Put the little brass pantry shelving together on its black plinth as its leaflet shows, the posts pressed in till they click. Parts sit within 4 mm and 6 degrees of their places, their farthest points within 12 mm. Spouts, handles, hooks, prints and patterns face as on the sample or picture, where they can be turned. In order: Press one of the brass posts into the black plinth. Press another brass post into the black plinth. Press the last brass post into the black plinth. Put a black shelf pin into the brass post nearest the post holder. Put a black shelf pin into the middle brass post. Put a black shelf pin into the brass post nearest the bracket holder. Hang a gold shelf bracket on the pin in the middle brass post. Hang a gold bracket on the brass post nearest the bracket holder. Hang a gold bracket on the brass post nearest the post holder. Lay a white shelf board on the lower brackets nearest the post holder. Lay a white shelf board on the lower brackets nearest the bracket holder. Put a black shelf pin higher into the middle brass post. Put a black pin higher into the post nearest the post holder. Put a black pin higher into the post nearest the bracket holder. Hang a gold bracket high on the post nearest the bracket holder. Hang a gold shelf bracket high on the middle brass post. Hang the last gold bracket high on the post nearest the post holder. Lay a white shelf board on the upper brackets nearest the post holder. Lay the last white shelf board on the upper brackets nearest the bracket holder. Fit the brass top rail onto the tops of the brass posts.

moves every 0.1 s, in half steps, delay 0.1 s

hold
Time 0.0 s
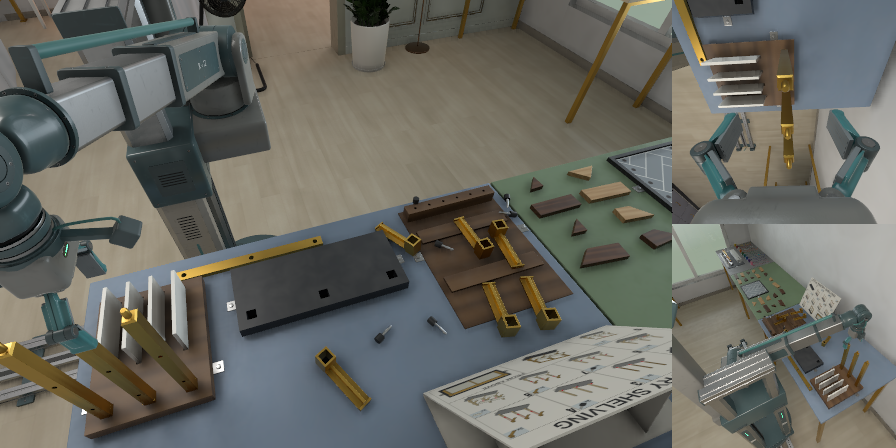C548 R417602312500600500528500404096e417553336

R500494500
R500482500e500482500
R500468500e500468500
R500462500e500460500
R500470500
hold
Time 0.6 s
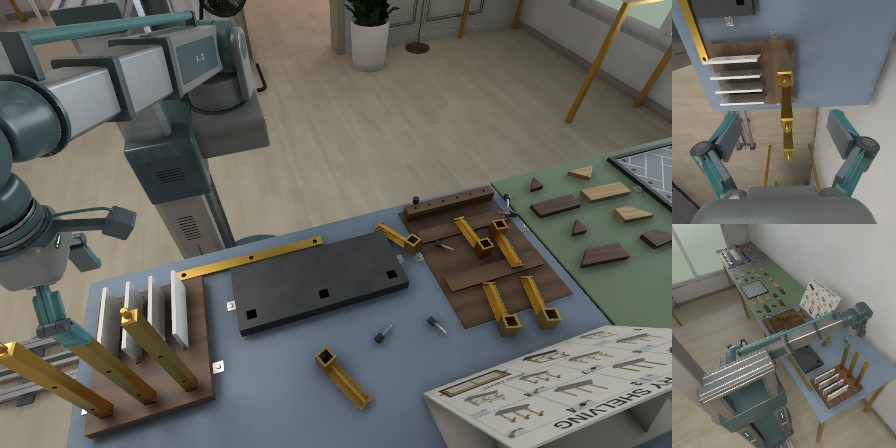C548 R417598312500600500528500404096e417548335

hold
hold
R502498499500514500460
R503498500500530500460
R504500502500542500460
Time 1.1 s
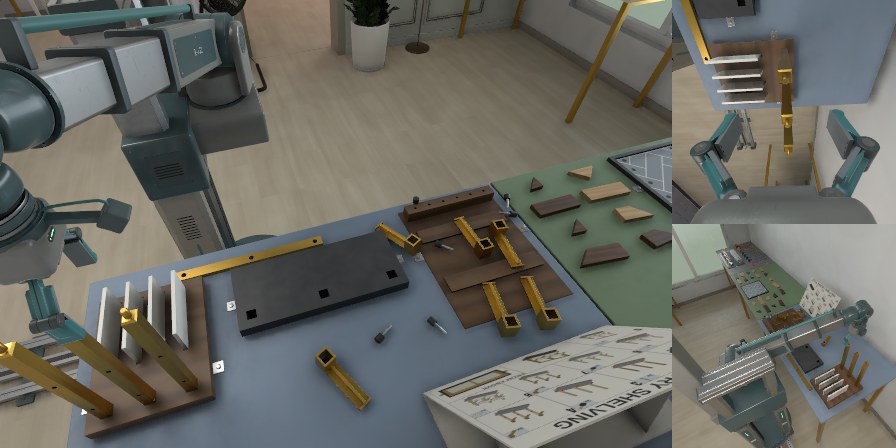C548 R417596312500600500524500403094e417546335

R506500501500546500460
R506500501500548500462
R507500500500548500500
R508500501500550500500
R510500503500550500500
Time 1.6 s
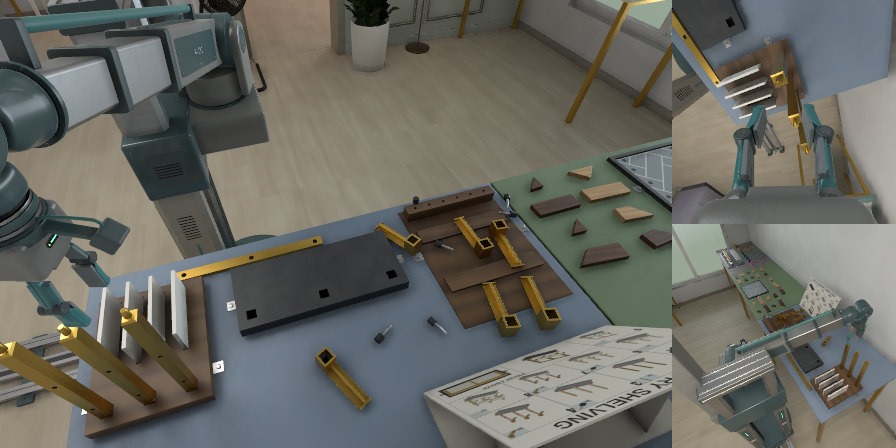C548 R418596312500600500490500401040e419546336

R510500503500548500500
R511500502500548500500
R511500502500548500500
R511500502500548500500
R510500503500548500500
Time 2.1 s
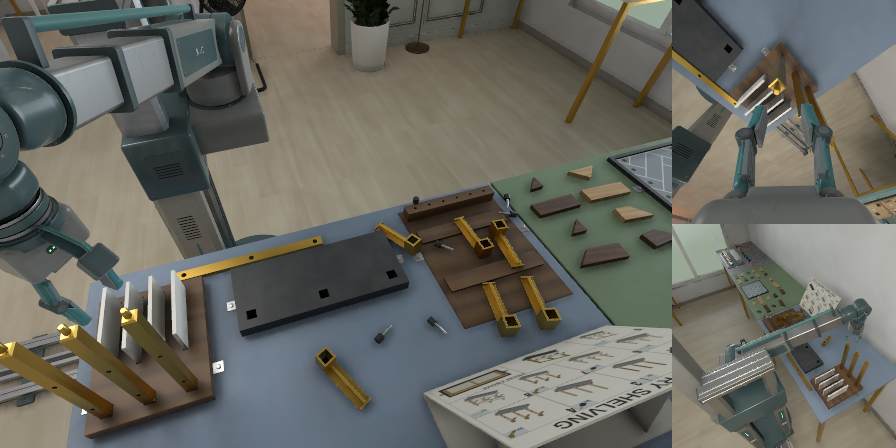C548 R420596312500600500459500409040e420546336

R508502501500548500500
R508504501500548500500
R510506500500550500500
R511506502500550500500
R510508503500548500500
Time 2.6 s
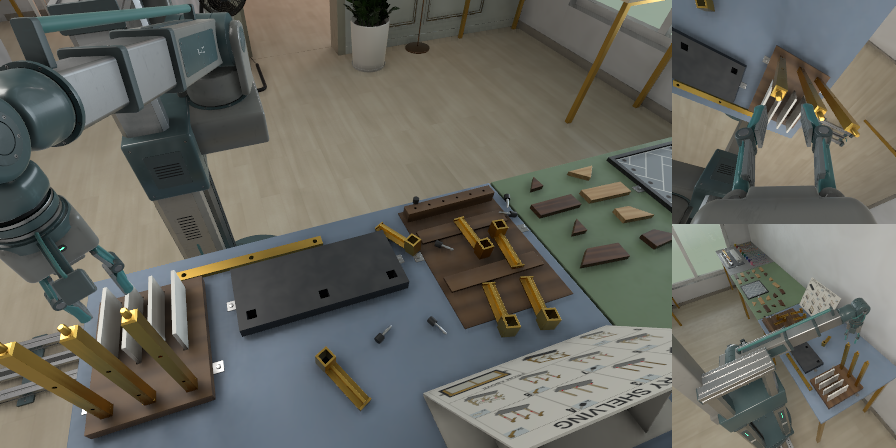C548 R422596313500600500429500429040e422547337

R508512501500548500500
R506516501500548500500
R504520499500546500500
R503522500500542500500
R503518500500528500500
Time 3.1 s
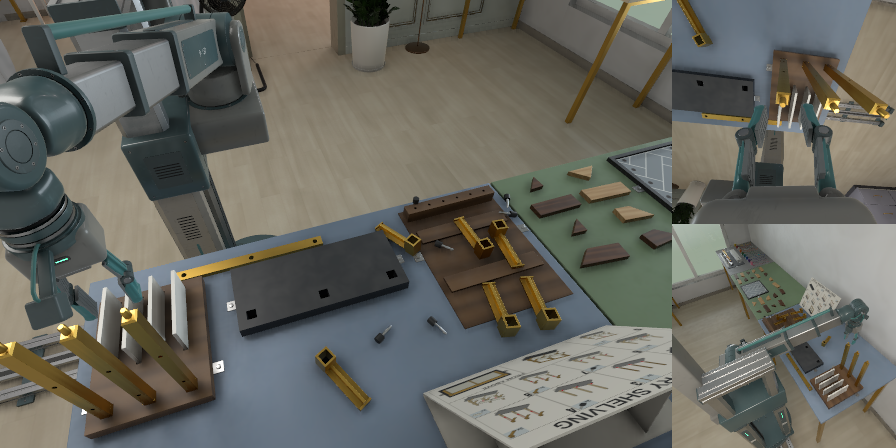C548 R424599313500600500408500462040e424550337

hold
hold
hold
hold
R498520501500502500500
R498540501
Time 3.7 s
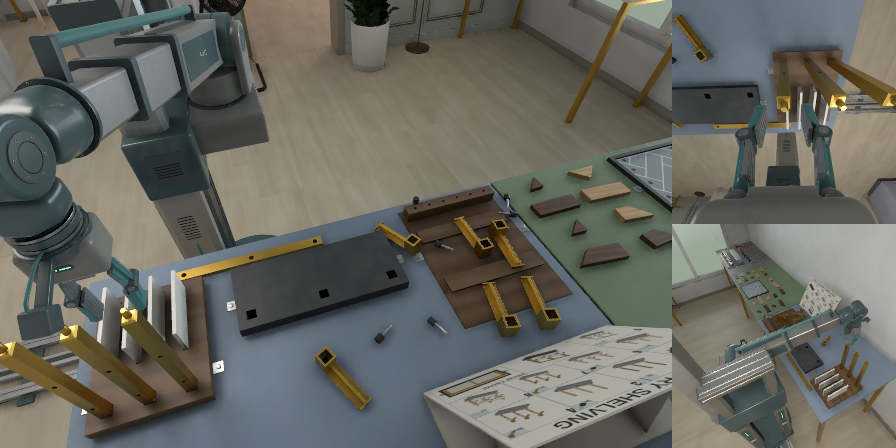C548 R424601313500600500405500470040e424551337

R498562501
R500572500499502498500
R500576500
R500574500
R500566500
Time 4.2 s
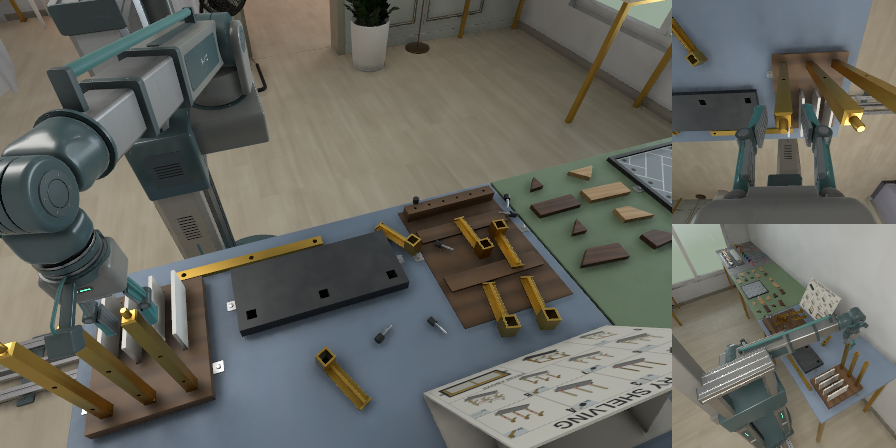C548 R424613313500600500404500472040e423561338

R500554500
R500540500
R498530501
R500520500
hold
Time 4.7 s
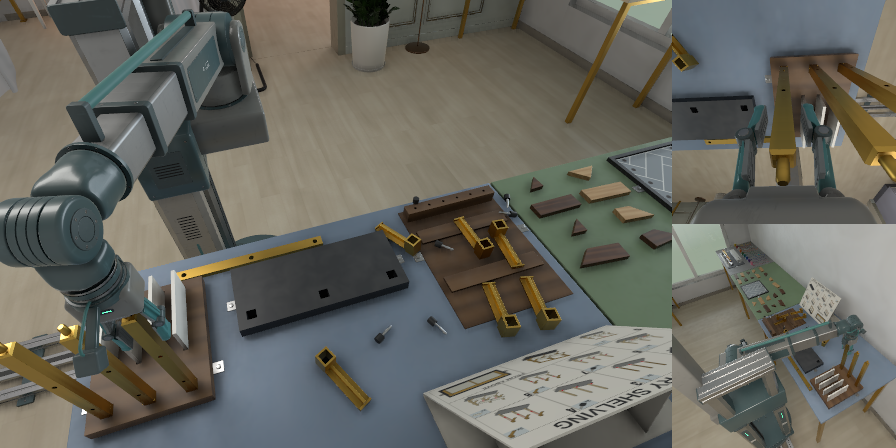C548 R424624313500600500404500472040e423571338

R500506500
hold
R500500500500500500460
R500500500
hold
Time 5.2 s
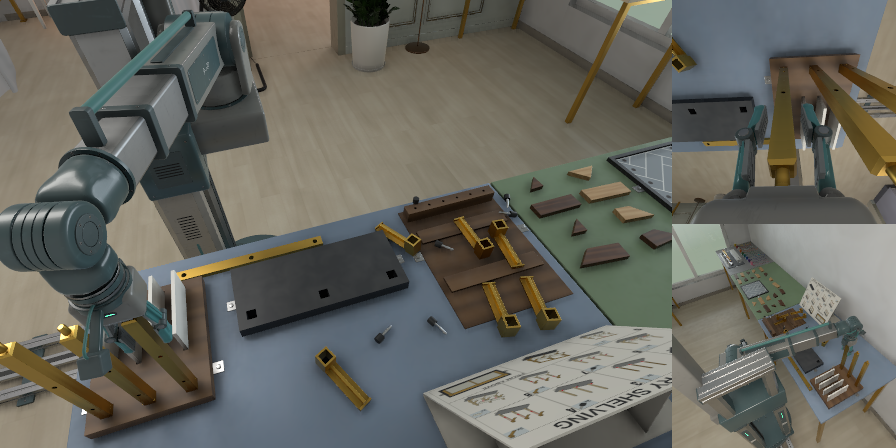C548 R424626313500600500404500472040e423572338

hold
hold
hold
hold
hold
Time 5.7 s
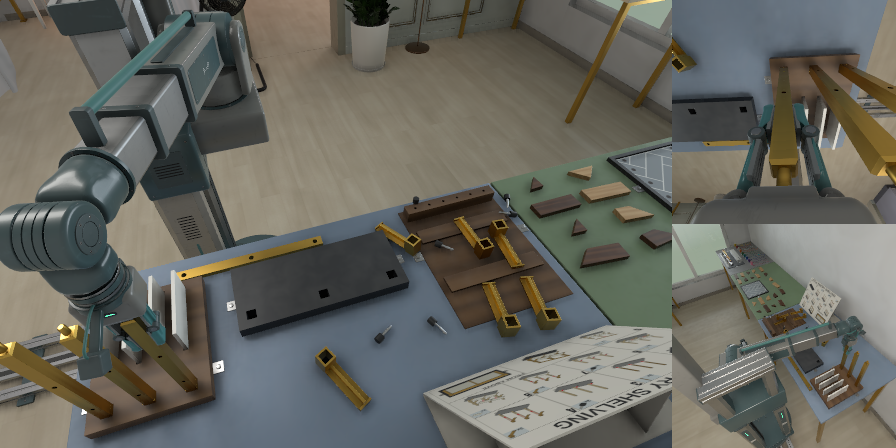C548 R424626313500600500404500472019e423572338

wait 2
R500478500
R501456502
R513434508
R529426516
R560444536
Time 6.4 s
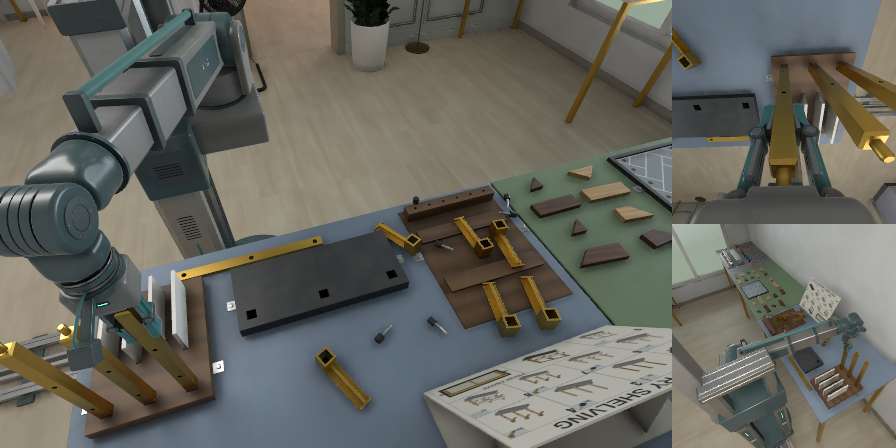C548 R425619314500600500404500472019e424567338

R589468552
R611488566
R619496570
R619498570500500500500
R619498570
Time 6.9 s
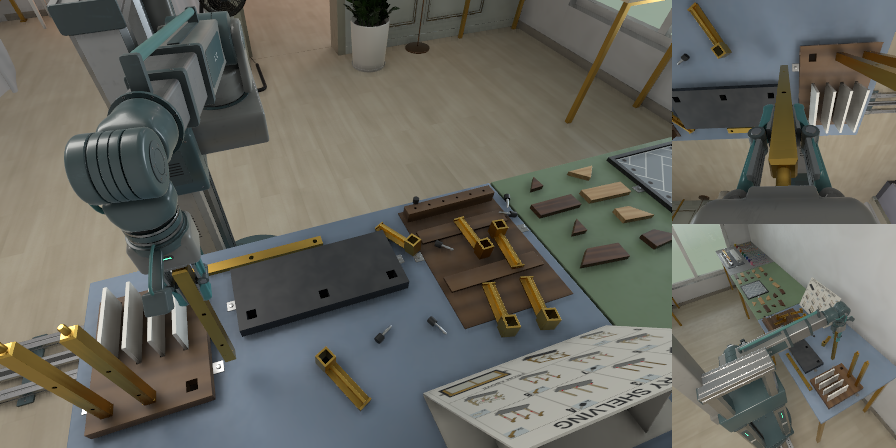C548 R445613325500600499404500472019e439561348

R619498570
R619498570
R619498570
R619498570
R619498570
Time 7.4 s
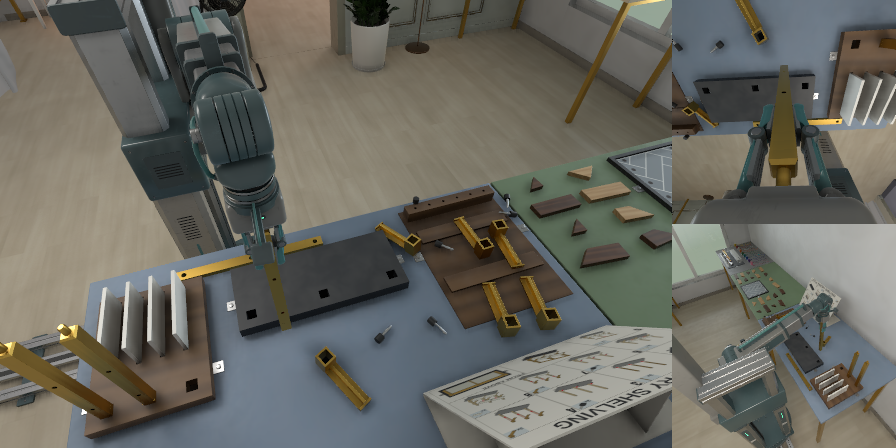C548 R470613340499600499404499472019e460562362

R619498570
R619498570
R619498570
R619498570
R619498570
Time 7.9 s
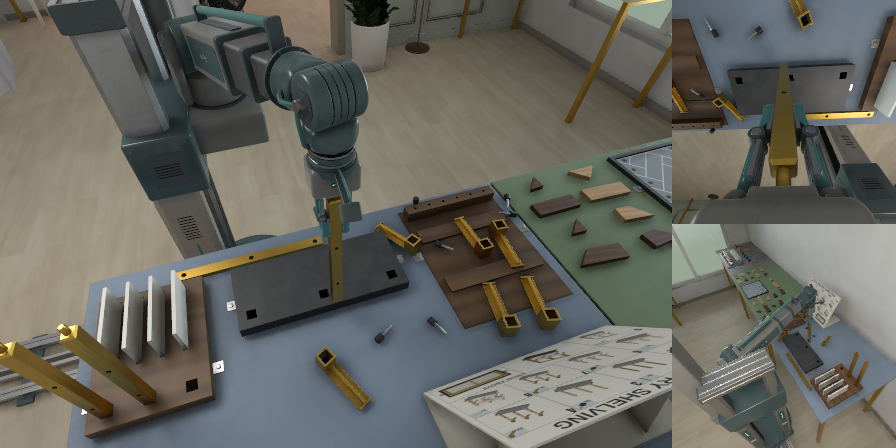C548 R496613355499600499404499472019e481562375

R615498568
R609498565
R593500555
R573504544
R549516531
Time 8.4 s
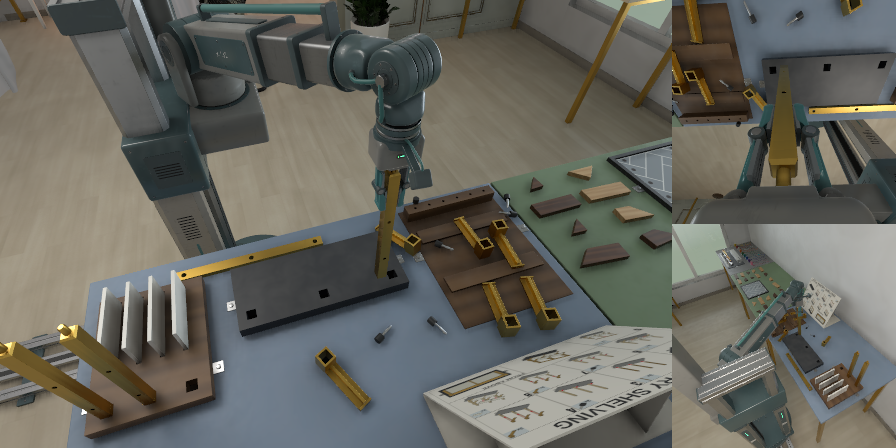C548 R519613368500600499404499472019e501561386

R531528520
R516526508
hold
hold
hold
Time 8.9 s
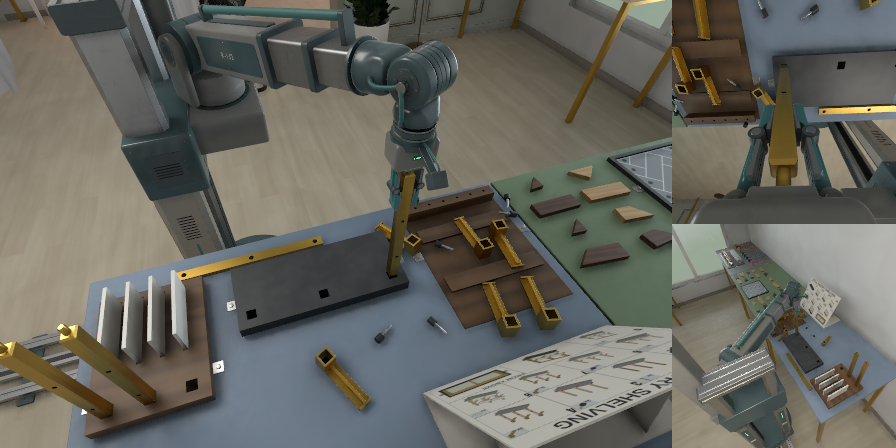C548 R524617372500600500404500472019e507565389

R500504503499500498500
R500508503
R500512503
R500514503
R498516501
R500516500
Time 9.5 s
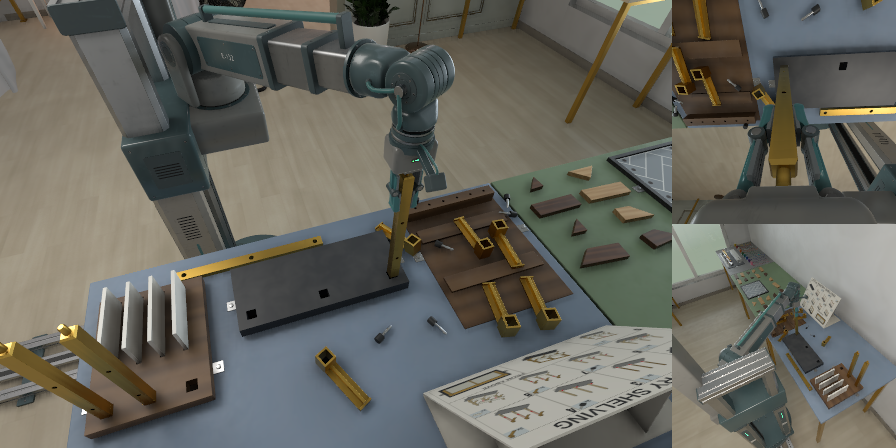C548 R524619372501600499404500472019e506567390

R500520500
R500524500
R500526500
R500524500
R500524500
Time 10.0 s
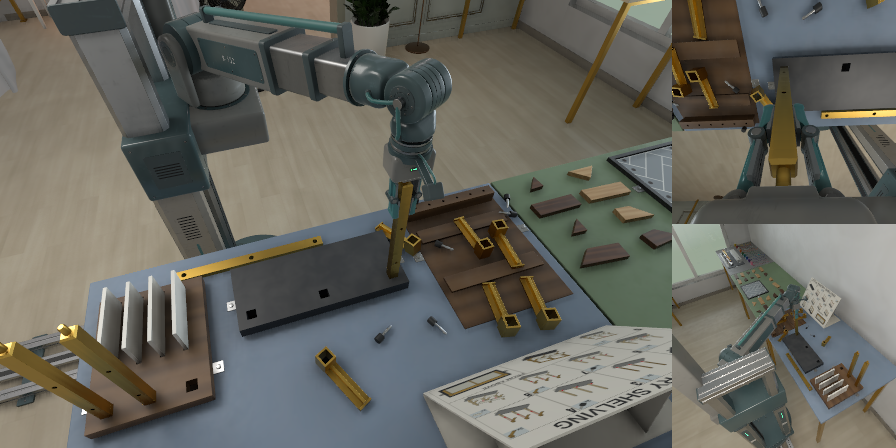C548 R524624372501600499404500472019e506571390

R500522500
R500522500
R500528500
hold
hold
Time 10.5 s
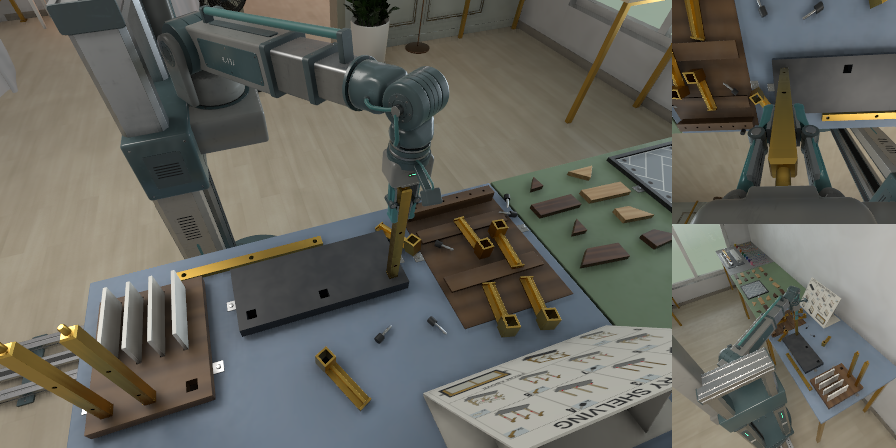C548 R524626372501600499404501472020e506573390

R500514500
R500506500
R500500500
R500496500
hold
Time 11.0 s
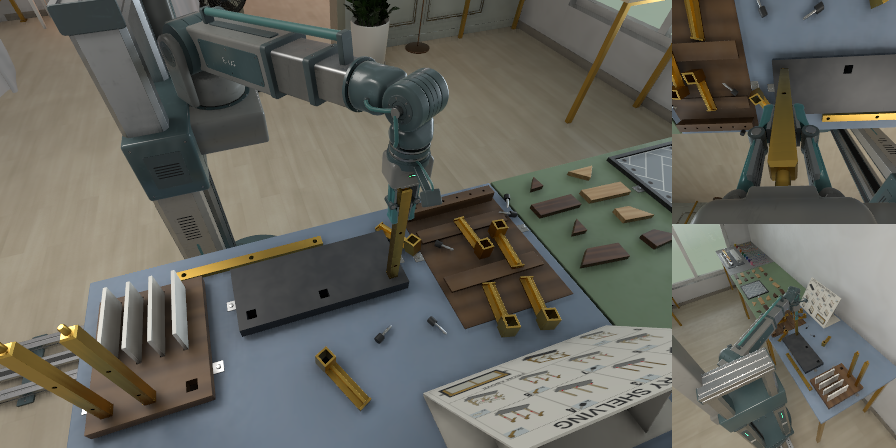C548 R524626372501600499404501472019e506573390

hold
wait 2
R501498502501500502521
hold
hold
R500500500
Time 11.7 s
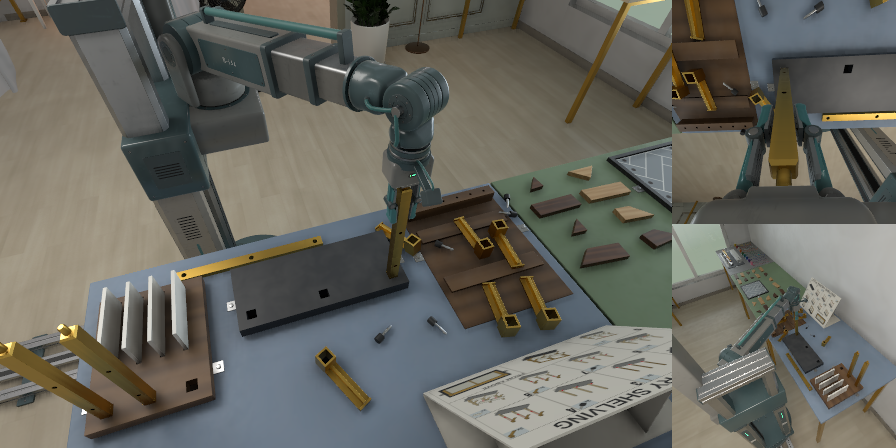C548 R524626372501600499404500472029e506573390

hold
hold
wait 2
R500472500
R500440500
R500402500
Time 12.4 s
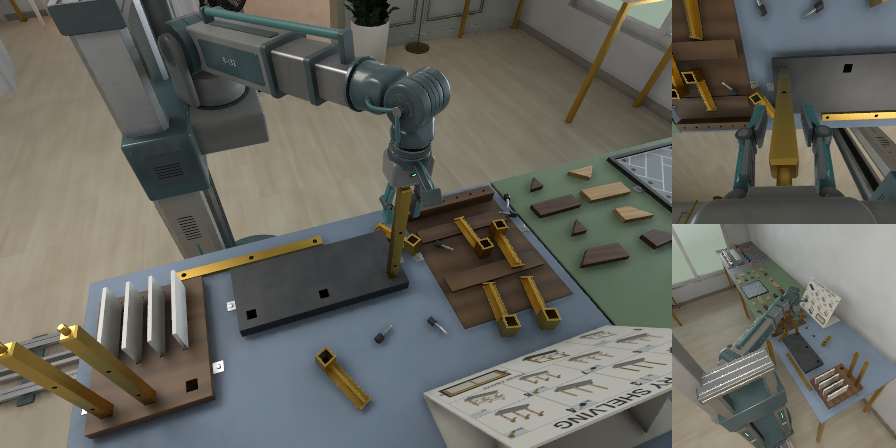C548 R524624372500600499404500472041e506569390

R496380498
R481376484500496500500
R461386469500490500500
R435418443501484502500
R417452424501480502500
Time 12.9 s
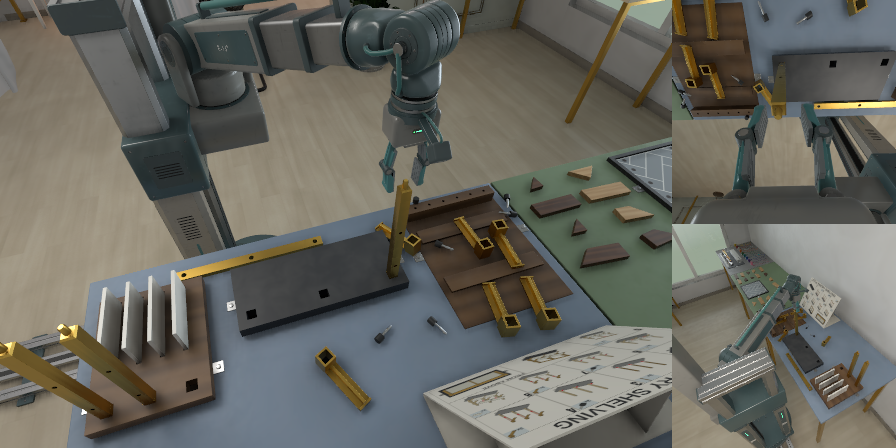C548 R520600369501600499405500468041e502549386

R421480419501480502500
R435494429500484500500
R460498455500490500500
R481500477
hold
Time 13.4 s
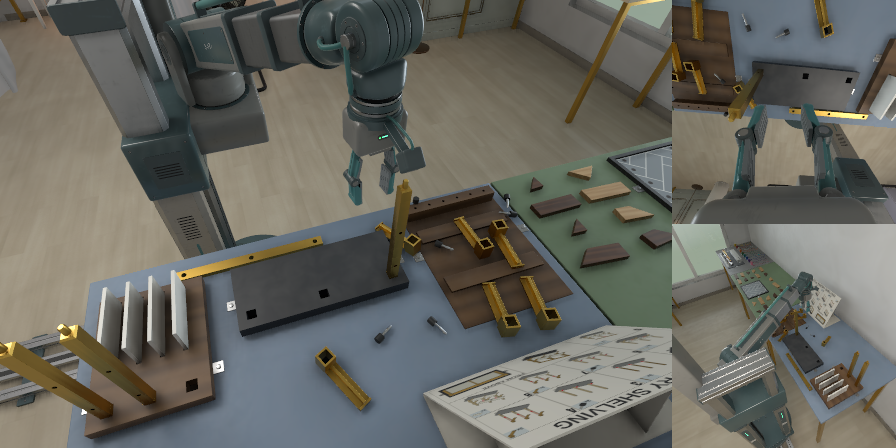C548 R507596356501600500409501458041e493547375

hold
hold
B499500499
B492500491
B478500477
B463499461
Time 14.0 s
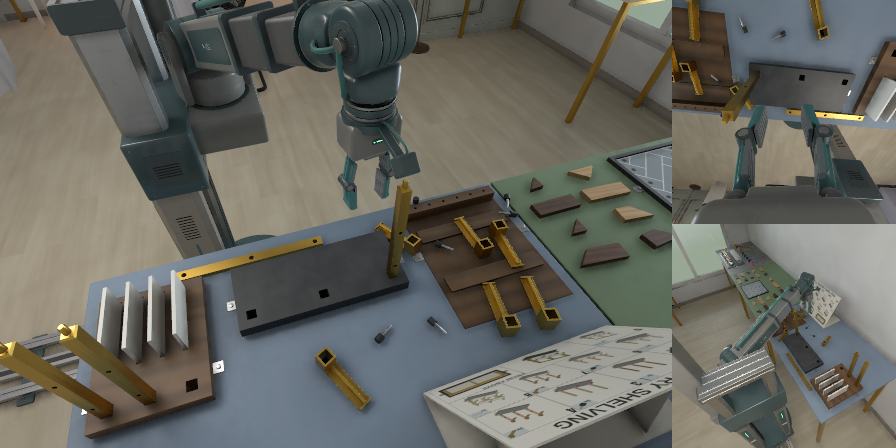C548 R505596354500600499409500458041e490547373

B451497449
B444496442
B444494441
B450491446
B460491456
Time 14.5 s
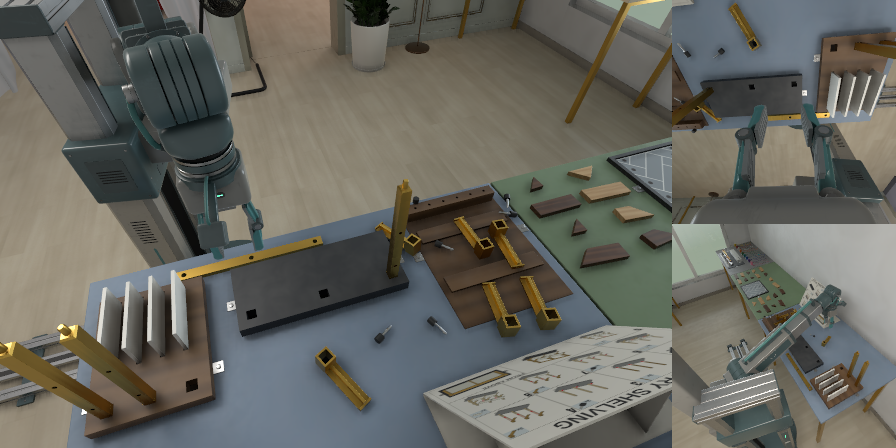C548 R454596330501600499403500476041e445547351

B472493470
B487497486
hold
hold
hold
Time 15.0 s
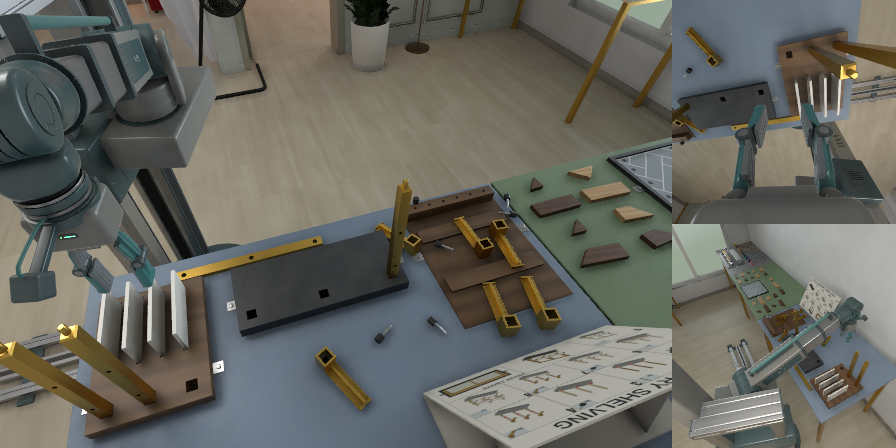C548 R429596319501600499401501486041e421547342

hold
hold
hold
hold
R474500487500496500500
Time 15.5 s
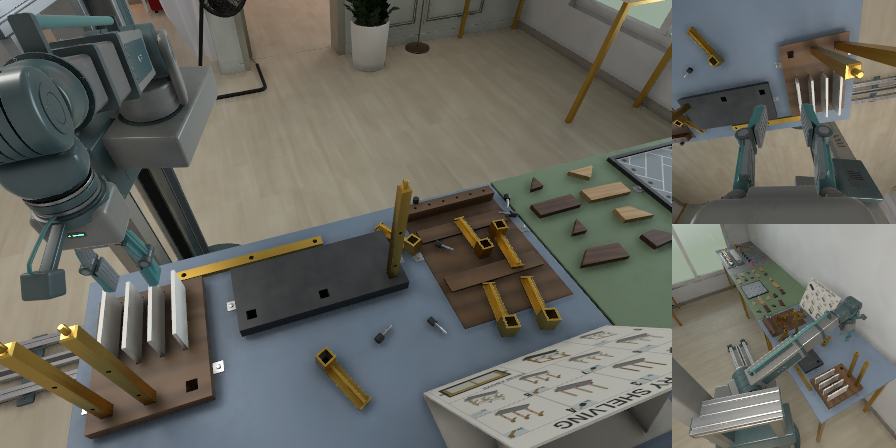C548 R429596319500600499401500486041e421547342

R446500472500492500500
R413506454500486500500
R395514445500482500500
R400524448500482500500
R419528459501482502500
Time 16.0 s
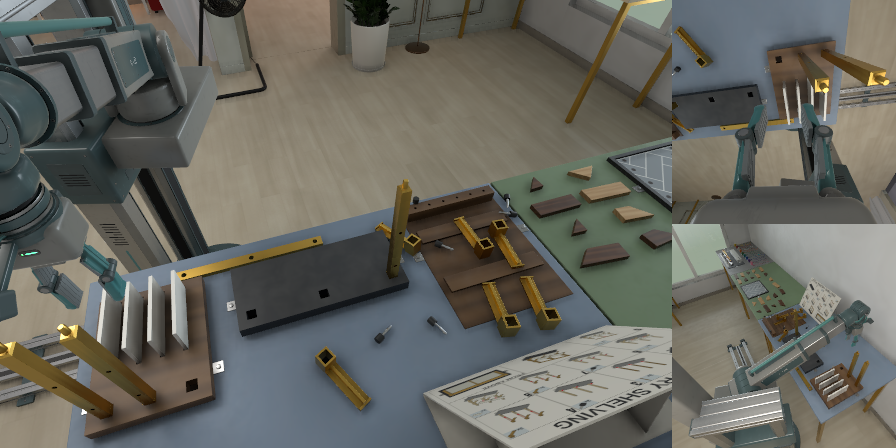C548 R414597312501600499403501478041e407549334

R451522476
hold
hold
hold
hold
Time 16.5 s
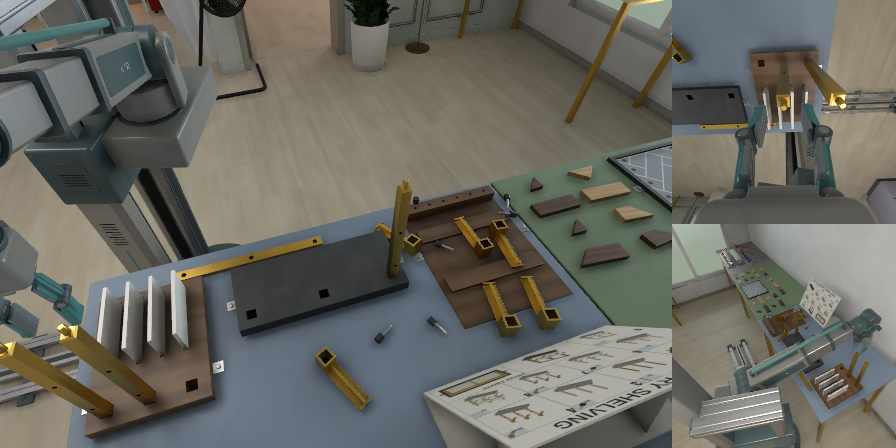C548 R406601308500600500404500471041e402551331

R500522500
R502544499
R502564499
R502572499
R500576500
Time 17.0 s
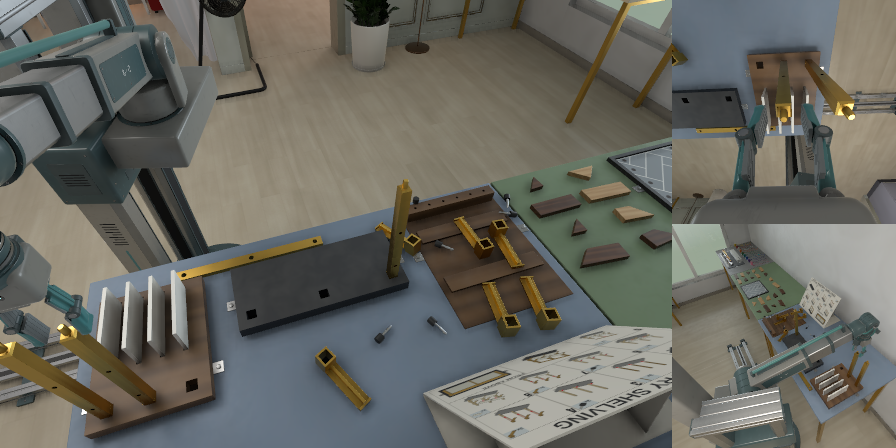C548 R406608308500600500404500472041e402556331

R500576500
R500566500
R500554500
R500542503
R500532500
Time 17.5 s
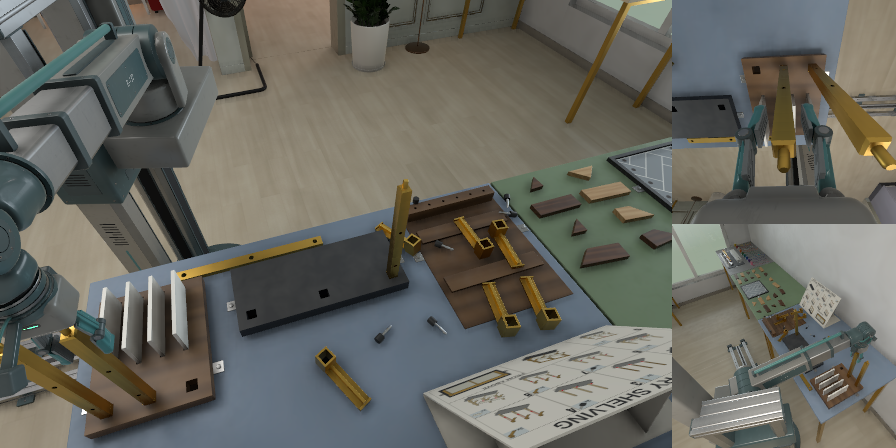C548 R406623308500600500404500472041e402570332

R500520500500498500500
R500510500
hold
R500502500
R500502500500500500460
hold
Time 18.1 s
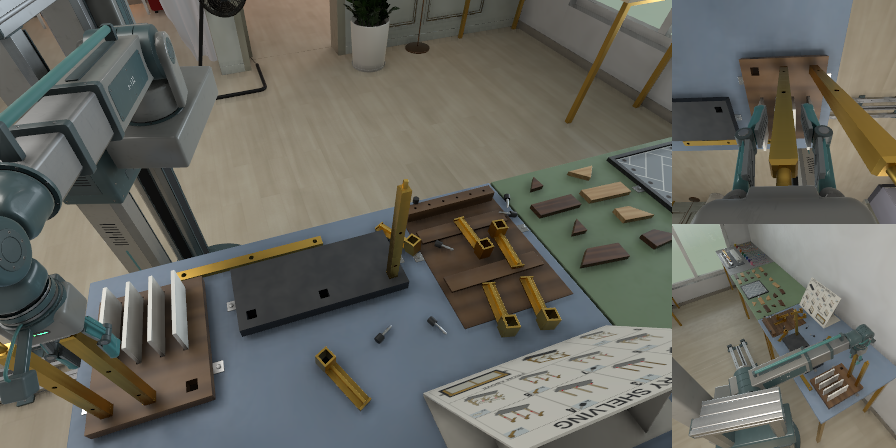C548 R406626308500600500404500471041e402572332

R500500500
hold
hold
hold
hold
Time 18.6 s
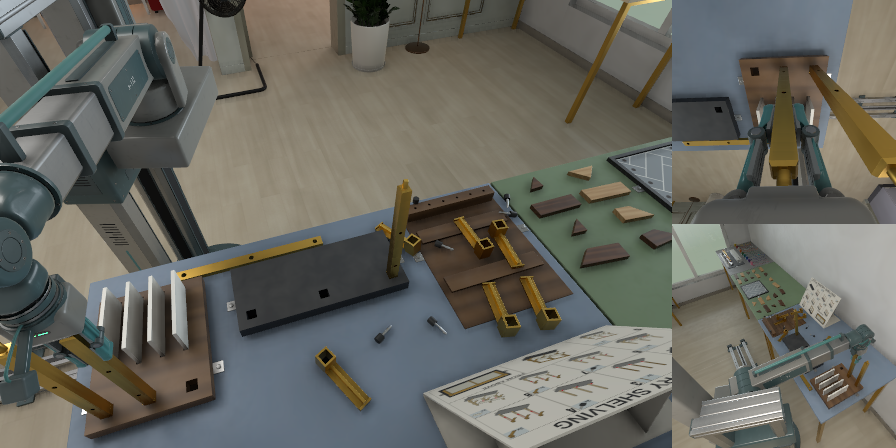C548 R406626308500600500404500471020e402572332

hold
R500478500
R503454500
R513434508
R529428521
R561446540
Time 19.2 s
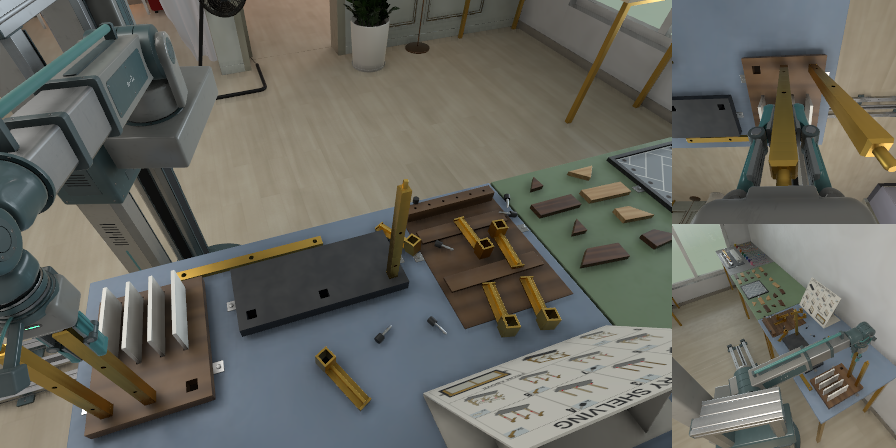C548 R407620308500600500404500471019e403567332

R589468560
R608488573
R614496578
R617498579
R617498579
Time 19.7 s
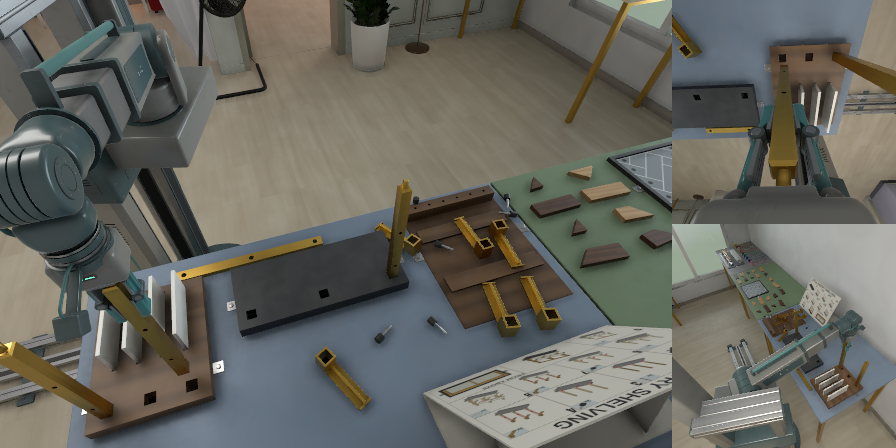C548 R427613321499600500404499471019e422562346

R617498579
R617498579
R616498577
R616498577
R616498577
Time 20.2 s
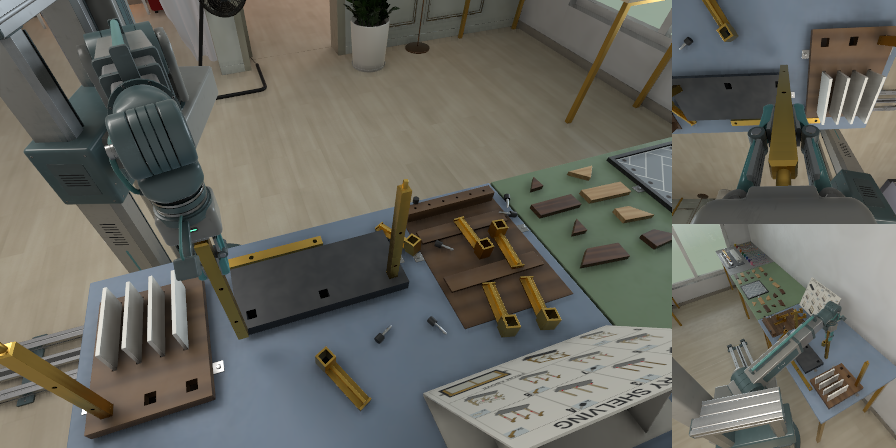C548 R452613338499600500404499471019e442562360

R617498579
R616498577
R612498575
R597500564
R576504552
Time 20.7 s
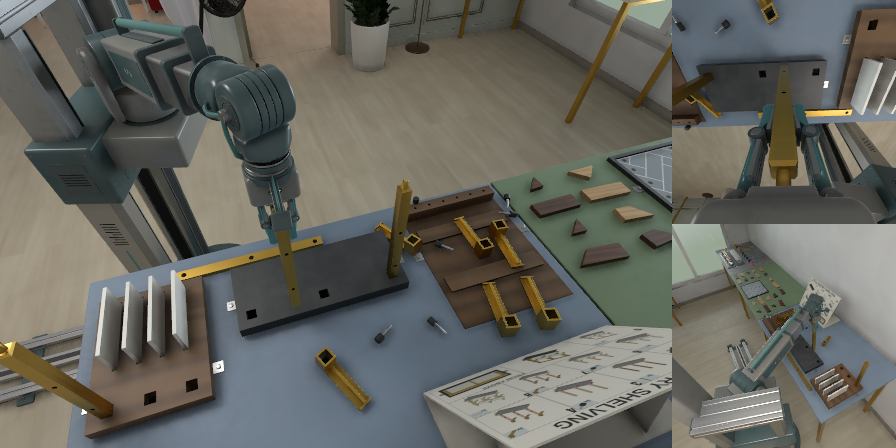C548 R477613354499600500404499471019e462562373

R551516535
R532528521
R514526510
R505514504
hold
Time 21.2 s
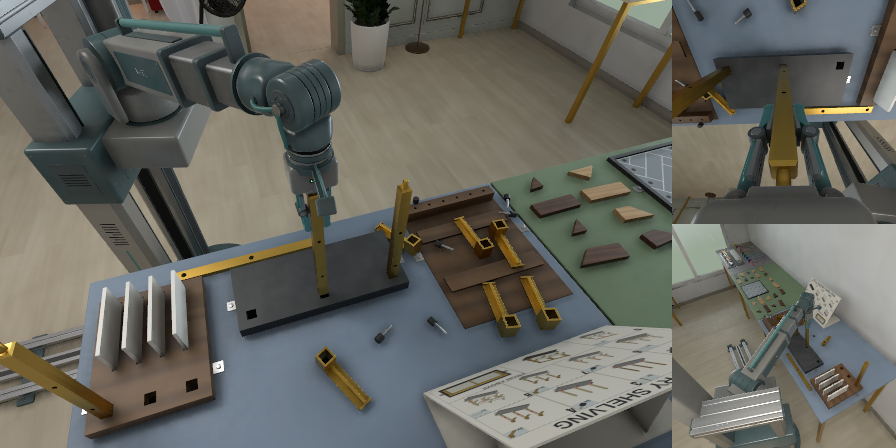C548 R486617360500600500404500471019e468565377

hold
R501504502
R501510502499502498500
R501514502
R500514503
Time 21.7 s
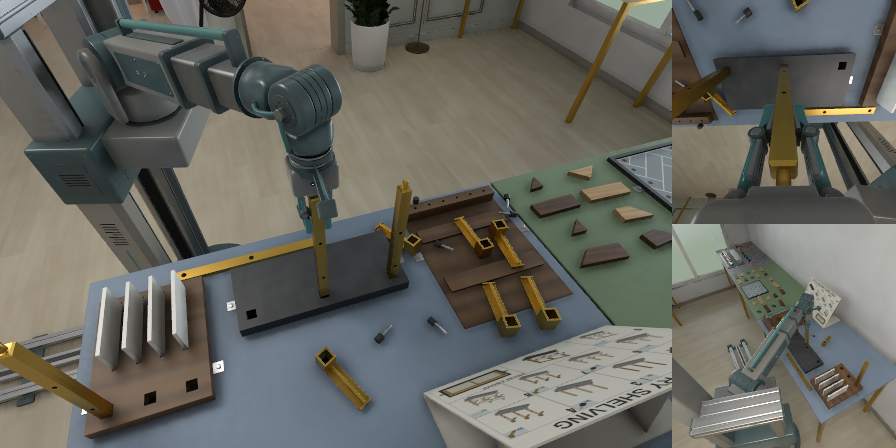C548 R486618360500600500404500471019e468566377

R500514503
R500516500
R500520500
R502526499
R500526500
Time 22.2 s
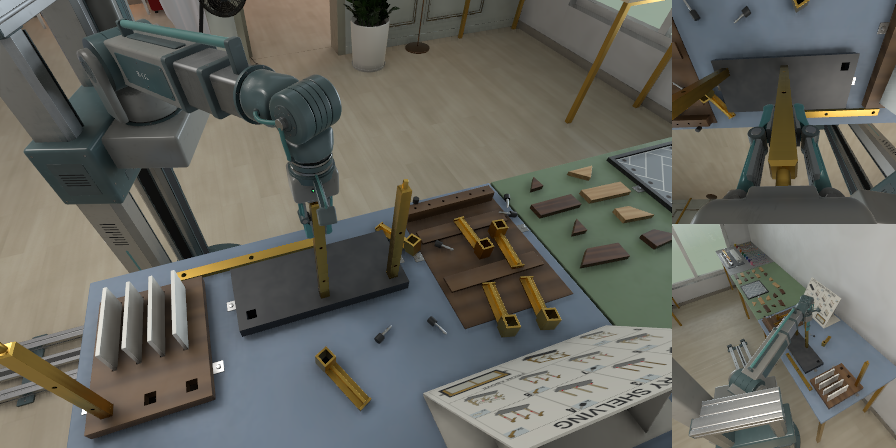C548 R486623360501600500404500472019e468570378

R500524500
R500524500
R500522500
R500524500
R500528500
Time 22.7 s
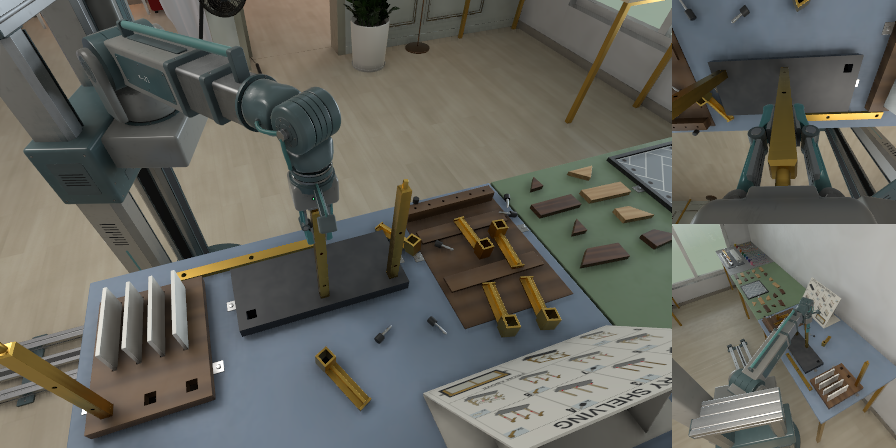C548 R486626361501600499404501472019e468573378

R502530499
R500526500
R502516499
R500508500
R500504500
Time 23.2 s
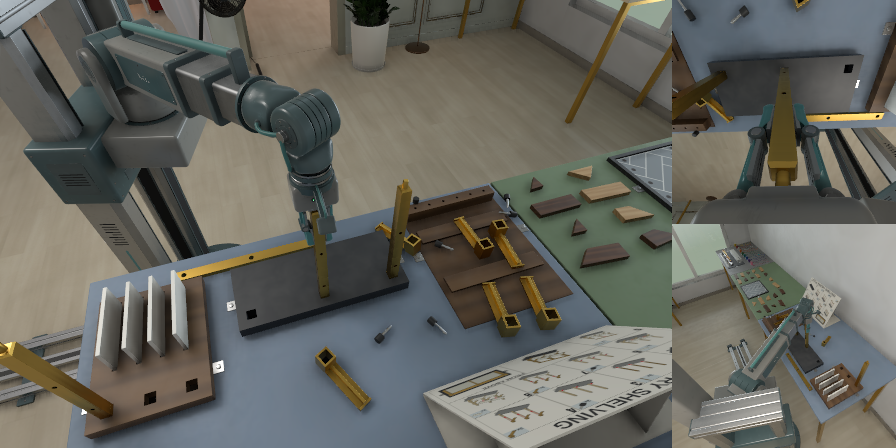C548 R486627360501600499404501472019e468573378

R500500500
R500498500
hold
hold
R500496500
R500494500501498502500
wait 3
R500496500
R500500500501498502521
hold
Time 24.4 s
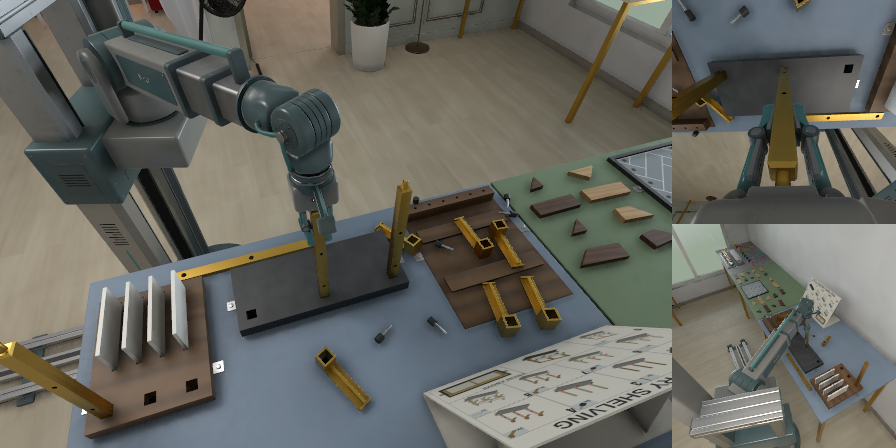C548 R486627360501600499404501472019e467573378

hold
hold
hold
hold
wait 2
R500474500
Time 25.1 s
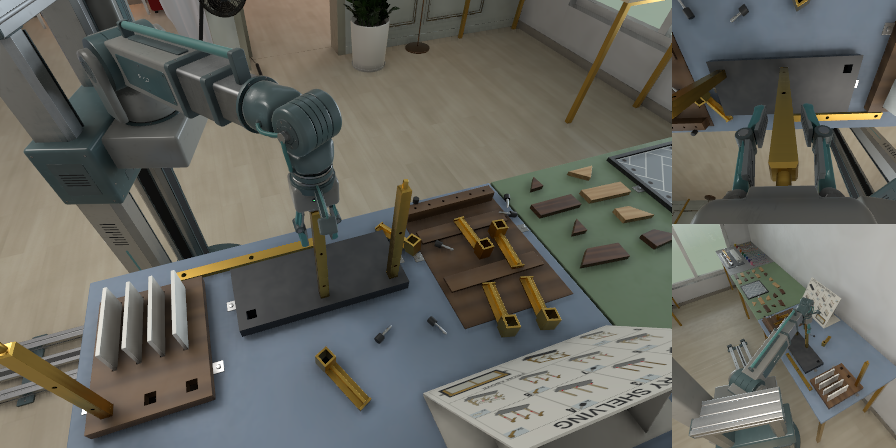C548 R486626360500600500404500471041e468573378

R500444500
R500408500
R500388497
R508382484500492500500
R516390467500484500500
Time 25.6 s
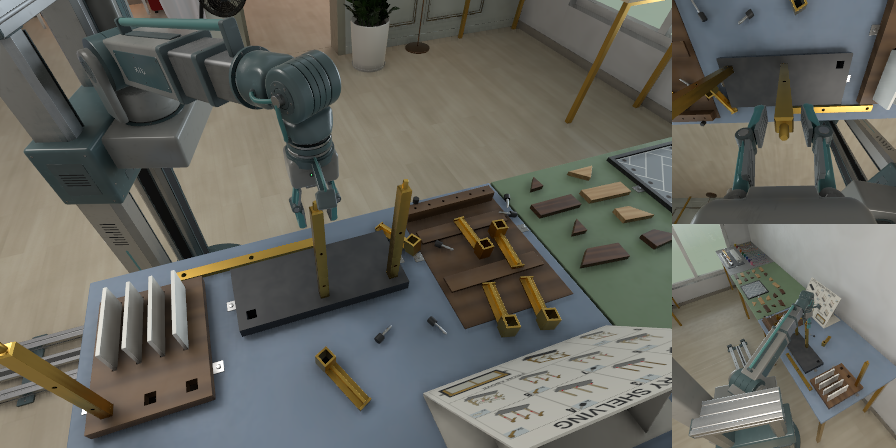C548 R486611360500600500404500471041e468562378

R526422443500472500500
R531454426500462500500
R533480425500462500500
R529492433500466500500
R519496457500478500500
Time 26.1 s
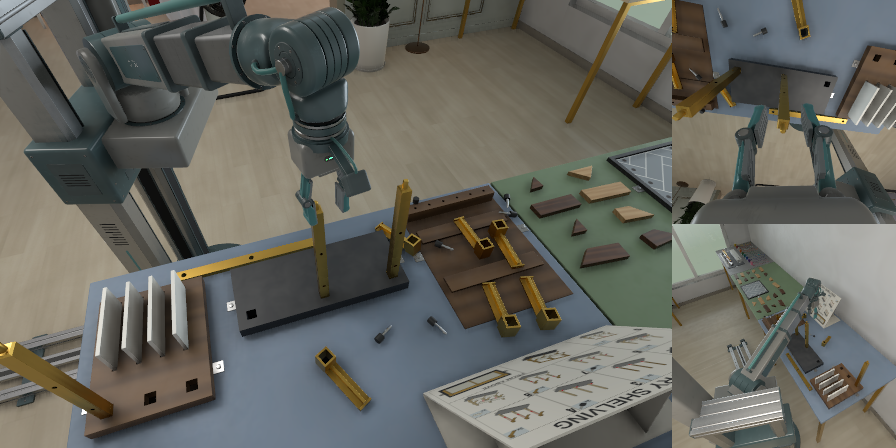C548 R491598348501600500413500451041e474549366

hold
hold
hold
hold
B502500498
B505501493
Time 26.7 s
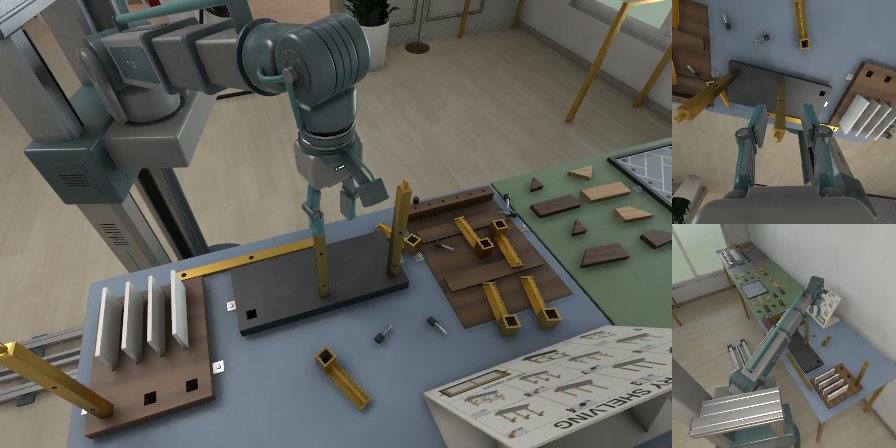C548 R493598344501600500417500444041e476548361

B510503485
B515505476
B521507467
B526510460
B531513453
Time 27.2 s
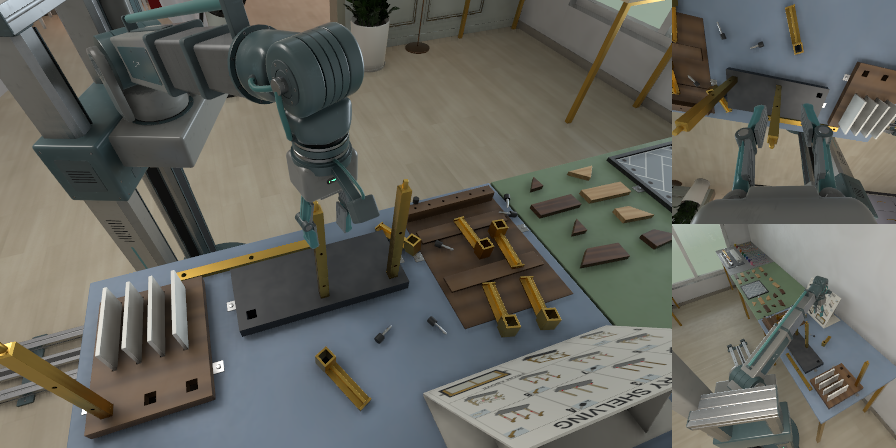C548 R491598337501600500413501451041e475548356

B535515446
B539518440
B542522435
B545528430
B547532426
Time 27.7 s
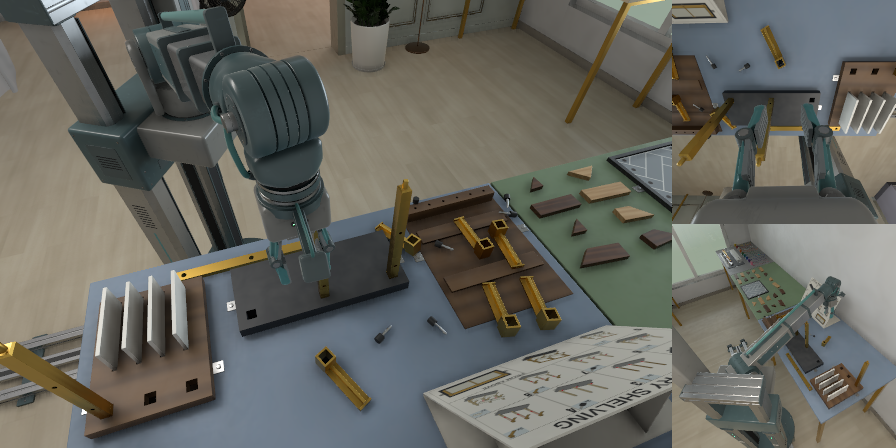C548 R482598321501600500405501470041e471548343

B548536423
B547540421
R500500500 B546544419
B544547418
B541550418
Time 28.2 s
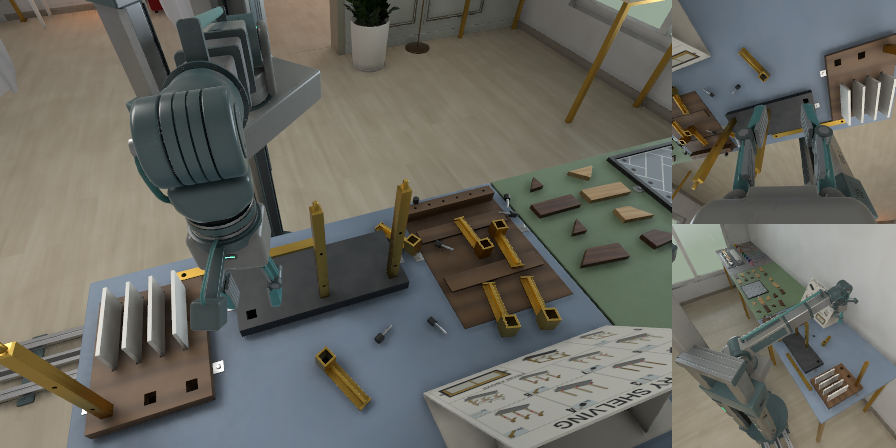C548 R467598312501600500400501499041e462548336

B536552420
B532552422
B528551424
B523549427
B518546432
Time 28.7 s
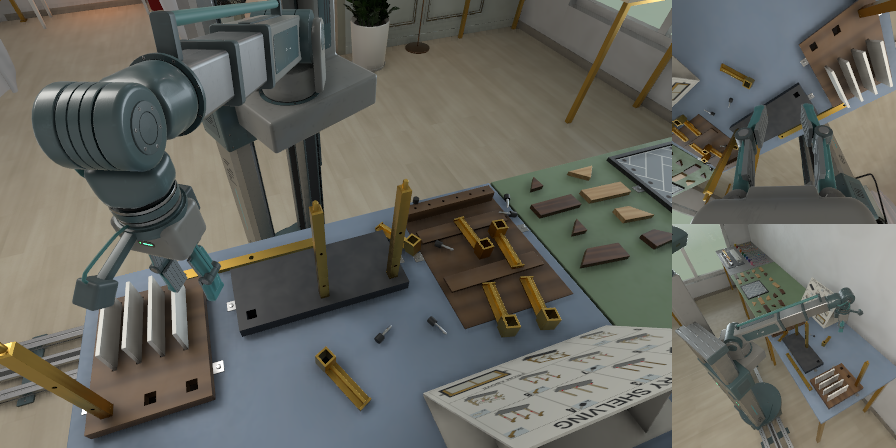C548 R447598318501600499404501530041e450548342

B514543437
B511539443
B507535450
B505530456
B504524463
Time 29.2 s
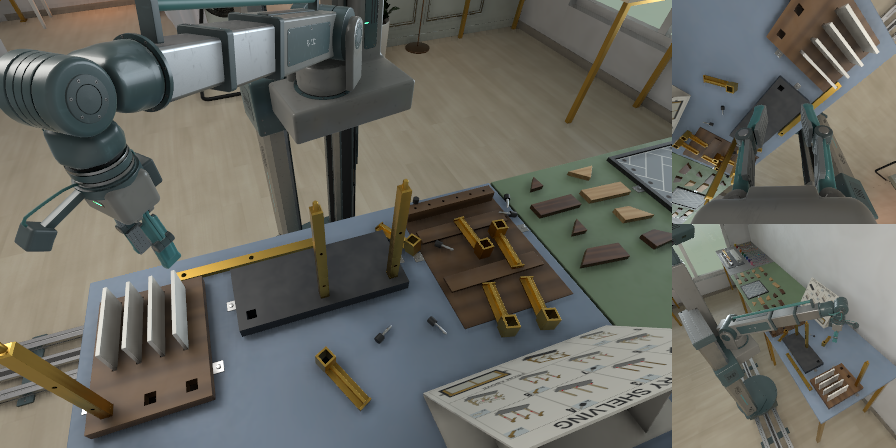C548 R430598334500600499415501552041e438548358

B502519471
B501513480
B500508488
hold
hold
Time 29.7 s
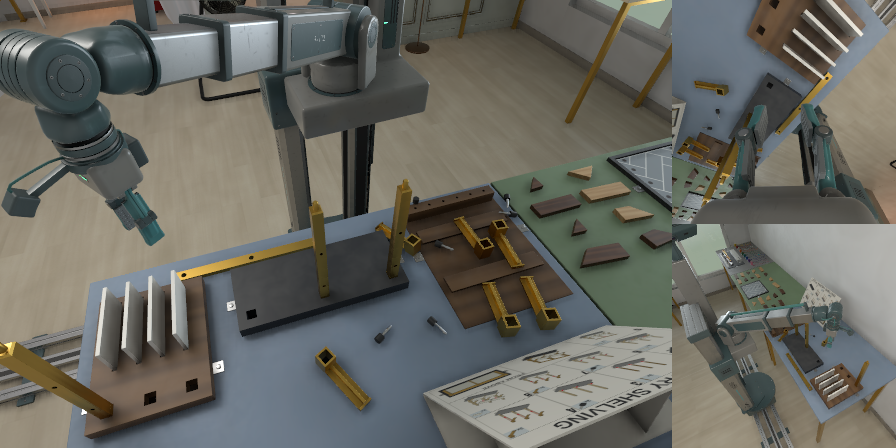C548 R424598342500600499419501559041e435548364

R498500497500498500500
R484492482500490500500
R469482463500478500500
R450472440500466500500
R440468425500458500500
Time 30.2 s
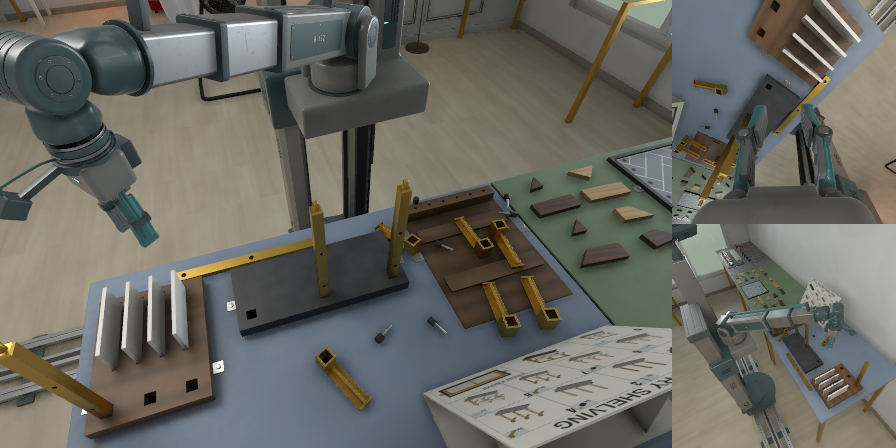C548 R421596338500600499415501553041e431546358

R433472420500454500500
R433480420500452500500
R433490423500450500500
R434500424500450500500
R434512427500450500500
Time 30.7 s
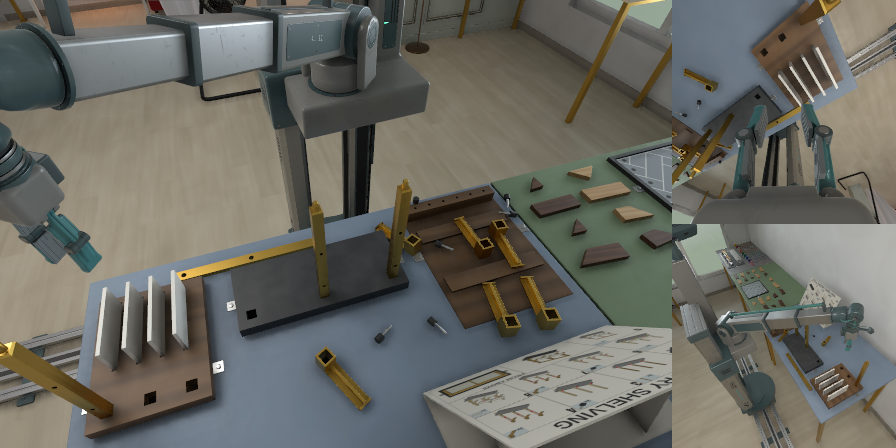C548 R409591323501600500403501525041e420542345

R435522429500450500500
R434532431498450501500
R438538434498452501500
R445542443498456501500
R455538454500464500500
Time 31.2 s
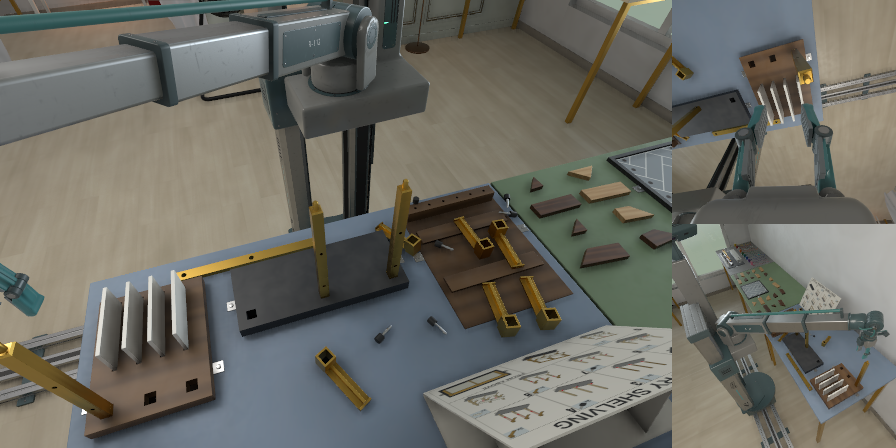C548 R393597307501600500401501485041e404547327

R470526472500476500500
R485514486
hold
hold
hold
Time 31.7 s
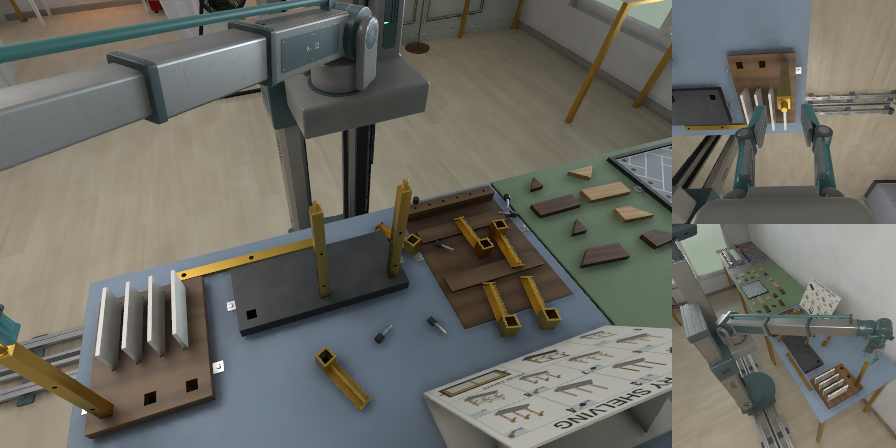C548 R388601302501600500404501471041e400550323

R500520500500500503500
R498540501
R500562503
R500570500501500502500
R500576500
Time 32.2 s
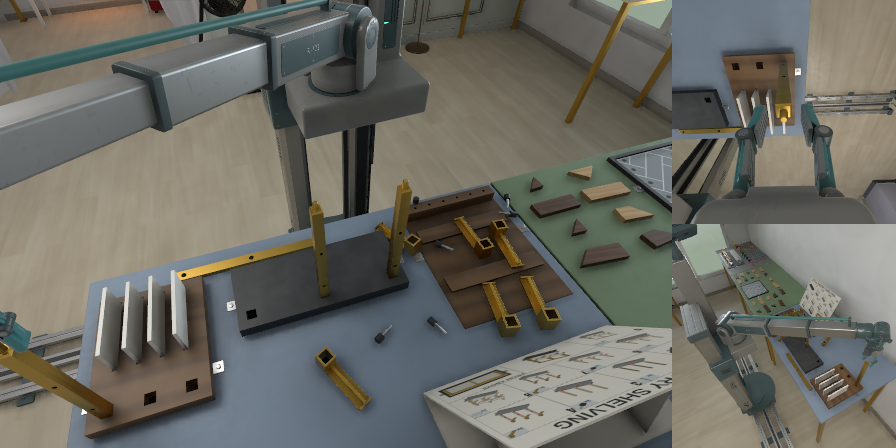C548 R388608302500600500404500471041e401554324

R500574500
R500566500
R500554500
R500542500
R501532502
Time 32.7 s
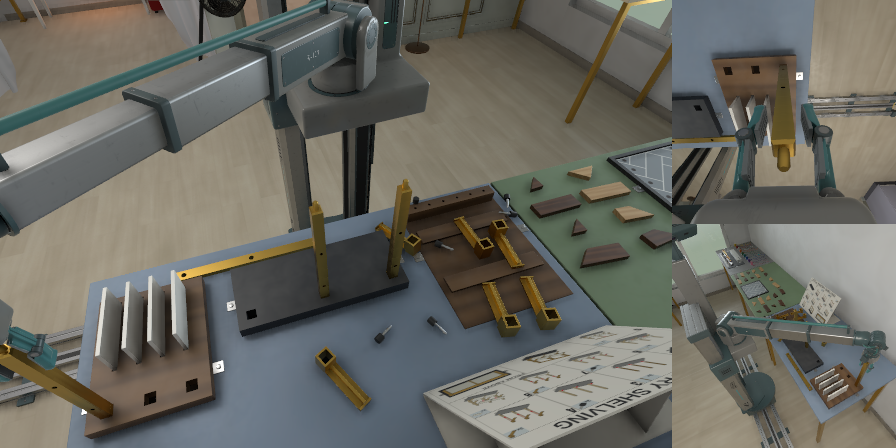C548 R388623302499600500404500471041e401569324

R500520500
R500510500
hold
R500502500
R500500500500500500460
hold
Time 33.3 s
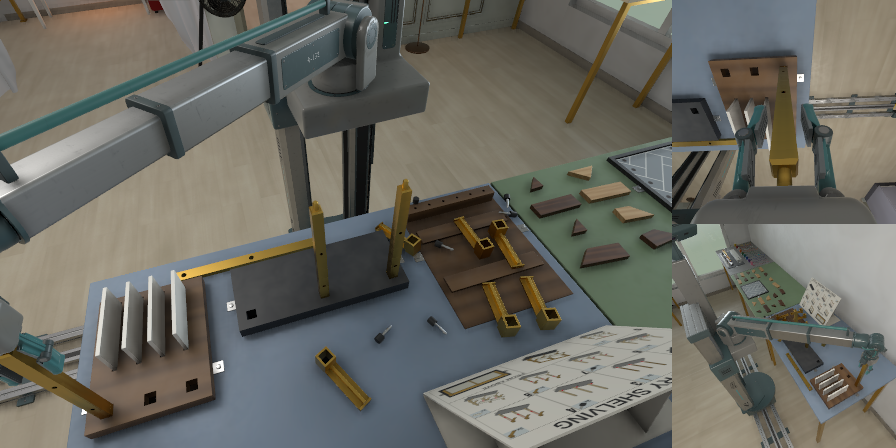C548 R388626302499600500404499471041e401571324

R500500500
hold
hold
hold
hold
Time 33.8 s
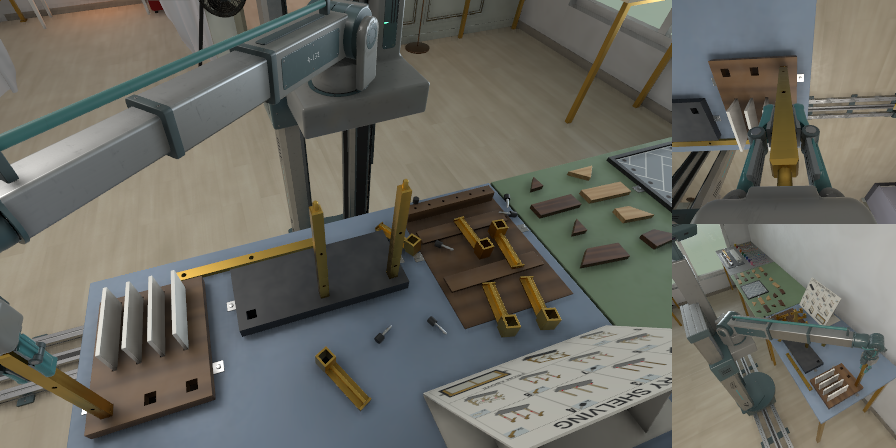C548 R388626302499600500404499471020e401571324

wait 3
R500480500
R501460502
R508436504
R521428512
R552446529
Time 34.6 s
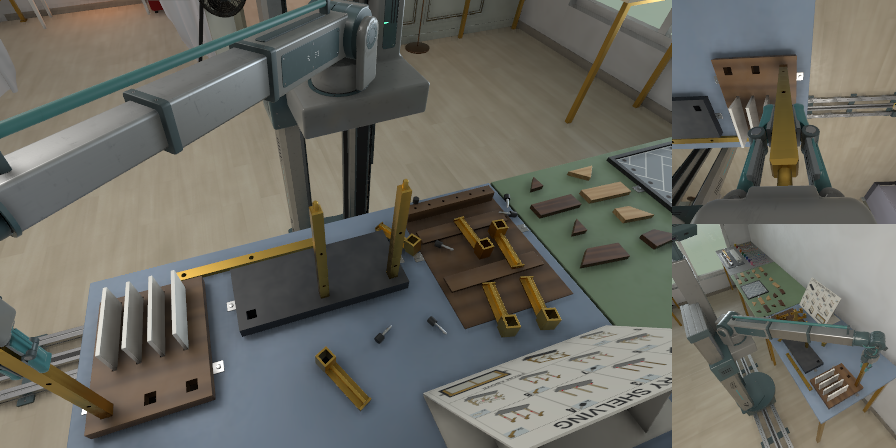C548 R389621302499600500404499471019e401567324

R582472547
R604492561
R612500568
R611502571
R608500573
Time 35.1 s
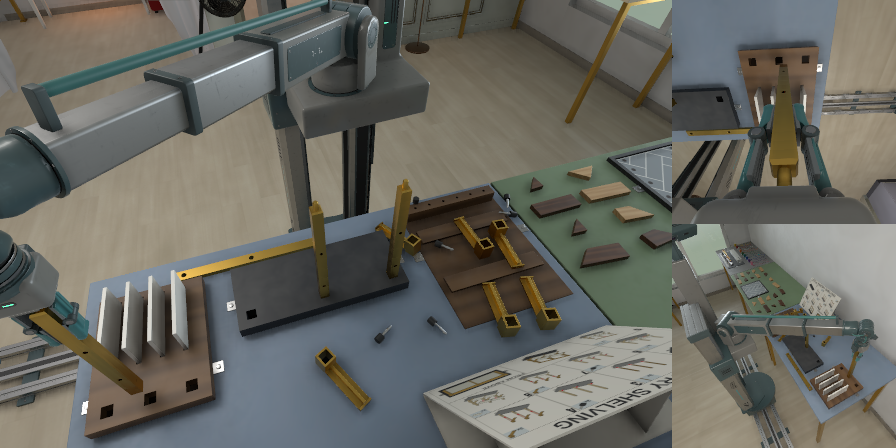C548 R407614313499600500404499471019e421562337

R606498577
R602496582
R598496587
R594494591
R589492591
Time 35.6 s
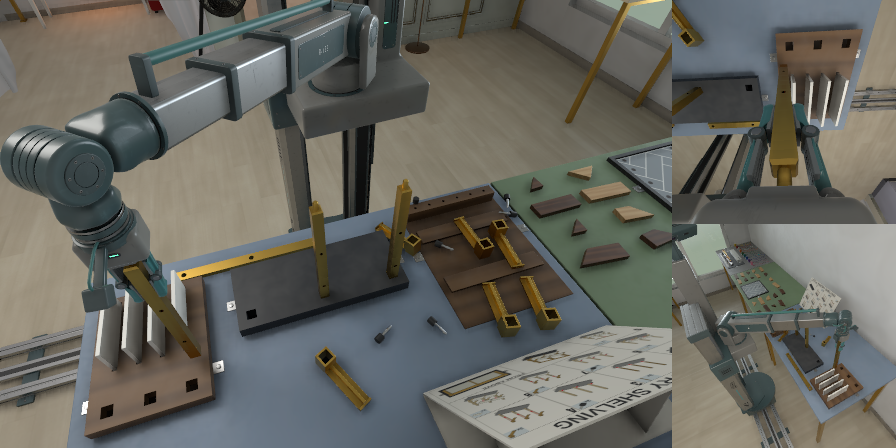C548 R429614330499600500404499471019e441562355

R585492589
R572494577
R557500563
R537514542
R523526525
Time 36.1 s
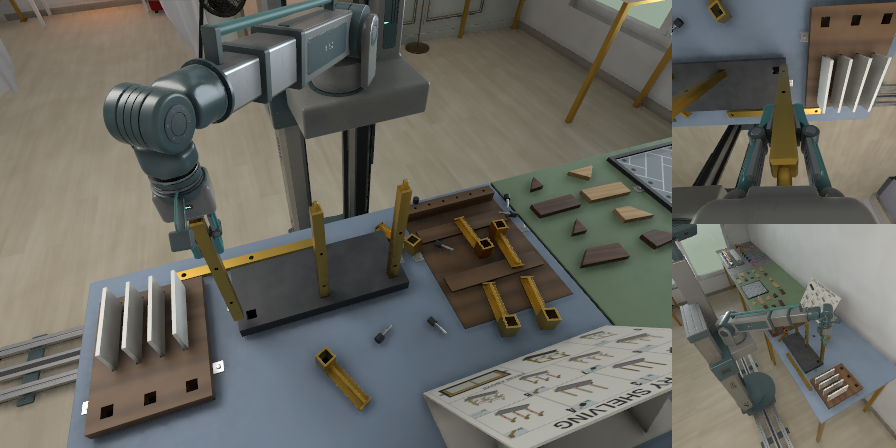C548 R444613346499600500404499471019e453562369

R511524512
hold
hold
hold
R500504500
R500510500
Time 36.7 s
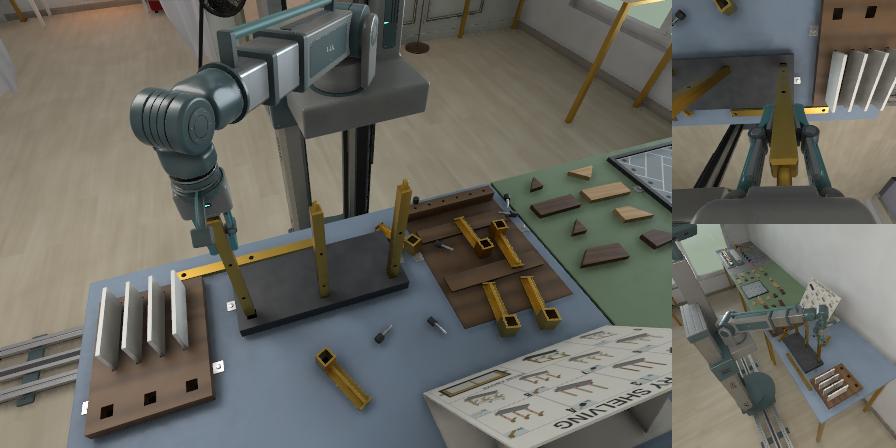C548 R447617349499600500404499471019e456565372

R500514500
R500516500
R500516500
R500516500500498500500
R500520500
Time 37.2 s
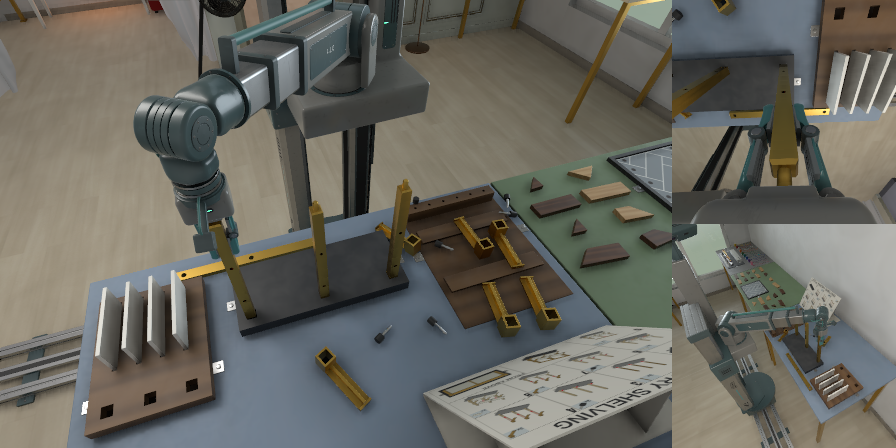C548 R447620349499600500404499471019e456568372

R500524500
R501526502
R501524502
R500524500
R500522500
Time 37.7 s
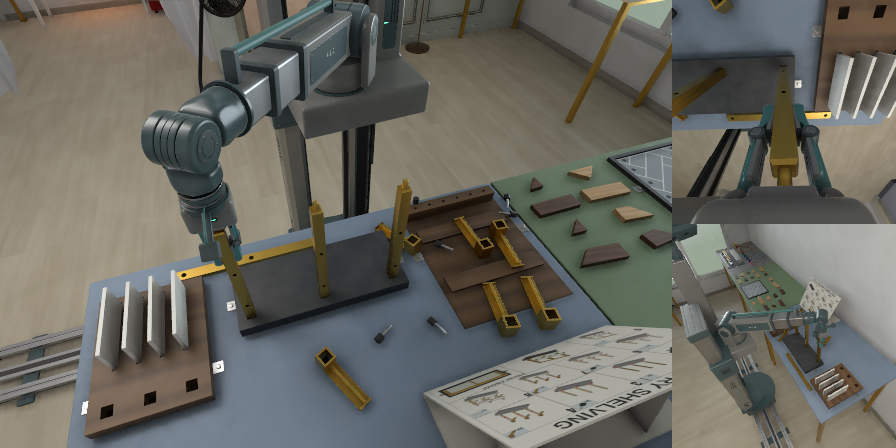C548 R447625349499600500404499471019e456572372

R500522500
R500526500
R500528500
R500526500
R500516500
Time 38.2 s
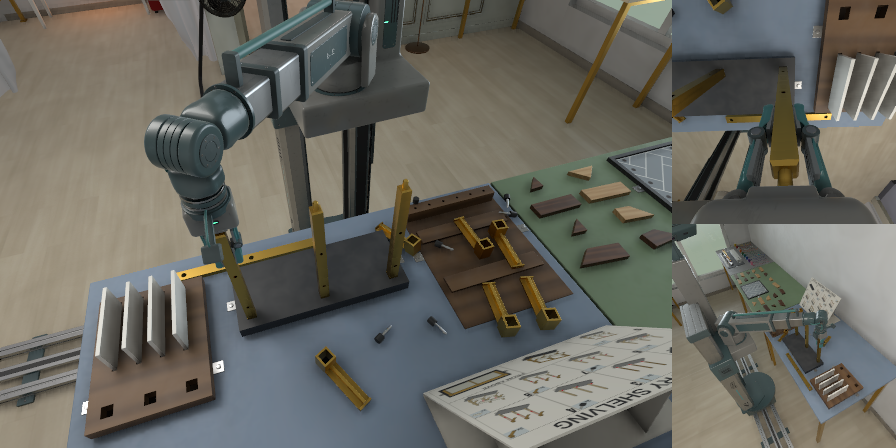C548 R447626349499600500405499470020e456573372

R500506500
R500500500
R500494500
hold
hold
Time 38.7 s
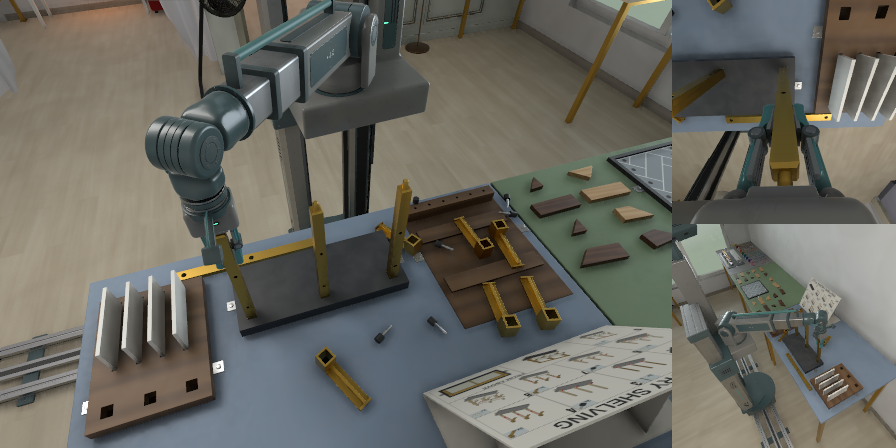C548 R447626349499600500405499470019e456573373

hold
hold
R500498500500502500521
hold
hold
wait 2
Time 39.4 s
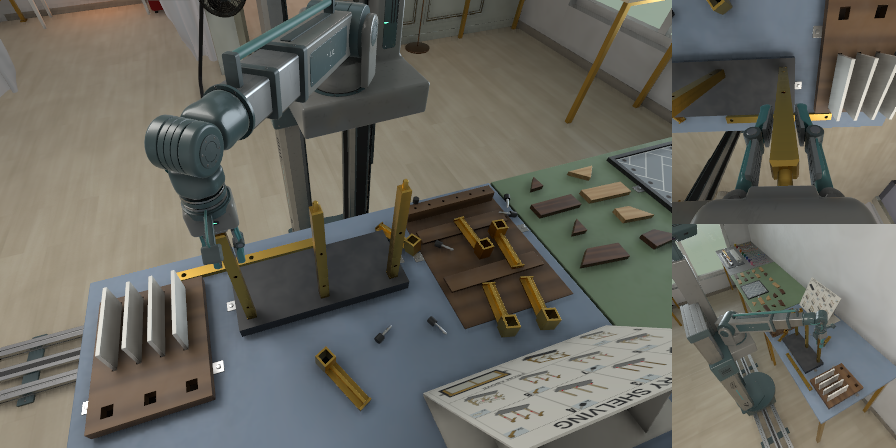C548 R447626349499600500404499471039e456573372

hold
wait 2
R500474500
R500446500
R500410500
R503388500502500499489
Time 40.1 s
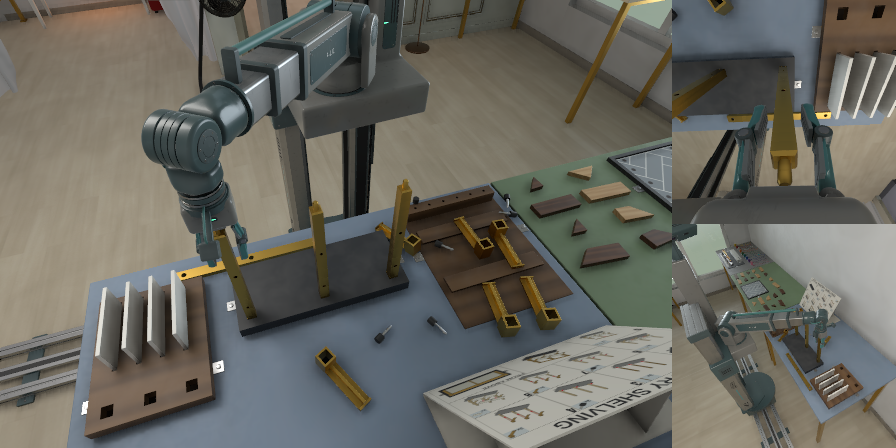C548 R447621349499600500404499471041e456566372

R516378498502504499500
R537386496503512500500
R569420493503524500500
R597462488506534501500
R610512486506540501500
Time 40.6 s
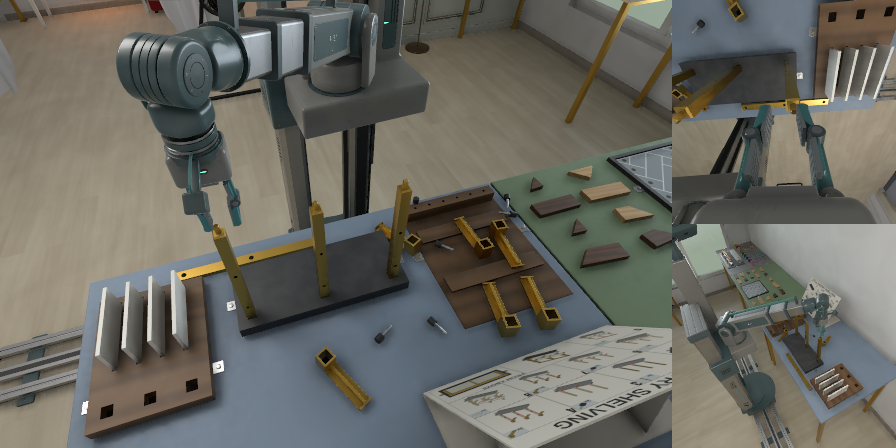C548 R453600348499600500403499477030e460550371

R609550481507542500500
R601578483504540499500
R595590482504538499500
R591598482504536499500
R586600483503534498500
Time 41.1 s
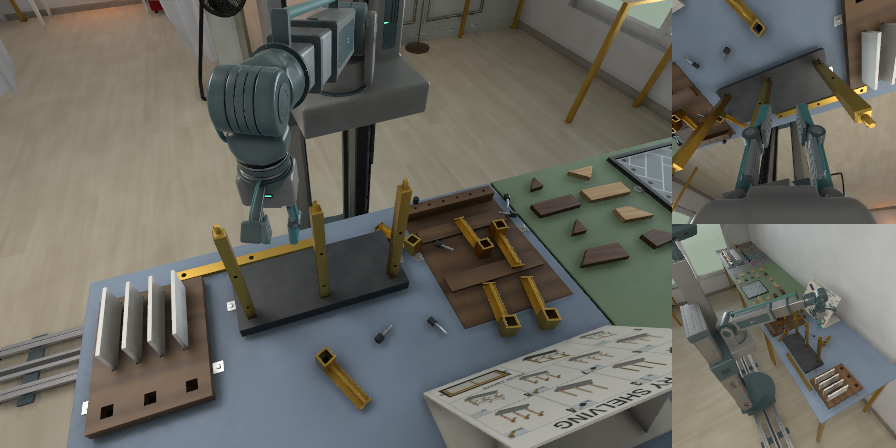C548 R475609345499600505400499506030e479558366

R583602483503534498500
R582604481503536498500
R581606482503536498500
R578608482505538497500
R573610482505540497500
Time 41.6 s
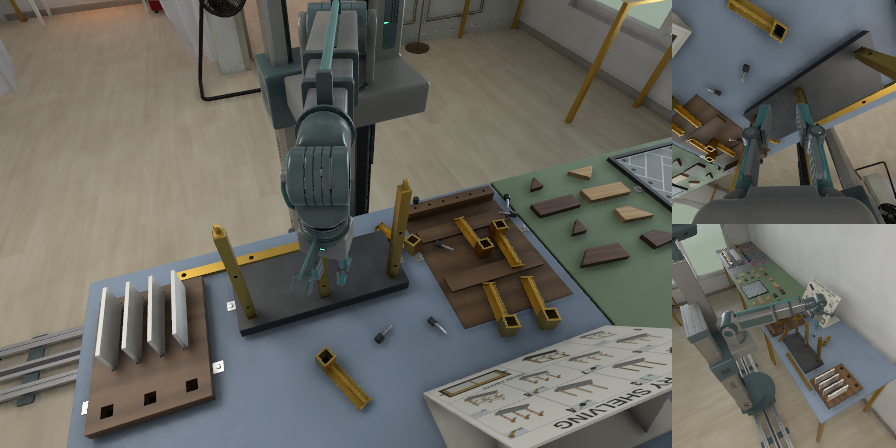C548 R494634340502600508406499534030e495581360

R569610483505542497500
R564612484503542498500
R560612484502542496500
R551602486502538496500
R541588488502530496500
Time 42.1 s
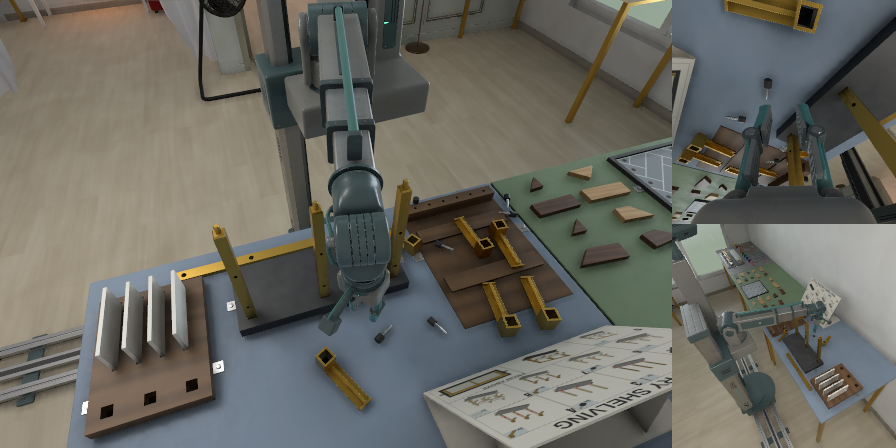C548 R507655337506599510419499558030e503597356

R526574491502520499500
R515564497502512499500
R506542498
R503522500
hold
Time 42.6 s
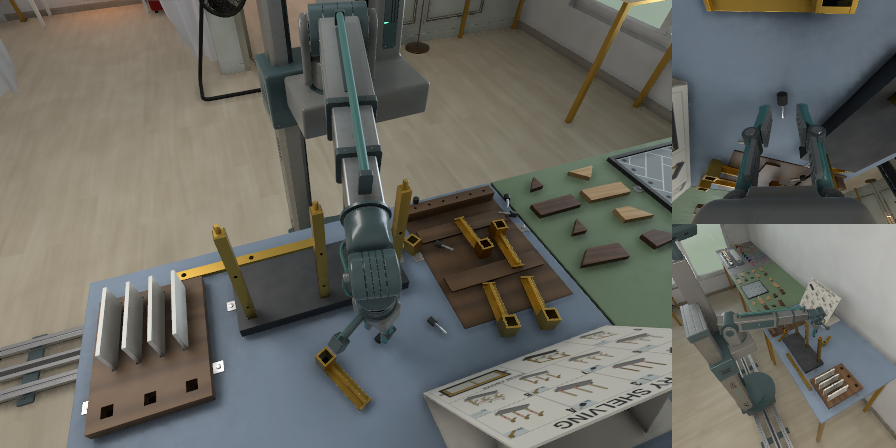C548 R513671335509599510429499570030e506611354

R500502500
hold
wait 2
R502514499499500498500
R500528497
R500536497
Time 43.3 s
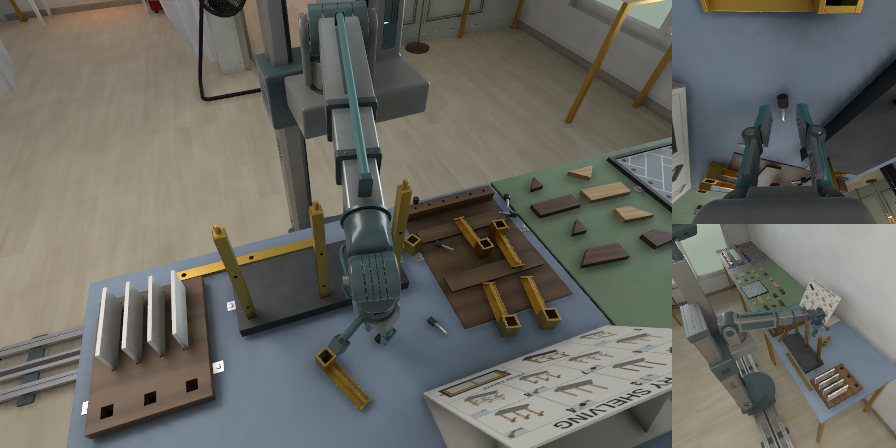C548 R513672335509599510429500570030e506612354

R499534498
R500528500
R500524500
R500516500
R500510500
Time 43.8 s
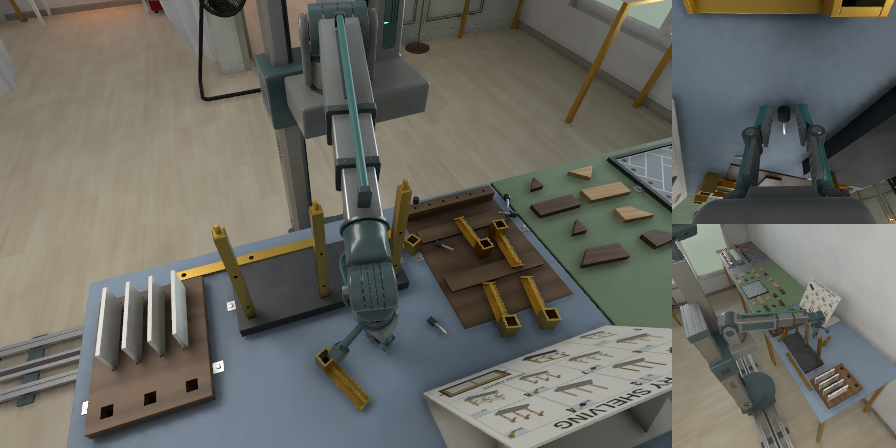C548 R513680335510599510429500570030e506618354

hold
R500502500
R500500500500502500470
hold
R500500500
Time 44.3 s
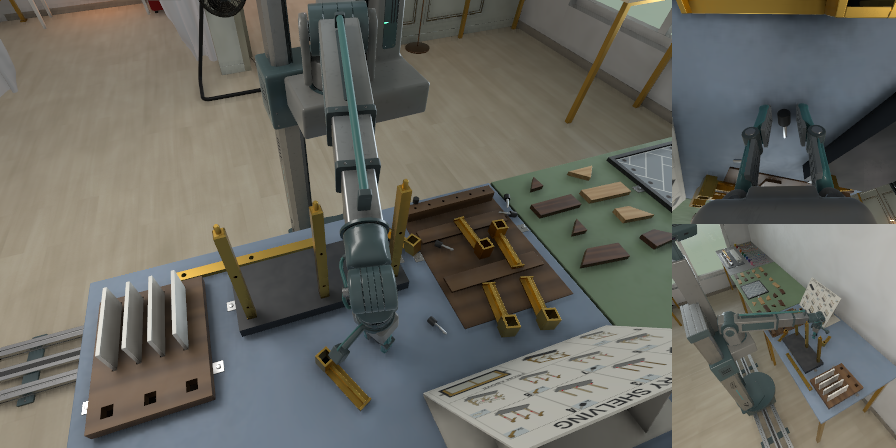C548 R513680335510599510429500570030e506619354

hold
hold
hold
hold
hold
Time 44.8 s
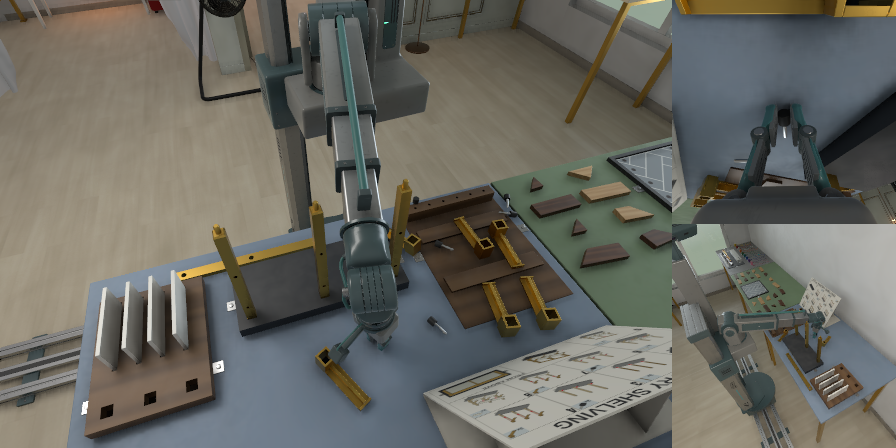C548 R513680335510599510429500571015e506619354

R500480500
R499458498
R495426493501508502500
R488404486505518504500
R482398478506530505500
R478406472507538507500
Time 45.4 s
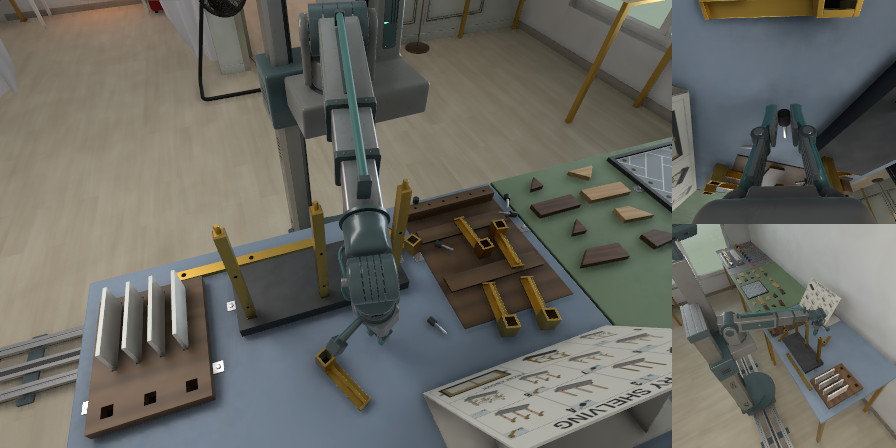C548 R512668334509599510434499575015e505606352

R475416469510544507500
R472422468510546507500
R466428470512546506500
R460436475512546506500
R448444478511546505500
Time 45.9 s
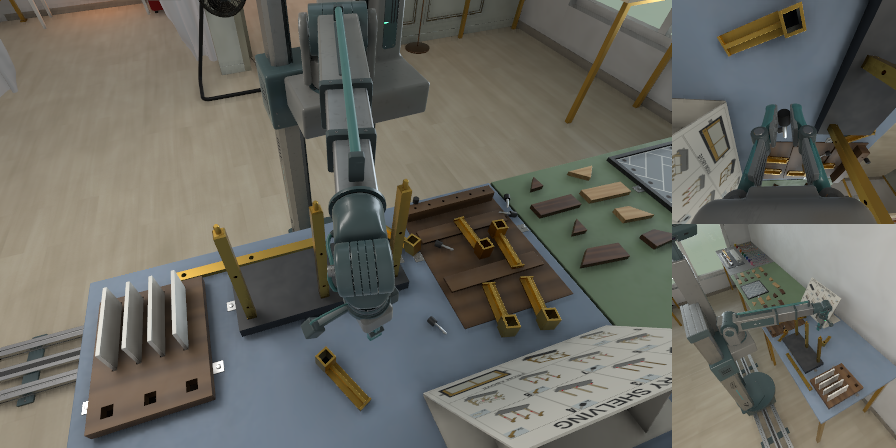C548 R506650327508599515461490591015e500592343

R436452486512546504500
R421462495512546504500
R406474503512546504500
R389486510511546502500
R377494516513544501500
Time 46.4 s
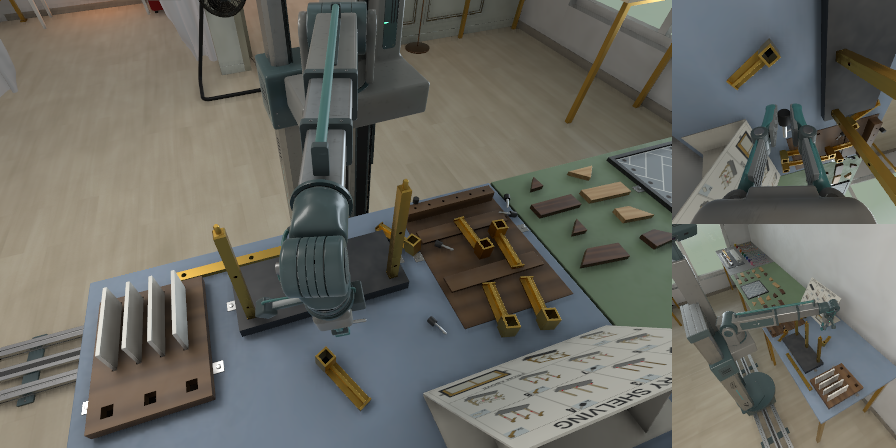C548 R493642325511597519490482598015e488587339

R369502522513542501500
R365506524512542499500
R365508527512542499500
R363508528512542499500
R365510527512540499500
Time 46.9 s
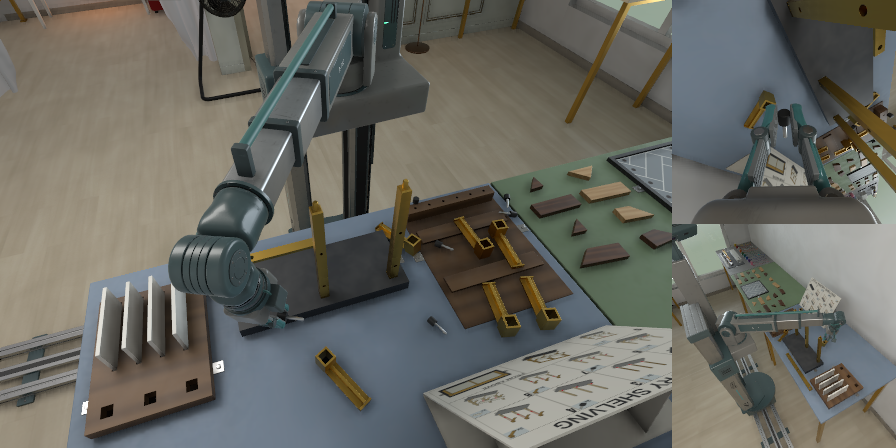C548 R462642330520595523524472593015e455588342

R365510527510540497500
R365510527510540497500
R365510527509542496500
R370512528511542495500
R381514533511542495500
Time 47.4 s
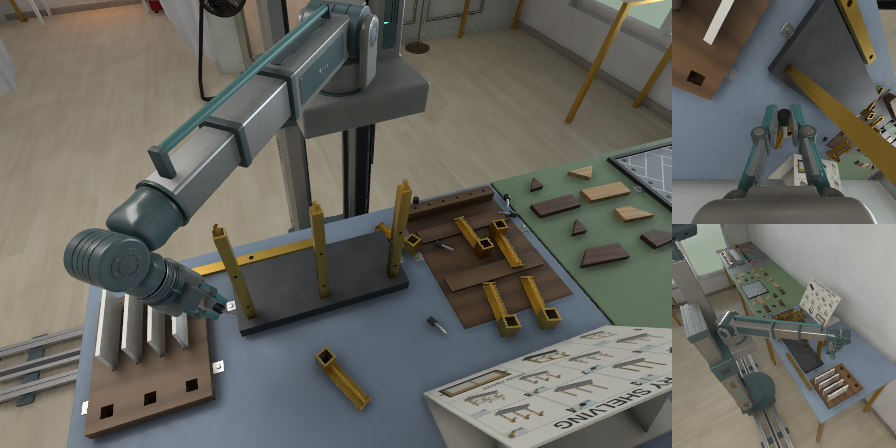C548 R436644336528593523548465581015e431591345

R405520543510544493500
R435526551510544493500
R475534562509546491500
R510542569509544491500
R546550578506544491500
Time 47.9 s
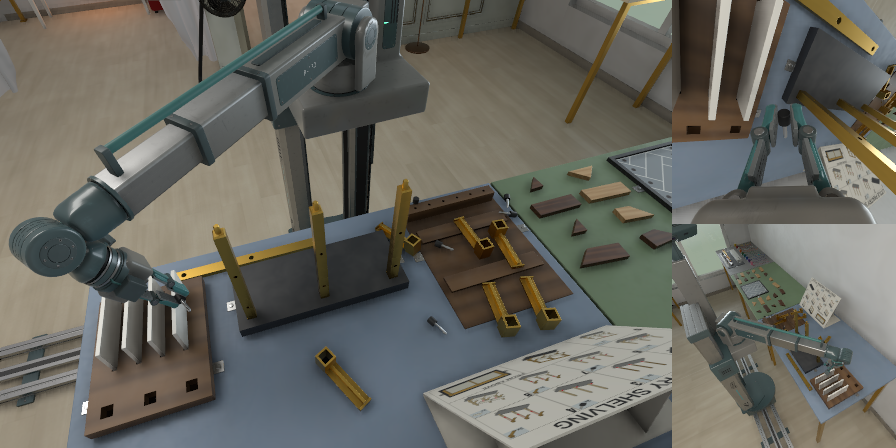C548 R418649346542589518570456556015e409598359

R571552582506542491500
R585554582506538491500
R588550575504536492500
R577542556503530493500
R563532537503524493500
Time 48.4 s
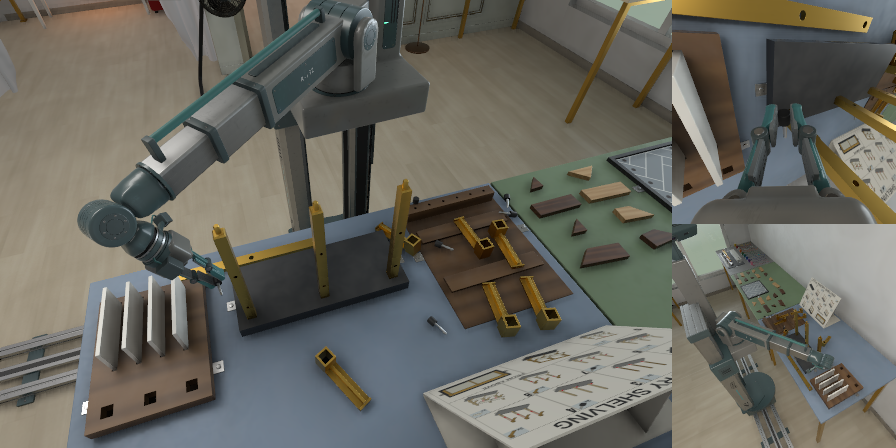C548 R432659361550586509579450534015e417607377

R545520505502514496500
R533512481
R519506474500504500500
hold
hold
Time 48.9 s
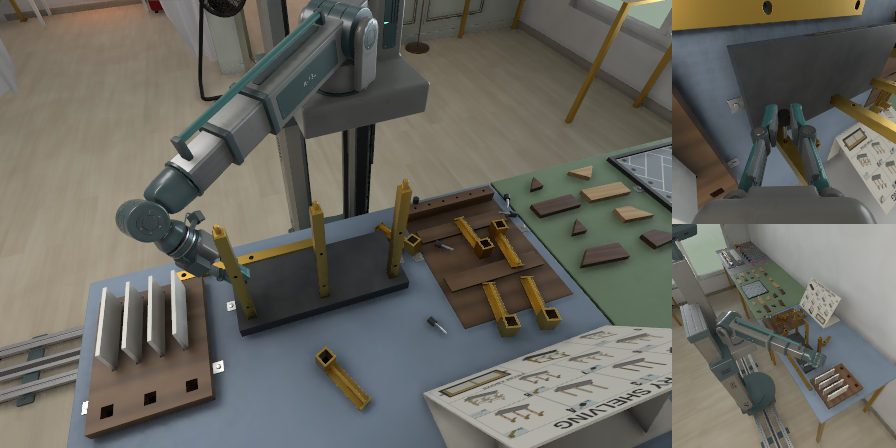C548 R442664363553585504582448524015e425612381

hold
hold
R502498499
R503498493499500498500
R505498489
R504500488
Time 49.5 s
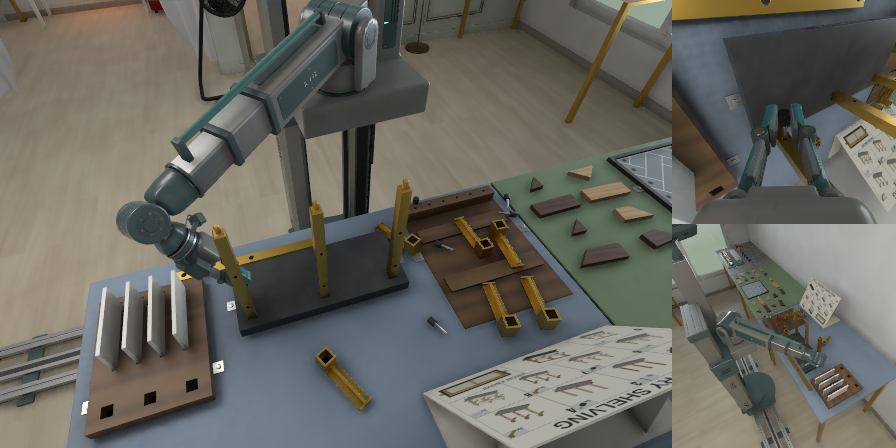C548 R442664362554584503581447524015e425612380

R505500487
R504500485
R506498484
R504500485
R505500487
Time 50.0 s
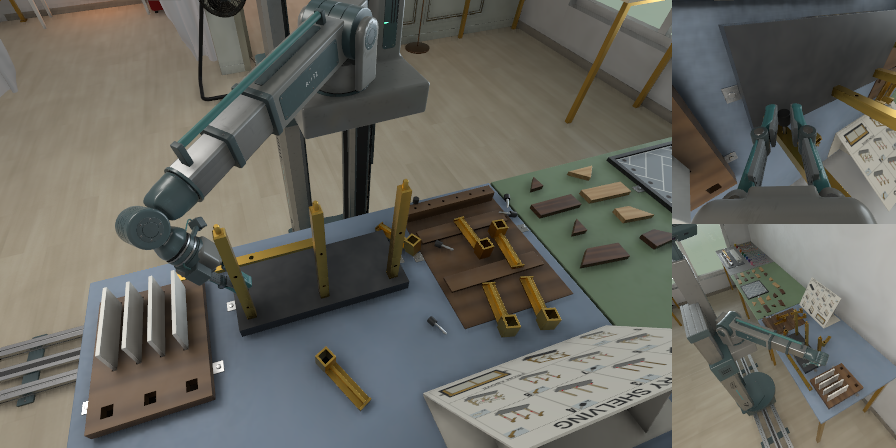C548 R443664359554584503581447524015e426612378

R505500487
R505500487
R505500487
R504500485
R504500485
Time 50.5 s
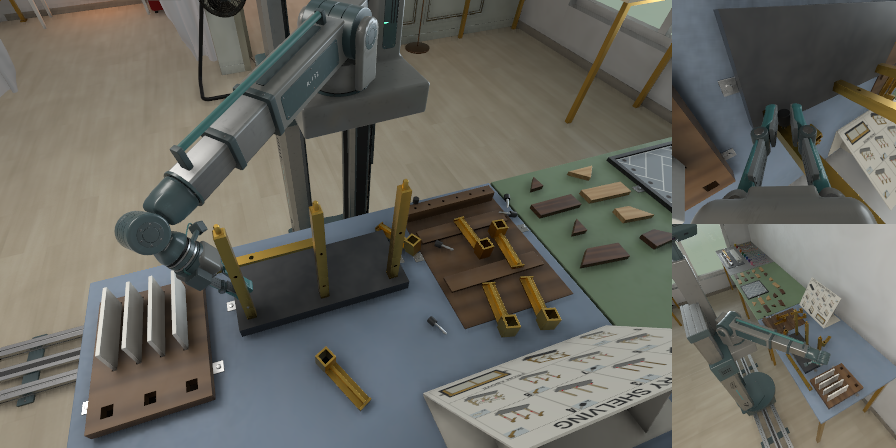C548 R444664356554584503581447524015e426612375

R504500488
hold
hold
hold
R500500500500500500515
hold
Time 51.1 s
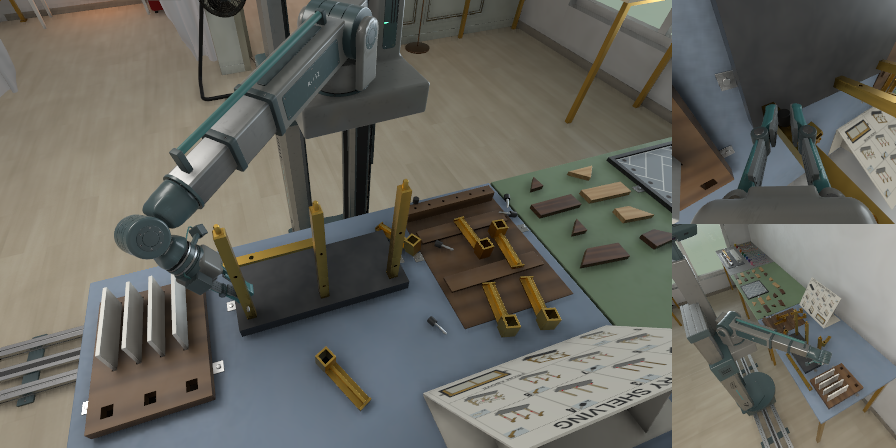C548 R444664354554584503581447524015e427612373

hold
hold
hold
hold
R496496518
R489492537
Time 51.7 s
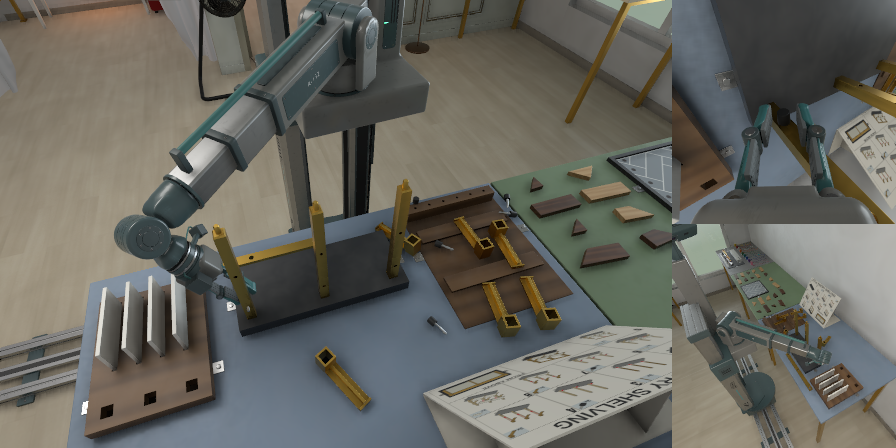C548 R444664354554584503581447524030e427612373

R482486562501498502500
R479482578505496507500
R479482598512494514500
R480482610518490522500
R485484614520486528500
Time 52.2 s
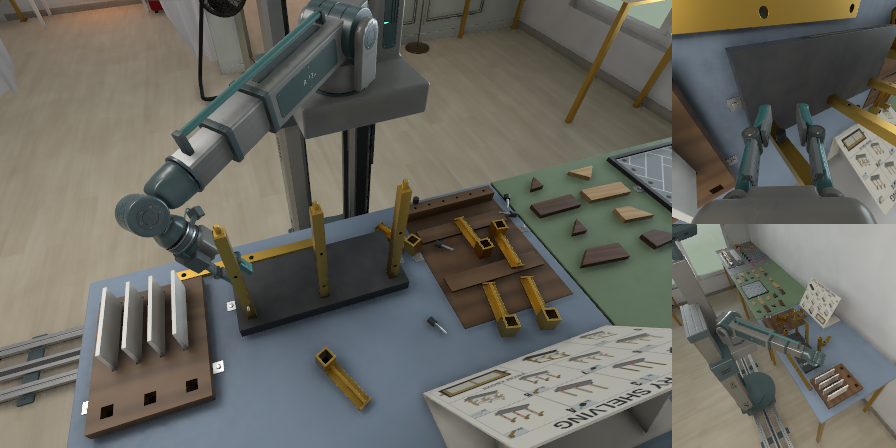C548 R441661367551586506582449525030e426609384

R495486607522484531500
R509488596523482533500
R521488585521482534500
R529488568519484531500
R530488550516486526500
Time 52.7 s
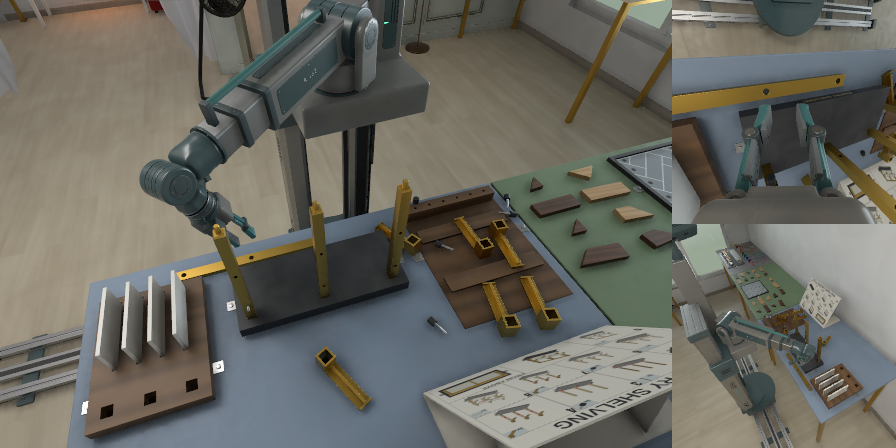C548 R442658390527593526590466528030e441602397

R521492529510490517500
R510496515
R503498505
hold
hold
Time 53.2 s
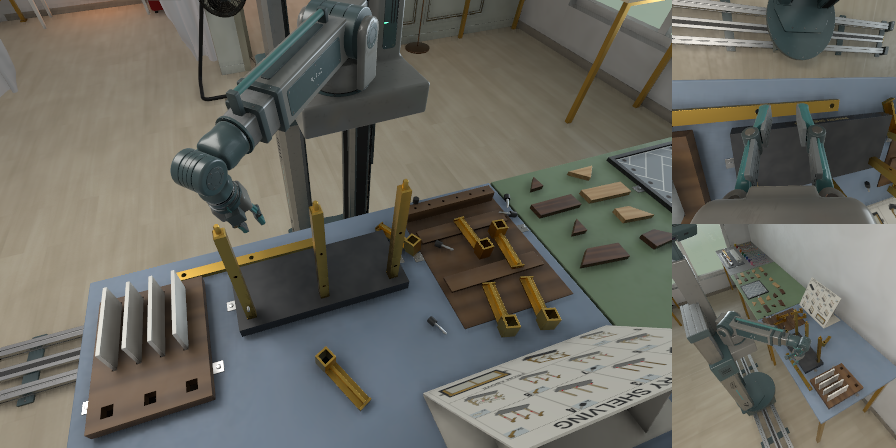C548 R445657396517593532591473531030e448601399

B501502499
B501508497
R502500499 B500517494
B501526491
B501534488
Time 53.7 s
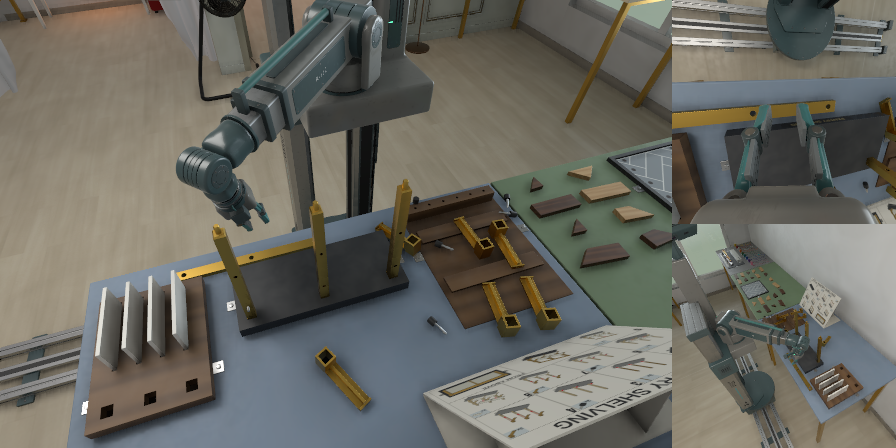C548 R448657398517593532591473530030e450601400

B501541486
B501548484
B500554482
B499559480
B498563478
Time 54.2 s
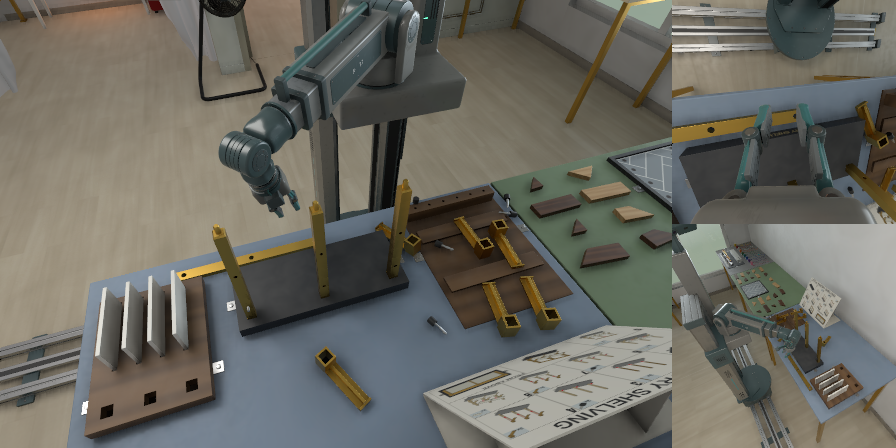C548 R469657409519593531593473524030e472601413

B498566477
B496568477
B494569477
B494569476
B493567477
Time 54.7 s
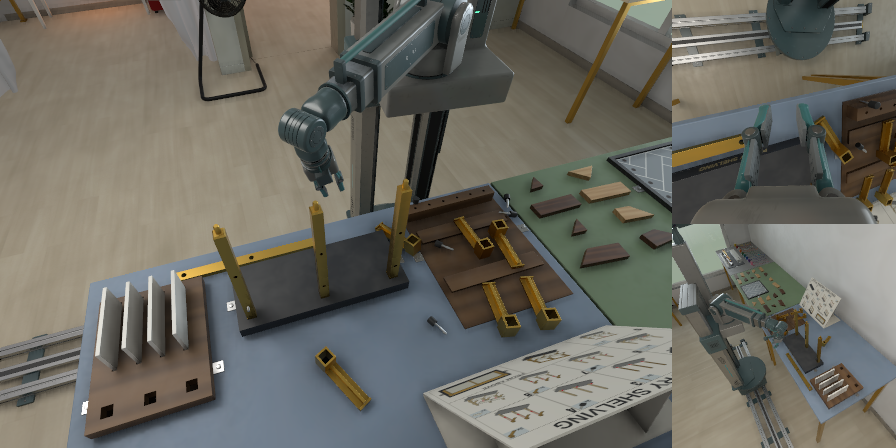C548 R497657426522593529595473515030e500601429

B491564478
B491561479
B491556480
B490550482
B491544485
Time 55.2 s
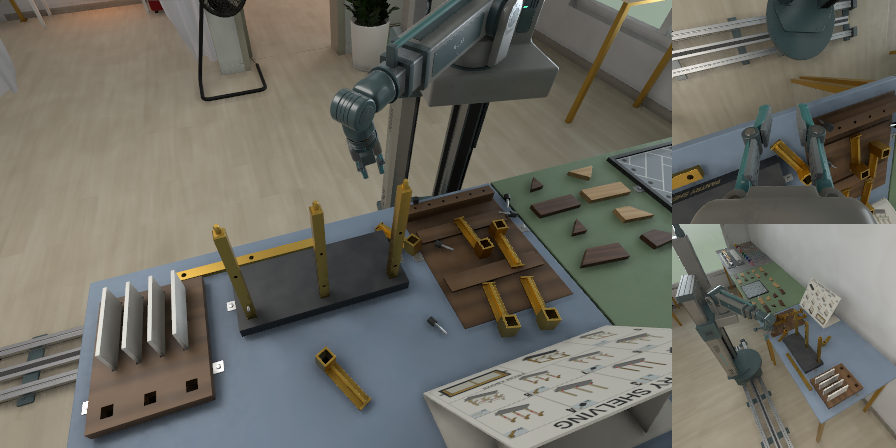C548 R519657439524593527596473509030e520601441

B493537487
B494530489
B494522492
B496513496
hold
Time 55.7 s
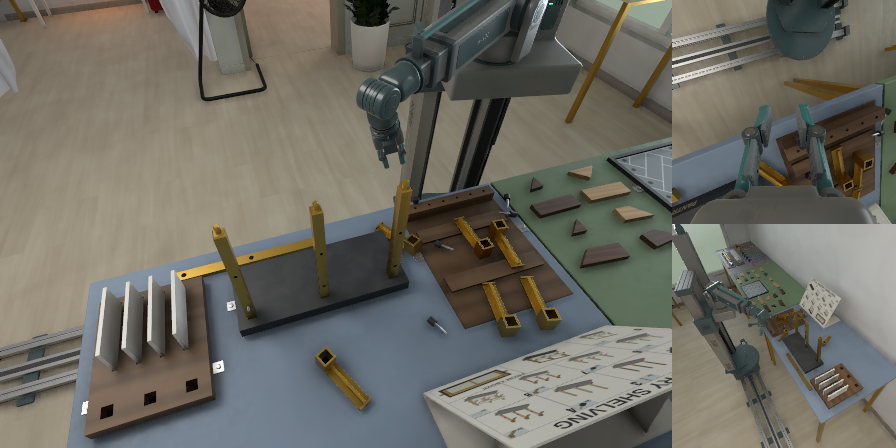C548 R532656448525593526596473505030e536601450

hold
hold
hold
hold
hold
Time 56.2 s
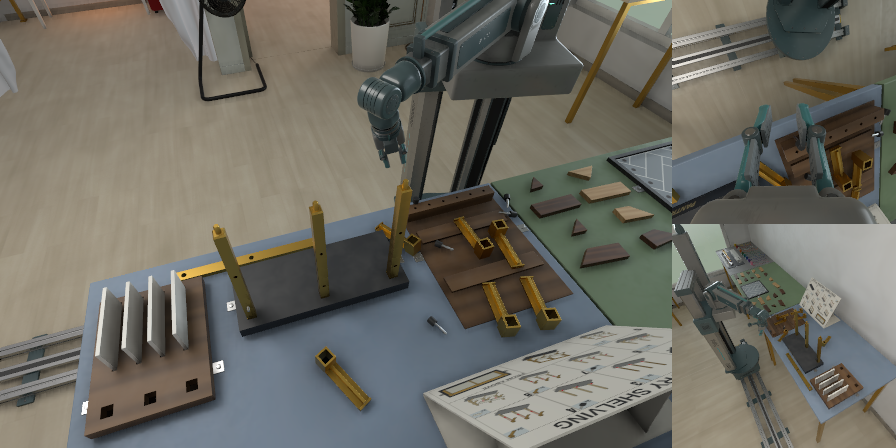C548 R532657448525593526596473505030e535601450

hold
R511498485506494505500
R521496468512490514500
R530494449519484521500
R536492440523480525500
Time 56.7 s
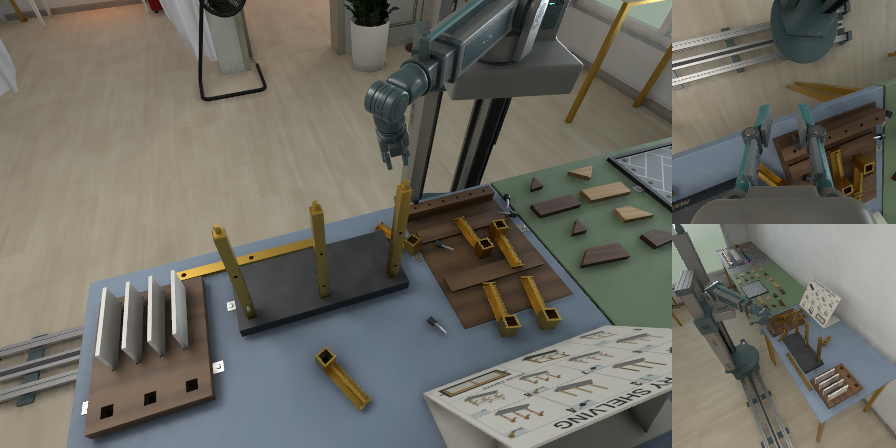C548 R535656443518593533597478508030e541601444

R538492436524476527500
R541492437524474527500
R541496437524474527500
R538500439523476525500
R530518452517482520500
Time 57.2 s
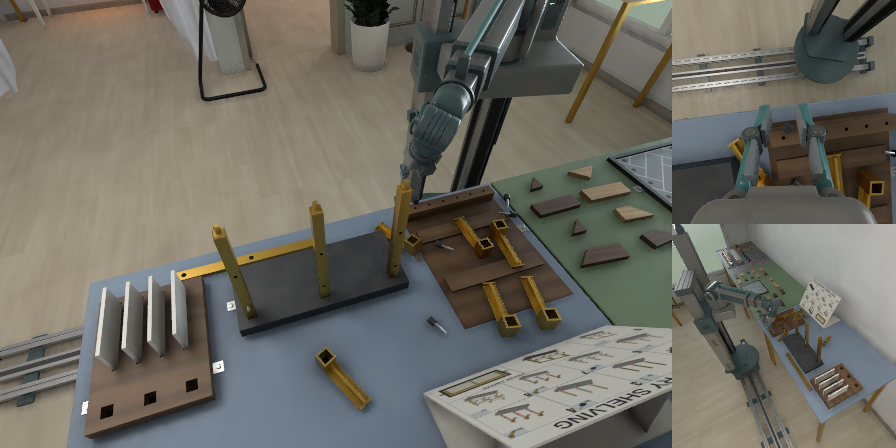C548 R543655430492586550597495523030e559603424

R518532467512486514500
R510530483
hold
hold
hold
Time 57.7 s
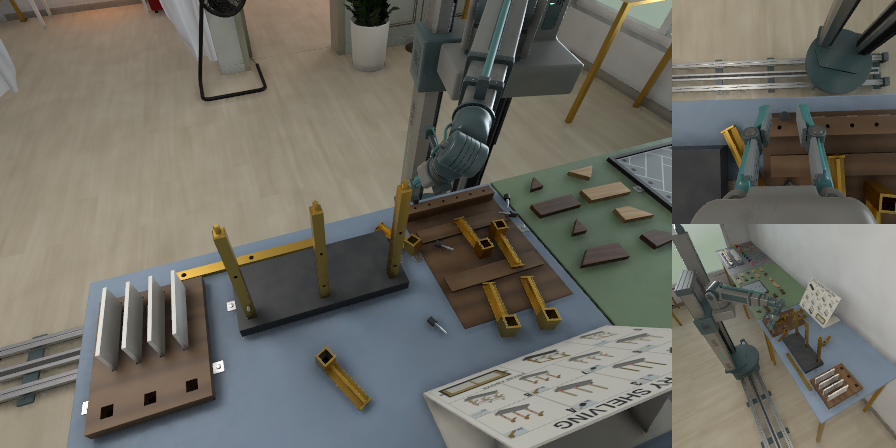C548 R546659426484583554596500529030e564608418

hold
R500520500
R500538500501500502500
R500550500
R499548498
R500540500
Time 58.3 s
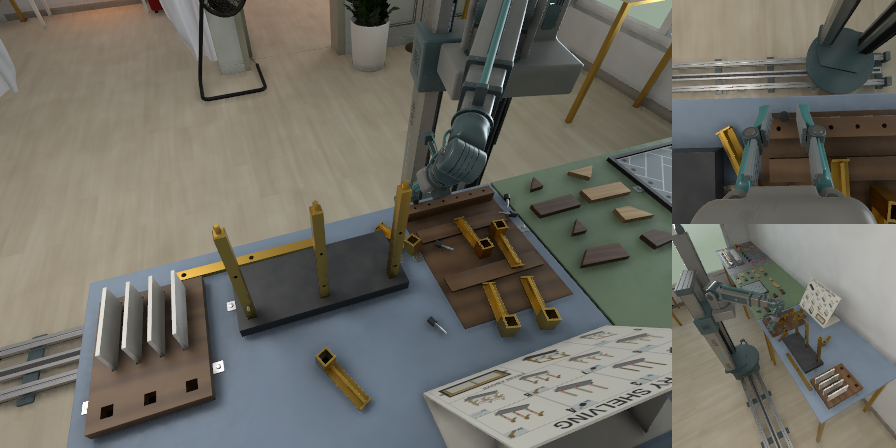C548 R546664426484582554596500529030e564612417

R500532500
R500522500
hold
hold
hold
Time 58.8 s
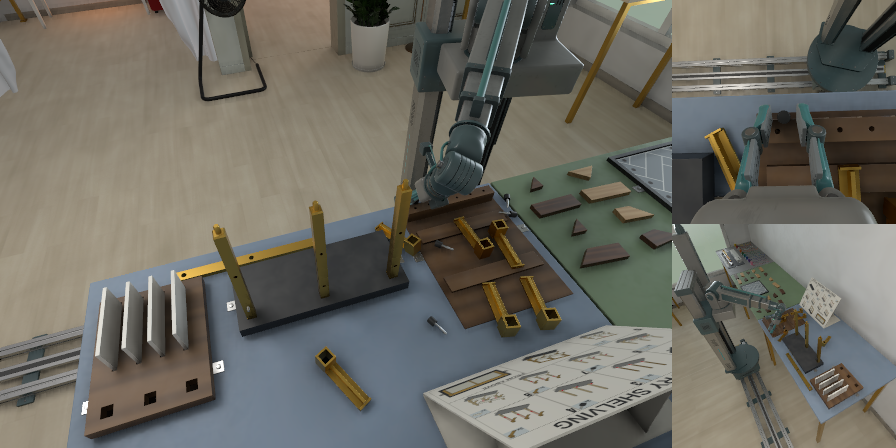C548 R546671426483582554596500529030e564618417

R500500500500500500470
hold
hold
hold
hold
hold
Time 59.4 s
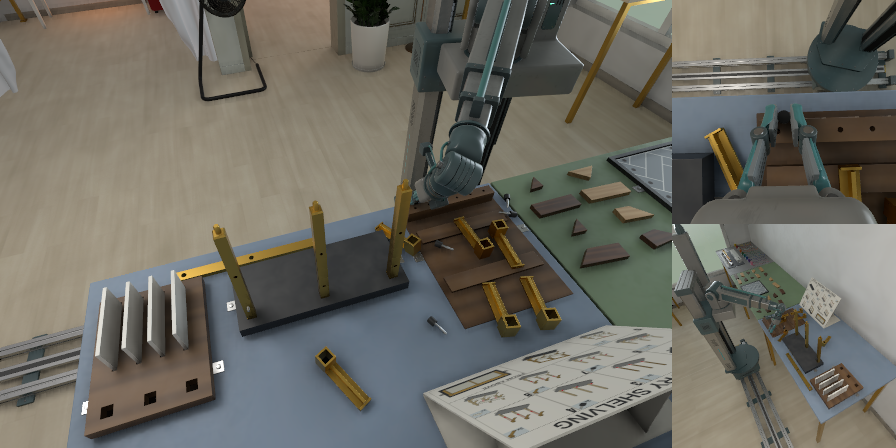C548 R545671426483582554596500529015e564618417

hold
hold
R500478500
R499456498
R490434493493500497500
R478428486487500495500
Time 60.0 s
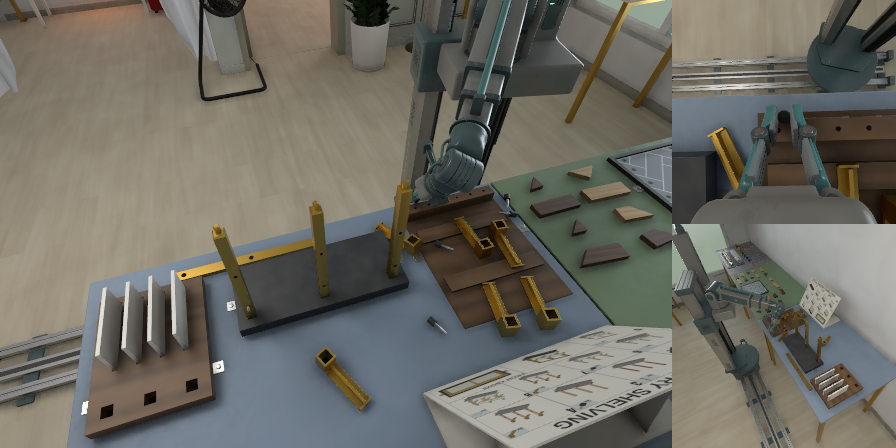C548 R545666425484583554596500529015e564613417

R457446474474500491500
R442472463465500488500
R430492454457500488500
R426502452455500488500
R425506450454500486500
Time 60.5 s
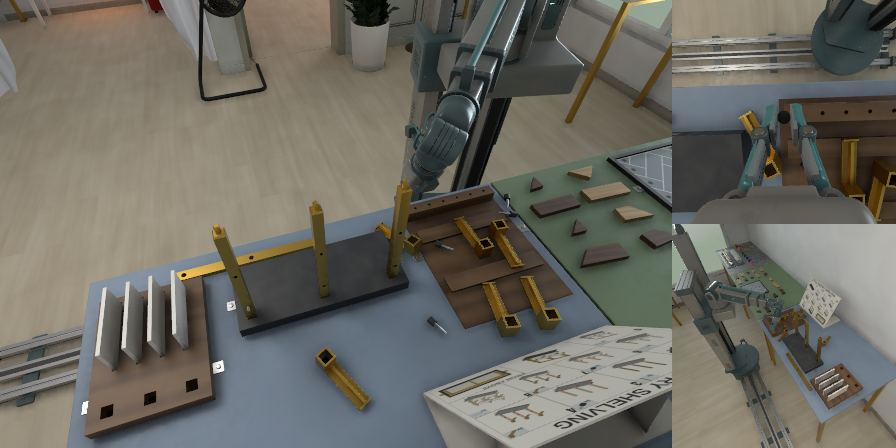C548 R537658420489592538596499529014e554603420

R426506452454500486500
R426508452454500486500
R428508453454500486500
R428508453454502486500
R428508453454502486500
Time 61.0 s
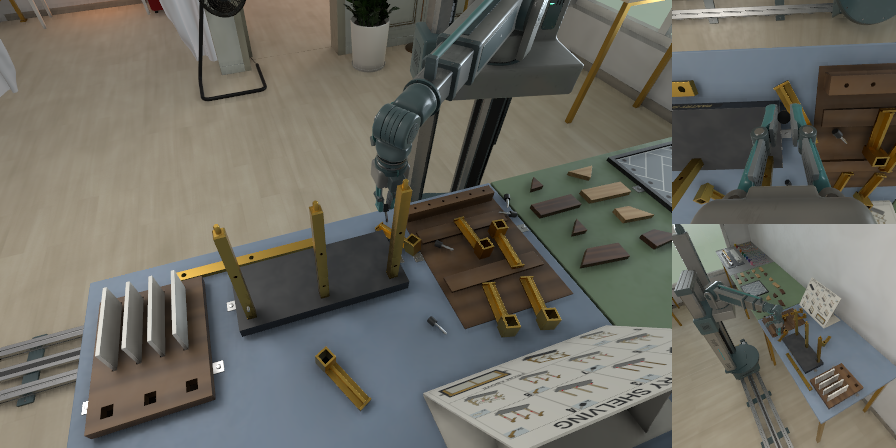C548 R521660409499600505596499529014e536601426

R429508452453500489500
R430508454453500489500
R432510455454500486500
R430510456454500486500
R430510456454500486500
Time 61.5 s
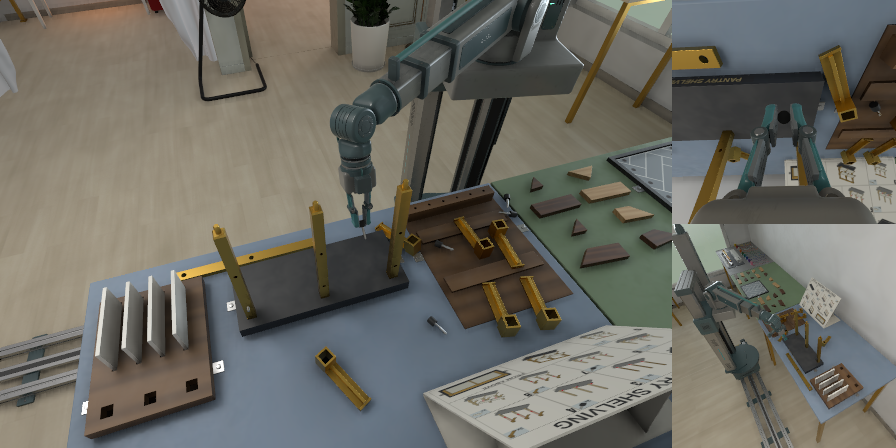C548 R506662399509595471596500529014e519604433

R432510455454500486500
R433510457454502486500
R433510457454502486500
R433512457454502486500
R436510457455500488500
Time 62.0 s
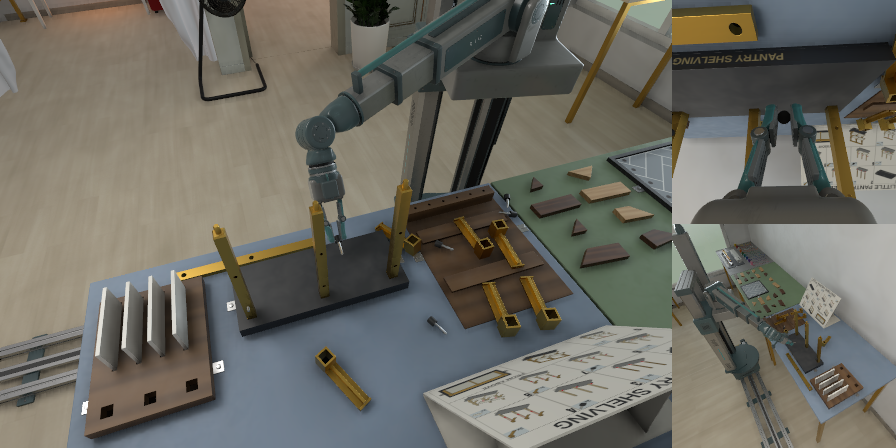C548 R490664389519577439596500529014e497617439

R444510456460500489500
R456506455469500490500
R476504453478500493500
R494502453488500496500
R503500466
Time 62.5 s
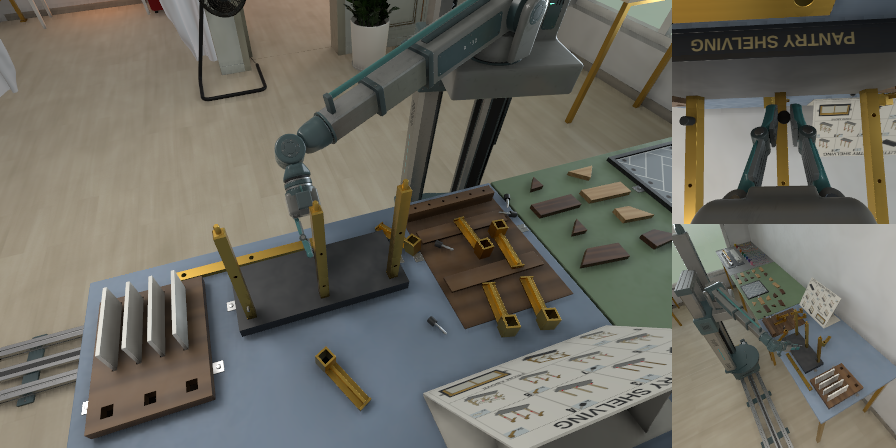C548 R481666379524558422596500529014e487627437

R503500480497500500500
hold
hold
hold
R502500499497500500500
R502502496493500497500
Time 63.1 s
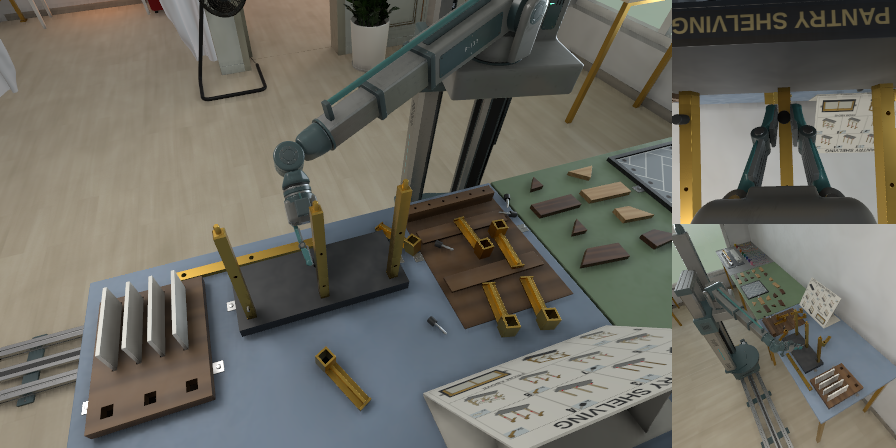C548 R481666376524556421596500529014e487627435

R501502492490500497500
R502502489
R504500488
R505498487
R505498487
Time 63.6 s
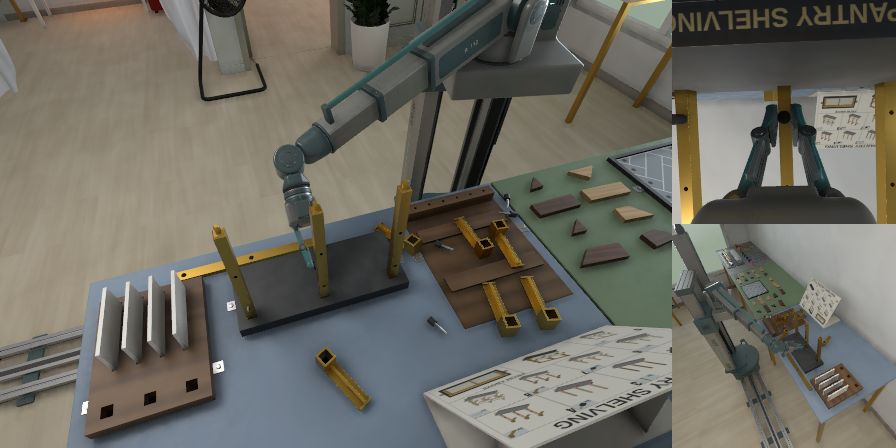C548 R481666374525553419596500529015e487630435

R505500487
R504500488
R504500488
R504500488
R505500487
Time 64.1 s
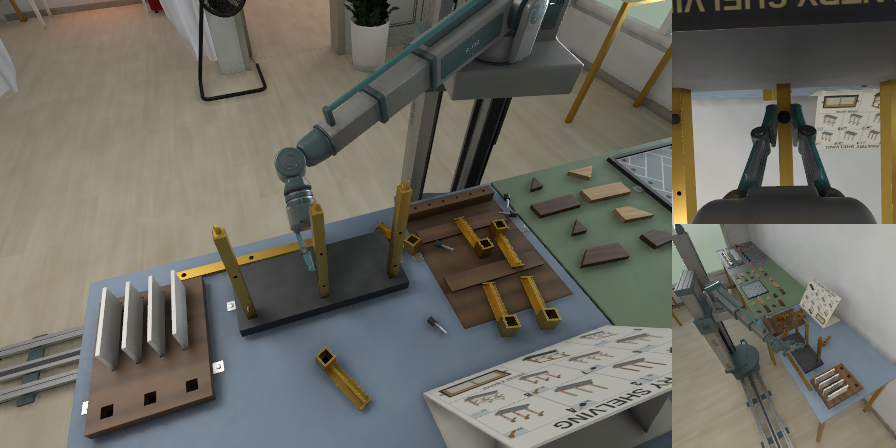C548 R482666372525552419596500529014e488629432

R505500487
R504500488
R504500488
R504500488
R503500490
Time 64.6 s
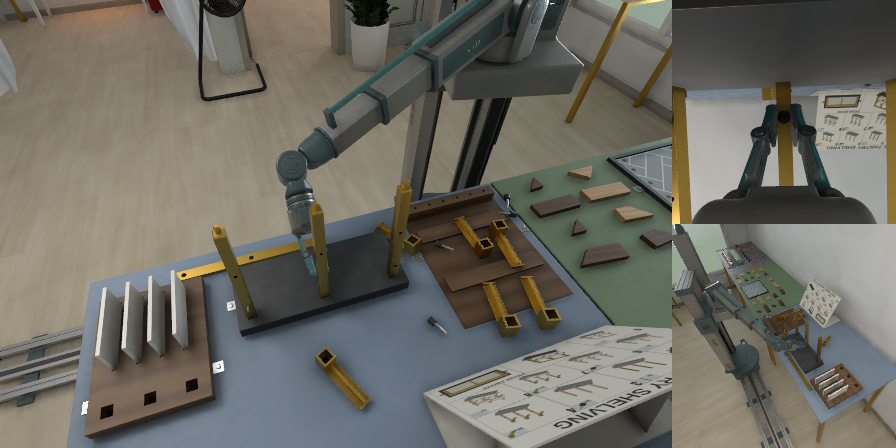C548 R483666369525553419596500529014e488630430

R503500493
hold
hold
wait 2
R500500500500500500515
hold
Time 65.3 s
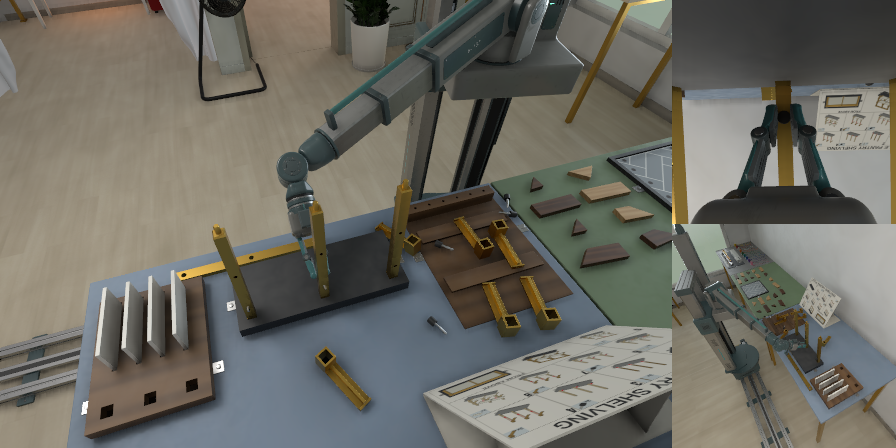C548 R484666368525553419596500529014e489629429

hold
hold
hold
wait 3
R494496519
R489488540
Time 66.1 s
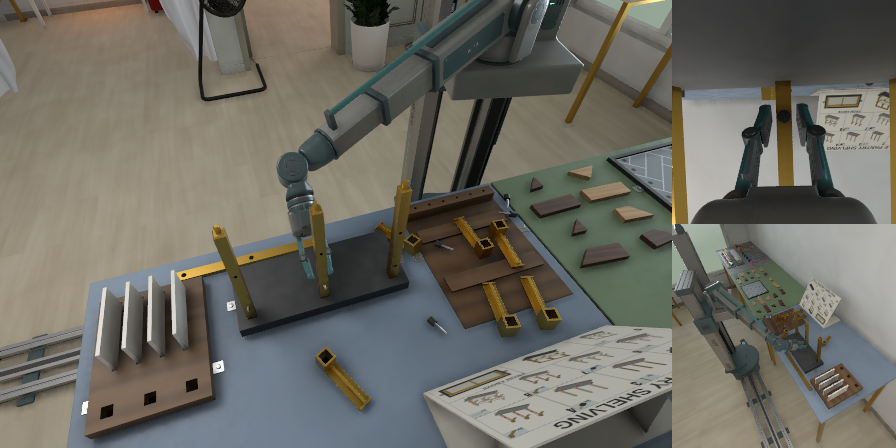C548 R484666368525553419596500529030e489629429

R489464557
R493436559503500500500
R508404543
R521380522504498502500
R530368508506496501500
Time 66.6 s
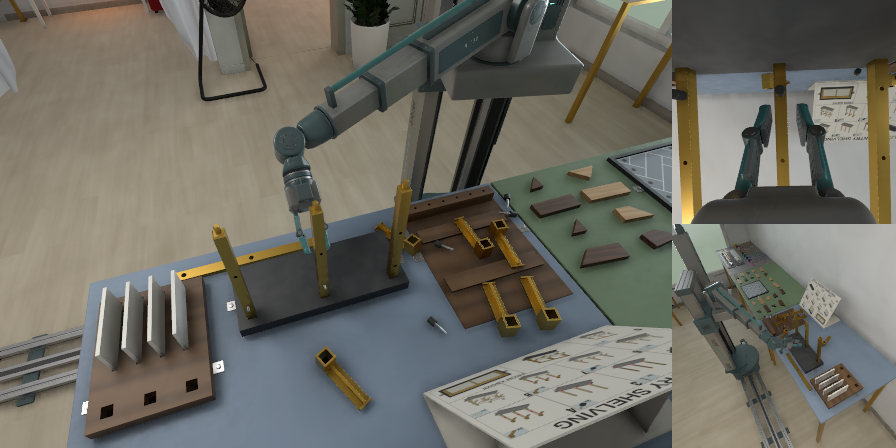C548 R483651378525554419596500529030e489616438

R534362500506496501500
R535362497506498501500
R537364496507498503500
R544368486510496503500
R555378473513492505500
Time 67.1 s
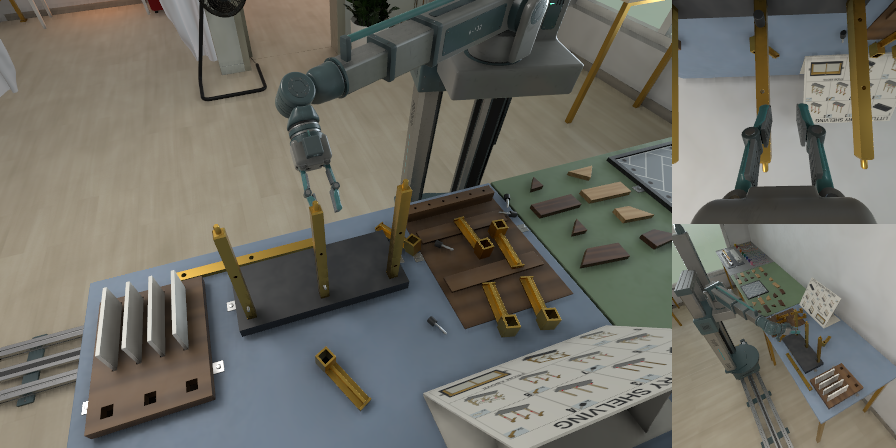C548 R490625378525558423595500531030e495594437

R569400451523488508500
R580424433530484511500
R588456416535482515500
R589482408537480518500
R590504402538480519500
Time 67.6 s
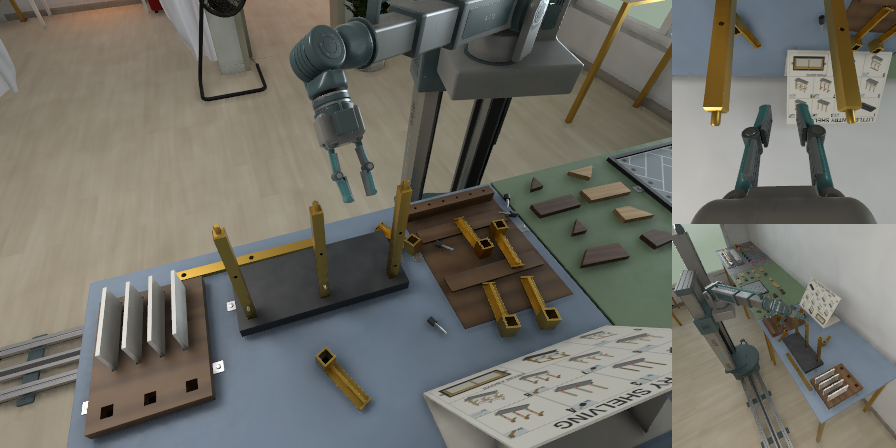C548 R506607366527574438592500540030e506570422

R588514403538480519500
R588530406539480521500
R588544413538480522500
R584570428535480522500
R577592446531482520500
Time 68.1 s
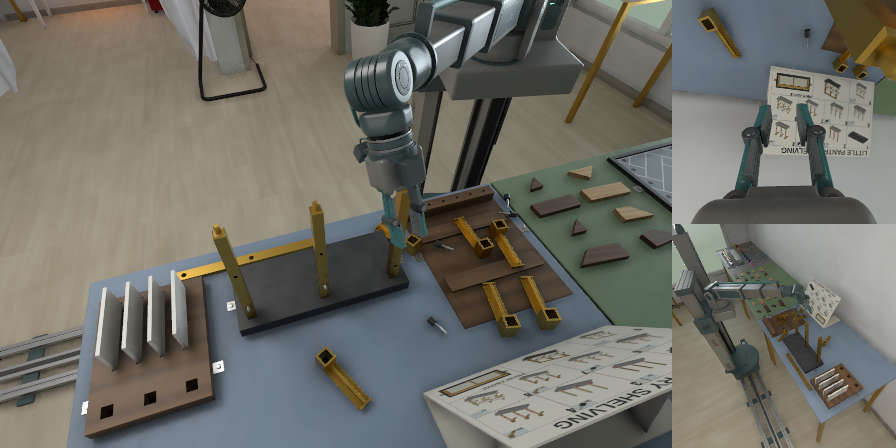C548 R526615344521593468584500555030e527566384

R562614470524486517500
R549626493518490514500
R539634509513492511500
R534636520510492507500
R529636524510494507500
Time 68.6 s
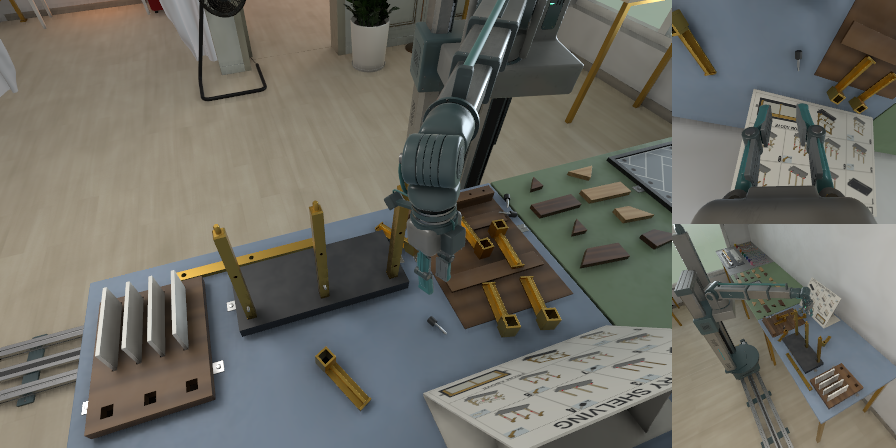C548 R537641342513598483579500561030e540586374

R527634525509494506500
R524620520507496507500
R519604516506496505500
R513586511
R507572507
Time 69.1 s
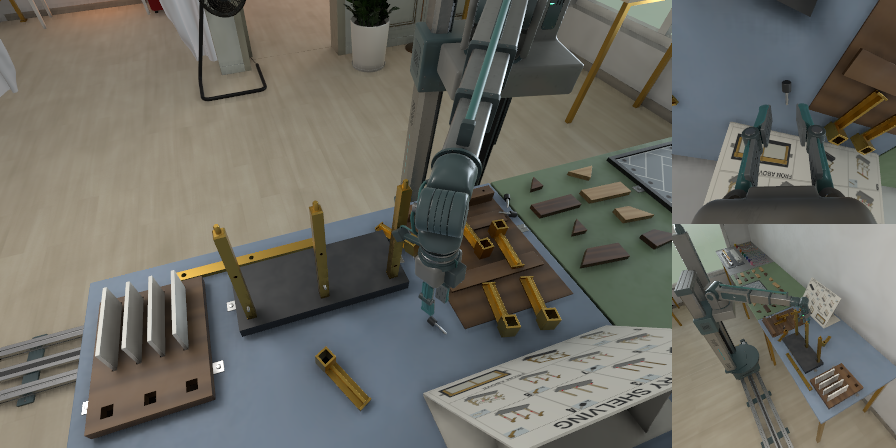C548 R541664346509599488577500564030e545604375

R505548504
hold
hold
R500500500
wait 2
R497514500500502500500
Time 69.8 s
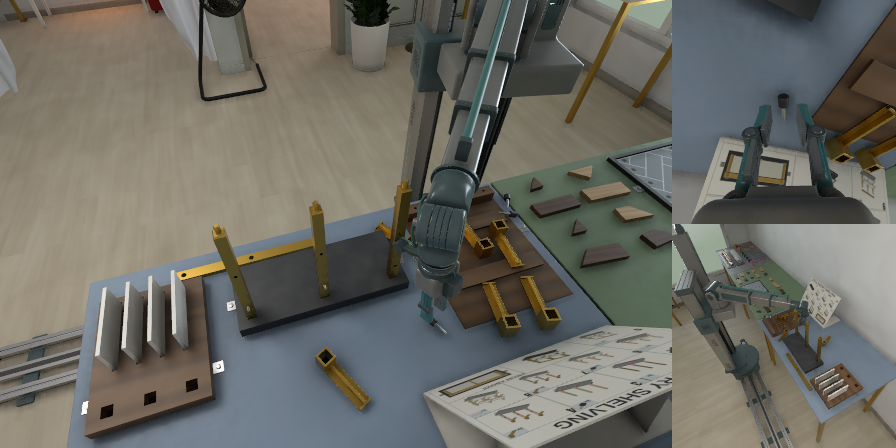C548 R542672346509599489577500564030e546612376

R497528500
R499538498501504502500
R499536498
R500530500
R500524500500500500500
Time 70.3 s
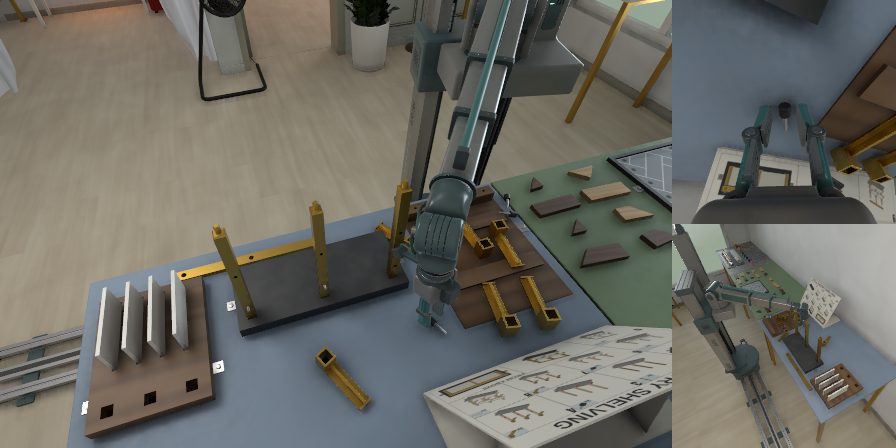C548 R542678346508599489578500563030e546617375

R500516500
R500510500
hold
hold
R500502500500500500470
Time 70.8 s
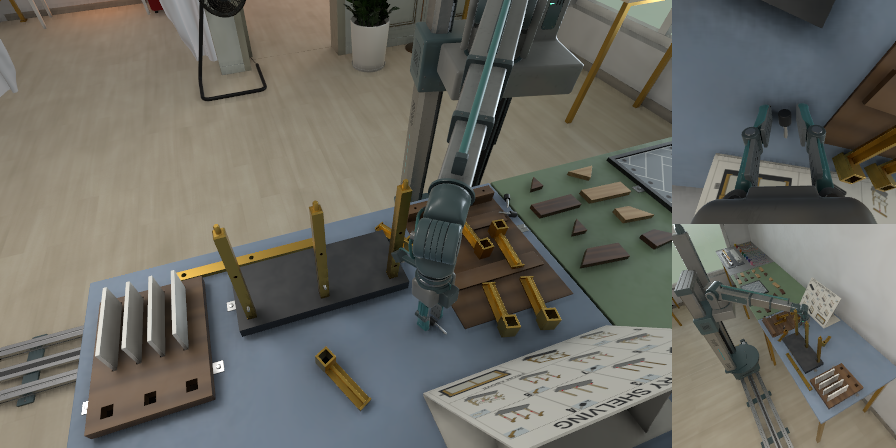C548 R542680346508599489578500563030e546619375

hold
R500500500
hold
hold
hold
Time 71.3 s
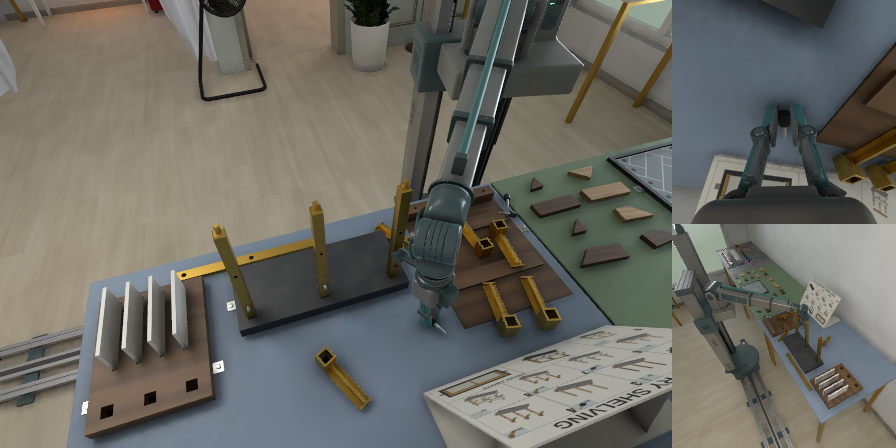C548 R542680346508599489578500563015e546619375

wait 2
R500480500
R501458502
R510428510498502501500
R519406523496504505500
R536398543494508509500
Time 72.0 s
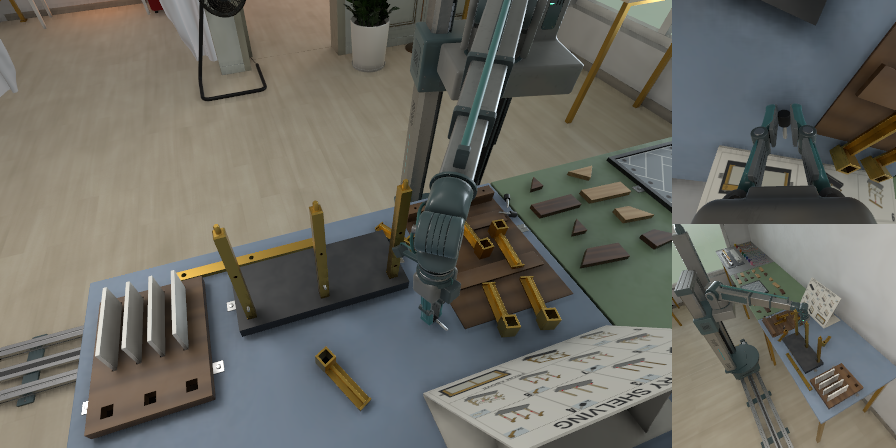C548 R542675347508599489578500563014e547614376

R546398561492512513500
R551408579490514517500
R546420592488516518500
R525444608486516522500
R497472617487518524500
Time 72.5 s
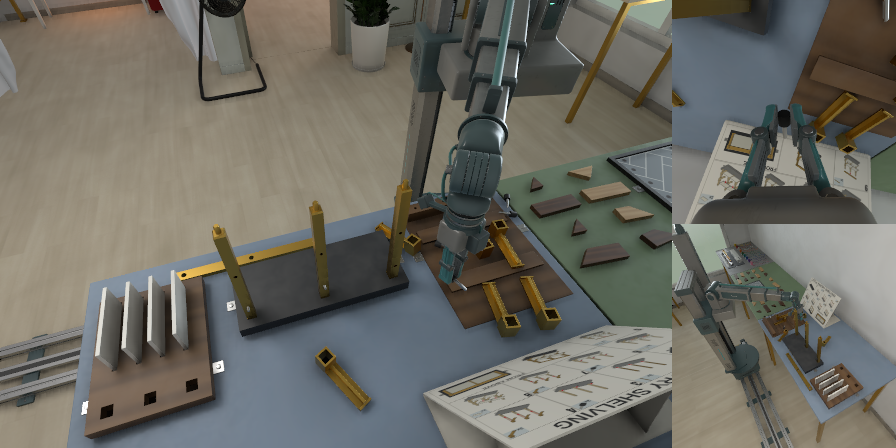C548 R551654360498598483582512556014e561597393

R467504619487518524500
R445526613489518523500
R422540597490520524500
R406546581490520527500
R392546559489522530500
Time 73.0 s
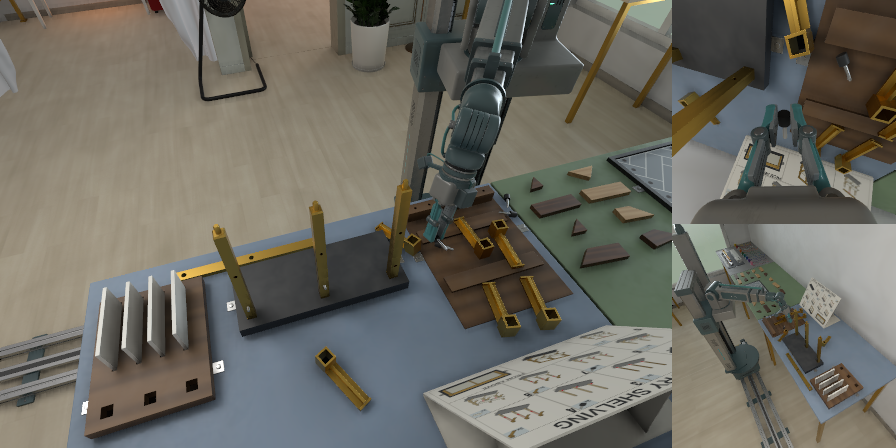C548 R544654383479595475585530542014e566598421

R387544538489522530500
R402536513490520527500
R423528496492516523500
R455518478496510515500
R480510465497506510500
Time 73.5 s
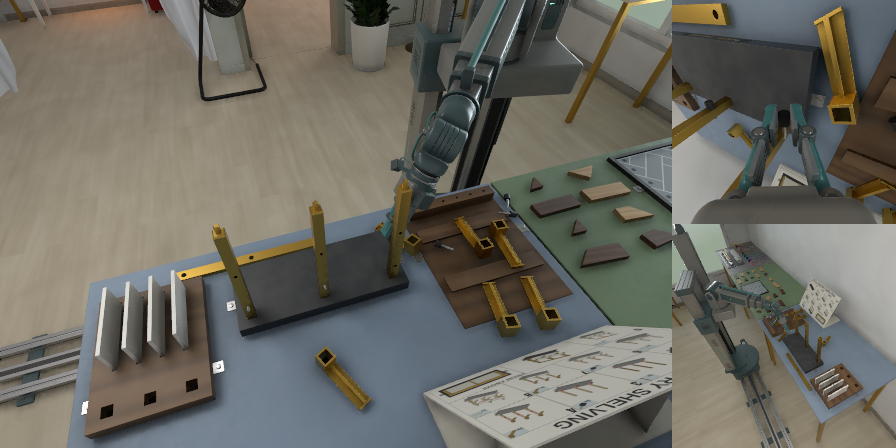C548 R522663391456586473582551526014e558610427

R495506469
hold
hold
hold
hold
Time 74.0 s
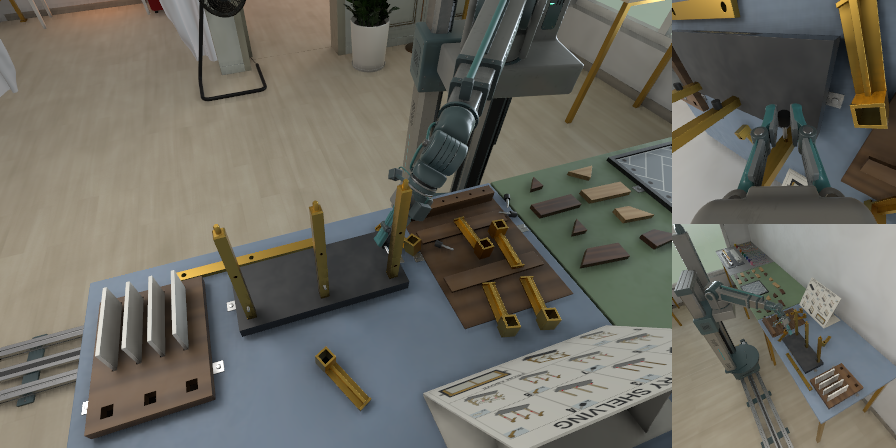C548 R521664387453584473581553524014e559611424

R503500498
R504502495502498499500
R503502490502496499500
R504502488
R504500488
R505500487
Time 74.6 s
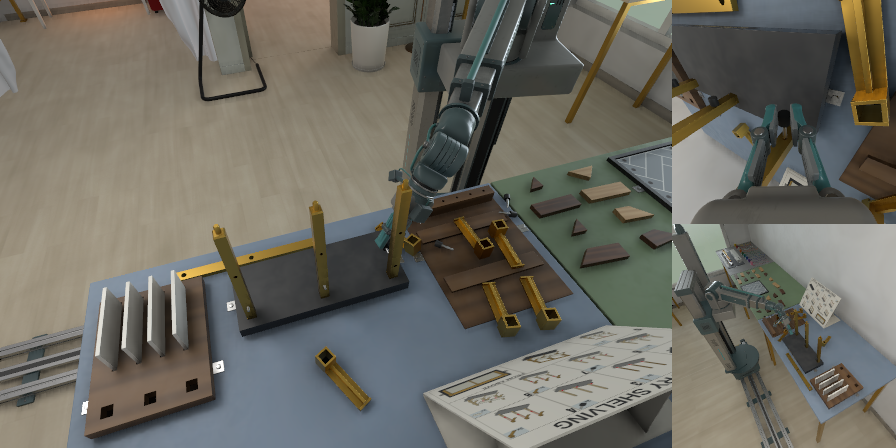C548 R521664385454584473581553526014e559612422

R505500487
R505500487
R504500488
R504500488
R504500488
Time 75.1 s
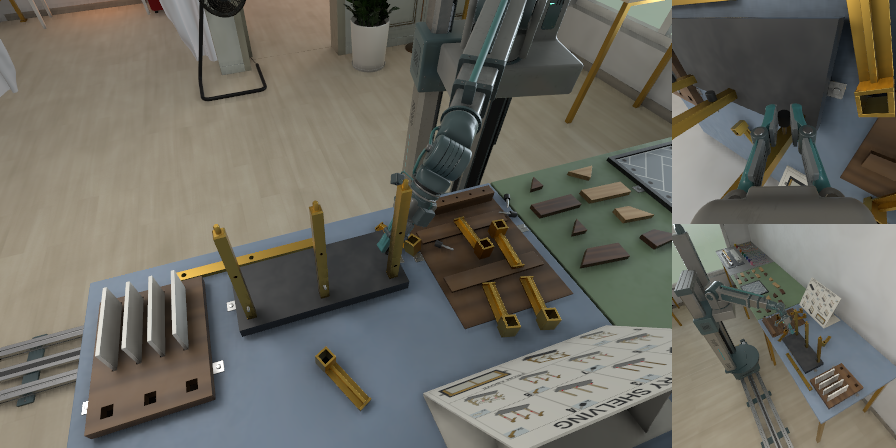C548 R522664382454584473581553526014e559612419

R504500488
R505500487
R505500487
R505500487
R506500488
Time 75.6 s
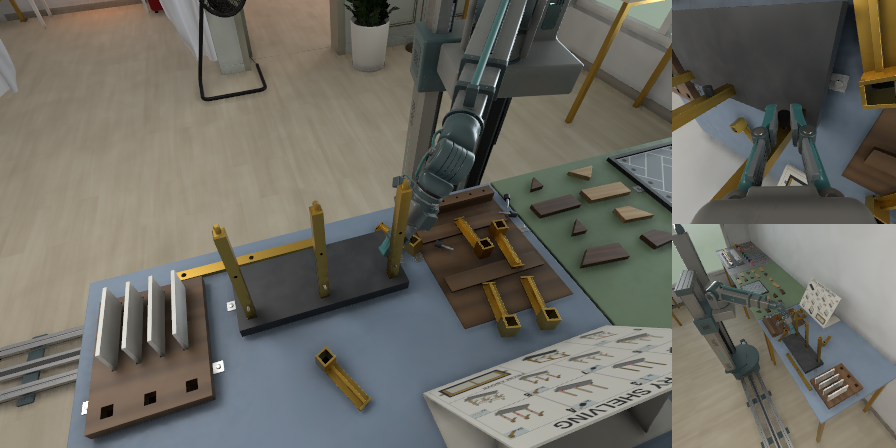C548 R523664379454584473581553526014e560612417

R505500489
hold
hold
hold
R502500499500500500515
hold
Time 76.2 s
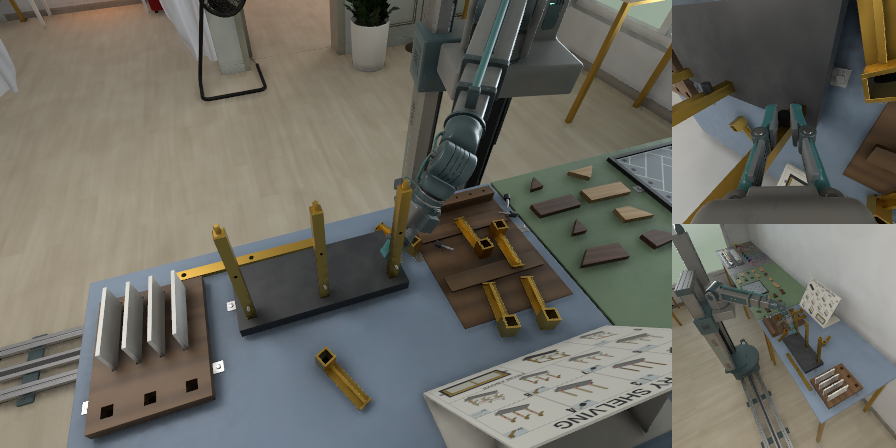C548 R523664378453584473581553526014e560612416

hold
hold
hold
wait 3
R494498519
R488490538500500500514
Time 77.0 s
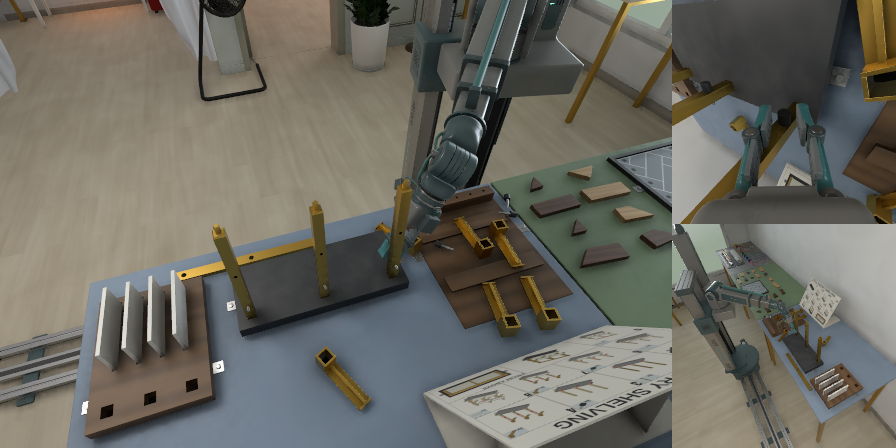C548 R524664378454584473581553526030e560612416

R480468555
R477440558502498499500
R479408539506496498500
R482384516509496499500
R485370496510496497500
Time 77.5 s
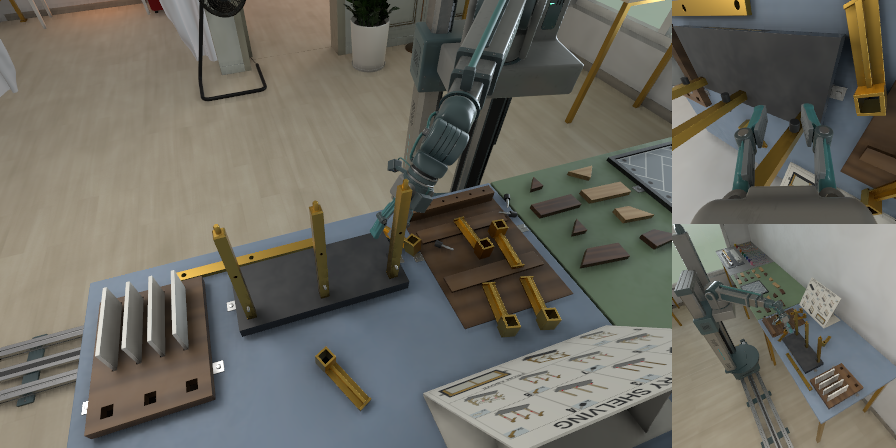C548 R520653388455585474581552528044e557600424

R486366490510496497500
R486364488510494497500
R486362488512494499500
R487362485513496498500
R484364482513496498500
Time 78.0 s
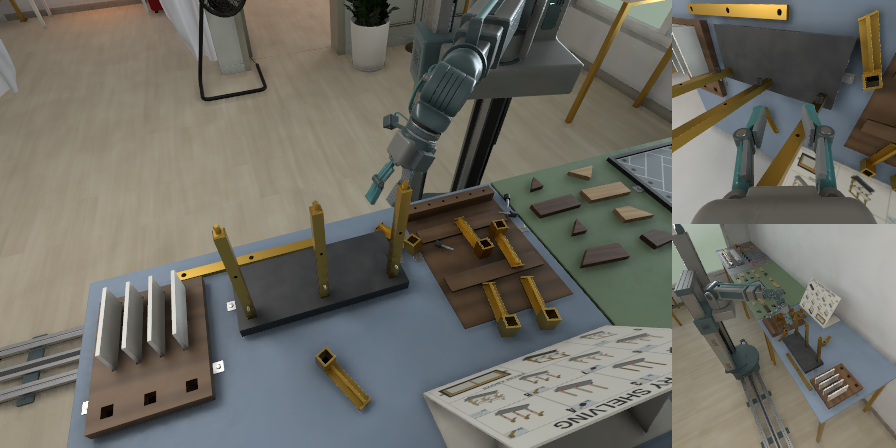C548 R517628386457588479581548534044e553580420

R480372468518494497500
R474384450525490497500
R468416420534488496500
R462450395538488495500
R459488380541488496500
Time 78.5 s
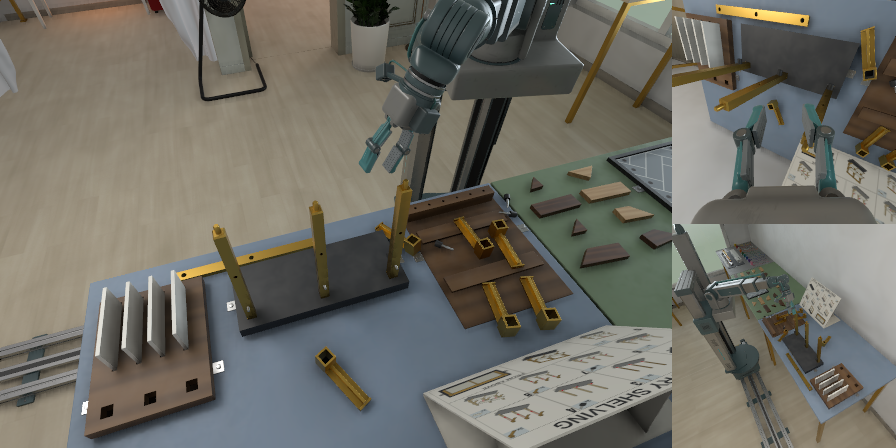C548 R512601376460591492579539547044e544554398

R458516375542490497500
R459536377540490498500
R462546380539492499500
R462560387537492501500
R464572393533494501500
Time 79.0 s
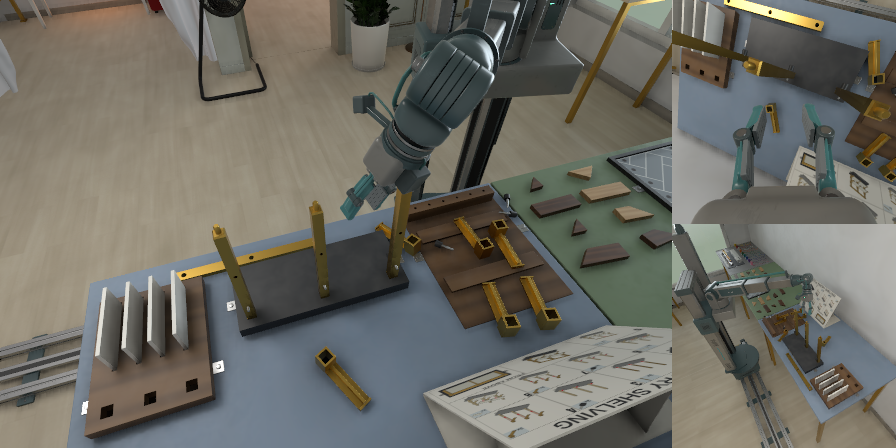C548 R504604353462591514576522561044e536557367

R469588404531494502500
R471600415527496503500
R475612430522496504500
R478620442518498502500
R483626451517498503500
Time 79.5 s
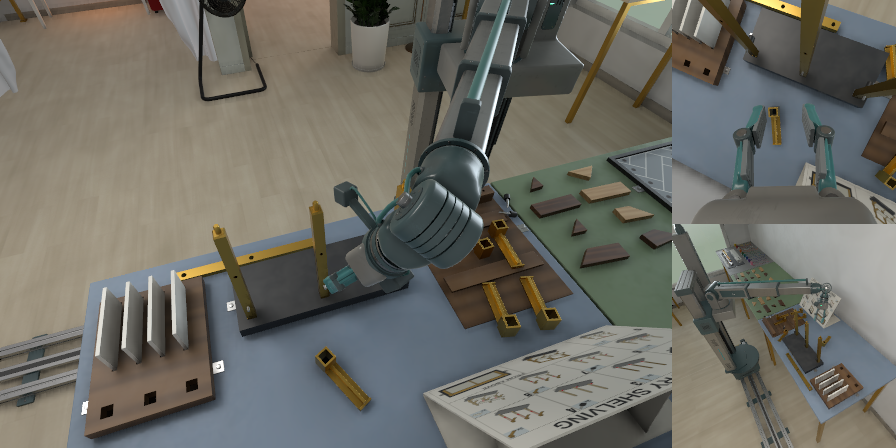C548 R496626332459585534574508567044e529581334

R483628456514498502500
R483628458514498502500
R484626460514498502500
R486612466511500502500
R490598473508500501500
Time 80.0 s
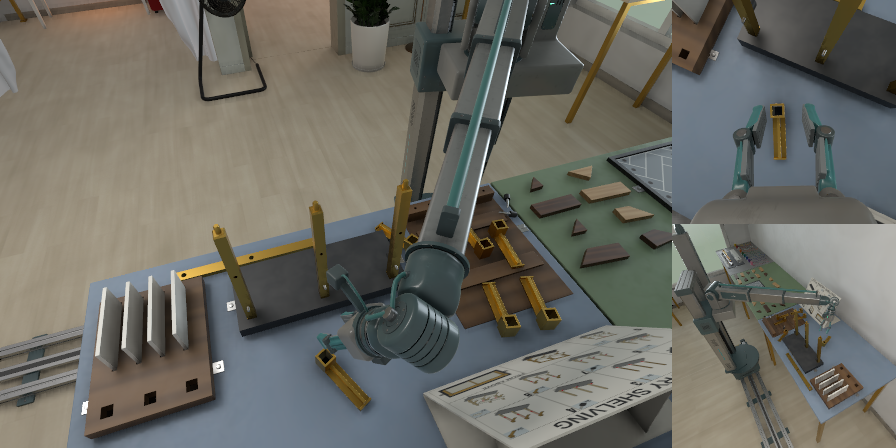C548 R493652322458580543573502569044e526608320

R493580483
R496568491503500500500
R497544495
R499524498
hold
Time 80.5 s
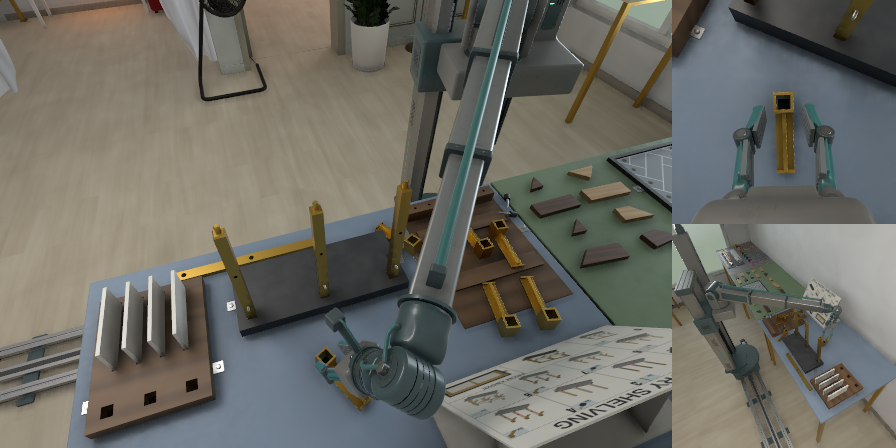C548 R492668319457578546573500568044e525620316

hold
hold
R498520501
R497538502501500502500
R497550502
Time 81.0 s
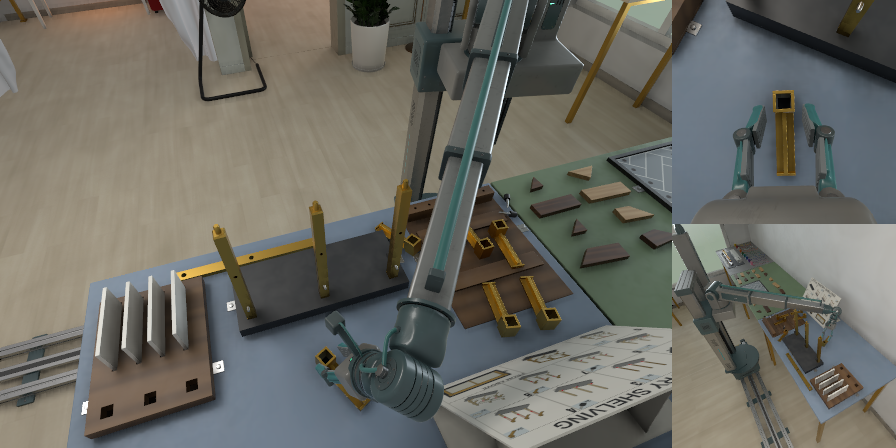C548 R491670319457578546573500568044e525621316

R498550501
R500544500
R500534500
R499522498
R500512500
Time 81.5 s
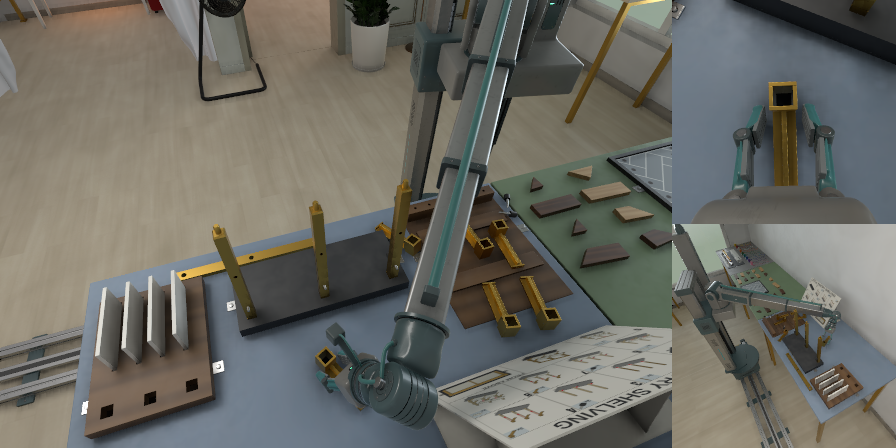C548 R491679320457577546573500568044e525630316

hold
hold
R500500500500500500460
R500500500500500500460
R500500500500500500460
R500500500500500500460
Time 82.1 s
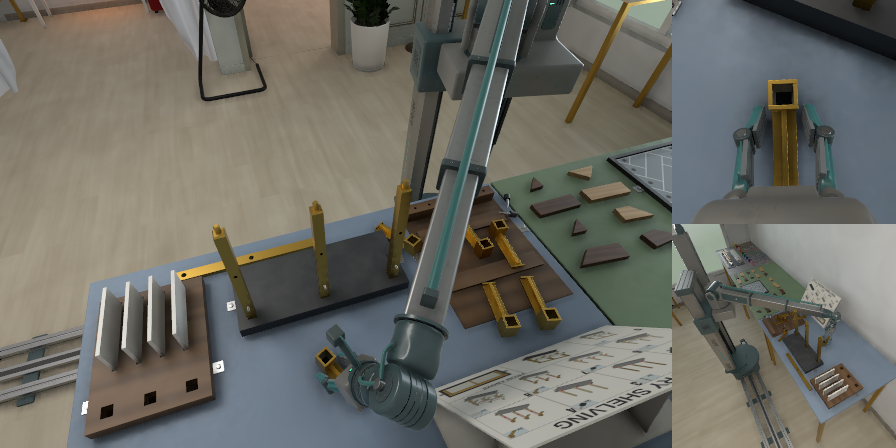C548 R491680320457578546573500568042e525631316

R500500500500500500467
hold
hold
hold
R500480500
R501458502
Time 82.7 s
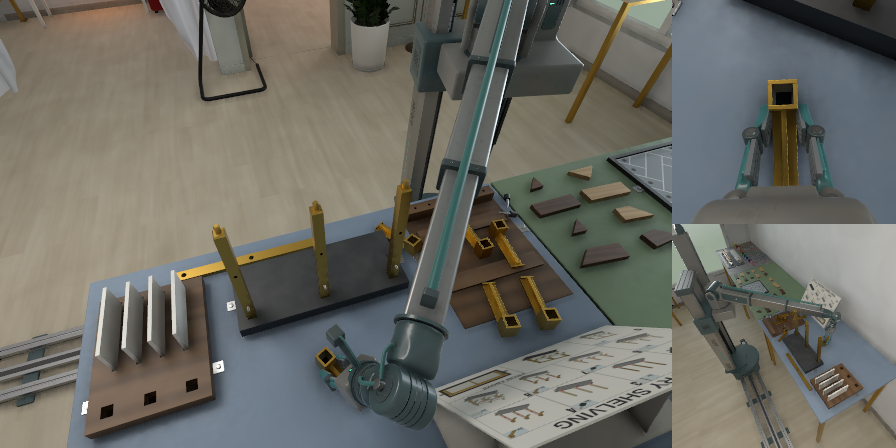C548 R491680320457577546573500568029e525631316

R501424504500492500500
R501400509500482500500
R505392514499470498500
R508398519499460498500
R508406521500454500500
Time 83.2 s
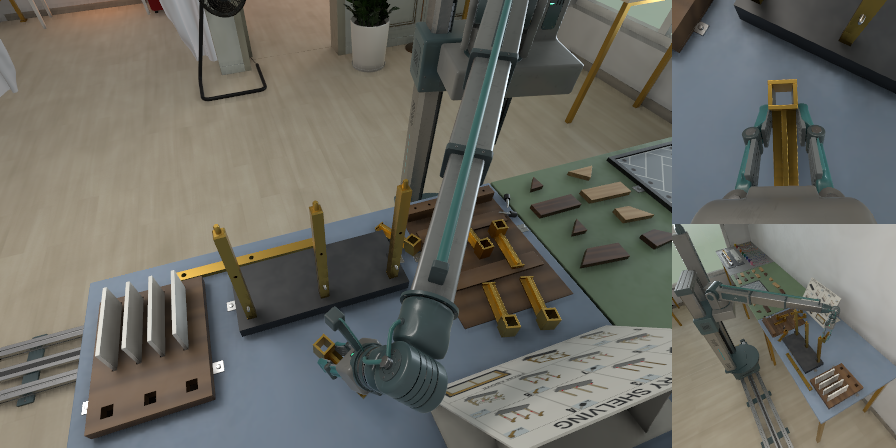C548 R491665321453578542567500574029e527617320

R508412521500452500500
R509416523500452500500
R509418523500452500500
R511418522500452500500
R509418520499452498500
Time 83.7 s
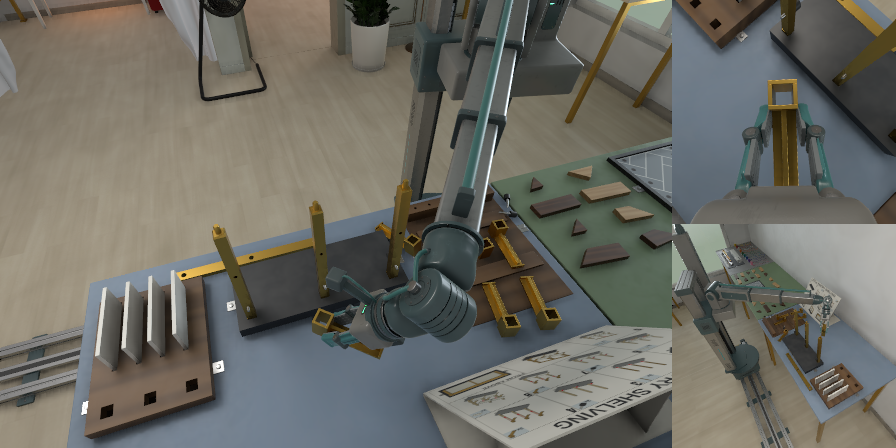C548 R493646325443578524538500593029e535600335

R509416520499452498500
R508418521499452498500
R509418523500452500500
R509418523500454500500
R509422523500454500500
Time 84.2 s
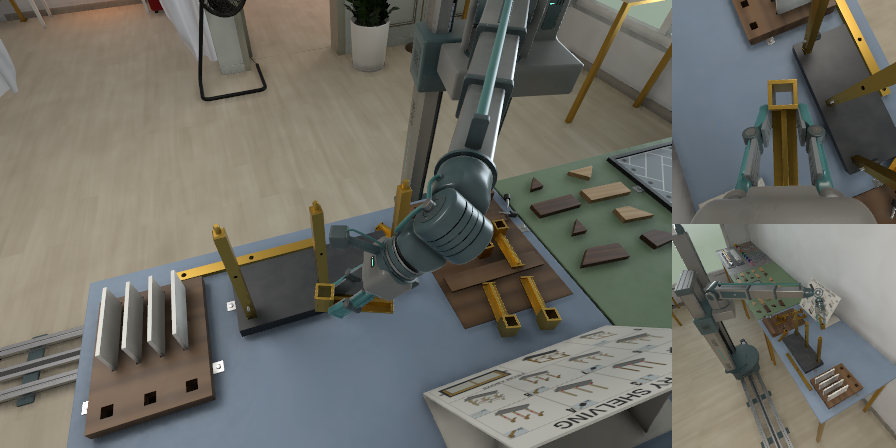C548 R495627330439579500499500600029e540581355

R506426523499454498500
R505434524499452498500
R503438525499452498500
R500444527500452500500
R497450527500452500500
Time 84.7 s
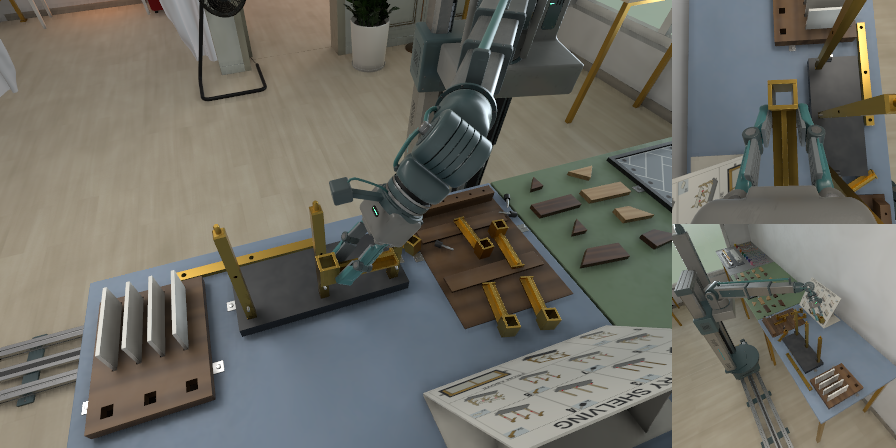C548 R497612335443580479465500594029e539569372

R495456528500452500500
R494460529500454500500
R492466530500454500500
R490470531500452500500
R489474533502452499500
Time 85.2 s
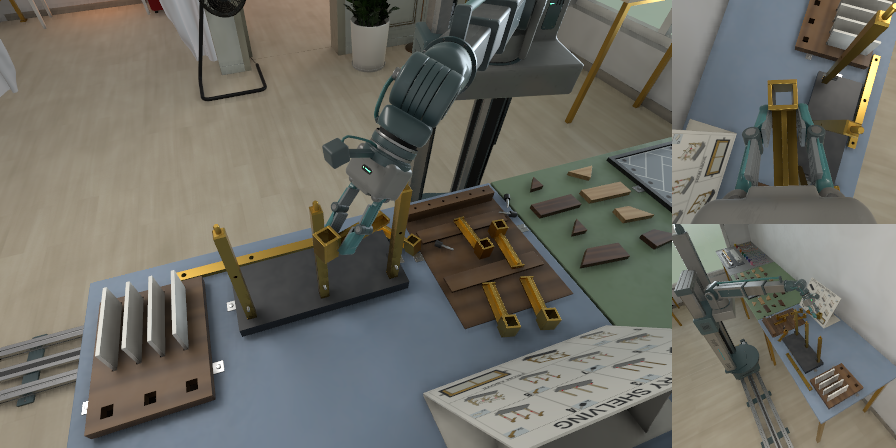C548 R496604341453580463438500579029e534563384

R487476534502452499500
R486480532502452499500
R484484533500452500500
R483486534500452500500
R482488537500452500500
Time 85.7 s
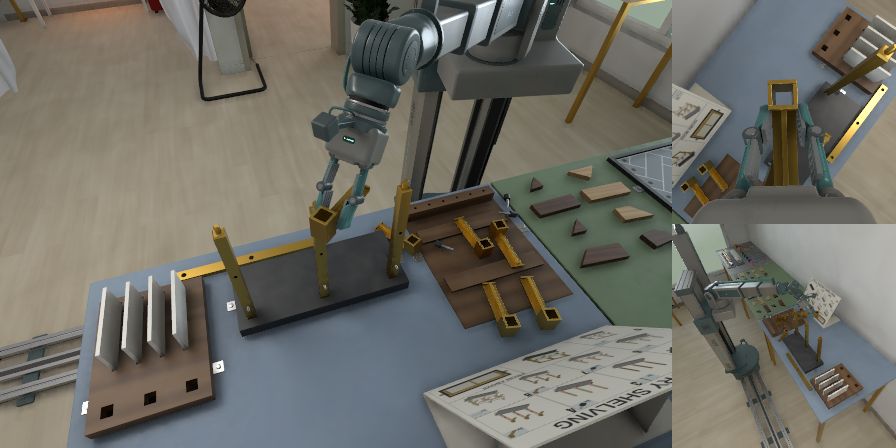C548 R493599348469580449415500552029e524558397

R481490538502452499500
R481492538502452499500
R482492537502452499500
R482492537500452500500
R482492537500452500500
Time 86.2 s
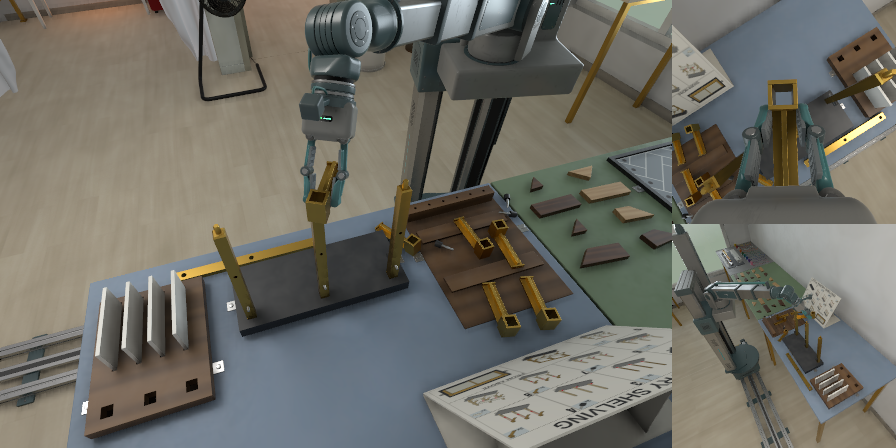C548 R489597356489581442402501520029e511556407

R481494536500452500500
R479494537502452499500
R479500537503452500500
R484512533503460500500
R489524525500470500500
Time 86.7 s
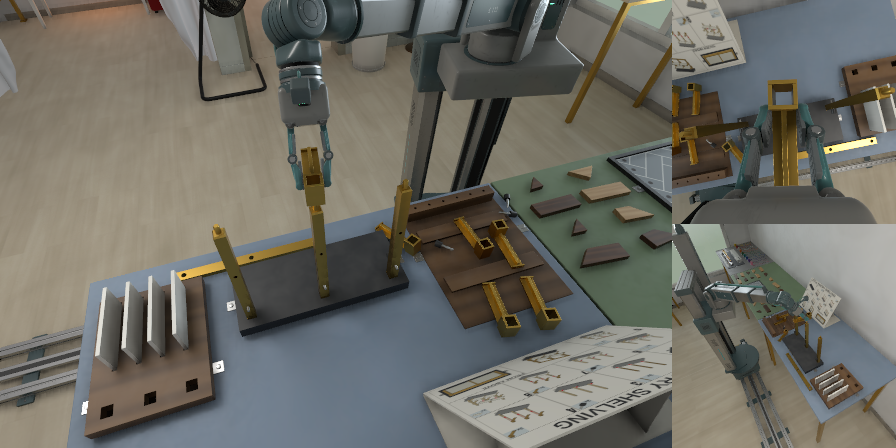C548 R485596364511581443402501481029e495555414

R493524515500482500500
hold
hold
hold
hold
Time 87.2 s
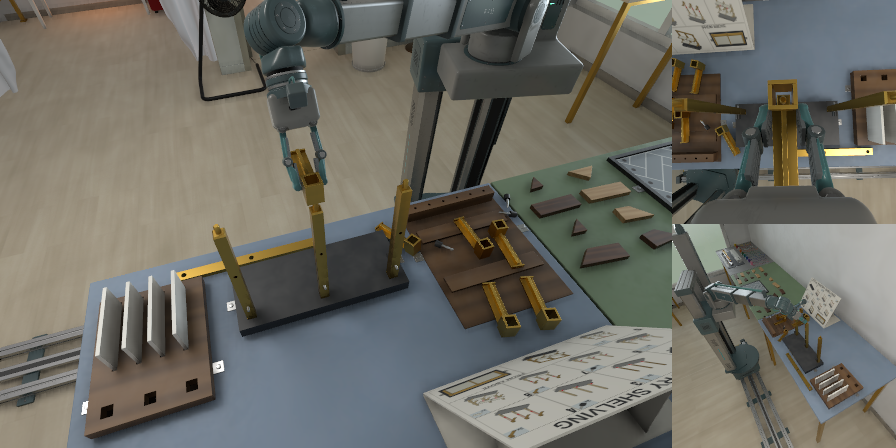C548 R483599367517581445404501471029e492558415

R503514498
R505526497
R505534497500502503500
R502532499
R501528502
R500524500500500500500
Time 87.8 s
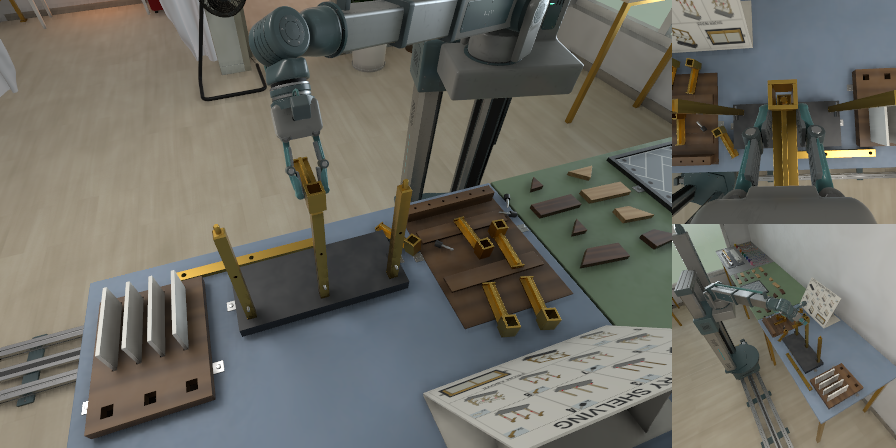C548 R484604366516582444404500472029e493562415

R500526500
R500530500
R501540502
R500552500
R500564500
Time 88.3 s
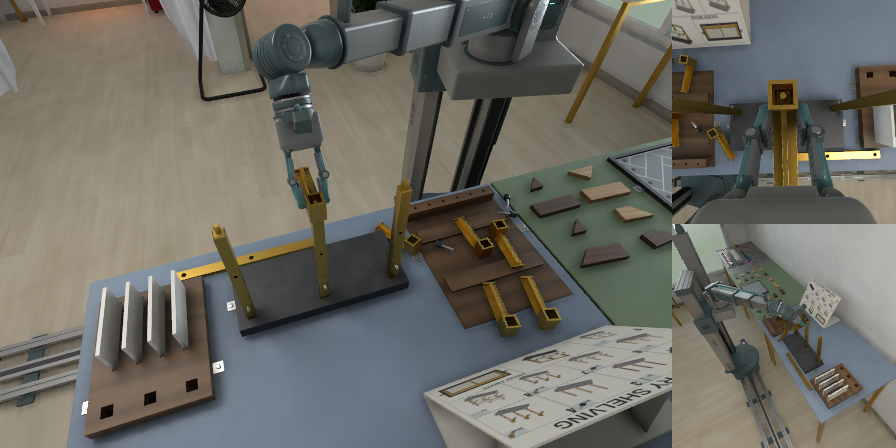C548 R484612366516581444404500472029e493570415

R500576500
R500588500
R500596500
R500600500
R500602500
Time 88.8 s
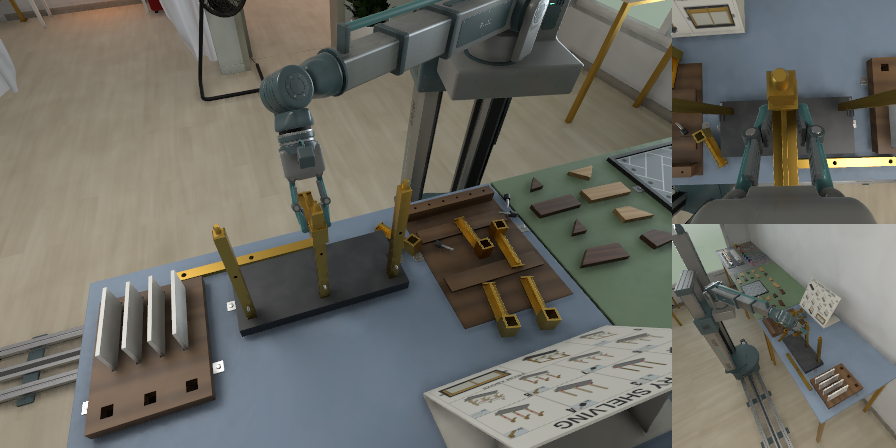C548 R484627366517581444404500472029e493582415

R501602502
R501600502
R500596500
R500588500
R501568502
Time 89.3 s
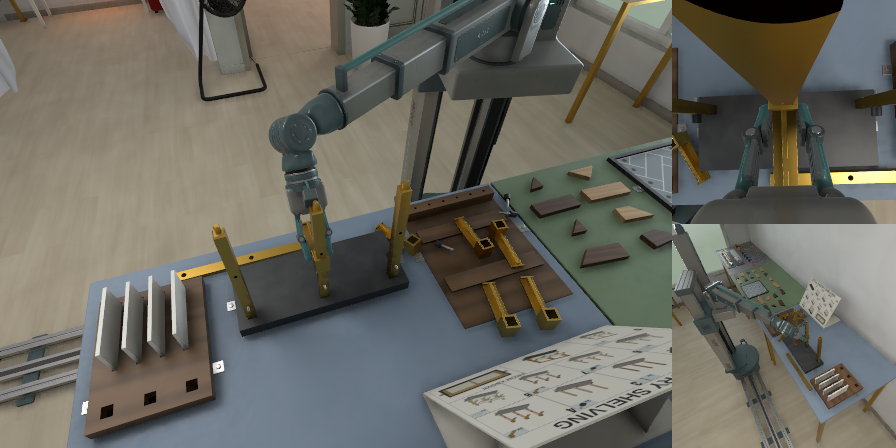C548 R484651366517581444404500472029e493604415

R501548502
R501532502
R500524500
hold
R500508500
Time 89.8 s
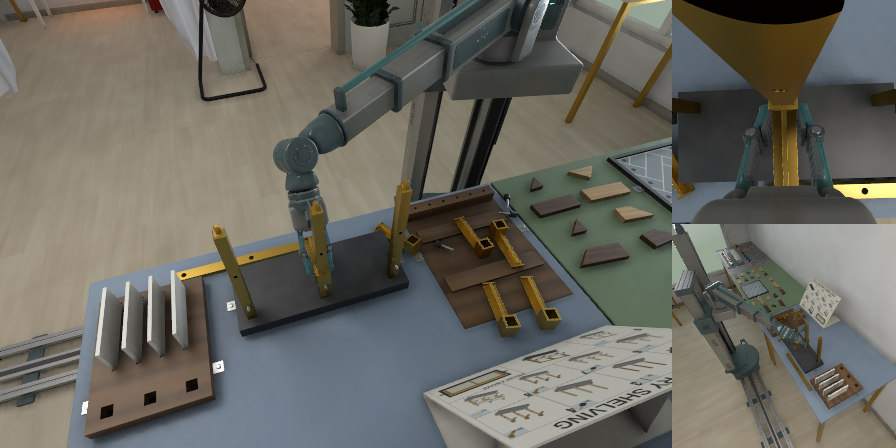C548 R484659366516581444404500472029e493610415

hold
hold
hold
R500500500500500500515
hold
hold
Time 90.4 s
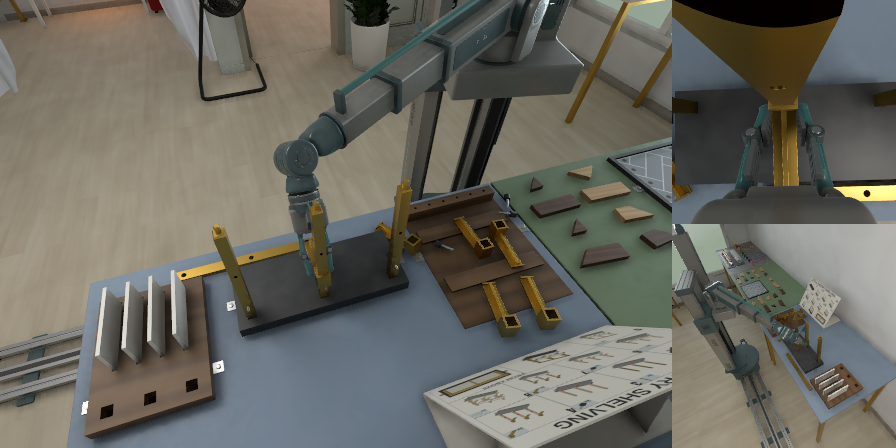C548 R484660366516581444404500472029e493611415

hold
hold
hold
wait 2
R496482515
R495466531
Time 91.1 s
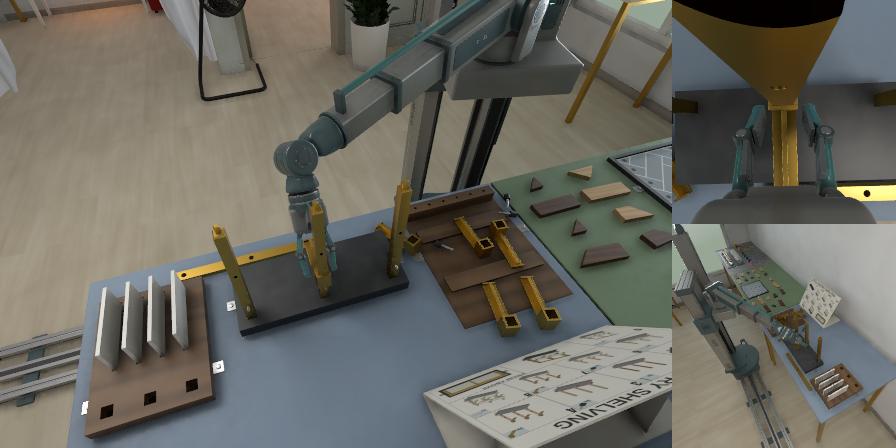C548 R484660367516581444404500472044e493610415

R502450558
R520448577
R551456586
R583468586503502500500
R608480576503504500500
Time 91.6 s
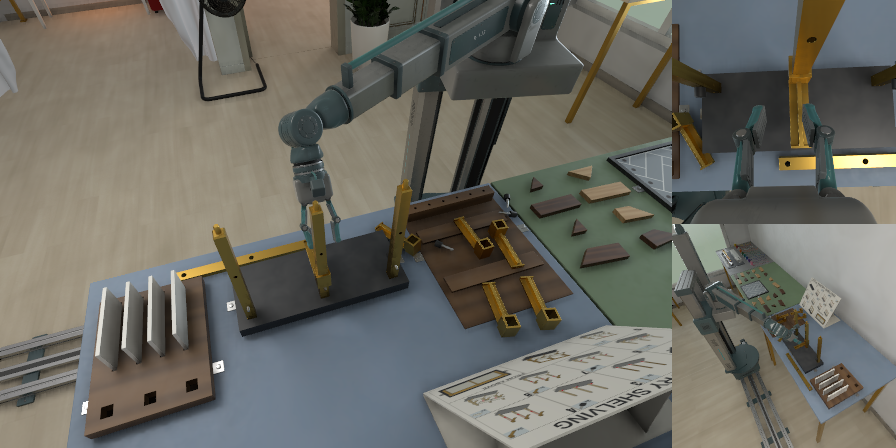C548 R488651380516581444404500472044e496603426

R622486561503506500500
R631496540503508500500
R636502519503508500500
R639510495506510501500
R637516479506512501500
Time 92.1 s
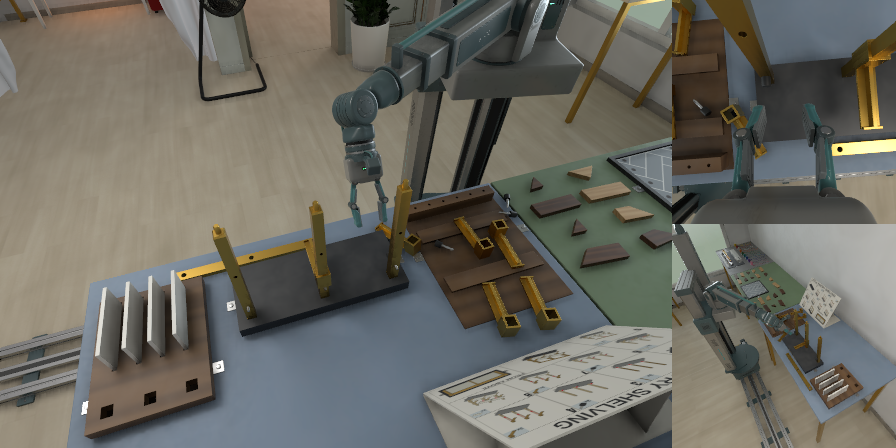C548 R515649390513583445403500477044e522600438

R633520467506512501500
R633522460506512501500
R631522454506510501500
R631520449504510499500
R627520444504510499500
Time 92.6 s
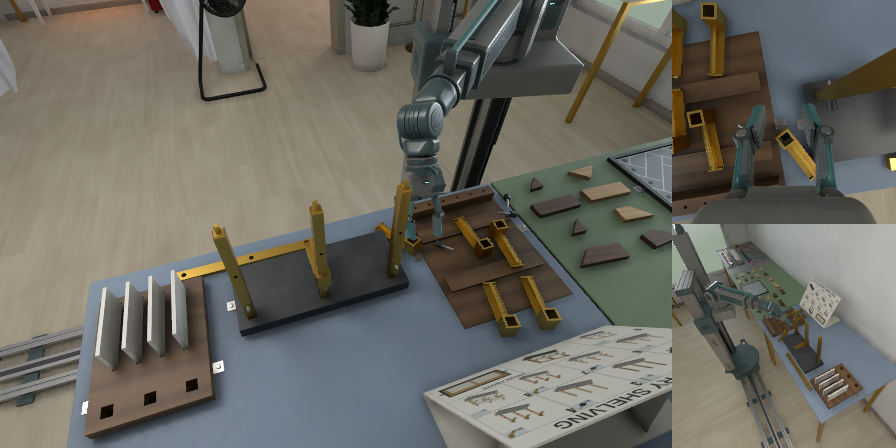C548 R543654382507585448401499485044e550602433

R625520441504510499500
R624520437504508499500
R623518435503506500500
R622518430502504499500
R621518429502504499500
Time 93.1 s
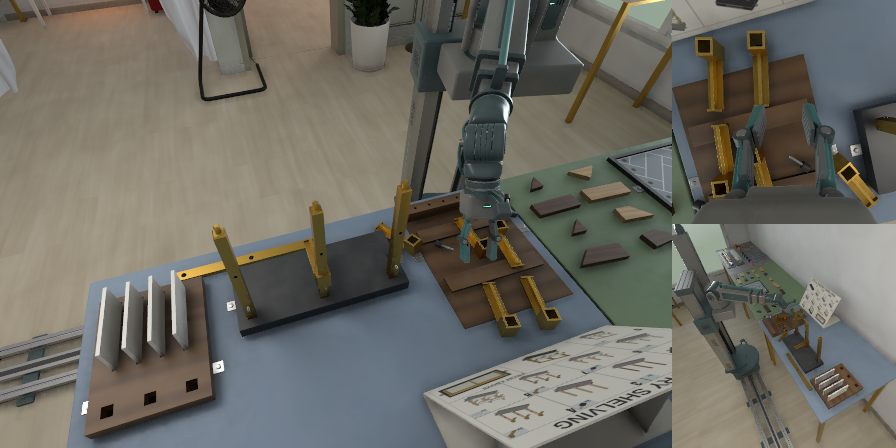C548 R572658367503587451400499492044e577605419

R620518427502504499500
R618518428502506499500
R609518435
R593522444502504499500
R567534460
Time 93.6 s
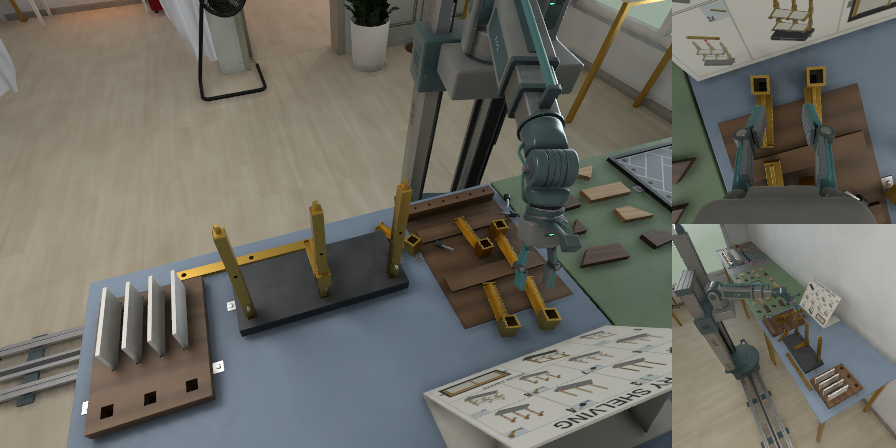C548 R594662354502588452400500495044e594608407

R542542473
R522536487
hold
hold
hold
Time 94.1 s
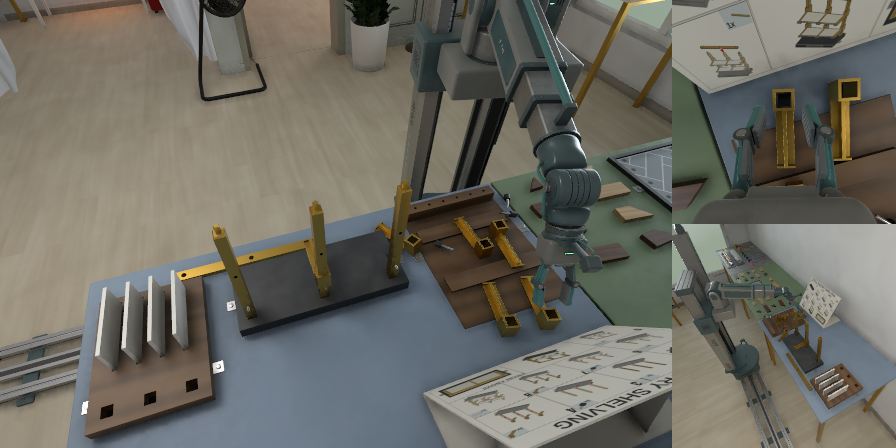C548 R602668349502588452400500496044e602613401

hold
R498518501
R498538501
R498550501
R500548500
R500542500
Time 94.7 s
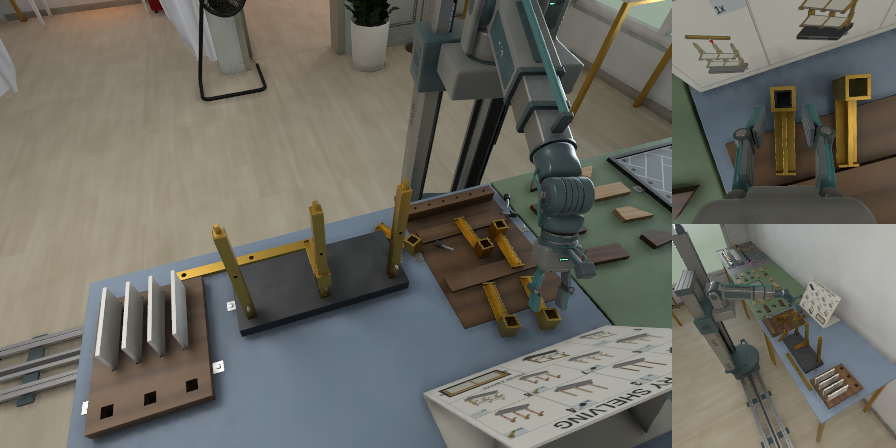C548 R601675349502588452400500496044e601619401

R500532500
R500522500
R501512502
hold
hold
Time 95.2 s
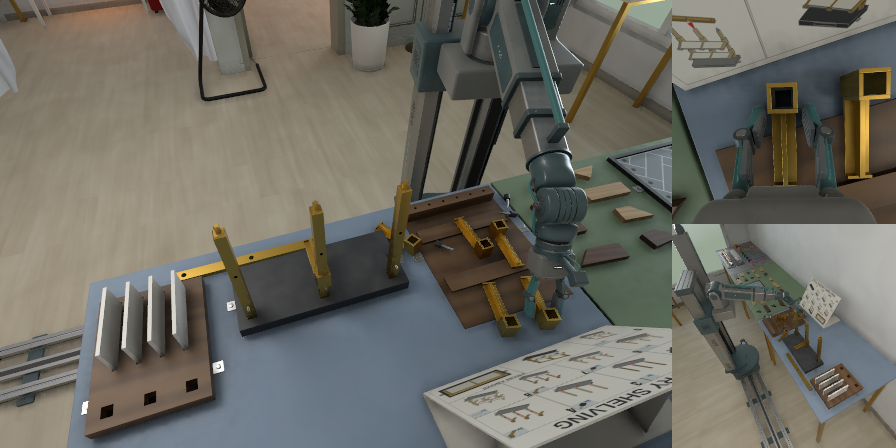C548 R601680349502588452400500496044e601623401

R500500500500500500460
R500500500500500500460
R500500500500500500460
R500500500500500500460
R500500500500500500468
hold
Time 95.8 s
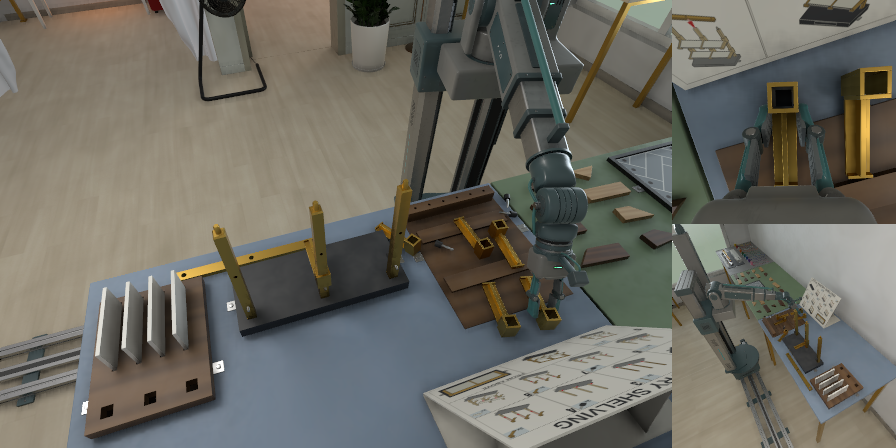C548 R602680349502588452400500496029e602623401

hold
hold
R500482500
R497460500
R490428503
R477406506
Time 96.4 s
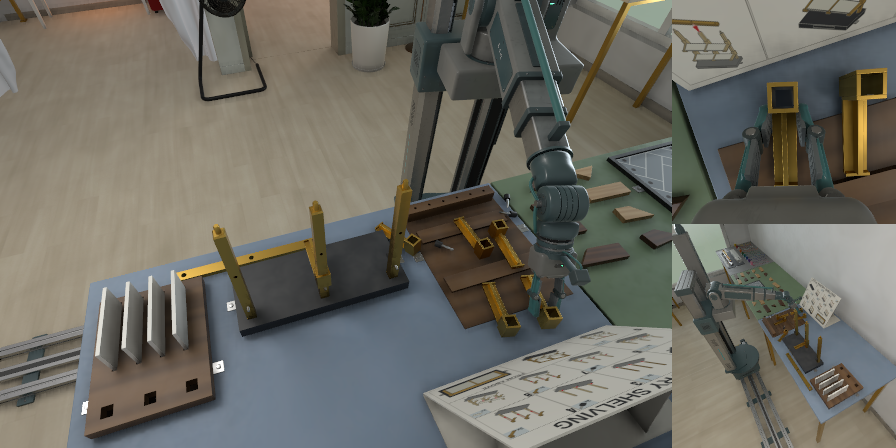C548 R601677349502588452400500496029e602621401

R458394513500496500500
R438392520
R423396523500494500500
R417398525500494500500
R414400524501492502500
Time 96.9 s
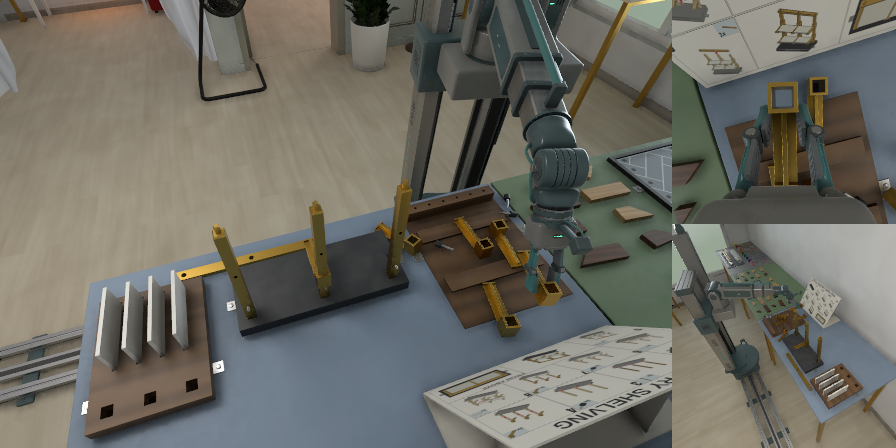C548 R592656352503588452400500494029e593603404

R412400525
R412402525501494502500
R415402526500494500500
R415402526500494500500
R415400526500494500500
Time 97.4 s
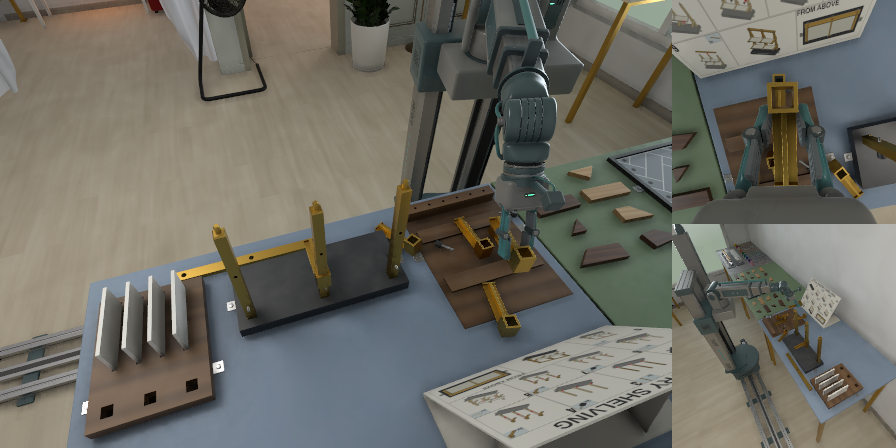C548 R572633358506588453401500489029e574582409

R412400525500494500500
R412400525500492500500
R411404526501492502500
R410406529501492502500
R405412533501492502500
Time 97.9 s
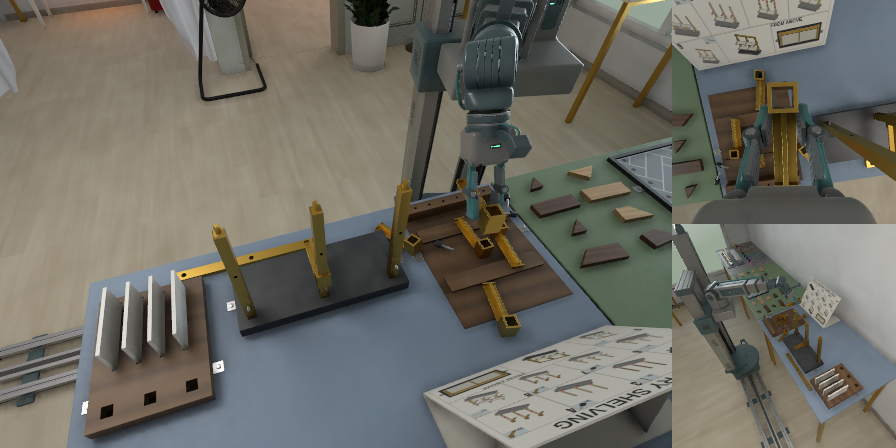C548 R555614363508588454401500484029e561568412

R402420538502490499500
R396436544502488499500
R393452549503488500500
R403470547501488502500
R420486539501490502500
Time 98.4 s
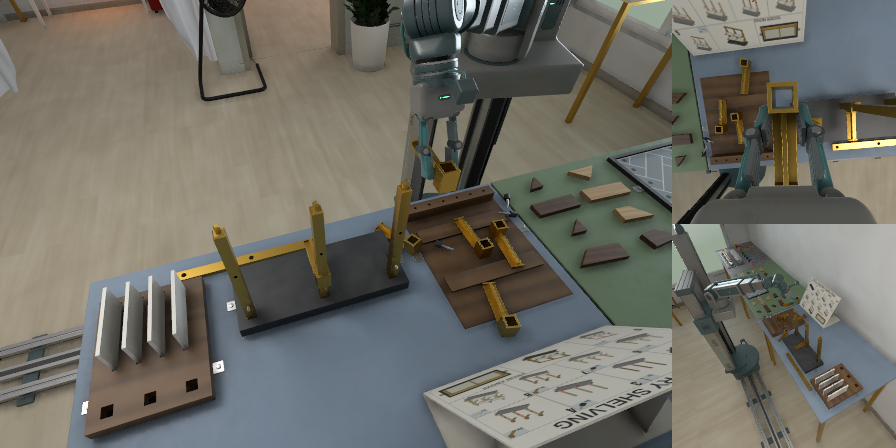C548 R532597373512589456403500476029e537553419

R445508529500492500500
R466522517
R483524510
hold
R498504501501500502500
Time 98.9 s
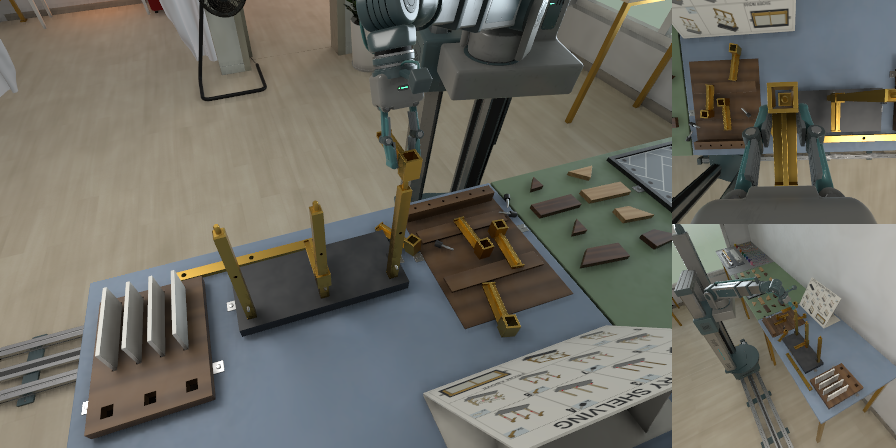C548 R522599378514589456404501471029e530555422

hold
hold
hold
R500514500
R500526500
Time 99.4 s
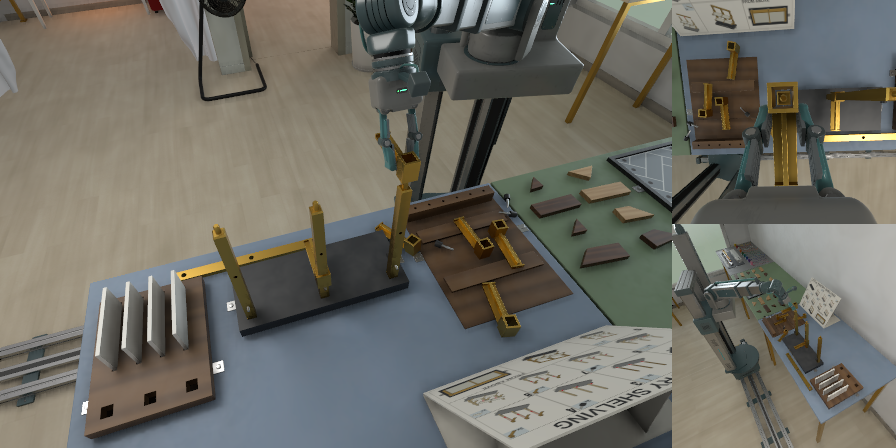C548 R522599378513589457404500471029e530555421

R500534500502498499500
R500532500
R500528500
R500524500
R500526500
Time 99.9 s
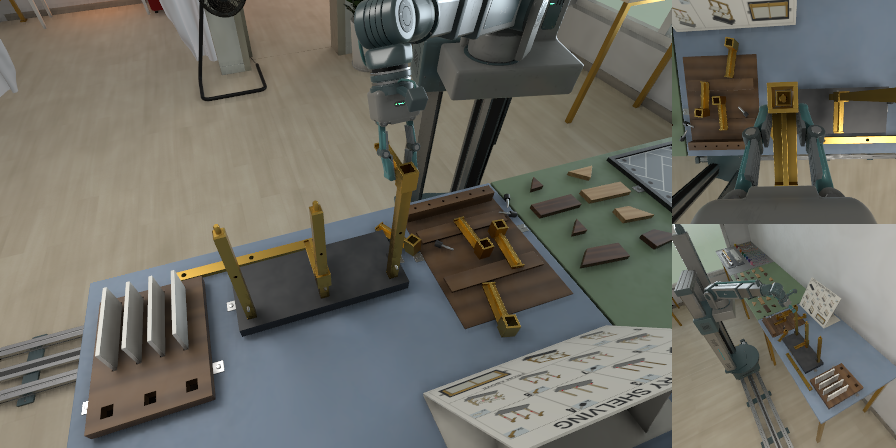C548 R522606378514589457405501470029e529561421

R500532500
R500540500
R500550500
R500564500
R500576500
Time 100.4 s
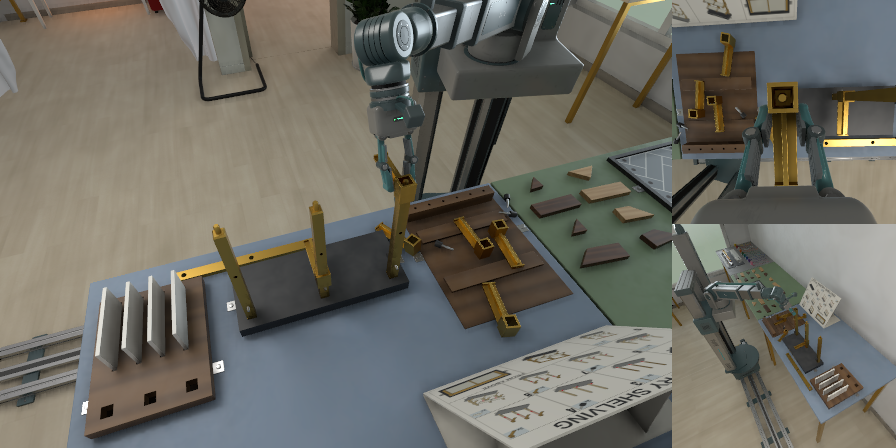C548 R522613378514589457405501470029e529566421

R500588500
R500596500
R500600500
R500602500
R500602500
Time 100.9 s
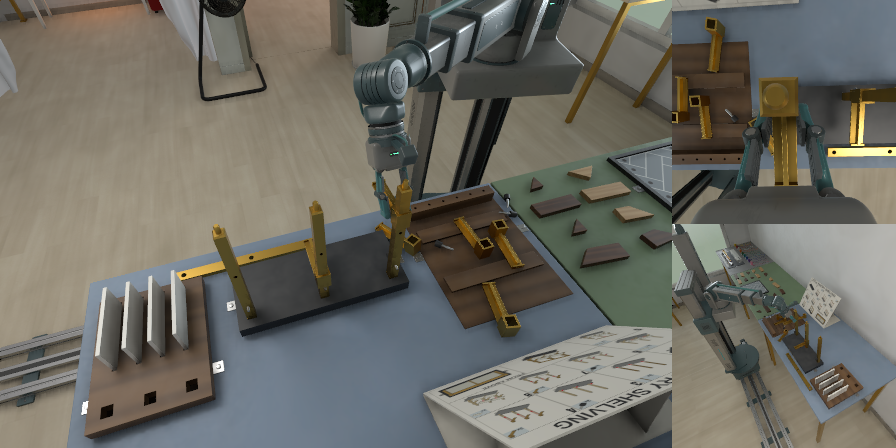C548 R522633378514589457405501470029e530586422

R498602501
R498596501
R498588501
R500568500
R500548500
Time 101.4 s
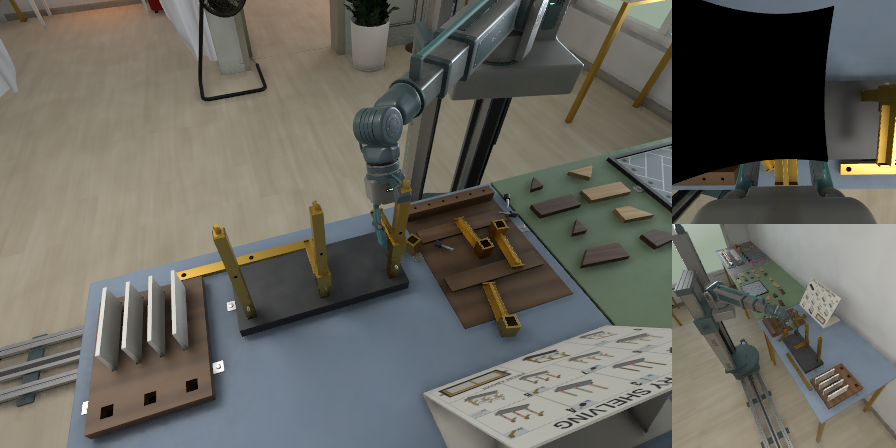C548 R522652378514589457405501470029e530600422

R500532500
R500524500
hold
hold
hold
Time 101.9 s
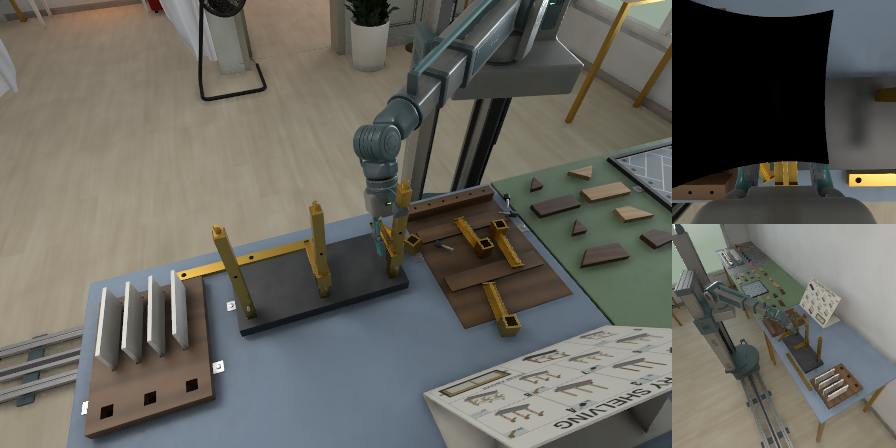C548 R522660378514589457405501470029e530606422

hold
R500500500500500500515
hold
hold
hold
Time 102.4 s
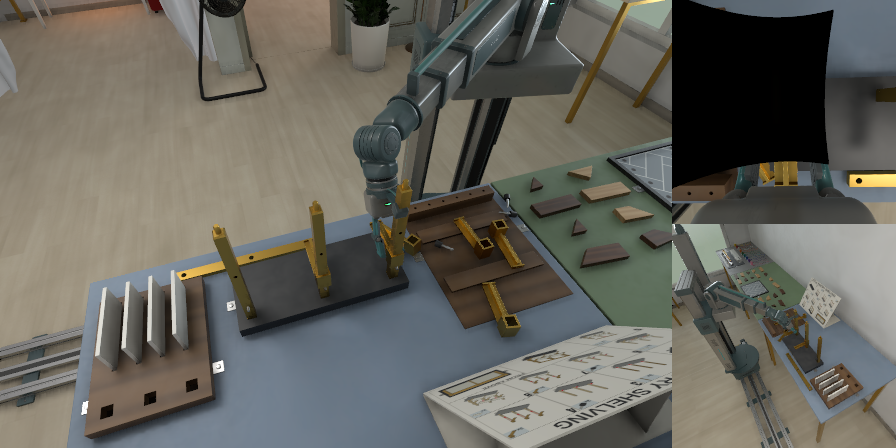C548 R522660378514589457405501470031e530606422

hold
hold
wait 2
R495482511
R495464523500502500500
R509448540501506502500
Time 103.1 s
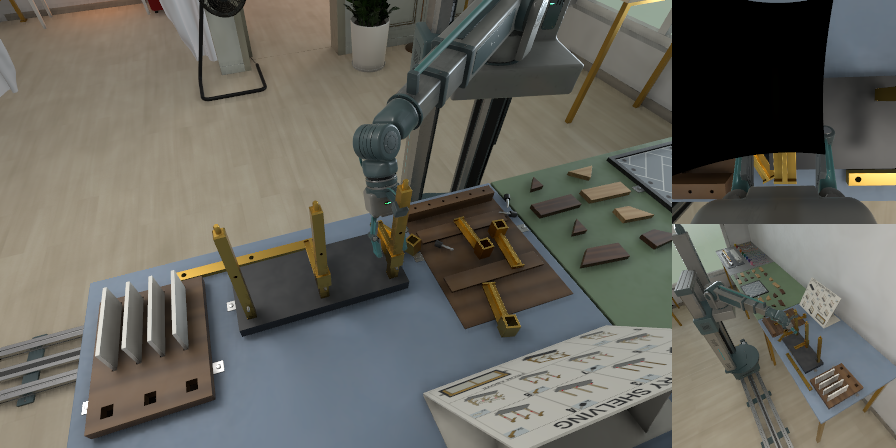C548 R522658379514589457404501471044e529604423

R535446549504512502500
R575460533506518501500
R603480508507520503500
R618500473507520503500
R619514447507516503500
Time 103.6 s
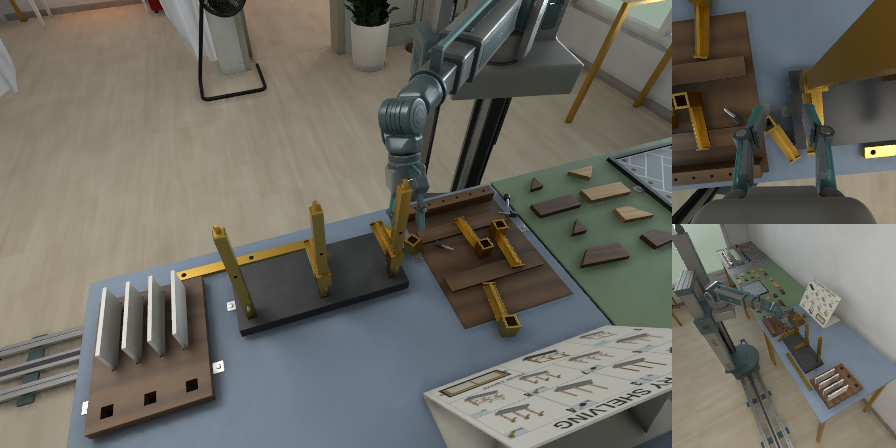C548 R534651384508591459402500481044e541598428

R614524429506512501500
R609528418503508500500
R604528412502506499500
R602530408502506499500
R599530408502506499500
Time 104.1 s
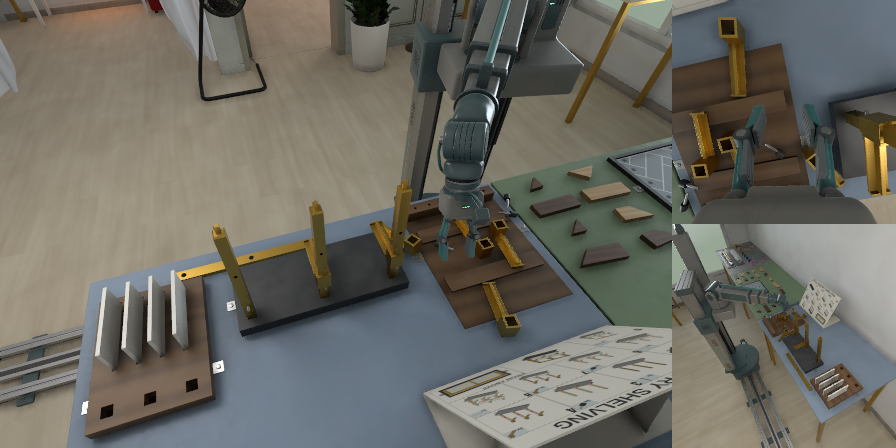C548 R560656367504592462401500489044e566601412

R598532411502506499500
R589530418
R578532430500504500500
R555540449
R535546470500502500500
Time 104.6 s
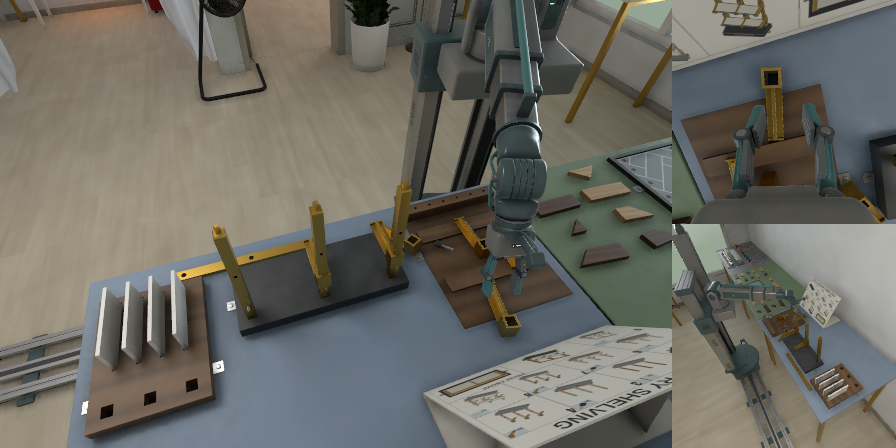C548 R576663351502593463400500492044e579606398

R517536486
hold
hold
hold
hold
R500520500502500499500
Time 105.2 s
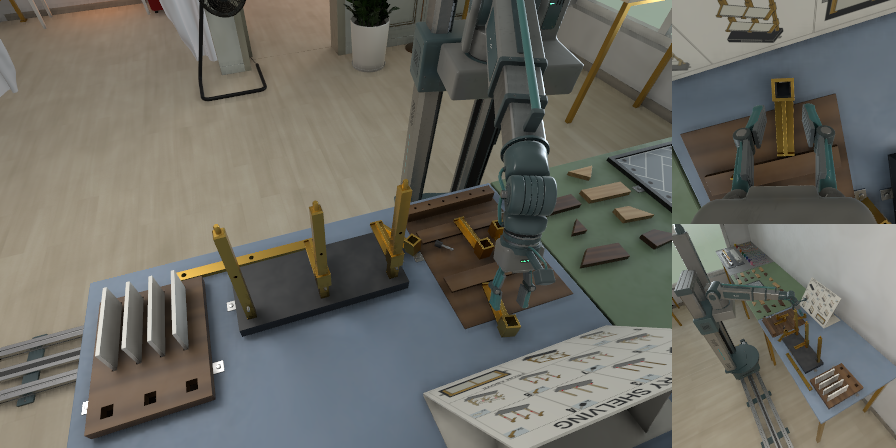C548 R580668348502593463400500493044e583611394

R500538500
R500550500
R500550500502500499500
R500542500
R500532500
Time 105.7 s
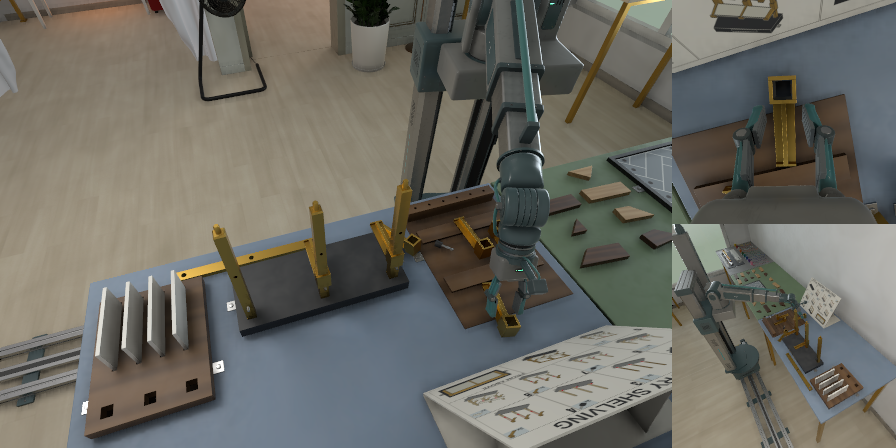C548 R580676348503593464400500493044e583617393

R500522500
hold
R500506500
hold
R500504500500500500460
R500504500500500500460
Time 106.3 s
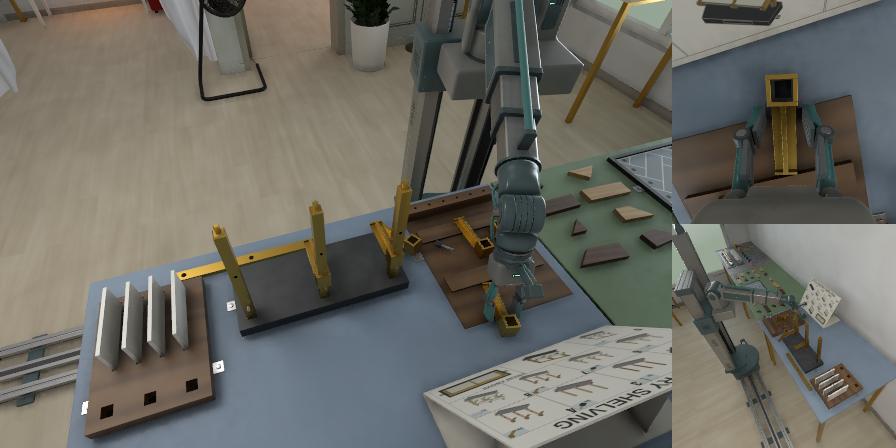C548 R580679348503593464400500493044e583621393

R500504500500500500460
hold
R502504499502500499490
R500506497502500499490
R500506497500500500490
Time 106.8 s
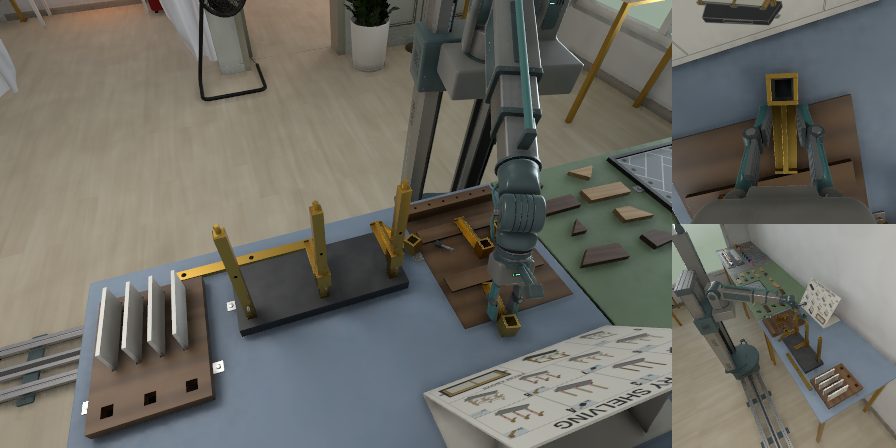C548 R580679348503593464400500493029e583621393

R500506497500500500490
hold
hold
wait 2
R500486497
R498462497
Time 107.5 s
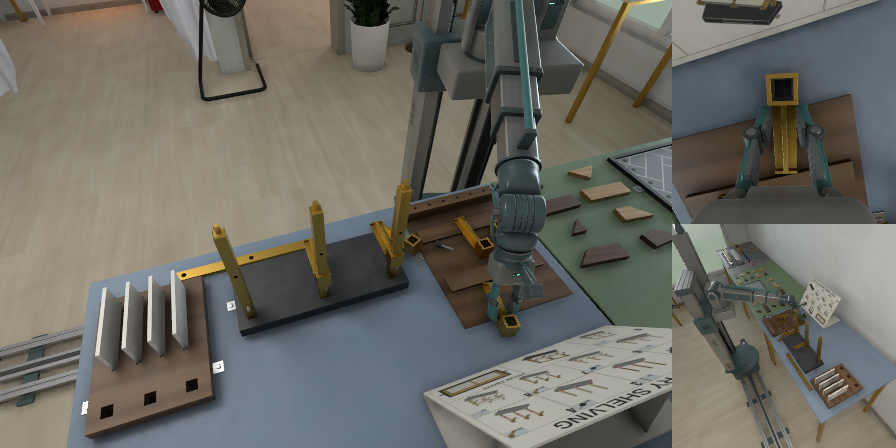C548 R580679348503593464400500493028e583621393

R488426496500498500500
R473400500
R452388497500496500500
R432388494500496500500
R418390492500494500500
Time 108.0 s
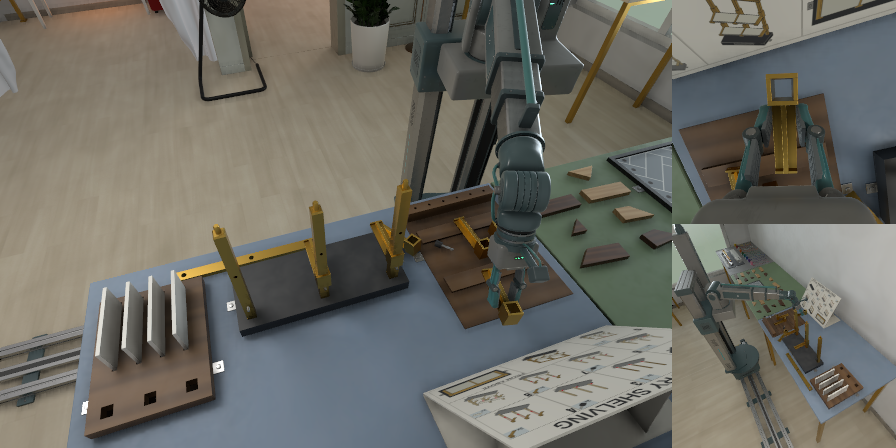C548 R574662348503593464400500492028e579608392

R413392491500494500500
R411394492500494500500
R411396492500494500500
R409396493500494500500
R408396492501494502500
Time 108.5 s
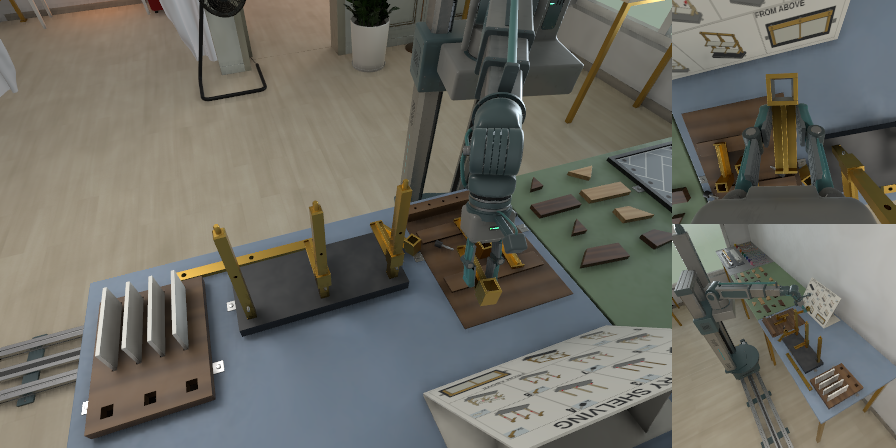C548 R554637346505593464401500487028e560585390

R408394492503494500500
R410394490503494500500
R408394492500494500500
R407398493500494500500
R402404496500494500500
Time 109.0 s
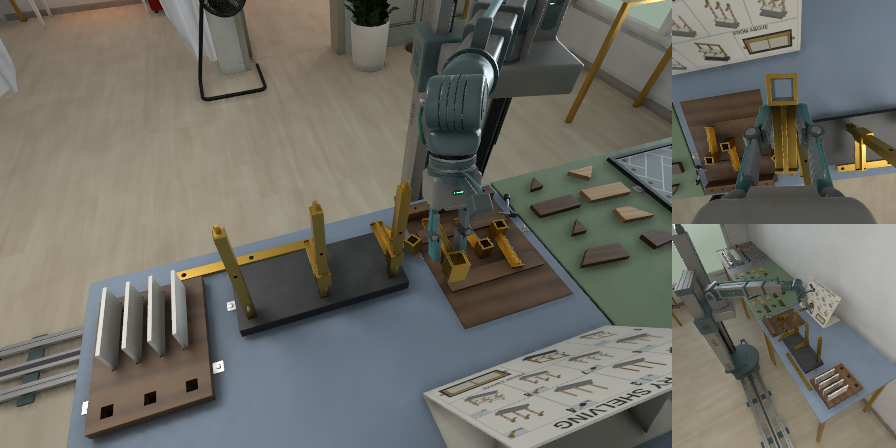C548 R536617344507594466402501482028e545569386

R396412498500494500500
R387422504500494500500
R378436508501494502500
R372452513501494502500
R368468518
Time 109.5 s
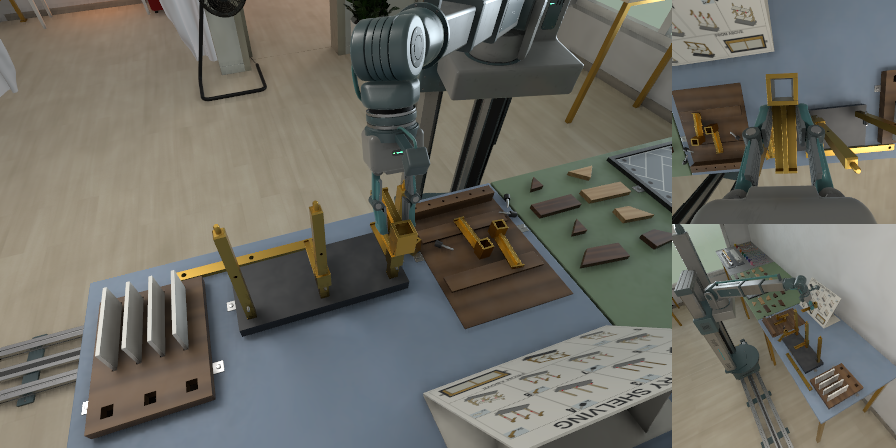C548 R510599345508594467403500478028e519551385

R366480522500496500500
R364486526500496500500
R361492525500496500500
R363494524501496502500
R364494526501496502500
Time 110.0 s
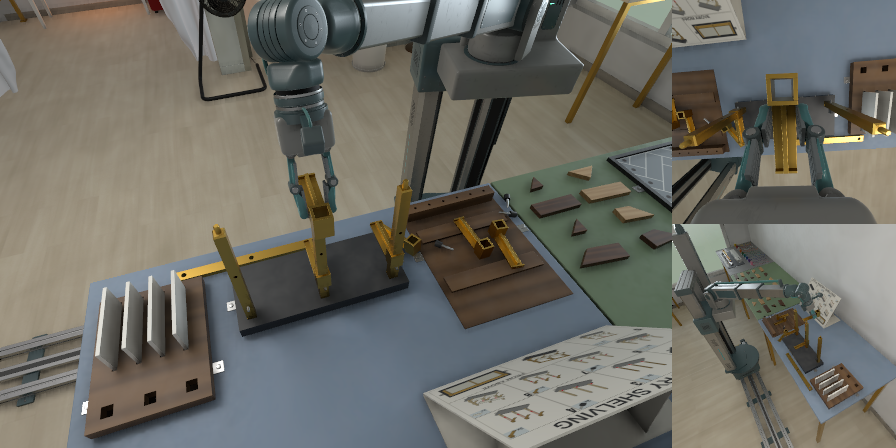C548 R484596350509594467403501475028e497548387

R364494526
R364494526500496500500
R368496525
R387498521
R411502516501498502500
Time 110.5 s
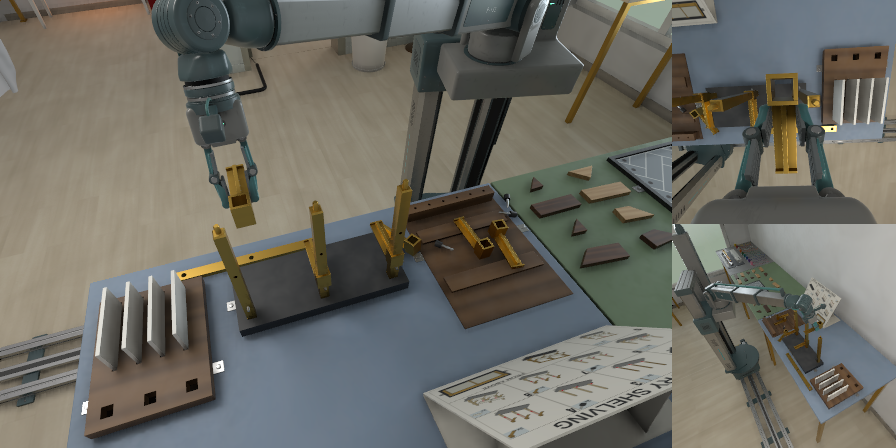C548 R456595355510594467404501472028e470547390

R439516511
R463528507
R481526504
R492514503500500500500
hold
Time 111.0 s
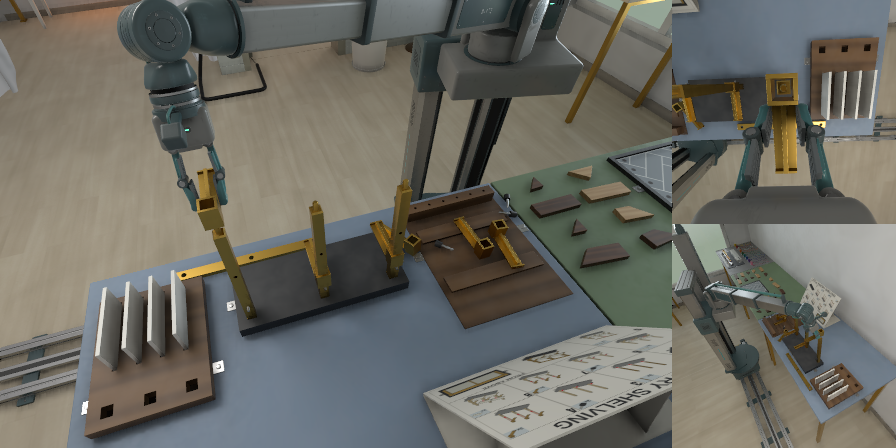C548 R445599357510594468404500471028e458550391

hold
hold
R502514499
R502526499
R502534499
R502532499
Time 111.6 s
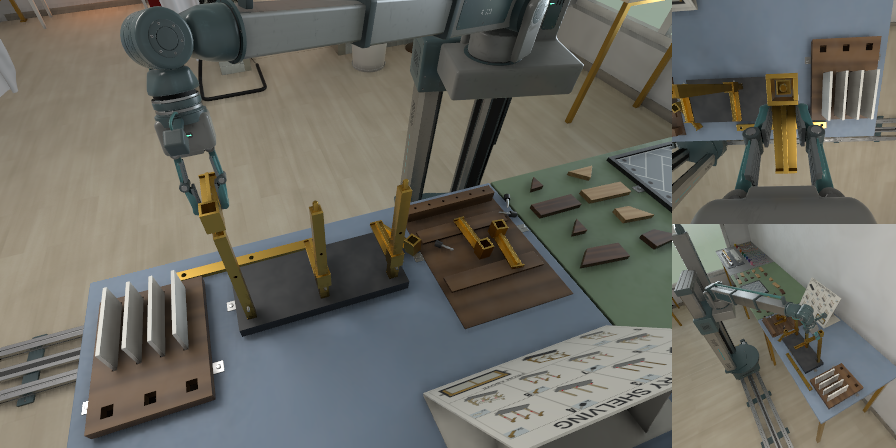C548 R445602357510594468404500471028e458552391

R500526500
R500524500
R500526500
R501530502
R501540502
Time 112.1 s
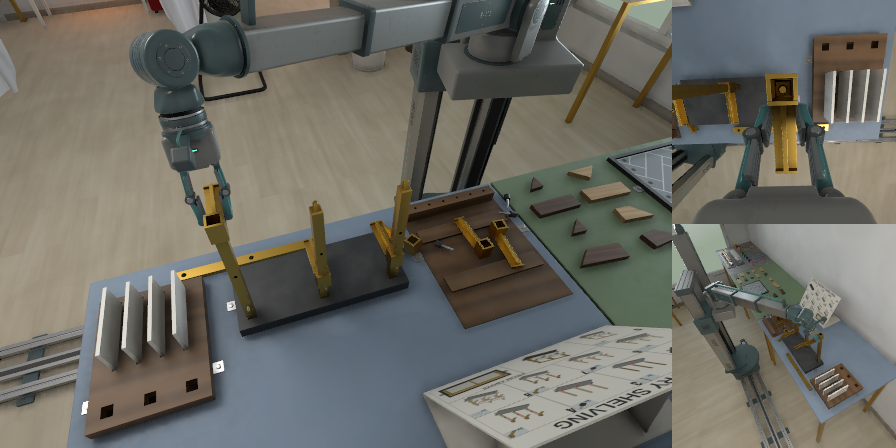C548 R445608357510594468404500471028e458557391

R500552500
R500566500
R500576500
R500588500
R500596500
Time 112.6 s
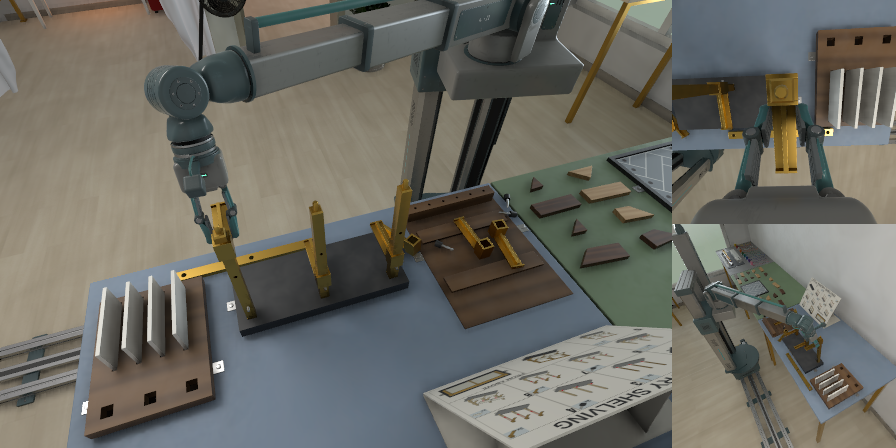C548 R445622357510594468404500471028e458571391

R501600502
R501600502
R501602502
R501600502
R500596503
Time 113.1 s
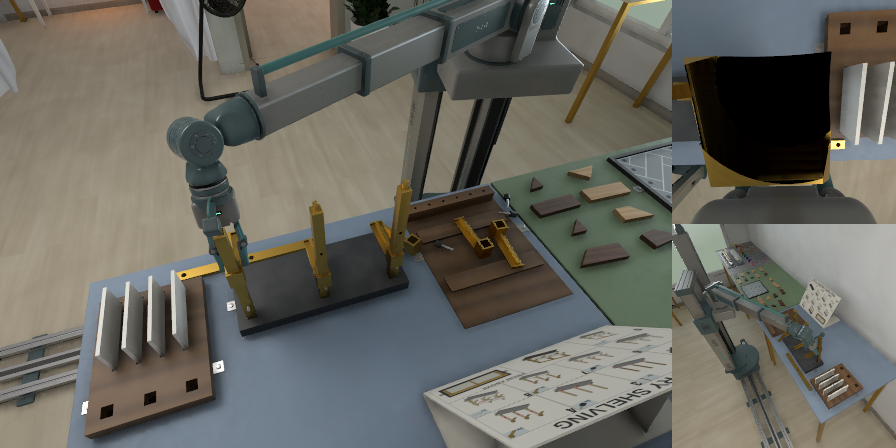C548 R445642357510594468404500471028e458586392

R500588503
R500568503
R501548502
R501530502
R501522502
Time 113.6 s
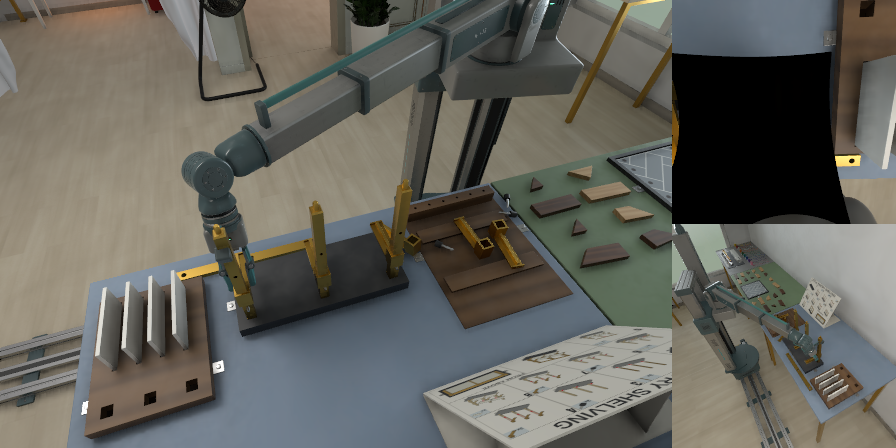C548 R445658357510594468404500471028e458603392

R500514503
hold
hold
hold
R500498500
R500500500503500500516
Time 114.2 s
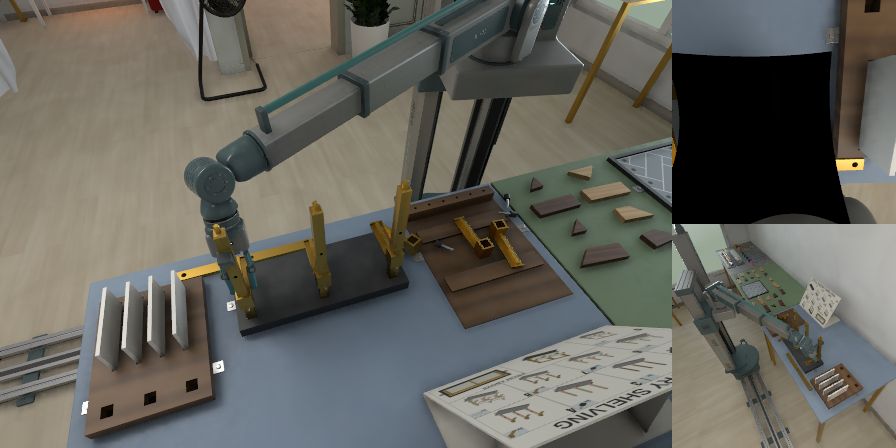C548 R445660357510594468404500471028e458604392

hold
hold
R500498500500500500500
hold
hold
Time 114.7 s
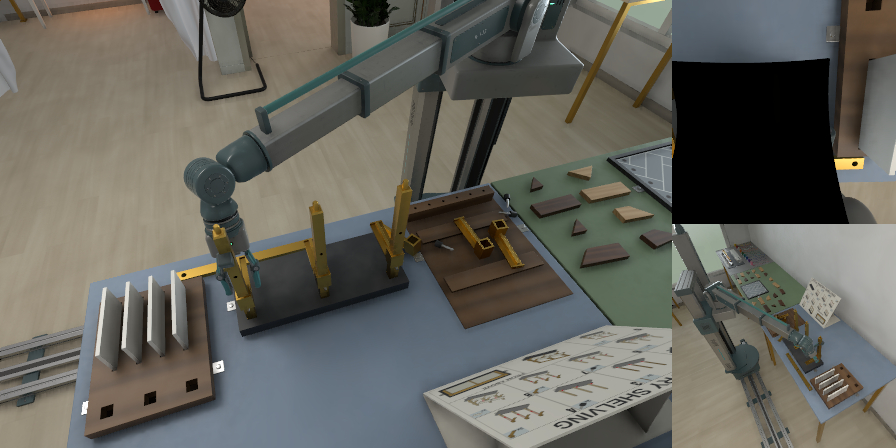C548 R445660357510594469404500471044e458604391

hold
hold
R497484507
R494468516
R486454529
R478450542506500501500
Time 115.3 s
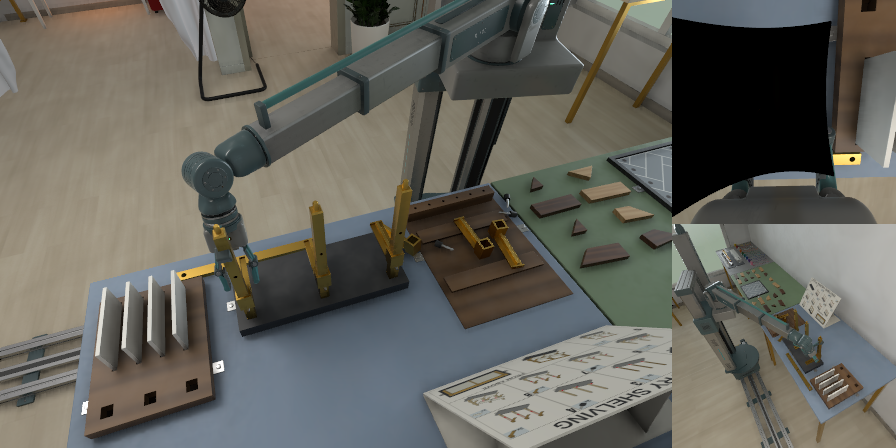C548 R444656359510594469404500471044e458600393

R460456551513500505500
R443466555522500507500
R440480550525500507500
R447488540522500507500
R467494523515500504500
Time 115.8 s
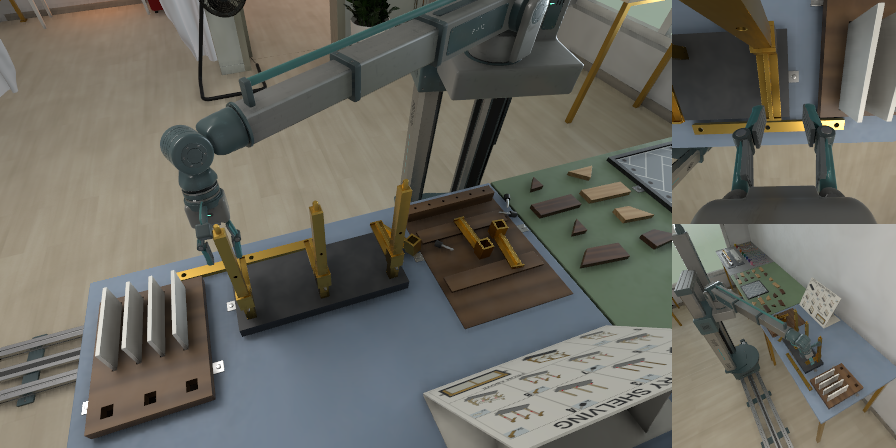C548 R435649369506598480404500471044e452594396

hold
R495500503
hold
hold
B501496500
B504484500
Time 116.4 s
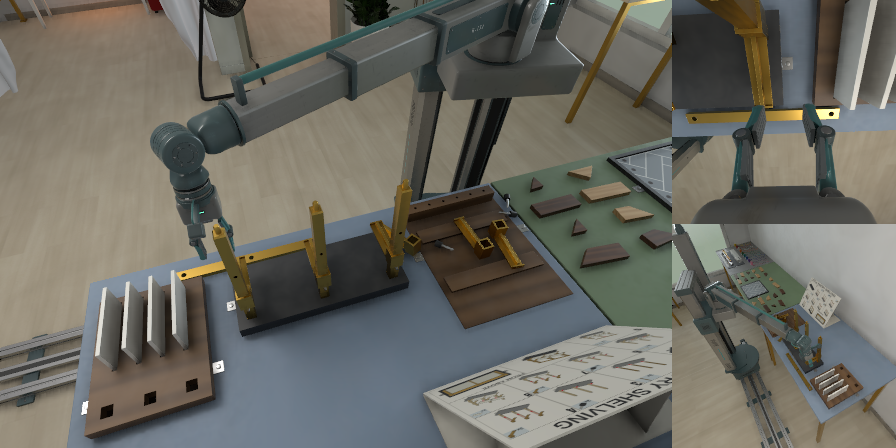C548 R432649371505599484404500471044e449592395

B508469501
B511457501
B512451501
B512453500
B510462500
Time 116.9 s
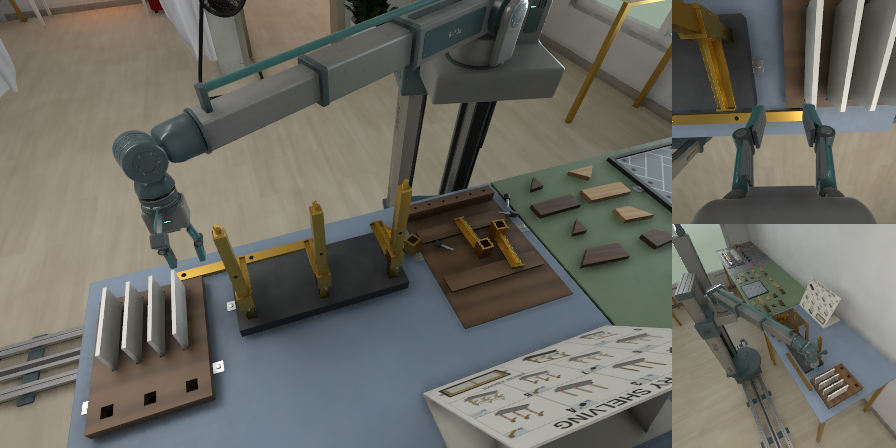C548 R415649365505599484404500471044e432592390

B506476500
hold
hold
hold
hold
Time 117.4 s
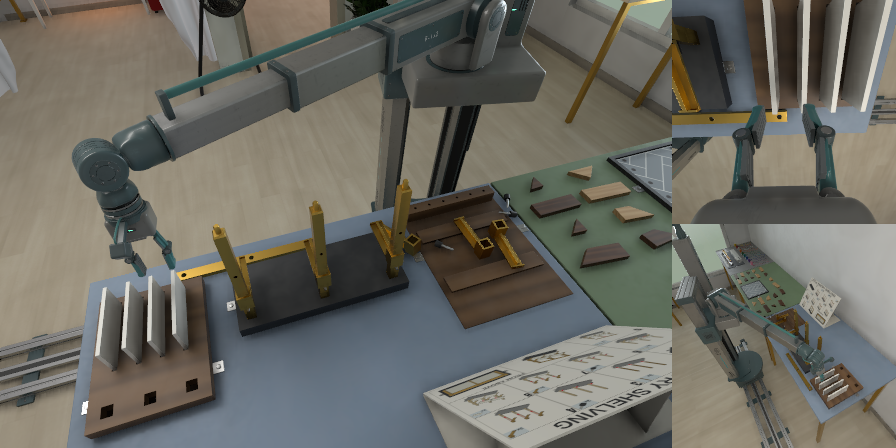C548 R404649362505599484404501471044e421592386

hold
hold
hold
hold
R495502476507500503480
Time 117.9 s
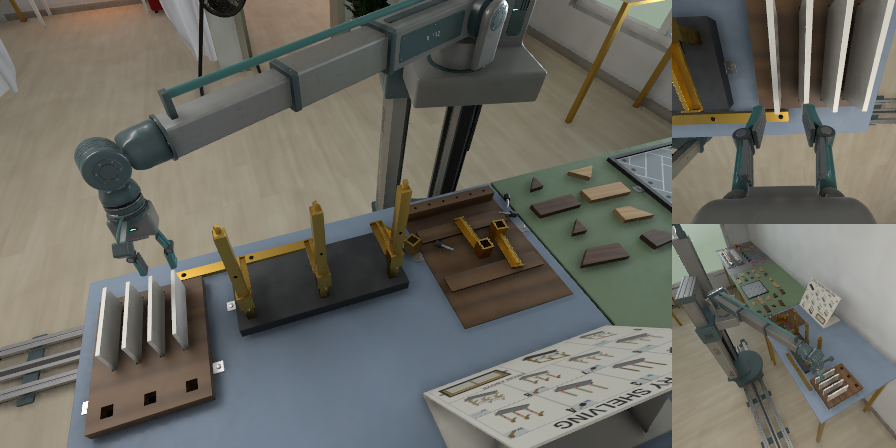C548 R404649362505599484404500471044e421592386

R490502451515500504500
R484506426522500507500
R480512416525500507500
R483526431519500506500
R489538454513500505500
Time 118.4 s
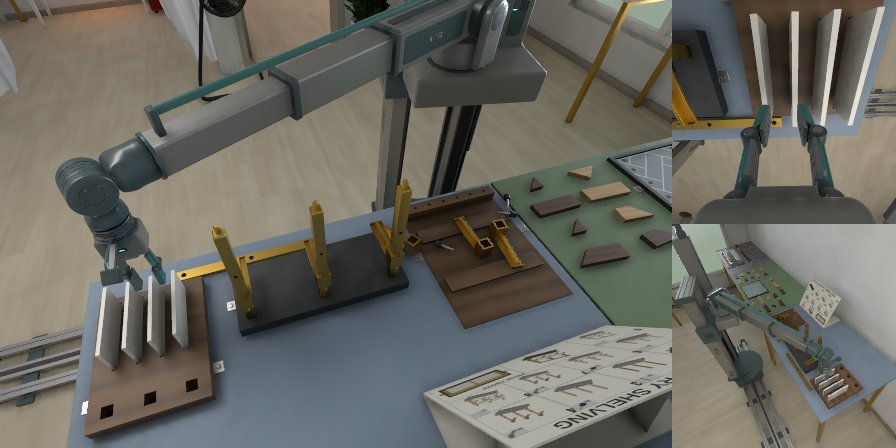C548 R402650352502600495404501471026e420592371

R495534476
hold
hold
hold
hold
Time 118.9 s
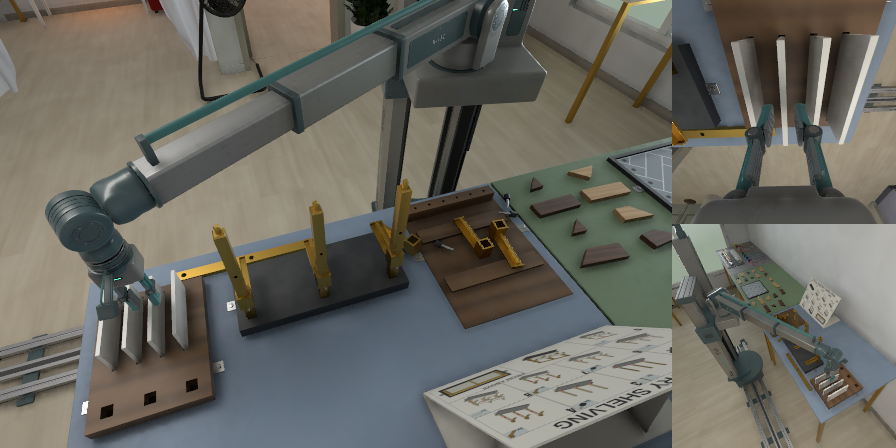C548 R401655346500600501404500471024e419597362

R498522501
R500542503
R500554503
R500552500
R500544500
R500536500
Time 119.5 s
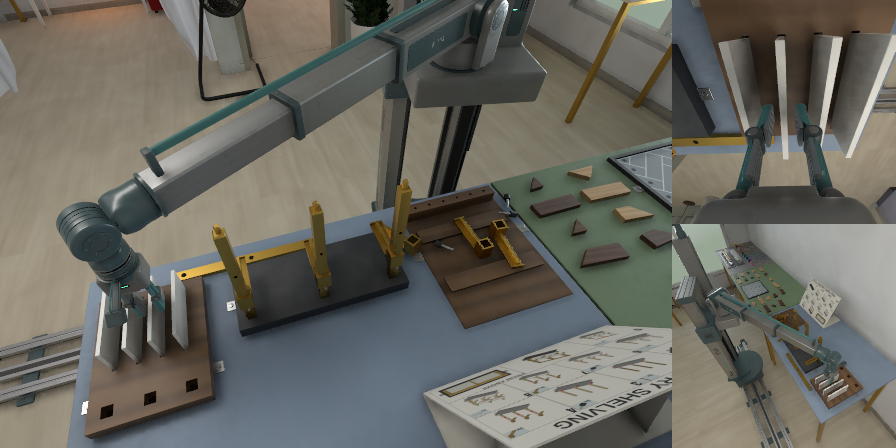C548 R401663346500600501404500471024e419606363

R500524500
R500512500
hold
R500502500500500500476
hold
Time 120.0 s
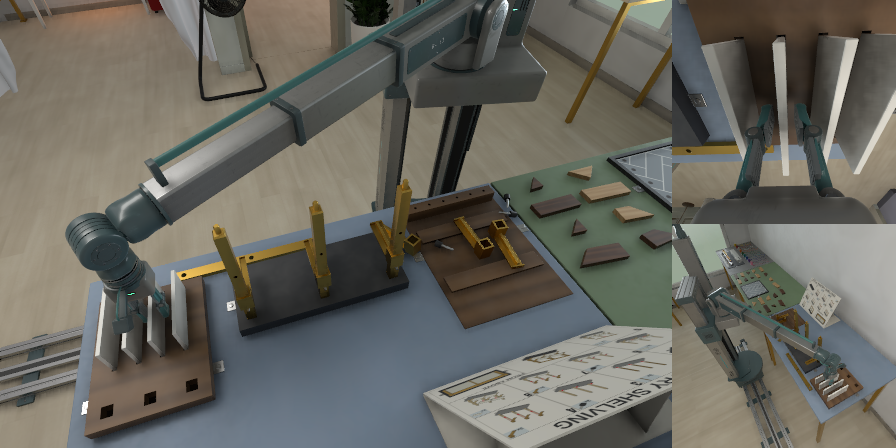C548 R401667346500600501404500471024e419608363

hold
hold
hold
hold
hold
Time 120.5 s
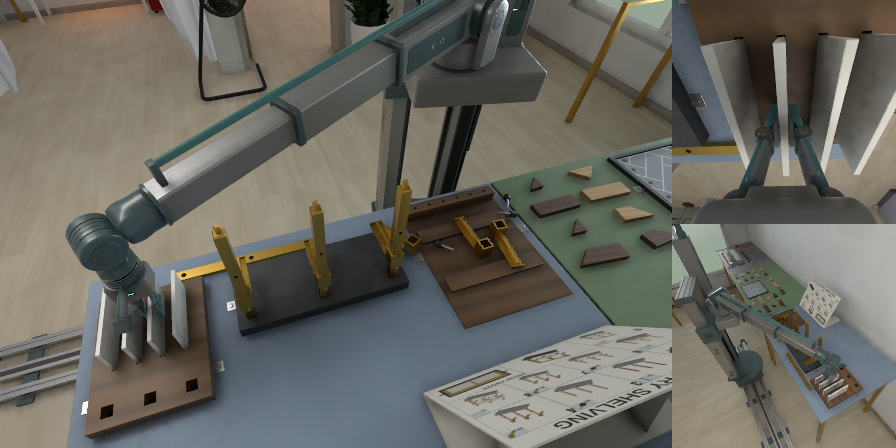C548 R401668346500600501404500471007e419608363

hold
R500478500
R500454500
R500424503500504497500
R497408507501508492500
R492402516503516483500
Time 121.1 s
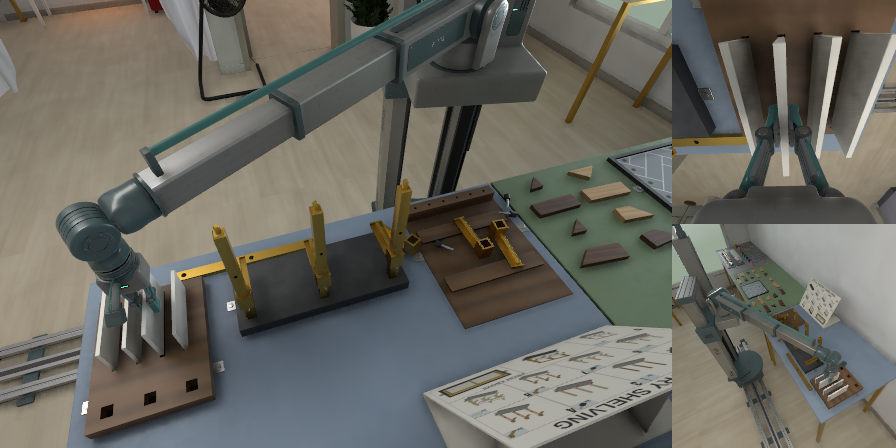C548 R401657346501600501404502473007e418599363

R489402523504524475500
R492416527505530469500
R500430527506532467500
R511452529505534465500
R522466531503534466500
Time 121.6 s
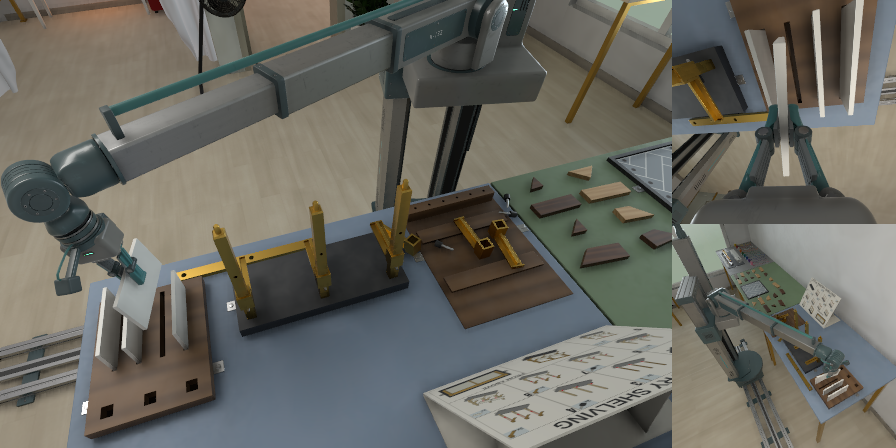C548 R399641351520598502402520491007e408587366

R533478533500534466500
R540488533498532467500
R545494532496532466500
R548500530496532466500
R552504532493534466500
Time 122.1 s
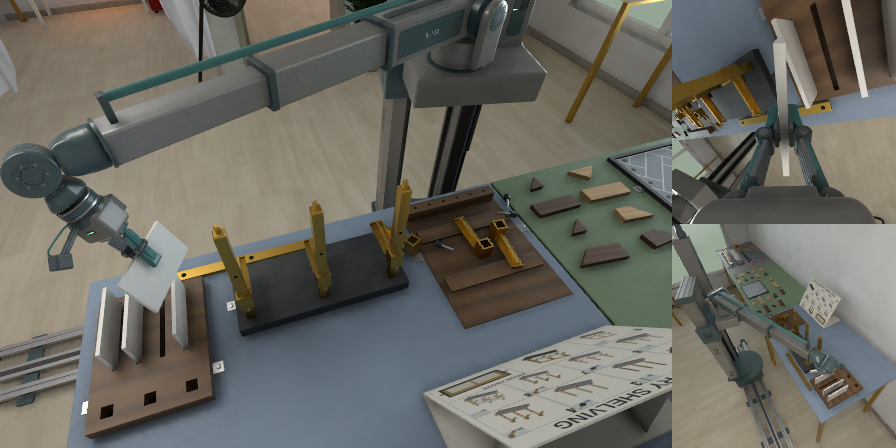C548 R407638358543590493411543514007e403586375

R554506531491534467500
R556510531490534465500
R556512531489532466500
R556512531487532468500
R556512531485532469500
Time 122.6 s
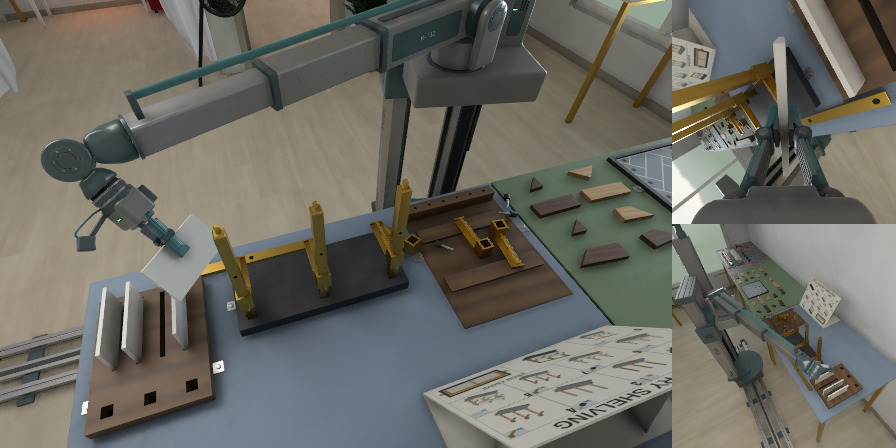C548 R420640365561575473432567531007e406596394

R556514531484534470500
R556516531482534471500
R555516530480534472500
R554516531480534472500
R551516530479534473500
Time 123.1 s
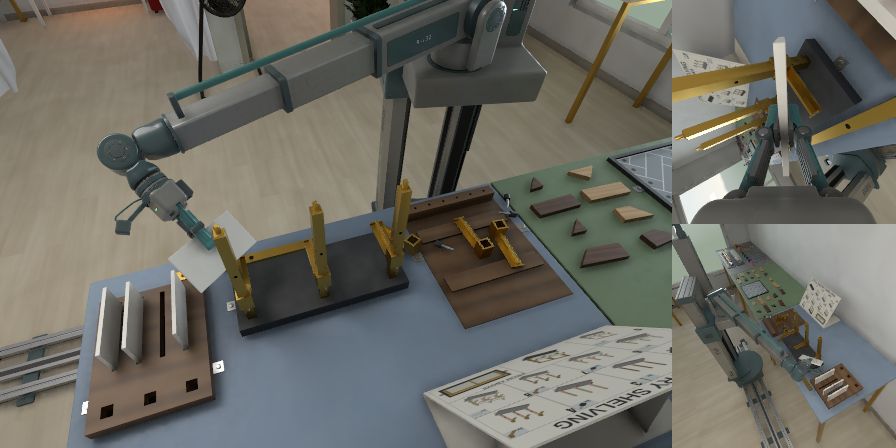C548 R432643371565556448456583535007e416609414

R552518529477532475500
R551518530475532476500
R551520530475534479500
R548522530473534480500
R548524530473534480500
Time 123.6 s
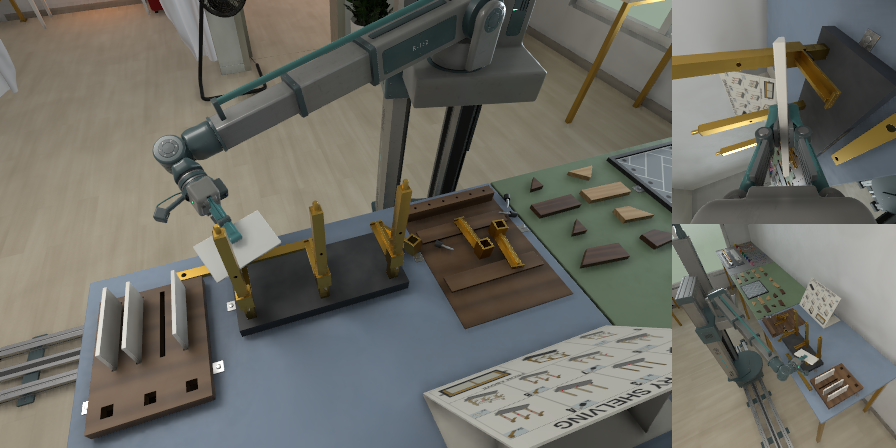C548 R443647377557534425480594527007e432623432

R548524530472532481500
R547524528470532482500
R549526521470534485500
R551528513471532486500
R550530494475528489500
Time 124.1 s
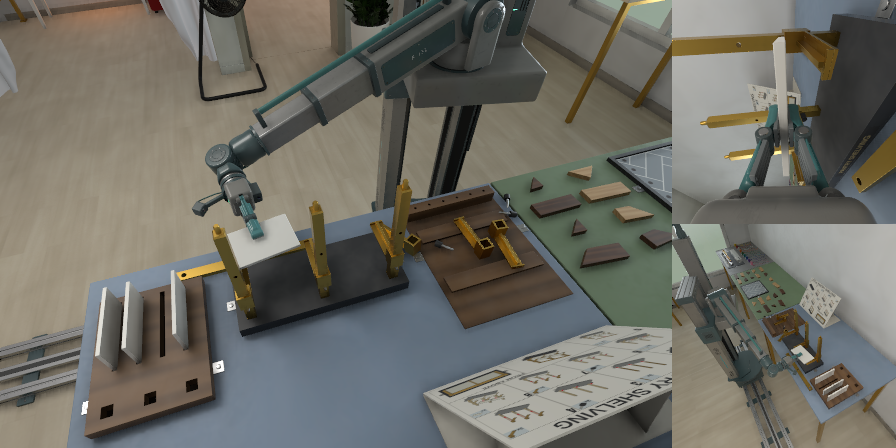C548 R453653382539509408496600508007e452640446

R546530475480522492500
R536528457487514495500
R527522452
R516512464
hold
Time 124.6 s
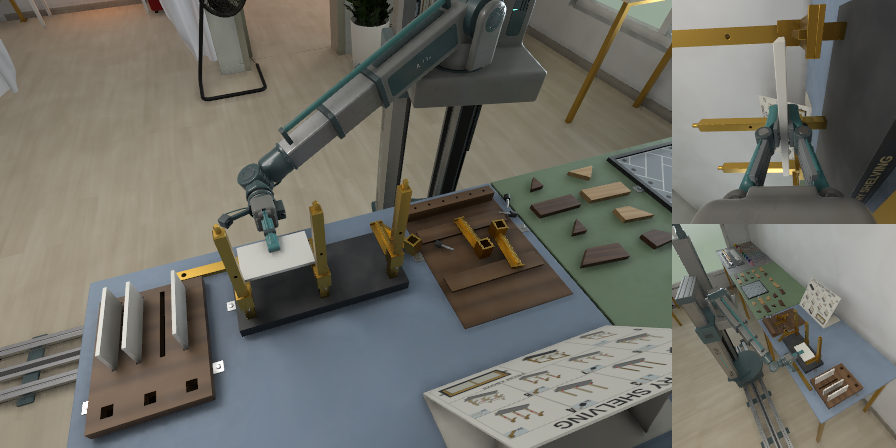C548 R460658376530498405501600498007e462648443

R503502493
hold
hold
hold
R503504500500502500500
R504508499
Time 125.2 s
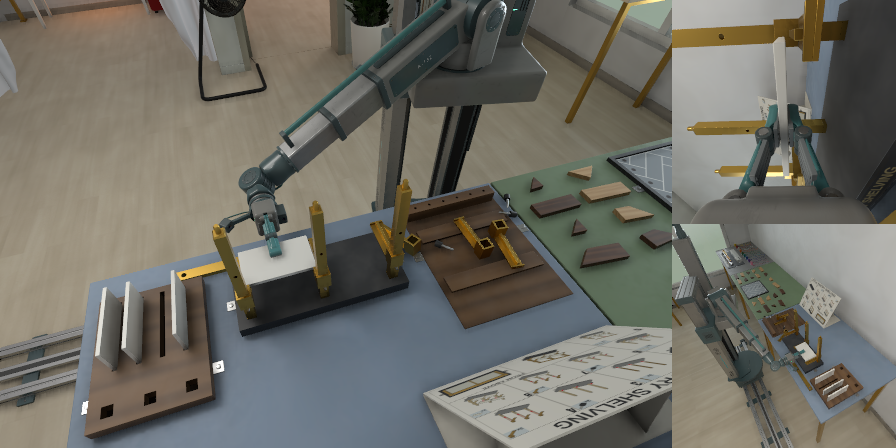C548 R461658374530498405501600499007e463649441

R504514499
R502516499
R500516500
R500514500
R500510500
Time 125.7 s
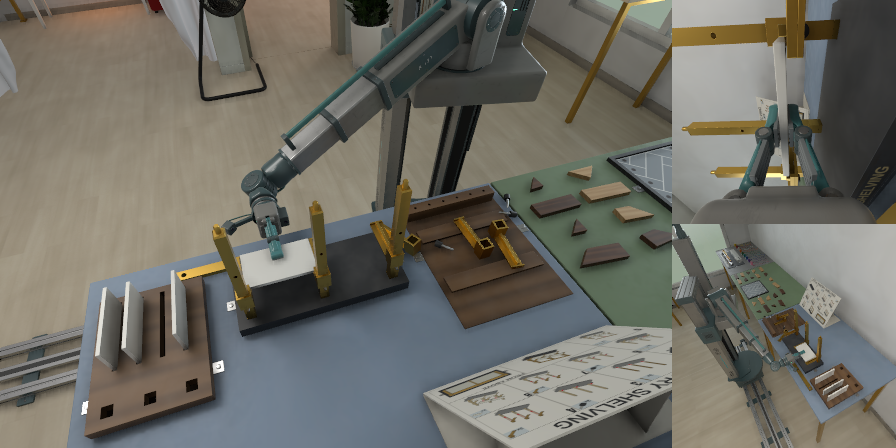C548 R461661374529498404501600499007e464651441

hold
hold
hold
R500500500501500502517
hold
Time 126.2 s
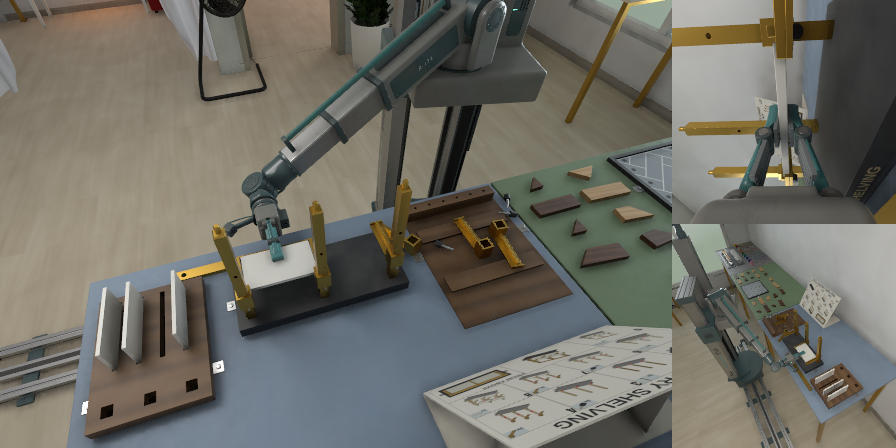C548 R461662374529499404501600499007e464653441

hold
hold
hold
hold
R493500525
R485500548
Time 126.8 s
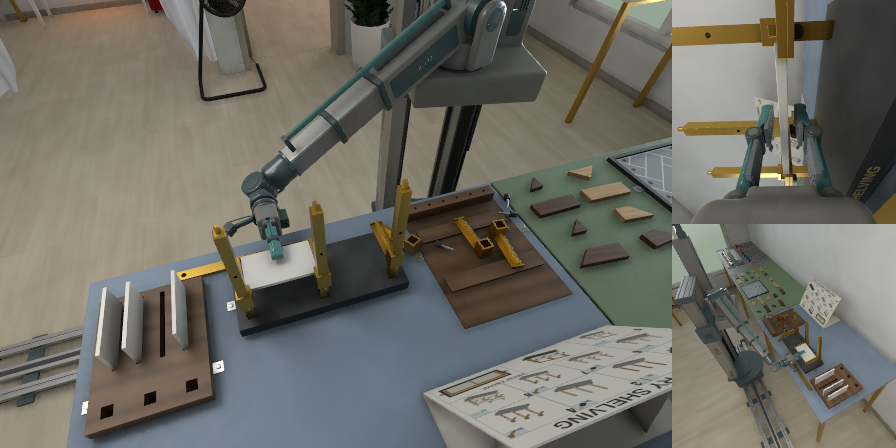C548 R461662375529499404500600499024e464652441

R473500573503502500500
R464500577506506501500
R452498561515516504500
R442496536523524505500
R438492510529530506500
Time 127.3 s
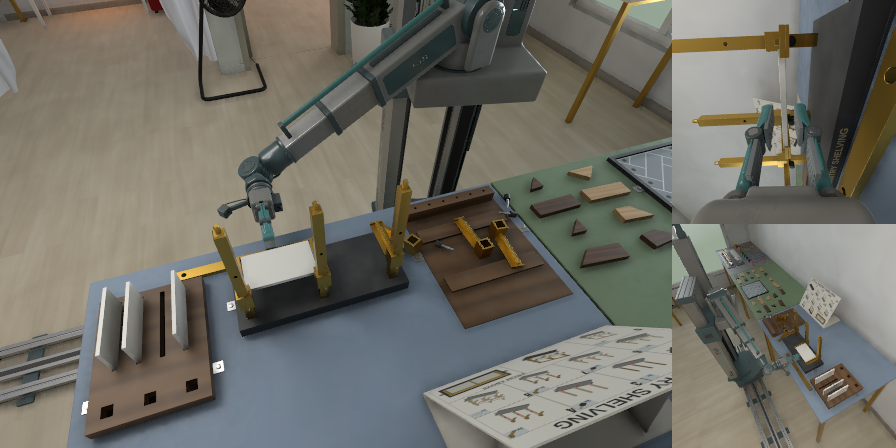C548 R453662388522506403498600506024e461648454

R437492493533532506500
R440492484534534503500
R441492483534534503500
R441492483534536500500
R441492483534536500500
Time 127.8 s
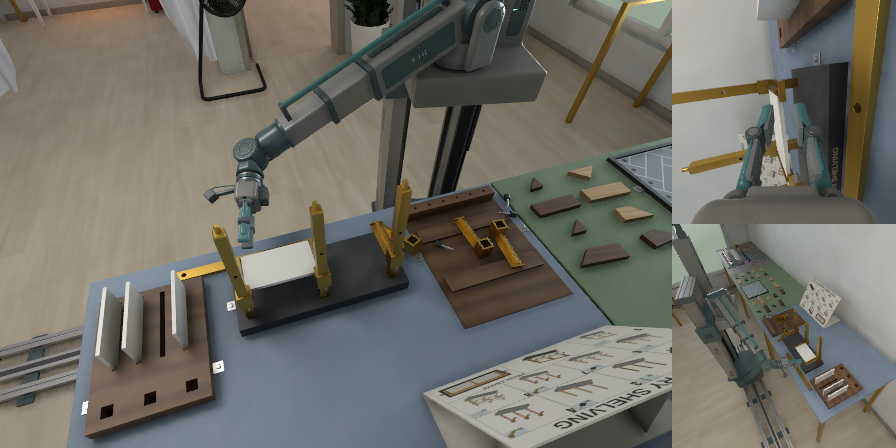C548 R441661386501528404500596528024e462638452

R440490481535536497500
R443490482534534496500
R443490482533534494500
R446490479531534492500
R449490480532534490500
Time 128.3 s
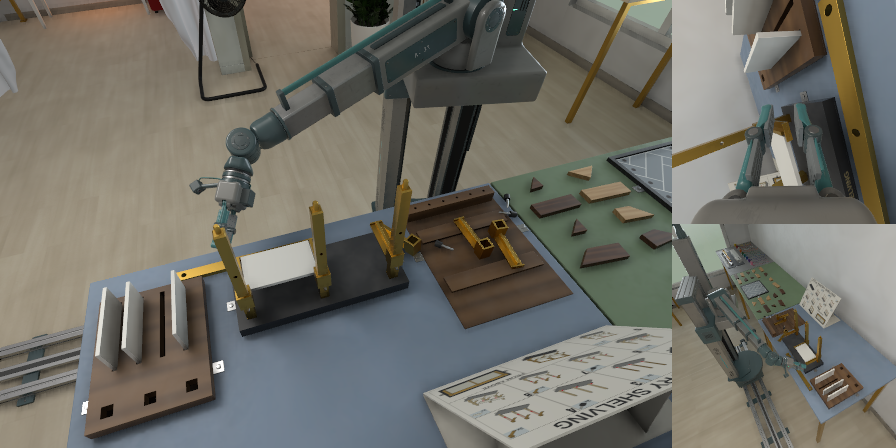C548 R429659382479552417512586550024e462625443

R452490477532534490500
R457490477532534487500
R457490474532536487500
R462490473531536485500
R465490471530536484500
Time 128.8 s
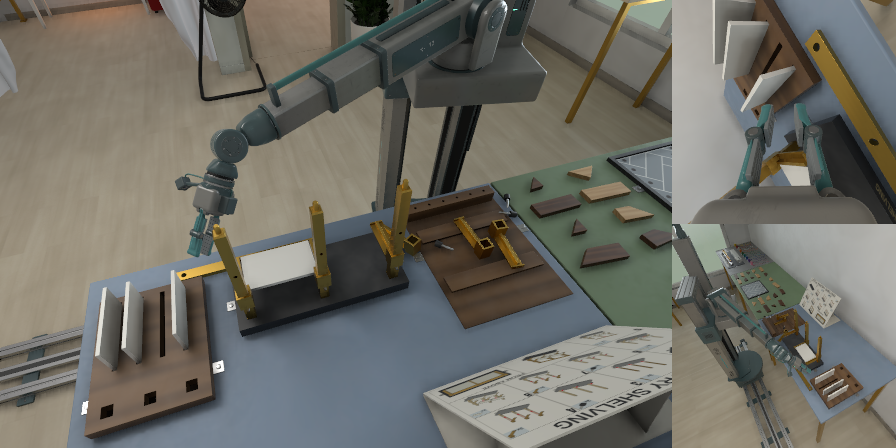C548 R418657376466573441536568564024e458611425

R468490469528536480500
R471490466528536480500
R476490466527536479500
R481488462525534477500
R487488460524534475500
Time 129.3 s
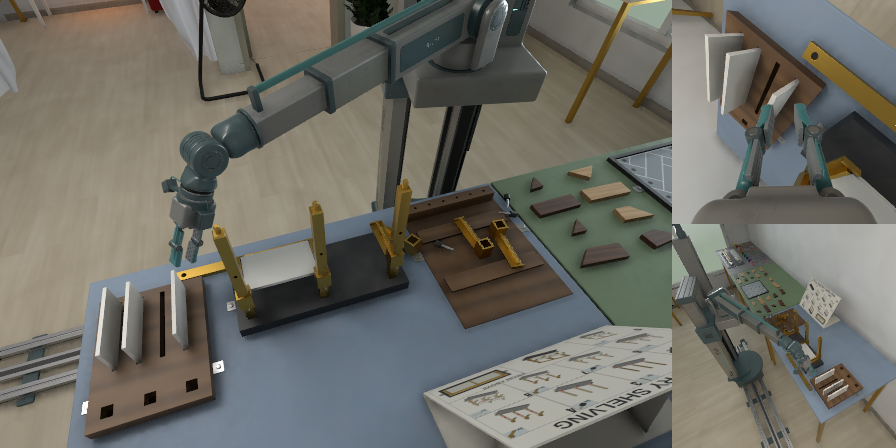C548 R413655369466588466561548563024e451603405

R492488457521534475500
R496490453521534475500
R498490452520534473500
R499488450519534472500
R501488450518534470500
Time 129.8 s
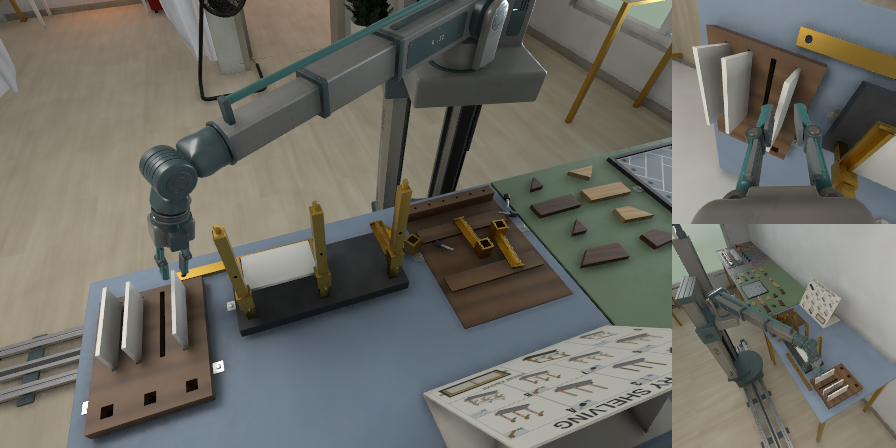C548 R411652361477596485581528552024e444597388

R501490450515534470500
R500496451514532468500
R500512458510528473500
R501528467508522480500
R501528480504512488500
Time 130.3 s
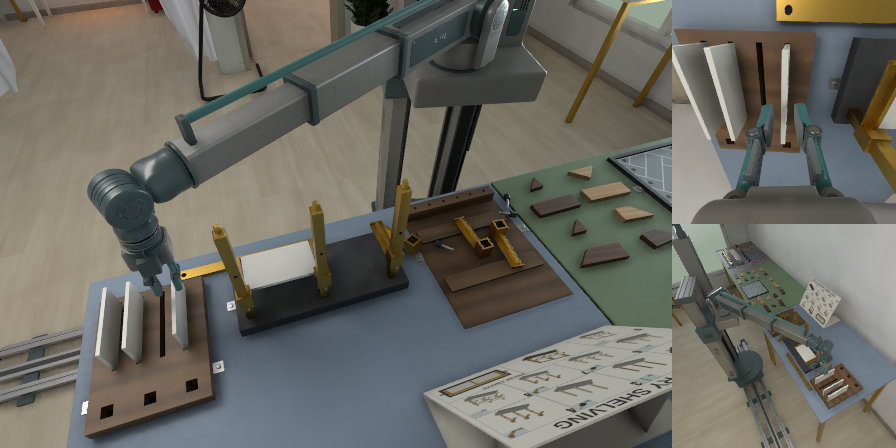C548 R411652351496600499594504533024e433594370

R500518490503506493500
hold
hold
hold
R500520500498500501500
R500540500
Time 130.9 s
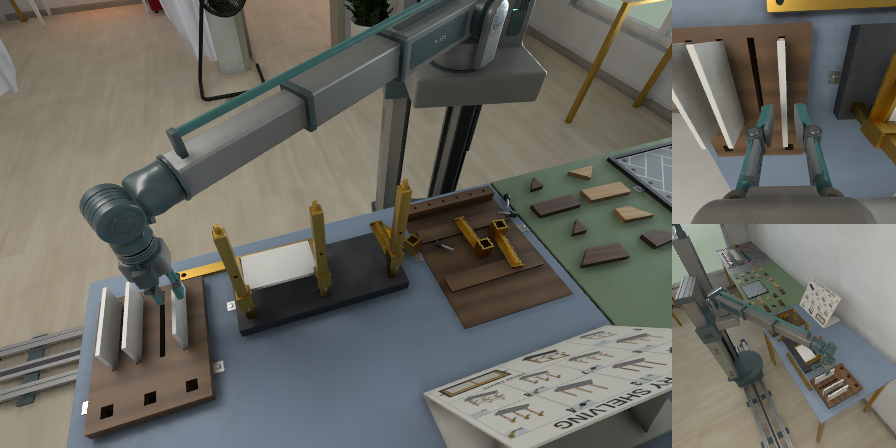C548 R412655349500600500596500529024e429598366

R502554499
R502552499
R500544500
R500534500
R500522500
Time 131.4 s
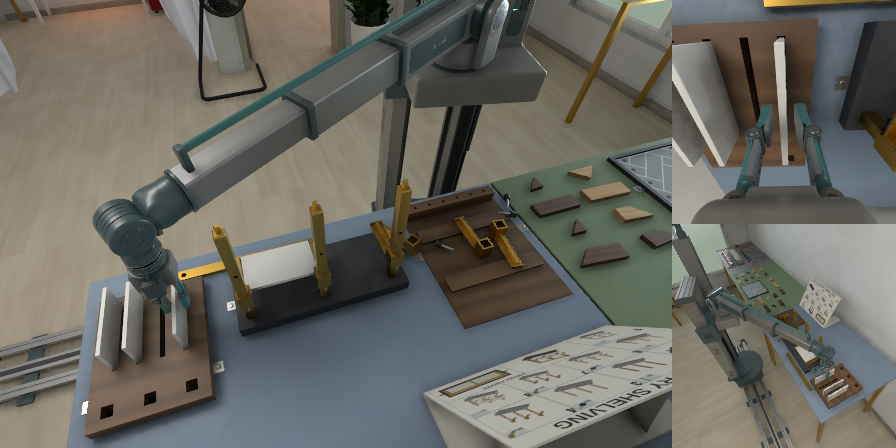C548 R412664349500600500596500529024e430606366

R500512500
R500506500
hold
R500500500500500500476
R500500500
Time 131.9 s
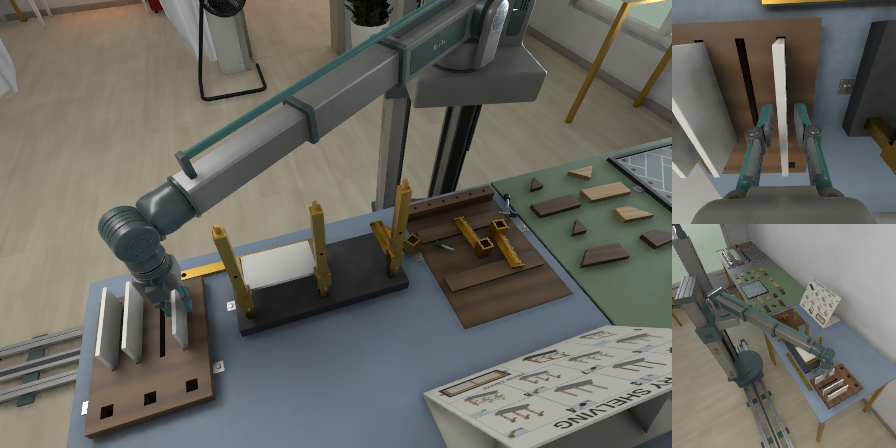C548 R412667349500600500596501529024e430608366

hold
hold
hold
hold
hold
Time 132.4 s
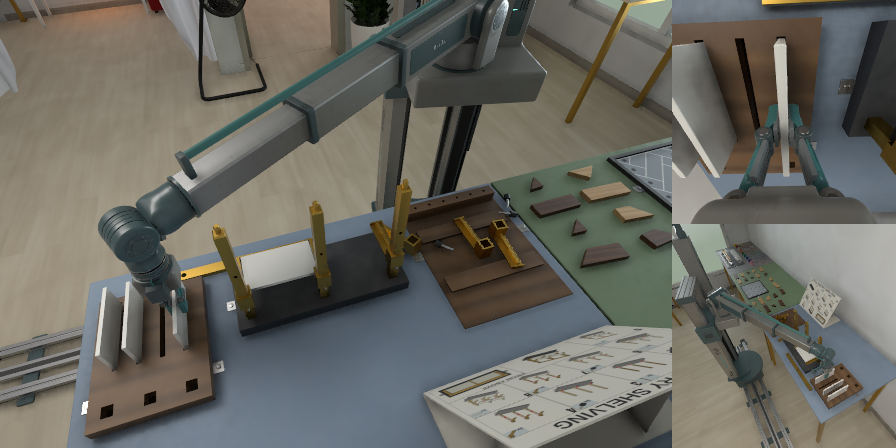C548 R412667349500600500596501529007e430608366

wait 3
R500478500
R501454502
R503426510500496503500
R505412524497492507500
R510416552493484515500
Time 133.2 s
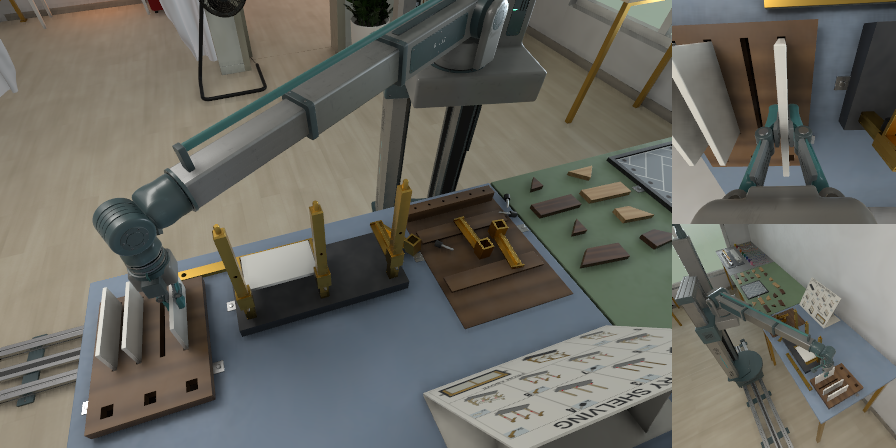C548 R412659350499600500595501530007e431599368

R515424580490476524500
R522436600488470528500
R527442604486468529500
R534450596485468530500
R541458586484466529500
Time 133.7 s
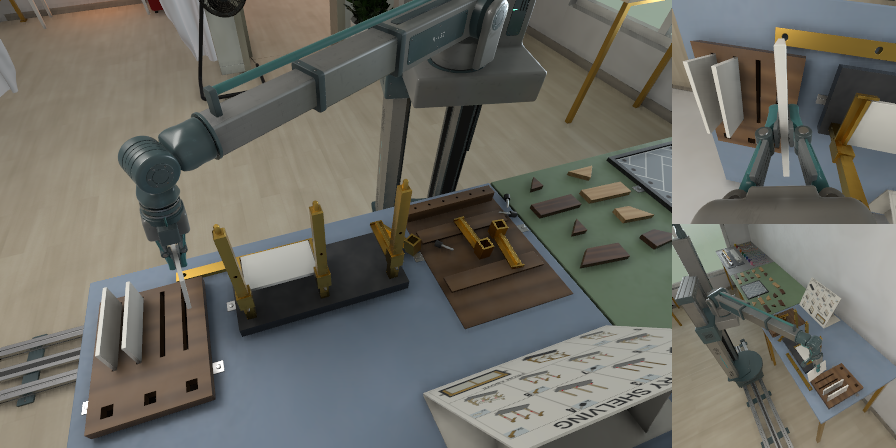C548 R415645365484598491588518545007e442589387

R556466573481466528500
R569474559480466527500
R586482545478468528500
R596490532477468526500
R604498522476468525500
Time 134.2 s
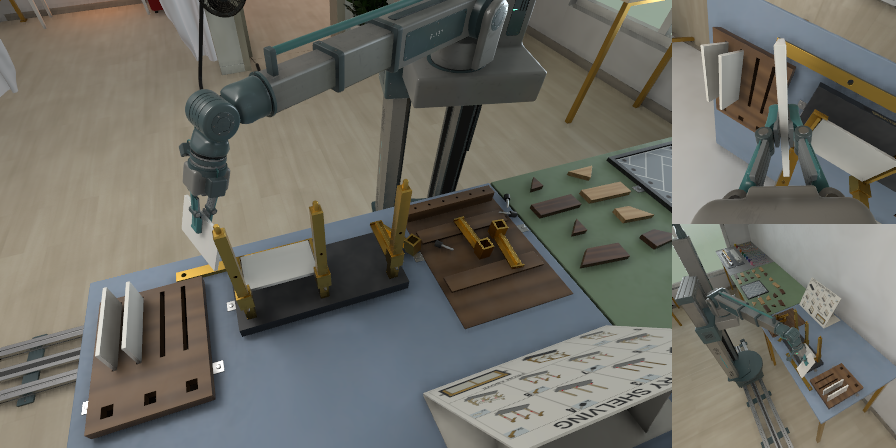C548 R427639380469591472568542560007e464587412

R606502515475466523500
R602508513475466520500
R596510511474466519500
R587514512471466518500
R581516514470466516500
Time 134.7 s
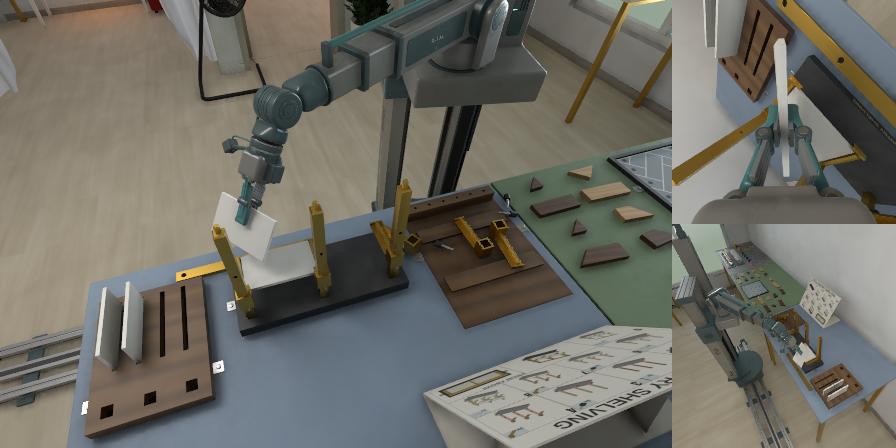C548 R449639383465578448544563564007e488594430

R573516517469466515500
R569516517470468514500
R564518518469468512500
R562518518468466510500
R559520517467466509500
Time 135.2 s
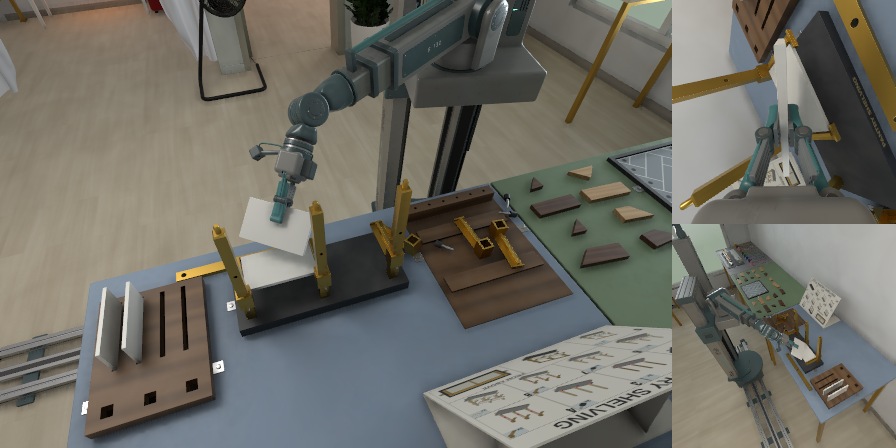C548 R466643387474558423519581555007e501607448

R557520518467466509500
R554520518466466507500
R553518519465466505500
R551518520463466504500
R551518520465466503500
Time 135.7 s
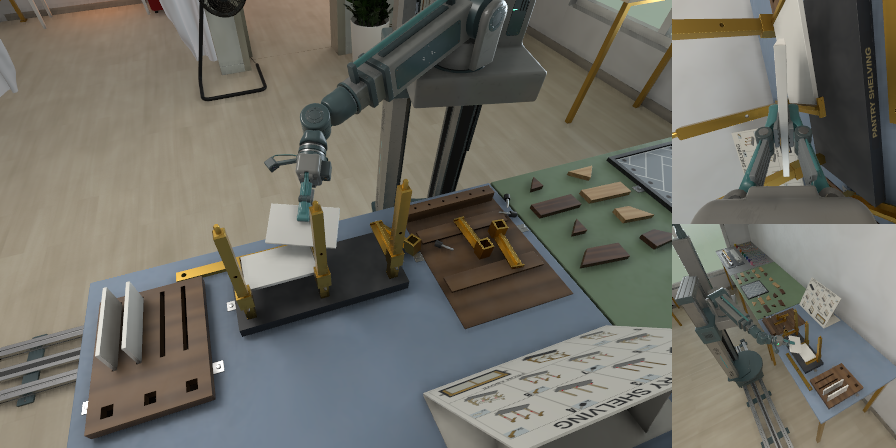C548 R478648391493536407504593536007e502621458

R553518519466466500500
R553520519464466498500
R554522513466466497500
R555524505468468496500
R554526486472472495500
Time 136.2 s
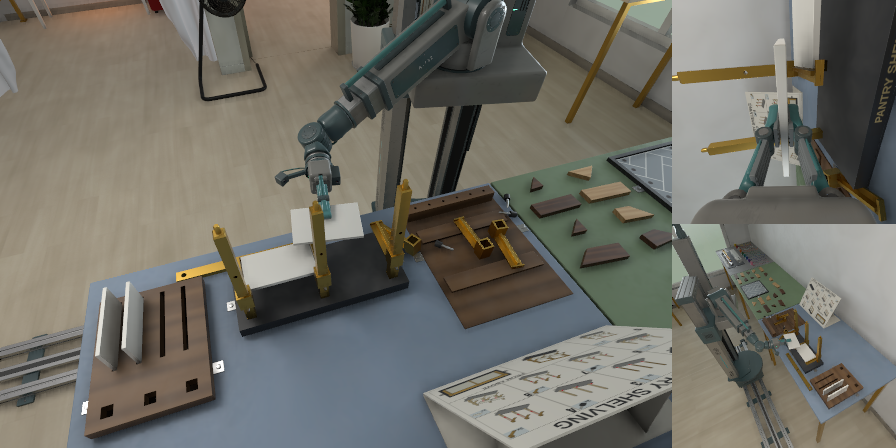C548 R489652394514514402498599514007e500633462

R550528470477476495500
R539526455
R529522450493492497500
R518514463
hold
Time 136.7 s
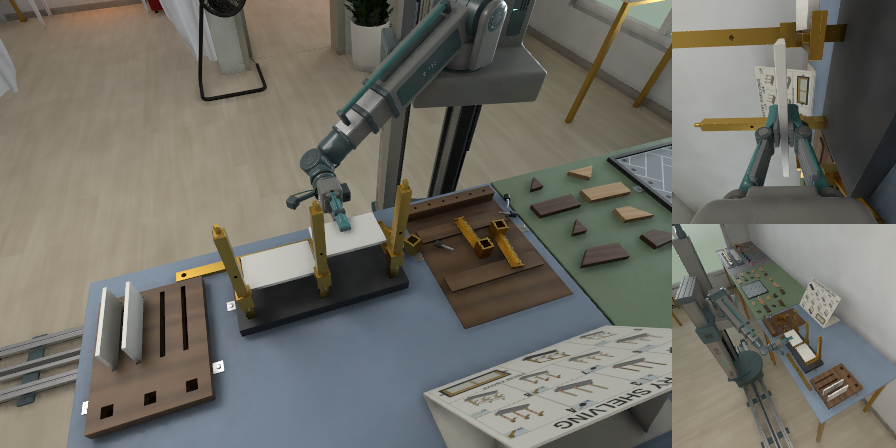C548 R498657388529498404500600498007e499646455

hold
hold
hold
R500504500
R500510500
R500514500501500502500
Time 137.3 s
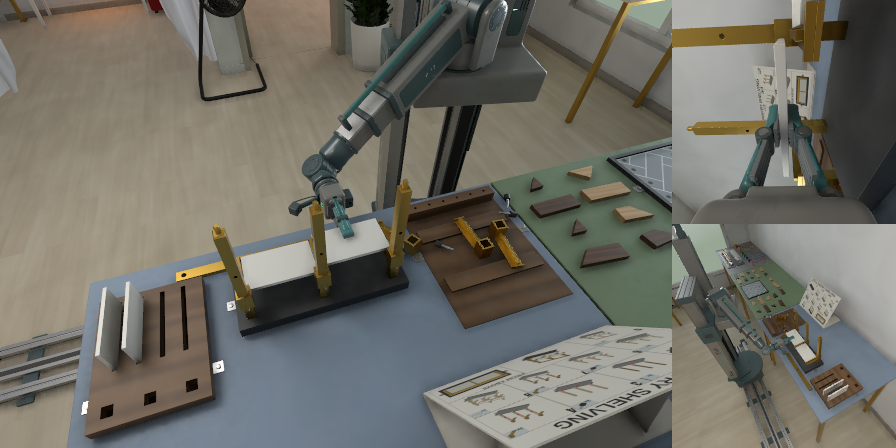C548 R499659386529498404500600498007e500647453

R500516500
R500516500
R500516500
R500512500
hold
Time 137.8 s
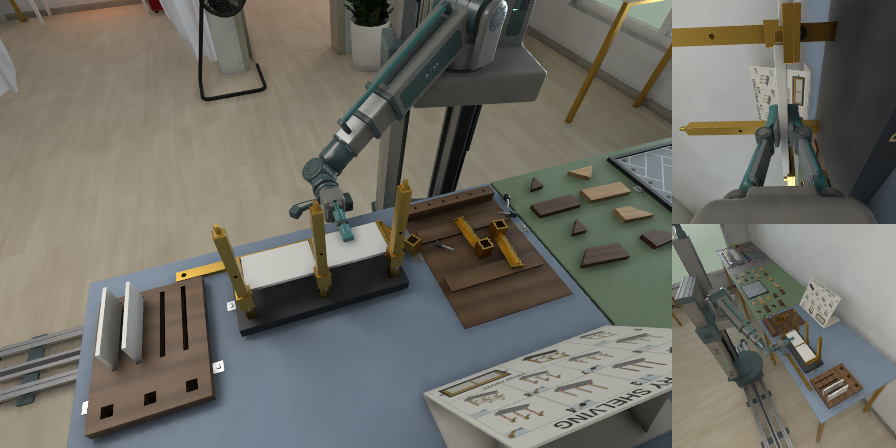C548 R499662386529499404500600499007e500649453

hold
hold
R500500500500500500517
hold
hold
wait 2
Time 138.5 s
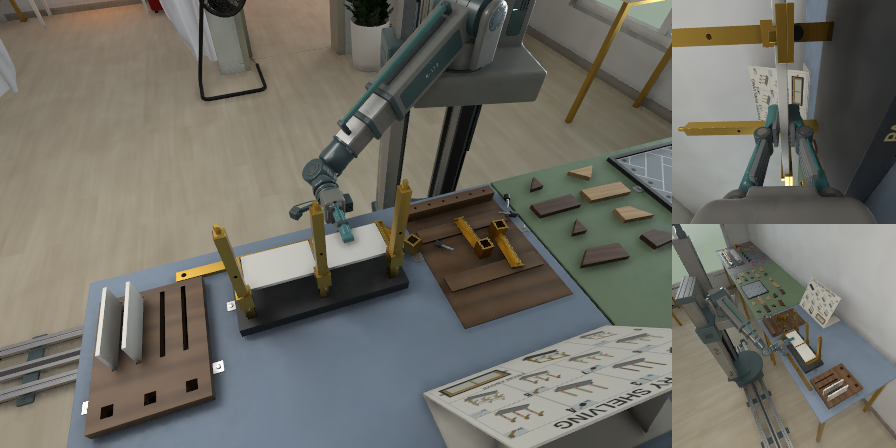C548 R499662386529499404500600499014e500650453

hold
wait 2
R492500523
R485500548
R476494573501500502500
R471482580505500504506
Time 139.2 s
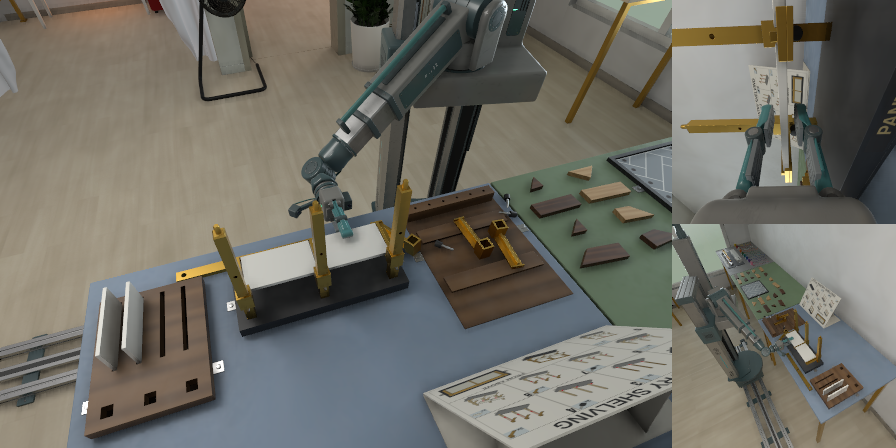C548 R498662389529499404500600499024e499650456

R469444554514504512500
R473406517524506520500
R476378483530510525500
R477368465533512526500
R480364458533514526500
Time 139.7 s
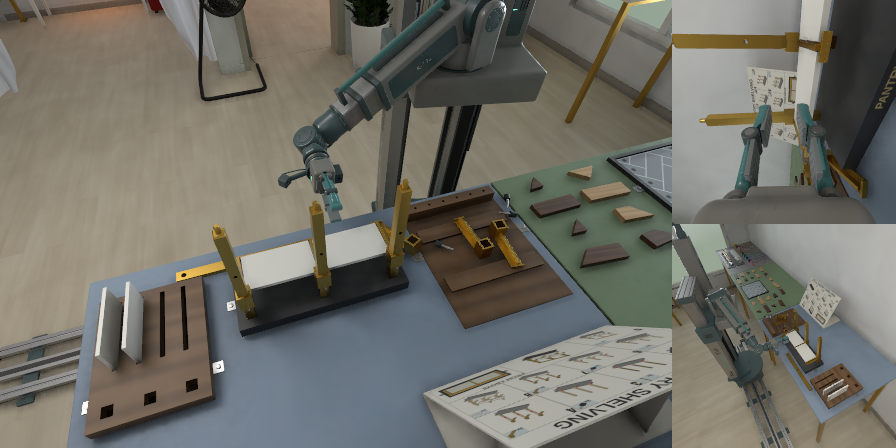C548 R492646397525516404489598513030e498624462

R480364455531514527500
R479364456531516527500
R479364456531516527500
R478362455533518526500
R479360453533520526500
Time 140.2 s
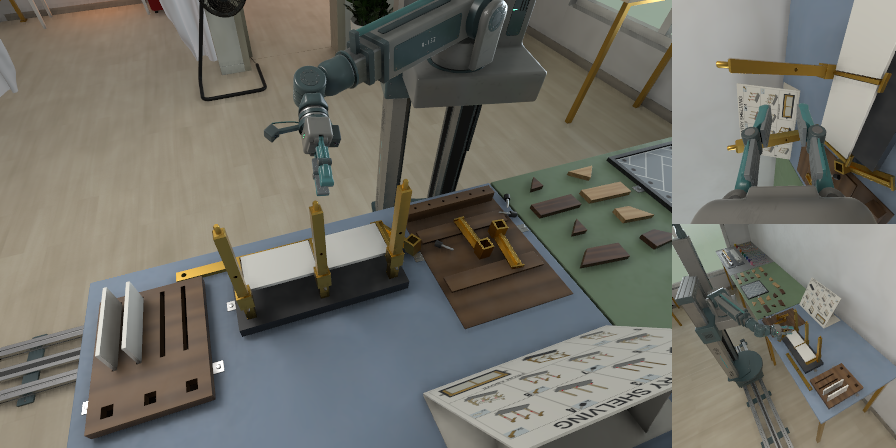C548 R488621388512540409474589536030e501596455

R482362454533522526500
R490366455535522525500
R511382460536524526500
R537404469537526525500
R572440481535526525500
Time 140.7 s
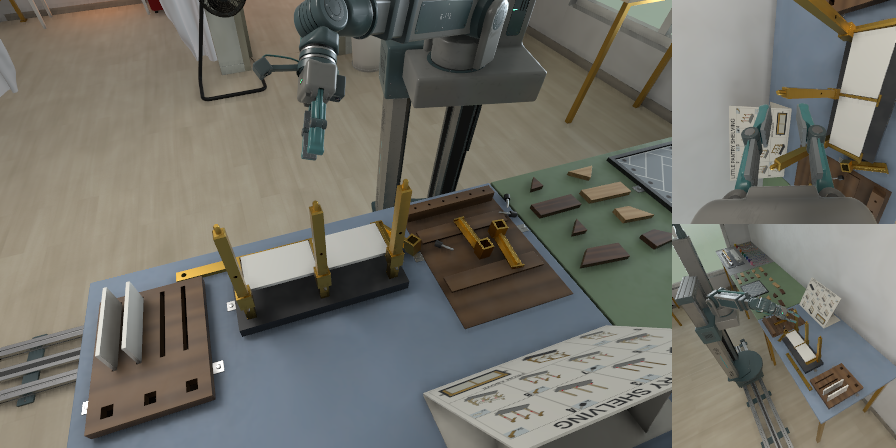C548 R485592379489563423466571562030e508563440

R606476494533526523500
R628510505529524521500
R639530512527522518500
R641542515523520515500
R644546516523518515500
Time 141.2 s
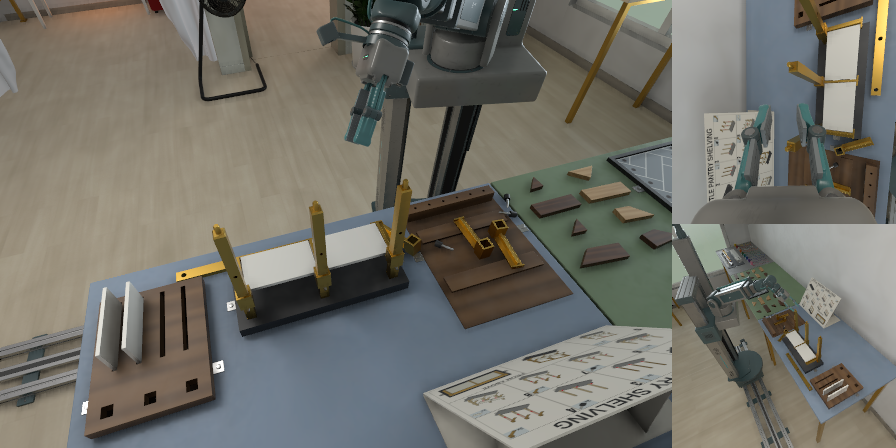C548 R510588377464576446471546584030e543554429

R644548516524518513500
R644546516524520513500
R644546516524522513500
R644546516524522513500
R644548516524520513500
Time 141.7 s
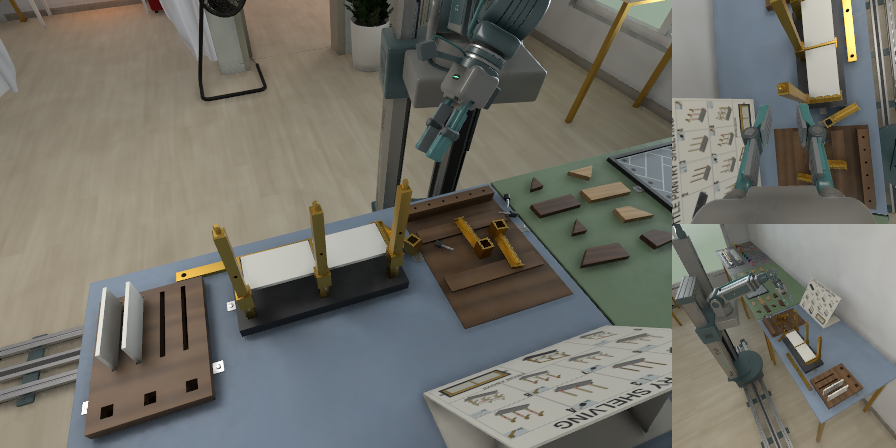C548 R538597380451579463479530593030e568560425

R640552518523520511500
R638558525520520511500
R631568532519520509500
R622580541517516507500
R611590549515514507500
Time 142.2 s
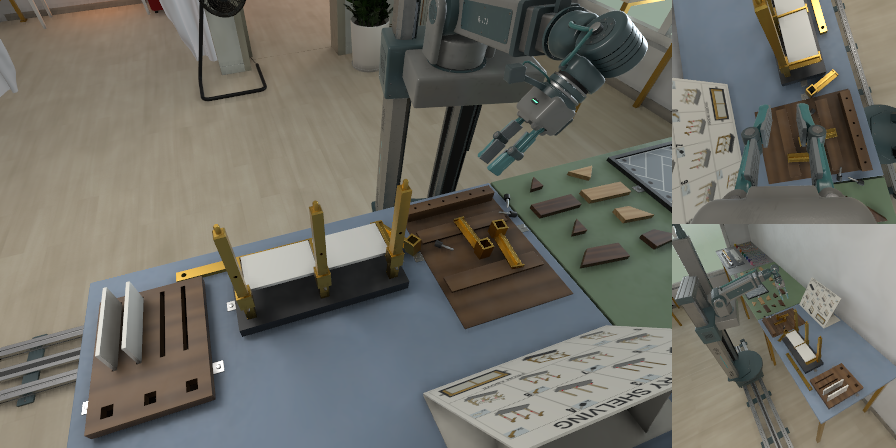C548 R567608385440578484491514599030e597569418

R598602558512512504500
R586608566508508501500
R579612569507506500500
R575614572506506501500
R574616573506506501500
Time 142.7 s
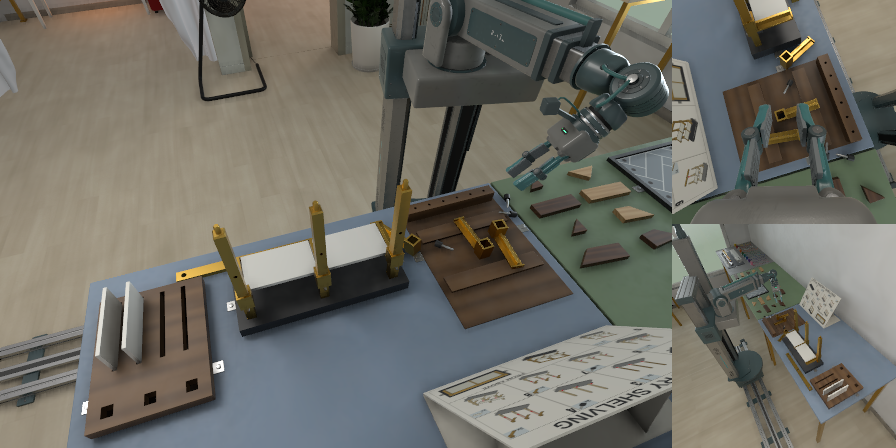C548 R590632398435576495499505600030e618591425

R573616571506506501500
R573614571506506501500
R571610570506506501500
R561600562504506499500
R550588550504504499500
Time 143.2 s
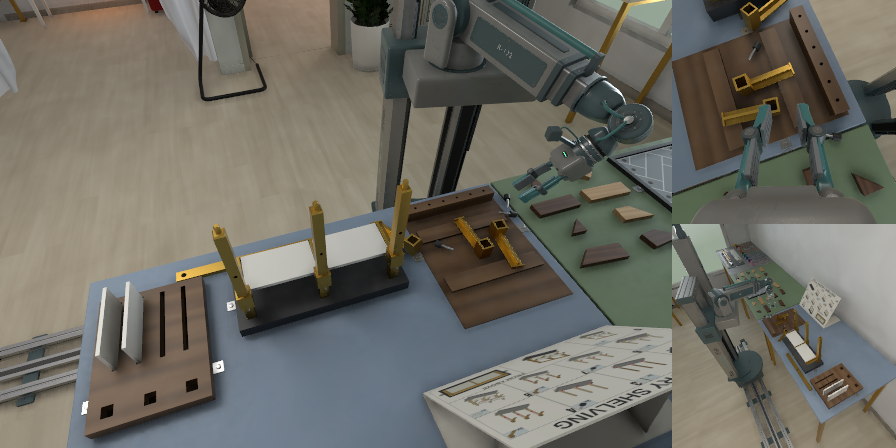C548 R604654412433575500503502600030e629607433

R534576535
R522568521
R513550511502502499500
hold
R501510502
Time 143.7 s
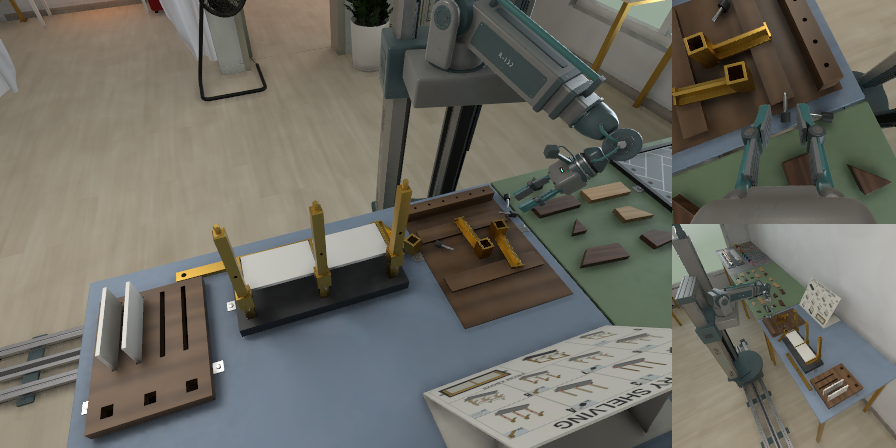C548 R611671420433574503505500600030e635621437

hold
hold
R499514498
R499530498500500497500
R499536498
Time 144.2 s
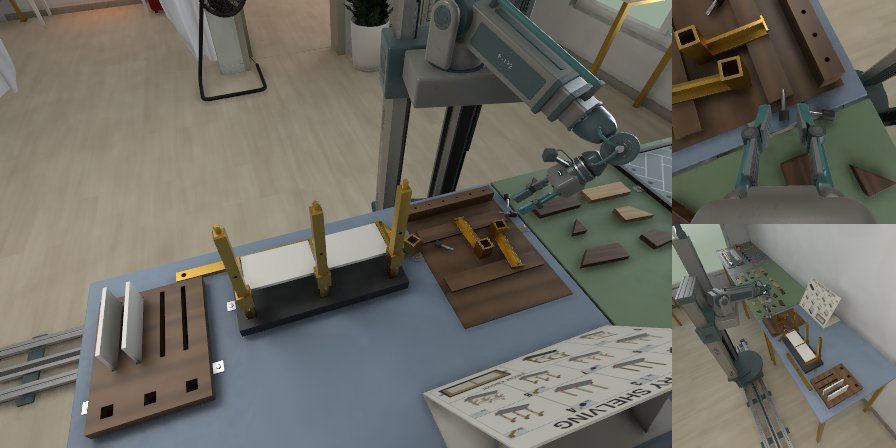C548 R611673420434575504505500600030e635622437

R499534498
R500530500
R500524500
R500516500
R500510500
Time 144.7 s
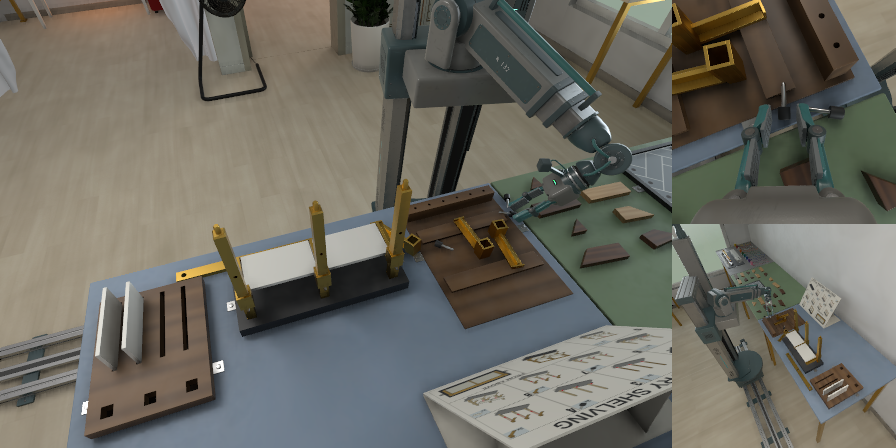C548 R611679419434575504505500600030e635627436

hold
hold
R500502500500500500470
hold
hold
hold
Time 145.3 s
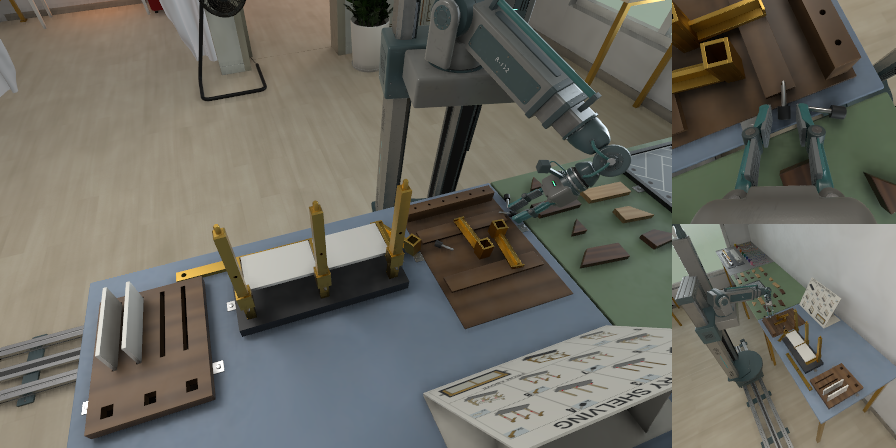C548 R611680419434575504505500600021e635628436

R500502500
hold
hold
hold
R500482500
R497458500
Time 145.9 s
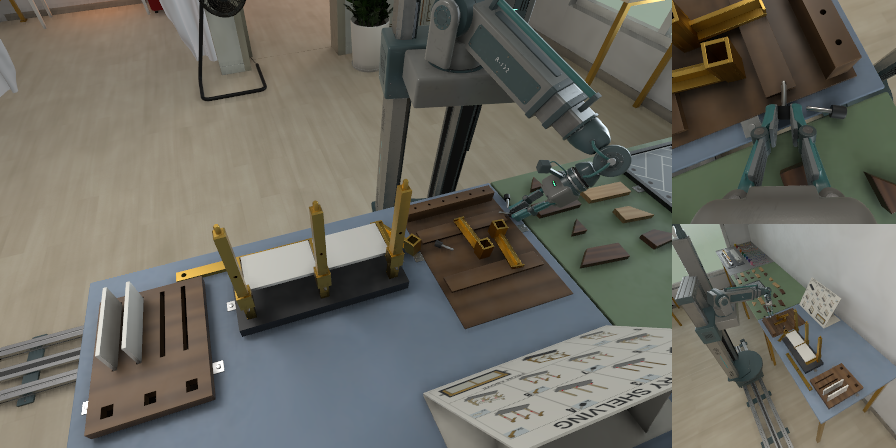C548 R611680419434575504505500600014e635628436

R490426493500498500500
R481402484
R465390468500496500500
R452386456500496500500
R439388445498494501500
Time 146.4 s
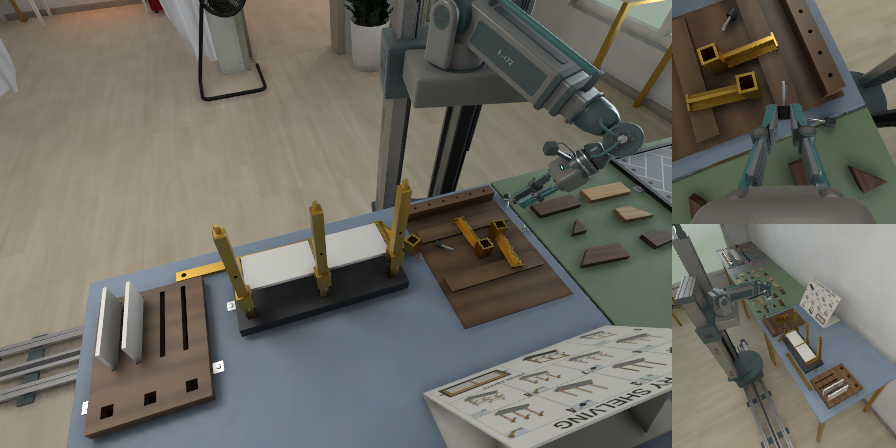C548 R607660415435576503504500600014e630611434

R434390441498494501500
R433392440500494503500
R433392440500494503500
R432392438500492503500
R432392438500492503500
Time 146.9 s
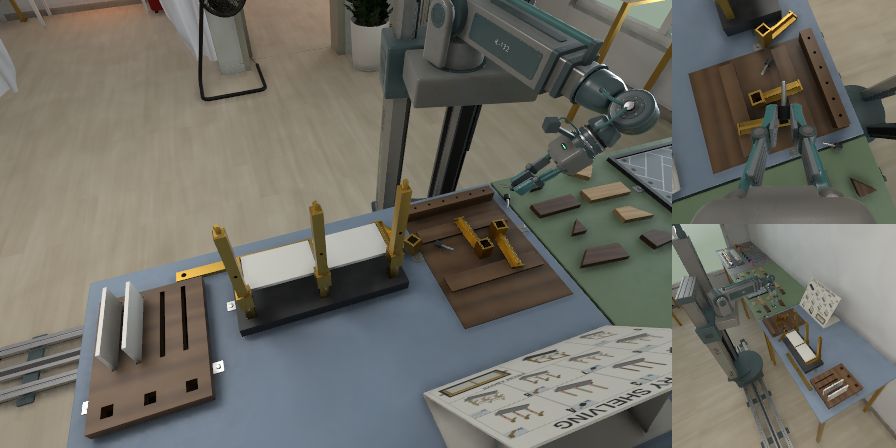C548 R593637402435576500499500600014e619593425

R428394440500490500500
R422398442500488500500
R413404446500484500500
R404410451498478501500
R394418455498472501500
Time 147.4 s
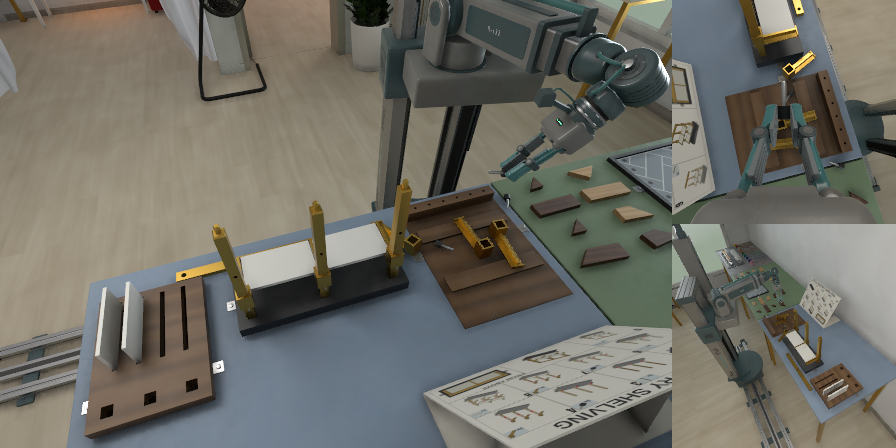C548 R578618392436577495492500600014e609579419

R386428461500468500500
R379438468500462500500
R375446473500460500500
R371450476500456500500
R369454478500456497500
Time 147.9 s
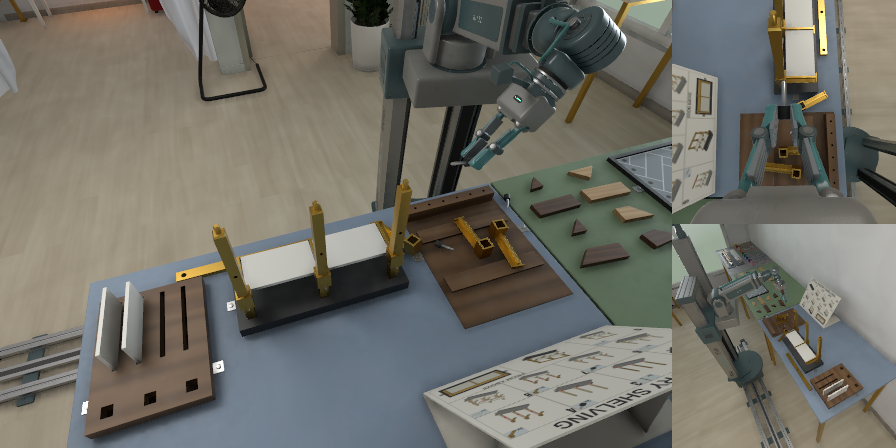C548 R551603384442578477464500593014e583565421

R370458479500454497500
R373462480500454497500
R381474484500454500500
R389488485500454500500
R400504490502454499500
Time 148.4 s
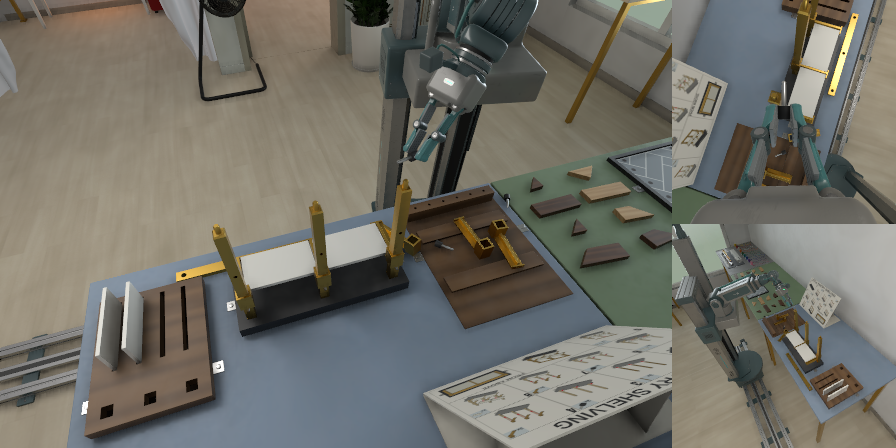C548 R525596380454580460435500576014e557559425

R408516492502452499500
R418530495502452499500
R424540497502452499500
R431550500502452499500
R435556502503452498500
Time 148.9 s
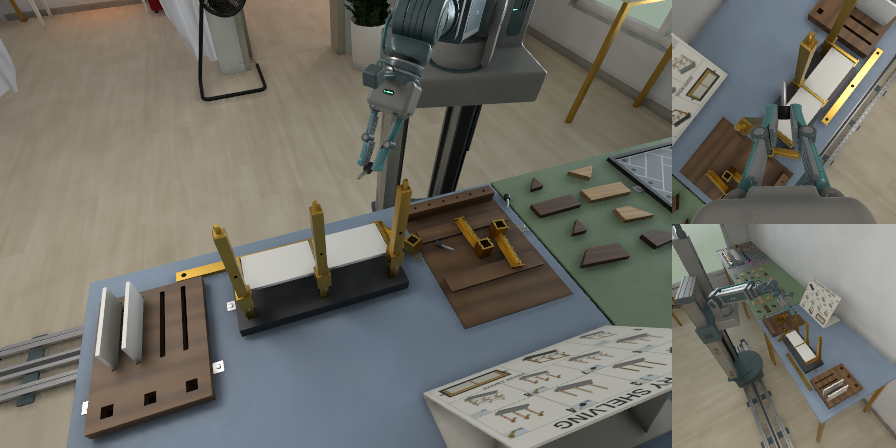C548 R508602379470581449415501552014e539562429

R439564504504452499500
R442566504504452499500
R442568504503452500500
R443570506503452500500
R443570506504452499500
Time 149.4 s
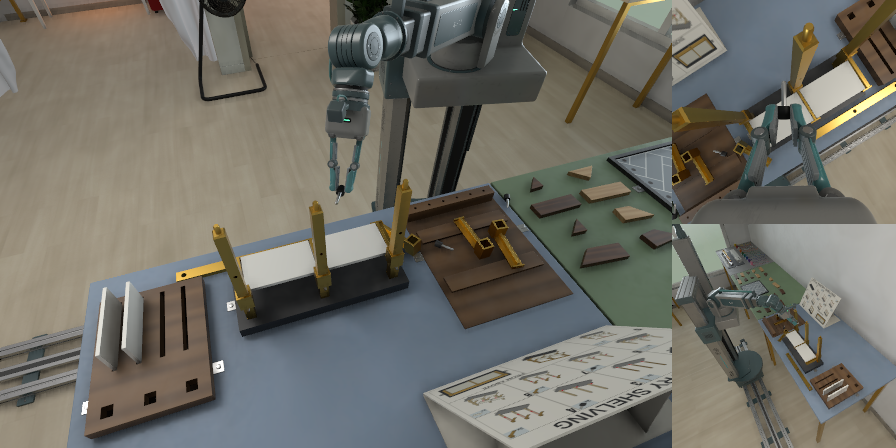C548 R494617379492582444401501516014e515574431

R445570505504454499500
R445568505504454499500
R446568504504454502500
R453562499504458502500
R464552491503464500500
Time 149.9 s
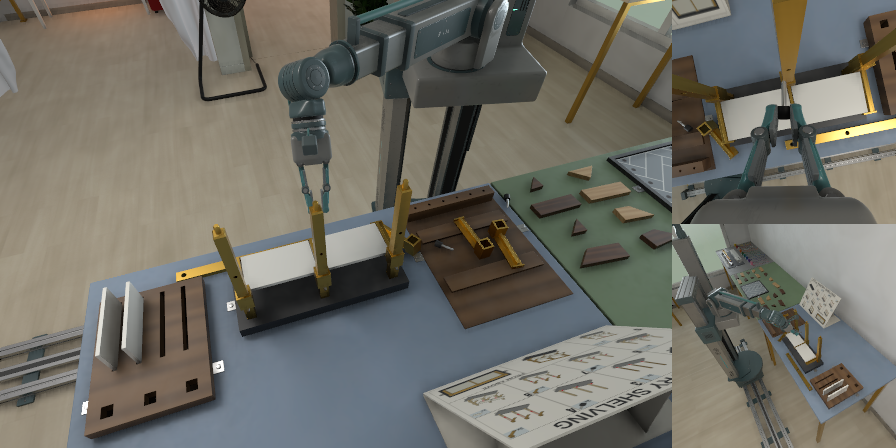C548 R484630380509584446401501485014e498583429

R481534477503476500500
R496520466501486502500
R502508469501494502500
hold
hold
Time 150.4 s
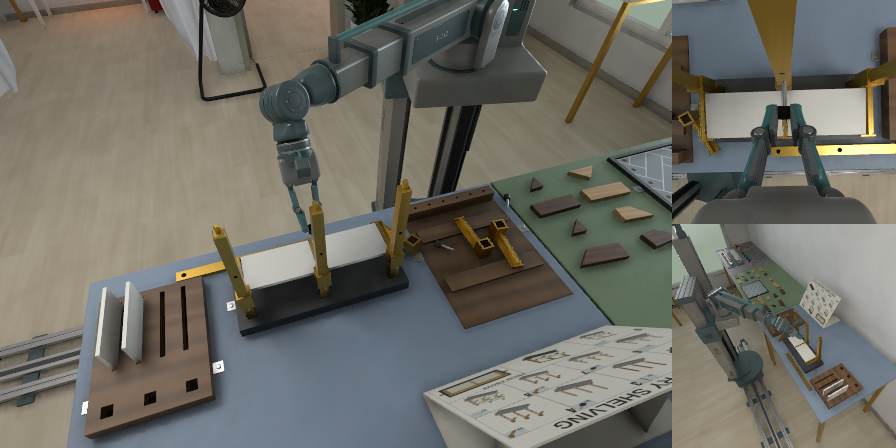C548 R481636375516584449404500471014e490588423

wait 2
R502498499
R503496498497498500500
R505496494
R505498489
R504498488
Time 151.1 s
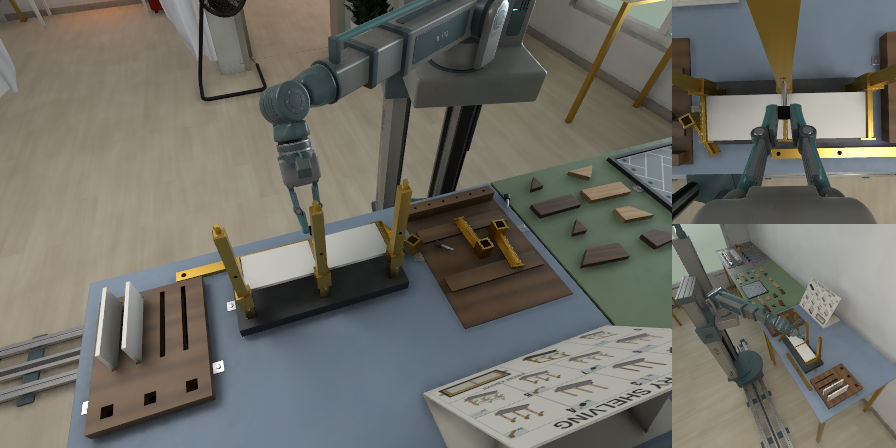C548 R482636374516584448405500470014e490588422

R504500488
R505500487
R506500484
R502500499500500500500
R500500500497500500500
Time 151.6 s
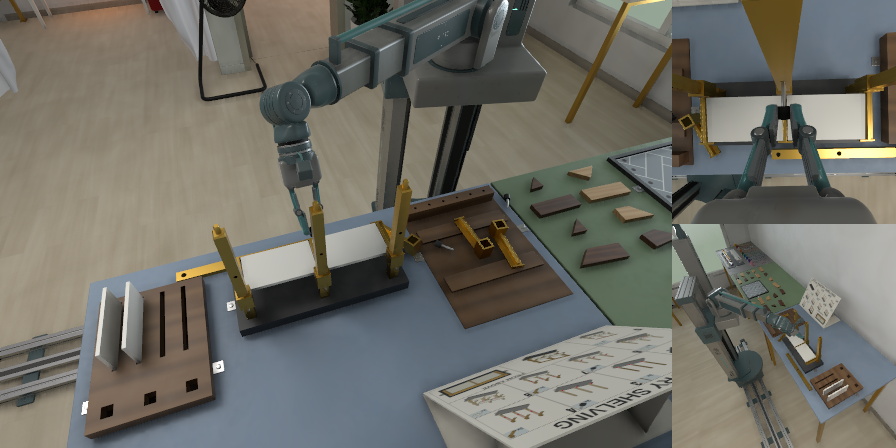C548 R482636374516585449404500470014e490588420

hold
R502500499
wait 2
R501500504
R499500508
R498500511
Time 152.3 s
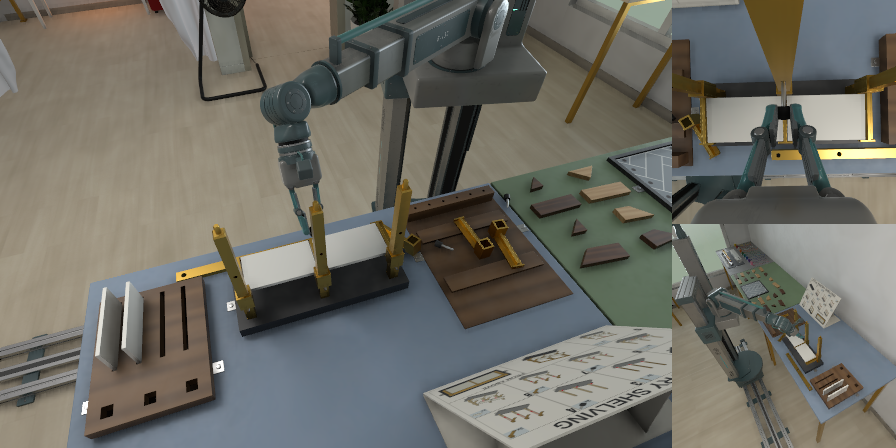C548 R482636374516584448405500470014e490588422

hold
R500500503
hold
hold
R499500498503500500500
R499500496508500501500
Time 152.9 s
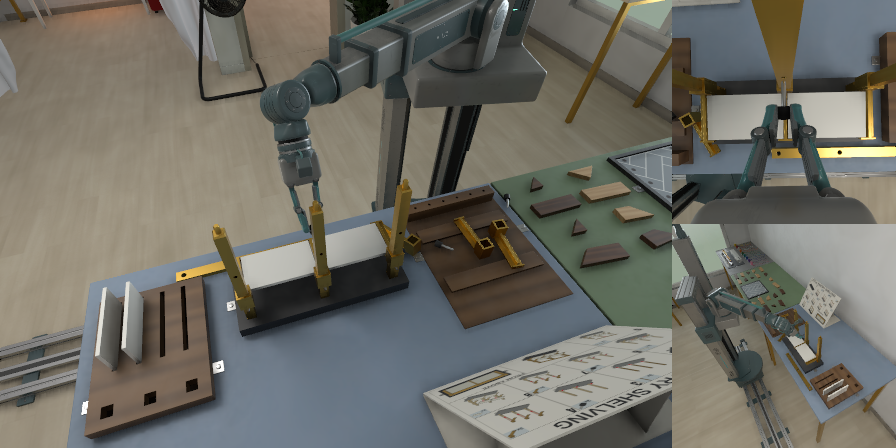C548 R482636375516584448405500470014e490588422

R500500490510500503500
R502500489
R504502488504498502500
R504502488
R504500488
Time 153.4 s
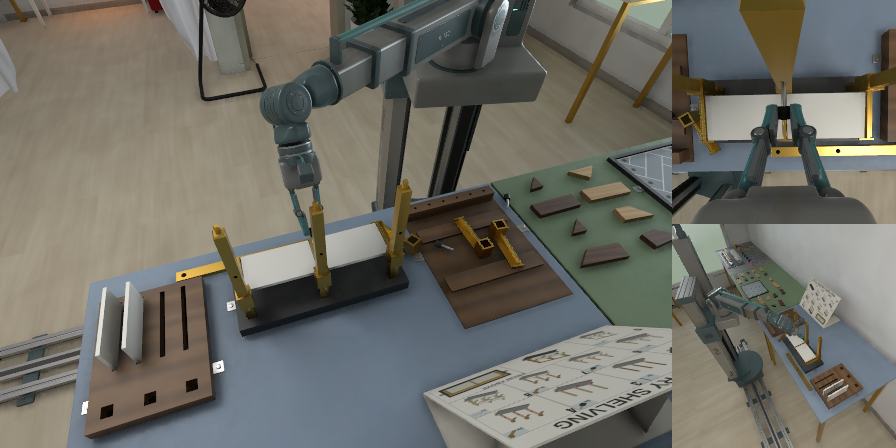C548 R482636373515586452405500470014e490587419

R504500488
R504500488
R504500488
R504500488
R504500488
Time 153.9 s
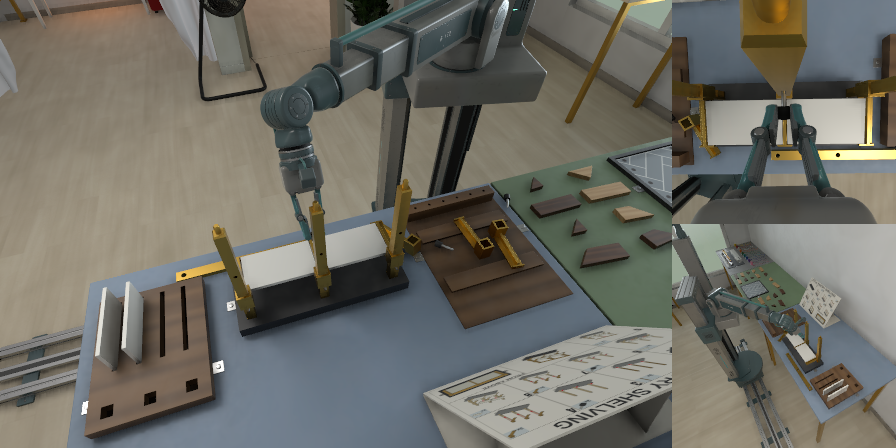C548 R483636370515587452405500469014e491587416

R505500487
R505500487
R504500488
R504500488
R503500490
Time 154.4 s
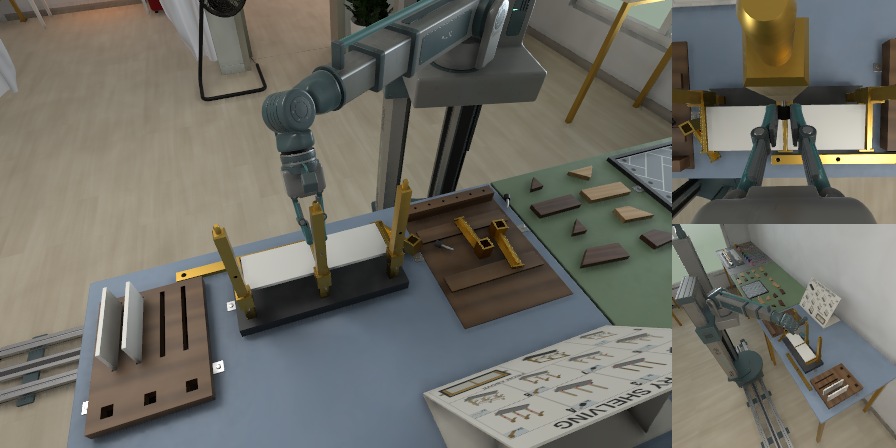C548 R484636367515587452405500469014e491587413

hold
hold
hold
R499500498499500498515
hold
hold
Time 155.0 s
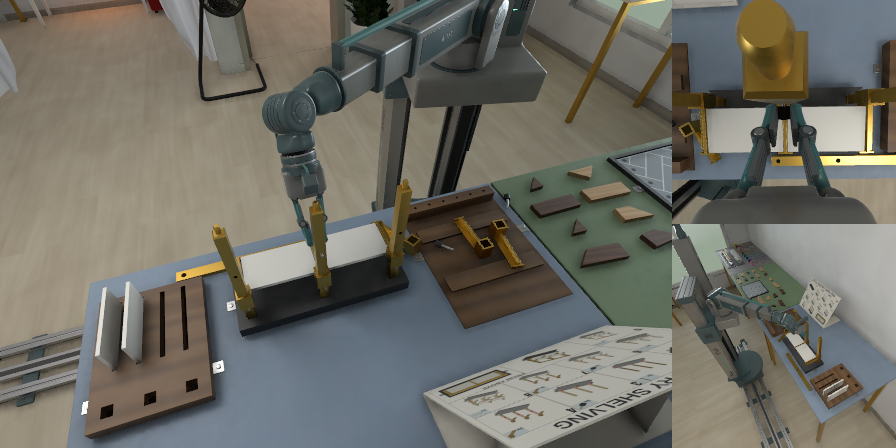C548 R484636367516587452405500470016e491587413

R499500498500500500500
R500500500
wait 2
R499500506500500500494
R497500510500500500470
hold
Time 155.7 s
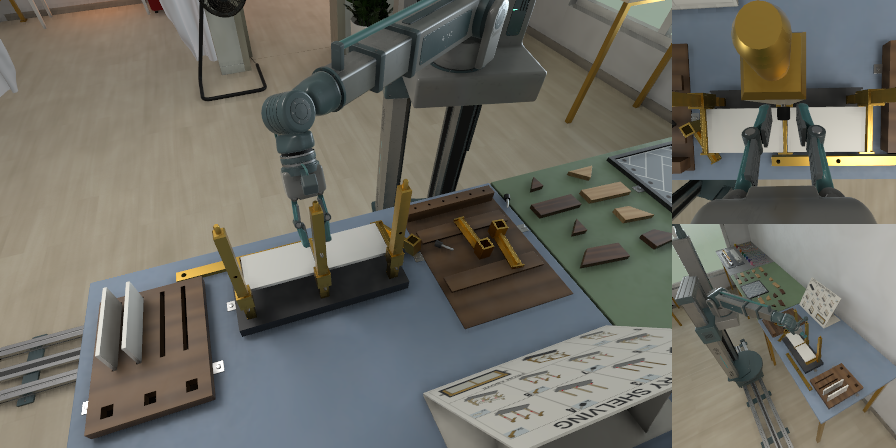C548 R483636367516586452405500470023e491587413

hold
hold
hold
R502500499
R502500496
R503500493
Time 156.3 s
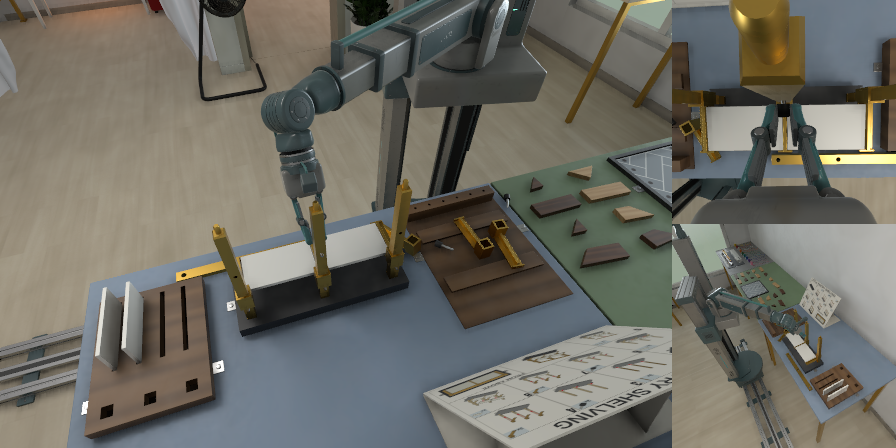C548 R483636368516586452405500470014e491587414

hold
hold
hold
R502500499500500500516
hold
hold
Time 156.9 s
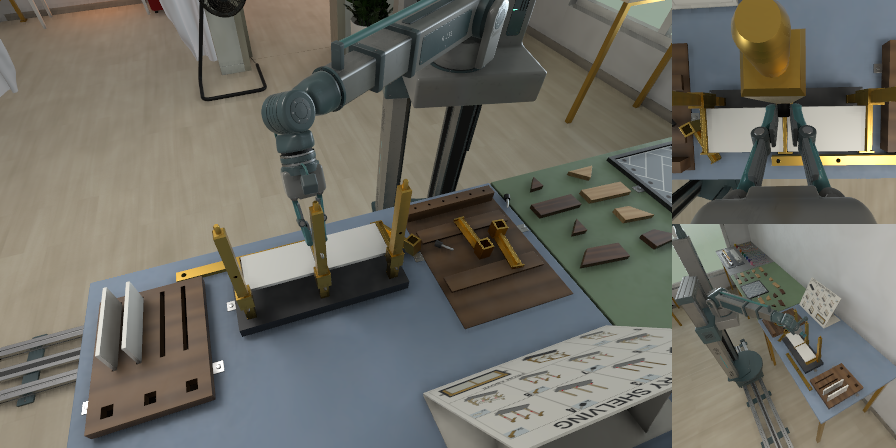C548 R484636367516586452405500470015e491587413

hold
hold
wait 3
R492498520
R488494543
R502494565506494501500
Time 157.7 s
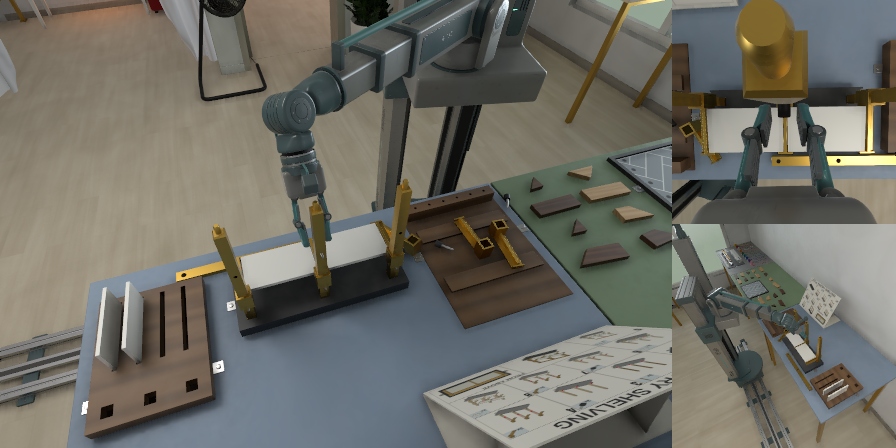C548 R483636368516586452405500470030e491587413

R527500576512488504500
R564518573521480509500
R594534563528474512500
R614546554532470514500
R621550546534468517500
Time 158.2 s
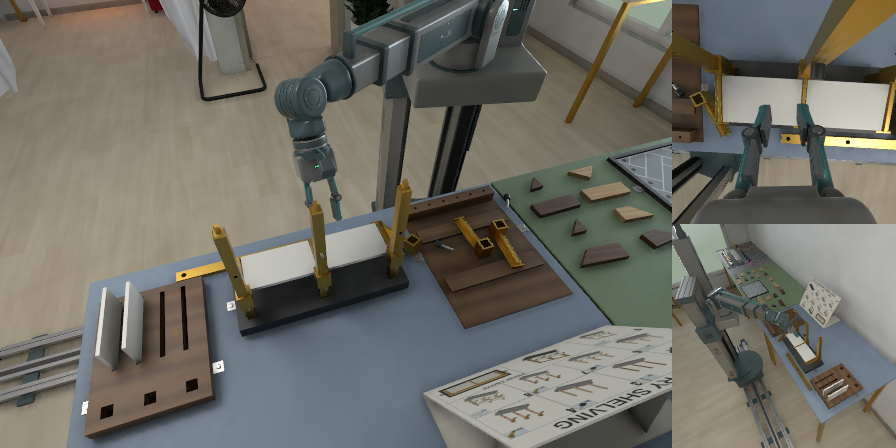C548 R494638383516592465409500459030e503587421

R623550543533468518500
R624550540531468520500
R623550535529468521500
R624552530531468522500
R624550523529468524500
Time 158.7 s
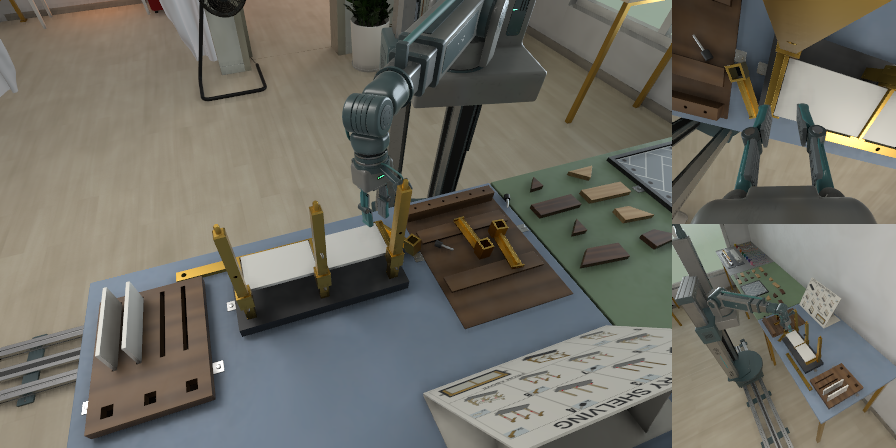C548 R517648391509599488420500440030e525592419

R625550517527468525500
R625550510526468526500
R622550507523468525500
R613548503520470525500
R596548503517476520500
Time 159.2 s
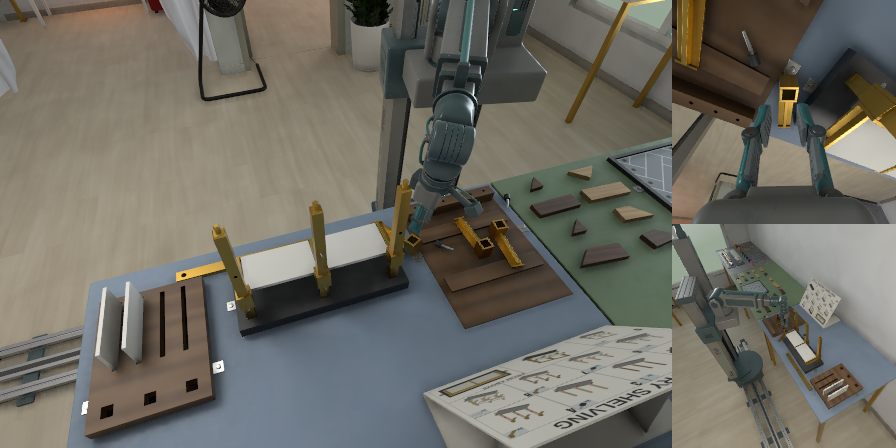C548 R544659394490599508436500423030e555600413

R568550503510482515500
R543552502507490510500
R520540501
hold
hold
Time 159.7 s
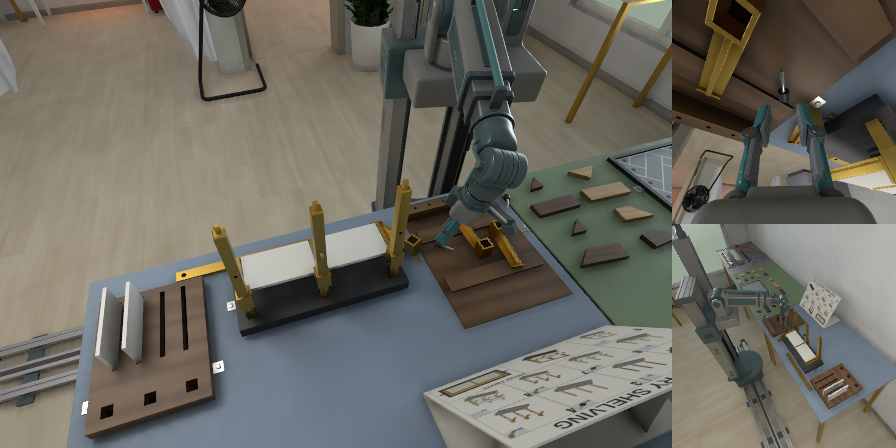C548 R558670394477596514446500416030e572610411

hold
R500500500
hold
R502508499500498500500
R502522499499494498500
R502532499
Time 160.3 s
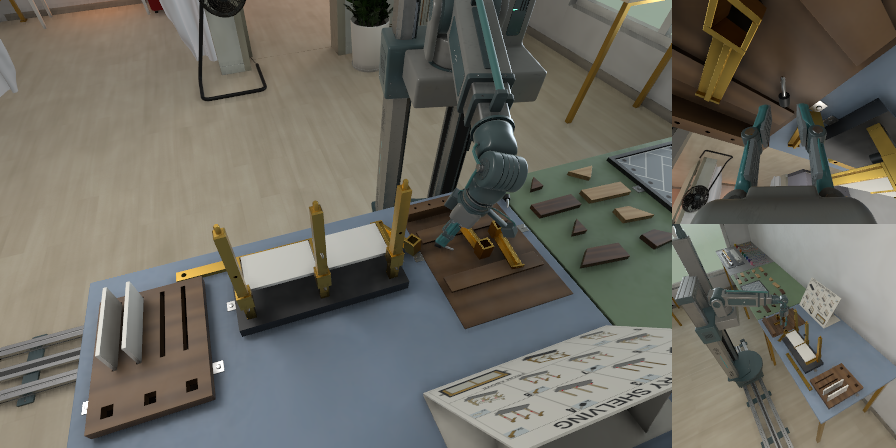C548 R558672394477596514447500415030e573612411

R500534500
R500532500500498500500
R500528500
R500520500
R500514500
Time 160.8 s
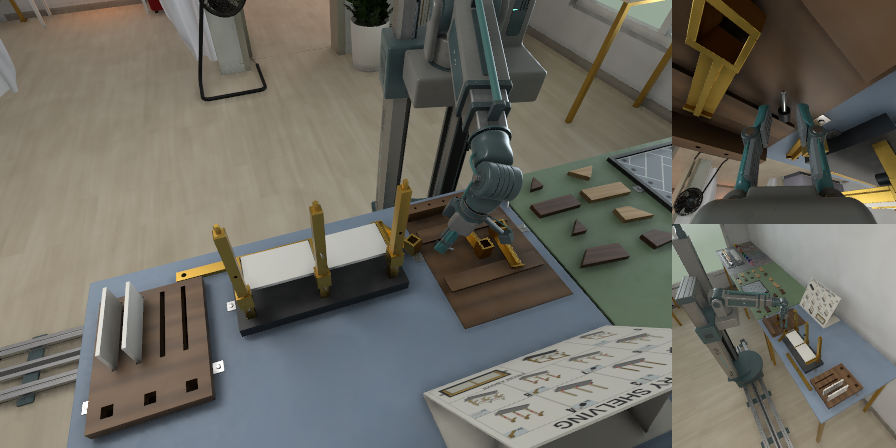C548 R558678394477596514449500414030e573616411

hold
hold
R500502500500500500470
hold
hold
hold
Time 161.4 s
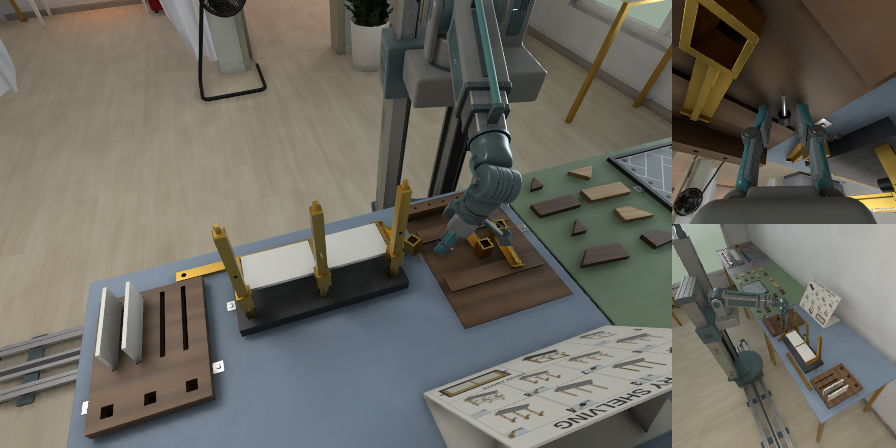C548 R558679394477596514449500414027e573618411

hold
hold
hold
hold
R500480500
R498458501
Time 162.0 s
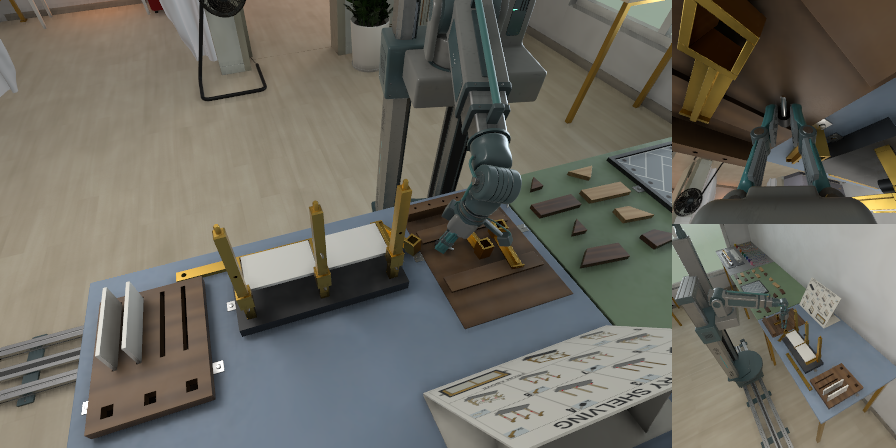C548 R558679394477596514449500414015e573618411

R483430507500498500500
R466414517500496500500
R436416531500492500500
R411428544500490500500
R391444550500488500500
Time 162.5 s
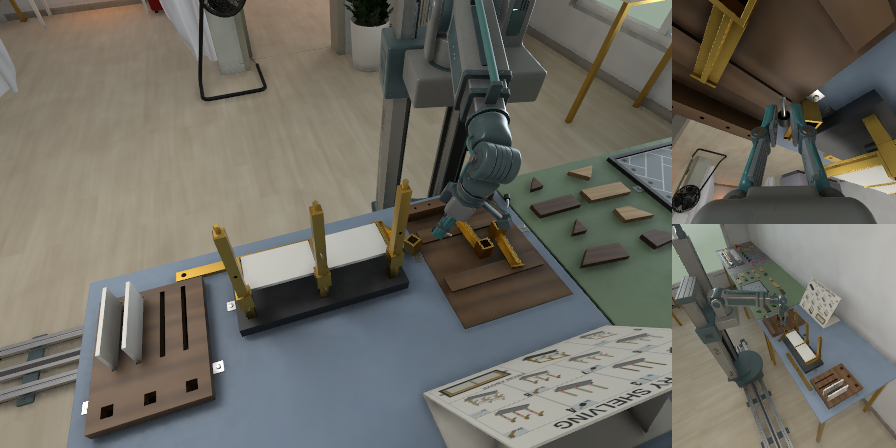C548 R553666397477597513451500413015e569607414

R382458552500486500500
R378472550500484500500
R375486545501484502500
R370500538501482502500
R370514531501482502500
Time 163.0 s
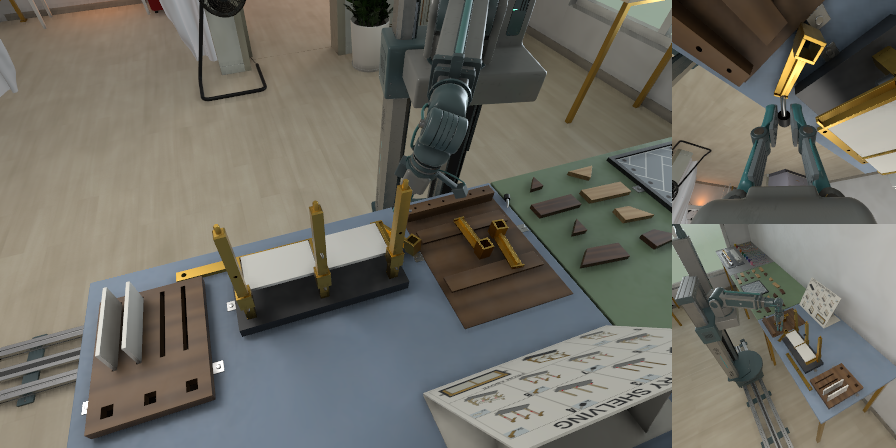C548 R529657407477597510460500408015e550599425

R371532515500480500500
R378546501500482500500
R396558485501482502500
R417564476500486503500
R444564476500488503500
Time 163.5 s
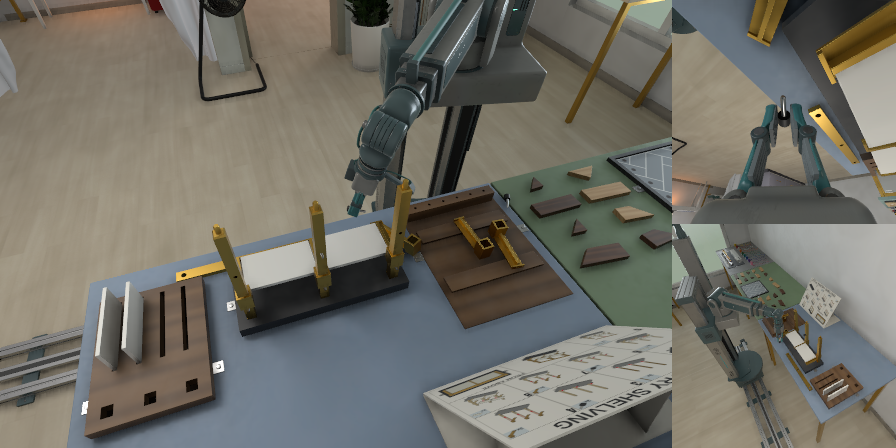C548 R503664410477597508472501404015e529605427

R464560481
R480556489500496500500
R491550494
R496540498
R499528498
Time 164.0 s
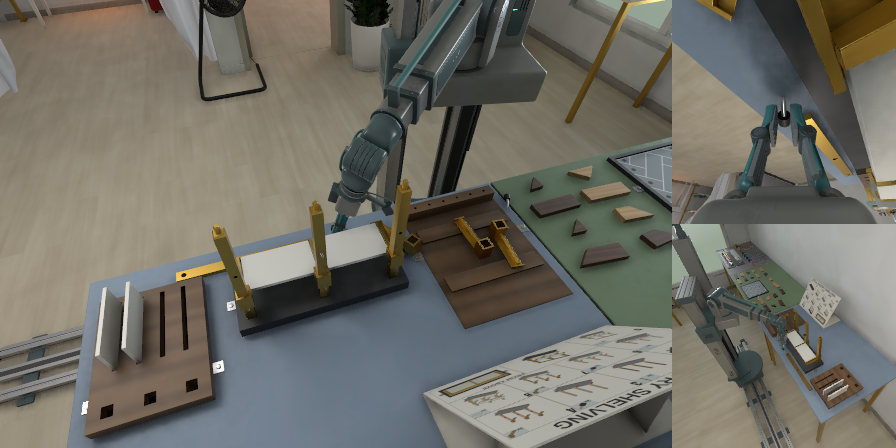C548 R495677407475597506477501403015e522617423

R500516500
hold
hold
hold
R500500500500500500515
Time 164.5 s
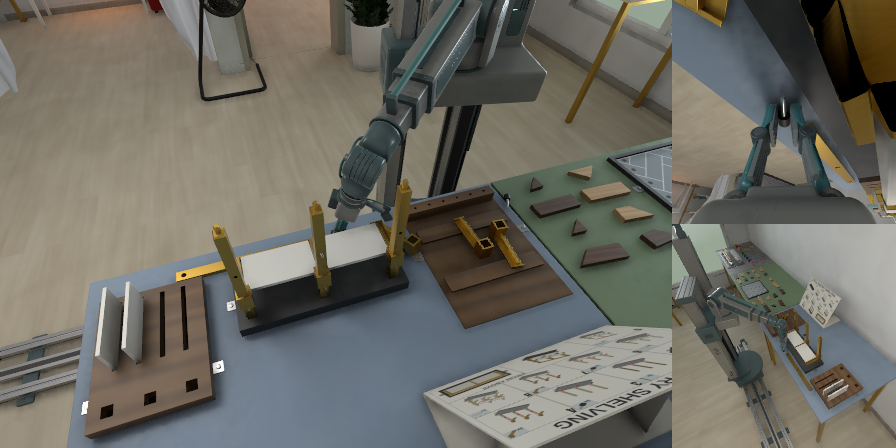C548 R494680406475597506478501403015e522618423

hold
hold
hold
hold
hold
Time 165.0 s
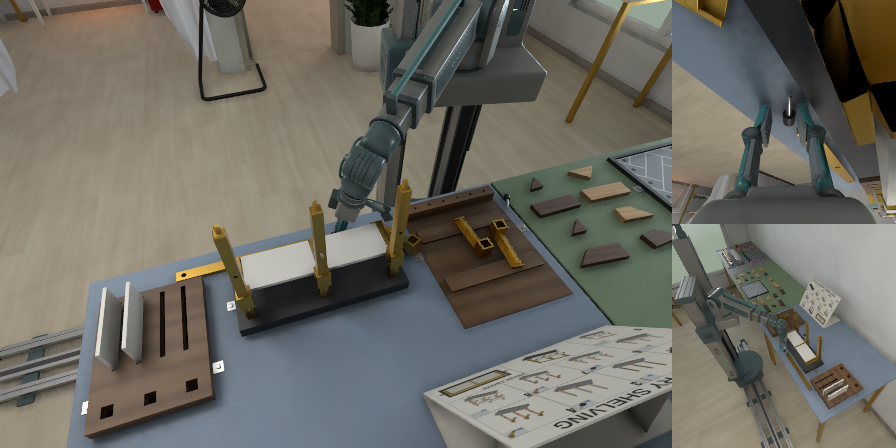C548 R494680407475597506478501403030e522618423

hold
hold
hold
hold
R500482500499500498500
R497468500498500494500
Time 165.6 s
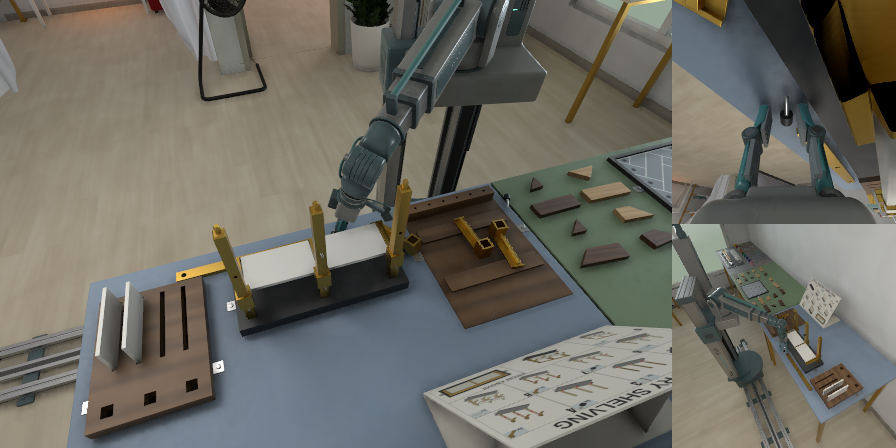C548 R494680406475597506478501403030e522618423

R494464502496500481500
R490472503494500470500
R485480503491500463500
R484486502491500460500
R484486502490500458500
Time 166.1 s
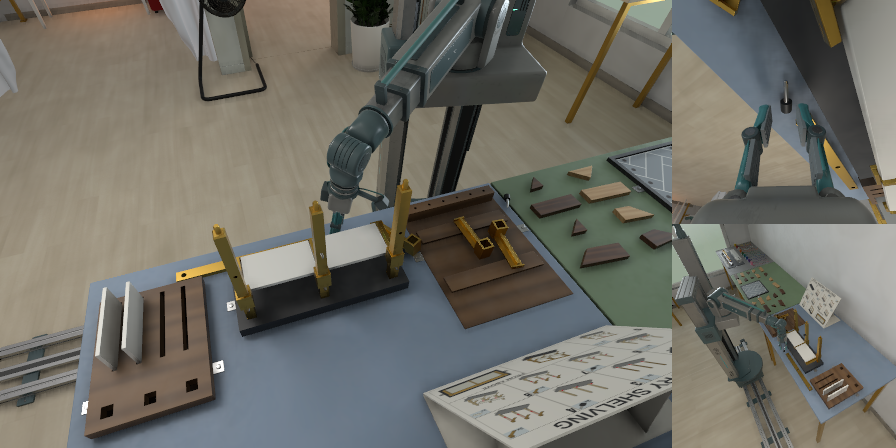C548 R493674407489599503478501403030e514612425

R485488503490500458500
R488490504490500458500
R490492503490500458500
R491494501490500458500
R494496502490500458500
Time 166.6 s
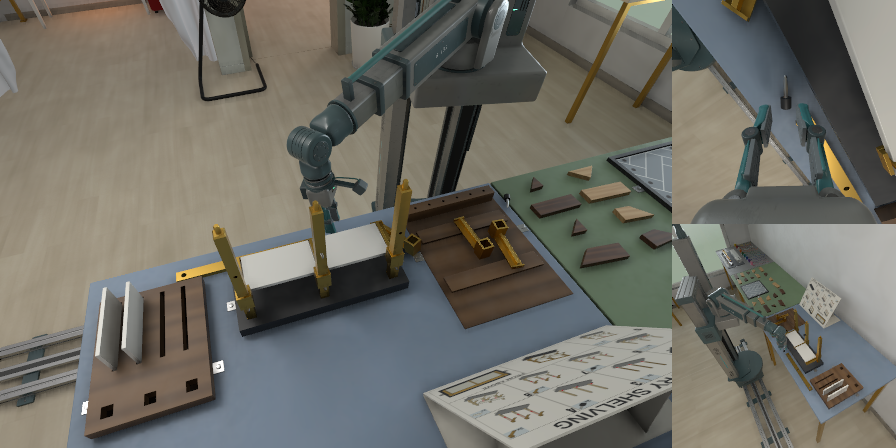C548 R490672407523597495478500403030e493612428

R497498502491500460500
R500500500492500464500
R500500500494500475500
R500500500
hold
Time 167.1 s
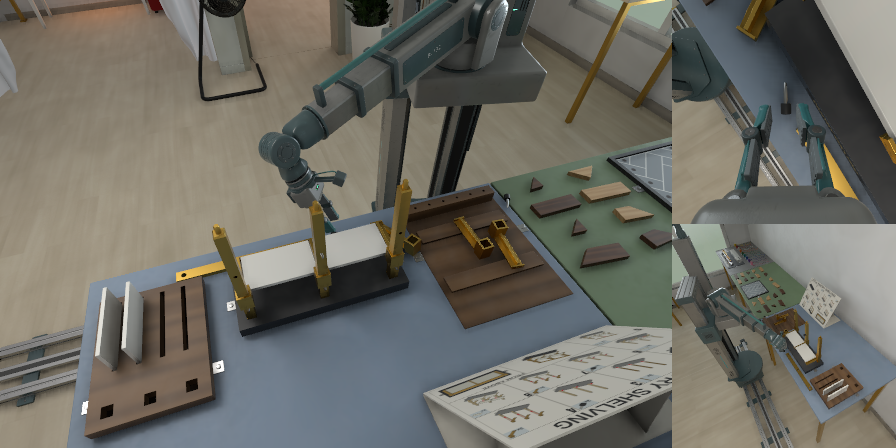C548 R489671408546588489477500403030e482616430

hold
hold
R500514497
R499528496
R499538496501502502500
R498536497
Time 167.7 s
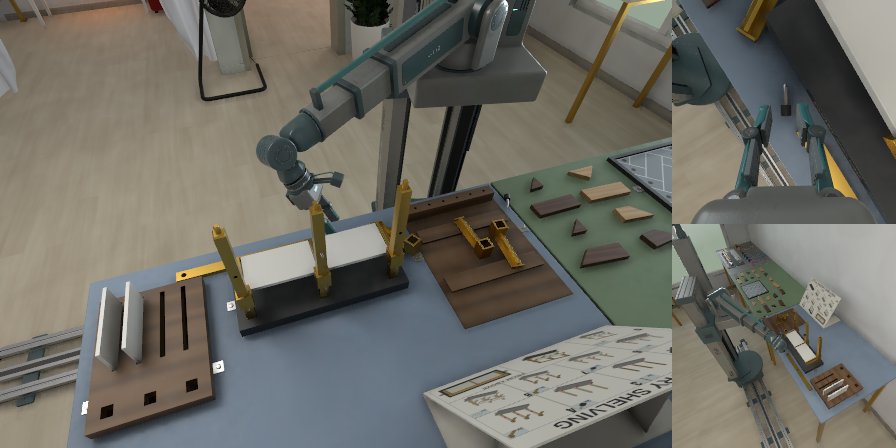C548 R490673407547587489478500403030e481618429

R499530498
R500524500500500500500
R500518500
hold
hold
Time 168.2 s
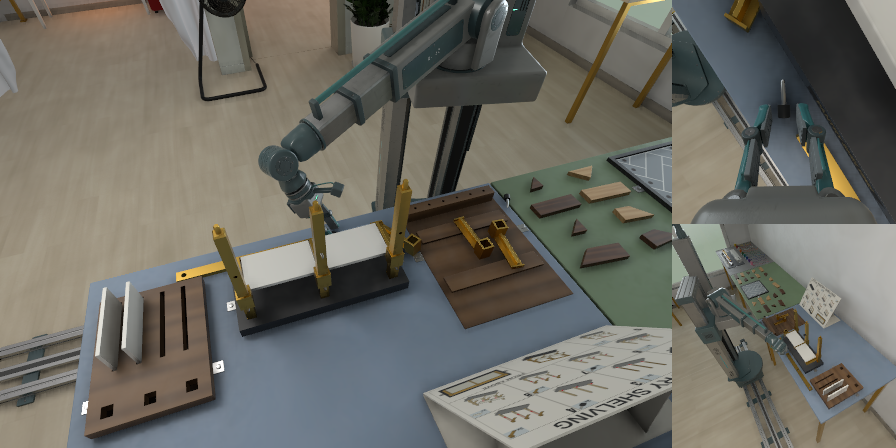C548 R489680407547588489477500403030e481624429

R500502500
R500502500500500500470
hold
R500500500
hold
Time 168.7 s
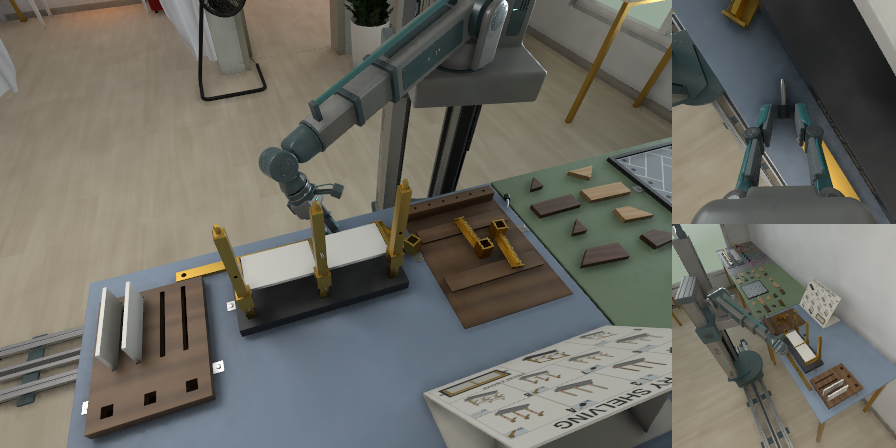C548 R489680407547588489477500403016e481624429

hold
hold
hold
hold
R500482500
R499460498500502500500
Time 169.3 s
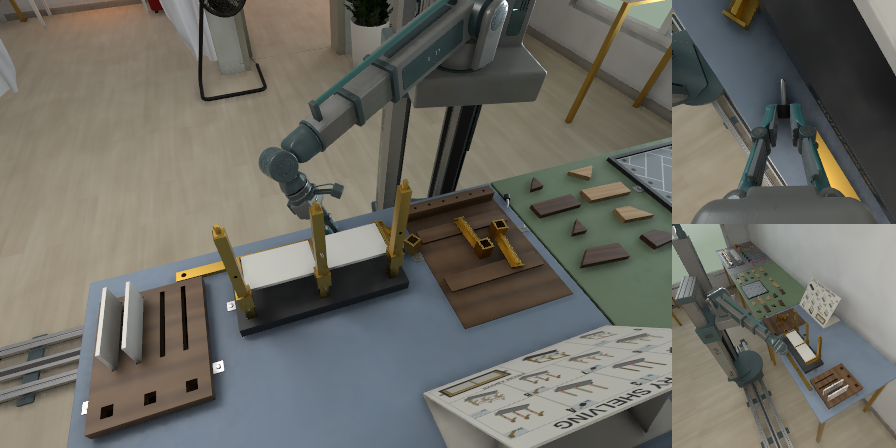C548 R489680407547588489477500403014e481624429

R488432494500506500500
R474412487500514500500
R450408474500524500500
R431414465500536500500
R418424457500542500500
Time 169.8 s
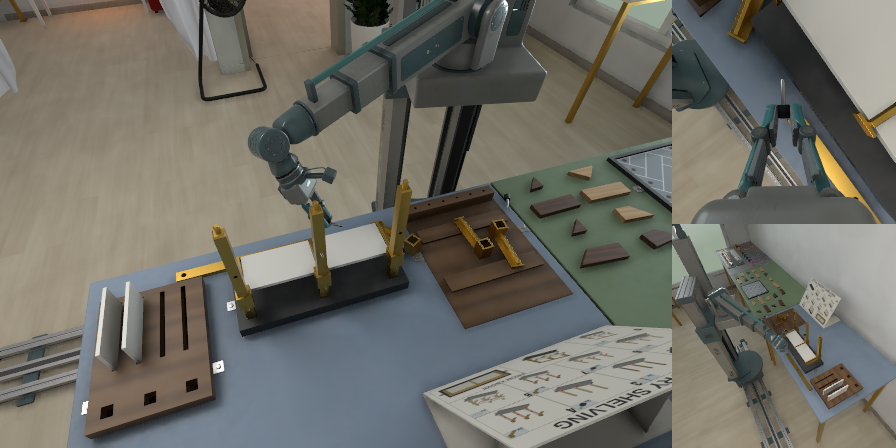C548 R482663403545588484465500406014e476609428

R414432455500544500500
R415438450500546500500
R419442447500546500500
R422448445498546501500
R427452442498546501500
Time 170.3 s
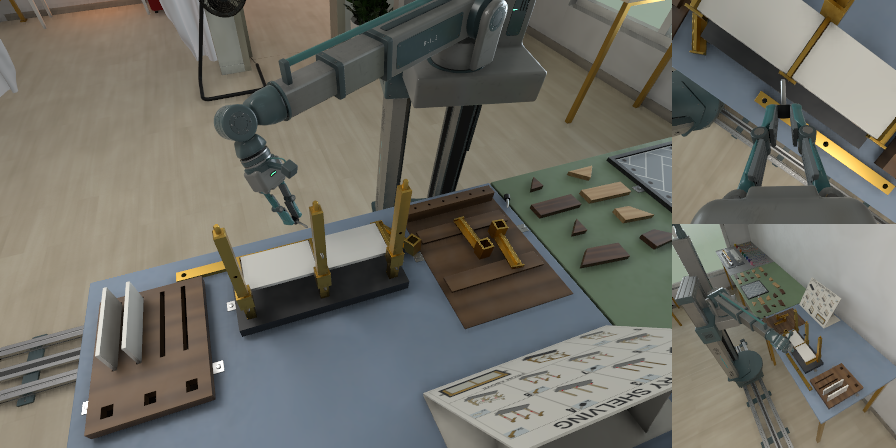C548 R466650394538588471439501421014e466600426

R432458438498546501500
R435460436500546500500
R437464435500546500500
R438466434501546502500
R442468436501544502500
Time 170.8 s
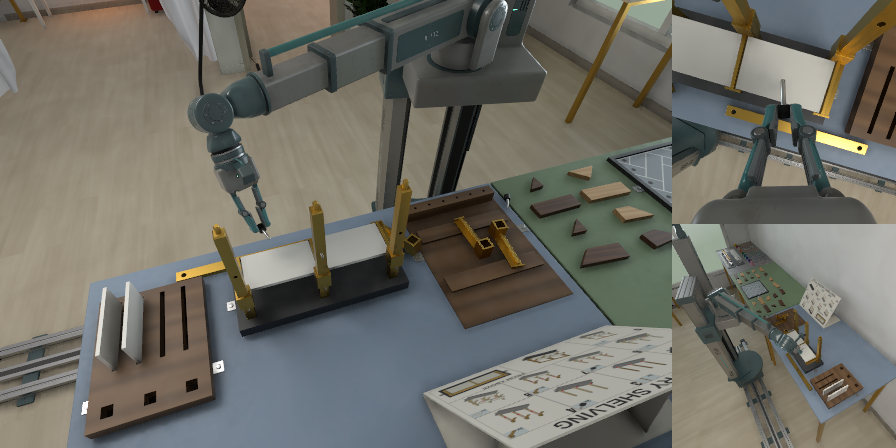C548 R451641380525588460414501449014e456591418

R449472438500540500500
R460478443500532500500
R473482445498524501500
R490488448498516501500
R501494453
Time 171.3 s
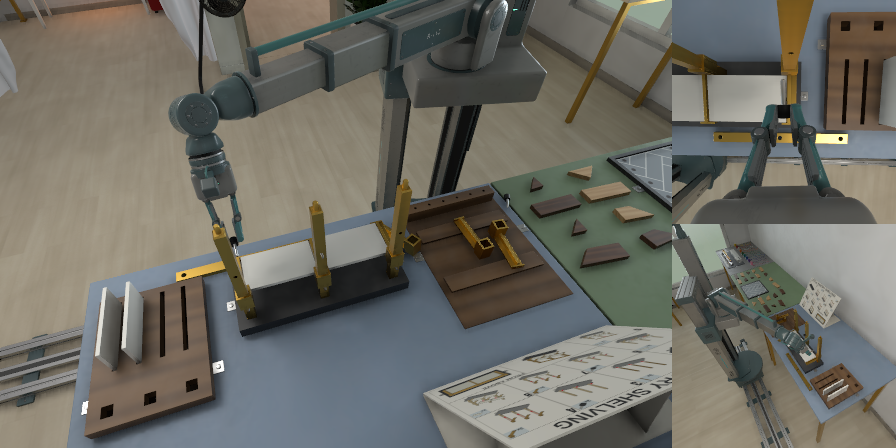C548 R443637368515588456405500468014e453587410

R504498468500504500500
hold
R501500494
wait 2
R500500497
R501498494501500502500
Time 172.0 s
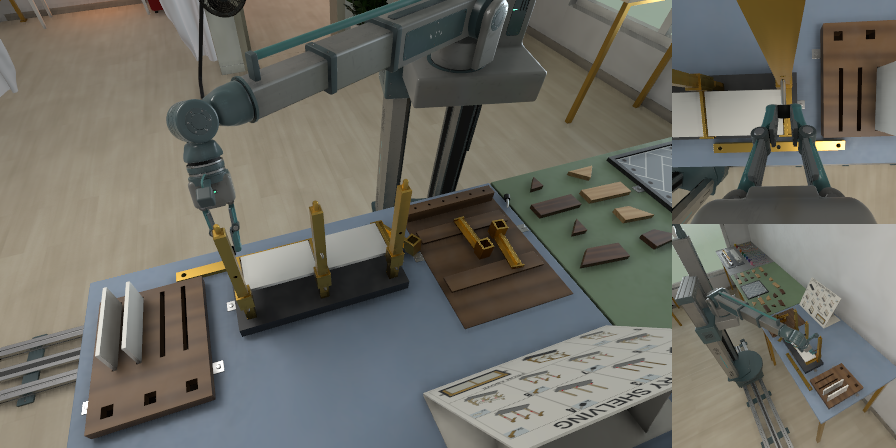C548 R443636363514588455404500471014e454586405

R503498490
R504498488
R505500487
R504500485
R504500485
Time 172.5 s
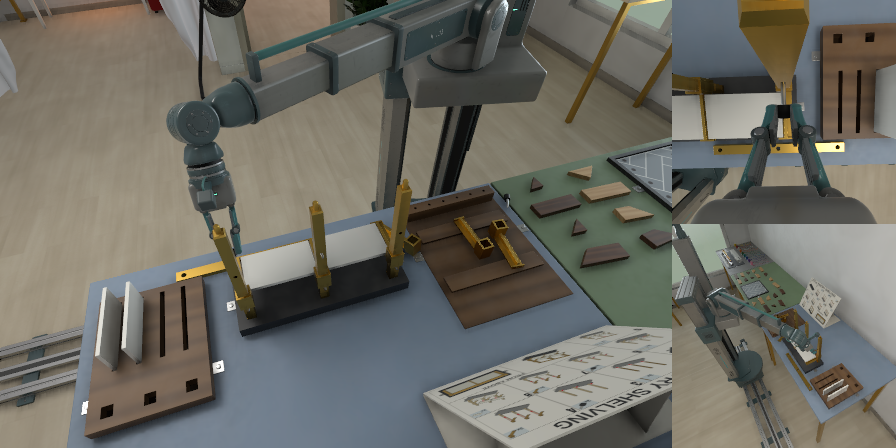C548 R444636361513589456404500471014e455586402

R502500486
R504500488
R505500487
R505500487
R505500487
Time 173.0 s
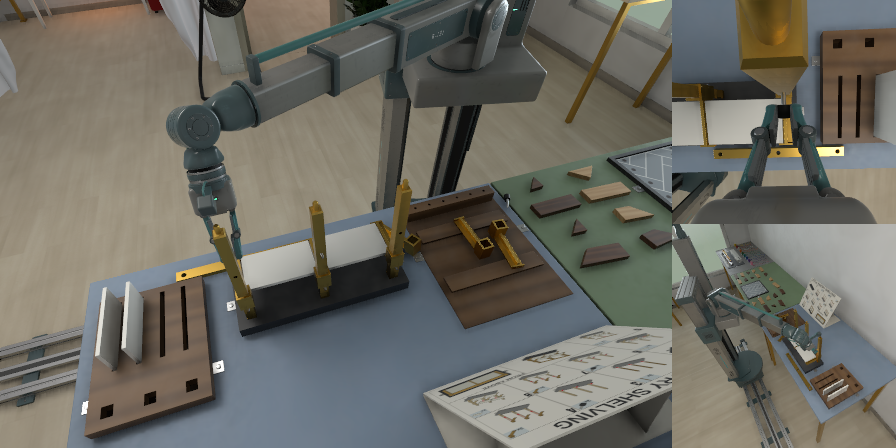C548 R444636358513589456404500471014e455586400

R505500487
R504500485
R504500488
hold
hold
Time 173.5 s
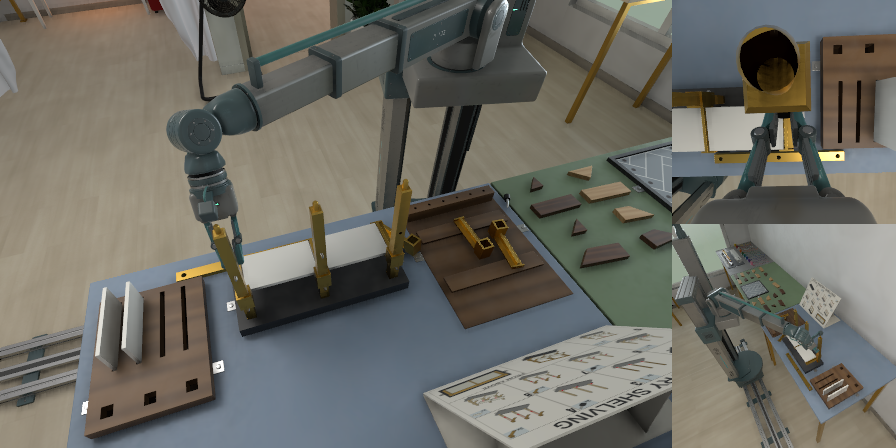C548 R445636355513589456404500471014e456586397

R500500497500500500515
hold
hold
hold
hold
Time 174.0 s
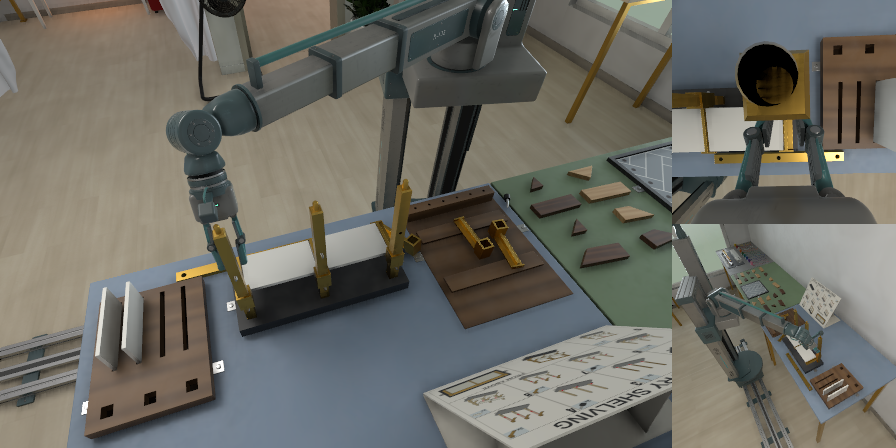C548 R446636355513589456404500471030e456586397

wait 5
R498500501
hold
hold
R494496519
R491490539
R504476554506496501500
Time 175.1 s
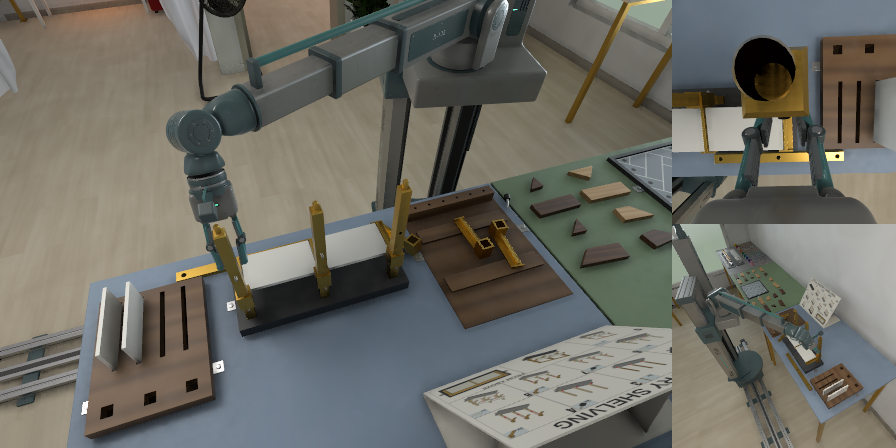C548 R445636356513589456404500471030e456585400

R525460553511488502500
R561450530520480508500
R586446503527474510500
R592450474531470512500
R580456458532468514500
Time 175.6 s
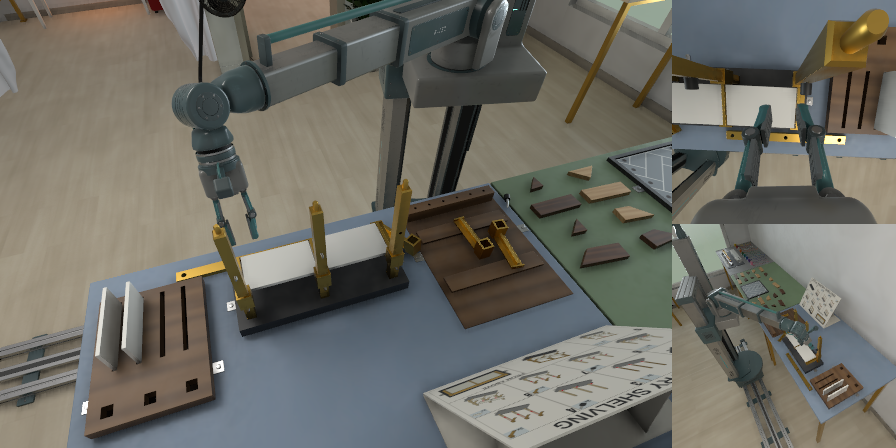C548 R455627363514594468408500460030e466574397

R562464446532468517500
R548468439530468518500
R535474439526470519500
R524480444522474517500
R512486462514482510500
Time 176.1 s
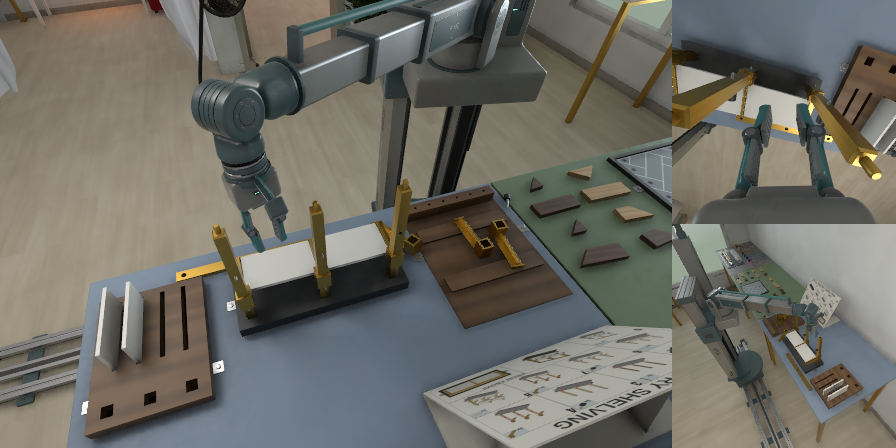C548 R466620352506599492420500440030e478566374

hold
R503498493
hold
hold
R500500500
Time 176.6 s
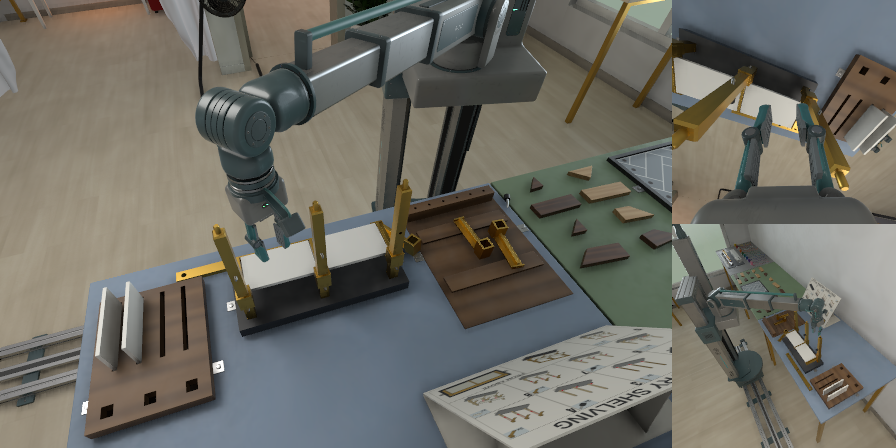C548 R468618348504600497424501435030e480565370

hold
B500498502
B501496507
B502493513
B502489519
B503485524
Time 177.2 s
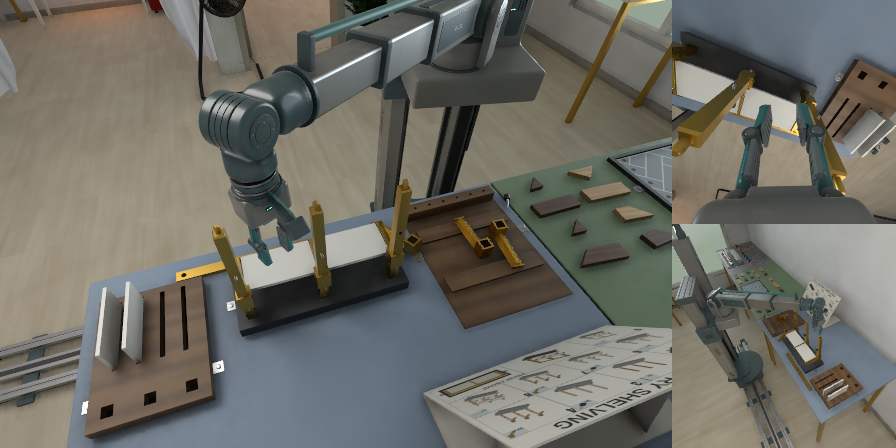C548 R470618344504600497426500433030e482565366

B504482529
B504479534
B504475539
B504471543
B504467548
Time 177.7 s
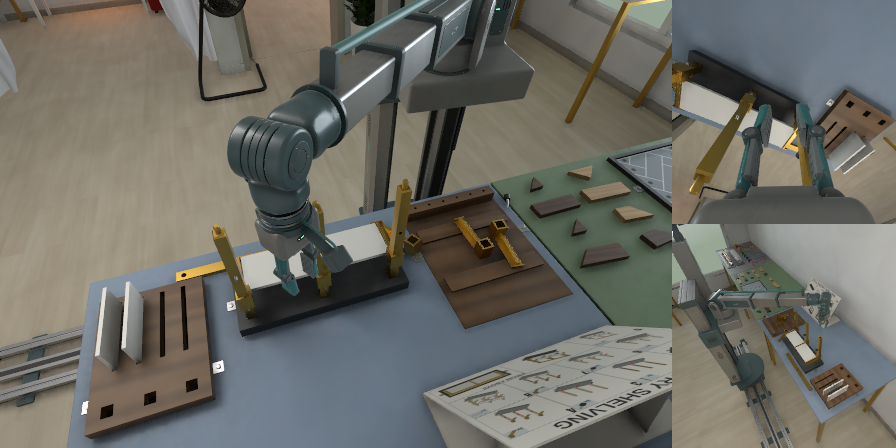C548 R483618329504600497435500424030e493565351

B503463552
B501458556
B499454560
B497450563
B495446566
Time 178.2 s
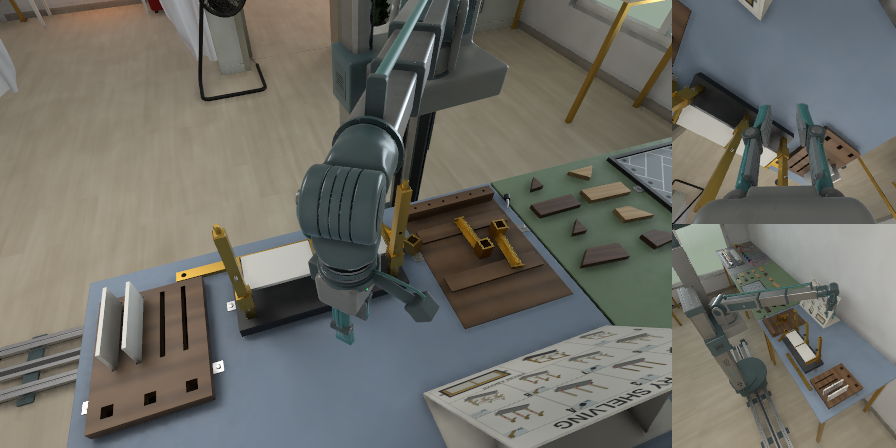C548 R504618309504600498452500412030e509565333

B492442569
B487440572
B483438574
B480435576
B475434577
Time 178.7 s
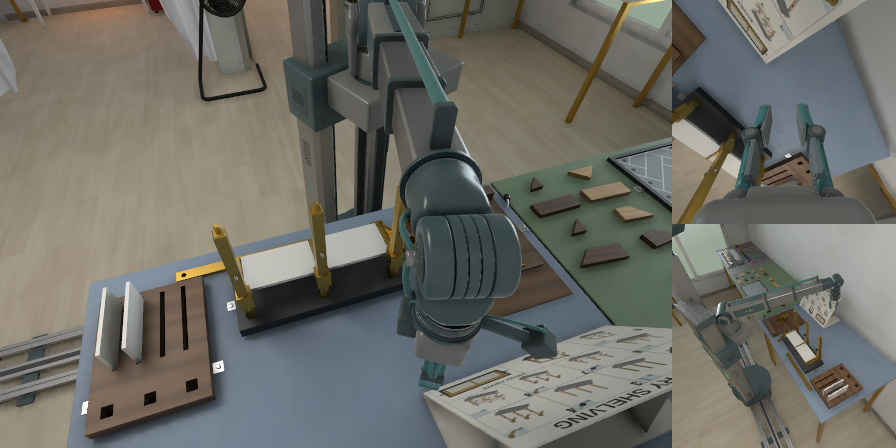C548 R526618297505600499475500403030e524565322

B469435578
B465436579
B462437580
B458439580
B455443579
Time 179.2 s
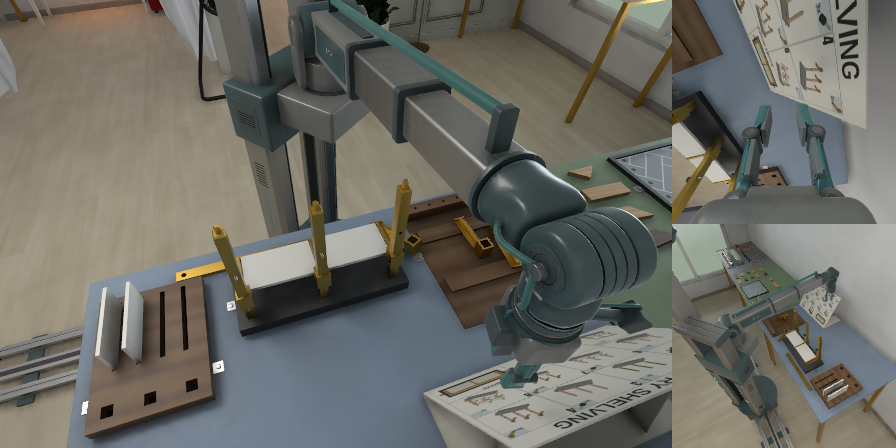C548 R550618298505600501505500400030e540565322

B452447579
B450451578
B449455576
B448461574
B448466572
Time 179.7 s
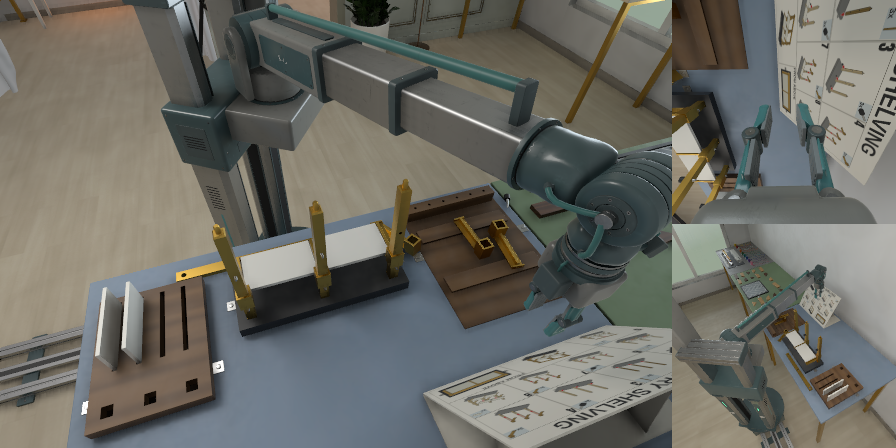C548 R568618317504600502534500406030e551565336

B450469570
B452474567
B454479563
B457483560
B460487557
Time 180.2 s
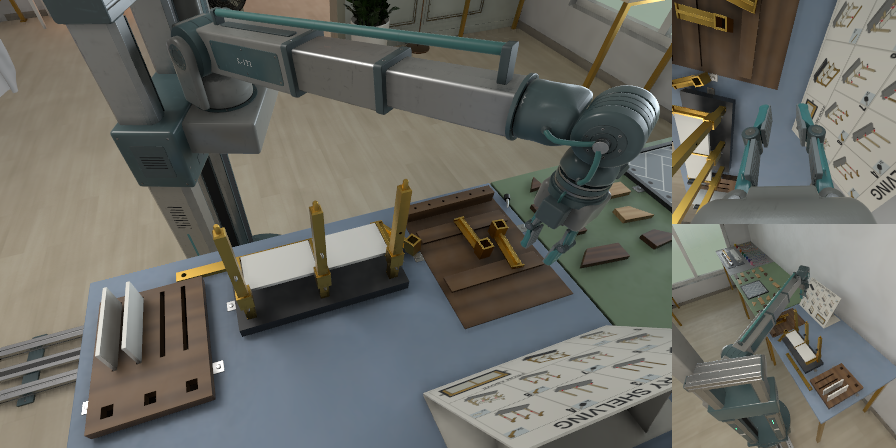C548 R576618347504600503558500418030e555565362

B464489553
B467491548
B471494544
B475496540
B478497535
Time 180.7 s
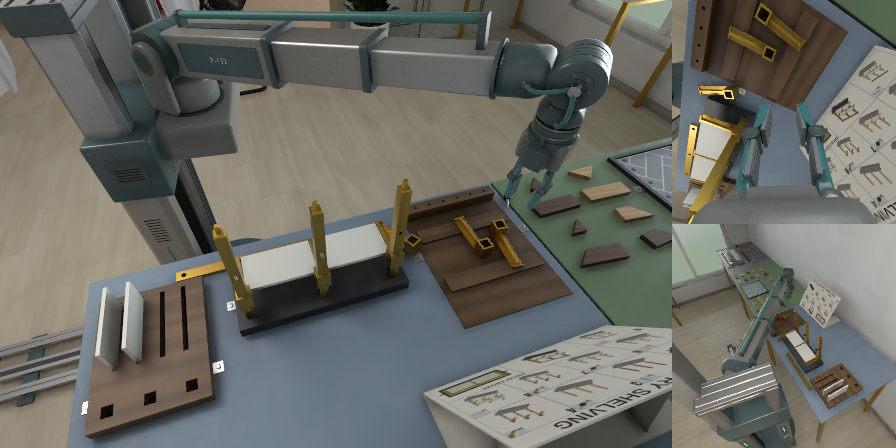C548 R578618377503600504573500431030e555565386

B481498529
B485499524
B489499519
B492500514
B495500509
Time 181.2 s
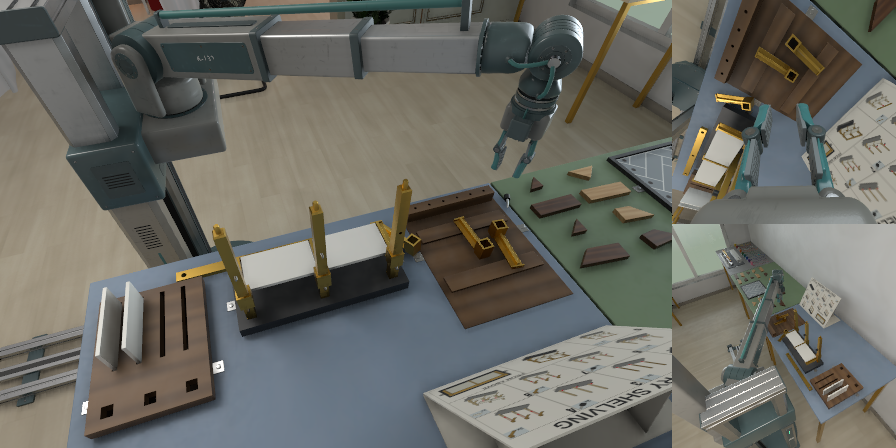C548 R578618395503600504579500439030e554565402

hold
hold
hold
hold
hold
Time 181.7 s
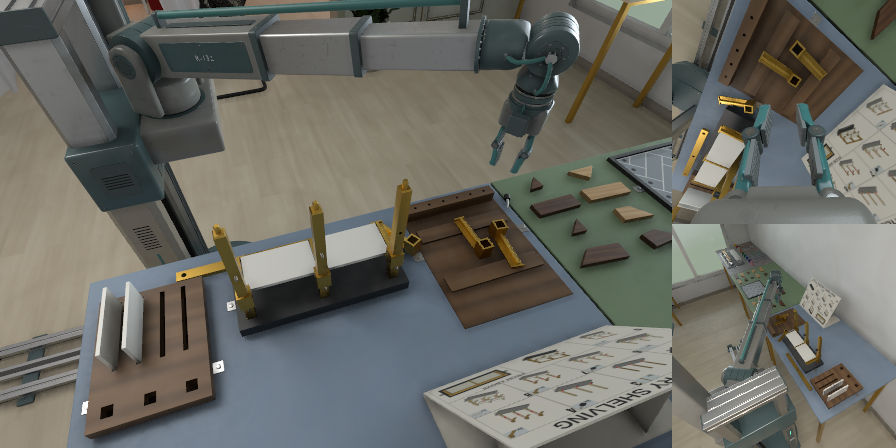C548 R578618398503600504580500441030e553565404

hold
hold
R510516515497496502500
R524536530492492506500
R541560552487486509500
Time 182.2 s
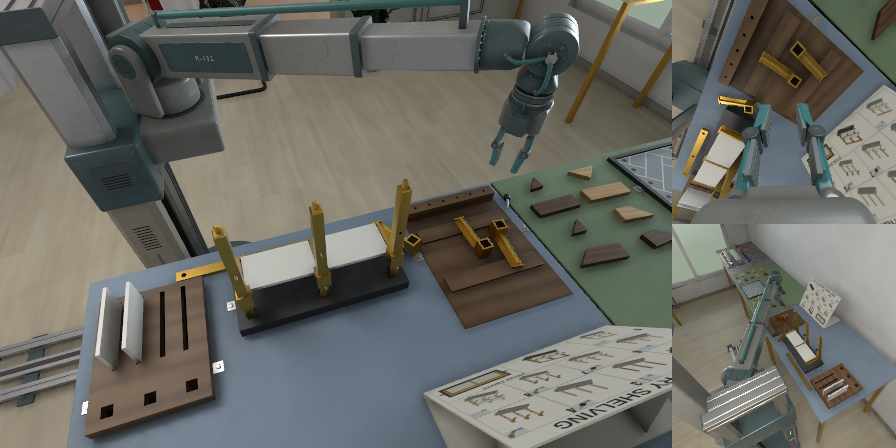C548 R579620399501600503582500442030e555567407

R551576565484482512500
R556584573481478511500
R559588576479478512500
R562588576478478511500
R562590576478478511500
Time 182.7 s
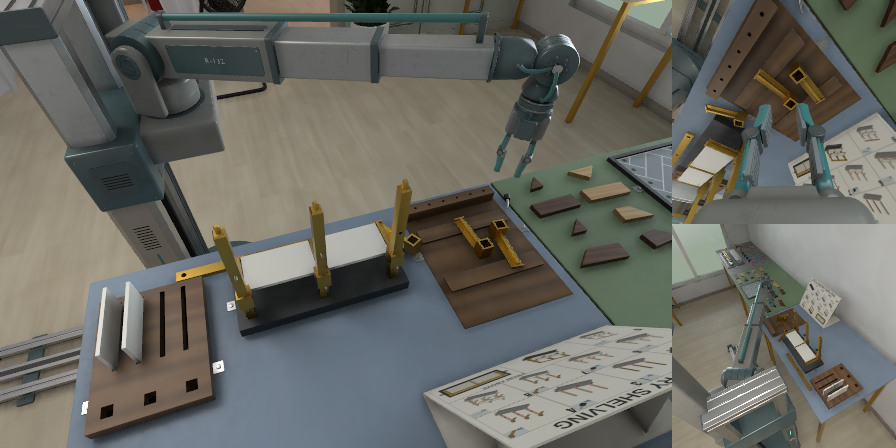C548 R591638414493599489589501455030e571582426

R562588576479476508500
R560590578479476508500
R560588578479478508500
R560586575479480508500
R551578565482482506500
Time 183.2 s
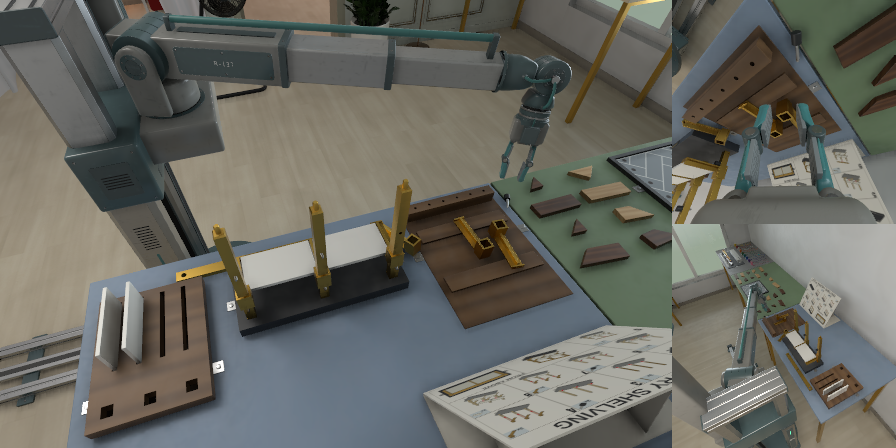C548 R604657430490595472595501470030e585601449

R541570552485484503500
R527564535491490501500
R515558521494494502500
R507540510
R502520503
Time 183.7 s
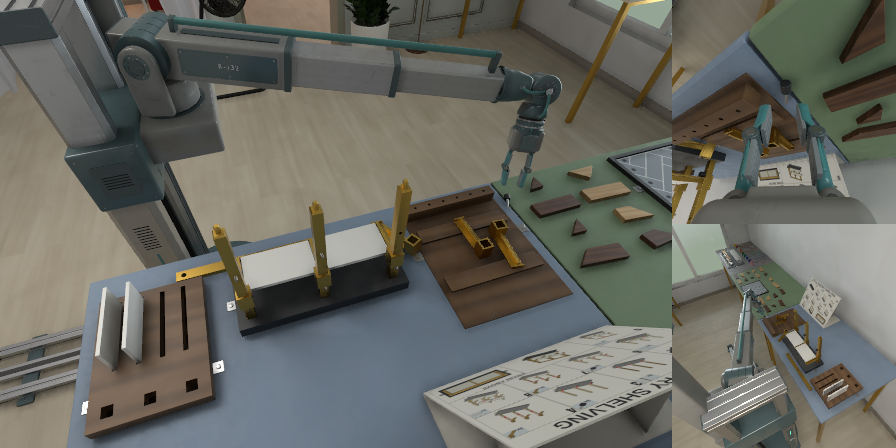C548 R610669438490593464597501477030e590613459

hold
R500502500
hold
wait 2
R502516499502500499500
R502530499503498498500
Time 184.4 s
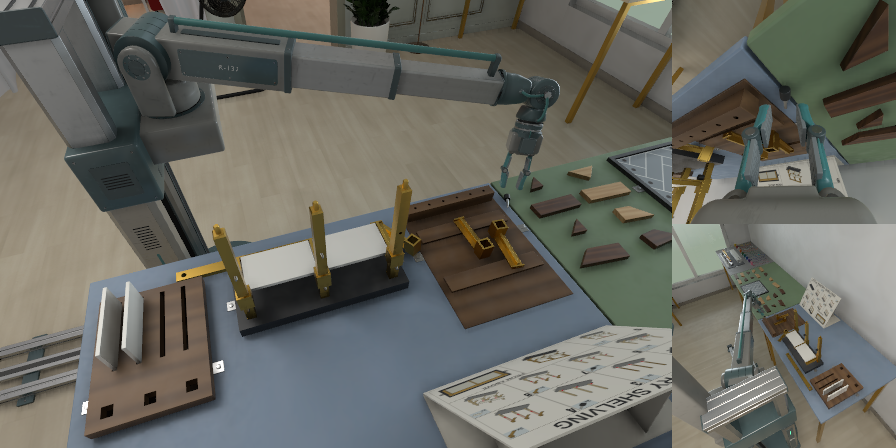C548 R610671438491593464597501477030e591615460

R503540498
R502538499
R502532499
R500526500
R499518498
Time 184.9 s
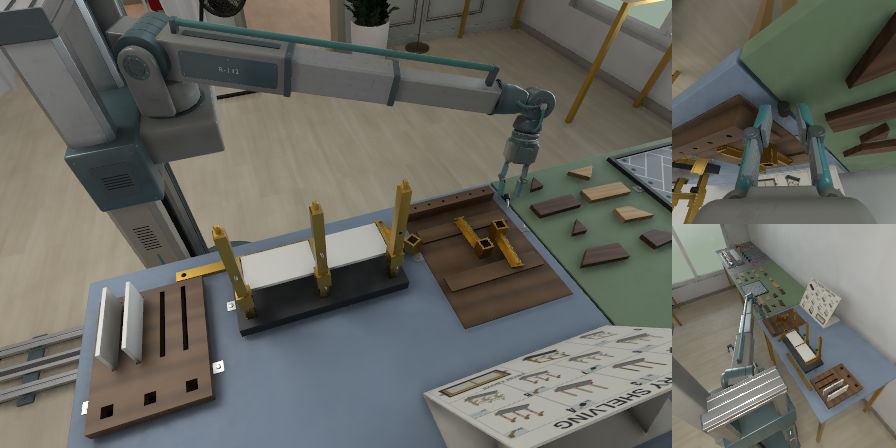C548 R611678438492593465598500478030e591621459

R500510500
R500504500
R500502500
R500502500500500500471
hold
hold
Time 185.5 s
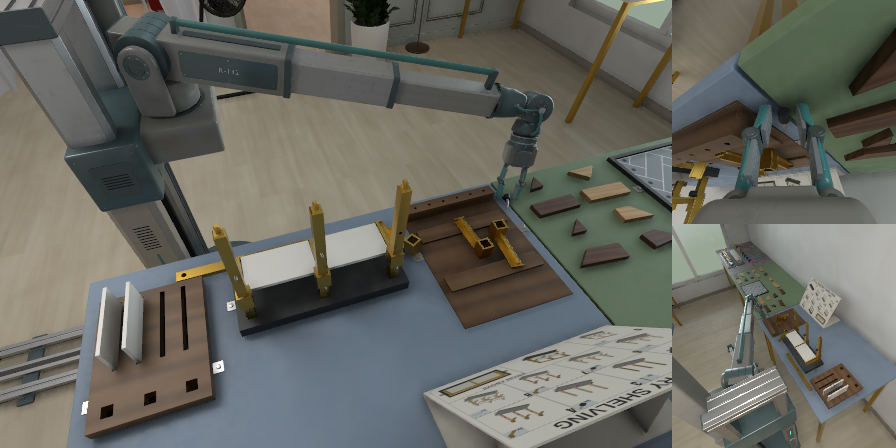C548 R610680437492593465598500478030e590623459

hold
hold
hold
hold
hold
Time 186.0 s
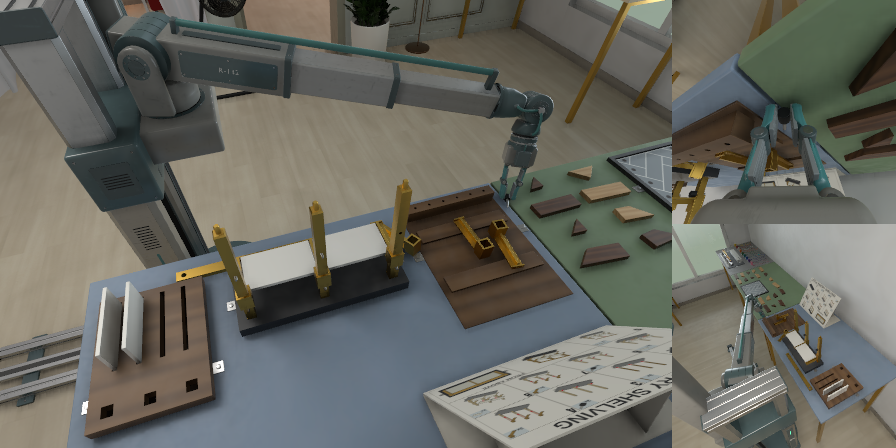C548 R610680437492593465598500478014e591623459

R500478500
R496456498
R477428489501498502500
R455416478502494506500
R425420463502488513500
R399436451503482518500
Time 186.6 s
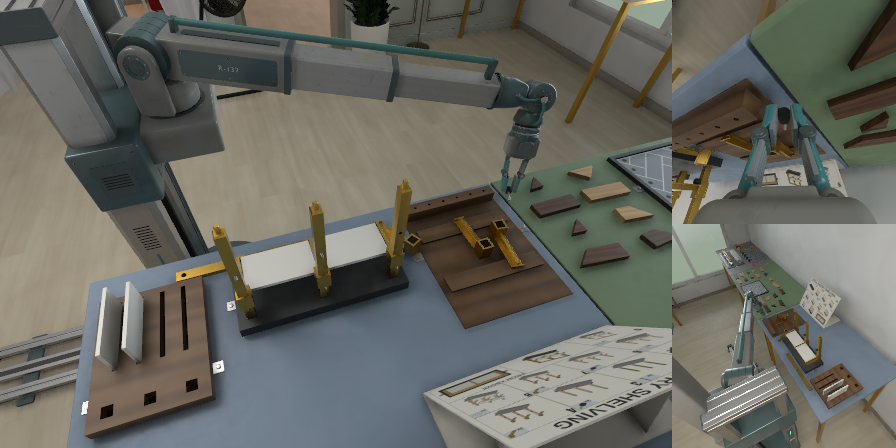C548 R608670436491593465598501479014e588614457

R384450443502480520500
R377456440502480523500
R376458439502480523500
R377458440501480522500
R377458440499480523500
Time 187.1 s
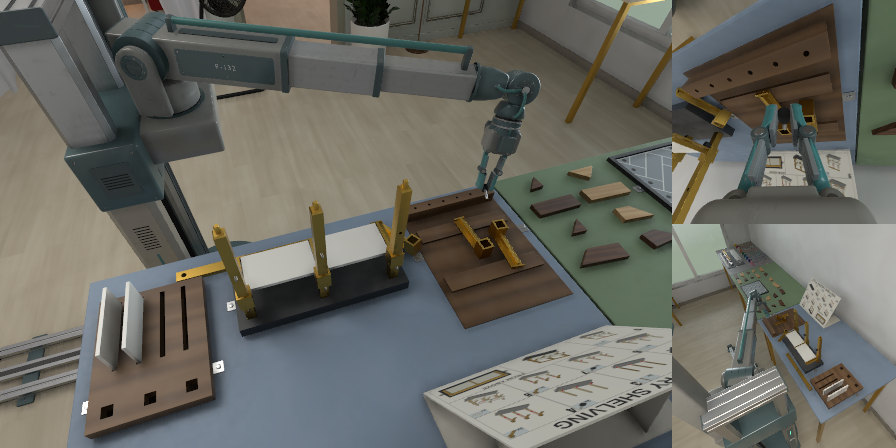C548 R584659425483592465599516493014e569604447

R377458440499478523500
R376458439497478524500
R377458440496478522500
R376458439495480521500
R378458439493480522500
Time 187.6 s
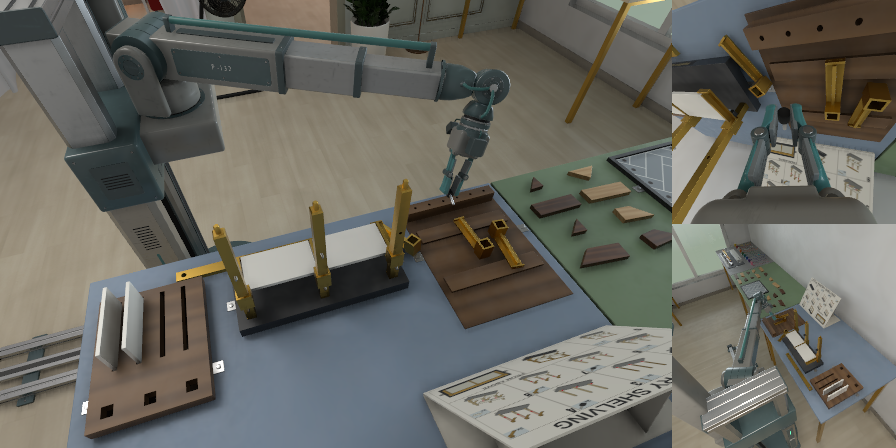C548 R558650412474588461595531508014e548598439

R378458439493480522500
R378458439493480522500
R386462443492480520500
R397466448493482517500
R422472452493486515500
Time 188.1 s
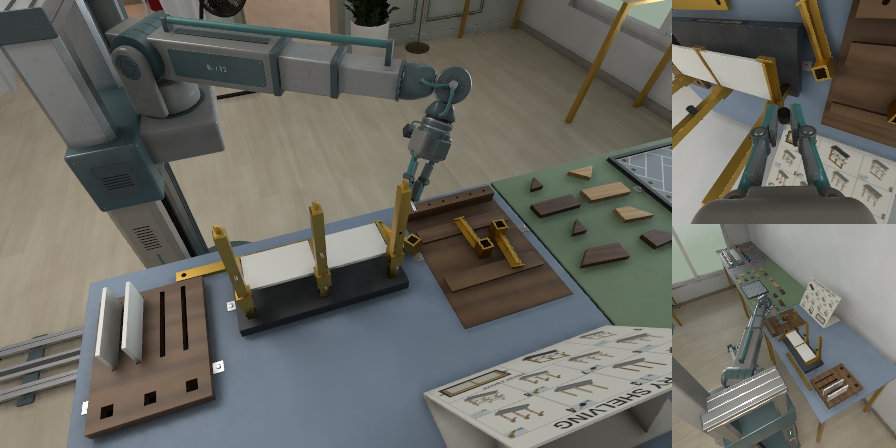C548 R532641399468582453587546520014e526593432

R446478455494490509500
R472486454495494506500
R492494454
R500498466
hold
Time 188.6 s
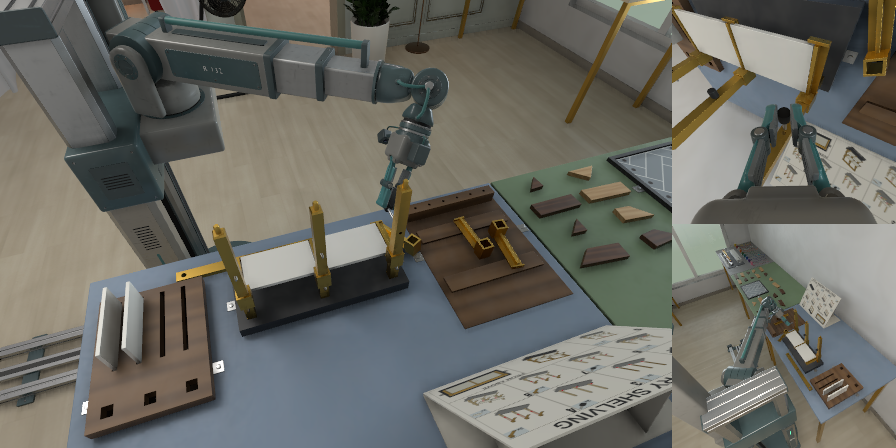C548 R521637388466578447582552525014e517592425

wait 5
R501500502
hold
hold
hold
hold
R502498496501498502500
R503498490
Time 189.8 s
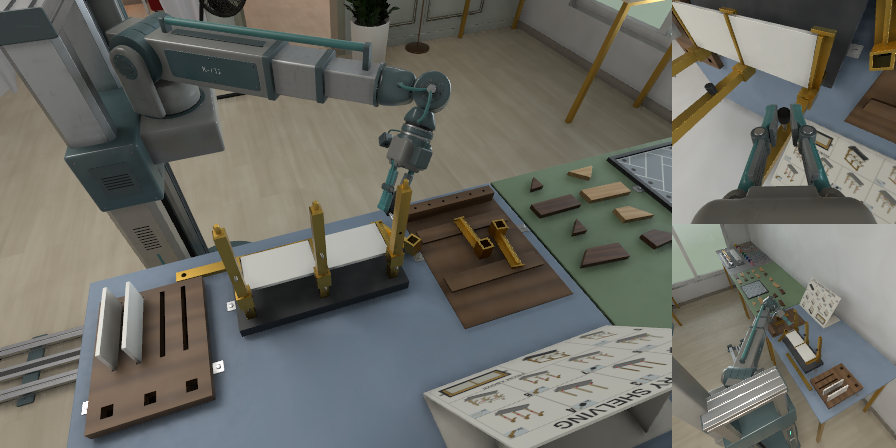C548 R521637387466578447581553525014e517592425

R504498488
R504500485500498500500
R505500487
R506500484
R505500487
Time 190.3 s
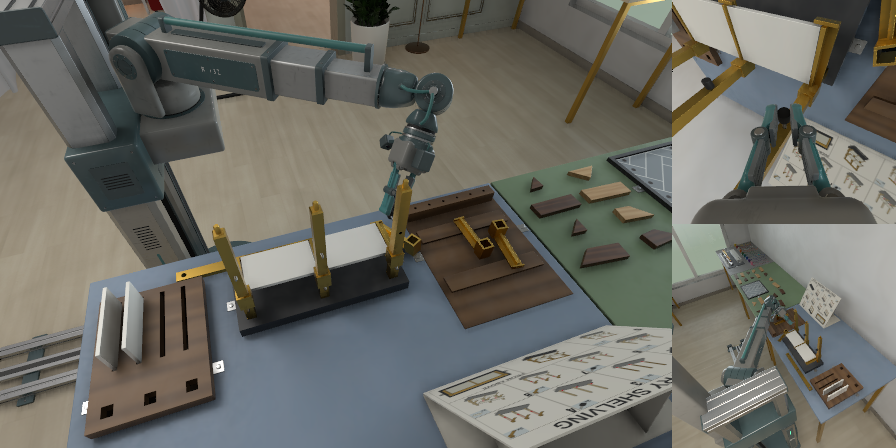C548 R522636384466578447581553526014e518592422

R505500487
R505500487
R505500487
R505500487
R505500487
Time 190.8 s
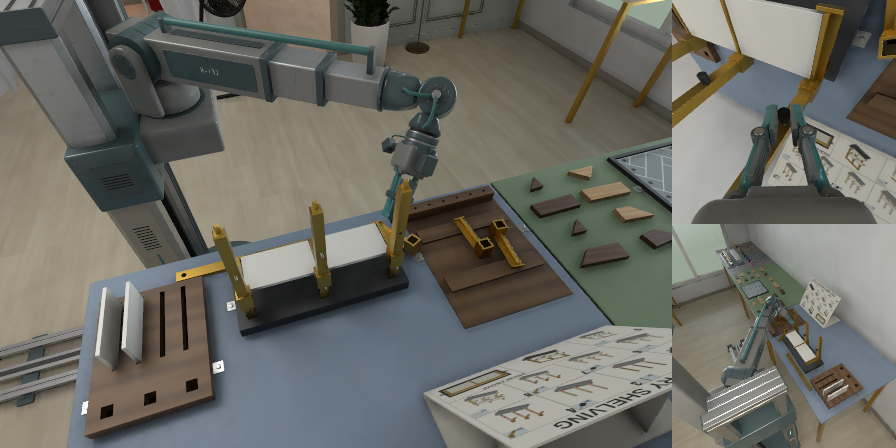C548 R523636381466578447581553526014e519592420

R507500485
R505500487
R505500489
hold
hold
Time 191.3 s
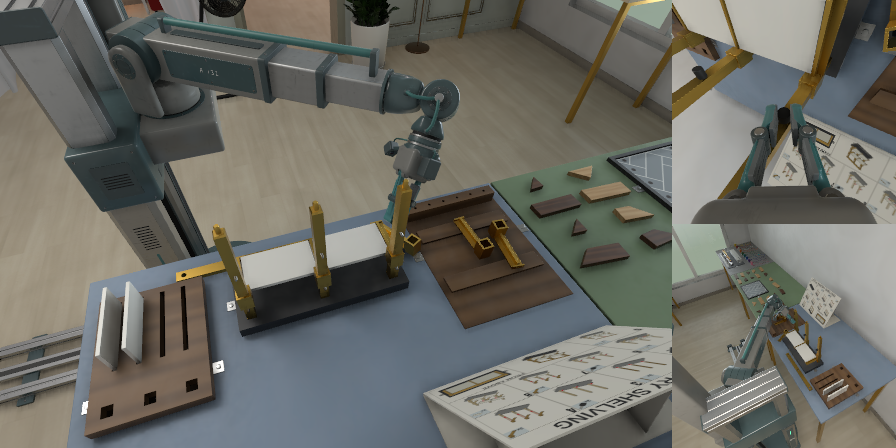C548 R523637379466578447581553526014e520592418

hold
R502500499500500500515
hold
hold
hold
hold
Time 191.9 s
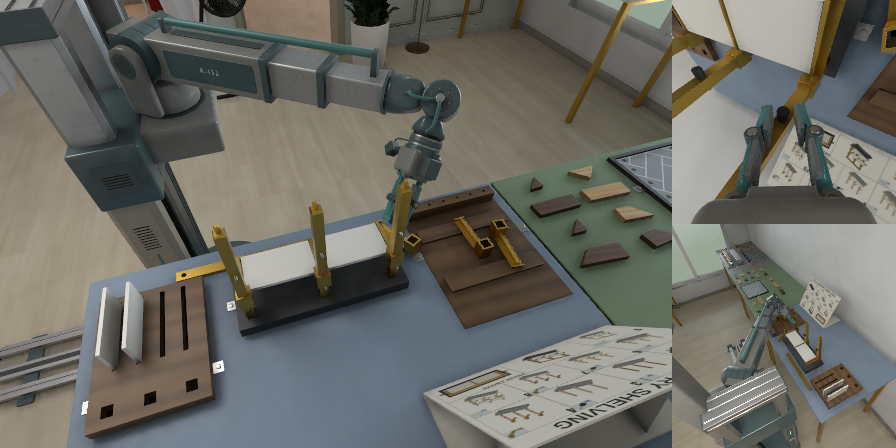C548 R524637379466578448581553526029e520592418

hold
R499498498
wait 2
R493496517497498500500
R489494537497498500515
R503494559506500498500
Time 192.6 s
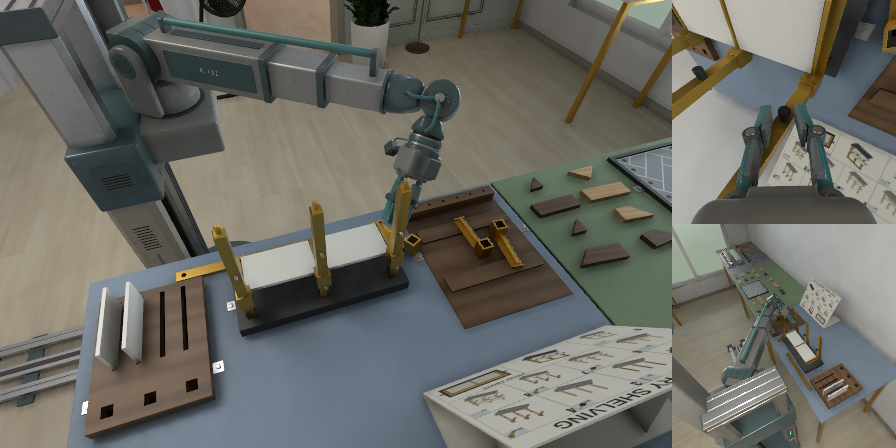C548 R523636379466578447581553526029e520592418

R529500565519504499500
R567518553532508497500
R596534535541510496500
R613542521544512493500
R618544514546512492500
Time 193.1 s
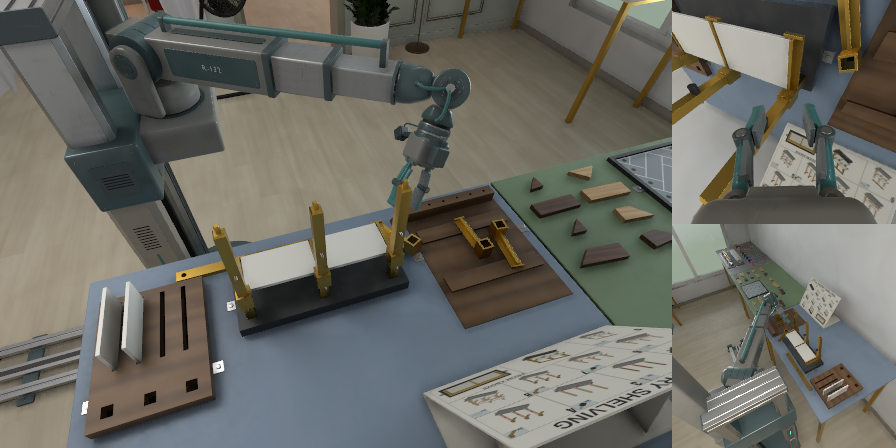C548 R531638390466585460583547530045e527590421

R618544514546514489500
R616544516546516489500
R615544514545516488500
R615542514544518486500
R615540514543520484500
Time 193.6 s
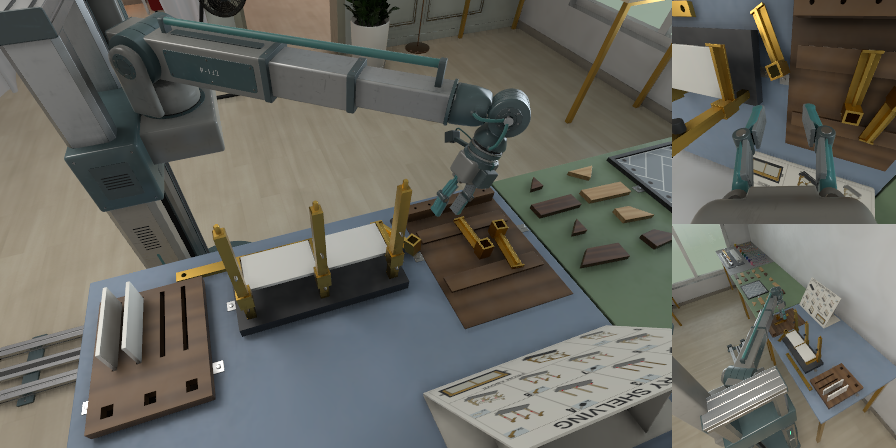C548 R559649394471596497589529534045e554594403

R614540515543520484500
R612540513541522486500
R609540511541522486500
R601540512537522486500
R589540511532520487500
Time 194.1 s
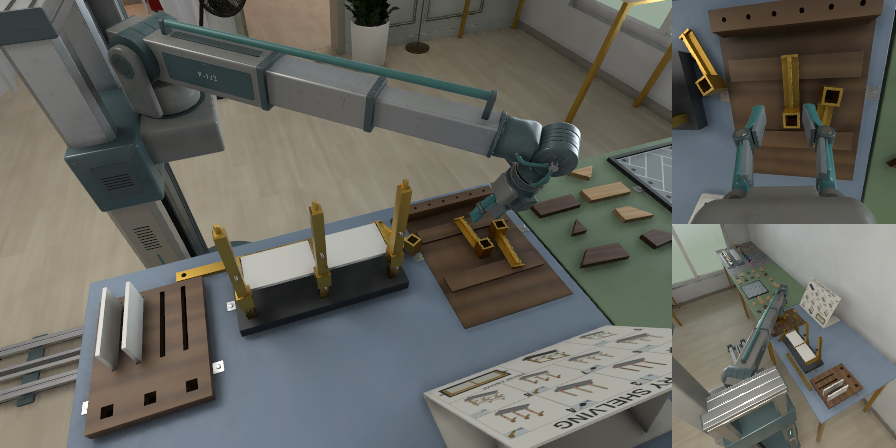C548 R580656396481595527596511527045e568601391

R565548508524516488500
R542550504516512491500
R521538502
hold
R503506500
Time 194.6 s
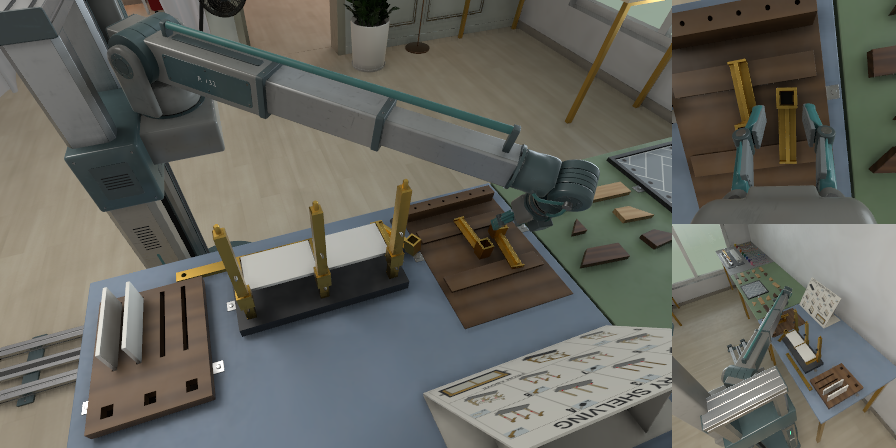C548 R594666398492590544598501517045e576612384

hold
hold
R500520500
R500540500501500502500
R502554499
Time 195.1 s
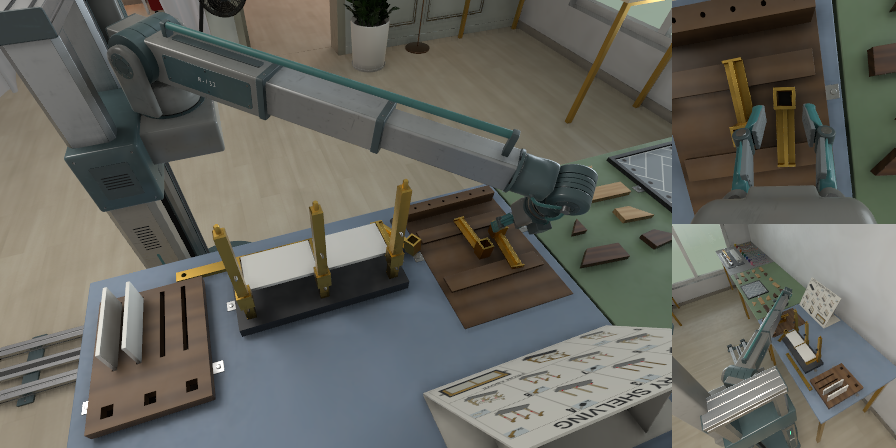C548 R594669398492589544599500517045e576615383

R502554499
R500544500
R500532500
R500522500
R500514500
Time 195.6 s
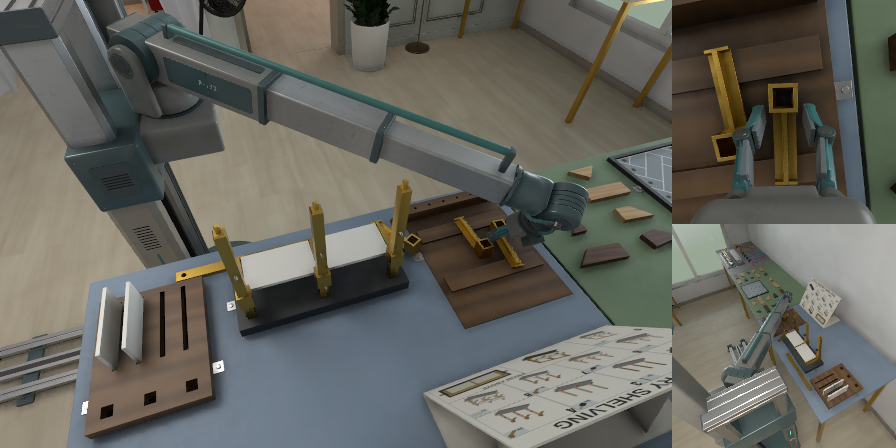C548 R594678398492589544599501517045e577622383

hold
hold
R500500500500500500460
R500500500500500500460
R500500500500500500460
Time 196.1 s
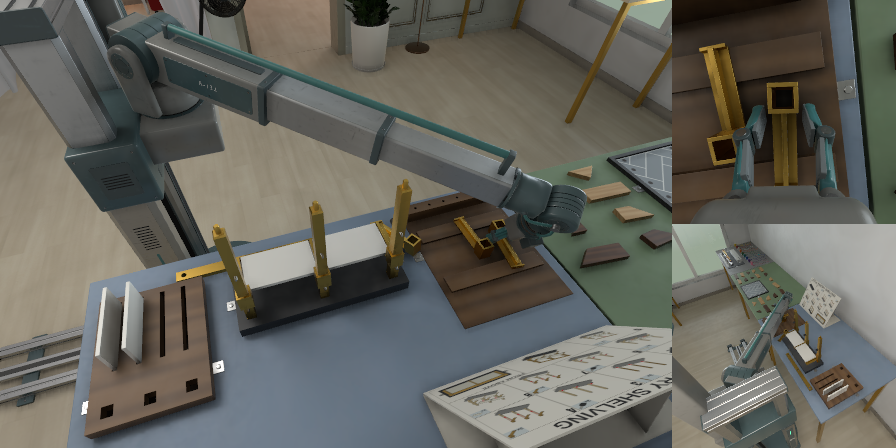C548 R594679398492589544599501517041e577624383

R500500500500500500464
hold
hold
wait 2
R500480500
R498456501500502500500
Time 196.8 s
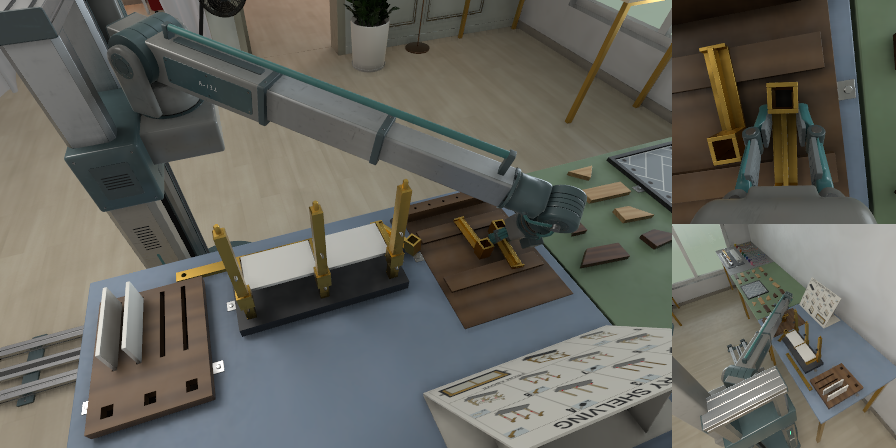C548 R594679398492589544599501517029e577624383

R492426499500512500500
R482408498500522500500
R473408497500534500500
R466420497500540500500
R463432497500546500500
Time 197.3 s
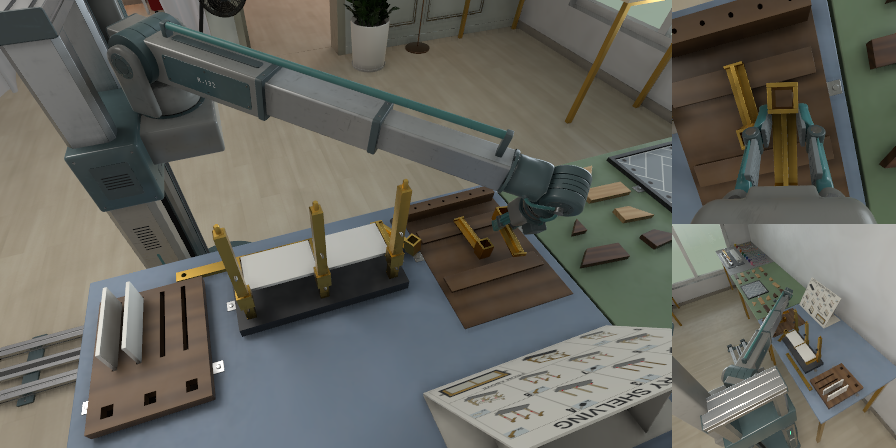C548 R592665398496589545600501506029e571611383

R463440497500548500500
R462444495500548500500
R462446495500548500500
R462448495500548500500
R462446495500548500500
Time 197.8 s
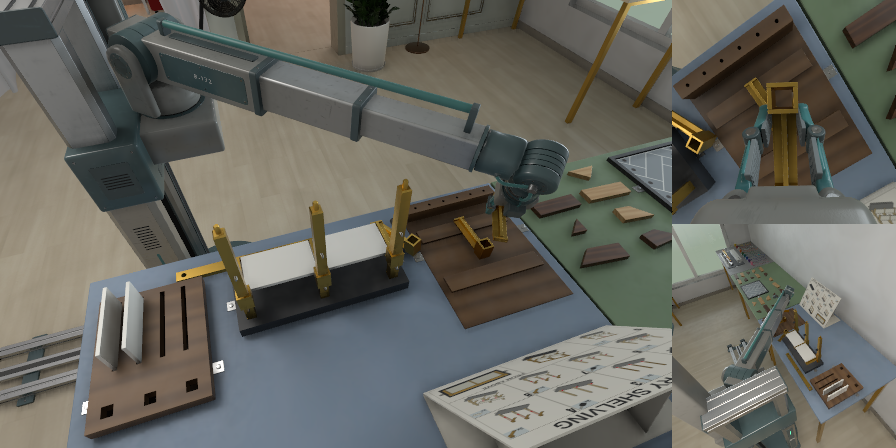C548 R584652397512589543596501472029e555599384

R462444495500548500500
R462446495502548499500
R462446495502548499500
R462446495500548500500
R462446495500548500500
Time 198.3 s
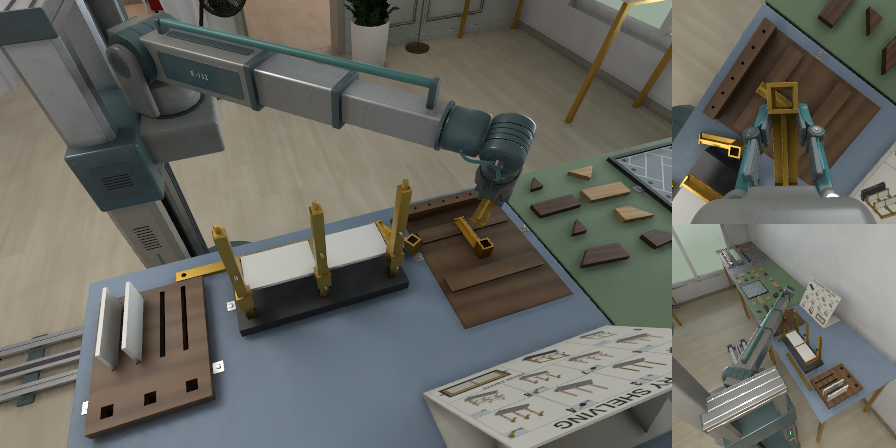C548 R576640396527589537580501440029e539589387

R462446495500548500500
R462446495500548500500
R462446495500548500500
R462446495500548500500
R461446493500548500500
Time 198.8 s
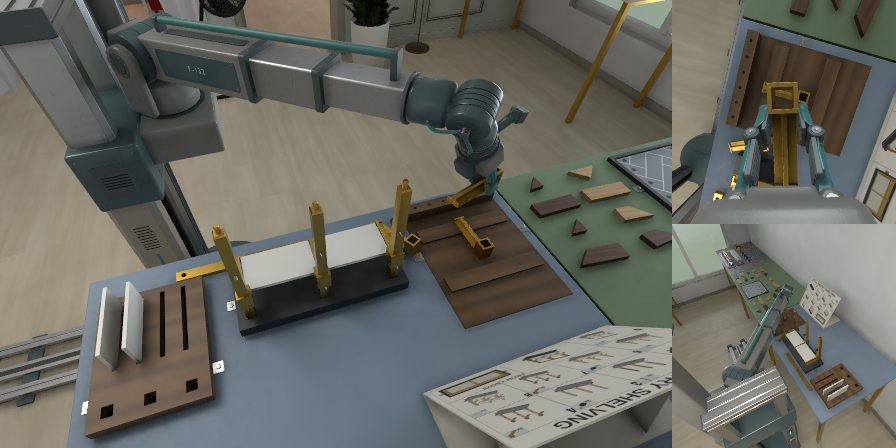C548 R568629395538589525554501416029e525579393

R461446493499548498500
R461446493500548500500
R461448493500548500500
R461450493500548500500
R461452491500548500500
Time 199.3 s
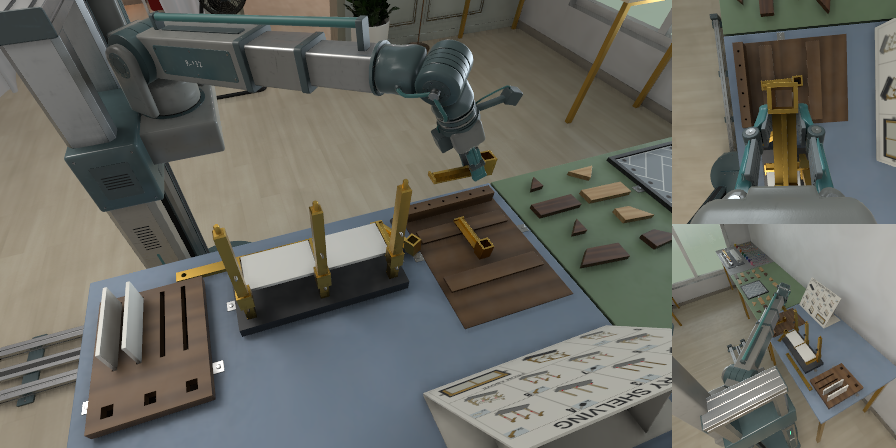C548 R560617393544589510521501402029e513570400

R461454491500548500500
R460456489500548500500
R460460489500548500500
R459464487500548500500
R459466487498548501500
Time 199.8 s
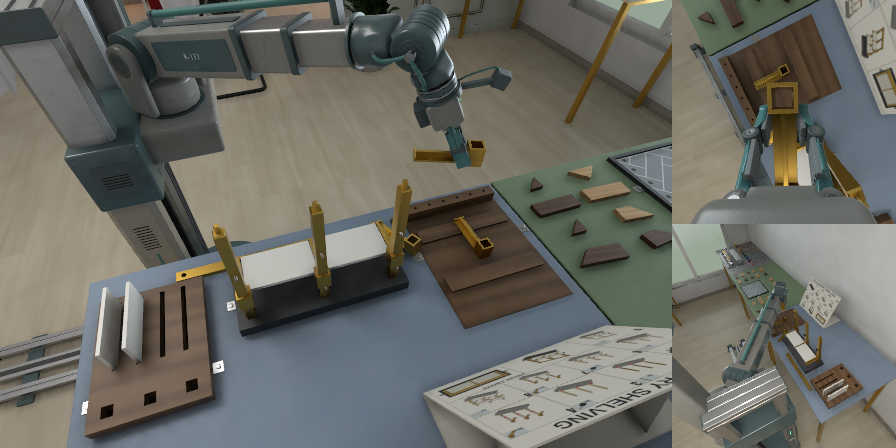C548 R551608391545589494486501401029e504562406

R458468486498548501500
R458470483500548500500
R457474481500548500500
R459478480500548500500
R458482478500548500500
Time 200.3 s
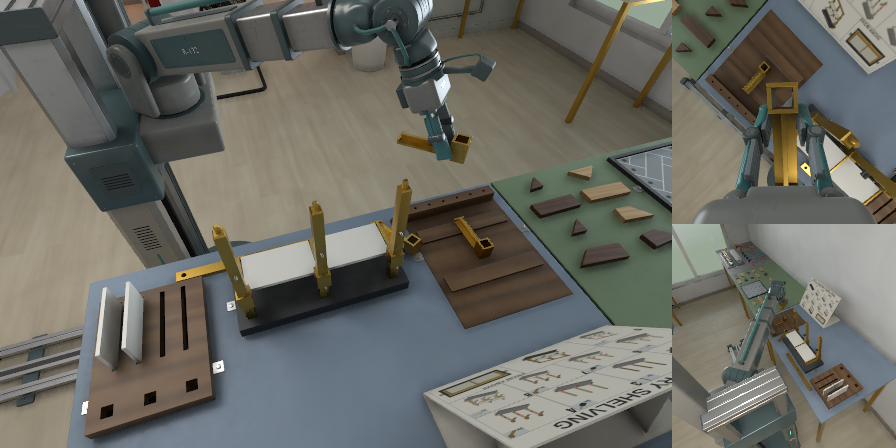C548 R542600388539589478449501414029e498556412

R458484478498548501500
R457488477498548501500
R457488477498548501500
R457490477500548500500
R457490477500548500500
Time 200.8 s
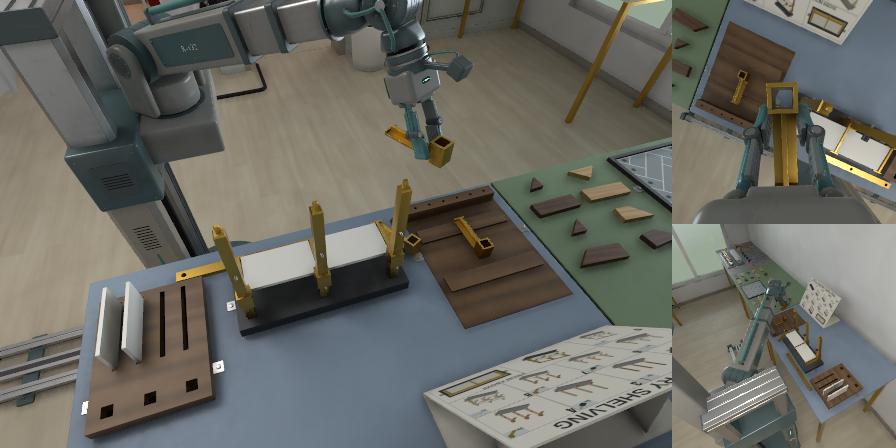C548 R533598383530589466425500434029e495554414

R457492477500548500500
R457496477500548500500
R463510479500540500500
R472522485500530500500
R484522492498518501500
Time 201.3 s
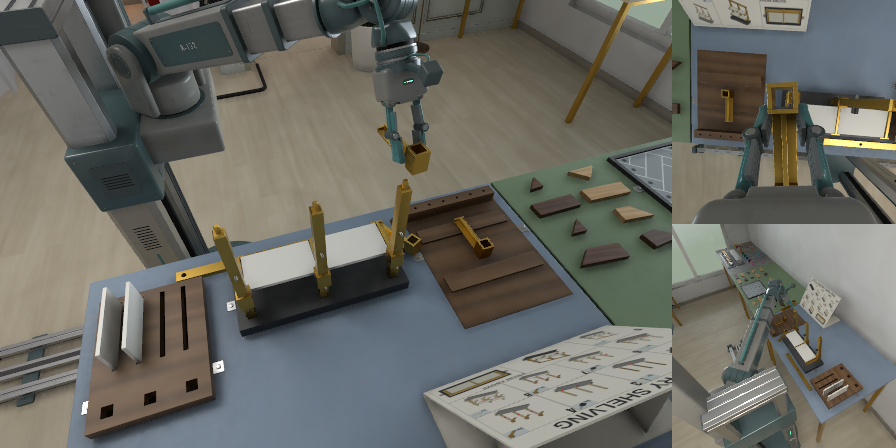C548 R524597379517589458407500463029e494553414

hold
hold
hold
hold
R500514500502500499500
R498528501
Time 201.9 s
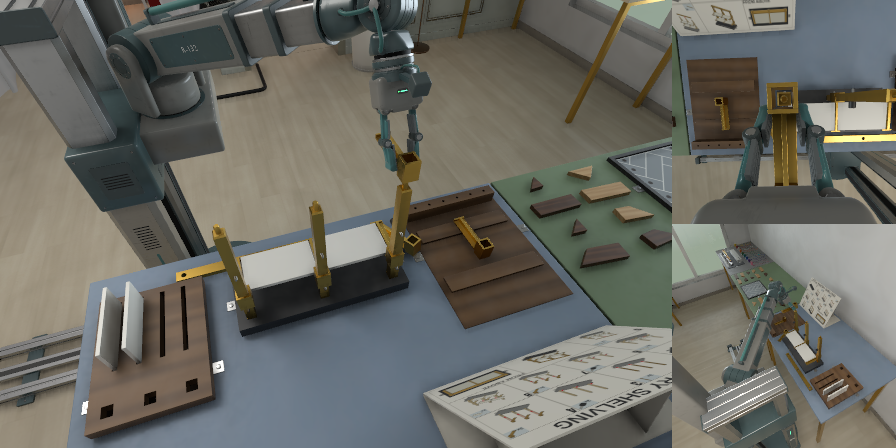C548 R522600377513589456404500471029e494556414

R497536500
R498534501502500499500
R500528500
R500524500
R500524500
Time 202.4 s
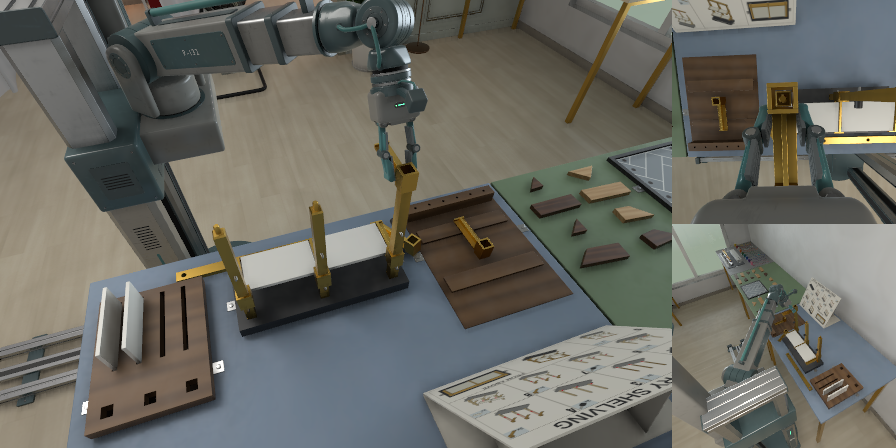C548 R522606377514589457404501471029e493561413

R498528501
R498538501
R500550500
R500562500
R500570500
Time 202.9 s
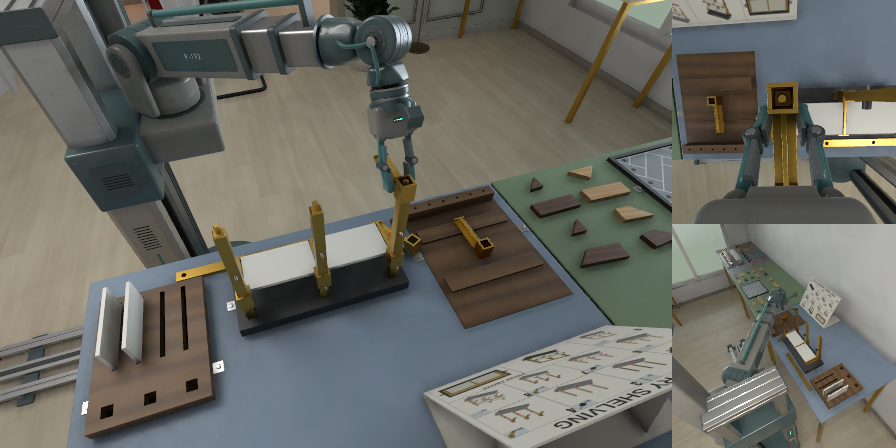C548 R522613378514589457404501471029e493567414

R500578500
R500580500
R500566500
R498546501
R500530500
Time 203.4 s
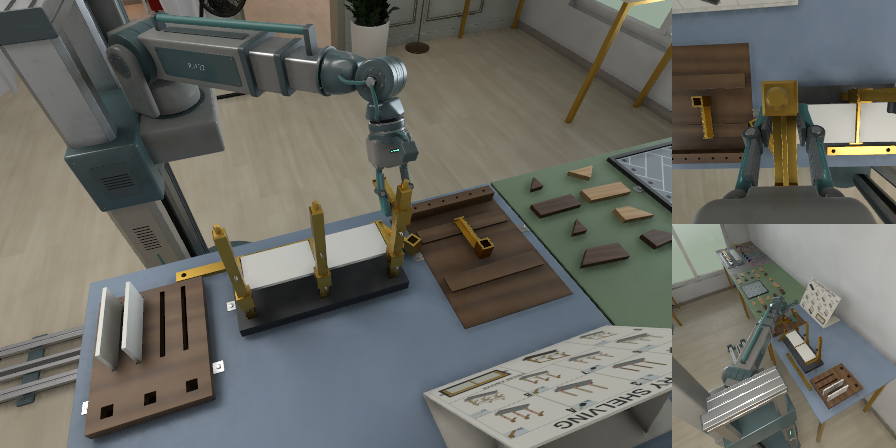C548 R522629378514589457404501471029e492580414

R500522500
R500514500
hold
hold
hold
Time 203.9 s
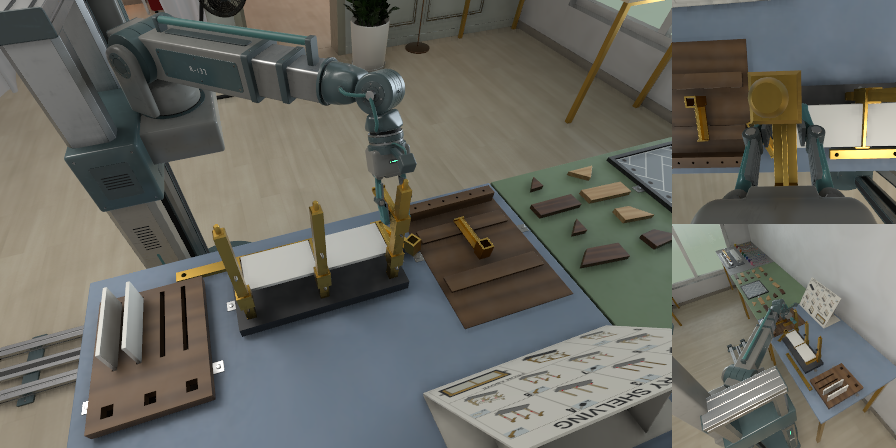C548 R522633378514589457404501471029e492584414

R500502500500500500515
hold
hold
hold
hold
hold
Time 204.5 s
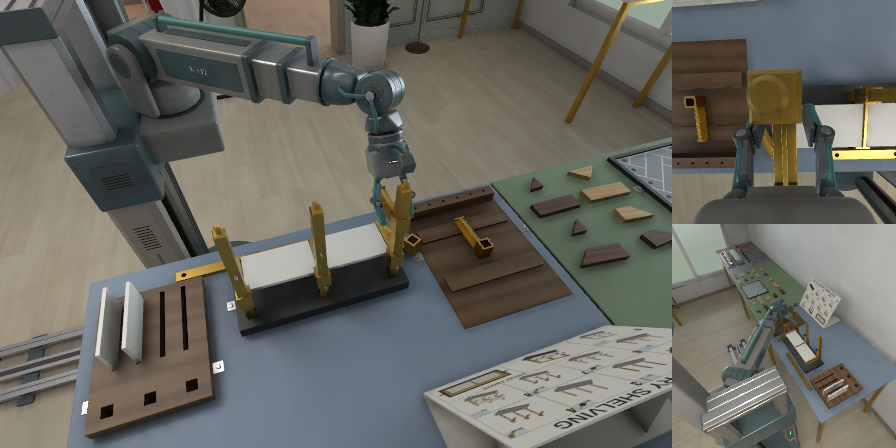C548 R522634378514589457404501471044e492584414

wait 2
R495482511
R495464523
R504448541
R524446554
R563460554
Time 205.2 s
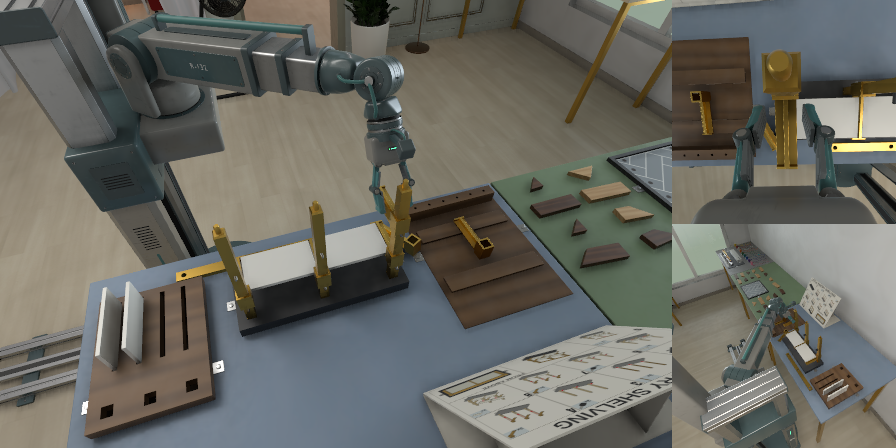C548 R522627382514589457404501471044e492580417

R595480548501500502500
R621502539
R628518535
R628530532500498500500
R625536531
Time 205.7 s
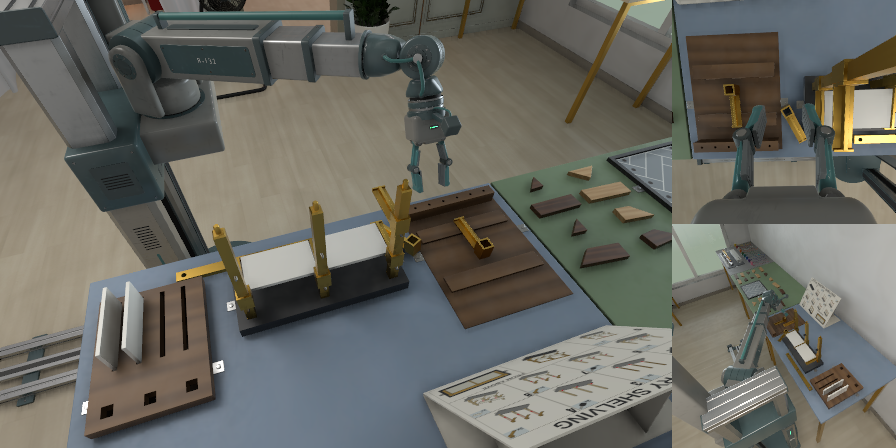C548 R543625391513589457404500471044e510577424

R625540531
R624542530
R624544530
R623546528
R624546530
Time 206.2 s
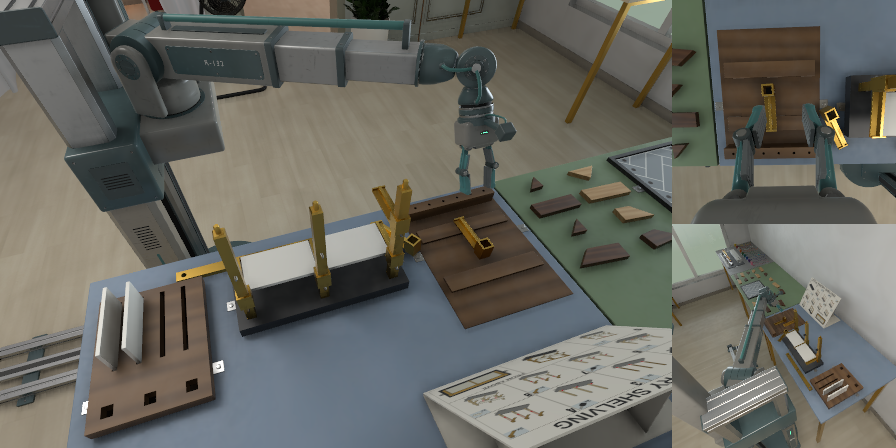C548 R570634398513589457405500470044e536583428

R624546530
R624544530
R623544528
R623546528
R620544528
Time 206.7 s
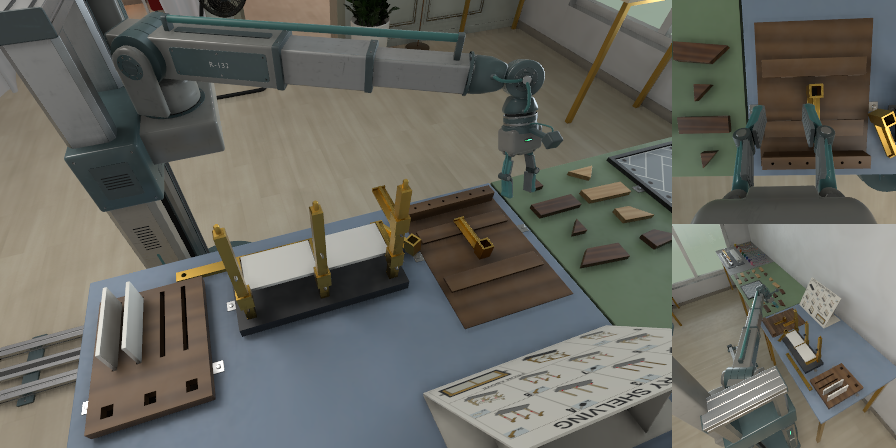C548 R599645404513589457405500470044e567593433

R605538524
R583530520
R551518513
hold
hold
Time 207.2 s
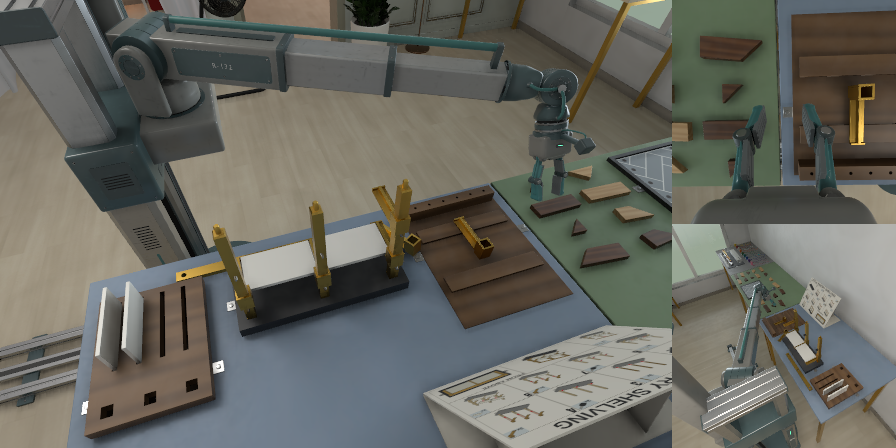C548 R615651408513589457405500470044e582598436

hold
R500500500
hold
B497500500
B489500500
B477500500
B465500500
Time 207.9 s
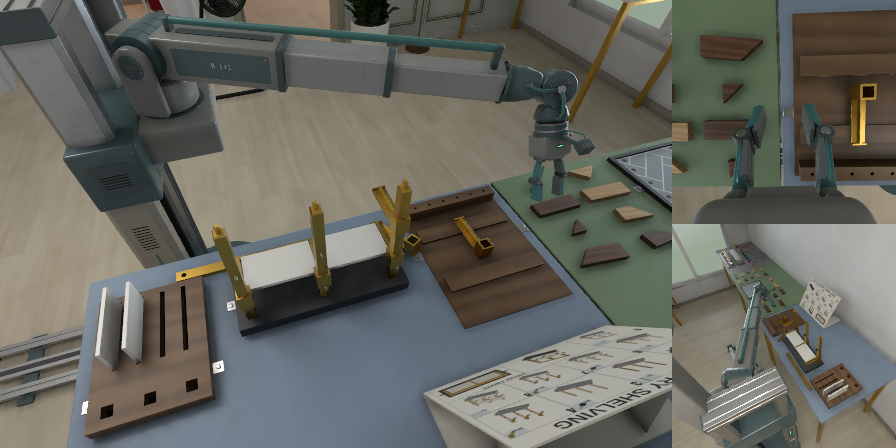C548 R614651408514589457405500470044e581599436

B454499500
B446499500
B440500500
B437500500
B436499500
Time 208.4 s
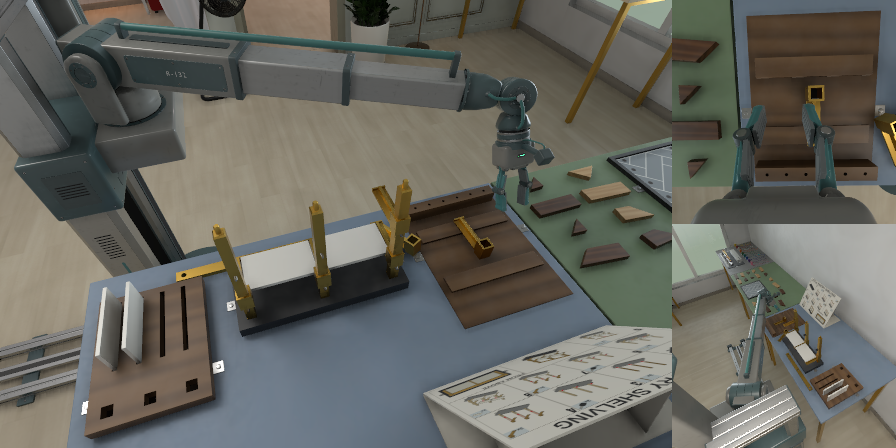C548 R585651399514589457405500470044e549599427

B438499500
B442499500
R501500502 B448499501
B456500501
B466500500
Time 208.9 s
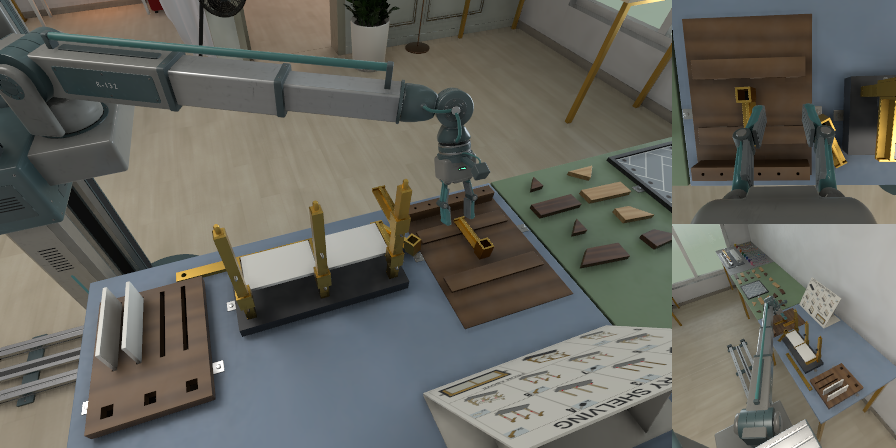C548 R557650391514589458405501470044e525599419

B477500500
B489500500
hold
hold
hold
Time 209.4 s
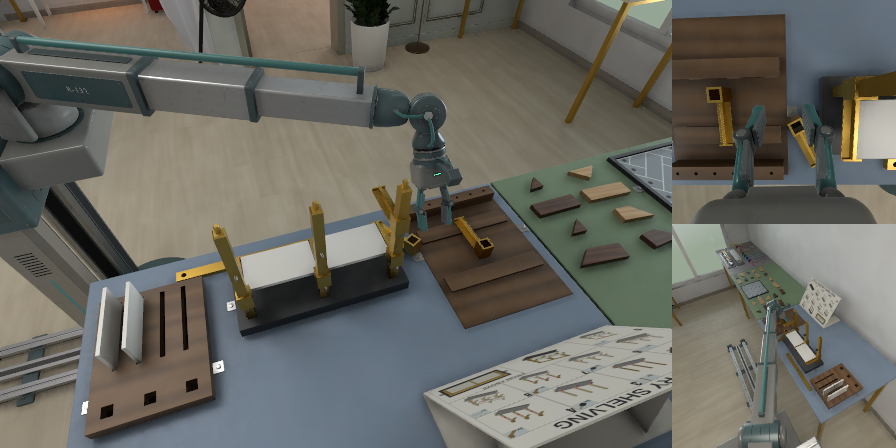C548 R547651388514589458405501470044e514599416

hold
hold
hold
R521508505
R544516510
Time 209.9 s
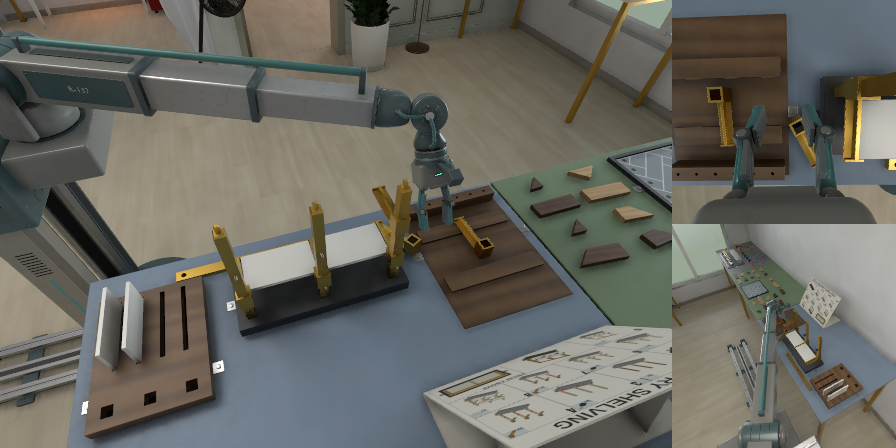C548 R547651388514589457405500470044e515599416

R576526517
R597534522
R608536524
R609540523
R598540521
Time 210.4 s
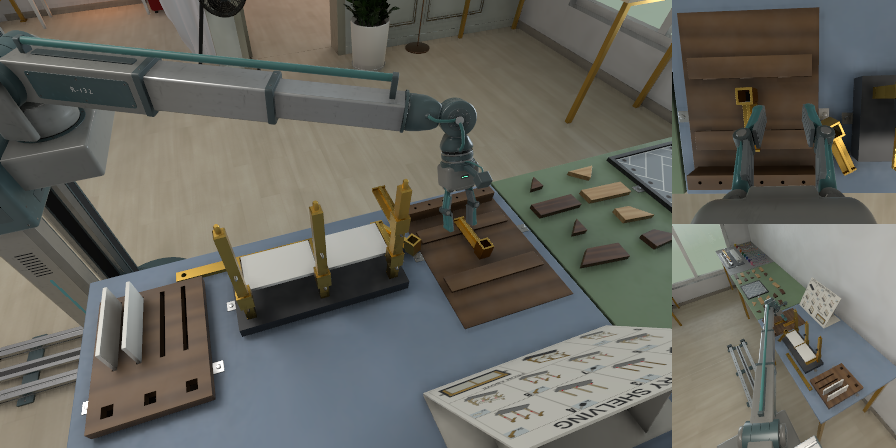C548 R564657392514589457405500470044e529603419

R580540519
R554542513
R533544508
R515534504
R506520501
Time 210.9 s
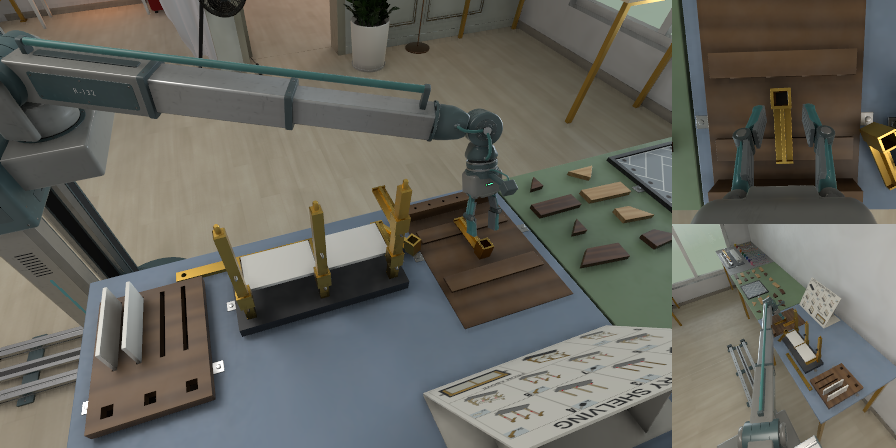C548 R578666395514589457405500470044e545611422

hold
hold
hold
R500518500498498501500
R501536502
R501550502498498501500
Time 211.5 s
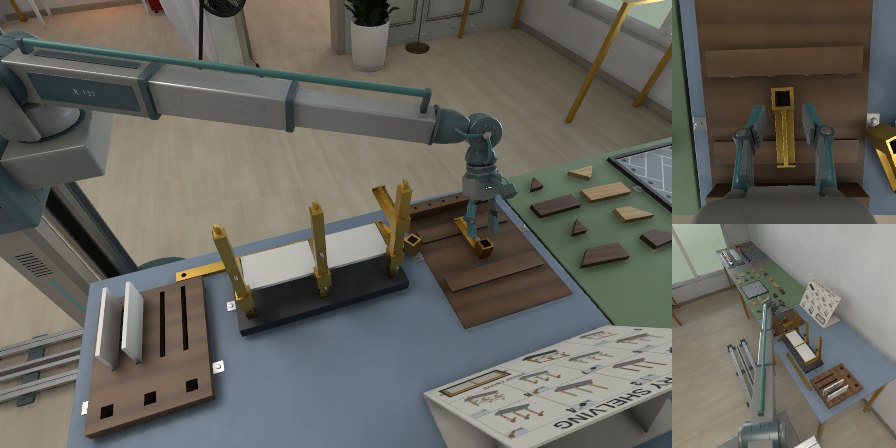C548 R578668395514589457405500470044e546614422

R501550502
R500542500
R500532500
R500520500
R500512500
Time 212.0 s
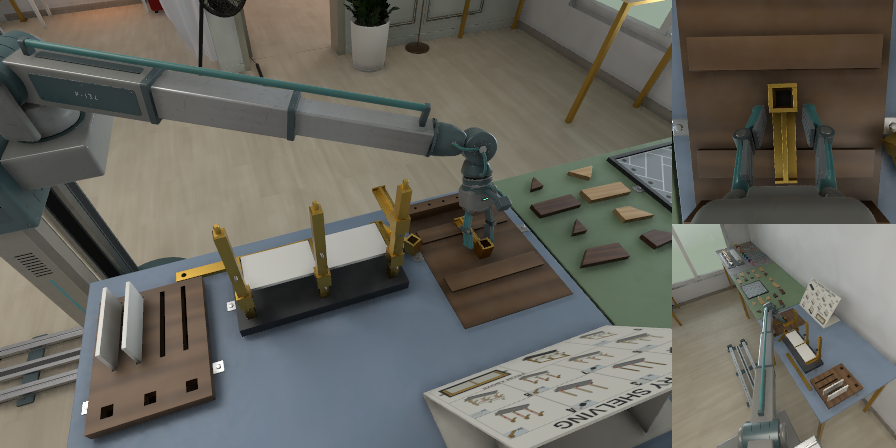C548 R579678395514589457405500469044e546623422

hold
hold
R500500500500500500460
R500500500500500500460
R500500500500500500460
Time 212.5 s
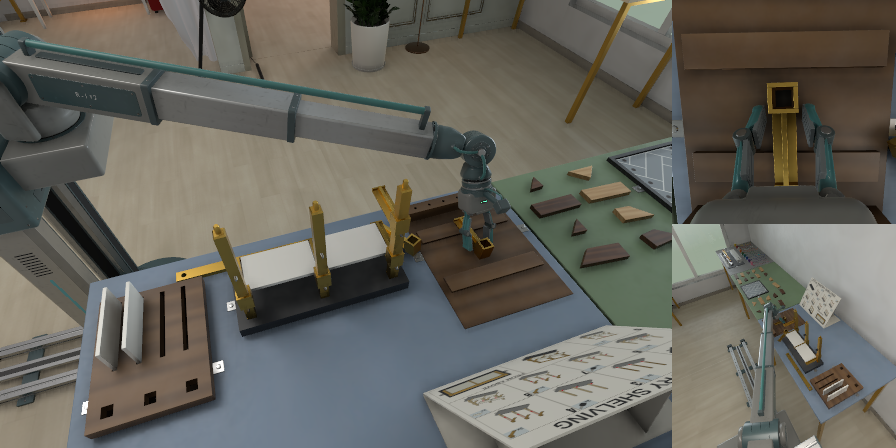C548 R579679395514589457405500469044e546624422

R500500500500500500463
hold
hold
hold
hold
R500482500
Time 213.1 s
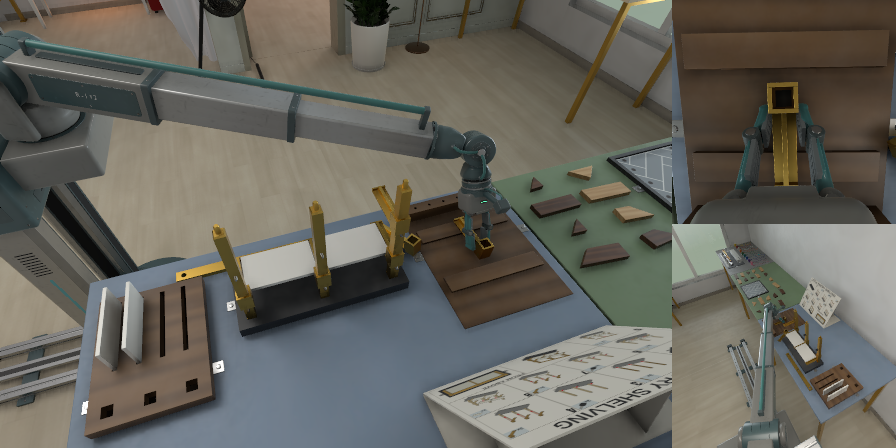C548 R579679395514589457405500469029e546624422

R497458500
R486426498
R470404496
R448396495
R425398494
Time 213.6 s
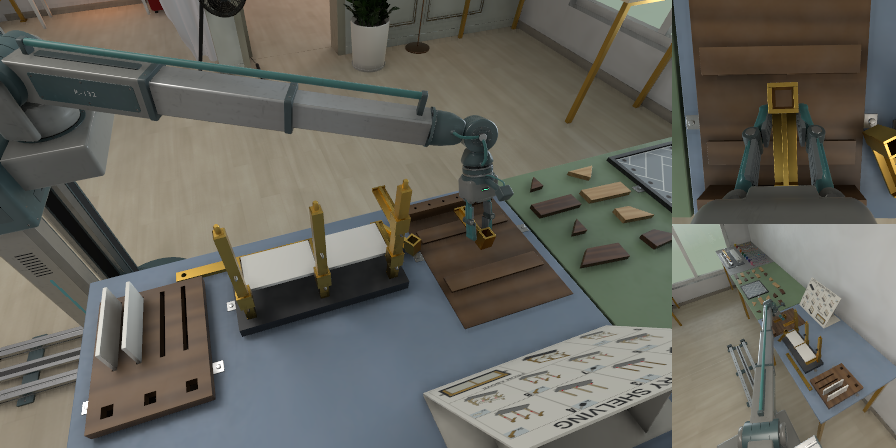C548 R576666395514589457405500469029e544615422

R409402493
R401404492
R399406493
R401406492500502500500
R400408490
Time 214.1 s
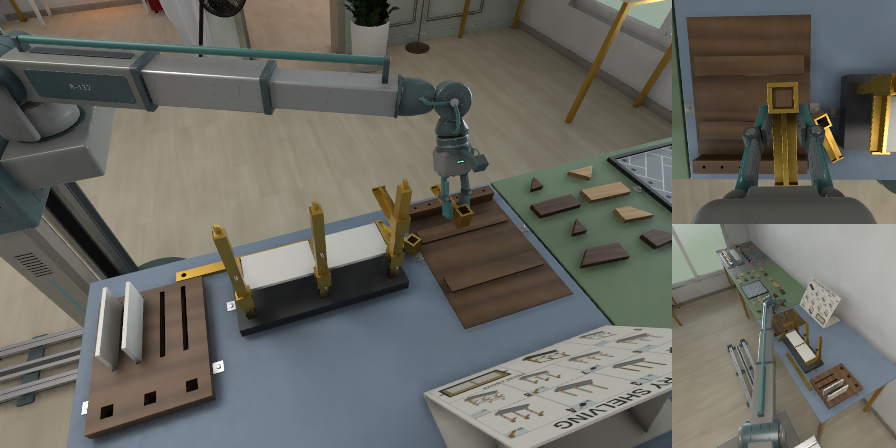C548 R554644393514589457405500469029e522593421

R400408490
R398408491
R400408490
R400408490
R400408490
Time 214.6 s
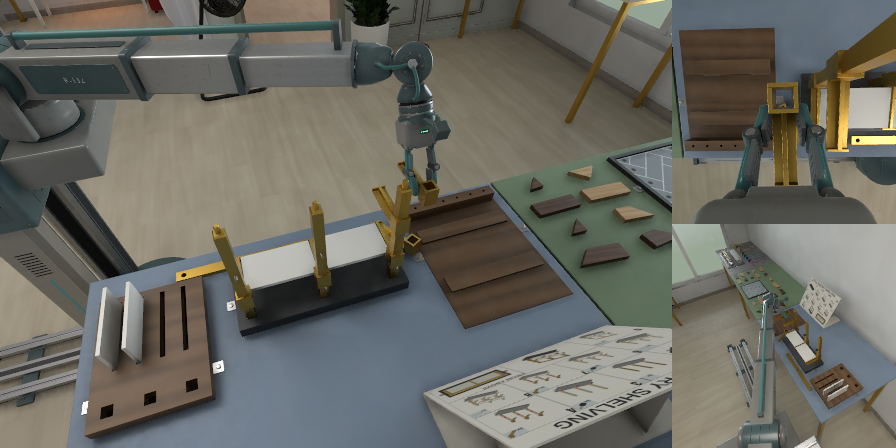C548 R535626391514589457405500469029e505579420

R400408490
R398412487500502500500
R395416476
R394422465
R395434452
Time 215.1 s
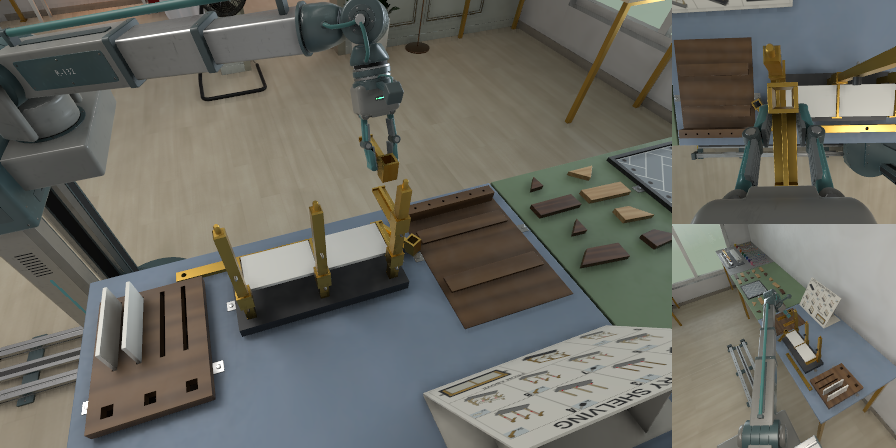C548 R513607388514589457405500470029e483562418

R396444439
R400458424
R404468416498502501500
R418478423
R435490436
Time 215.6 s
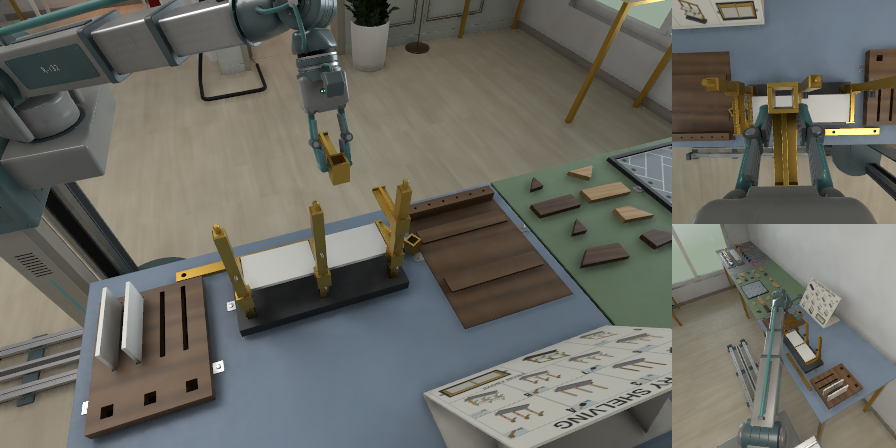C548 R492597374514589457405500470029e463553407

R456508455
R473524472
R486524488
hold
hold
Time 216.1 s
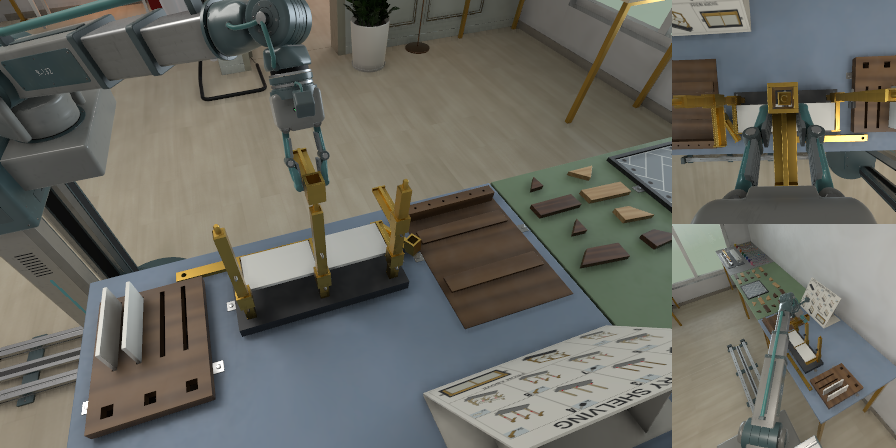C548 R484599366513589456404500471029e454554399

hold
hold
R500514500
R500526500501502502500
R500534500
R500530500
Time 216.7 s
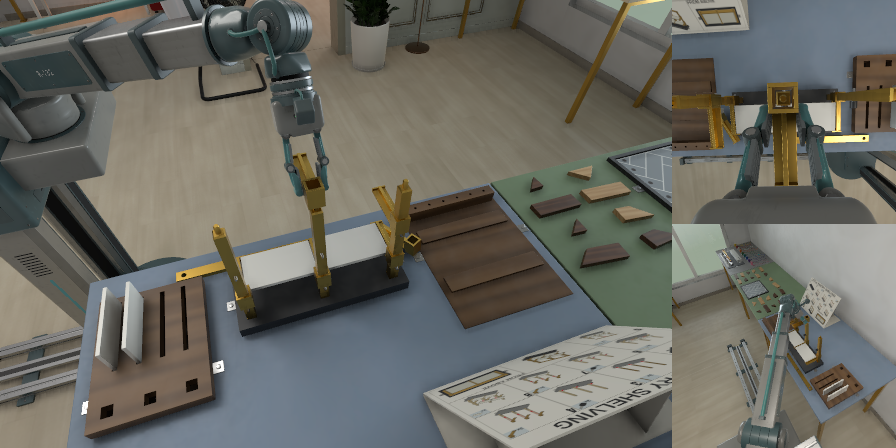C548 R484602366512589457404499471029e454556399

R500526500
R500524500
R500526500
R500530500
R500538500
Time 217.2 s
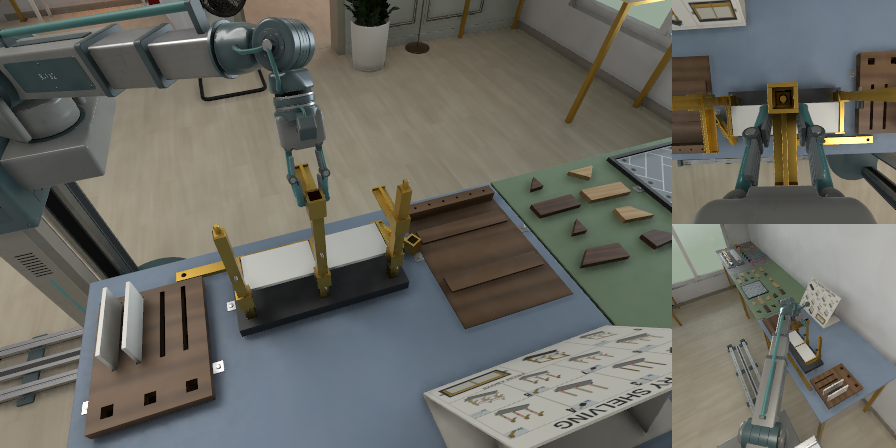C548 R484608366512589457404499472029e454561399

R500550500
R500562500
R500572500
R500578500
R500578500
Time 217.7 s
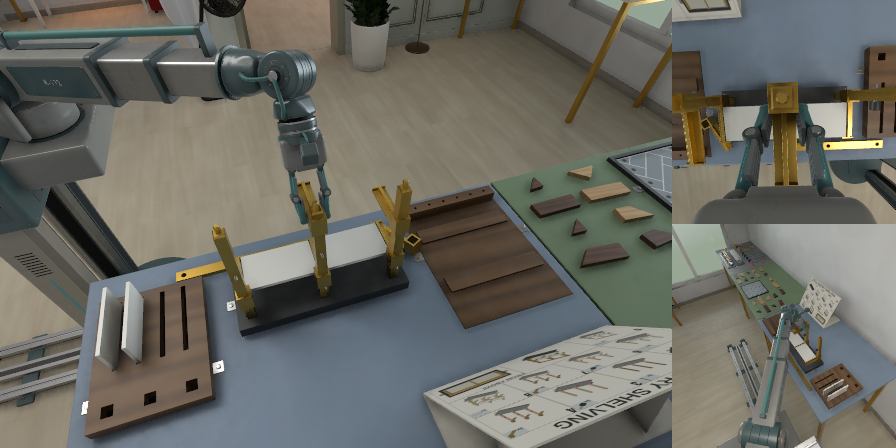C548 R484622366512589456404499472029e454574399

R500564500
R500546500
R500530500
R500522500
R500514500
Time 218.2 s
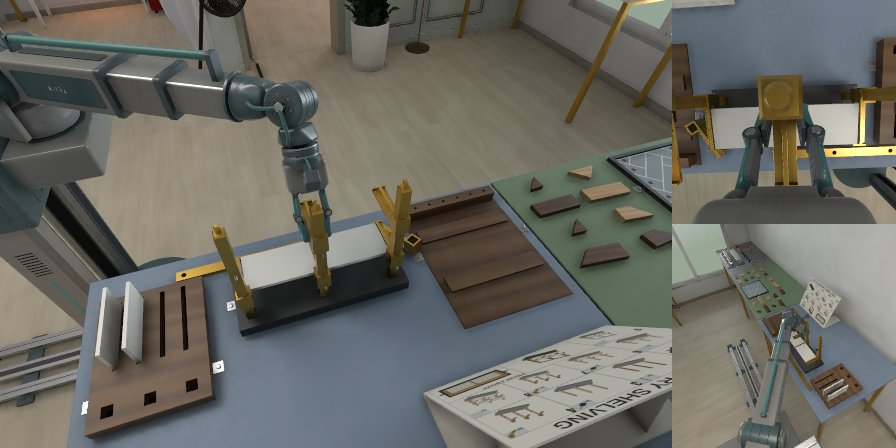C548 R484632366512589457404499472029e454582399

hold
hold
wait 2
R500500500500500500515
hold
hold
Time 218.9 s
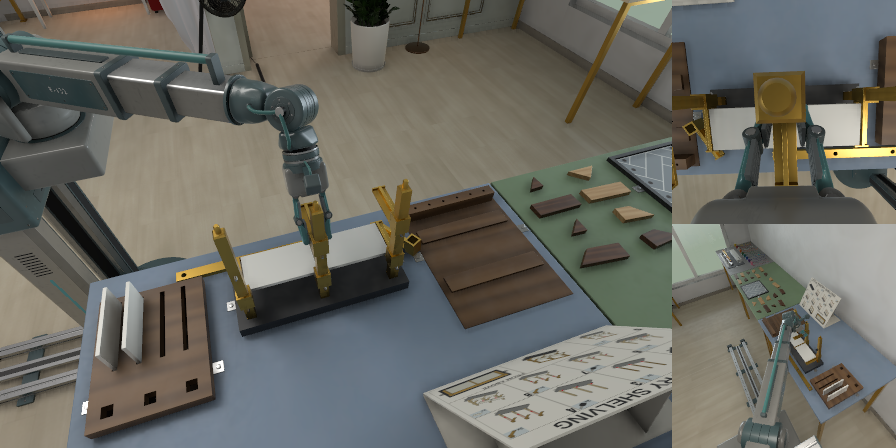C548 R484633366512589457404499472029e454583399

hold
hold
hold
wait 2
R497482510
R496464522
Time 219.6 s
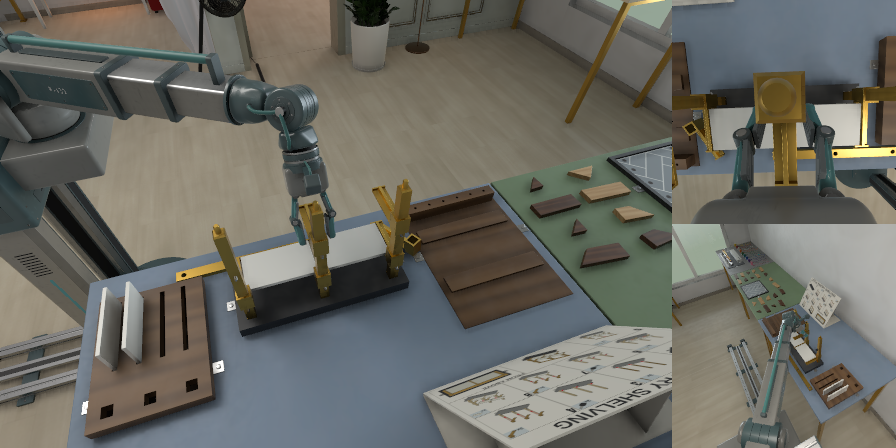C548 R484633366512589457404499472044e454583399

R505450545503496500500
R524450561506494501500
R559464569510488503500
R591480566512484504500
R614494561515480504500
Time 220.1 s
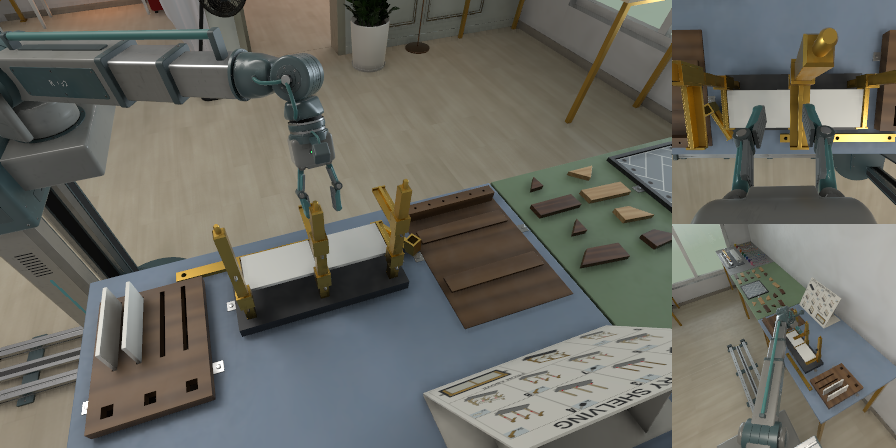C548 R491624378513591461406499466044e460574407

R622498558516480506500
R622498558516480506500
R622498558516480506500
R622504558516478506500
R621512556517478507500
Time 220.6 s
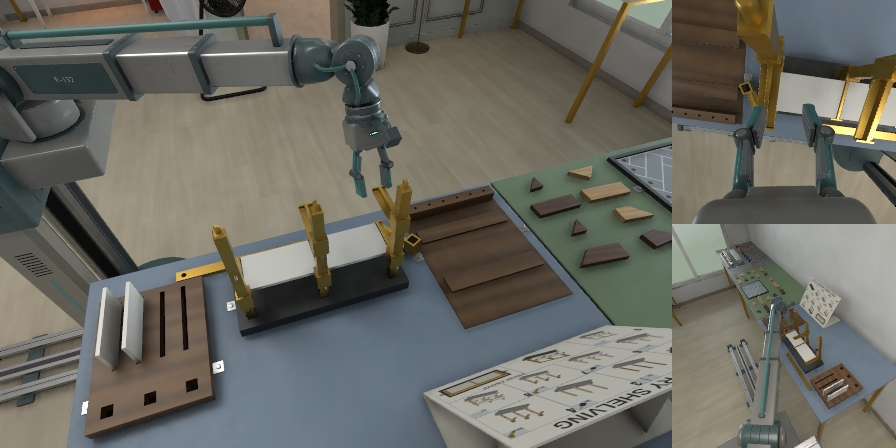C548 R517623390514596474412500452044e485572411

R616532550517476507500
R605554541519476509500
R579584522519478509500
R552608505516480508500
R526622489513482508500
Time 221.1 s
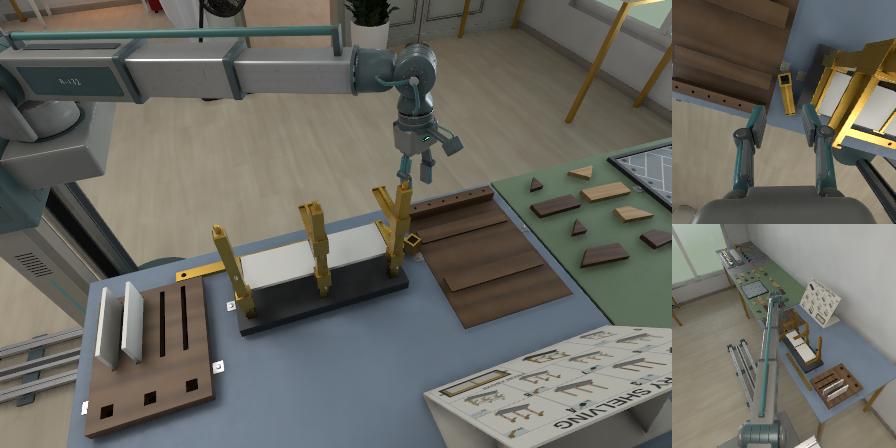C548 R537634398511599488420501440044e505577410

R511624480512484506500
R501612480508488504500
R497598482507492503500
R497580490504494502500
R497568492
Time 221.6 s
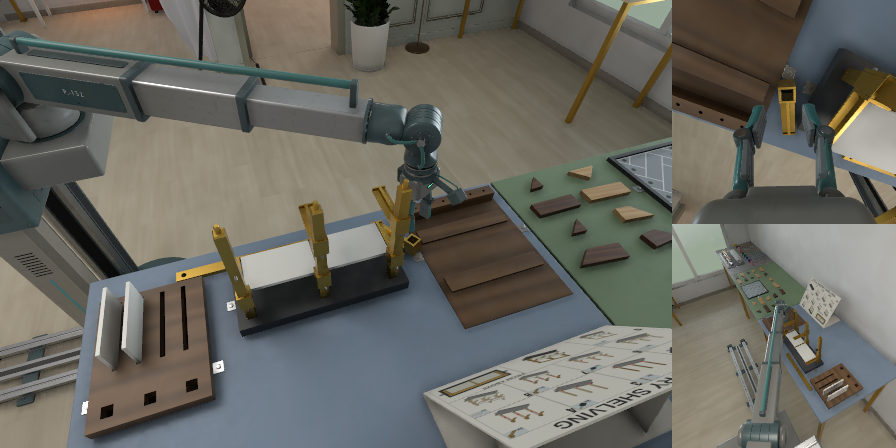C548 R539658394508600495426503432044e510598403

R499544496
hold
hold
hold
R500520500
R501538502502498499500
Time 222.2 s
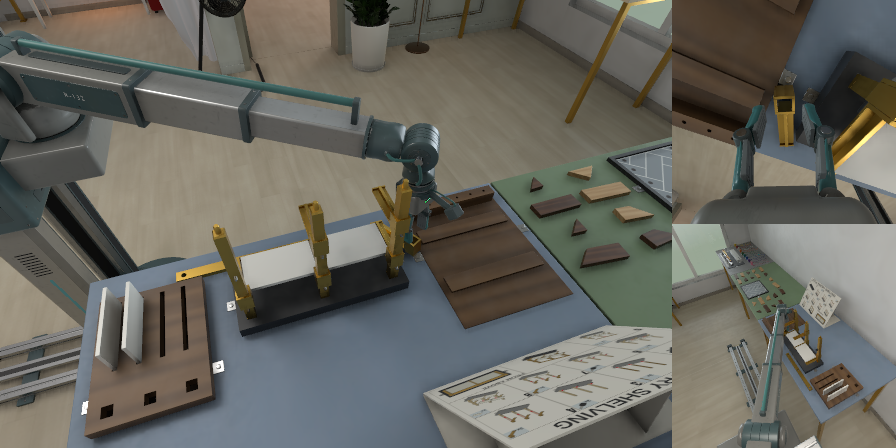C548 R539665394508600496427503432044e510606402

R501550502
R500550500
R500542500
R500532500
R500522500
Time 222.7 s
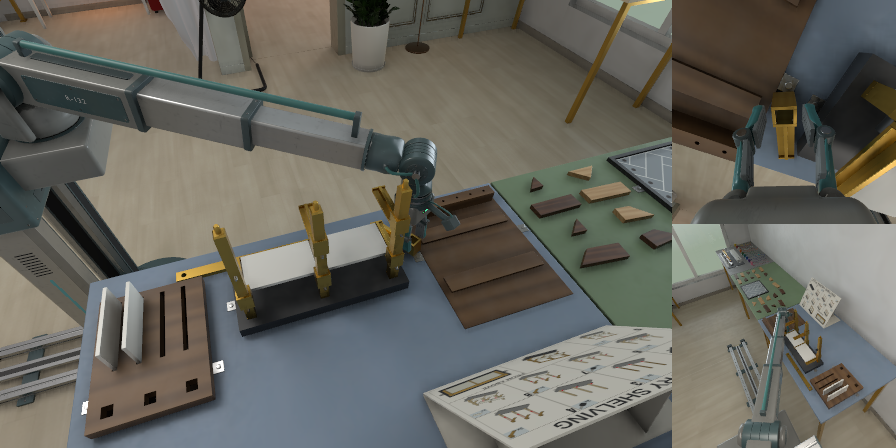C548 R539674394508600497428504431044e510614401

R500512500
hold
R500502500
R500500500500500500460
R500500500500500500460
R500500500500500500460
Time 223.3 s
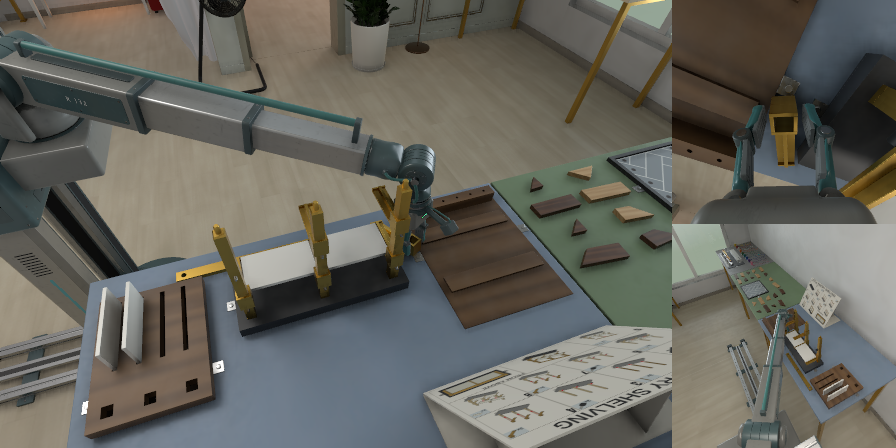C548 R539677394508600497428504431044e510616401

hold
R500500500500500500462
hold
hold
hold
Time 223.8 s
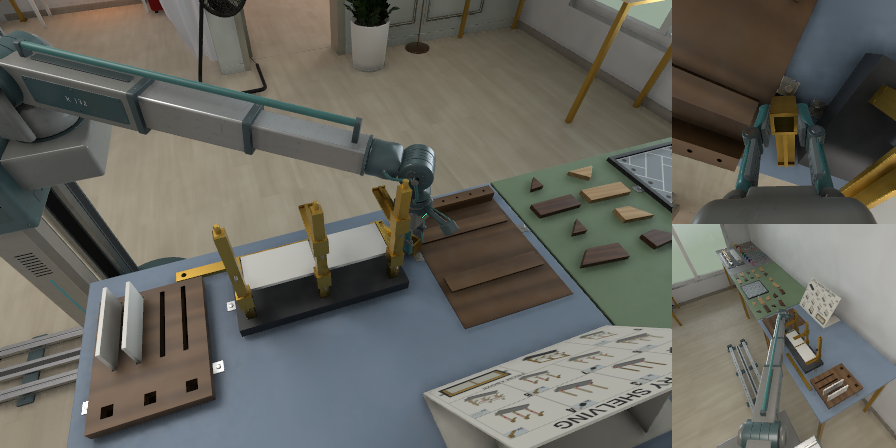C548 R539677394508600497428504431029e510616401

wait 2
R500480500
R503460498500502500500
R517440486501510502500
R534436469502520503500
R552456456503532505500
R562482453505540507500
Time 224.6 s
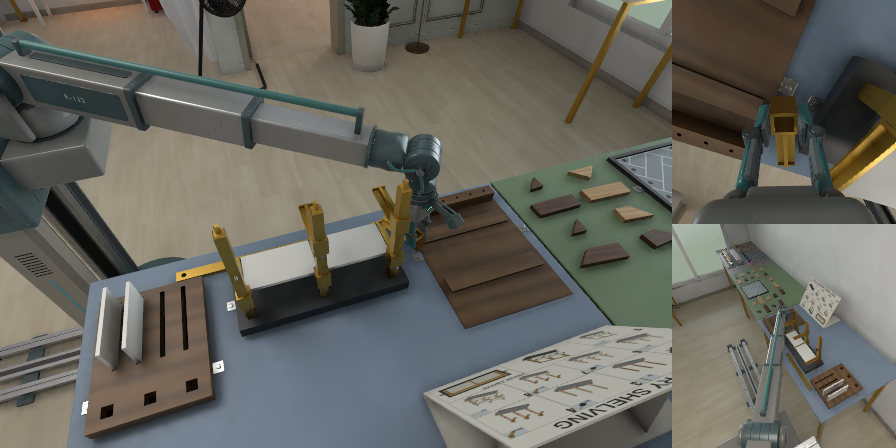C548 R542667391507600497423504436029e515607397

R562500466504544509500
R558506481506544508500
R547516496505542507500
R536528506503536505500
R523540508502524503500
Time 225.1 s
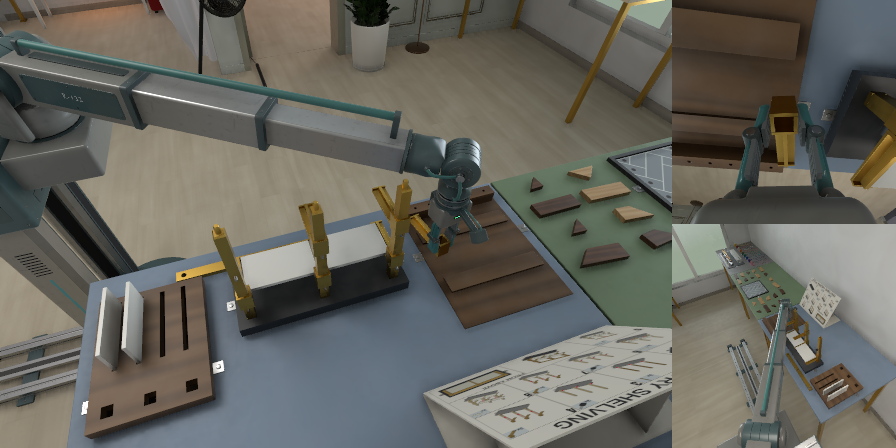C548 R553667385501600499408501461029e528608392

R512544506
R504538502503506500500
R501528502
hold
R500508500
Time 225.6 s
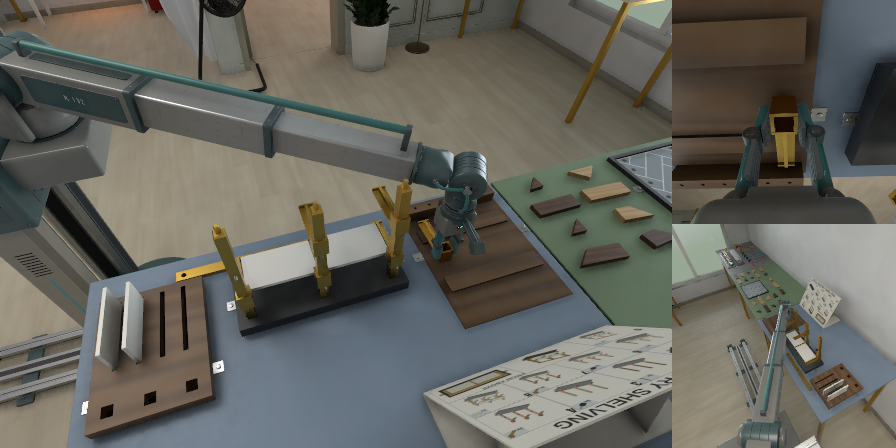C548 R556675386500600501404500471029e532615392

hold
hold
hold
R500500500500500500515
hold
hold
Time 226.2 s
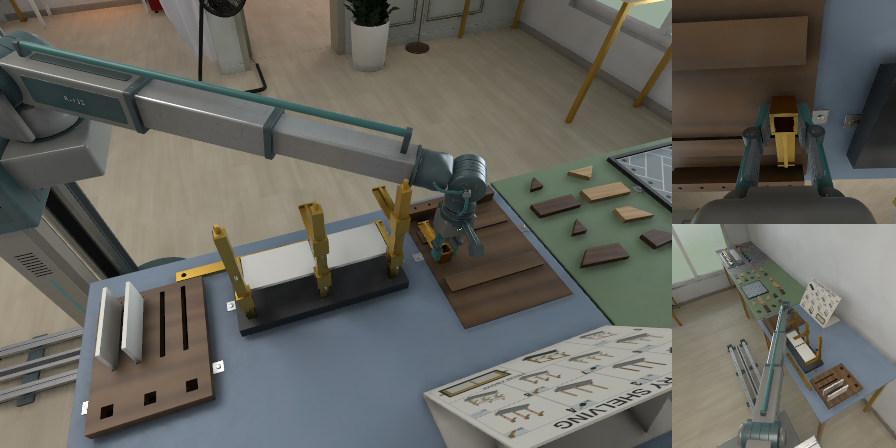C548 R556676386500600501404500471029e532616392

hold
hold
hold
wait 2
R500482500
R500466503494500499500
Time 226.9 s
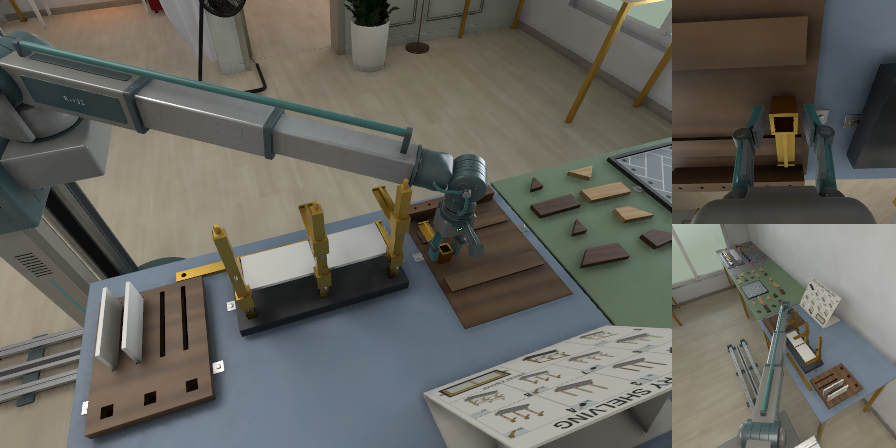C548 R556676386500600501404500471044e532616392

R497456510485500496500
R493460517475500493500
R493468522466500490500
R492476520462498488500
R496484518460500489500
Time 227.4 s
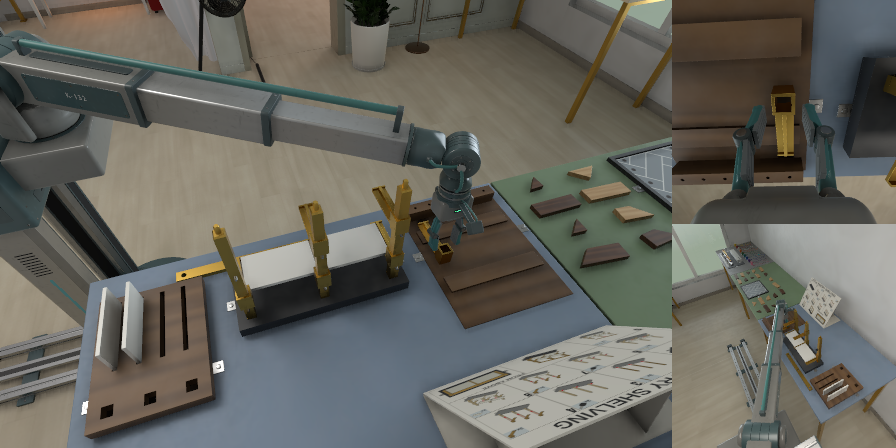C548 R555668389505598483404500471044e528610404

R496490515460500489500
R496496512462500488500
R497498510466498490500
R499500506477500492500
R501498504488500496500
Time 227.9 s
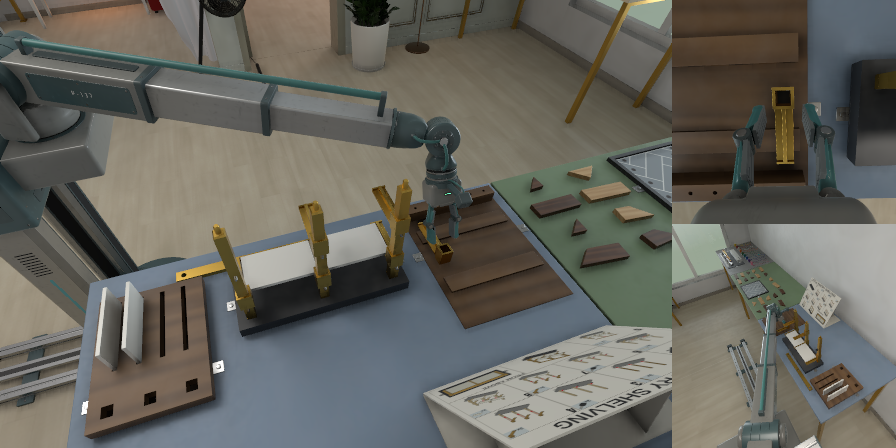C548 R554667392512591460404500471044e523612417

hold
R500500500
hold
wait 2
R499520498
R499540498499502498500
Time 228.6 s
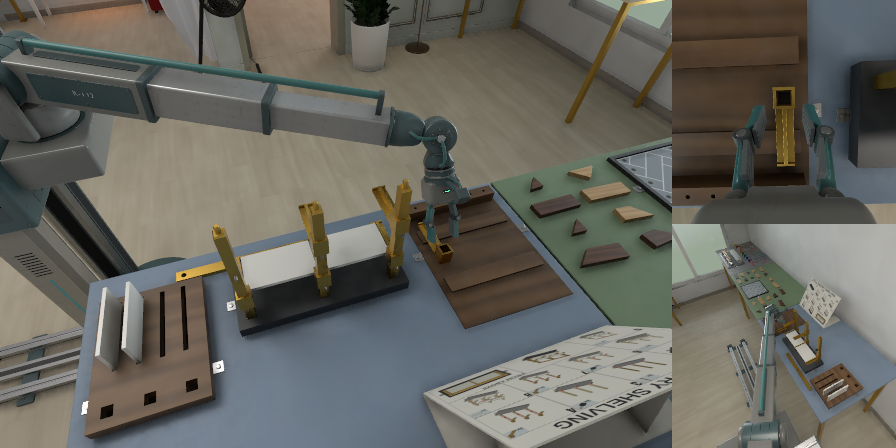C548 R554667392513589457404500471044e523613420

R500552500
R500552500
R500542500
R500532500
R500522500
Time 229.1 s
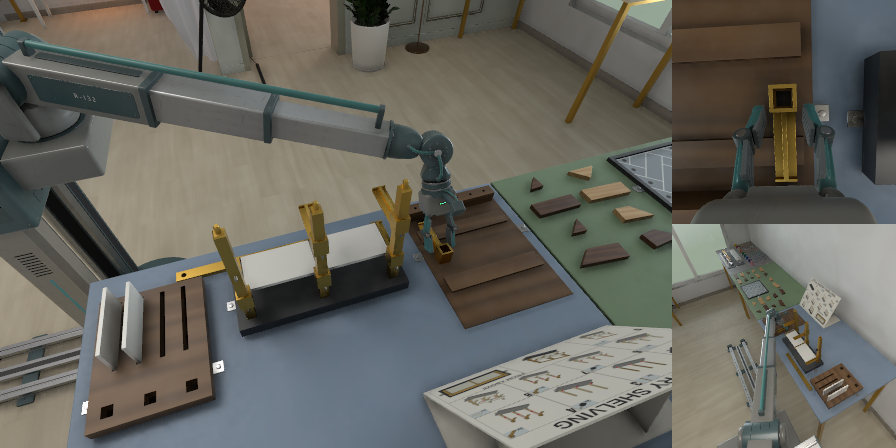C548 R554677392513589457404500472044e523622420

R500514500
hold
hold
R500500500498500501460
R500500500498500501460
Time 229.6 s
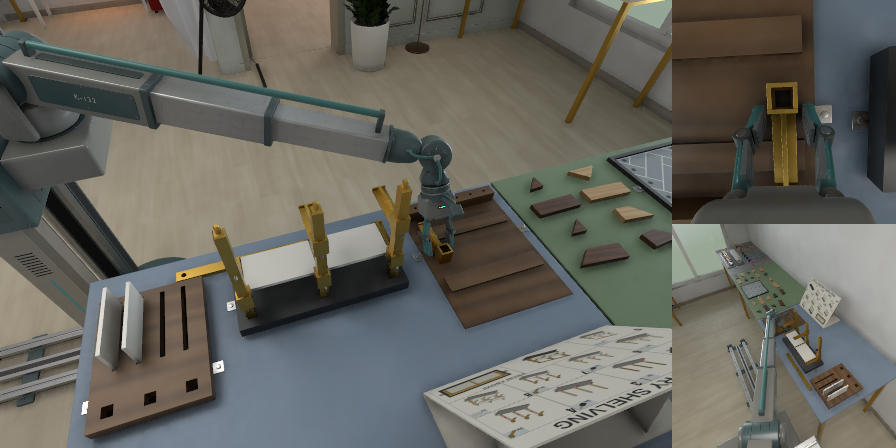C548 R554679392513589456404500472044e523624420

R500500500500500500460
R500500500500500500460
hold
hold
hold
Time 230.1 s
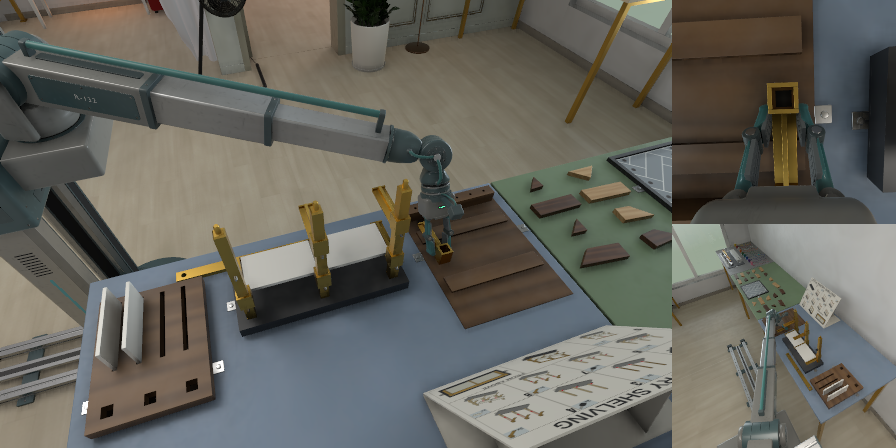C548 R554679392512589456404500472029e523624420

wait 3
R500478500
R498454501
R491420501
R480396502
R465378503
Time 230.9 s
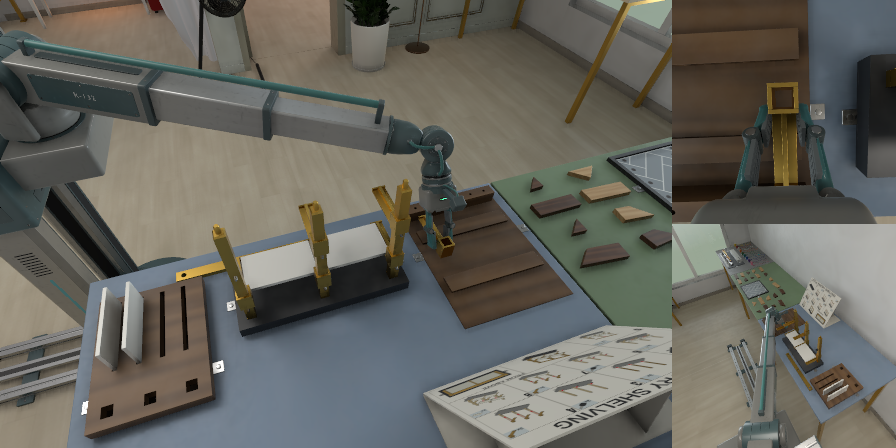C548 R553668392513589456404500472029e521614420

R450372506
R440372506
R436374506
R429378504
R425380502
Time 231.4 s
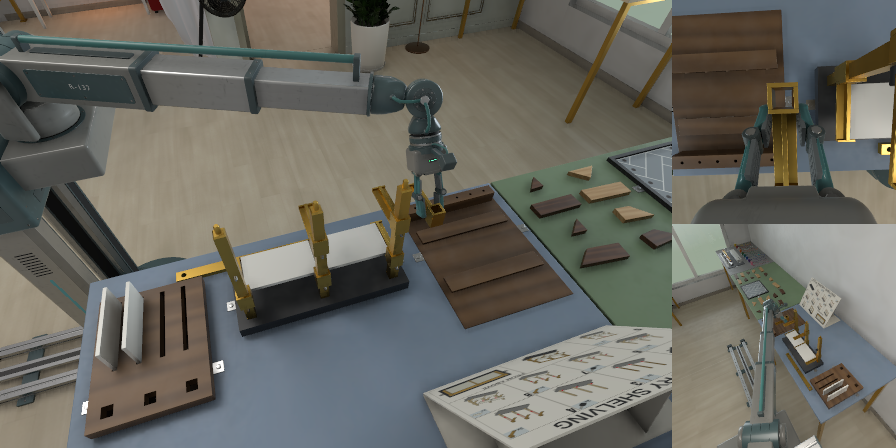C548 R543644393513589456404500472029e512595421

R413388495
R404396489
R394410482500500500500
R387420475
R380434470
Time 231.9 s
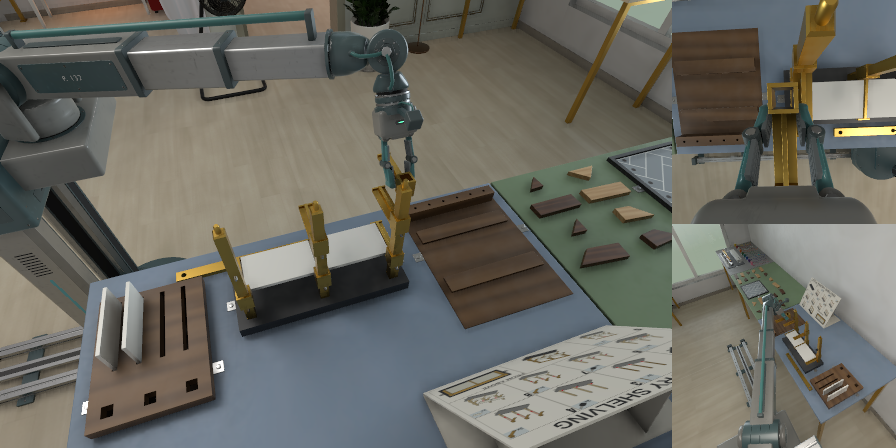C548 R523621391513589456404500472029e494574421

R375444466
R372450461
R372454458
R373456453
R375458449
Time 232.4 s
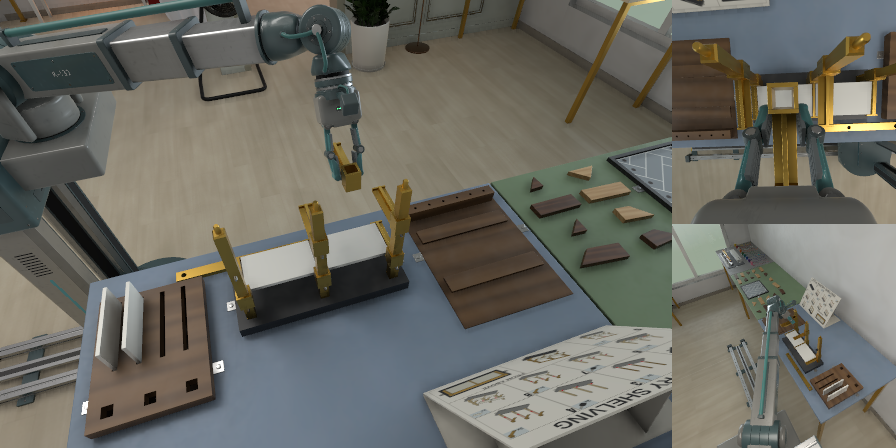C548 R497609383513589456404500472029e468564415

R376460443
R377464437
R380466431
R382468427500500500500
R385470424
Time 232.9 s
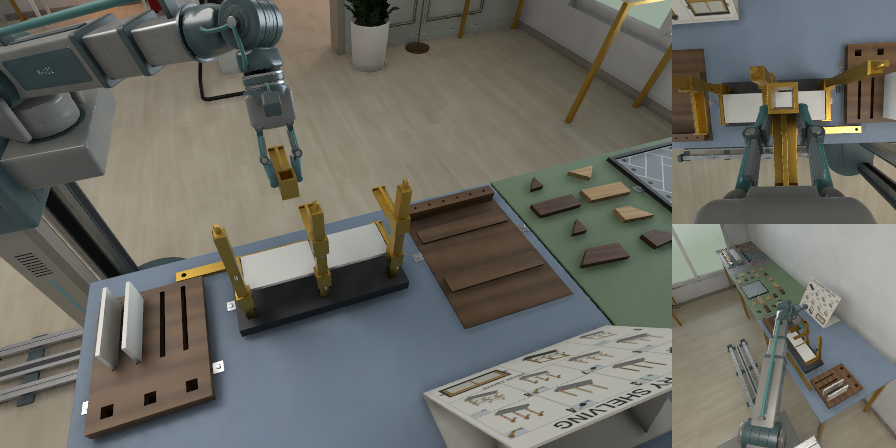C548 R470601371513589457404500472029e443557405

R387472423
R401476433
R418484443
R443504462498500501500
R464522474
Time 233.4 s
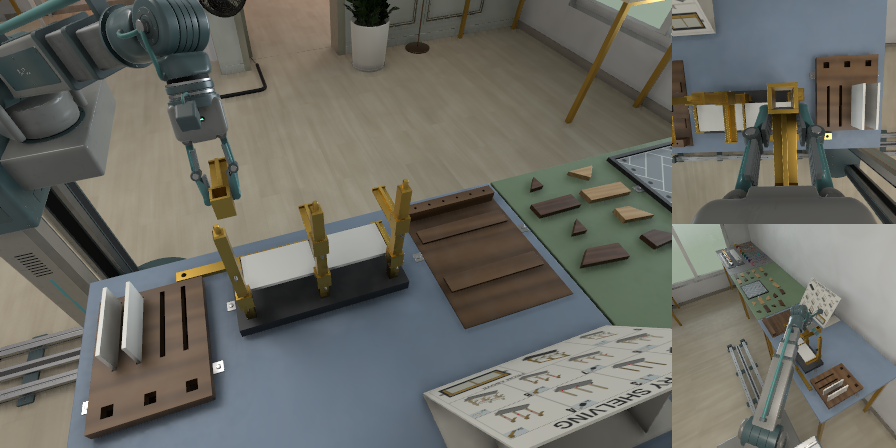C548 R448597356513589457404500471029e420554392

R482524488
hold
hold
R500500500
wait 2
R500512500
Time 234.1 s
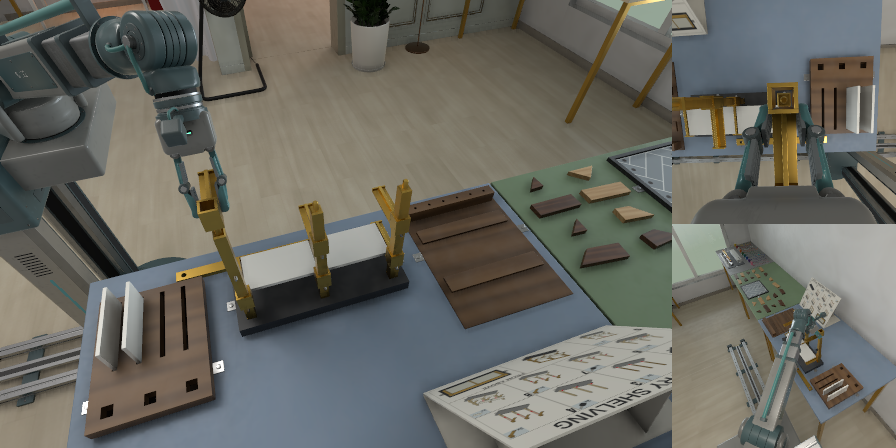C548 R446600354513589456404500471029e418556391

R500526503500500503500
R500534503
R500532503
R500526500
R500524500
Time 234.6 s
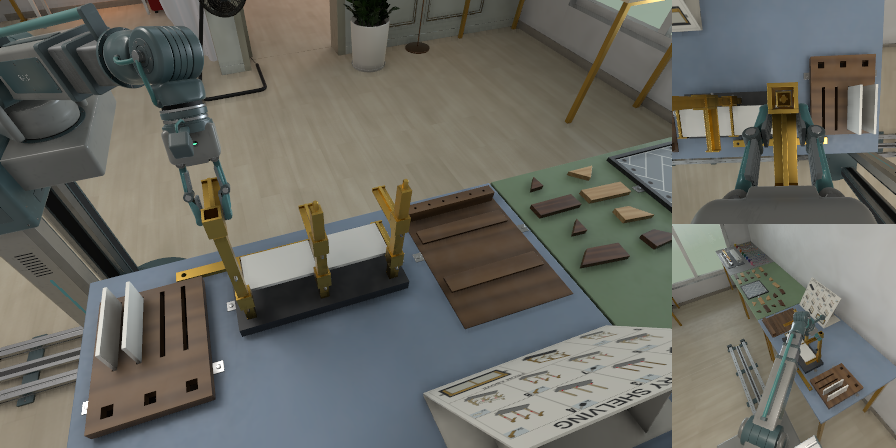C548 R446605354512589456404499471029e418561392

R500526500
R500530500
R500538500
R500550500
R500562500
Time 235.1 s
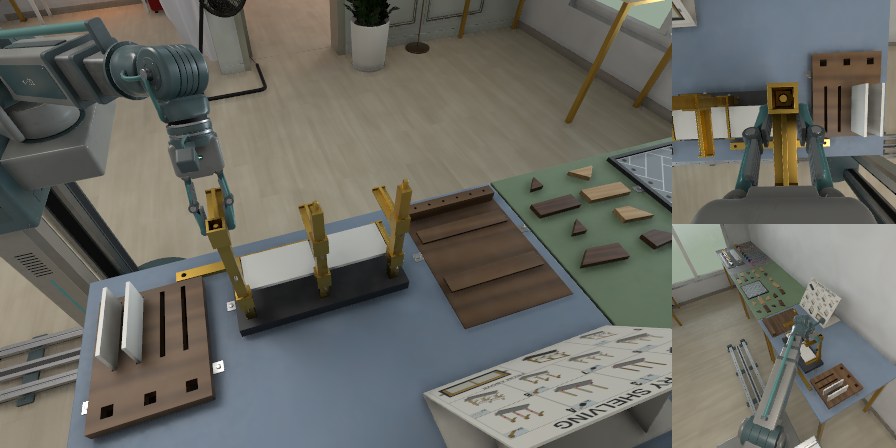C548 R446612354512589456404499471029e418565392

R500572500
R500578500
R500578500
R500564500500500500500
R500546500
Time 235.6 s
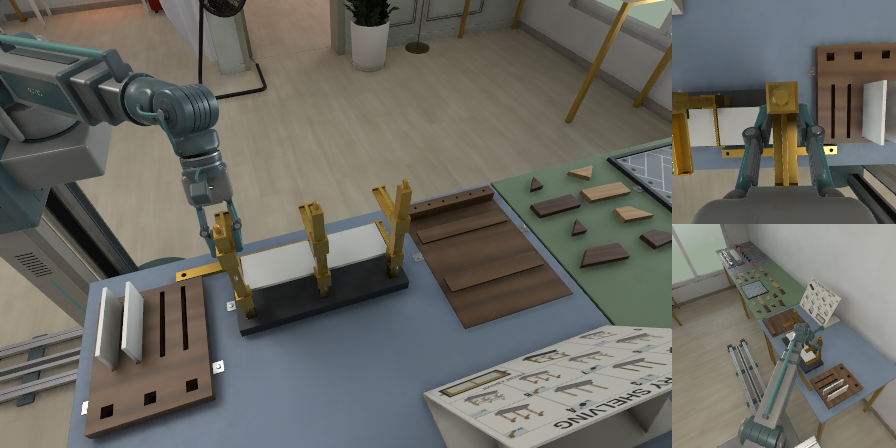C548 R446627354512589456404499471029e417578392

R500530500
R500522500
R500514500
hold
R500502500
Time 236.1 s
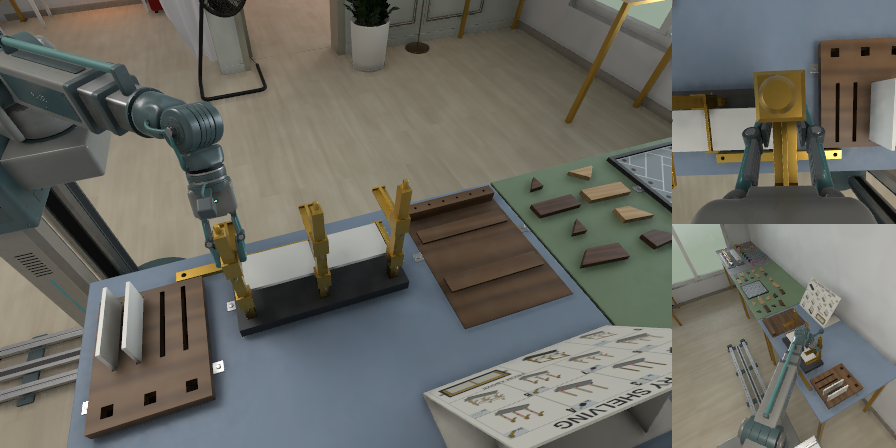C548 R446633354512589456404499471029e417584392

hold
hold
R500500500500500500515
hold
hold
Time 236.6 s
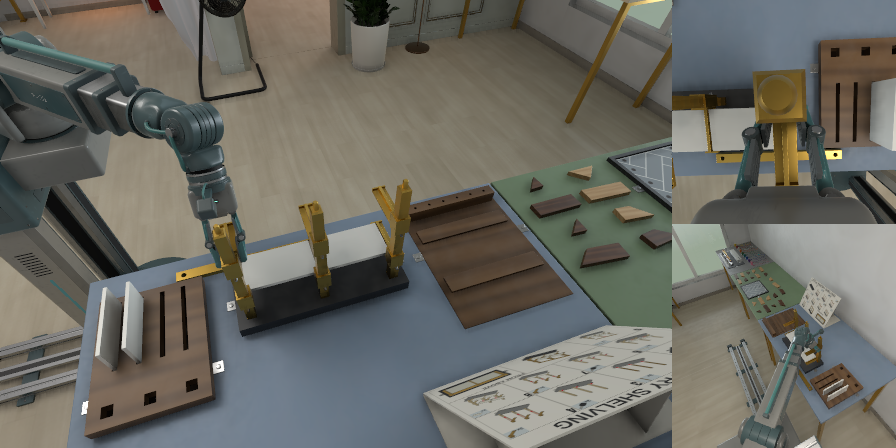C548 R446633354512589456404499471032e417584392

hold
hold
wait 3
R497484510
R492466520500500500480
R475450535506500501500
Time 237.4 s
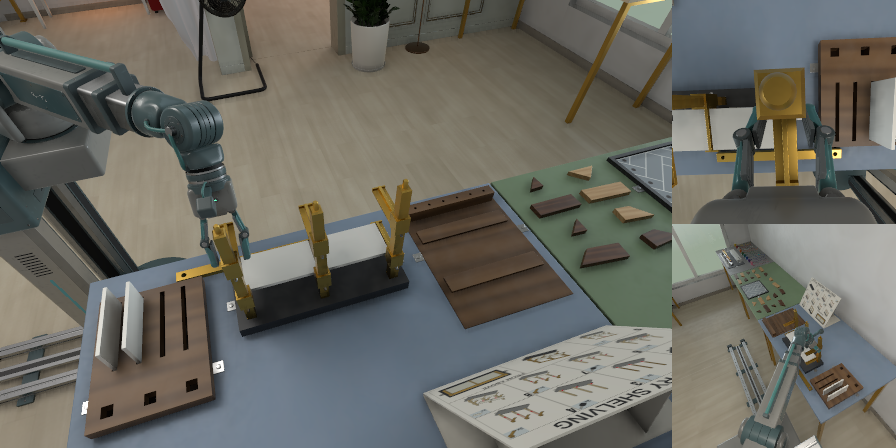C548 R446632355512589456404499471044e417583392

R455448537511500502500
R424460517522500507500
R399480496531500510500
R385504476538500512500
R384524467541500513500
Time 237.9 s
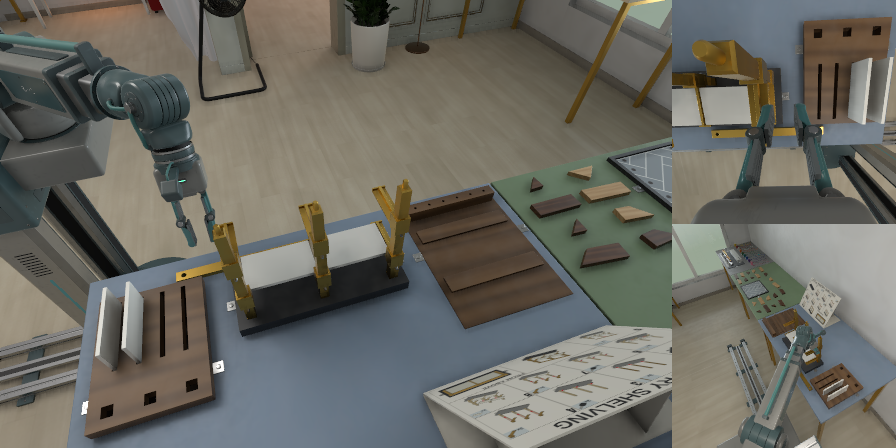C548 R429624358508595471404499471024e405574389

R387542462541500513500
R392556461541500513500
R398564460541500513500
R402570462541500513500
R406574461540500511500
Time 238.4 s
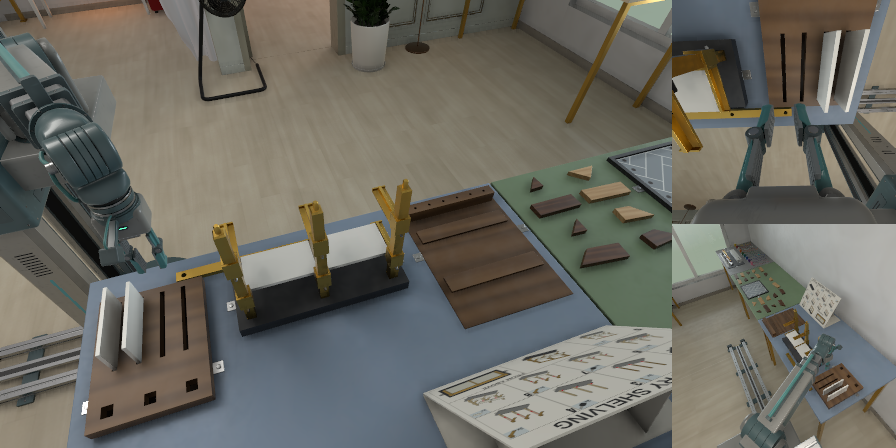C548 R409634351500600498404500471024e393578373

R410574463537500511500
R424568468531502510500
R440562474526502509500
R460558482517500507500
R476554490511500505500
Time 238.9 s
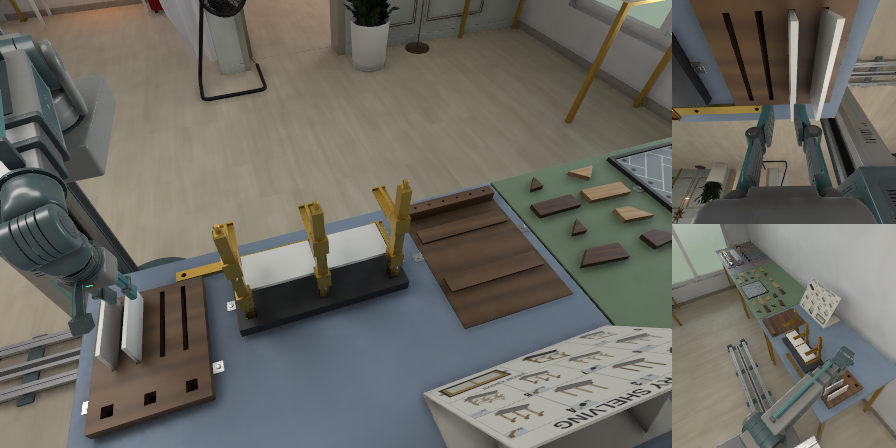C548 R392649344494597522404501471024e383592354

R488538496
hold
R499506498
hold
hold
hold
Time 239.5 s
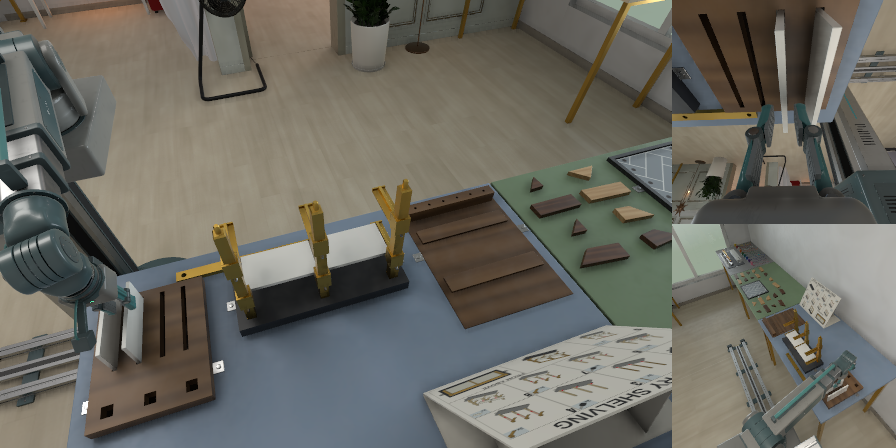C548 R390655343493596525404500471024e381598350

R500520500
R500540500
R500554500
R500554500
R500544500
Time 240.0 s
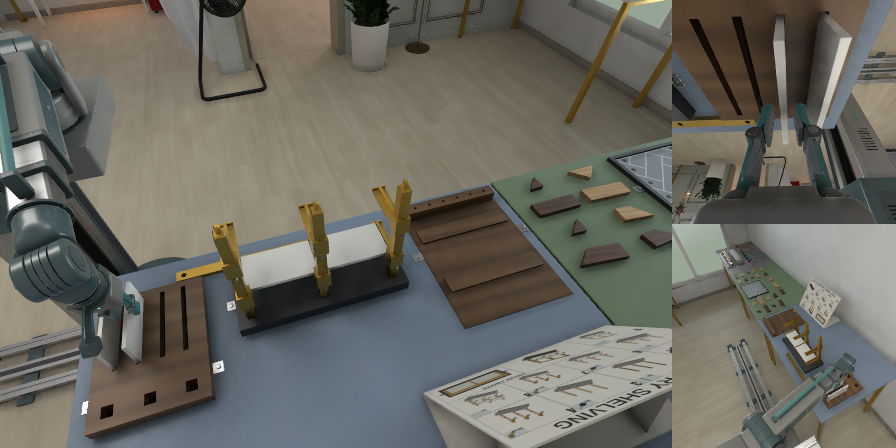C548 R390661343492596525404500471024e381602350

R500534500
R500522500
R500512500
R500506500
hold
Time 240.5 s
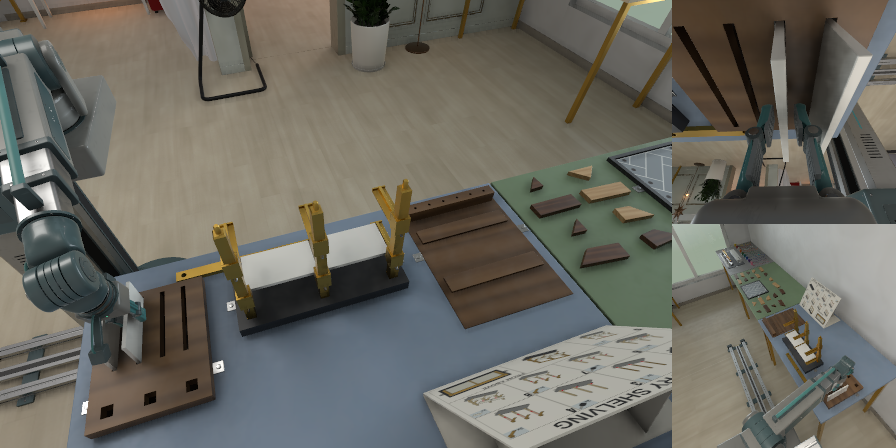C548 R390667343493596525404500471024e381608350

R500500500500498500476
R500500500
hold
hold
hold
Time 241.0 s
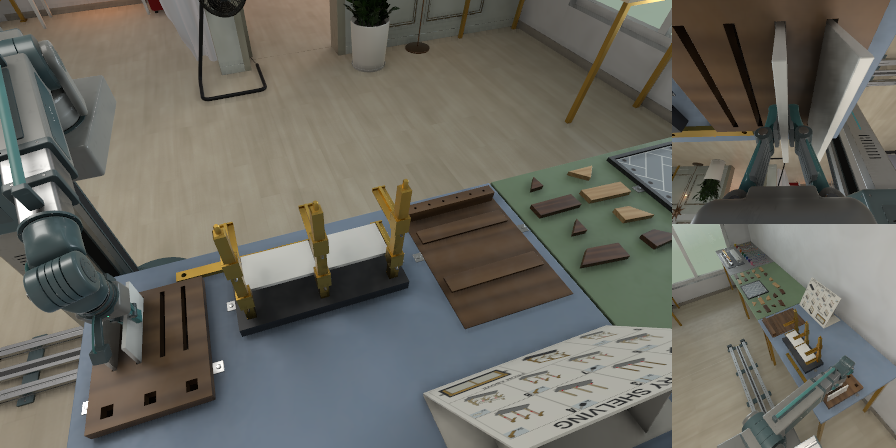C548 R390667343492596525404500471008e381608350

hold
hold
hold
R500478500
R501456502
R506430505498498504500
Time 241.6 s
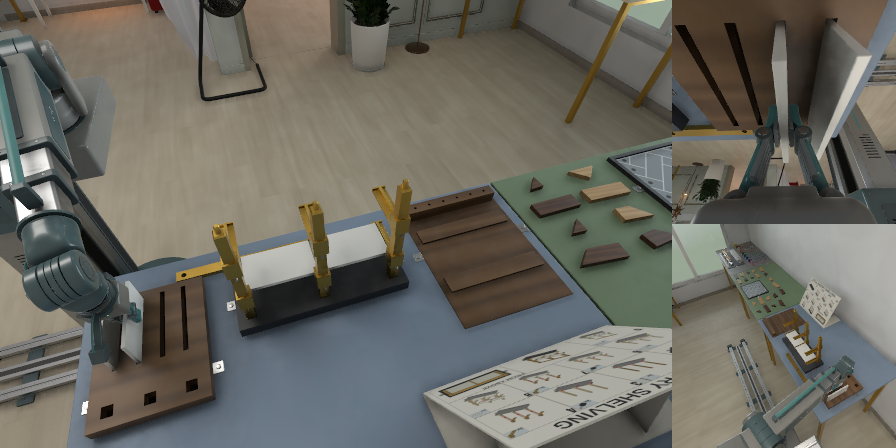C548 R390664343492596525404500471007e381606350

R511414512496492508500
R523416523490482514500
R531424534488474521500
R540436543486468525500
R544444545484466526500
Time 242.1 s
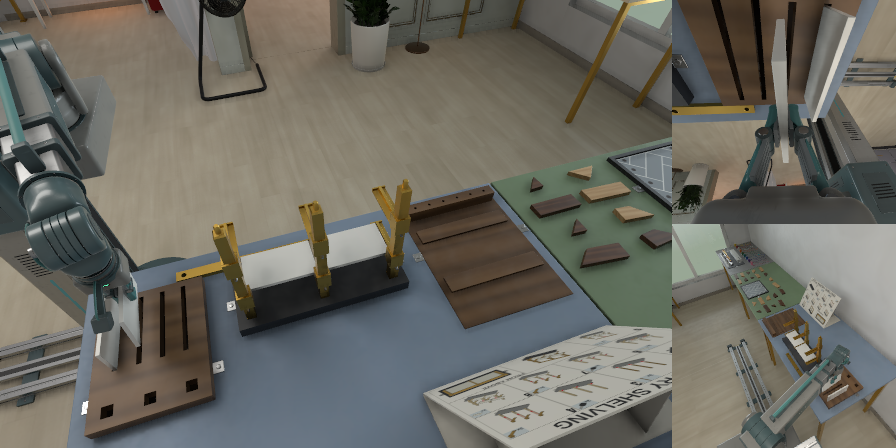C548 R394649347481596518409490461007e388595356

R545448546481466526500
R547448545480466524500
R545448546479466525500
R547448545479466525500
R547448545477466523500
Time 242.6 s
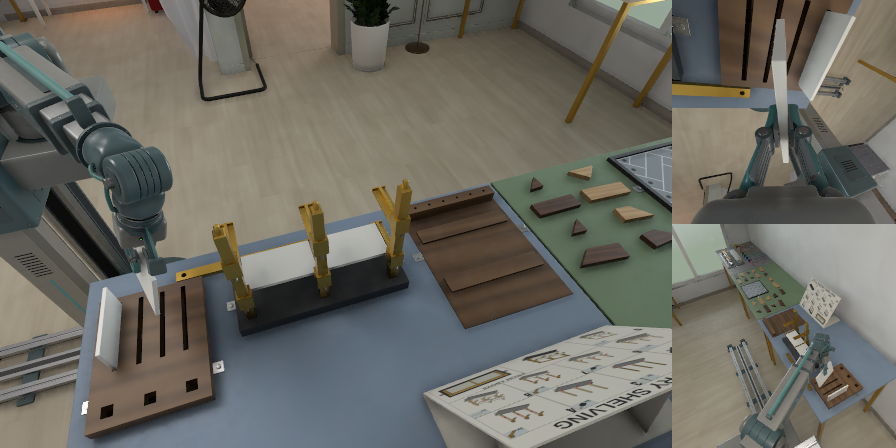C548 R404638357461592497425467443007e405587373

R547448545476466522500
R547446545475466520500
R547448545475468520500
R548450544472468520500
R549454541472468520500
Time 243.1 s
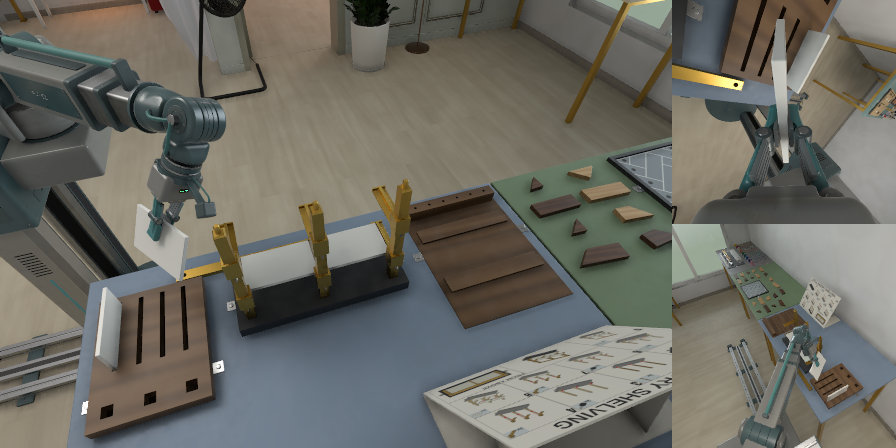C548 R415626367451581468450443435007e421581397

R549458541471468518500
R549464539472468515500
R550472536470468514500
R549478531468468513500
R550484529468468513500
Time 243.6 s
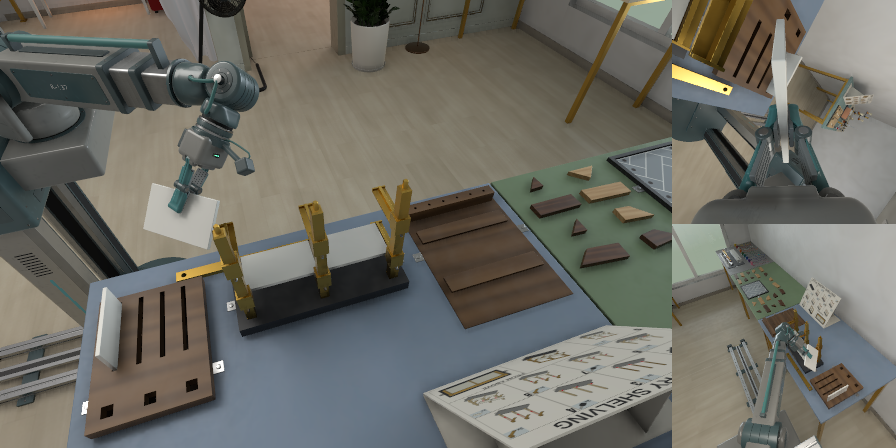C548 R424619375452567443471427439007e427582413

R551490527466468511500
R552498525468468510500
R552504522467468509500
R550510519466468507500
R552514517465468505500
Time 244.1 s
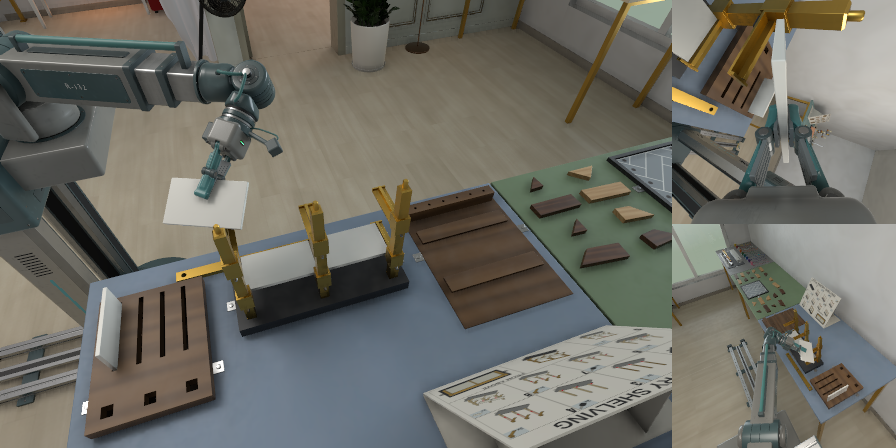C548 R435618380464546419490412454007e431590429

R553518516465468503500
R552522515465468503500
R554526513464470501500
R552528512466470500500
R555530505466470497500
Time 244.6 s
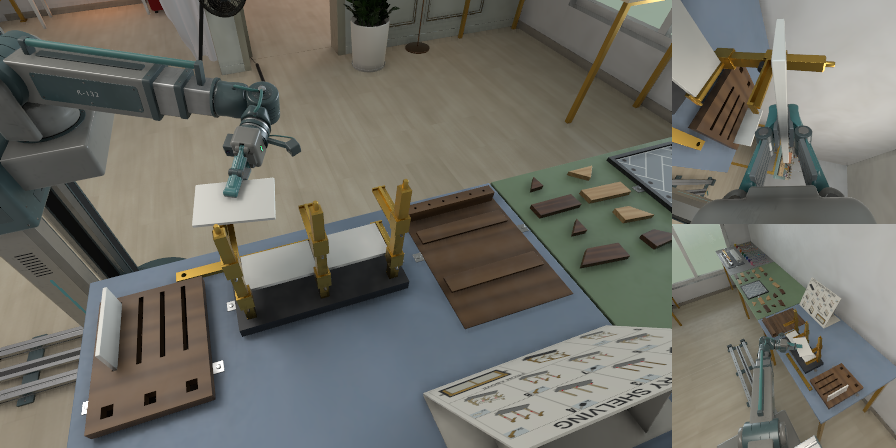C548 R446622383483521404500402478007e431604439

R557532497466470497500
R553532482472476498500
R547530466479482498500
R537526452488488496500
R526520450
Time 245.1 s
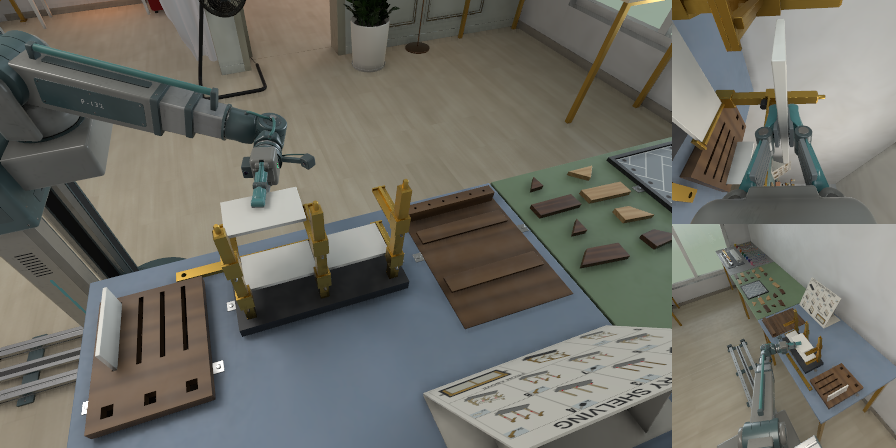C548 R457628380501501400501400499007e432620440

R515514462
hold
hold
hold
hold
R500504500498500501500
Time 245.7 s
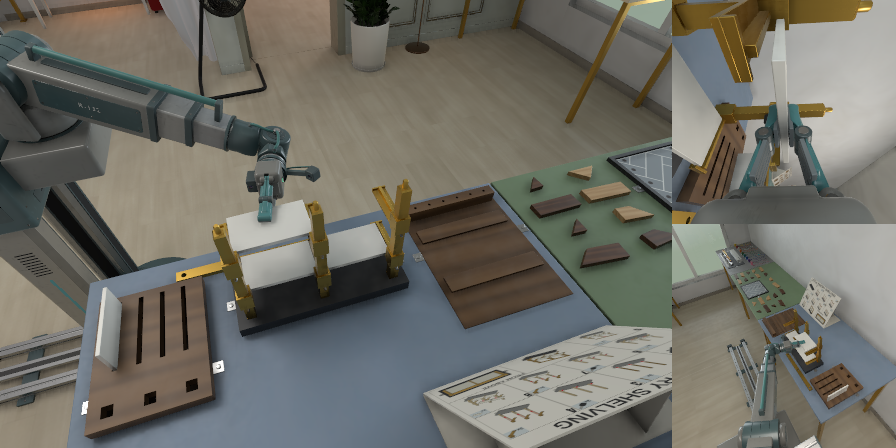C548 R460631374503499400500400501007e434624434

R499508498
R499512498498502501500
R500514500
R500516500
R500516500
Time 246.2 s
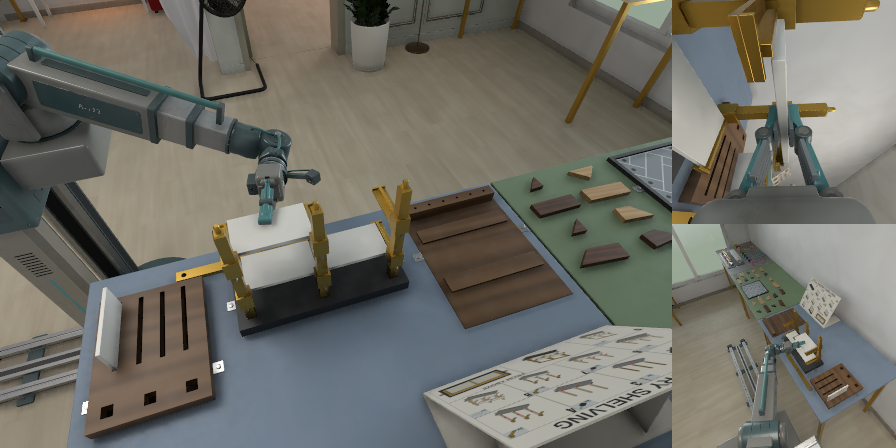C548 R460633374503498400500400502007e435626434

R500512500
hold
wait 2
R500500500500500500517
hold
hold
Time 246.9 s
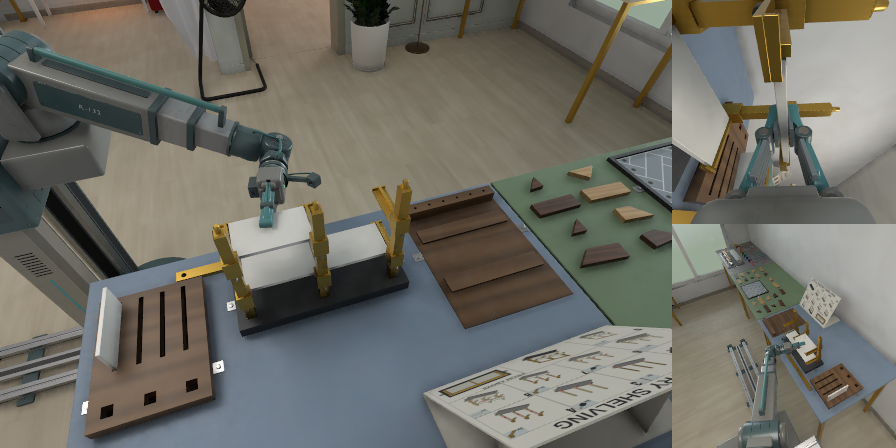C548 R460635374502498400500400502007e435628434

hold
hold
hold
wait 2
R499500526
R497500551
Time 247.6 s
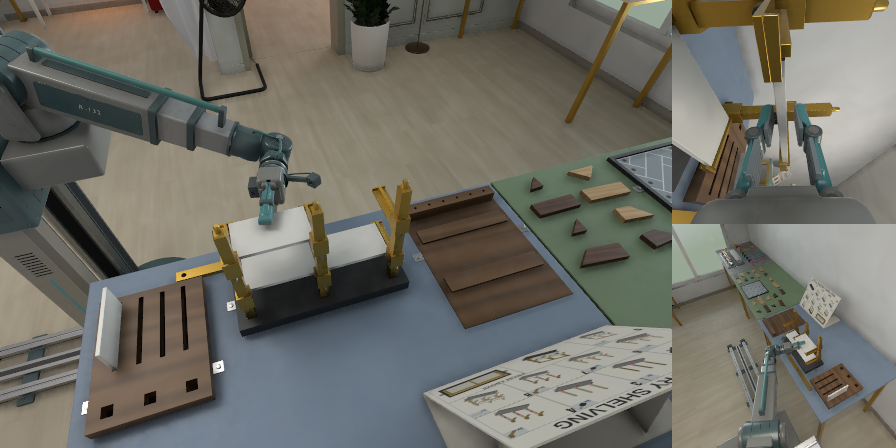C548 R460635374502498400500400502024e435628435

R493502576503502500500
R483504583506504501500
R460510565516514501500
R439514538525522504500
R424516510532528504500
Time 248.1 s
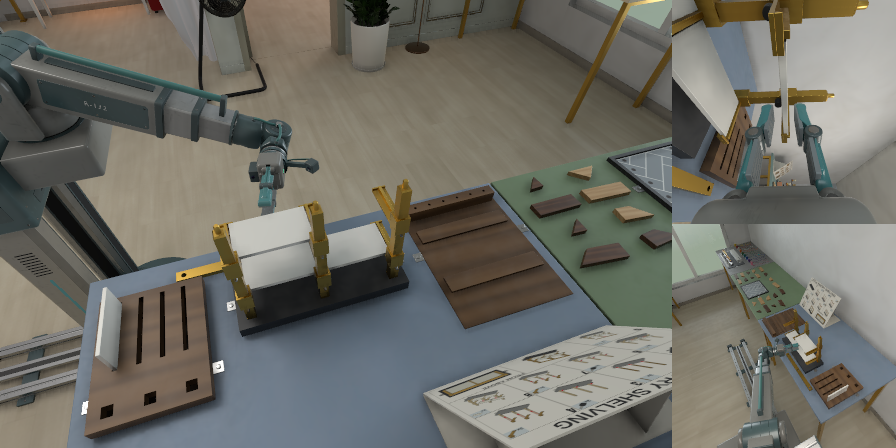C548 R456636388498504400501400496024e433625446

R418518492537530503500
R417518483537532501500
R418518482536532499500
R420518481538532498500
R421516478537532496500
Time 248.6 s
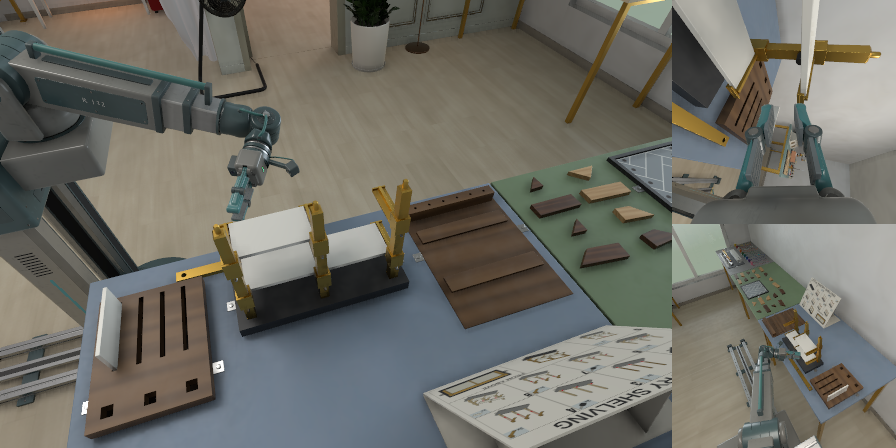C548 R439639387477529407498404471024e427616440

R424516476535532495500
R427514473534532493500
R430514471536532492500
R432512467535532490500
R434512466534532489500
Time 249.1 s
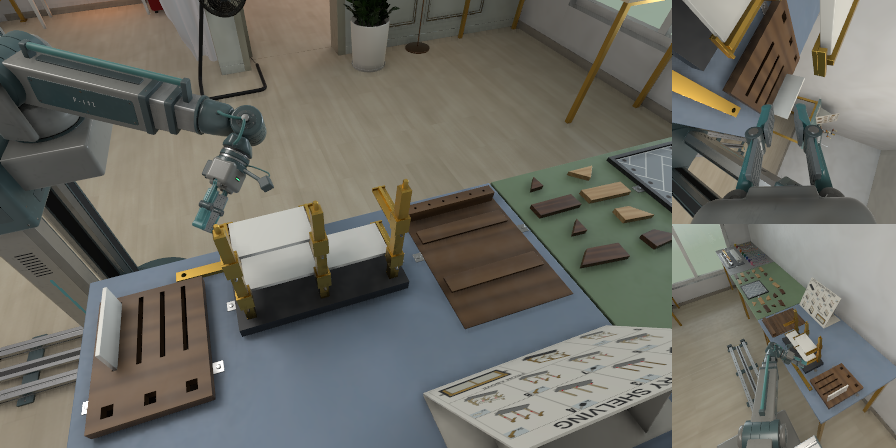C548 R423643381459553426484416449024e421607426

R436512462532532487500
R439510460532532487500
R443510457531534485500
R446508455530534484500
R446508452530534484500
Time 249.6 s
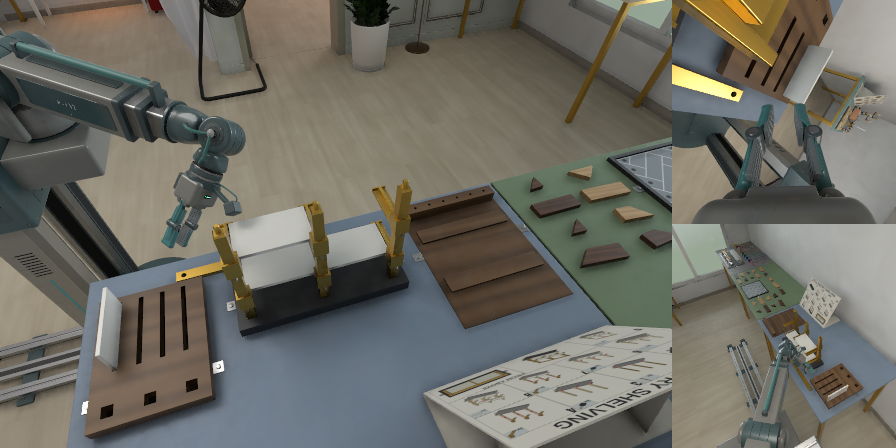C548 R411645374451571449465431437024e416602412

R450508450529532482500
R450508450528532480500
R453506450525534480500
R453506450525534480500
R451506449524534478500
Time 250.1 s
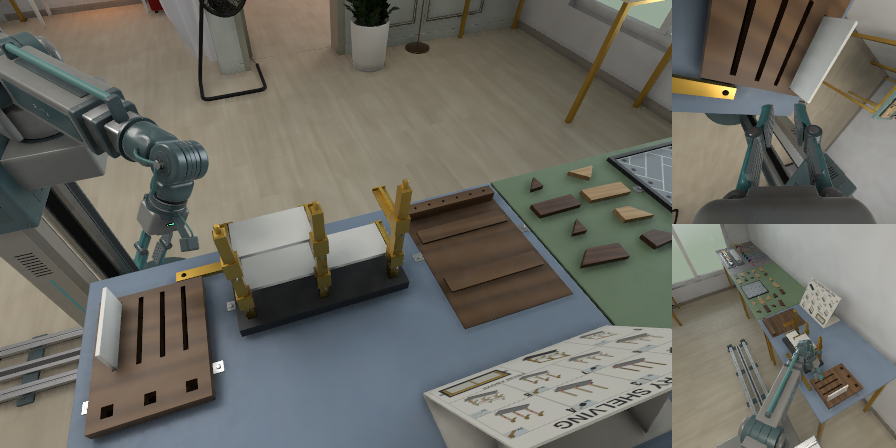C548 R399647362453586481439453437024e404596386

R451506449523534477500
R451506449521534475500
R454506449521534475500
R454506449521534475500
R454506449519534474500
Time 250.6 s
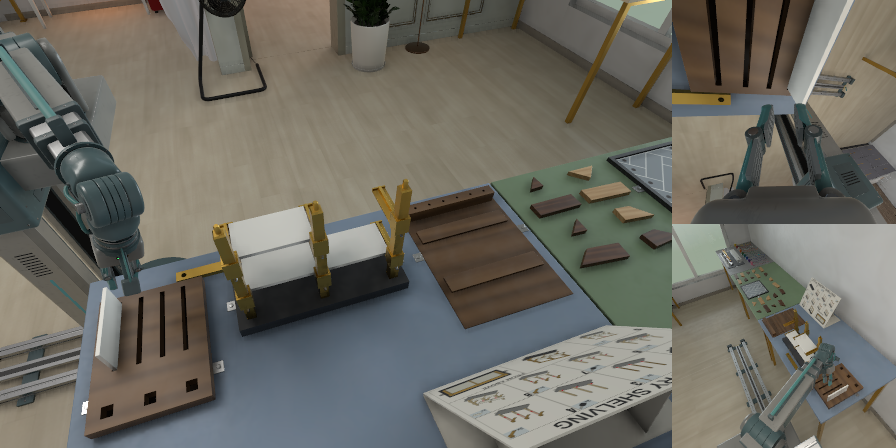C548 R390648352466594504419473447024e392594369

R454508449518536473500
R456512452516534474500
R465526461512528479500
R475538471508520484500
R487534485
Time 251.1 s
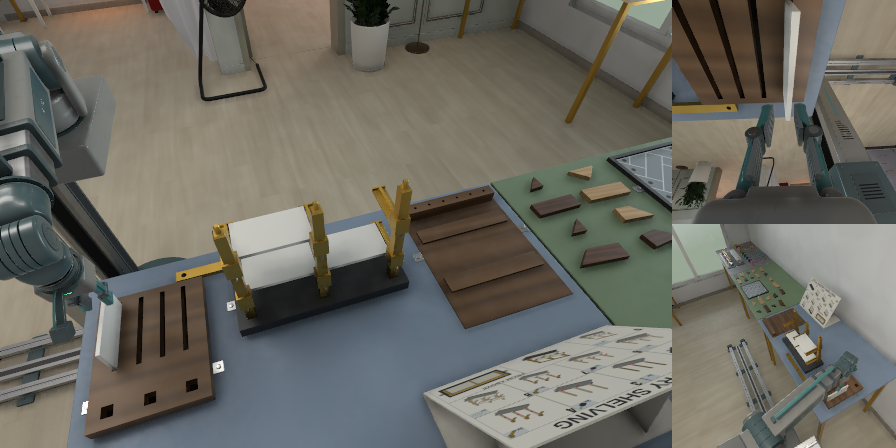C548 R380650342488597523406496467024e375594351

hold
hold
hold
hold
R500522497
R502542496
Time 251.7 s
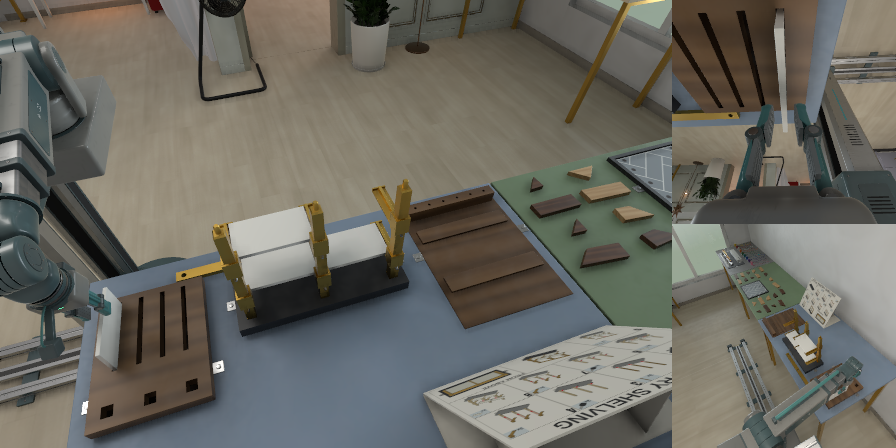C548 R379655340493597525404500471024e372598349

R502554496
R500554497
R500544500
R500536500
R500522500
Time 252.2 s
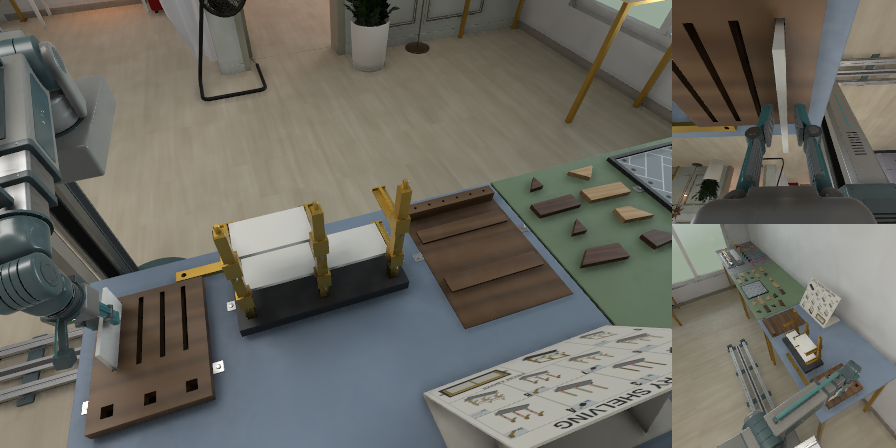C548 R379664340493597525404500471024e372606348

R500512500
hold
hold
R500500500500500500476
hold
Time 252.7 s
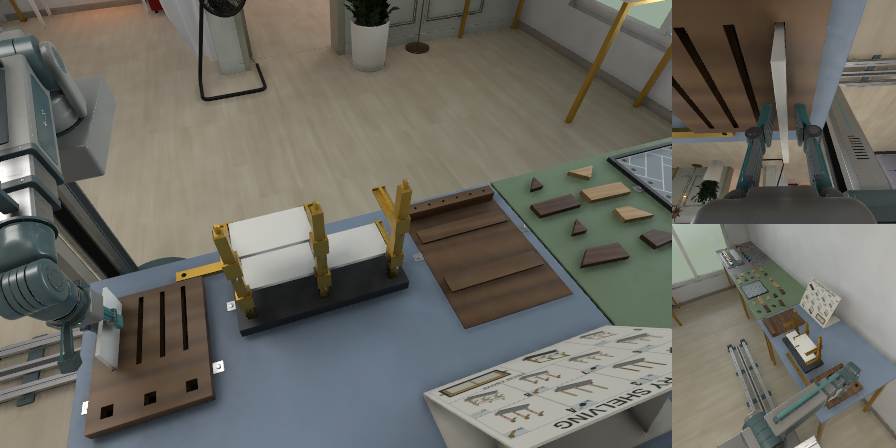C548 R379667340493597525404500471024e372608348

hold
hold
hold
hold
hold
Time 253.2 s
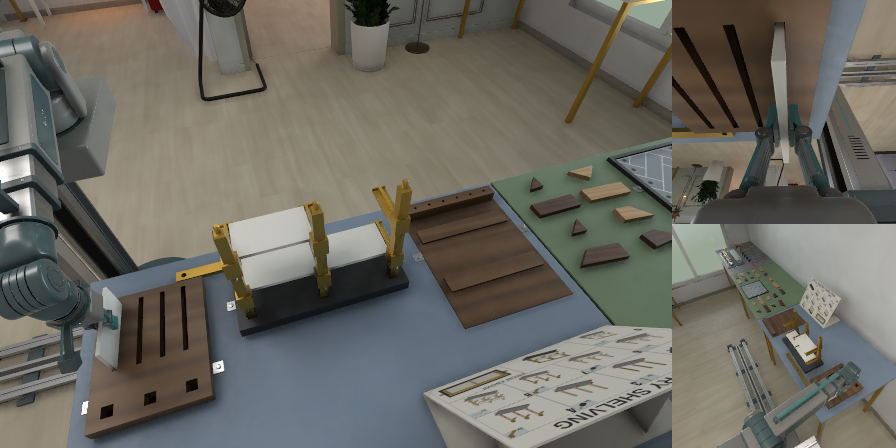C548 R379667340493597525404500471007e372608348

hold
R500478500
R501454502501498502500
R508430511498494504500
R517422524495488511500
R534436547492480516500
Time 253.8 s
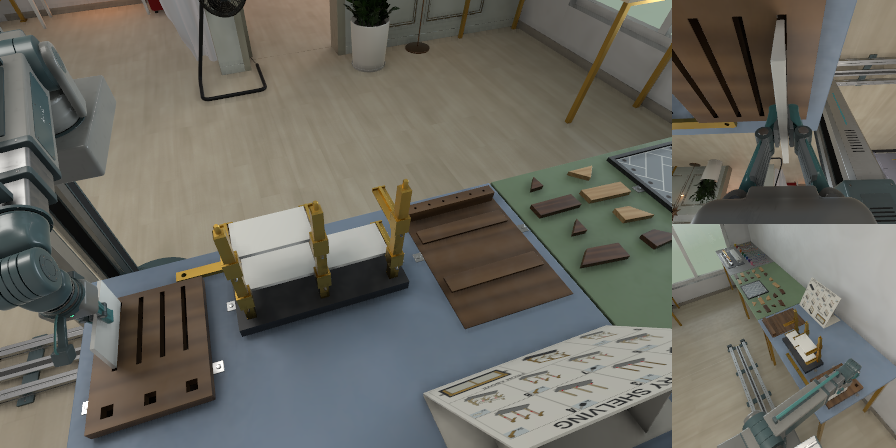C548 R380659341491597524405498470007e373603348

R546458565486472522500
R556476578484466526500
R559486583482464527500
R562488584481464526500
R562488584479466525500
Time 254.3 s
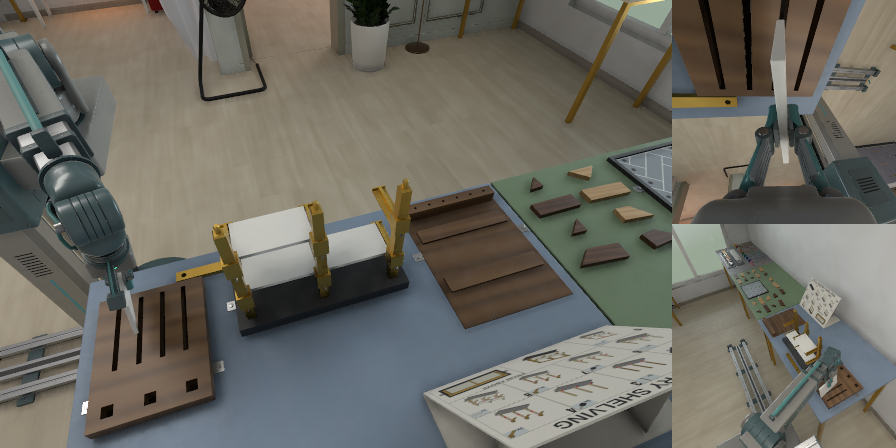C548 R390652355470595509416478451007e389596366

R562488584479466525500
R562488584477466523500
R563486583477464523500
R563484583475464523500
R564478580473466521500
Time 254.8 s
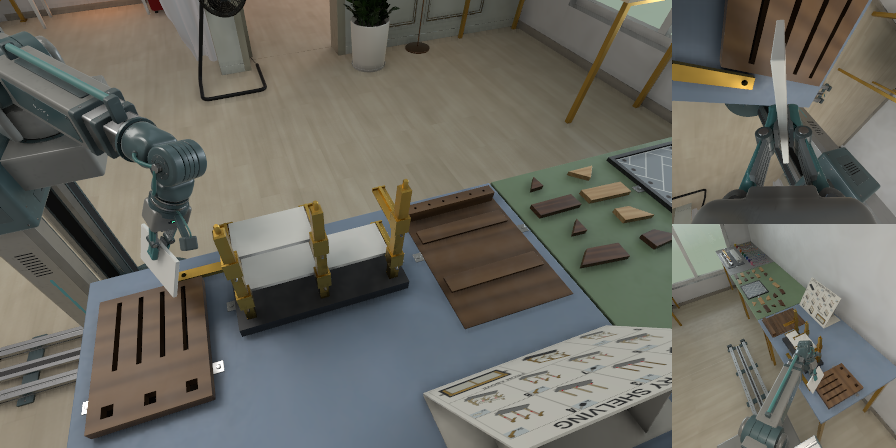C548 R403649373454587484436455437007e407597392

R566474576472466520500
R568468572471466518500
R569462569471466518500
R569456566470466516500
R568450562470466516500
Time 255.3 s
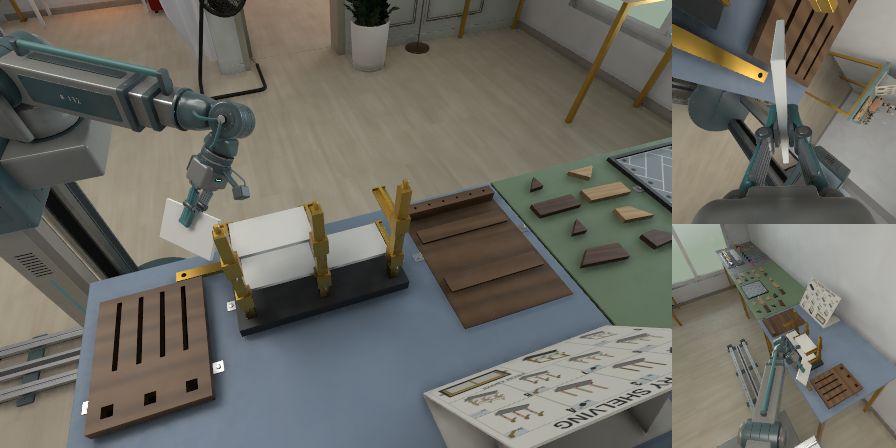C548 R418642388450574454461434436007e421598419

R570446558469466515500
R572440557468468513500
R574438556466468511500
R575436554465468510500
R581440548464466508500
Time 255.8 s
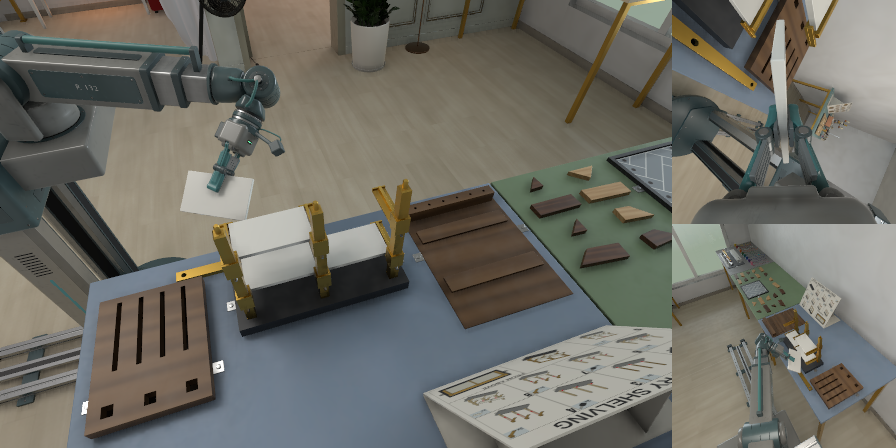C548 R435629402460553425485416449007e433597445

R586444542463466507500
R595454531463468507500
R604466522463468504500
R618480507463468504500
R627496493464468501500
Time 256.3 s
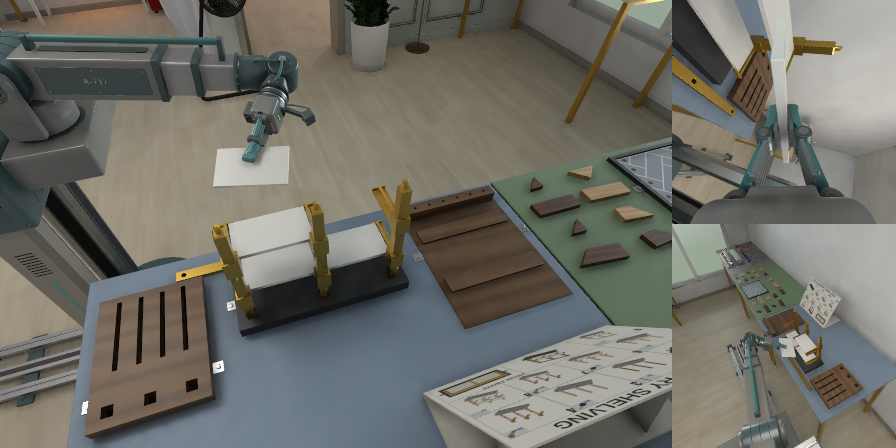C548 R453620408476531408498405469007e440599457

R633512477466472500500
R635524466470474499500
R630530459473476497500
R621532456476478497500
R601530456480482497500
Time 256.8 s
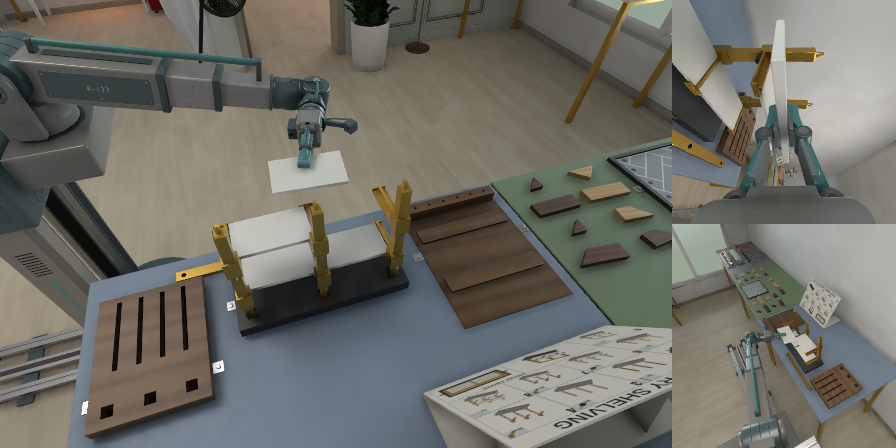C548 R481623402495509400501400491007e457613458

R578526454486486498500
R559524451490490497500
R545522446493494497500
R534520441
R526518443
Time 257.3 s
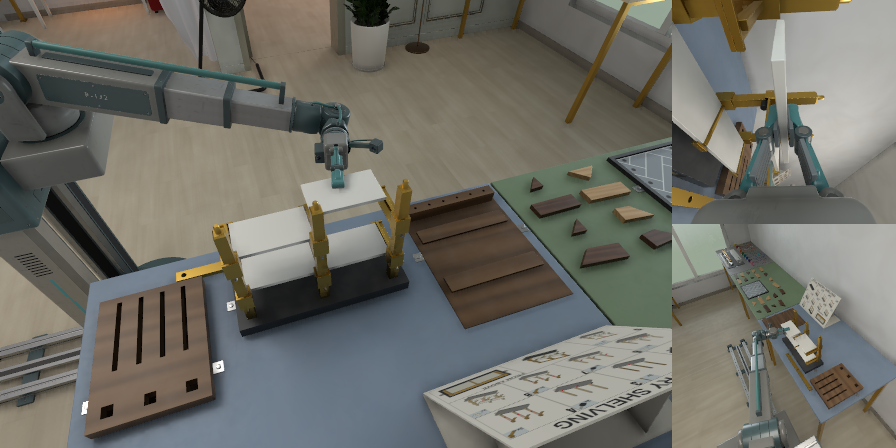C548 R496629391503499400500400501007e470624448

R515512460
R507506478
hold
hold
hold
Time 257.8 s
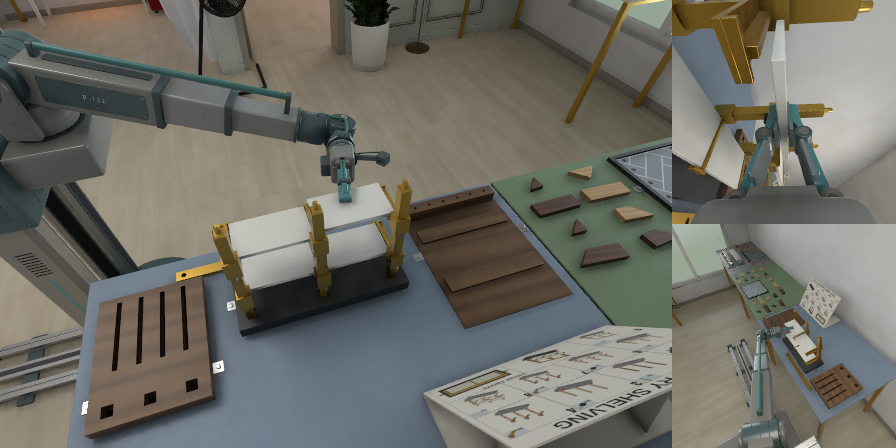C548 R498631385503499400500400501007e472626443

R501504502
R501508502
R501512502
R501514502
R500516500
R500516500
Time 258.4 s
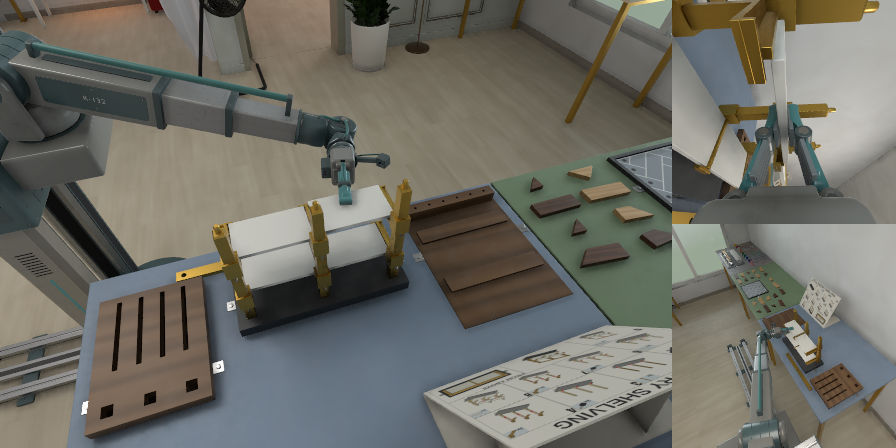C548 R498633386503499400500400501007e472627443

R500512500
hold
hold
hold
R498500501498498501517
hold
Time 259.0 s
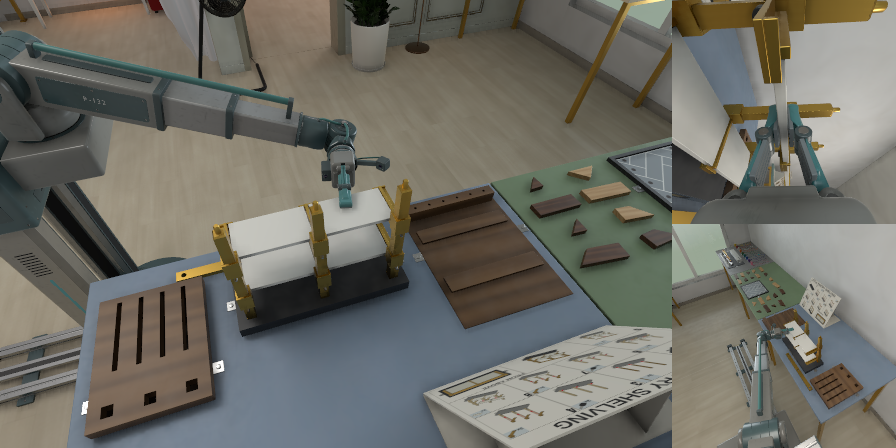C548 R499635386503499400500400501007e472629443

hold
R500500500500500500500
hold
hold
R500500524
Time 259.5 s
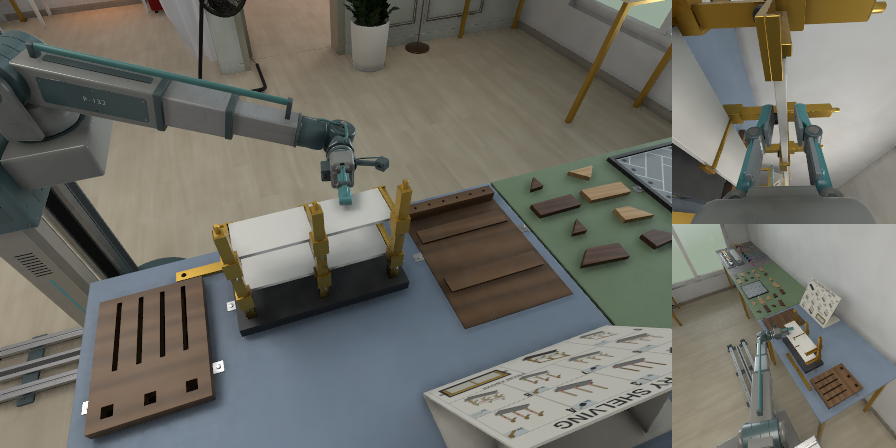C548 R498635386504498400500400502024e472629443

R499500550
R494502575503500500500
R486508581508500501508
R470516565521498502500
R456524541533494501500
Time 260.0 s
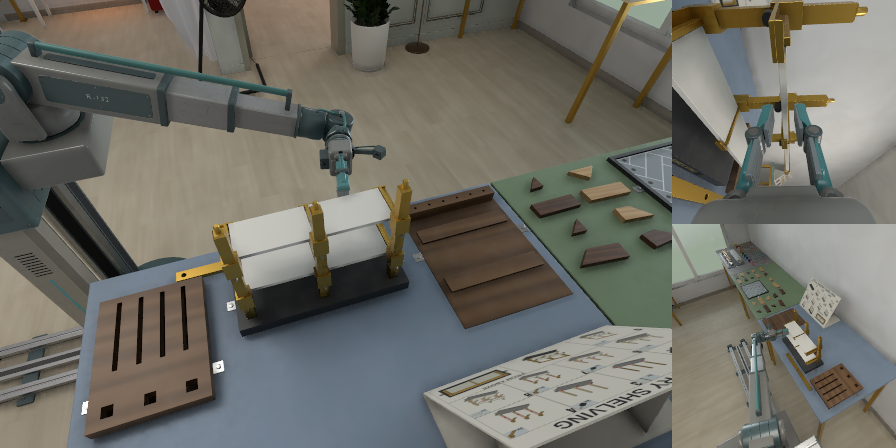C548 R497635398504501400500400499026e471629452

R446530514543492502500
R442534497546492502500
R443534489547492504500
R444534486547492504500
R442534484548492505500
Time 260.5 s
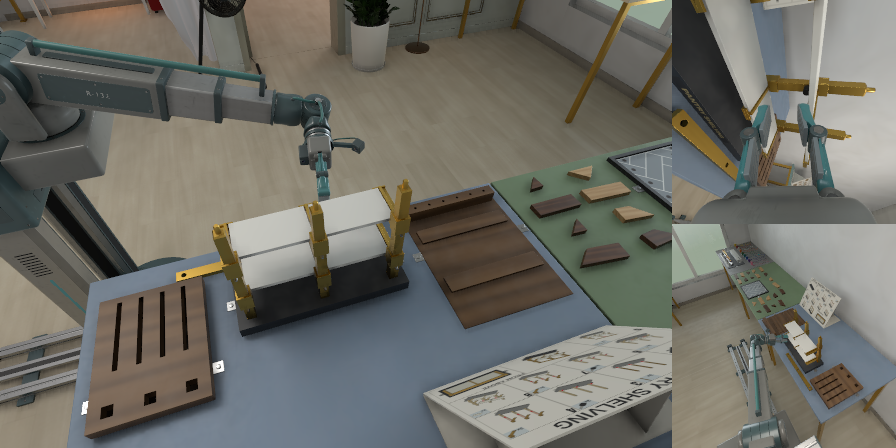C548 R486642400509531405503405469032e458620454

R441532486548494505500
R441532486548494505500
R442532487546492506500
R444534486546492506500
R444532486546492506500
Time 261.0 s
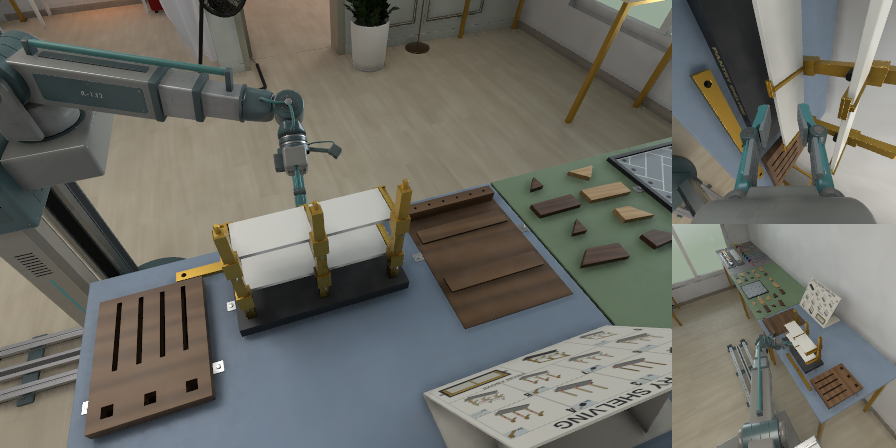C548 R473649397512562422509421439032e443611443

R441532486547492508500
R441532486547492508500
R442532487546492509500
R442530487546492509500
R442530487546492509500
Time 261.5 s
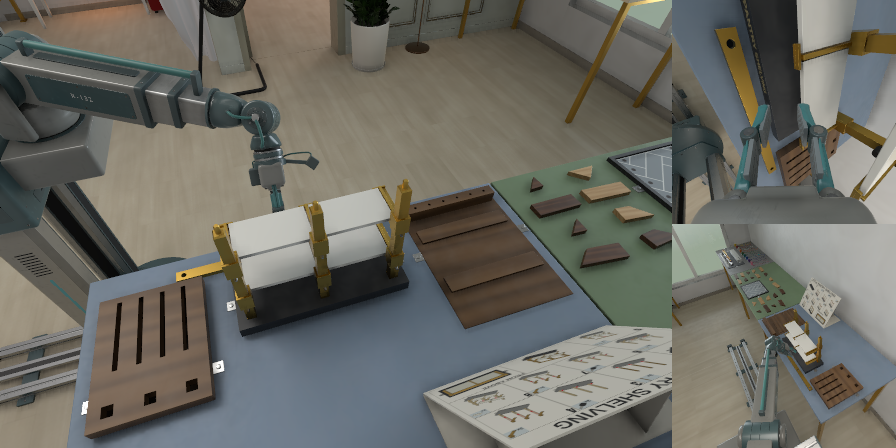C548 R461656394511585448517447417032e431605429

R440530488547494511500
R440532488545494512500
R442532487545492512500
R442534487545492512500
R445538488543492512500
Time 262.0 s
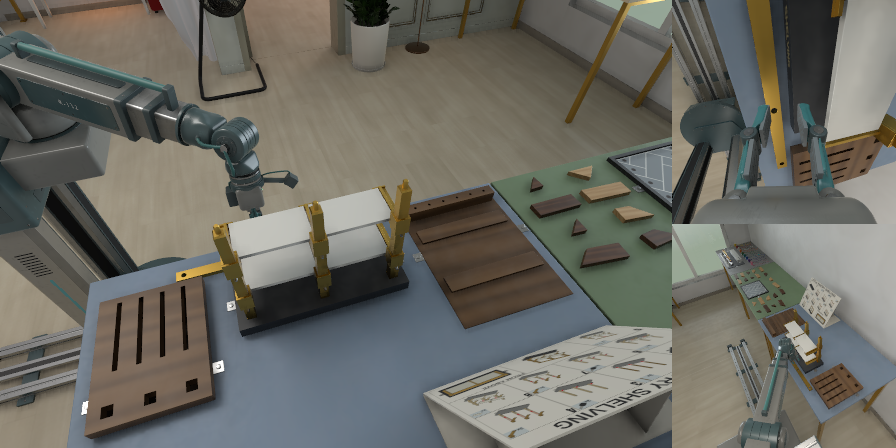C548 R447664391505598483526482405032e421604410

R457546491534494510500
R469550495523496508500
R483538497
R492520499506500501500
hold
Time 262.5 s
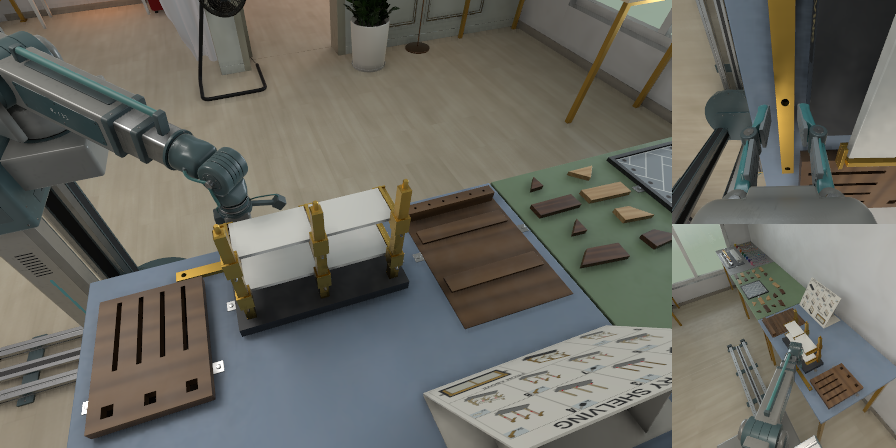C548 R441672390501600500529499404032e418610401

hold
hold
R500514497500500503500
R502528496
R502536496500500503500
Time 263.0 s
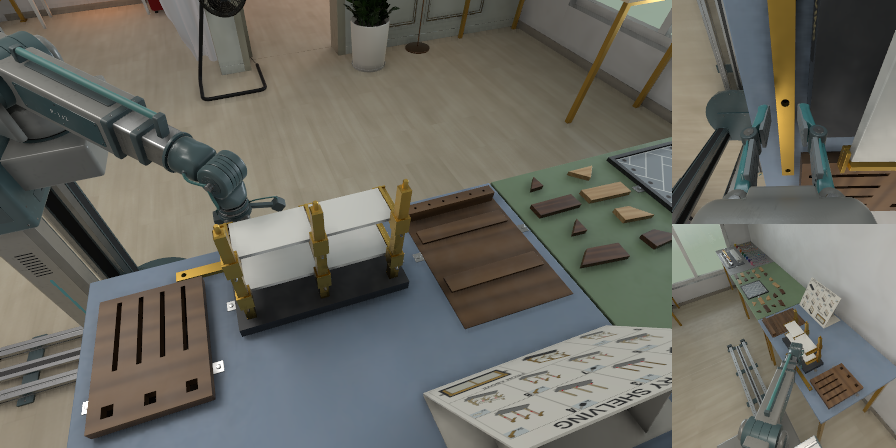C548 R441673389500600500529500404032e418611400

R502534499
R500530500
R500524500
R500516500
R500510500
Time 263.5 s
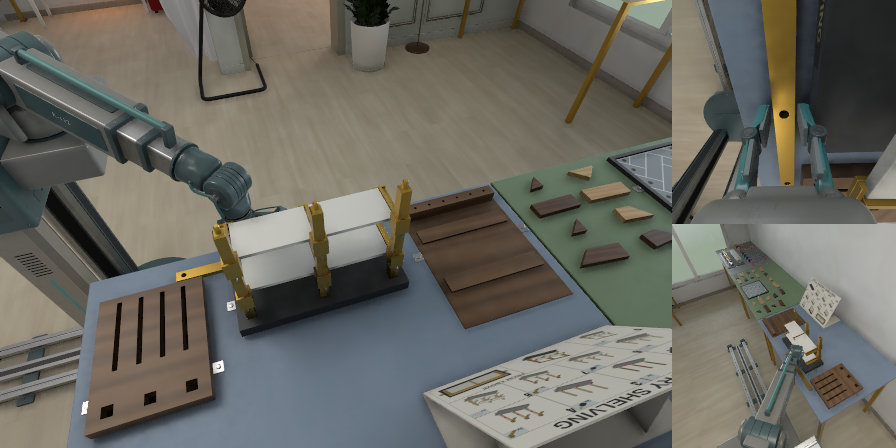C548 R441680389500600500529500404032e419616400

hold
hold
R502502499500500500468
hold
hold
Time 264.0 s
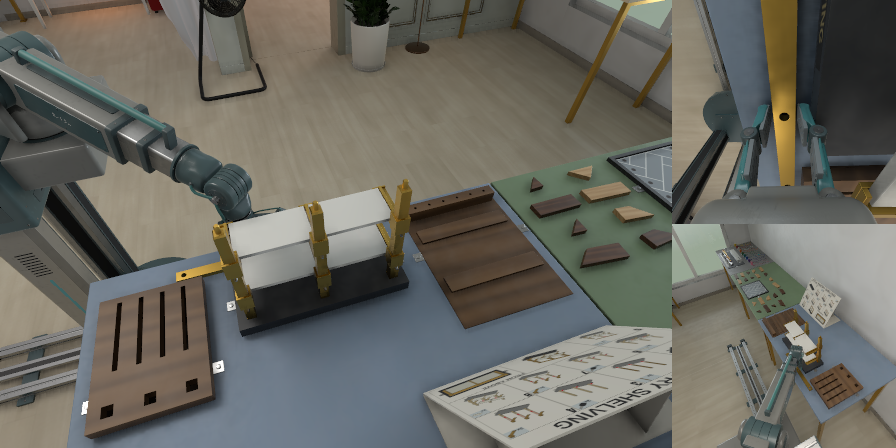C548 R441681389500600500529500404030e420617400

hold
hold
hold
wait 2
R500482500
R500460500
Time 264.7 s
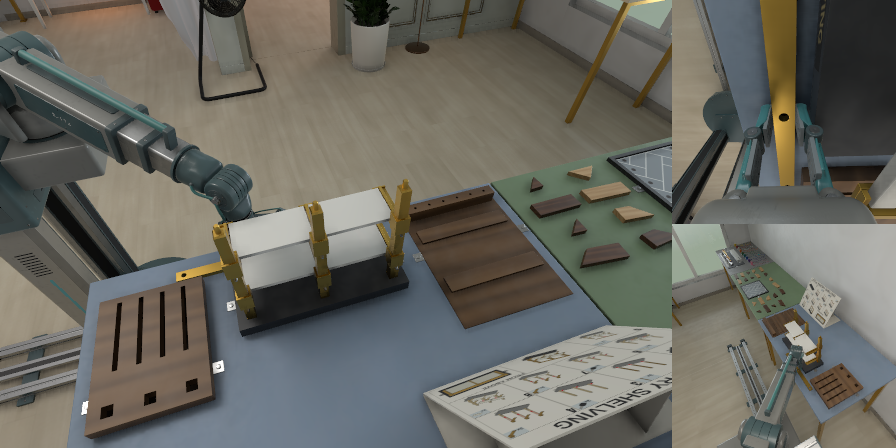C548 R441681389500600500529500404026e420618400

R502426503
R507400510
R517384520
R526378526
R536378523
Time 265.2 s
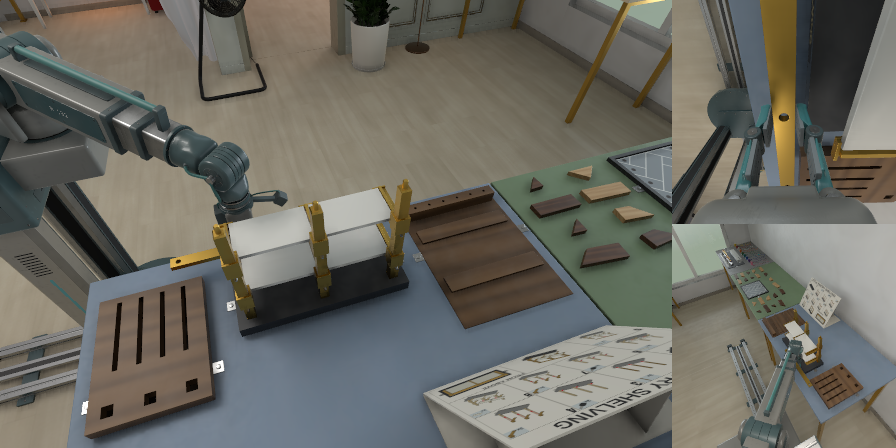C548 R443663391500600500529500404026e421601402

R545378515
R552378500
R555380491
R557380484
R558382478
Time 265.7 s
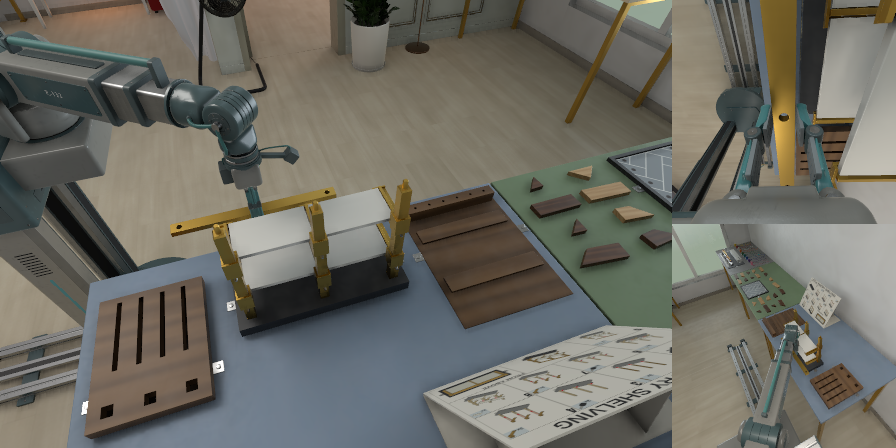C548 R452640393500600500529500404026e429584403

R560384474
R560386470
R562388463
R565394457
R569404441
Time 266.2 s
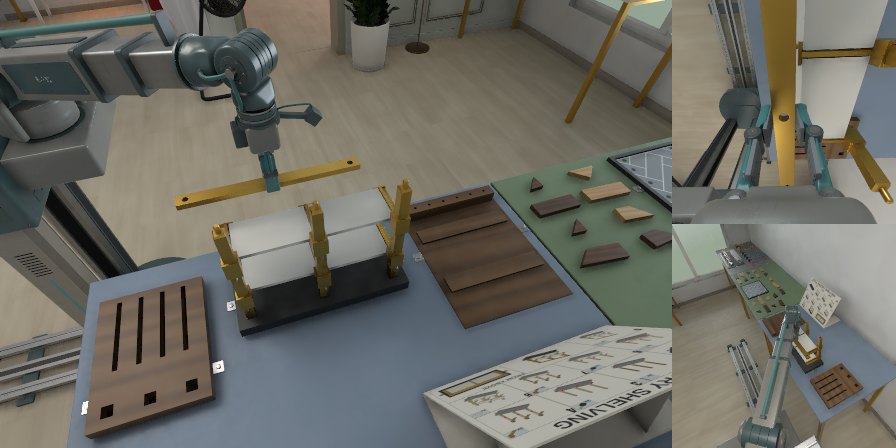C548 R464615387500600500529500404026e442563397

R571418430
R571436413
R568456403
R558472410
R547486425
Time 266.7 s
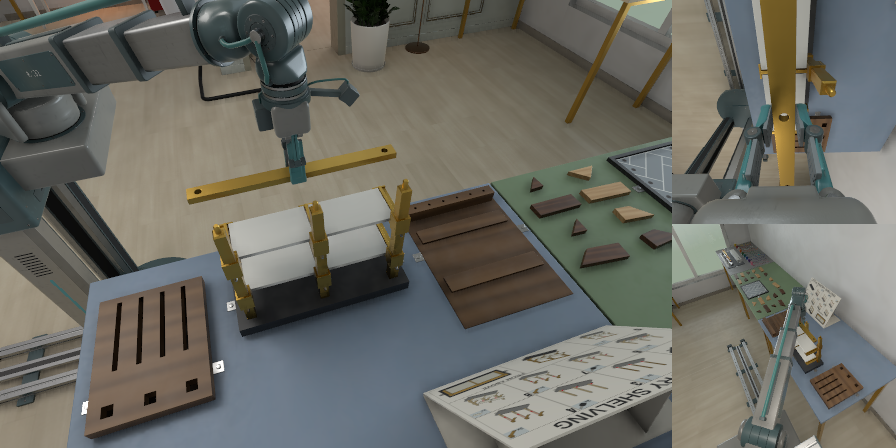C548 R480598369499600500529500404026e460547378

R532506448
R520522469
R508522484
hold
R500504497
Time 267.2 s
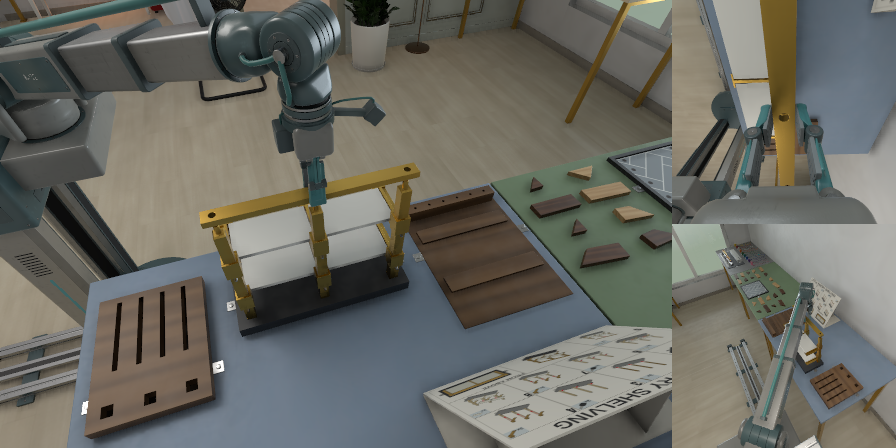C548 R486600360500600500529500404026e465550372

hold
hold
hold
R498502501501500502500
R498506501
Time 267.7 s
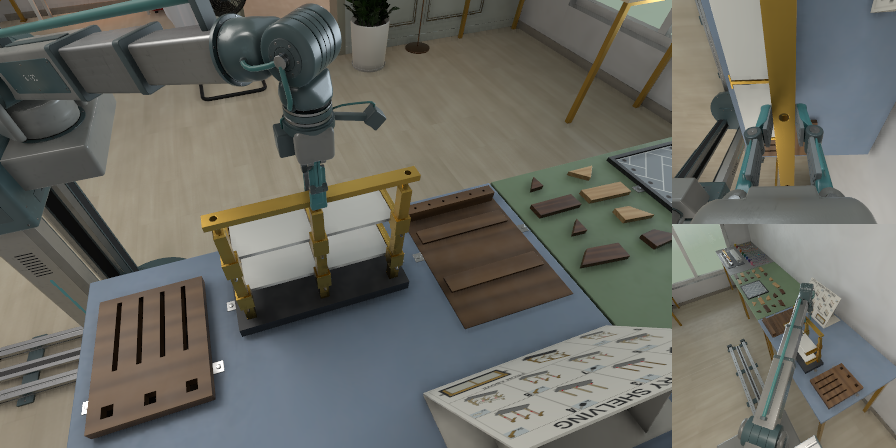C548 R486601360499600500529500404026e465550372

R498512501
R498514501
R498514501
R498514501
R500516500
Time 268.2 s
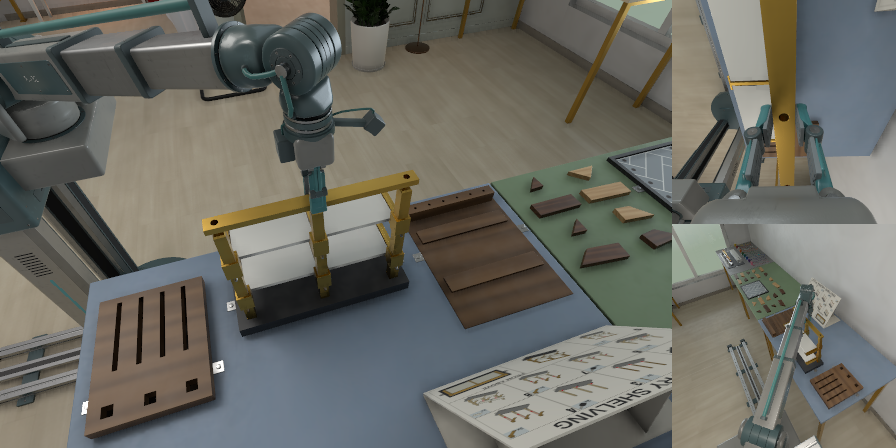C548 R486604360499600500529501404026e465552372

R500518500
R500516500
R500516500
R500516500
R500518500
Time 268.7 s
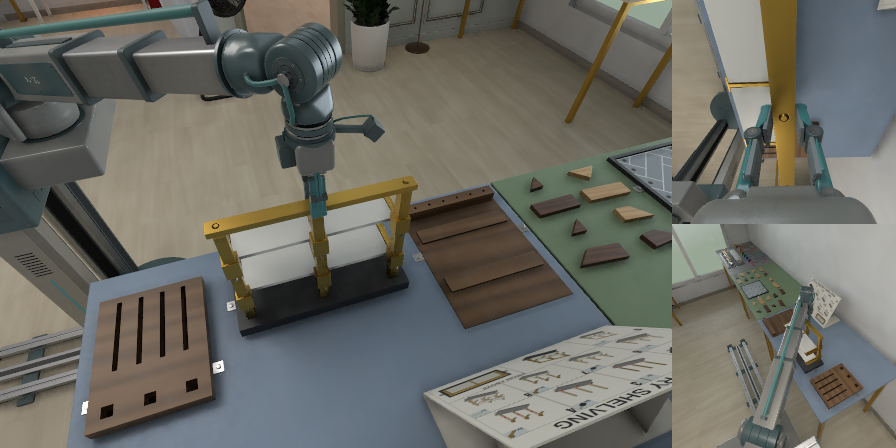C548 R486606360499600500529500404026e465554372

hold
hold
R500510500
R500506500
R500502500
R500498500
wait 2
R500500500501500502516
hold
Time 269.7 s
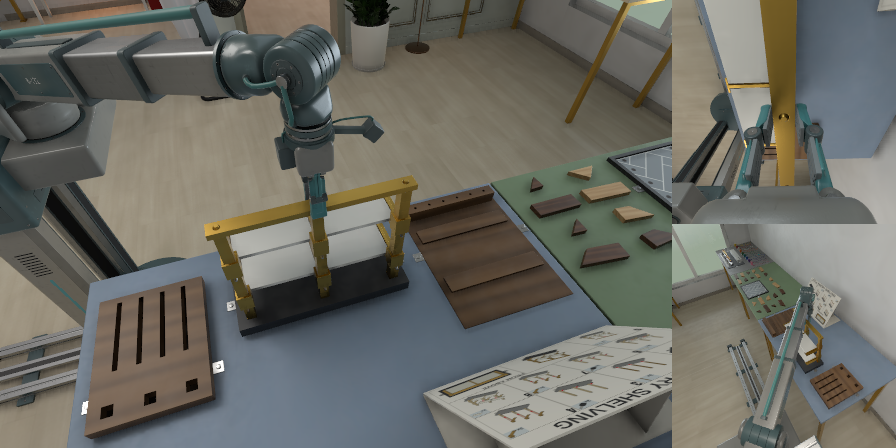C548 R486606360500600500529501404026e464555372

hold
hold
hold
hold
hold
hold
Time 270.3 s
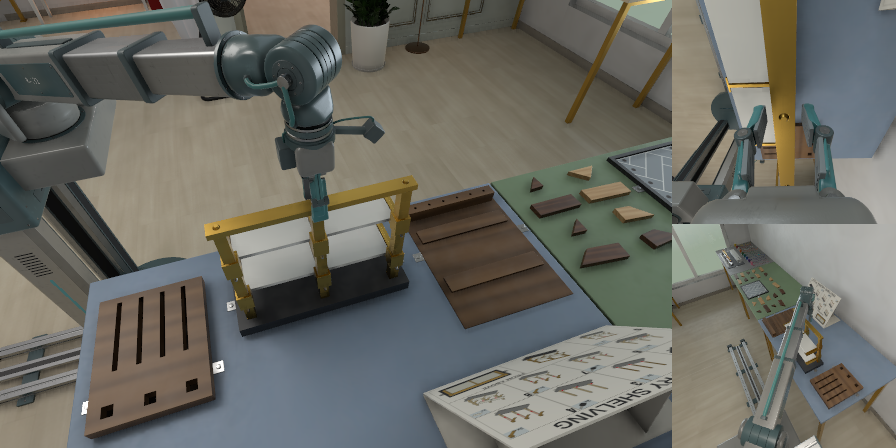C548 R486606360499600501529501404042e465555371

R500480500
R500460500
R499436506
R494426516
R485426548
R476438576
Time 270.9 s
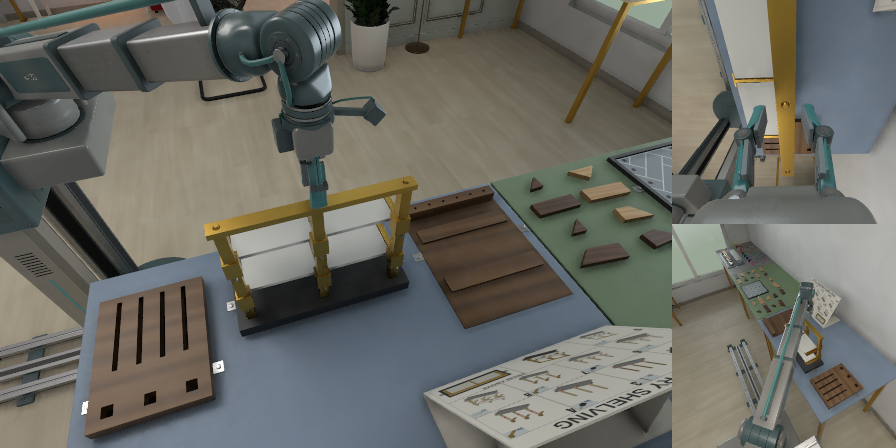C548 R485596362499600501529501404042e464544374

R474454587
R477468578
R486482549
hold
R497498507
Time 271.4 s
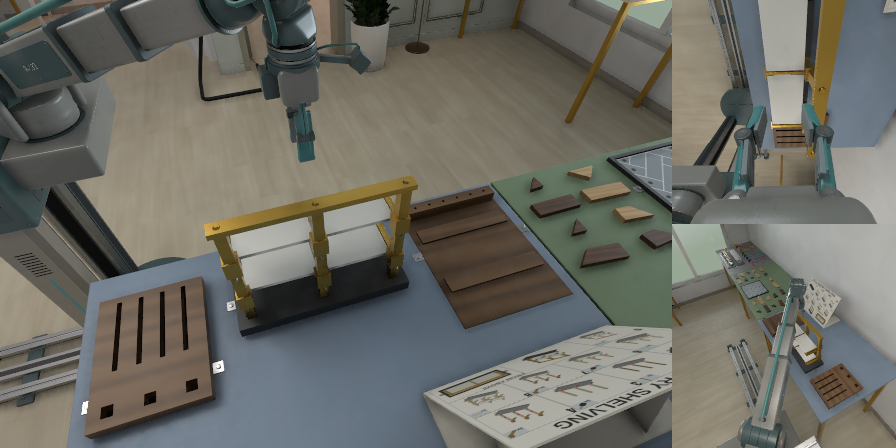C548 R481588376499600501529501404042e460539386

R498500501500500500500
hold
R500500500
hold
hold
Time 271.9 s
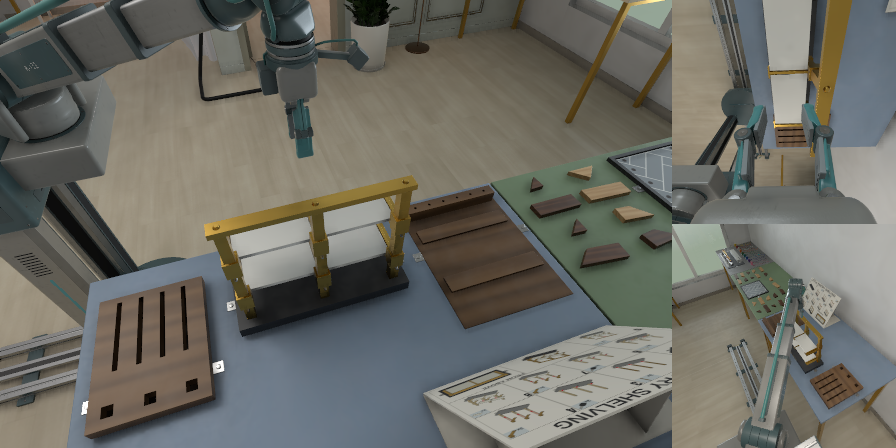C548 R481588377499600501529501404042e460539387

hold
hold
hold
hold
hold
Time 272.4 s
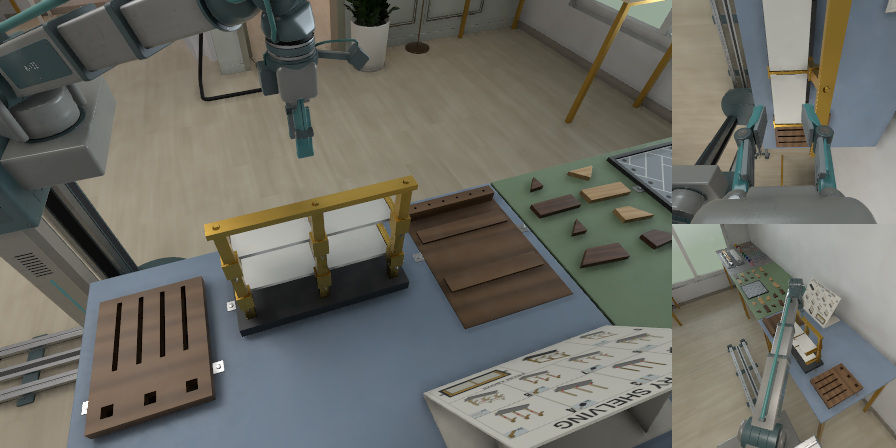C548 R481588377499600501529501404042e460539386

done
